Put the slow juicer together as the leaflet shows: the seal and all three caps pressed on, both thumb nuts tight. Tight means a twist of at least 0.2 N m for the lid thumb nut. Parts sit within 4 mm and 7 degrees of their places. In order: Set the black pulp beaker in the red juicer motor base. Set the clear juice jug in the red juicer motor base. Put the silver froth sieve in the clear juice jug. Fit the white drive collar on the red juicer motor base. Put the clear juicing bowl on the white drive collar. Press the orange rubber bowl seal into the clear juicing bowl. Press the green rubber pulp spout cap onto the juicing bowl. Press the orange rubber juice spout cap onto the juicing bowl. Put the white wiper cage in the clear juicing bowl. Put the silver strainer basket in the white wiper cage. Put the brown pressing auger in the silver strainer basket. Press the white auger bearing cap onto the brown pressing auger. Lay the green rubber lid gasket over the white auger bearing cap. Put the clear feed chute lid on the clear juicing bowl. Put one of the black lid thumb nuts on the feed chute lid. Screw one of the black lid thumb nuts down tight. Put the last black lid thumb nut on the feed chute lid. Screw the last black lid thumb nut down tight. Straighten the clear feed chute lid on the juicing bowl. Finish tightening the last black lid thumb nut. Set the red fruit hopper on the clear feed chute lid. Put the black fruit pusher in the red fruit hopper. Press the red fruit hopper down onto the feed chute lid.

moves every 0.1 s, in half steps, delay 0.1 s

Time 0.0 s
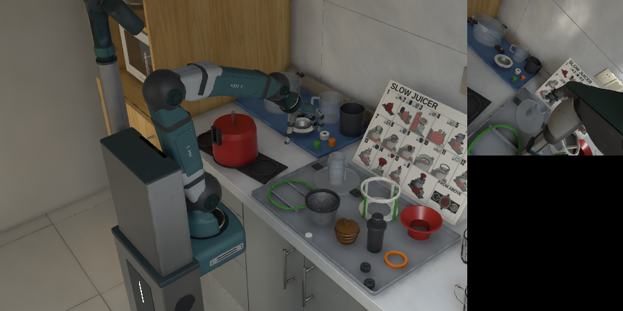C535 R538737620500600501580500559096t515488623i521606624m504606625e450657549

hold
R500498500
R500492500e500492500
R500482500e500482500
R500474500e500472500
R500468500e500466500
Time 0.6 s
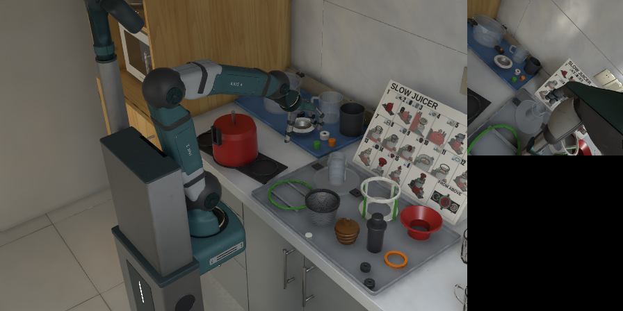C535 R538734620500600501580500559096t515488623i521606624m504606625e450654549

R500462500e500460500
R500454500e498458499
R500446500e496458498
R500450500e498458499
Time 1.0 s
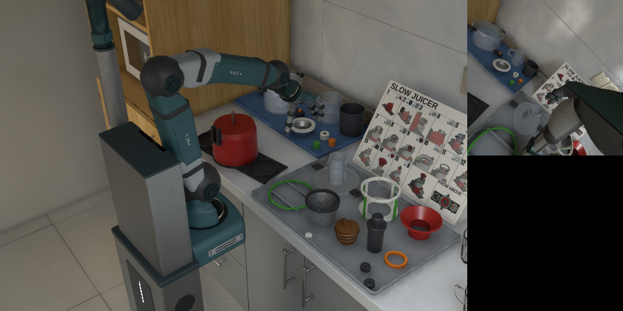C535 R538725620500600501580500559096t515488623i521606624m504606625e450645548

R500454500e500458500
R500458500e500458500
R500458500e500458500
R500458500e500458500
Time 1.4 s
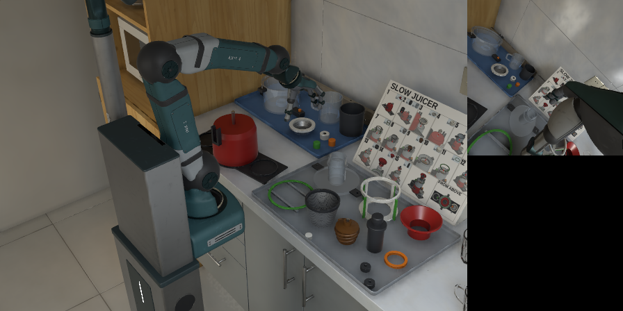C535 R538714620500600501580500559096t515488623i521606624m504606625e449636548

R500460500e500458500
R500458500e500458500
R500460500e500458500
R501460498e500458500
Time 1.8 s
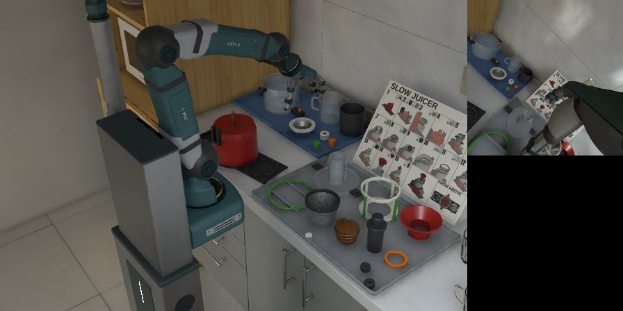C535 R538705620500600501580500559096t515488623i521606624m504606625e449627548

R501458498e500458500
R500458500e500458500
R500460500e502458501
R500458500e500458500
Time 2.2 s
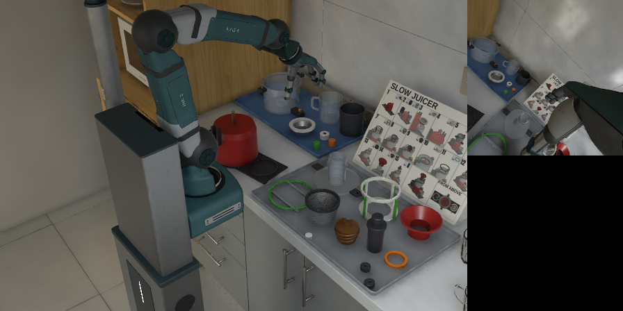C535 R538696620500600501580500559096t515488623i521606624m504606625e450618548

R500458500e500458500
R500458500e500458500
R500456500e500458500
R500458500e500458500
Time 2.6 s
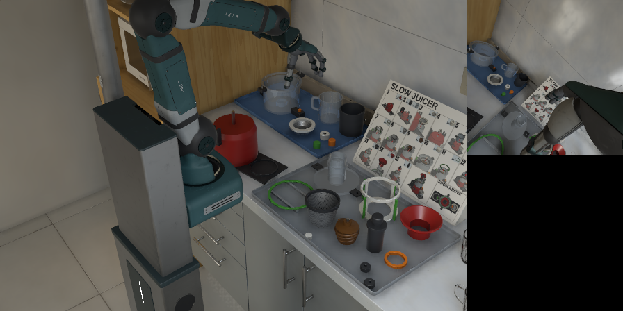C535 R538687620500600501580500559096t515488623i521606624m504606625e449609548

R500460500e500458500
R500460500e502458501
R500458500e500458500
R500456500e500458500
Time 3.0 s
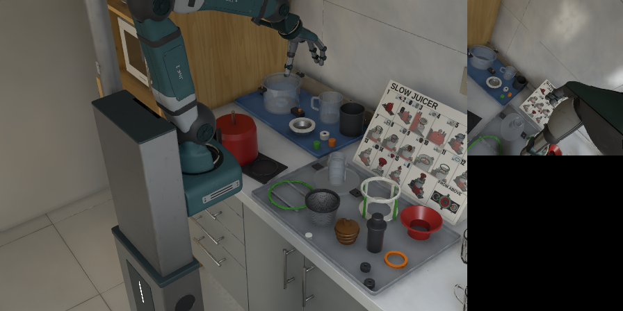C535 R538678620500600501580500559096t515488623i521606624m504606625e450600548

R500458500e500458500
R500458500e500458500
R500458500e500458500
R500458500e500458500
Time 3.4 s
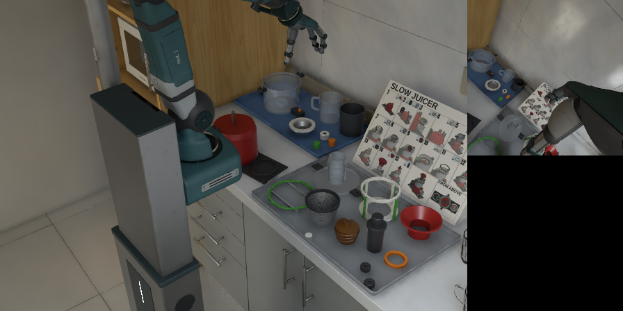C535 R538669620500600501580500559096t515488623i521606624m504606625e449591548

R500464500e502458501
R500470500e504458502
R500478500e504468502
R500488500e502482501
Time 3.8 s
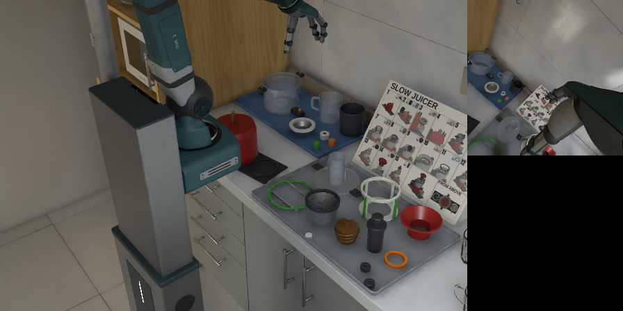C535 R538663620500600501580500559096t515488623i521606624m504606625e450583549

hold
hold
hold
B494500500
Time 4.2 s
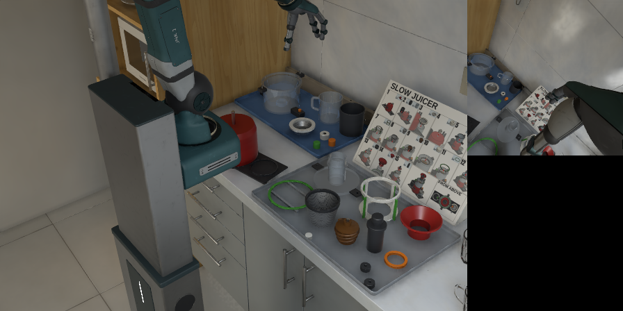C535 R538662620500600501580500559096t515488623i521606624m504606625e450582549

B480500500
R497496496 B465500500
B455500500
B453500500
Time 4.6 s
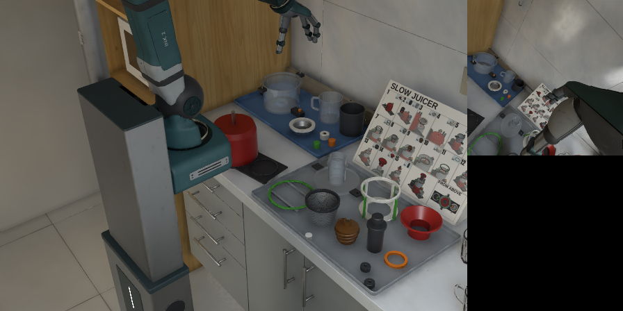C535 R527662612500600501580500559096t515488623i521606624m504606625e440582541

B459500500
B472500500
B489500501
B499500507
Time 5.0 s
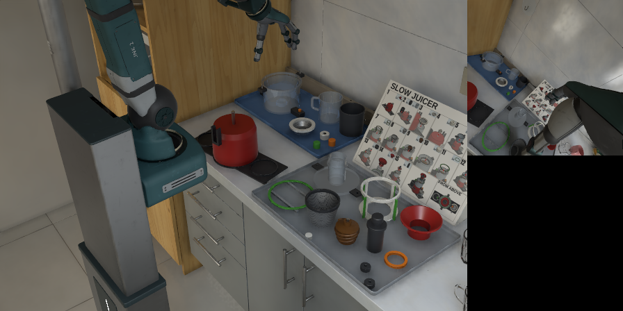C535 R517662604500600501580499559096t515488623i521606624m504606625e430582534

B501500517
B500500529
R493498496 B500500540
B500500550
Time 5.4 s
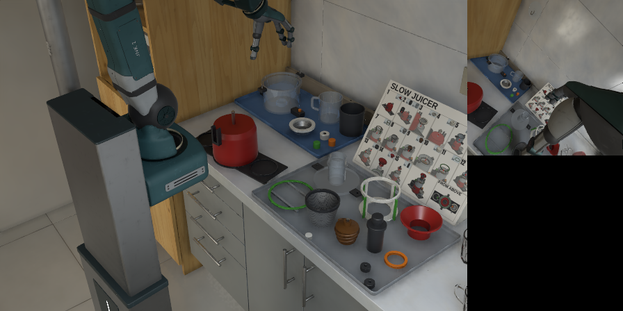C535 R512662611500600501576500566096t515488623i521606624m504606625e430582534

R502500504 B500500558
B500500565
B500500571
B500500576
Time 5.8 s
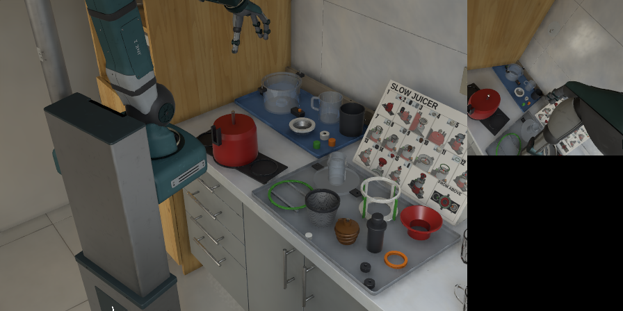C535 R493662627499600501560500580096t515488623i521606624m504606625e430582534

B500500579
R500500500 B500500581
B500500580
R497500500 B500500578
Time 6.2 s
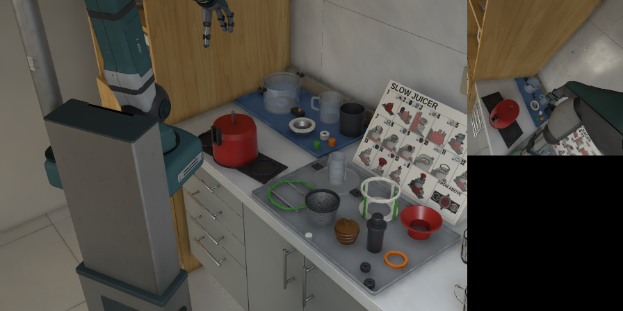C535 R473662638499600500542500591096t515488623i521606624m504606625e431582533

B500500575
B500500570
B500500564
R500500500 B500500556
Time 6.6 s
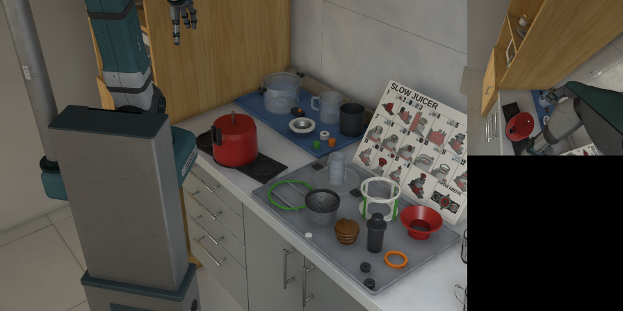C535 R448662645499600500519500598096t515488623i521606624m504606625e431582533

B500500547
R502500499 B500500537
B500500526
B500500515
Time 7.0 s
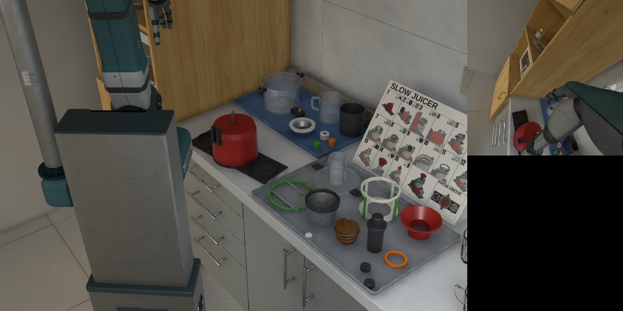C535 R437662646499600500510500600096t515488623i521606624m504606625e431582533

R502500501 B501500503
B504500490
R501500502 B510500475
R501500502 B516499460
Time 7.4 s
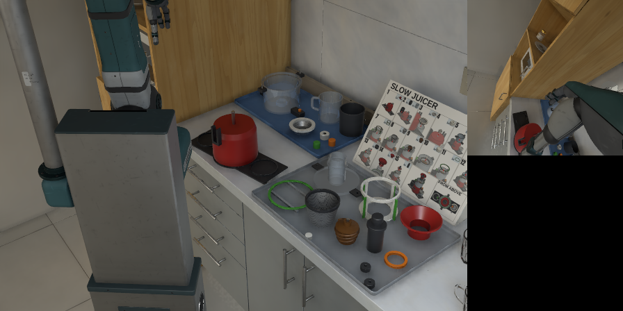C535 R440662648499600500512500599096t515488623i521606624m504606625e431582535

B521499448
R503502503 B524498439
B528498432
B530498428
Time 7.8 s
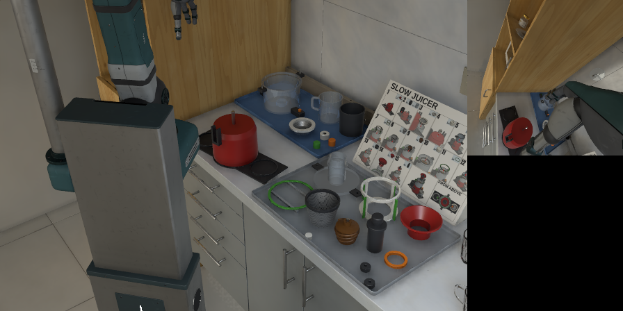C535 R465662655500600500532500595096t515488623i521606624m504606625e433582545

R503500501 B531498426
B530498425
B528498430
B525498437
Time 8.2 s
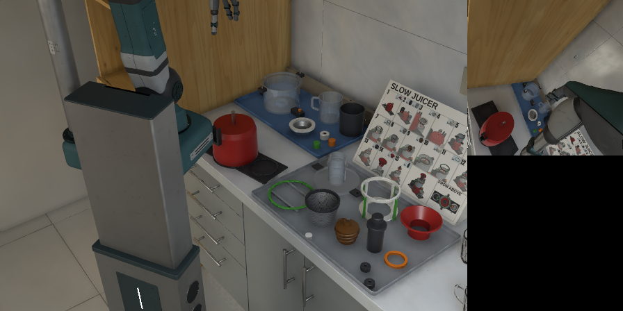C535 R493662657500600500552500585096t515488623i521606624m504606625e438582557

B522499447
B517499459
R499500499 B512499472
R497498497 B506499486
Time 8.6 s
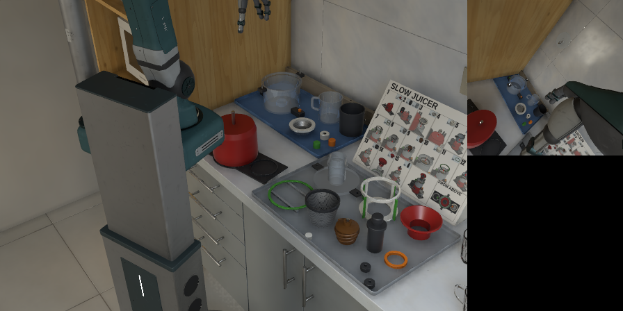C535 R507662657499600500561500580096t515488623i521606624m504606625e442582563

R496498499
hold
hold
hold
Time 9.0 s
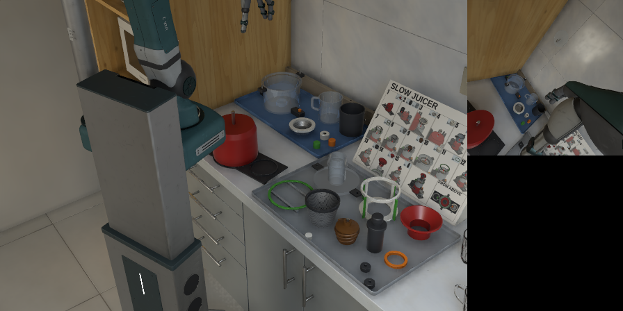C535 R507662656500600501561500579096t515488623i521606624m504606625e442582564

B500500500
E488501
E465503
E441506
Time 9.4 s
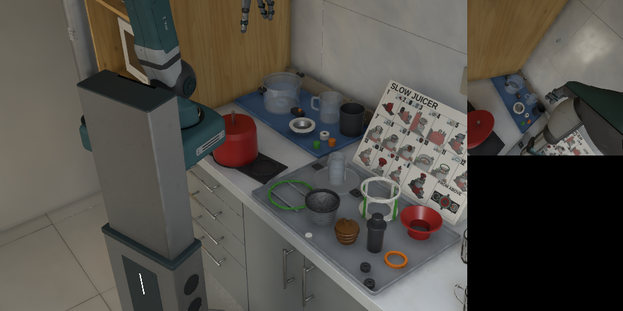C535 R507662656499600501561500579096t515488623i521606624m504606625e442582564

E431506
E444505
hold
hold
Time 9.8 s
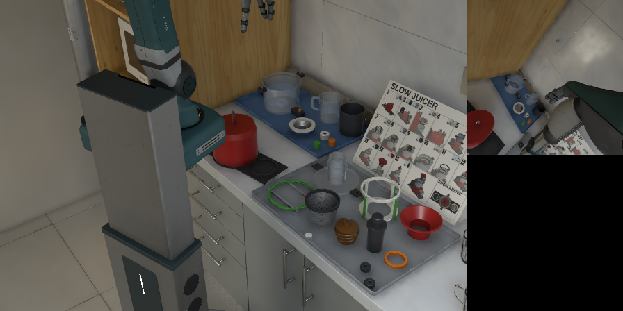C535 R507662656499600501561500579096t515488623i521606624m504606625e442582564

hold
hold
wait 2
R502502501
R511514510
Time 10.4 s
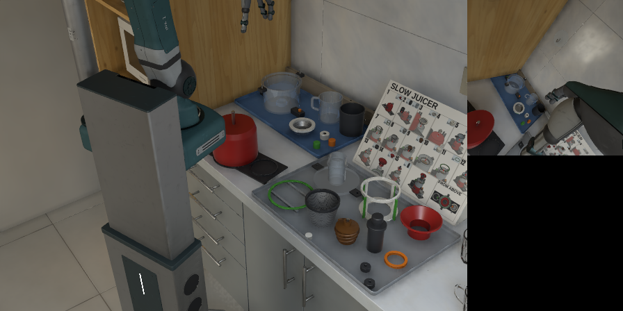C535 R507662657499600501561500579096t515488623i521606624m504606625e442582564

R524530520500502500500
R541548535
R552564545500504500500
R561572549500504500500
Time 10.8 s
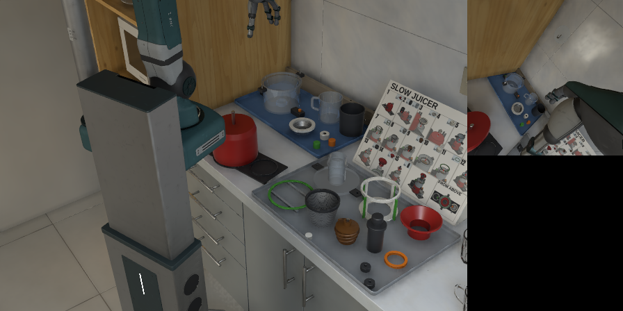C535 R516674665499600500563501578096t515488623i521606624m504606625e451581576

R565576549501504498500
R566576547501504498500
R568576548501506498500
R569578546503506499500
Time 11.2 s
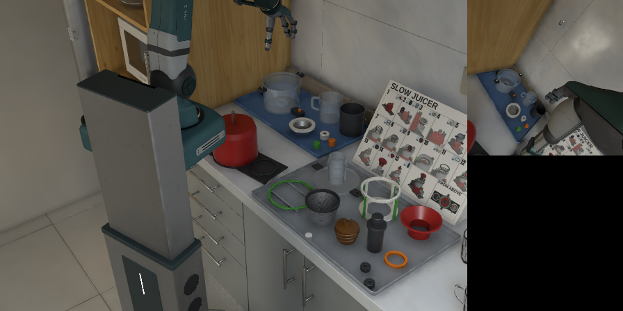C535 R530690675499600500565501576096t515488623i521606624m504606625e467584595

R570578544501506498500
R572576543501504498500
R573576542501504498500
R573576542501504498500
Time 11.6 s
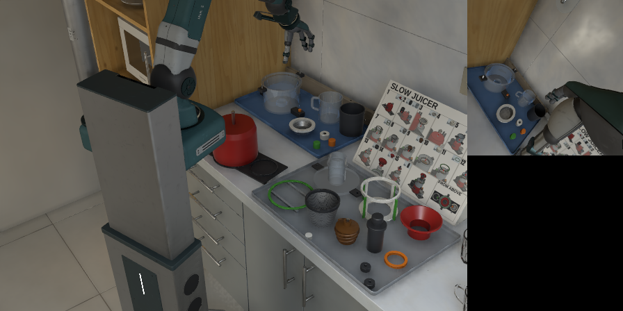C535 R543704683499600499568501574096t515488623i521606624m504606625e482593610

R574576540501506498500
R575576538504506497500
R576576536504506497500
R577574534501504498500
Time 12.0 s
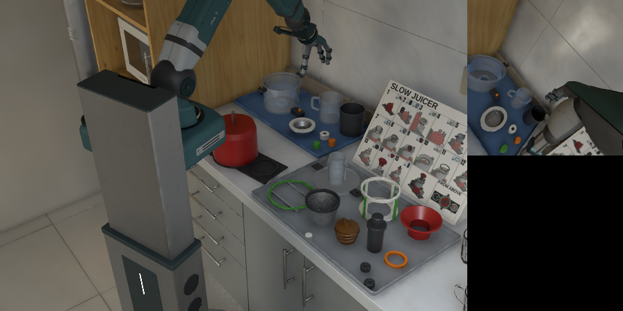C535 R561723692499600500571501571096t515488623i521606624m504606625e496608622

R579574533501504498500
R579576533501504498500
R580576532501506498500
R579574529
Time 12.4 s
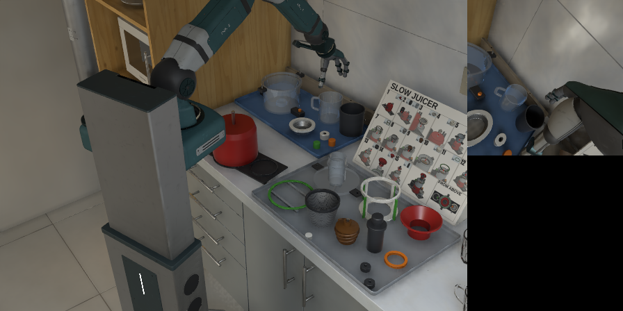C535 R577739699499600499573501568096t515488623i521606624m504606625e508628630

R580574527502506496500
R573572524
R561568520501504498500
R540556513
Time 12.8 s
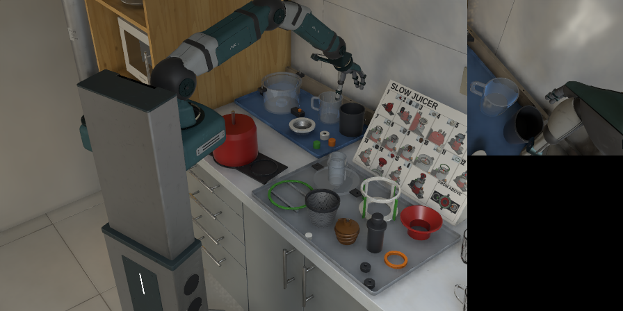C535 R590752704499600499575501566096t515488623i521606624m504606625e515652633

R520542505
R506522501
R502506501
hold
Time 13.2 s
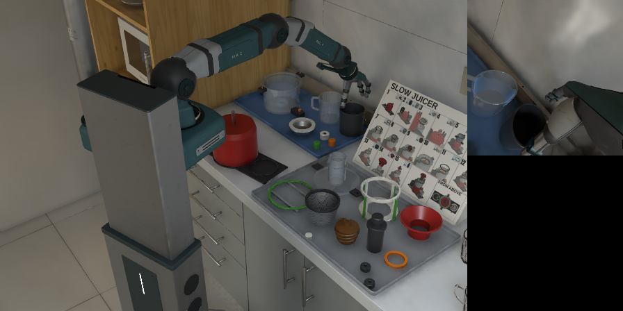C535 R593758705500600500575500566096t515488623i521606624m504606625e516660633

hold
R497516501
R497532501503500499500
R496544500
R497544501
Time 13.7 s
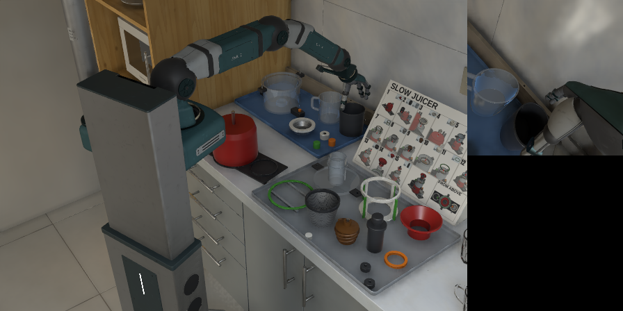C535 R592764705500600500575499566096t515488623i521606624m504606625e516664633

R497538501
R500528500
R500514500
hold
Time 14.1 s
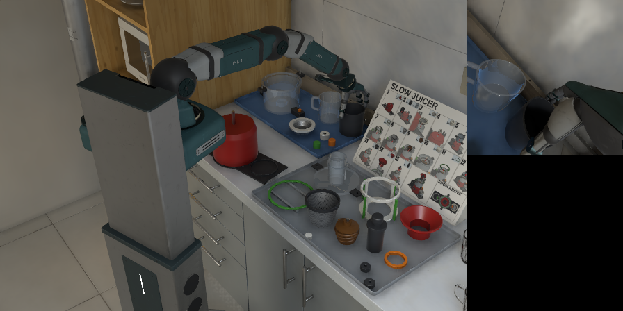C535 R592770705500600500575500566096t515488623i521606624m504606625e516671634

hold
Rt500504501i500495501m500495500
hold
Rt500504501i500493501m500495500
Rt500507500i500495500m500495500
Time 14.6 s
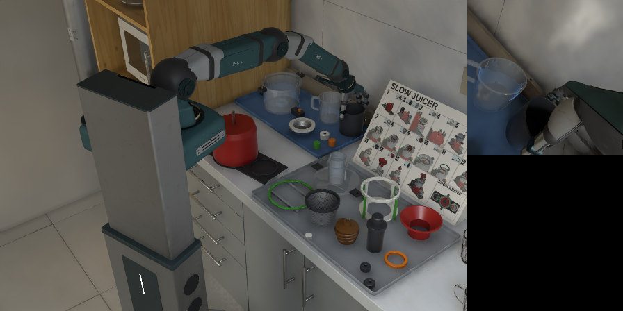C535 R592770705500600501575499566094t515492624i521600625m504601625e516670634

Rt500506500i500495500m500495500
Rt499500500i500501500m500495500
Rt500497500m500495500
Rm500495500
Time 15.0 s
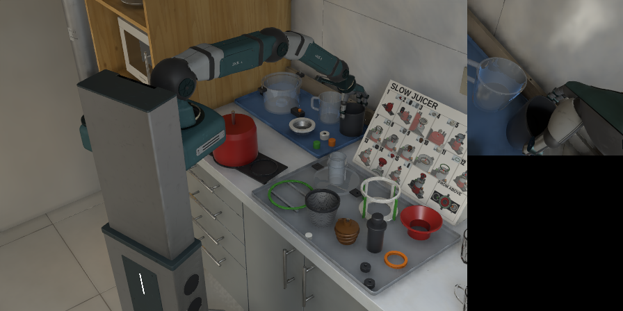C535 R592770705500600501575499566089t515493624i521598625m504596625e516670634

Rt500509501i500496500m500499500
Rt501525502i500486501m500495500
R500498500t501538500i499477501m500490500
R500490500t501539498i499475501m500486499
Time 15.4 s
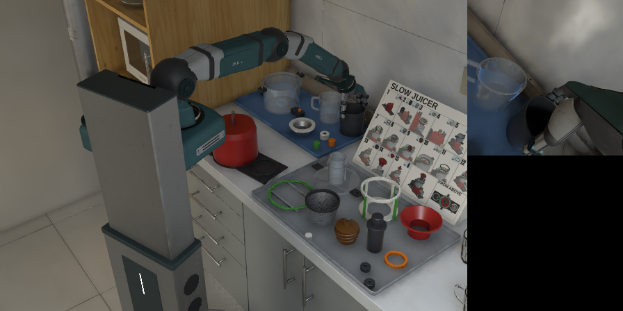C535 R592770705500600501575499566083t515498625i521596625m504596625e516670634

R500478500t501539497i499474500m500484499
R500466500
R500460500
R502462501
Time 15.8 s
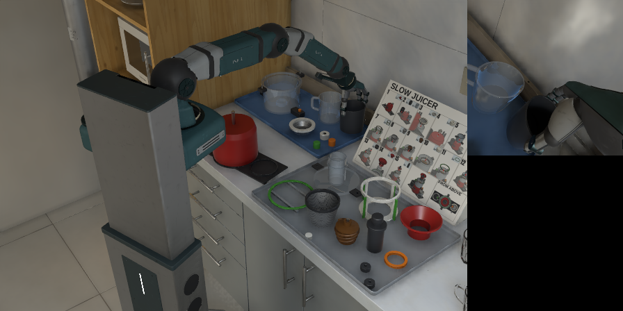C535 R592764705501600501575499566081t515499625i521595626m504595625e516664634

R500472500
R499484497
hold
hold
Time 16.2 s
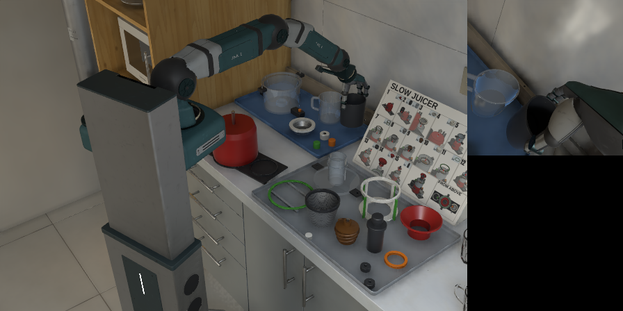C535 R592760705501600501575499566081t515499625i521595626m504595625e516660633

hold
R491486496
R477472491
R449474478500498500500
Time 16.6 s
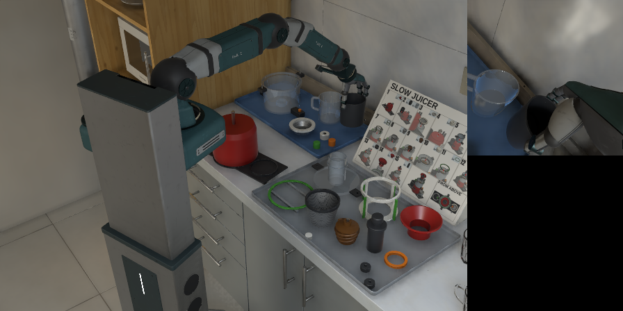C535 R590757704500600501575499566081t515499625i521595626m504595625e516655633

R420488464500496500500
R404496454500494500500
R399502452497494501500
R396506448497494501500
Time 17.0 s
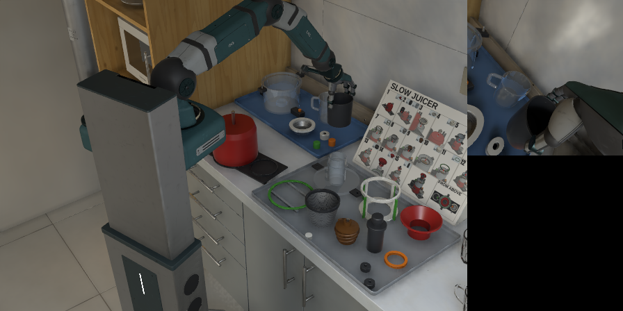C535 R574756696501600501573498568081t515499625i521595626m504595625e511637633

R397506447499494502500
R399506443499494502500
R401506442499494502500
R402506440499494502500
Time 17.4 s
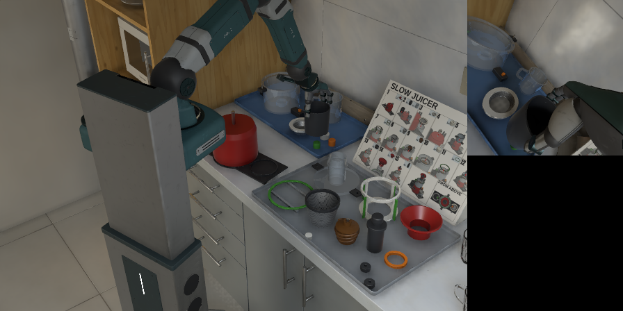C535 R552757684501600501570498571081t515499625i521595626m504595625e505626631

R403506438499494502500
R404506437
R407506434499496502500
R410508433497494501500
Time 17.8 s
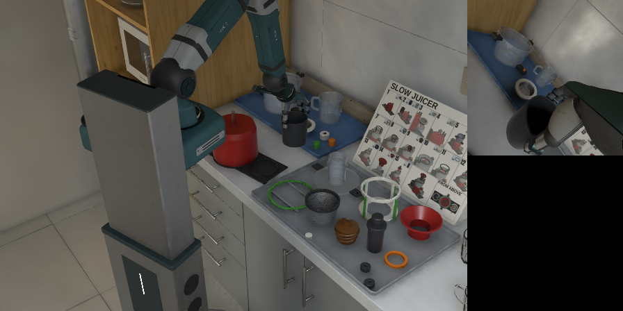C535 R532758671501600501567498574081t515499625i521595626m504595625e500620631

R411510431497494501500
R416512434499496502500
R429514440499496502500
R453524460
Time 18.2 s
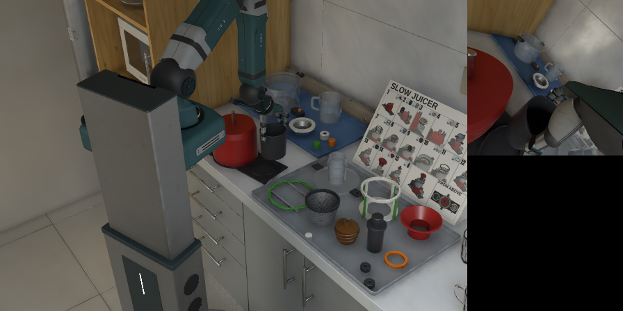C535 R514760656501600501565499576081t515499625i521595626m504595625e498620632

R477530483
R493520497
R498506499
hold
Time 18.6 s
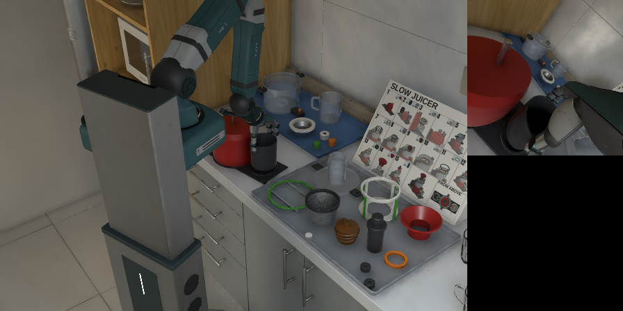C535 R509765653500600501564499577081t515499625i521595626m504595625e500624635

hold
R498512499501498498500
R496522498
R496526498501500498500
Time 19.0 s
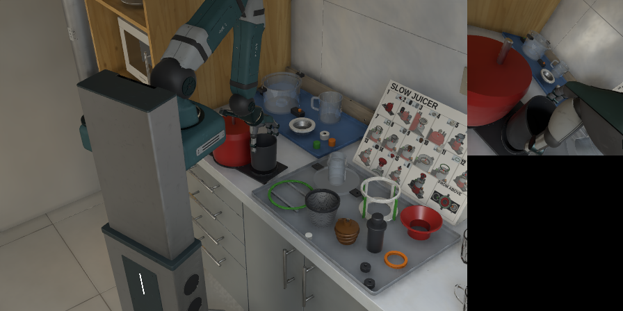C535 R509766652501600501563499577081t515499625i521595626m504595625e500627636

R500520500
R502512501501500498500
hold
hold
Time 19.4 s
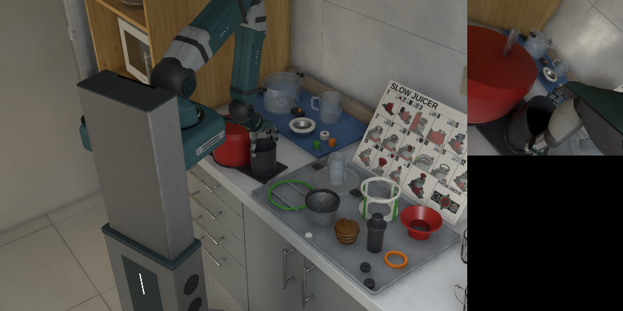C535 R509770652502600501563498578081t515499625i521595626m504595625e501630637

Rt501529500i499481501m501488500
Rt500510501i500494501m500496500
Rt500499500i500501500m500501500
Rt500497500i500503500m500503500
Rt500496500i500504500m500505500
Rt500491499i500506500m500512500
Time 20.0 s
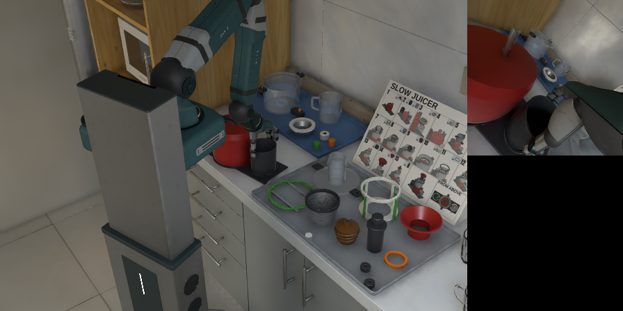C535 R509770652502600501563498578088t515495624i521598625m504597625e502631637

Rt501491498i500506499m500509500
Rt501494499i500507498
Rt500499500i500504499
Ri500501500m501500500
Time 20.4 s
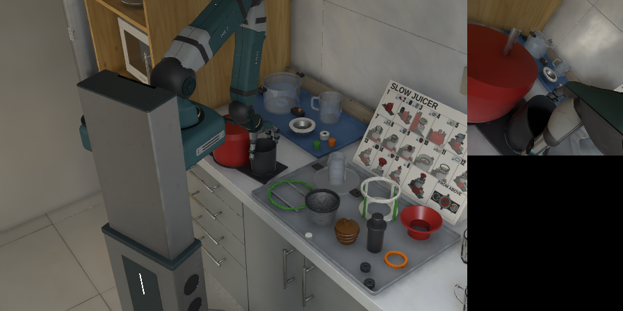C535 R509770652502600501563498578096t515486622i521607624m504607625e502631637

hold
hold
hold
hold
R500496500
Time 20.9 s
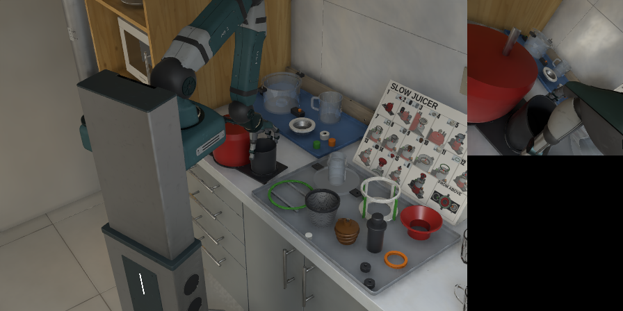C535 R509770652502600501563498578096t515487623i521605624m504607625e502631637

R500480500
R502462501
R513446515
R528438533i500501500
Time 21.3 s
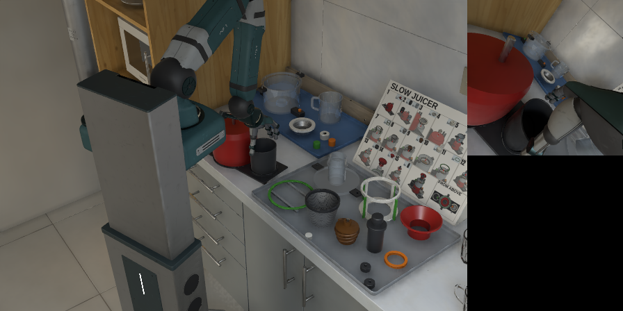C535 R510763653502600501563498578096t515487623i521605624m504607625e499623634

R543440554
R555448566
R560454573
R564458575
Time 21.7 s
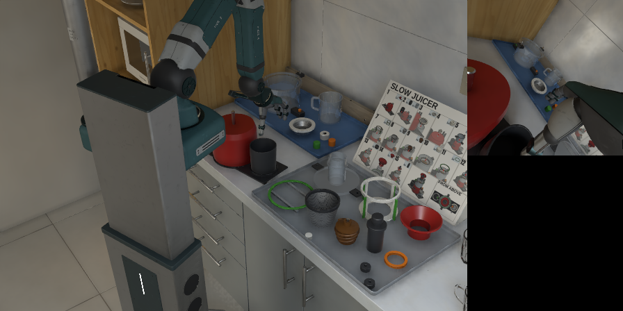C535 R522750669501600501563498578096t515487623i521606624m504607625e495613629

R564460575
R564460575499502502500
R564460575
R565460573
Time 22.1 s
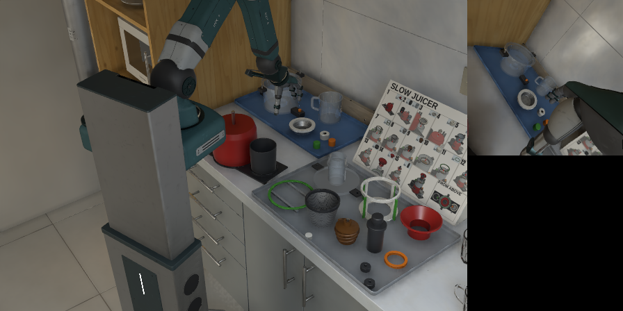C535 R536742685500600500564500577096t515487623i521606624m504607625e494611628

R565460573
R565460573
R565460573
R566460571
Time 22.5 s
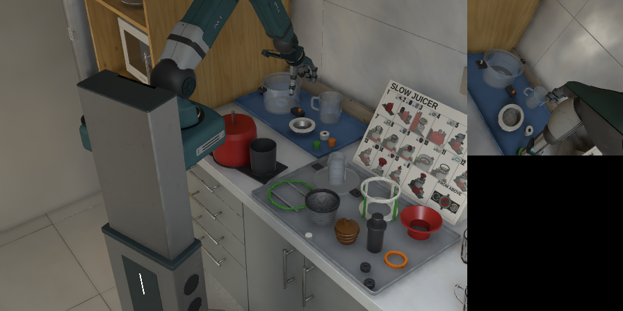C535 R550733700500600500564500577096t515487623i521606624m504607625e496615630

R568460572
R566460571500502500500
R566460571
R566460571
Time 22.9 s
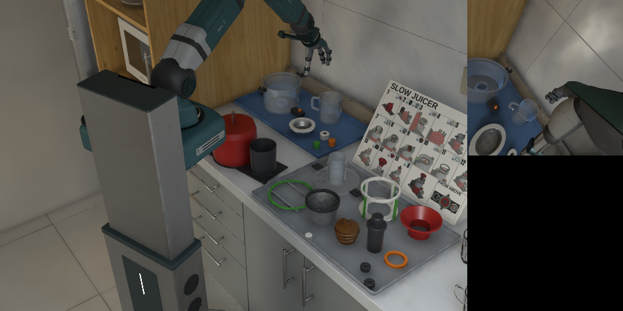C535 R564725716500600499564501576096t515487623i521606624m504607625e500623634

R562464565
R557468558
R543474545
R528482529
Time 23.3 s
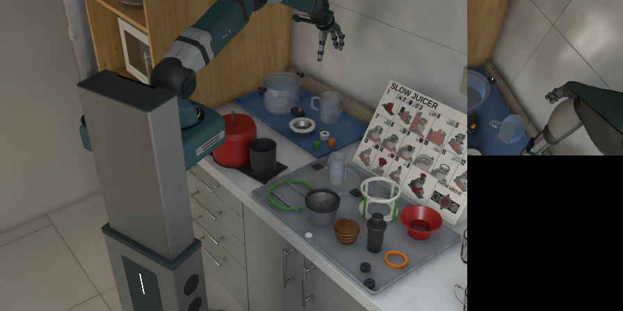C535 R575719727500600499565501576096t515487623i521606624m504607625e504637638

R514490513
R505496504
hold
hold
R500502500
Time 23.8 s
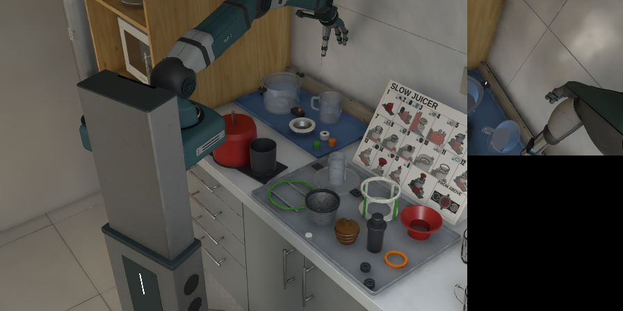C535 R576718728500600500565500576096t515487623i521606624m504607625e505640639

R500512500e500512500
R500524500e500526500
R500536500e500538500
R500546500e500546500
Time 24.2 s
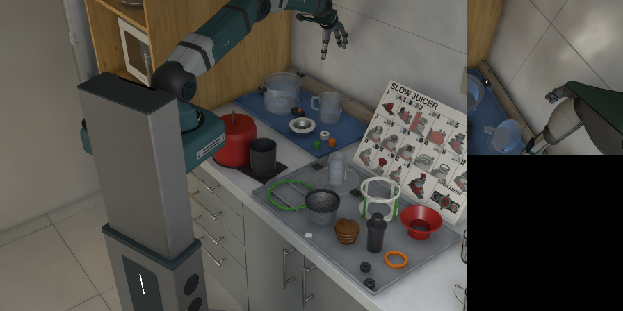C535 R576723728500600500565500576096t515487623i521606624m504607625e505645639

R500556500e502552501
R500556500e502552501
R500548500e500548500
R500546500e500546500
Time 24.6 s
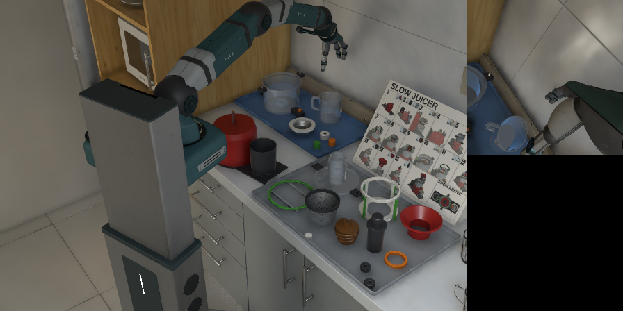C535 R576735728500600500565500576096t515487623i521606624m504607625e505655639

R500544500e500544500
R500542500e500544500
R500540500e500542500
R501542498e500544500
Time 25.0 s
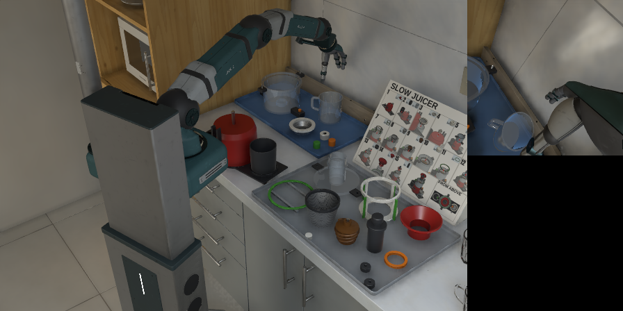C535 R576744728500600500565500576096t515487623i521606624m504607625e505665639

R501544498e500544500
R500546500e500546500
R500544500e500546500
R500540500e500544500
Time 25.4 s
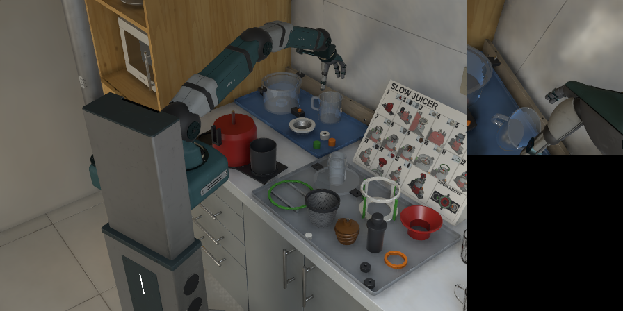C535 R576755728500600500565500576096t515487623i521606624m504607625e505675639

R500530500e498536499
R500518500e498522499
hold
hold
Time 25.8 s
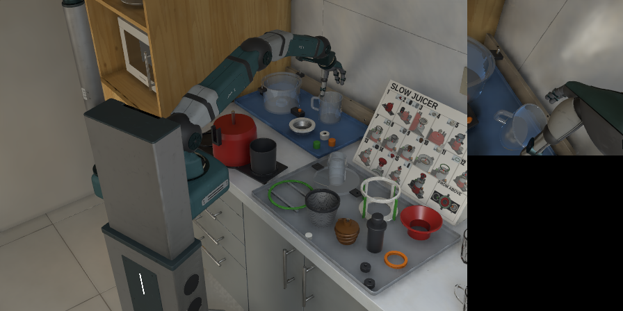C535 R576758728500600500565500576096t515487623i521606624m504607625e505680639

R500516500
R500532500499502502500
R500542500
R500544500
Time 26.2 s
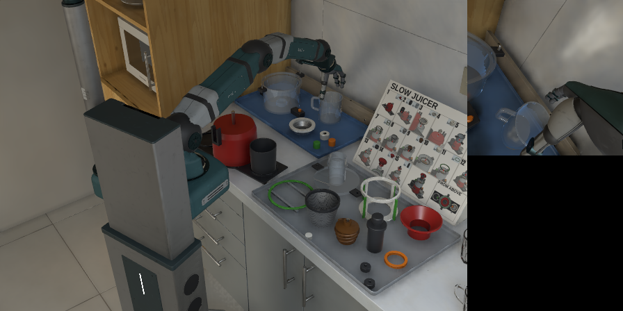C535 R576765728499600500565501576096t515487623i521606624m504607625e506683640

R500538500
R500526500
R500514500
hold
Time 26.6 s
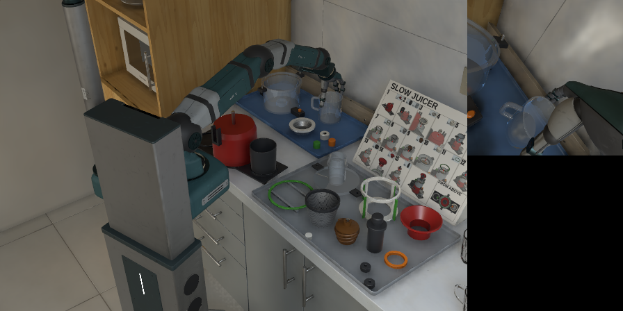C535 R576769728499600500565501576096t515487623i521606624m504607625e506686640

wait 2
Rt500505501i500491501m500495500
hold
Rt500507501i500493501m500495500
Rt500507501i500495500m500495500
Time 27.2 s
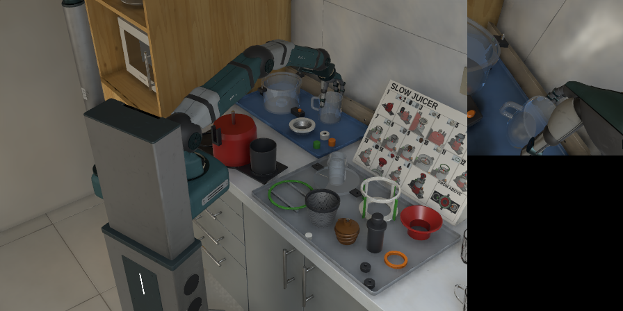C535 R576769728500600500565500576093t515492624i521597625m505602625e506686640

Rt500506500i500497500m500495500
Rt500501500i500501500m500495500
Ri500501500m500495500
Rt500499500m500495500
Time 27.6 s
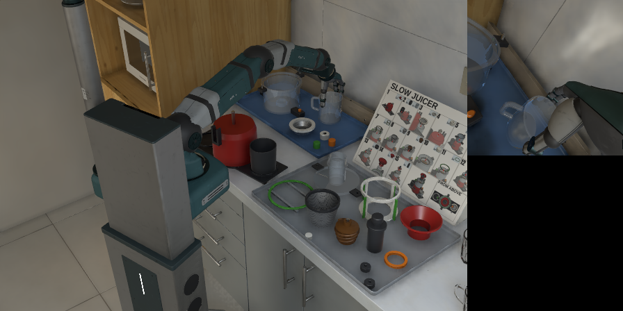C535 R576769728500600500565500576086t515495624i521597625m505596625e506686640

Rt500509501i500495501m500499500
Rt500525501i499485501m500495500
R500494500t501538499i499477501m500490500
R500484500t502540497i499474500m500486499
R500472500t503540497i499473500m500485499
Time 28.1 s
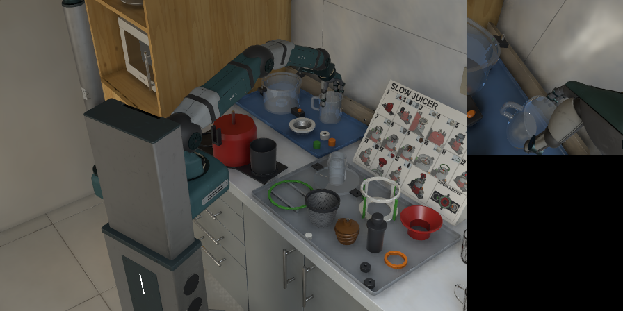C535 R576767728499600500565501576081t515500625i521595625m504596625e506686640

R500462500
R500460500
R500466500
R500476500
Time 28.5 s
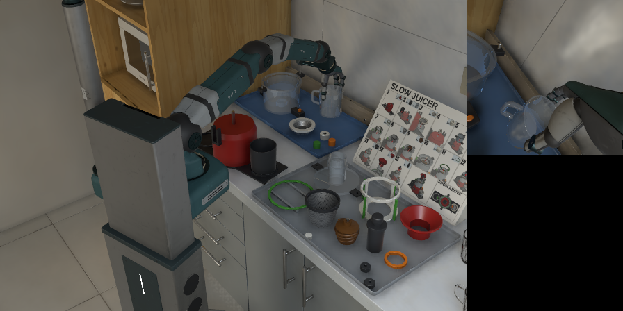C535 R576760728500600500565500576081t515500625i521595625m504596625e505681639

hold
hold
hold
R500478500
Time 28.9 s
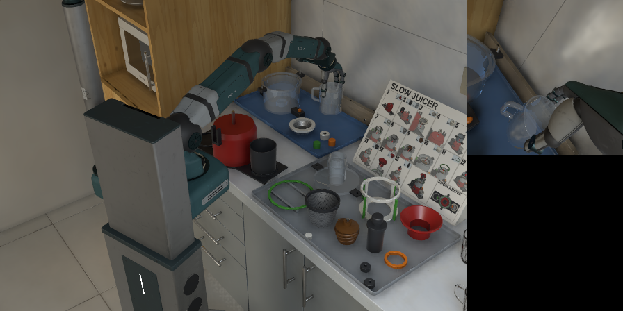C535 R576759728499600500565501576081t515500625i521595625m504596625e505681639

R497456501
R487432500500498500500
R471422501500496500500
R440428505500492500500
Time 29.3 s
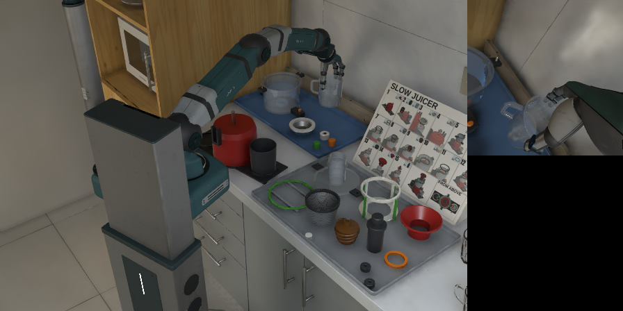C535 R572745728500600500564500577081t515500625i521595625m504596625e503673638

R412448507500490500500
R397464506500488500500
R393474507499486502500
R390478503499486502500
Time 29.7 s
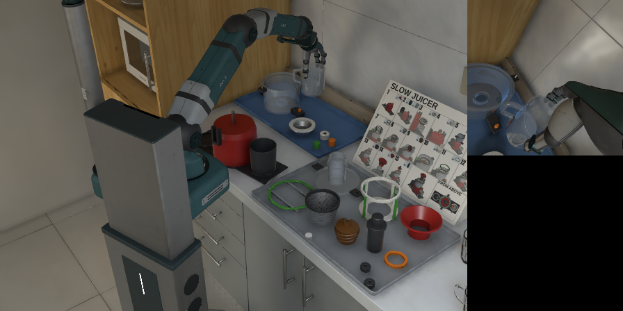C535 R550738730500600500556500583081t515500625i521595625m504596625e492657635

R390480499499486502500
R390482494500486500500
R390482490500484500500
R389480487497484501500
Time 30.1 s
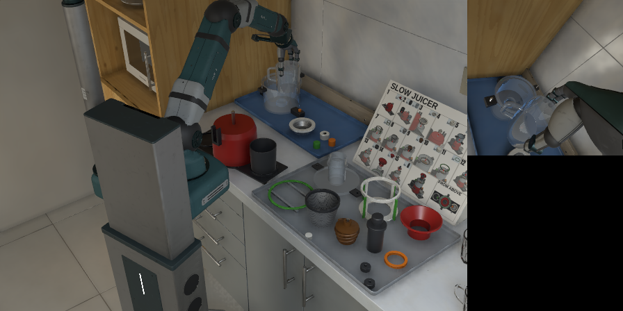C535 R527734728500600501546499589081t515500625i521595625m504596625e481645630

R389480482497484501500
R390480479499486502500
R392480475499486502500
R392480471499484502500
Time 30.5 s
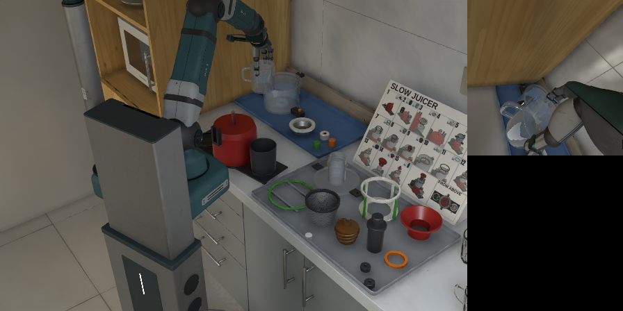C535 R505730722500600500536500593081t515500625i521595625m504596625e471636623

R394480467499484502500
R395478461499484502500
R399478456499484502500
R399478452499484502500
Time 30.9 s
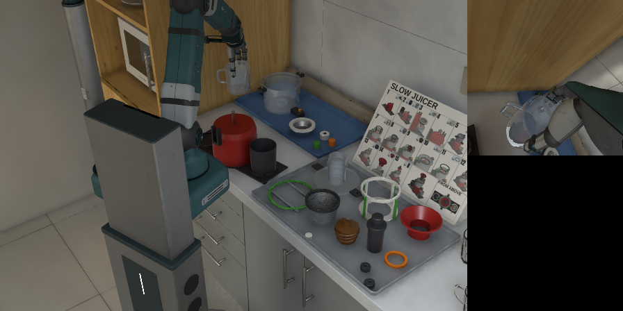C535 R483725713500600501525500597081t515500625i521595625m504596625e462629612

R402484449497482501500t501539496
R409502445497482501500
R417528447499484502500
R438562462499490502500
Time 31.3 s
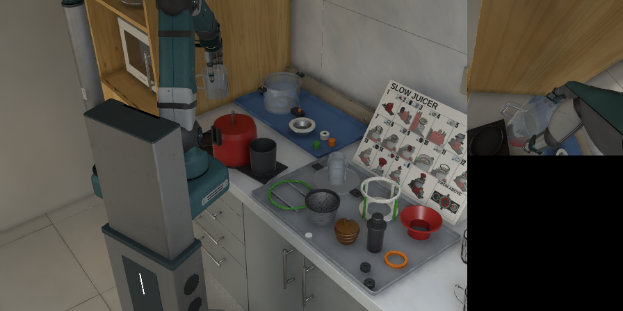C535 R467727703500600500514500599081t514500624i521595625m504596625e456624602

R461590479499494502500
R479606492
R492608498
R498602499
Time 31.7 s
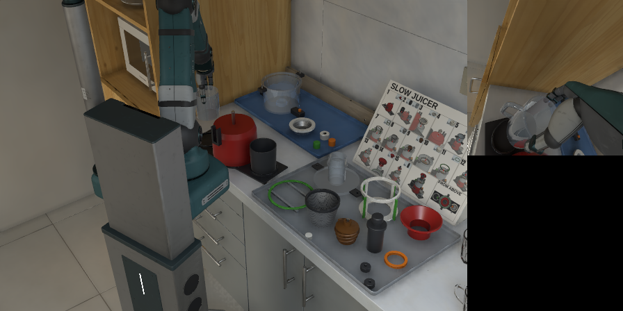C535 R462748700500600500512500599081t514500624i521595625m504596625e456629614

R500590500
R498568499
R498546499
R501522498
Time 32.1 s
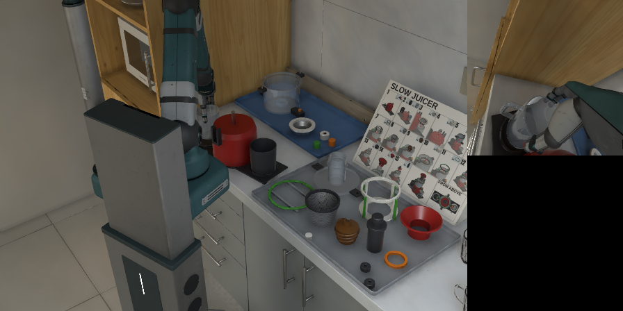C535 R462764700499600500512500599081t514500624i521595625m504596625e458636626

hold
R500498500
hold
Rt503539497
hold
R500504500
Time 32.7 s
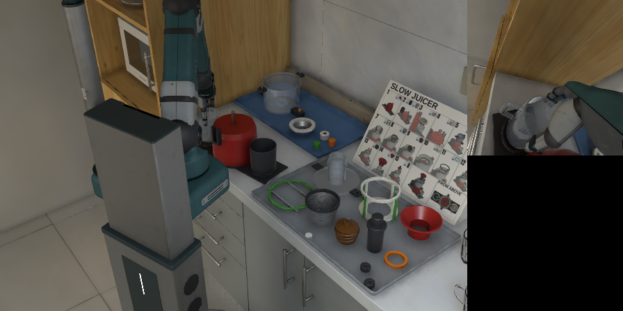C535 R462764700499600500512500599081t515500624i521595625m504596625e458636626

R500514500
R500522500
R499520497
R499512497
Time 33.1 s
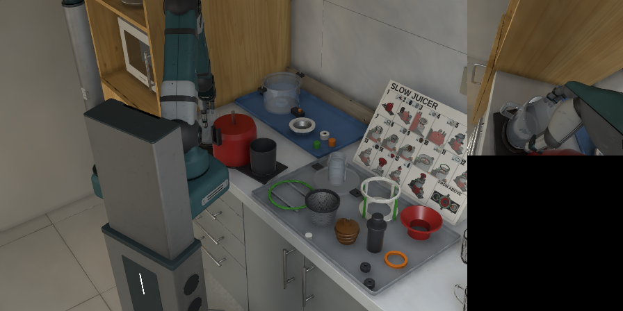C535 R462768700499600500512500599081t515500624i521595625m504596625e458638629

R500506500
hold
R500500500
hold
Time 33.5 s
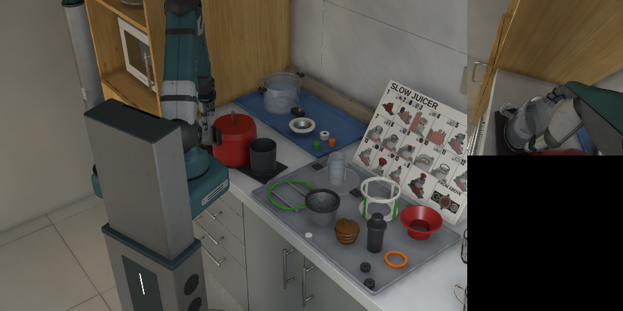C535 R462769700499600500512500599082t515499624i521596625m504596625e458639630

Rt501520500i499486501m501493500
Rt500499500i500499500m500499500
Rt500498500i500502500m500502500
Rt500497500i500504500m500504500
Rt500492499i500509499m500511500
Rt501490498i500508499m500509500
Rt500493499i500504499
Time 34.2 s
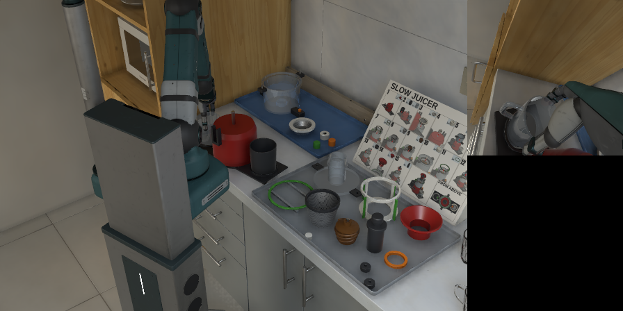C535 R462769700499600500512500599096t515492624i521604625m504604626e458639630

Rt500498500m500501500
hold
hold
Ri500503499
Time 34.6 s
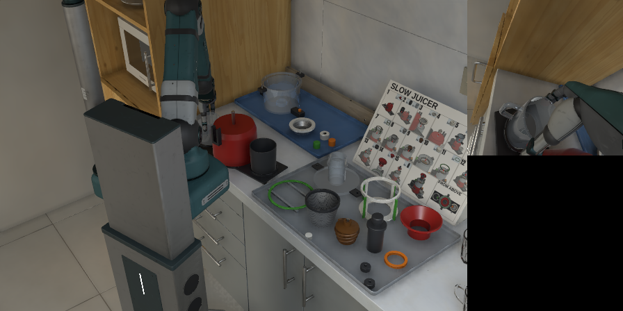C535 R462769700499600500512500599096t515487623i521603625m504607625e458639630

Ri500504499
Ri500503499
Ri500501500
R500490500
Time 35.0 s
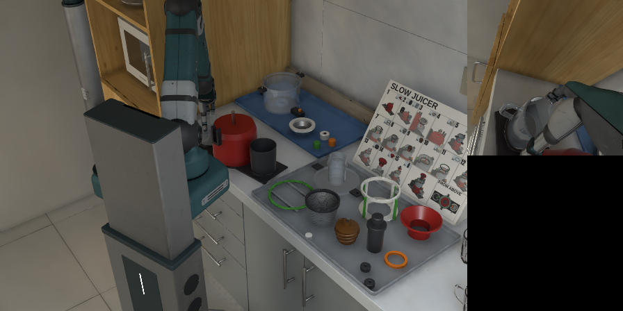C535 R462769700499600500512500599096t515488623i521607624m504607625e458639630

R500474500
R495456491496498500500
R486444478488496501500
R476448462479494501500
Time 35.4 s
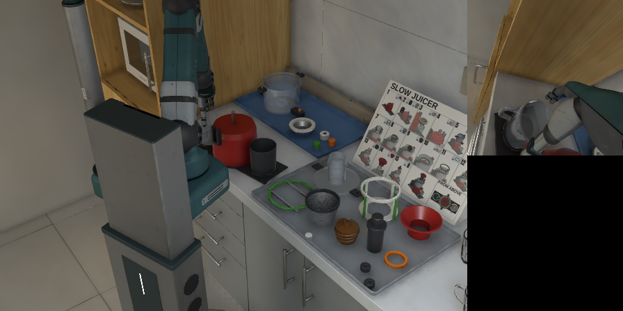C535 R461761698499600496510504599096t515488623i521606624m504606625e457634622

R466462451471492501500
R460474444466490502500
R459482443466490502500
R459488443466490502500
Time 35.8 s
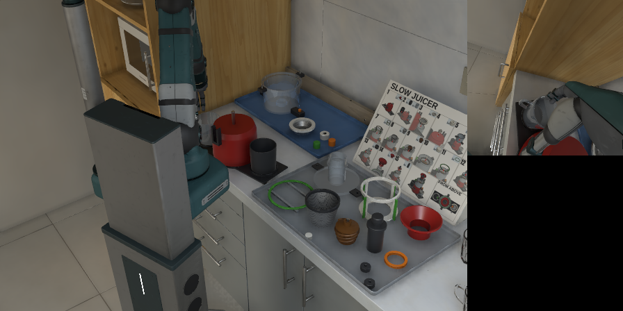C535 R452754684499596472503528596096t515488623i521606624m504606625e454629614

R460494445467490500500
R470506457473492501500
R483520476485496499500
R491524491493498501500
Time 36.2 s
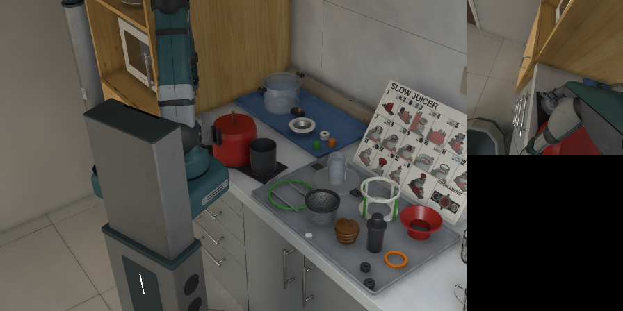C535 R447755676501591458498542591096t515488623i521606624m504606625e452629614

hold
R498502499500500500500
hold
hold
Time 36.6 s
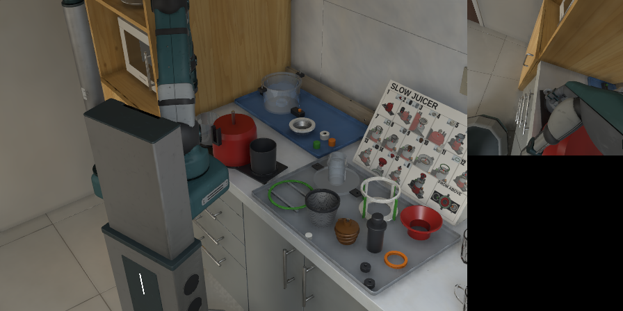C535 R447757676501590457498543590096t515488623i521606624m504606625e452629615

R500520500
R500538500
R498542504
R495534511500498500500
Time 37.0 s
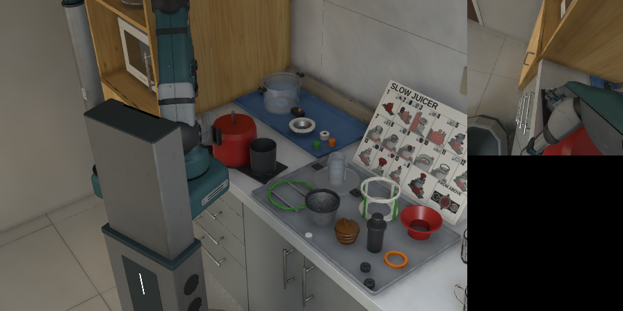C535 R447763676501590457498544590096t515488623i521606624m504606625e451632620

R491520520
R486506529500496500500
R485500541
R488500552500498500500
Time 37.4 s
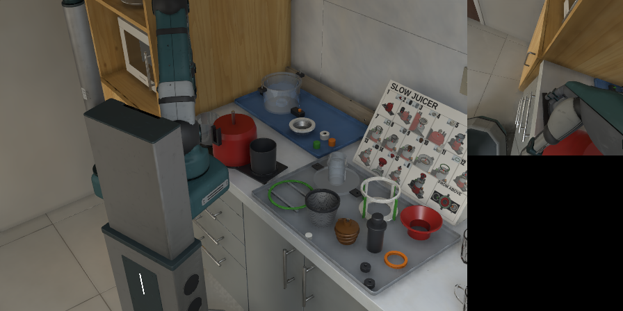C535 R444765682502590456496544590096t515488623i521606624m504606626e450636626

R497500558
R503500559
R513500557502504501500
R523500555502506501500
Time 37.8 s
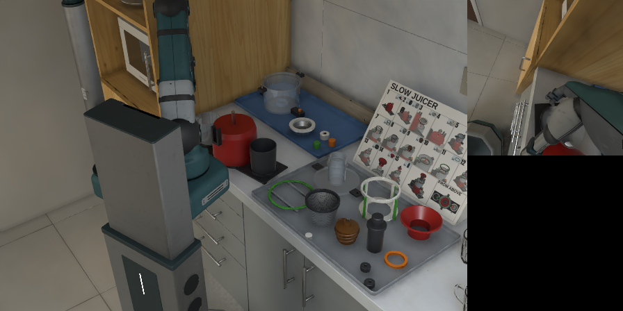C535 R445765696502590456497544590096t515488623i521606624m504606626e450640632

R531500550500508500500
R538500545500510500500
R547500536502510501500
R553500528502510501500
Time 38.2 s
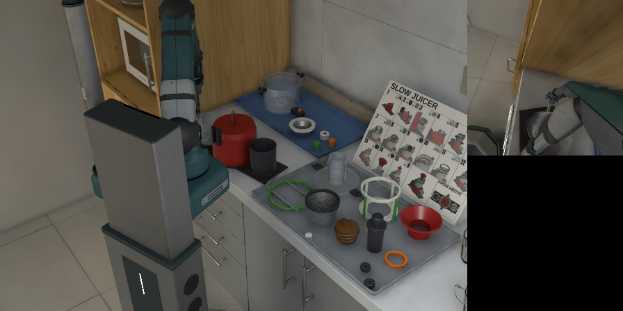C535 R452765704499590456502544590096t515488623i521606624m504606626e454645637

R558498517502512501500
R561500507500514500500
R560500495500514500500
R555500486500512500500
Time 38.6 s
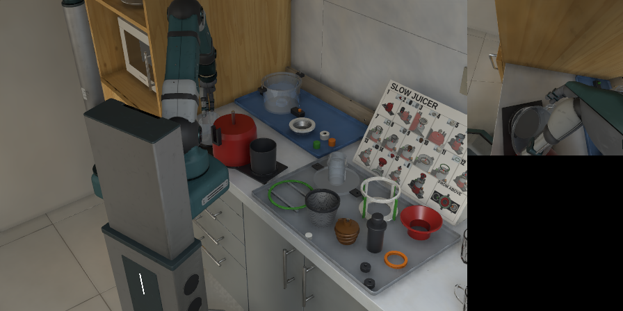C535 R466765706494590457512544589096t515488623i521606624m504606625e460646638

R544498483500508500500
R530498483500506500500
R519500489
hold
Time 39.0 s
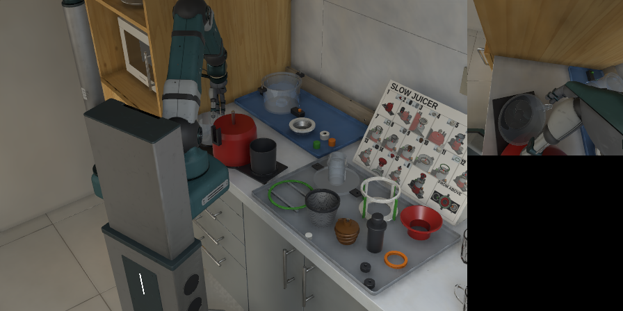C535 R471765703492590457516544588096t515488623i521606624m504606625e463645636

hold
R500500500
R500496500
R494482504
R496468509
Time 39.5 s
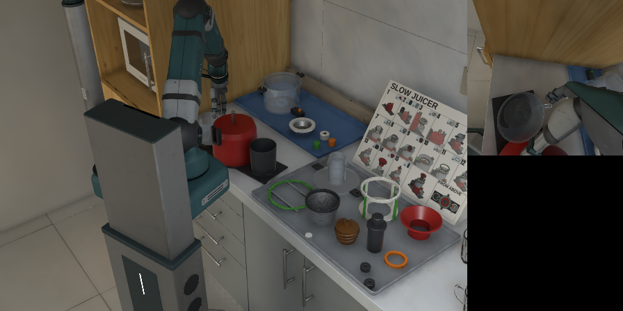C535 R471764704492590457516544588096t515488623i521606624m504606625e463644636

R523458513505504498500
R556460518512510497500
R585480523515516496500
R601504526518520495500
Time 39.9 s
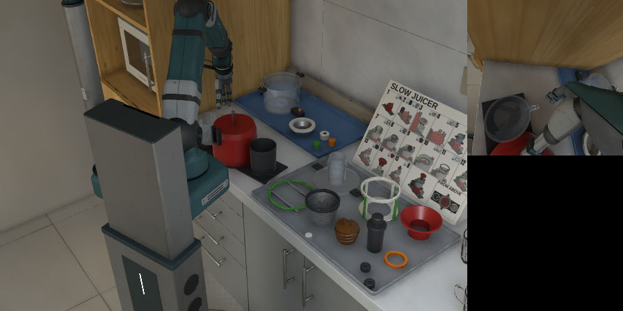C535 R481757708491593464522537590096t515488623i521606624m504606625e466642633

R610518521518520495500
R614520517519520493500
R616522509519520493500
R615522504517520493500
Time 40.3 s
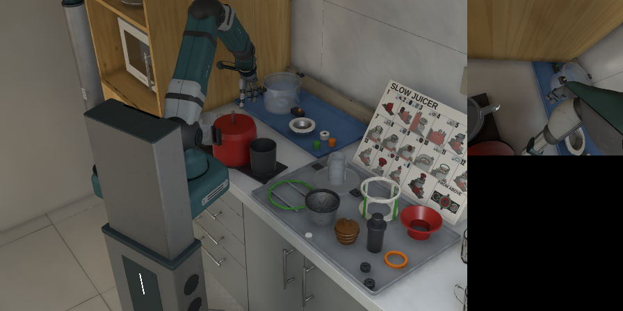C535 R507762712491597479539523589096t515488623i521606624m504606625e476646634

R615522500518520491500
R616522493518518491500
R615522486516518490500
R612524483516518490500
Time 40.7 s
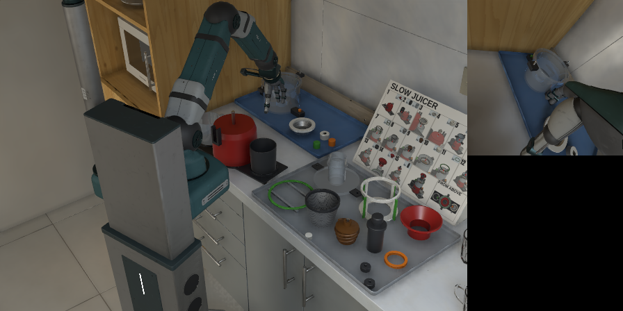C535 R528765712494599490551511585096t515488623i521606624m504606625e486651634

R604526481514518489500
R593528482513514491500
R561532487507510494500
R530534492504504497500
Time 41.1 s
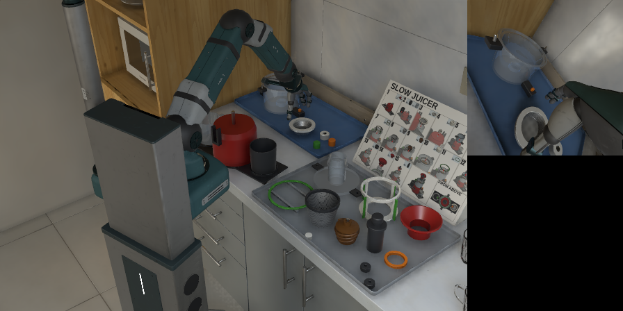C535 R546771709499600499560502580096t515488623i521606624m504606625e494657634

R511520496
R504508497
hold
hold
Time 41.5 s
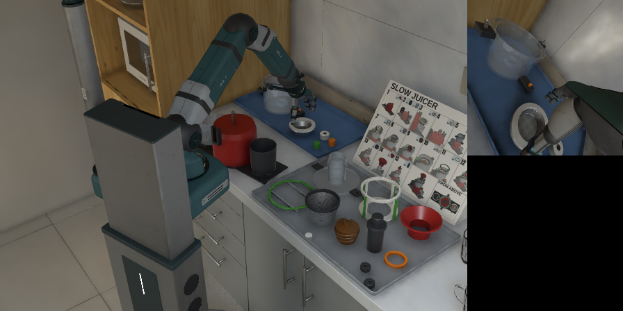C535 R547774709500600500560500580096t515488623i521606624m504606625e495659634

R501512498
R501524498
R501534498
R500536500
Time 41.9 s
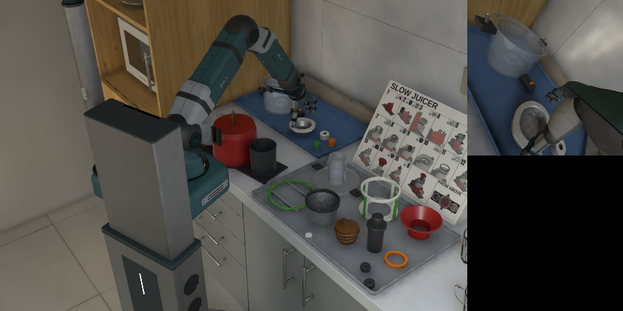C535 R548779709500600499560501580096t515488623i521606624m504606625e496662635

R500530500
R500522500
R500512500
hold
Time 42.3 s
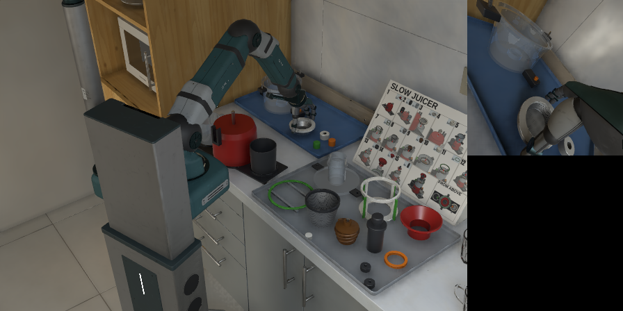C535 R547784709500600499560500580096t515488623i521606624m504606625e498665637

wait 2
Rt500504501i500491501m500495500
hold
Rt500506501i500493501m500495500
Rt500502501i500501501m500495500
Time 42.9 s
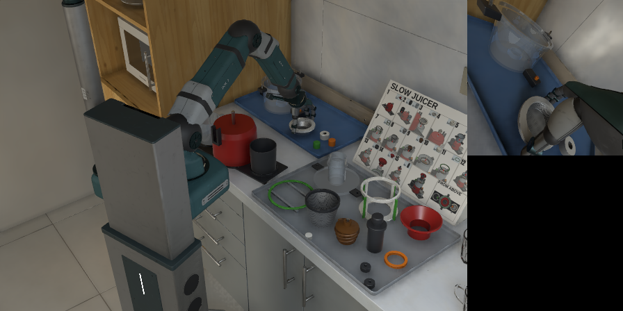C535 R547784709500600500560500580094t515491624i521599625m504602625e498665637

Rm500495500
Rm500495500
Rt500508502i500496501m500499500
Rt500523503i499487502m500495500
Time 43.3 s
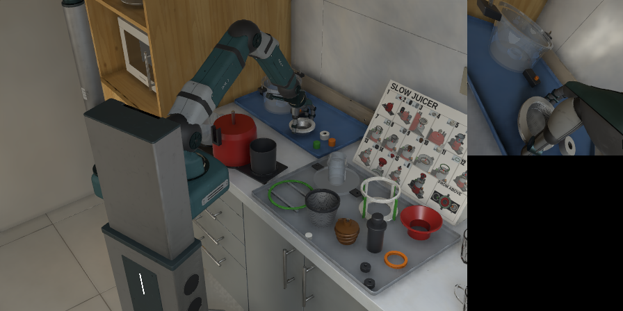C535 R547783709500600500560500580092t515492624i521600626m504598625e498665637

R501494498t501538502i499478502m500489500
R501486498t501541500i499475502m500486500
R500474500502502501500i499475502
R500462500
R500460500500500500500i499475502m501485500
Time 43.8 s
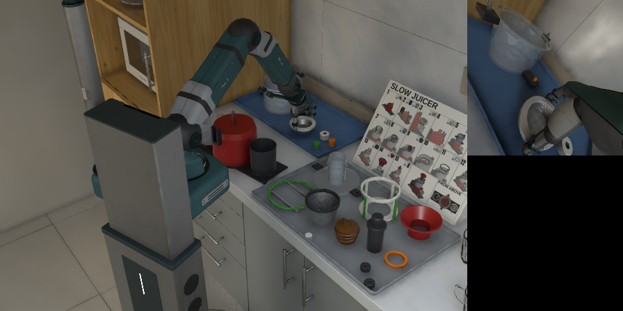C535 R548780709500600500561500579088t515496625i521599626m503599625e496662635

R500468500
R500478500
hold
R500496500
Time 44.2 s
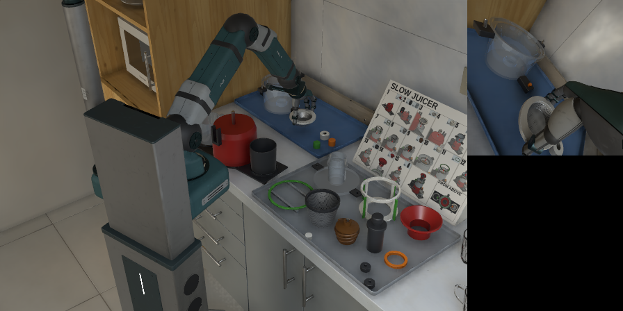C535 R547774709500600500561500579088t515495625i522599626m504598625e495659634

hold
hold
R493482501500498500500
R481468502500496500500
R453462506500492500500
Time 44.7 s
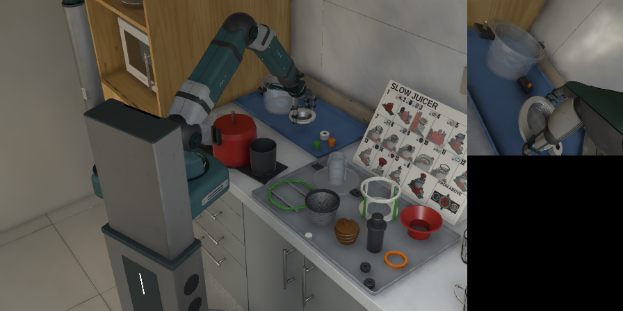C535 R547771709500600500560500580088t515495625i522599626m504598625e494656633

R423466512500488500500
R405470514500484500500
R395472512500482500500
R390472507500482500500
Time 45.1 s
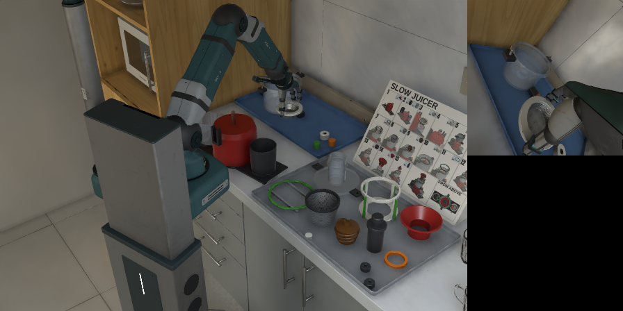C535 R530764711500600500552500585088t515495625i522599626m504598625e484648631

R389472505499482502500
R389472500499482502500
R389472496499482502500
R389472491499480502500
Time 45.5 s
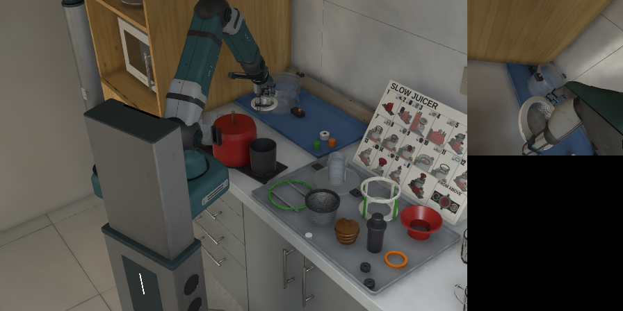C535 R507758711500600500540500592088t515495625i522599626m504598625e473640628

R391472488500480500500
R391472482500480500500
R391472477499482502500
R392472471499480502500
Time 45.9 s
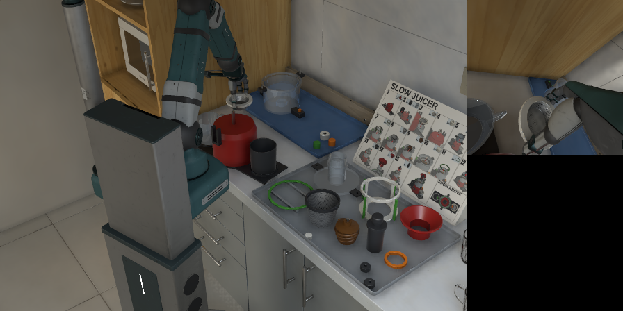C535 R482752707500600501525499597088t515495625i522599626m504598625e464633621

R396480466499480502500
R413502469499484502500
R432526476499486502500
R459540489
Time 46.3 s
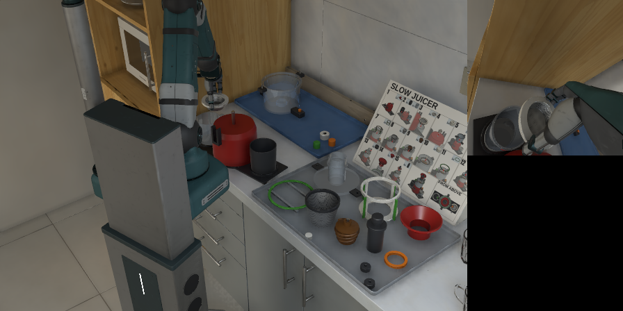C535 R465752701500600500513500599088t515495625i522599626m504598625e457630617

R483538499
R496524500
hold
hold
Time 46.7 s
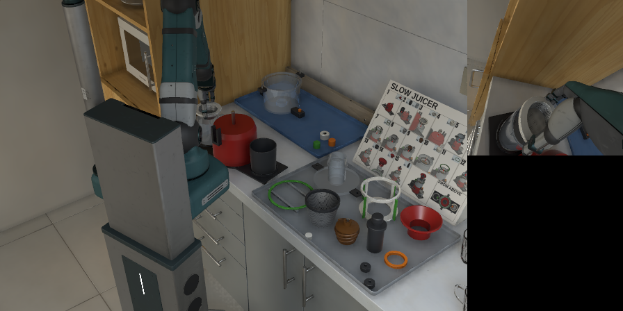C535 R463757700500600500512500599088t515495625i522599626m504598625e457632621

hold
R498508499499496497500
R496516498500492496500
R498526499
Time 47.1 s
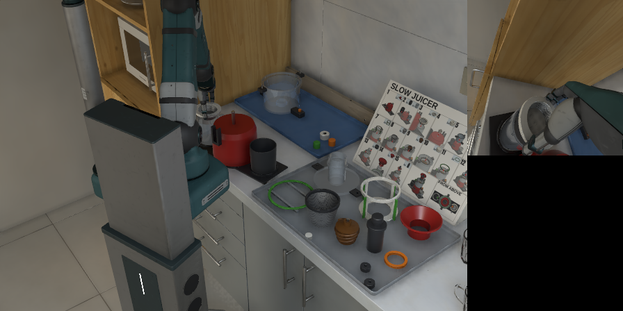C535 R462759700502600500509500600088t515495625i522599626m504598625e457633622

R500532500501498498500t502538500i498475502m501485500
R500528500
R500520500
hold
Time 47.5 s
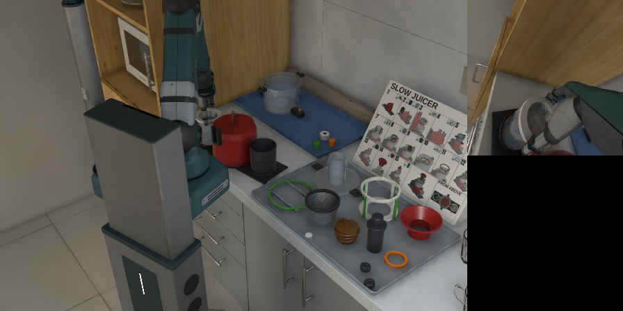C535 R462765700502600500508499600088t515495625i521599626m504598625e458636626

hold
Rt501529501i499481502m501489500
Rt500509501i499494501m500496500
Rt500499500i500501500m500501500
Rt500498500i500503500m500503500
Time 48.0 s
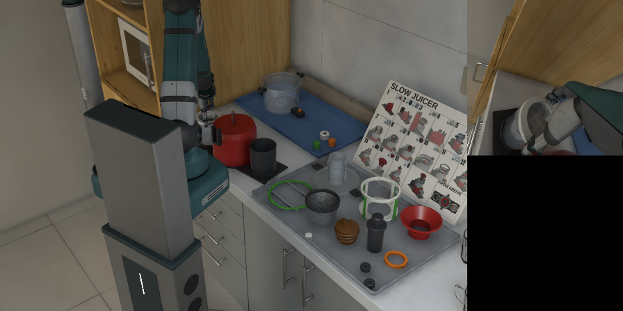C535 R462765700502600500508500600092t515492624i521600626m504599625e458636626

Rt500497499i500504499m500505500
Rt500496499i500504499m500508500
Rt500496499i500504499m500505500
Ri500505498
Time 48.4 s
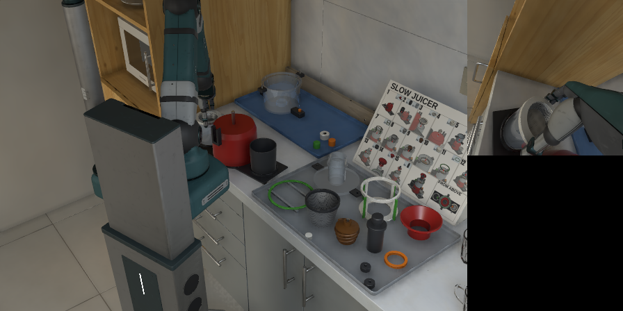C535 R462765700502600500508499600096t515488623i521605625m504606625e458636627

Ri500502499
hold
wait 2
R500498500
R500488500
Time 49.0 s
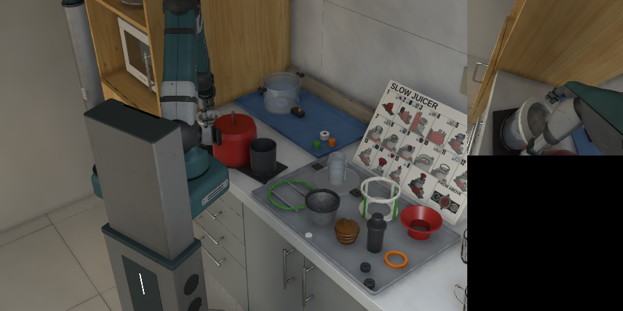C535 R462765700502600500508499600096t515487623i521606624m504606625e458636626

R500476500
R501470498
R501474498
R500484500
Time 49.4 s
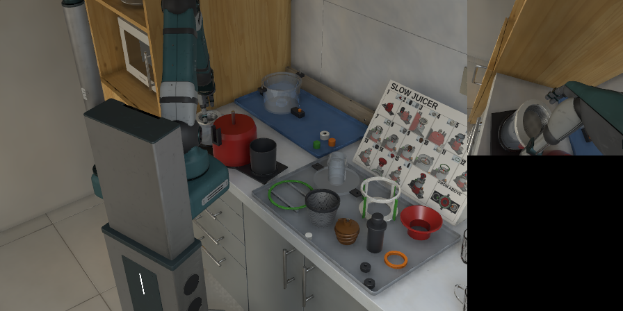C535 R462759700502600501508499600096t515487623i521606624m504606625e457633622

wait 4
Ri501500500m501500500
hold
Ri502500500m502500500
Rm502500500
hold
hold
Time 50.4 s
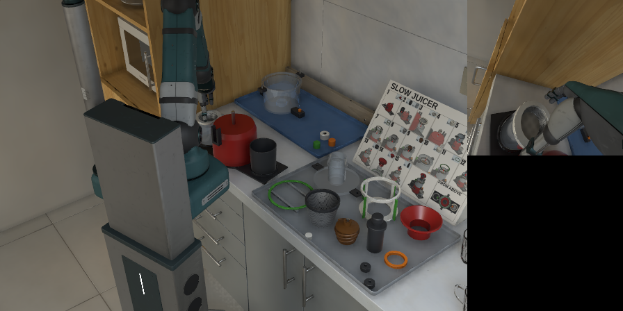C535 R462759700502600500508499600096t515487623i523606624m506606625e457633622

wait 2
R500478500t500512502i500483502m500488500
R502456501
R516436503500504500500t500514501i500487501m500489500
R535432510500508500500t500510500i500491500m500488500
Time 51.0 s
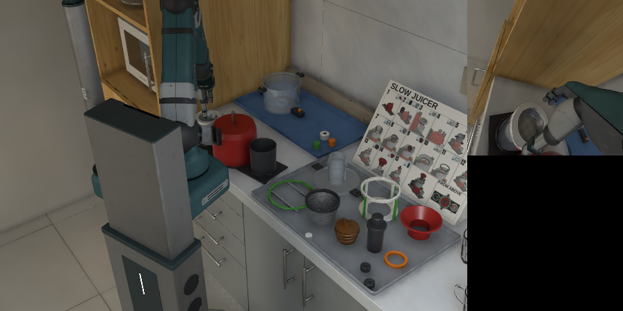C535 R463753700502600501508499600080t515498625i523590626m506596625e457630616

R566458520500514500500t500509500i500491500m500488500
R591494528500520500500t500509500i500492500m500488500
R606522528499522502500t500508500i500497500m500495500
R610530524500522500500t500502500i500498500m500496500
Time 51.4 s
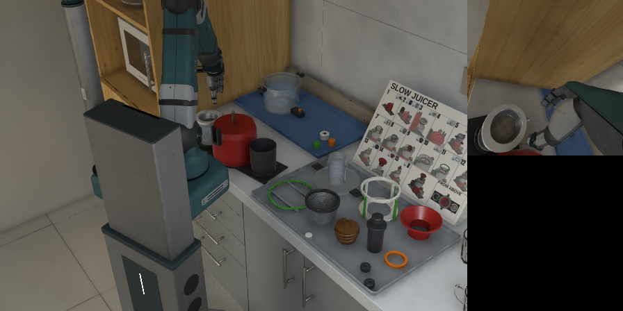C535 R477746705502600500520500598056t515510625i523581626m506582626e462631617

R610532515500522500500t500502500
R613532509500522500500t500499499i500499499
R615532506500522500500t500506499i500496499m500496499
R615532501503522499500t500502500i501500500m500500499
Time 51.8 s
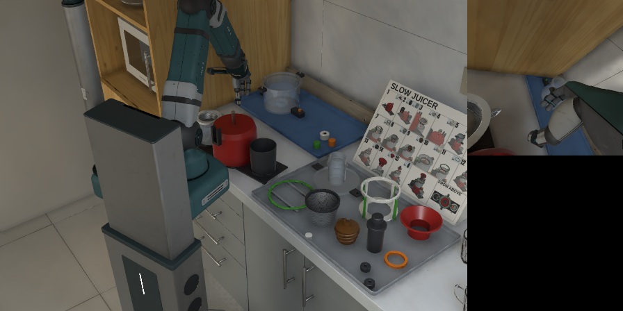C535 R500753708501600499535501594052t515512624i523579625m506579626e472637624

R614532494503520499500m500501500
R613530490501520498500i500502500
R613530485500520500500
R611530480500520500500
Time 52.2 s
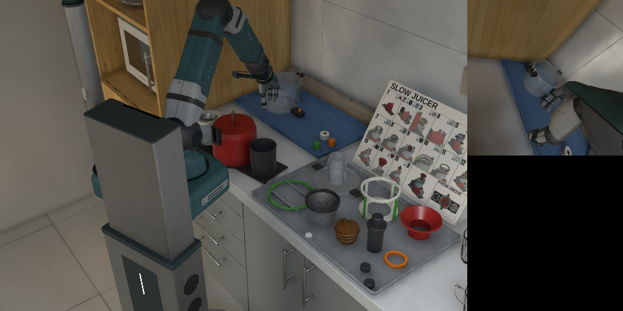C535 R523759708500600499549500587050t515514625i524579625m506579625e483644628

R611530475501520498500
R610530473503520499500
R609530468500520500500
R605530461500520500500
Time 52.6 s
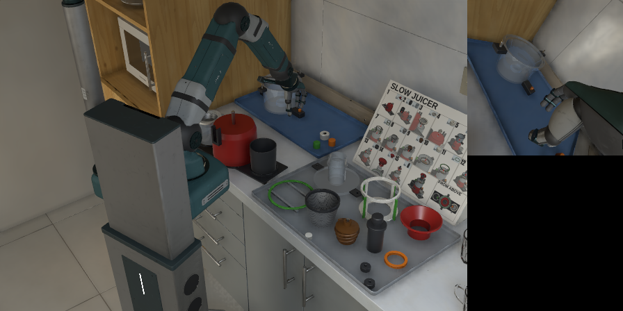C535 R549767702500600499563501578050t515514625i524580625m506579625e494652629

R596532461501518498500
R583534466501514498500
R554534479501508498500
R528532489501504498500
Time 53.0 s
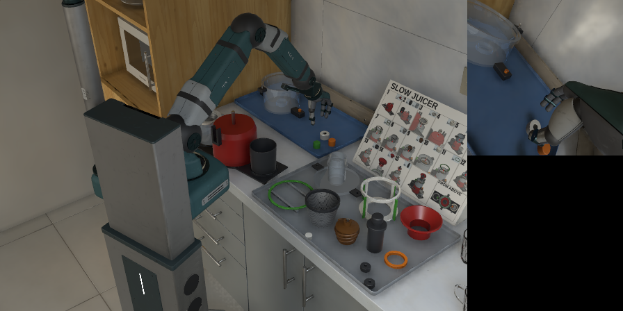C535 R564773696500600500570500571050t515514625i524580625m506579625e503660628

R510520494
hold
R501500498500500500500
R500500500
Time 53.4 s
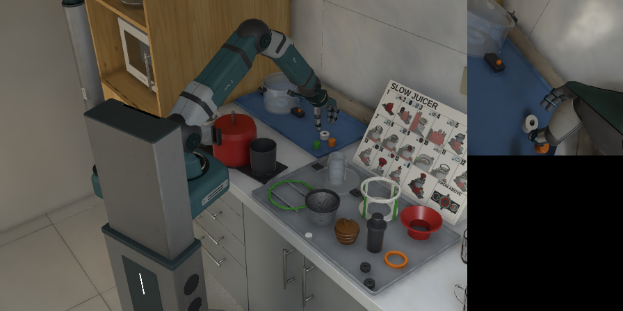C535 R566776695500600500571500570050t515514625i524580625m506579625e504661628

R500502500
R500512500
R500526500
R500536500
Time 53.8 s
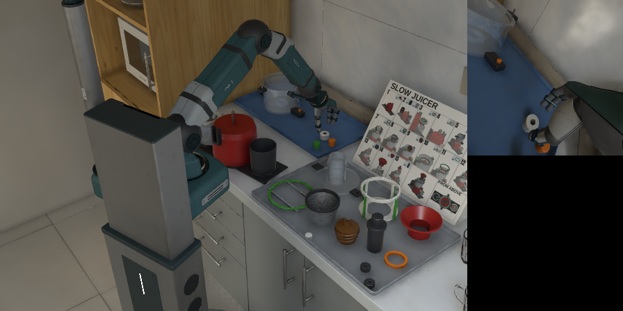C535 R567779695500600500571500570050t515514625i524580625m506579625e505663629

R500540500
R502534501
R500524500
R500512500
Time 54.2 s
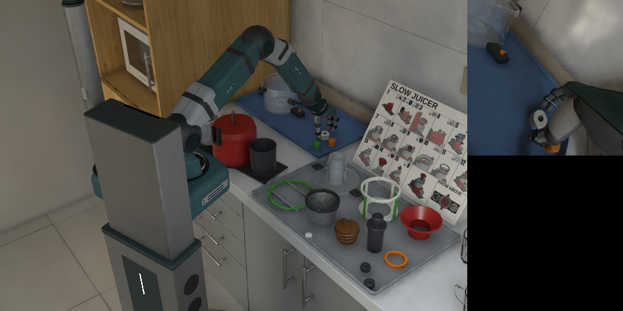C535 R567787695500600500571500570050t515514625i524580625m506579625e507668631

hold
R500500500
hold
Rt500505500i500495500m500495500
hold
Rt500506500i500495500m500495500
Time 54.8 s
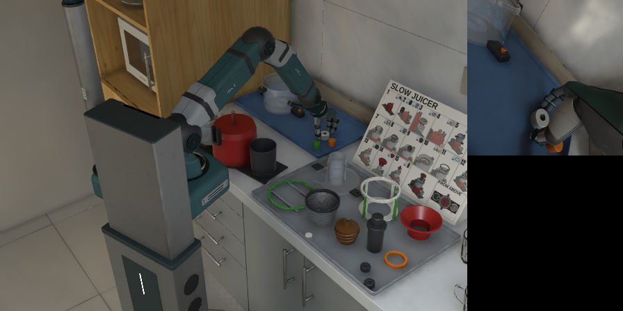C535 R567787695500600500571500570042t515518625i524575625m506575625e507668631

Rt500505500i500495500m500495500
Rt500505500i500495500m500495500
Rt500505500i500495500m500495500
Rt500505500i500495500m500495500
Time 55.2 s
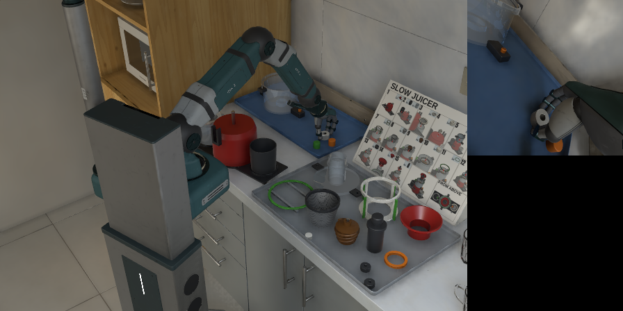C535 R567787695500600500571500570031t516524625i524570625m506569625e507668631

Rt500505500i500495500m500495500
Rt500501500i500501500m500498500
Rt500508498i500498499m500498499
Rt501515496i499494499m500495498
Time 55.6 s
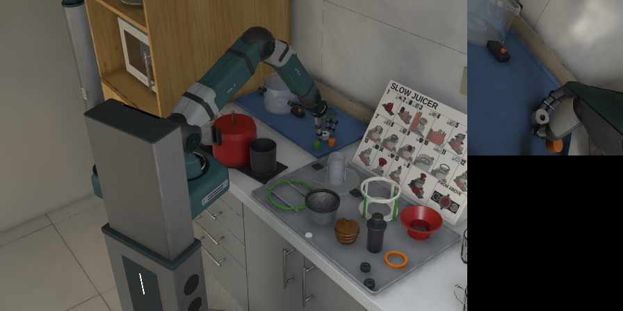C535 R567787695500600500571500570028t516526625i524569625m506568626e507668631

Rt501517495i499492498m500493497
R500498500t501515496m500492497
R500490500t501516496i499490498m500491497
R500478500
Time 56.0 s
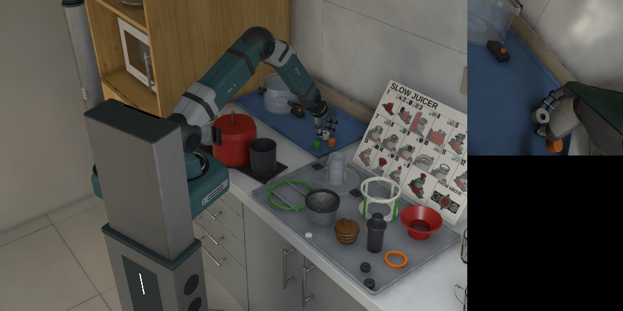C535 R567785695500600500571500570026t516527624i524568625m506567625e507668631

R500468500
R500462500t501517495
R500464500t501518495
R500472500i498491497m499491497
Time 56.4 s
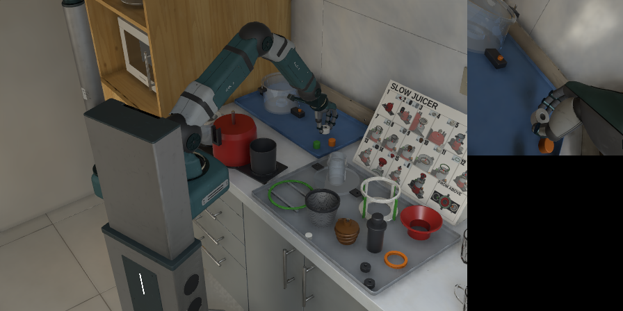C535 R567778695500600500571500570026t516526624i524568626m506567625e505663629

R500484500t501519495
hold
hold
R482492500500498500500
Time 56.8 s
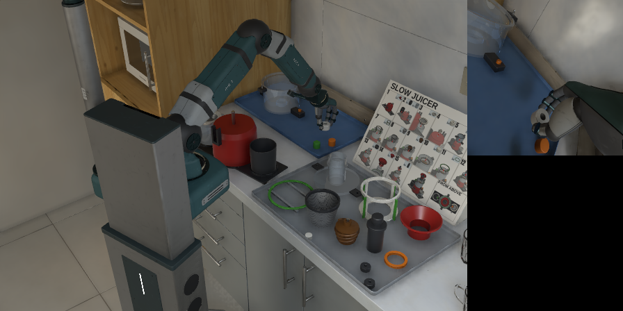C535 R566777695500600500571500570026t516527625i524568625m506567625e504662629

R462482502500496500500
R441472503500492500500
R424466501500490500500
R411460500500488500500
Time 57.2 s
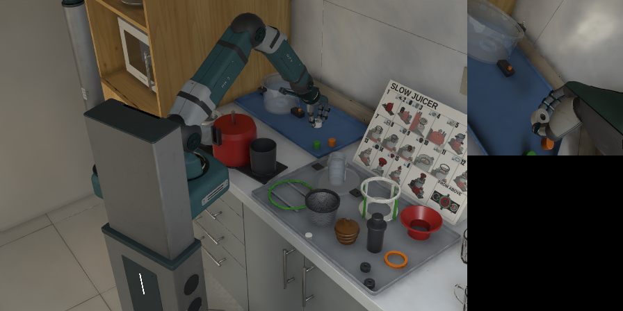C535 R553770695500600500567500575026t516527625i524568625m506567625e498654627

R404456496499486502500
R401454493499486502500
R401454490499486502500
R402454487499486502500
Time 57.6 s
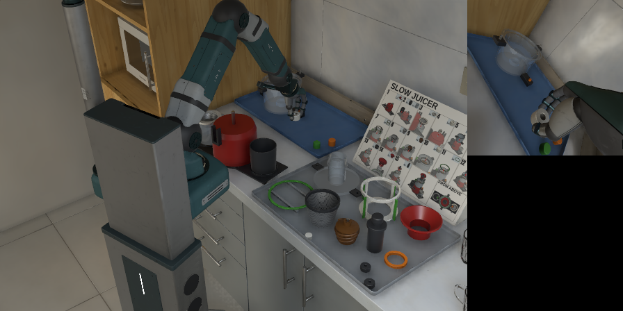C535 R532761693500600500559500581026t516527625i524568625m506567625e486642623

R403454485499486502500
R405454481499486502500
R405454477499486502500
R405452472499486502500
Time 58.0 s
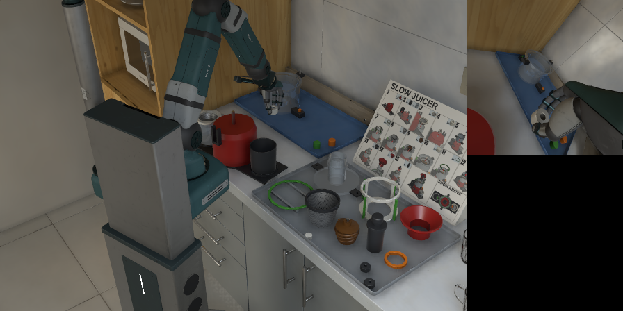C535 R515752689500600500551500586026t516527625i524568625m506567625e474632614

R406450469499486502500
R411452464499486502500
R412452461499486502500
R417458460499486502500
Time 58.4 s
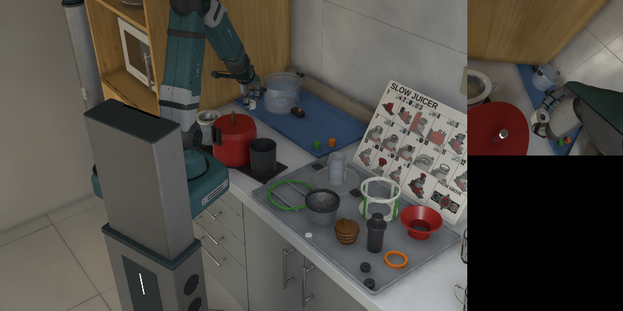C535 R494741680500600500541499591026t516527625i524568625m506567625e463624600

R428468466499486502500
R451494477497490501500
R476514491
R489516499
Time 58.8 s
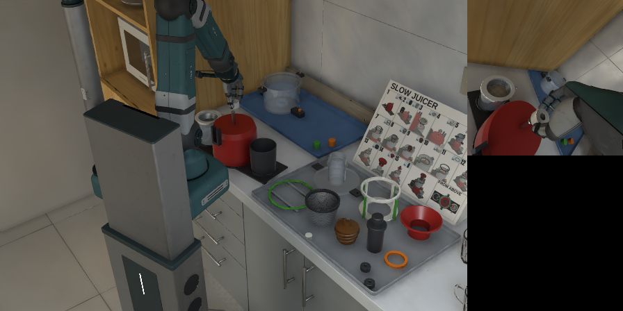C535 R486739676500600500536500593026t516527625i524568625m506567625e458622592

hold
hold
hold
R502510501500500500500
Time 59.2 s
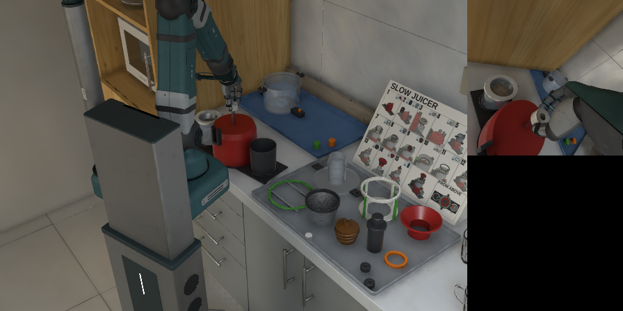C535 R486740676500600500536500593026t516527625i524568625m506567625e458622593

R500520500
R500522500
R500518500
R500510500
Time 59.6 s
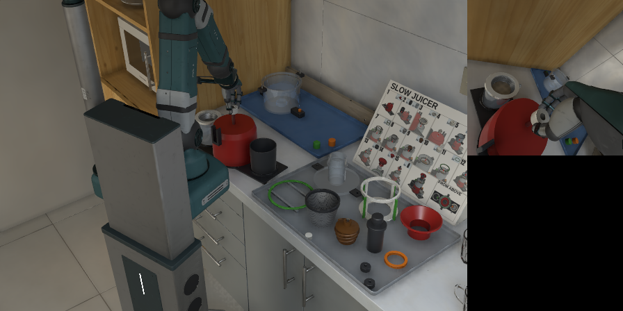C535 R486744676500600499536501593026t516527625i524568625m506567625e460623596

R500504500
Rt500518495i499490498m501491497
hold
R500502500
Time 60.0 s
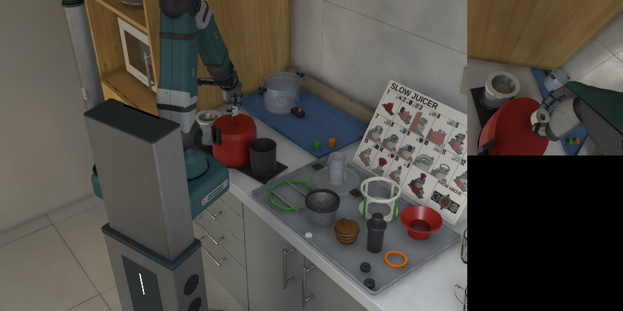C535 R486745676500600500536501593026t515527624i524568625m507567625e460623597

R500516500
R500530500
R500540500
R500540500
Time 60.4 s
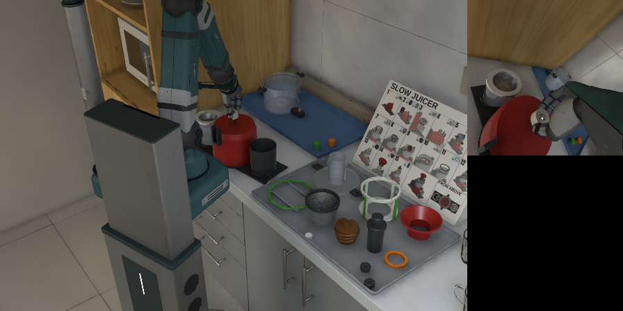C535 R486751676500600499536501593026t515527624i524567626m507567625e462625602

R500530500
R501520498
R501510498
hold
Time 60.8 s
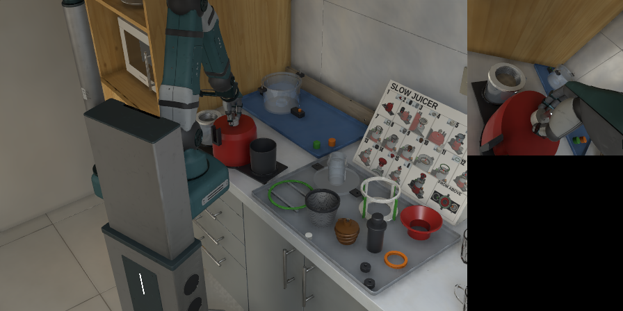C535 R486755676500600500536500593026t515526624i524567626m507567625e463626606

R500502500
hold
Rt502514496i499493498m499493497
Rt501505499i500498499m500497499
Rt500499500i500501500m500501500
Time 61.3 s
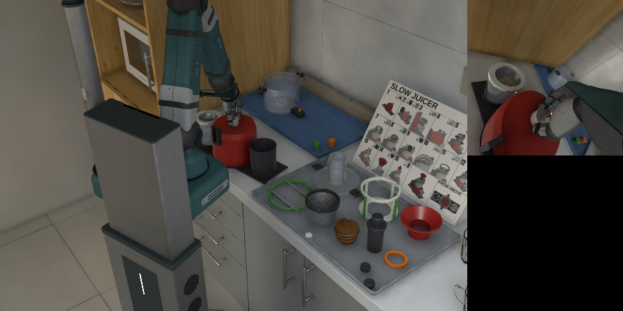C535 R486755676500600500536500593026t515526625i524567625m506567625e463626606

Rt500497500i500504500m501504500
Rt500496500i500505500m500505500
Rt500488500i500513500m500513500
Rt500490500i499509500m500510500
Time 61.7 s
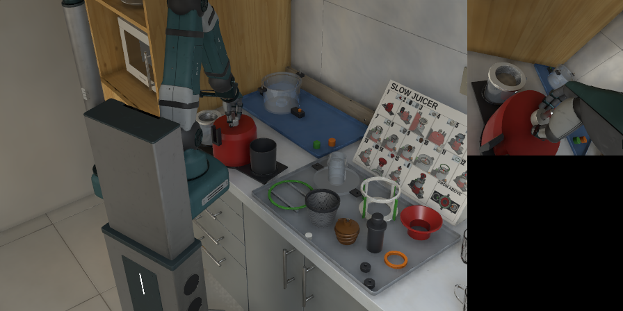C535 R486756676500600500536501593039t515520625i525574625m507574625e463626607

Rt500494500m500506500
hold
Rm500499500
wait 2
R500496500
R500480500
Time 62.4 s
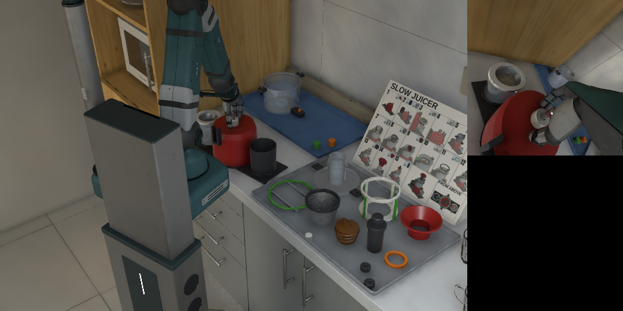C535 R486755676500600499536501593051t515514625i523580625m507579625e463626606

R500460500
R503442504501504503500
R507436508501510507500
R512450517500520513500
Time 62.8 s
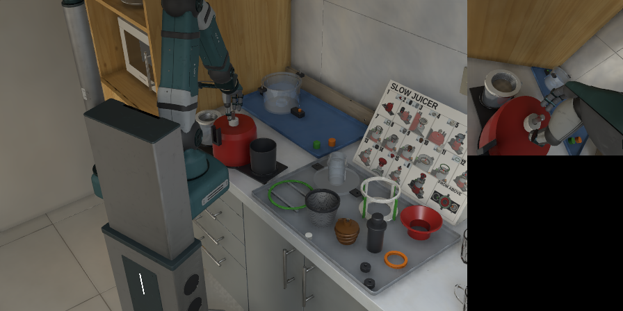C535 R486744677498600500539501592051t515514625i523580625m507579625e460623597

R517470526499528520500
R525488536501540525500
R529498542502550532500
R531506546502556534500
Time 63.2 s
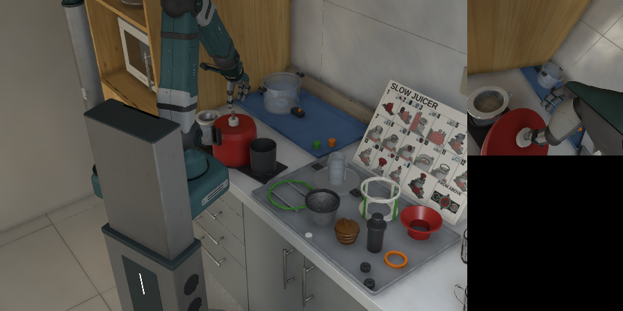C535 R491741685476597505566512574051t515514625i523580625m507579625e462624600

R536510546502558534500
R536514546502558532500
R536514546502560532500
R536514546502560532500
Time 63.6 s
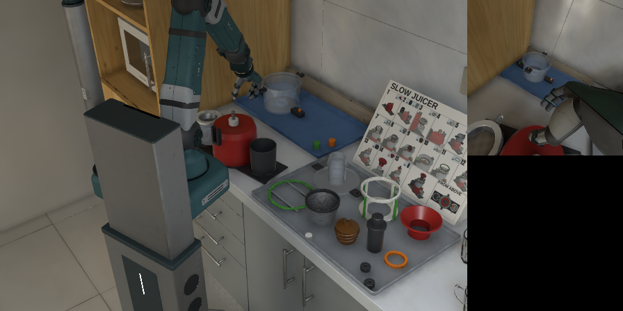C535 R497743696459589521586531540051t515514625i523580625m507579625e467628610

R536514546501562531500
R536516546501562529500
R536516546500562529500
R534516545501562527500
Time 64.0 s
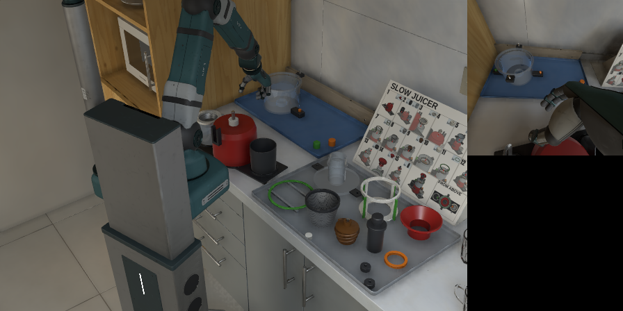C535 R503746706454580539588548505051t515514625i523580625m507579625e472634620

R534514545499564526500
R534514545497564525500
R535514548498564523500
R534514549497564521500
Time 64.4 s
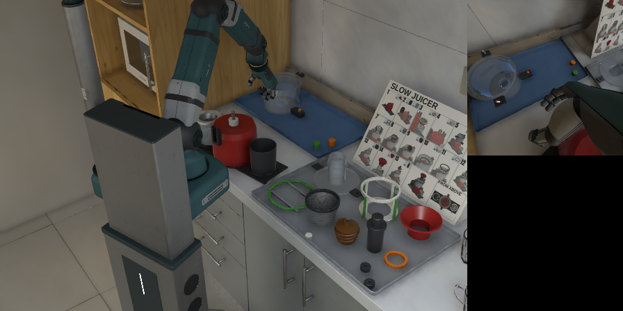C535 R510749716463573557570563466051t515514625i523580625m507579625e477642628

R534514549497566521500
R533514547495566520500
R532514549493566519500
R534514549492566516500
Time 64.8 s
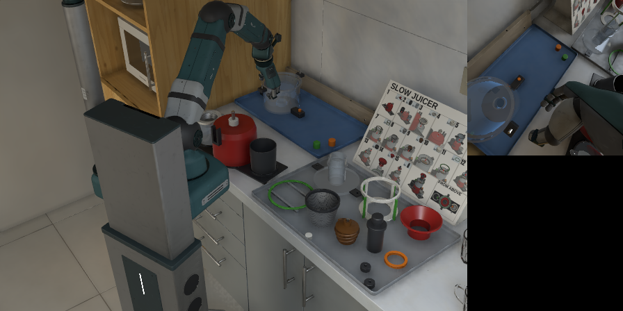C535 R519752729486572568530569434051t515514625i523580625m507579625e481653638

R534514549493566514500
R532512549494564513500
R529512545493558510500
R523508535495546506500
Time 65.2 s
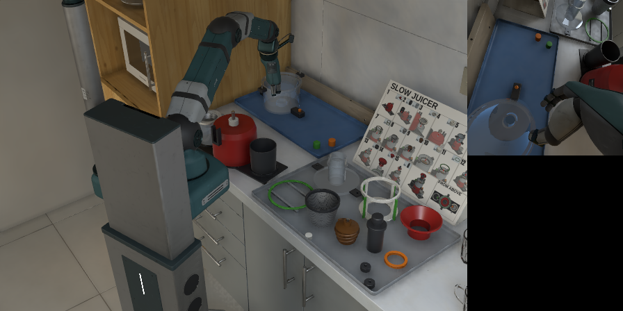C535 R527755738510576565492565425051t515514625i523580625m507579625e484670648

R517506526496532505500
R509500513499516502500
hold
hold
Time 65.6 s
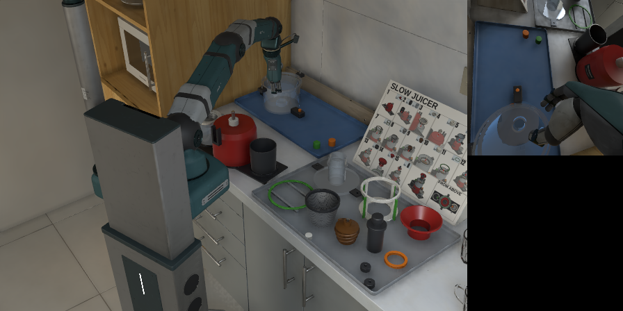C535 R529755741516576562483564425051t515514625i523580625m507579625e486679651

R500500500
R500504500500500500500
R500516500
R498532499
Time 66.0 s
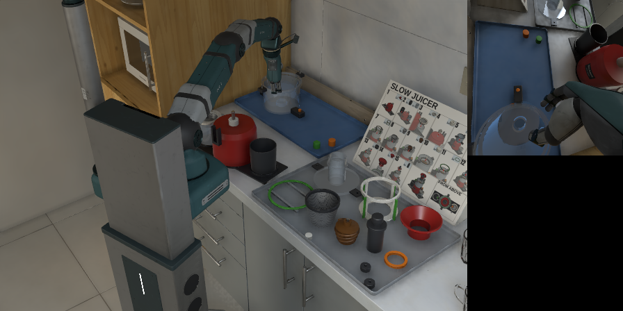C535 R529757741516576563483565426051t515514625i523580625m507579625e486679651

R498548499
R498554499
R500552500503500499500
R500546500
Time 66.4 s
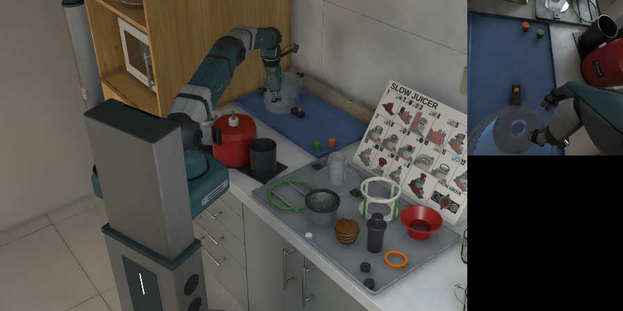C535 R528769741516576563483565426051t515514625i523580625m507579625e486684652

R500536500
R501526498
R500514500
hold
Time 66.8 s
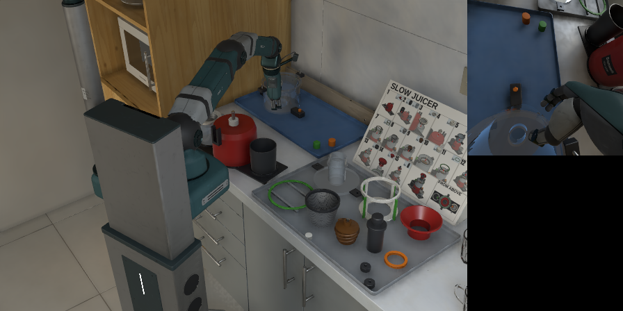C535 R528773741516576563483565426051t515514625i523580625m507579625e486686653

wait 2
Rt500505500i500495500m500495500
hold
Rt500505500i500495500m500495500
Rt500505500i500495500m500495500
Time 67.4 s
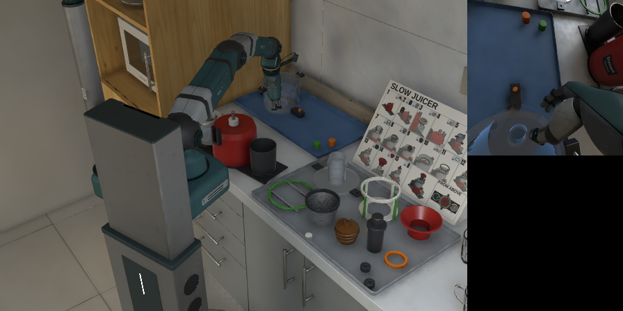C535 R528773741516576563483565426042t515518625i523576625m507575625e486686653

Rt500505500i500495500m500495500
Rt500505500i500495500m500495500
Rt500505500i500495500m500495500
Rt500505500i500495500m500495500
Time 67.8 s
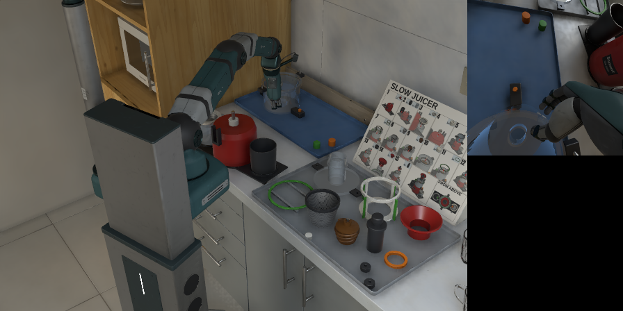C535 R528773741516576563483565426029t515524625i523569625m507568625e486686653

Rt500506500i500495500m500495500
Rt500506500i500495500m500495500
Rt500501500i500495500m500495500
Rt500500499i500495500m500495500
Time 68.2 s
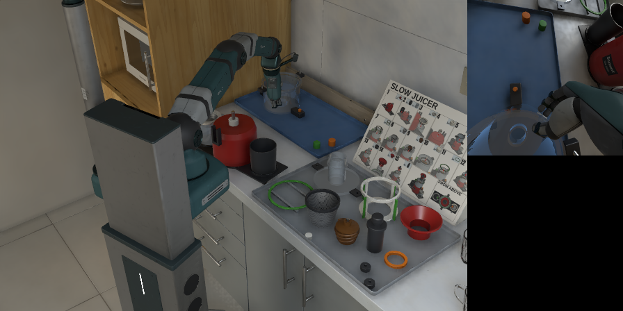C535 R528773741516576563483565426019t515528625i523563625m507562625e486686653

Ri500495500m500495500
Ri500495500m500495500
Ri500494500m500499500
R500498500500500500500i500494500
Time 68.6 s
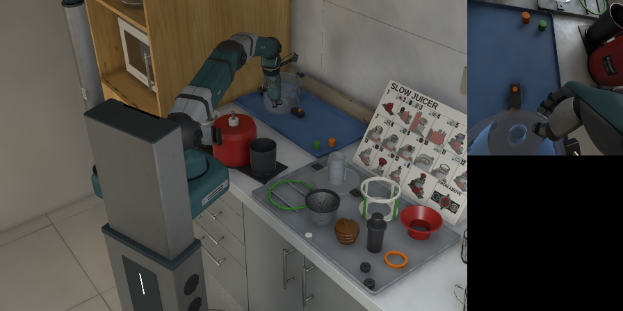C535 R528773741516576563483565426016t515527624i524557626m507558626e486686653

Rt500502500i500499499m499498499
Rt501515497i498494497m499492497
R502500501t502527491i497488494m499487494
Rt503531488i497486494m499484492
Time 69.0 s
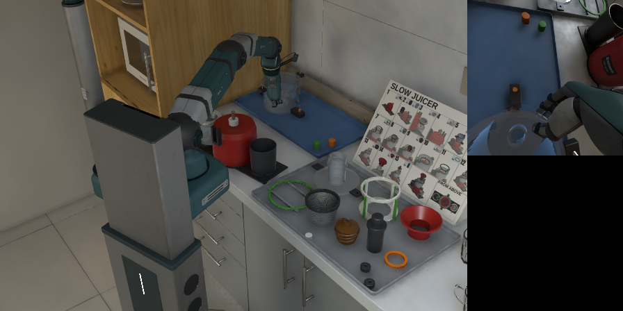C535 R528773740516576563483565426011t516531624i523555625m506558626e486687653

Rt503529488i497485493m499482490
Ri497484493m498482490
Rt503523490i497483493m500483491
R500494500t503524489i496484493m502485492
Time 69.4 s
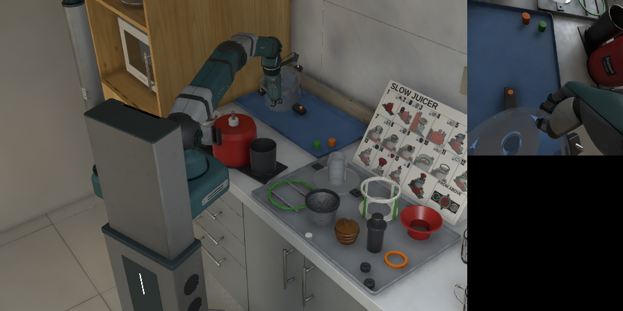C535 R528773740516576563483564425000t516538622i524552624m503552623e487687653

R499482502
R499466502
R500452500
R500446500t501526488i493488494
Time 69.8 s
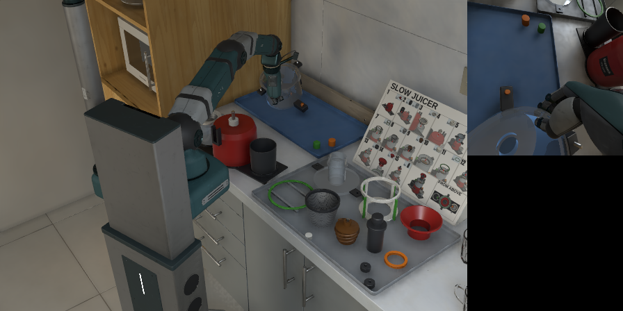C535 R528768741516577562483564425000t516537622i527548624m507552624e486684652

R500450500
R500464500
hold
R500494500
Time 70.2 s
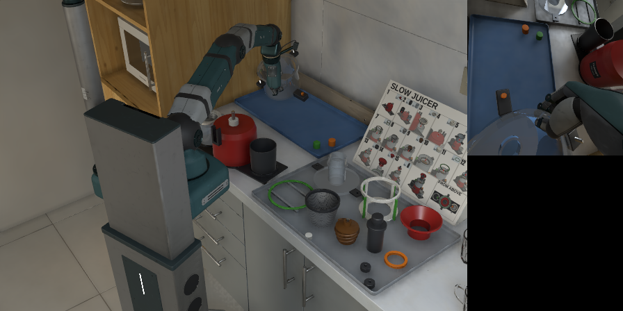C535 R528761740516577562483564425000t516537622i527548624m507552624e486680652

hold
hold
hold
hold
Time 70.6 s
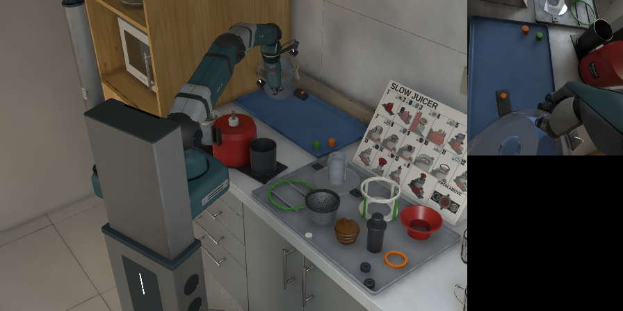C535 R528761740516577562483564425000t516537622i527548624m508552624e486680652

R501496503505500498500t503526487i493488493
hold
R500496500503500499500
hold
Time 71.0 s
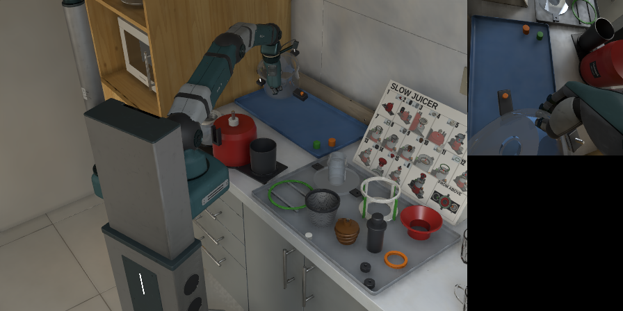C535 R528761741516576563483565426000t515537622i521550624m507552624e486680651

hold
R500476500
R500454496503498499500
R507436477504492497500
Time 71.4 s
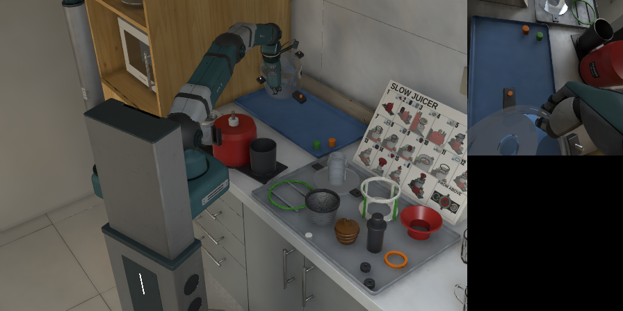C535 R528758741516576563483565426000t515537622i520550624m507552624e485678651

R514434451504486497500
R525438425504478497500
R528448409504474495500
R528456400503470495500
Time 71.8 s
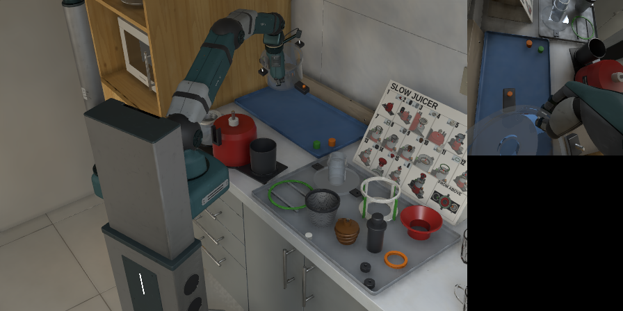C535 R532746729509575565494566425000t515537622i520550624m507551624e486658639

R522458398503468495500t503525488
R512458400501462494500
R503456406502452492500
R490458422502444492500
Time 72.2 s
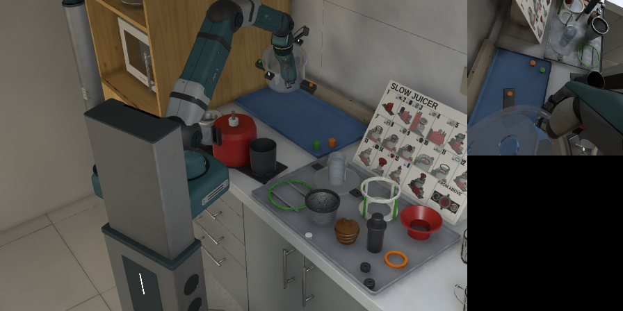C535 R535737708495575566517566427000t515537622i520550624m507551624e484641624

R480462440500438491500
R472466460498434490500
R467468476501432489500
R461472488499430488500
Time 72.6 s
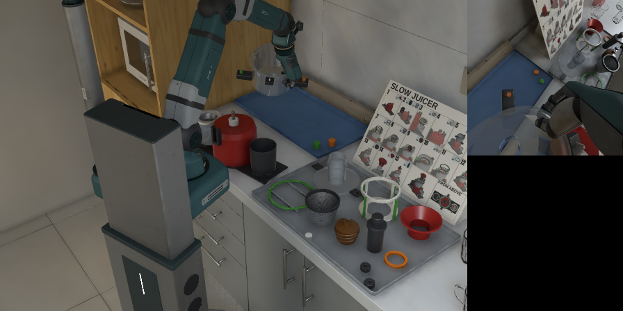C535 R530729695471576558553563443000t515537622i520550624m507552624e479633614

R456474499499430488500
R455478510498432490500
R454480513498432490500
R451478514498432490500i500488494m497484490
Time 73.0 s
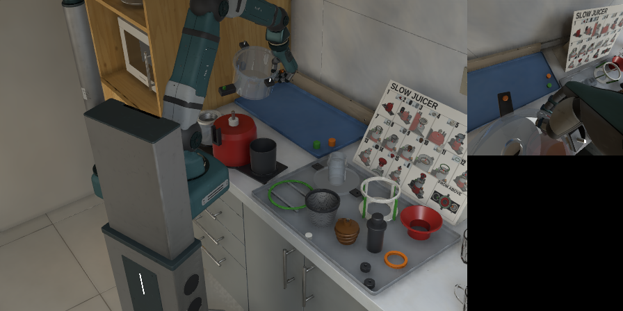C535 R522725694453581536579556477000t514537622i520549623m507552624e475631611

R447478513499432488500
R447480513497432488500i498491495
R447480513496432489500t504526488i496497499
R447480513496432489500
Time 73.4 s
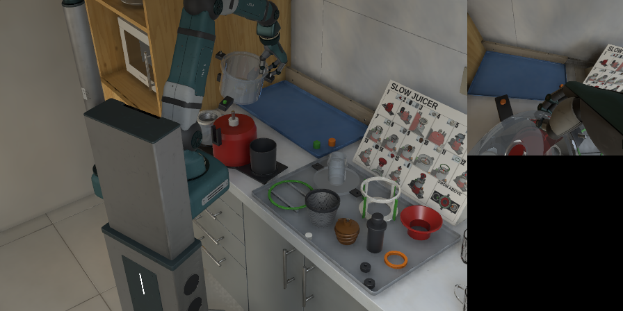C535 R511721695450586506585547524000t514537622i522548623m507552624e471630610

R447480510497432488500i498493497
R447480508497432488500i498491496
R448480506497432488500
R446482506495432487500
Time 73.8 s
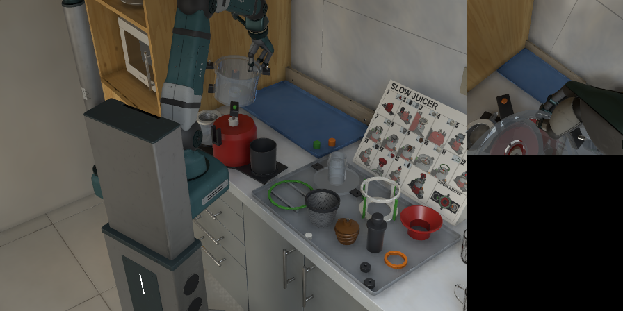C535 R501717696463591482567540563000t513537622i522548623m506552624e467628609

R447482504495432487500
R449484500495436487500
R452490499495438487500
R458496500496446489500
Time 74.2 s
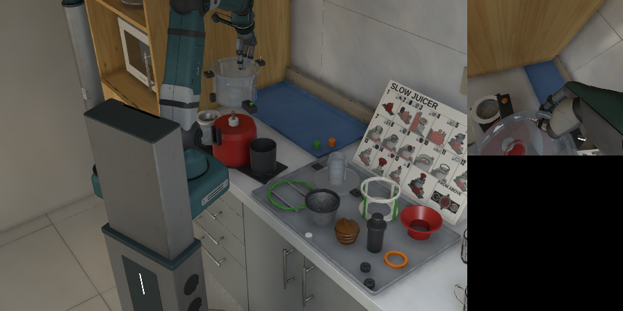C535 R492715695487594467534535587000t513537622i522548623m506552624e463627607

R467504500498458490500
R476520500498470495500
R483536499497478496500t506526488i498492496
R491542500496488498500
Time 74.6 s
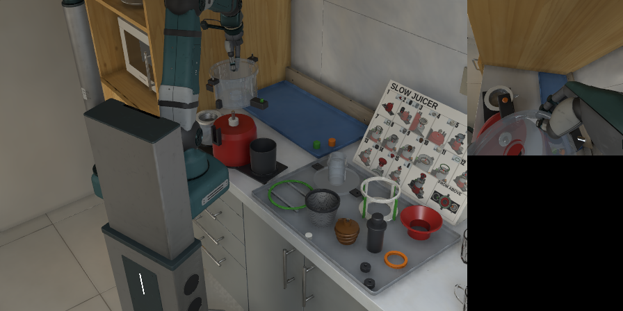C535 R487718695500594465515534593000t513537622i522548623m506552624e462627607

R498536499
R501520498497500501500
hold
hold
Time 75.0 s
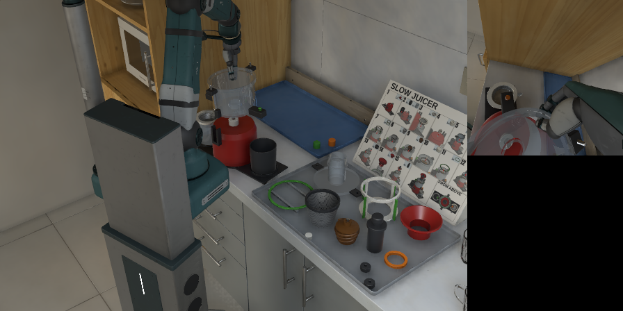C535 R486725695502594465512535593000t514537622i522549624m506551624e462627610

R503496499497500501500
hold
R503498499496500500500
R498504499495500502500
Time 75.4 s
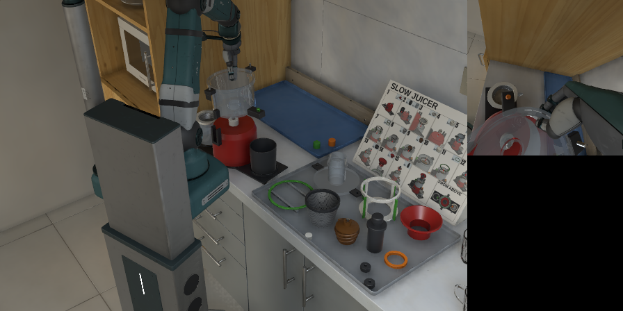C535 R486725695502593464512535593000t514537622i522549623m506551624e462628610

R495512502
R495518502
R498520499497500501500
R501520498
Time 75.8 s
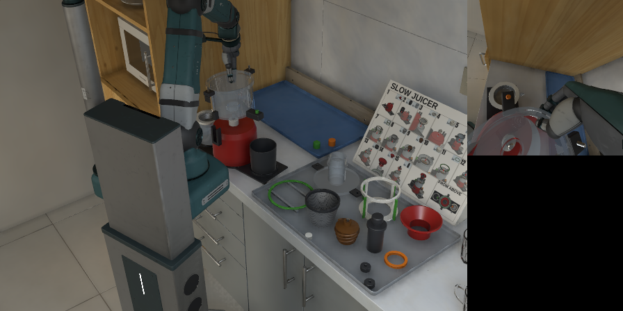C535 R485729695501593463512537592000t514537622i522549624m506551624e463629612

R501518498
R500510500497500501500
hold
R503496499
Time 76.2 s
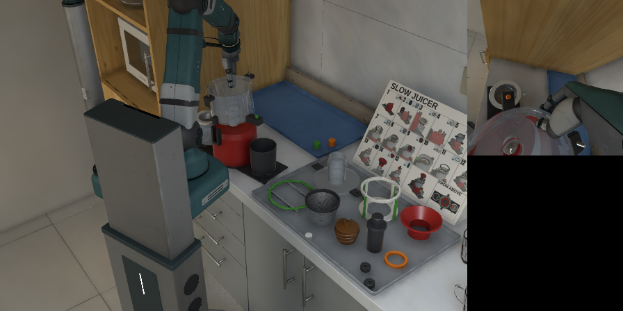C535 R485732695501593463512537592000t514537622i522549624m506551624e463629613

hold
hold
hold
hold
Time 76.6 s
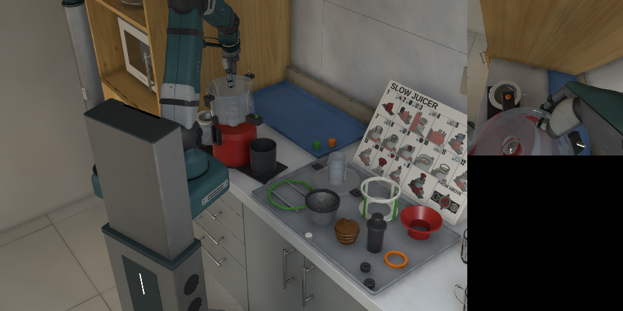C535 R485732695501593463512537592000t514537622i522549624m506551624e463629613

hold
R504496497i499492496m498484489
hold
R504498497
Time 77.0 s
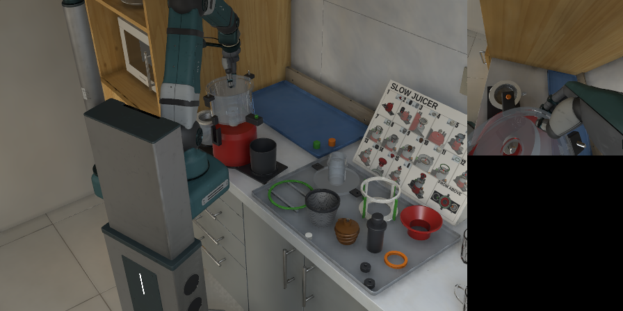C535 R485732695501593463512537592000t514537622i523548623m506551624e463629613

Ri498494497
hold
hold
R503502499
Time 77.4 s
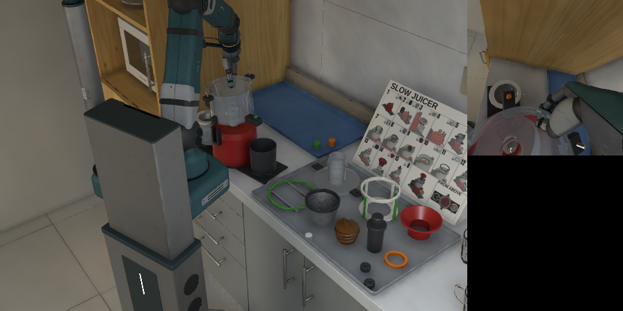C535 R485732695501593463512537592000t515537622i523549623m506551623e463629613

R503508499
R503516499497498501500
R500520500
R500524500
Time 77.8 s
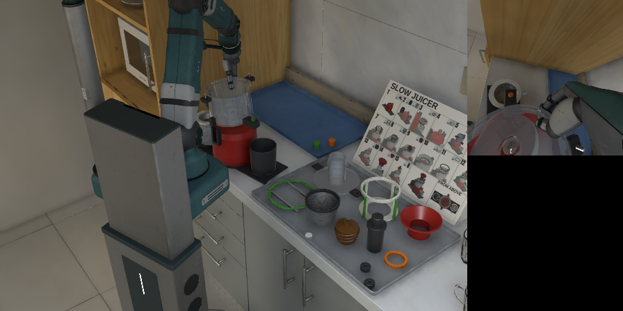C535 R486734695501593462511537592000t515537622i523549623m506551623e464630615

R501524498
R502522496
R501524494
R501518494
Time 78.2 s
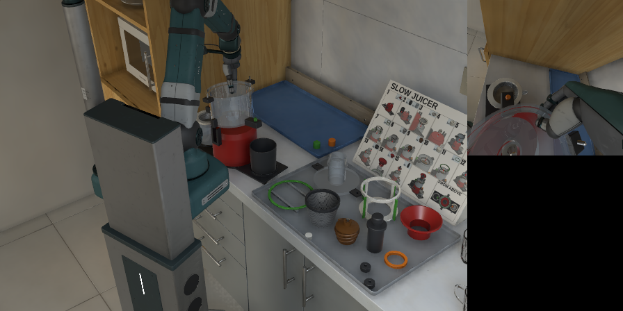C535 R486739696501593462511537592000t515539622i523550623m506550623e464631617

Ri498491497m499485491
hold
hold
R502496490
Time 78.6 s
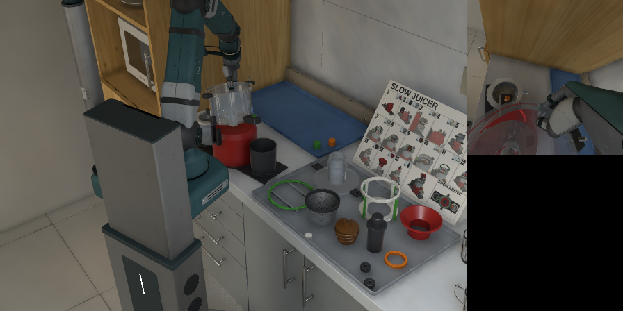C535 R485739696501593462511537592000t515539622i524550624m505550623e464631617

R502480490
R502468492
R501462498500500500500i497490495m500486491
R502460501
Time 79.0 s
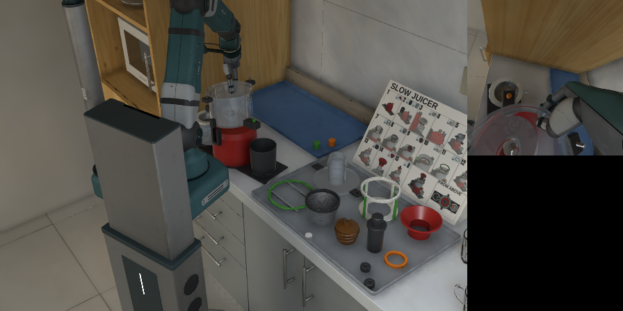C535 R486735695501592462511538592000t515537622i524550624m505550623e463630614

R502464501
R503478499
hold
hold
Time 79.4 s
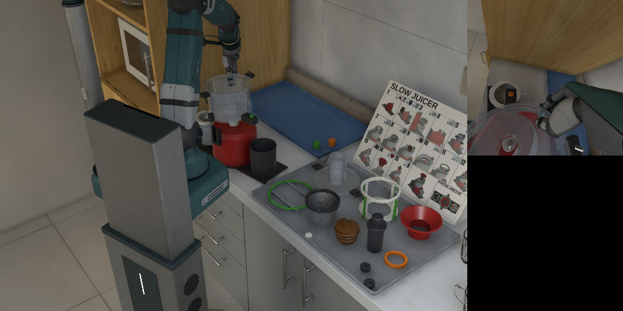C535 R486730695501593463511537592000t516537622i524550624m505550623e463629612

R500496500
hold
hold
R500500500498496499500
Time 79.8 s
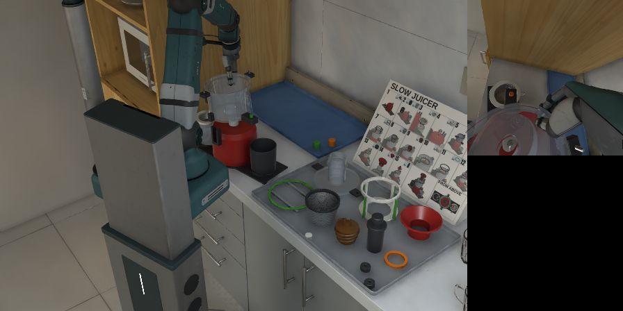C535 R485729695501593463511537592000t516537622i524550624m505550623e463629612

R500502500498494499500
R498500499499492497500
R497500501499492497500
R497500501499492497500
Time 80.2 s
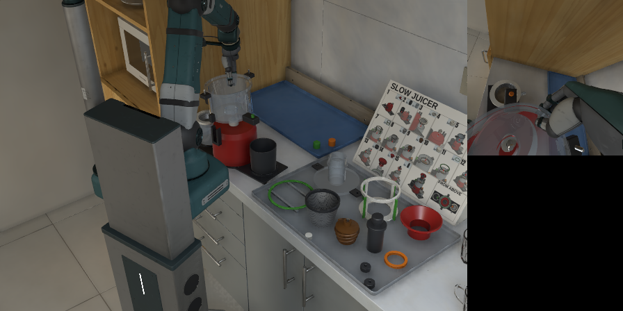C535 R485730695505593463507536593000t516537622i524550624m505550623e462629612

R498502499499492497500t502525488m500487492
R498504499499494497500
R500506500498496499500
R501504498498498499500
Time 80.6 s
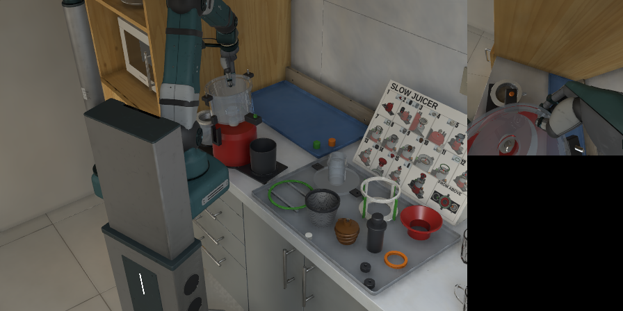C535 R485731695508593465503535593000t515537622i524550624m504550623e462629613

hold
hold
hold
hold
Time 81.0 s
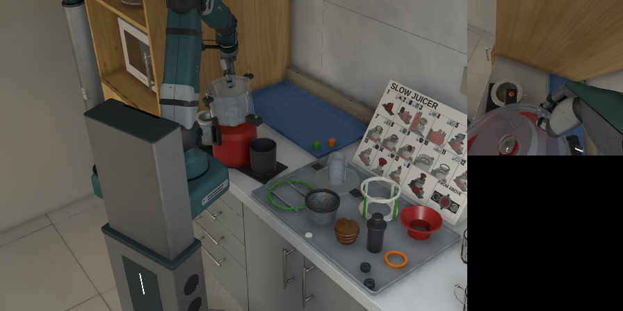C535 R484732695508593465503535594000t515537622i524550624m504550623e462629612

R502502501496500500500
R502508501495500502500i496489495
R503516499
R503520499
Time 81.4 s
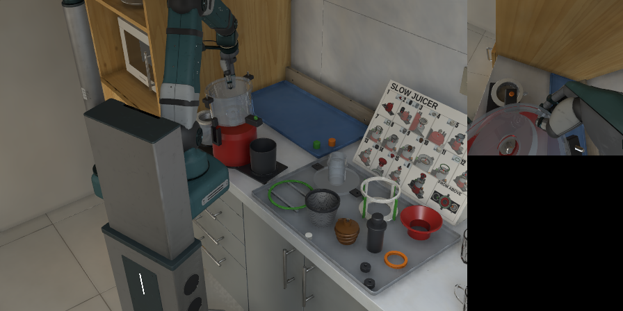C535 R485734695508593463503537593000t515538622i523550624m504550623e463630614

R501522498i497487494
R501524498
R503522499
R503518499i496489495m500488493
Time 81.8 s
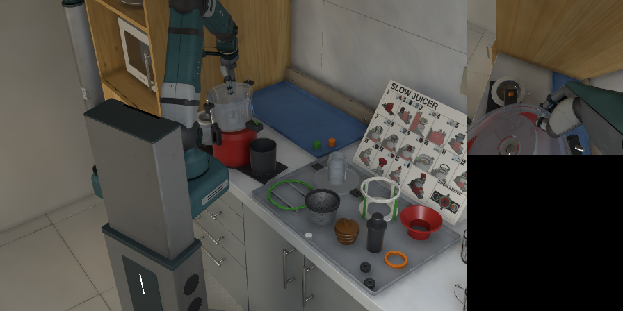C535 R485740695508593463503536593000t515537622i525549624m505550623e463631617

hold
hold
hold
R498506495t500520492i497493496m497489494
Rt500507498i499498499m499497498
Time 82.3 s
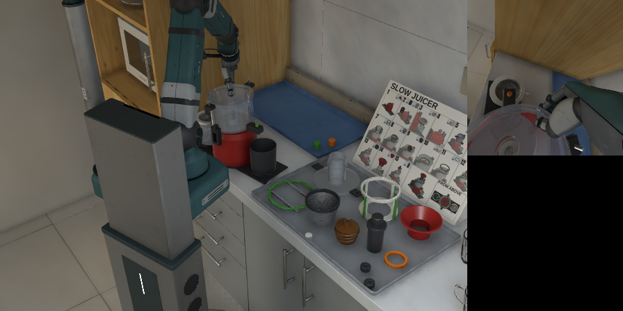C535 R485740696508593464503536593000t516536623i525549624m508551623e464631617

R498504495497500501500t500499500i500501500m500501500
Rt501497500i501504500m500503500
Rt501496499i501505500m501505500
R500498500500500500500t501483501i502519501m502520501
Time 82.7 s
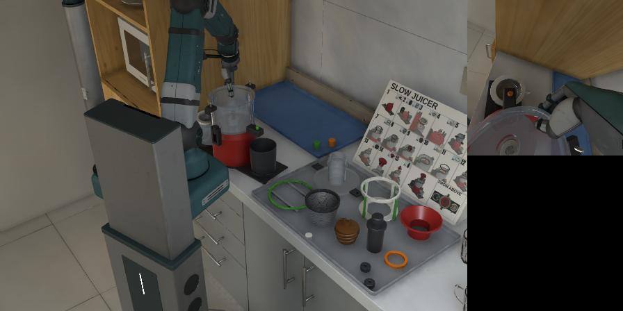C535 R485741695508593463503537593003t515534623i525551624m508553623e464631617

R502486501t500479501i501522501m499521501
R501474498t499485501i499520501m499520501
R501470498i498513500m497511501
R500474500i498507500
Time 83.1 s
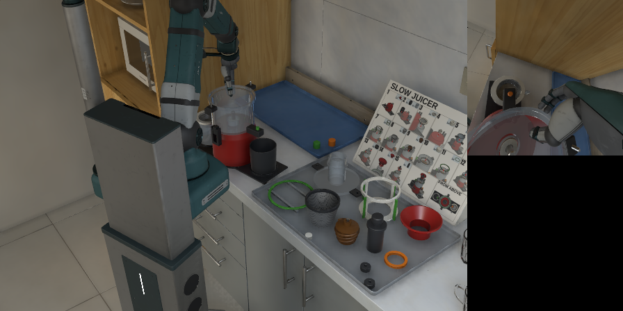C535 R485737695508593464503536593047t515515624i525576625m508577625e463630615

R500484500
hold
R500500500
hold
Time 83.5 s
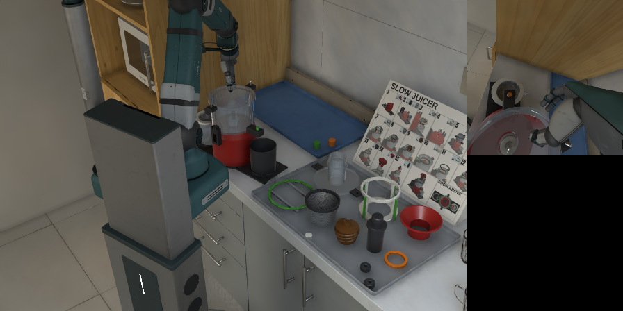C535 R485735695508593463503536593050t515514624i524579625m507579625e463630614

hold
hold
hold
R499500502
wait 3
R501484498
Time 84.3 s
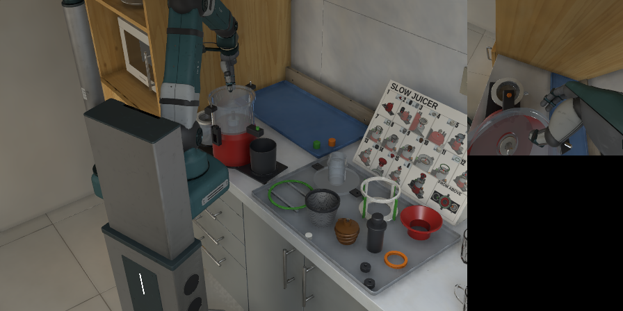C535 R485735695508593463503536593050t515514624i524579625m507579625e463630615

R500466500
R500448500
R500440500
R500448500
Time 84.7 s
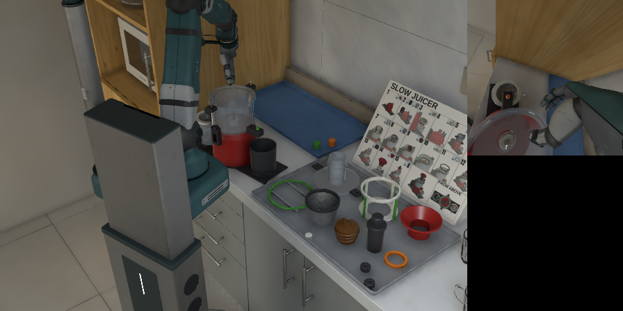C535 R485725695508593464503536593050t515514624i524579625m507579625e462628610

R500462500
R500480500
hold
hold
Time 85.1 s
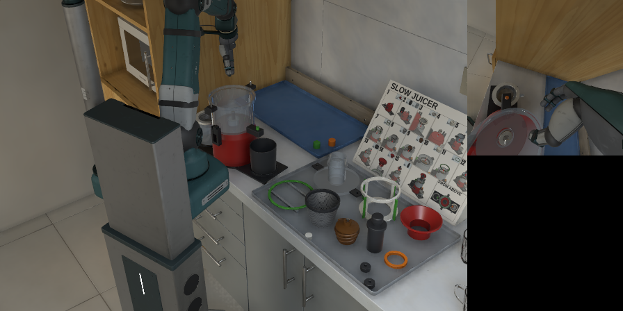C535 R484720695508593463503536593050t515514624i524579625m507579625e461627609

hold
B496500500
B485500500
R499498497 B469500501
B455500501
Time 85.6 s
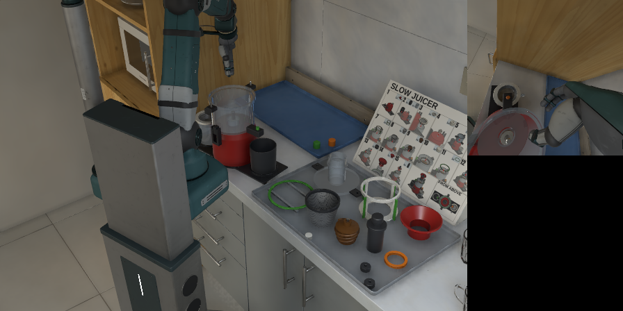C535 R481720691507593463503537593050t515514624i524579625m507579625e457627604

B447500501
B446500501
B451500501
B462500501
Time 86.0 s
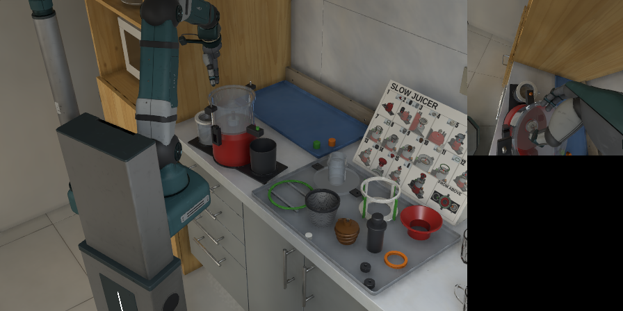C535 R467720673508593464502536593050t515514624i524579625m507579625e444627586

B476500500
hold
hold
hold
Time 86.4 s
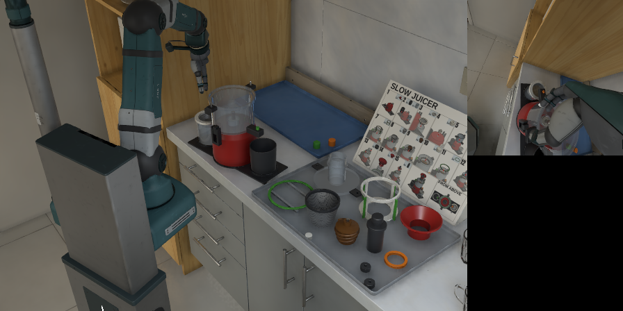C535 R463720668508593464502536593050t515514624i524579625m507579625e440627581

hold
hold
hold
R509486500500502500500t500497500i500503500m500504500
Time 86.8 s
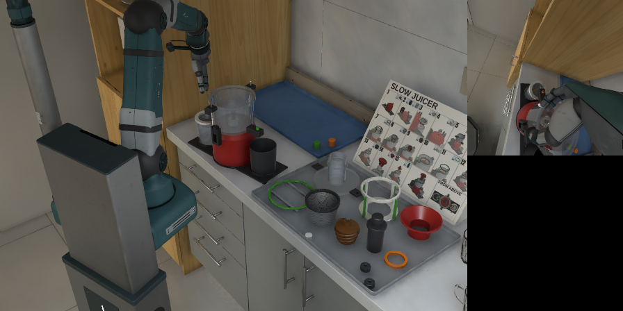C535 R463720668508593463502536593050t515514624i524579625m507579625e440627581

R523474498502506501500t500490500i500511500m500511500
R554482493504514500500
R583502489504522500500
R602514487504528500500
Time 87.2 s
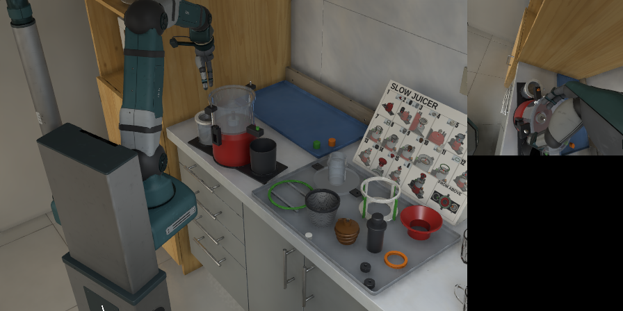C535 R473717667504594465512534593069t515505624i524590625m507589625e442627580

R611518482507528499500
R612518474507528499500
R611518467505528498500
R609518462506528496500
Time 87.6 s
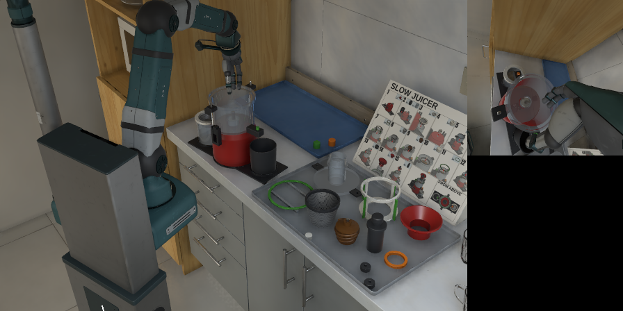C535 R493720663498595468529531590070t515504624i524590625m507590625e450629581

R608520459508528497500
R607520452506528496500
R606518446506528496500
R603520443506528496500
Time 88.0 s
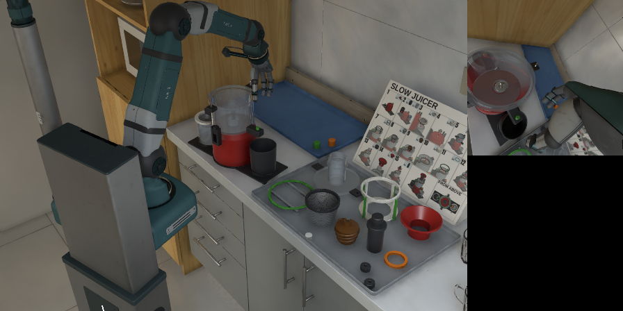C535 R517725654493596474550526582070t515504624i524590625m507590625e457630580

R598518438506526496500
R596518433504526495500
R594518430504526495500
R591518426504526495500
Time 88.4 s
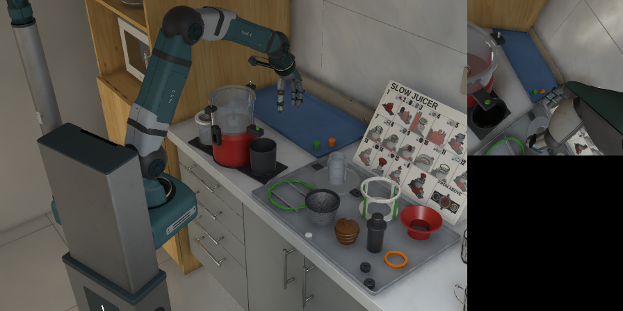C535 R537729641490597479566522572070t515504624i524590625m507590625e465632578

R588518423504526495500
R584518418504526495500
R580518416504526495500
R575518412504526495500
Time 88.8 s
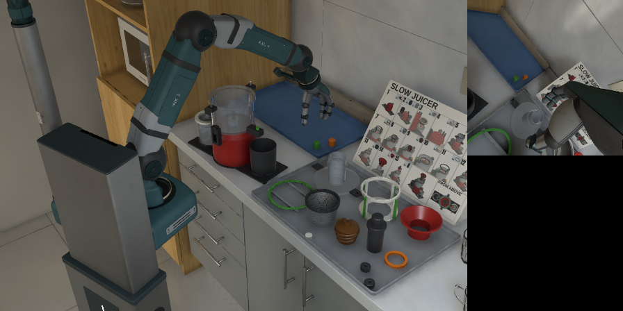C535 R553732627489598484578518560070t515504624i524590625m507590625e472635574

R572516410504524495500
R567516406504524495500
R565516402503524495500
R561516401503524493500
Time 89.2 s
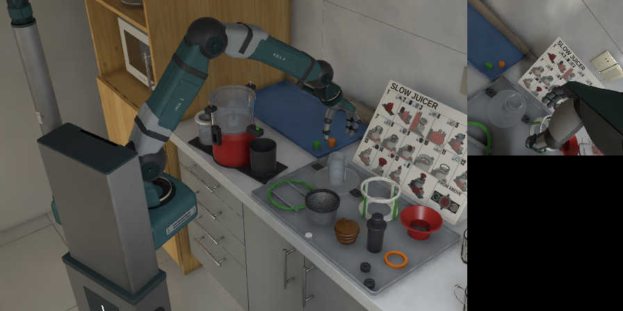C535 R569736606490599490589513543070t515504624i524590625m507590625e478637568

R557518401503524495500
R551518398503524495500
R548516395503524495500
R545516393503524495500
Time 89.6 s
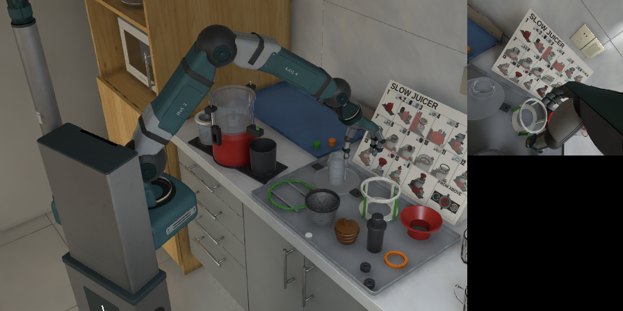C535 R580740585492599494596509526070t515504624i524590625m507590625e484639561

R540516393503524495500
R535516390503524495500
R530516390503524495500
R525516388501522494500
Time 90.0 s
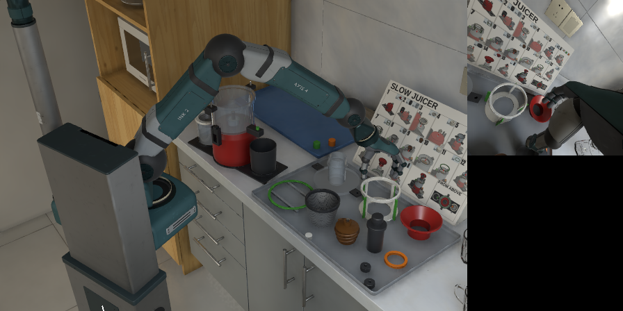C535 R587743566494600497599506511070t515504624i524590625m507590625e488642554

R521518388501522494500
R518524389501522494500
R513536393501522494500
R510558409500518496500
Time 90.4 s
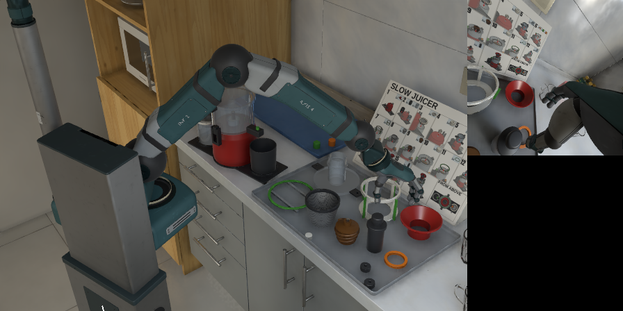C535 R592749540499600500600501492070t515504624i524590625m507590625e492646545

R507578430502514496500
R505588458
R502588483
R498570495498500499500
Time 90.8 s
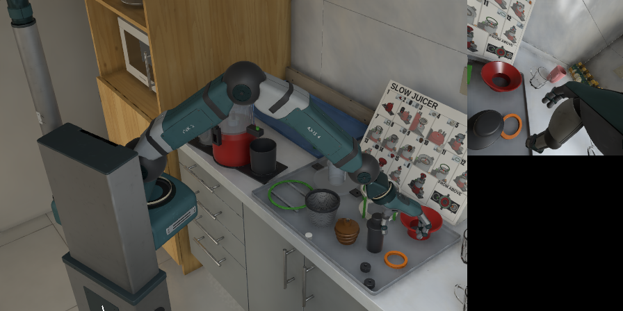C535 R593767531500600500599500486071t515504624i524590625m507590625e499655540

R498548499
R498524499
hold
hold
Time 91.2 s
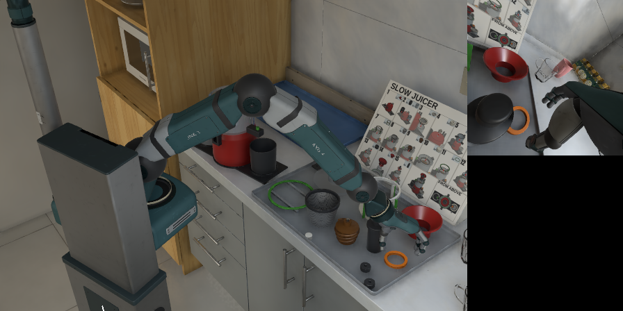C535 R593773531500600500599500486071t515504624i524590625m507590625e502659540

hold
R500500500500500500500
R501502503
R502508510500498500500
R501518521500496500500
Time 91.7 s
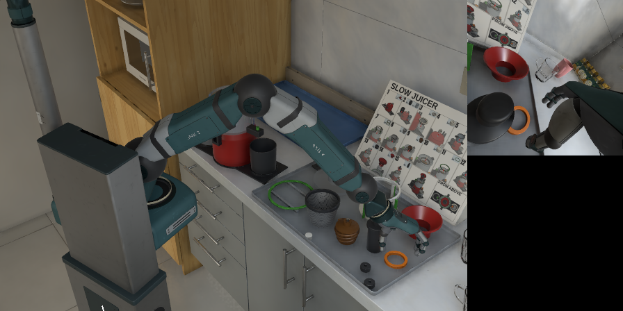C535 R593774532500600500599500487071t515504624i524590625m507590625e502659540

R503530530500496500500
R502540532500496500500
R503546521500496500500
R502546510
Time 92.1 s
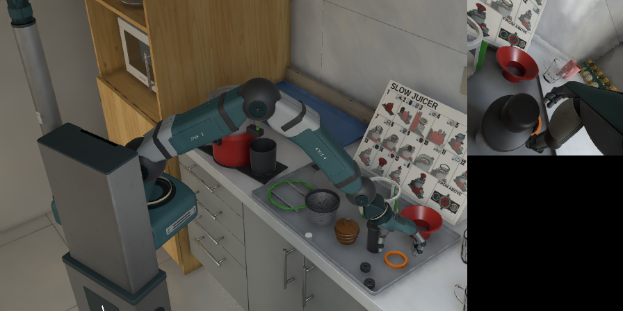C535 R594783537500600500599500490071t515504624i524590625m507590625e505664542

R501538503
R499526502
R499514502
R500504500
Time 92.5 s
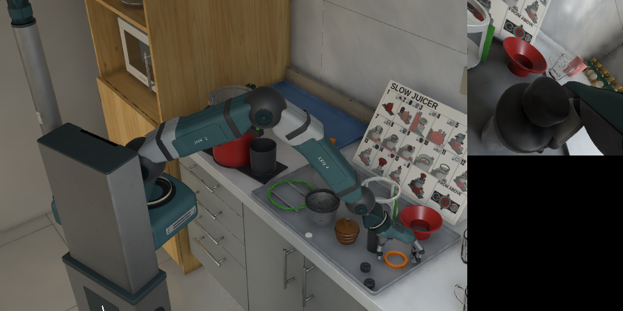C535 R594788537500600500599500490070t515504624i524590625m507590625e508668542

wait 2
Rt500508500i499493500m500495500
hold
Ri500493500
Rt500505500i500494500m500495500
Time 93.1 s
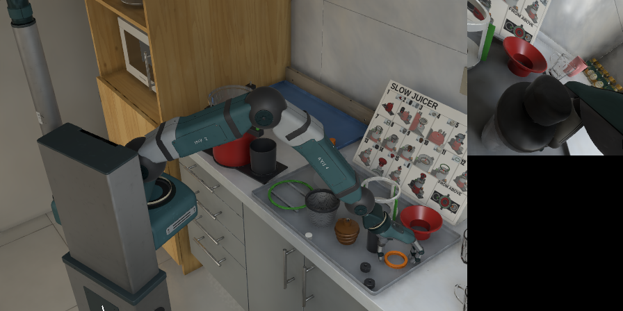C535 R594788537500600500599500490059t515511624i524584625m507586625e508669542

Rt500500501i500499500
Rm500495500
Rm500495500
Rt500507499i500496500m500498500
R500500500t501516498i499492500m500495499
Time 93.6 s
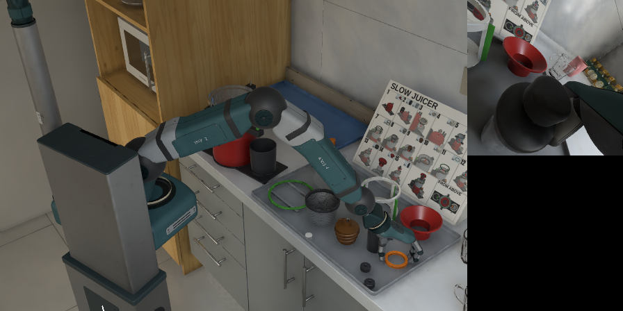C535 R594788537500600500599500490057t515510625i524583625m507582625e508668542

R500492500t501522497i499489500m499492499
R500480500
R500466500t501521497i499488499m500490498
R499460502
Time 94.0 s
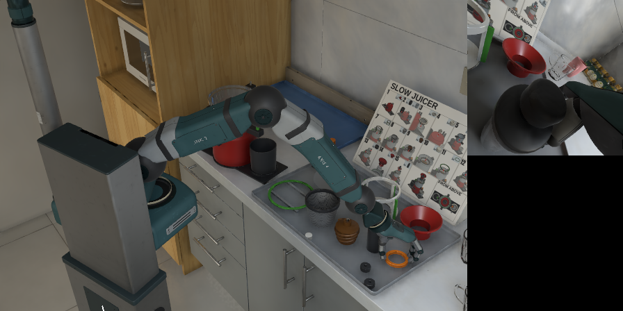C535 R594785537500600500599500490054t515513624i524582626m506582625e506666542

R500464500
R500472500
R500484500
hold
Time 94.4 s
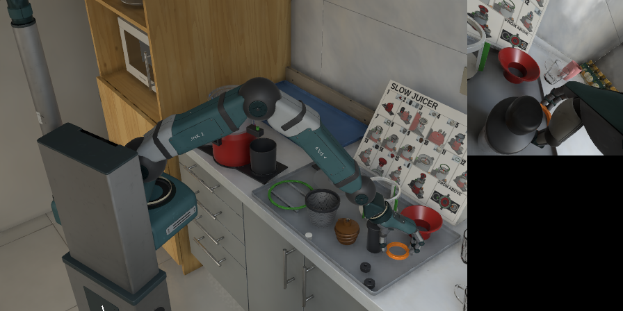C535 R594778537500600500599500490054t515512624i524581626m507582625e504662543

hold
R500478500
R500454500
R500426500
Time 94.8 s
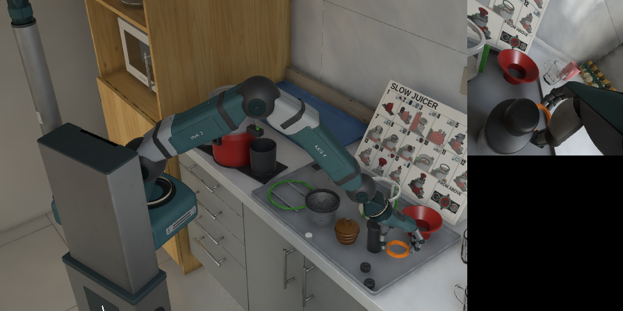C535 R594775537500600500599500490054t515512624i524581626m507582625e502659543

R499410502
R498398513500498500500
R496398527500496500500
R494412555499490502500
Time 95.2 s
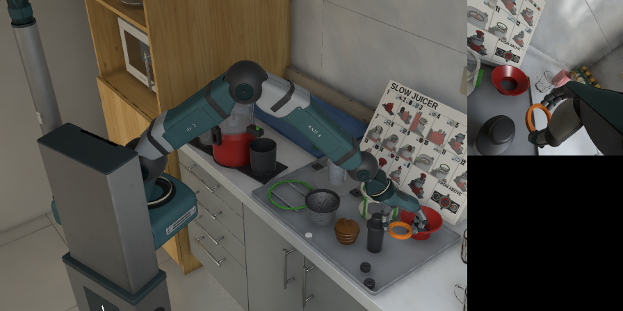C535 R593753540501600500600499491054t515512624i524581626m507582625e494648545

R491432580499486502500
R489454597500484500500
R487472607500482500500
R482482611500480500500
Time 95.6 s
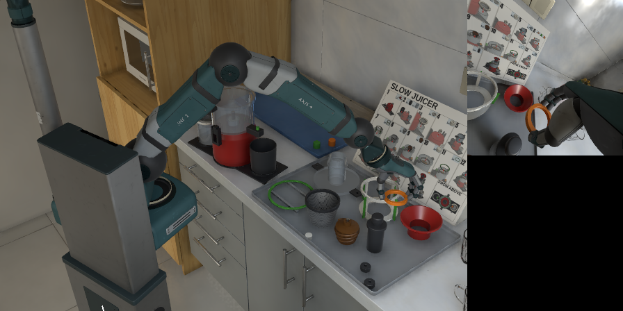C535 R591743556501600500600499501054t515512624i524581626m507582625e488642552

R475488612501480503500
R469488611501480503500
R466486612500480500500
R462488611501480498500
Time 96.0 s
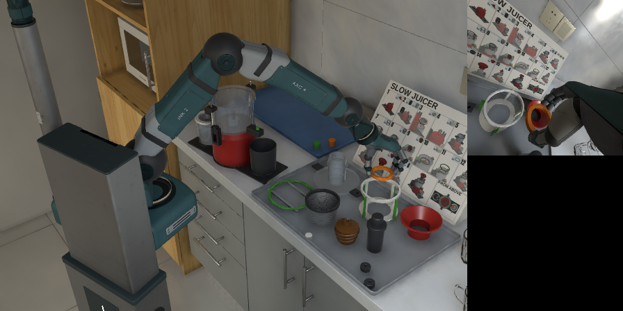C535 R585739582500600500598500518054t515512624i524581626m507582625e484639560

R457488608500480500500
R453486606502480501500
R449488606502480501500
R444488604500480500500
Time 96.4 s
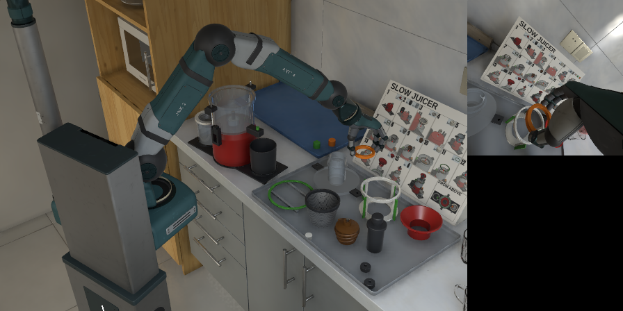C535 R577737601500600500595500531054t515512624i524581626m507582625e479637567

R441488600500480500500
R438488597500480500500
R434486597500480500500
R428486594499478502500
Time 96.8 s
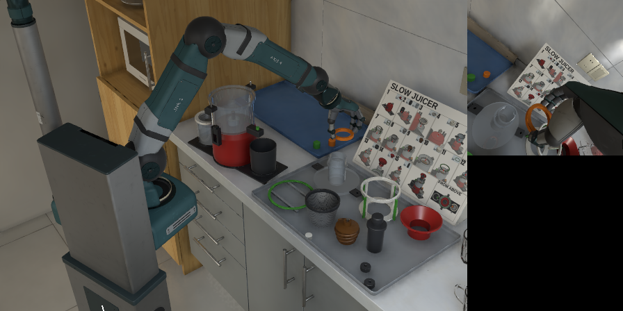C535 R565734621501600500589500545054t515512624i524581626m507582625e473635572

R425486591499478502500
R423486587502480501500
R418486583502480501500
R415486581500478500500
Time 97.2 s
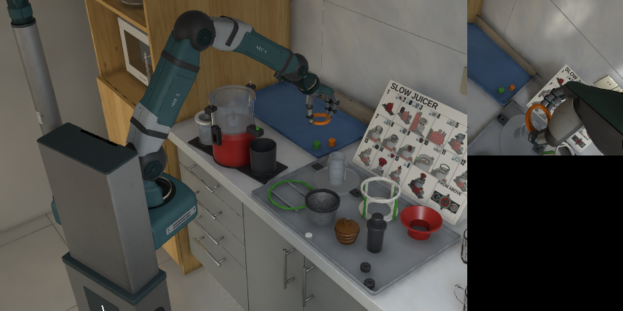C535 R547731642500600500580500560054t515512624i524581626m507582625e466632576

R412488577500478500500t503521497
R409488574502478501500
R406486570502478501500
R403486564500478500500
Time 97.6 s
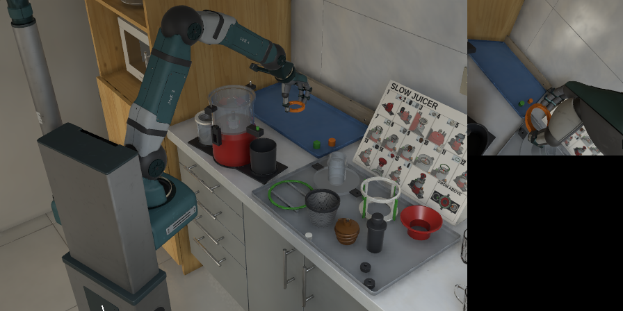C535 R531729655501600500570500571054t516512624i524581626m507581625e459630579

R400486561499478502500
R397486557499478502500
R396486554502478501500
R393492546502478501500
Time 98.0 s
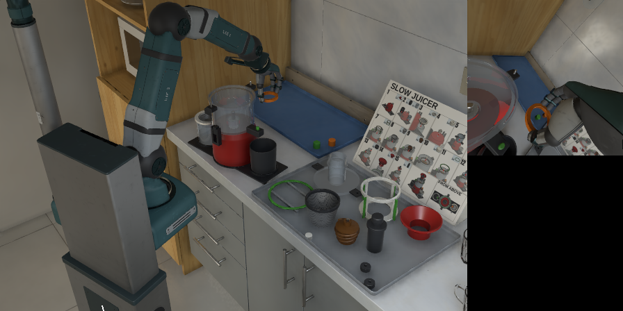C535 R510726667500600500557500582054t516512624i524581626m507581625e451628579

R392502539499478502500t500521497
R404530534499480502500
R423562527502484501500
R456582519502492501500
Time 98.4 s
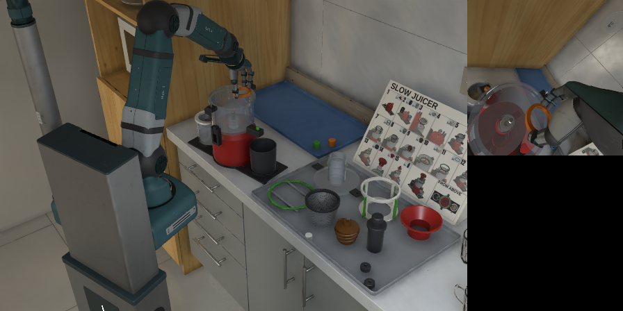C535 R488731675501600500543500590054t515512624i524581626m507581625e447629583

R480586508
R494572504
R497550501
R498524499500500500500
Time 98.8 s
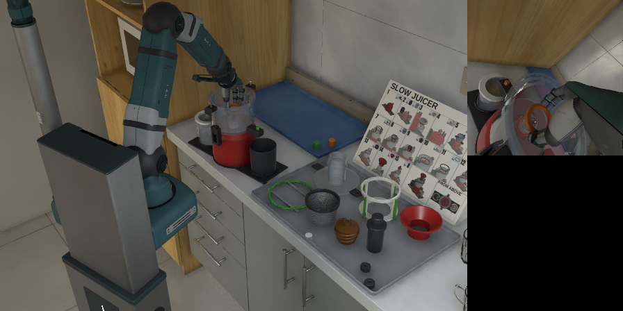C535 R486746676500600500542500591054t515512624i524581626m507581625e450633591

hold
hold
R500500500
R500502500
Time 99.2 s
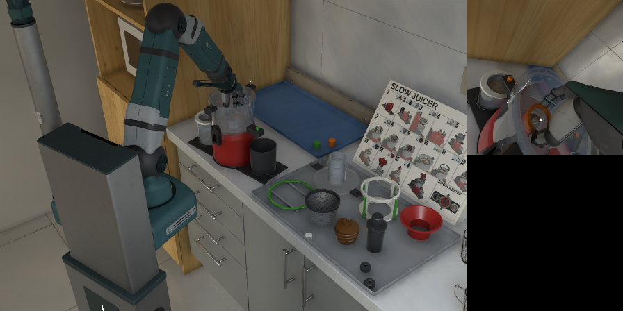C535 R486748676500600500542500591054t515512624i524581626m507581625e450633591

R498514499
R496526498
R498532499
R500532500
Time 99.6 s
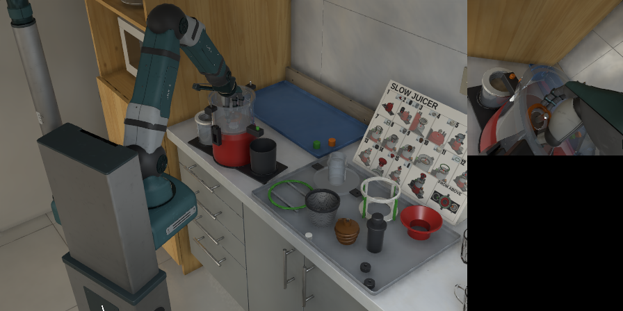C535 R485752676500600500542500591054t515512624i524581626m507581625e451635594

R500528500
R500520500
R499512497
hold
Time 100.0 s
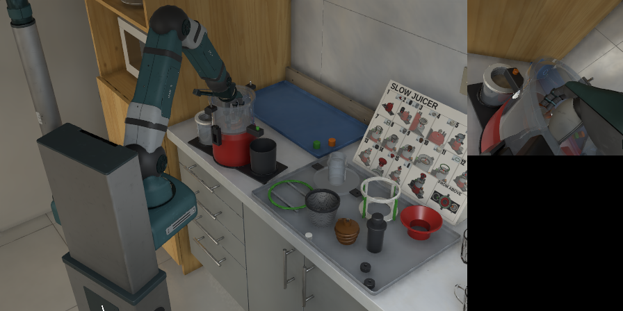C535 R485755676500600500542500591054t515512624i524581625m507581625e452637596

hold
R501504498
R501498498
R501496498
hold
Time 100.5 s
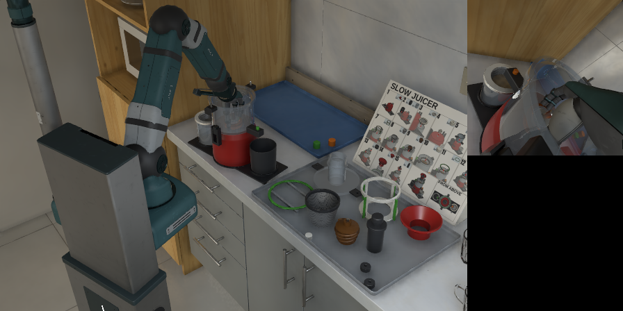C535 R485755676500600500542500591054t515512624i524581625m507581625e452637595

hold
Rt501514498i499493499m500494499
R500496500t500503500i500498500m500499500
Rt500499500i500502500m500502500
Rt500497500i500503500m500504500
Rt500494500i500506500m500506500
Rt500494500i500506500
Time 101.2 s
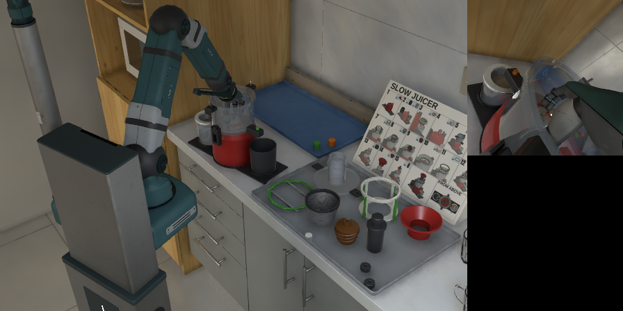C535 R485754676500600500542500591062t515508625i524585625m507586625e452636595

Rt500496500i500503500
Rt500499500
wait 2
R500494500
R500476500
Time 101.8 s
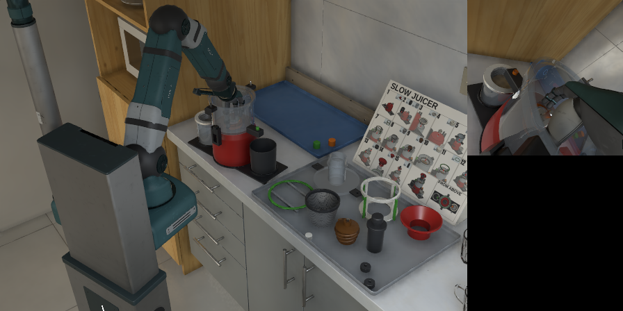C535 R485754676500600500542500591068t515505625i524588625m507588625e452636595

R500452500
R500426500
R503408499
R512398503
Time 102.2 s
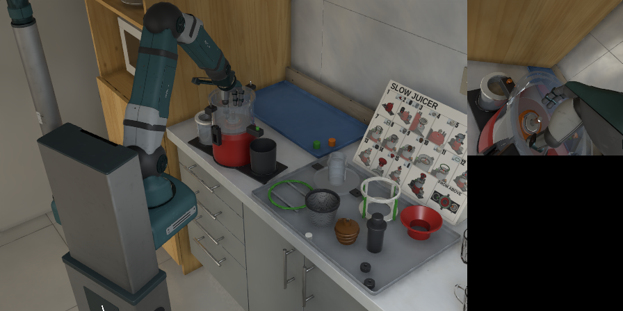C535 R486740676500600500542500591068t515505625i524588625m507588625e448631587

R531402508498504499500
R561428516498508499500
R589460523498510499500
R603492525499512497500
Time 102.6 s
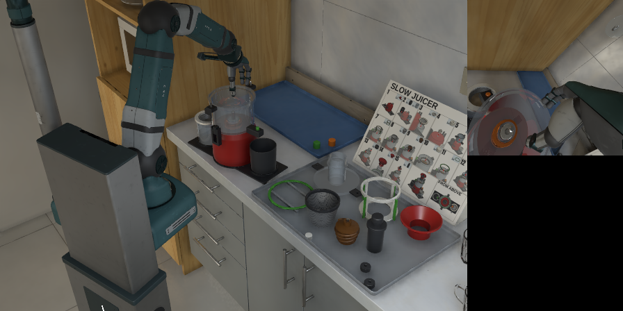C535 R500724680501600499548500588068t515505625i524588625m507588625e450630584

R609508521499512497500
R611516513499514497500
R614518508499514497500
R614518504500512496500
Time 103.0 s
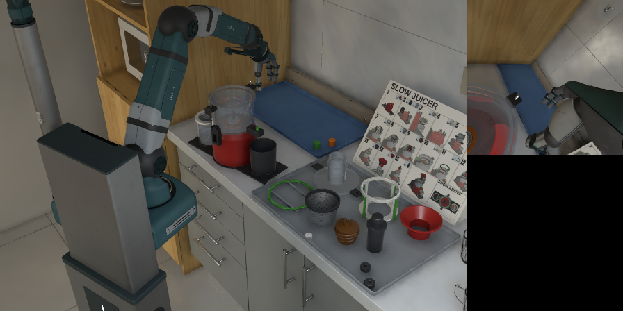C535 R523727683501600498556501583068t515505625i524588625m507588625e461637592

R612520498500512496500
R612522494501512498500
R609530490499512497500
R601548489499510497500
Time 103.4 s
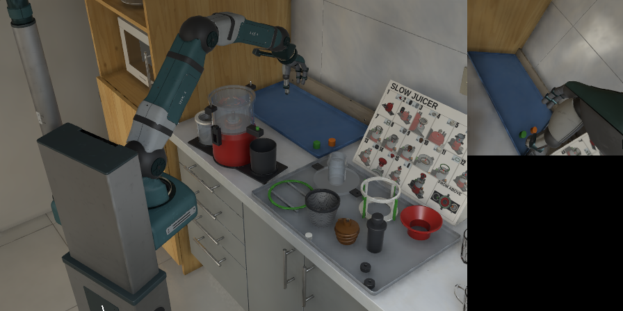C535 R543731682502600497562501578068t515505625i524588625m507588625e472648597

R585566490501508498500
R560588491502506496500
R536602495501504498500
R517610497501502498500
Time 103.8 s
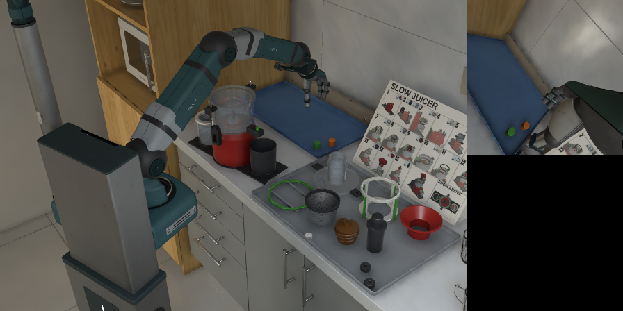C535 R557748681503600496566501575068t515505625i524588625m507588625e482660601

R505610498
R501604498
R499590497
R500566500
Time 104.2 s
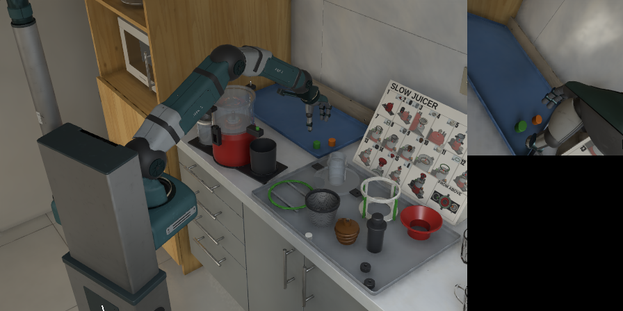C535 R558770681503600496566501575068t515505625i524588625m507588625e486671605

R500542500
R498520499
R498506499
hold
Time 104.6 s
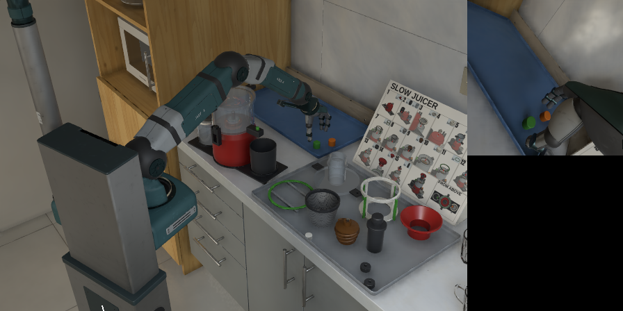C535 R557776681504600497566500575068t515505625i524588625m507588625e487674606

hold
R502512501t500508500i500492500m500492500
R502526501t500512500i500488500m500488500
R500536500t500511500i500489500m500489500
R500538500t500503500i500498500m500498500
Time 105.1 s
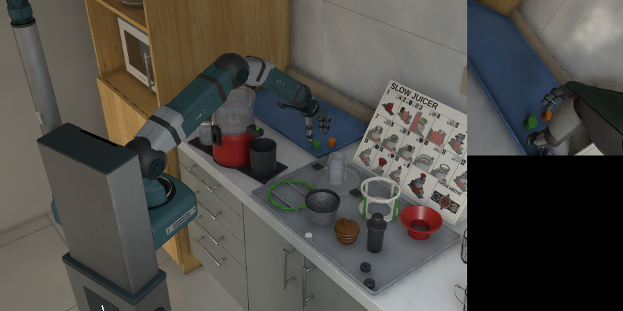C535 R558780681504600497566500575051t515513625i524579626m507579625e488678607

R500534500t501514498i499493499m500493499
R500524500t500502500i500497500m500498500
R500512500t501514497i499491498m500491498
Rt499496500i500502500m500502500
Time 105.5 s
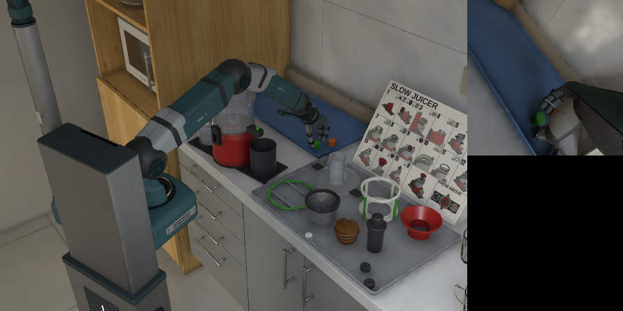C535 R558786681504600497566500575035t516523624i524572625m507573625e489681608

hold
Rt499493501m500504501
Rt500503501i500496501m500496501
Ri500496500m500496500
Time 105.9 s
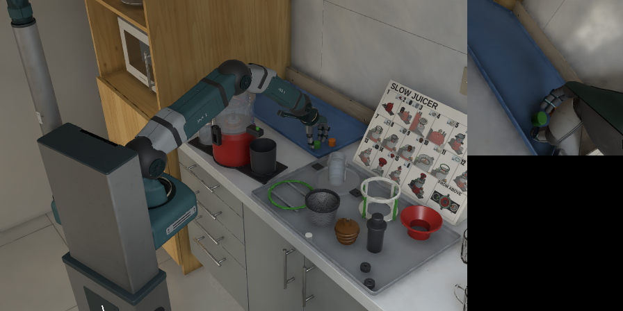C535 R558786681504600497566500575039t515520624i524574625m507574625e489681608

Ri500495500m500495500
Rt500505500i500495500m500495500
Rt500505500
Ri500495500m500495500
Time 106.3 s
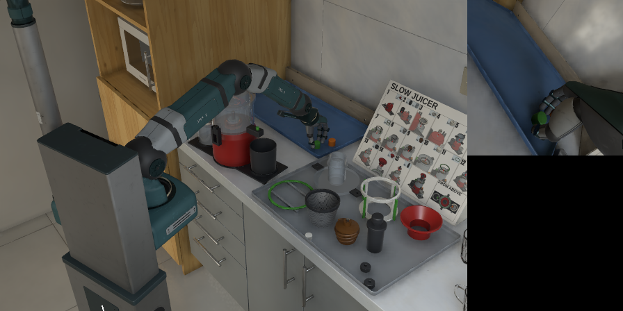C535 R558786681504600497566500575028t515526625i524568625m507568625e489681608

Rt500505500i500495500m500495500
Rt500505500i500495500m500495500
Rt499500500i500499500m500495500
Rt500505498i500497499m500498499
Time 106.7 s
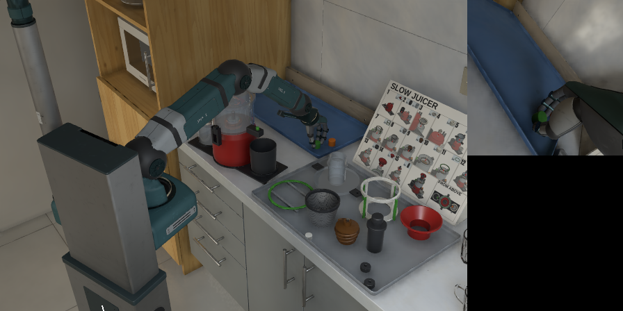C535 R558786681504600497566500575020t515529625i524564626m507564626e489681608

Rt501513496i499494498m499495498
Rt502521493i499491497m499492496
Rt502521493i498490497m499491496
Ri498489497m500490496
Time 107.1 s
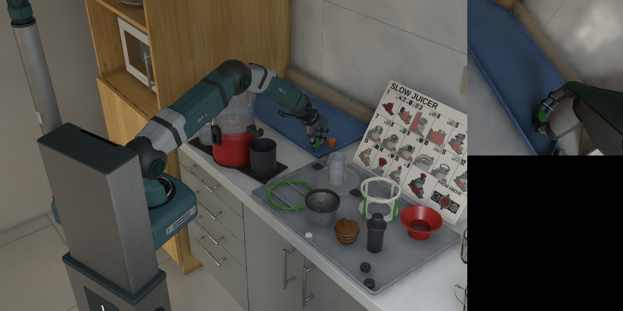C535 R558786681504600497566500575017t515531624i524563625m506563625e489681608

hold
hold
hold
R500490500
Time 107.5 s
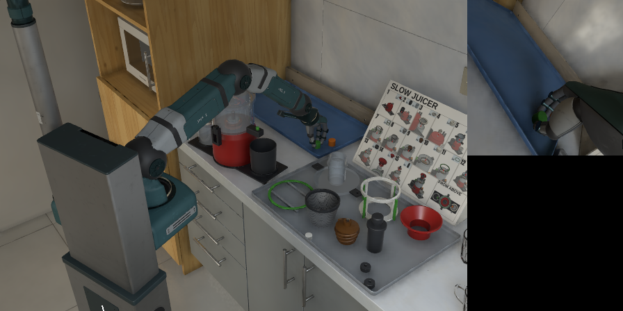C535 R558786681504600497566500575017t515531624i523563626m506563625e489681608

R500478500
R500466500
R500462500
R500464500
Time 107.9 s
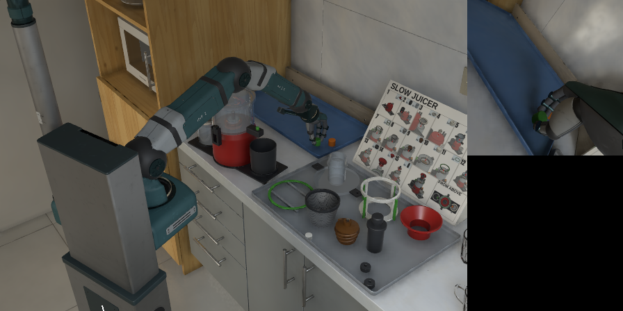C535 R558781681504600497566500575017t515531624i523563626m506563625e488677607

R500472500
R498484499
R500494500
hold
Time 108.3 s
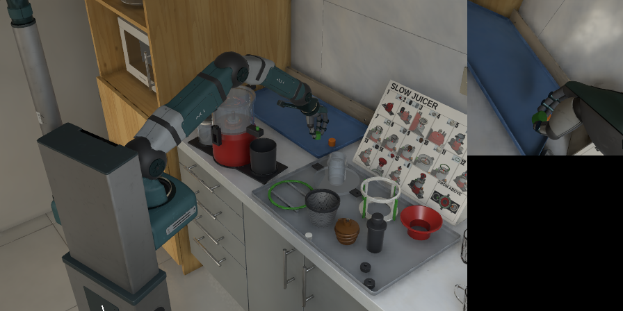C535 R558776681504600497566500575017t515531624i523563626m506563625e487675606

hold
R500480500
R496460498
R479442492
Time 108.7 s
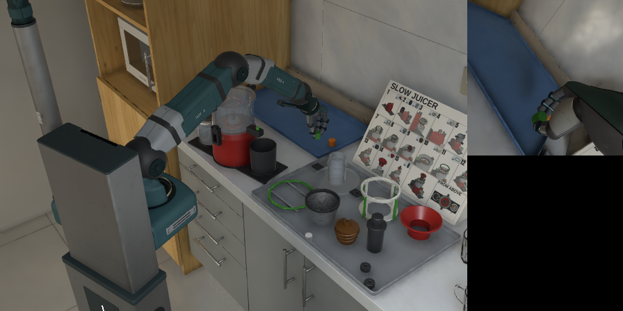C535 R558773681504600497566500575017t515531624i523563626m506563625e487672605

R456432486500498500500
R433434477500494500500
R416444471500494500500
R410452466499492502500
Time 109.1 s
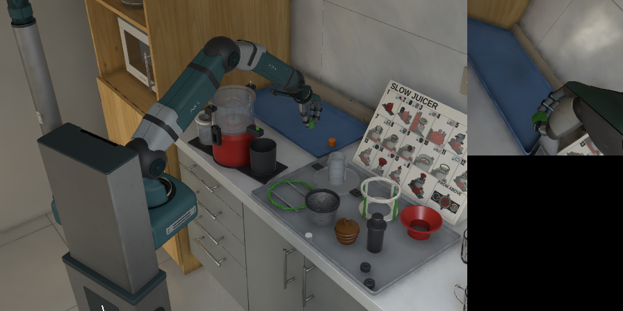C535 R545759676504600498564499577017t515531624i523563626m506563625e478655600

R408454465497492501500
R410454461499492502500
R409456459499492502500
R411456455499492502500
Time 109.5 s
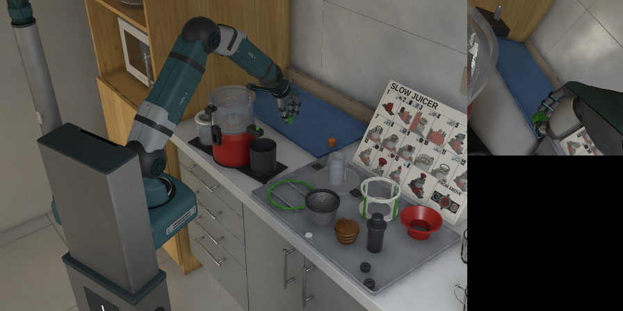C535 R526749668505600498559499581017t515531624i523563626m506563625e466640592

R412456453499492502500
R417462456499494502500
R428474461498494504500
R452496475
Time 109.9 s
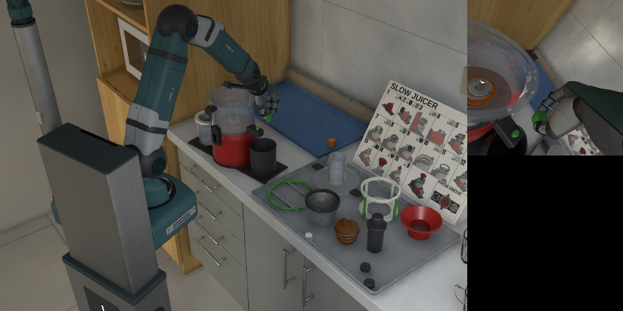C535 R510742659505600498555499583017t515531624i523563626m506563625e454630581

R477516489497498501500
R490518497
hold
R498500499500500500500
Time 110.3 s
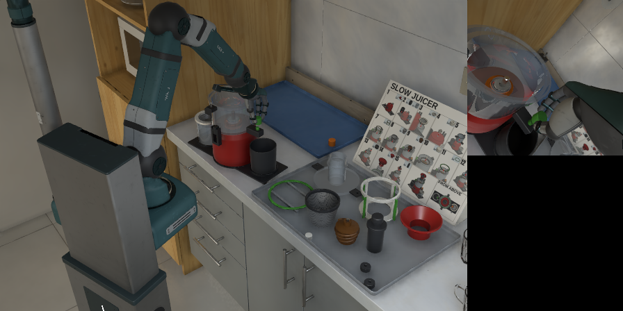C535 R505744657504600497554500584017t515531624i523563626m506563625e454629581

hold
hold
R500510500
R499520497
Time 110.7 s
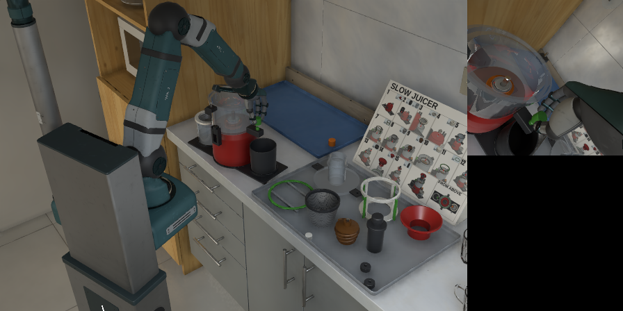C535 R505744657504600498554500584017t515531624i523563626m506563625e454630581

R499524497
R500524500
R499520502
R499516502
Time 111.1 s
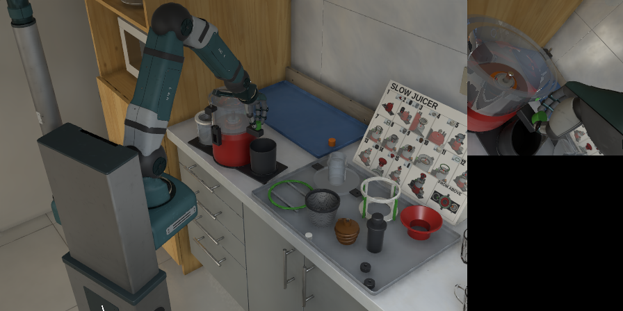C535 R505749657504600498554500584017t515531624i523563626m506562625e456631584

R497512501
hold
hold
R500504500
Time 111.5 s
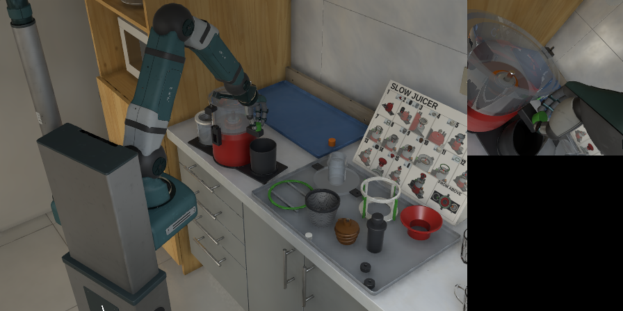C535 R505749657504600498554499584017t515530624i523562625m506562625e456631584

R500498500
R500494500
R501490498
hold
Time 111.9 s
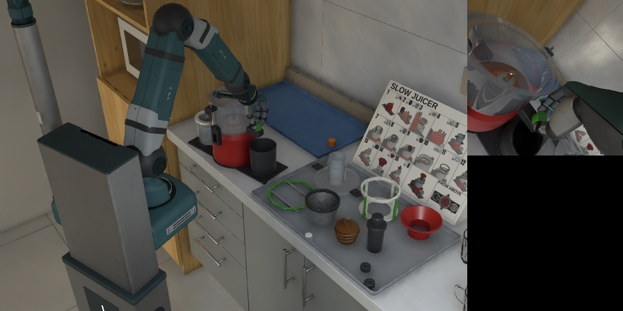C535 R505748657504600498554500584017t515530624i523562626m506562625e455631583

hold
hold
R500502500t501515495i499492497m499493497
R500504500t500505499i500497499m500498499
Rt500499500i500501500m500501500
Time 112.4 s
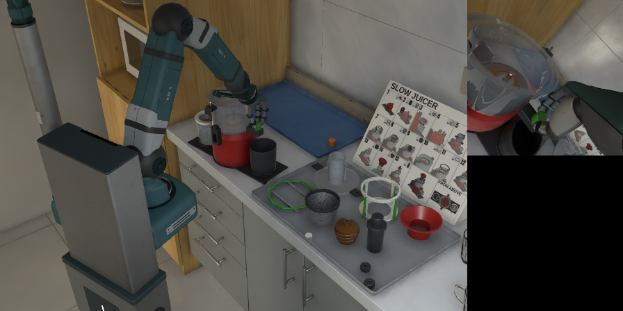C535 R505748656504600498554500584017t515530624i524562625m506562625e455631583

R500496500t500497500i500504500m500503500
R500476500t500496500i499505500m500505500
R505456503t500488500i500512500m500513500
R528462516499500497500t500491500i500510500m500510500
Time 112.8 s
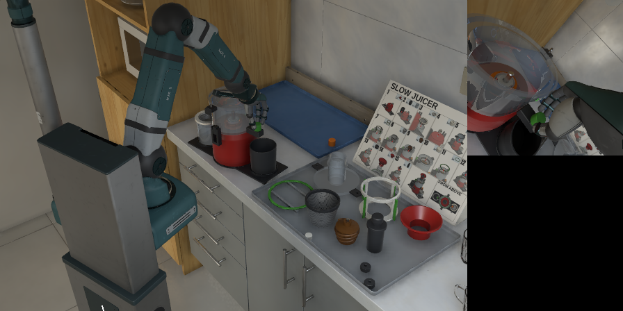C535 R505745657504600497554500584026t515526624i523567625m506567625e454630581

R555482533497500496500
R576512545497500496500t500499500
R588534549498500495500
R589546545496498494500
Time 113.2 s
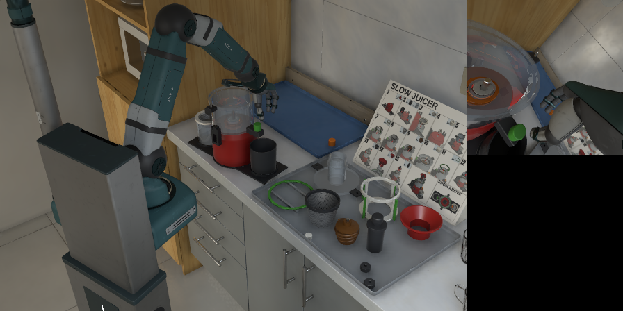C535 R520745665507600496554500584042t515518624i524576625m506575625e462636588

R590550543496498494500
R592550540499500493500i500499500
R595550539499500493500
R596548535499500493500
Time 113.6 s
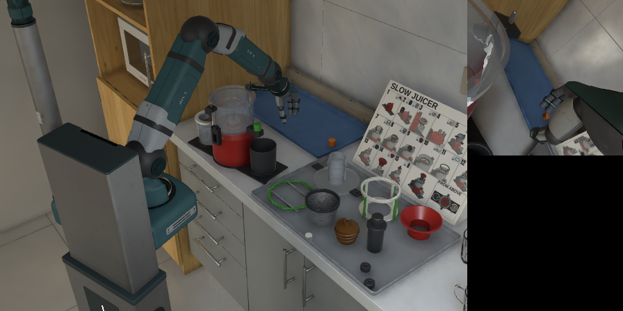C535 R540755674510599493553501585042t515518624i524575625m506575625e474650598

R595548532499500493500
R597550529498500495500
R595550528498500495500
R589550523499500493500
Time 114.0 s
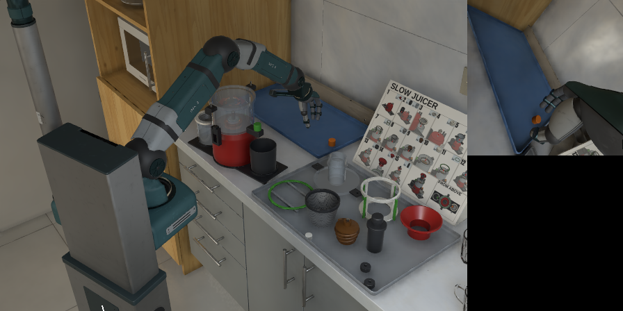C535 R557764680513599490553501585042t515518624i524575625m506575625e486670605

R575548518499500493500
R549544513
R524538505
R508522502
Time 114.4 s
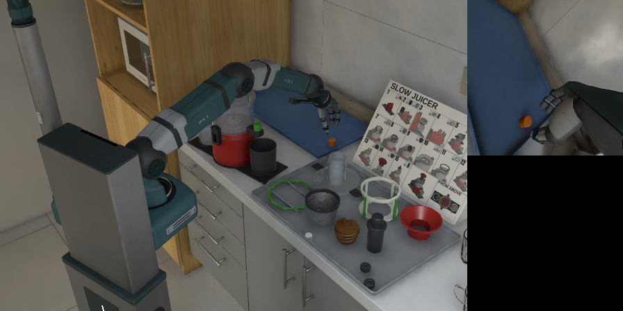C535 R571774683516598489554501584042t515518624i524575625m506575625e492687607

hold
hold
hold
R500514500
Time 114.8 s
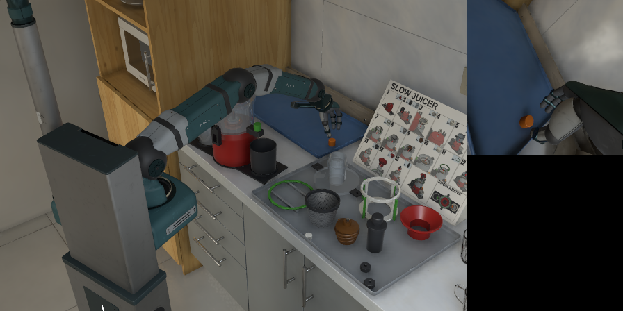C535 R571776684516598490553500584042t515518624i524575625m506575625e492687607

R498528499
R498538499498498499500
R500538500
R500534500500500500500
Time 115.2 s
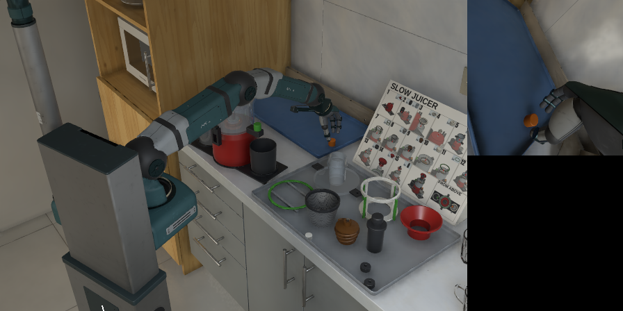C535 R571783683517598489553500585042t515518624i524575625m506575625e492692608

R500524500
R500514500
R500504500
hold
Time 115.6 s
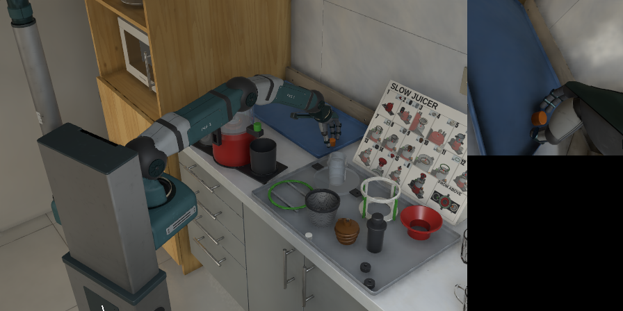C535 R571786683517598489553500585042t515518624i524575625m506575625e493695608

hold
Rt500505500i500495500m500495500
hold
Rt500505500i500495500m500495500
Rt500505500i500495500m500495500
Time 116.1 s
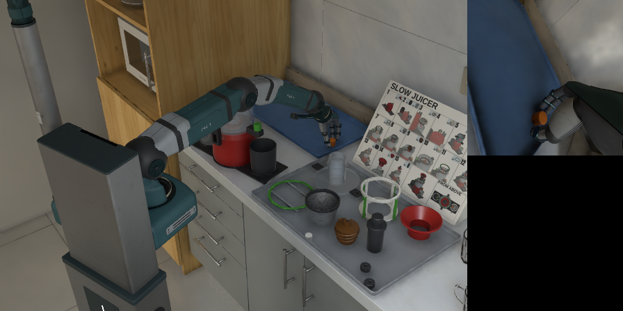C535 R571786683517598489553500585032t515523625i524570625m506570625e493695608

Rt500504500i500495500m500495500
Rt500505500i500495500m500495500
Rt500505500i500495500m500495500
Rt500505500i500495500m500495500
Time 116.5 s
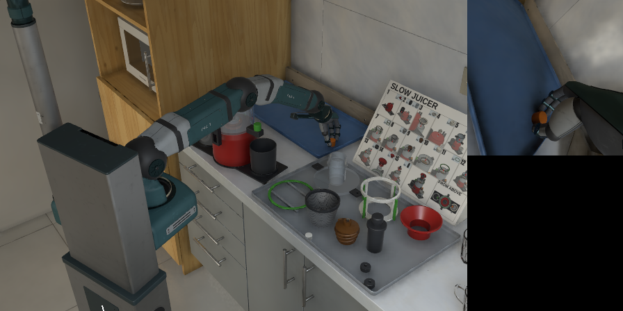C535 R571786683517598489553500585022t515527625i524565626m506565625e493695608

Rt500500499i500499500m500495500
Rt500505499i500497499m500498499
Rt501514496i499494498m500496498
Rt502520494i499491497m500494496
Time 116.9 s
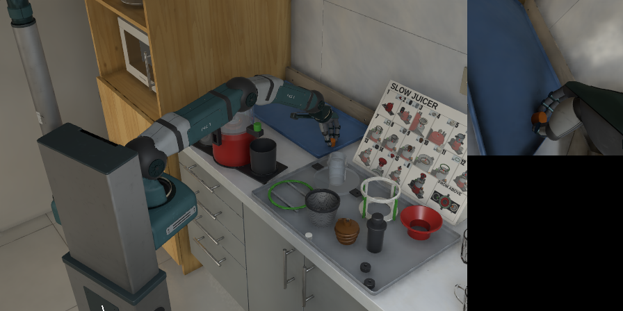C535 R571786683517598489553500585019t515529624i524563625m506563625e493695608

Rt501515496i499493498m500494498
Rt501515496i499492498m500493498
Rm500493497
Rt502516495i498491497
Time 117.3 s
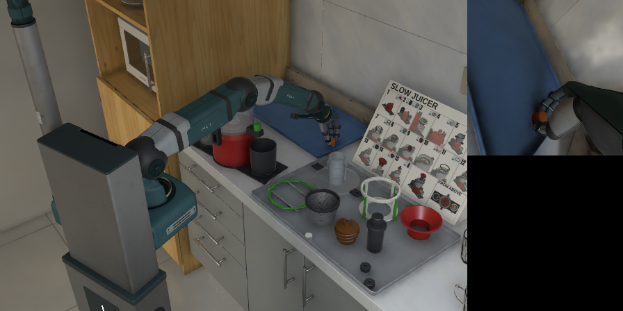C535 R571786683517598489553500585017t515530624i524563626m507563625e493695608

R500494500m499492497
R500484500t502517495
R500474500
R500464500
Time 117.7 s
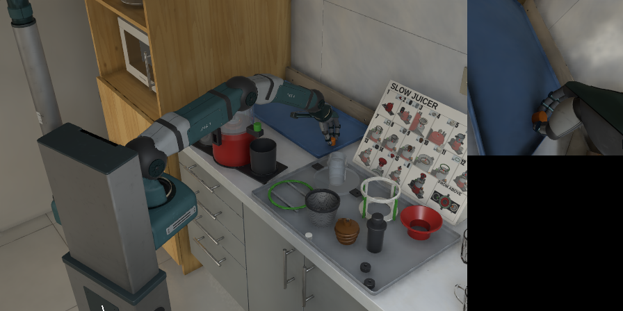C535 R571783684517598489553500585017t515530624i524562625m506562625e492693608

R501462498t502518494i498490497
R501466498m500492496
R498478499t502519494
hold
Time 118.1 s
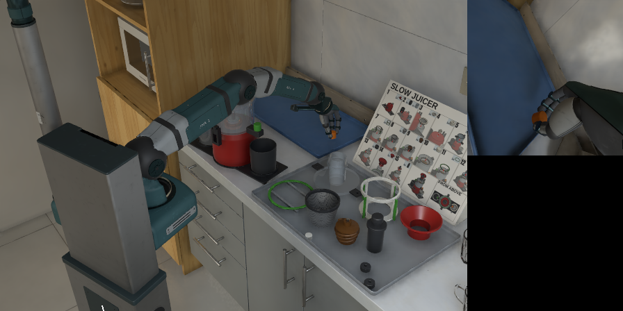C535 R571777683517598489553500585017t515530624i523563626m506562625e492687607

R500496500
hold
hold
R500482500
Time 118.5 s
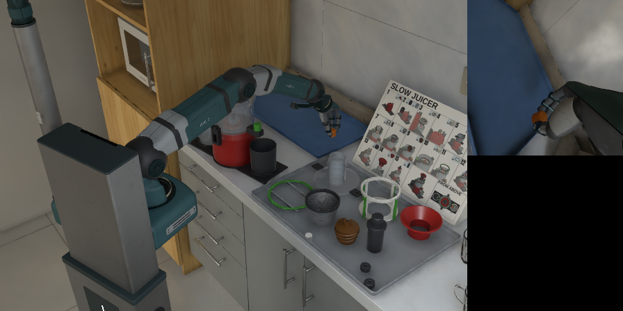C535 R571776683517598489553500585017t515530624i523563626m506562625e492687607

R500458500
R500432500
R497414501
R494402504
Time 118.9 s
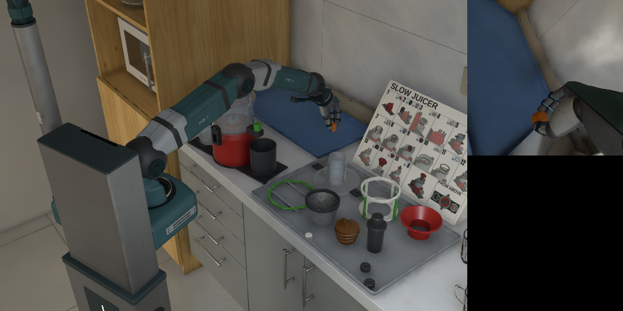C535 R571763683517598490553500585017t515530624i523563626m506562625e490679606

R483398507500498500500
R463406513500494500500
R441418521500490500500
R424436530499488502500
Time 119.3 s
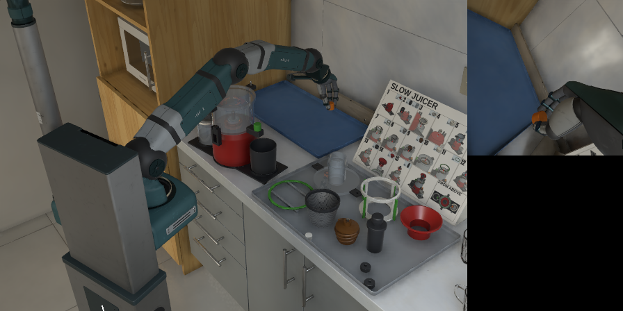C535 R564743686518598491549499587017t515530624i523563626m506562625e484666604

R412452535499486502500t502520493i499488496m500491496
R406464535499486502500
R400468532500486500500
R398470529500484500500
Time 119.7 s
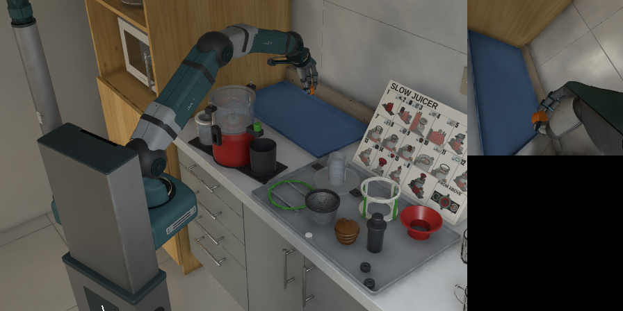C535 R544735693518598492540500592017t515530624i525562625m506562625e474655604

R397470526499484502500
R397470521499486502500
R396470519499486502500
R396470514499484502500
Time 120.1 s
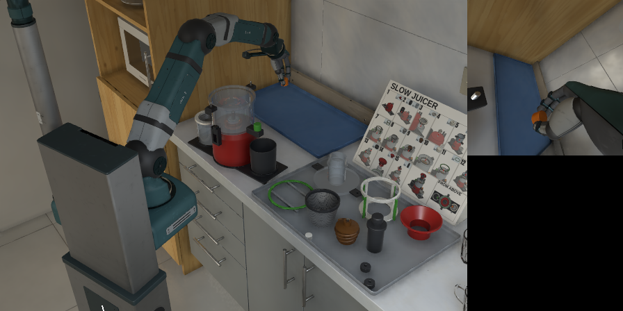C535 R523728698519598494530500595017t515530624i525562625m506562625e463646602

R395470512500484500500
R394470509500484500500
R394468504499484502500
R393468502499484502500
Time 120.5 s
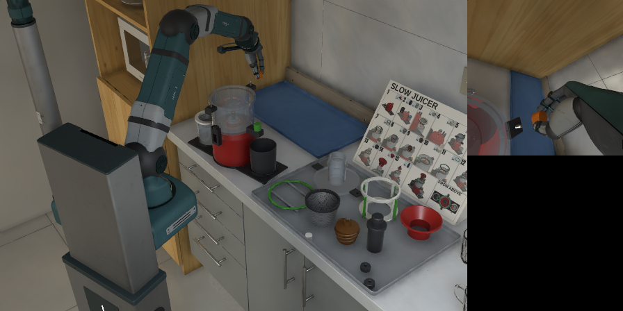C535 R503723699520598496519500598017t515530624i525562625m506562625e453638597

R393468497499484502500
R393470491499484502500
R395476487500482500500
R400502486500484500500
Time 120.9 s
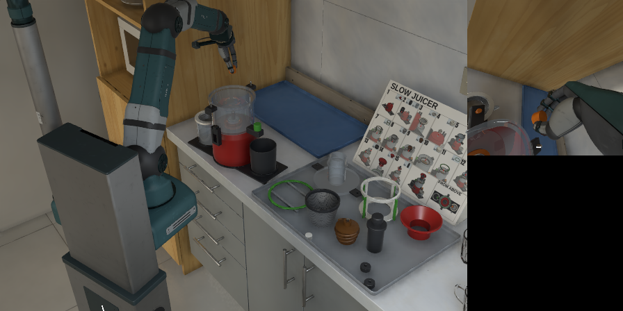C535 R481716698520598499507500600017t515530624i525562625m506562625e444632591

R411534486499486502500
R440570491499490502500
R469594496
R487598500499498502500
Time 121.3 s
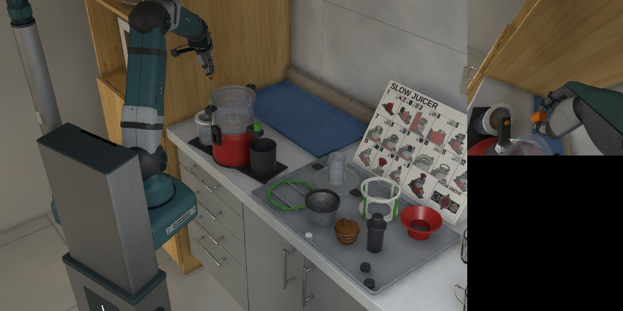C535 R466726695520598501498500600017t515530624i525562625m506562625e441632592

R495588502
R498568499
R498546499
R500522500
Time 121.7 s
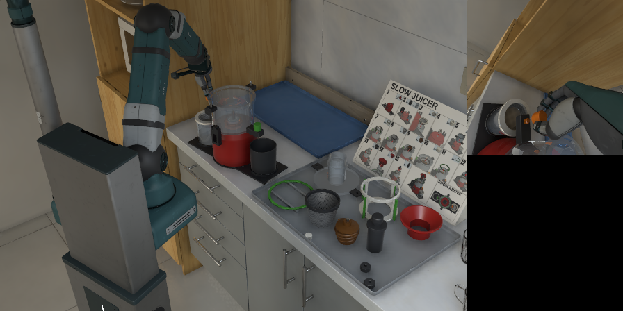C535 R465743696520598500498500600017t515530624i525562625m506562625e443637599

hold
hold
hold
hold
R501502498501504503500
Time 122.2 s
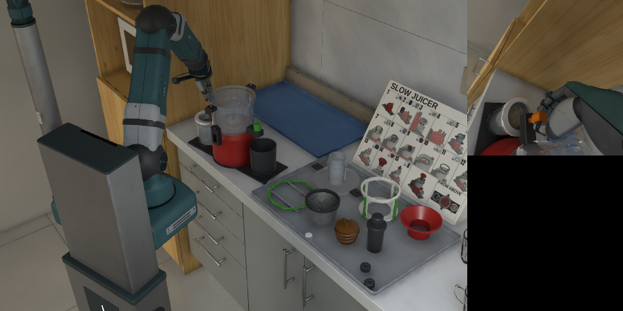C535 R465744696520598500498500600017t515531624i525562625m506562625e443637599

R503508499502508505500
R503514499503506504500t503520494i497488496
R501520498
R501520498
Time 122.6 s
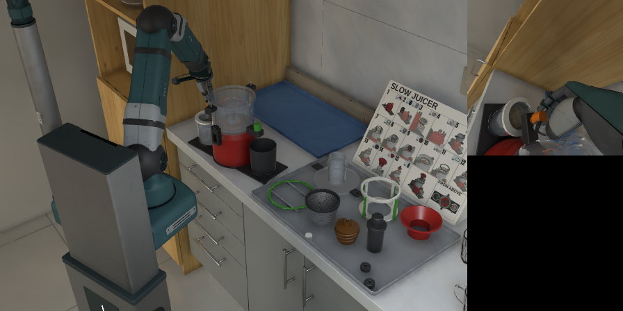C535 R465747696517598501502499600017t516530624i524562625m506562625e443638601

R500518500500502500500
R503516499
R501514498
hold
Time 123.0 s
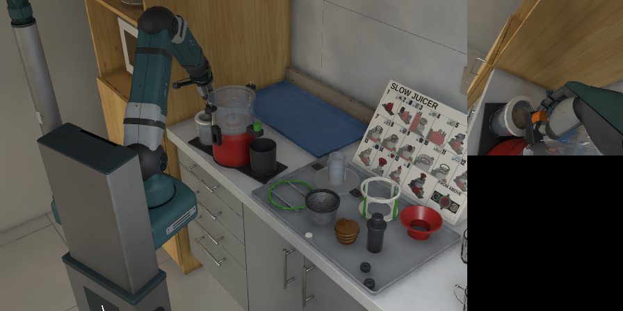C535 R465749695517599502502498600017t516530624i524562625m506562624e444639602

R501512498
hold
hold
R502504496
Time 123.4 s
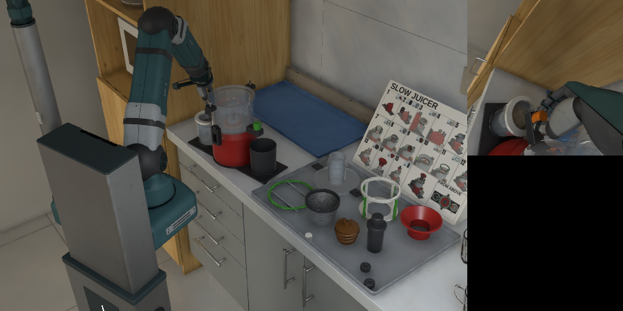C535 R465750696517599501502498600017t516531624i524562625m506562624e444639602

R501498498
R501494498
R498492499500500500500
R498492499
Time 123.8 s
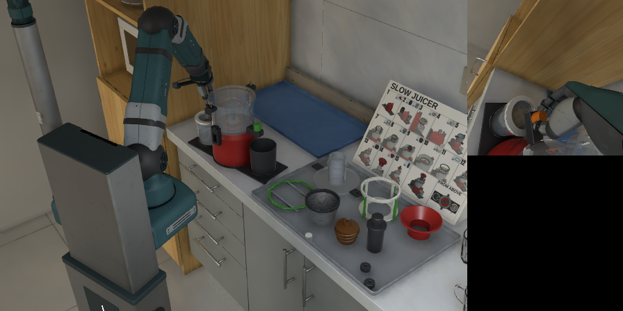C535 R465749695517599501502499600017t516530624i524562626m506562625e444639601

hold
R500496500
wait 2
R500494500
R500490500
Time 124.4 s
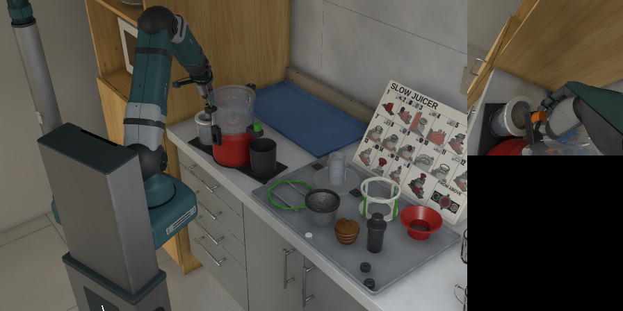C535 R465748695517599501502499600017t516530624i524562626m506562625e444639601

Rm500492497
hold
hold
R500484500
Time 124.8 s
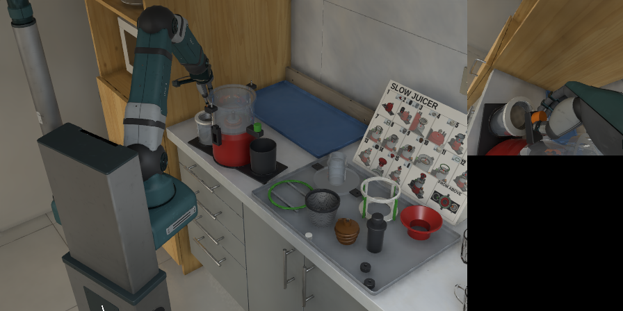C535 R465748695517599501503498600017t516530625i524562625m507562625e444638601

R498474499
R498478499
hold
Rt501522492
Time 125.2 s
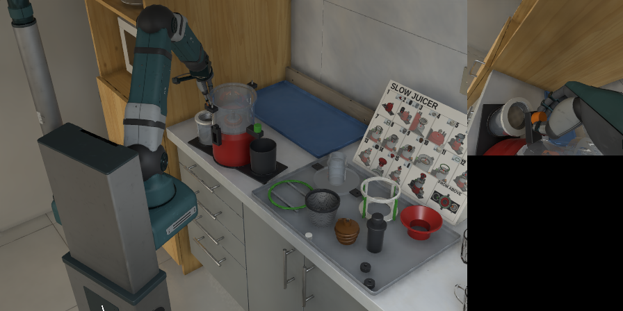C535 R466744695517599501503498600017t516529625i524561625m507561625e443637599

hold
hold
R497504501
R497512501
R497516501
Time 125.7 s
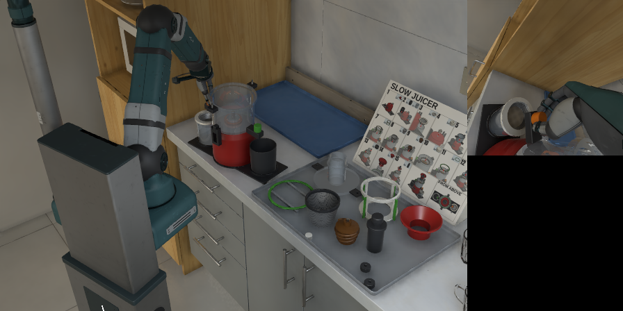C535 R466745695517599501503498600017t516529625i524561625m507561625e443638600

R497514501
R498512499
R498510499
R498506499
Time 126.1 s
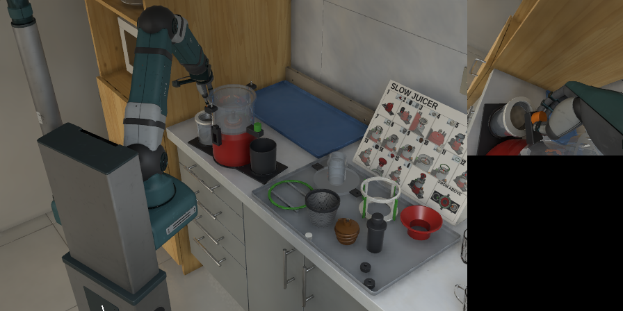C535 R465749696517599501502498600017t516530624i524562625m507562625e444639601

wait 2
Rt501516495i498491497m499494498
Rt500505499i499497499m500498499
Rt500499500i500501500m500501500
Rt500497500i500503500m501503500
Rt500495500i500504500m500505500
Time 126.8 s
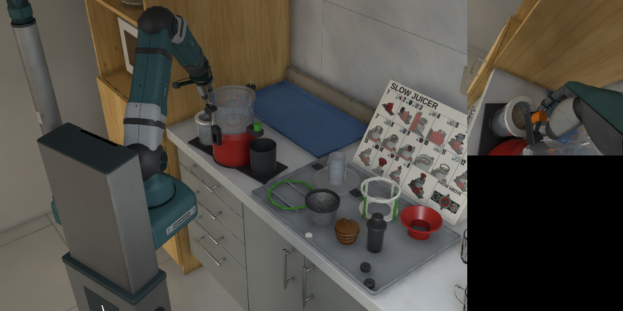C535 R465749696517599501502499600021t515528624i524564626m507564626e444639602

Rt500493500i500508500m500508500
Rt500495500i500506500m500506500
Rt500498500i500503500m500503500
hold
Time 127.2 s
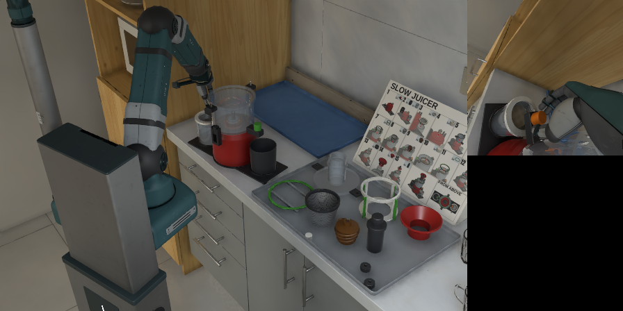C535 R465749696517599501502498600034t515523624i524571626m507571625e444639601

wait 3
R501498498
R501484498
R500468500
R500448500
R500434500
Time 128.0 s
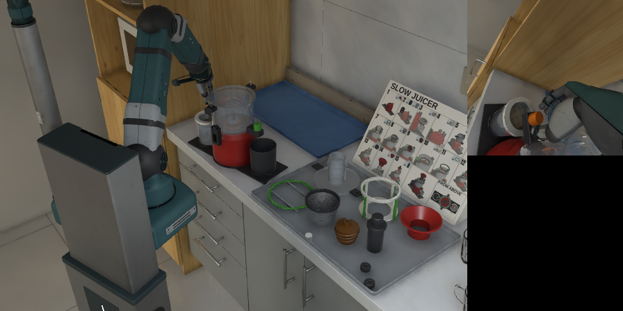C535 R465743695517599501502498600034t515523624i524571626m507571625e443636598

R500428500
R500432500
R500448500
R500464500
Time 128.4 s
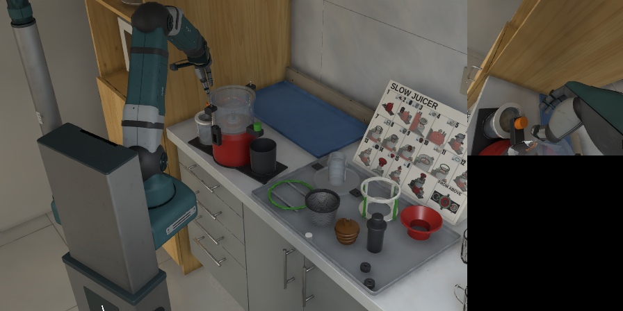C535 R465729695517599501502498600033t515523624i524571626m507571625e441632592

R500482500
R502494501
hold
hold
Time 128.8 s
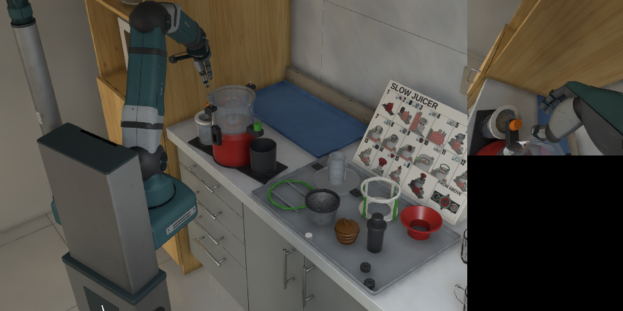C535 R465727696517599501502498600033t515523624i524571626m507571625e441632591

hold
Rt500497501i500505501m499496498
Rt499486502i497516502m498483486
Rt500474500i495525500m499474469
Rt500471498i495527497m500478460
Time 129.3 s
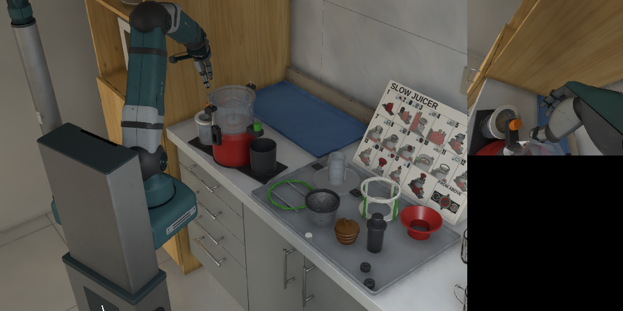C535 R465727696517599501502498600051t515504626i520592627m505548602e441632591

Rt501479497i494519496m501491469
Rm501498481
Rt500496499
Rm500500495
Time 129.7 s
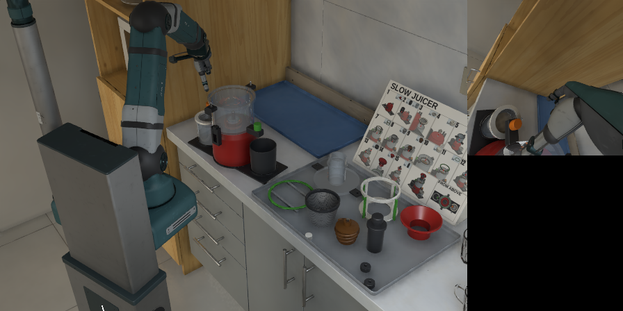C535 R465727696517599501502498600071t515489623i516606624m506543576e441632591

R500496500t500505501i500494502m500500498
R500480500t500512501i500488502
R505462498t500514501
R530458492500506500500t500512500i500488500
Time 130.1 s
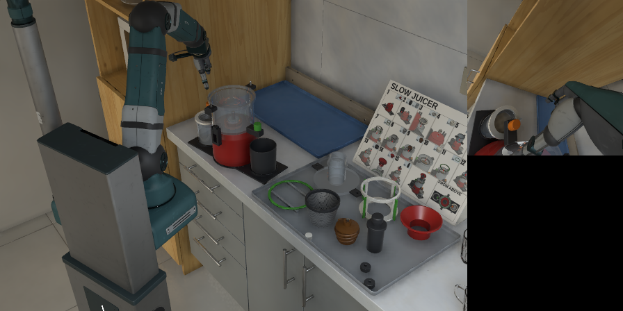C535 R466721695517599501503498600053t516501625i516594626m506543574e441631589

R562466487499514502500t500503500i500498500
R587486486500520504500t500514500i500485500m500500498
R602506482500524504500t500503500i500496500m500501500
R607518476501524503500m500500501
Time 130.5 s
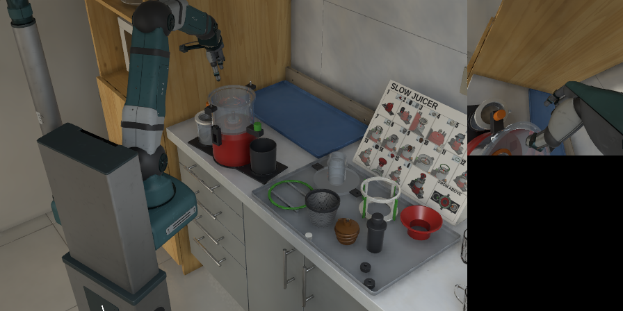C535 R482719692515599499516499599038t515510625i516583626m506544573e445631588

R608520470501524503500m500500501
R606520464501524503500
R606520460501524503500
R603522456501524503500
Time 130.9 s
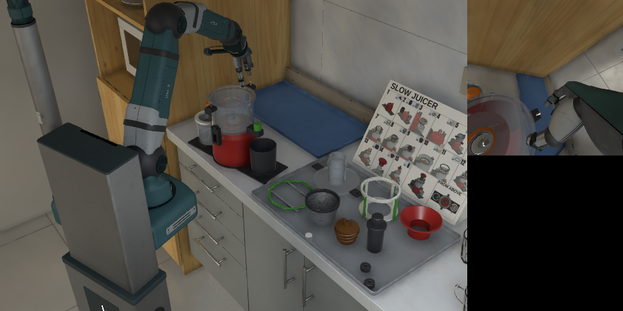C535 R503723686512599497534499594043t515507624i516586626m506544574e453633589

R603522452501524503500
R600520448502524501500
R599520446502522501500
R597520442502522501500
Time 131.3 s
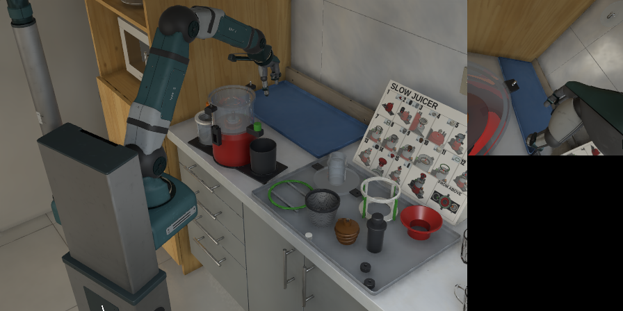C535 R524728675509599496550499587043t515507624i516586626m506544574e460635588

R594522439501524503500
R591522435501524503500
R588520431501522503500
R586520428502522501500
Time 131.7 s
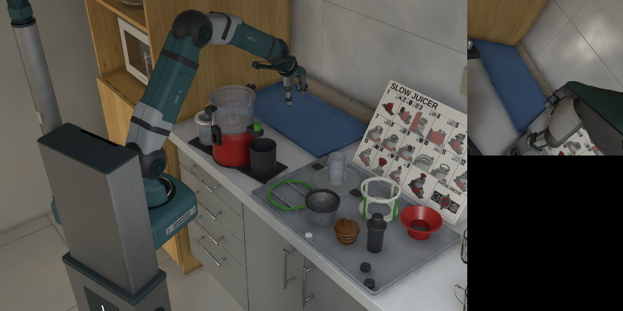C535 R543733662506600495564500577043t515507624i516586626m506544574e468638586

R585520425502524501500
R582522422502524501500
R578520420502522501500
R576520416502522501500
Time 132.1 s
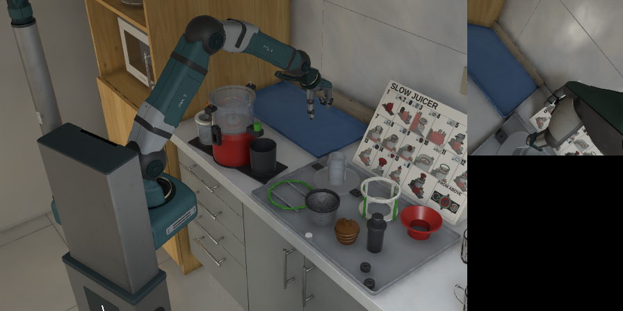C535 R562738645504600496578499563043t515507624i516586626m506544574e476641582

R572520415502522501500
R569520411502522501500
R566520409501524503500
R562518408502524501500
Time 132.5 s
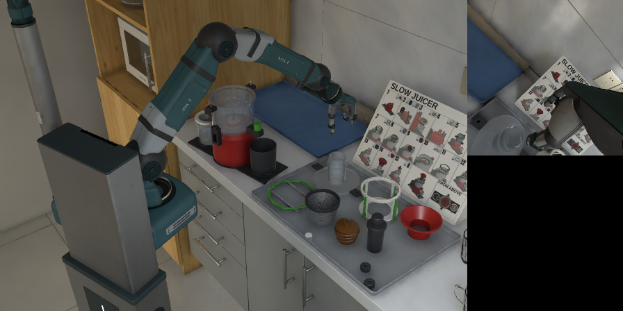C535 R574741629502600497586500551043t515507624i516586626m506544574e483644577

R557520405502522501500
R554520402502522501500
R552520401502522501500
R548524401502522501500
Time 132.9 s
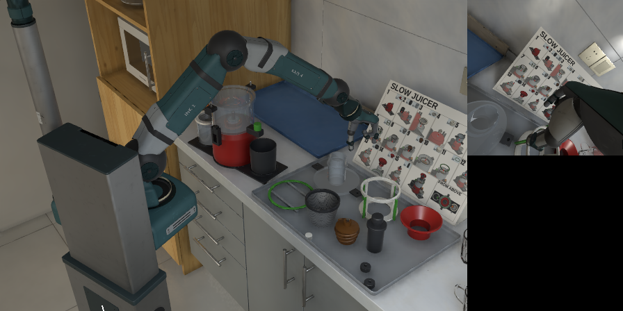C535 R585746609500600498593500536043t516507624i516586626m506544574e489646571

R542530403502522501500
R534544419502518501500
R524556441500512500500
R513554468
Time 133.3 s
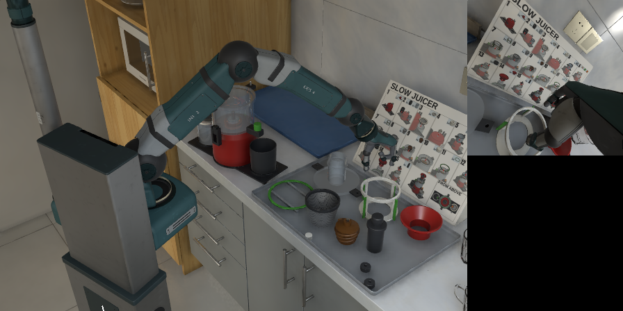C535 R593756592499600500597501523043t515507624i516586626m506544574e495652565

R503542488
R500522496
hold
hold
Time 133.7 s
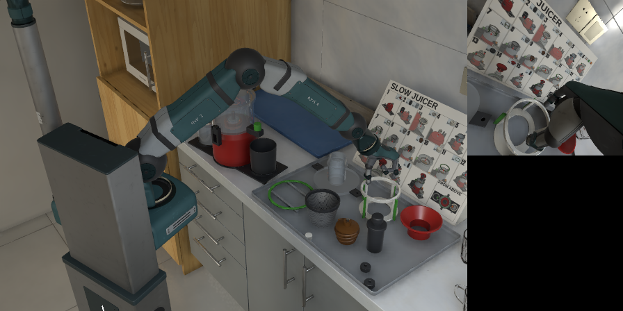C535 R593760591499600499597501523043t515507624i516586626m506544574e498654565

hold
R501512503501502498500
R501526503
R501536503
R500540500500500500500
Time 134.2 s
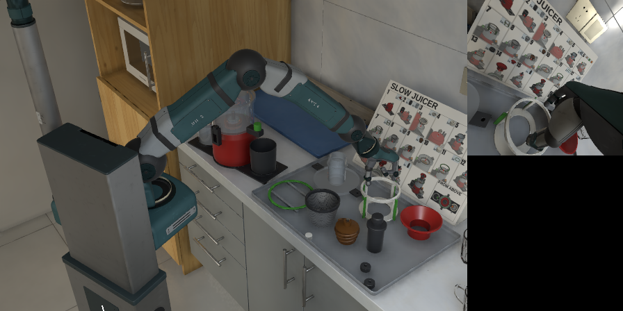C535 R593765591500600500598500522043t515507624i516586626m506544574e499657566

R500534500
R500524500
R500512500
hold
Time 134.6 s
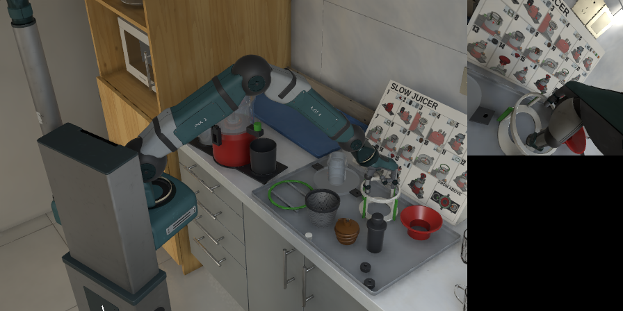C535 R593770591500600500598500522043t515507624i516586626m506544574e501660566

hold
hold
Rt497488500i505505501
Ri505509500
Rt497489500i504509500
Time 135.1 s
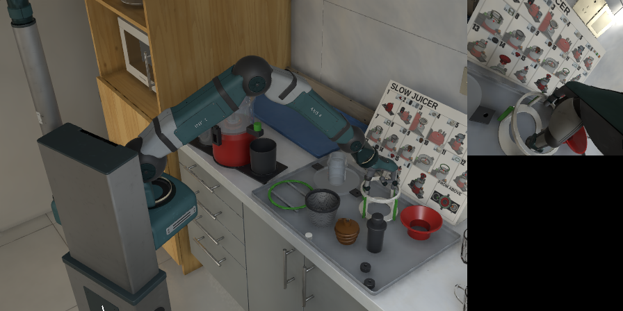C535 R593771591500600500598500522052t514500625i519590627m506544574e501660566

Rt498489498i503512498
Rt496483495i503516497
Rt496478493i504518496
Rt495473490
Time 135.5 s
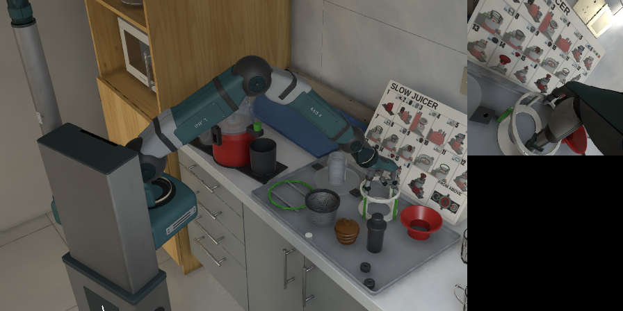C535 R593771591500600500598500522051t512500626i521590627m506544574e501660566

Rt495472490i502519496
Rt495472489i500519496
hold
hold
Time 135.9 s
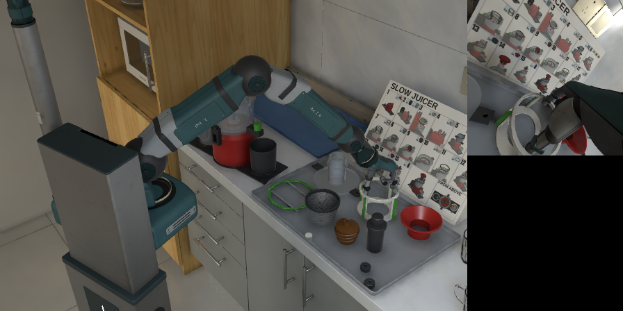C535 R593770591501600500598499522054t511496625i520586628m506544574e501660566

R500490500
R500480500
R500466500
R500460500
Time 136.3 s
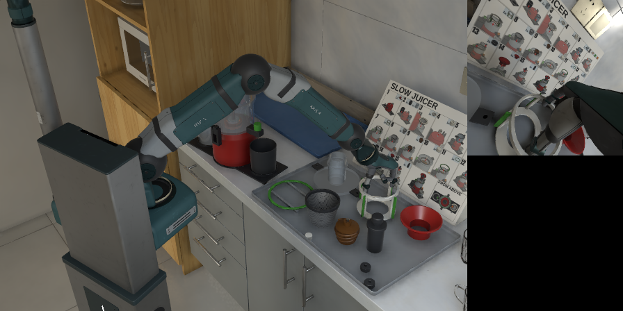C535 R593765591500600500598500522054t510495624i520585628m506544574e500658566

R500462500
R501470498
R500484500
R500494500
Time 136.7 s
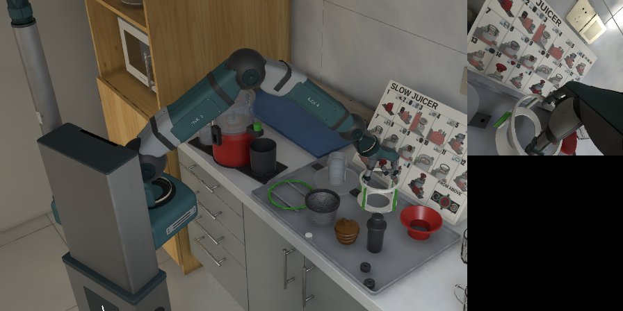C535 R593761591500600500598500522054t510495624i520585628m506544574e498654565

hold
hold
R500478500
R498456504
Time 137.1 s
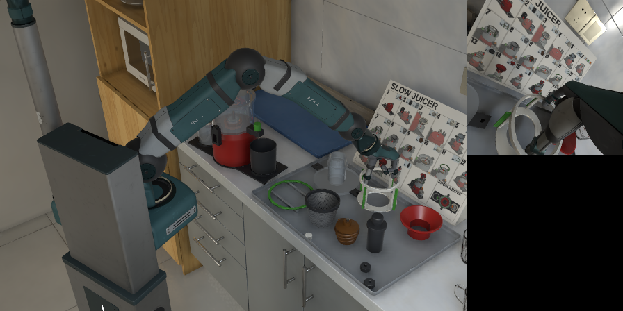C535 R593757591500600500598500522054t510495624i520585628m506544574e497654565

R487440523500496500500
R473436547500490500500
R462440570500486500500
R455450585500484500500
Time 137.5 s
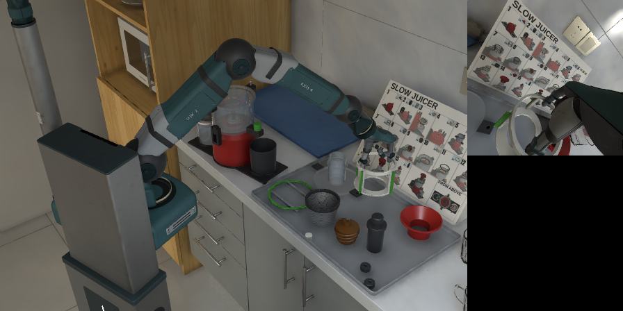C535 R587745602501600500596499530054t510495624i520585628m506544574e490646567

R450456591500482500500
R445458591500482500500
R439460590501482503500
R435460589501482503500
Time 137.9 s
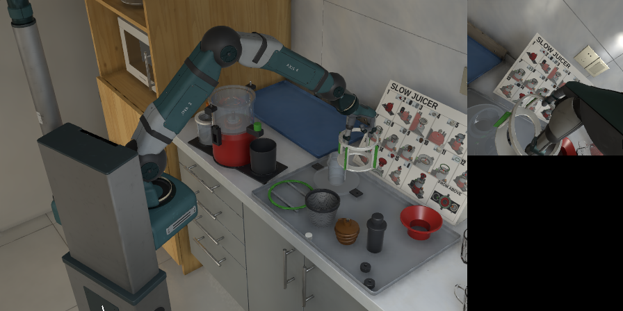C535 R577737619500600500591499540054t510495624i520585628m506544574e482641573

R434460586500482500500
R431460584500482500500
R428460581500482500500
R424460579500482500500
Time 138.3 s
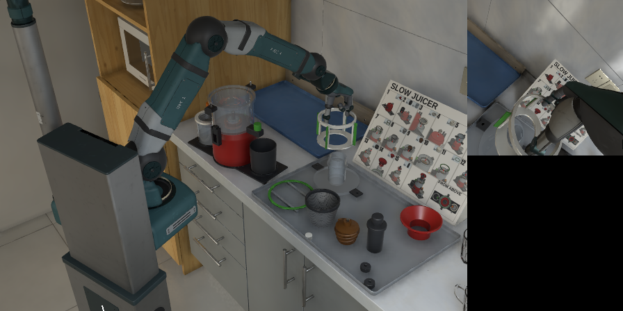C535 R561728638501600500584499554054t510495624i520585628m506544574e473636576

R422460576499482502500
R419458572499482502500
R416458568500482500500
R414458568500480500500
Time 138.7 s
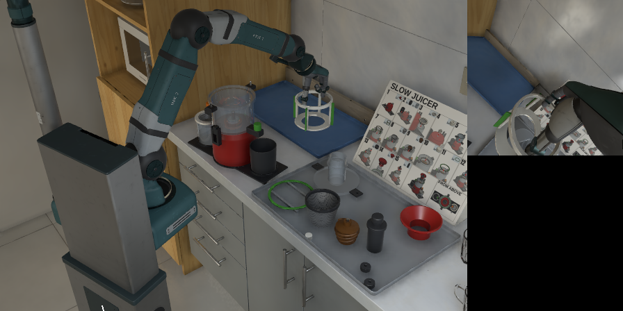C535 R544719652500600500576500565054t510495624i520585628m506544574e464632577

R412458564500480500500
R409458561502482501500
R407458555502482501500
R406458553499480502500
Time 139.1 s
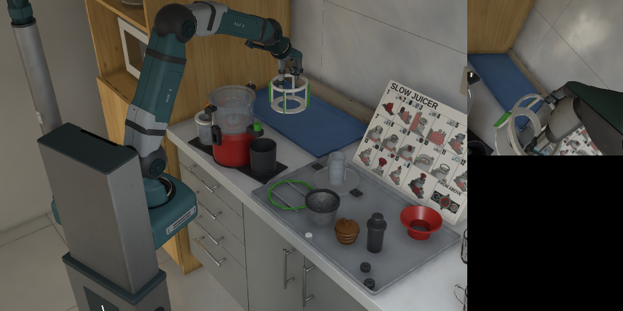C535 R528711663501600501567499574054t510495624i520585628m506544574e455628577

R403456549499480502500
R402456546500480500500
R399456540500480500500
R398458537499480502500
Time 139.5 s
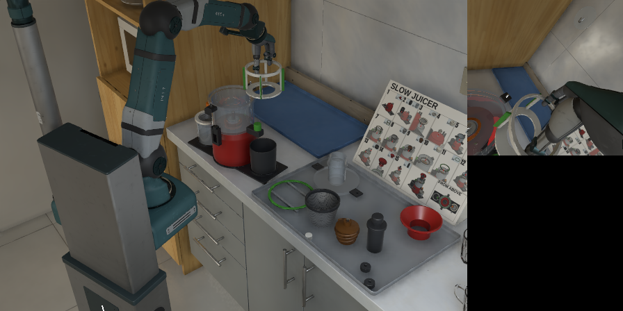C535 R505701673501600500553500585054t510495624i520585628m506544574e448626575

R395468534499480502500
R397484530502480501500
R423522521502486501500
R456558512499492502500
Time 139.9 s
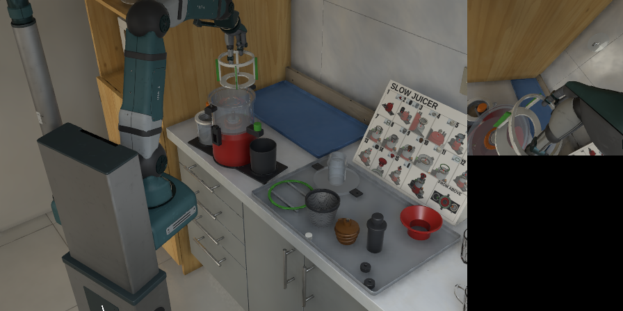C535 R488700678501600501543499590054t510495624i520585628m506544574e442624573

R480564508
R491548505
R496524500
hold
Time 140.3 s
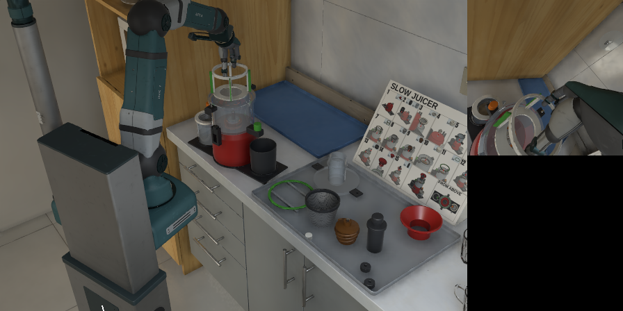C535 R486710679500600500542500591054t510495624i520585628m506544574e443625576

hold
hold
R503508495504500497500
R503518493506502496500
R503522495
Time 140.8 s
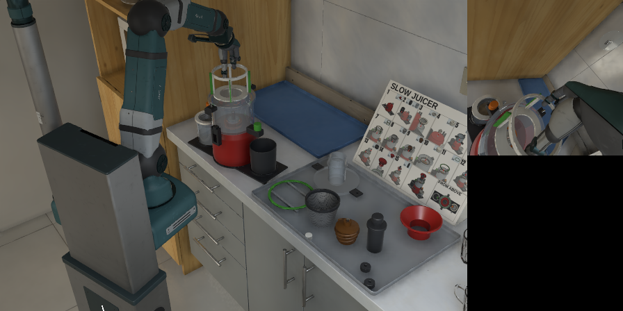C535 R486711678501600502542498591054t510495624i520585628m506544574e443625575

R501522498
R500520500500500500500
R500518500
R500512500
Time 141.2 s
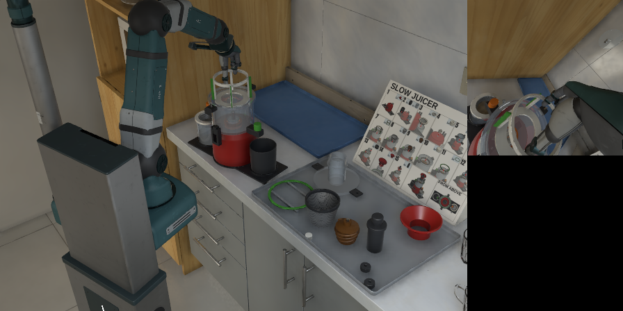C535 R486716678501600503543497590054t510495624i520585628m506544574e443626577

R500504500
hold
hold
hold
R500514500
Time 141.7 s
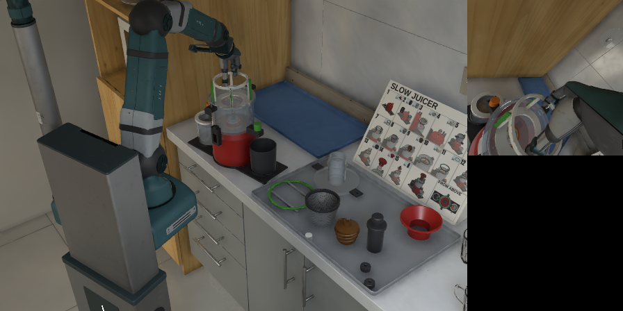C535 R486717678501600503543497590054t510495624i520585628m506544574e444626577

R500530500
R500542500
R500548500
R501550498
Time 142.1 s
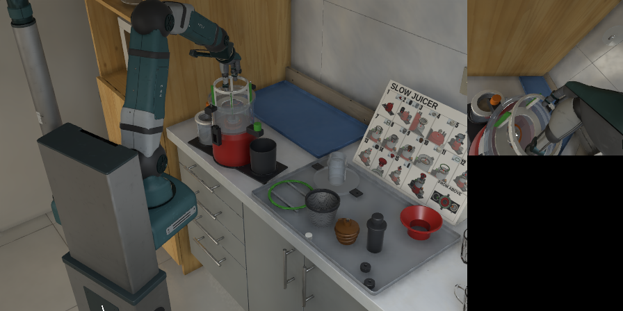C535 R486725678501600503543497590054t510495624i520585628m506544574e445627580

R501548498
R500546500
R500540500
R500530500
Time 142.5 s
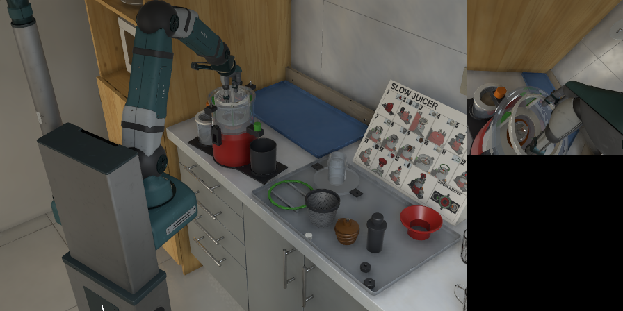C535 R486734678501600503543497590054t510495624i520585628m506544574e447630585

R501520498
R501510498
R500502500
hold
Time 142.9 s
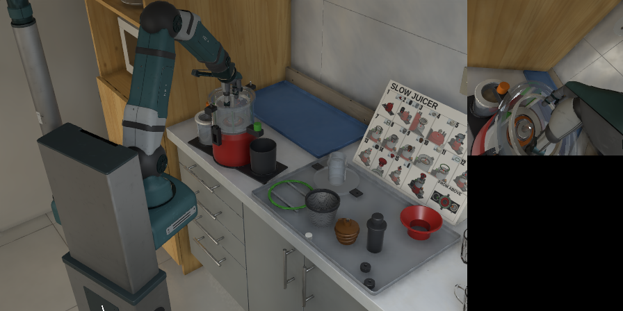C535 R486738678501600503543497590054t510495624i520585628m506544574e448630586

hold
Rt501504500i502508498
Ri503508498
Ri503508498
Ri502508497
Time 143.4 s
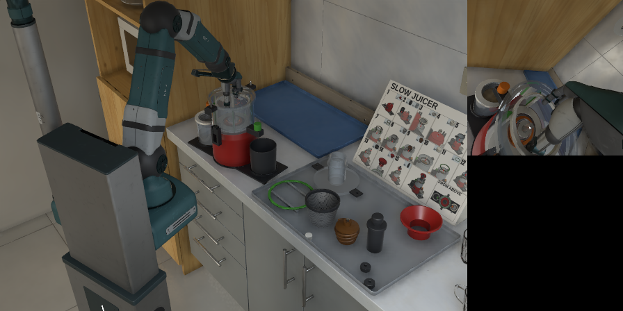C535 R486738678501600503543497590051t511500625i522589626m506544574e448630586

Rt501500499i501508497
Rt501501499i499507497
Rt501502499i498501498
hold
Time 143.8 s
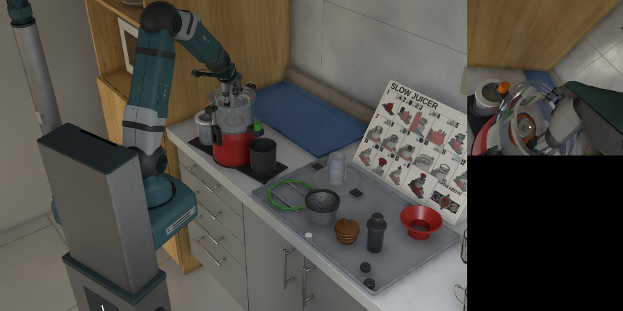C535 R486738677501600503543497590050t512502624i522590624m506544574e448630586

Ri499494502
Ri500492503
Ri501492503
Ri501498501
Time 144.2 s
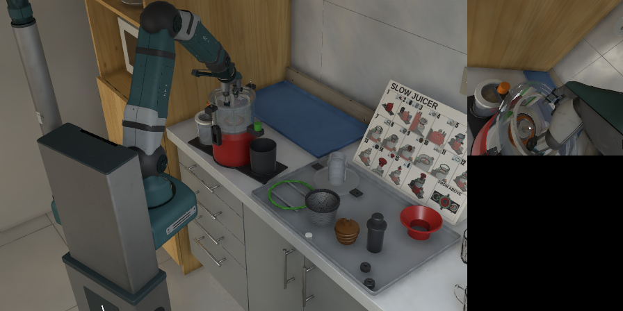C535 R486738678501600503543497590045t512503624i521582627m506544574e448630586

R500498500t503502501i495506499
R500480500
R502458496i495504499
R514438489500504500500
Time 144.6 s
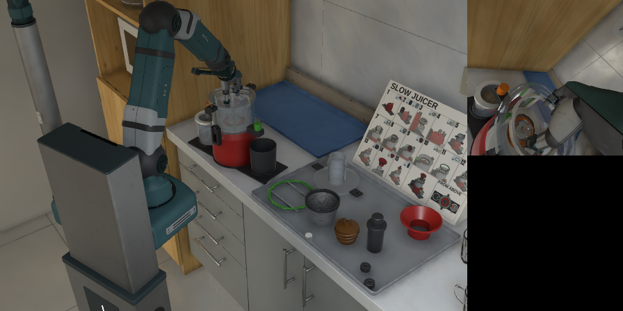C535 R487732677501600503543497590046t515505624i516588625m506544574e447629584

R530432479500508500500
R557458461500514500500
R580492445500520500500
R588518436497522501500
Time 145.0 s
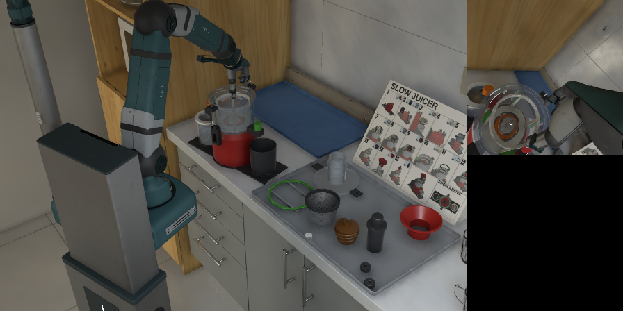C535 R497725670501600503551496586046t515505625i515588625m506544574e447626577

R588528431497522501500
R585532425498522499500
R583532420500522500500
R578532416500524500500
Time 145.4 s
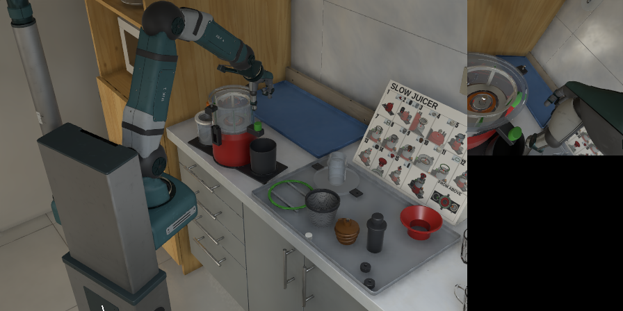C535 R516732653501600502567498575046t515505625i515588625m506544574e452627575

R575532414500524500500
R571534412498522499500
R568534409498522499500
R564534404498524499500
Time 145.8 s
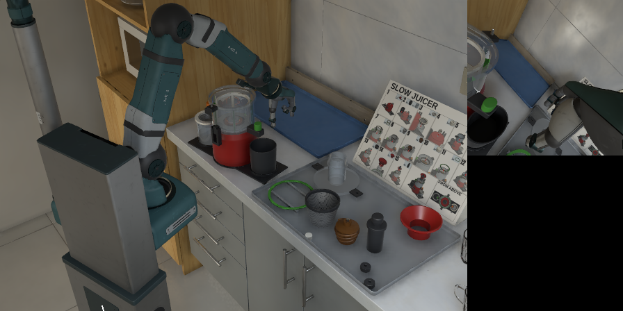C535 R530739635501600502578498562046t515505625i515588625m506544574e458628573

R558532402498524499500
R553532399498524499500
R549534397498524499500
R546534395497524501500
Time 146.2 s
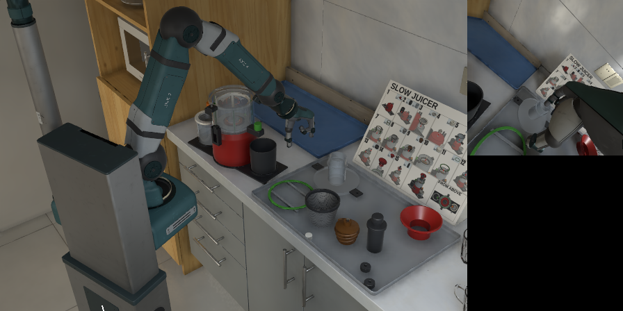C535 R539745617501600501587498549046t515505625i515588625m506544574e463629569

R540534393497524501500
R534534392498524499500
R528536391498524499500
R522536398500522500500
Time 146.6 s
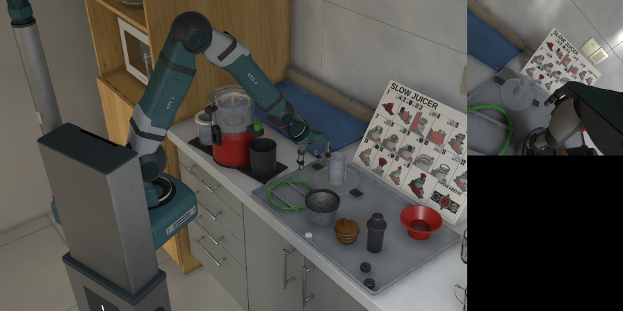C535 R547753593501600501595499531046t515505625i515588625m506544574e469631564

R518538411500520500500
R512538442498512499500
R508534470498506499500
R502522486
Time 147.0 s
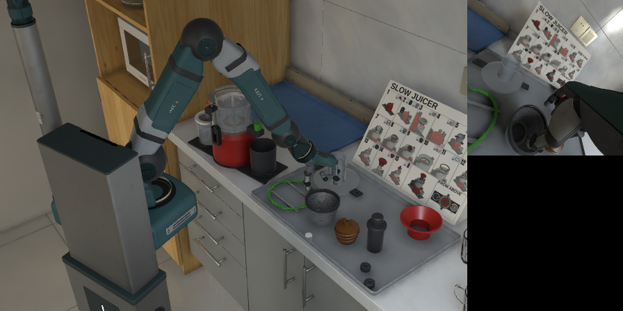C535 R549760583500600500597499524046t515505625i515588625m506544574e475634561

R501508494
hold
hold
R502512501499500502500t500504500i500495500
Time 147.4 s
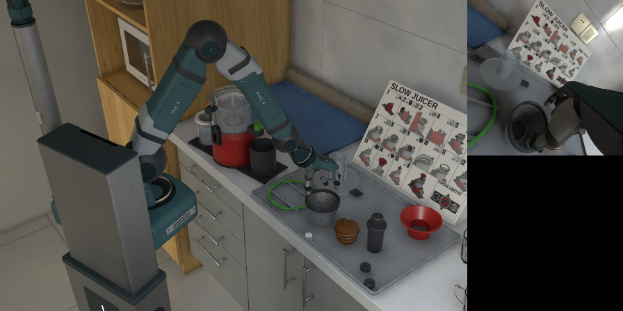C535 R549761583501600500597499524046t515505625i515588625m506544574e476634561

R502526501
R502534501t500504500i500495500
R500538500t500504500i500497500
R500532500
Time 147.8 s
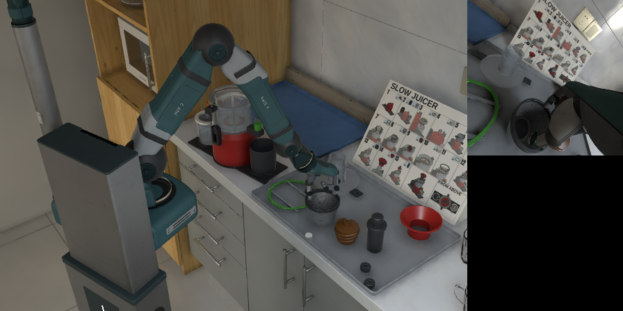C535 R549769583500600500597500524038t515510625i515582625m506544574e481638562

R500524500t500501500i500497500
Rt500509499i500489499m500500498
Rt500502500i500497500m500500499
R500500500i500504500m500500501
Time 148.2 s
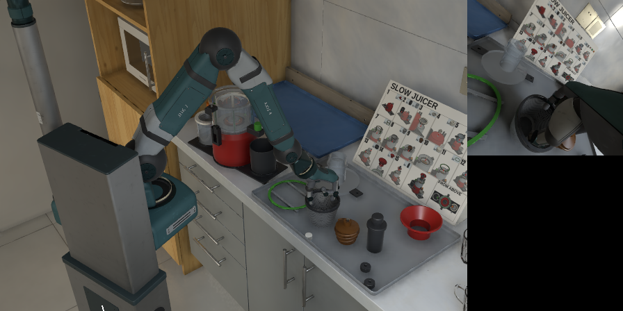C535 R549771583500600500597500524029t515515624i515575625m506544573e484640563

Rt500497500m500500501
Rt499490500i506508500
Rt497483500i505510501
Ri504512500
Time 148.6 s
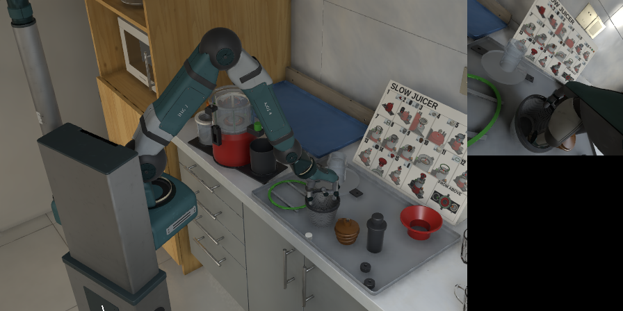C535 R549771583500600500597500524040t514508625i519583626m506544574e484640563

Rt497484499i503515499
Rt497478496i504519498
Rt497475494
Rt497474494
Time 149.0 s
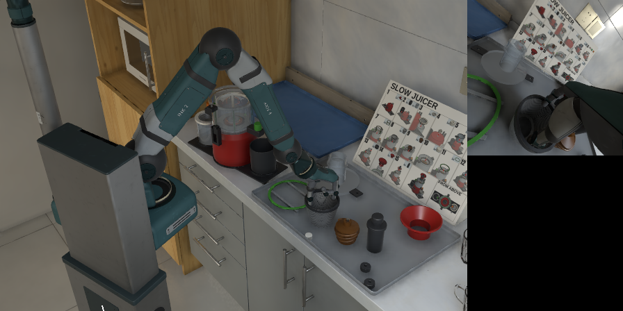C535 R549771583500600500597500524041t513507626i522582626m506544574e484640563

Rt496473494i501519498
Ri500519498
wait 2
R498502499
hold
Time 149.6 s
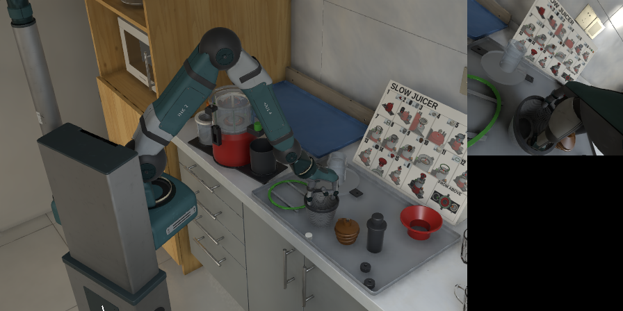C535 R549771583501600500597499524042t513505626i520580627m506544574e484640563

R498500499
R500492500
R501480498
R501468498
R500460500
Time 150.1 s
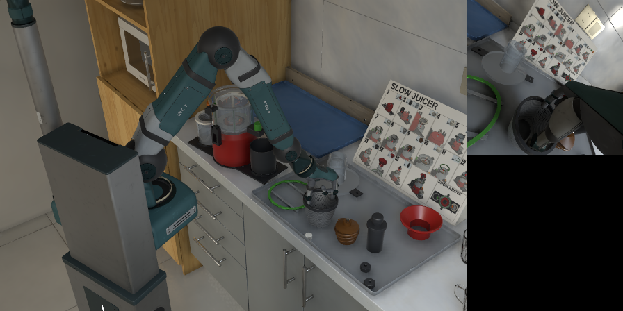C535 R549768583500600500597500524043t512504626i520580627m506544574e481637562

R500462500
R500470500
R502482501
hold
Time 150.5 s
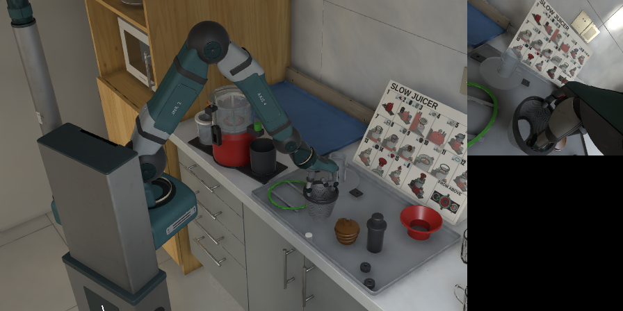C535 R549761583500600500597500524043t512504626i520580627m506544574e476634561

hold
hold
R497488516500496500500
R494476535500492500500
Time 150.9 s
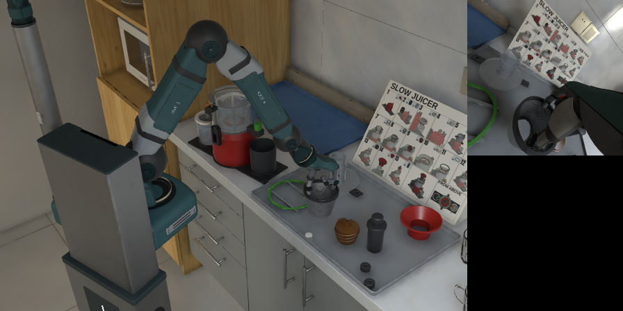C535 R549760584500600500597500525043t512504626i520580627m506544574e476634561

R490462557500486500500
R485452573500482500500
R479444585500480500500
R476440593500480500500
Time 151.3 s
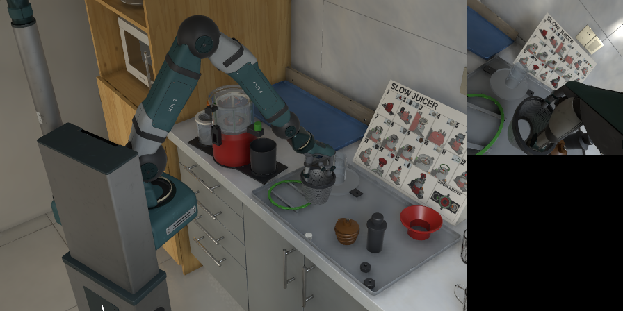C535 R547752596500600500594500534043t512504626i520580627m506544574e468630564

R471440593500478500500
R467440593500478500500
R464440594502480501500
R460440594502480501500
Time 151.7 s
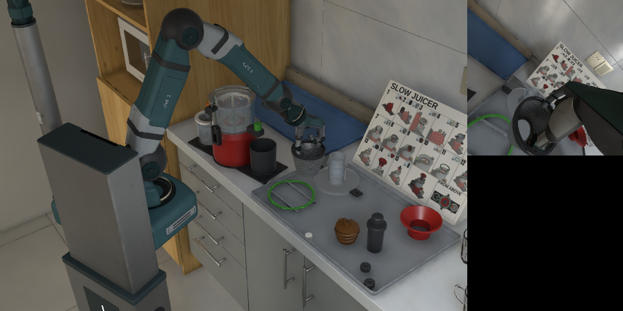C535 R540738617500600499586500551043t512504626i520580627m506544574e460627566

R455442589502480501500
R451442588500478500500
R448440586500478500500
R445440587501480503500
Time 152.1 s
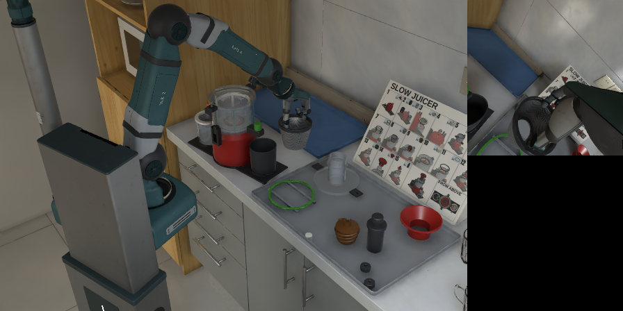C535 R531726635501600499577500564043t512504626i520580627m506544574e453625567

R441442582501480503500
R437444581502480501500
R434444577502480501500
R432442576500480500500
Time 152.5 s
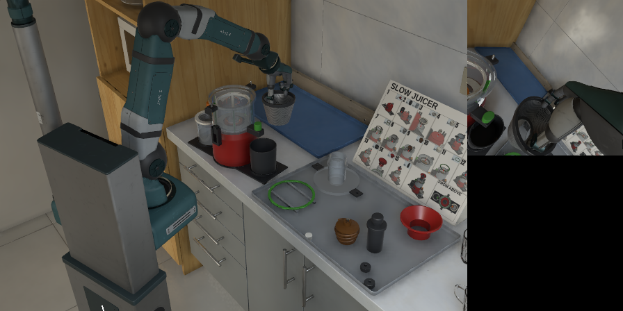C535 R518714651500600500567500574043t512504626i520580627m506544574e448624568

R430442573500478500500
R427444569500480500500
R423444567502480501500
R418448565502480501500
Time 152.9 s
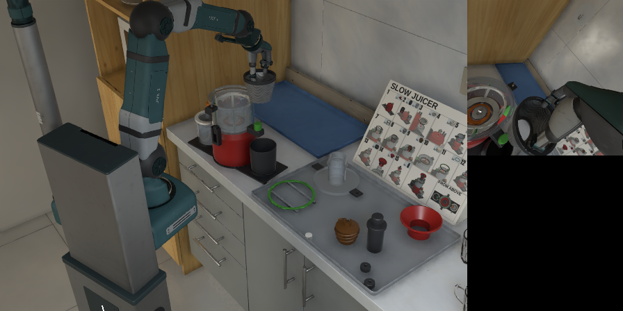C535 R504702665500600499555500584043t512504626i520580627m506544574e444624569

R414468563500480500500
R417498558500480500500
R440546542500486500500
R464584525502492501500
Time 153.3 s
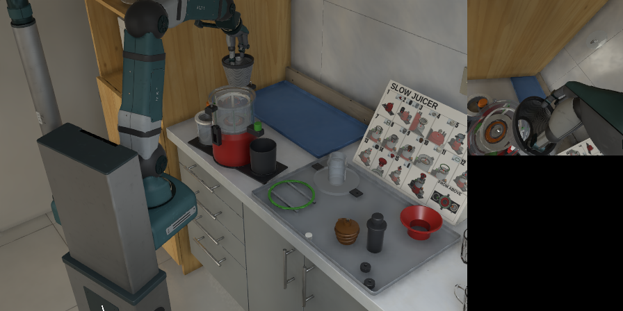C535 R489701677501600499543500590043t513504626i520580627m506544574e442624573

R484600510
R492594503
R497570501
R498546499
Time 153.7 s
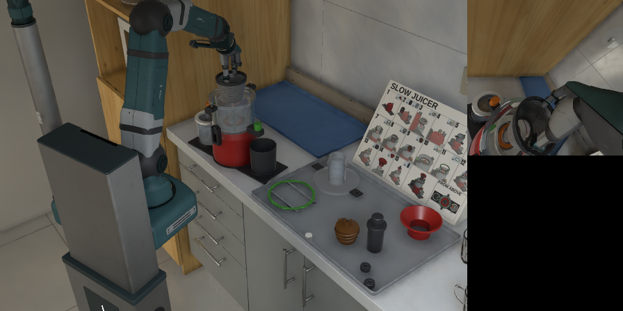C535 R486720678500600500542500591043t512504626i520580627m506544574e445627579

R499524497
hold
hold
hold
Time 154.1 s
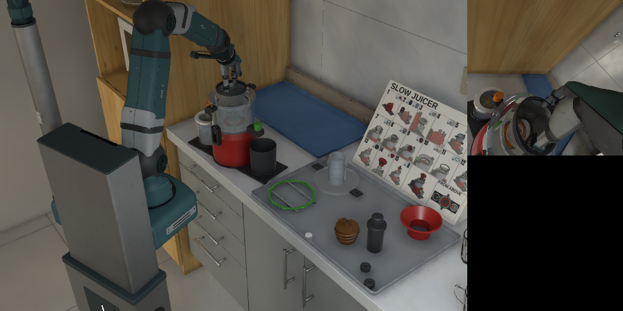C535 R486724678500600500542500591043t512504626i520580627m506544574e445627580

R503508499502502501500
R502516496504504500500
R502526496
R501534498
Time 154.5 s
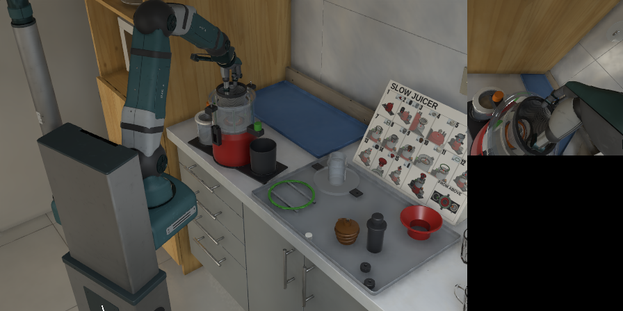C535 R487727677500600502543498590043t512504626i520580627m506544574e446628581

R500536500
R500534500
R500526500
R500518500
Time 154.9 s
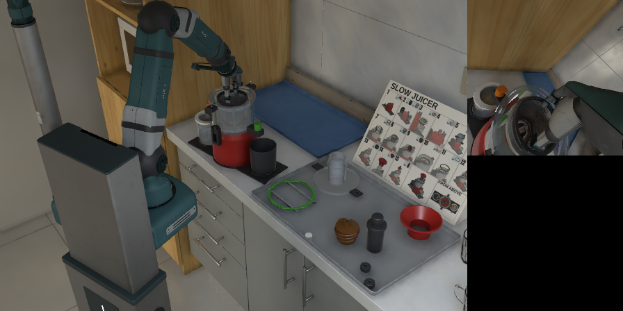C535 R487734678500600502543498590043t513504626i520580627m506544574e447629585

R500508500
hold
hold
Rt499497498i501496498
Rt500502499i501497499
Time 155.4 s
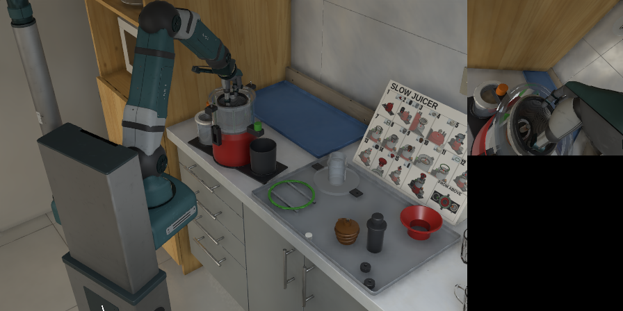C535 R487735678500600502543498590043t513504626i520580627m506544574e448630585

Ri502497498
R499502497i501497499
Ri500499500
R500500500
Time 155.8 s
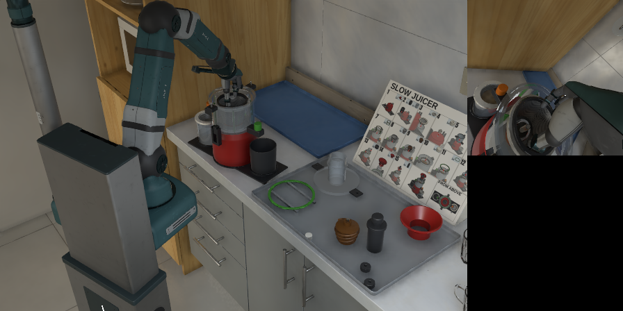C535 R487735677500600502543498590039t512506625i522576625m506544574e448630585

hold
Ri499501500
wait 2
R500488500t503502499i494507500
R500476500
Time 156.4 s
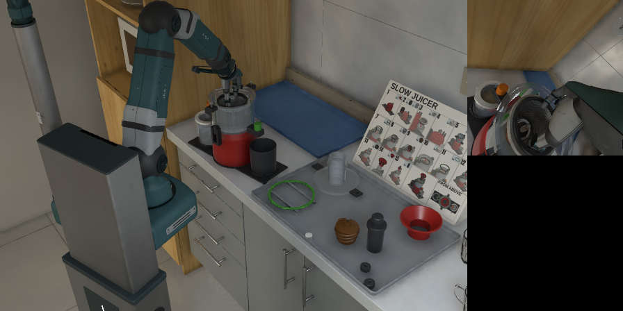C535 R487734678500600502543498590040t514507624i518580625m506544574e447630585

R500466500t502504500
R500460500
R500466500
R500476500
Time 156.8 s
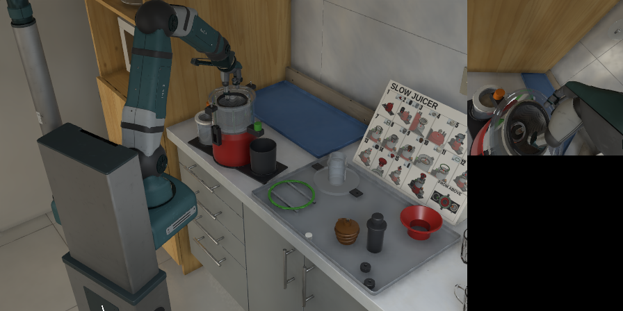C535 R487727677500600502543498590038t515510625i515583625m506544574e446628581

R500486500
hold
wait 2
Rt500499500i500501501m500500501
Rt500495500i502507501m500501511
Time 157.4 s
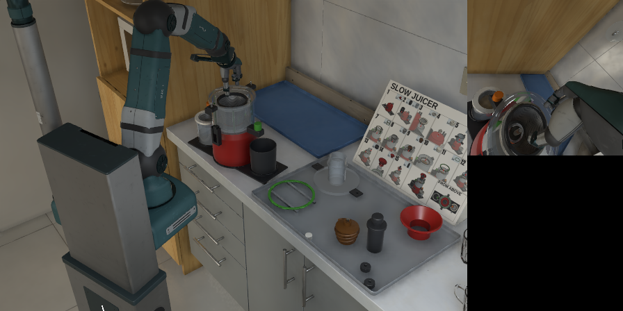C535 R487725678500600502543498590039t515510625i515584625m506544574e445627581

Rt500487500i505513500m499514534
Rt500481499i507518499m499544547
Rt500483498i506513499m501557536
Ri504508499m501543515
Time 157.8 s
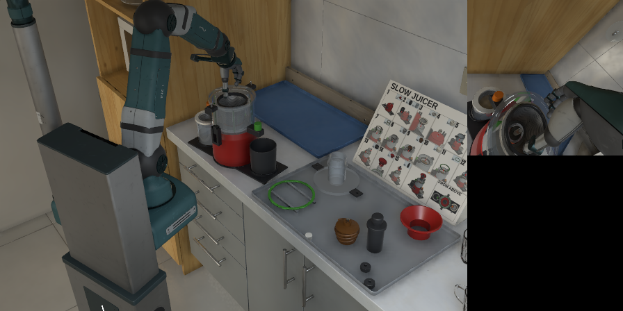C535 R487725678500600502543498590092t515490624i523604625m506591625e445627581

Ri502503499m501525502
hold
hold
hold
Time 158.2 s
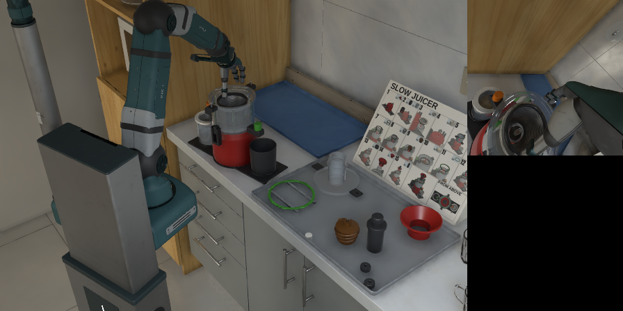C535 R487725678500600502543498590096t515488623i524604625m506606626e445627581

R509486495500502500500t500512501i500493500m500493499
R519476489500504500500t500517501i500489500m500488499
R543486474500510500500t500516501i500489500m500489500
R570506460500516500500t500514500i500489500m500487500
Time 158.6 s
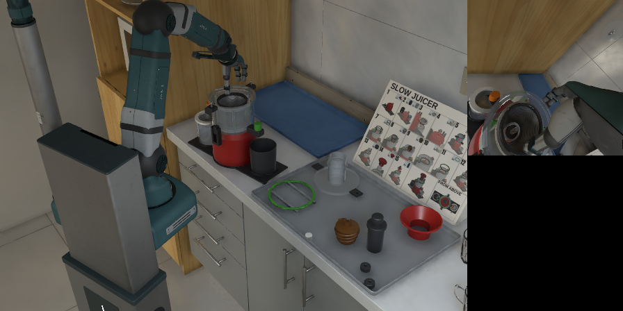C535 R493723674500600502548498588073t515505624i524592625m506594625e446627578

R586520450501520498500t500514500i500488500m500488500
R591524444501520498500t500513500i500488500m500488500
R589524439499520497500t500504500i500489500m500488500
R589526434499520497500t500502500i500495500m500494500
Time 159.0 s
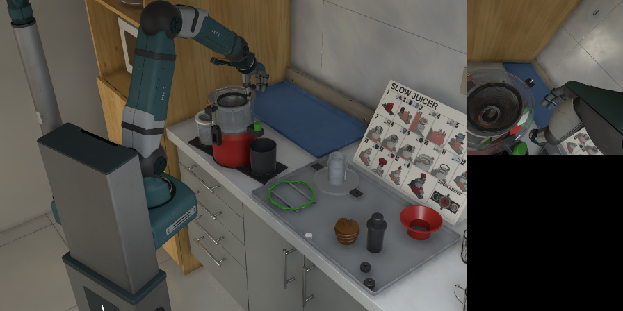C535 R509727664501600502559497581047t515517624i524579625m506581625e451627577

R587526429499520497500t500502500i500496500m500495500
R585526425499520497500m500496500
R580526421498520499500t500506499i500495499m500496499
R577528419498522499500t500501500i500499500m500498500
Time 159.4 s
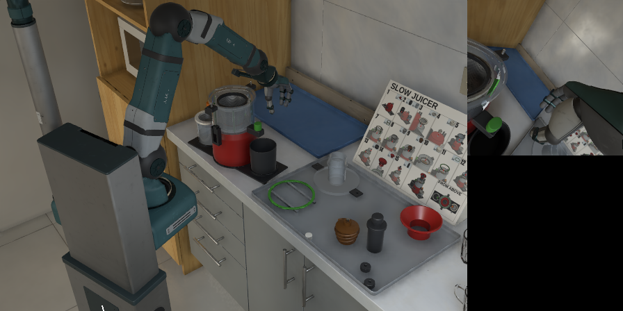C535 R526733649503600501570497571040t515520624i523574625m506575625e457628575

R572528415499522497500t501508499i500496499m500496499
R568526413499520497500t500498501i500501501m500500501
R566526409499520497500i500501500
R563526406498520499500
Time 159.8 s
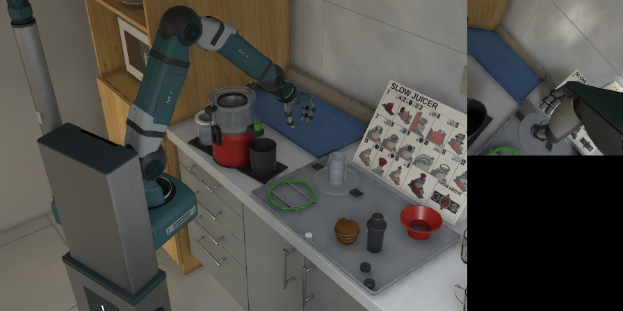C535 R542739629504600501582497558038t515520625i524573625m506574626e463630572

R558526406498520499500
R556526402499520497500
R550526400499522497500
R545528397498522499500
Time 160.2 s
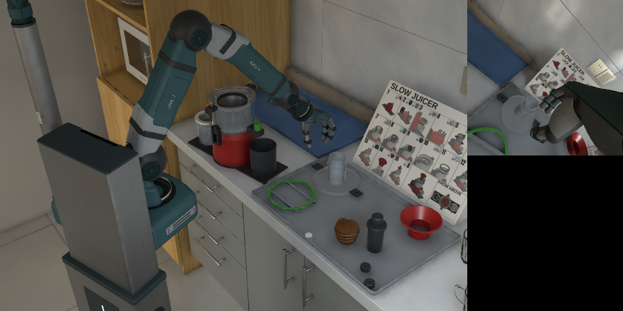C535 R552744612504600500589496546039t515519625i524574625m506574626e468631568

R540528397498520499500
R537526396498520499500
R533526394498522499500
R528528391498522499500
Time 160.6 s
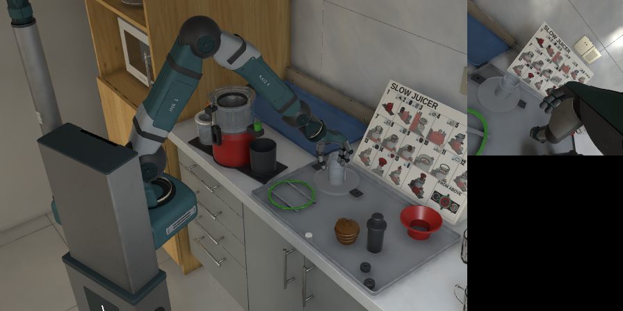C535 R559750591504600498595497532039t515519625i524574625m506574626e474633562

R523528391498520499500
R516528392496520498500
R513530400498518499500
R510532414498516499500
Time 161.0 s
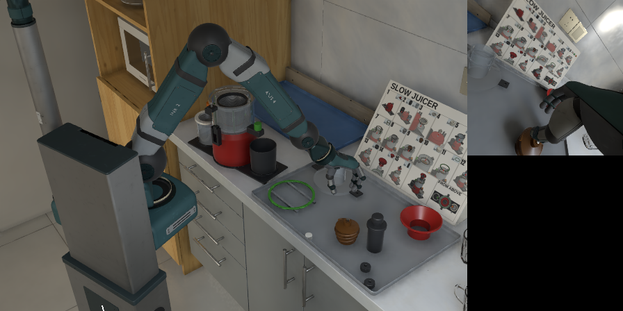C535 R563757567504600496599496516039t515519625i524574625m506574626e479635556

R507534444498510499500
R503532470
R502520487498502499500
hold
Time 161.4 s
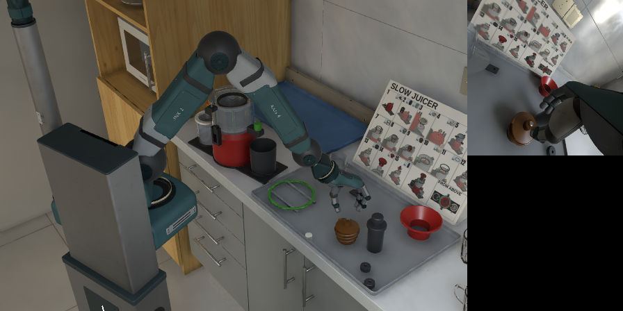C535 R564762561505600496599496512039t515519625i524574625m506574626e483638553

hold
R498500499500500500500
R500502500
R500514500
R500530500
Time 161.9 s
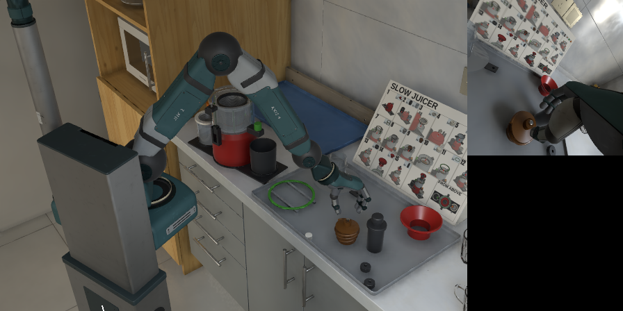C535 R564764561505600496599496512039t515519625i524574625m506574626e484639553

R500542500
R500546500
R499538502
R499528502
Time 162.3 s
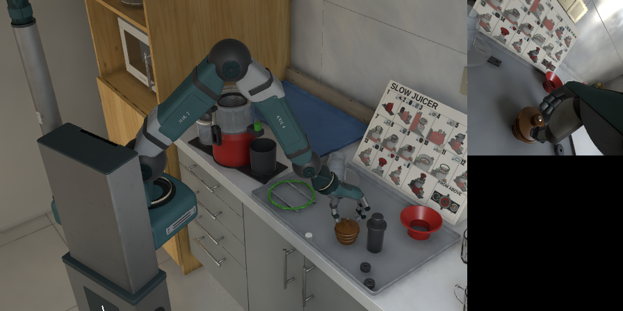C535 R564773561505600496599496512039t515519625i524574625m506574626e490644554

R498514499
R498504499
hold
hold
Rt500507500i500496501m500494500
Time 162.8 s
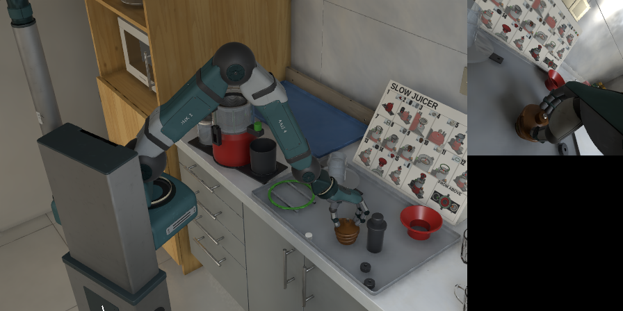C535 R564774561505600496599496512039t515519625i524574625m506574626e491645554

hold
R500500500t500506500i500495500m500494500
Rt500506500i500493500m500494500
Rt500505500i500493500m500494500
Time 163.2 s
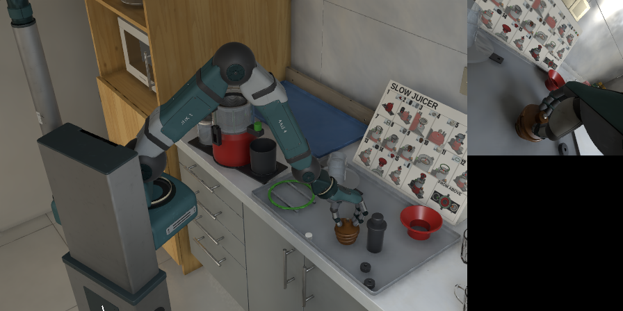C535 R564774561505600496599496512025t515527625i524568626m506566626e491645554

Rt500505500i500494500m500494500
Rt500505499i500493499m500494499
Rt500501499i500493499m500499499
Rt500505499i500497499m500497499
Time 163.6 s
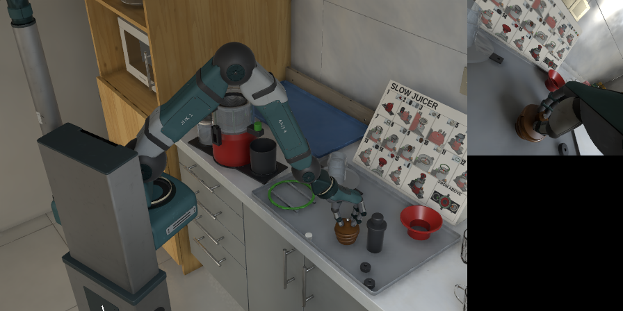C535 R564774561505600496599496512016t515530625i524561626m506561626e491645554

R500500500t501515496i499495498m500494497
Rt502520494i499494498m500492497
Ri499493498
R500494500i498492497m500491496
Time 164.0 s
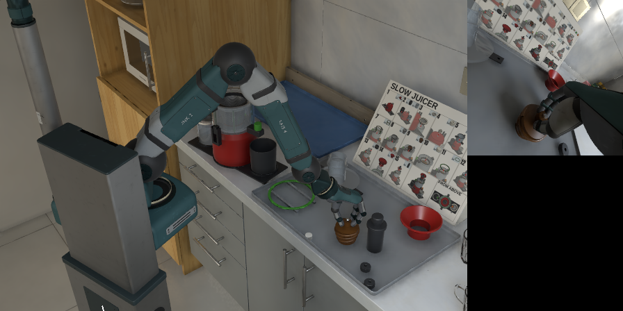C535 R564774561505600496599496512014t516532624i524561625m506561625e491645554

R500484500
R500472500
R500462500
R500460500t501519493i499491497
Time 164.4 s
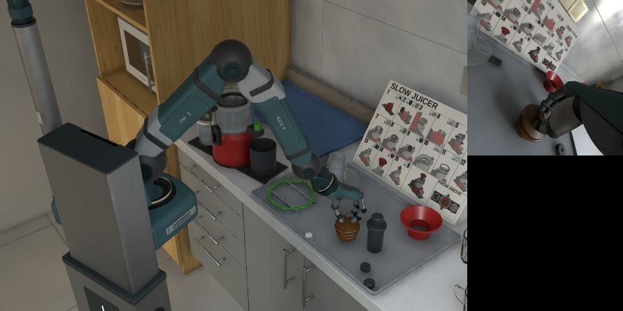C535 R564768561505600496599496512014t516532624i524561625m507561625e488642554

R500464500t502521493i499490497m499489496
R500476500t502523491i498489496m499488495
R500488500
Rt502523491
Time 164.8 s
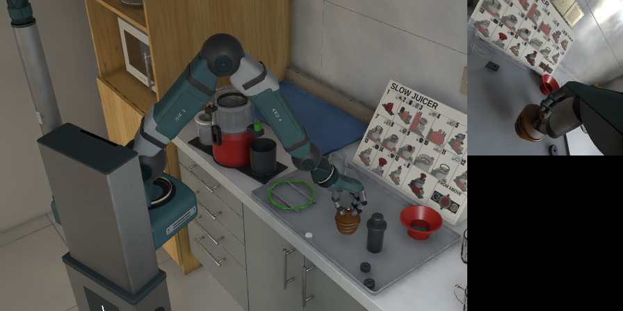C535 R564764561505600496599496512013t516533624i524560625m506561626e485639553

hold
hold
R499490520500496500500
R496480540500492500500
R494466564500486500500
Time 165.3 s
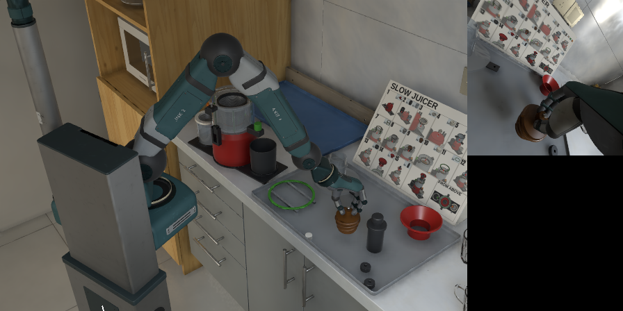C535 R564763564505600496599496514013t516533624i524560625m506561626e483638555

R489458583500482500500
R485452595500480500500
R478452601500478500500
R473450602500478500500
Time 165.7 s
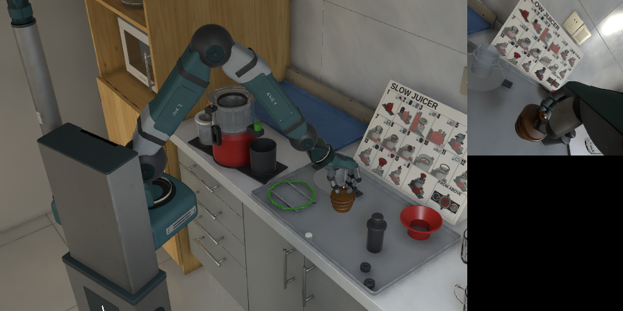C535 R561753584506600496595496529013t516533624i524560625m506561626e476634561

R470448603502478501500
R466448603502478501500
R462450602500478500500
R456450601500478500500
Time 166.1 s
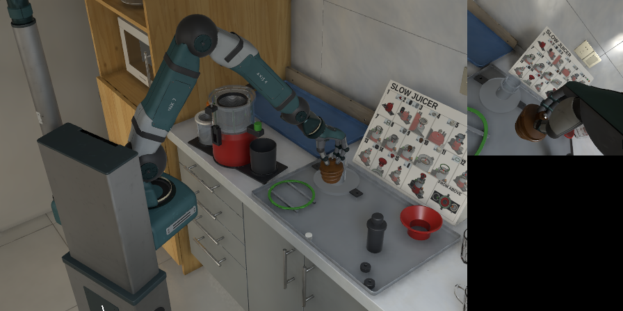C535 R554742605506600497589496545013t516533624i524560625m506561626e468630565

R452450599502478501500
R450450596502478501500
R446450594500478500500
R441450591500478500500
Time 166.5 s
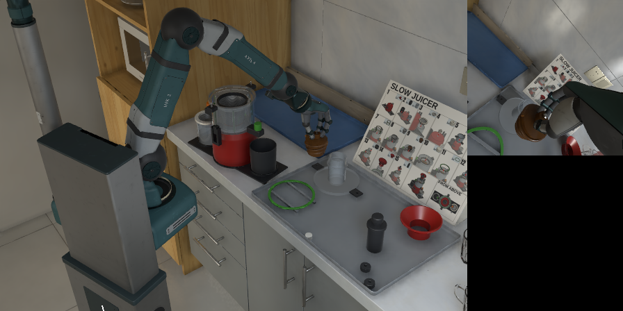C535 R544732624507600498581496559013t516533624i524560625m506561626e460627568

R437448590500478500500
R433448588502478501500
R431450584501478503500
R427450583500478500500
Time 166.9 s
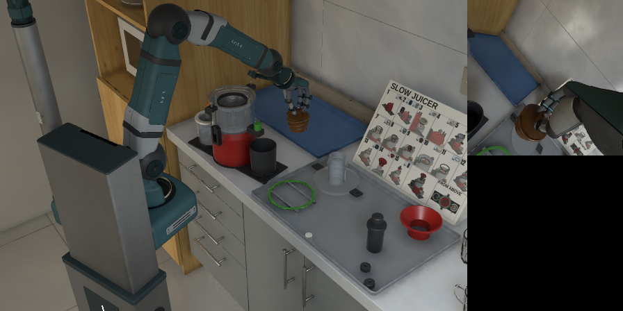C535 R533723640507600499572496569013t516533624i524560625m506561626e452625569

R424450579500478500500
R422450576502478501500
R417450571502478501500
R414450568500478500500
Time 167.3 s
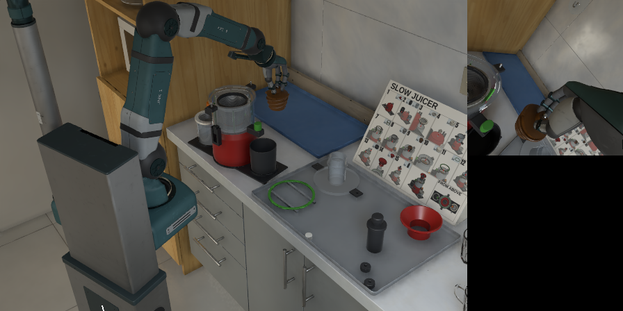C535 R517712655507600500560496580013t516533624i524560625m506561626e446624569

R412450564499478502500
R408454562501478503500
R406462557502478501500
R409492552502480501500
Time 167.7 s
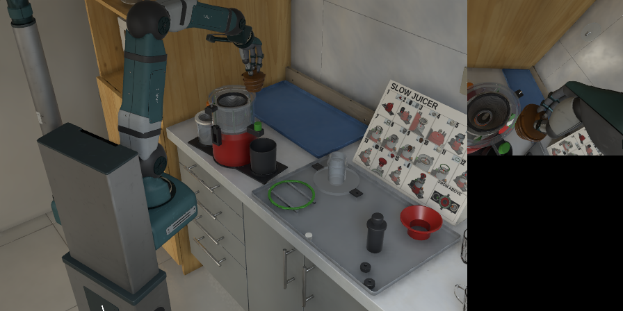C535 R497702670507600501544496590013t516533624i524560625m506561626e442623568

R419528543500482500500
R450566529499488502500
R478584514
R492574503
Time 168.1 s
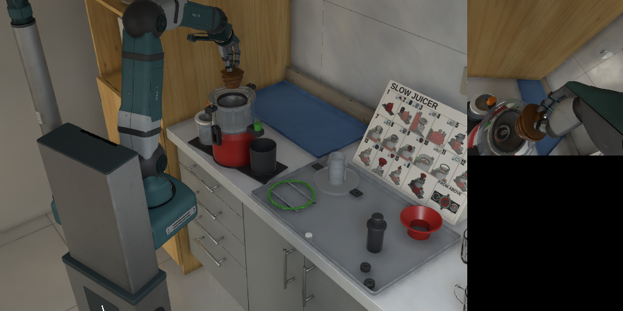C535 R486710676506600501536497593013t516533624i524560625m506561626e442625574

R497550501
R498524499
hold
hold
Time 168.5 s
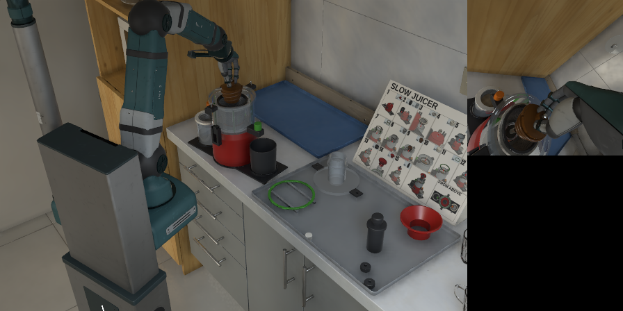C535 R485720676506600502536496593013t516533624i524560625m506561626e443626577

hold
R500514500
R500530500
R500540500
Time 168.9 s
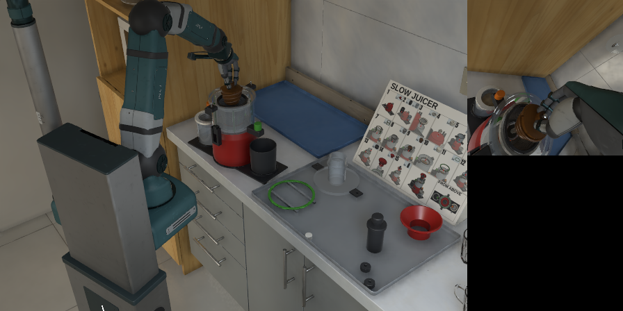C535 R485723676506600502536496593013t516533624i524560625m506561626e444626578

R500540500
R500532500
R500524500
R500520500
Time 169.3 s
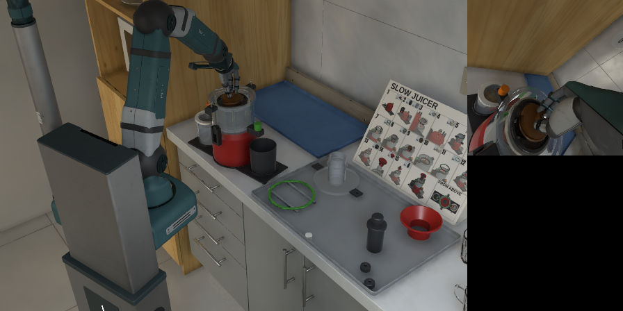C535 R485731676506600502536496593013t516533624i524560625m506561626e446628582

R500514500
R500508500
hold
hold
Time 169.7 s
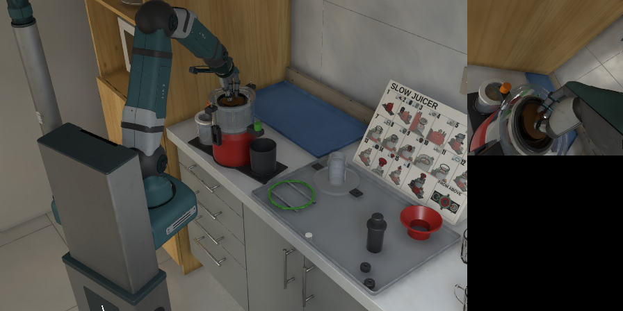C535 R485733676506600502536496593013t516533624i524560625m506561626e446628583

hold
R501510498
R501524498
R501526498
R501520498
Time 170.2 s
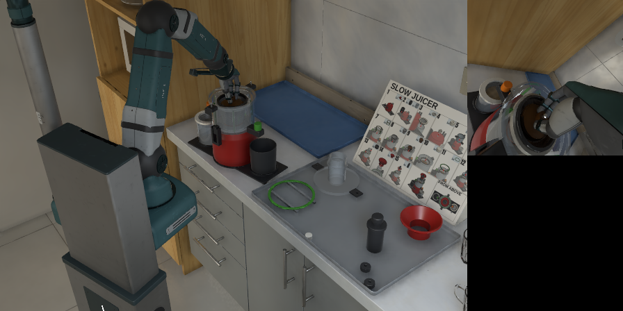C535 R486736676506600502536496593013t516533624i524560625m506561626e447629585

hold
hold
R500500500
hold
R500502500t501517494i498492497m500491495
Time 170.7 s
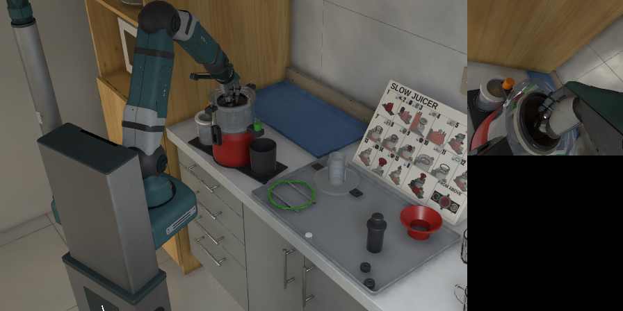C535 R486738676506600502536496593013t516533624i524560625m506561625e447630585

Rt500506498i499497499m500497498
R500502500500500500500t500499500i500501500m500501500
Rt500497500i500503500m500503501
Rt500496500i500505500m500505500
Rt500492500i500509500m500509500
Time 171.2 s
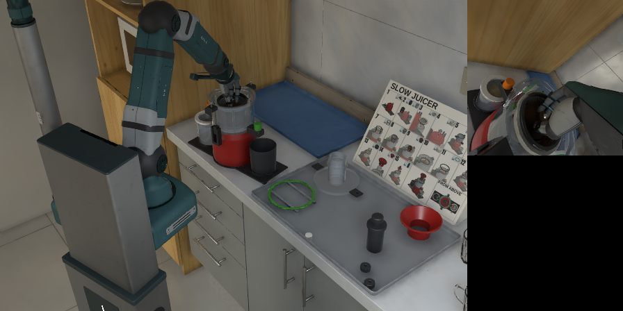C535 R486738676506600502536496593019t516530624i524564625m506564626e447630585

Rt500492500i500507500m500507500
R500500500t500492500i500504500m500503500
hold
Rt499496500i500499500
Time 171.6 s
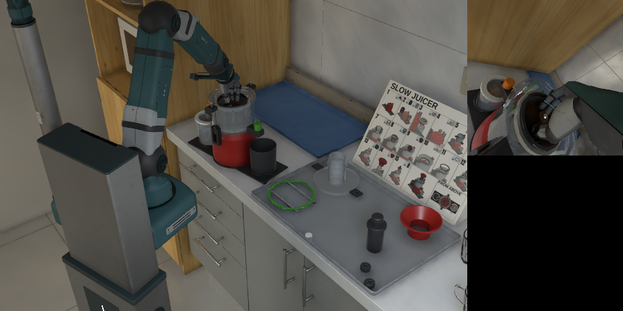C535 R486738676506600502536496593033t515522624i524570625m506570625e447630585

R500496500
R500480500t500499501
R501458498t500502501
R502430496t500504500
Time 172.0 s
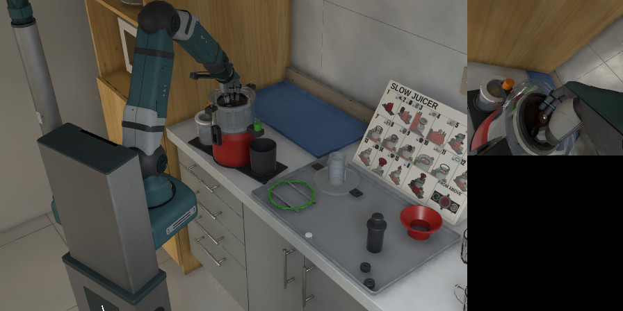C535 R486734676506600502536496593034t515520625i524569625m506570625e446629583

R508412493500502500500
R534426474500510500500
R561458452499518502500
R577496437499522502500
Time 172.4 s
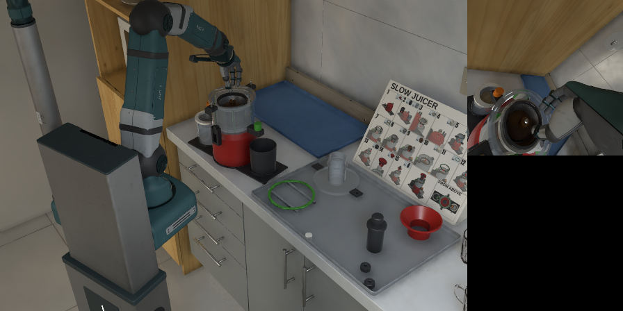C535 R490720672506600502540496591031t515523624i524569625m506570625e444625574

R581524432499522502500
R579540427497524501500
R577544422497524501500
R573546417499524502500
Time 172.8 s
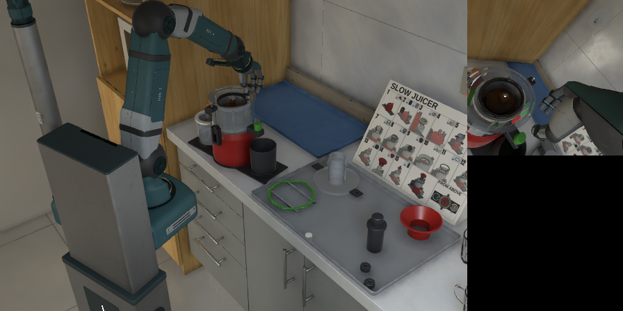C535 R508726656504600500557498582031t515523624i524569625m506570625e448625572

R567546415499524502500
R565546411499524502500
R563546410499524502500
R558548406499524502500
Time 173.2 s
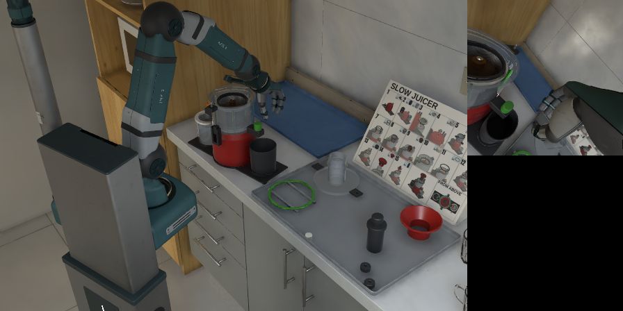C535 R519735640503600499570499572031t515523624i524569625m506570625e453626570

R553548403499524502500
R549548402499524502500
R546548400499526502500
R540550397499526502500
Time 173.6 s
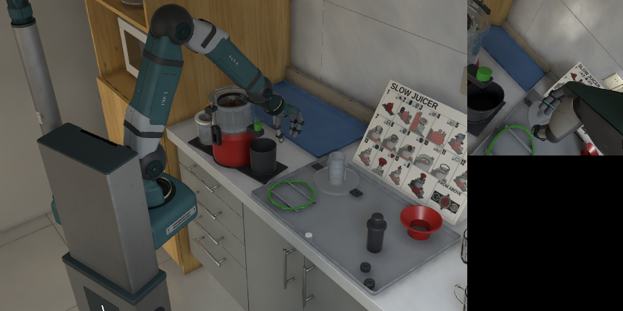C535 R530746618500600498583501556031t515523624i524569625m506570625e459627568

R534548397500524500500
R529550394500526500500
R524550394499526502500
R520550394499526502500
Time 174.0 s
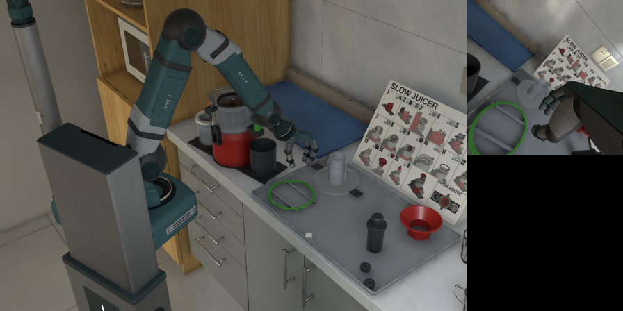C535 R536756598499600499592502539031t515523624i524569625m506570625e467630565

R514552392499526502500
R508552391499526502500
R502554394499526502500
R500552402500524500500
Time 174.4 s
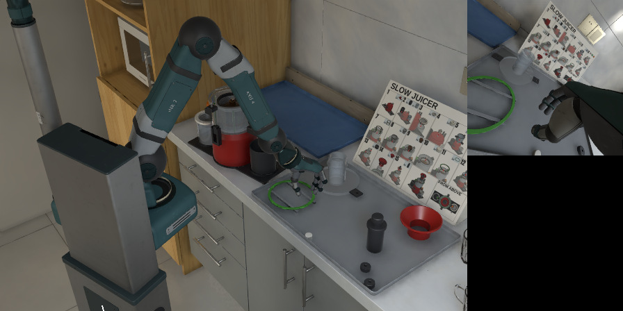C535 R538767576497600499598503521031t515523624i524569625m506570625e476634560

R499552415500522500500
R498546444499514502500
R499538471
R499522488498502499500
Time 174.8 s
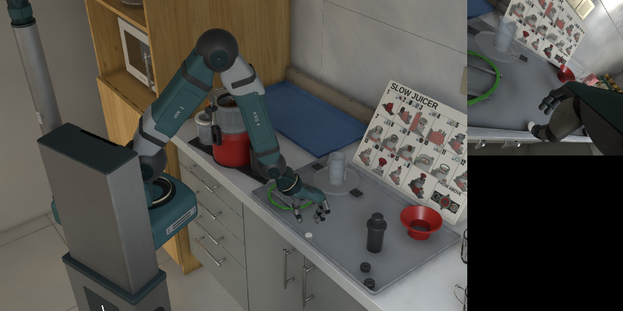C535 R537776565496600500599504510031t515523624i524569625m506570625e484639556

hold
R499502497
hold
R503502499
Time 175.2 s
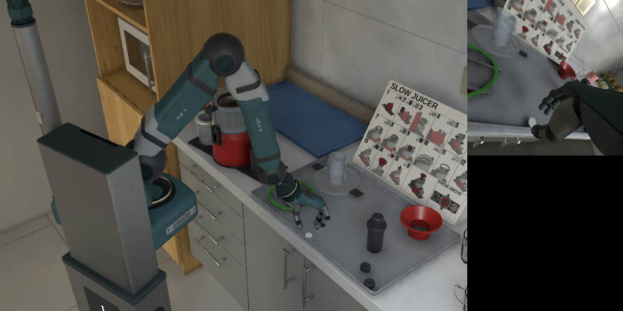C535 R537778564496600500599504510031t515523624i524569625m506570625e486640555

R515512501
R529524500
R529530500
R520528501
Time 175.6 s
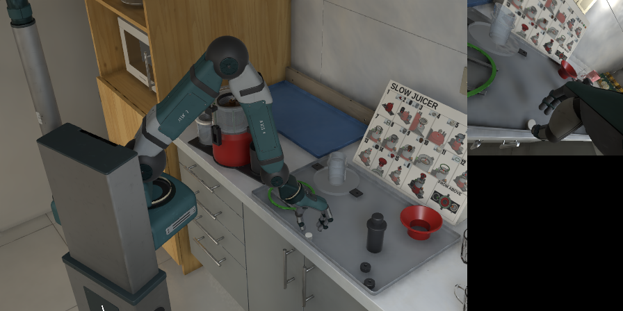C535 R542782564496600499599504509031t515523624i524569625m506570625e490644556

R509522500500500500500
R502514501
R500508500
R502508501
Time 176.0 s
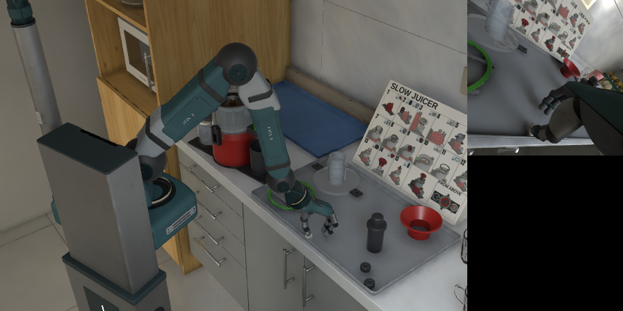C535 R543785564496600500599504509031t515523624i524569625m506570625e493647556

R506508505
R511508510500498500500
R516508512t502503500
R520508514501498498500t504505500
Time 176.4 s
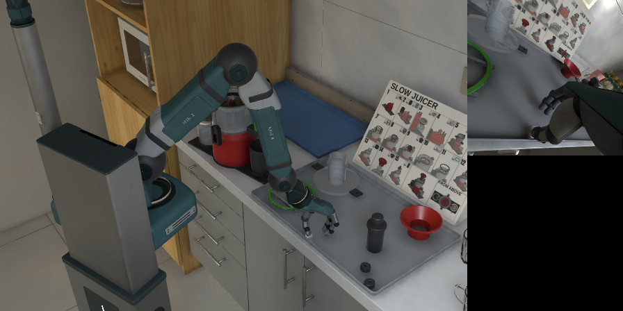C535 R545785566495600500599505510035t512520624i524569625m506570625e493647557

R518508513501496498500t504507500
R516508512
R513508511t504508500
R510508507t504508500
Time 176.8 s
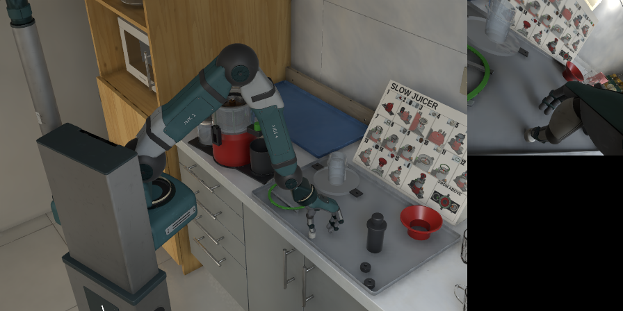C535 R548785568495600499599505512034t513521625i524569625m506570625e494648558

R505506504t504508500
R499500502t504507499
R491488500
R483474498499498497500
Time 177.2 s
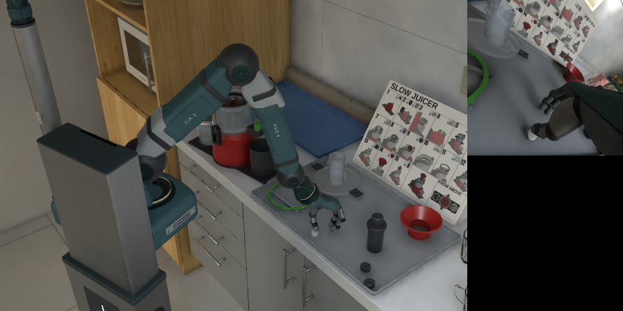C535 R549785569495600500599505512027t517528624i524569625m506570625e493647558

R475466497t498497500
R473472496t497495500
R483484498
hold
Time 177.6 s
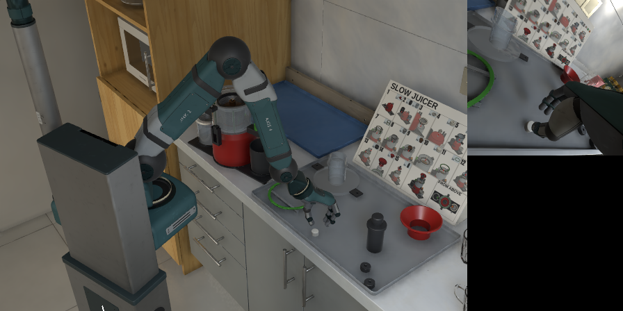C535 R544779568496600499599504513029t516526624i524569625m506570625e487642557

hold
hold
R496512498t500497500i500503500m500502500
R495524497500502500500
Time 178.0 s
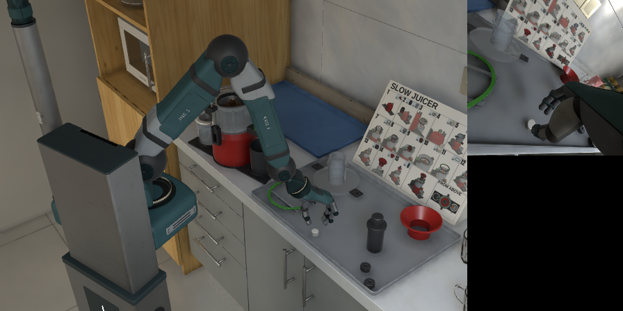C535 R543780568496600499599504513033t515523624i524571625m506571625e488642557

R495532497m500502500
R496536498
R498532499500500500500
R499524502
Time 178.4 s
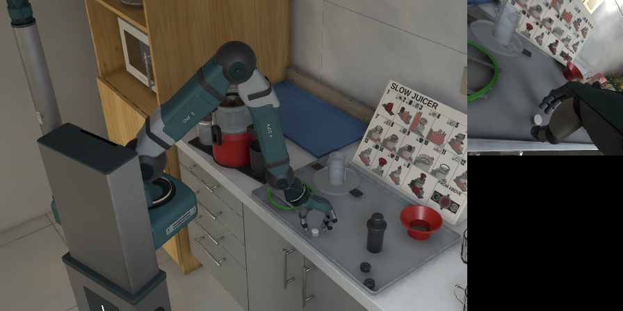C535 R542786568496600499599504512036t515521624i524572625m506572625e493648558

R499512502
hold
hold
Rt500505500i500496500m500495500
hold
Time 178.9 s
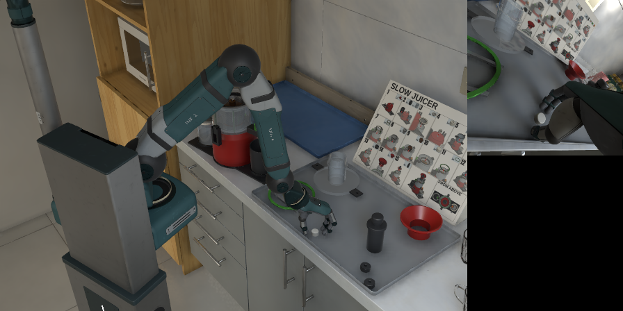C535 R542788568496600500599504512035t515522624i524572625m506572625e494649558

Ri500496500m500495500
Rt500503500i500496500m500495500
Rt500503500i500496500m500495500
Ri500496500m500495500
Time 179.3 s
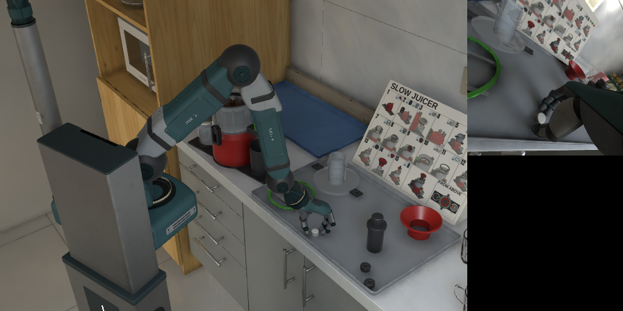C535 R542788568496600500599504512023t515527624i524567625m506564625e494649558

Rt500503500i500495500m500495500
Rt500503500m500495500
Rt500504500i500495500m500495500
Rt500499500i500495500m500500499
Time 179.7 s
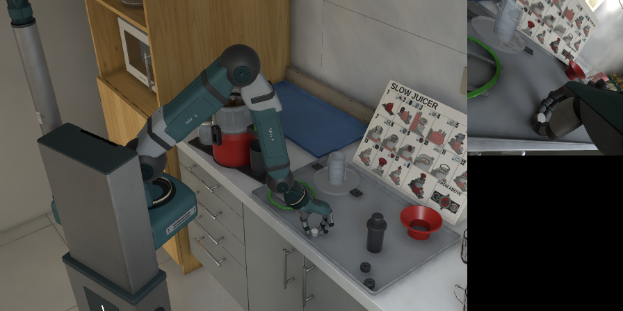C535 R542788568496600500599504512016t516529624i524562625m506560626e494649558

Ri500495500m500501500
Rt500502500i500499500m500498500
Rt501511498i499498499m500494499
Rt501519494i499494497m500491496
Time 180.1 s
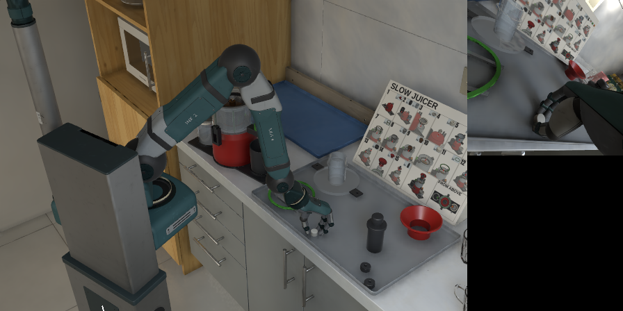C535 R542788568496600500599504512016t515528625i524559626m506559626e494649558

R500496500t502523492i498491496m499490495
R500486500t501521493m499490495
R500474500i498490496m499489495
R500464500
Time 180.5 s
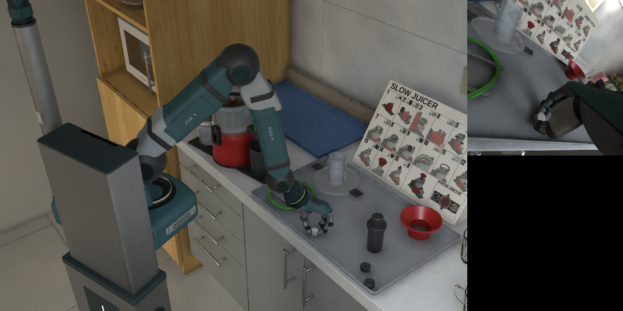C535 R542786568496600500599504512012t516532624i524559625m506558625e492646558

R500462500i498490497
R500466500
R500478500
R500490500
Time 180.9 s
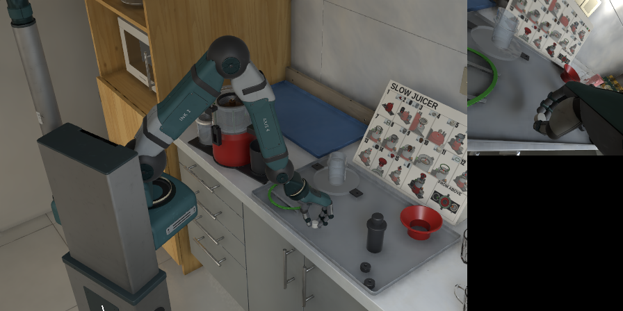C535 R542778568496600500599504512012t515531624i524559625m506558625e487641557

hold
hold
R501492516500496500500
R501480534500492500500
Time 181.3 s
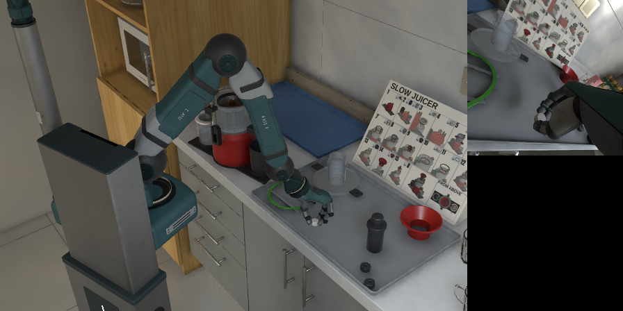C535 R542778568496600500599504513012t515531624i524559625m506558625e486641558

R502468556500486500500
R499458575500482500500
R496452587500480500500
R491450593500478500500
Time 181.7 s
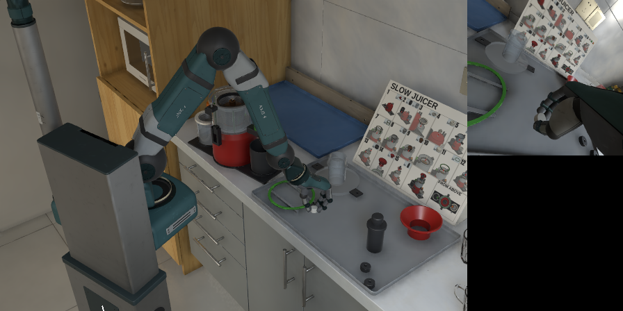C535 R542770581496600499597504524012t515531624i524559625m506558625e479636563

R485450597500478500500
R482448598502478501500
R478448596502478501500
R474450596500478500500
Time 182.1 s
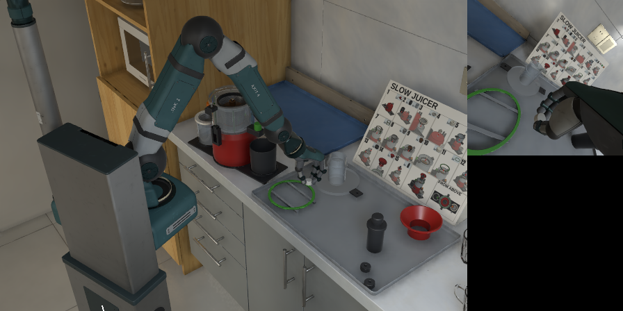C535 R539758603496600498591504541012t515531624i524559625m506558625e470632568

R469452596500478500500
R465450596502478501500
R461450595502478501500
R456452592500478500500
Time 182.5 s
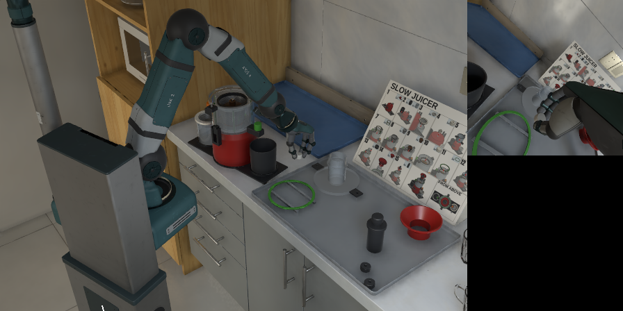C535 R534749620497600498584504554012t515531624i524559625m506558625e462629571

R453452588500478500500
R451452588502480501500
R448452586502480501500
R442452583500480500500
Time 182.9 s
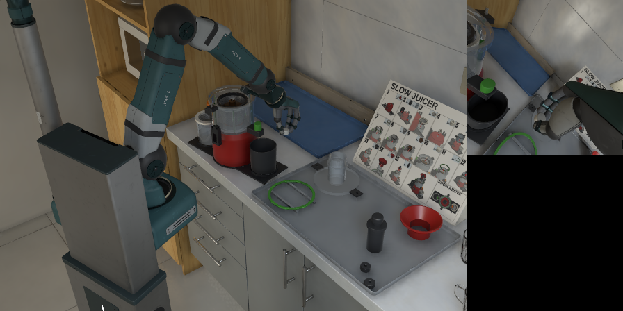C535 R524738638497600497575504566012t515531624i524559625m506558625e456627573

R439452582500478500500
R435452580500480500500
R432454576501480503500
R429454575502480501500
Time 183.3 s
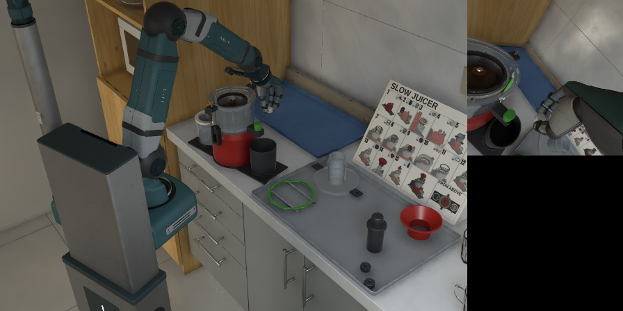C535 R510727656497600496562505578012t515531624i524559625m506558625e450626574

R426454571500480500500
R423456567500480500500
R419468568500478500500
R419488563500480500500
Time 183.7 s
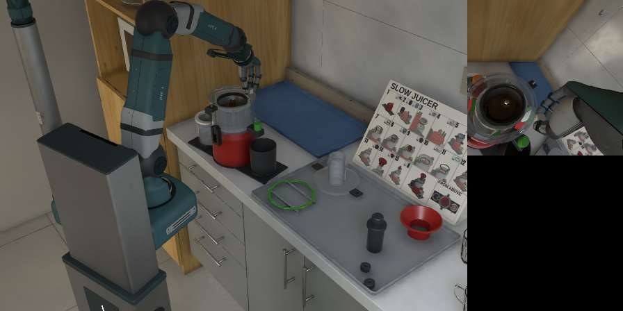C535 R497719668498600496551504586012t515531624i524559625m506558625e446626576

R441526545502486501500
R468556525502494501500
R487562509
R495546502
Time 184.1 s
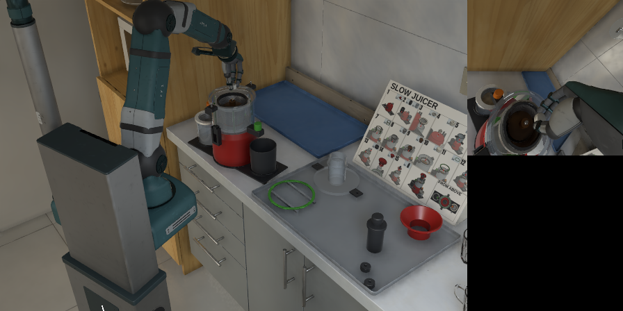C535 R487725676498600496543505590012t515531624i524559625m506558625e446628582

R496522500
R498506499
hold
hold
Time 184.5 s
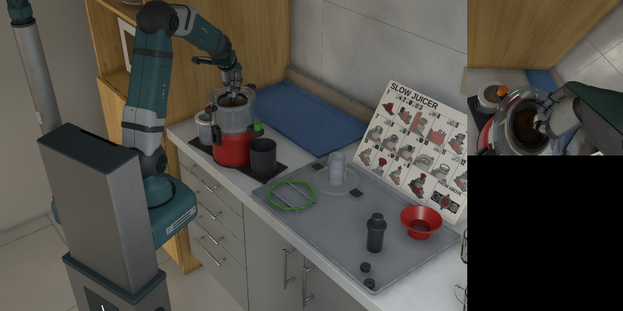C535 R486730676498600496543504590012t515531624i524559625m506558625e447629583

R498510499
R498520499
R498524499
R500520500
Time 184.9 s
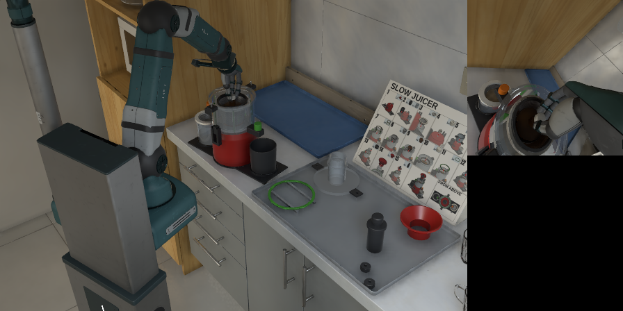C535 R486733676498600496543504590012t515531624i524559625m506558625e447629585

R500518500
R500518500
R501518498
Rm500491496
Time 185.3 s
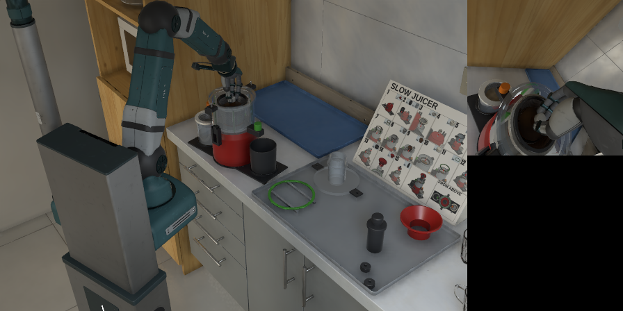C535 R486734676498600497543503590012t515530624i524558625m506557624e448630585

hold
hold
R498508499
R498500499
R500494500
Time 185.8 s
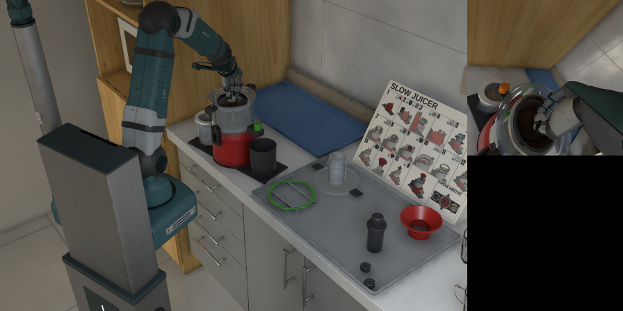C535 R486734676498600497543504590012t515531624i524559625m506558625e447630585

R500490500
R500490500
hold
hold
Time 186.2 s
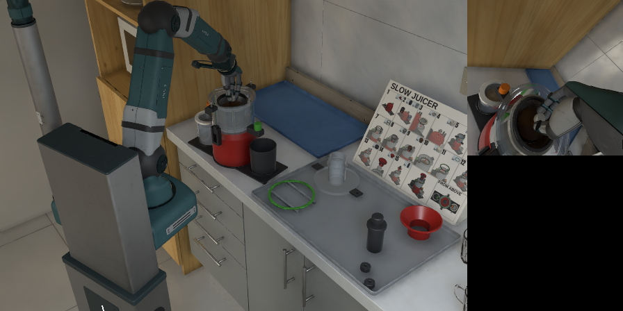C535 R486733676498600496543504590012t515531624i524559625m506558625e447629584

hold
R501500498t501511497i499495498m500495498
R501504498t500499500i500499500m500499500
Rt500498500i500502500m500502500
R500498500t500496500i500504500m500504500
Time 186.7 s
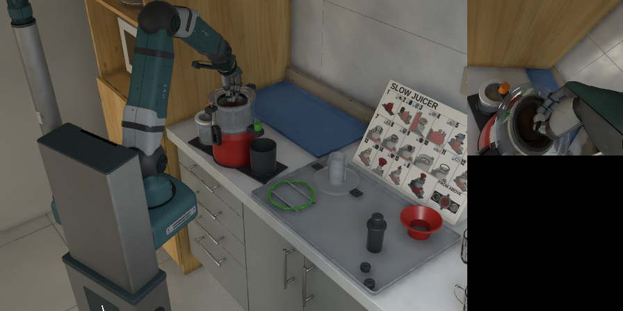C535 R486733676498600496543504590016t515528624i524560625m507559626e447630585

R500482500t500493500i500510500m500511500
R500468500m500511500
R500466500t500498500m500506500
R501474498t500501500
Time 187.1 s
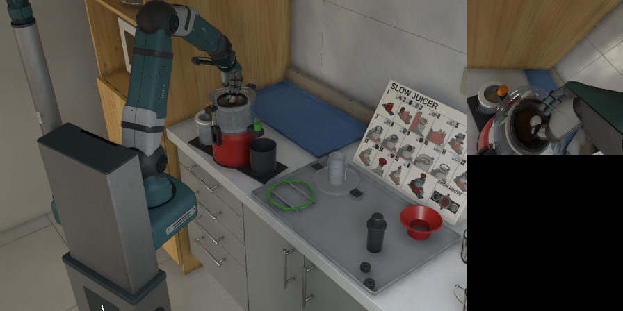C535 R486727676498600496543504590032t515523624i524569625m507570626e446628582

R500486500
R500494500
hold
hold
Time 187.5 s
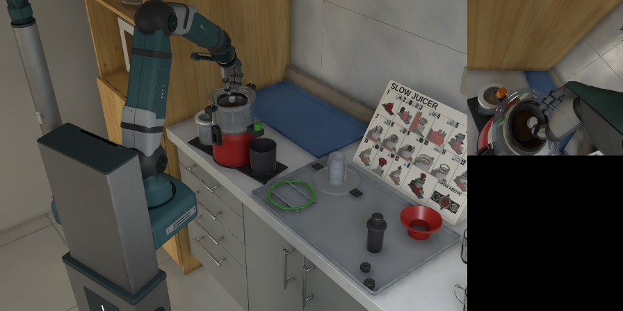C535 R486726676498600496543504590031t515524624i524570626m507570626e446628582

hold
Rt500496501i499505501m499496498
Rt500486502i497517502m498483486
Rt500473501i496528501m499477469
Rt500471498i495528497m500481459
Rt500478496i494518496m501491466
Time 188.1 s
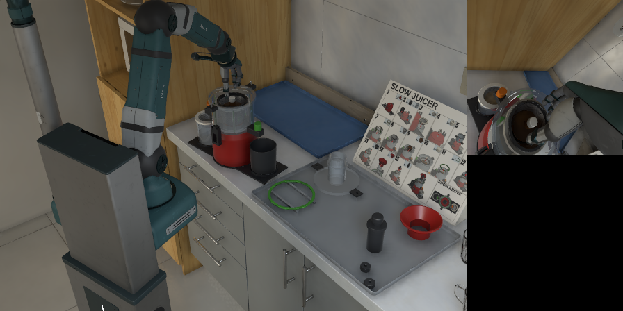C535 R486726676498600496543504590057t515499626i520598627m505546594e446628582

Rm501498485
Rm501499494
Rm500500496
hold
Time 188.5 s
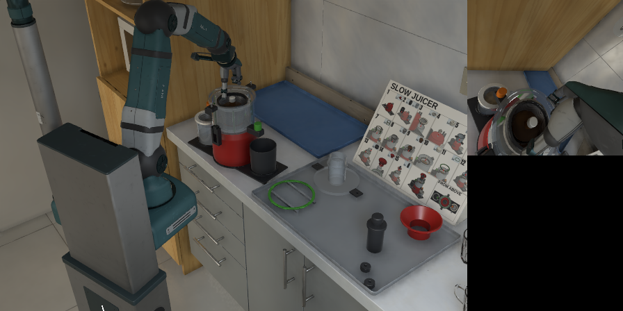C535 R486726676498600496543504590071t515488623i516605624m506543576e446628582

hold
hold
R500480500t500505501i499495501
R504462497
R524468478500506500500t500505502i500498501
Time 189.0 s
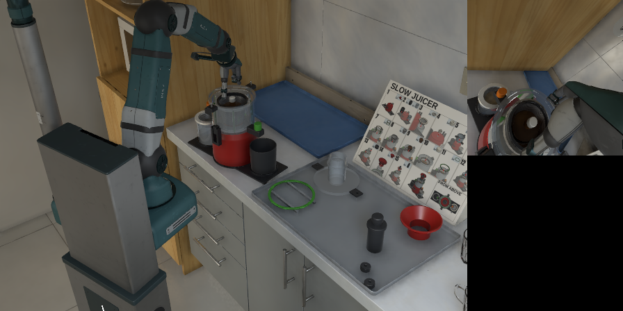C535 R486723676498600496543504590067t515491623i515602625m506543574e445627580

R548488456500512500500t500502501i500499501
R564514440500516500500
R571536434501520498500i500499500
R571550430501520498500
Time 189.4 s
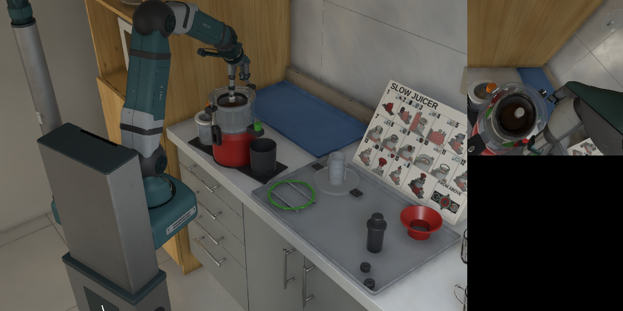C535 R498724665498600497553503585062t515493625i515598626m506543574e447626576

R569556426501520498500
R564556422501520498500
R561554418501520498500
R559554418501520498500i500504499
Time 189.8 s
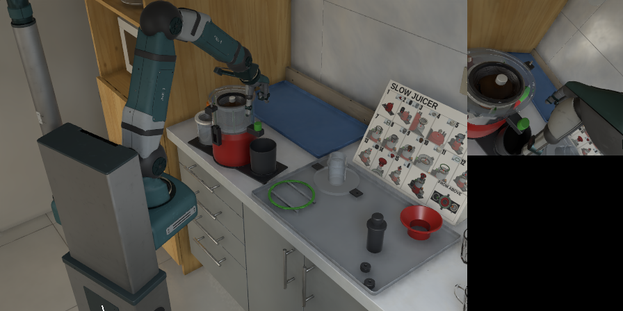C535 R511736650498600498565502576061t515494625i515596626m506543574e452627574

R556556416500522500500
R552558414500522500500
R547558412501520498500
R543558410499520497500
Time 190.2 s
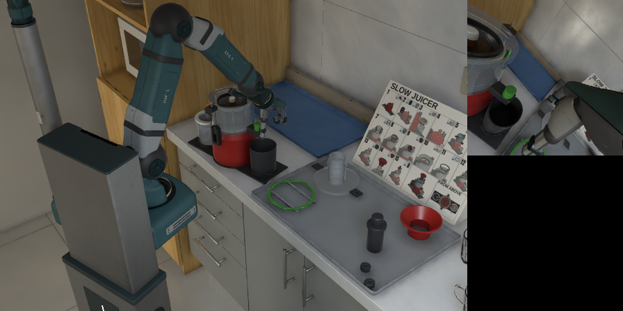C535 R521748632499600499576502565063t515494625i515600626m506543574e459628574

R538560412499520497500
R534570416501520498500
R527580426501518498500
R518586449
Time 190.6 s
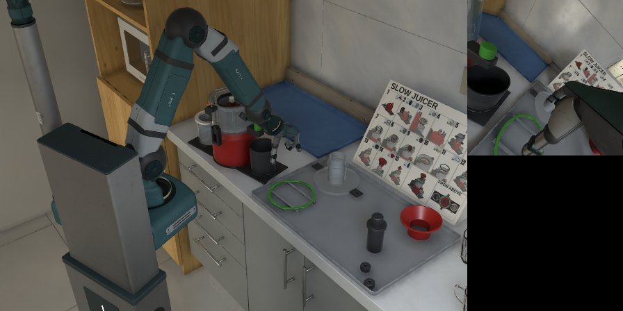C535 R528763616499600500585500553063t515494625i515600626m506543574e469633574

R510584474498504499500
R505568489
R503546495
R502522496
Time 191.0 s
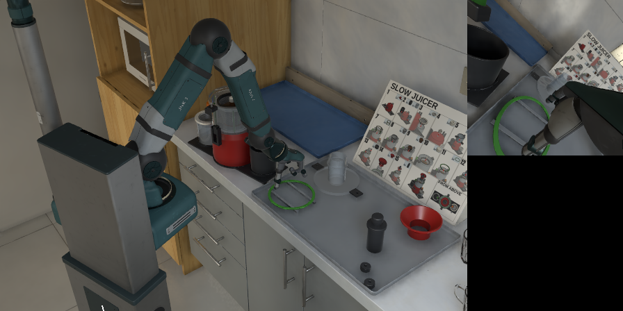C535 R529777613499600499586501551063t515494625i515600626m506543574e480642579

R499508497
hold
hold
R502518501503502499500
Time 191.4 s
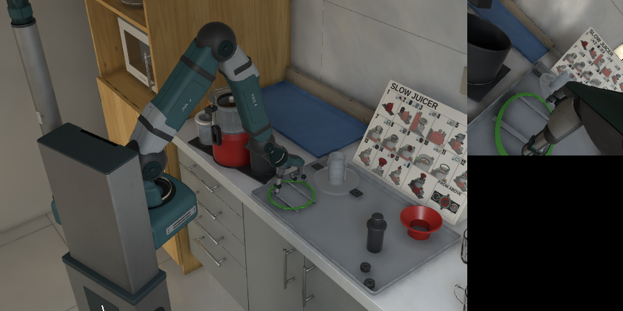C535 R529778612500600499586501551063t515494625i515600626m506543574e481643579

R501538503
R501544503
R500536500
R500520500
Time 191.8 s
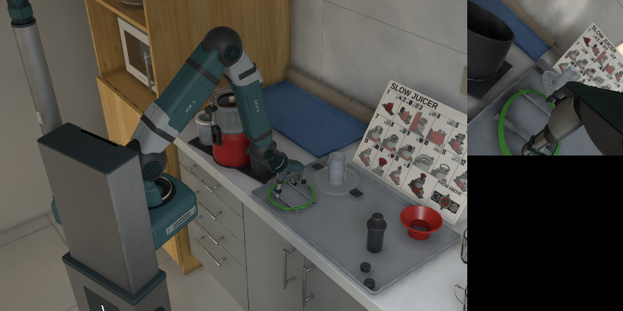C535 R529786613500600500586500551063t515494625i515600626m506543574e486649583

hold
hold
hold
Rt499492498i507511497
Ri507510497
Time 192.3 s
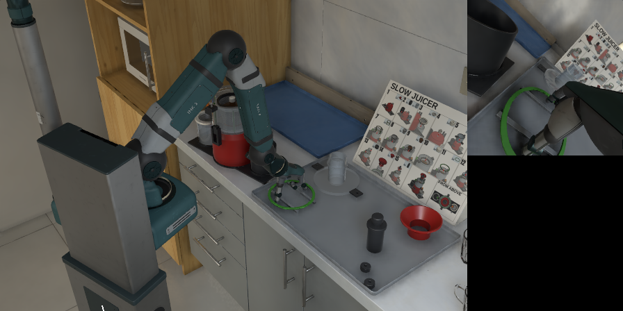C535 R529787613500600500586500551063t515493625i515600626m506543574e486650583

Ri506509497
Rt500496499i503508497
Rt499493498i502508497
Rt498490496
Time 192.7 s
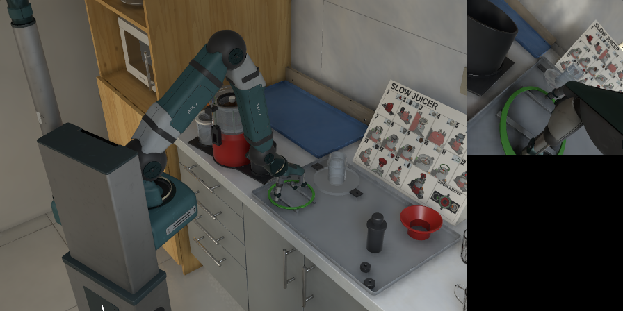C535 R529787613500600500586500551071t514489623i522607624m506543574e486650583

Rt498487494
Rt499489495
Rt500488494i499508496
Rt501485492i498508496
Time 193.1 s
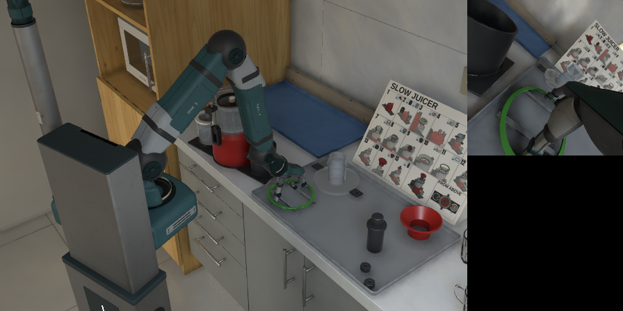C535 R529787613500600500586500551071t514488623i523605625m506543574e486650583

hold
Ri501508497
R500498500t501496498i503508497
R500490500i504508497
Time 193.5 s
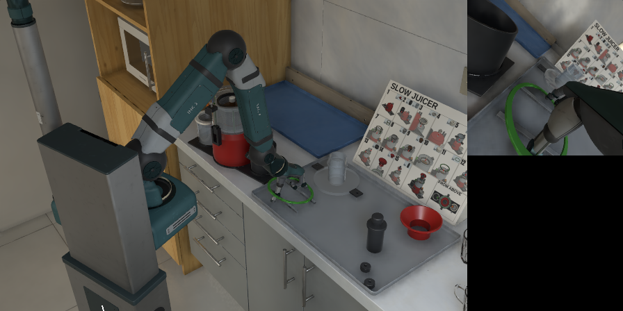C535 R529787613500600500586500551082t514478617i521606624m506543574e486650583

R500480500i504507497
R500468500t501496499
R500460500i500508496
R500464500t501496499i498512495
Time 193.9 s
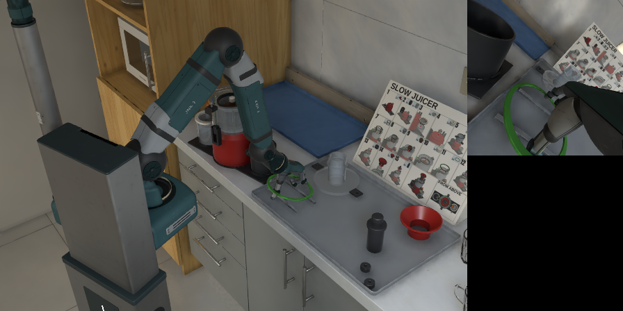C535 R529782613500600500586500551080t515480619i525606624m506543574e482645581

R498472499
R500484500
Ri501516492
hold
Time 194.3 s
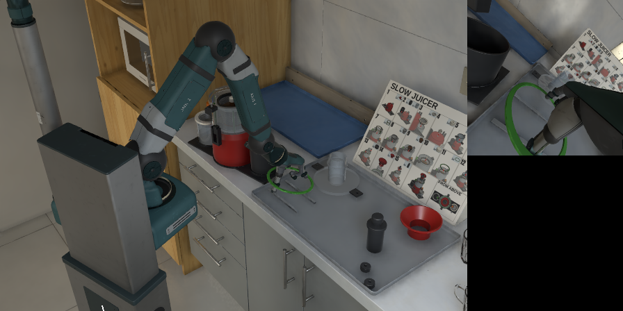C535 R529777612500600500586500551077t516484621i522607624m506543574e480642579

hold
R500514500i502513494
R500528500i502510495
R500536500i503509496
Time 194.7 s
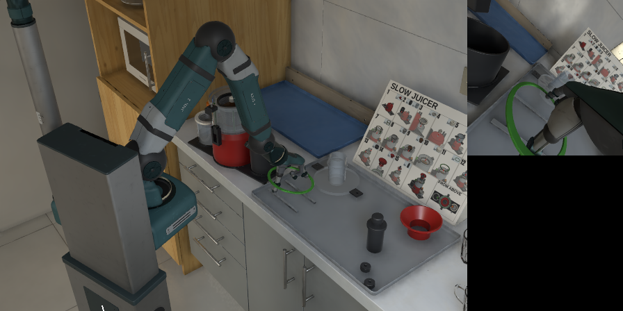C535 R529779613500600500586500551076t516485622i522608623m506543574e482644580

R500536500
R500530500
R500520500
R500510500
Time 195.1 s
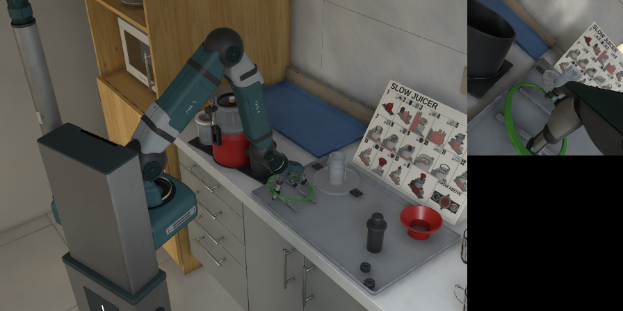C535 R529786613500600500586500551076t516484622i524607624m506543574e486649583

hold
hold
Rt499509503i492496501
Ri491493502
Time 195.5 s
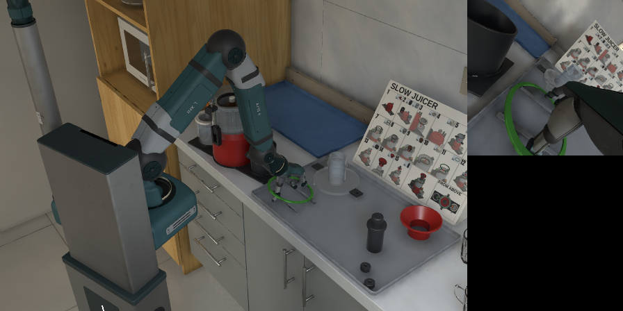C535 R529787613500600500586500551076t516484622i523607624m506543574e486649583

Ri493494502
Ri498496501
Rt500511502i500490502m500500499
Rt500501500i500501500m501500500
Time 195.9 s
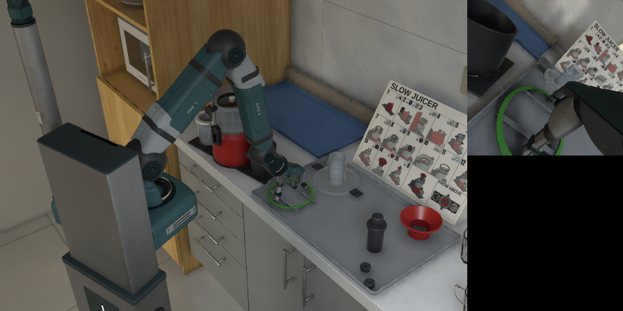C535 R529787613500600500586500551063t515493625i515599626m506543574e486649583

Rt500503501i500499500
R497502501t500498500i500505499
R496502505500498500500t500496499i500507498
Rt500493498i500510497m499500500
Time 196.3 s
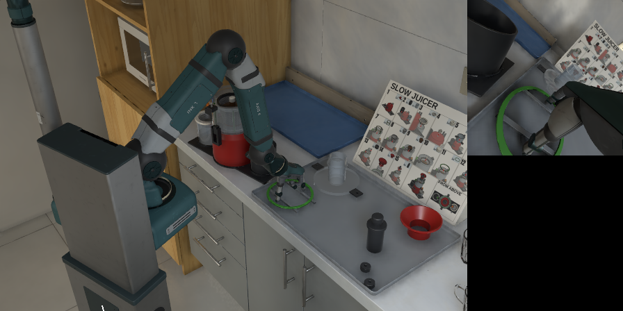C535 R529787613500600500586500551058t515496625i515595627m507543574e486649583

hold
R500500500t500496499
hold
Rt500498500i504505499
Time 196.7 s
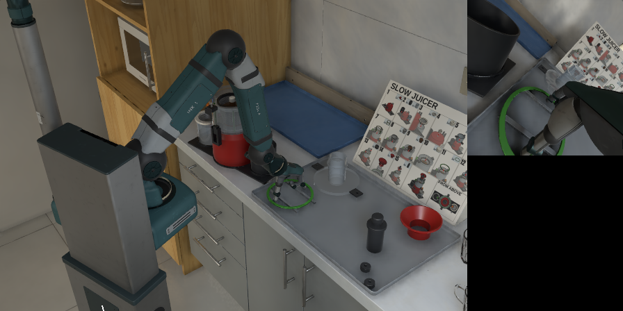C535 R529787613500600500586500551068t515489623i515601625m506543574e486649583

Rt500497499i507510497
Ri506510497
Ri504510496
Rt499495498i503509496
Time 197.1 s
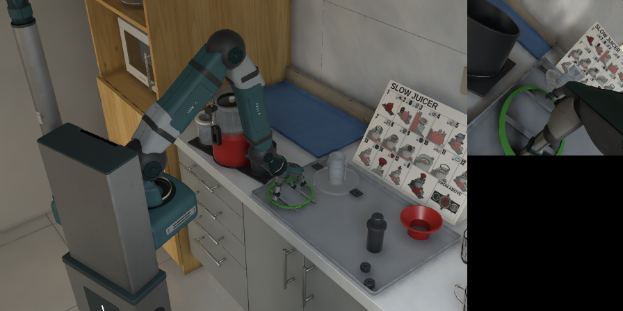C535 R529787613500600500586500551071t515490624i522608624m506543574e486649583

Rt499492497i503507497
Rt498488495i502507496
Rt498484493
Ri499508496
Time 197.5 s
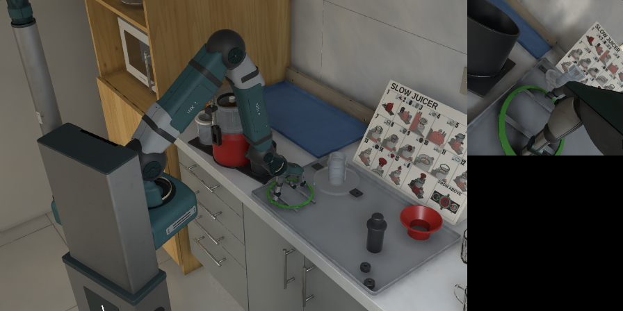C535 R529787613500600500586500551072t515487623i523604625m506543574e486649583

Rt498488495i497508497
hold
hold
hold
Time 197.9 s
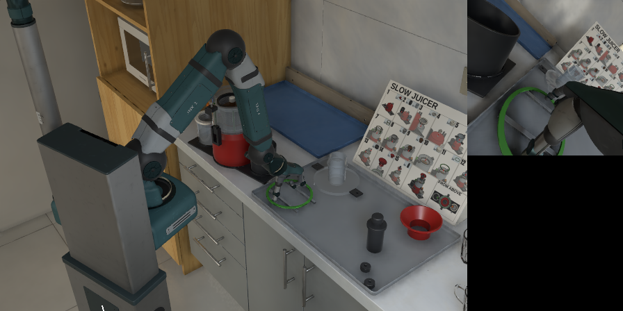C535 R529787613500600500586500551073t514486622i520604625m506543574e486649583

R500492500
R500480500
R501468498
R501462498
R500464500
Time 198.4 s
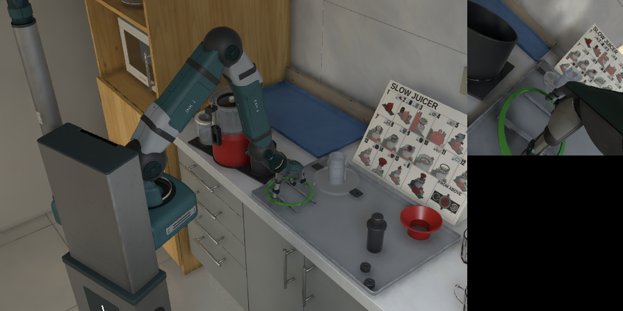C535 R529782613500600500586500551073t514486622i520604625m506543574e482645581

R500470500
R500484500
R500494500
hold
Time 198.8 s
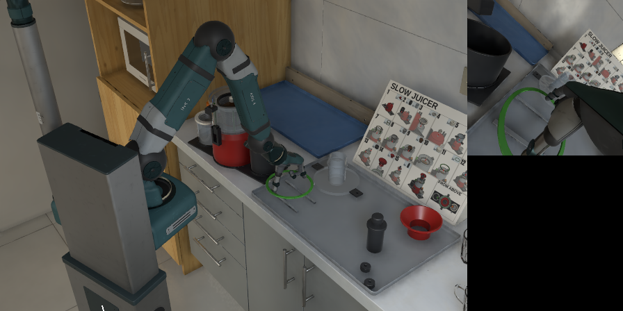C535 R529777613500600500586500551073t514486622i520604625m506543574e480642579

hold
R500480500
R500456500
R500428500
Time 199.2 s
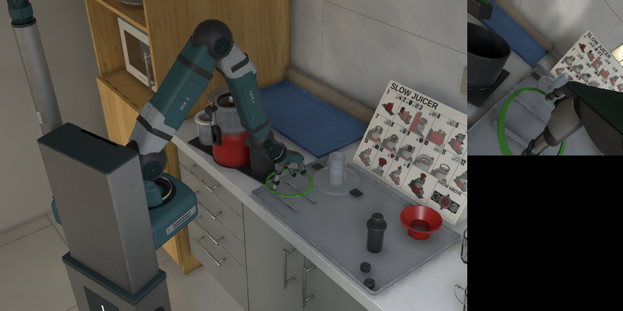C535 R529771613500600500586500551073t514486622i520604625m506543574e476639577

R500410500
R500398500
R499392502
R496392513500496500500
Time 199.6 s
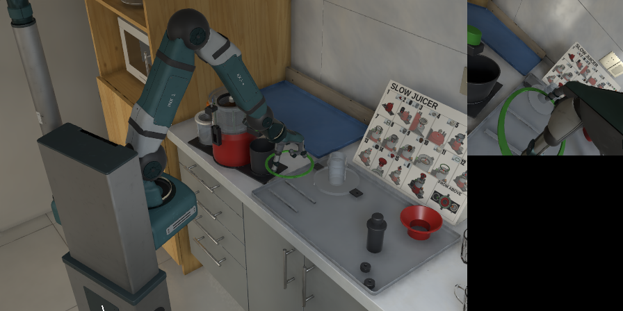C535 R528749614500600501586499552073t514486622i520604625m506543574e461628568

R491396529500492500500
R482412551499488502500
R476428573499482502500
R467448591500478500500
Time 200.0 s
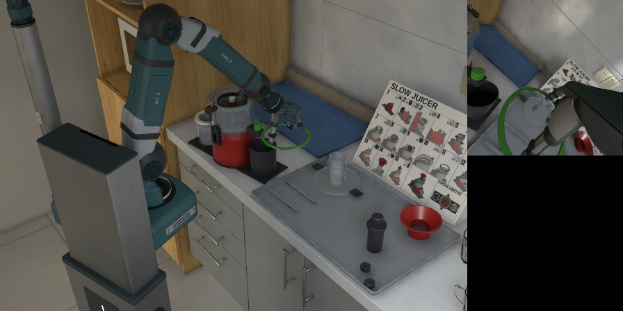C535 R525731625500600500580500561073t514486622i520604625m506543574e449623563

R460464598500476500500
R452474601502476501500
R445478600502476501500
R437478599502476501500
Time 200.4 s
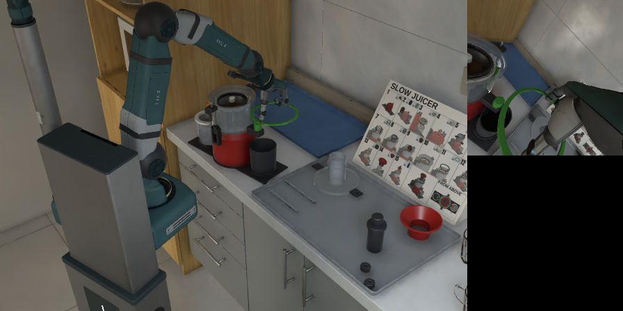C535 R516726643501600500569500572073t514486622i520604625m506543574e448624567

R433480594502476501500
R429480592502476501500
R426480589502478501500
R419484585502478501500
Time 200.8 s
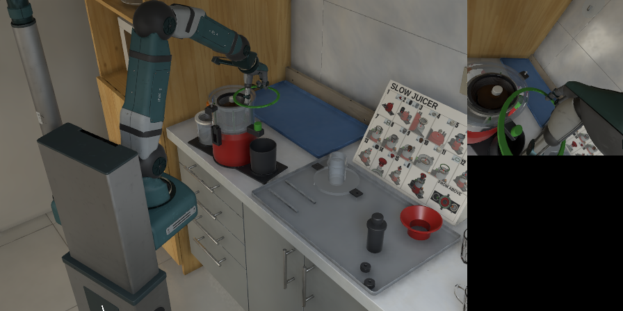C535 R503721662500600500556500583073t514486622i520604625m506543574e446625572

R417490580500478500500
R428512567500480500500
R444534551502486501500
R466544530
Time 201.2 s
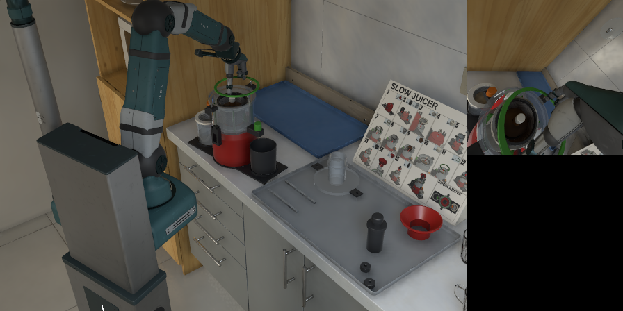C535 R488724677500600500543500590073t514486622i520604625m506543574e445627579

R486540511
R495524502500500500500
hold
hold
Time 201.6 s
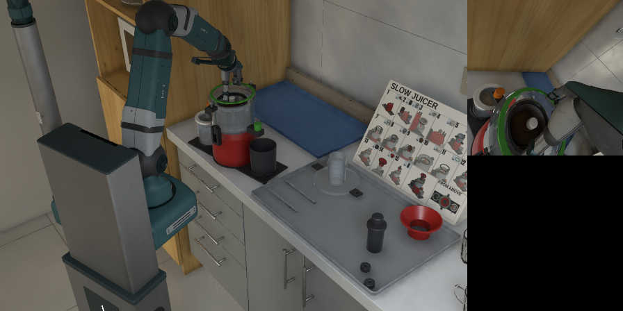C535 R487728677500600500543500590073t514486622i520604625m506543574e446628582

R500500500500500500500
hold
R498508499502502501500
R496516498506504501500
R498520499
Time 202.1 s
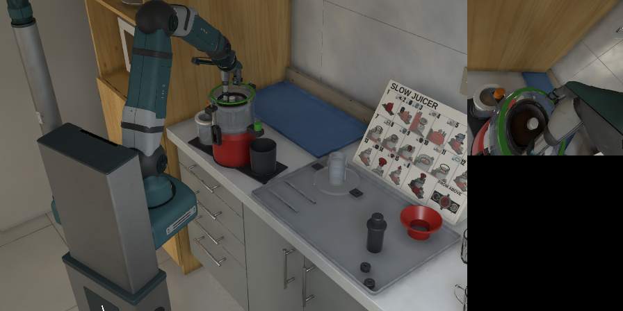C535 R487729677500600502544499590073t514486622i520604625m506543574e446628582

R499518497
R500510500
hold
R500500500
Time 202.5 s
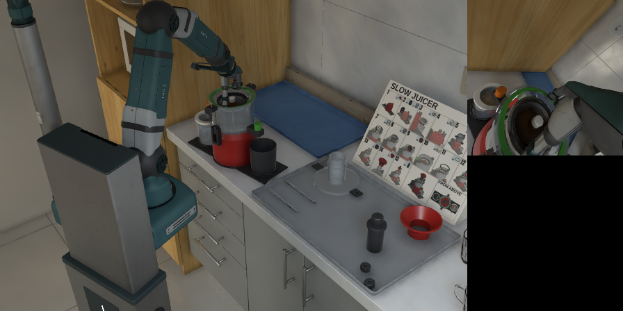C535 R486732677500600503545497589073t514486622i520604625m506543574e447629583

hold
Rt502508502i502497500
Rt503513503
hold
Ri501500500
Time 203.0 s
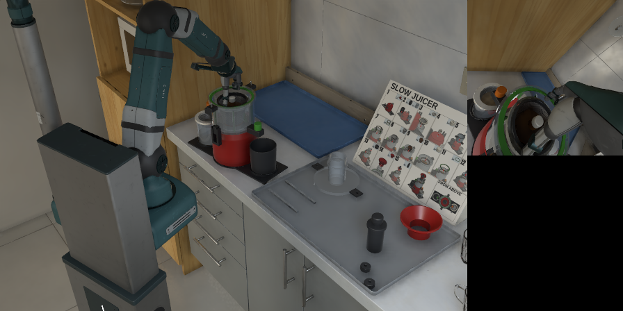C535 R486732677500600503545497589062t516495625i522601625m506543574e447629583

hold
hold
hold
Rt500500499
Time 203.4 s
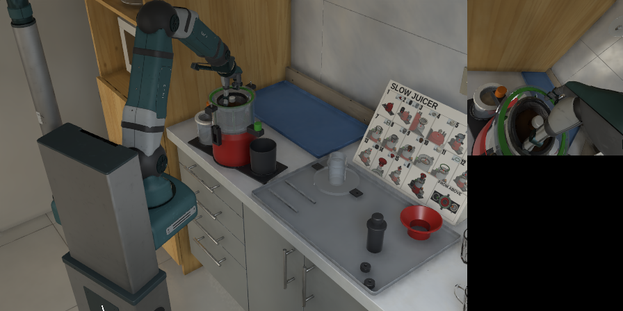C535 R486732677500600503545497589058t517500626i522602625m506543574e447629583

Rt500503500
hold
hold
R500480500t499497499i493492501
R503458499500502500500t499507500i494482502m500500498
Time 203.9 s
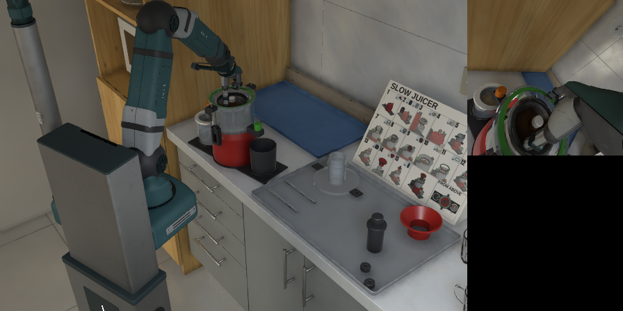C535 R486730677499600503545497589054t516501625i518597625m506543574e446628583

R511438496502506501500t499520500i496471501m501500497
R523432493505512504500t500529498i500469498m501500497
R542456487508522506500t500491499i499511499m500500502
R560484482514528509500
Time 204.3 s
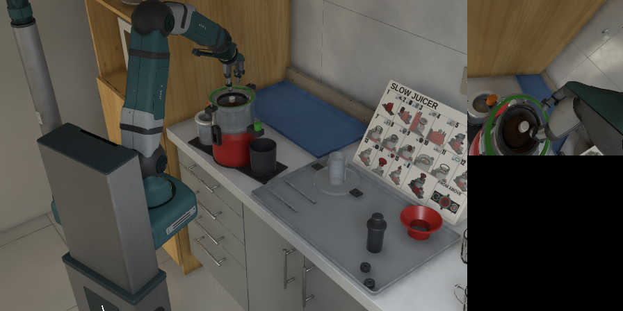C535 R491719676497600507553496585023t516520625i516573626m507543572e445626577

R568506479515532510500t499479499
R570516478515532510500
R569522476516532508500
R569524471516532508500
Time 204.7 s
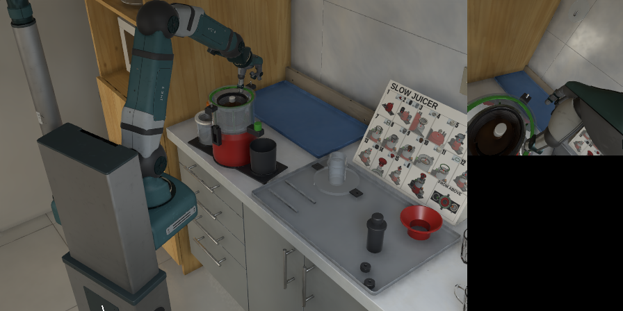C535 R506722671493598521574491567054t515500624i515594626m506543574e449627577

R568524468518532509500
R569524467518532509500
R568526464519532507500
R569526462519532507500
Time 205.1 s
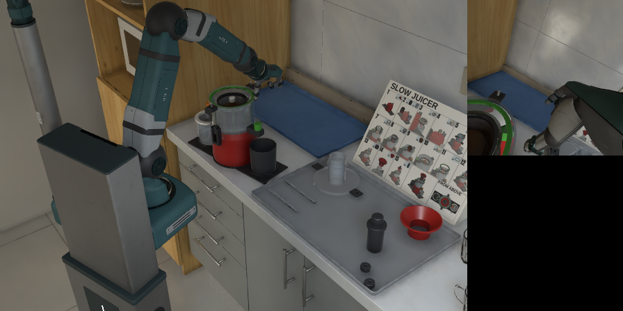C535 R521727665494593536588488546054t515499624i515594626m506543574e454628578

R566524459519532507500
R567526457519532507500
R568526455520532505500
R566526454520530505500
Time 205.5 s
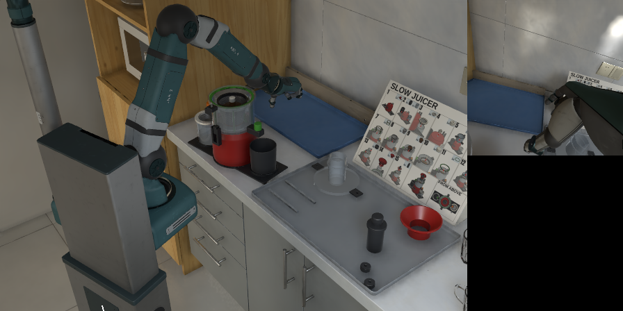C535 R535732657499587550597488522054t515499624i515594626m506543574e460631578

R564526451520530505500
R563526448522530506500
R562526445522530506500
R562526445522530504500
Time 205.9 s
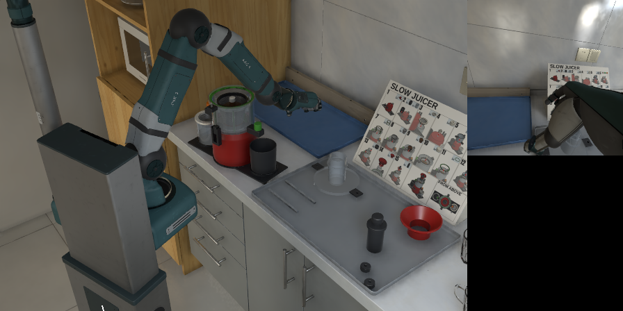C535 R546737649506579561600491502054t515499624i515594626m506543574e468634578

R561528443522530504500
R560530440522530504500
R557532436523530502500
R554538437523528502500
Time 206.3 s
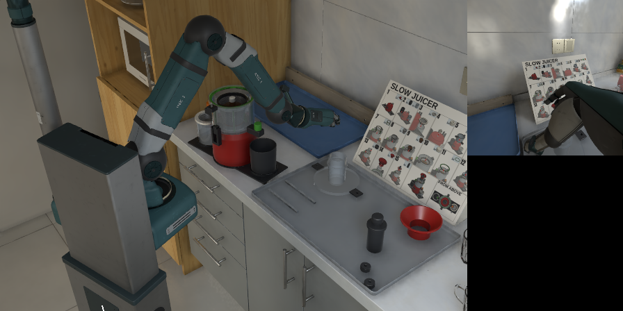C535 R559743637518568571598496479054t515499624i515594626m506543574e477639577

R546552446520524501500
R538562458515518501500
R521556475509510500500
R508544488
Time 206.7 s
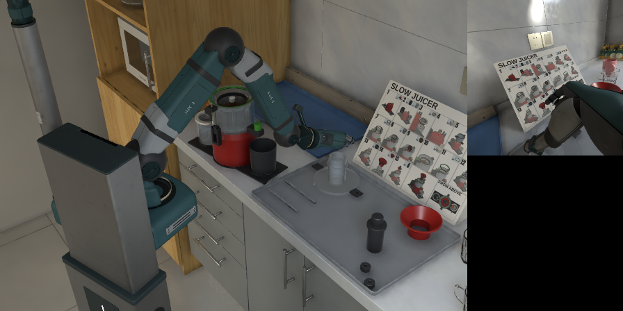C535 R567754629527560575594500466054t515499624i515594626m506543574e487648578

R502524496
hold
hold
hold
R500516500499500502500t500504500i500496500
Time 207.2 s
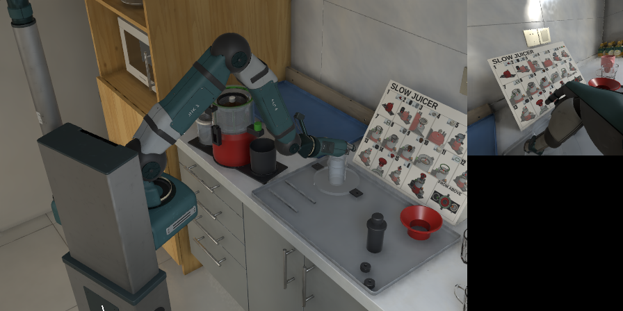C535 R567757629528560575594499466054t515499624i515594626m506543574e489650579

R500532500t500509501i500491501m500500499
R500544500t501503500i500497500m500500501
R498546499t501511500i501490500m500500499
R498538499t500498499i500502499m500500501
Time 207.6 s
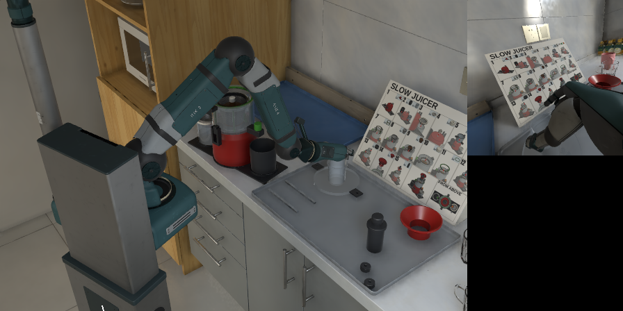C535 R567764629527560575594500466045t515505625i515588626m506543574e493656581

R501528498
R501514498
R500506500
hold
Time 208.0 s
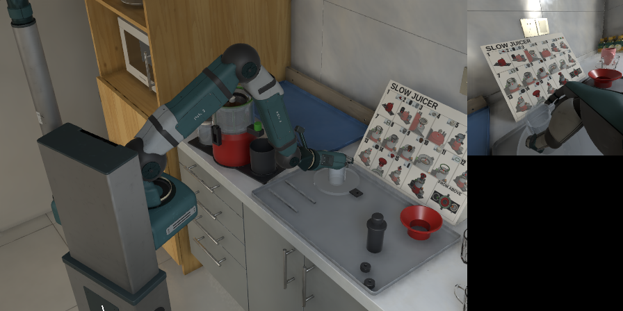C535 R567769628527560575594500466047t515504624i515590625m506543575e495659582

hold
Rt500507500i500494500
hold
Ri500494500
Rt500505500i500494500
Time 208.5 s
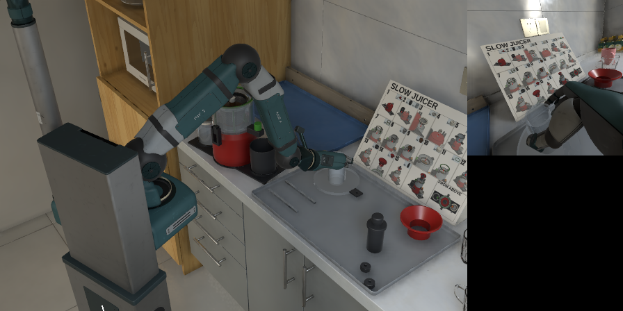C535 R567769628527560575594500466040t515509624i515585625m506543575e495659582

Rt500505500i500494500
Ri500495500
Rt500504500i499500500
Rt500502500i500497500m500500499
Rt501506500i501492500m500500497
hold
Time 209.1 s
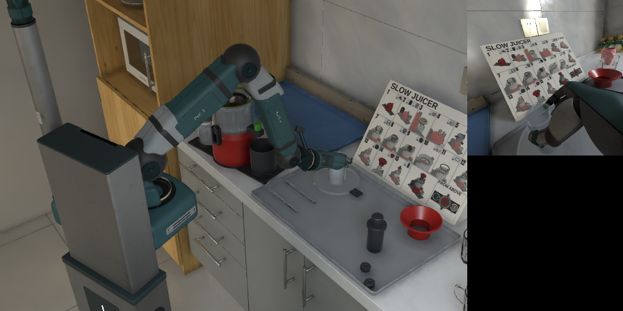C535 R567769629527560575594500466033t515513624i515579625m506544573e495659582

Rt501508499i501491499m500500497
Rm500500497
Rm500500497
Rm500500497
Rm500500497
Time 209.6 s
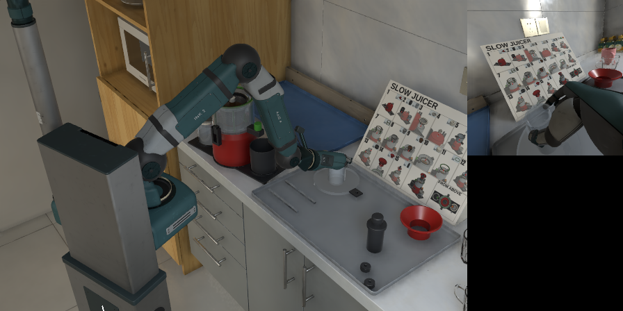C535 R567769629527560575594500466033t515514624i516579625m506544569e495659582

R498500499497500501500
R498498499487494505500m500500497
R496496498476490508500
R496494498472486509500m500500497
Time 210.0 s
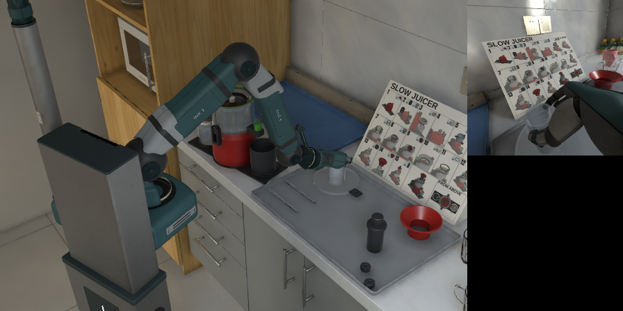C535 R566769628523567570595500469032t516514624i516579625m506544565e493656581

R496494498470484508500
R496496498470482508500
R496496498468480507500t499508499m500501499
R496496498469478505500
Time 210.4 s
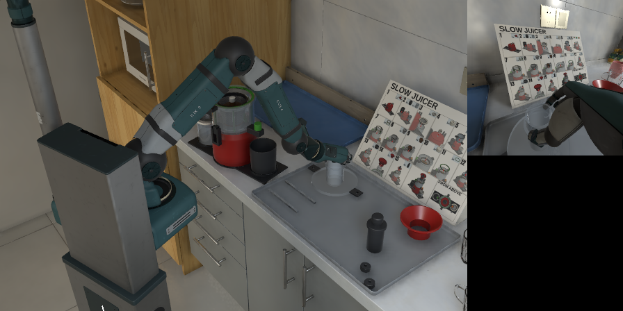C535 R565769627510583556598500482033t516514624i516579625m506544563e490652580

R494496499471476504500
R494496499472476502500
R494496499472474502500
R494496499473474500500
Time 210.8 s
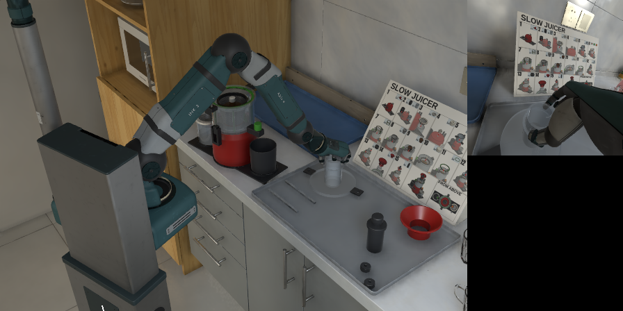C535 R563769626499593536600500503033t516514624i516579625m506545563e489650579

R496496500476474500500
R496498500477472498500
R495498502478472496500
R496498503478470494500
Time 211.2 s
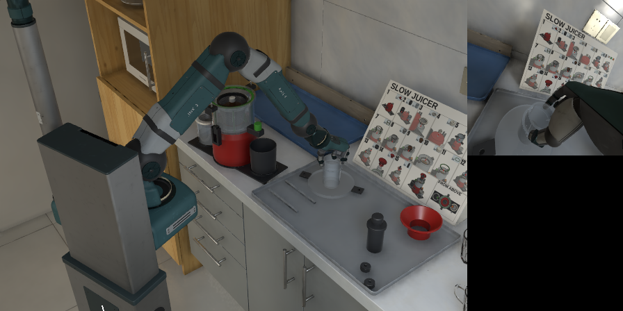C535 R562769625496598520598500521033t515514624i515579625m506545563e488649580

R498498504478470494500
R498498504479470492500
R497498505481470493500
R497498505482470491500
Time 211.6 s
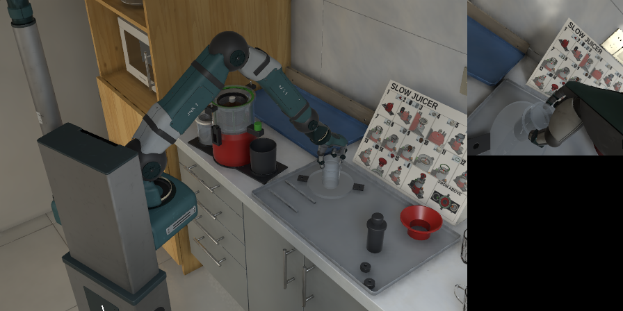C535 R562769626499600502590500544033t515514624i515579625m506545563e488650580

R497500505483470490500
R497500505483470490500
R498500504481470489500
R496500503482470487500
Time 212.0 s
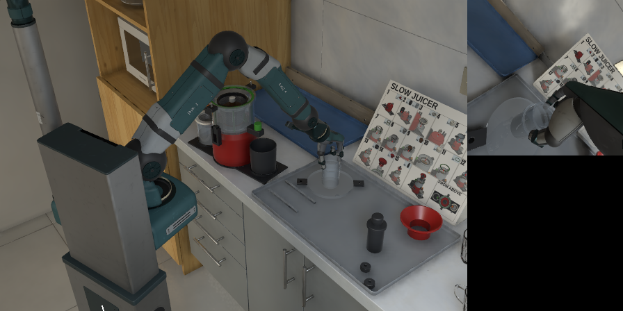C535 R562769626508599490578500563033t515514624i515579625m506545563e487650581

R496500505485470486500
R494500504485470484500
R495500502485472484500
R497500501490482489500
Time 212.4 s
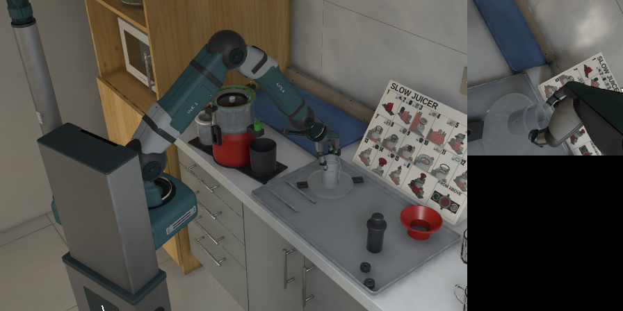C535 R562769626521596483564500576032t516514624i515579625m506545563e486649582

R497500501495492496500
R499500502501502503500
R500500500505508507500t497507500i501491499
R500500500505508504500
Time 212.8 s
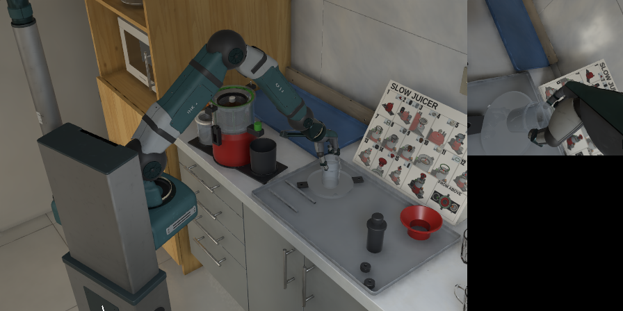C535 R562769626521596482564500577032t516515624i515579625m506545563e486649582

hold
hold
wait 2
R497500501495492496500
R496500503492484489500
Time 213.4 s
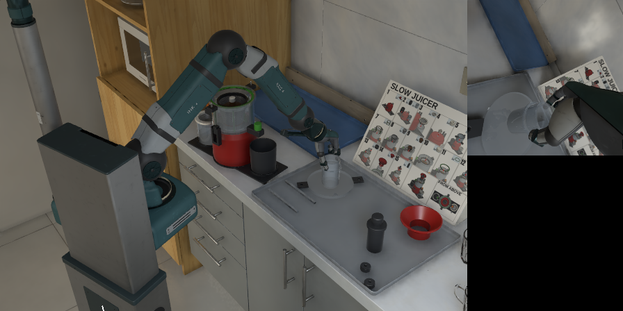C535 R562769626520596483565500576032t515515624i515579625m506545563e486649582

R496502503492482489500
R496502503492486489500
R496500503496490494500
R496500503
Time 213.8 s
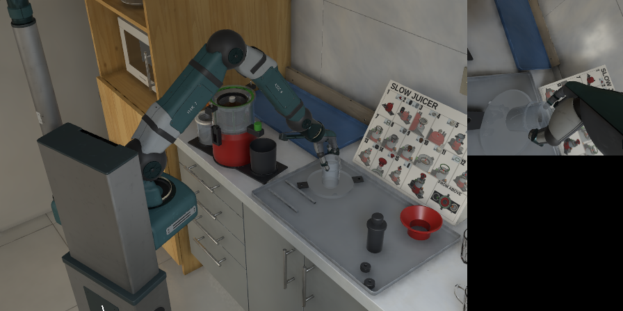C535 R562769626530593480556500583032t516515624i515580625m506545563e486649583

R497500501
hold
R497500501498498499500
R496500503496492494500t497506499
R496502503495488491500
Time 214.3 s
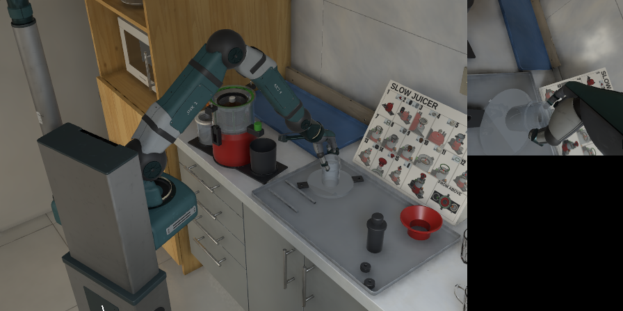C535 R562769626531593480555500584032t516515624i515580625m506545563e486649583

R495502502494488490500
R495502502494488490500
R495500502496492494500
hold
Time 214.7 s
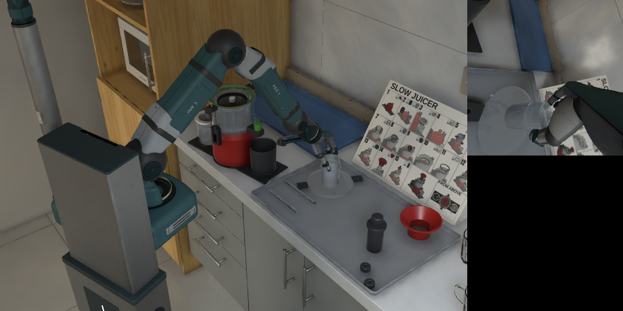C535 R562769626539590479548500588031t514516624i515580625m506545563e486649583

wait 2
Rt500512499i502483498m500500501
Rt501521496i503474495
Rt501524495i503472494
Rt502526494i504471493
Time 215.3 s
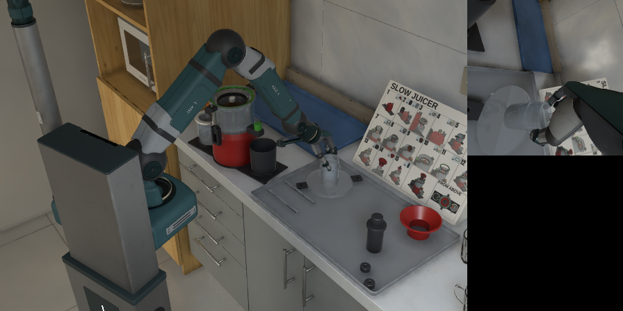C535 R562769626539590479547500588030t513516624i514578625m506545564e486649583

Rm500500499
hold
hold
R498498499
R498490499
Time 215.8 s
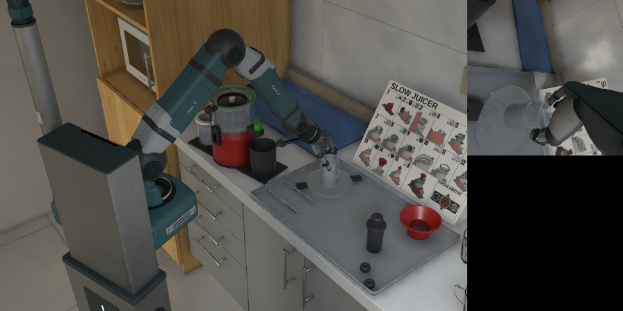C535 R562769626539590479547500588029t514517624i516578625m506545563e486649583

R498480499
R501466498
R503458499
R500460500
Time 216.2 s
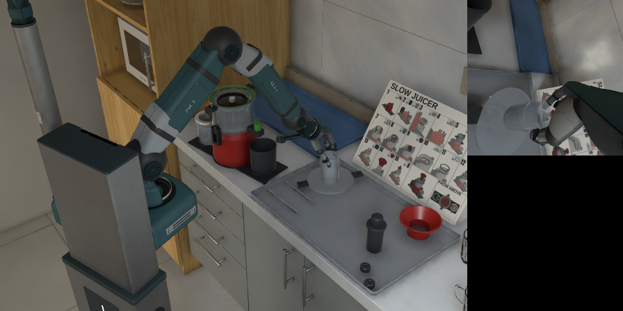C535 R562762626539590479547500588030t514517624i517578625m506545563e483646581

R500468500
R500482500
R500492500
Rt503526494
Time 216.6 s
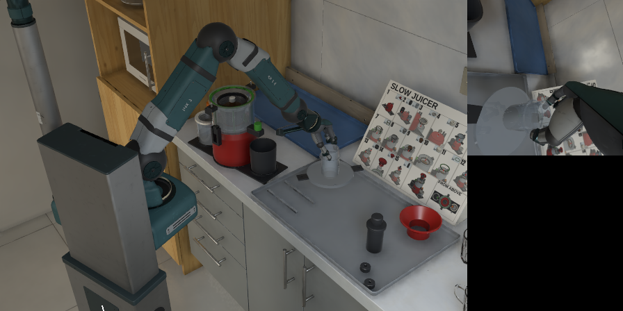C535 R562759626539590479547500588030t514517624i517578625m506545563e481643580

hold
hold
hold
R500478500
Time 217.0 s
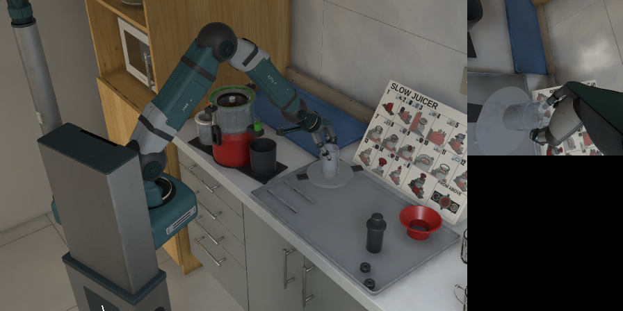C535 R562759626539590479547500588030t514516624i517578625m506545563e481643580

R500452500
R498424499
R498406499
R500392500
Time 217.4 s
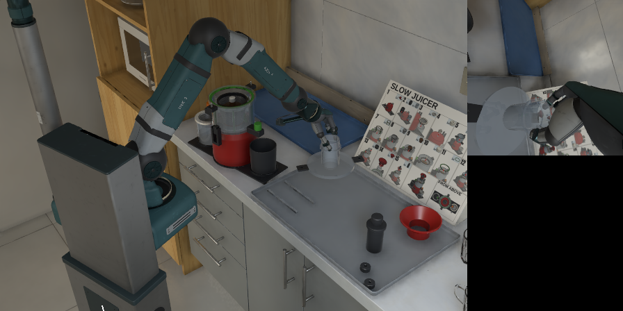C535 R562745626539590479547500588030t515516624i517578625m506545563e474637576

R498386504
R487386514500496500500t504526494
R476394526500492500500
R459412545499488502500
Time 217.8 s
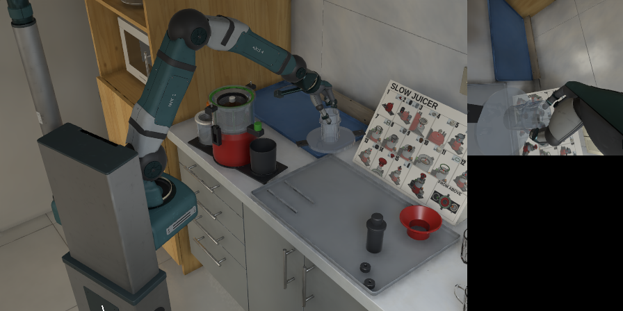C535 R558719630540589480544500590030t516516624i517577625m506545563e463629571

R446428563499484502500
R432448572499480502500
R423462576500480500500
R417472576500478500500
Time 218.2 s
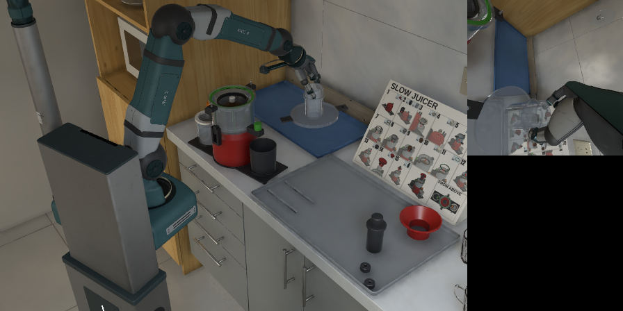C535 R544709645542589486531501595030t517516624i516577625m506545563e455626570

R413474576499478502500
R408474571499478502500
R405472568500478500500
R402472562499478502500
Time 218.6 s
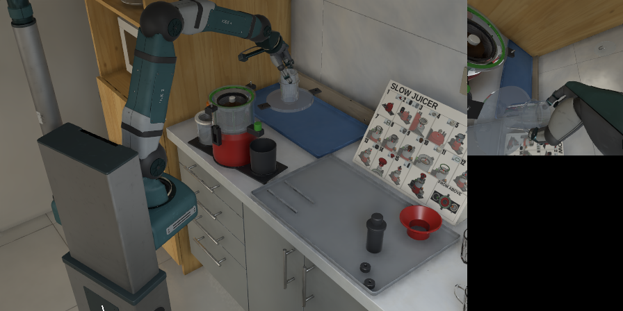C535 R528704658544589491517502599030t517516624i516577625m506545563e449625571

R398472560499478502500
R397474557499478502500
R395472552500478500500t500526494
R392474546500476500500
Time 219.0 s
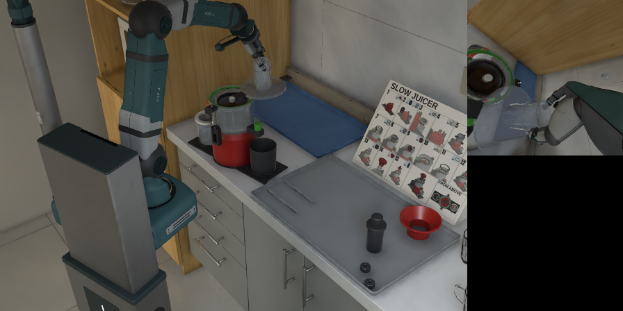C535 R507698670544590498500503600030t517516624i516577625m506545563e443624569

R392480539500478500500
R405504532499480502500
R423528525499484502500
R455540516
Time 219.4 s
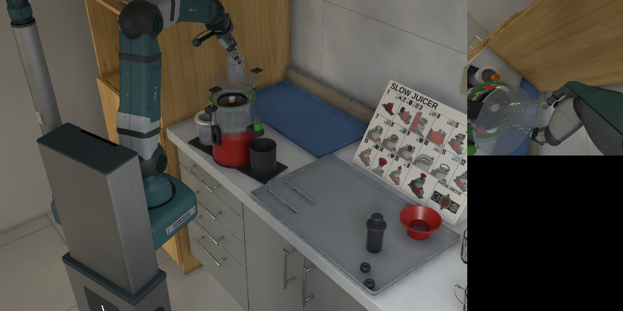C535 R488698676544590504485503599030t516516624i516577625m506545563e439623569

R480538508
R493526501
hold
hold
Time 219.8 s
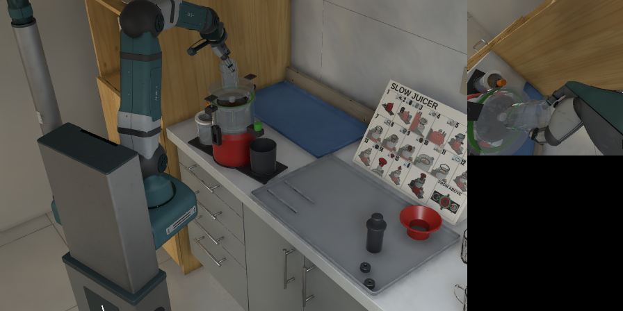C535 R486704677544590504484503599030t516516624i516577625m506545563e439623570

hold
hold
hold
hold
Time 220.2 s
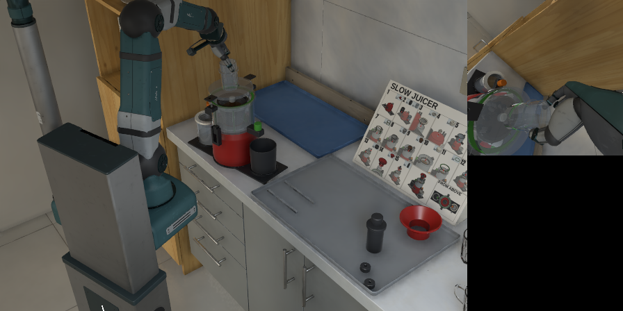C535 R486704677544590504484503599030t516516624i516577625m506545563e439623570

hold
hold
R500508500499498497500
R500516500497494496500
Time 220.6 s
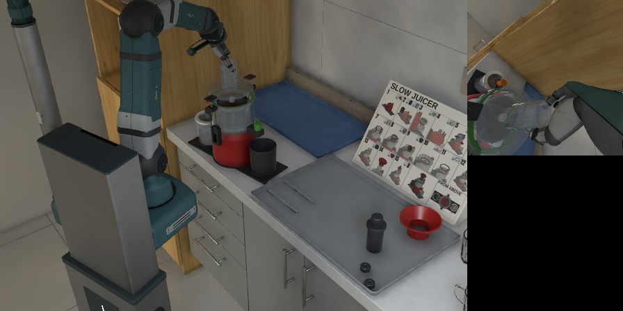C535 R486705677544590505484503599030t516516624i516577625m506545563e439623571

R500520500
R500518500
hold
hold
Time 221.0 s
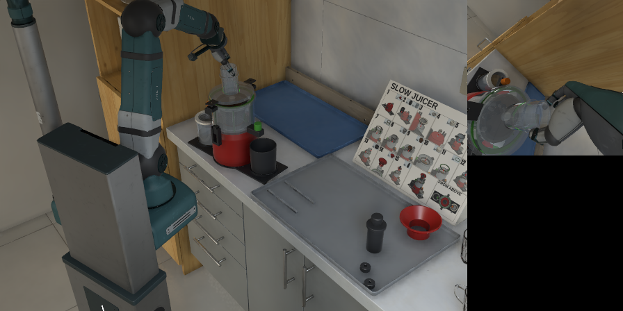C535 R486709677545589504482504598030t516516624i516577625m506545563e440624572

hold
R501504498
R504510497
R506510496500502500500
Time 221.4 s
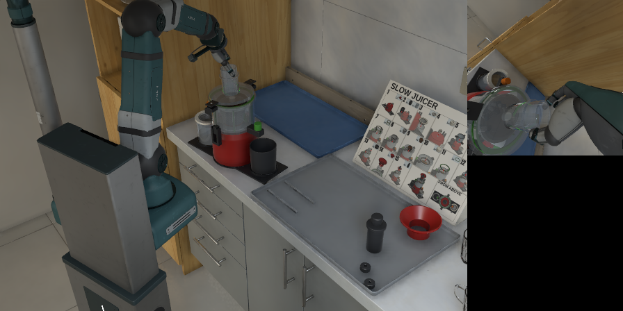C535 R486710677545589504482504598030t516516624i516577625m506545563e440624573

R506508496
R504504495
hold
hold
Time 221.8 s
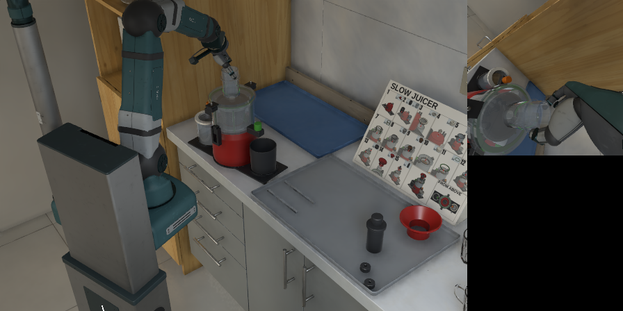C535 R486711677545589504483504598031t515515624i515578625m506545563e440624573

Rt501520496i501479496
Rt500507499i500493499
Rt500499500i500501500
Rt500497500i501503500
R503500499t501496500i501505500
R503500499t500491500i500509500m500499505
Rt500493500i499506500m500498507
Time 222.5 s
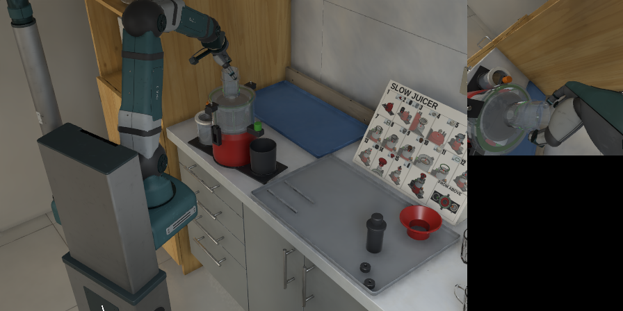C535 R487711677545589504483504598039t516510624i516584625m506544564e441624573

Rt499497500m500499509
Rm500500506
Rt500501500i500499500m500501504
R500498500
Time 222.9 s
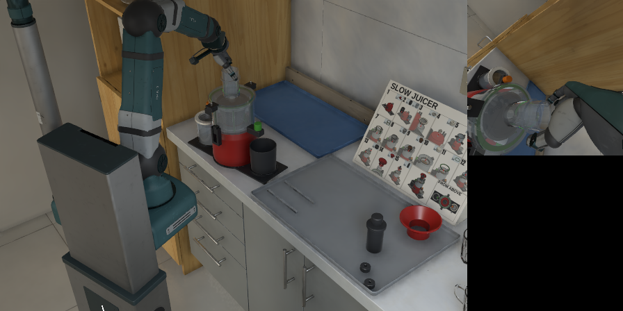C535 R487711677545589504483504598043t515507624i515587625m506543572e441624573

R500488500
R500476500m500500501
R500466500
R500462500
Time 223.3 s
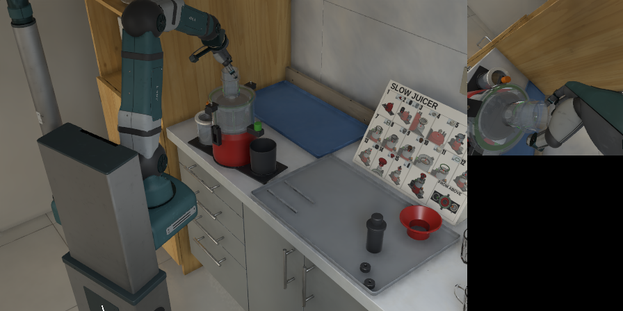C535 R487707677545589504483504598043t515507624i515586625m506544574e440624571

R500466500
R500474500
R500486500
hold
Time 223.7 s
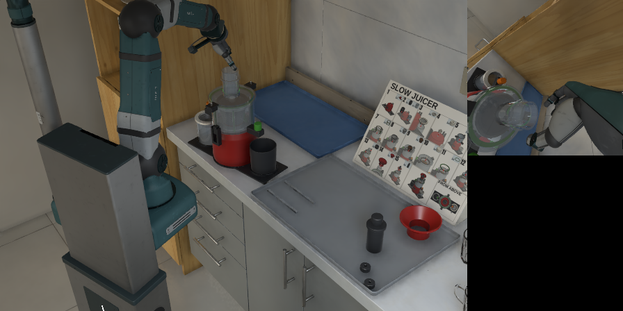C535 R487701677545589504483504598043t515507624i515586625m506544574e439623569

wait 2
Rt500498500i501503500m500500504
Rt500492501i503509501m499504522
Rt500486500i505513501m499527543
Rt500484499i506512500m500552544
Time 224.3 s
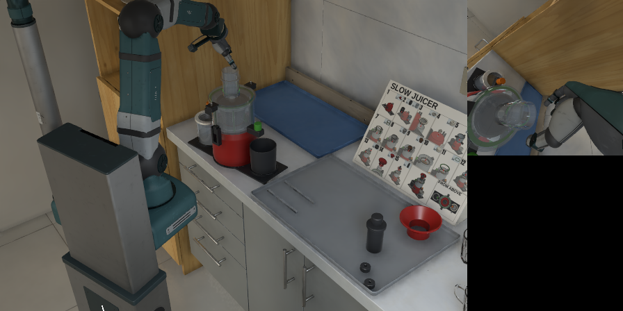C535 R487701677545589504483504598052t515502625i517593626m505544589e439623569

Rt500489498i506510498m501555526
Rm501534506
Rm501517500
hold
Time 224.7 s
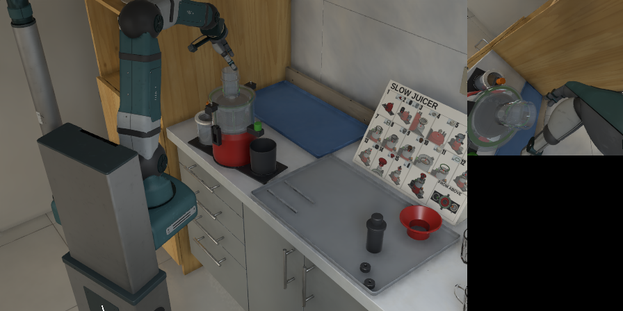C535 R487701677545589504483504598096t515488623i524605625m506601625e439623569

R503498499t500505501i500494501m500492500
R509488495500504500500t500511501i500488501m500488500
R523480489501508503500t500515501i500489500m500488500
R550492475501516503500t500512500i500493499m500488500
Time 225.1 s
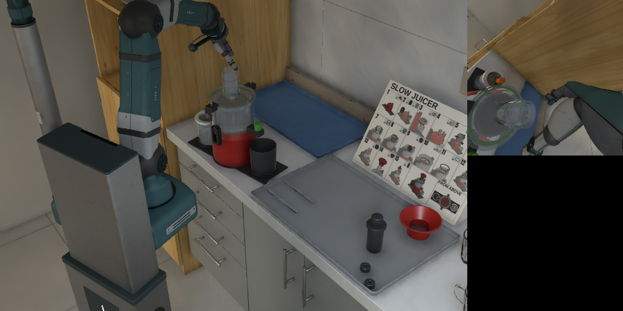C535 R489699676545589503486504599079t515499625i524593626m506594625e439623569

R575510465502524505500t500511500i500492499m500488500
R590524455501530507500t500512500i500489500m500488500
R598530449501530507500t500512500i500489500m500489500
R597534442502532505500t500509500i500490500m500495500
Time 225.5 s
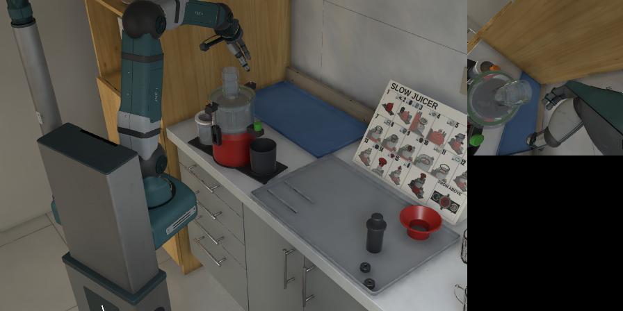C535 R506703667540592496505503600052t515513625i524582626m506579625e443623569

R596534435504532506500t500502500i500495500m500496500
R593532431504532506500t500502500i500496500
R592532429504532506500t500505499i500497499m500495499
R589534425504532506500t500502500i500499500m501500500
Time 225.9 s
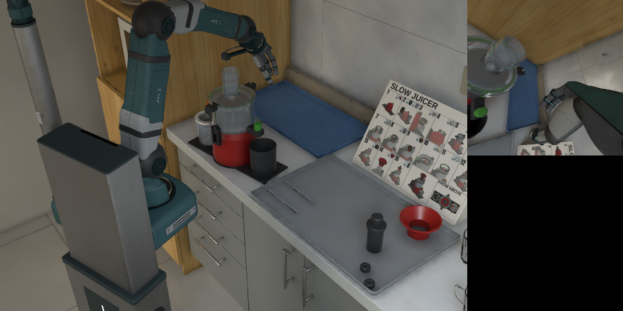C535 R525710653533594489529501596042t515518624i524575625m506574625e448624569

R585534421504532506500m500501500
R580534416505532504500
R578532411505532504500
R573532408505532504500
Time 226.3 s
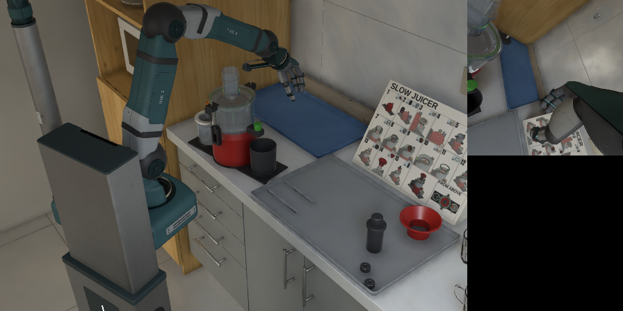C535 R541717636526595486550499586042t515519625i524576626m506575625e454626568

R569534407504532506500
R566534403505532504500
R563534401505530504500
R557534399505530504500
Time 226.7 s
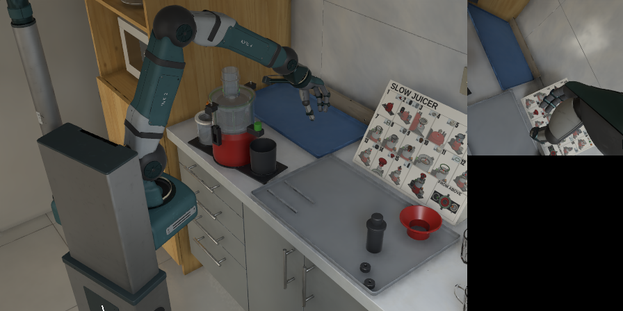C535 R553724620519597484567499574042t515519625i524576626m506575625e461627566

R554532397505532504500
R548532395505532503500
R543532392505532503500
R539534390505532503500
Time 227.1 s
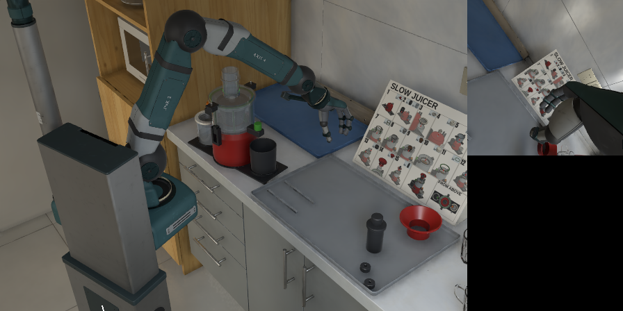C535 R563731599512598484583499556042t515519625i524576626m506575625e467629562

R536534388505532503500
R530534386505532503500
R526532386505532503500
R521532386505530503500
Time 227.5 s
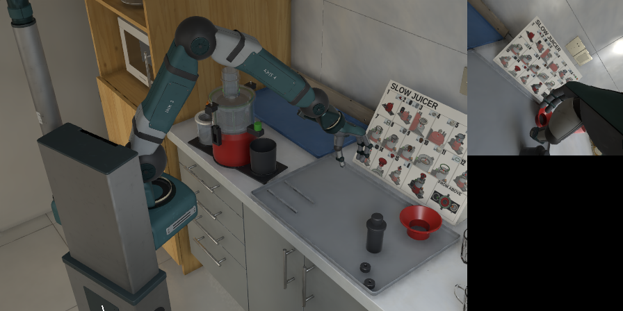C535 R570739573505599487595499532042t515519625i524576626m506575625e473632557

R515532385505530503500
R511534385506532501500
R506534385506532501500
R499540386506530501500
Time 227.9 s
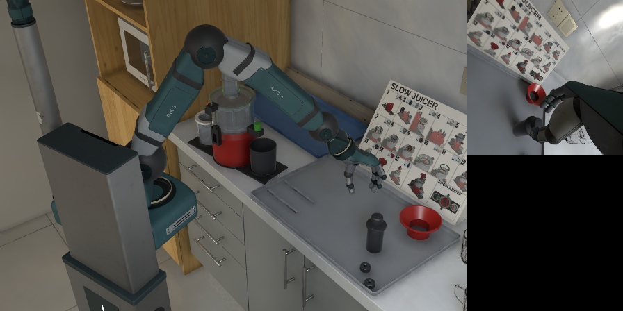C535 R572745553502600491599499512042t515519625i524576626m506575625e478634549

R496550394504528500500
R495570409504524500500
R496586429504518500500
R498594459502510501500
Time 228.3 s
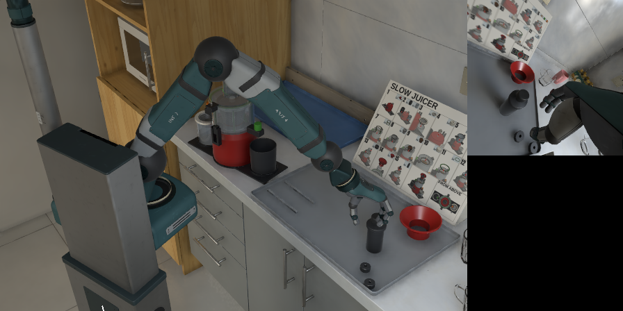C535 R572758533500600495600500493042t515519625i524576626m506575625e486641542

R498592481
R498572495
R498550499
R498524499
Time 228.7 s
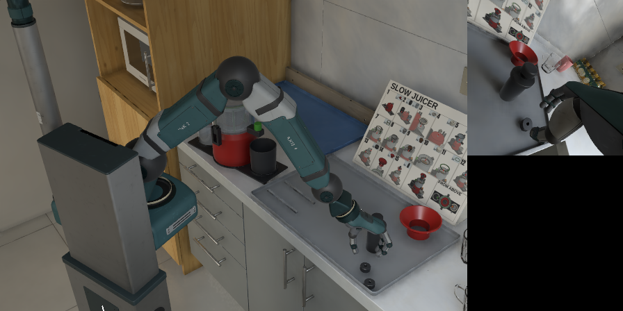C535 R571776530499600495599500490042t515519625i524575626m506575625e495650540

R500508500
R500500500
hold
R500500500
R500512500
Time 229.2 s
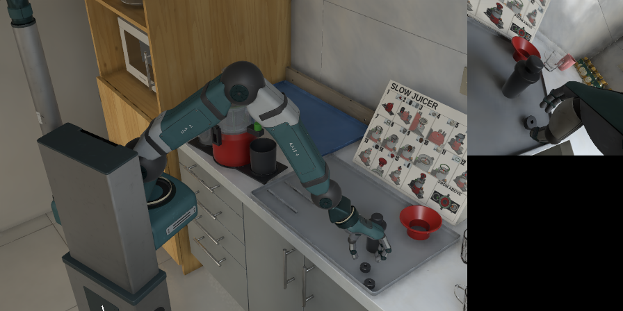C535 R571777530499600495599500490042t515519625i524575626m506575625e495650539

R500524500
R500534500
R500538500
R500534500499500497500
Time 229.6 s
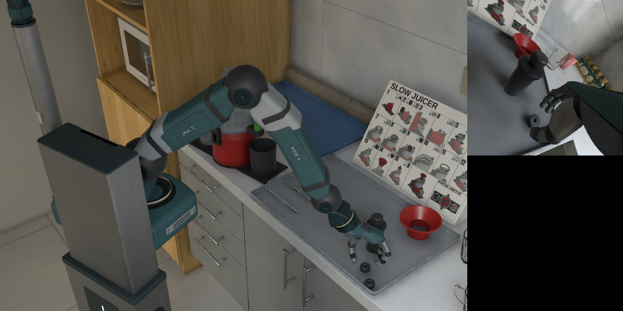C535 R571784530499600495599500490042t515519625i524575626m506575625e499655539

R500524500
R498512499500500500500
hold
R500500500
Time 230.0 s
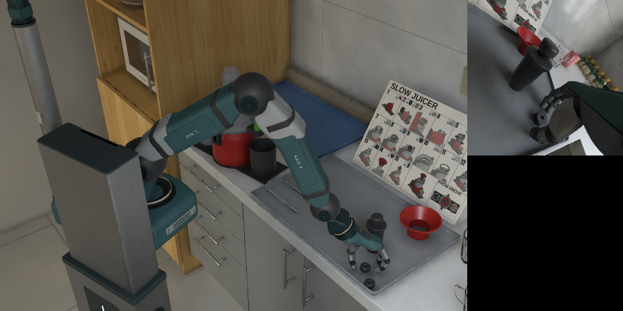C535 R571787530500600495599500490042t515519625i524575626m506575625e500657539

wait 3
Rt500505500i500494500m500495500
hold
Rt500505500i500494500m500495500
Rt500505500i500494500m500495500
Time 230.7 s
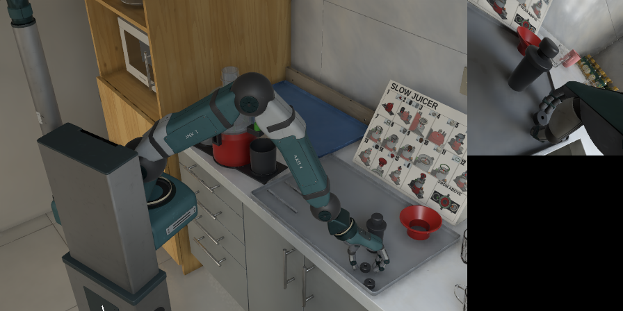C535 R571787530500600495599500490033t515523625i524570626m506571625e500657539

Rt500504500i500494500m500495500
Rt500505500i500494500m500495500
Rt500505500i500494500m500495500
Rt500501500i500498500m500495500
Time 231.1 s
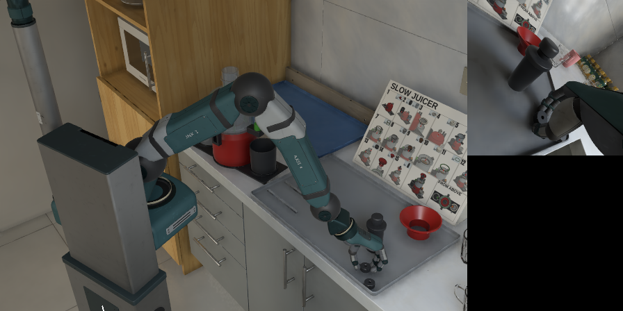C535 R571787530500600495599500490022t515527625i524564626m506565625e500657539

Rm500495500
Rt500508498i499495499m500498499
Rt501516496i499492498m500496498
Rt501516496
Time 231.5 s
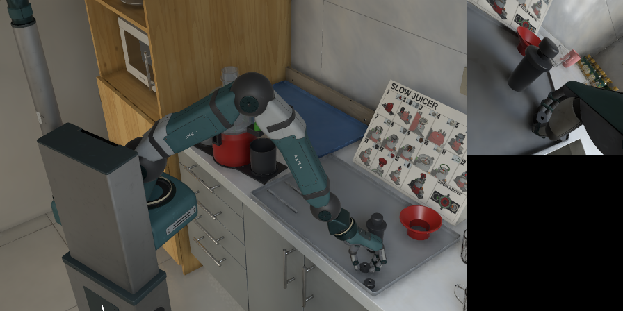C535 R571787530500600495599500490020t515527625i524562626m506563626e500657539

R500496500t502515496i499492497m500494497
R500486500i498491497
R500472500
R500462500
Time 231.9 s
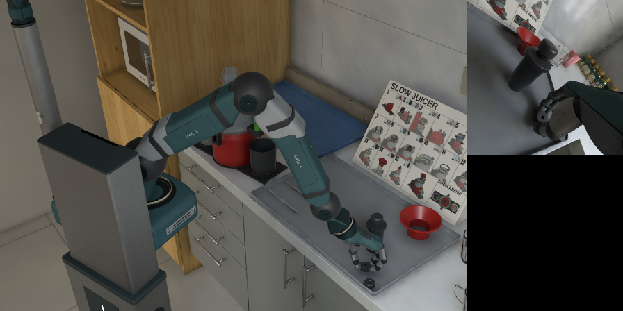C535 R571785530500600495599500490019t515529625i524562626m506563625e499655539

R500462500
R500468500
R500478500
hold
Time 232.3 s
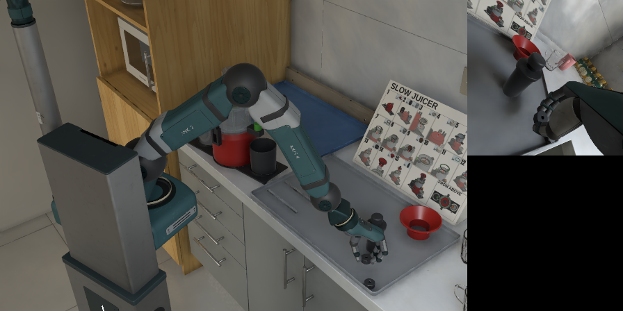C535 R571777530500600495599500490019t515528625i524562626m506563625e495651539

hold
hold
hold
R500478500
R499454502
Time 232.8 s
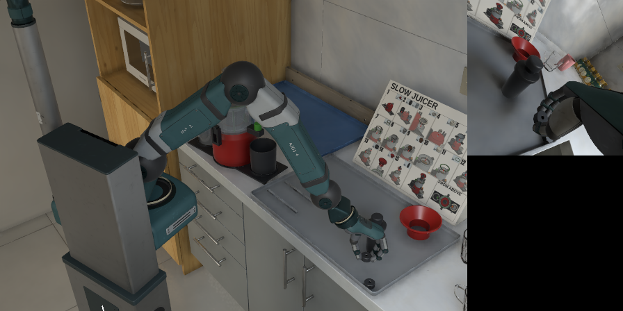C535 R571777530500600495599500490019t515528625i524562626m506563625e494649540

R498432513500498500500
R498420528500494500500
R497422556500488500500
R494436581500484500500t503516496
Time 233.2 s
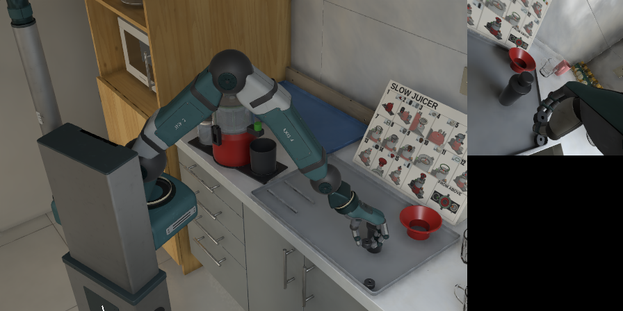C535 R571762534500600495600499493019t515528625i524562626m506563625e485640543

R494450597500480500500t503518495i498490497m500493498
R492458605501480503500t503520494m500493497
R486462608501478503500i498489497m499492497
R481464609500478500500
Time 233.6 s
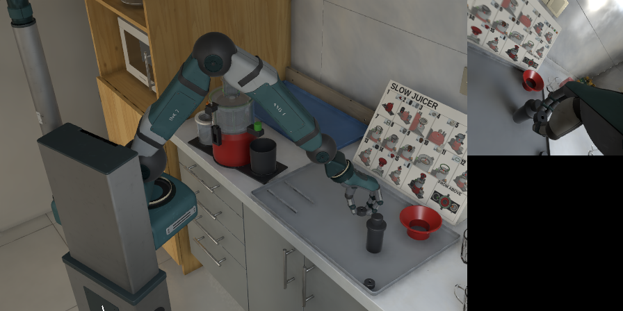C535 R569750557501600495600500509018t515529625i524562626m506563625e478635551

R475466608500478500500i498488496
R470466608502478501500
R467464606502478501500
R462464606502478501500
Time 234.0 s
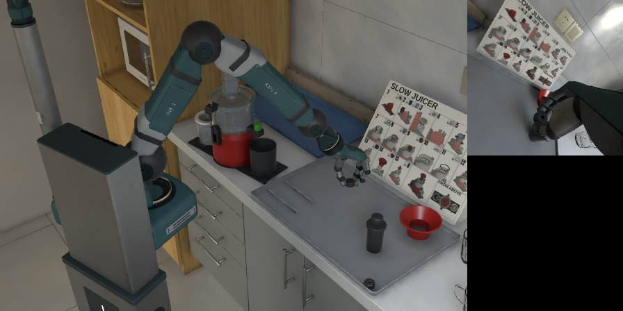C535 R563743578501600495597500525018t515529625i524562626m506562625e471631558

R457464604500478500500
R453464602500478500500
R448464599500478500500
R444464598502478501500
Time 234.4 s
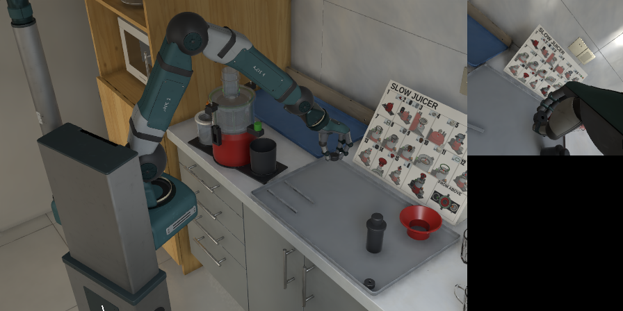C535 R555736596502600495592500539018t515529625i524562626m506562625e463627562

R441464596502476501500
R436464591500476500500
R433464590500476500500
R428462585502478501500
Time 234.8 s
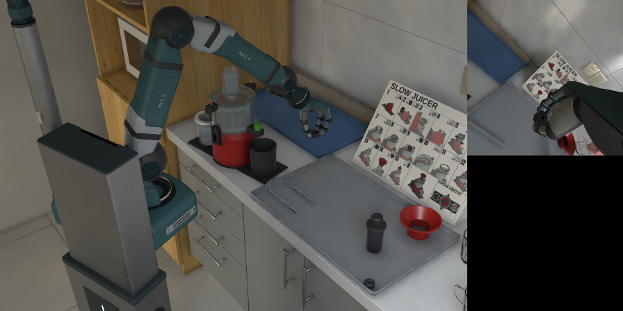C535 R543728615504600496584499555018t515529625i524562626m506562625e454625564

R424462584502478501500
R422462580501476503500
R417462576499476502500
R414462572500476500500
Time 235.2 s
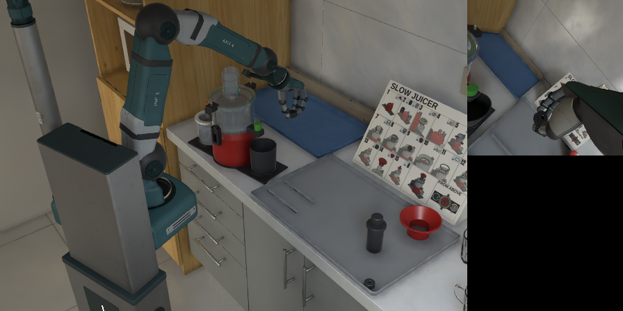C535 R525719633504600496572500570018t515529625i524562626m506562625e446623563

R410462568502476501500
R407462564501476503500
R407462560501476503500
R404462556502476501500
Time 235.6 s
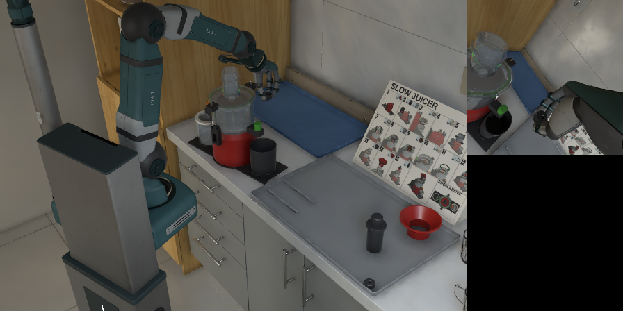C535 R509712645504600497560500580018t515529625i524562626m506562625e439621560

R401460550500476500500
R398460546500474500500
R394464540500474500500
R392474535501476503500
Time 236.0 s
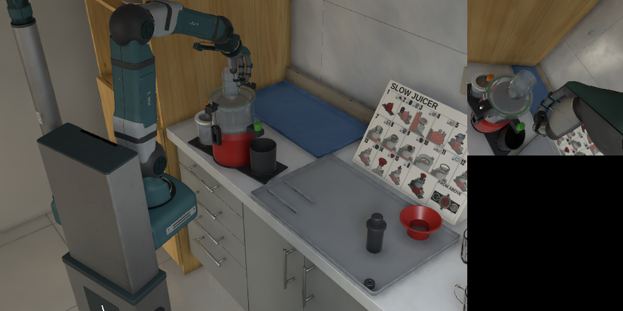C535 R486703655506600498542500591018t515529625i524562626m506562625e434621555

R401506530501478503500
R417542525499480502500
R448572517499488502500
R476584508
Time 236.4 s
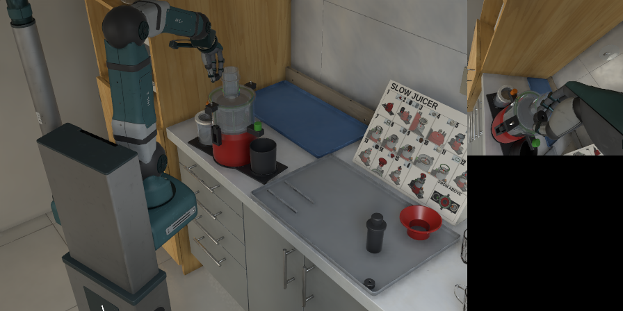C535 R470710660505600498530500596018t515529625i524562626m506562625e434621557

R492572503
R497550501
R498524499
R498506499
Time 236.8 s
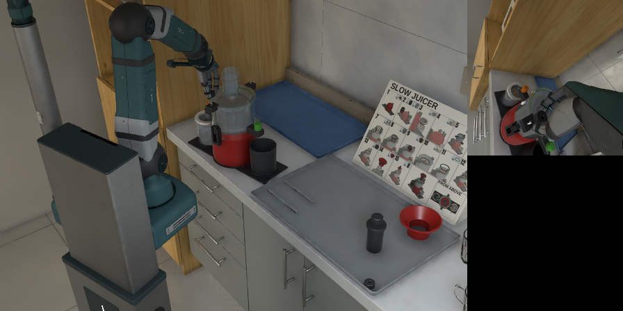C535 R469721660505600498529500596018t515529625i524562626m506562625e436621562

hold
R500500500
R500502500
R500510500
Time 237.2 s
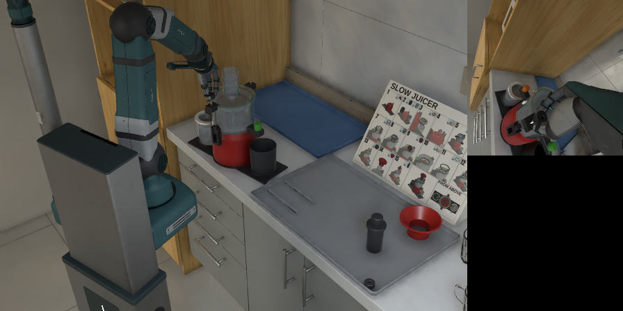C535 R469721660505600499529500596018t515529625i524562626m506562625e436621562

R500520500
R500524500
R499520502
R500510500
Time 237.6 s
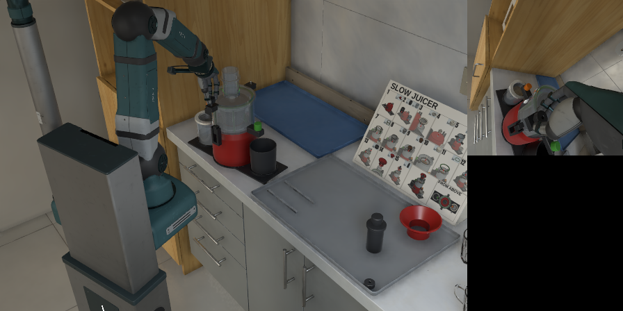C535 R469726660504600498529500596018t515529625i524561626m505562625e437622565

hold
R500500500
hold
Rt501515496i498491497m500495498
Rt500505499i499497499m500498499
Rt500499500i500501500m500501500
Rt500497500i500503500m500503500
Rt500495500i500505500m500505500
Rt500493499i500510499m500509500
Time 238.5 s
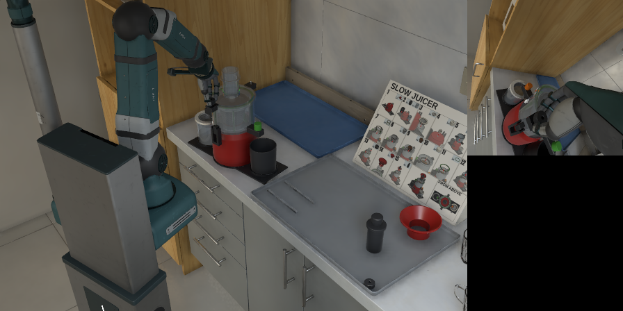C535 R469726660504600499529500596025t515525625i524565626m506565625e437622565

Rt500496499i500508499m501506500
Rt500499500i500504500
hold
hold
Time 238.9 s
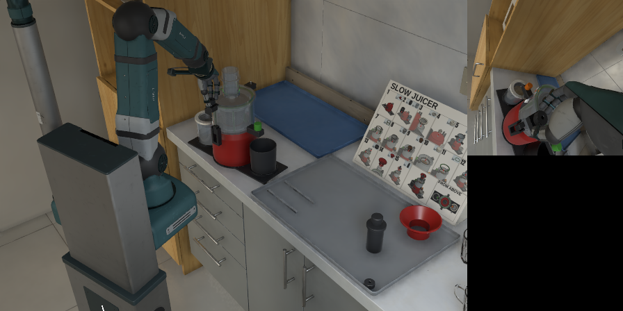C535 R469726660504600499529500596035t515522625i524572626m506571625e437622565

R500498500
R500492500501504503500
R500484500502508505500
R503480499502508505500
R503480499502508505500
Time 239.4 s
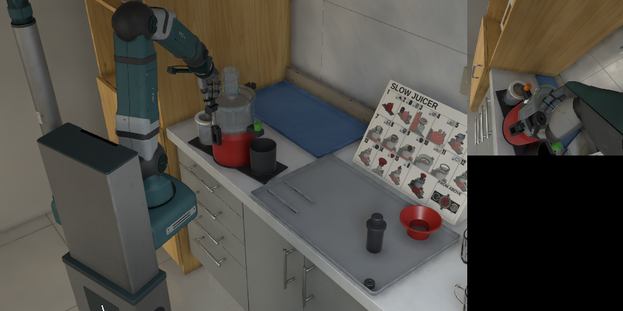C535 R469724660502600499533500594035t515522625i524572626m506571625e436622563

hold
hold
R500500500
hold
Rm498492500
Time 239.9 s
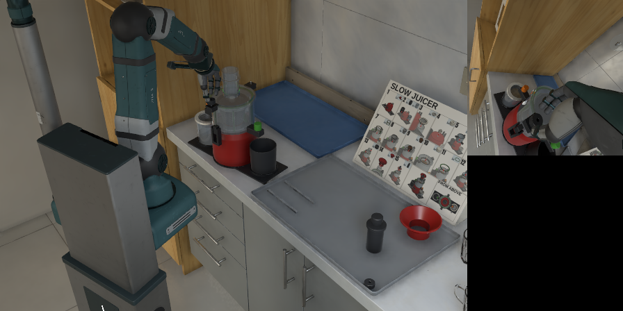C535 R469722660500600500535500594035t515522625i524572626m506571625e436621562

Rm498486497
Rm499483493
Rm500484492
Rm500485491
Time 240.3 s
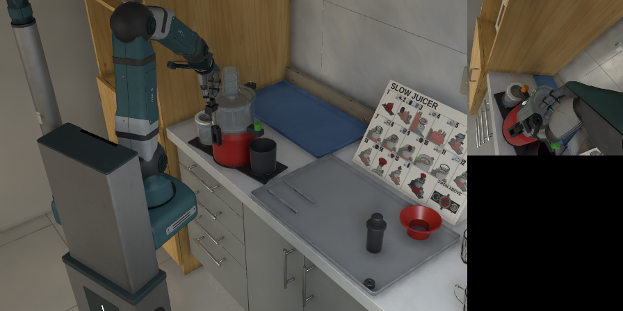C535 R469722660500600500535500594024t515522625i524572626m505551618e436621562

Rm500486490
Rm501487489
Rm501488488
Rm500492490
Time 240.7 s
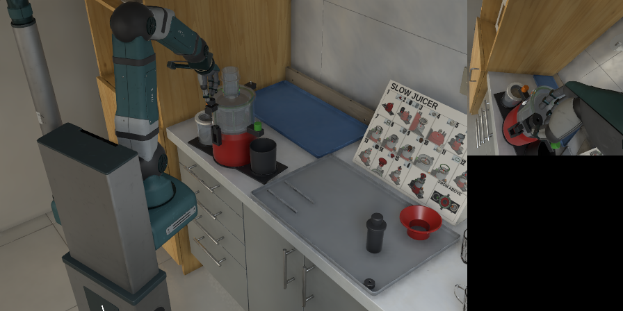C535 R469722660500600500535500594016t515522625i524572626m505534604e436621562

Rm500495492
Rm500498494
Rm500499494
Rm500500495
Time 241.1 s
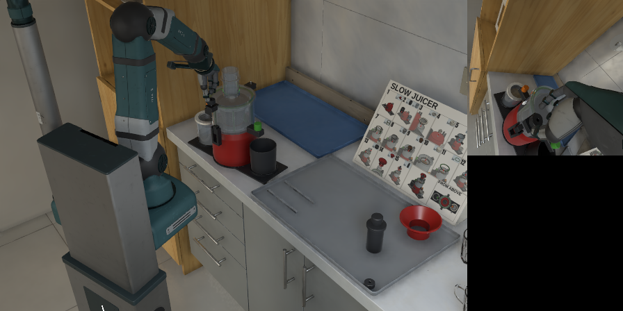C535 R469722660500600500535500594014t515522625i524572626m505531596e436621562

R501500498m500501495
R504504491500502500500m500501495
R508510484500504500500m500501495
R508516488m500501495
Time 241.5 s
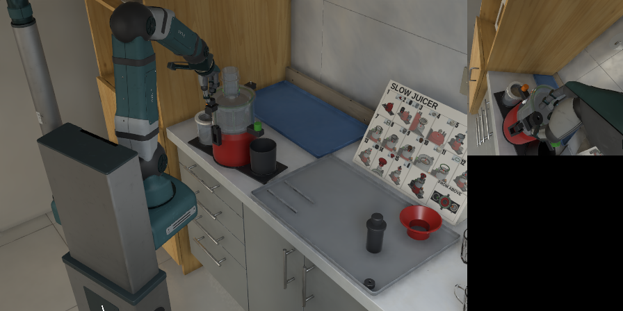C535 R470723658500600500537500593015t515522625i524572626m505532589e436621562

R504518495m500501495
R507512490500502500500m500501495
R512504479500504500500
R510500474500506500500
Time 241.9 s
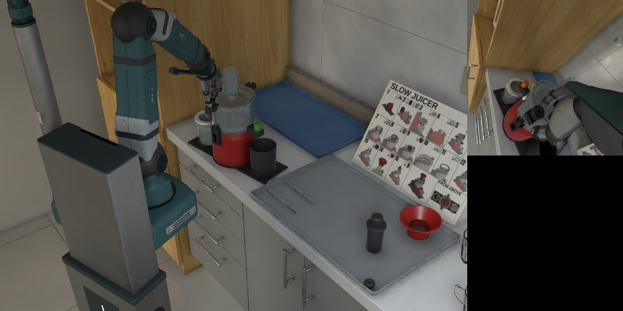C535 R472725655500600500539500592018t515522625i525576626m505533583e436621561

R505500471
R499500471500502500500i499494499
R491500472
R484500477
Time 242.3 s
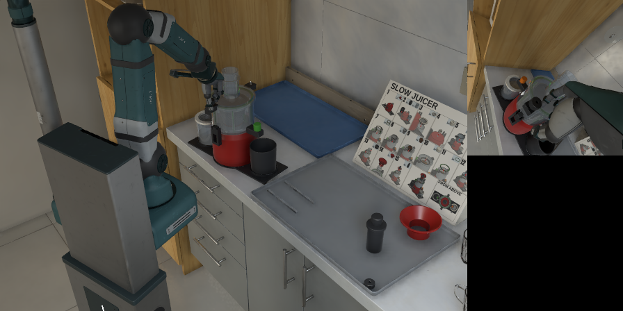C535 R472725650500600501541499591017t515522625i524574626m505533582e434621557

R479502483500496500500
R477500493500494500500
R473500500498494499500
R474500508500494500500
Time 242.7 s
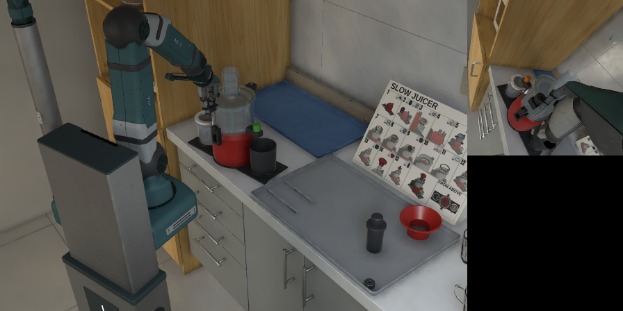C535 R467725648500600500538499593014t515522625i523569625m505533582e433621554

R479500516500494500500
R484500524500494500500
R491502527
R500502527500498500500
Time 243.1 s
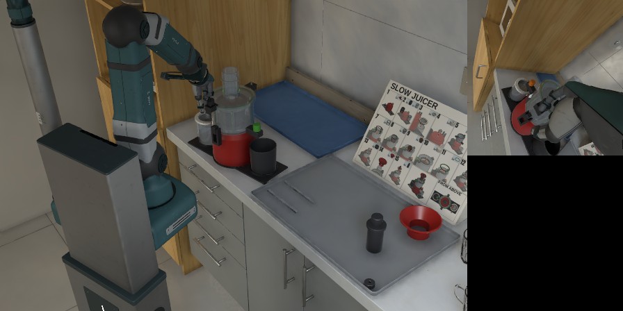C535 R465725652500600501535499594012t515522625i523565624m505533582e433621556

R507502528
R513502524
R520500518500502500500
R526500510500504500500
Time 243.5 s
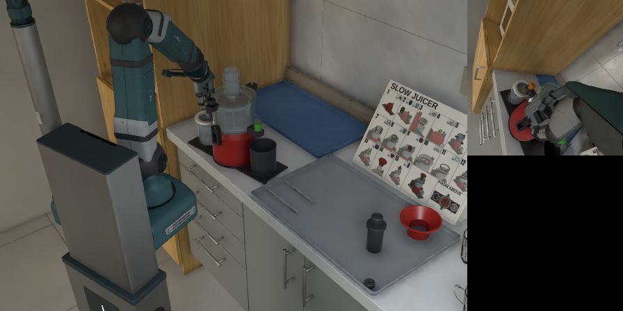C535 R466725657501600501535499594014t515522625i525568625m505533582e435621560

R530500501500506500500
R528502492499508502500
R524502483
R517502475500506500500
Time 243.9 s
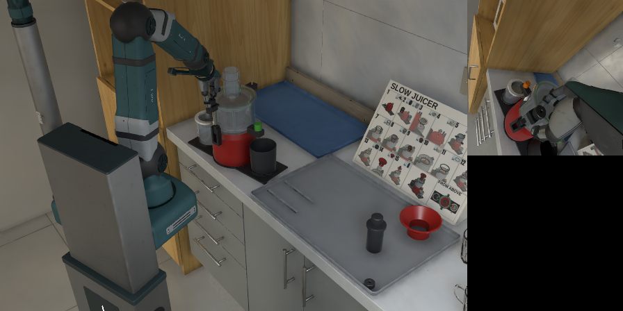C535 R471725656500600500538500592018t515522625i525577626m505533582e436621561

R511500472
R503500470
R493500472
R486500478
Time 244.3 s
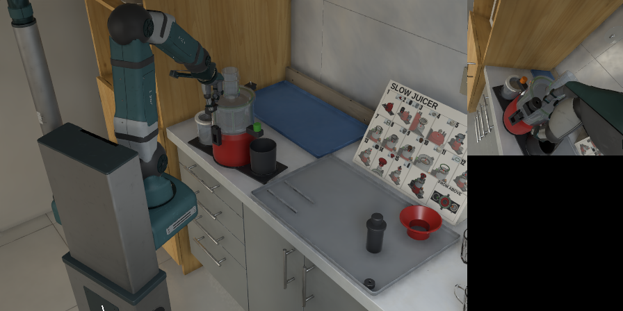C535 R472725651500600501540499591018t515522625i524578626m505533582e434621557

R480500482
R476500491500494500500
R473500500498492499500
R473500509498492499500
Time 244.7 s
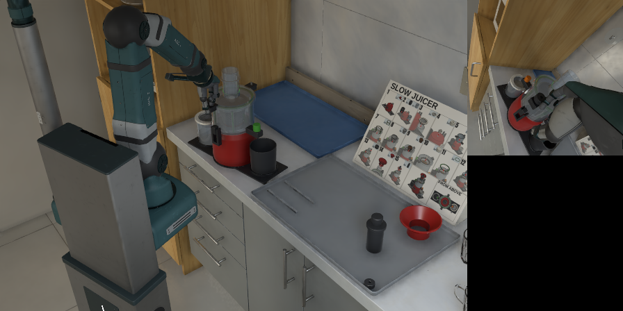C535 R467725648501600500537500593014t515522625i523569625m505533582e433621554

R479500516500494500500
R487502523500496500500
R492502525500496500500
R498502528
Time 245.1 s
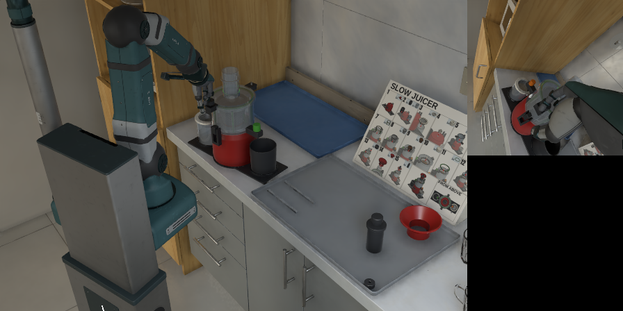C535 R464725652501600500534499594012t515522625i523565624m505533582e433621556

R507502528
R516502523500502500500
R520500518500504500500
R526500515500506500500
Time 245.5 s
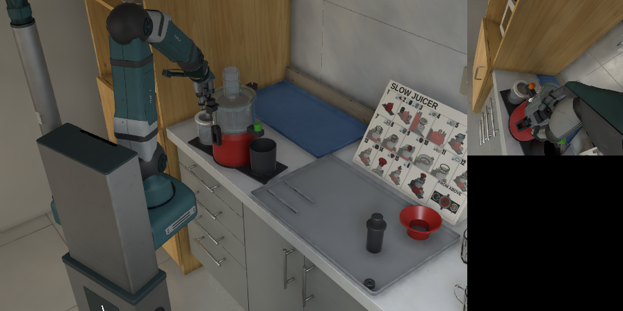C535 R467726657500600500535500594014t515522625i525570625m505533582e435621561

R529500509500506500500
R521500501
R512500499
hold
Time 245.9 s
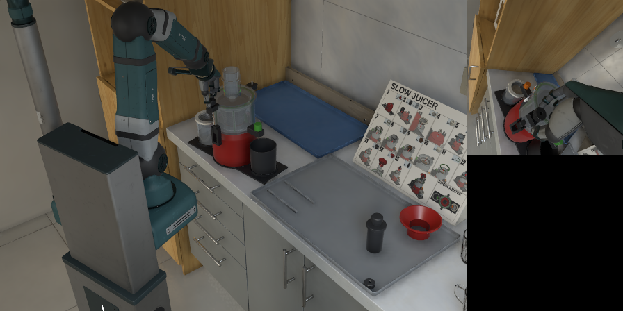C535 R470726658500600500537499593016t515522625i524573625m505533582e436622563

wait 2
R501500498
hold
R501502498
hold
R501500498
hold
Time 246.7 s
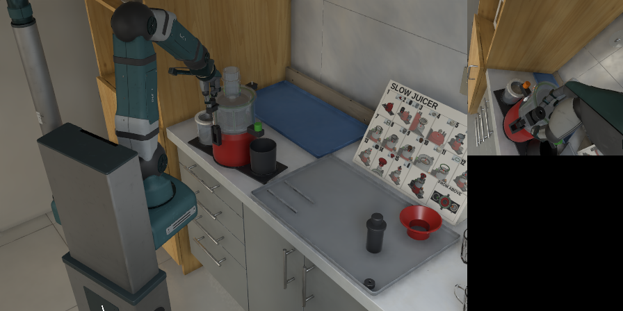C535 R470726658500600500537499593016t515522625i524573625m505533582e436622563

hold
R508500488500502500500
R512500479500504500500
R511500472500506500500
R506502469
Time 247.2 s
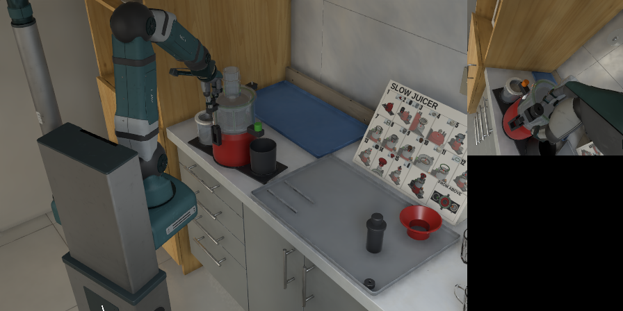C535 R472726654500600501540499592018t515522625i525576626m505533582e436621561

R499502471
R492500474
R484500477
R477500482499498502500
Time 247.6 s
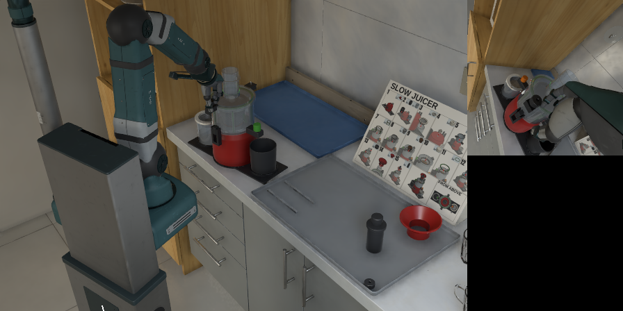C535 R471726649501600501540499591017t515522625i524574626m505533582e434621556

R477500493500496500500
R478500500500494500500
R478500509498492499500
R479500516498492499500
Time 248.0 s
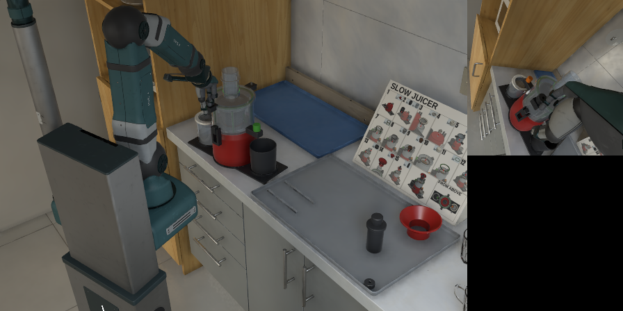C535 R467726648500600500537499593014t515522625i523569625m505533582e433621554

R485502522500494500500
R492502525
R500502527
R507502528
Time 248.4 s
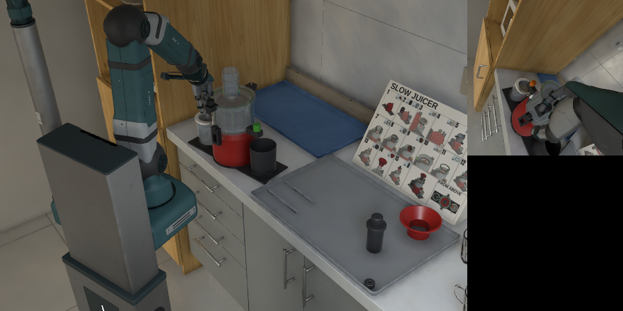C535 R465726653500600500534499594012t515522625i524565624m505533582e434621558

R513502524
R520502518500502500500
R526502510500506500500
R530500501500506500500
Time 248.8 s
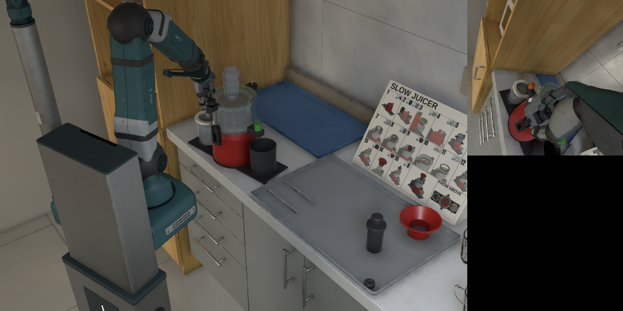C535 R467726657500600500536499593015t515522625i526572625m505533582e435621561

R533500491500508500500
R528502483
R517502475500506500500
R509502471
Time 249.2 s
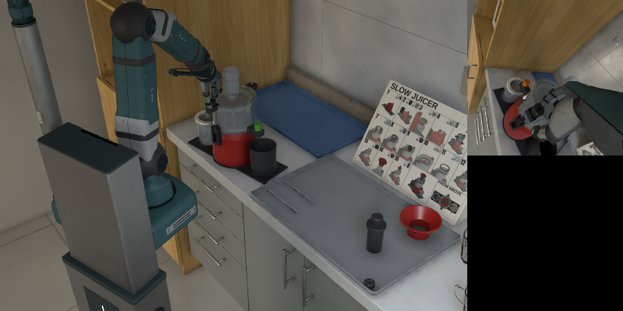C535 R472726655500600501539499592019t515522625i525579626m505533582e436621561

R503500470500504500500
R496500471
R487500476498498499500
R477500483498496499500
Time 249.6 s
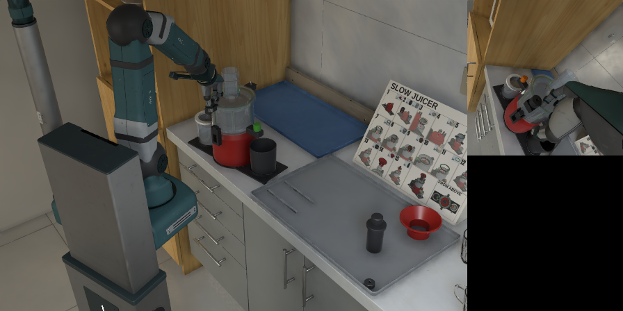C535 R471726649501600501540499592017t515522625i524574626m505533582e434621556

R475500492500496500500
R476502500500494500500
R478502509500494500500
R481500516499494502500
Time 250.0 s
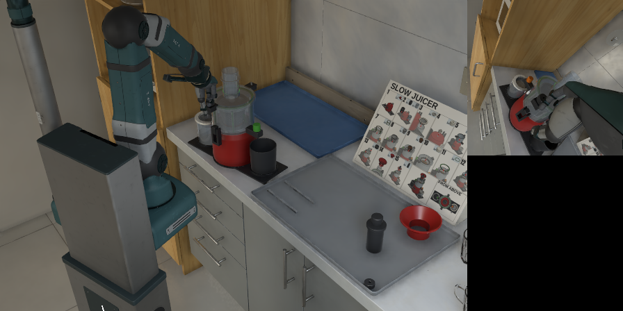C535 R466726649500600501536499593014t515522625i523568625m505533582e433621554

R488500521499494502500
R492502525500496500500
R500502527500498500500
R507502528
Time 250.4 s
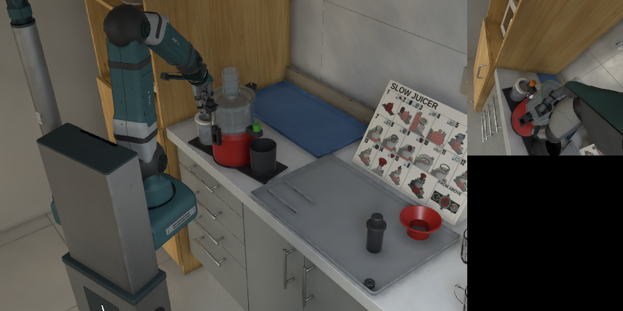C535 R465726653500600500534499594013t515522625i523566624m505533582e434621558

R515502525
R521502517500504500500
R527502513500506500500
R531500510500506500500
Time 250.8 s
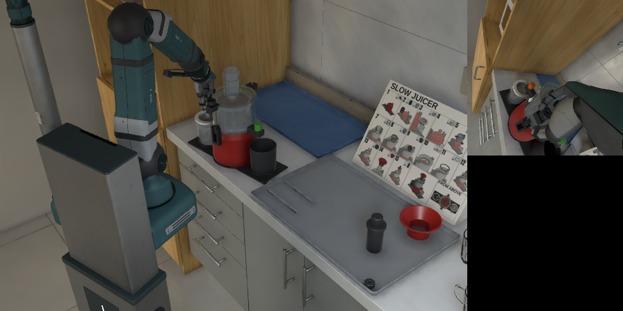C535 R468726657500600500536499593015t515522625i525571625m505533582e436621562

R527502504
R514502498
hold
hold
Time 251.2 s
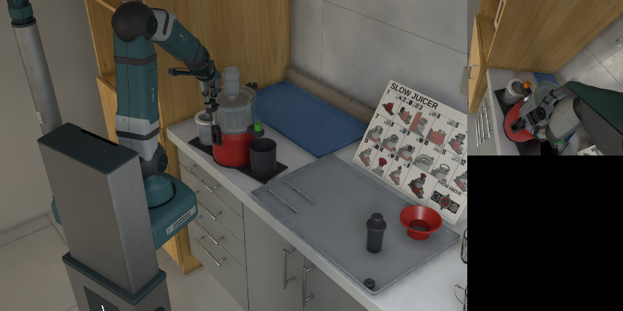C535 R470726658500600500537500593016t515522625i524573626m505533582e436622563

R510500489500504500500
R515500478500506500500
R511500472
R506500469500504500500
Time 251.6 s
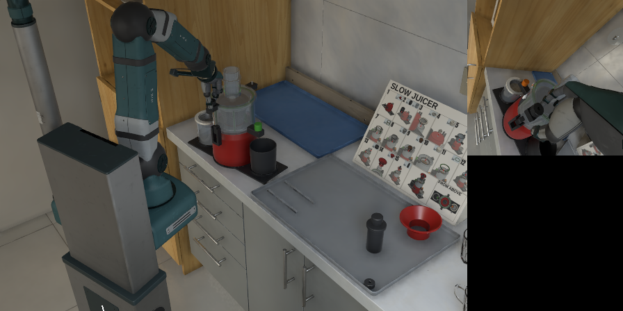C535 R472726654500600500540499592018t515522625i525577626m505533582e436621561

R499500471
R491500473
R484500477
R479500483498496499500
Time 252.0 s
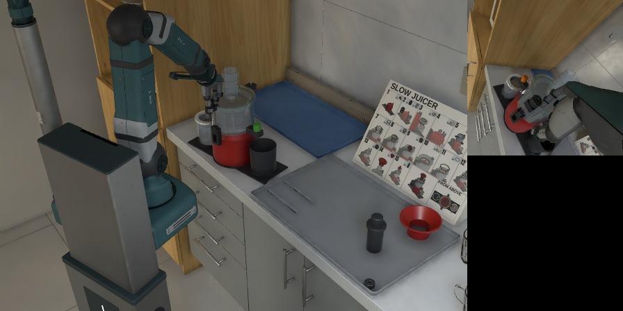C535 R471726649500600501541499591016t515522625i524573626m505533582e434621556

R477500493498494499500
R476502500500494500500
R476502508500494500500
R480500515500494500500
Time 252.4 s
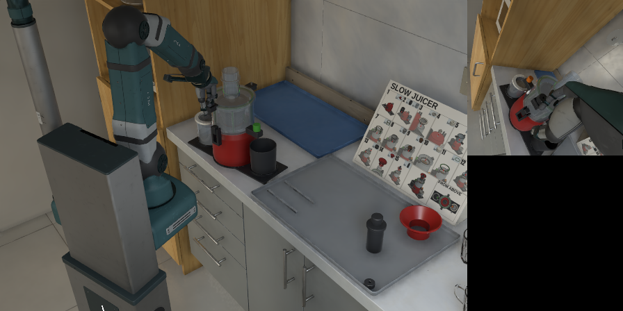C535 R467726648501600501537499593014t515522625i523569625m505533582e433621555

R485500522500494500500
R492500525
R500502527
R507502528
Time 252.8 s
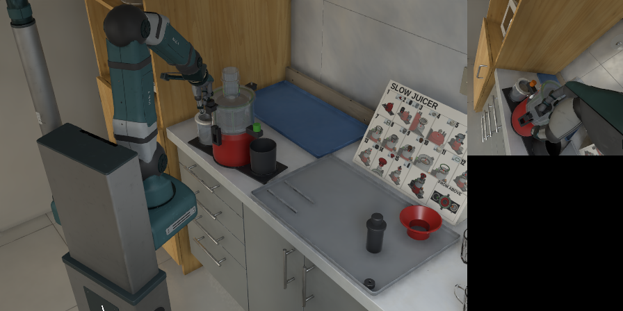C535 R465726653500600501534499594013t515522625i523566624m505533582e434621558

R515502525
R520502518500502500500
R526502510500506500500
R530500501500506500500
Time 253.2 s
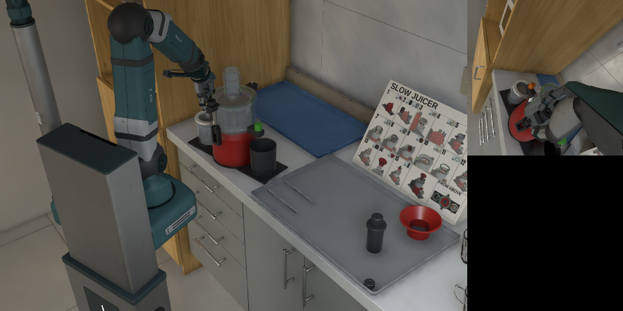C535 R467726657500600500535499594014t515522625i525568625m505533582e435621561

R533500491500508500500
R530502483500508500500
R521502475500506500500
R512500470500504500500
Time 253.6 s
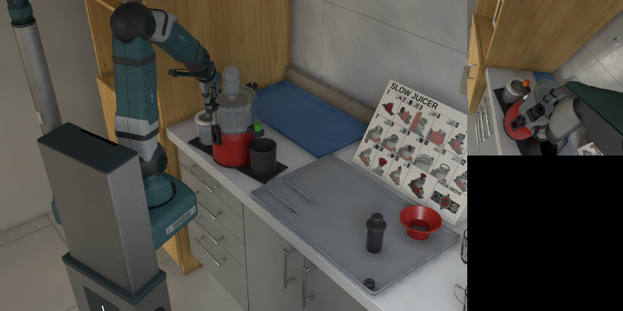C535 R472726655500600501539499592019t515522625i525578626m505533582e436621561

R503500470
R496500471
R487500476
R478500481499498502500
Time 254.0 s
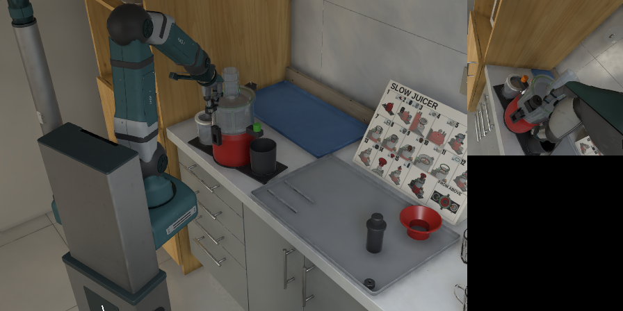C535 R471726649500600501540499592016t515522625i523573625m505533582e434621557

R474500490498494499500
R475502497498494499500
R480502499500496500500
R486500498
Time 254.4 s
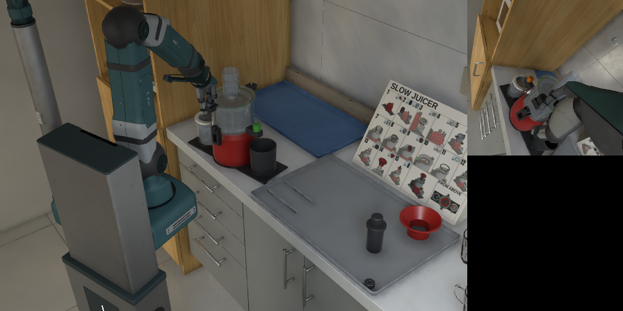C535 R467726648500600501537499593015t515522625i524570625m505533582e433621554

R492494498500498500500
R496488498
R498484499
R498486499
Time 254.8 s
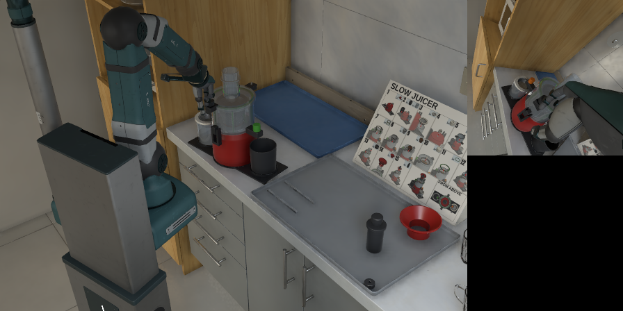C535 R465724647501600501536499593015t515522625i524571625m505533582e432620552

R500492500
hold
R500498500
hold
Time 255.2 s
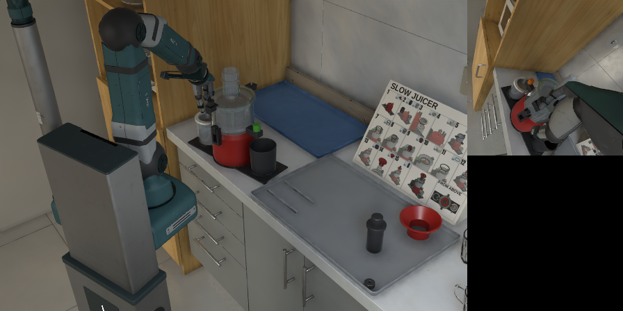C535 R465723647500600501536499593015t515522625i524571625m505533582e432620551

Rm500502508
Rm500506512
Rm500507512
Rm500508512
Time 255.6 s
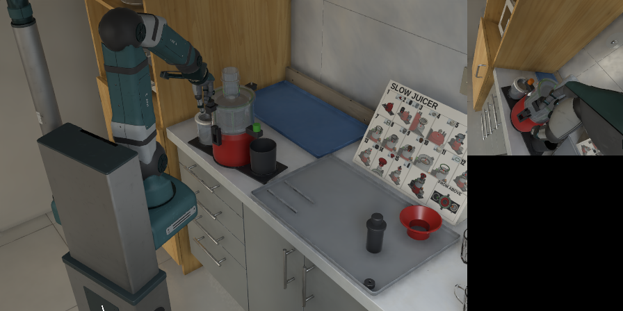C535 R465723647500600501536499593018t515522625i524571625m505539595e432620551

Rm500510511
Rm499510511
Rm500512510
Rm499513509
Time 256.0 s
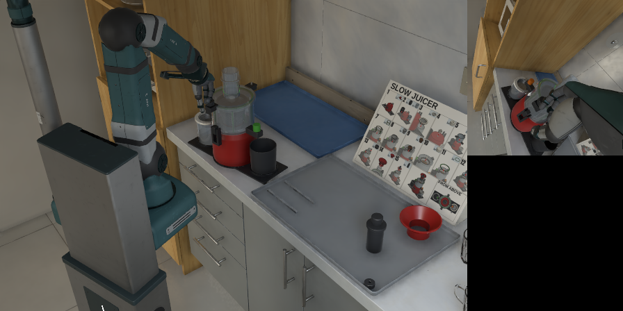C535 R465723647500600501536499593024t515522625i524571625m505550608e432620551

Rm499514508
Rm500510507
Rm500507505
Rm500504504
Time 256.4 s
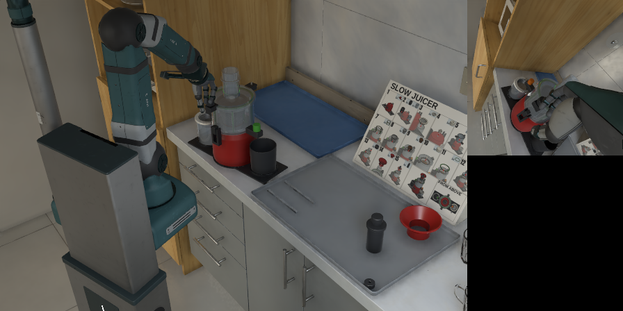C535 R465723647500600501536499593031t515522625i524571625m504565618e432620551

Rm500504504
Rm500504504
Rm500504504
Rm500504504
R501500503
hold
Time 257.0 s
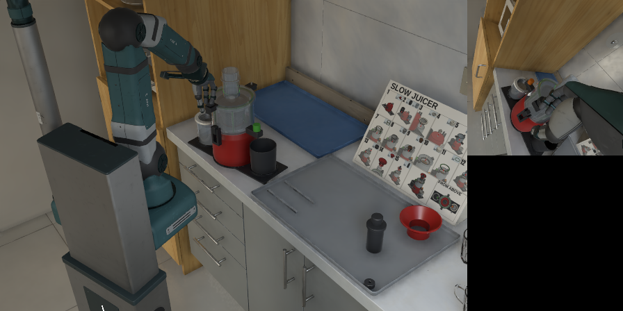C535 R465723647500600501536499593035t515522625i524571625m504572625e432620551

hold
hold
R501500512498492495500t500498500i500502500m502501500
R504500529496482489500
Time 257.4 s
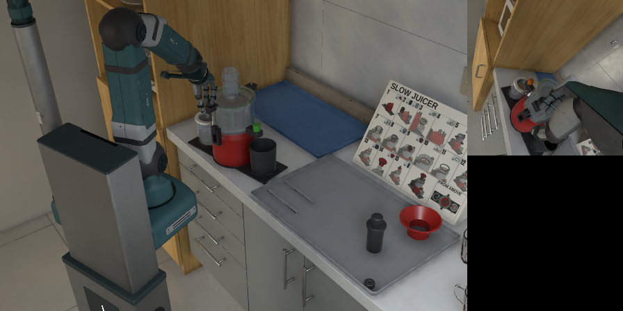C535 R466723648502600500534499594035t515522625i524571625m505573625e432620552

R507500546495472482500i500502500
R509500551496464476500
R504504542496460471500
R500506529499460471500
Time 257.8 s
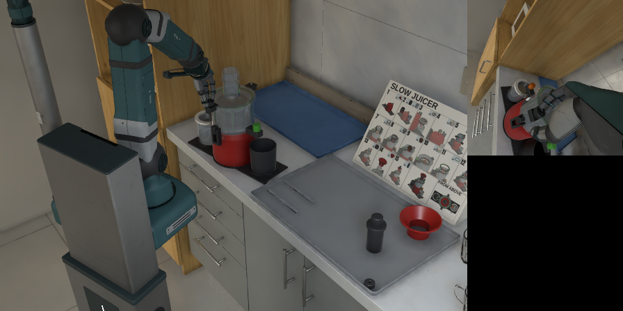C535 R468723658518598499510499599038t515520625i524573625m506574625e435621561

R497508512499460469500
R495510502501462470500
R495518497501476480500
R496522498502490492500
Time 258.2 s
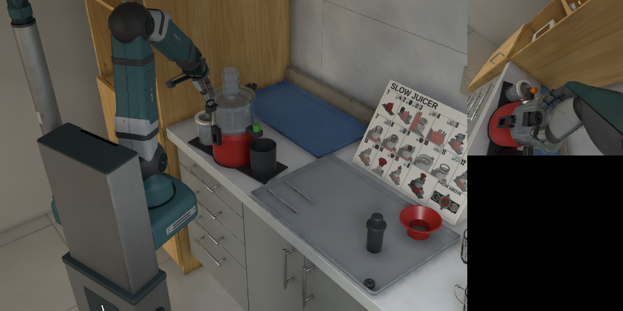C535 R468726660537593506485500599038t515520625i524573625m506574625e435621562

R498516499
R500506500500500500500
hold
hold
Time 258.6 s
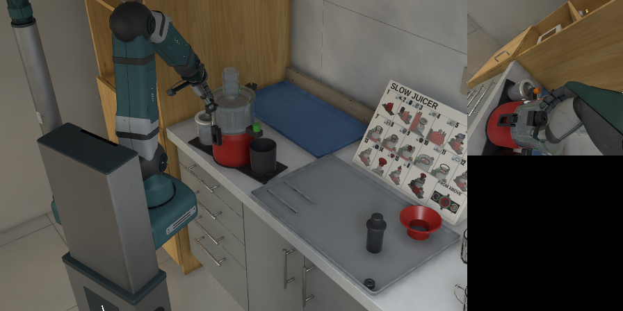C535 R468728659538592506484500599038t515520625i524573625m506574625e435622563

Rt500506500i500496500m500495500
hold
Rt500506500i500495500m500495500
Rt500505500i500495500m500495500
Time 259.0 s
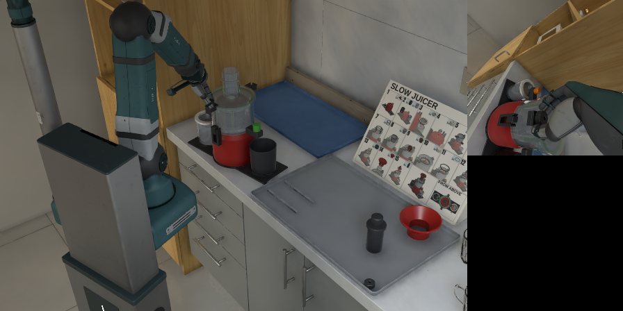C535 R468728659538592506484500599028t515526625i524569625m506569625e435622563

Rt500505500i500496500m500495500
Rt500501500i500495500m500495500
Ri500495500m500495500
Rt500503499i499500500m500499499
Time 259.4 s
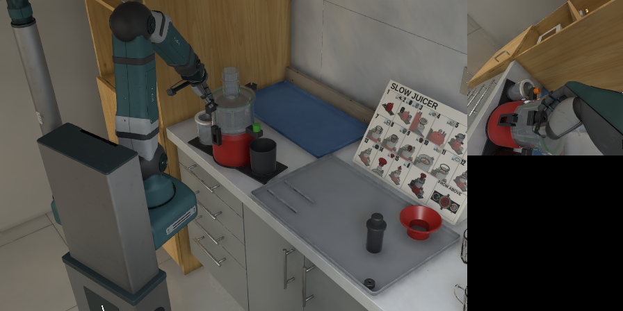C535 R468728660538592506484500599022t515527625i524564626m506564626e435622563

Rt502517495i499495498m500494497
Rt503530489i498489496m499488494
Rt505537484i498483494m499483492
hold
R501498503500506504500
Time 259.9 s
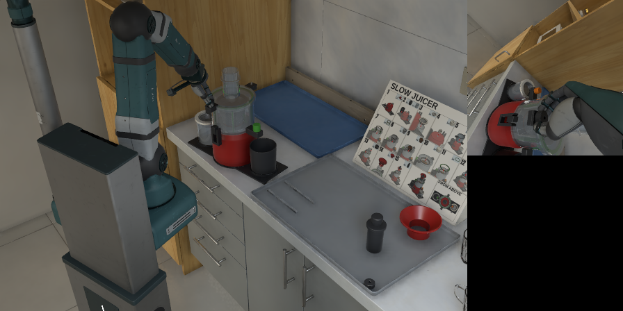C535 R468728659538592506484500599018t514530624i524563625m506563625e435622563

R503498504499518515500
R505498503499526521500
R505498503500530524500
R505498503500532524500
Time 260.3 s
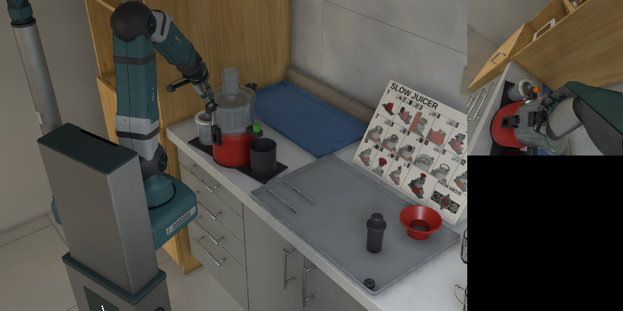C535 R468728659525597501500499600018t512530624i525562625m506563625e436622564

R506498501502532523500
R506498501502532523500
R506498501505532522500
R506498501507534523500t510535484
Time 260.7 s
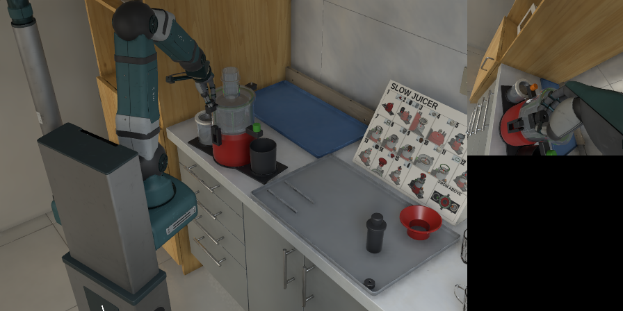C535 R468728660509600498523499597017t511530624i525562625m506563625e437622565

R506498501508534521500
R507498499508532521500
R505498498510532520500t512535485
R505498498512534521500
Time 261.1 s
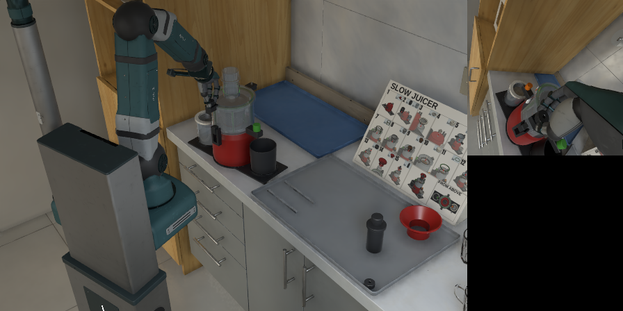C535 R468728659493600504546499589017t511531624i525562625m506563625e437622565

R505500498512532521500
R505500498513530519500
R506500496512528517500t513535484i496486494
R504502497509522513500
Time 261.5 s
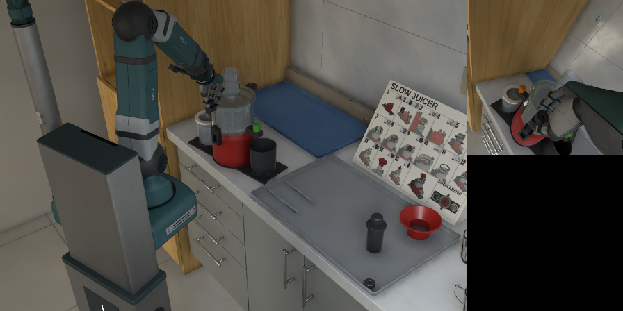C535 R468727659482597516564499577017t509531624i525561625m507563624e437622563

R504502497t515535484m499483493
R503502499501504503500
R503502499t516535484i497485494
hold
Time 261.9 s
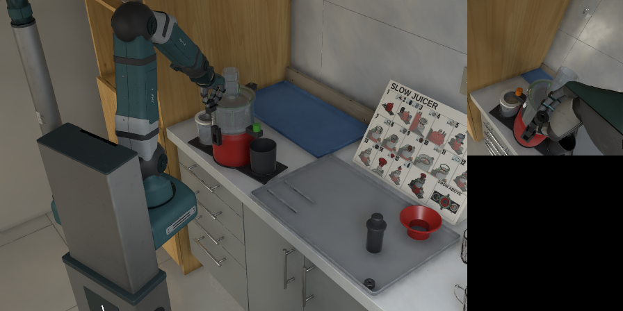C535 R468727659480596519567499574017t510531624i524562625m507563624e437622563

Rt509519494i498492497m499491497
Rt499500500i500499500m500499500
Rt499498500i500502500m500502500
Rt500497500i500504500m500504500
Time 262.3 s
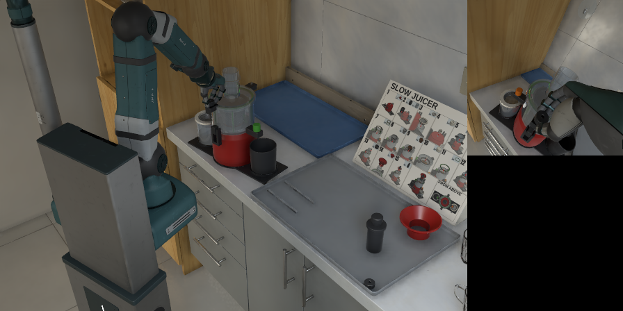C535 R469727659480596519567500574021t508528624i524564625m507565624e437622563

Rt503493500i500508500m500508501
Rt505493500i500508500m500509501
Rt505496500i500504500m499509501
Rt503500500m499508501
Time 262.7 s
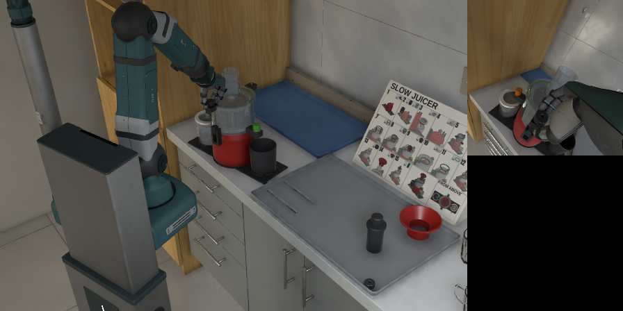C535 R469727659480596519568500574035t514522624i524571625m506572624e437622563

Ri500499500m499506502
Rt501501500
R499502502495492496500
R498502504489476486500m500503502
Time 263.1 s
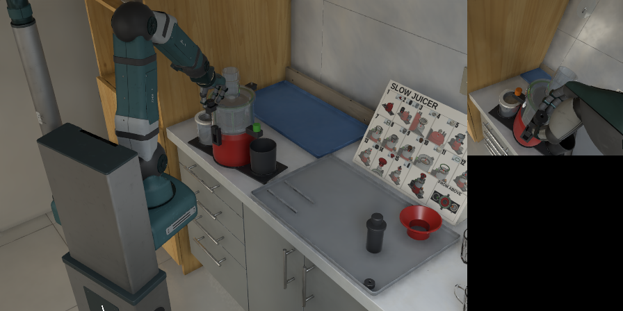C535 R469727659482597516564499577034t515523624i524570625m506574625e437622563

R496502505483462476500
R493502505480450468500
R490500506482442465500
R489500504485440462500m501501501
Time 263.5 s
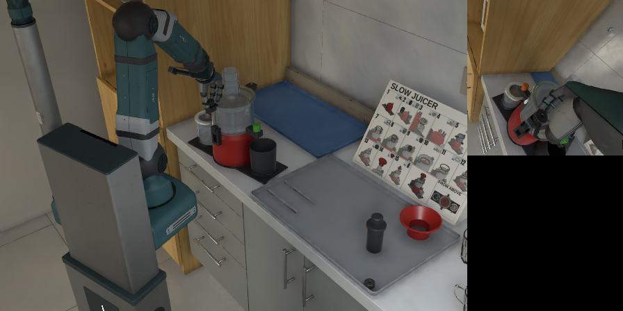C535 R469728659500600501537499593035t515523624i524570625m506576626e437622565

R490500502490442460500m501498500
R489500499496442458500m500495499
R489502499498448462500m500495499
R492502498499460469500
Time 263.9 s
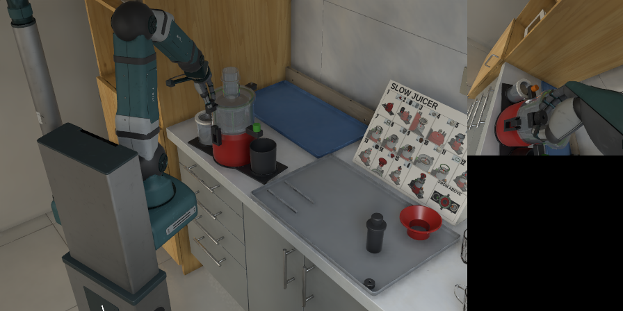C535 R468728659529596502496499600033t515523624i524570625m506572626e436622564

R496502498501474479500
hold
hold
R499500502500500500500
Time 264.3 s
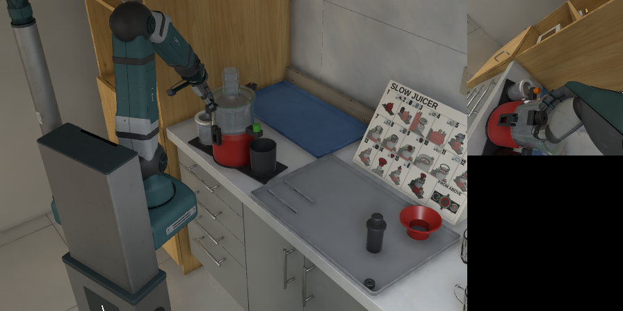C535 R468728659538592507484499599033t515523624i524570625m507571626e435622563

hold
hold
Rt500503500i500496500m500494499
hold
Rt500503501i500496501m500495500
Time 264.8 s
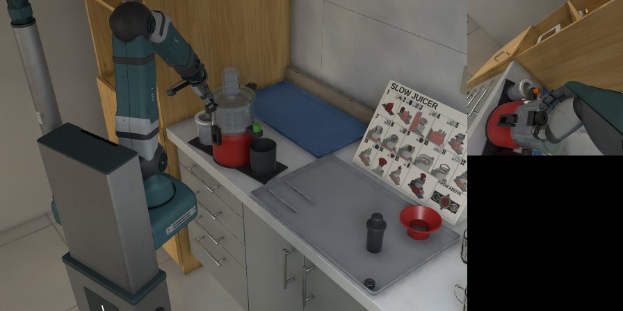C535 R468728660538592507484499599029t515524624i524568625m507568625e435622563

Rt500503500i500496500m500496500
Rt500504500i500495500m500496500
Rt500505500i500494500m499500500
R501498498499506506500t500501500i500499500m500499500
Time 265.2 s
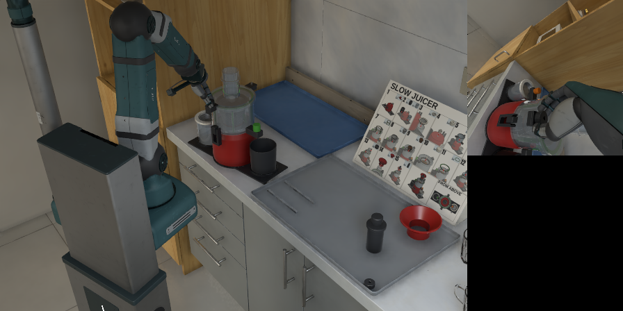C535 R468728660538592507484499599022t515527625i524563626m506564626e435622563

R503498499498516514500t501513496i499494497m500493497
R504500502499524521500t503525491i497488495m500486494
R504498502500530524500t503530488i497485494m499484492
R504498500501532525500t504529488m499485493
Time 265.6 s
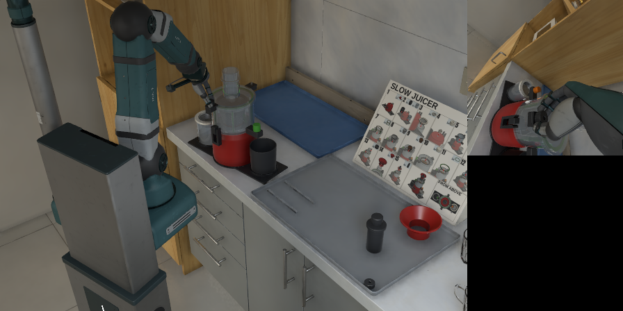C535 R468728660528596501497499600018t514529624i524562625m507563625e436622564

R506498501502532523500t506531487i497484495m498483493
R507498499503532521500t507533485i497484494m499482492
R507498499505532522500
R508498497505532522500t510533486m499482492
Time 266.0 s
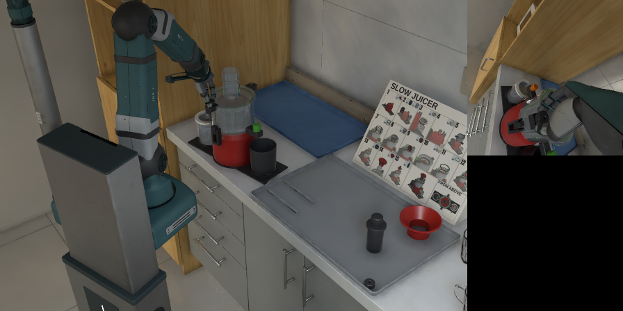C535 R468728660508600499523499597017t509530623i524561625m508563625e437622565

R508498497506532520500
R508498497508532521500t513533486
R509498495510534520500
R507498495510534520500
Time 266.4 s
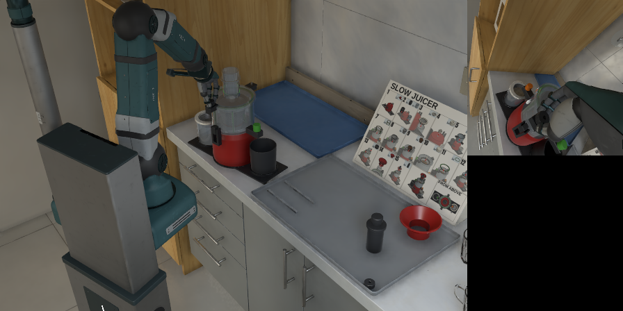C535 R468728660493600505546499589017t509530623i524560625m506563625e437622565

R507500495510532520500t514533485
R507500495513532519500
R506500492514530518500t516534485
R505502494509522513500
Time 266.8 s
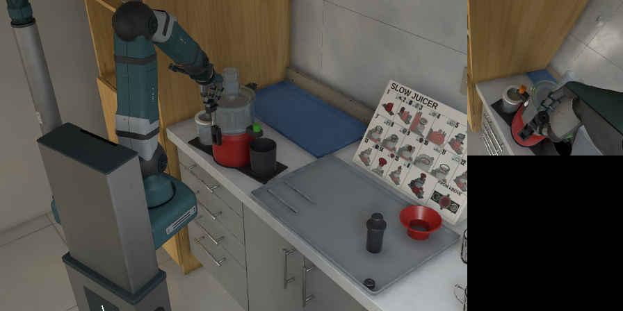C535 R468727660482597517564499577016t506531623i524560625m507564625e436622563

Rt519533486m499480492
R504502495
Rt520533485i497484493m498480491
hold
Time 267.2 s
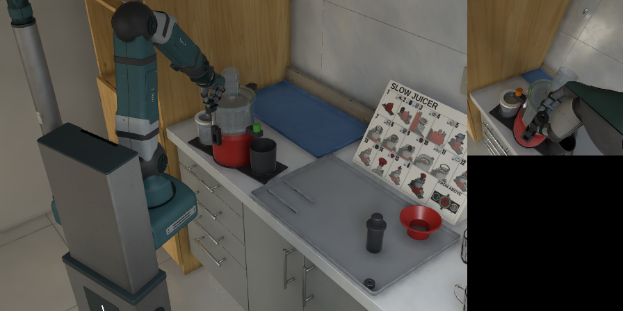C535 R469727659480596519567499574017t508531623i524561625m509564625e436622563

Rt511518495i498491497m498490496
Rt499500500i499500500m501500500
Rt499498500i500502500m501502500
Rt500496500i500504500m501504501
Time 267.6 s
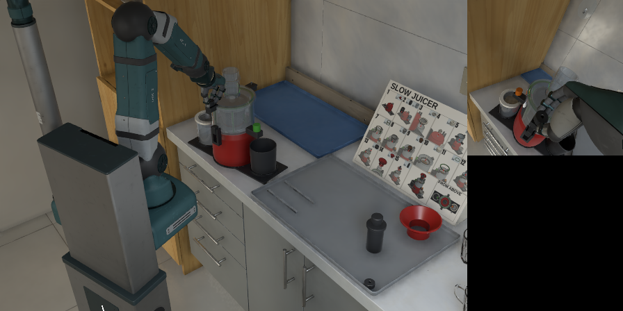C535 R469727659480596519567500574021t507529623i524564625m509566625e437622563

Rt503491500i500509500m500509500
Rt505491501i499509500m498510501
Rt505495501m498510501
Rt504499501i500502500m498506501
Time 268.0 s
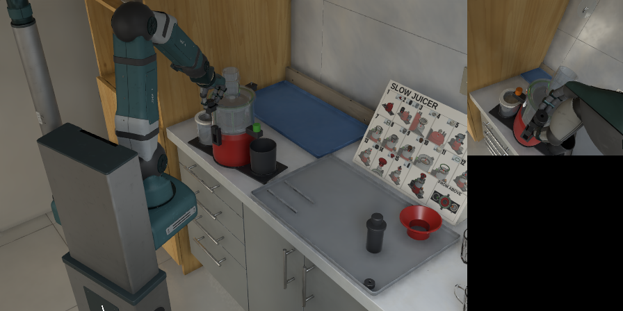C535 R469727659480596519568500574038t512520624i524573625m507574625e436622563

Rt503501500m498504501
Rt502501500i500499500m498503501
R500492500
R500472500
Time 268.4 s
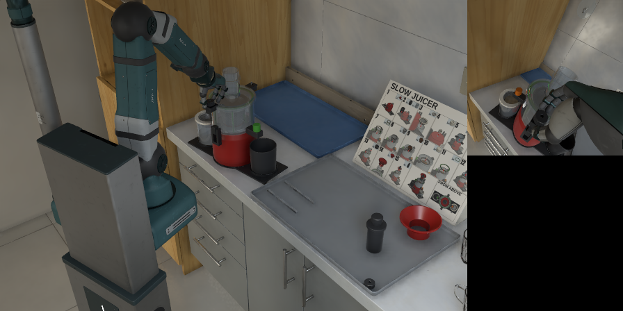C535 R469727659480596519568500574038t514521624i524572625m506576625e436622562

R502444501m500498500
R502418501m501496500
R520416494500506500500m501496500
R555432487500514500500
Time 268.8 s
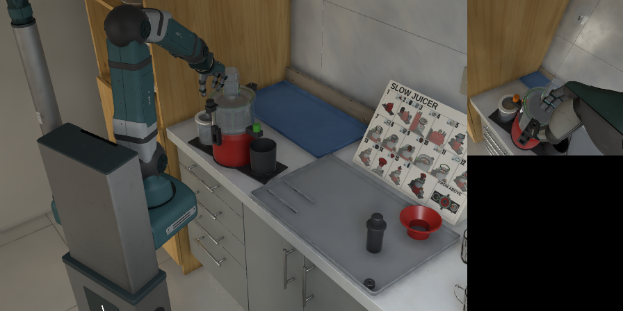C535 R470712659480596519569500573036t515521624i524572625m506574626e433621554

R584466478500520500500
R600500472500524500500
R604524468498524499500
R605532462498524499500
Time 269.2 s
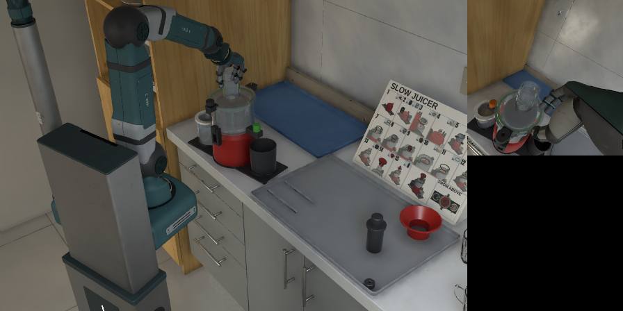C535 R492710653484596522581500559036t515521624i524572625m506573626e435621555

R605536453500526500500
R601536446501526498500
R599536441499524497500
R596536438499524497500
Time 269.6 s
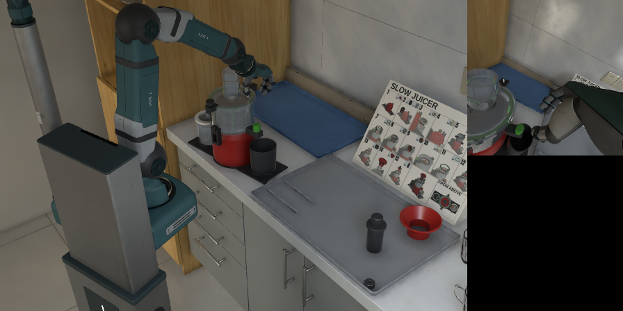C535 R510717644488596524589500545036t515521624i524572625m506573626e440622560

R595536432498524499500
R590536428498524499500
R587534424499524497500
R585534421499524497500
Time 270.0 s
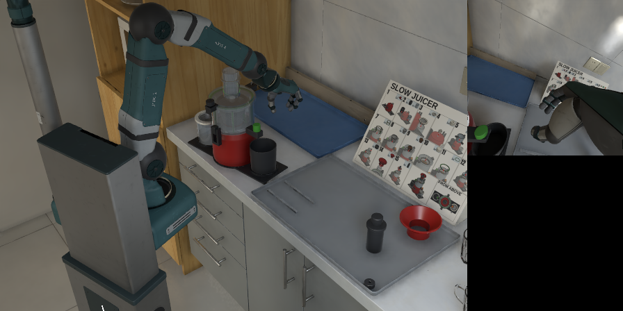C535 R530724629493596526596500527036t515521624i524572625m506573626e448623562

R580534416498524499500
R575534412498524499500
R573534408499524497500
R567534406499524497500
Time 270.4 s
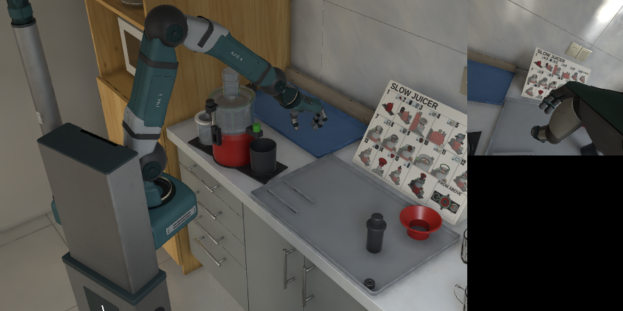C535 R546731611498596527600500510036t515521624i524572625m506573626e456625562

R562534403498522499500
R559534400498522499500
R556534398498524499500
R551532398498522499500
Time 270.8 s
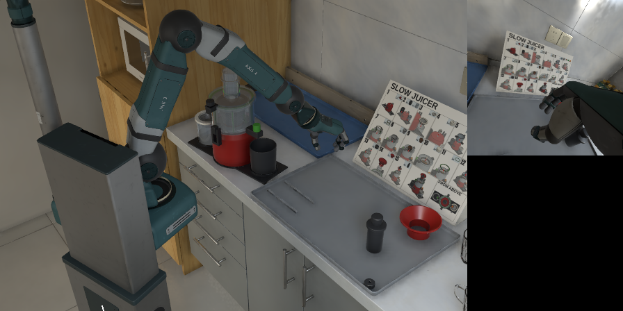C535 R556737594501597526600500495036t515521624i524572625m506573626e464628560

R547532394498522499500
R541532391498522499500
R535532390498522499500
R531534389498522499500
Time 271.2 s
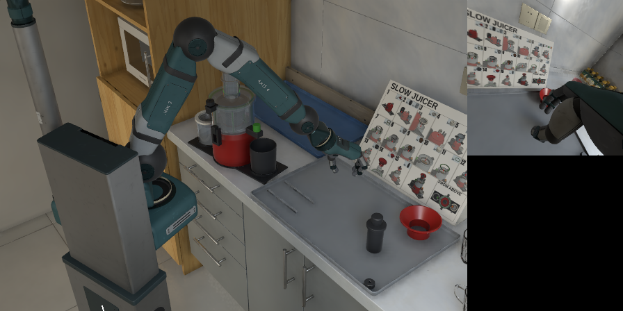C535 R565744573505597525598500479036t515521624i524572625m506573626e472631555

R527532389498522499500
R523530387498522499500
R517532386498522499500
R511532385500522500500
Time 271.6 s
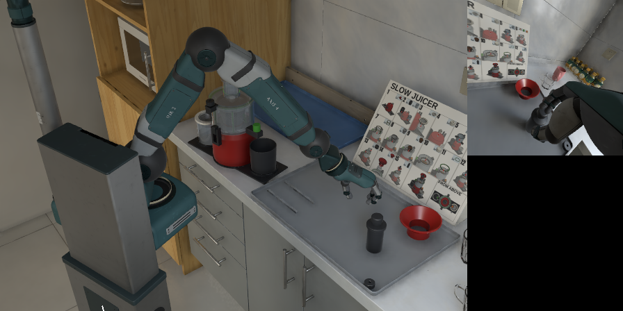C535 R571751547509597523593500462036t515521624i524572625m506573626e479635548

R505532387498522499500
R501532387498522499500
R497540390498520499500
R495550395498520499500
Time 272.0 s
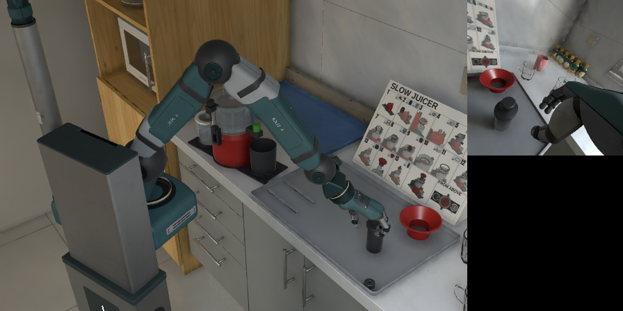C535 R571757527513597521586500450036t515521624i524572625m506573626e483639539

R496564416500516500500
R496578447
R497576474498504499500
R496560489
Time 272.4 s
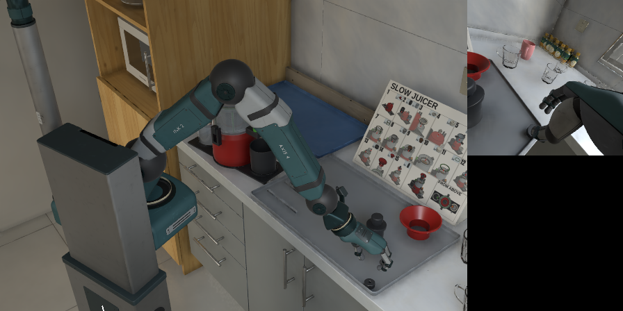C535 R571774515514597520582500443036t515521624i524572625m506573626e492648532

R497536496
R499516497
hold
hold
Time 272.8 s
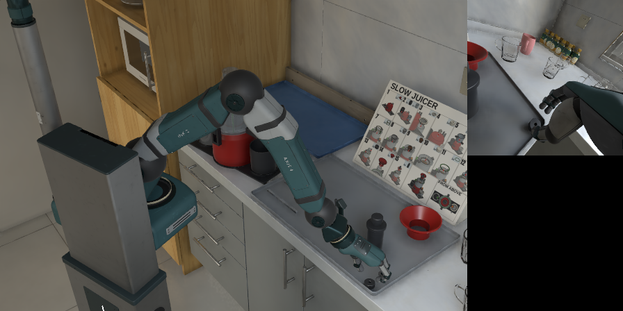C535 R571777515515597520582499443036t515521624i524572625m506573626e494652531

hold
R512508493
R526518483501502503500
R528524483
R523522484500502500500
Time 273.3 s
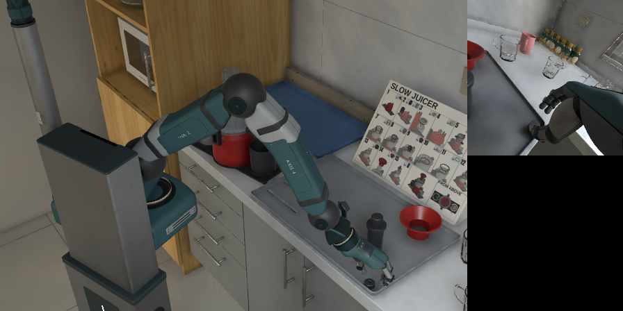C535 R574780513514597520582501442036t515521624i524572625m506573626e497656530

R511520490
R504516497
R500512500
hold
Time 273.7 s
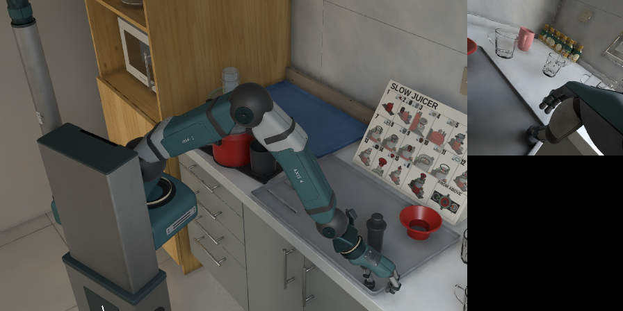C535 R577784511514597520581500442036t515521624i524572625m506573626e499659529

R498504504
R498504508500498500500
R498504514
R498504519500496500500t500499501
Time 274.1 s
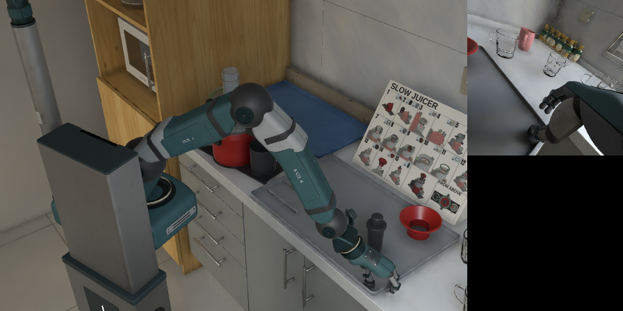C535 R576784513514597520582501442035t515522624i524572625m506573626e499659529

R499504521500496500500
R499502521500496500500
R497502521500496500500t500498500
R498502517
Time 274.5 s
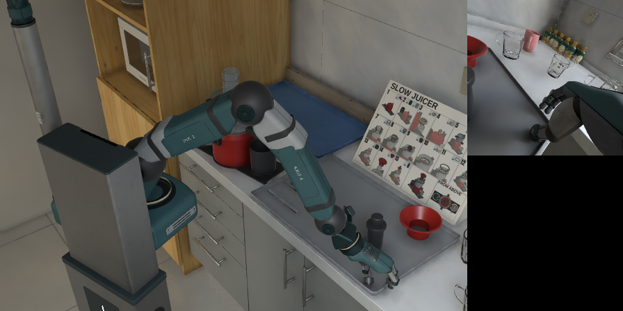C535 R576784517513597521583501445035t515522625i524572625m506573626e499658531

R499500511500498500500
R499498506
R500494504
R498488504t500501500
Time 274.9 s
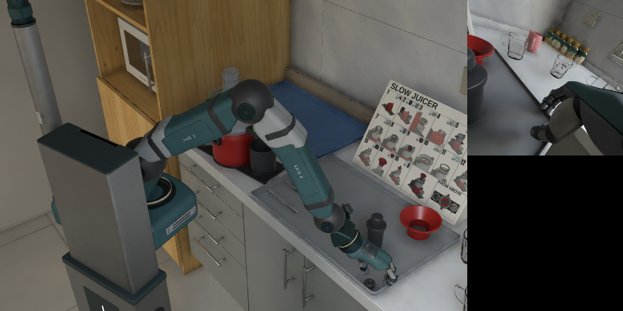C535 R576784519513597521584501446037t515521625i524572625m506573626e499658532

R490478506
R479470512500498500500
R473472516
R475478515500498500500
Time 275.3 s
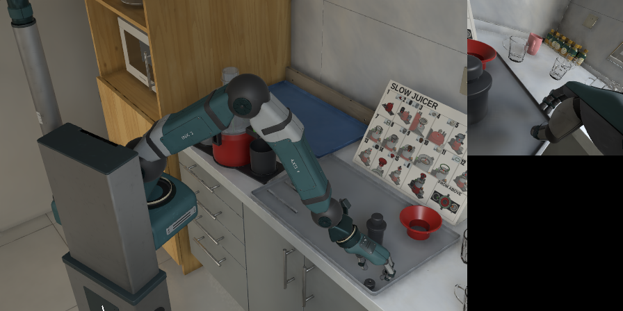C535 R573779520513597521584500446036t515521625i524572625m506573626e496652534

R484488510
hold
hold
hold
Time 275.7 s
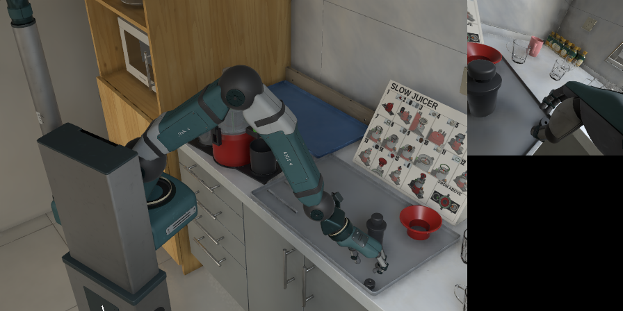C535 R570777522513597521585501447036t515522625i524572625m506573626e494650534

hold
hold
R502500501
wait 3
R495512496t500497500i500503500m500503500
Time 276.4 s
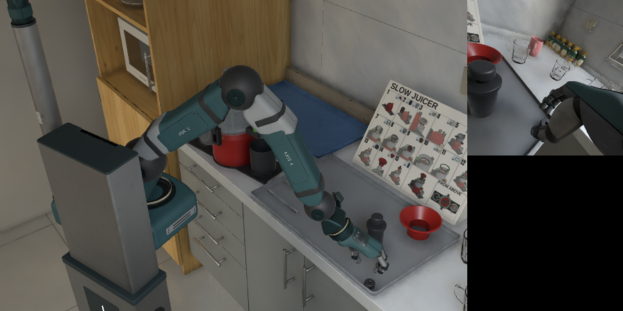C535 R570777522513597521585501447036t515522625i524572625m506573626e494651534

R489526490499502497500
R490536489
R493540492500502500500
R495536496
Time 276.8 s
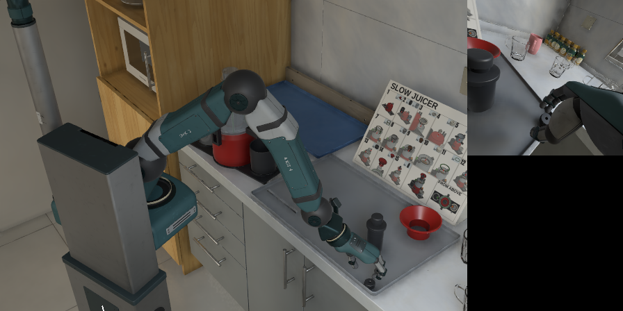C535 R569783520514597520584499446041t515519625i524575625m507575625e497655533

R494532499
R493530501
hold
Rm498504505
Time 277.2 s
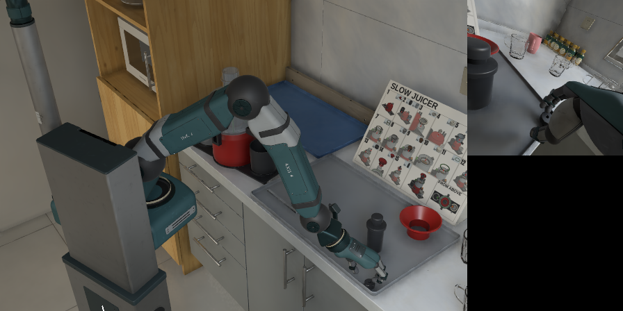C535 R569784520516597519584497446040t515519625i524575625m508572622e498656532

R493526505m498505506
R493524505m498506506
R493514505m497507506
R493502505m497508506
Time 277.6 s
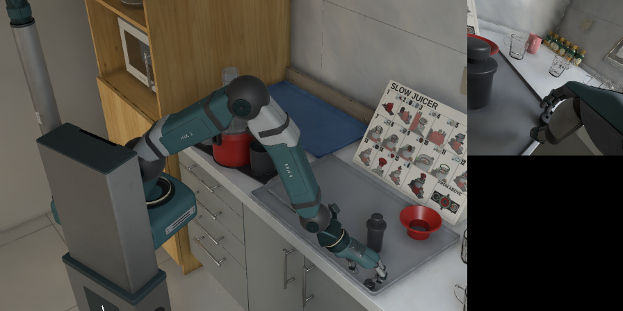C535 R569783520516597519584497446042t515519625i524575625m508577626e498655532

R496494505m496507505
R496488505
R498486504m499497500
Rm501496498
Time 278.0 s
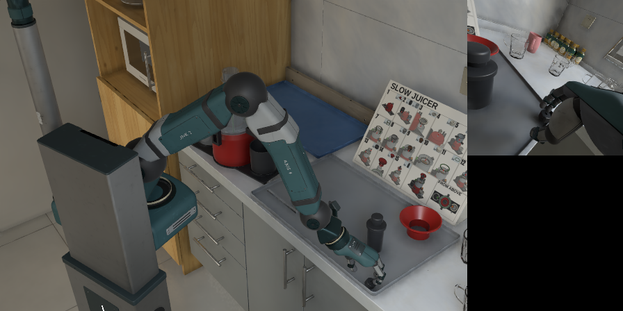C535 R568781520514597520584499445044t515519625i524575625m504580629e496653533

Rm502495497
Rm502497497
Rt500505500i500495500m501493498
R504500495499500497500
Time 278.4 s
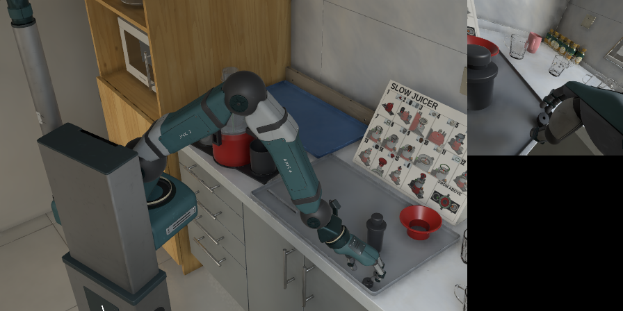C535 R568781520514597520584500445037t515521625i524572625m506573625e496653533

R508502488497500496500t500503500i500499500m500498500
R510502485496498498500t501514497i499494499m500494498
R509502486496498498500t500505499i500497500m500498500
R504502491t501512497i500493498m500494498
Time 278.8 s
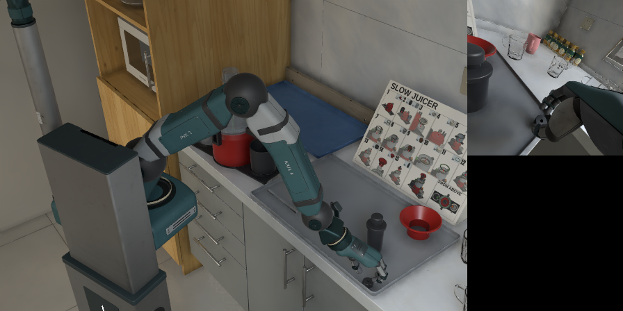C535 R570782517515597518584497446023t516530623i523568625m506568624e497654532

R502500496499500497500t499494501i501502500m500502501
R501500498
Rt499492502i500504501
R500504500
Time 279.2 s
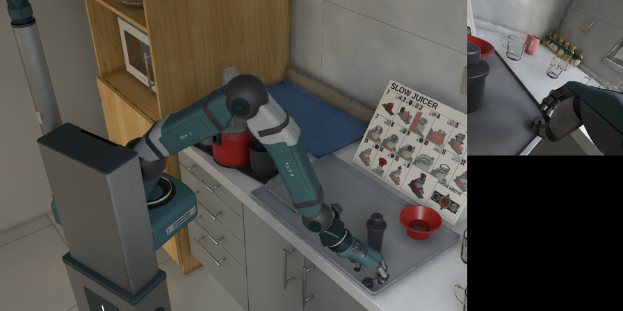C535 R571782517516597518584496446030t515525624i524570625m506569625e497655531

R500506500
R500510500
R500514500
R500516500
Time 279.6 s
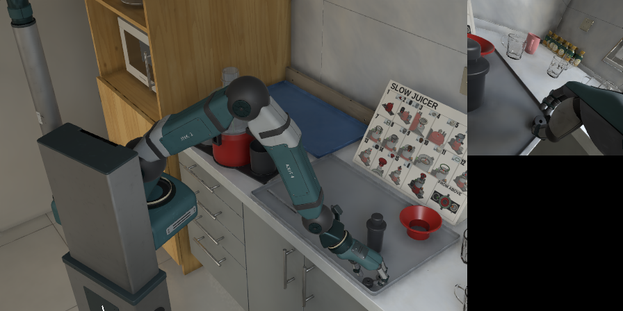C535 R571784517516597518584496446031t515524625i524570625m506570625e498656531

R500516500
hold
hold
hold
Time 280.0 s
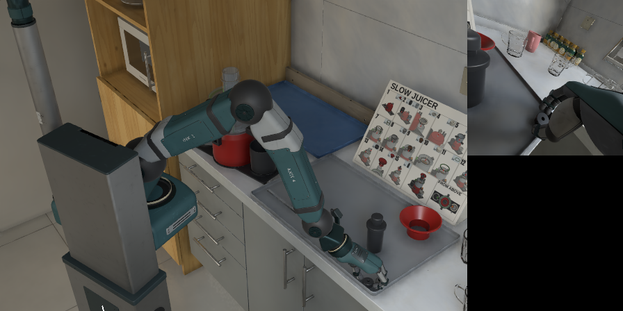C535 R571786517516597518584496446031t515524625i524570625m506570625e499658531

Rt500506500i500496500m500495500
hold
Rt500506500i500496500m500495500
Rt501500500i500496500m501500500
Ri500496501
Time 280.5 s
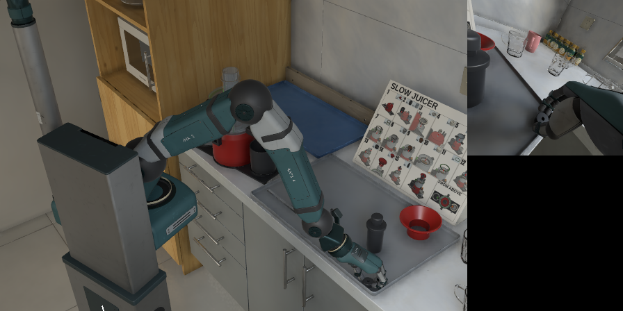C535 R571786517516597518584496446022t515528625i524564625m507566626e499658531

Rt500500499i500496500
Ri500494500m499500500
Ri500493500
Rt500505499i500498499m499498499
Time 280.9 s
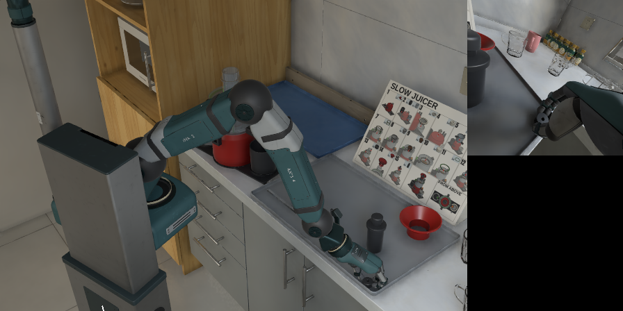C535 R571786517516597518584496446021t515527624i524560626m506567625e499658531

R500490500t501510498i499498498m500495498
R498480499i499498498
R500468500t501509498i499496499
R500460500t501510498i499495499m500495499
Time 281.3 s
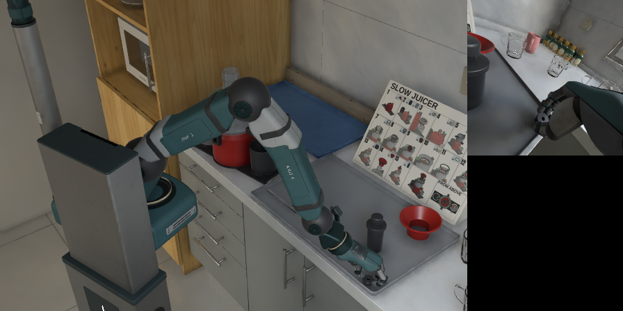C535 R571782517516597518584496446019t515529624i524560625m506565625e497655531

R499464502t501512497i499494498m500494498
R499472502
R500484500t501513497i499494498m500493498
hold
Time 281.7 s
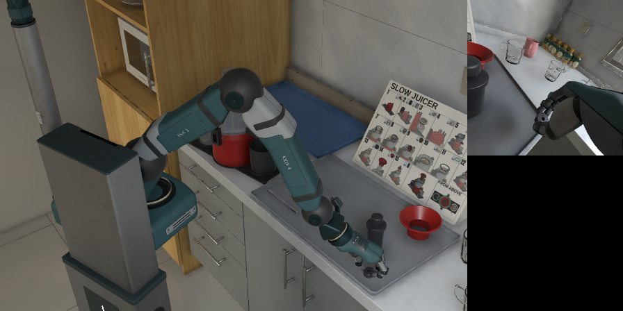C535 R570776517516597518584496446018t515530624i524560625m507565625e494651532

hold
hold
R500478500
R501454503
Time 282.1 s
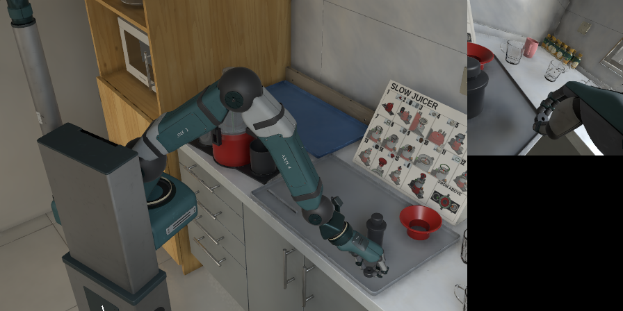C535 R571773517516597518584496446018t515530624i524560625m507565625e493649532

R503432512500496500500
R507420528500494500500
R514426558500488500500
R523444586500482500500
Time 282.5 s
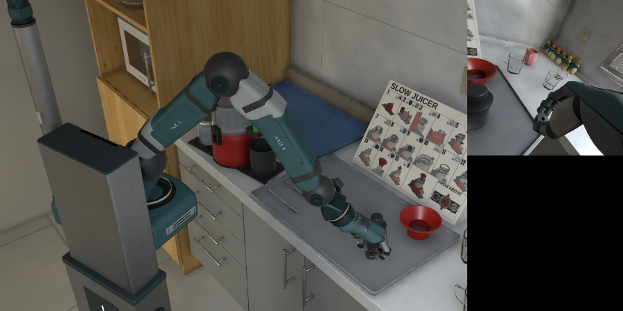C535 R572759523516597518587496450018t515530624i524560625m507565625e485641537

R527460602499480502500
R523470609501478503500t502514496i499493498m499492497
R517474612500478500500t502516495m499491497
R514476615501478498500t502518494i498492497m499490496
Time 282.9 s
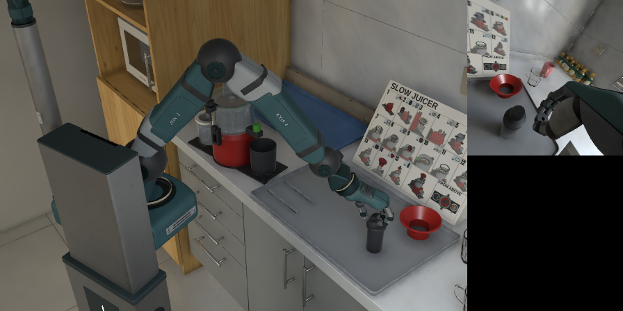C535 R577752545512597520593496465017t516530624i524560625m506565625e483638546

R509476615500478500500
R503476614502478501500
R498474615502478501500
R494476615500478500500
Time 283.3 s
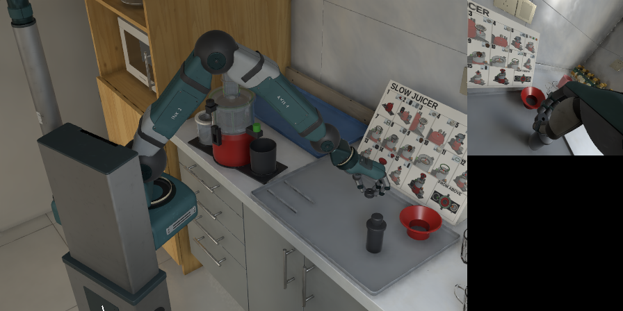C535 R577747569508597522598496480017t516531624i523560625m506565625e481636554

R489476615501478498500
R485476615503480499500
R480476615502480501500
R476476615500478500500
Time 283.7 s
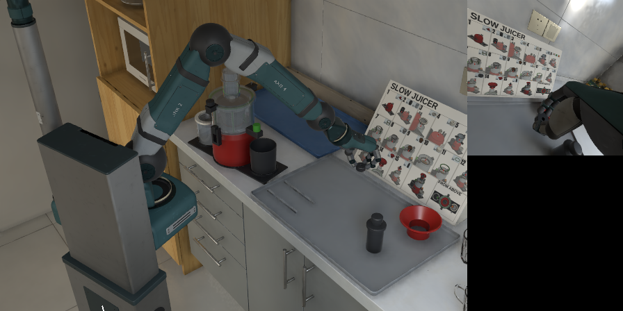C535 R575742592505597523600496496017t516531624i523560625m506565625e478635562

R471476612500478500500
R467476611502478501500
R462476611502480501500
R459476609502480501500
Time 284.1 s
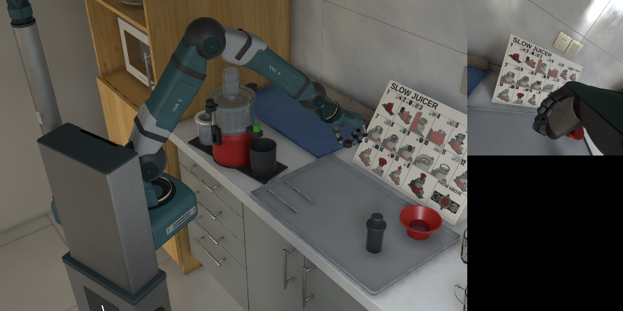C535 R567736618500597524599496513017t516531624i523560625m506565625e474634568

R454476605500478500500
R451476603500478500500t500517494
R444476602502480501500
R441478600502480501500
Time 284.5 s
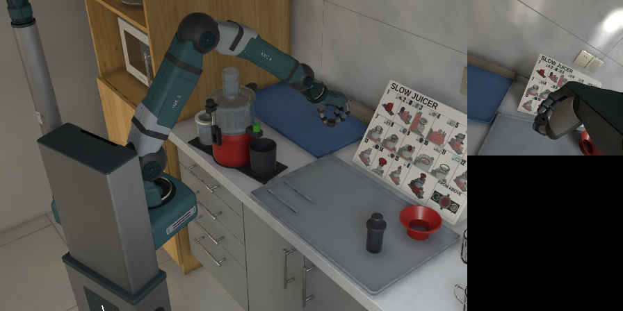C535 R558732636497597523596496527017t516531624i523560625m506565625e470634574

R438478597500478500500
R434476595500478500500
R431476593502480501500
R427476592502480501500
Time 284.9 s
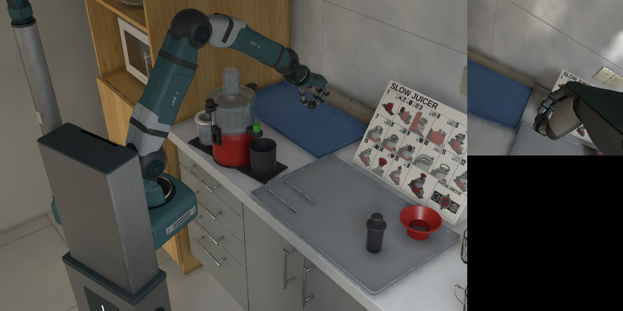C535 R543726658493597522590496543017t516530624i523560625m506565625e465633579

R423478587500480500500
R420476584500480500500
R417476580502480501500
R414478577502480501500
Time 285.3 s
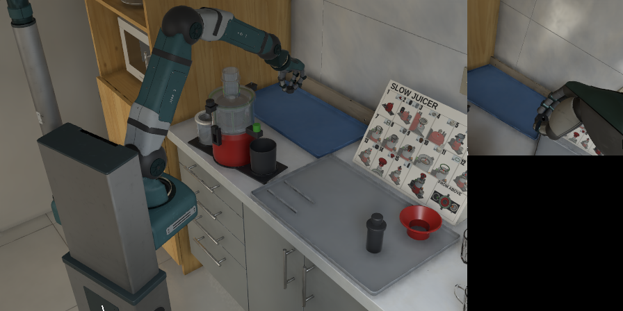C535 R528722673490597521584496555017t516530624i523560625m506565625e460633583

R412478573500480500500
R409478569500480500500
R411484561500480500500
R420492555502484501500
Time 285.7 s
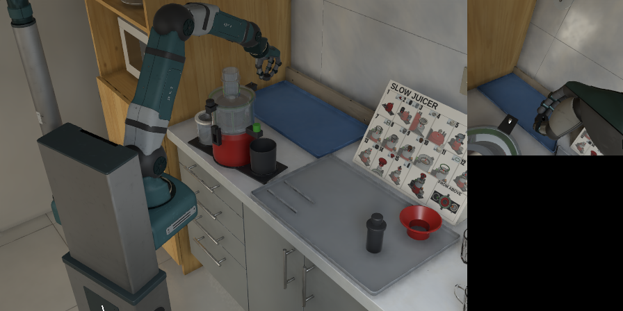C535 R510717687488597519575496566017t516530624i523560625m506565625e454632587

R446508538502490501500
R471522519500494500500
R488518506t499514496i500494499
Rt499511497i500496499m500493497
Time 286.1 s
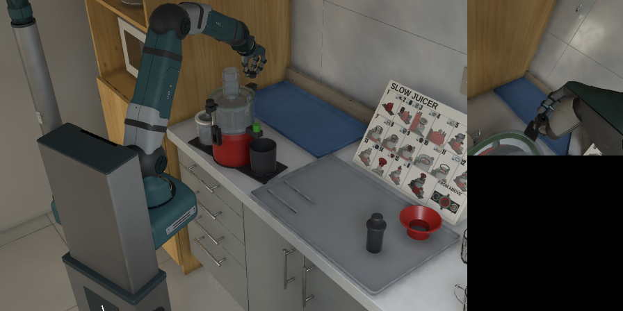C535 R503720692486597519571496570017t515530624i524560625m506565625e453633590

R497500501
hold
Rt500512497
hold
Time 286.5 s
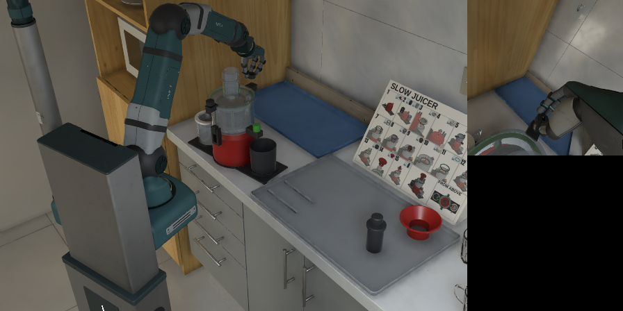C535 R502720693486597519571496570017t515530624i524559625m506565625e453633590

hold
hold
hold
R499510497496496498500
R499520497493492497500
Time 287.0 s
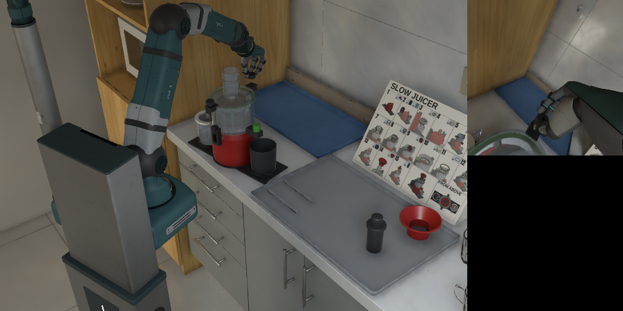C535 R502722692487598517569497572017t515530624i524559625m506565625e453634590

R500524500
R500520500
R500510500
R500502500
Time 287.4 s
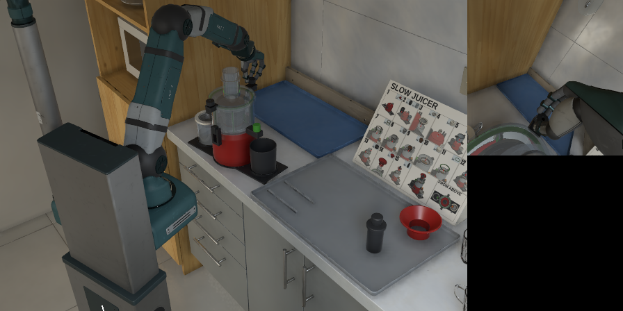C535 R502725692487598516568497573017t515530624i524559625m506565625e454635592

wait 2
Rt500506499i499498500m500496499
Rt500499500i500499500m500499500
Rt500498500i500502500m500502500
Rt500496500i500504500m500504500
Rt500493500i500512500m500508500
Rt500494500
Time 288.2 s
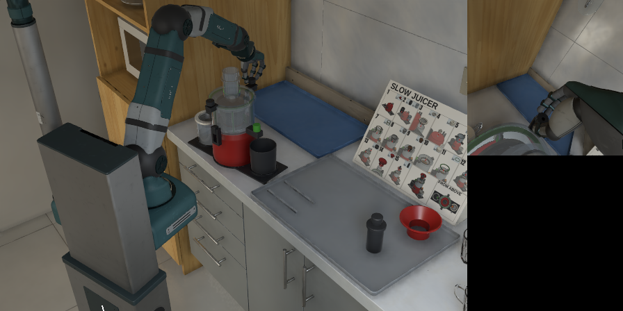C535 R502725692487598516568497573031t515524625i524568626m506571625e454635592

Rt500497500i500507500m500502500
Ri500502500
Rm501498500
hold
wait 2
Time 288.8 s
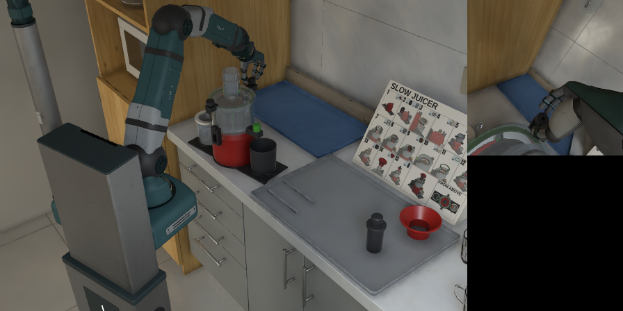C535 R502725692487598516568497573034t515522625i524572626m507571625e454635592

R500500500497494496500
R501500503493486492500
R501502503488478488500
R501502503487476485500
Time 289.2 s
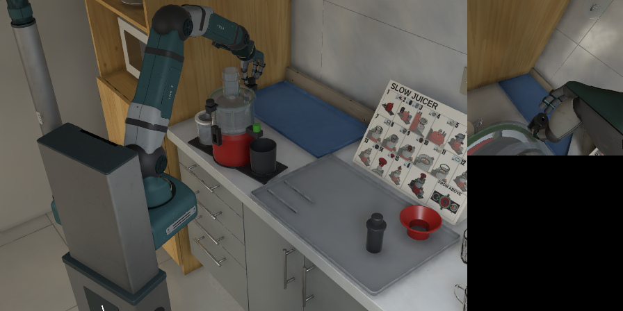C535 R502725692493599508559498581034t515522625i524572626m507571625e454635593

R501500503487476485500
R499500502488478488500
R499500502491484491500
hold
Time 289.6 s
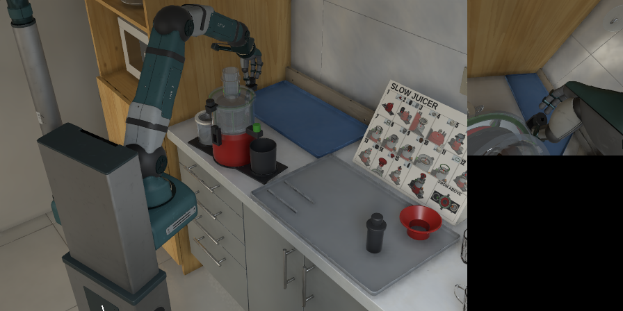C535 R503725693500600501548500588034t515522625i524572626m507571625e454636594

hold
R505500509500500500500
R507500517
R499502520500498500500
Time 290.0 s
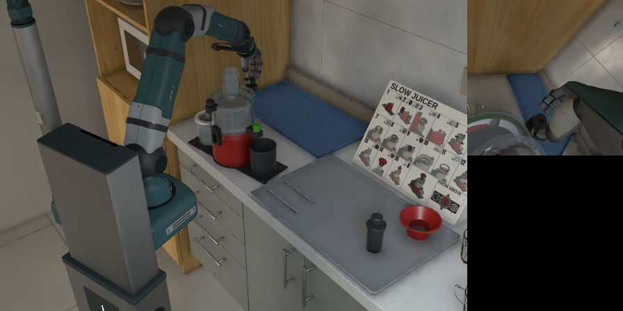C535 R503725694500600500547500588037t515519625i524572626m507571625e455638595

R490500520t501503499
R491500524500496500500t501505499
R496500527t502506499
R503500526t502508499
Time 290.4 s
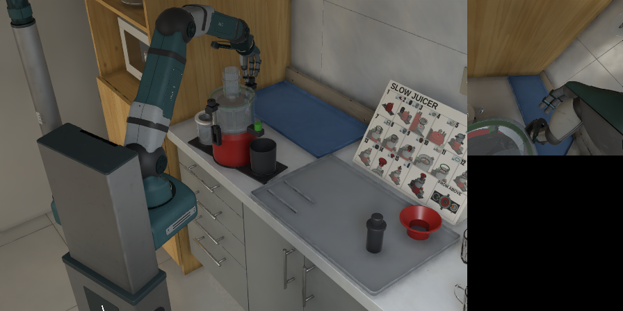C535 R502725698500600500545500589041t515516625i524572626m507571625e455640598

R511500523t501511499
R518502518t498512499
R523500513503502499500t497511499
R522500504t496506499
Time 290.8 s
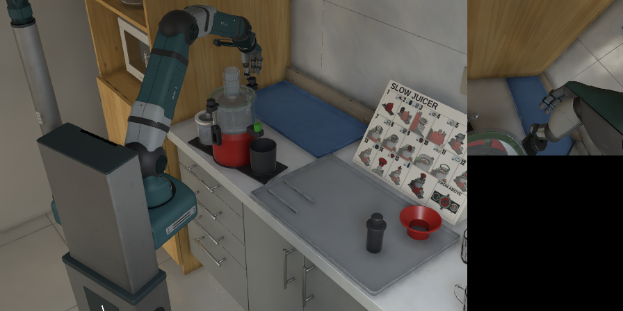C535 R505726702500600500546500589029t517528624i524572626m507571625e457642601

R521500497500504500500t496502499
R520500490t496498500
R516500485500504500500t498496501
R512500479t499494501
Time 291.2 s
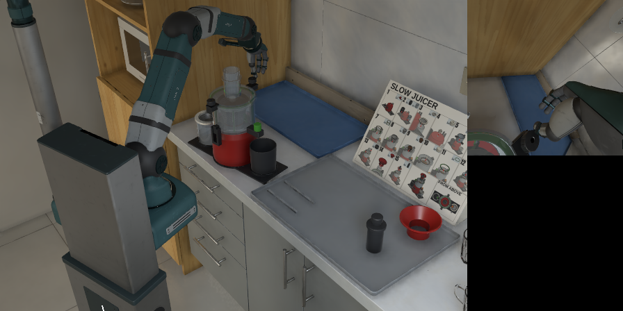C535 R509726701500600500548500588026t514530623i524572626m507571625e459643601

R504500478500502500500t500492501
R498502477t500490501
R491502478t501489502
R483502481t501487502
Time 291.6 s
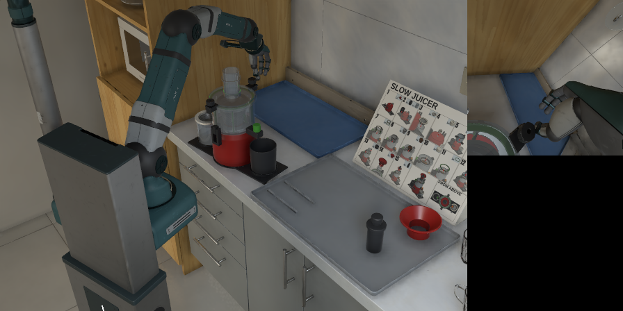C535 R509725696500600500549500587030t513527624i524572626m507571625e458640598

R476502486500498500500t502487502
R474502494t504490501
R477500502500496500500
R480500510500496500500t504499500
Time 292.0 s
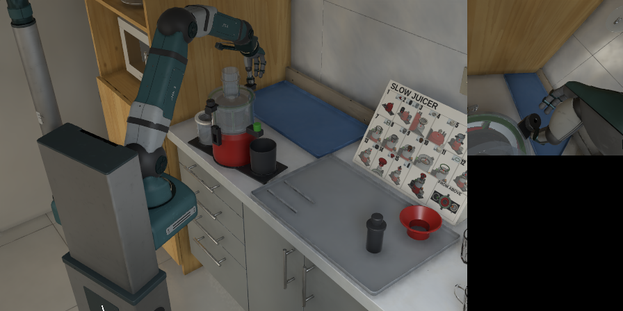C535 R505726695500600500547499588042t515515625i524572626m507571625e456638596

R483500516500496500500t503502500
R489500519t502505500
R494500522500498500500t501507500
R502500523t501509500
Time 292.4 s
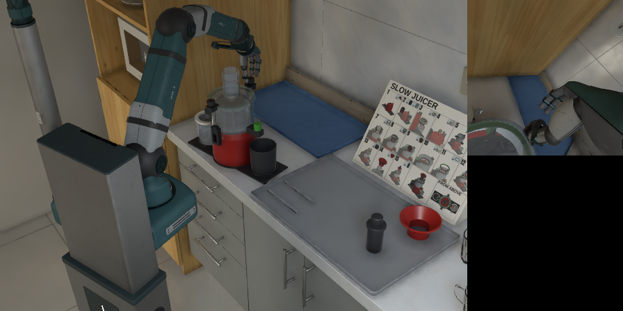C535 R502726698500600500545500589043t516513625i524572626m507571625e455640598

R508500524t501511499
R516500519t499514499
R523500513500502500500t497515498
R524500505500504500500t496511498
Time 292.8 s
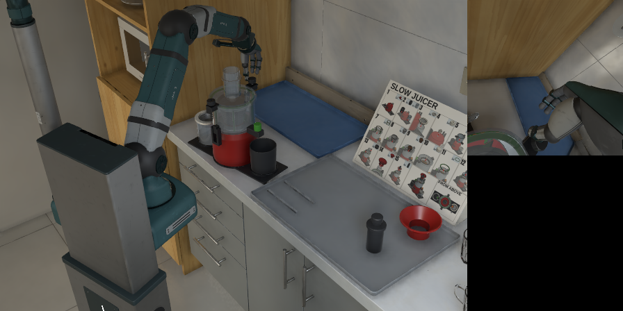C535 R505726702500600500546500589030t518526624i524572626m507571625e457642601

R523500498t495506499
R520500490500504500500t496501500
R519500484500504500500t498498500
R512500479t499494501
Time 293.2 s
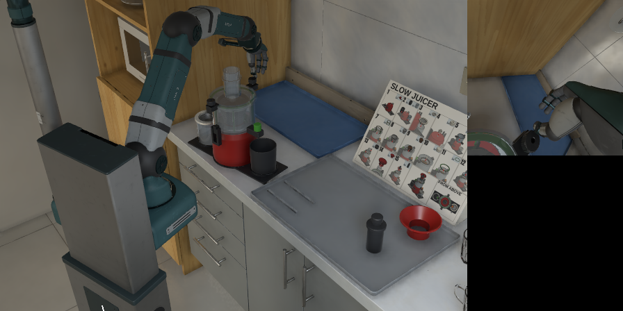C535 R510726700500600500548500587026t515531623i524572626m507571625e459643601

R504500478501502498500t499492501
R498500477t499490502
R491502478t499489502
R483502481t500487502
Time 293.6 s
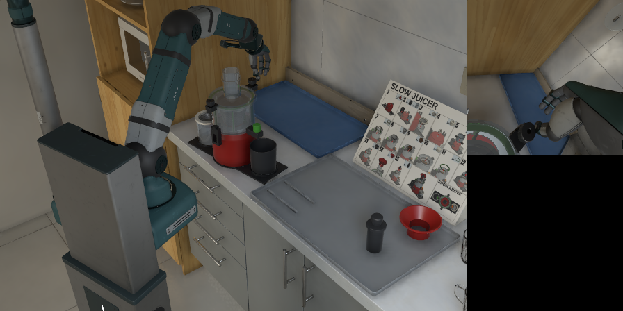C535 R510725696500600501549499587027t513529623i524572626m507571625e458640598

R476502486499498502500t502487502
R473502492t504489501
R473500496500496500500
R483500498t504498500
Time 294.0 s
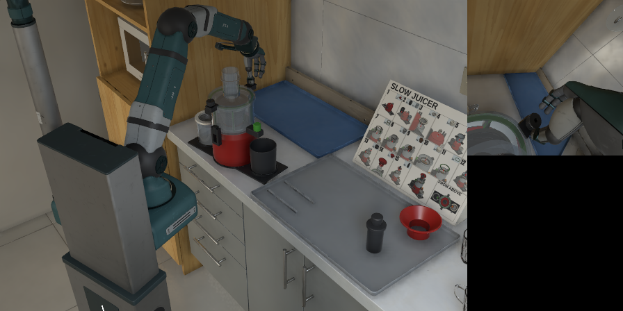C535 R504726694500600500547500588041t515515625i524572626m507571625e456638596

Rt501504500
Rt500506499
R500498500t499506499
hold
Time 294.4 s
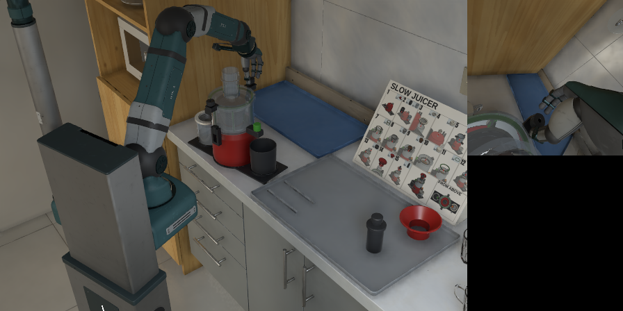C535 R503726694500600500547500588037t516519624i524572626m507571625e455638595

Rt499504500
R497500505t499505500
R492500516500498500500
R491500524500496500500t500506499
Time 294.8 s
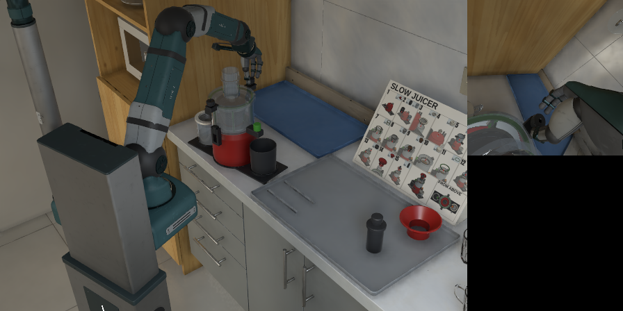C535 R503726695500600500547500589037t514519625i524572626m507571625e455638596

R494500526
R500500527500498500500t503509499
R507500528t504513499
R513500524t503516498
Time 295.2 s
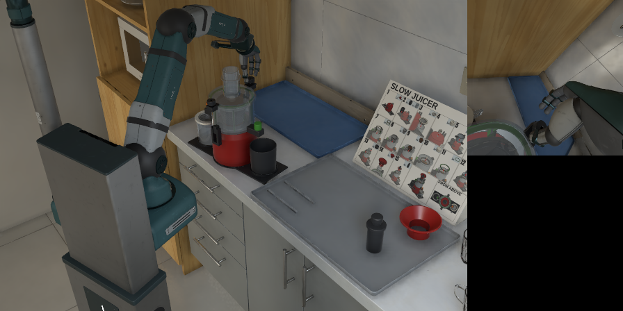C535 R502726700500600500545500589043t516514625i524572626m507571625e456641599

R520500518t501518498
R523502509500502500500t498513498
R522502500500504500500t498504499
R520500494t498495501
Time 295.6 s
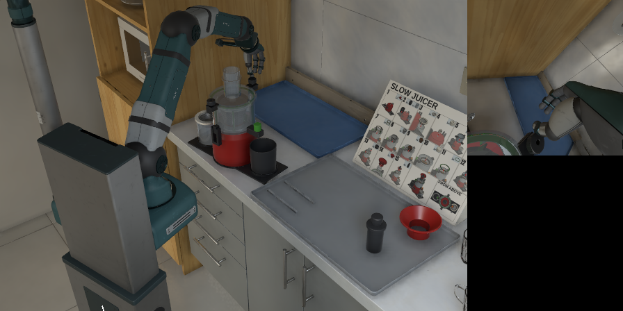C535 R507726702500600500547500588025t516531623i524572626m507571625e458643601

R519500489500504500500t499492501
R515500483502504501500t499493501
R509500476500504500500t498492501
R501500474t498491501
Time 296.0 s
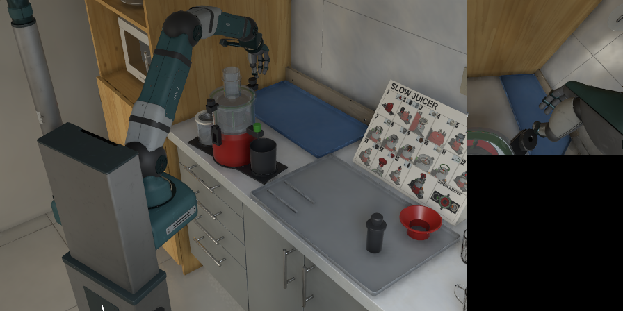C535 R510725699500600500549500587027t516529623i524572626m507571625e459642600

R493502477t498489502
R485504480t499487502
R478504481500498500500t501486502
R475502488t503488501
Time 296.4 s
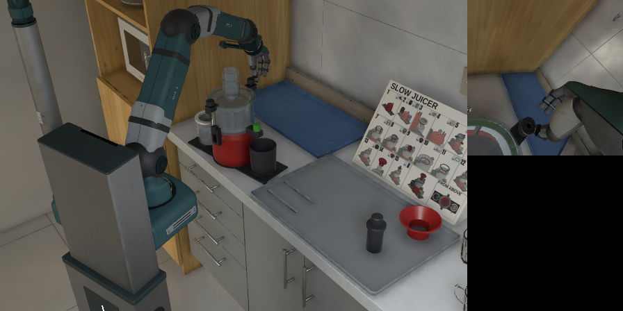C535 R507726695500600500549500587037t512519625i524572626m507571625e457639597

R474500499500496500500
R477500507500496500500t504498500
R481502511500496500500t503502500
R487500518t502504500
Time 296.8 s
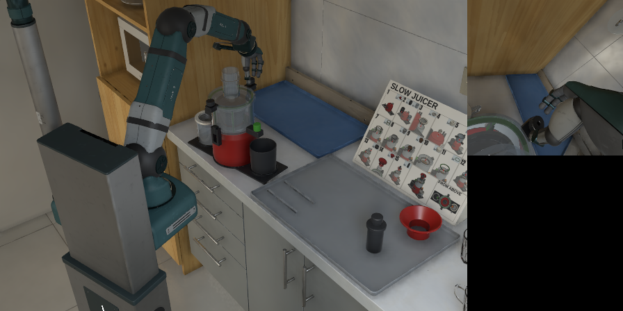C535 R503726696500600501546499589043t515514625i524572626m507571625e455638596

R491500523500498500500t501506500
R498500523500498500500t501508500
R505500522t501510500
R512500521t501513499
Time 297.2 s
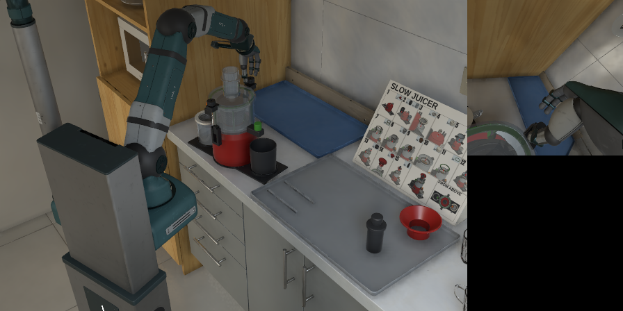C535 R502726700500600500545500589044t518512625i524572626m507571625e456641599

R521500517t499515499
R524500509500502500500t497514498
R524500501500504500500t496508498
R521500493t496503499
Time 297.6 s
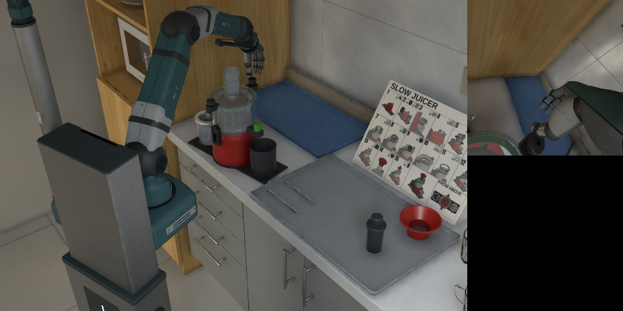C535 R507726702500600500547500588028t517528623i524572626m507571625e458643601

R519500487500504500500t496500500
R515500483t498496501
R510500480500502500500t498494501
R502500477500502500500t499492501
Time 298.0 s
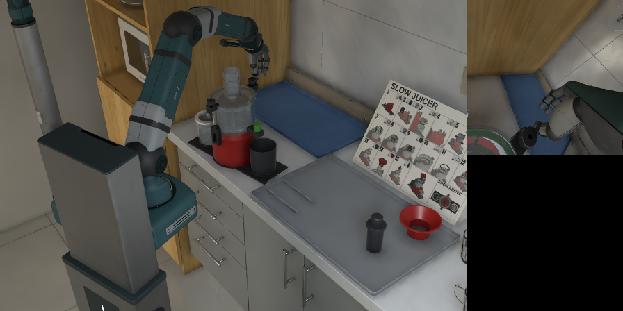C535 R510726699500600500549500587026t514531623i524572626m507571625e459642600

R493502477t499490502
R485502480t500488502
R479502483500498500500t502487502
R476502491t503488501
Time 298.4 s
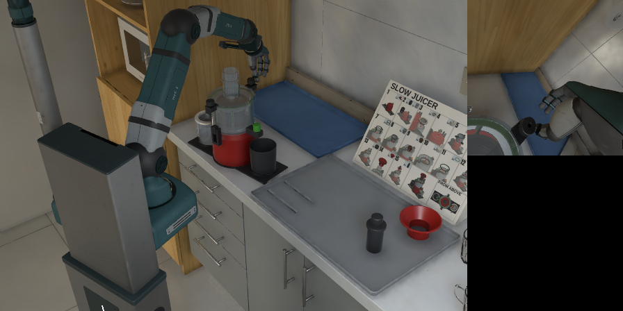C535 R508726695500600500549500587032t511524624i524572626m507571625e457639597

R476500500500496500500t505491501
R477500507500496500500
R481500513500496500500t505500500
R485500517500496500500t503503500
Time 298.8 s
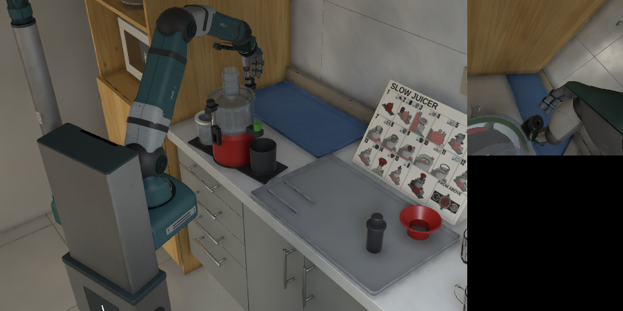C535 R503726696500600500546500589043t515514625i524572626m507571625e455639597

R492500521t502506500
R498500523t501508500
R505500522t501510499
R512500521t500512499
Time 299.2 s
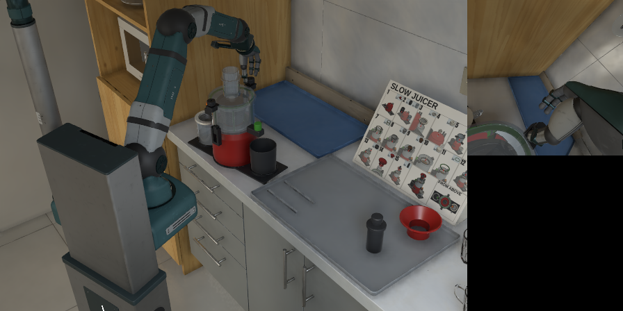C535 R502726701500600500545500589043t519514625i524572626m507571625e456641599

R521500517t498514499
R524500509500502500500t497513498
R524500501500504500500t496507499
R521500493t496503499
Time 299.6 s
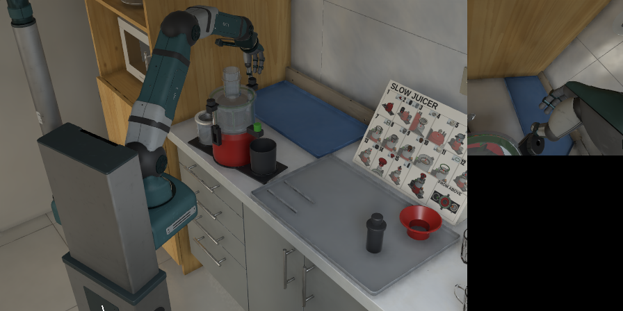C535 R507726702500600500547500588028t516529623i524572626m507571625e458643601

R519500487501504498500t497499500
R515500483t498496500
R509500477500504500500t498494501
R500500476t499492501
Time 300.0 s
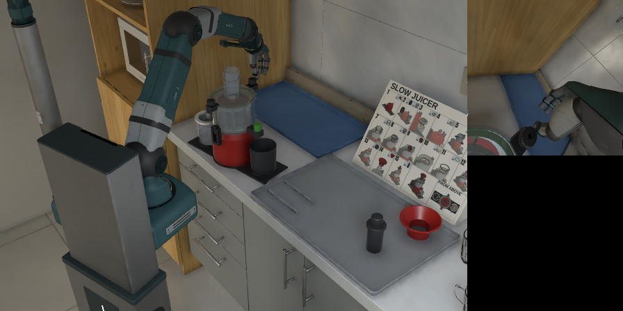C535 R510726699500600500549500587026t515530623i524572626m507571625e459642600

R493502477t499490502
R487502481t500489502
R481502484500498500500t501487502
R475502488t503488502
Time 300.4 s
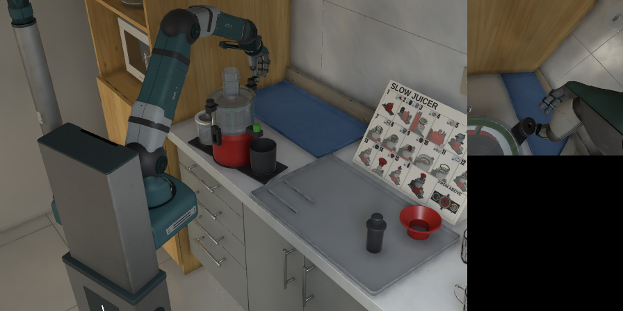C535 R508726695500600500549500587032t511524624i524572626m507571625e457639597

R470500492500496500500t504491501
R478500496t505496501
R489502499t502502500
Rt500505499
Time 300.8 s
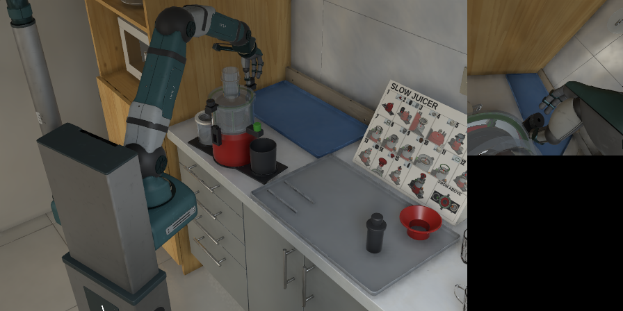C535 R504726694500600500547500588040t516516625i524572626m507571625e455638595

Rt499506499
hold
R497498505500498500500t499504500
R492498516
R491500523500496500500t500505500
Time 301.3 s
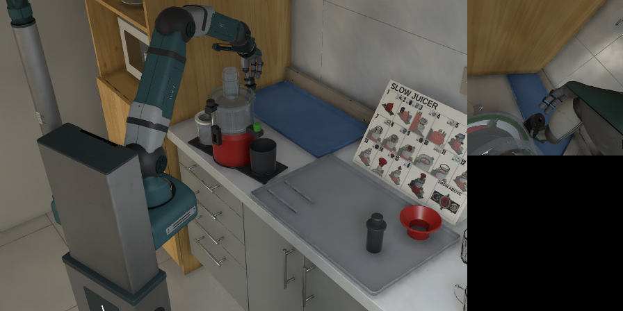C535 R503726695500600500546500589038t514518625i524572626m507571625e455638596

R492500525
R499500526t503509499
R507500528t504512498
R515500525t502515498
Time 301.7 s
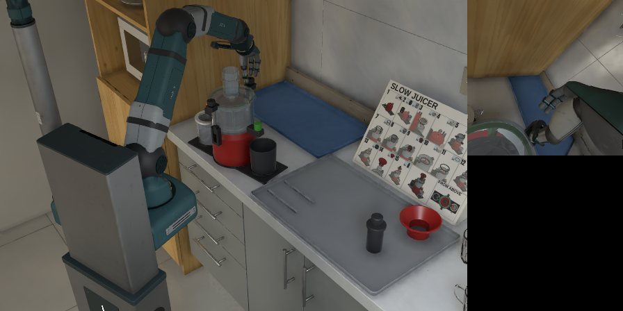C535 R502726700500600500545500589042t517514625i524572626m507571625e456641599

R520502518t499516497
R523502509500502500500t497511498
R522500500500504500500
R520500494t498501500
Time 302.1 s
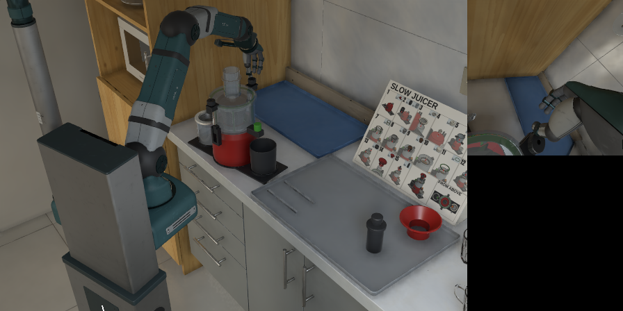C535 R506726702500600500546500589026t516530623i524572626m507571625e458643601

R519500487501504498500t499494501
R515500483t500492502
R509500477500504500500t500492502
R500502476t499491502
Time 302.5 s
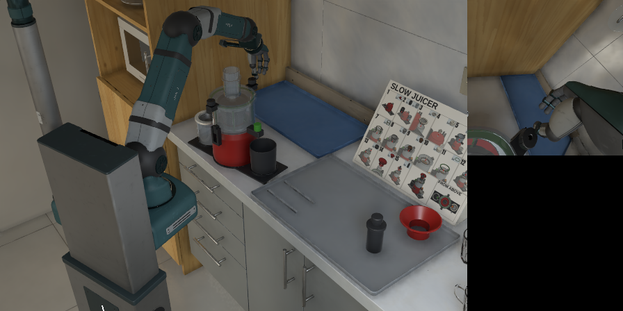C535 R510726700500600501548499588027t516529623i524572626m507571625e459642600

R494502475t499489501
R486502478t499487502
R479502483500498500500t501485502
R476502491t502488501
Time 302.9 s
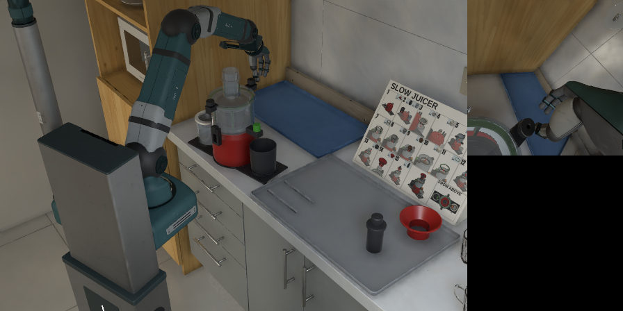C535 R509726696500600501549499587032t512524624i524572626m507571625e457639597

R474502499500496500500t504492500
R477500507t504497500
R481500513499496502500t503501500
R487500518500496500500t502504500
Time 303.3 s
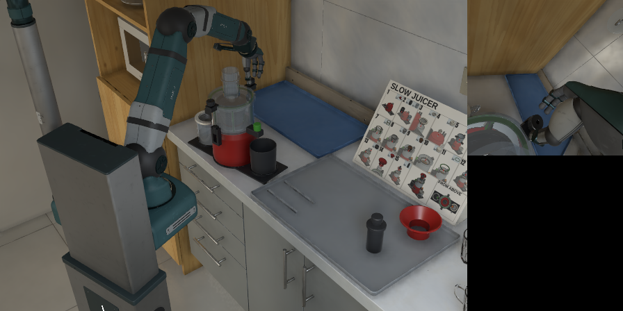C535 R503726696500600501547500588043t516513625i524572626m507571625e455639597

R492500521500496500500t501506500
R498500523t501508500
R505500522t500510500
R512500521t500513499
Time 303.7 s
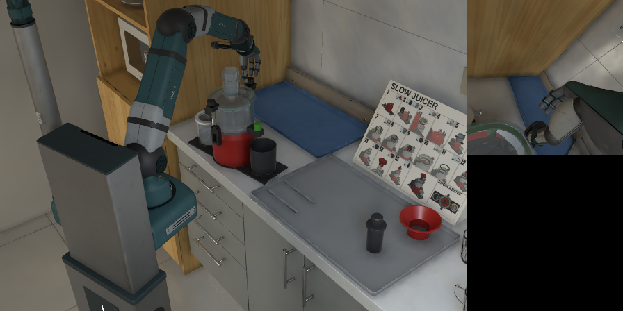C535 R502726700500600500545500589043t518513625i524572626m507571625e456641599

R519500516500502500500t498514499
R524500509t496513498
R524500501500502500500t496508499
R523500493500504500500t495503499
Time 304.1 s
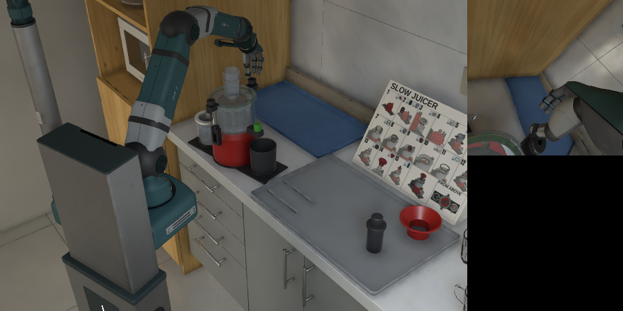C535 R506726702500600500546500589029t517527624i524572626m507571625e458643601

R519500487t496500500
R515500483501504498500t497497500
R509500477t498495501
R502500477500502500500t499493501
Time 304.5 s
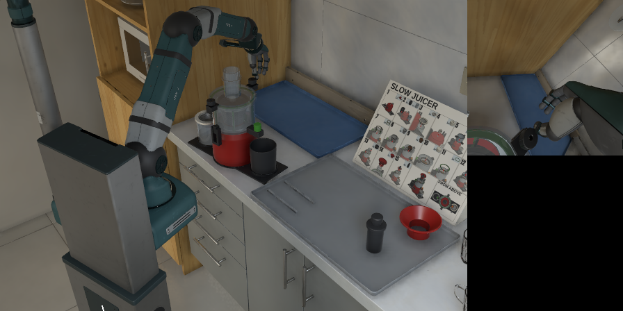C535 R510726700500600500549500587026t513530623i524572626m507571625e459642600

R493502477t500492501
R487502481t501490501
R481502484500498500500t502489502
R476502491t504489502
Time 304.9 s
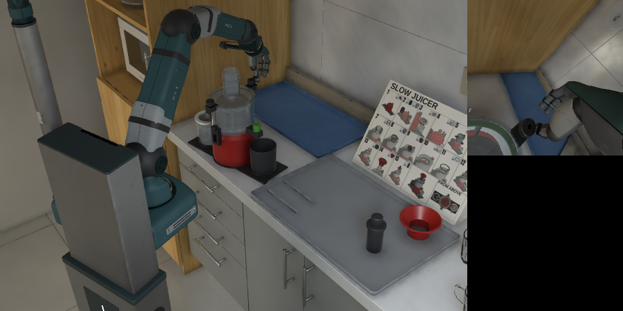C535 R509726695500600500549500587030t511527623i524572626m507571625e457639597

R474500499500496500500
R477498507500496500500t505495501
R481500513500496500500t505499500
R485502517t504502500
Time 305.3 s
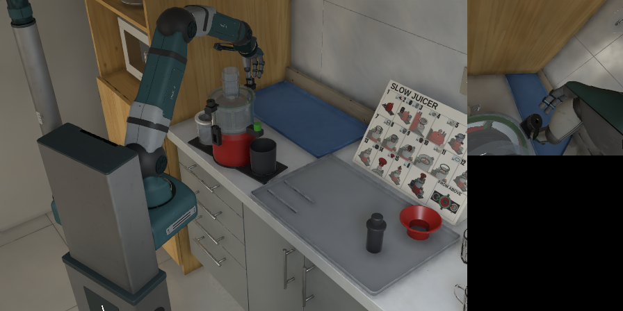C535 R504726695500600500547499588041t514515625i524572626m507571625e455639597

R491500523500498500500t503505499
R498500523500498500500t502507499
R506500525t501510499
R512498521t500512499
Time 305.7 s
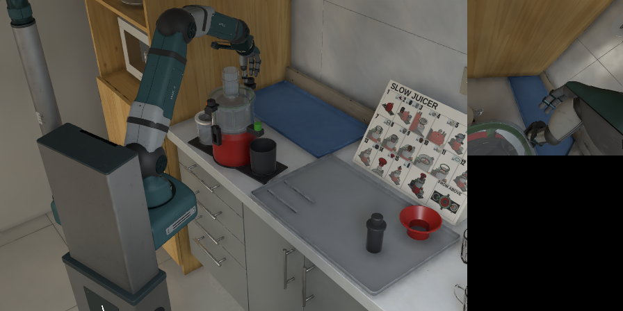C535 R502726699500600500545500589044t518513625i524572626m507571625e456641600

R519500516500502500500t498514499
R523500507t497511499
R526500501500504500500t496508499
R523500493t495503499
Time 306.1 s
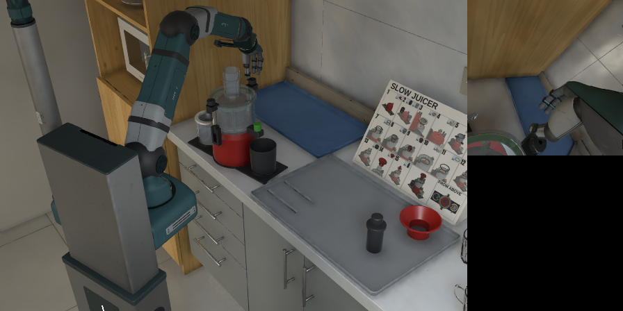C535 R506726702500600500547500588028t519528624i524572626m507571625e458643601

R519500487500504500500t495500500
R515500483t496497500
R510500478501502498500t497495501
R502500477t498492501
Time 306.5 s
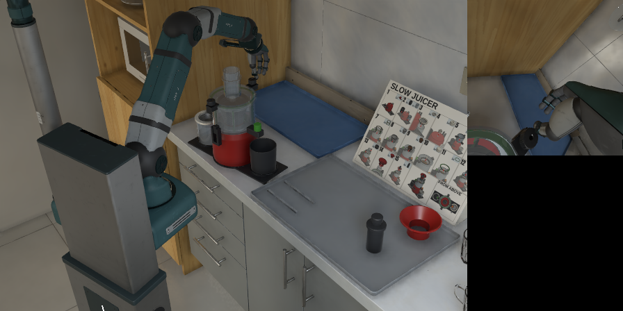C535 R510726699500600500549500587025t514531623i524572626m507571625e459642600

R493502477500502500500t499490502
R485502480t500489502
R481502484500498500500t502489502
R477500489t503491501
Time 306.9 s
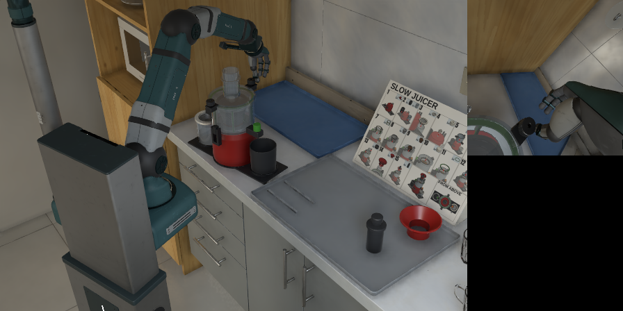C535 R508726695500600500549499587034t511522624i524572626m507571625e457639597

R474500494500496500500t504494500
R479498497t504498500
R489500499t503501500
Rt501504500
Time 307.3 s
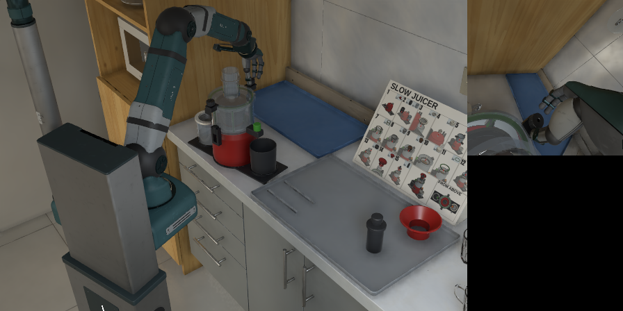C535 R504726694500600501547499588039t515517625i524572626m507571625e455638596

R500500500t500505500
hold
R497500505t499504500
R492500516500498500500
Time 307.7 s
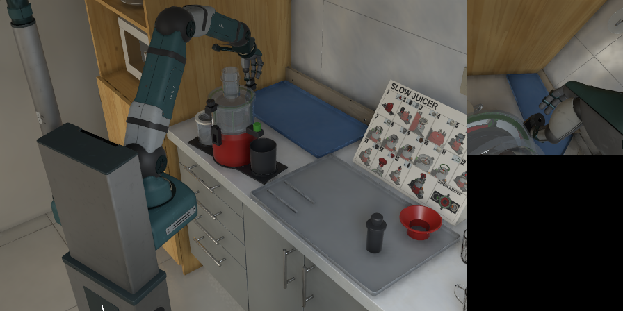C535 R503726694500600501547499588037t515519625i524572626m507571625e455638596

R491500524500496500500t500505499
R494500526
R499500526500498500500t503509499
R507500528t503512499
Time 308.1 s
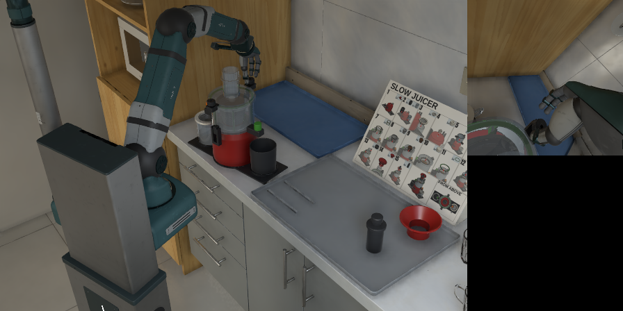C535 R502726699500600500545500589043t515513625i524572626m507571625e456640599

R515500525t502515498
R521500517500502500500t500516498
R523500509t498511498
R522500500500502500500t497505499
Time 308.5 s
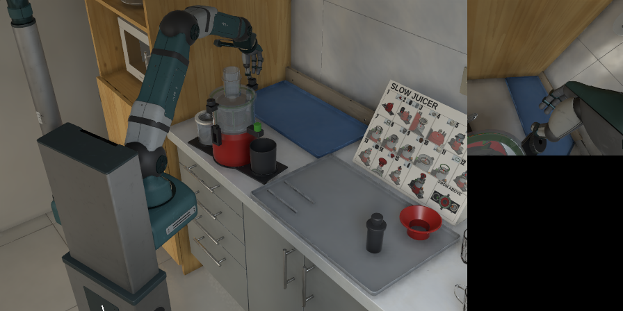C535 R506726702500600500546500589027t516530623i524572626m507571625e458643601

R520500494500504500500t498496501
R519500489t499493501
R515500483500504500500t500493501
R509502476t499492501
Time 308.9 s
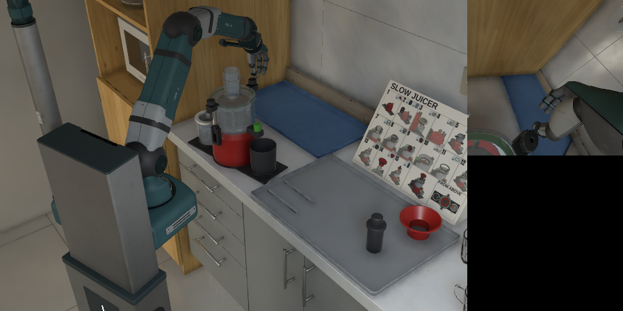C535 R509726701500600500548500588028t516529623i524572626m507571625e459643601

R501502474500502500500t499491501
R493502477t498490502
R486502478t499487502
R478504481500498500500t500485502
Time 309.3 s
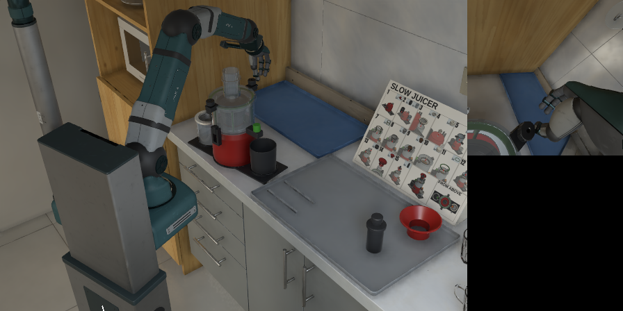C535 R509726696500600500549500587030t513527624i524572626m507571625e458640598

R474502490t502488501
R474500499500496500500t504492501
R477500507500496500500t504497501
R481502511500496500500t503501500
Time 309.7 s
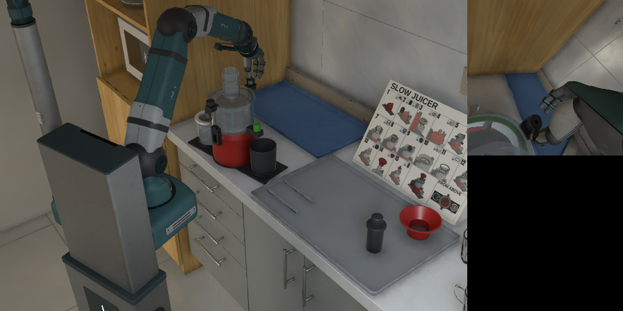C535 R503726696500600500547500588043t515513625i524572626m507571625e456638596

R487502518500496500500t502504500
R491500523t502506500
R498498523500498500500t502508500
R505500522t501510499
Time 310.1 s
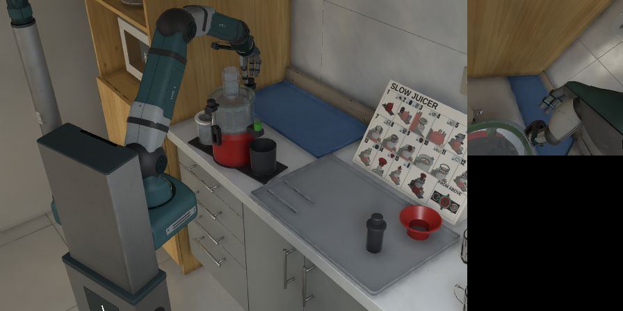C535 R502726699500600500545500589044t517512625i524572626m507571625e456640599

R513500519t500513499
R519500516500502500500t498514498
R524500509t497513498
R523500502500504500500t496508499
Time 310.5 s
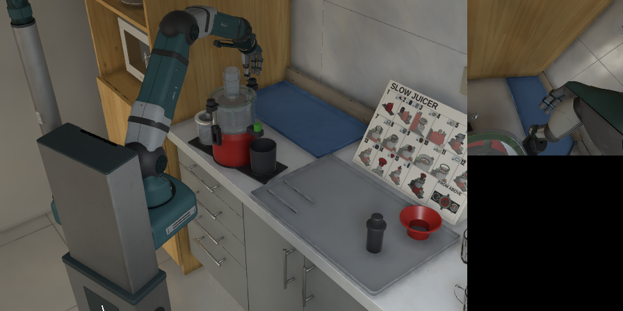C535 R505727702500600500546500589031t518525624i524572626m507571625e458643601

R521500493t496504499
R519500487501504498500t496500500
R515500483t497498500
R510500478500504500500t497495501
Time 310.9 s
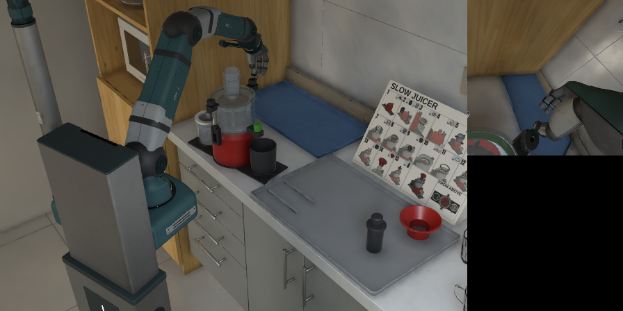C535 R509726700500600500548500588026t514531623i524572626m507571625e459643600

R502500477t499493501
R493500477t499491502
R485502480t501489502
R481502484500498500500t502488502
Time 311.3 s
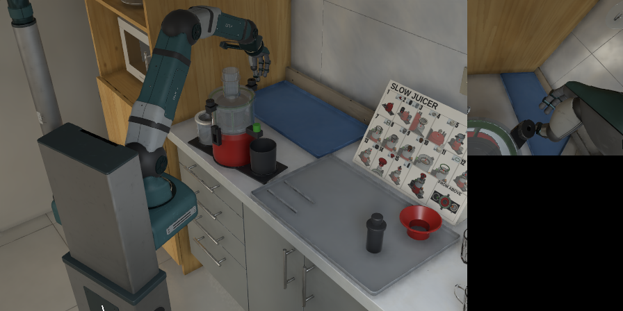C535 R509726696500600500549500587028t512528623i524572626m507571625e458640597

R477502491t503489502
R476500500500496500500t505492501
R477498507500496500500
R481500513500496500500t505500500
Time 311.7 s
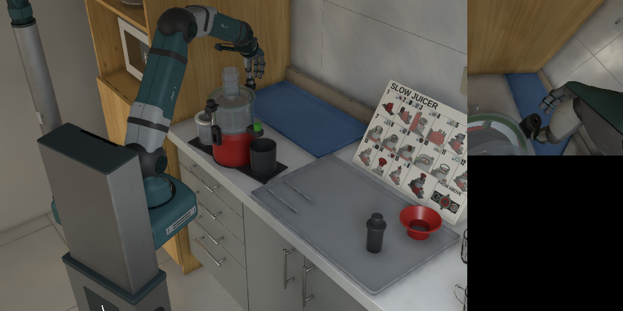C535 R504726695500600500547500588041t513515625i524572626m507571625e456638596

R485500517t504503500
R491500523500498500500t503506500
R498500523500498500500t503508500
R505500522t501510499
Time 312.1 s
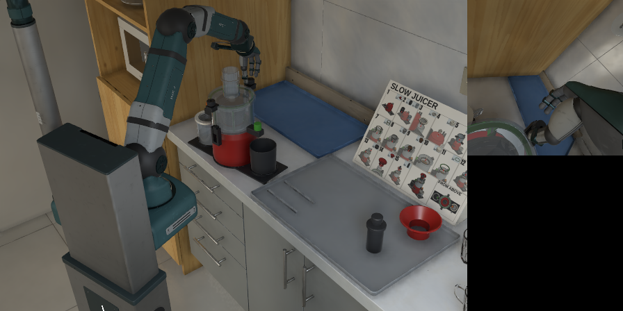C535 R502727699500600500545500589044t517513625i524572626m507571625e456640599

R514500522t501513499
R519500520t500516498
R524500514500502500500t498519498
R528498507502504501500t497521497
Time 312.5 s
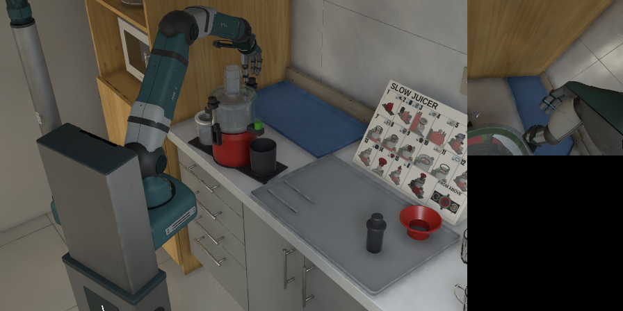C535 R504727702500600499546501589045t519511625i524572626m507571625e457643601

R529498500503504499500t496523497
R527498495503504499500t496524496
R524496492t494524496
R523496493501502498500t493524495
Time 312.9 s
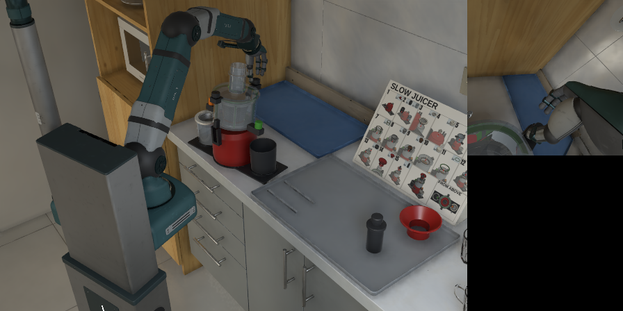C535 R509727699500600500548500587040t520516625i524572626m507571625e459643601

R520494501t492524495
R515488505t492524494
R511484505t493522494
R502484501500500500500t498500500
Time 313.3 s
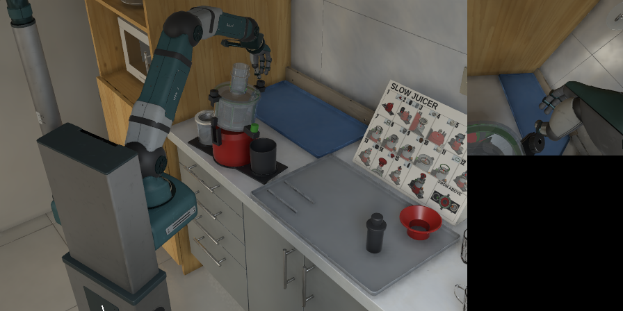C535 R512725700500600500549500587017t512540620i524572626m507571625e459643600

R498484499t502486504
Rt503484504
R499500502t502489502
hold
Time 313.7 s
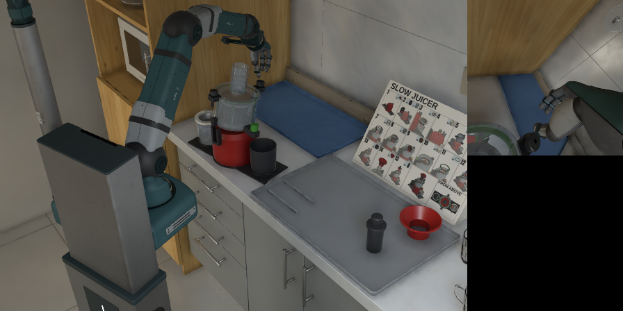C535 R511723700500600500549500587032t515524624i524572626m507571625e459642600

R500500500
R501490498t501488500i500511499m500511500
R501474498t501478500i500521499m500521500
R501452498i500518500
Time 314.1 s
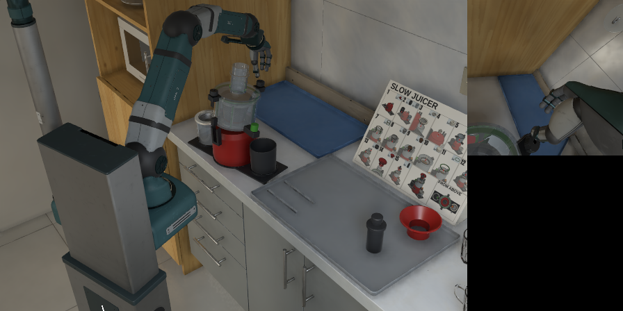C535 R511720700500600500549500587063t515509624i524587625m507586625e459642599

R500432500t500488500
R495418493499502502500
R485414480497504505500
R472428462496508509500
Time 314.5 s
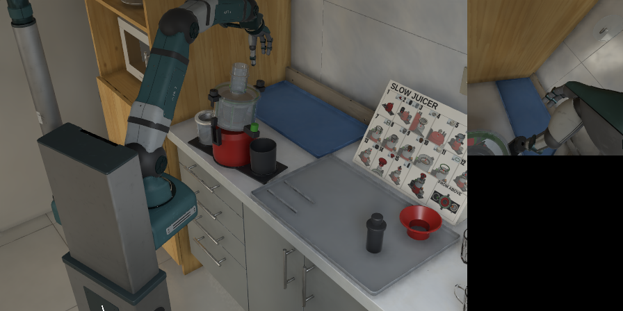C535 R509703697498600500551501586076t515501624i524592625m507592625e456638595

R457454442495514515500
R451478432492514516500
R452492435493514514500
R461500448494512513500
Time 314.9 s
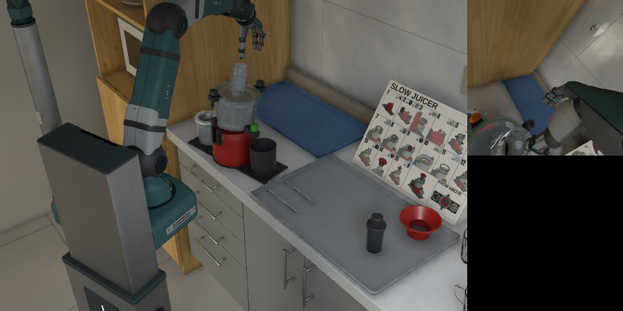C535 R500698685488599497558509581076t515501624i524592625m507592625e450630584

R472502462496508509500
R482500478495504506500
R494500490496502503500
hold
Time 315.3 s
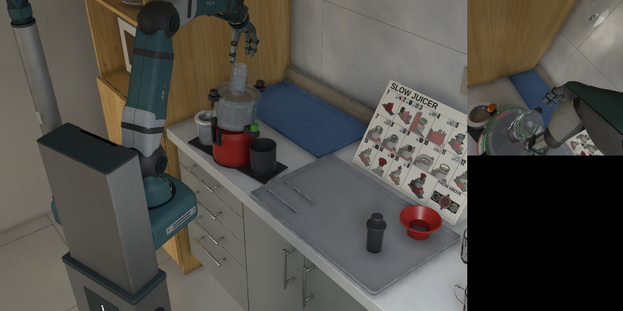C535 R495698679484599495561514578076t515501624i524592625m507592625e448628580

hold
hold
R497514501
R496528500
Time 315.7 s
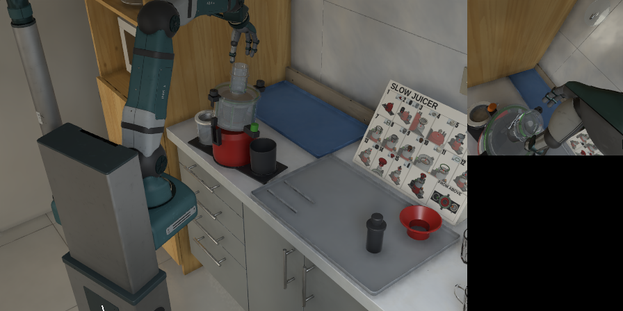C535 R495699679483598495561514578076t515501624i524592625m507592625e448628581

R494538499
R493538497500498500500
R495532497
R496524498
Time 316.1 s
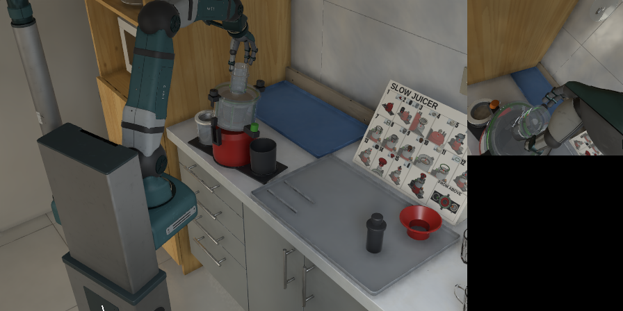C535 R494708679484598494560514579076t515501624i524592625m507592625e448628581

R498512499
hold
R500500500
hold
Rt500506500i499495500m500495500
hold
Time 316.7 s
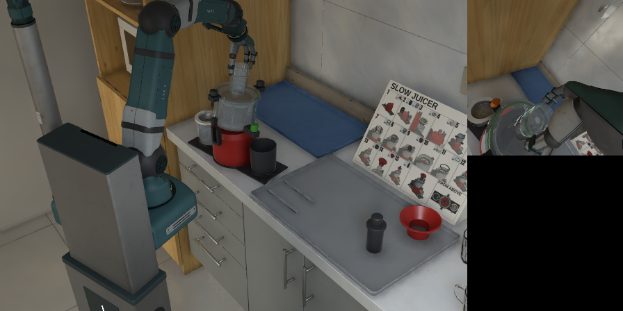C535 R494709679484598495560514579074t515502624i524591626m507591625e448628582

Rt500506500i500495500m500495500
Rt500505500i500495500m500495500
Rt500505500i500495500m500495500
Rt500505500i500495500m500495500
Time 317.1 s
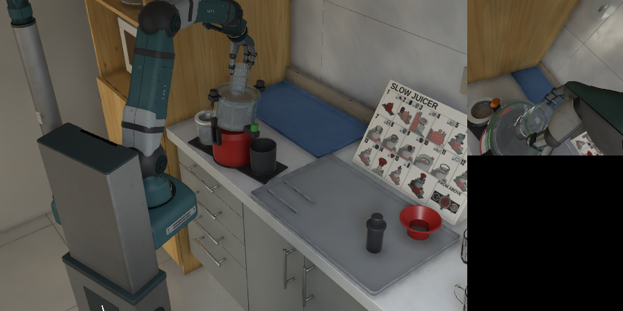C535 R494709679484598495560514579060t515509624i524584625m507584625e448628582

Rt500505500i500495500m500495500
Rt500504500i500495500m500495500
Rt500504500i500495500m500495500
Rt500499500i500495500m499500500
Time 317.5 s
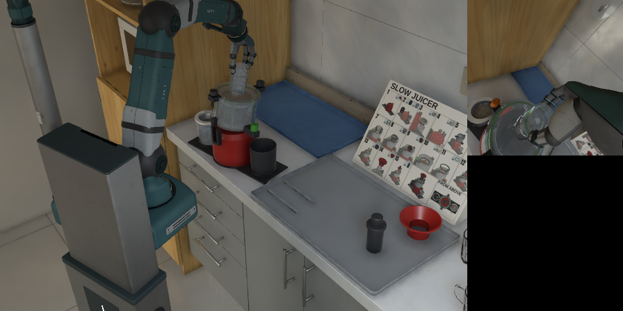C535 R494709679484598495560514579051t515513624i524578626m506579625e448628582

Rt500506500i500497500m500497500
Rt501519497i499493499m500492498
Rt502530493i499487497m500486496
Rt502531492i499485497m499485495
Rt502532492i498483497m499483495
hold
hold
Rt503532492
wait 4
R503500499
hold
hold
R501498503498496499500
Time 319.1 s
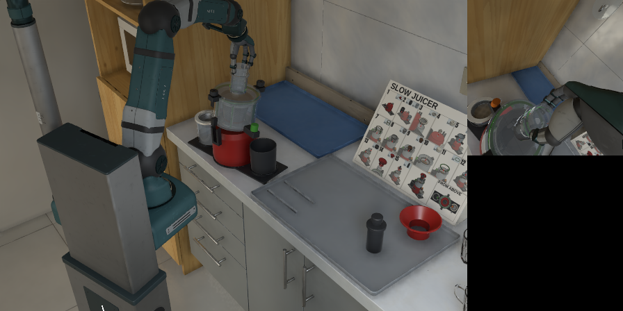C535 R494709679484598494560515579047t515515624i524577625m506578625e448628582

R499498506497492496500
R498498508497488496500
R497498507497488496500
R497498507497488496500
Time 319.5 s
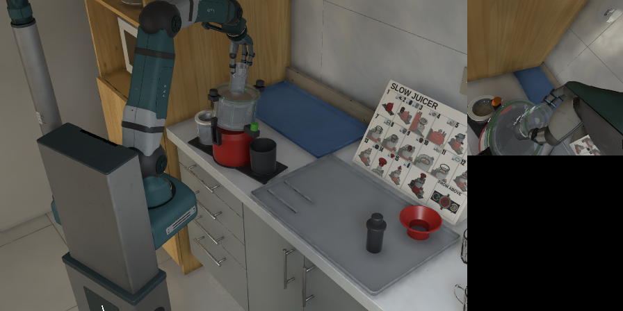C535 R493709680486599491554515582047t517515624i523577625m506577625e448629583

R497498507497488496500
R497498507497488496500t498533491m501485496
R496496509497488496500
R496496509497488496500
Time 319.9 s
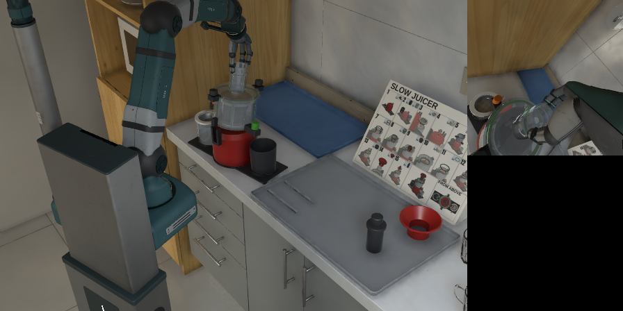C535 R492709681490599487547516587047t518515624i523577625m506577625e449630585

R497496507497490496500
R497496505499492497500
Rt497533492
hold
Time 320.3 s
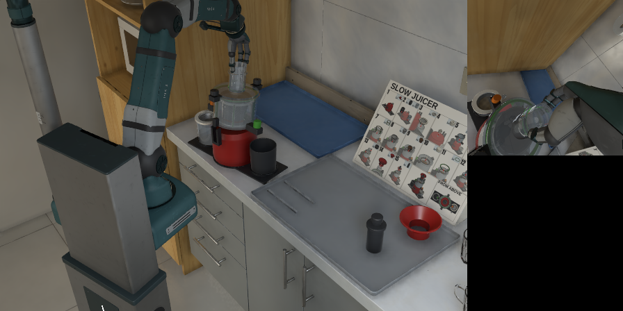C535 R492709682492599485544517588047t518515625i523577625m506577625e449630586

R499496502500500500500
hold
hold
R499496502499494497500t497533491i499485497
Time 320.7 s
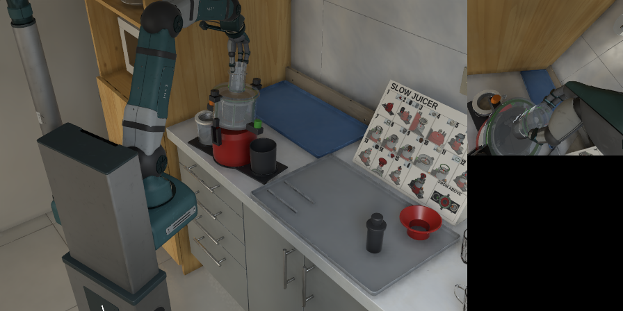C535 R492709682492599485544517588047t517515625i523576625m507577625e449630586

R498498504500490496500
R495498502500490496500
R494498499502492496500
R491500496504494495500
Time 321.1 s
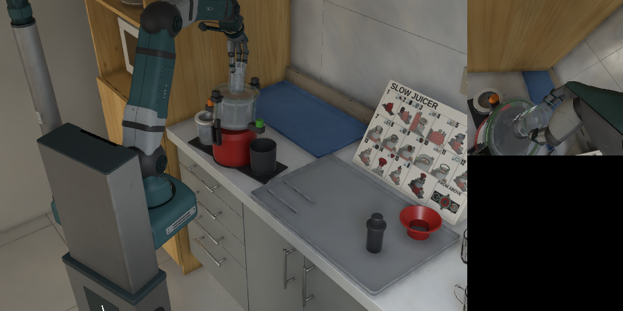C535 R491709682496599485539515591047t515515625i524576625m507577626e448630585

R489500490506498496500
R487500489508500497500
R487502489508498497500
R485502490508498497500
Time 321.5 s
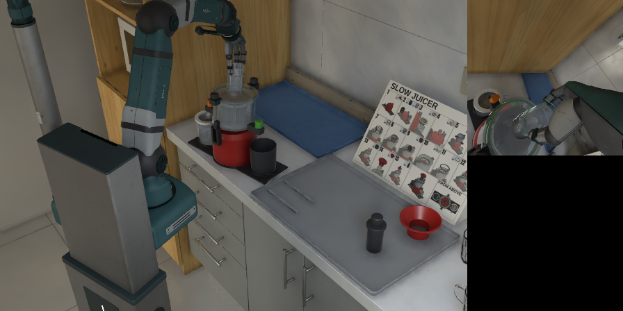C535 R489710680499600491539509591047t516515625i524576625m507577626e446628581

R486502491508498497500
R486502491508500497500
R486502491507500499500
R486502491505498498500
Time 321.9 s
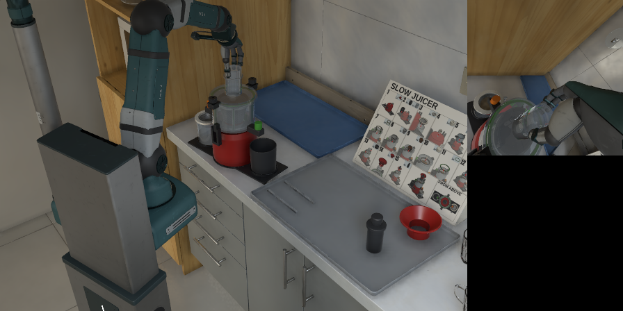C535 R487710678500600496540503591047t516515625i524576625m507577626e444626577

R488502492505498498500
R491500496
hold
R497498501500498500500
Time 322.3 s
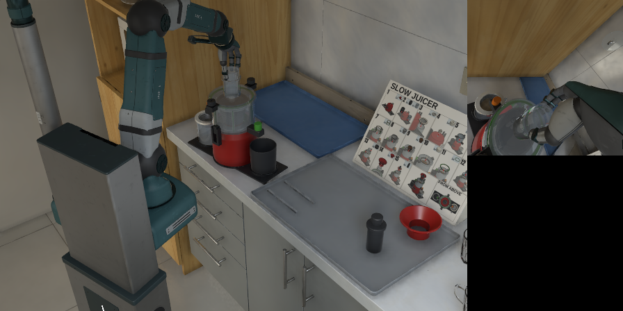C535 R486711677501600498540501592047t516515624i524577625m507577626e443625575

hold
Rt497525495i499488498m500488497
Rt499508499i500496500m500496499
Rt500499500i500501500m500501500
Rt500497500i500503500m500503500
Rt499496500i500505500m500505500
Rt499490500i500511500m500511500
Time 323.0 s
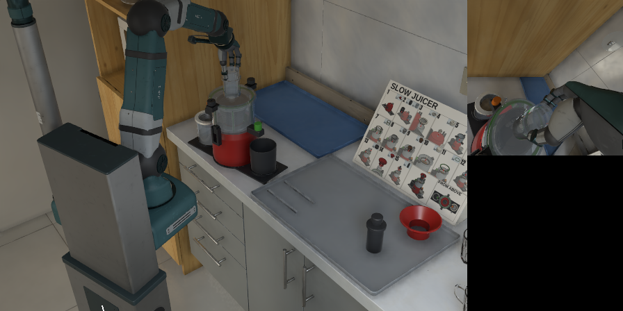C535 R486711677501600498540501592056t516511625i524581626m507582626e443625575

Rt499492500i500508500m500507500
Rt499496500i499504500
Rt499501500
hold
R500498500
R500488500
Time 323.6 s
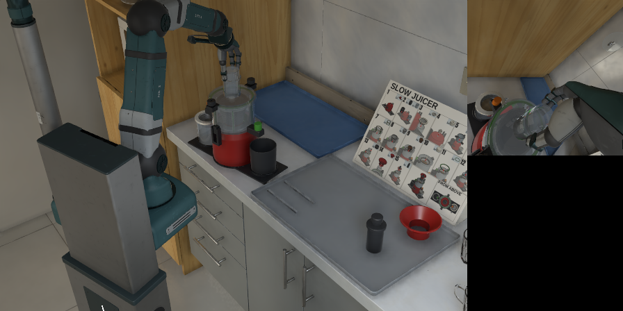C535 R485710677501600498540501592067t515506625i523588626m507588626e443625575

R500476500
R501466498
R501462498500500500500
R500466500
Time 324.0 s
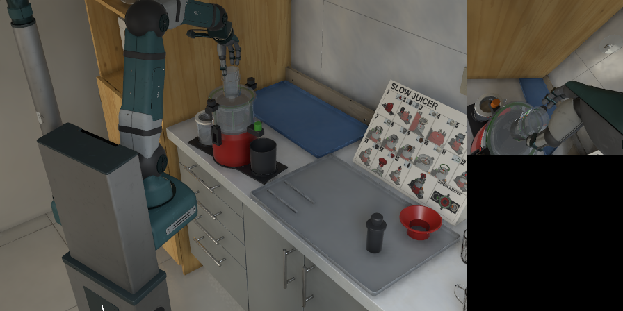C535 R486703677501600498540501592067t515506625i523588626m507588626e442624573

R500476500
R500488500
hold
hold
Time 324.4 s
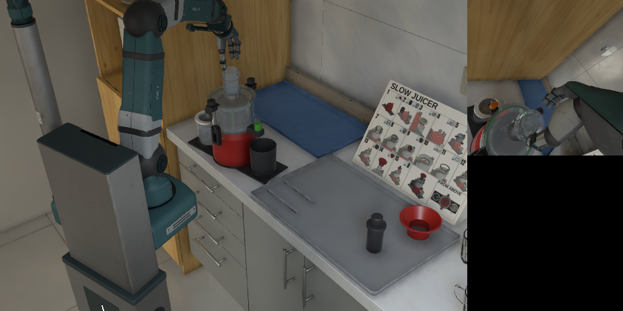C535 R485701677501600498540501592067t515506625i523588626m507588626e441624572

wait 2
R512502512499492493500t500504500i500496500m500494500
R524504525498482486500t500510500i500490500m500488500
R531508533497476479500t500510500i500490500m500488500
R534508536498472477500t500510500i500490500m500494500
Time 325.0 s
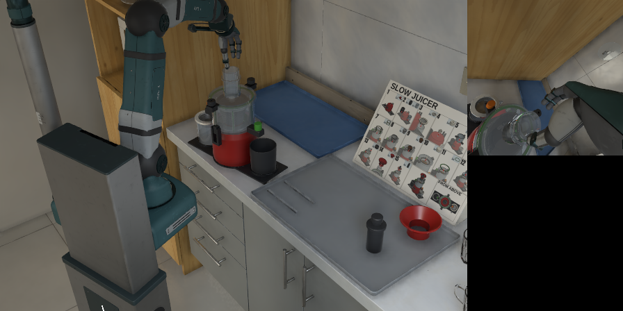C535 R489701680508600498532500595053t515512625i523581626m507580626e443626576

R535510539497470474500t500503500i500495500m500496500
R535514539497470474500t500503500i500496500
R535524537497472474500t500501499m500498499
R533536533496474476500t501509498i500495499m500495498
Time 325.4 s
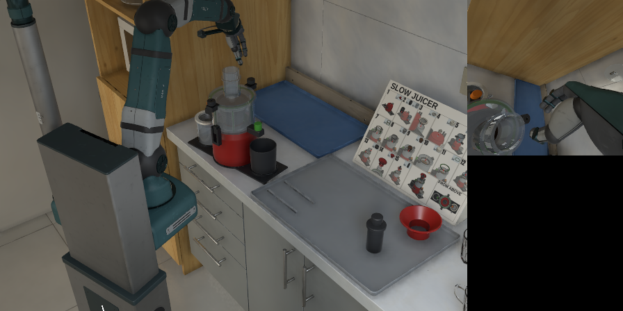C535 R498705689530596499508499600040t515519625i523573626m507574626e447629584

R524558525497482483500t500502500i501500500m500499500
R513576515498490490500i500501500
R506568505i500502500m500502501
R500550500501498498500
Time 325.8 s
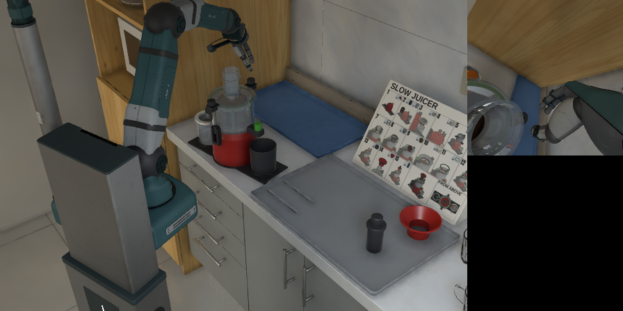C535 R502717693538593500498501600036t515521624i524573626m507573625e451634591

R498524499t500499500
R498508499
hold
hold
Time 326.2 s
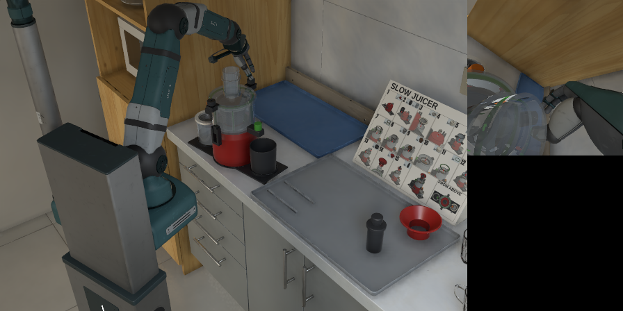C535 R502721693538592501498500600038t515520625i524573625m507573625e451634592

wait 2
R500512500
R499524502
R499530502
R499526502
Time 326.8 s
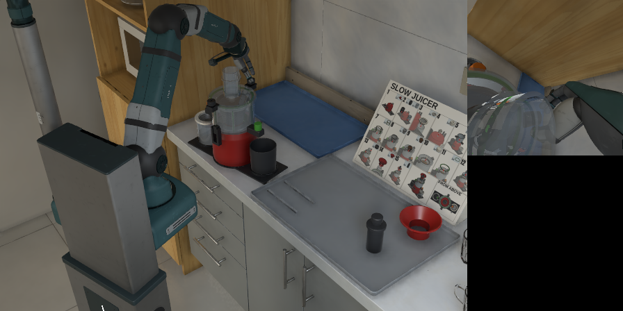C535 R502725694538592501498500600038t515520625i524573625m507573625e452635593

R498516499
hold
hold
hold
Rt500506500i500495500m500495500
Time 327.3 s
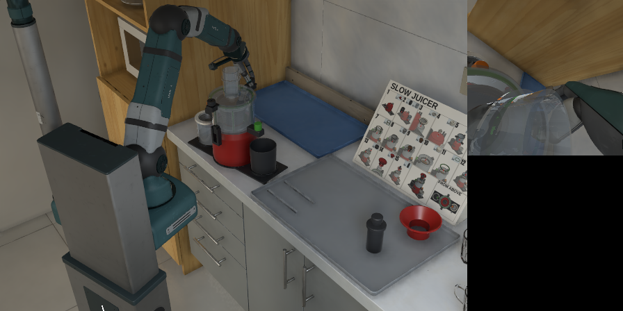C535 R501728693538593501498500600038t515520625i524573625m507573625e452636594

hold
Ri500495500m500494500
Rt500505500i500495500m500494500
Rt500504500i500495500m500494500
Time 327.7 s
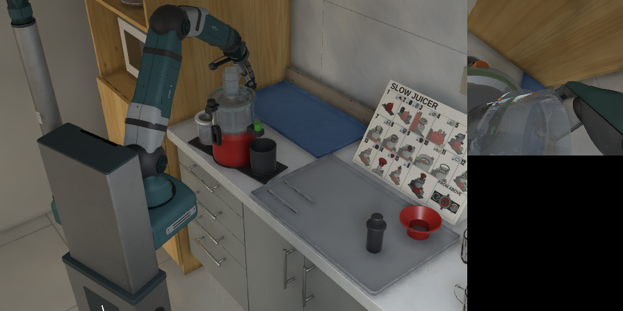C535 R501727693538593501498500600025t515526625i524567625m507566626e452636594

Rt500502500i500495500m500494500
R502500501501502503500t500499500i500495500m500499500
R503500499502512510500t500508498i500497499m499496498
R504500500502522519500t502523493i499492497m499490495
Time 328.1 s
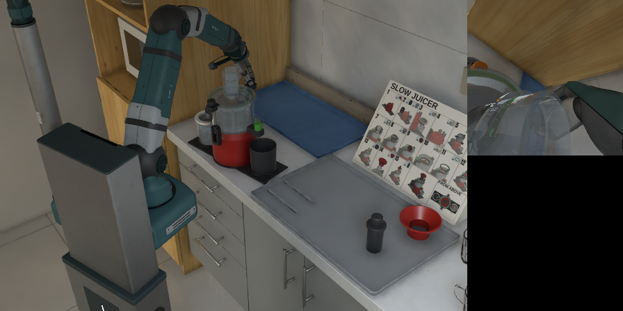C535 R502727694533594500504499600021t515528624i524563625m506564626e452636594

R504500500500526522500t504534486i498486494m499484492
R506498501502528523500t505535485i497484494m499482492
R506498501504530524500t505535485i497484494
R506498501505532522500
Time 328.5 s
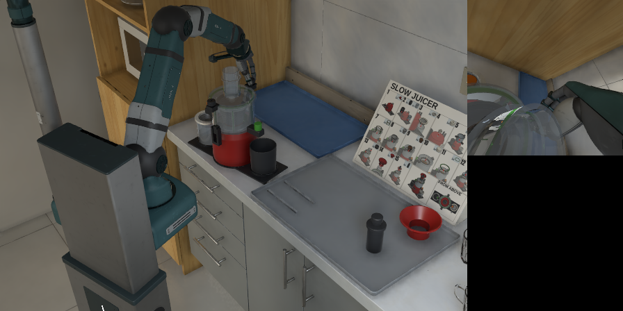C535 R502728694518598496522500598017t514530624i524561625m506563625e454637595

R507498499508532521500
R507498499508532521500
R505498498508532520500
R505498498510532520500t509535484
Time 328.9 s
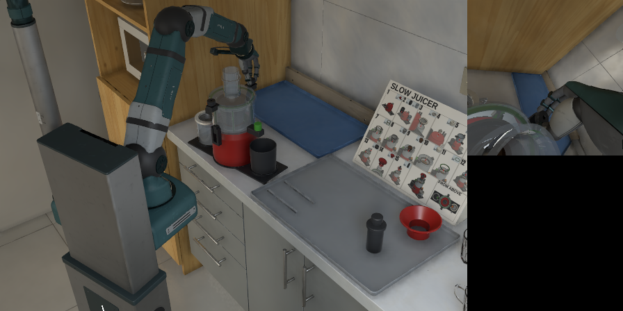C535 R502728694502600499544500590017t511530624i524561625m505563625e455637595

R505498498511532519500
R505500498513532519500
R504500497514532518500
R504500495514530518500
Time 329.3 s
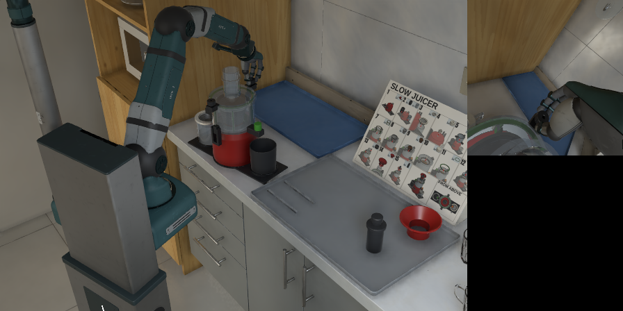C535 R502727693487599511566500575016t511530624i525561625m505563625e455637594

R504500495515528516500t511535484
R504500497514526513500
R501500498509516509500t513534485i496485494m500482492
hold
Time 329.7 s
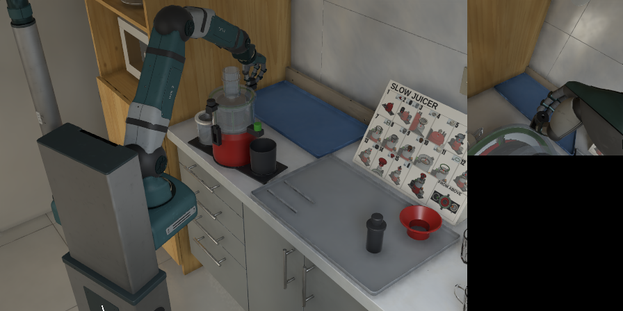C535 R502727693482596521575500566017t510531624i524561625m506564625e455636593

hold
Rt515535484
hold
hold
R500502500
Rt516535484i497484493
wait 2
Rt509519494i498492497m499490496
Rt499500500i500500501m500499500
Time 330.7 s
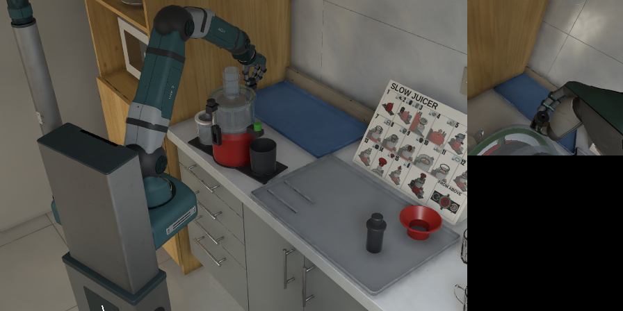C535 R502727693482596521575500566017t511530624i524562625m506564625e455636593

Rt499498500i500502500m500502500
Rt500496500i500504500m500504500
Rt502493500i500508499m500507500
R500500500t505493500i500508500m500507500
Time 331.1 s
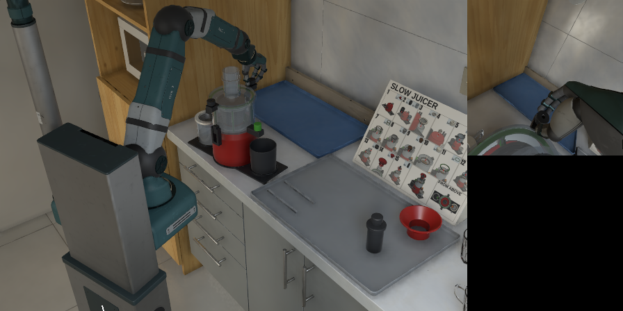C535 R502728693482596521576500565024t510527624i524565625m506567625e455636593

Rt506494500i500504500m500502500
Rt504498500
Rt501501500
Rt500502500
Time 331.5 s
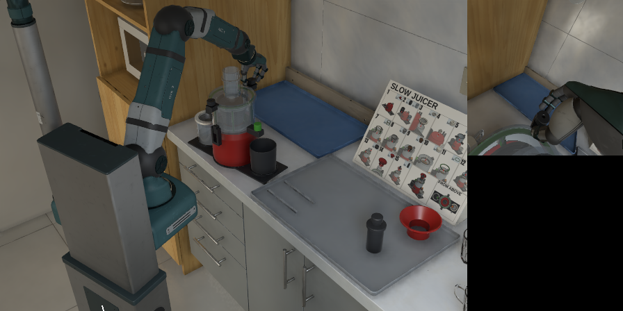C535 R502728693482596521576500565034t515522624i524570625m506571625e455636593

R500500500495492496500
R499500502488478488500
R499500502482464478500
R498498504476452471500
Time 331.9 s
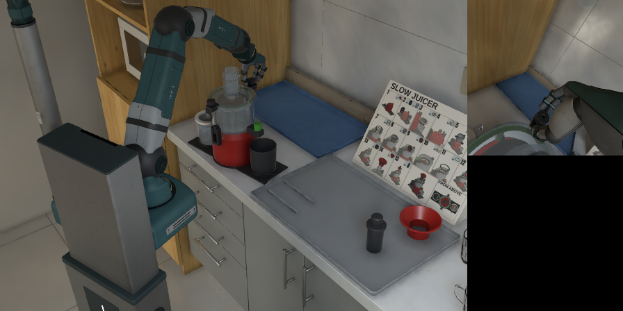C535 R503728693490599509562499579033t515523624i524570625m506571625e455636594

R496498505476444466500
R494500504480442464500
R493502501485444462500
R491500500490444460500
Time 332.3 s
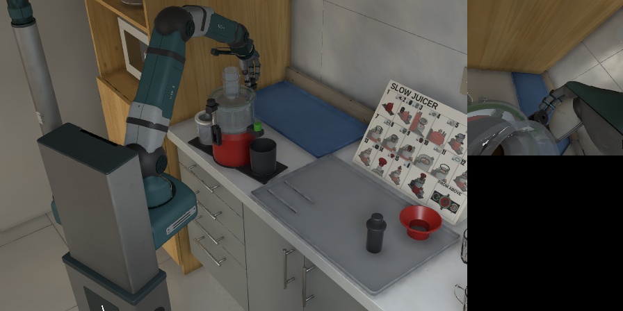C535 R503728693513599496529500596033t515523624i524570625m506571625e454637595

R491500500494450462500
R492502498496460467500
R496502498497474479500
R498500499
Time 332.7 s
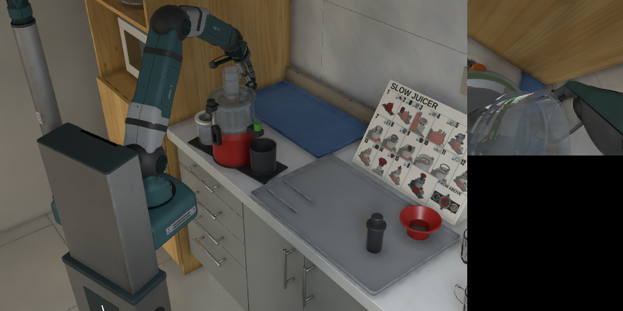C535 R502728693538593500498500600033t515523624i524570625m506571625e452636594

hold
hold
Rt500504500i500496500m500496500
hold
Ri500496500m500496500
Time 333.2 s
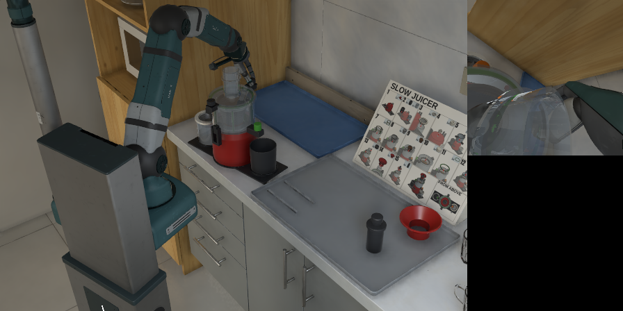C535 R502728693538593500498500600026t515526624i524567625m506567625e452636594

Rt500503500i500496500m500496500
Ri500496500m500496500
Rt500503500i500496500m500495500
R500500500502502501500t500499500i500499500m500499500
R503500499502510510500t501512497i499494498m500494497
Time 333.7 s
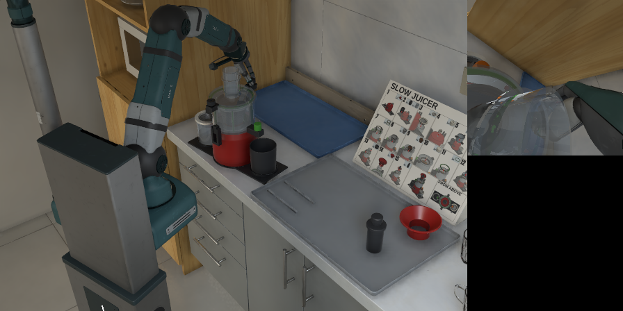C535 R502728693538593501499500600022t516527624i524564626m506564626e452636594

R504498500500520518500t502526491i498488496m499488494
R506498501502528523500t504534486i497484494m499484492
R506498501504530524500
R506498501504530524500t505533486i498484494m499484493
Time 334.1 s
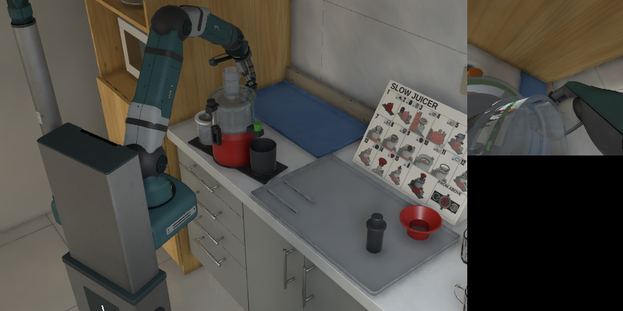C535 R502728693525597497514499599018t514530624i523562625m506563624e454637595

R507498499505530522500i498484494
R507498499508532521500
R507498499508532521500t509533485
R507498499508532521500
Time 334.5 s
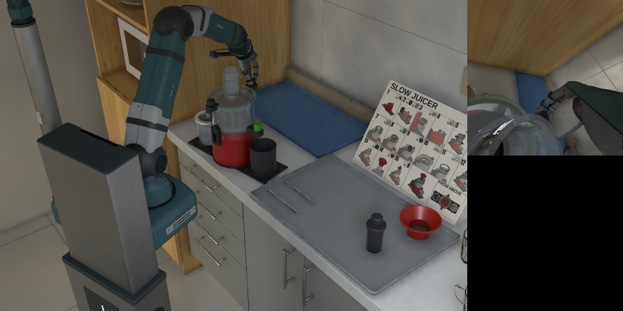C535 R502728693508600498536499593017t510530623i524560624m505563624e455637595

R506498496510532520500t512534486i497487495m500483493
R506498496513532519500
R506500496513532519500
R507500495513532519500t514534485i497486494
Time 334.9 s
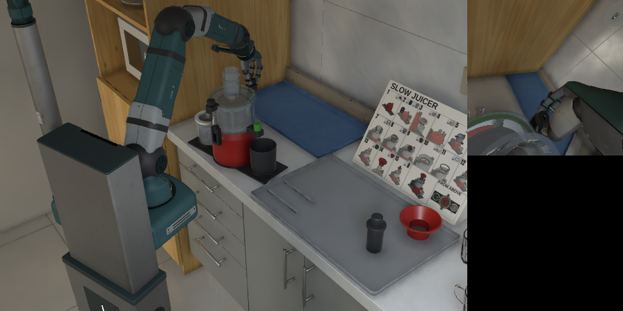C535 R502728693493600505557499582017t509530623i524560625m505563624e455637594

R505500494514532518500
R505500494515530516500
R504502495513526515500t516534485
R502500496509516509500
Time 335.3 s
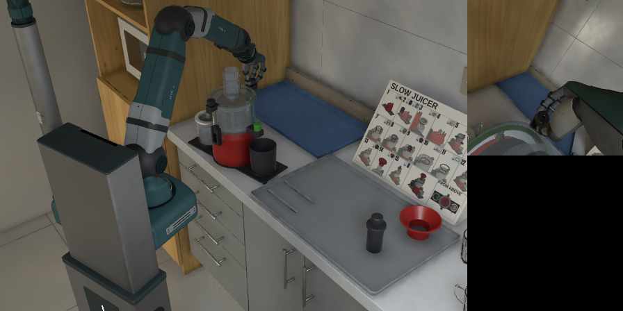C535 R503727693483597519574500567016t508531623i525560625m505564624e455636593

hold
Rt518533485i496484493
hold
Rt513532486i496485494
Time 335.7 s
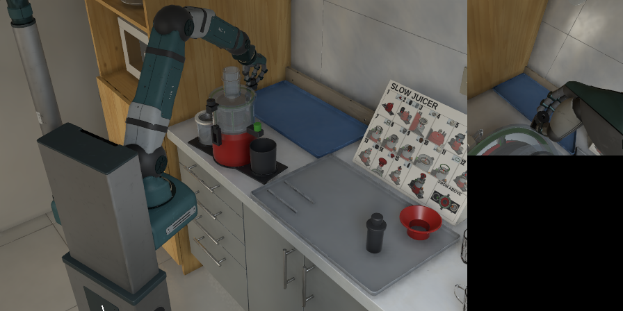C535 R503727693482596521576499566016t516531624i525560625m505564625e455636592

Rt503516495i498493497m501491497
Rt497500500i500501500m500500501
Rt497498500i500502500m500502500
Rt498496500i500504500m499504500
Rt500493500i500508500m500507500
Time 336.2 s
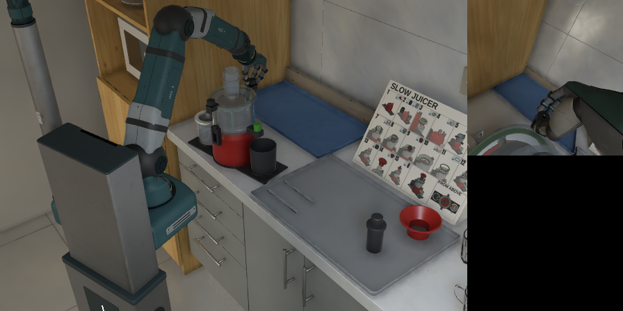C535 R503727693482596521576500565021t514528624i525562625m505567625e455636592

Ri500509500m501507500
Rt501497500i499506500m502502500
Ri499502500m501498500
hold
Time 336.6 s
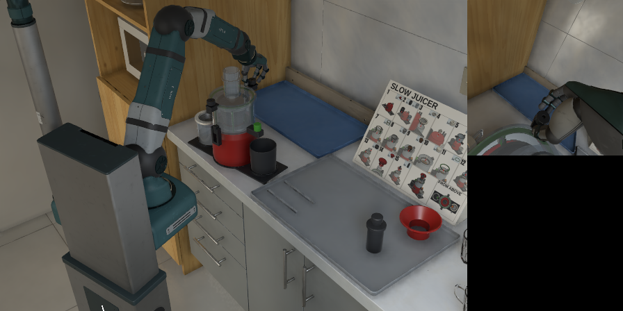C535 R503728693482596521576500565034t514523624i524571625m506572625e455636592

Rm500499500
R502500501494492495500
R501500503486476487500
R498500504480462477500
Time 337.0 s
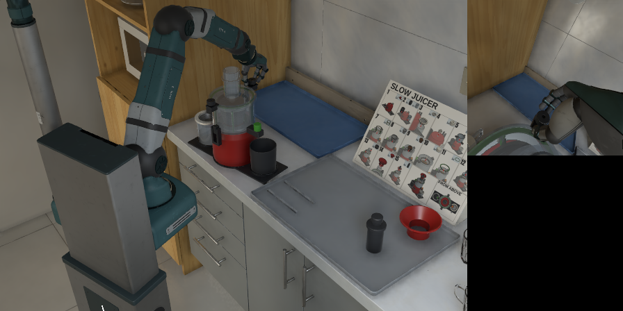C535 R503728693484597518573500568033t514523624i524571625m506571625e455636593

R496498505476450471500
R494500504478444467500
R494500504482444465500
R493500501486444460500
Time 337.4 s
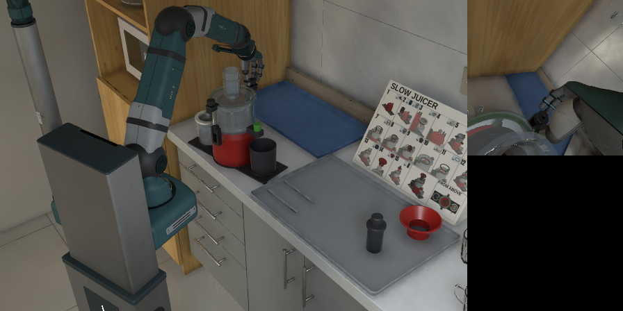C535 R503728693507600498538500592033t514523624i524571625m506571625e455637595

R491500500489444459500
R491502500492450461500
R494502499497462470500
R496502498499478479500
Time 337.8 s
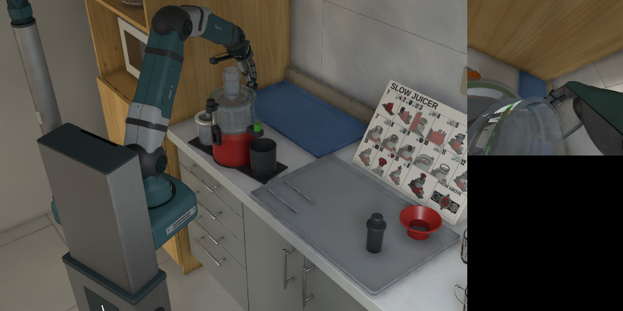C535 R502728693532595499506500600033t514523624i524571625m506571625e453636594

R498500499500490491500
hold
hold
Rm500499500
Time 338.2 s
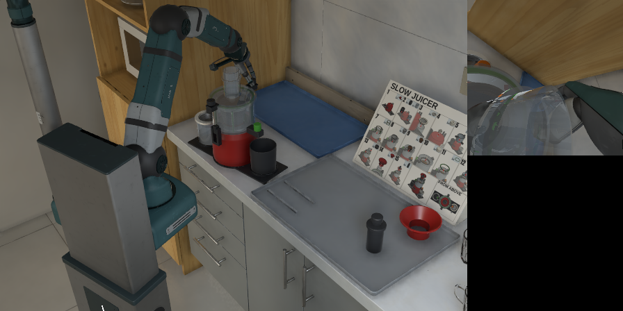C535 R502728693538592501499500600033t514523624i524571625m506571625e452636594

Rt501504500i500496500m500495500
hold
Ri500496500m500495500
Rt500503500i500496500m500495500
Rt500498500i500496500m501495500
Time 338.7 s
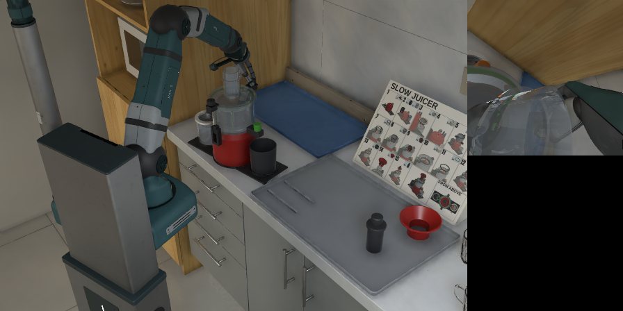C535 R502728693538593501499500600024t515526624i524566625m506564625e452636594

Ri500496500m501498500
R500500500501508507500i500496500m500501499
R503498499501518516500i500496500
R504498500501524521500t500501500i499500500m500498499
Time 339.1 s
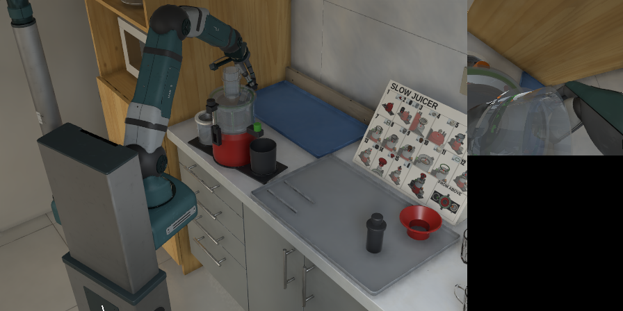C535 R502728693535594500503499600024t515524624i524562625m506564625e453636594

R504498500502528523500t502515497i498494498m500491498
R505498498504530524500t503528491i498488495m499485494
R505500498504532524500t504533487i498484493m499482492
R507500499507532523500t503528490i498487495m499483493
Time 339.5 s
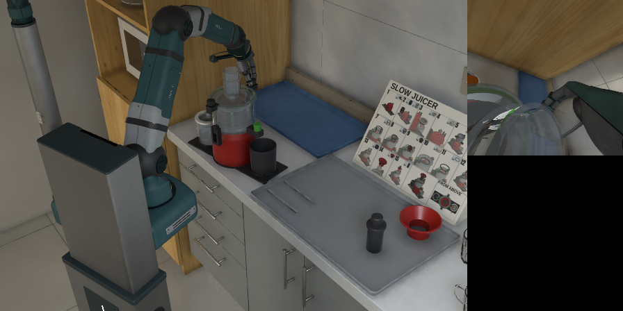C535 R502728693518598496523500597018t514528623i524560624m506563625e454637595

R507498499508532521500t505530488i497487495m499482492
R505498498508530520500t506531487
R506500496510532520500t508532487i498489496
R506500496511532519500m497481491
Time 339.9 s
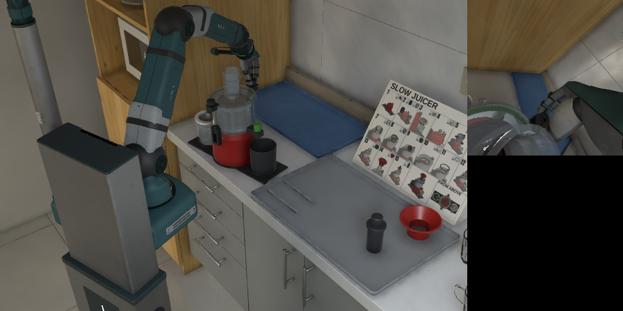C535 R503728693501600500545500589017t510528623i523558624m508563625e455637595

R506500496511532519500
R504500495513532519500t512531487
R504500495514532518500
R505502494515530516500
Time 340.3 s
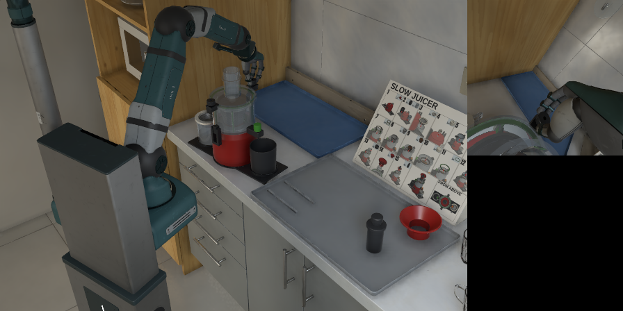C535 R503728693487598512566500575016t508530623i524558624m506564625e455636594

R505502494515528516500t515530487i497489495m499479490
R504500495510520511500
Rt518529488
R501500498501504503500
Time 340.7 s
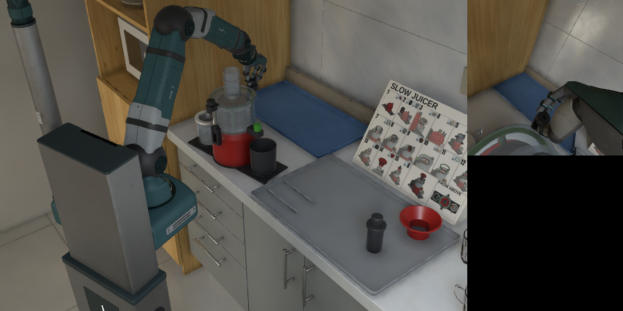C535 R503728693482596521576500565016t507530622i525558624m511564625e455636593

R501500498t519530488m494477489
Rt517529488m494478489
Rt503515496i498495498m498489496
Rt486495500i502505502m506502501
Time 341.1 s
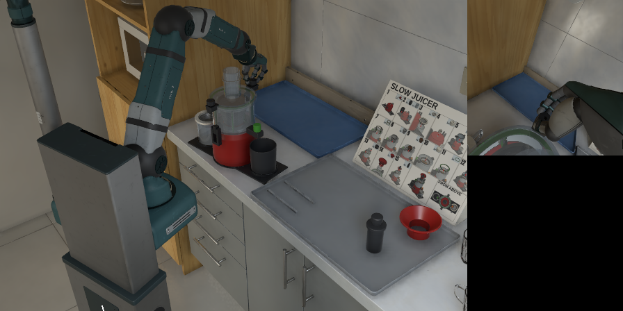C535 R503728693482596521576500565001t525540620i523552622m503561624e455636593

Rt485487503i502509503m507505502
Rt486487502i502509502m504507501
R503502495500500500500t489486501i501512501m501509500
Rt495490500i500510500m498507499
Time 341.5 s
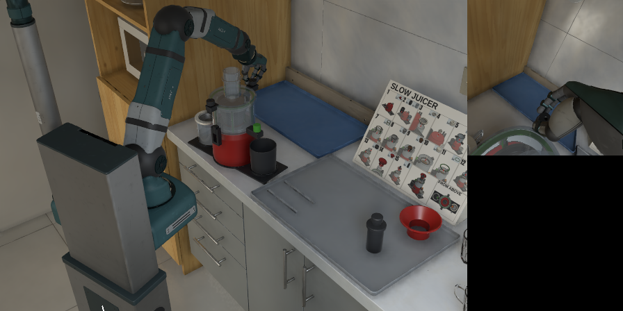C535 R503728692482596521577500564027t511525623i525564625m510569625e455636592

Rt501496501m497503500
Rt504500501i499503500
Rt505502501m498499500
Rt504502501m499499500
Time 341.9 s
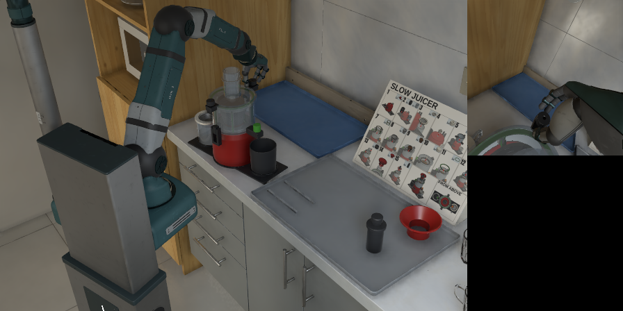C535 R503728692482596521577500564035t514521624i524571625m507572625e455636592

R499500502495492496500t502501500
R500498500488480488500
R500500500484468481500
R499500502482462478500
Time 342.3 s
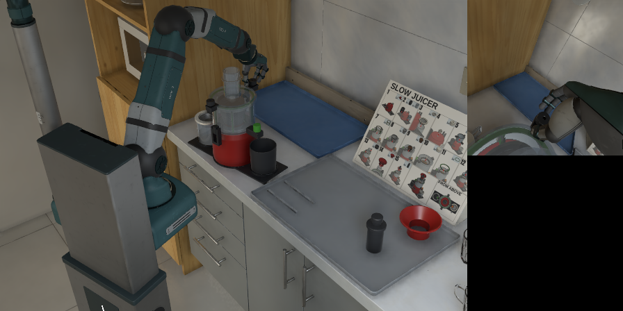C535 R503728692487598512567499574034t515522624i524571625m507572625e455636593

R498498504482462478500
R496500503484468481500
R497500501493478488500
hold
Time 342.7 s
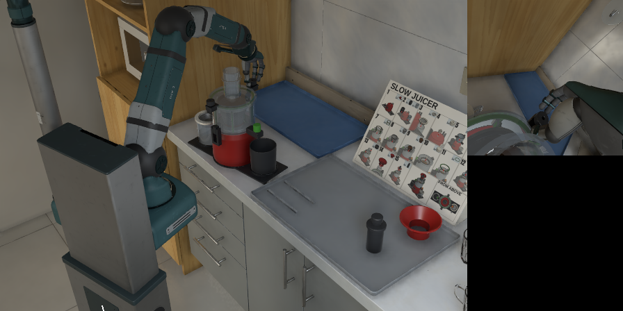C535 R503728692499600500548500588034t516522624i524571625m507572625e455637595

hold
hold
Rt500504500i500496500m500495500
hold
Rt499504500m500495500
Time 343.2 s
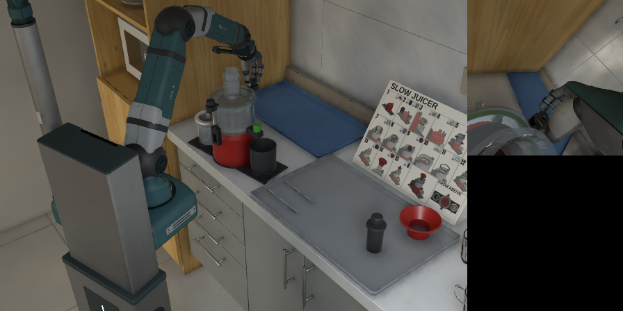C535 R503728692500600500548500588028t516525624i524568625m507568625e455637595

Rt499504500i500496500m500495500
Rt500499500m500495500
Ri500496500m500495500
Ri500496500m500499500
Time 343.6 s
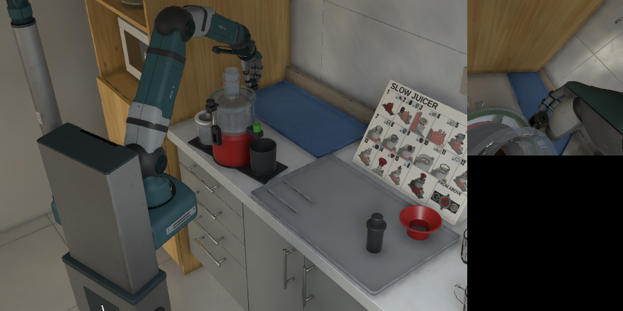C535 R503728692500600501548500588024t515525625i524564625m507564626e455637595

hold
Ri500496500
Ri500496500
R500500500t500508498i499498499m499496498
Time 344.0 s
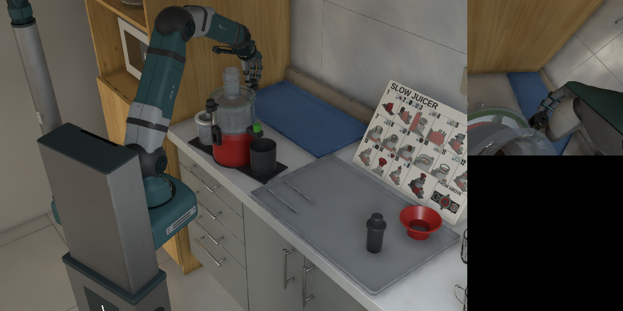C535 R503728692500600501548500588022t515525624i524560625m506563625e455637595

R499500502t501520495i498492497m499490496
R496500503t502521494m499490496
R496498503500498500500t502523493i498490496m500489495
R496500503t503524492i498490496
R498500504t503524492i498489496m500488495
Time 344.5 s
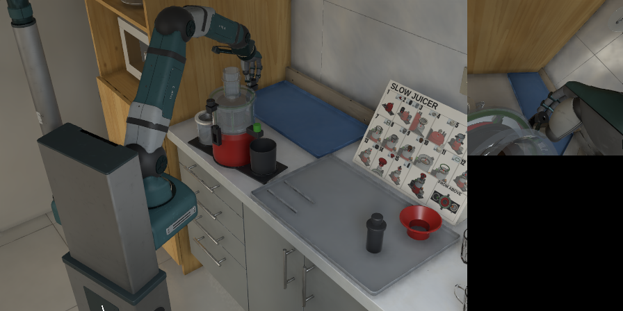C535 R503728693500600500547500588018t515527624i523559625m507562625e455637595

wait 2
Rt503527491i498488496m499487495
Rt501513497i499494498m499494498
Rt500499500i500501500m500501500
Rt500498500i500503500m500502500
R500500500t500496500i500504500m501504500
Rt500493500i500511500m500510500
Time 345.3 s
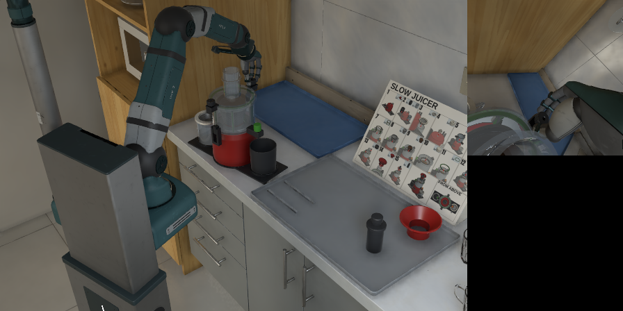C535 R503728693500600500547500588024t514524624i524562625m507564625e455637595

Rt501494500
Rt501498500
Rt500501500m500501500
Rt500502500
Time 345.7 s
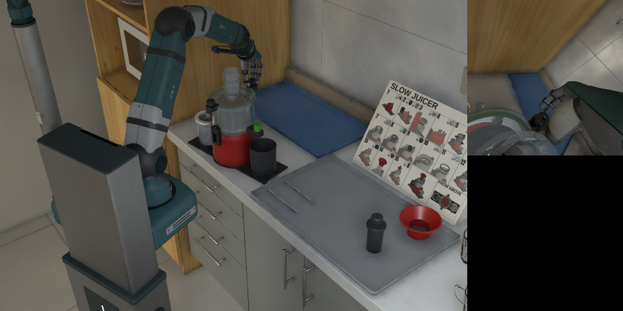C535 R503728693500600500547500588037t515520624i524572625m507573625e455637595

hold
R500486500
R500466500
R514458494500508504500
R537464482500518509500
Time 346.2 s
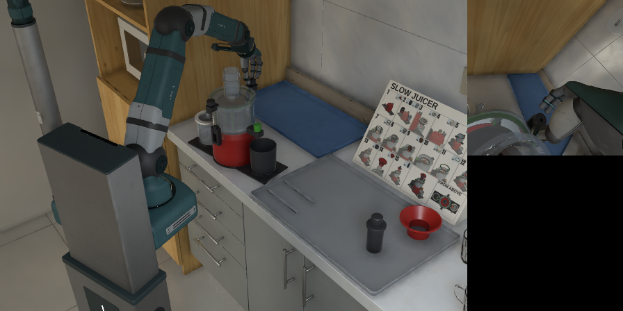C535 R504722693499600500549500587036t515521624i524572625m507572625e455636593

R564482473499530515500
R582502464500540518500
R595518455501546521500
R598526447503550521500
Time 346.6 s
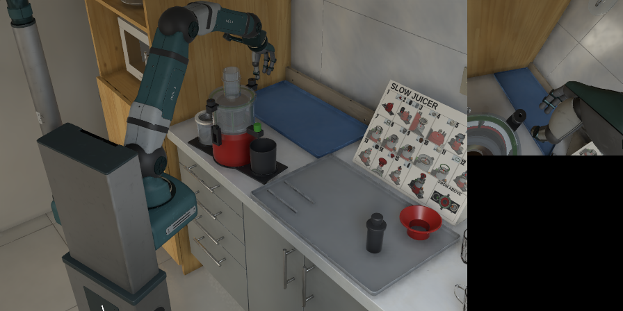C535 R519721685486599503570508571036t515521624i524572625m507572625e461638593

R598530443503552521500
R596532438503552521500
R594530434504550520500
R591528431505550518500
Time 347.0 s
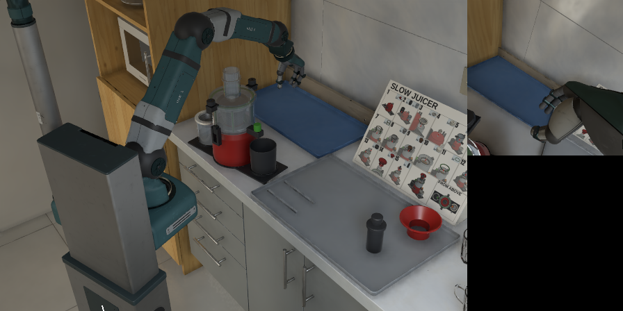C535 R536727675475596512588518544036t515521624i524572625m507572625e470642591

R588530427505550518500
R587530424505550518500
R585530421505550518500
R579530418505550518500
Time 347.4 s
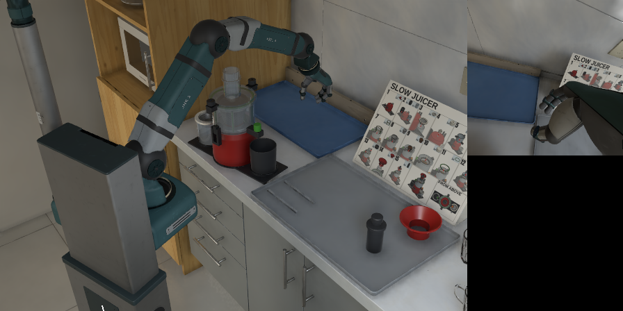C535 R556734659469591527595531505036t515521624i524572625m507572625e480647588

R576530416503552517500
R573530413504552515500
R569530411505550513500
R566528409505550513500
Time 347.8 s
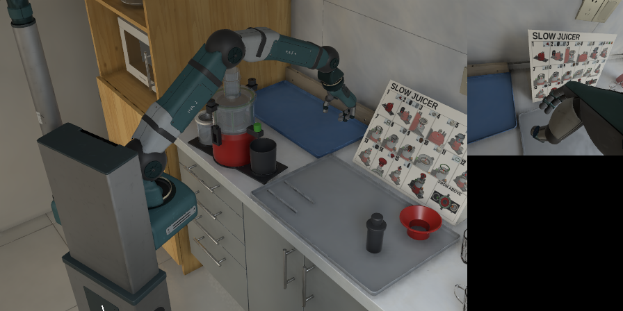C535 R571740642471586542586543471036t515521624i524572625m507572625e488652583

R562528408505550513500
R559530404505552513500
R555530404505550513500
R551528403503550512500
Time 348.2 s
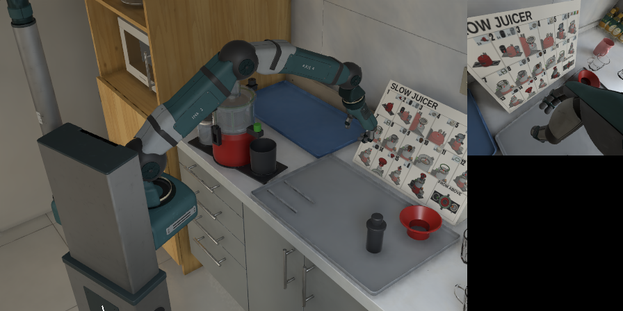C535 R583746625480582553567551447036t515521624i524572625m507572625e496657577

R548528401503550512500
R546528400503550512500
R541528400504550511500
R538528398504550511500
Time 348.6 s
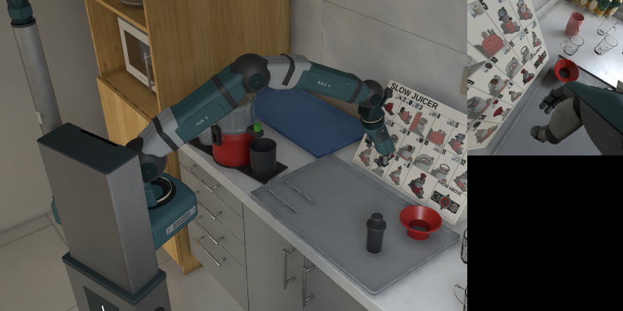C535 R595752602495579561535558427036t515521624i524572625m507572625e503663569

R533528398504550511500
R530528397503550512500
R527528398501550512500
R523528396502550510500
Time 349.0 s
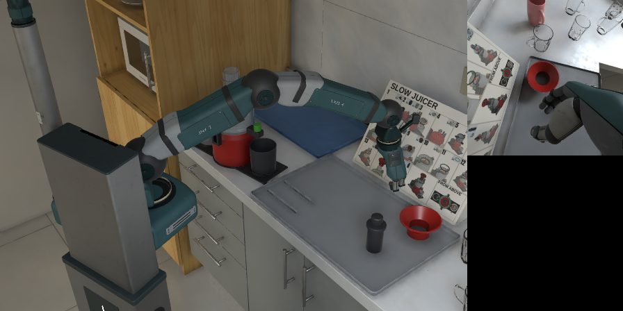C535 R601757583510578561505561421036t515521624i524572625m507572625e508671560

R519528396502550510500
R514528396502548510500
R513530404500544509500
R509530416501540507500
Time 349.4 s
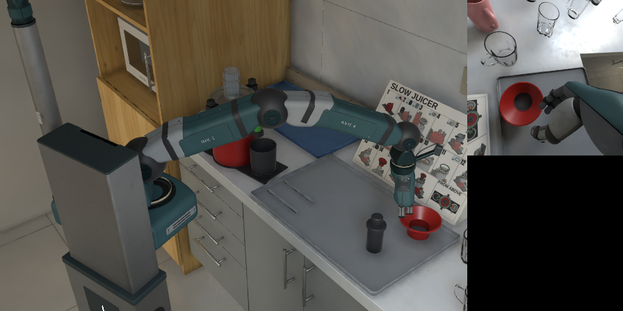C535 R606764558527579555469561427036t515521624i524572625m507572625e512679551

R506532441500530504500
R504532469501516503500
R501526489
hold
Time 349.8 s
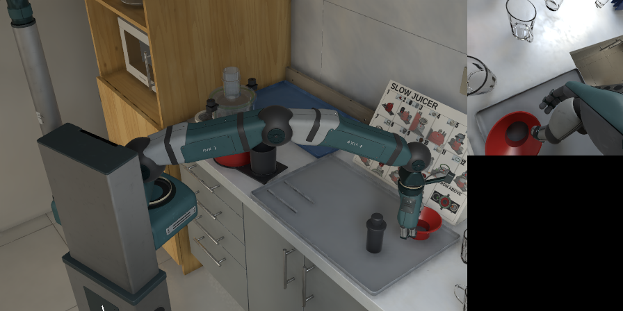C535 R607770549532580551457560433036t515521624i524572625m507572625e514686547

hold
R500498500500500500500
hold
R501504503t500504500i500497500m500496500
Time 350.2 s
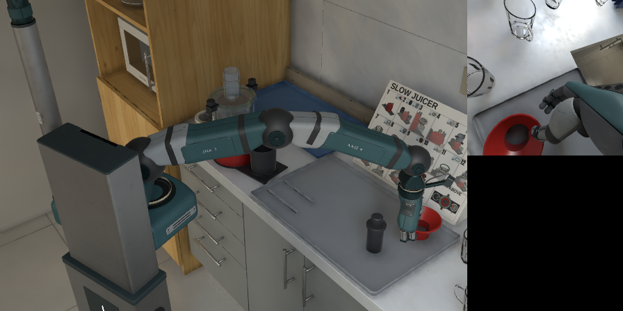C535 R607771549532580551457560433036t515521624i524572625m507572625e514686547

R505512507500498500500t501509499m500496499
R507520512t500503500m500497500
R510530516500496500500t501511497i499495499m500494498
R510532516t499499500i500501500m500500501
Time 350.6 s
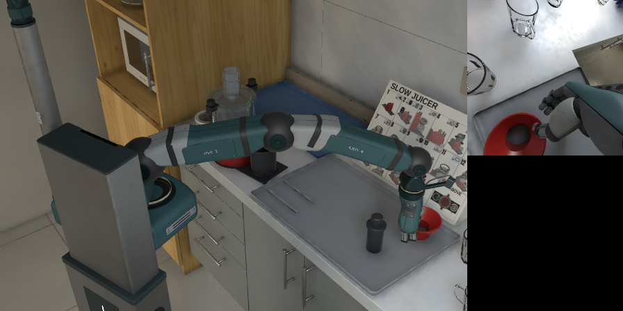C535 R608774551532580551458560432027t516527624i524569625m507568625e515691548

R507528512500498500500t500509498i499496499m500496499
R506518510t499495502i500501501m500502501
R505510504
Ri501502501m500503501
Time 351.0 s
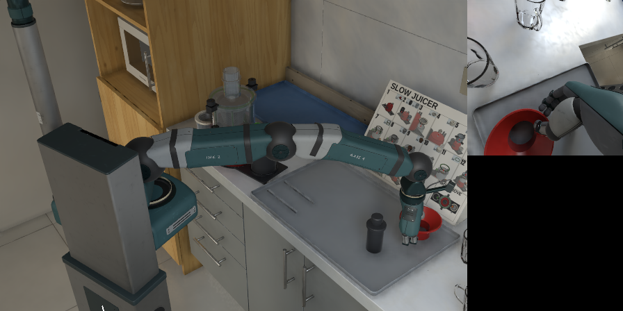C535 R610779554531580552459560432021t515530624i523567625m507566625e516698549

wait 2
Rt500499500
Rt500502500i500499500m500499500
Rt500506500i500495500m500495500
hold
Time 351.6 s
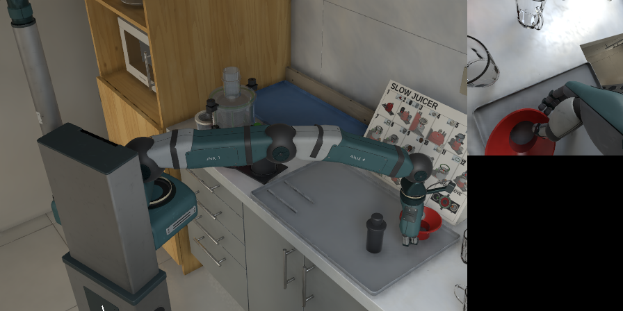C535 R610779554531580552459560432026t515527625i524567625m507568625e516698549

Rt500505500i500495500m500495500
Rt500505500i500495500m500495500
Rt500505500i500495500m500495500
Rt500505500i500494500m500495500
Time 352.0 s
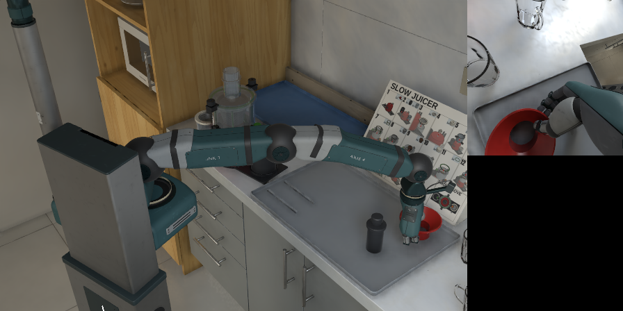C535 R610779554531580552459560432010t515535625i524560626m507560625e516698549

Rt500505500i500494500m500495500
Rt500505500i500494500m500495500
Rt500505500i500494500m500494500
Rt500502499i499498499m500499499
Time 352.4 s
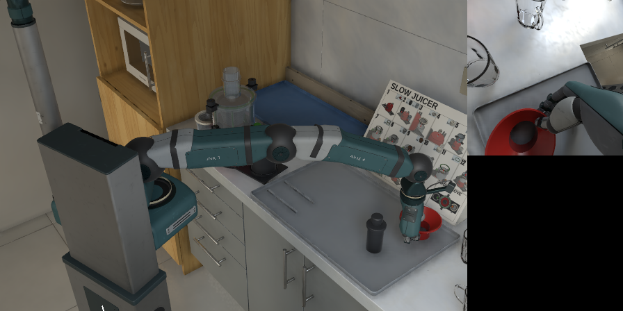C535 R610779554531580552459560432000t515539625i524553626m507554626e516698549

Rt501512495i498494497m499496497
Rt503525488i497489494m499490493
Rt505534482i496483492m498485492
Rt505532483m498485492
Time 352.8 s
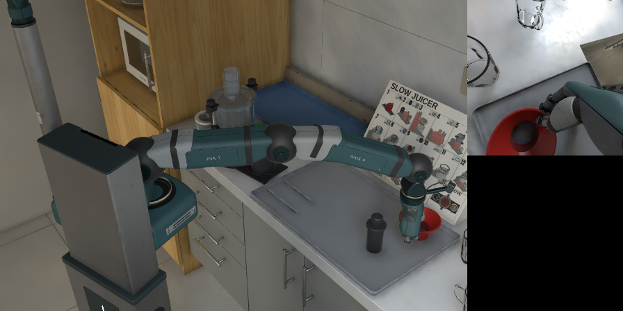C535 R610780554531580552459560432000t515542623i524553625m507553624e516698549

R500492500i497483492
R500482500
R500472500
R500464500
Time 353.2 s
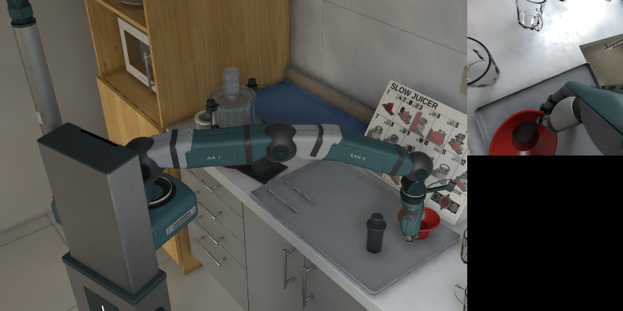C535 R610776554531580552459560432000t515542624i524551625m509552624e516696549

R500460500t505532482i496487493m496485491
R497466501
R500478500
R500492500
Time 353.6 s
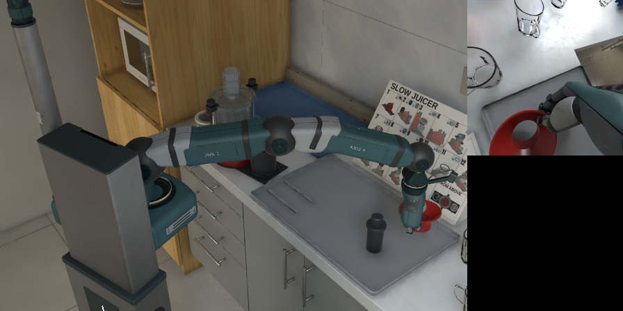C535 R610770554531580552459560432000t514542623i524551624m506553625e515691549

R500498500
hold
hold
R497494512500496500500
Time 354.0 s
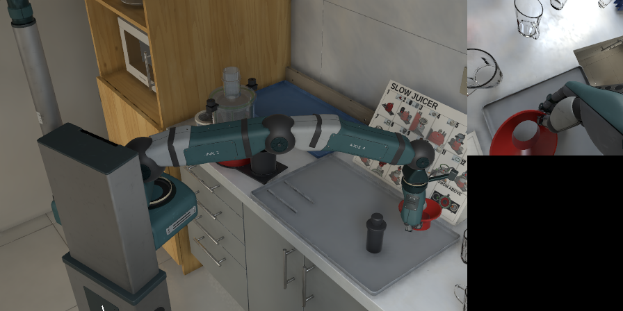C535 R610769554531580552459560432000t514542623i524551624m506553625e515691549

R493486528500494500500
R487474551500490500500
R479466572500486500500t507531483
R473458585500482500500
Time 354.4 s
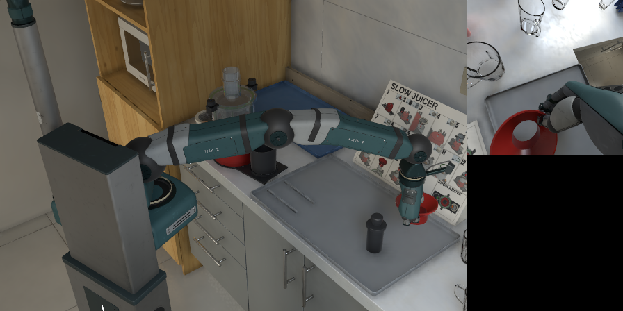C535 R608766561528580553463560429000t514542623i524551624m506553625e514684554

R467454591499480502500
R464452594499480502500
R462452593499480502500
R459452591500478500500
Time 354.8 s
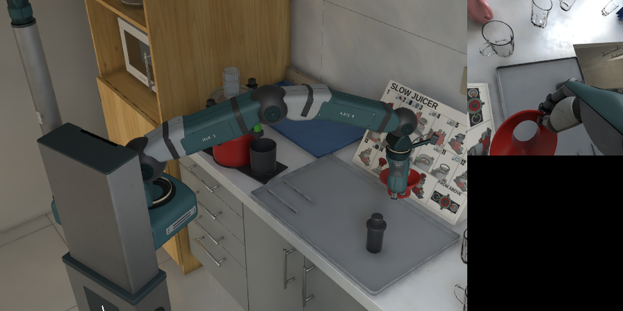C535 R600756581520580557473560425000t514542623i524551624m506553625e509672563

R455452589500478500500
R451452588499478502500
R450452587499480502500
R447450583499480502500
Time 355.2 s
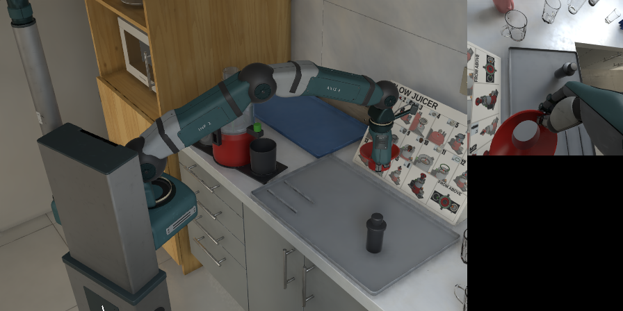C535 R590746601510580559485560421000t514542623i524551624m506553625e502663571

R443450581499478502500
R442450579499478502500
R440450578499478502500t508531483i495486494
R437450576499478502500
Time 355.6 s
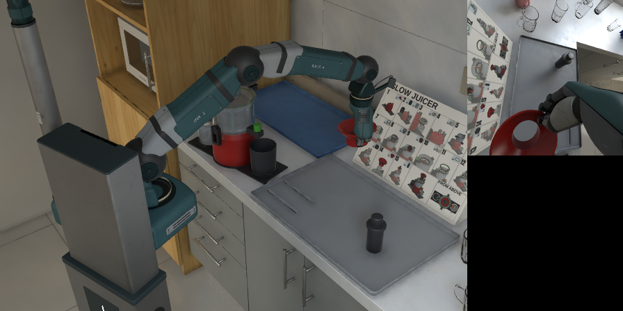C535 R578736618500580560496559420000t514542623i524551624m506553625e494655578

R434450573499478502500
R431450569499478502500i501482491m499486492
R430448568500478500500
R427448565500478500500
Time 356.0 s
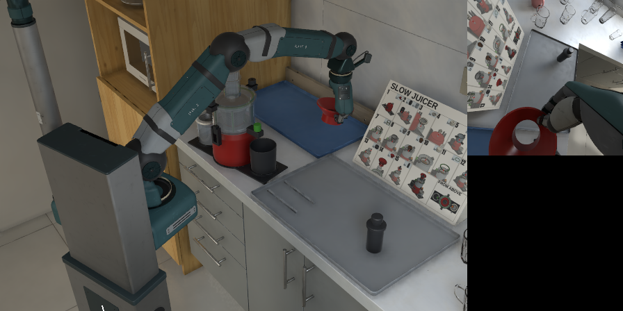C535 R561724636489580558511559420000t514542623i520553625m506552624e485648582

R426448562499478502500
R425448559499476502500
R424448557499476502500
R419448552499478502500
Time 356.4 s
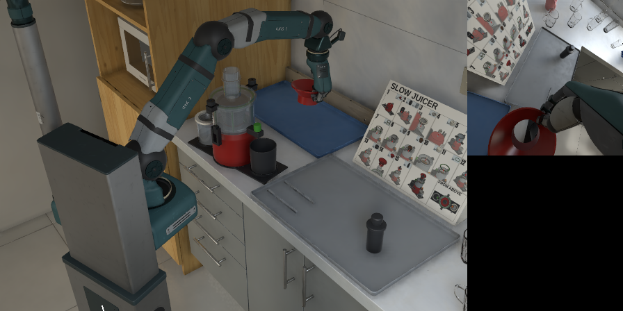C535 R546714647480581556522559422000t515542623i520553625m506552624e476642586

R418448551499478502500
R415446548499476502500
R415446543499476502500
R415446539500476500500t506531483
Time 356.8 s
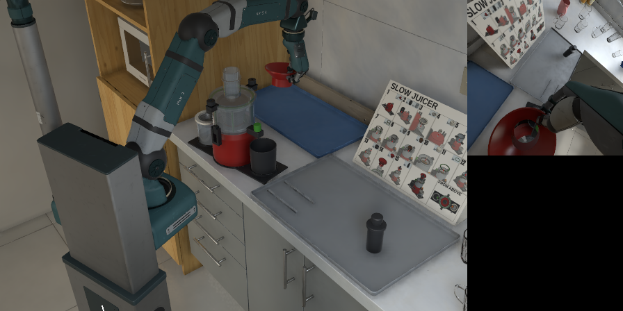C535 R525701659469581550536559427000t515542623i520553625m506552624e466637587

R414446536500476500500
R411446533499476502500
R410448530499476502500
R415468524499478502500
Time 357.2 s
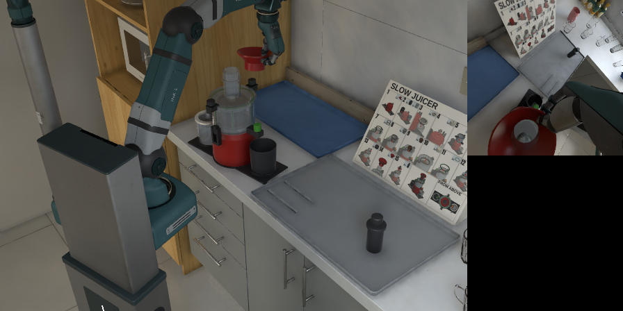C535 R506690666460581544548559435000t514542623i520553625m506552624e458634587

R429496519499482502500
R454520513500488500500
R482534505500494500500
R498528499
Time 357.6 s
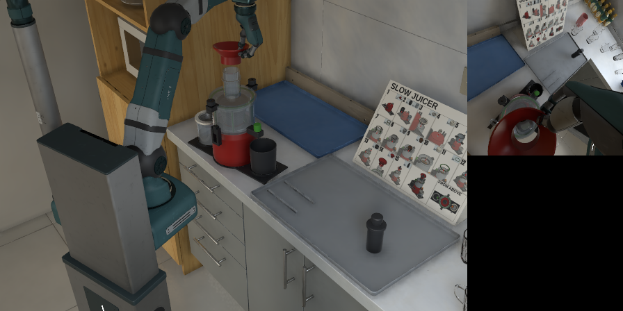C535 R495693669456581540553559439000t514542623i520553625m506552624e453632587

hold
R501502498
Rt505531483
hold
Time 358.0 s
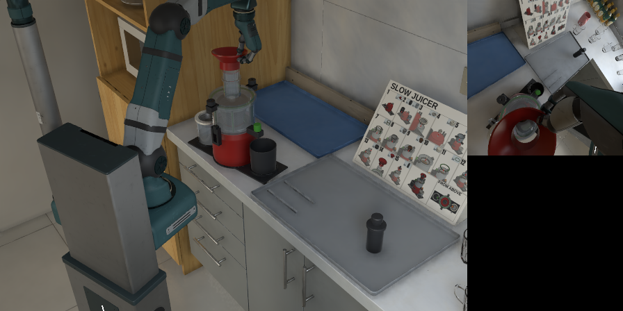C535 R495694669456581540553559439000t514542623i520553625m506552624e453632587

hold
hold
hold
R503498499
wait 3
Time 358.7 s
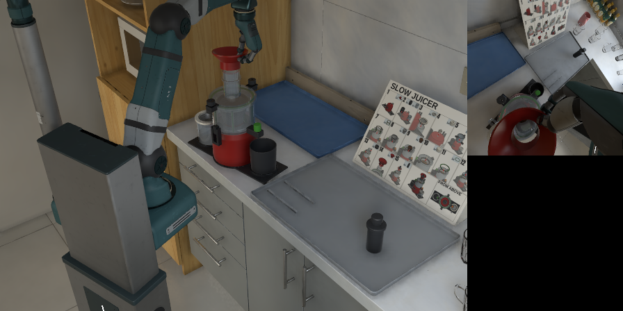C535 R495694669456581540553559439000t514542623i520553625m506552624e453632587

R496502498504504497500
R495504496506508496500
R493504492509508495500
R495504493509508495500
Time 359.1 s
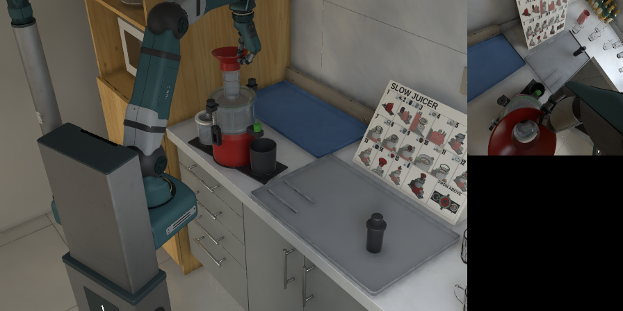C535 R494695668460580545552560439000t514542623i520553625m506552624e451630584

R494504495509510495500t504531483
R494506495509510495500
R494508495509508495500
R495512496506506496500
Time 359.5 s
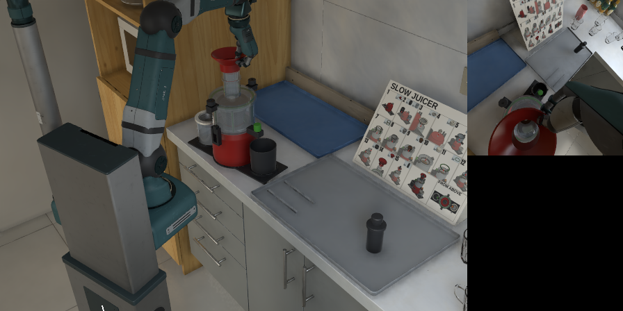C535 R493696667466578552551562440000t514542623i520553625m506552624e448627579

R498524499
R500532500
R499536502500500500500
R497538505t506533482i499484493m499488493
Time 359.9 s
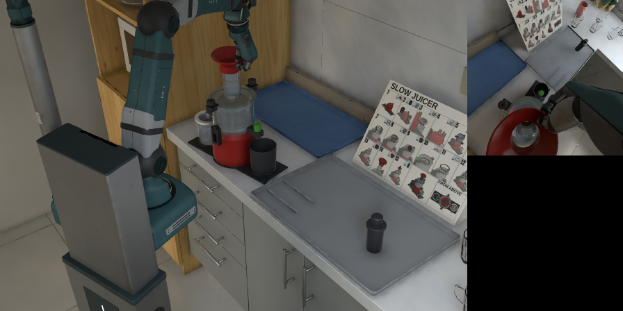C535 R494699666468577555550563441000t513541623i520551624m506551623e448627578

R495536511
R490532515
R490526515
hold
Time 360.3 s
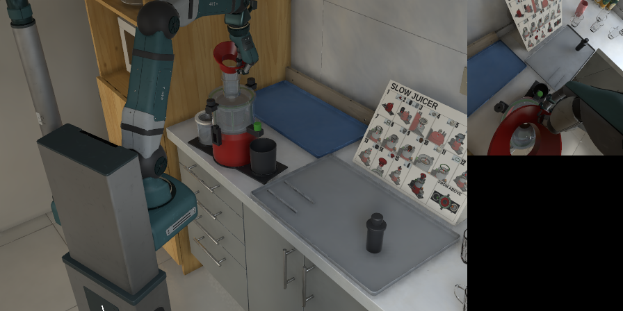C535 R493702667468577554550563441000t514544622i526553625m501553625e448627578

R497510505
R500494496
R501482498
R503476499
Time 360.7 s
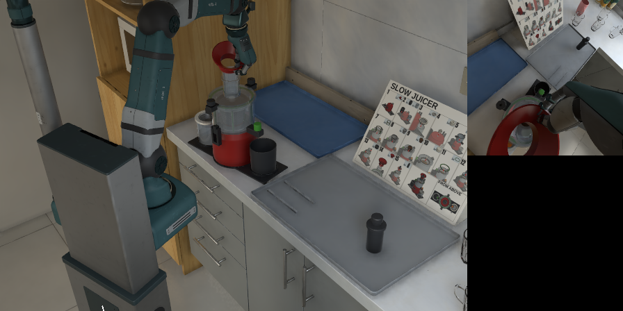C535 R493700668468578554550563440000t514545622i526553625m501553625e448627578

R504474497t505529485i493484492m504484491
R501482498
R500492500
Ri492486493m501482488
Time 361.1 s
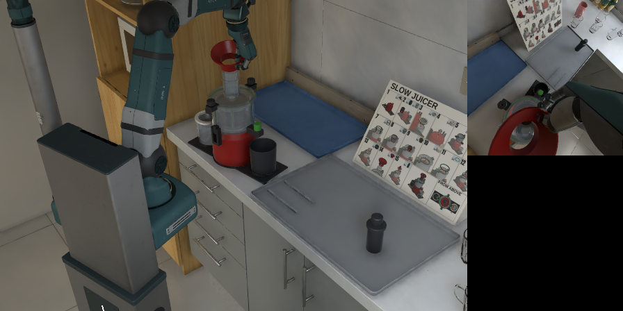C535 R493697667467578554550563440000t515545623i528551625m505555626e448627578

hold
hold
R498502499496504503500
R499502497494508504500
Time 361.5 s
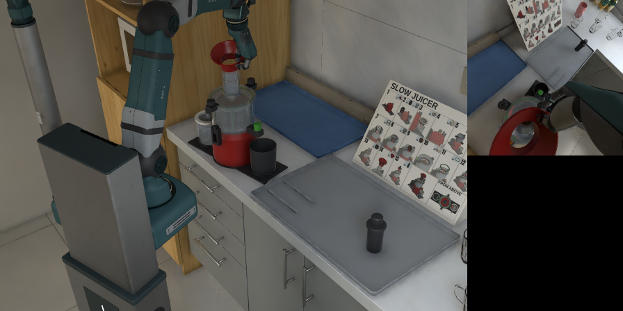C535 R493697667468578553548562438000t515545623i528551625m505555626e448627578

R499502497493510505500
R497504496491510505500
R496504498490508506500
R496502498491508505500t505529484i492487494m499480488
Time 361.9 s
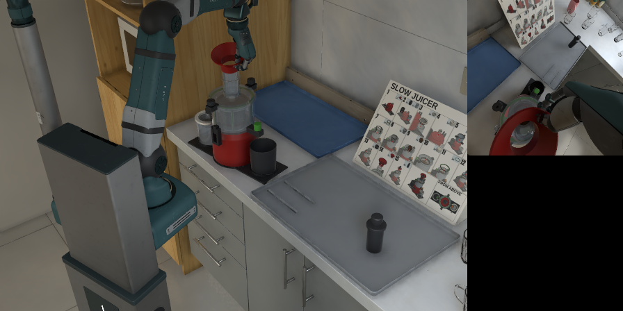C535 R492698666468580550542560431000t515545623i528551625m505555626e449628581

R499506497491508505500
R499512497494508504500
R498524499
R497536501t505528484i493484492
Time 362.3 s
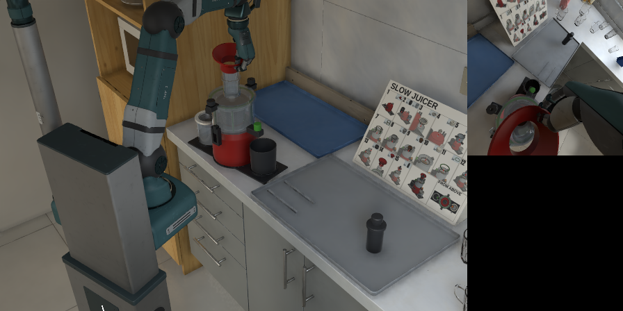C535 R492699665469581549537558428000t515545622i526553626m506555626e450629583

R497542505497500501500m498483490
R498536508
R500522500i501481492
hold
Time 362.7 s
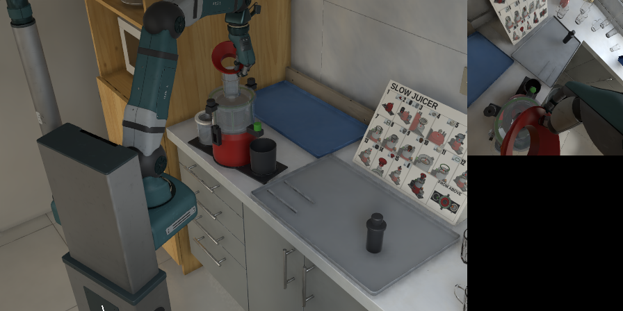C535 R493704665469581550537558428000t512543623i524552625m509555626e450629583

Rt508531483i499483492
Rt508531483i494489495m495482488
R496510505
R494498504t510531483i497486494
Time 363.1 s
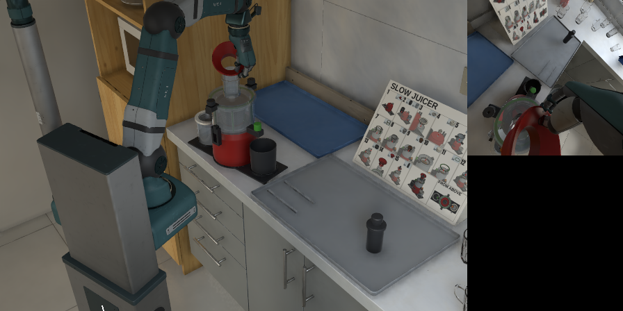C535 R493704666469581549537558428000t511543622i525552625m508555626e451630583

R494484504
R496476505t510530484i495488495m496481488
R496472503
R497480501m496480487
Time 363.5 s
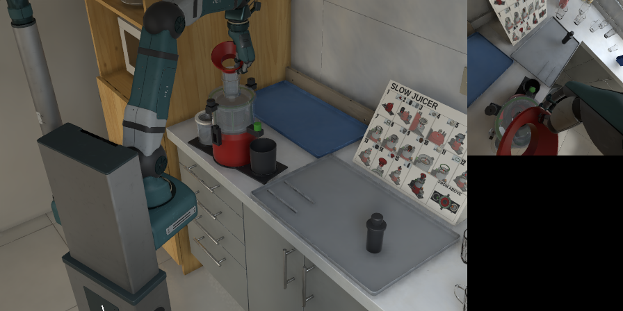C535 R492699666469582549537558427000t512546622i523552625m508556626e450630583

Rt510528484i497486493
hold
hold
R498500499497504501500i494489495
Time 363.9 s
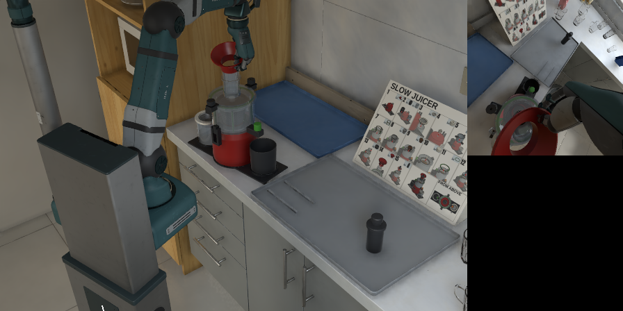C535 R492698666469582548537558427000t513545622i527551624m508555626e450629583

R498500499494508504500
R498500499491508505500
R496502498489508504500t510529484i496486494
R496500498489510504500
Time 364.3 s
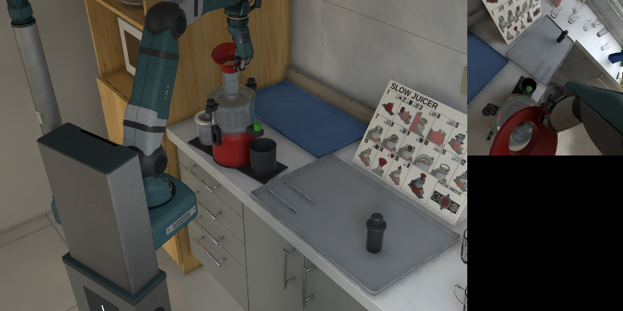C535 R491698666469583546531554422000t513545622i523553625m507555626e451631586

R496502498489508504500
R497506501492506503500
R497512501494506504500
R497526501495504502500
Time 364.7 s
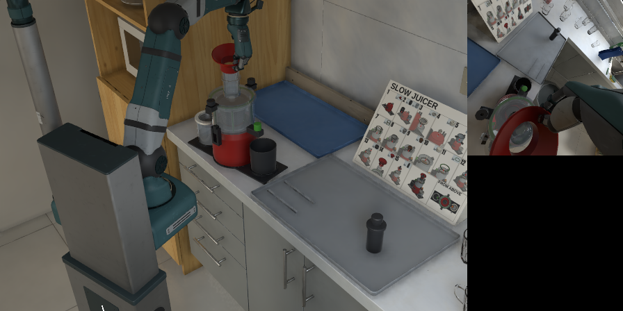C535 R491699665470585542525550417000t513545622i523553625m507555625e453633588

R498538504
R499542506t507528484i497483492m497483490
R498532504
R494526504
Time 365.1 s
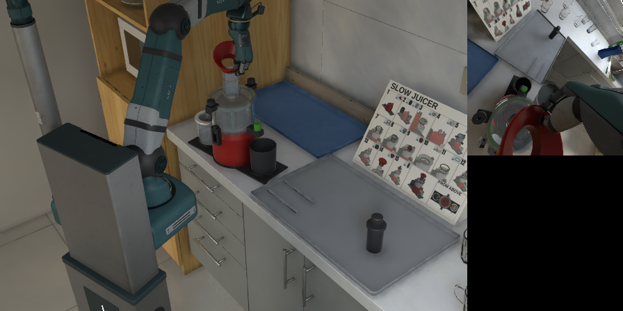C535 R492703665470585542525550417000t510542623i520555626m508554626e453633589

R490522506
hold
hold
R487504509
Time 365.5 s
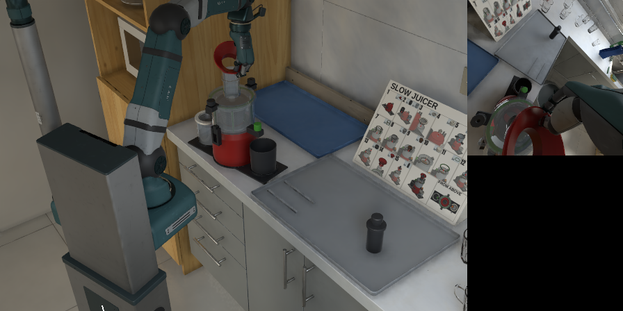C535 R493704665470585543525550417000t509542623i520555626m508554626e453633588

R487492509
R487482509
R487478505
R489476504t509531484i500486493
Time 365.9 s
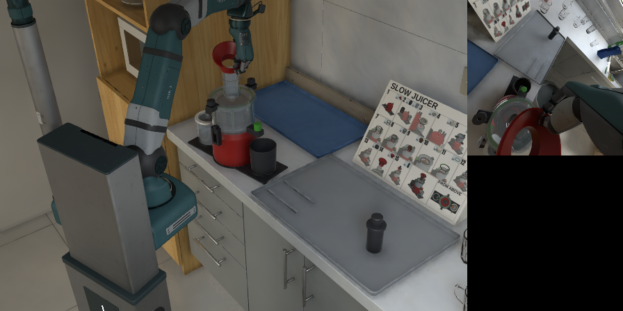C535 R491699665470586542524549416000t511543622i519550624m509553625e453633589

R494476504
R496484503
hold
hold
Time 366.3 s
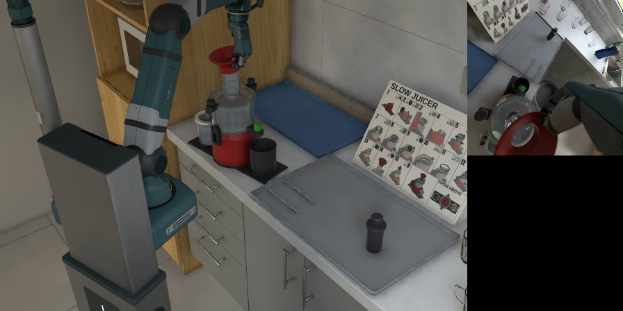C535 R491697666470586541524549416000t510542623i519550624m508553625e453633589

Rt508532483i501488494
hold
hold
R500492500t507530484i497490495m495483490
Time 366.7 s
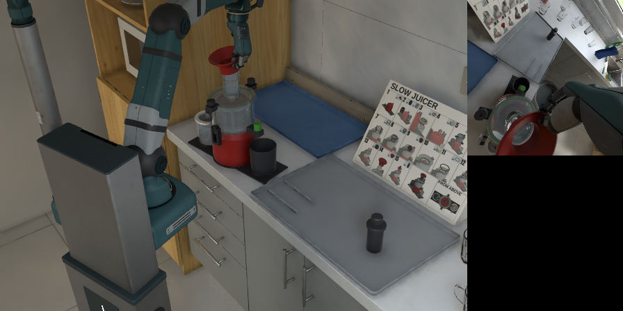C535 R491697666470586541524549416000t511544622i524549623m509555625e453633589

R502486501500496500500
R507488503498492504500
R511496505497488505500
R513502506497486507500
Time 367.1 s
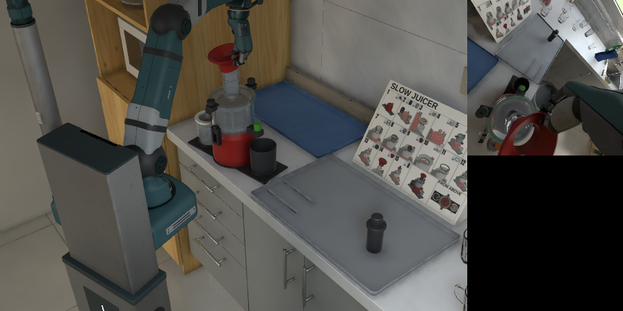C535 R492695666466586539528549417000t510544622i521549624m509555625e454634591

R511502505497486507500
R511502505497486507500
R510502507497486507500
R510502507497488507500
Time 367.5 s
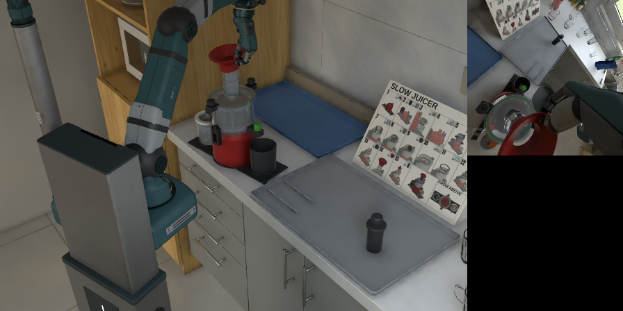C535 R493695668457585532534548419000t510544622i521549624m509555625e458638595

R511502505497490505500
R508502502500492504500
hold
R500498500500500500500
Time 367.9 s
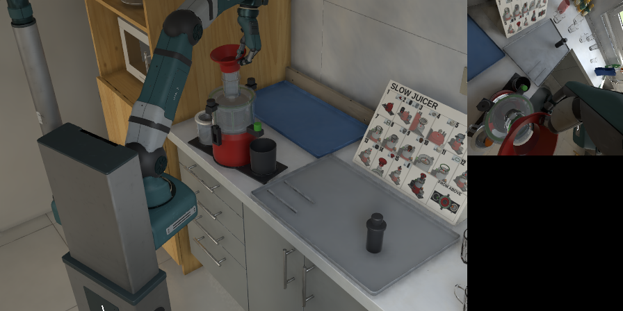C535 R495696668453584528537548420000t510544622i521549624m509555625e459641597

Rt509530484
R500500500
hold
hold
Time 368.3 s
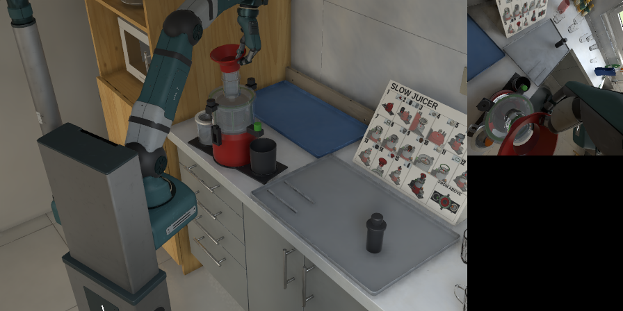C535 R494696668453584529537548420000t510544622i521549624m509555625e459641598

R501504498
R500508500
R500508500t509531483i500490496
R500506500
hold
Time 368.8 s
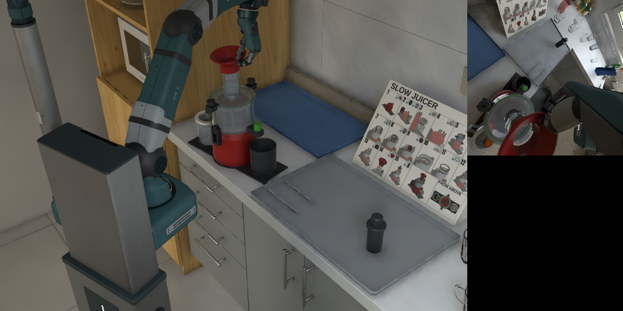C535 R494697668454584529537548420000t510544622i523549624m509555625e459641598

R503502499
R502504501
R502506501
R500506500
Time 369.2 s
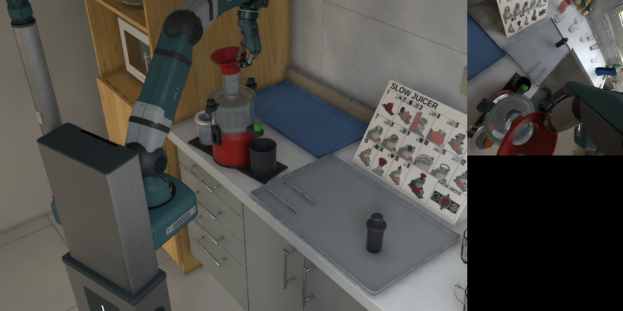C535 R495698669453584529537548420000t511544622i525548624m509555625e459641598

R501506498
hold
hold
hold
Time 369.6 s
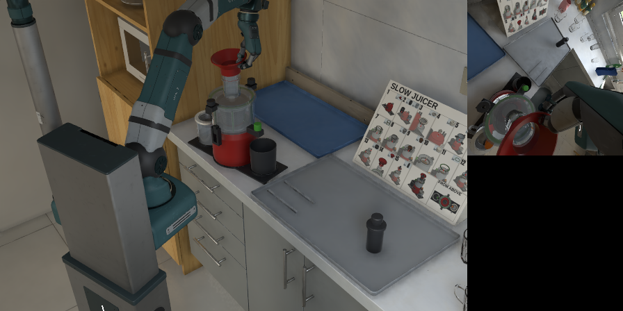C535 R495699668453584529537548420000t511544622i525548624m509555625e459641598

R502506501
R502512501
R502516501
R502514501
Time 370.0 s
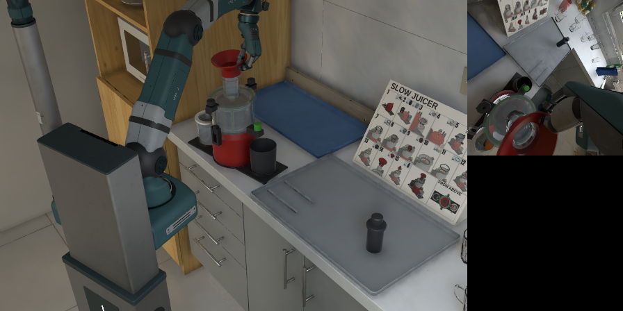C535 R495702669453584529537548420000t511544622i525548624m509555625e460641598

R500514500
R500514500
Rt509531483i496490495
hold
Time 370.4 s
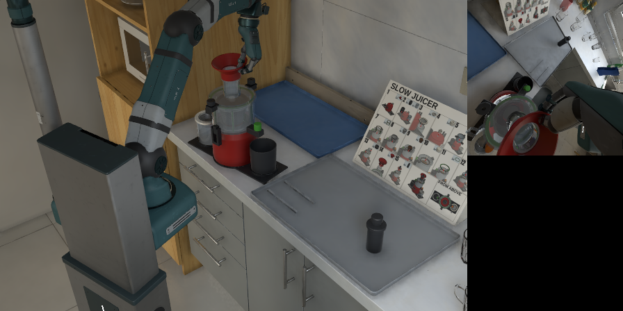C535 R495704669453584528537548420000t511544622i525548624m509555625e460641598

hold
R500500500t505517493i497495498m497491496
Rt499500500i499500500m500499500
Rt500498500i500502500m500502500
Rt500497500i501504500m501504500
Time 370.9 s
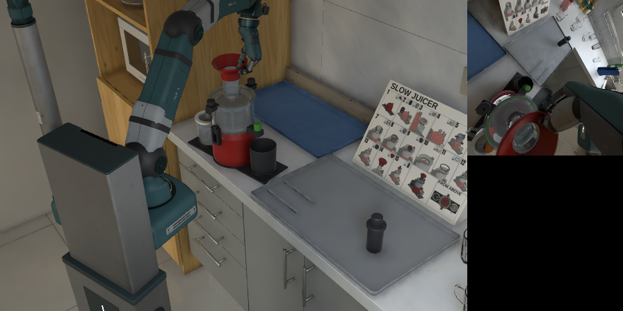C535 R495704669453584529537548420000t510542623i525550624m509556626e460641598

Rt502490500i503515501m501510499
Rt503474501i501525501m499520499
Rt503477501i500519500
Rt503485501i498513500m498511500
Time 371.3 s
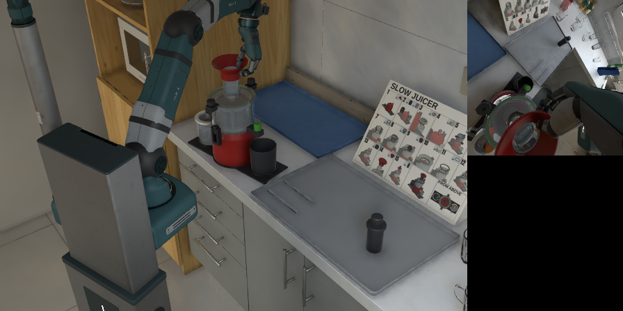C535 R495704669453584529537548420029t513526624i527569625m510571625e460641598

Ri498506500m498503500
hold
Ri499501500
hold
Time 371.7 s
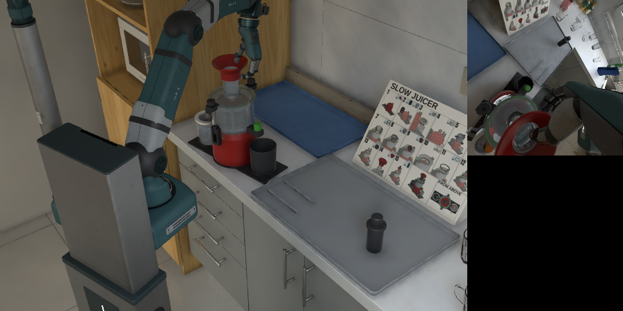C535 R495704669453584529537548420046t515516625i524577625m507577625e460641598

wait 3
Rm499500500
R505492494500502500500
R516480485500504500500
R534478474504502500500
R558490463509498500500
R574508456514492498500
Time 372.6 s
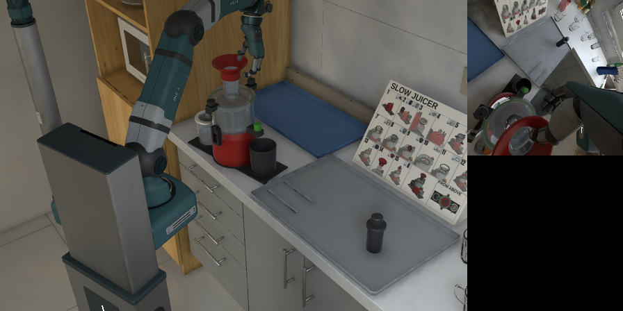C535 R502700664454583532536550421046t515516625i524577625m506577625e462640594

R585524452520488496500
R587532448520484494500
R583536447520482492500
R582536444519482489500
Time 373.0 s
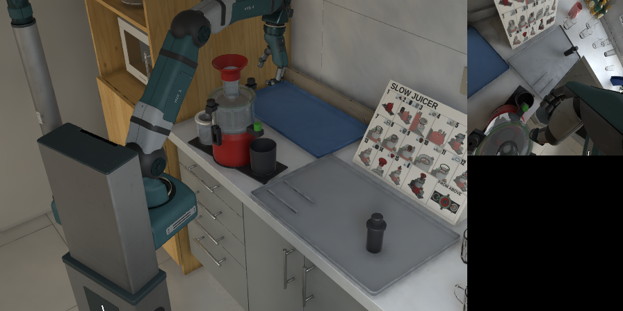C535 R518705654453580537545558432046t515516625i524577625m506577625e467637587

R580534441517482488500
R577534437515482487500
R576534434514480485500
R573534431512480484500
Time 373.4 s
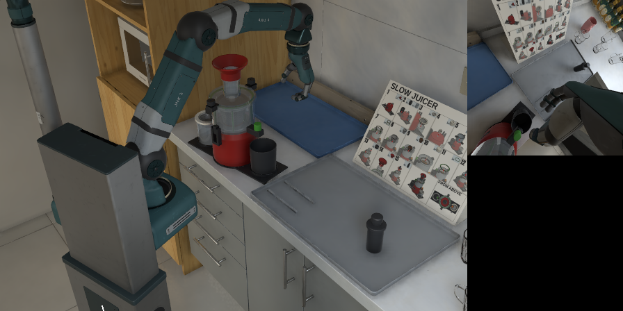C535 R535713641454580540558560446046t515516625i524577625m506577625e471636579

R570534427510482483500
R568534424507482481500
R565532420505480480500
R562532417503480479500
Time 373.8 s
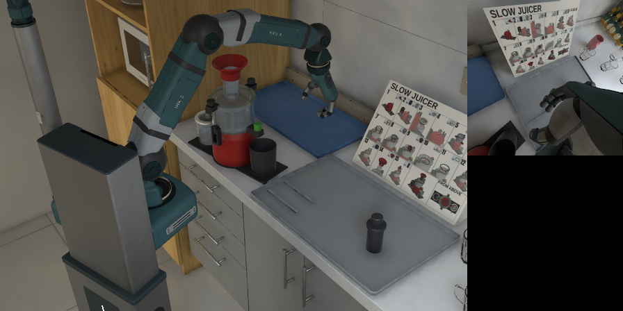C535 R550720626459583538573555459046t515516625i524577625m506577625e475636573

R559532415501482479500
R555532413500482478500
R551532411497482479500
R546532409495482478500
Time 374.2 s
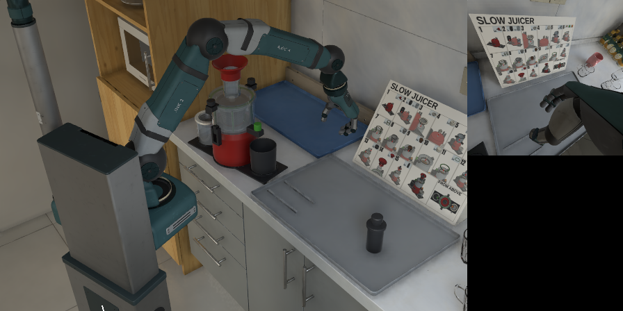C535 R563727608467588534585543471046t515516625i524577625m506577625e477636566

R545532406492482479500
R541530404491482478500
R538532403489482477500
R531532402488484479500
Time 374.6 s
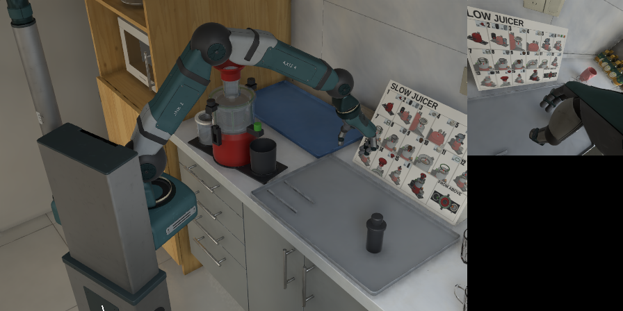C535 R572734588477594525594528481046t515516625i524577625m506577625e480636560

R528532400485484480500
R524532399484484479500
R520534399483484481500
R515534405482486482500
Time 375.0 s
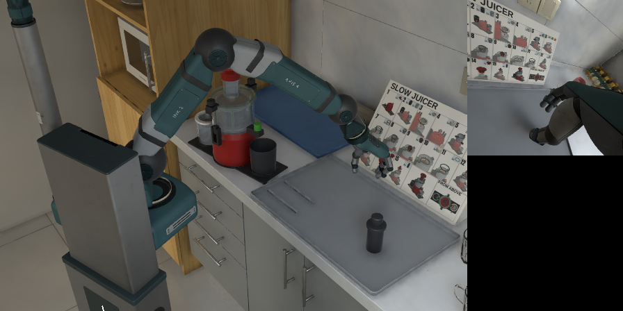C535 R579741567490599512599511491046t515516625i524577625m506577625e482638553

R512534415484488483500
R509536435486492487500
R505536462492496494500
R502528486
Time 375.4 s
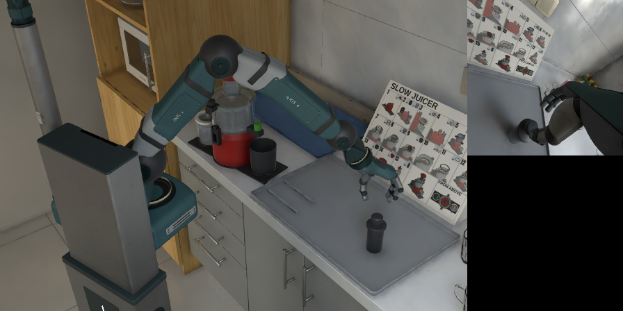C535 R581750551499600500600501498046t515516625i524577625m506577625e486640549

hold
R499502497
hold
hold
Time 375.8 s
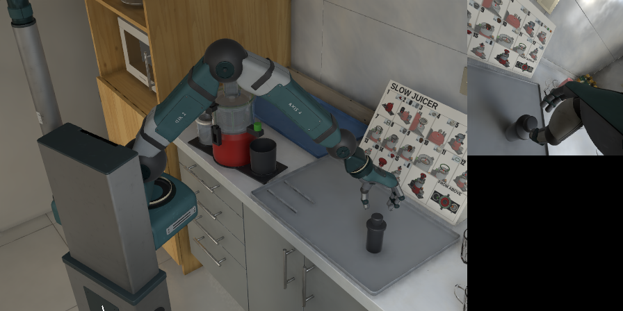C535 R581752550499600500600501498046t515516625i524577625m506577625e486641549

R500512500
R501526498499500497500
R499538497
R498542499
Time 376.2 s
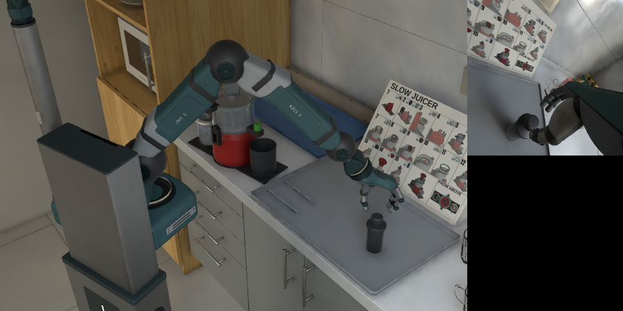C535 R581756550500600500600500498046t515516625i524577625m506577625e489643549

R500534500
R500524500
R500512500
hold
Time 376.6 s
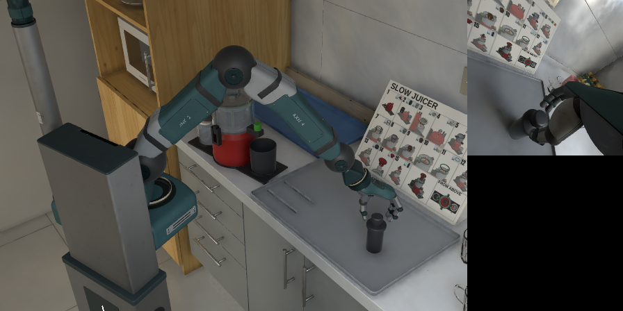C535 R581762550500600500600500498046t515516625i524577625m506577625e492645549

hold
hold
Rt500505500i500495500m500496500
hold
Rt500505500i500495500m500496500
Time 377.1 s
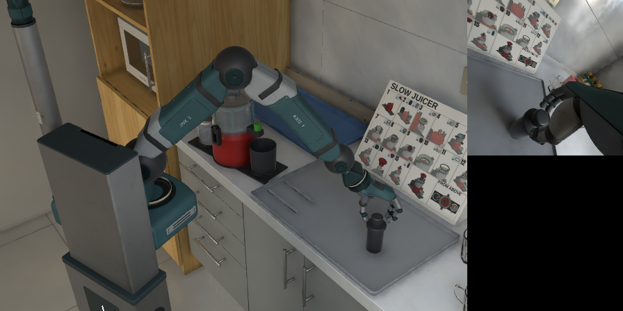C535 R581762550501600500600499498038t515520625i524573625m506574625e492645549

Rt500505500i500496501m500496501
Rt500504500i500496501m500496501
Rt500505500i500495500m500495500
Rt500505500i500493500m500494500
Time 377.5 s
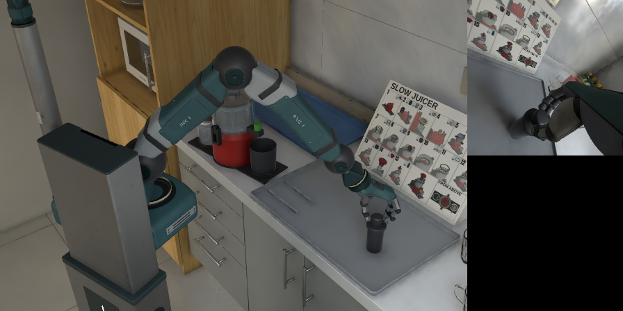C535 R581762550501600500600499498028t515525625i524568626m506569625e492645549

Rt500505500i500493500m500494500
Rt500500499i500498500m500495500
Rt501507498i499496498m500498498
Rt501516496i498493497m500496497
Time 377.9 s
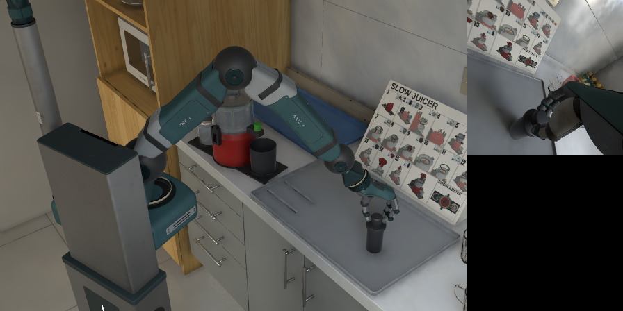C535 R581762550501600500600499498026t515524625i524565626m506565626e492645549

Rt502524494i498489497m500493497
Rt502523493i498488497m500491497
hold
Ri498487496
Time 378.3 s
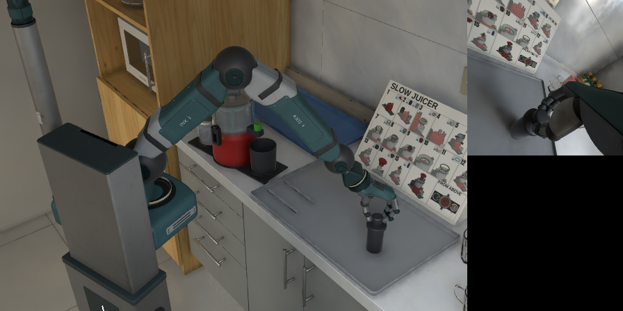C535 R581762550501600500600499498024t515527624i524566626m506566625e492645549

hold
R500494500t502521494
R500486500
R500474500
R500462500
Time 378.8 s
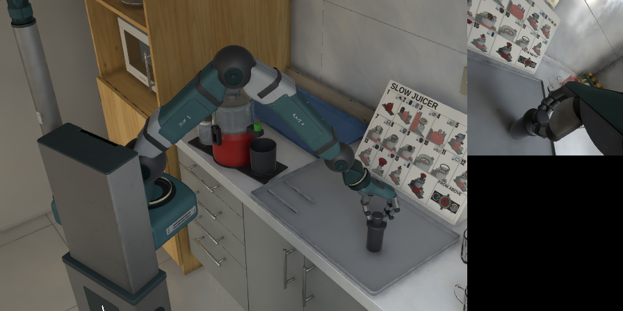C535 R581758550501600500600499498024t515527624i524566626m506566625e490644549

R500460500
R500466500
R500478500
R500490500
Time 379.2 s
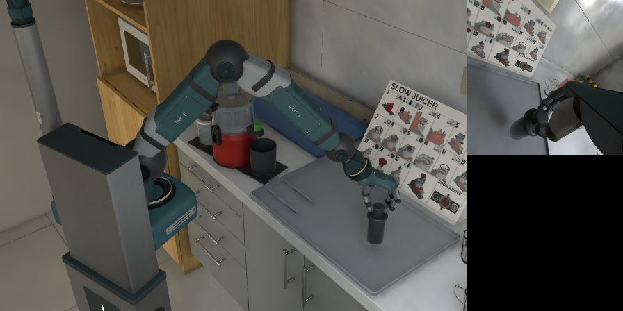C535 R581752550501600500600499498024t515527624i524566626m506566625e487641549

hold
hold
hold
R498490519500496500500
R497478539500492500500
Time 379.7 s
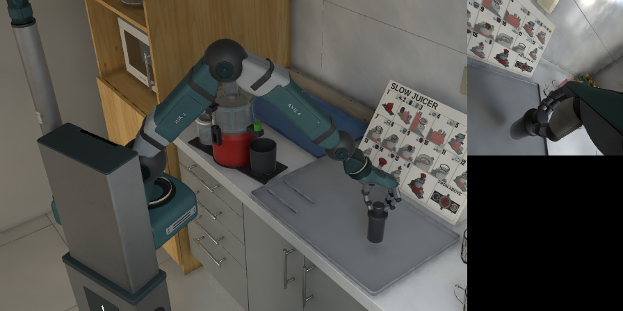C535 R581751553501600500600499500024t515527624i524566626m506566625e486640549

R493464561500488500500
R489454579500486500500
R485448591500484500500
R481446595500482500500
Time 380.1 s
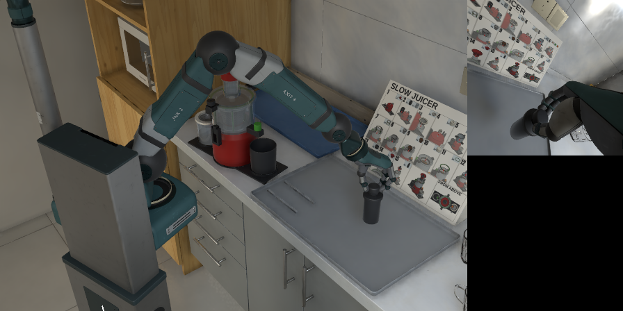C535 R579742566501600500600499509024t515527624i524566626m506566625e481636554

R477444598500482500500
R475442599502482501500
R471442597500482500500
R468444595499480502500
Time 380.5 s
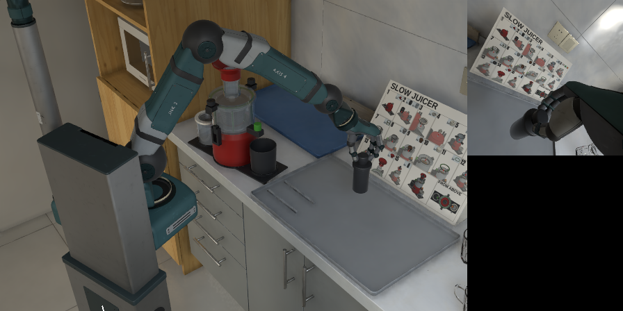C535 R574730586501600500597499523024t515527624i524566626m506566625e473632560

R465444596499480502500
R461442595502482501500
R458442593502482501500
R454444591500482500500
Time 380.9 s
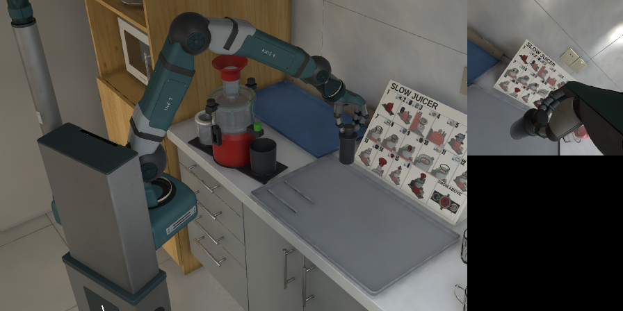C535 R566718606500600500593500536024t515527624i524566626m506566625e465629563

R452444590500480500500
R449442589500480500500
R444442584502482501500
R442442583502482501500
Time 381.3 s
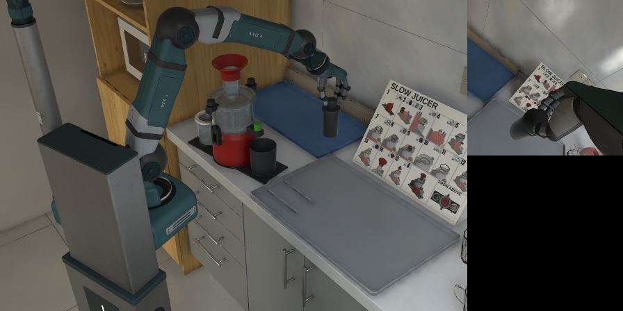C535 R554704625501600500586499550024t515527624i524566626m506566625e458626565

R439444582500480500500
R437442581500480500500
R432442576501482503500
R431440574502482501500
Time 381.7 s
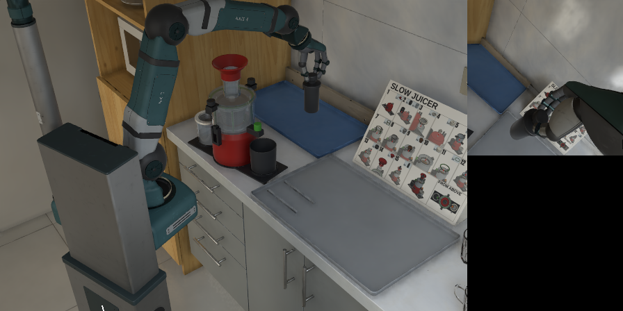C535 R541692641500600500578500562024t515527624i524566626m506566625e453625566

R429442570500480500500
R427442569500480500500t503521493
R423442567502482501500
R421442564501482503500
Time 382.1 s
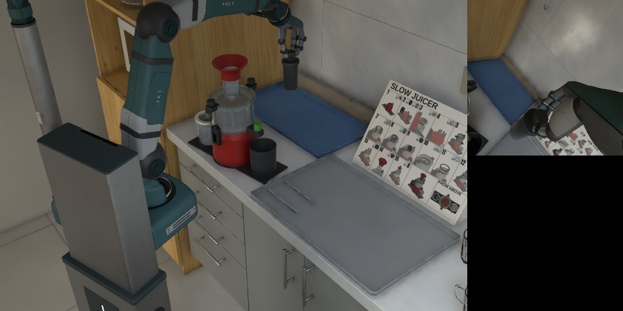C535 R526680655501600500569499573024t515527624i524566626m506566625e448624567

R419442559499480502500
R417442558500480500500
R416442555500480500500
R413442552500480500500
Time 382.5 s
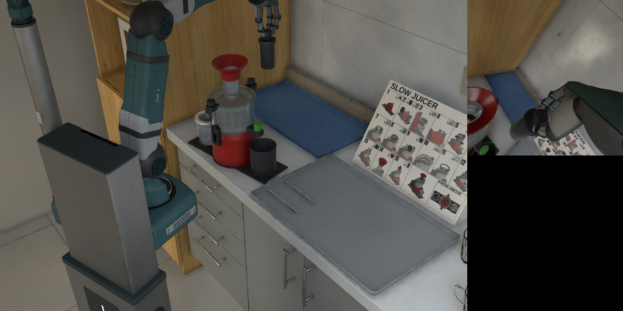C535 R511669665501600500558500581024t515527624i524566626m506566625e445624568

R409444547502480501500
R408452544502482501500
R410484539499482502500
R422524533499484502500
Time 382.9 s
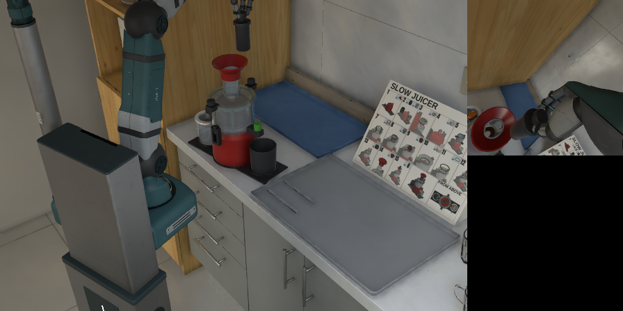C535 R491661675500600500545500589024t515527624i524566626m506566625e441623569

R449560522500490500500
R478578509
R495572502
R497550501
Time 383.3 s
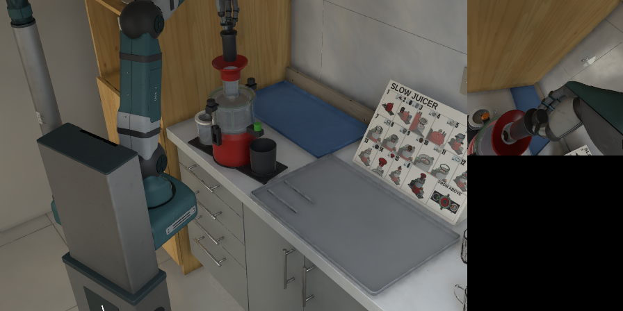C535 R487675677500600500542500591024t515527624i524566626m506566625e440623569

R497524501500500500500
hold
hold
hold
R501508498502502501500
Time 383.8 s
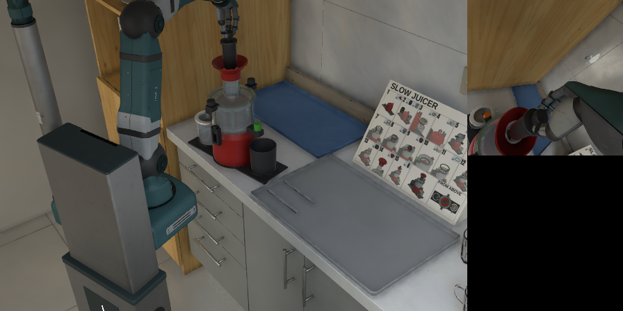C535 R486677677500600500542500591024t515527624i524566626m506566625e440623569

R499516497
R499518497502502501500
R501514498
R501514498
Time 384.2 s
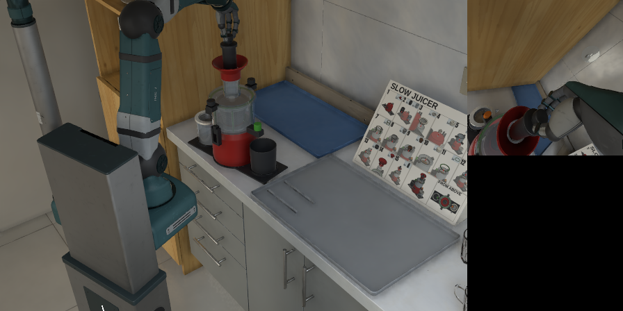C535 R486681676500600501543499590024t515527624i524566626m506566625e440623568

R500514500
hold
hold
hold
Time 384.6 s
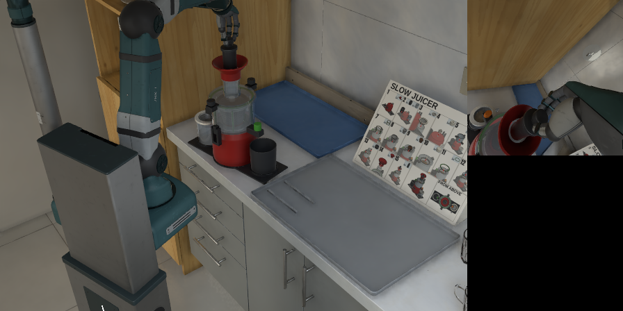C535 R486683677500600501543499590024t515527624i524566626m506566625e440623568

R501518498
R500538500
R500550500
R500554500
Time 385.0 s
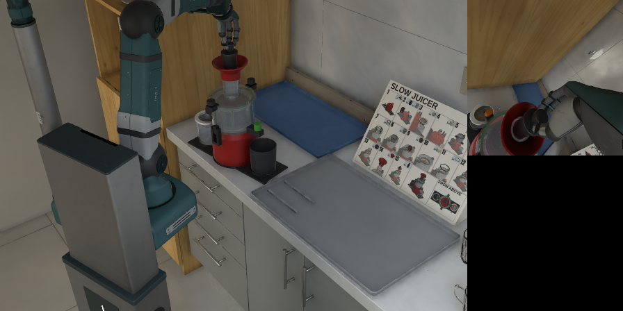C535 R486689677500600501543499590024t515527624i524566626m506566625e440623569

R500554500
R500550500
R500536500
R500524500
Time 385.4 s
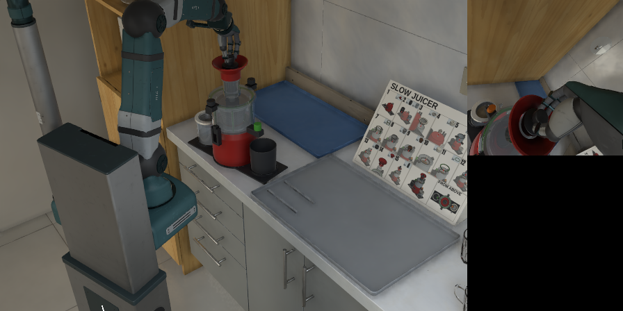C535 R486700677500600501543499590024t515527624i524566626m506566625e441624571

R500512500
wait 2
Rt501511497i499494498m500495498
Rt500501500i500499500m500499500
Rt500498500i500502500m500502500
Rt500496500i500504500m500504500
Rt500491500i500512500m500511500
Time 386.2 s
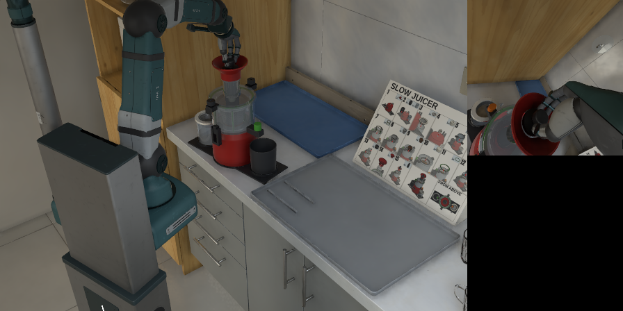C535 R486701677500600501543499590028t515524624i524567626m506567625e441624571

Rt500479500i499523499m500523500
Rt500471500i499530499m500530500
Rt500472498i500527498m500528499
Rt501482498i500519498m500520499
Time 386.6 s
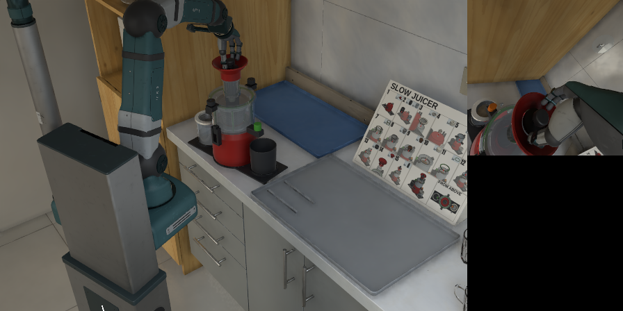C535 R486701677500600502543499590069t515507626i523590626m506591626e441624571

Rt501477495i501517496m500518499
Rt501474494i501517495m500516499
Rt501471492i501517494m500517498
Rt501470490i501518493m500518497
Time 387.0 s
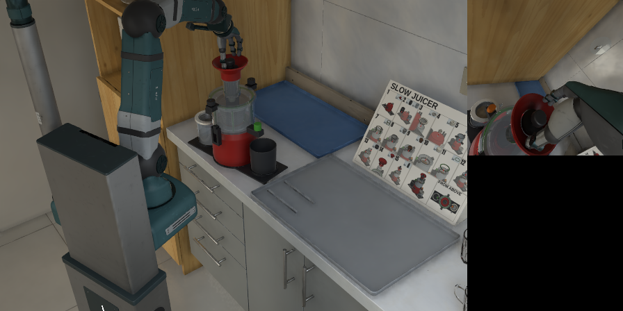C535 R486699677500600503543498590085t515502626i524607624m507597626e441624571

Rt502470489i500503499m500522497
Rt503471489i500498501m499525496
Rt502472489i500497501m499527495
Rt498478490i500497501m499523495
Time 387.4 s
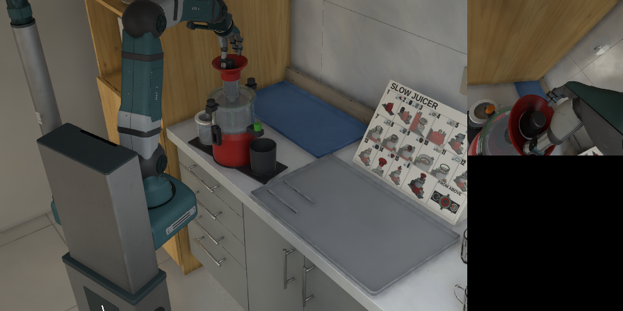C535 R486701676500600502543499590096t517476617i524608624m506616624e441624571

R499506502500500500500t500505504m500499500
R499502497t499514508m500488503
Rt501514507i500497501m500487503
R500492500
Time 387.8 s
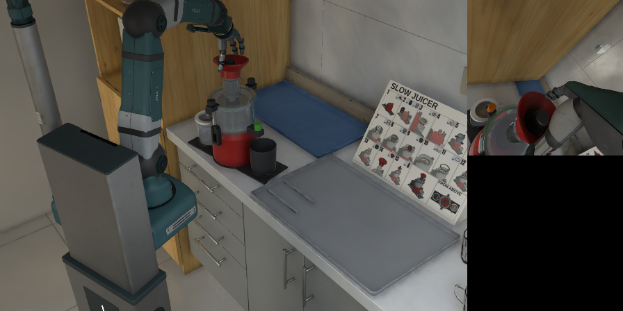C535 R486701677500600502543498590096t515484622i524608623m506612624e441624571

R500472500t500504501i500496501m501494501
R508452488500502500500i500497501m501495501
R524440469500508500500i500500501m500498500
R541444451500512500500i500502500m500500501
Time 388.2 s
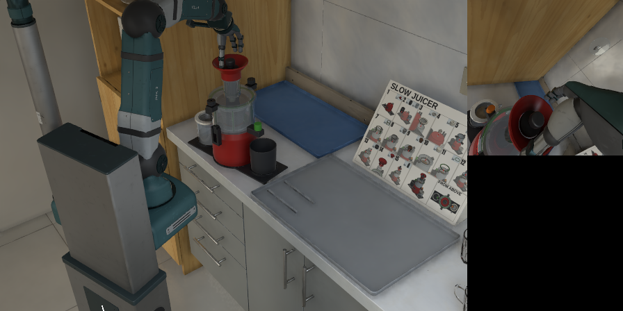C535 R488692674500600502546498589096t515488623i524605625m507605625e440623568

R553456435498516499500m500501500
R560468427497518501500
R560474422500520500500
R556476420500520500500
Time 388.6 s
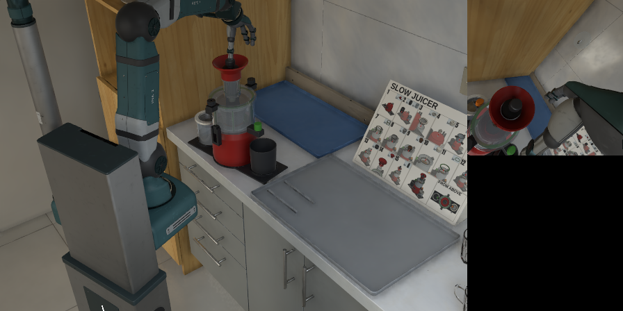C535 R499685659500600502557498582096t515488623i524606624m507606625e437621559

R551476420498518499500
R542480431498516499500
R530486448500512500500
R521492466498508499500
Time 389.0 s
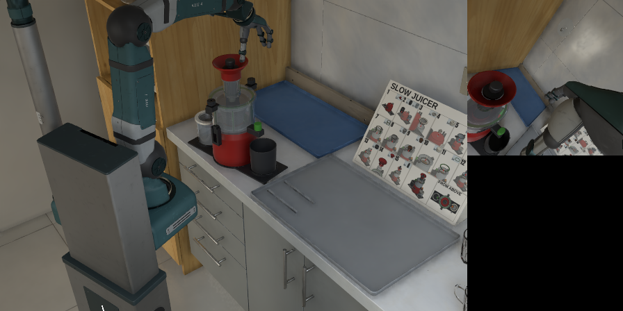C535 R507681647500600502565498576096t515488623i524606624m507606625e434621553

hold
hold
R501500498500500500500
R501500498
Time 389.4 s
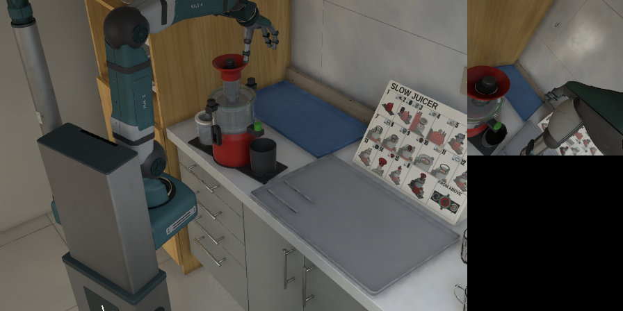C535 R509680644500600502567498574096t515488623i524606624m507606625e433621553

hold
hold
hold
hold
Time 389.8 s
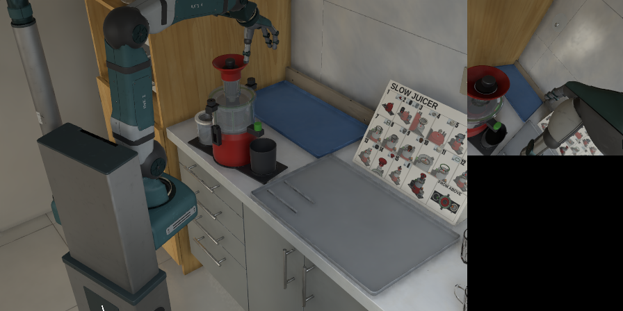C535 R509680644501600502567498574096t515488623i524606624m507606625e433621553

hold
hold
hold
hold
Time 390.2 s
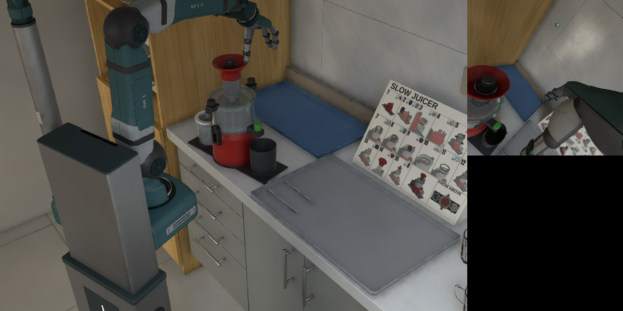C535 R509680644501600502567498574096t515488623i524606624m507606625e433621553

hold
hold
hold
hold
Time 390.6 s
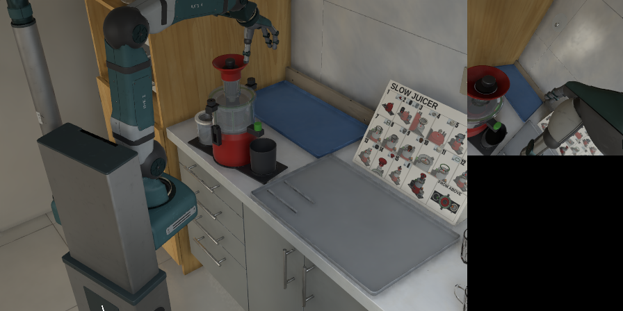C535 R509680644501600502567498574096t515488623i524606624m507606625e433621553

done
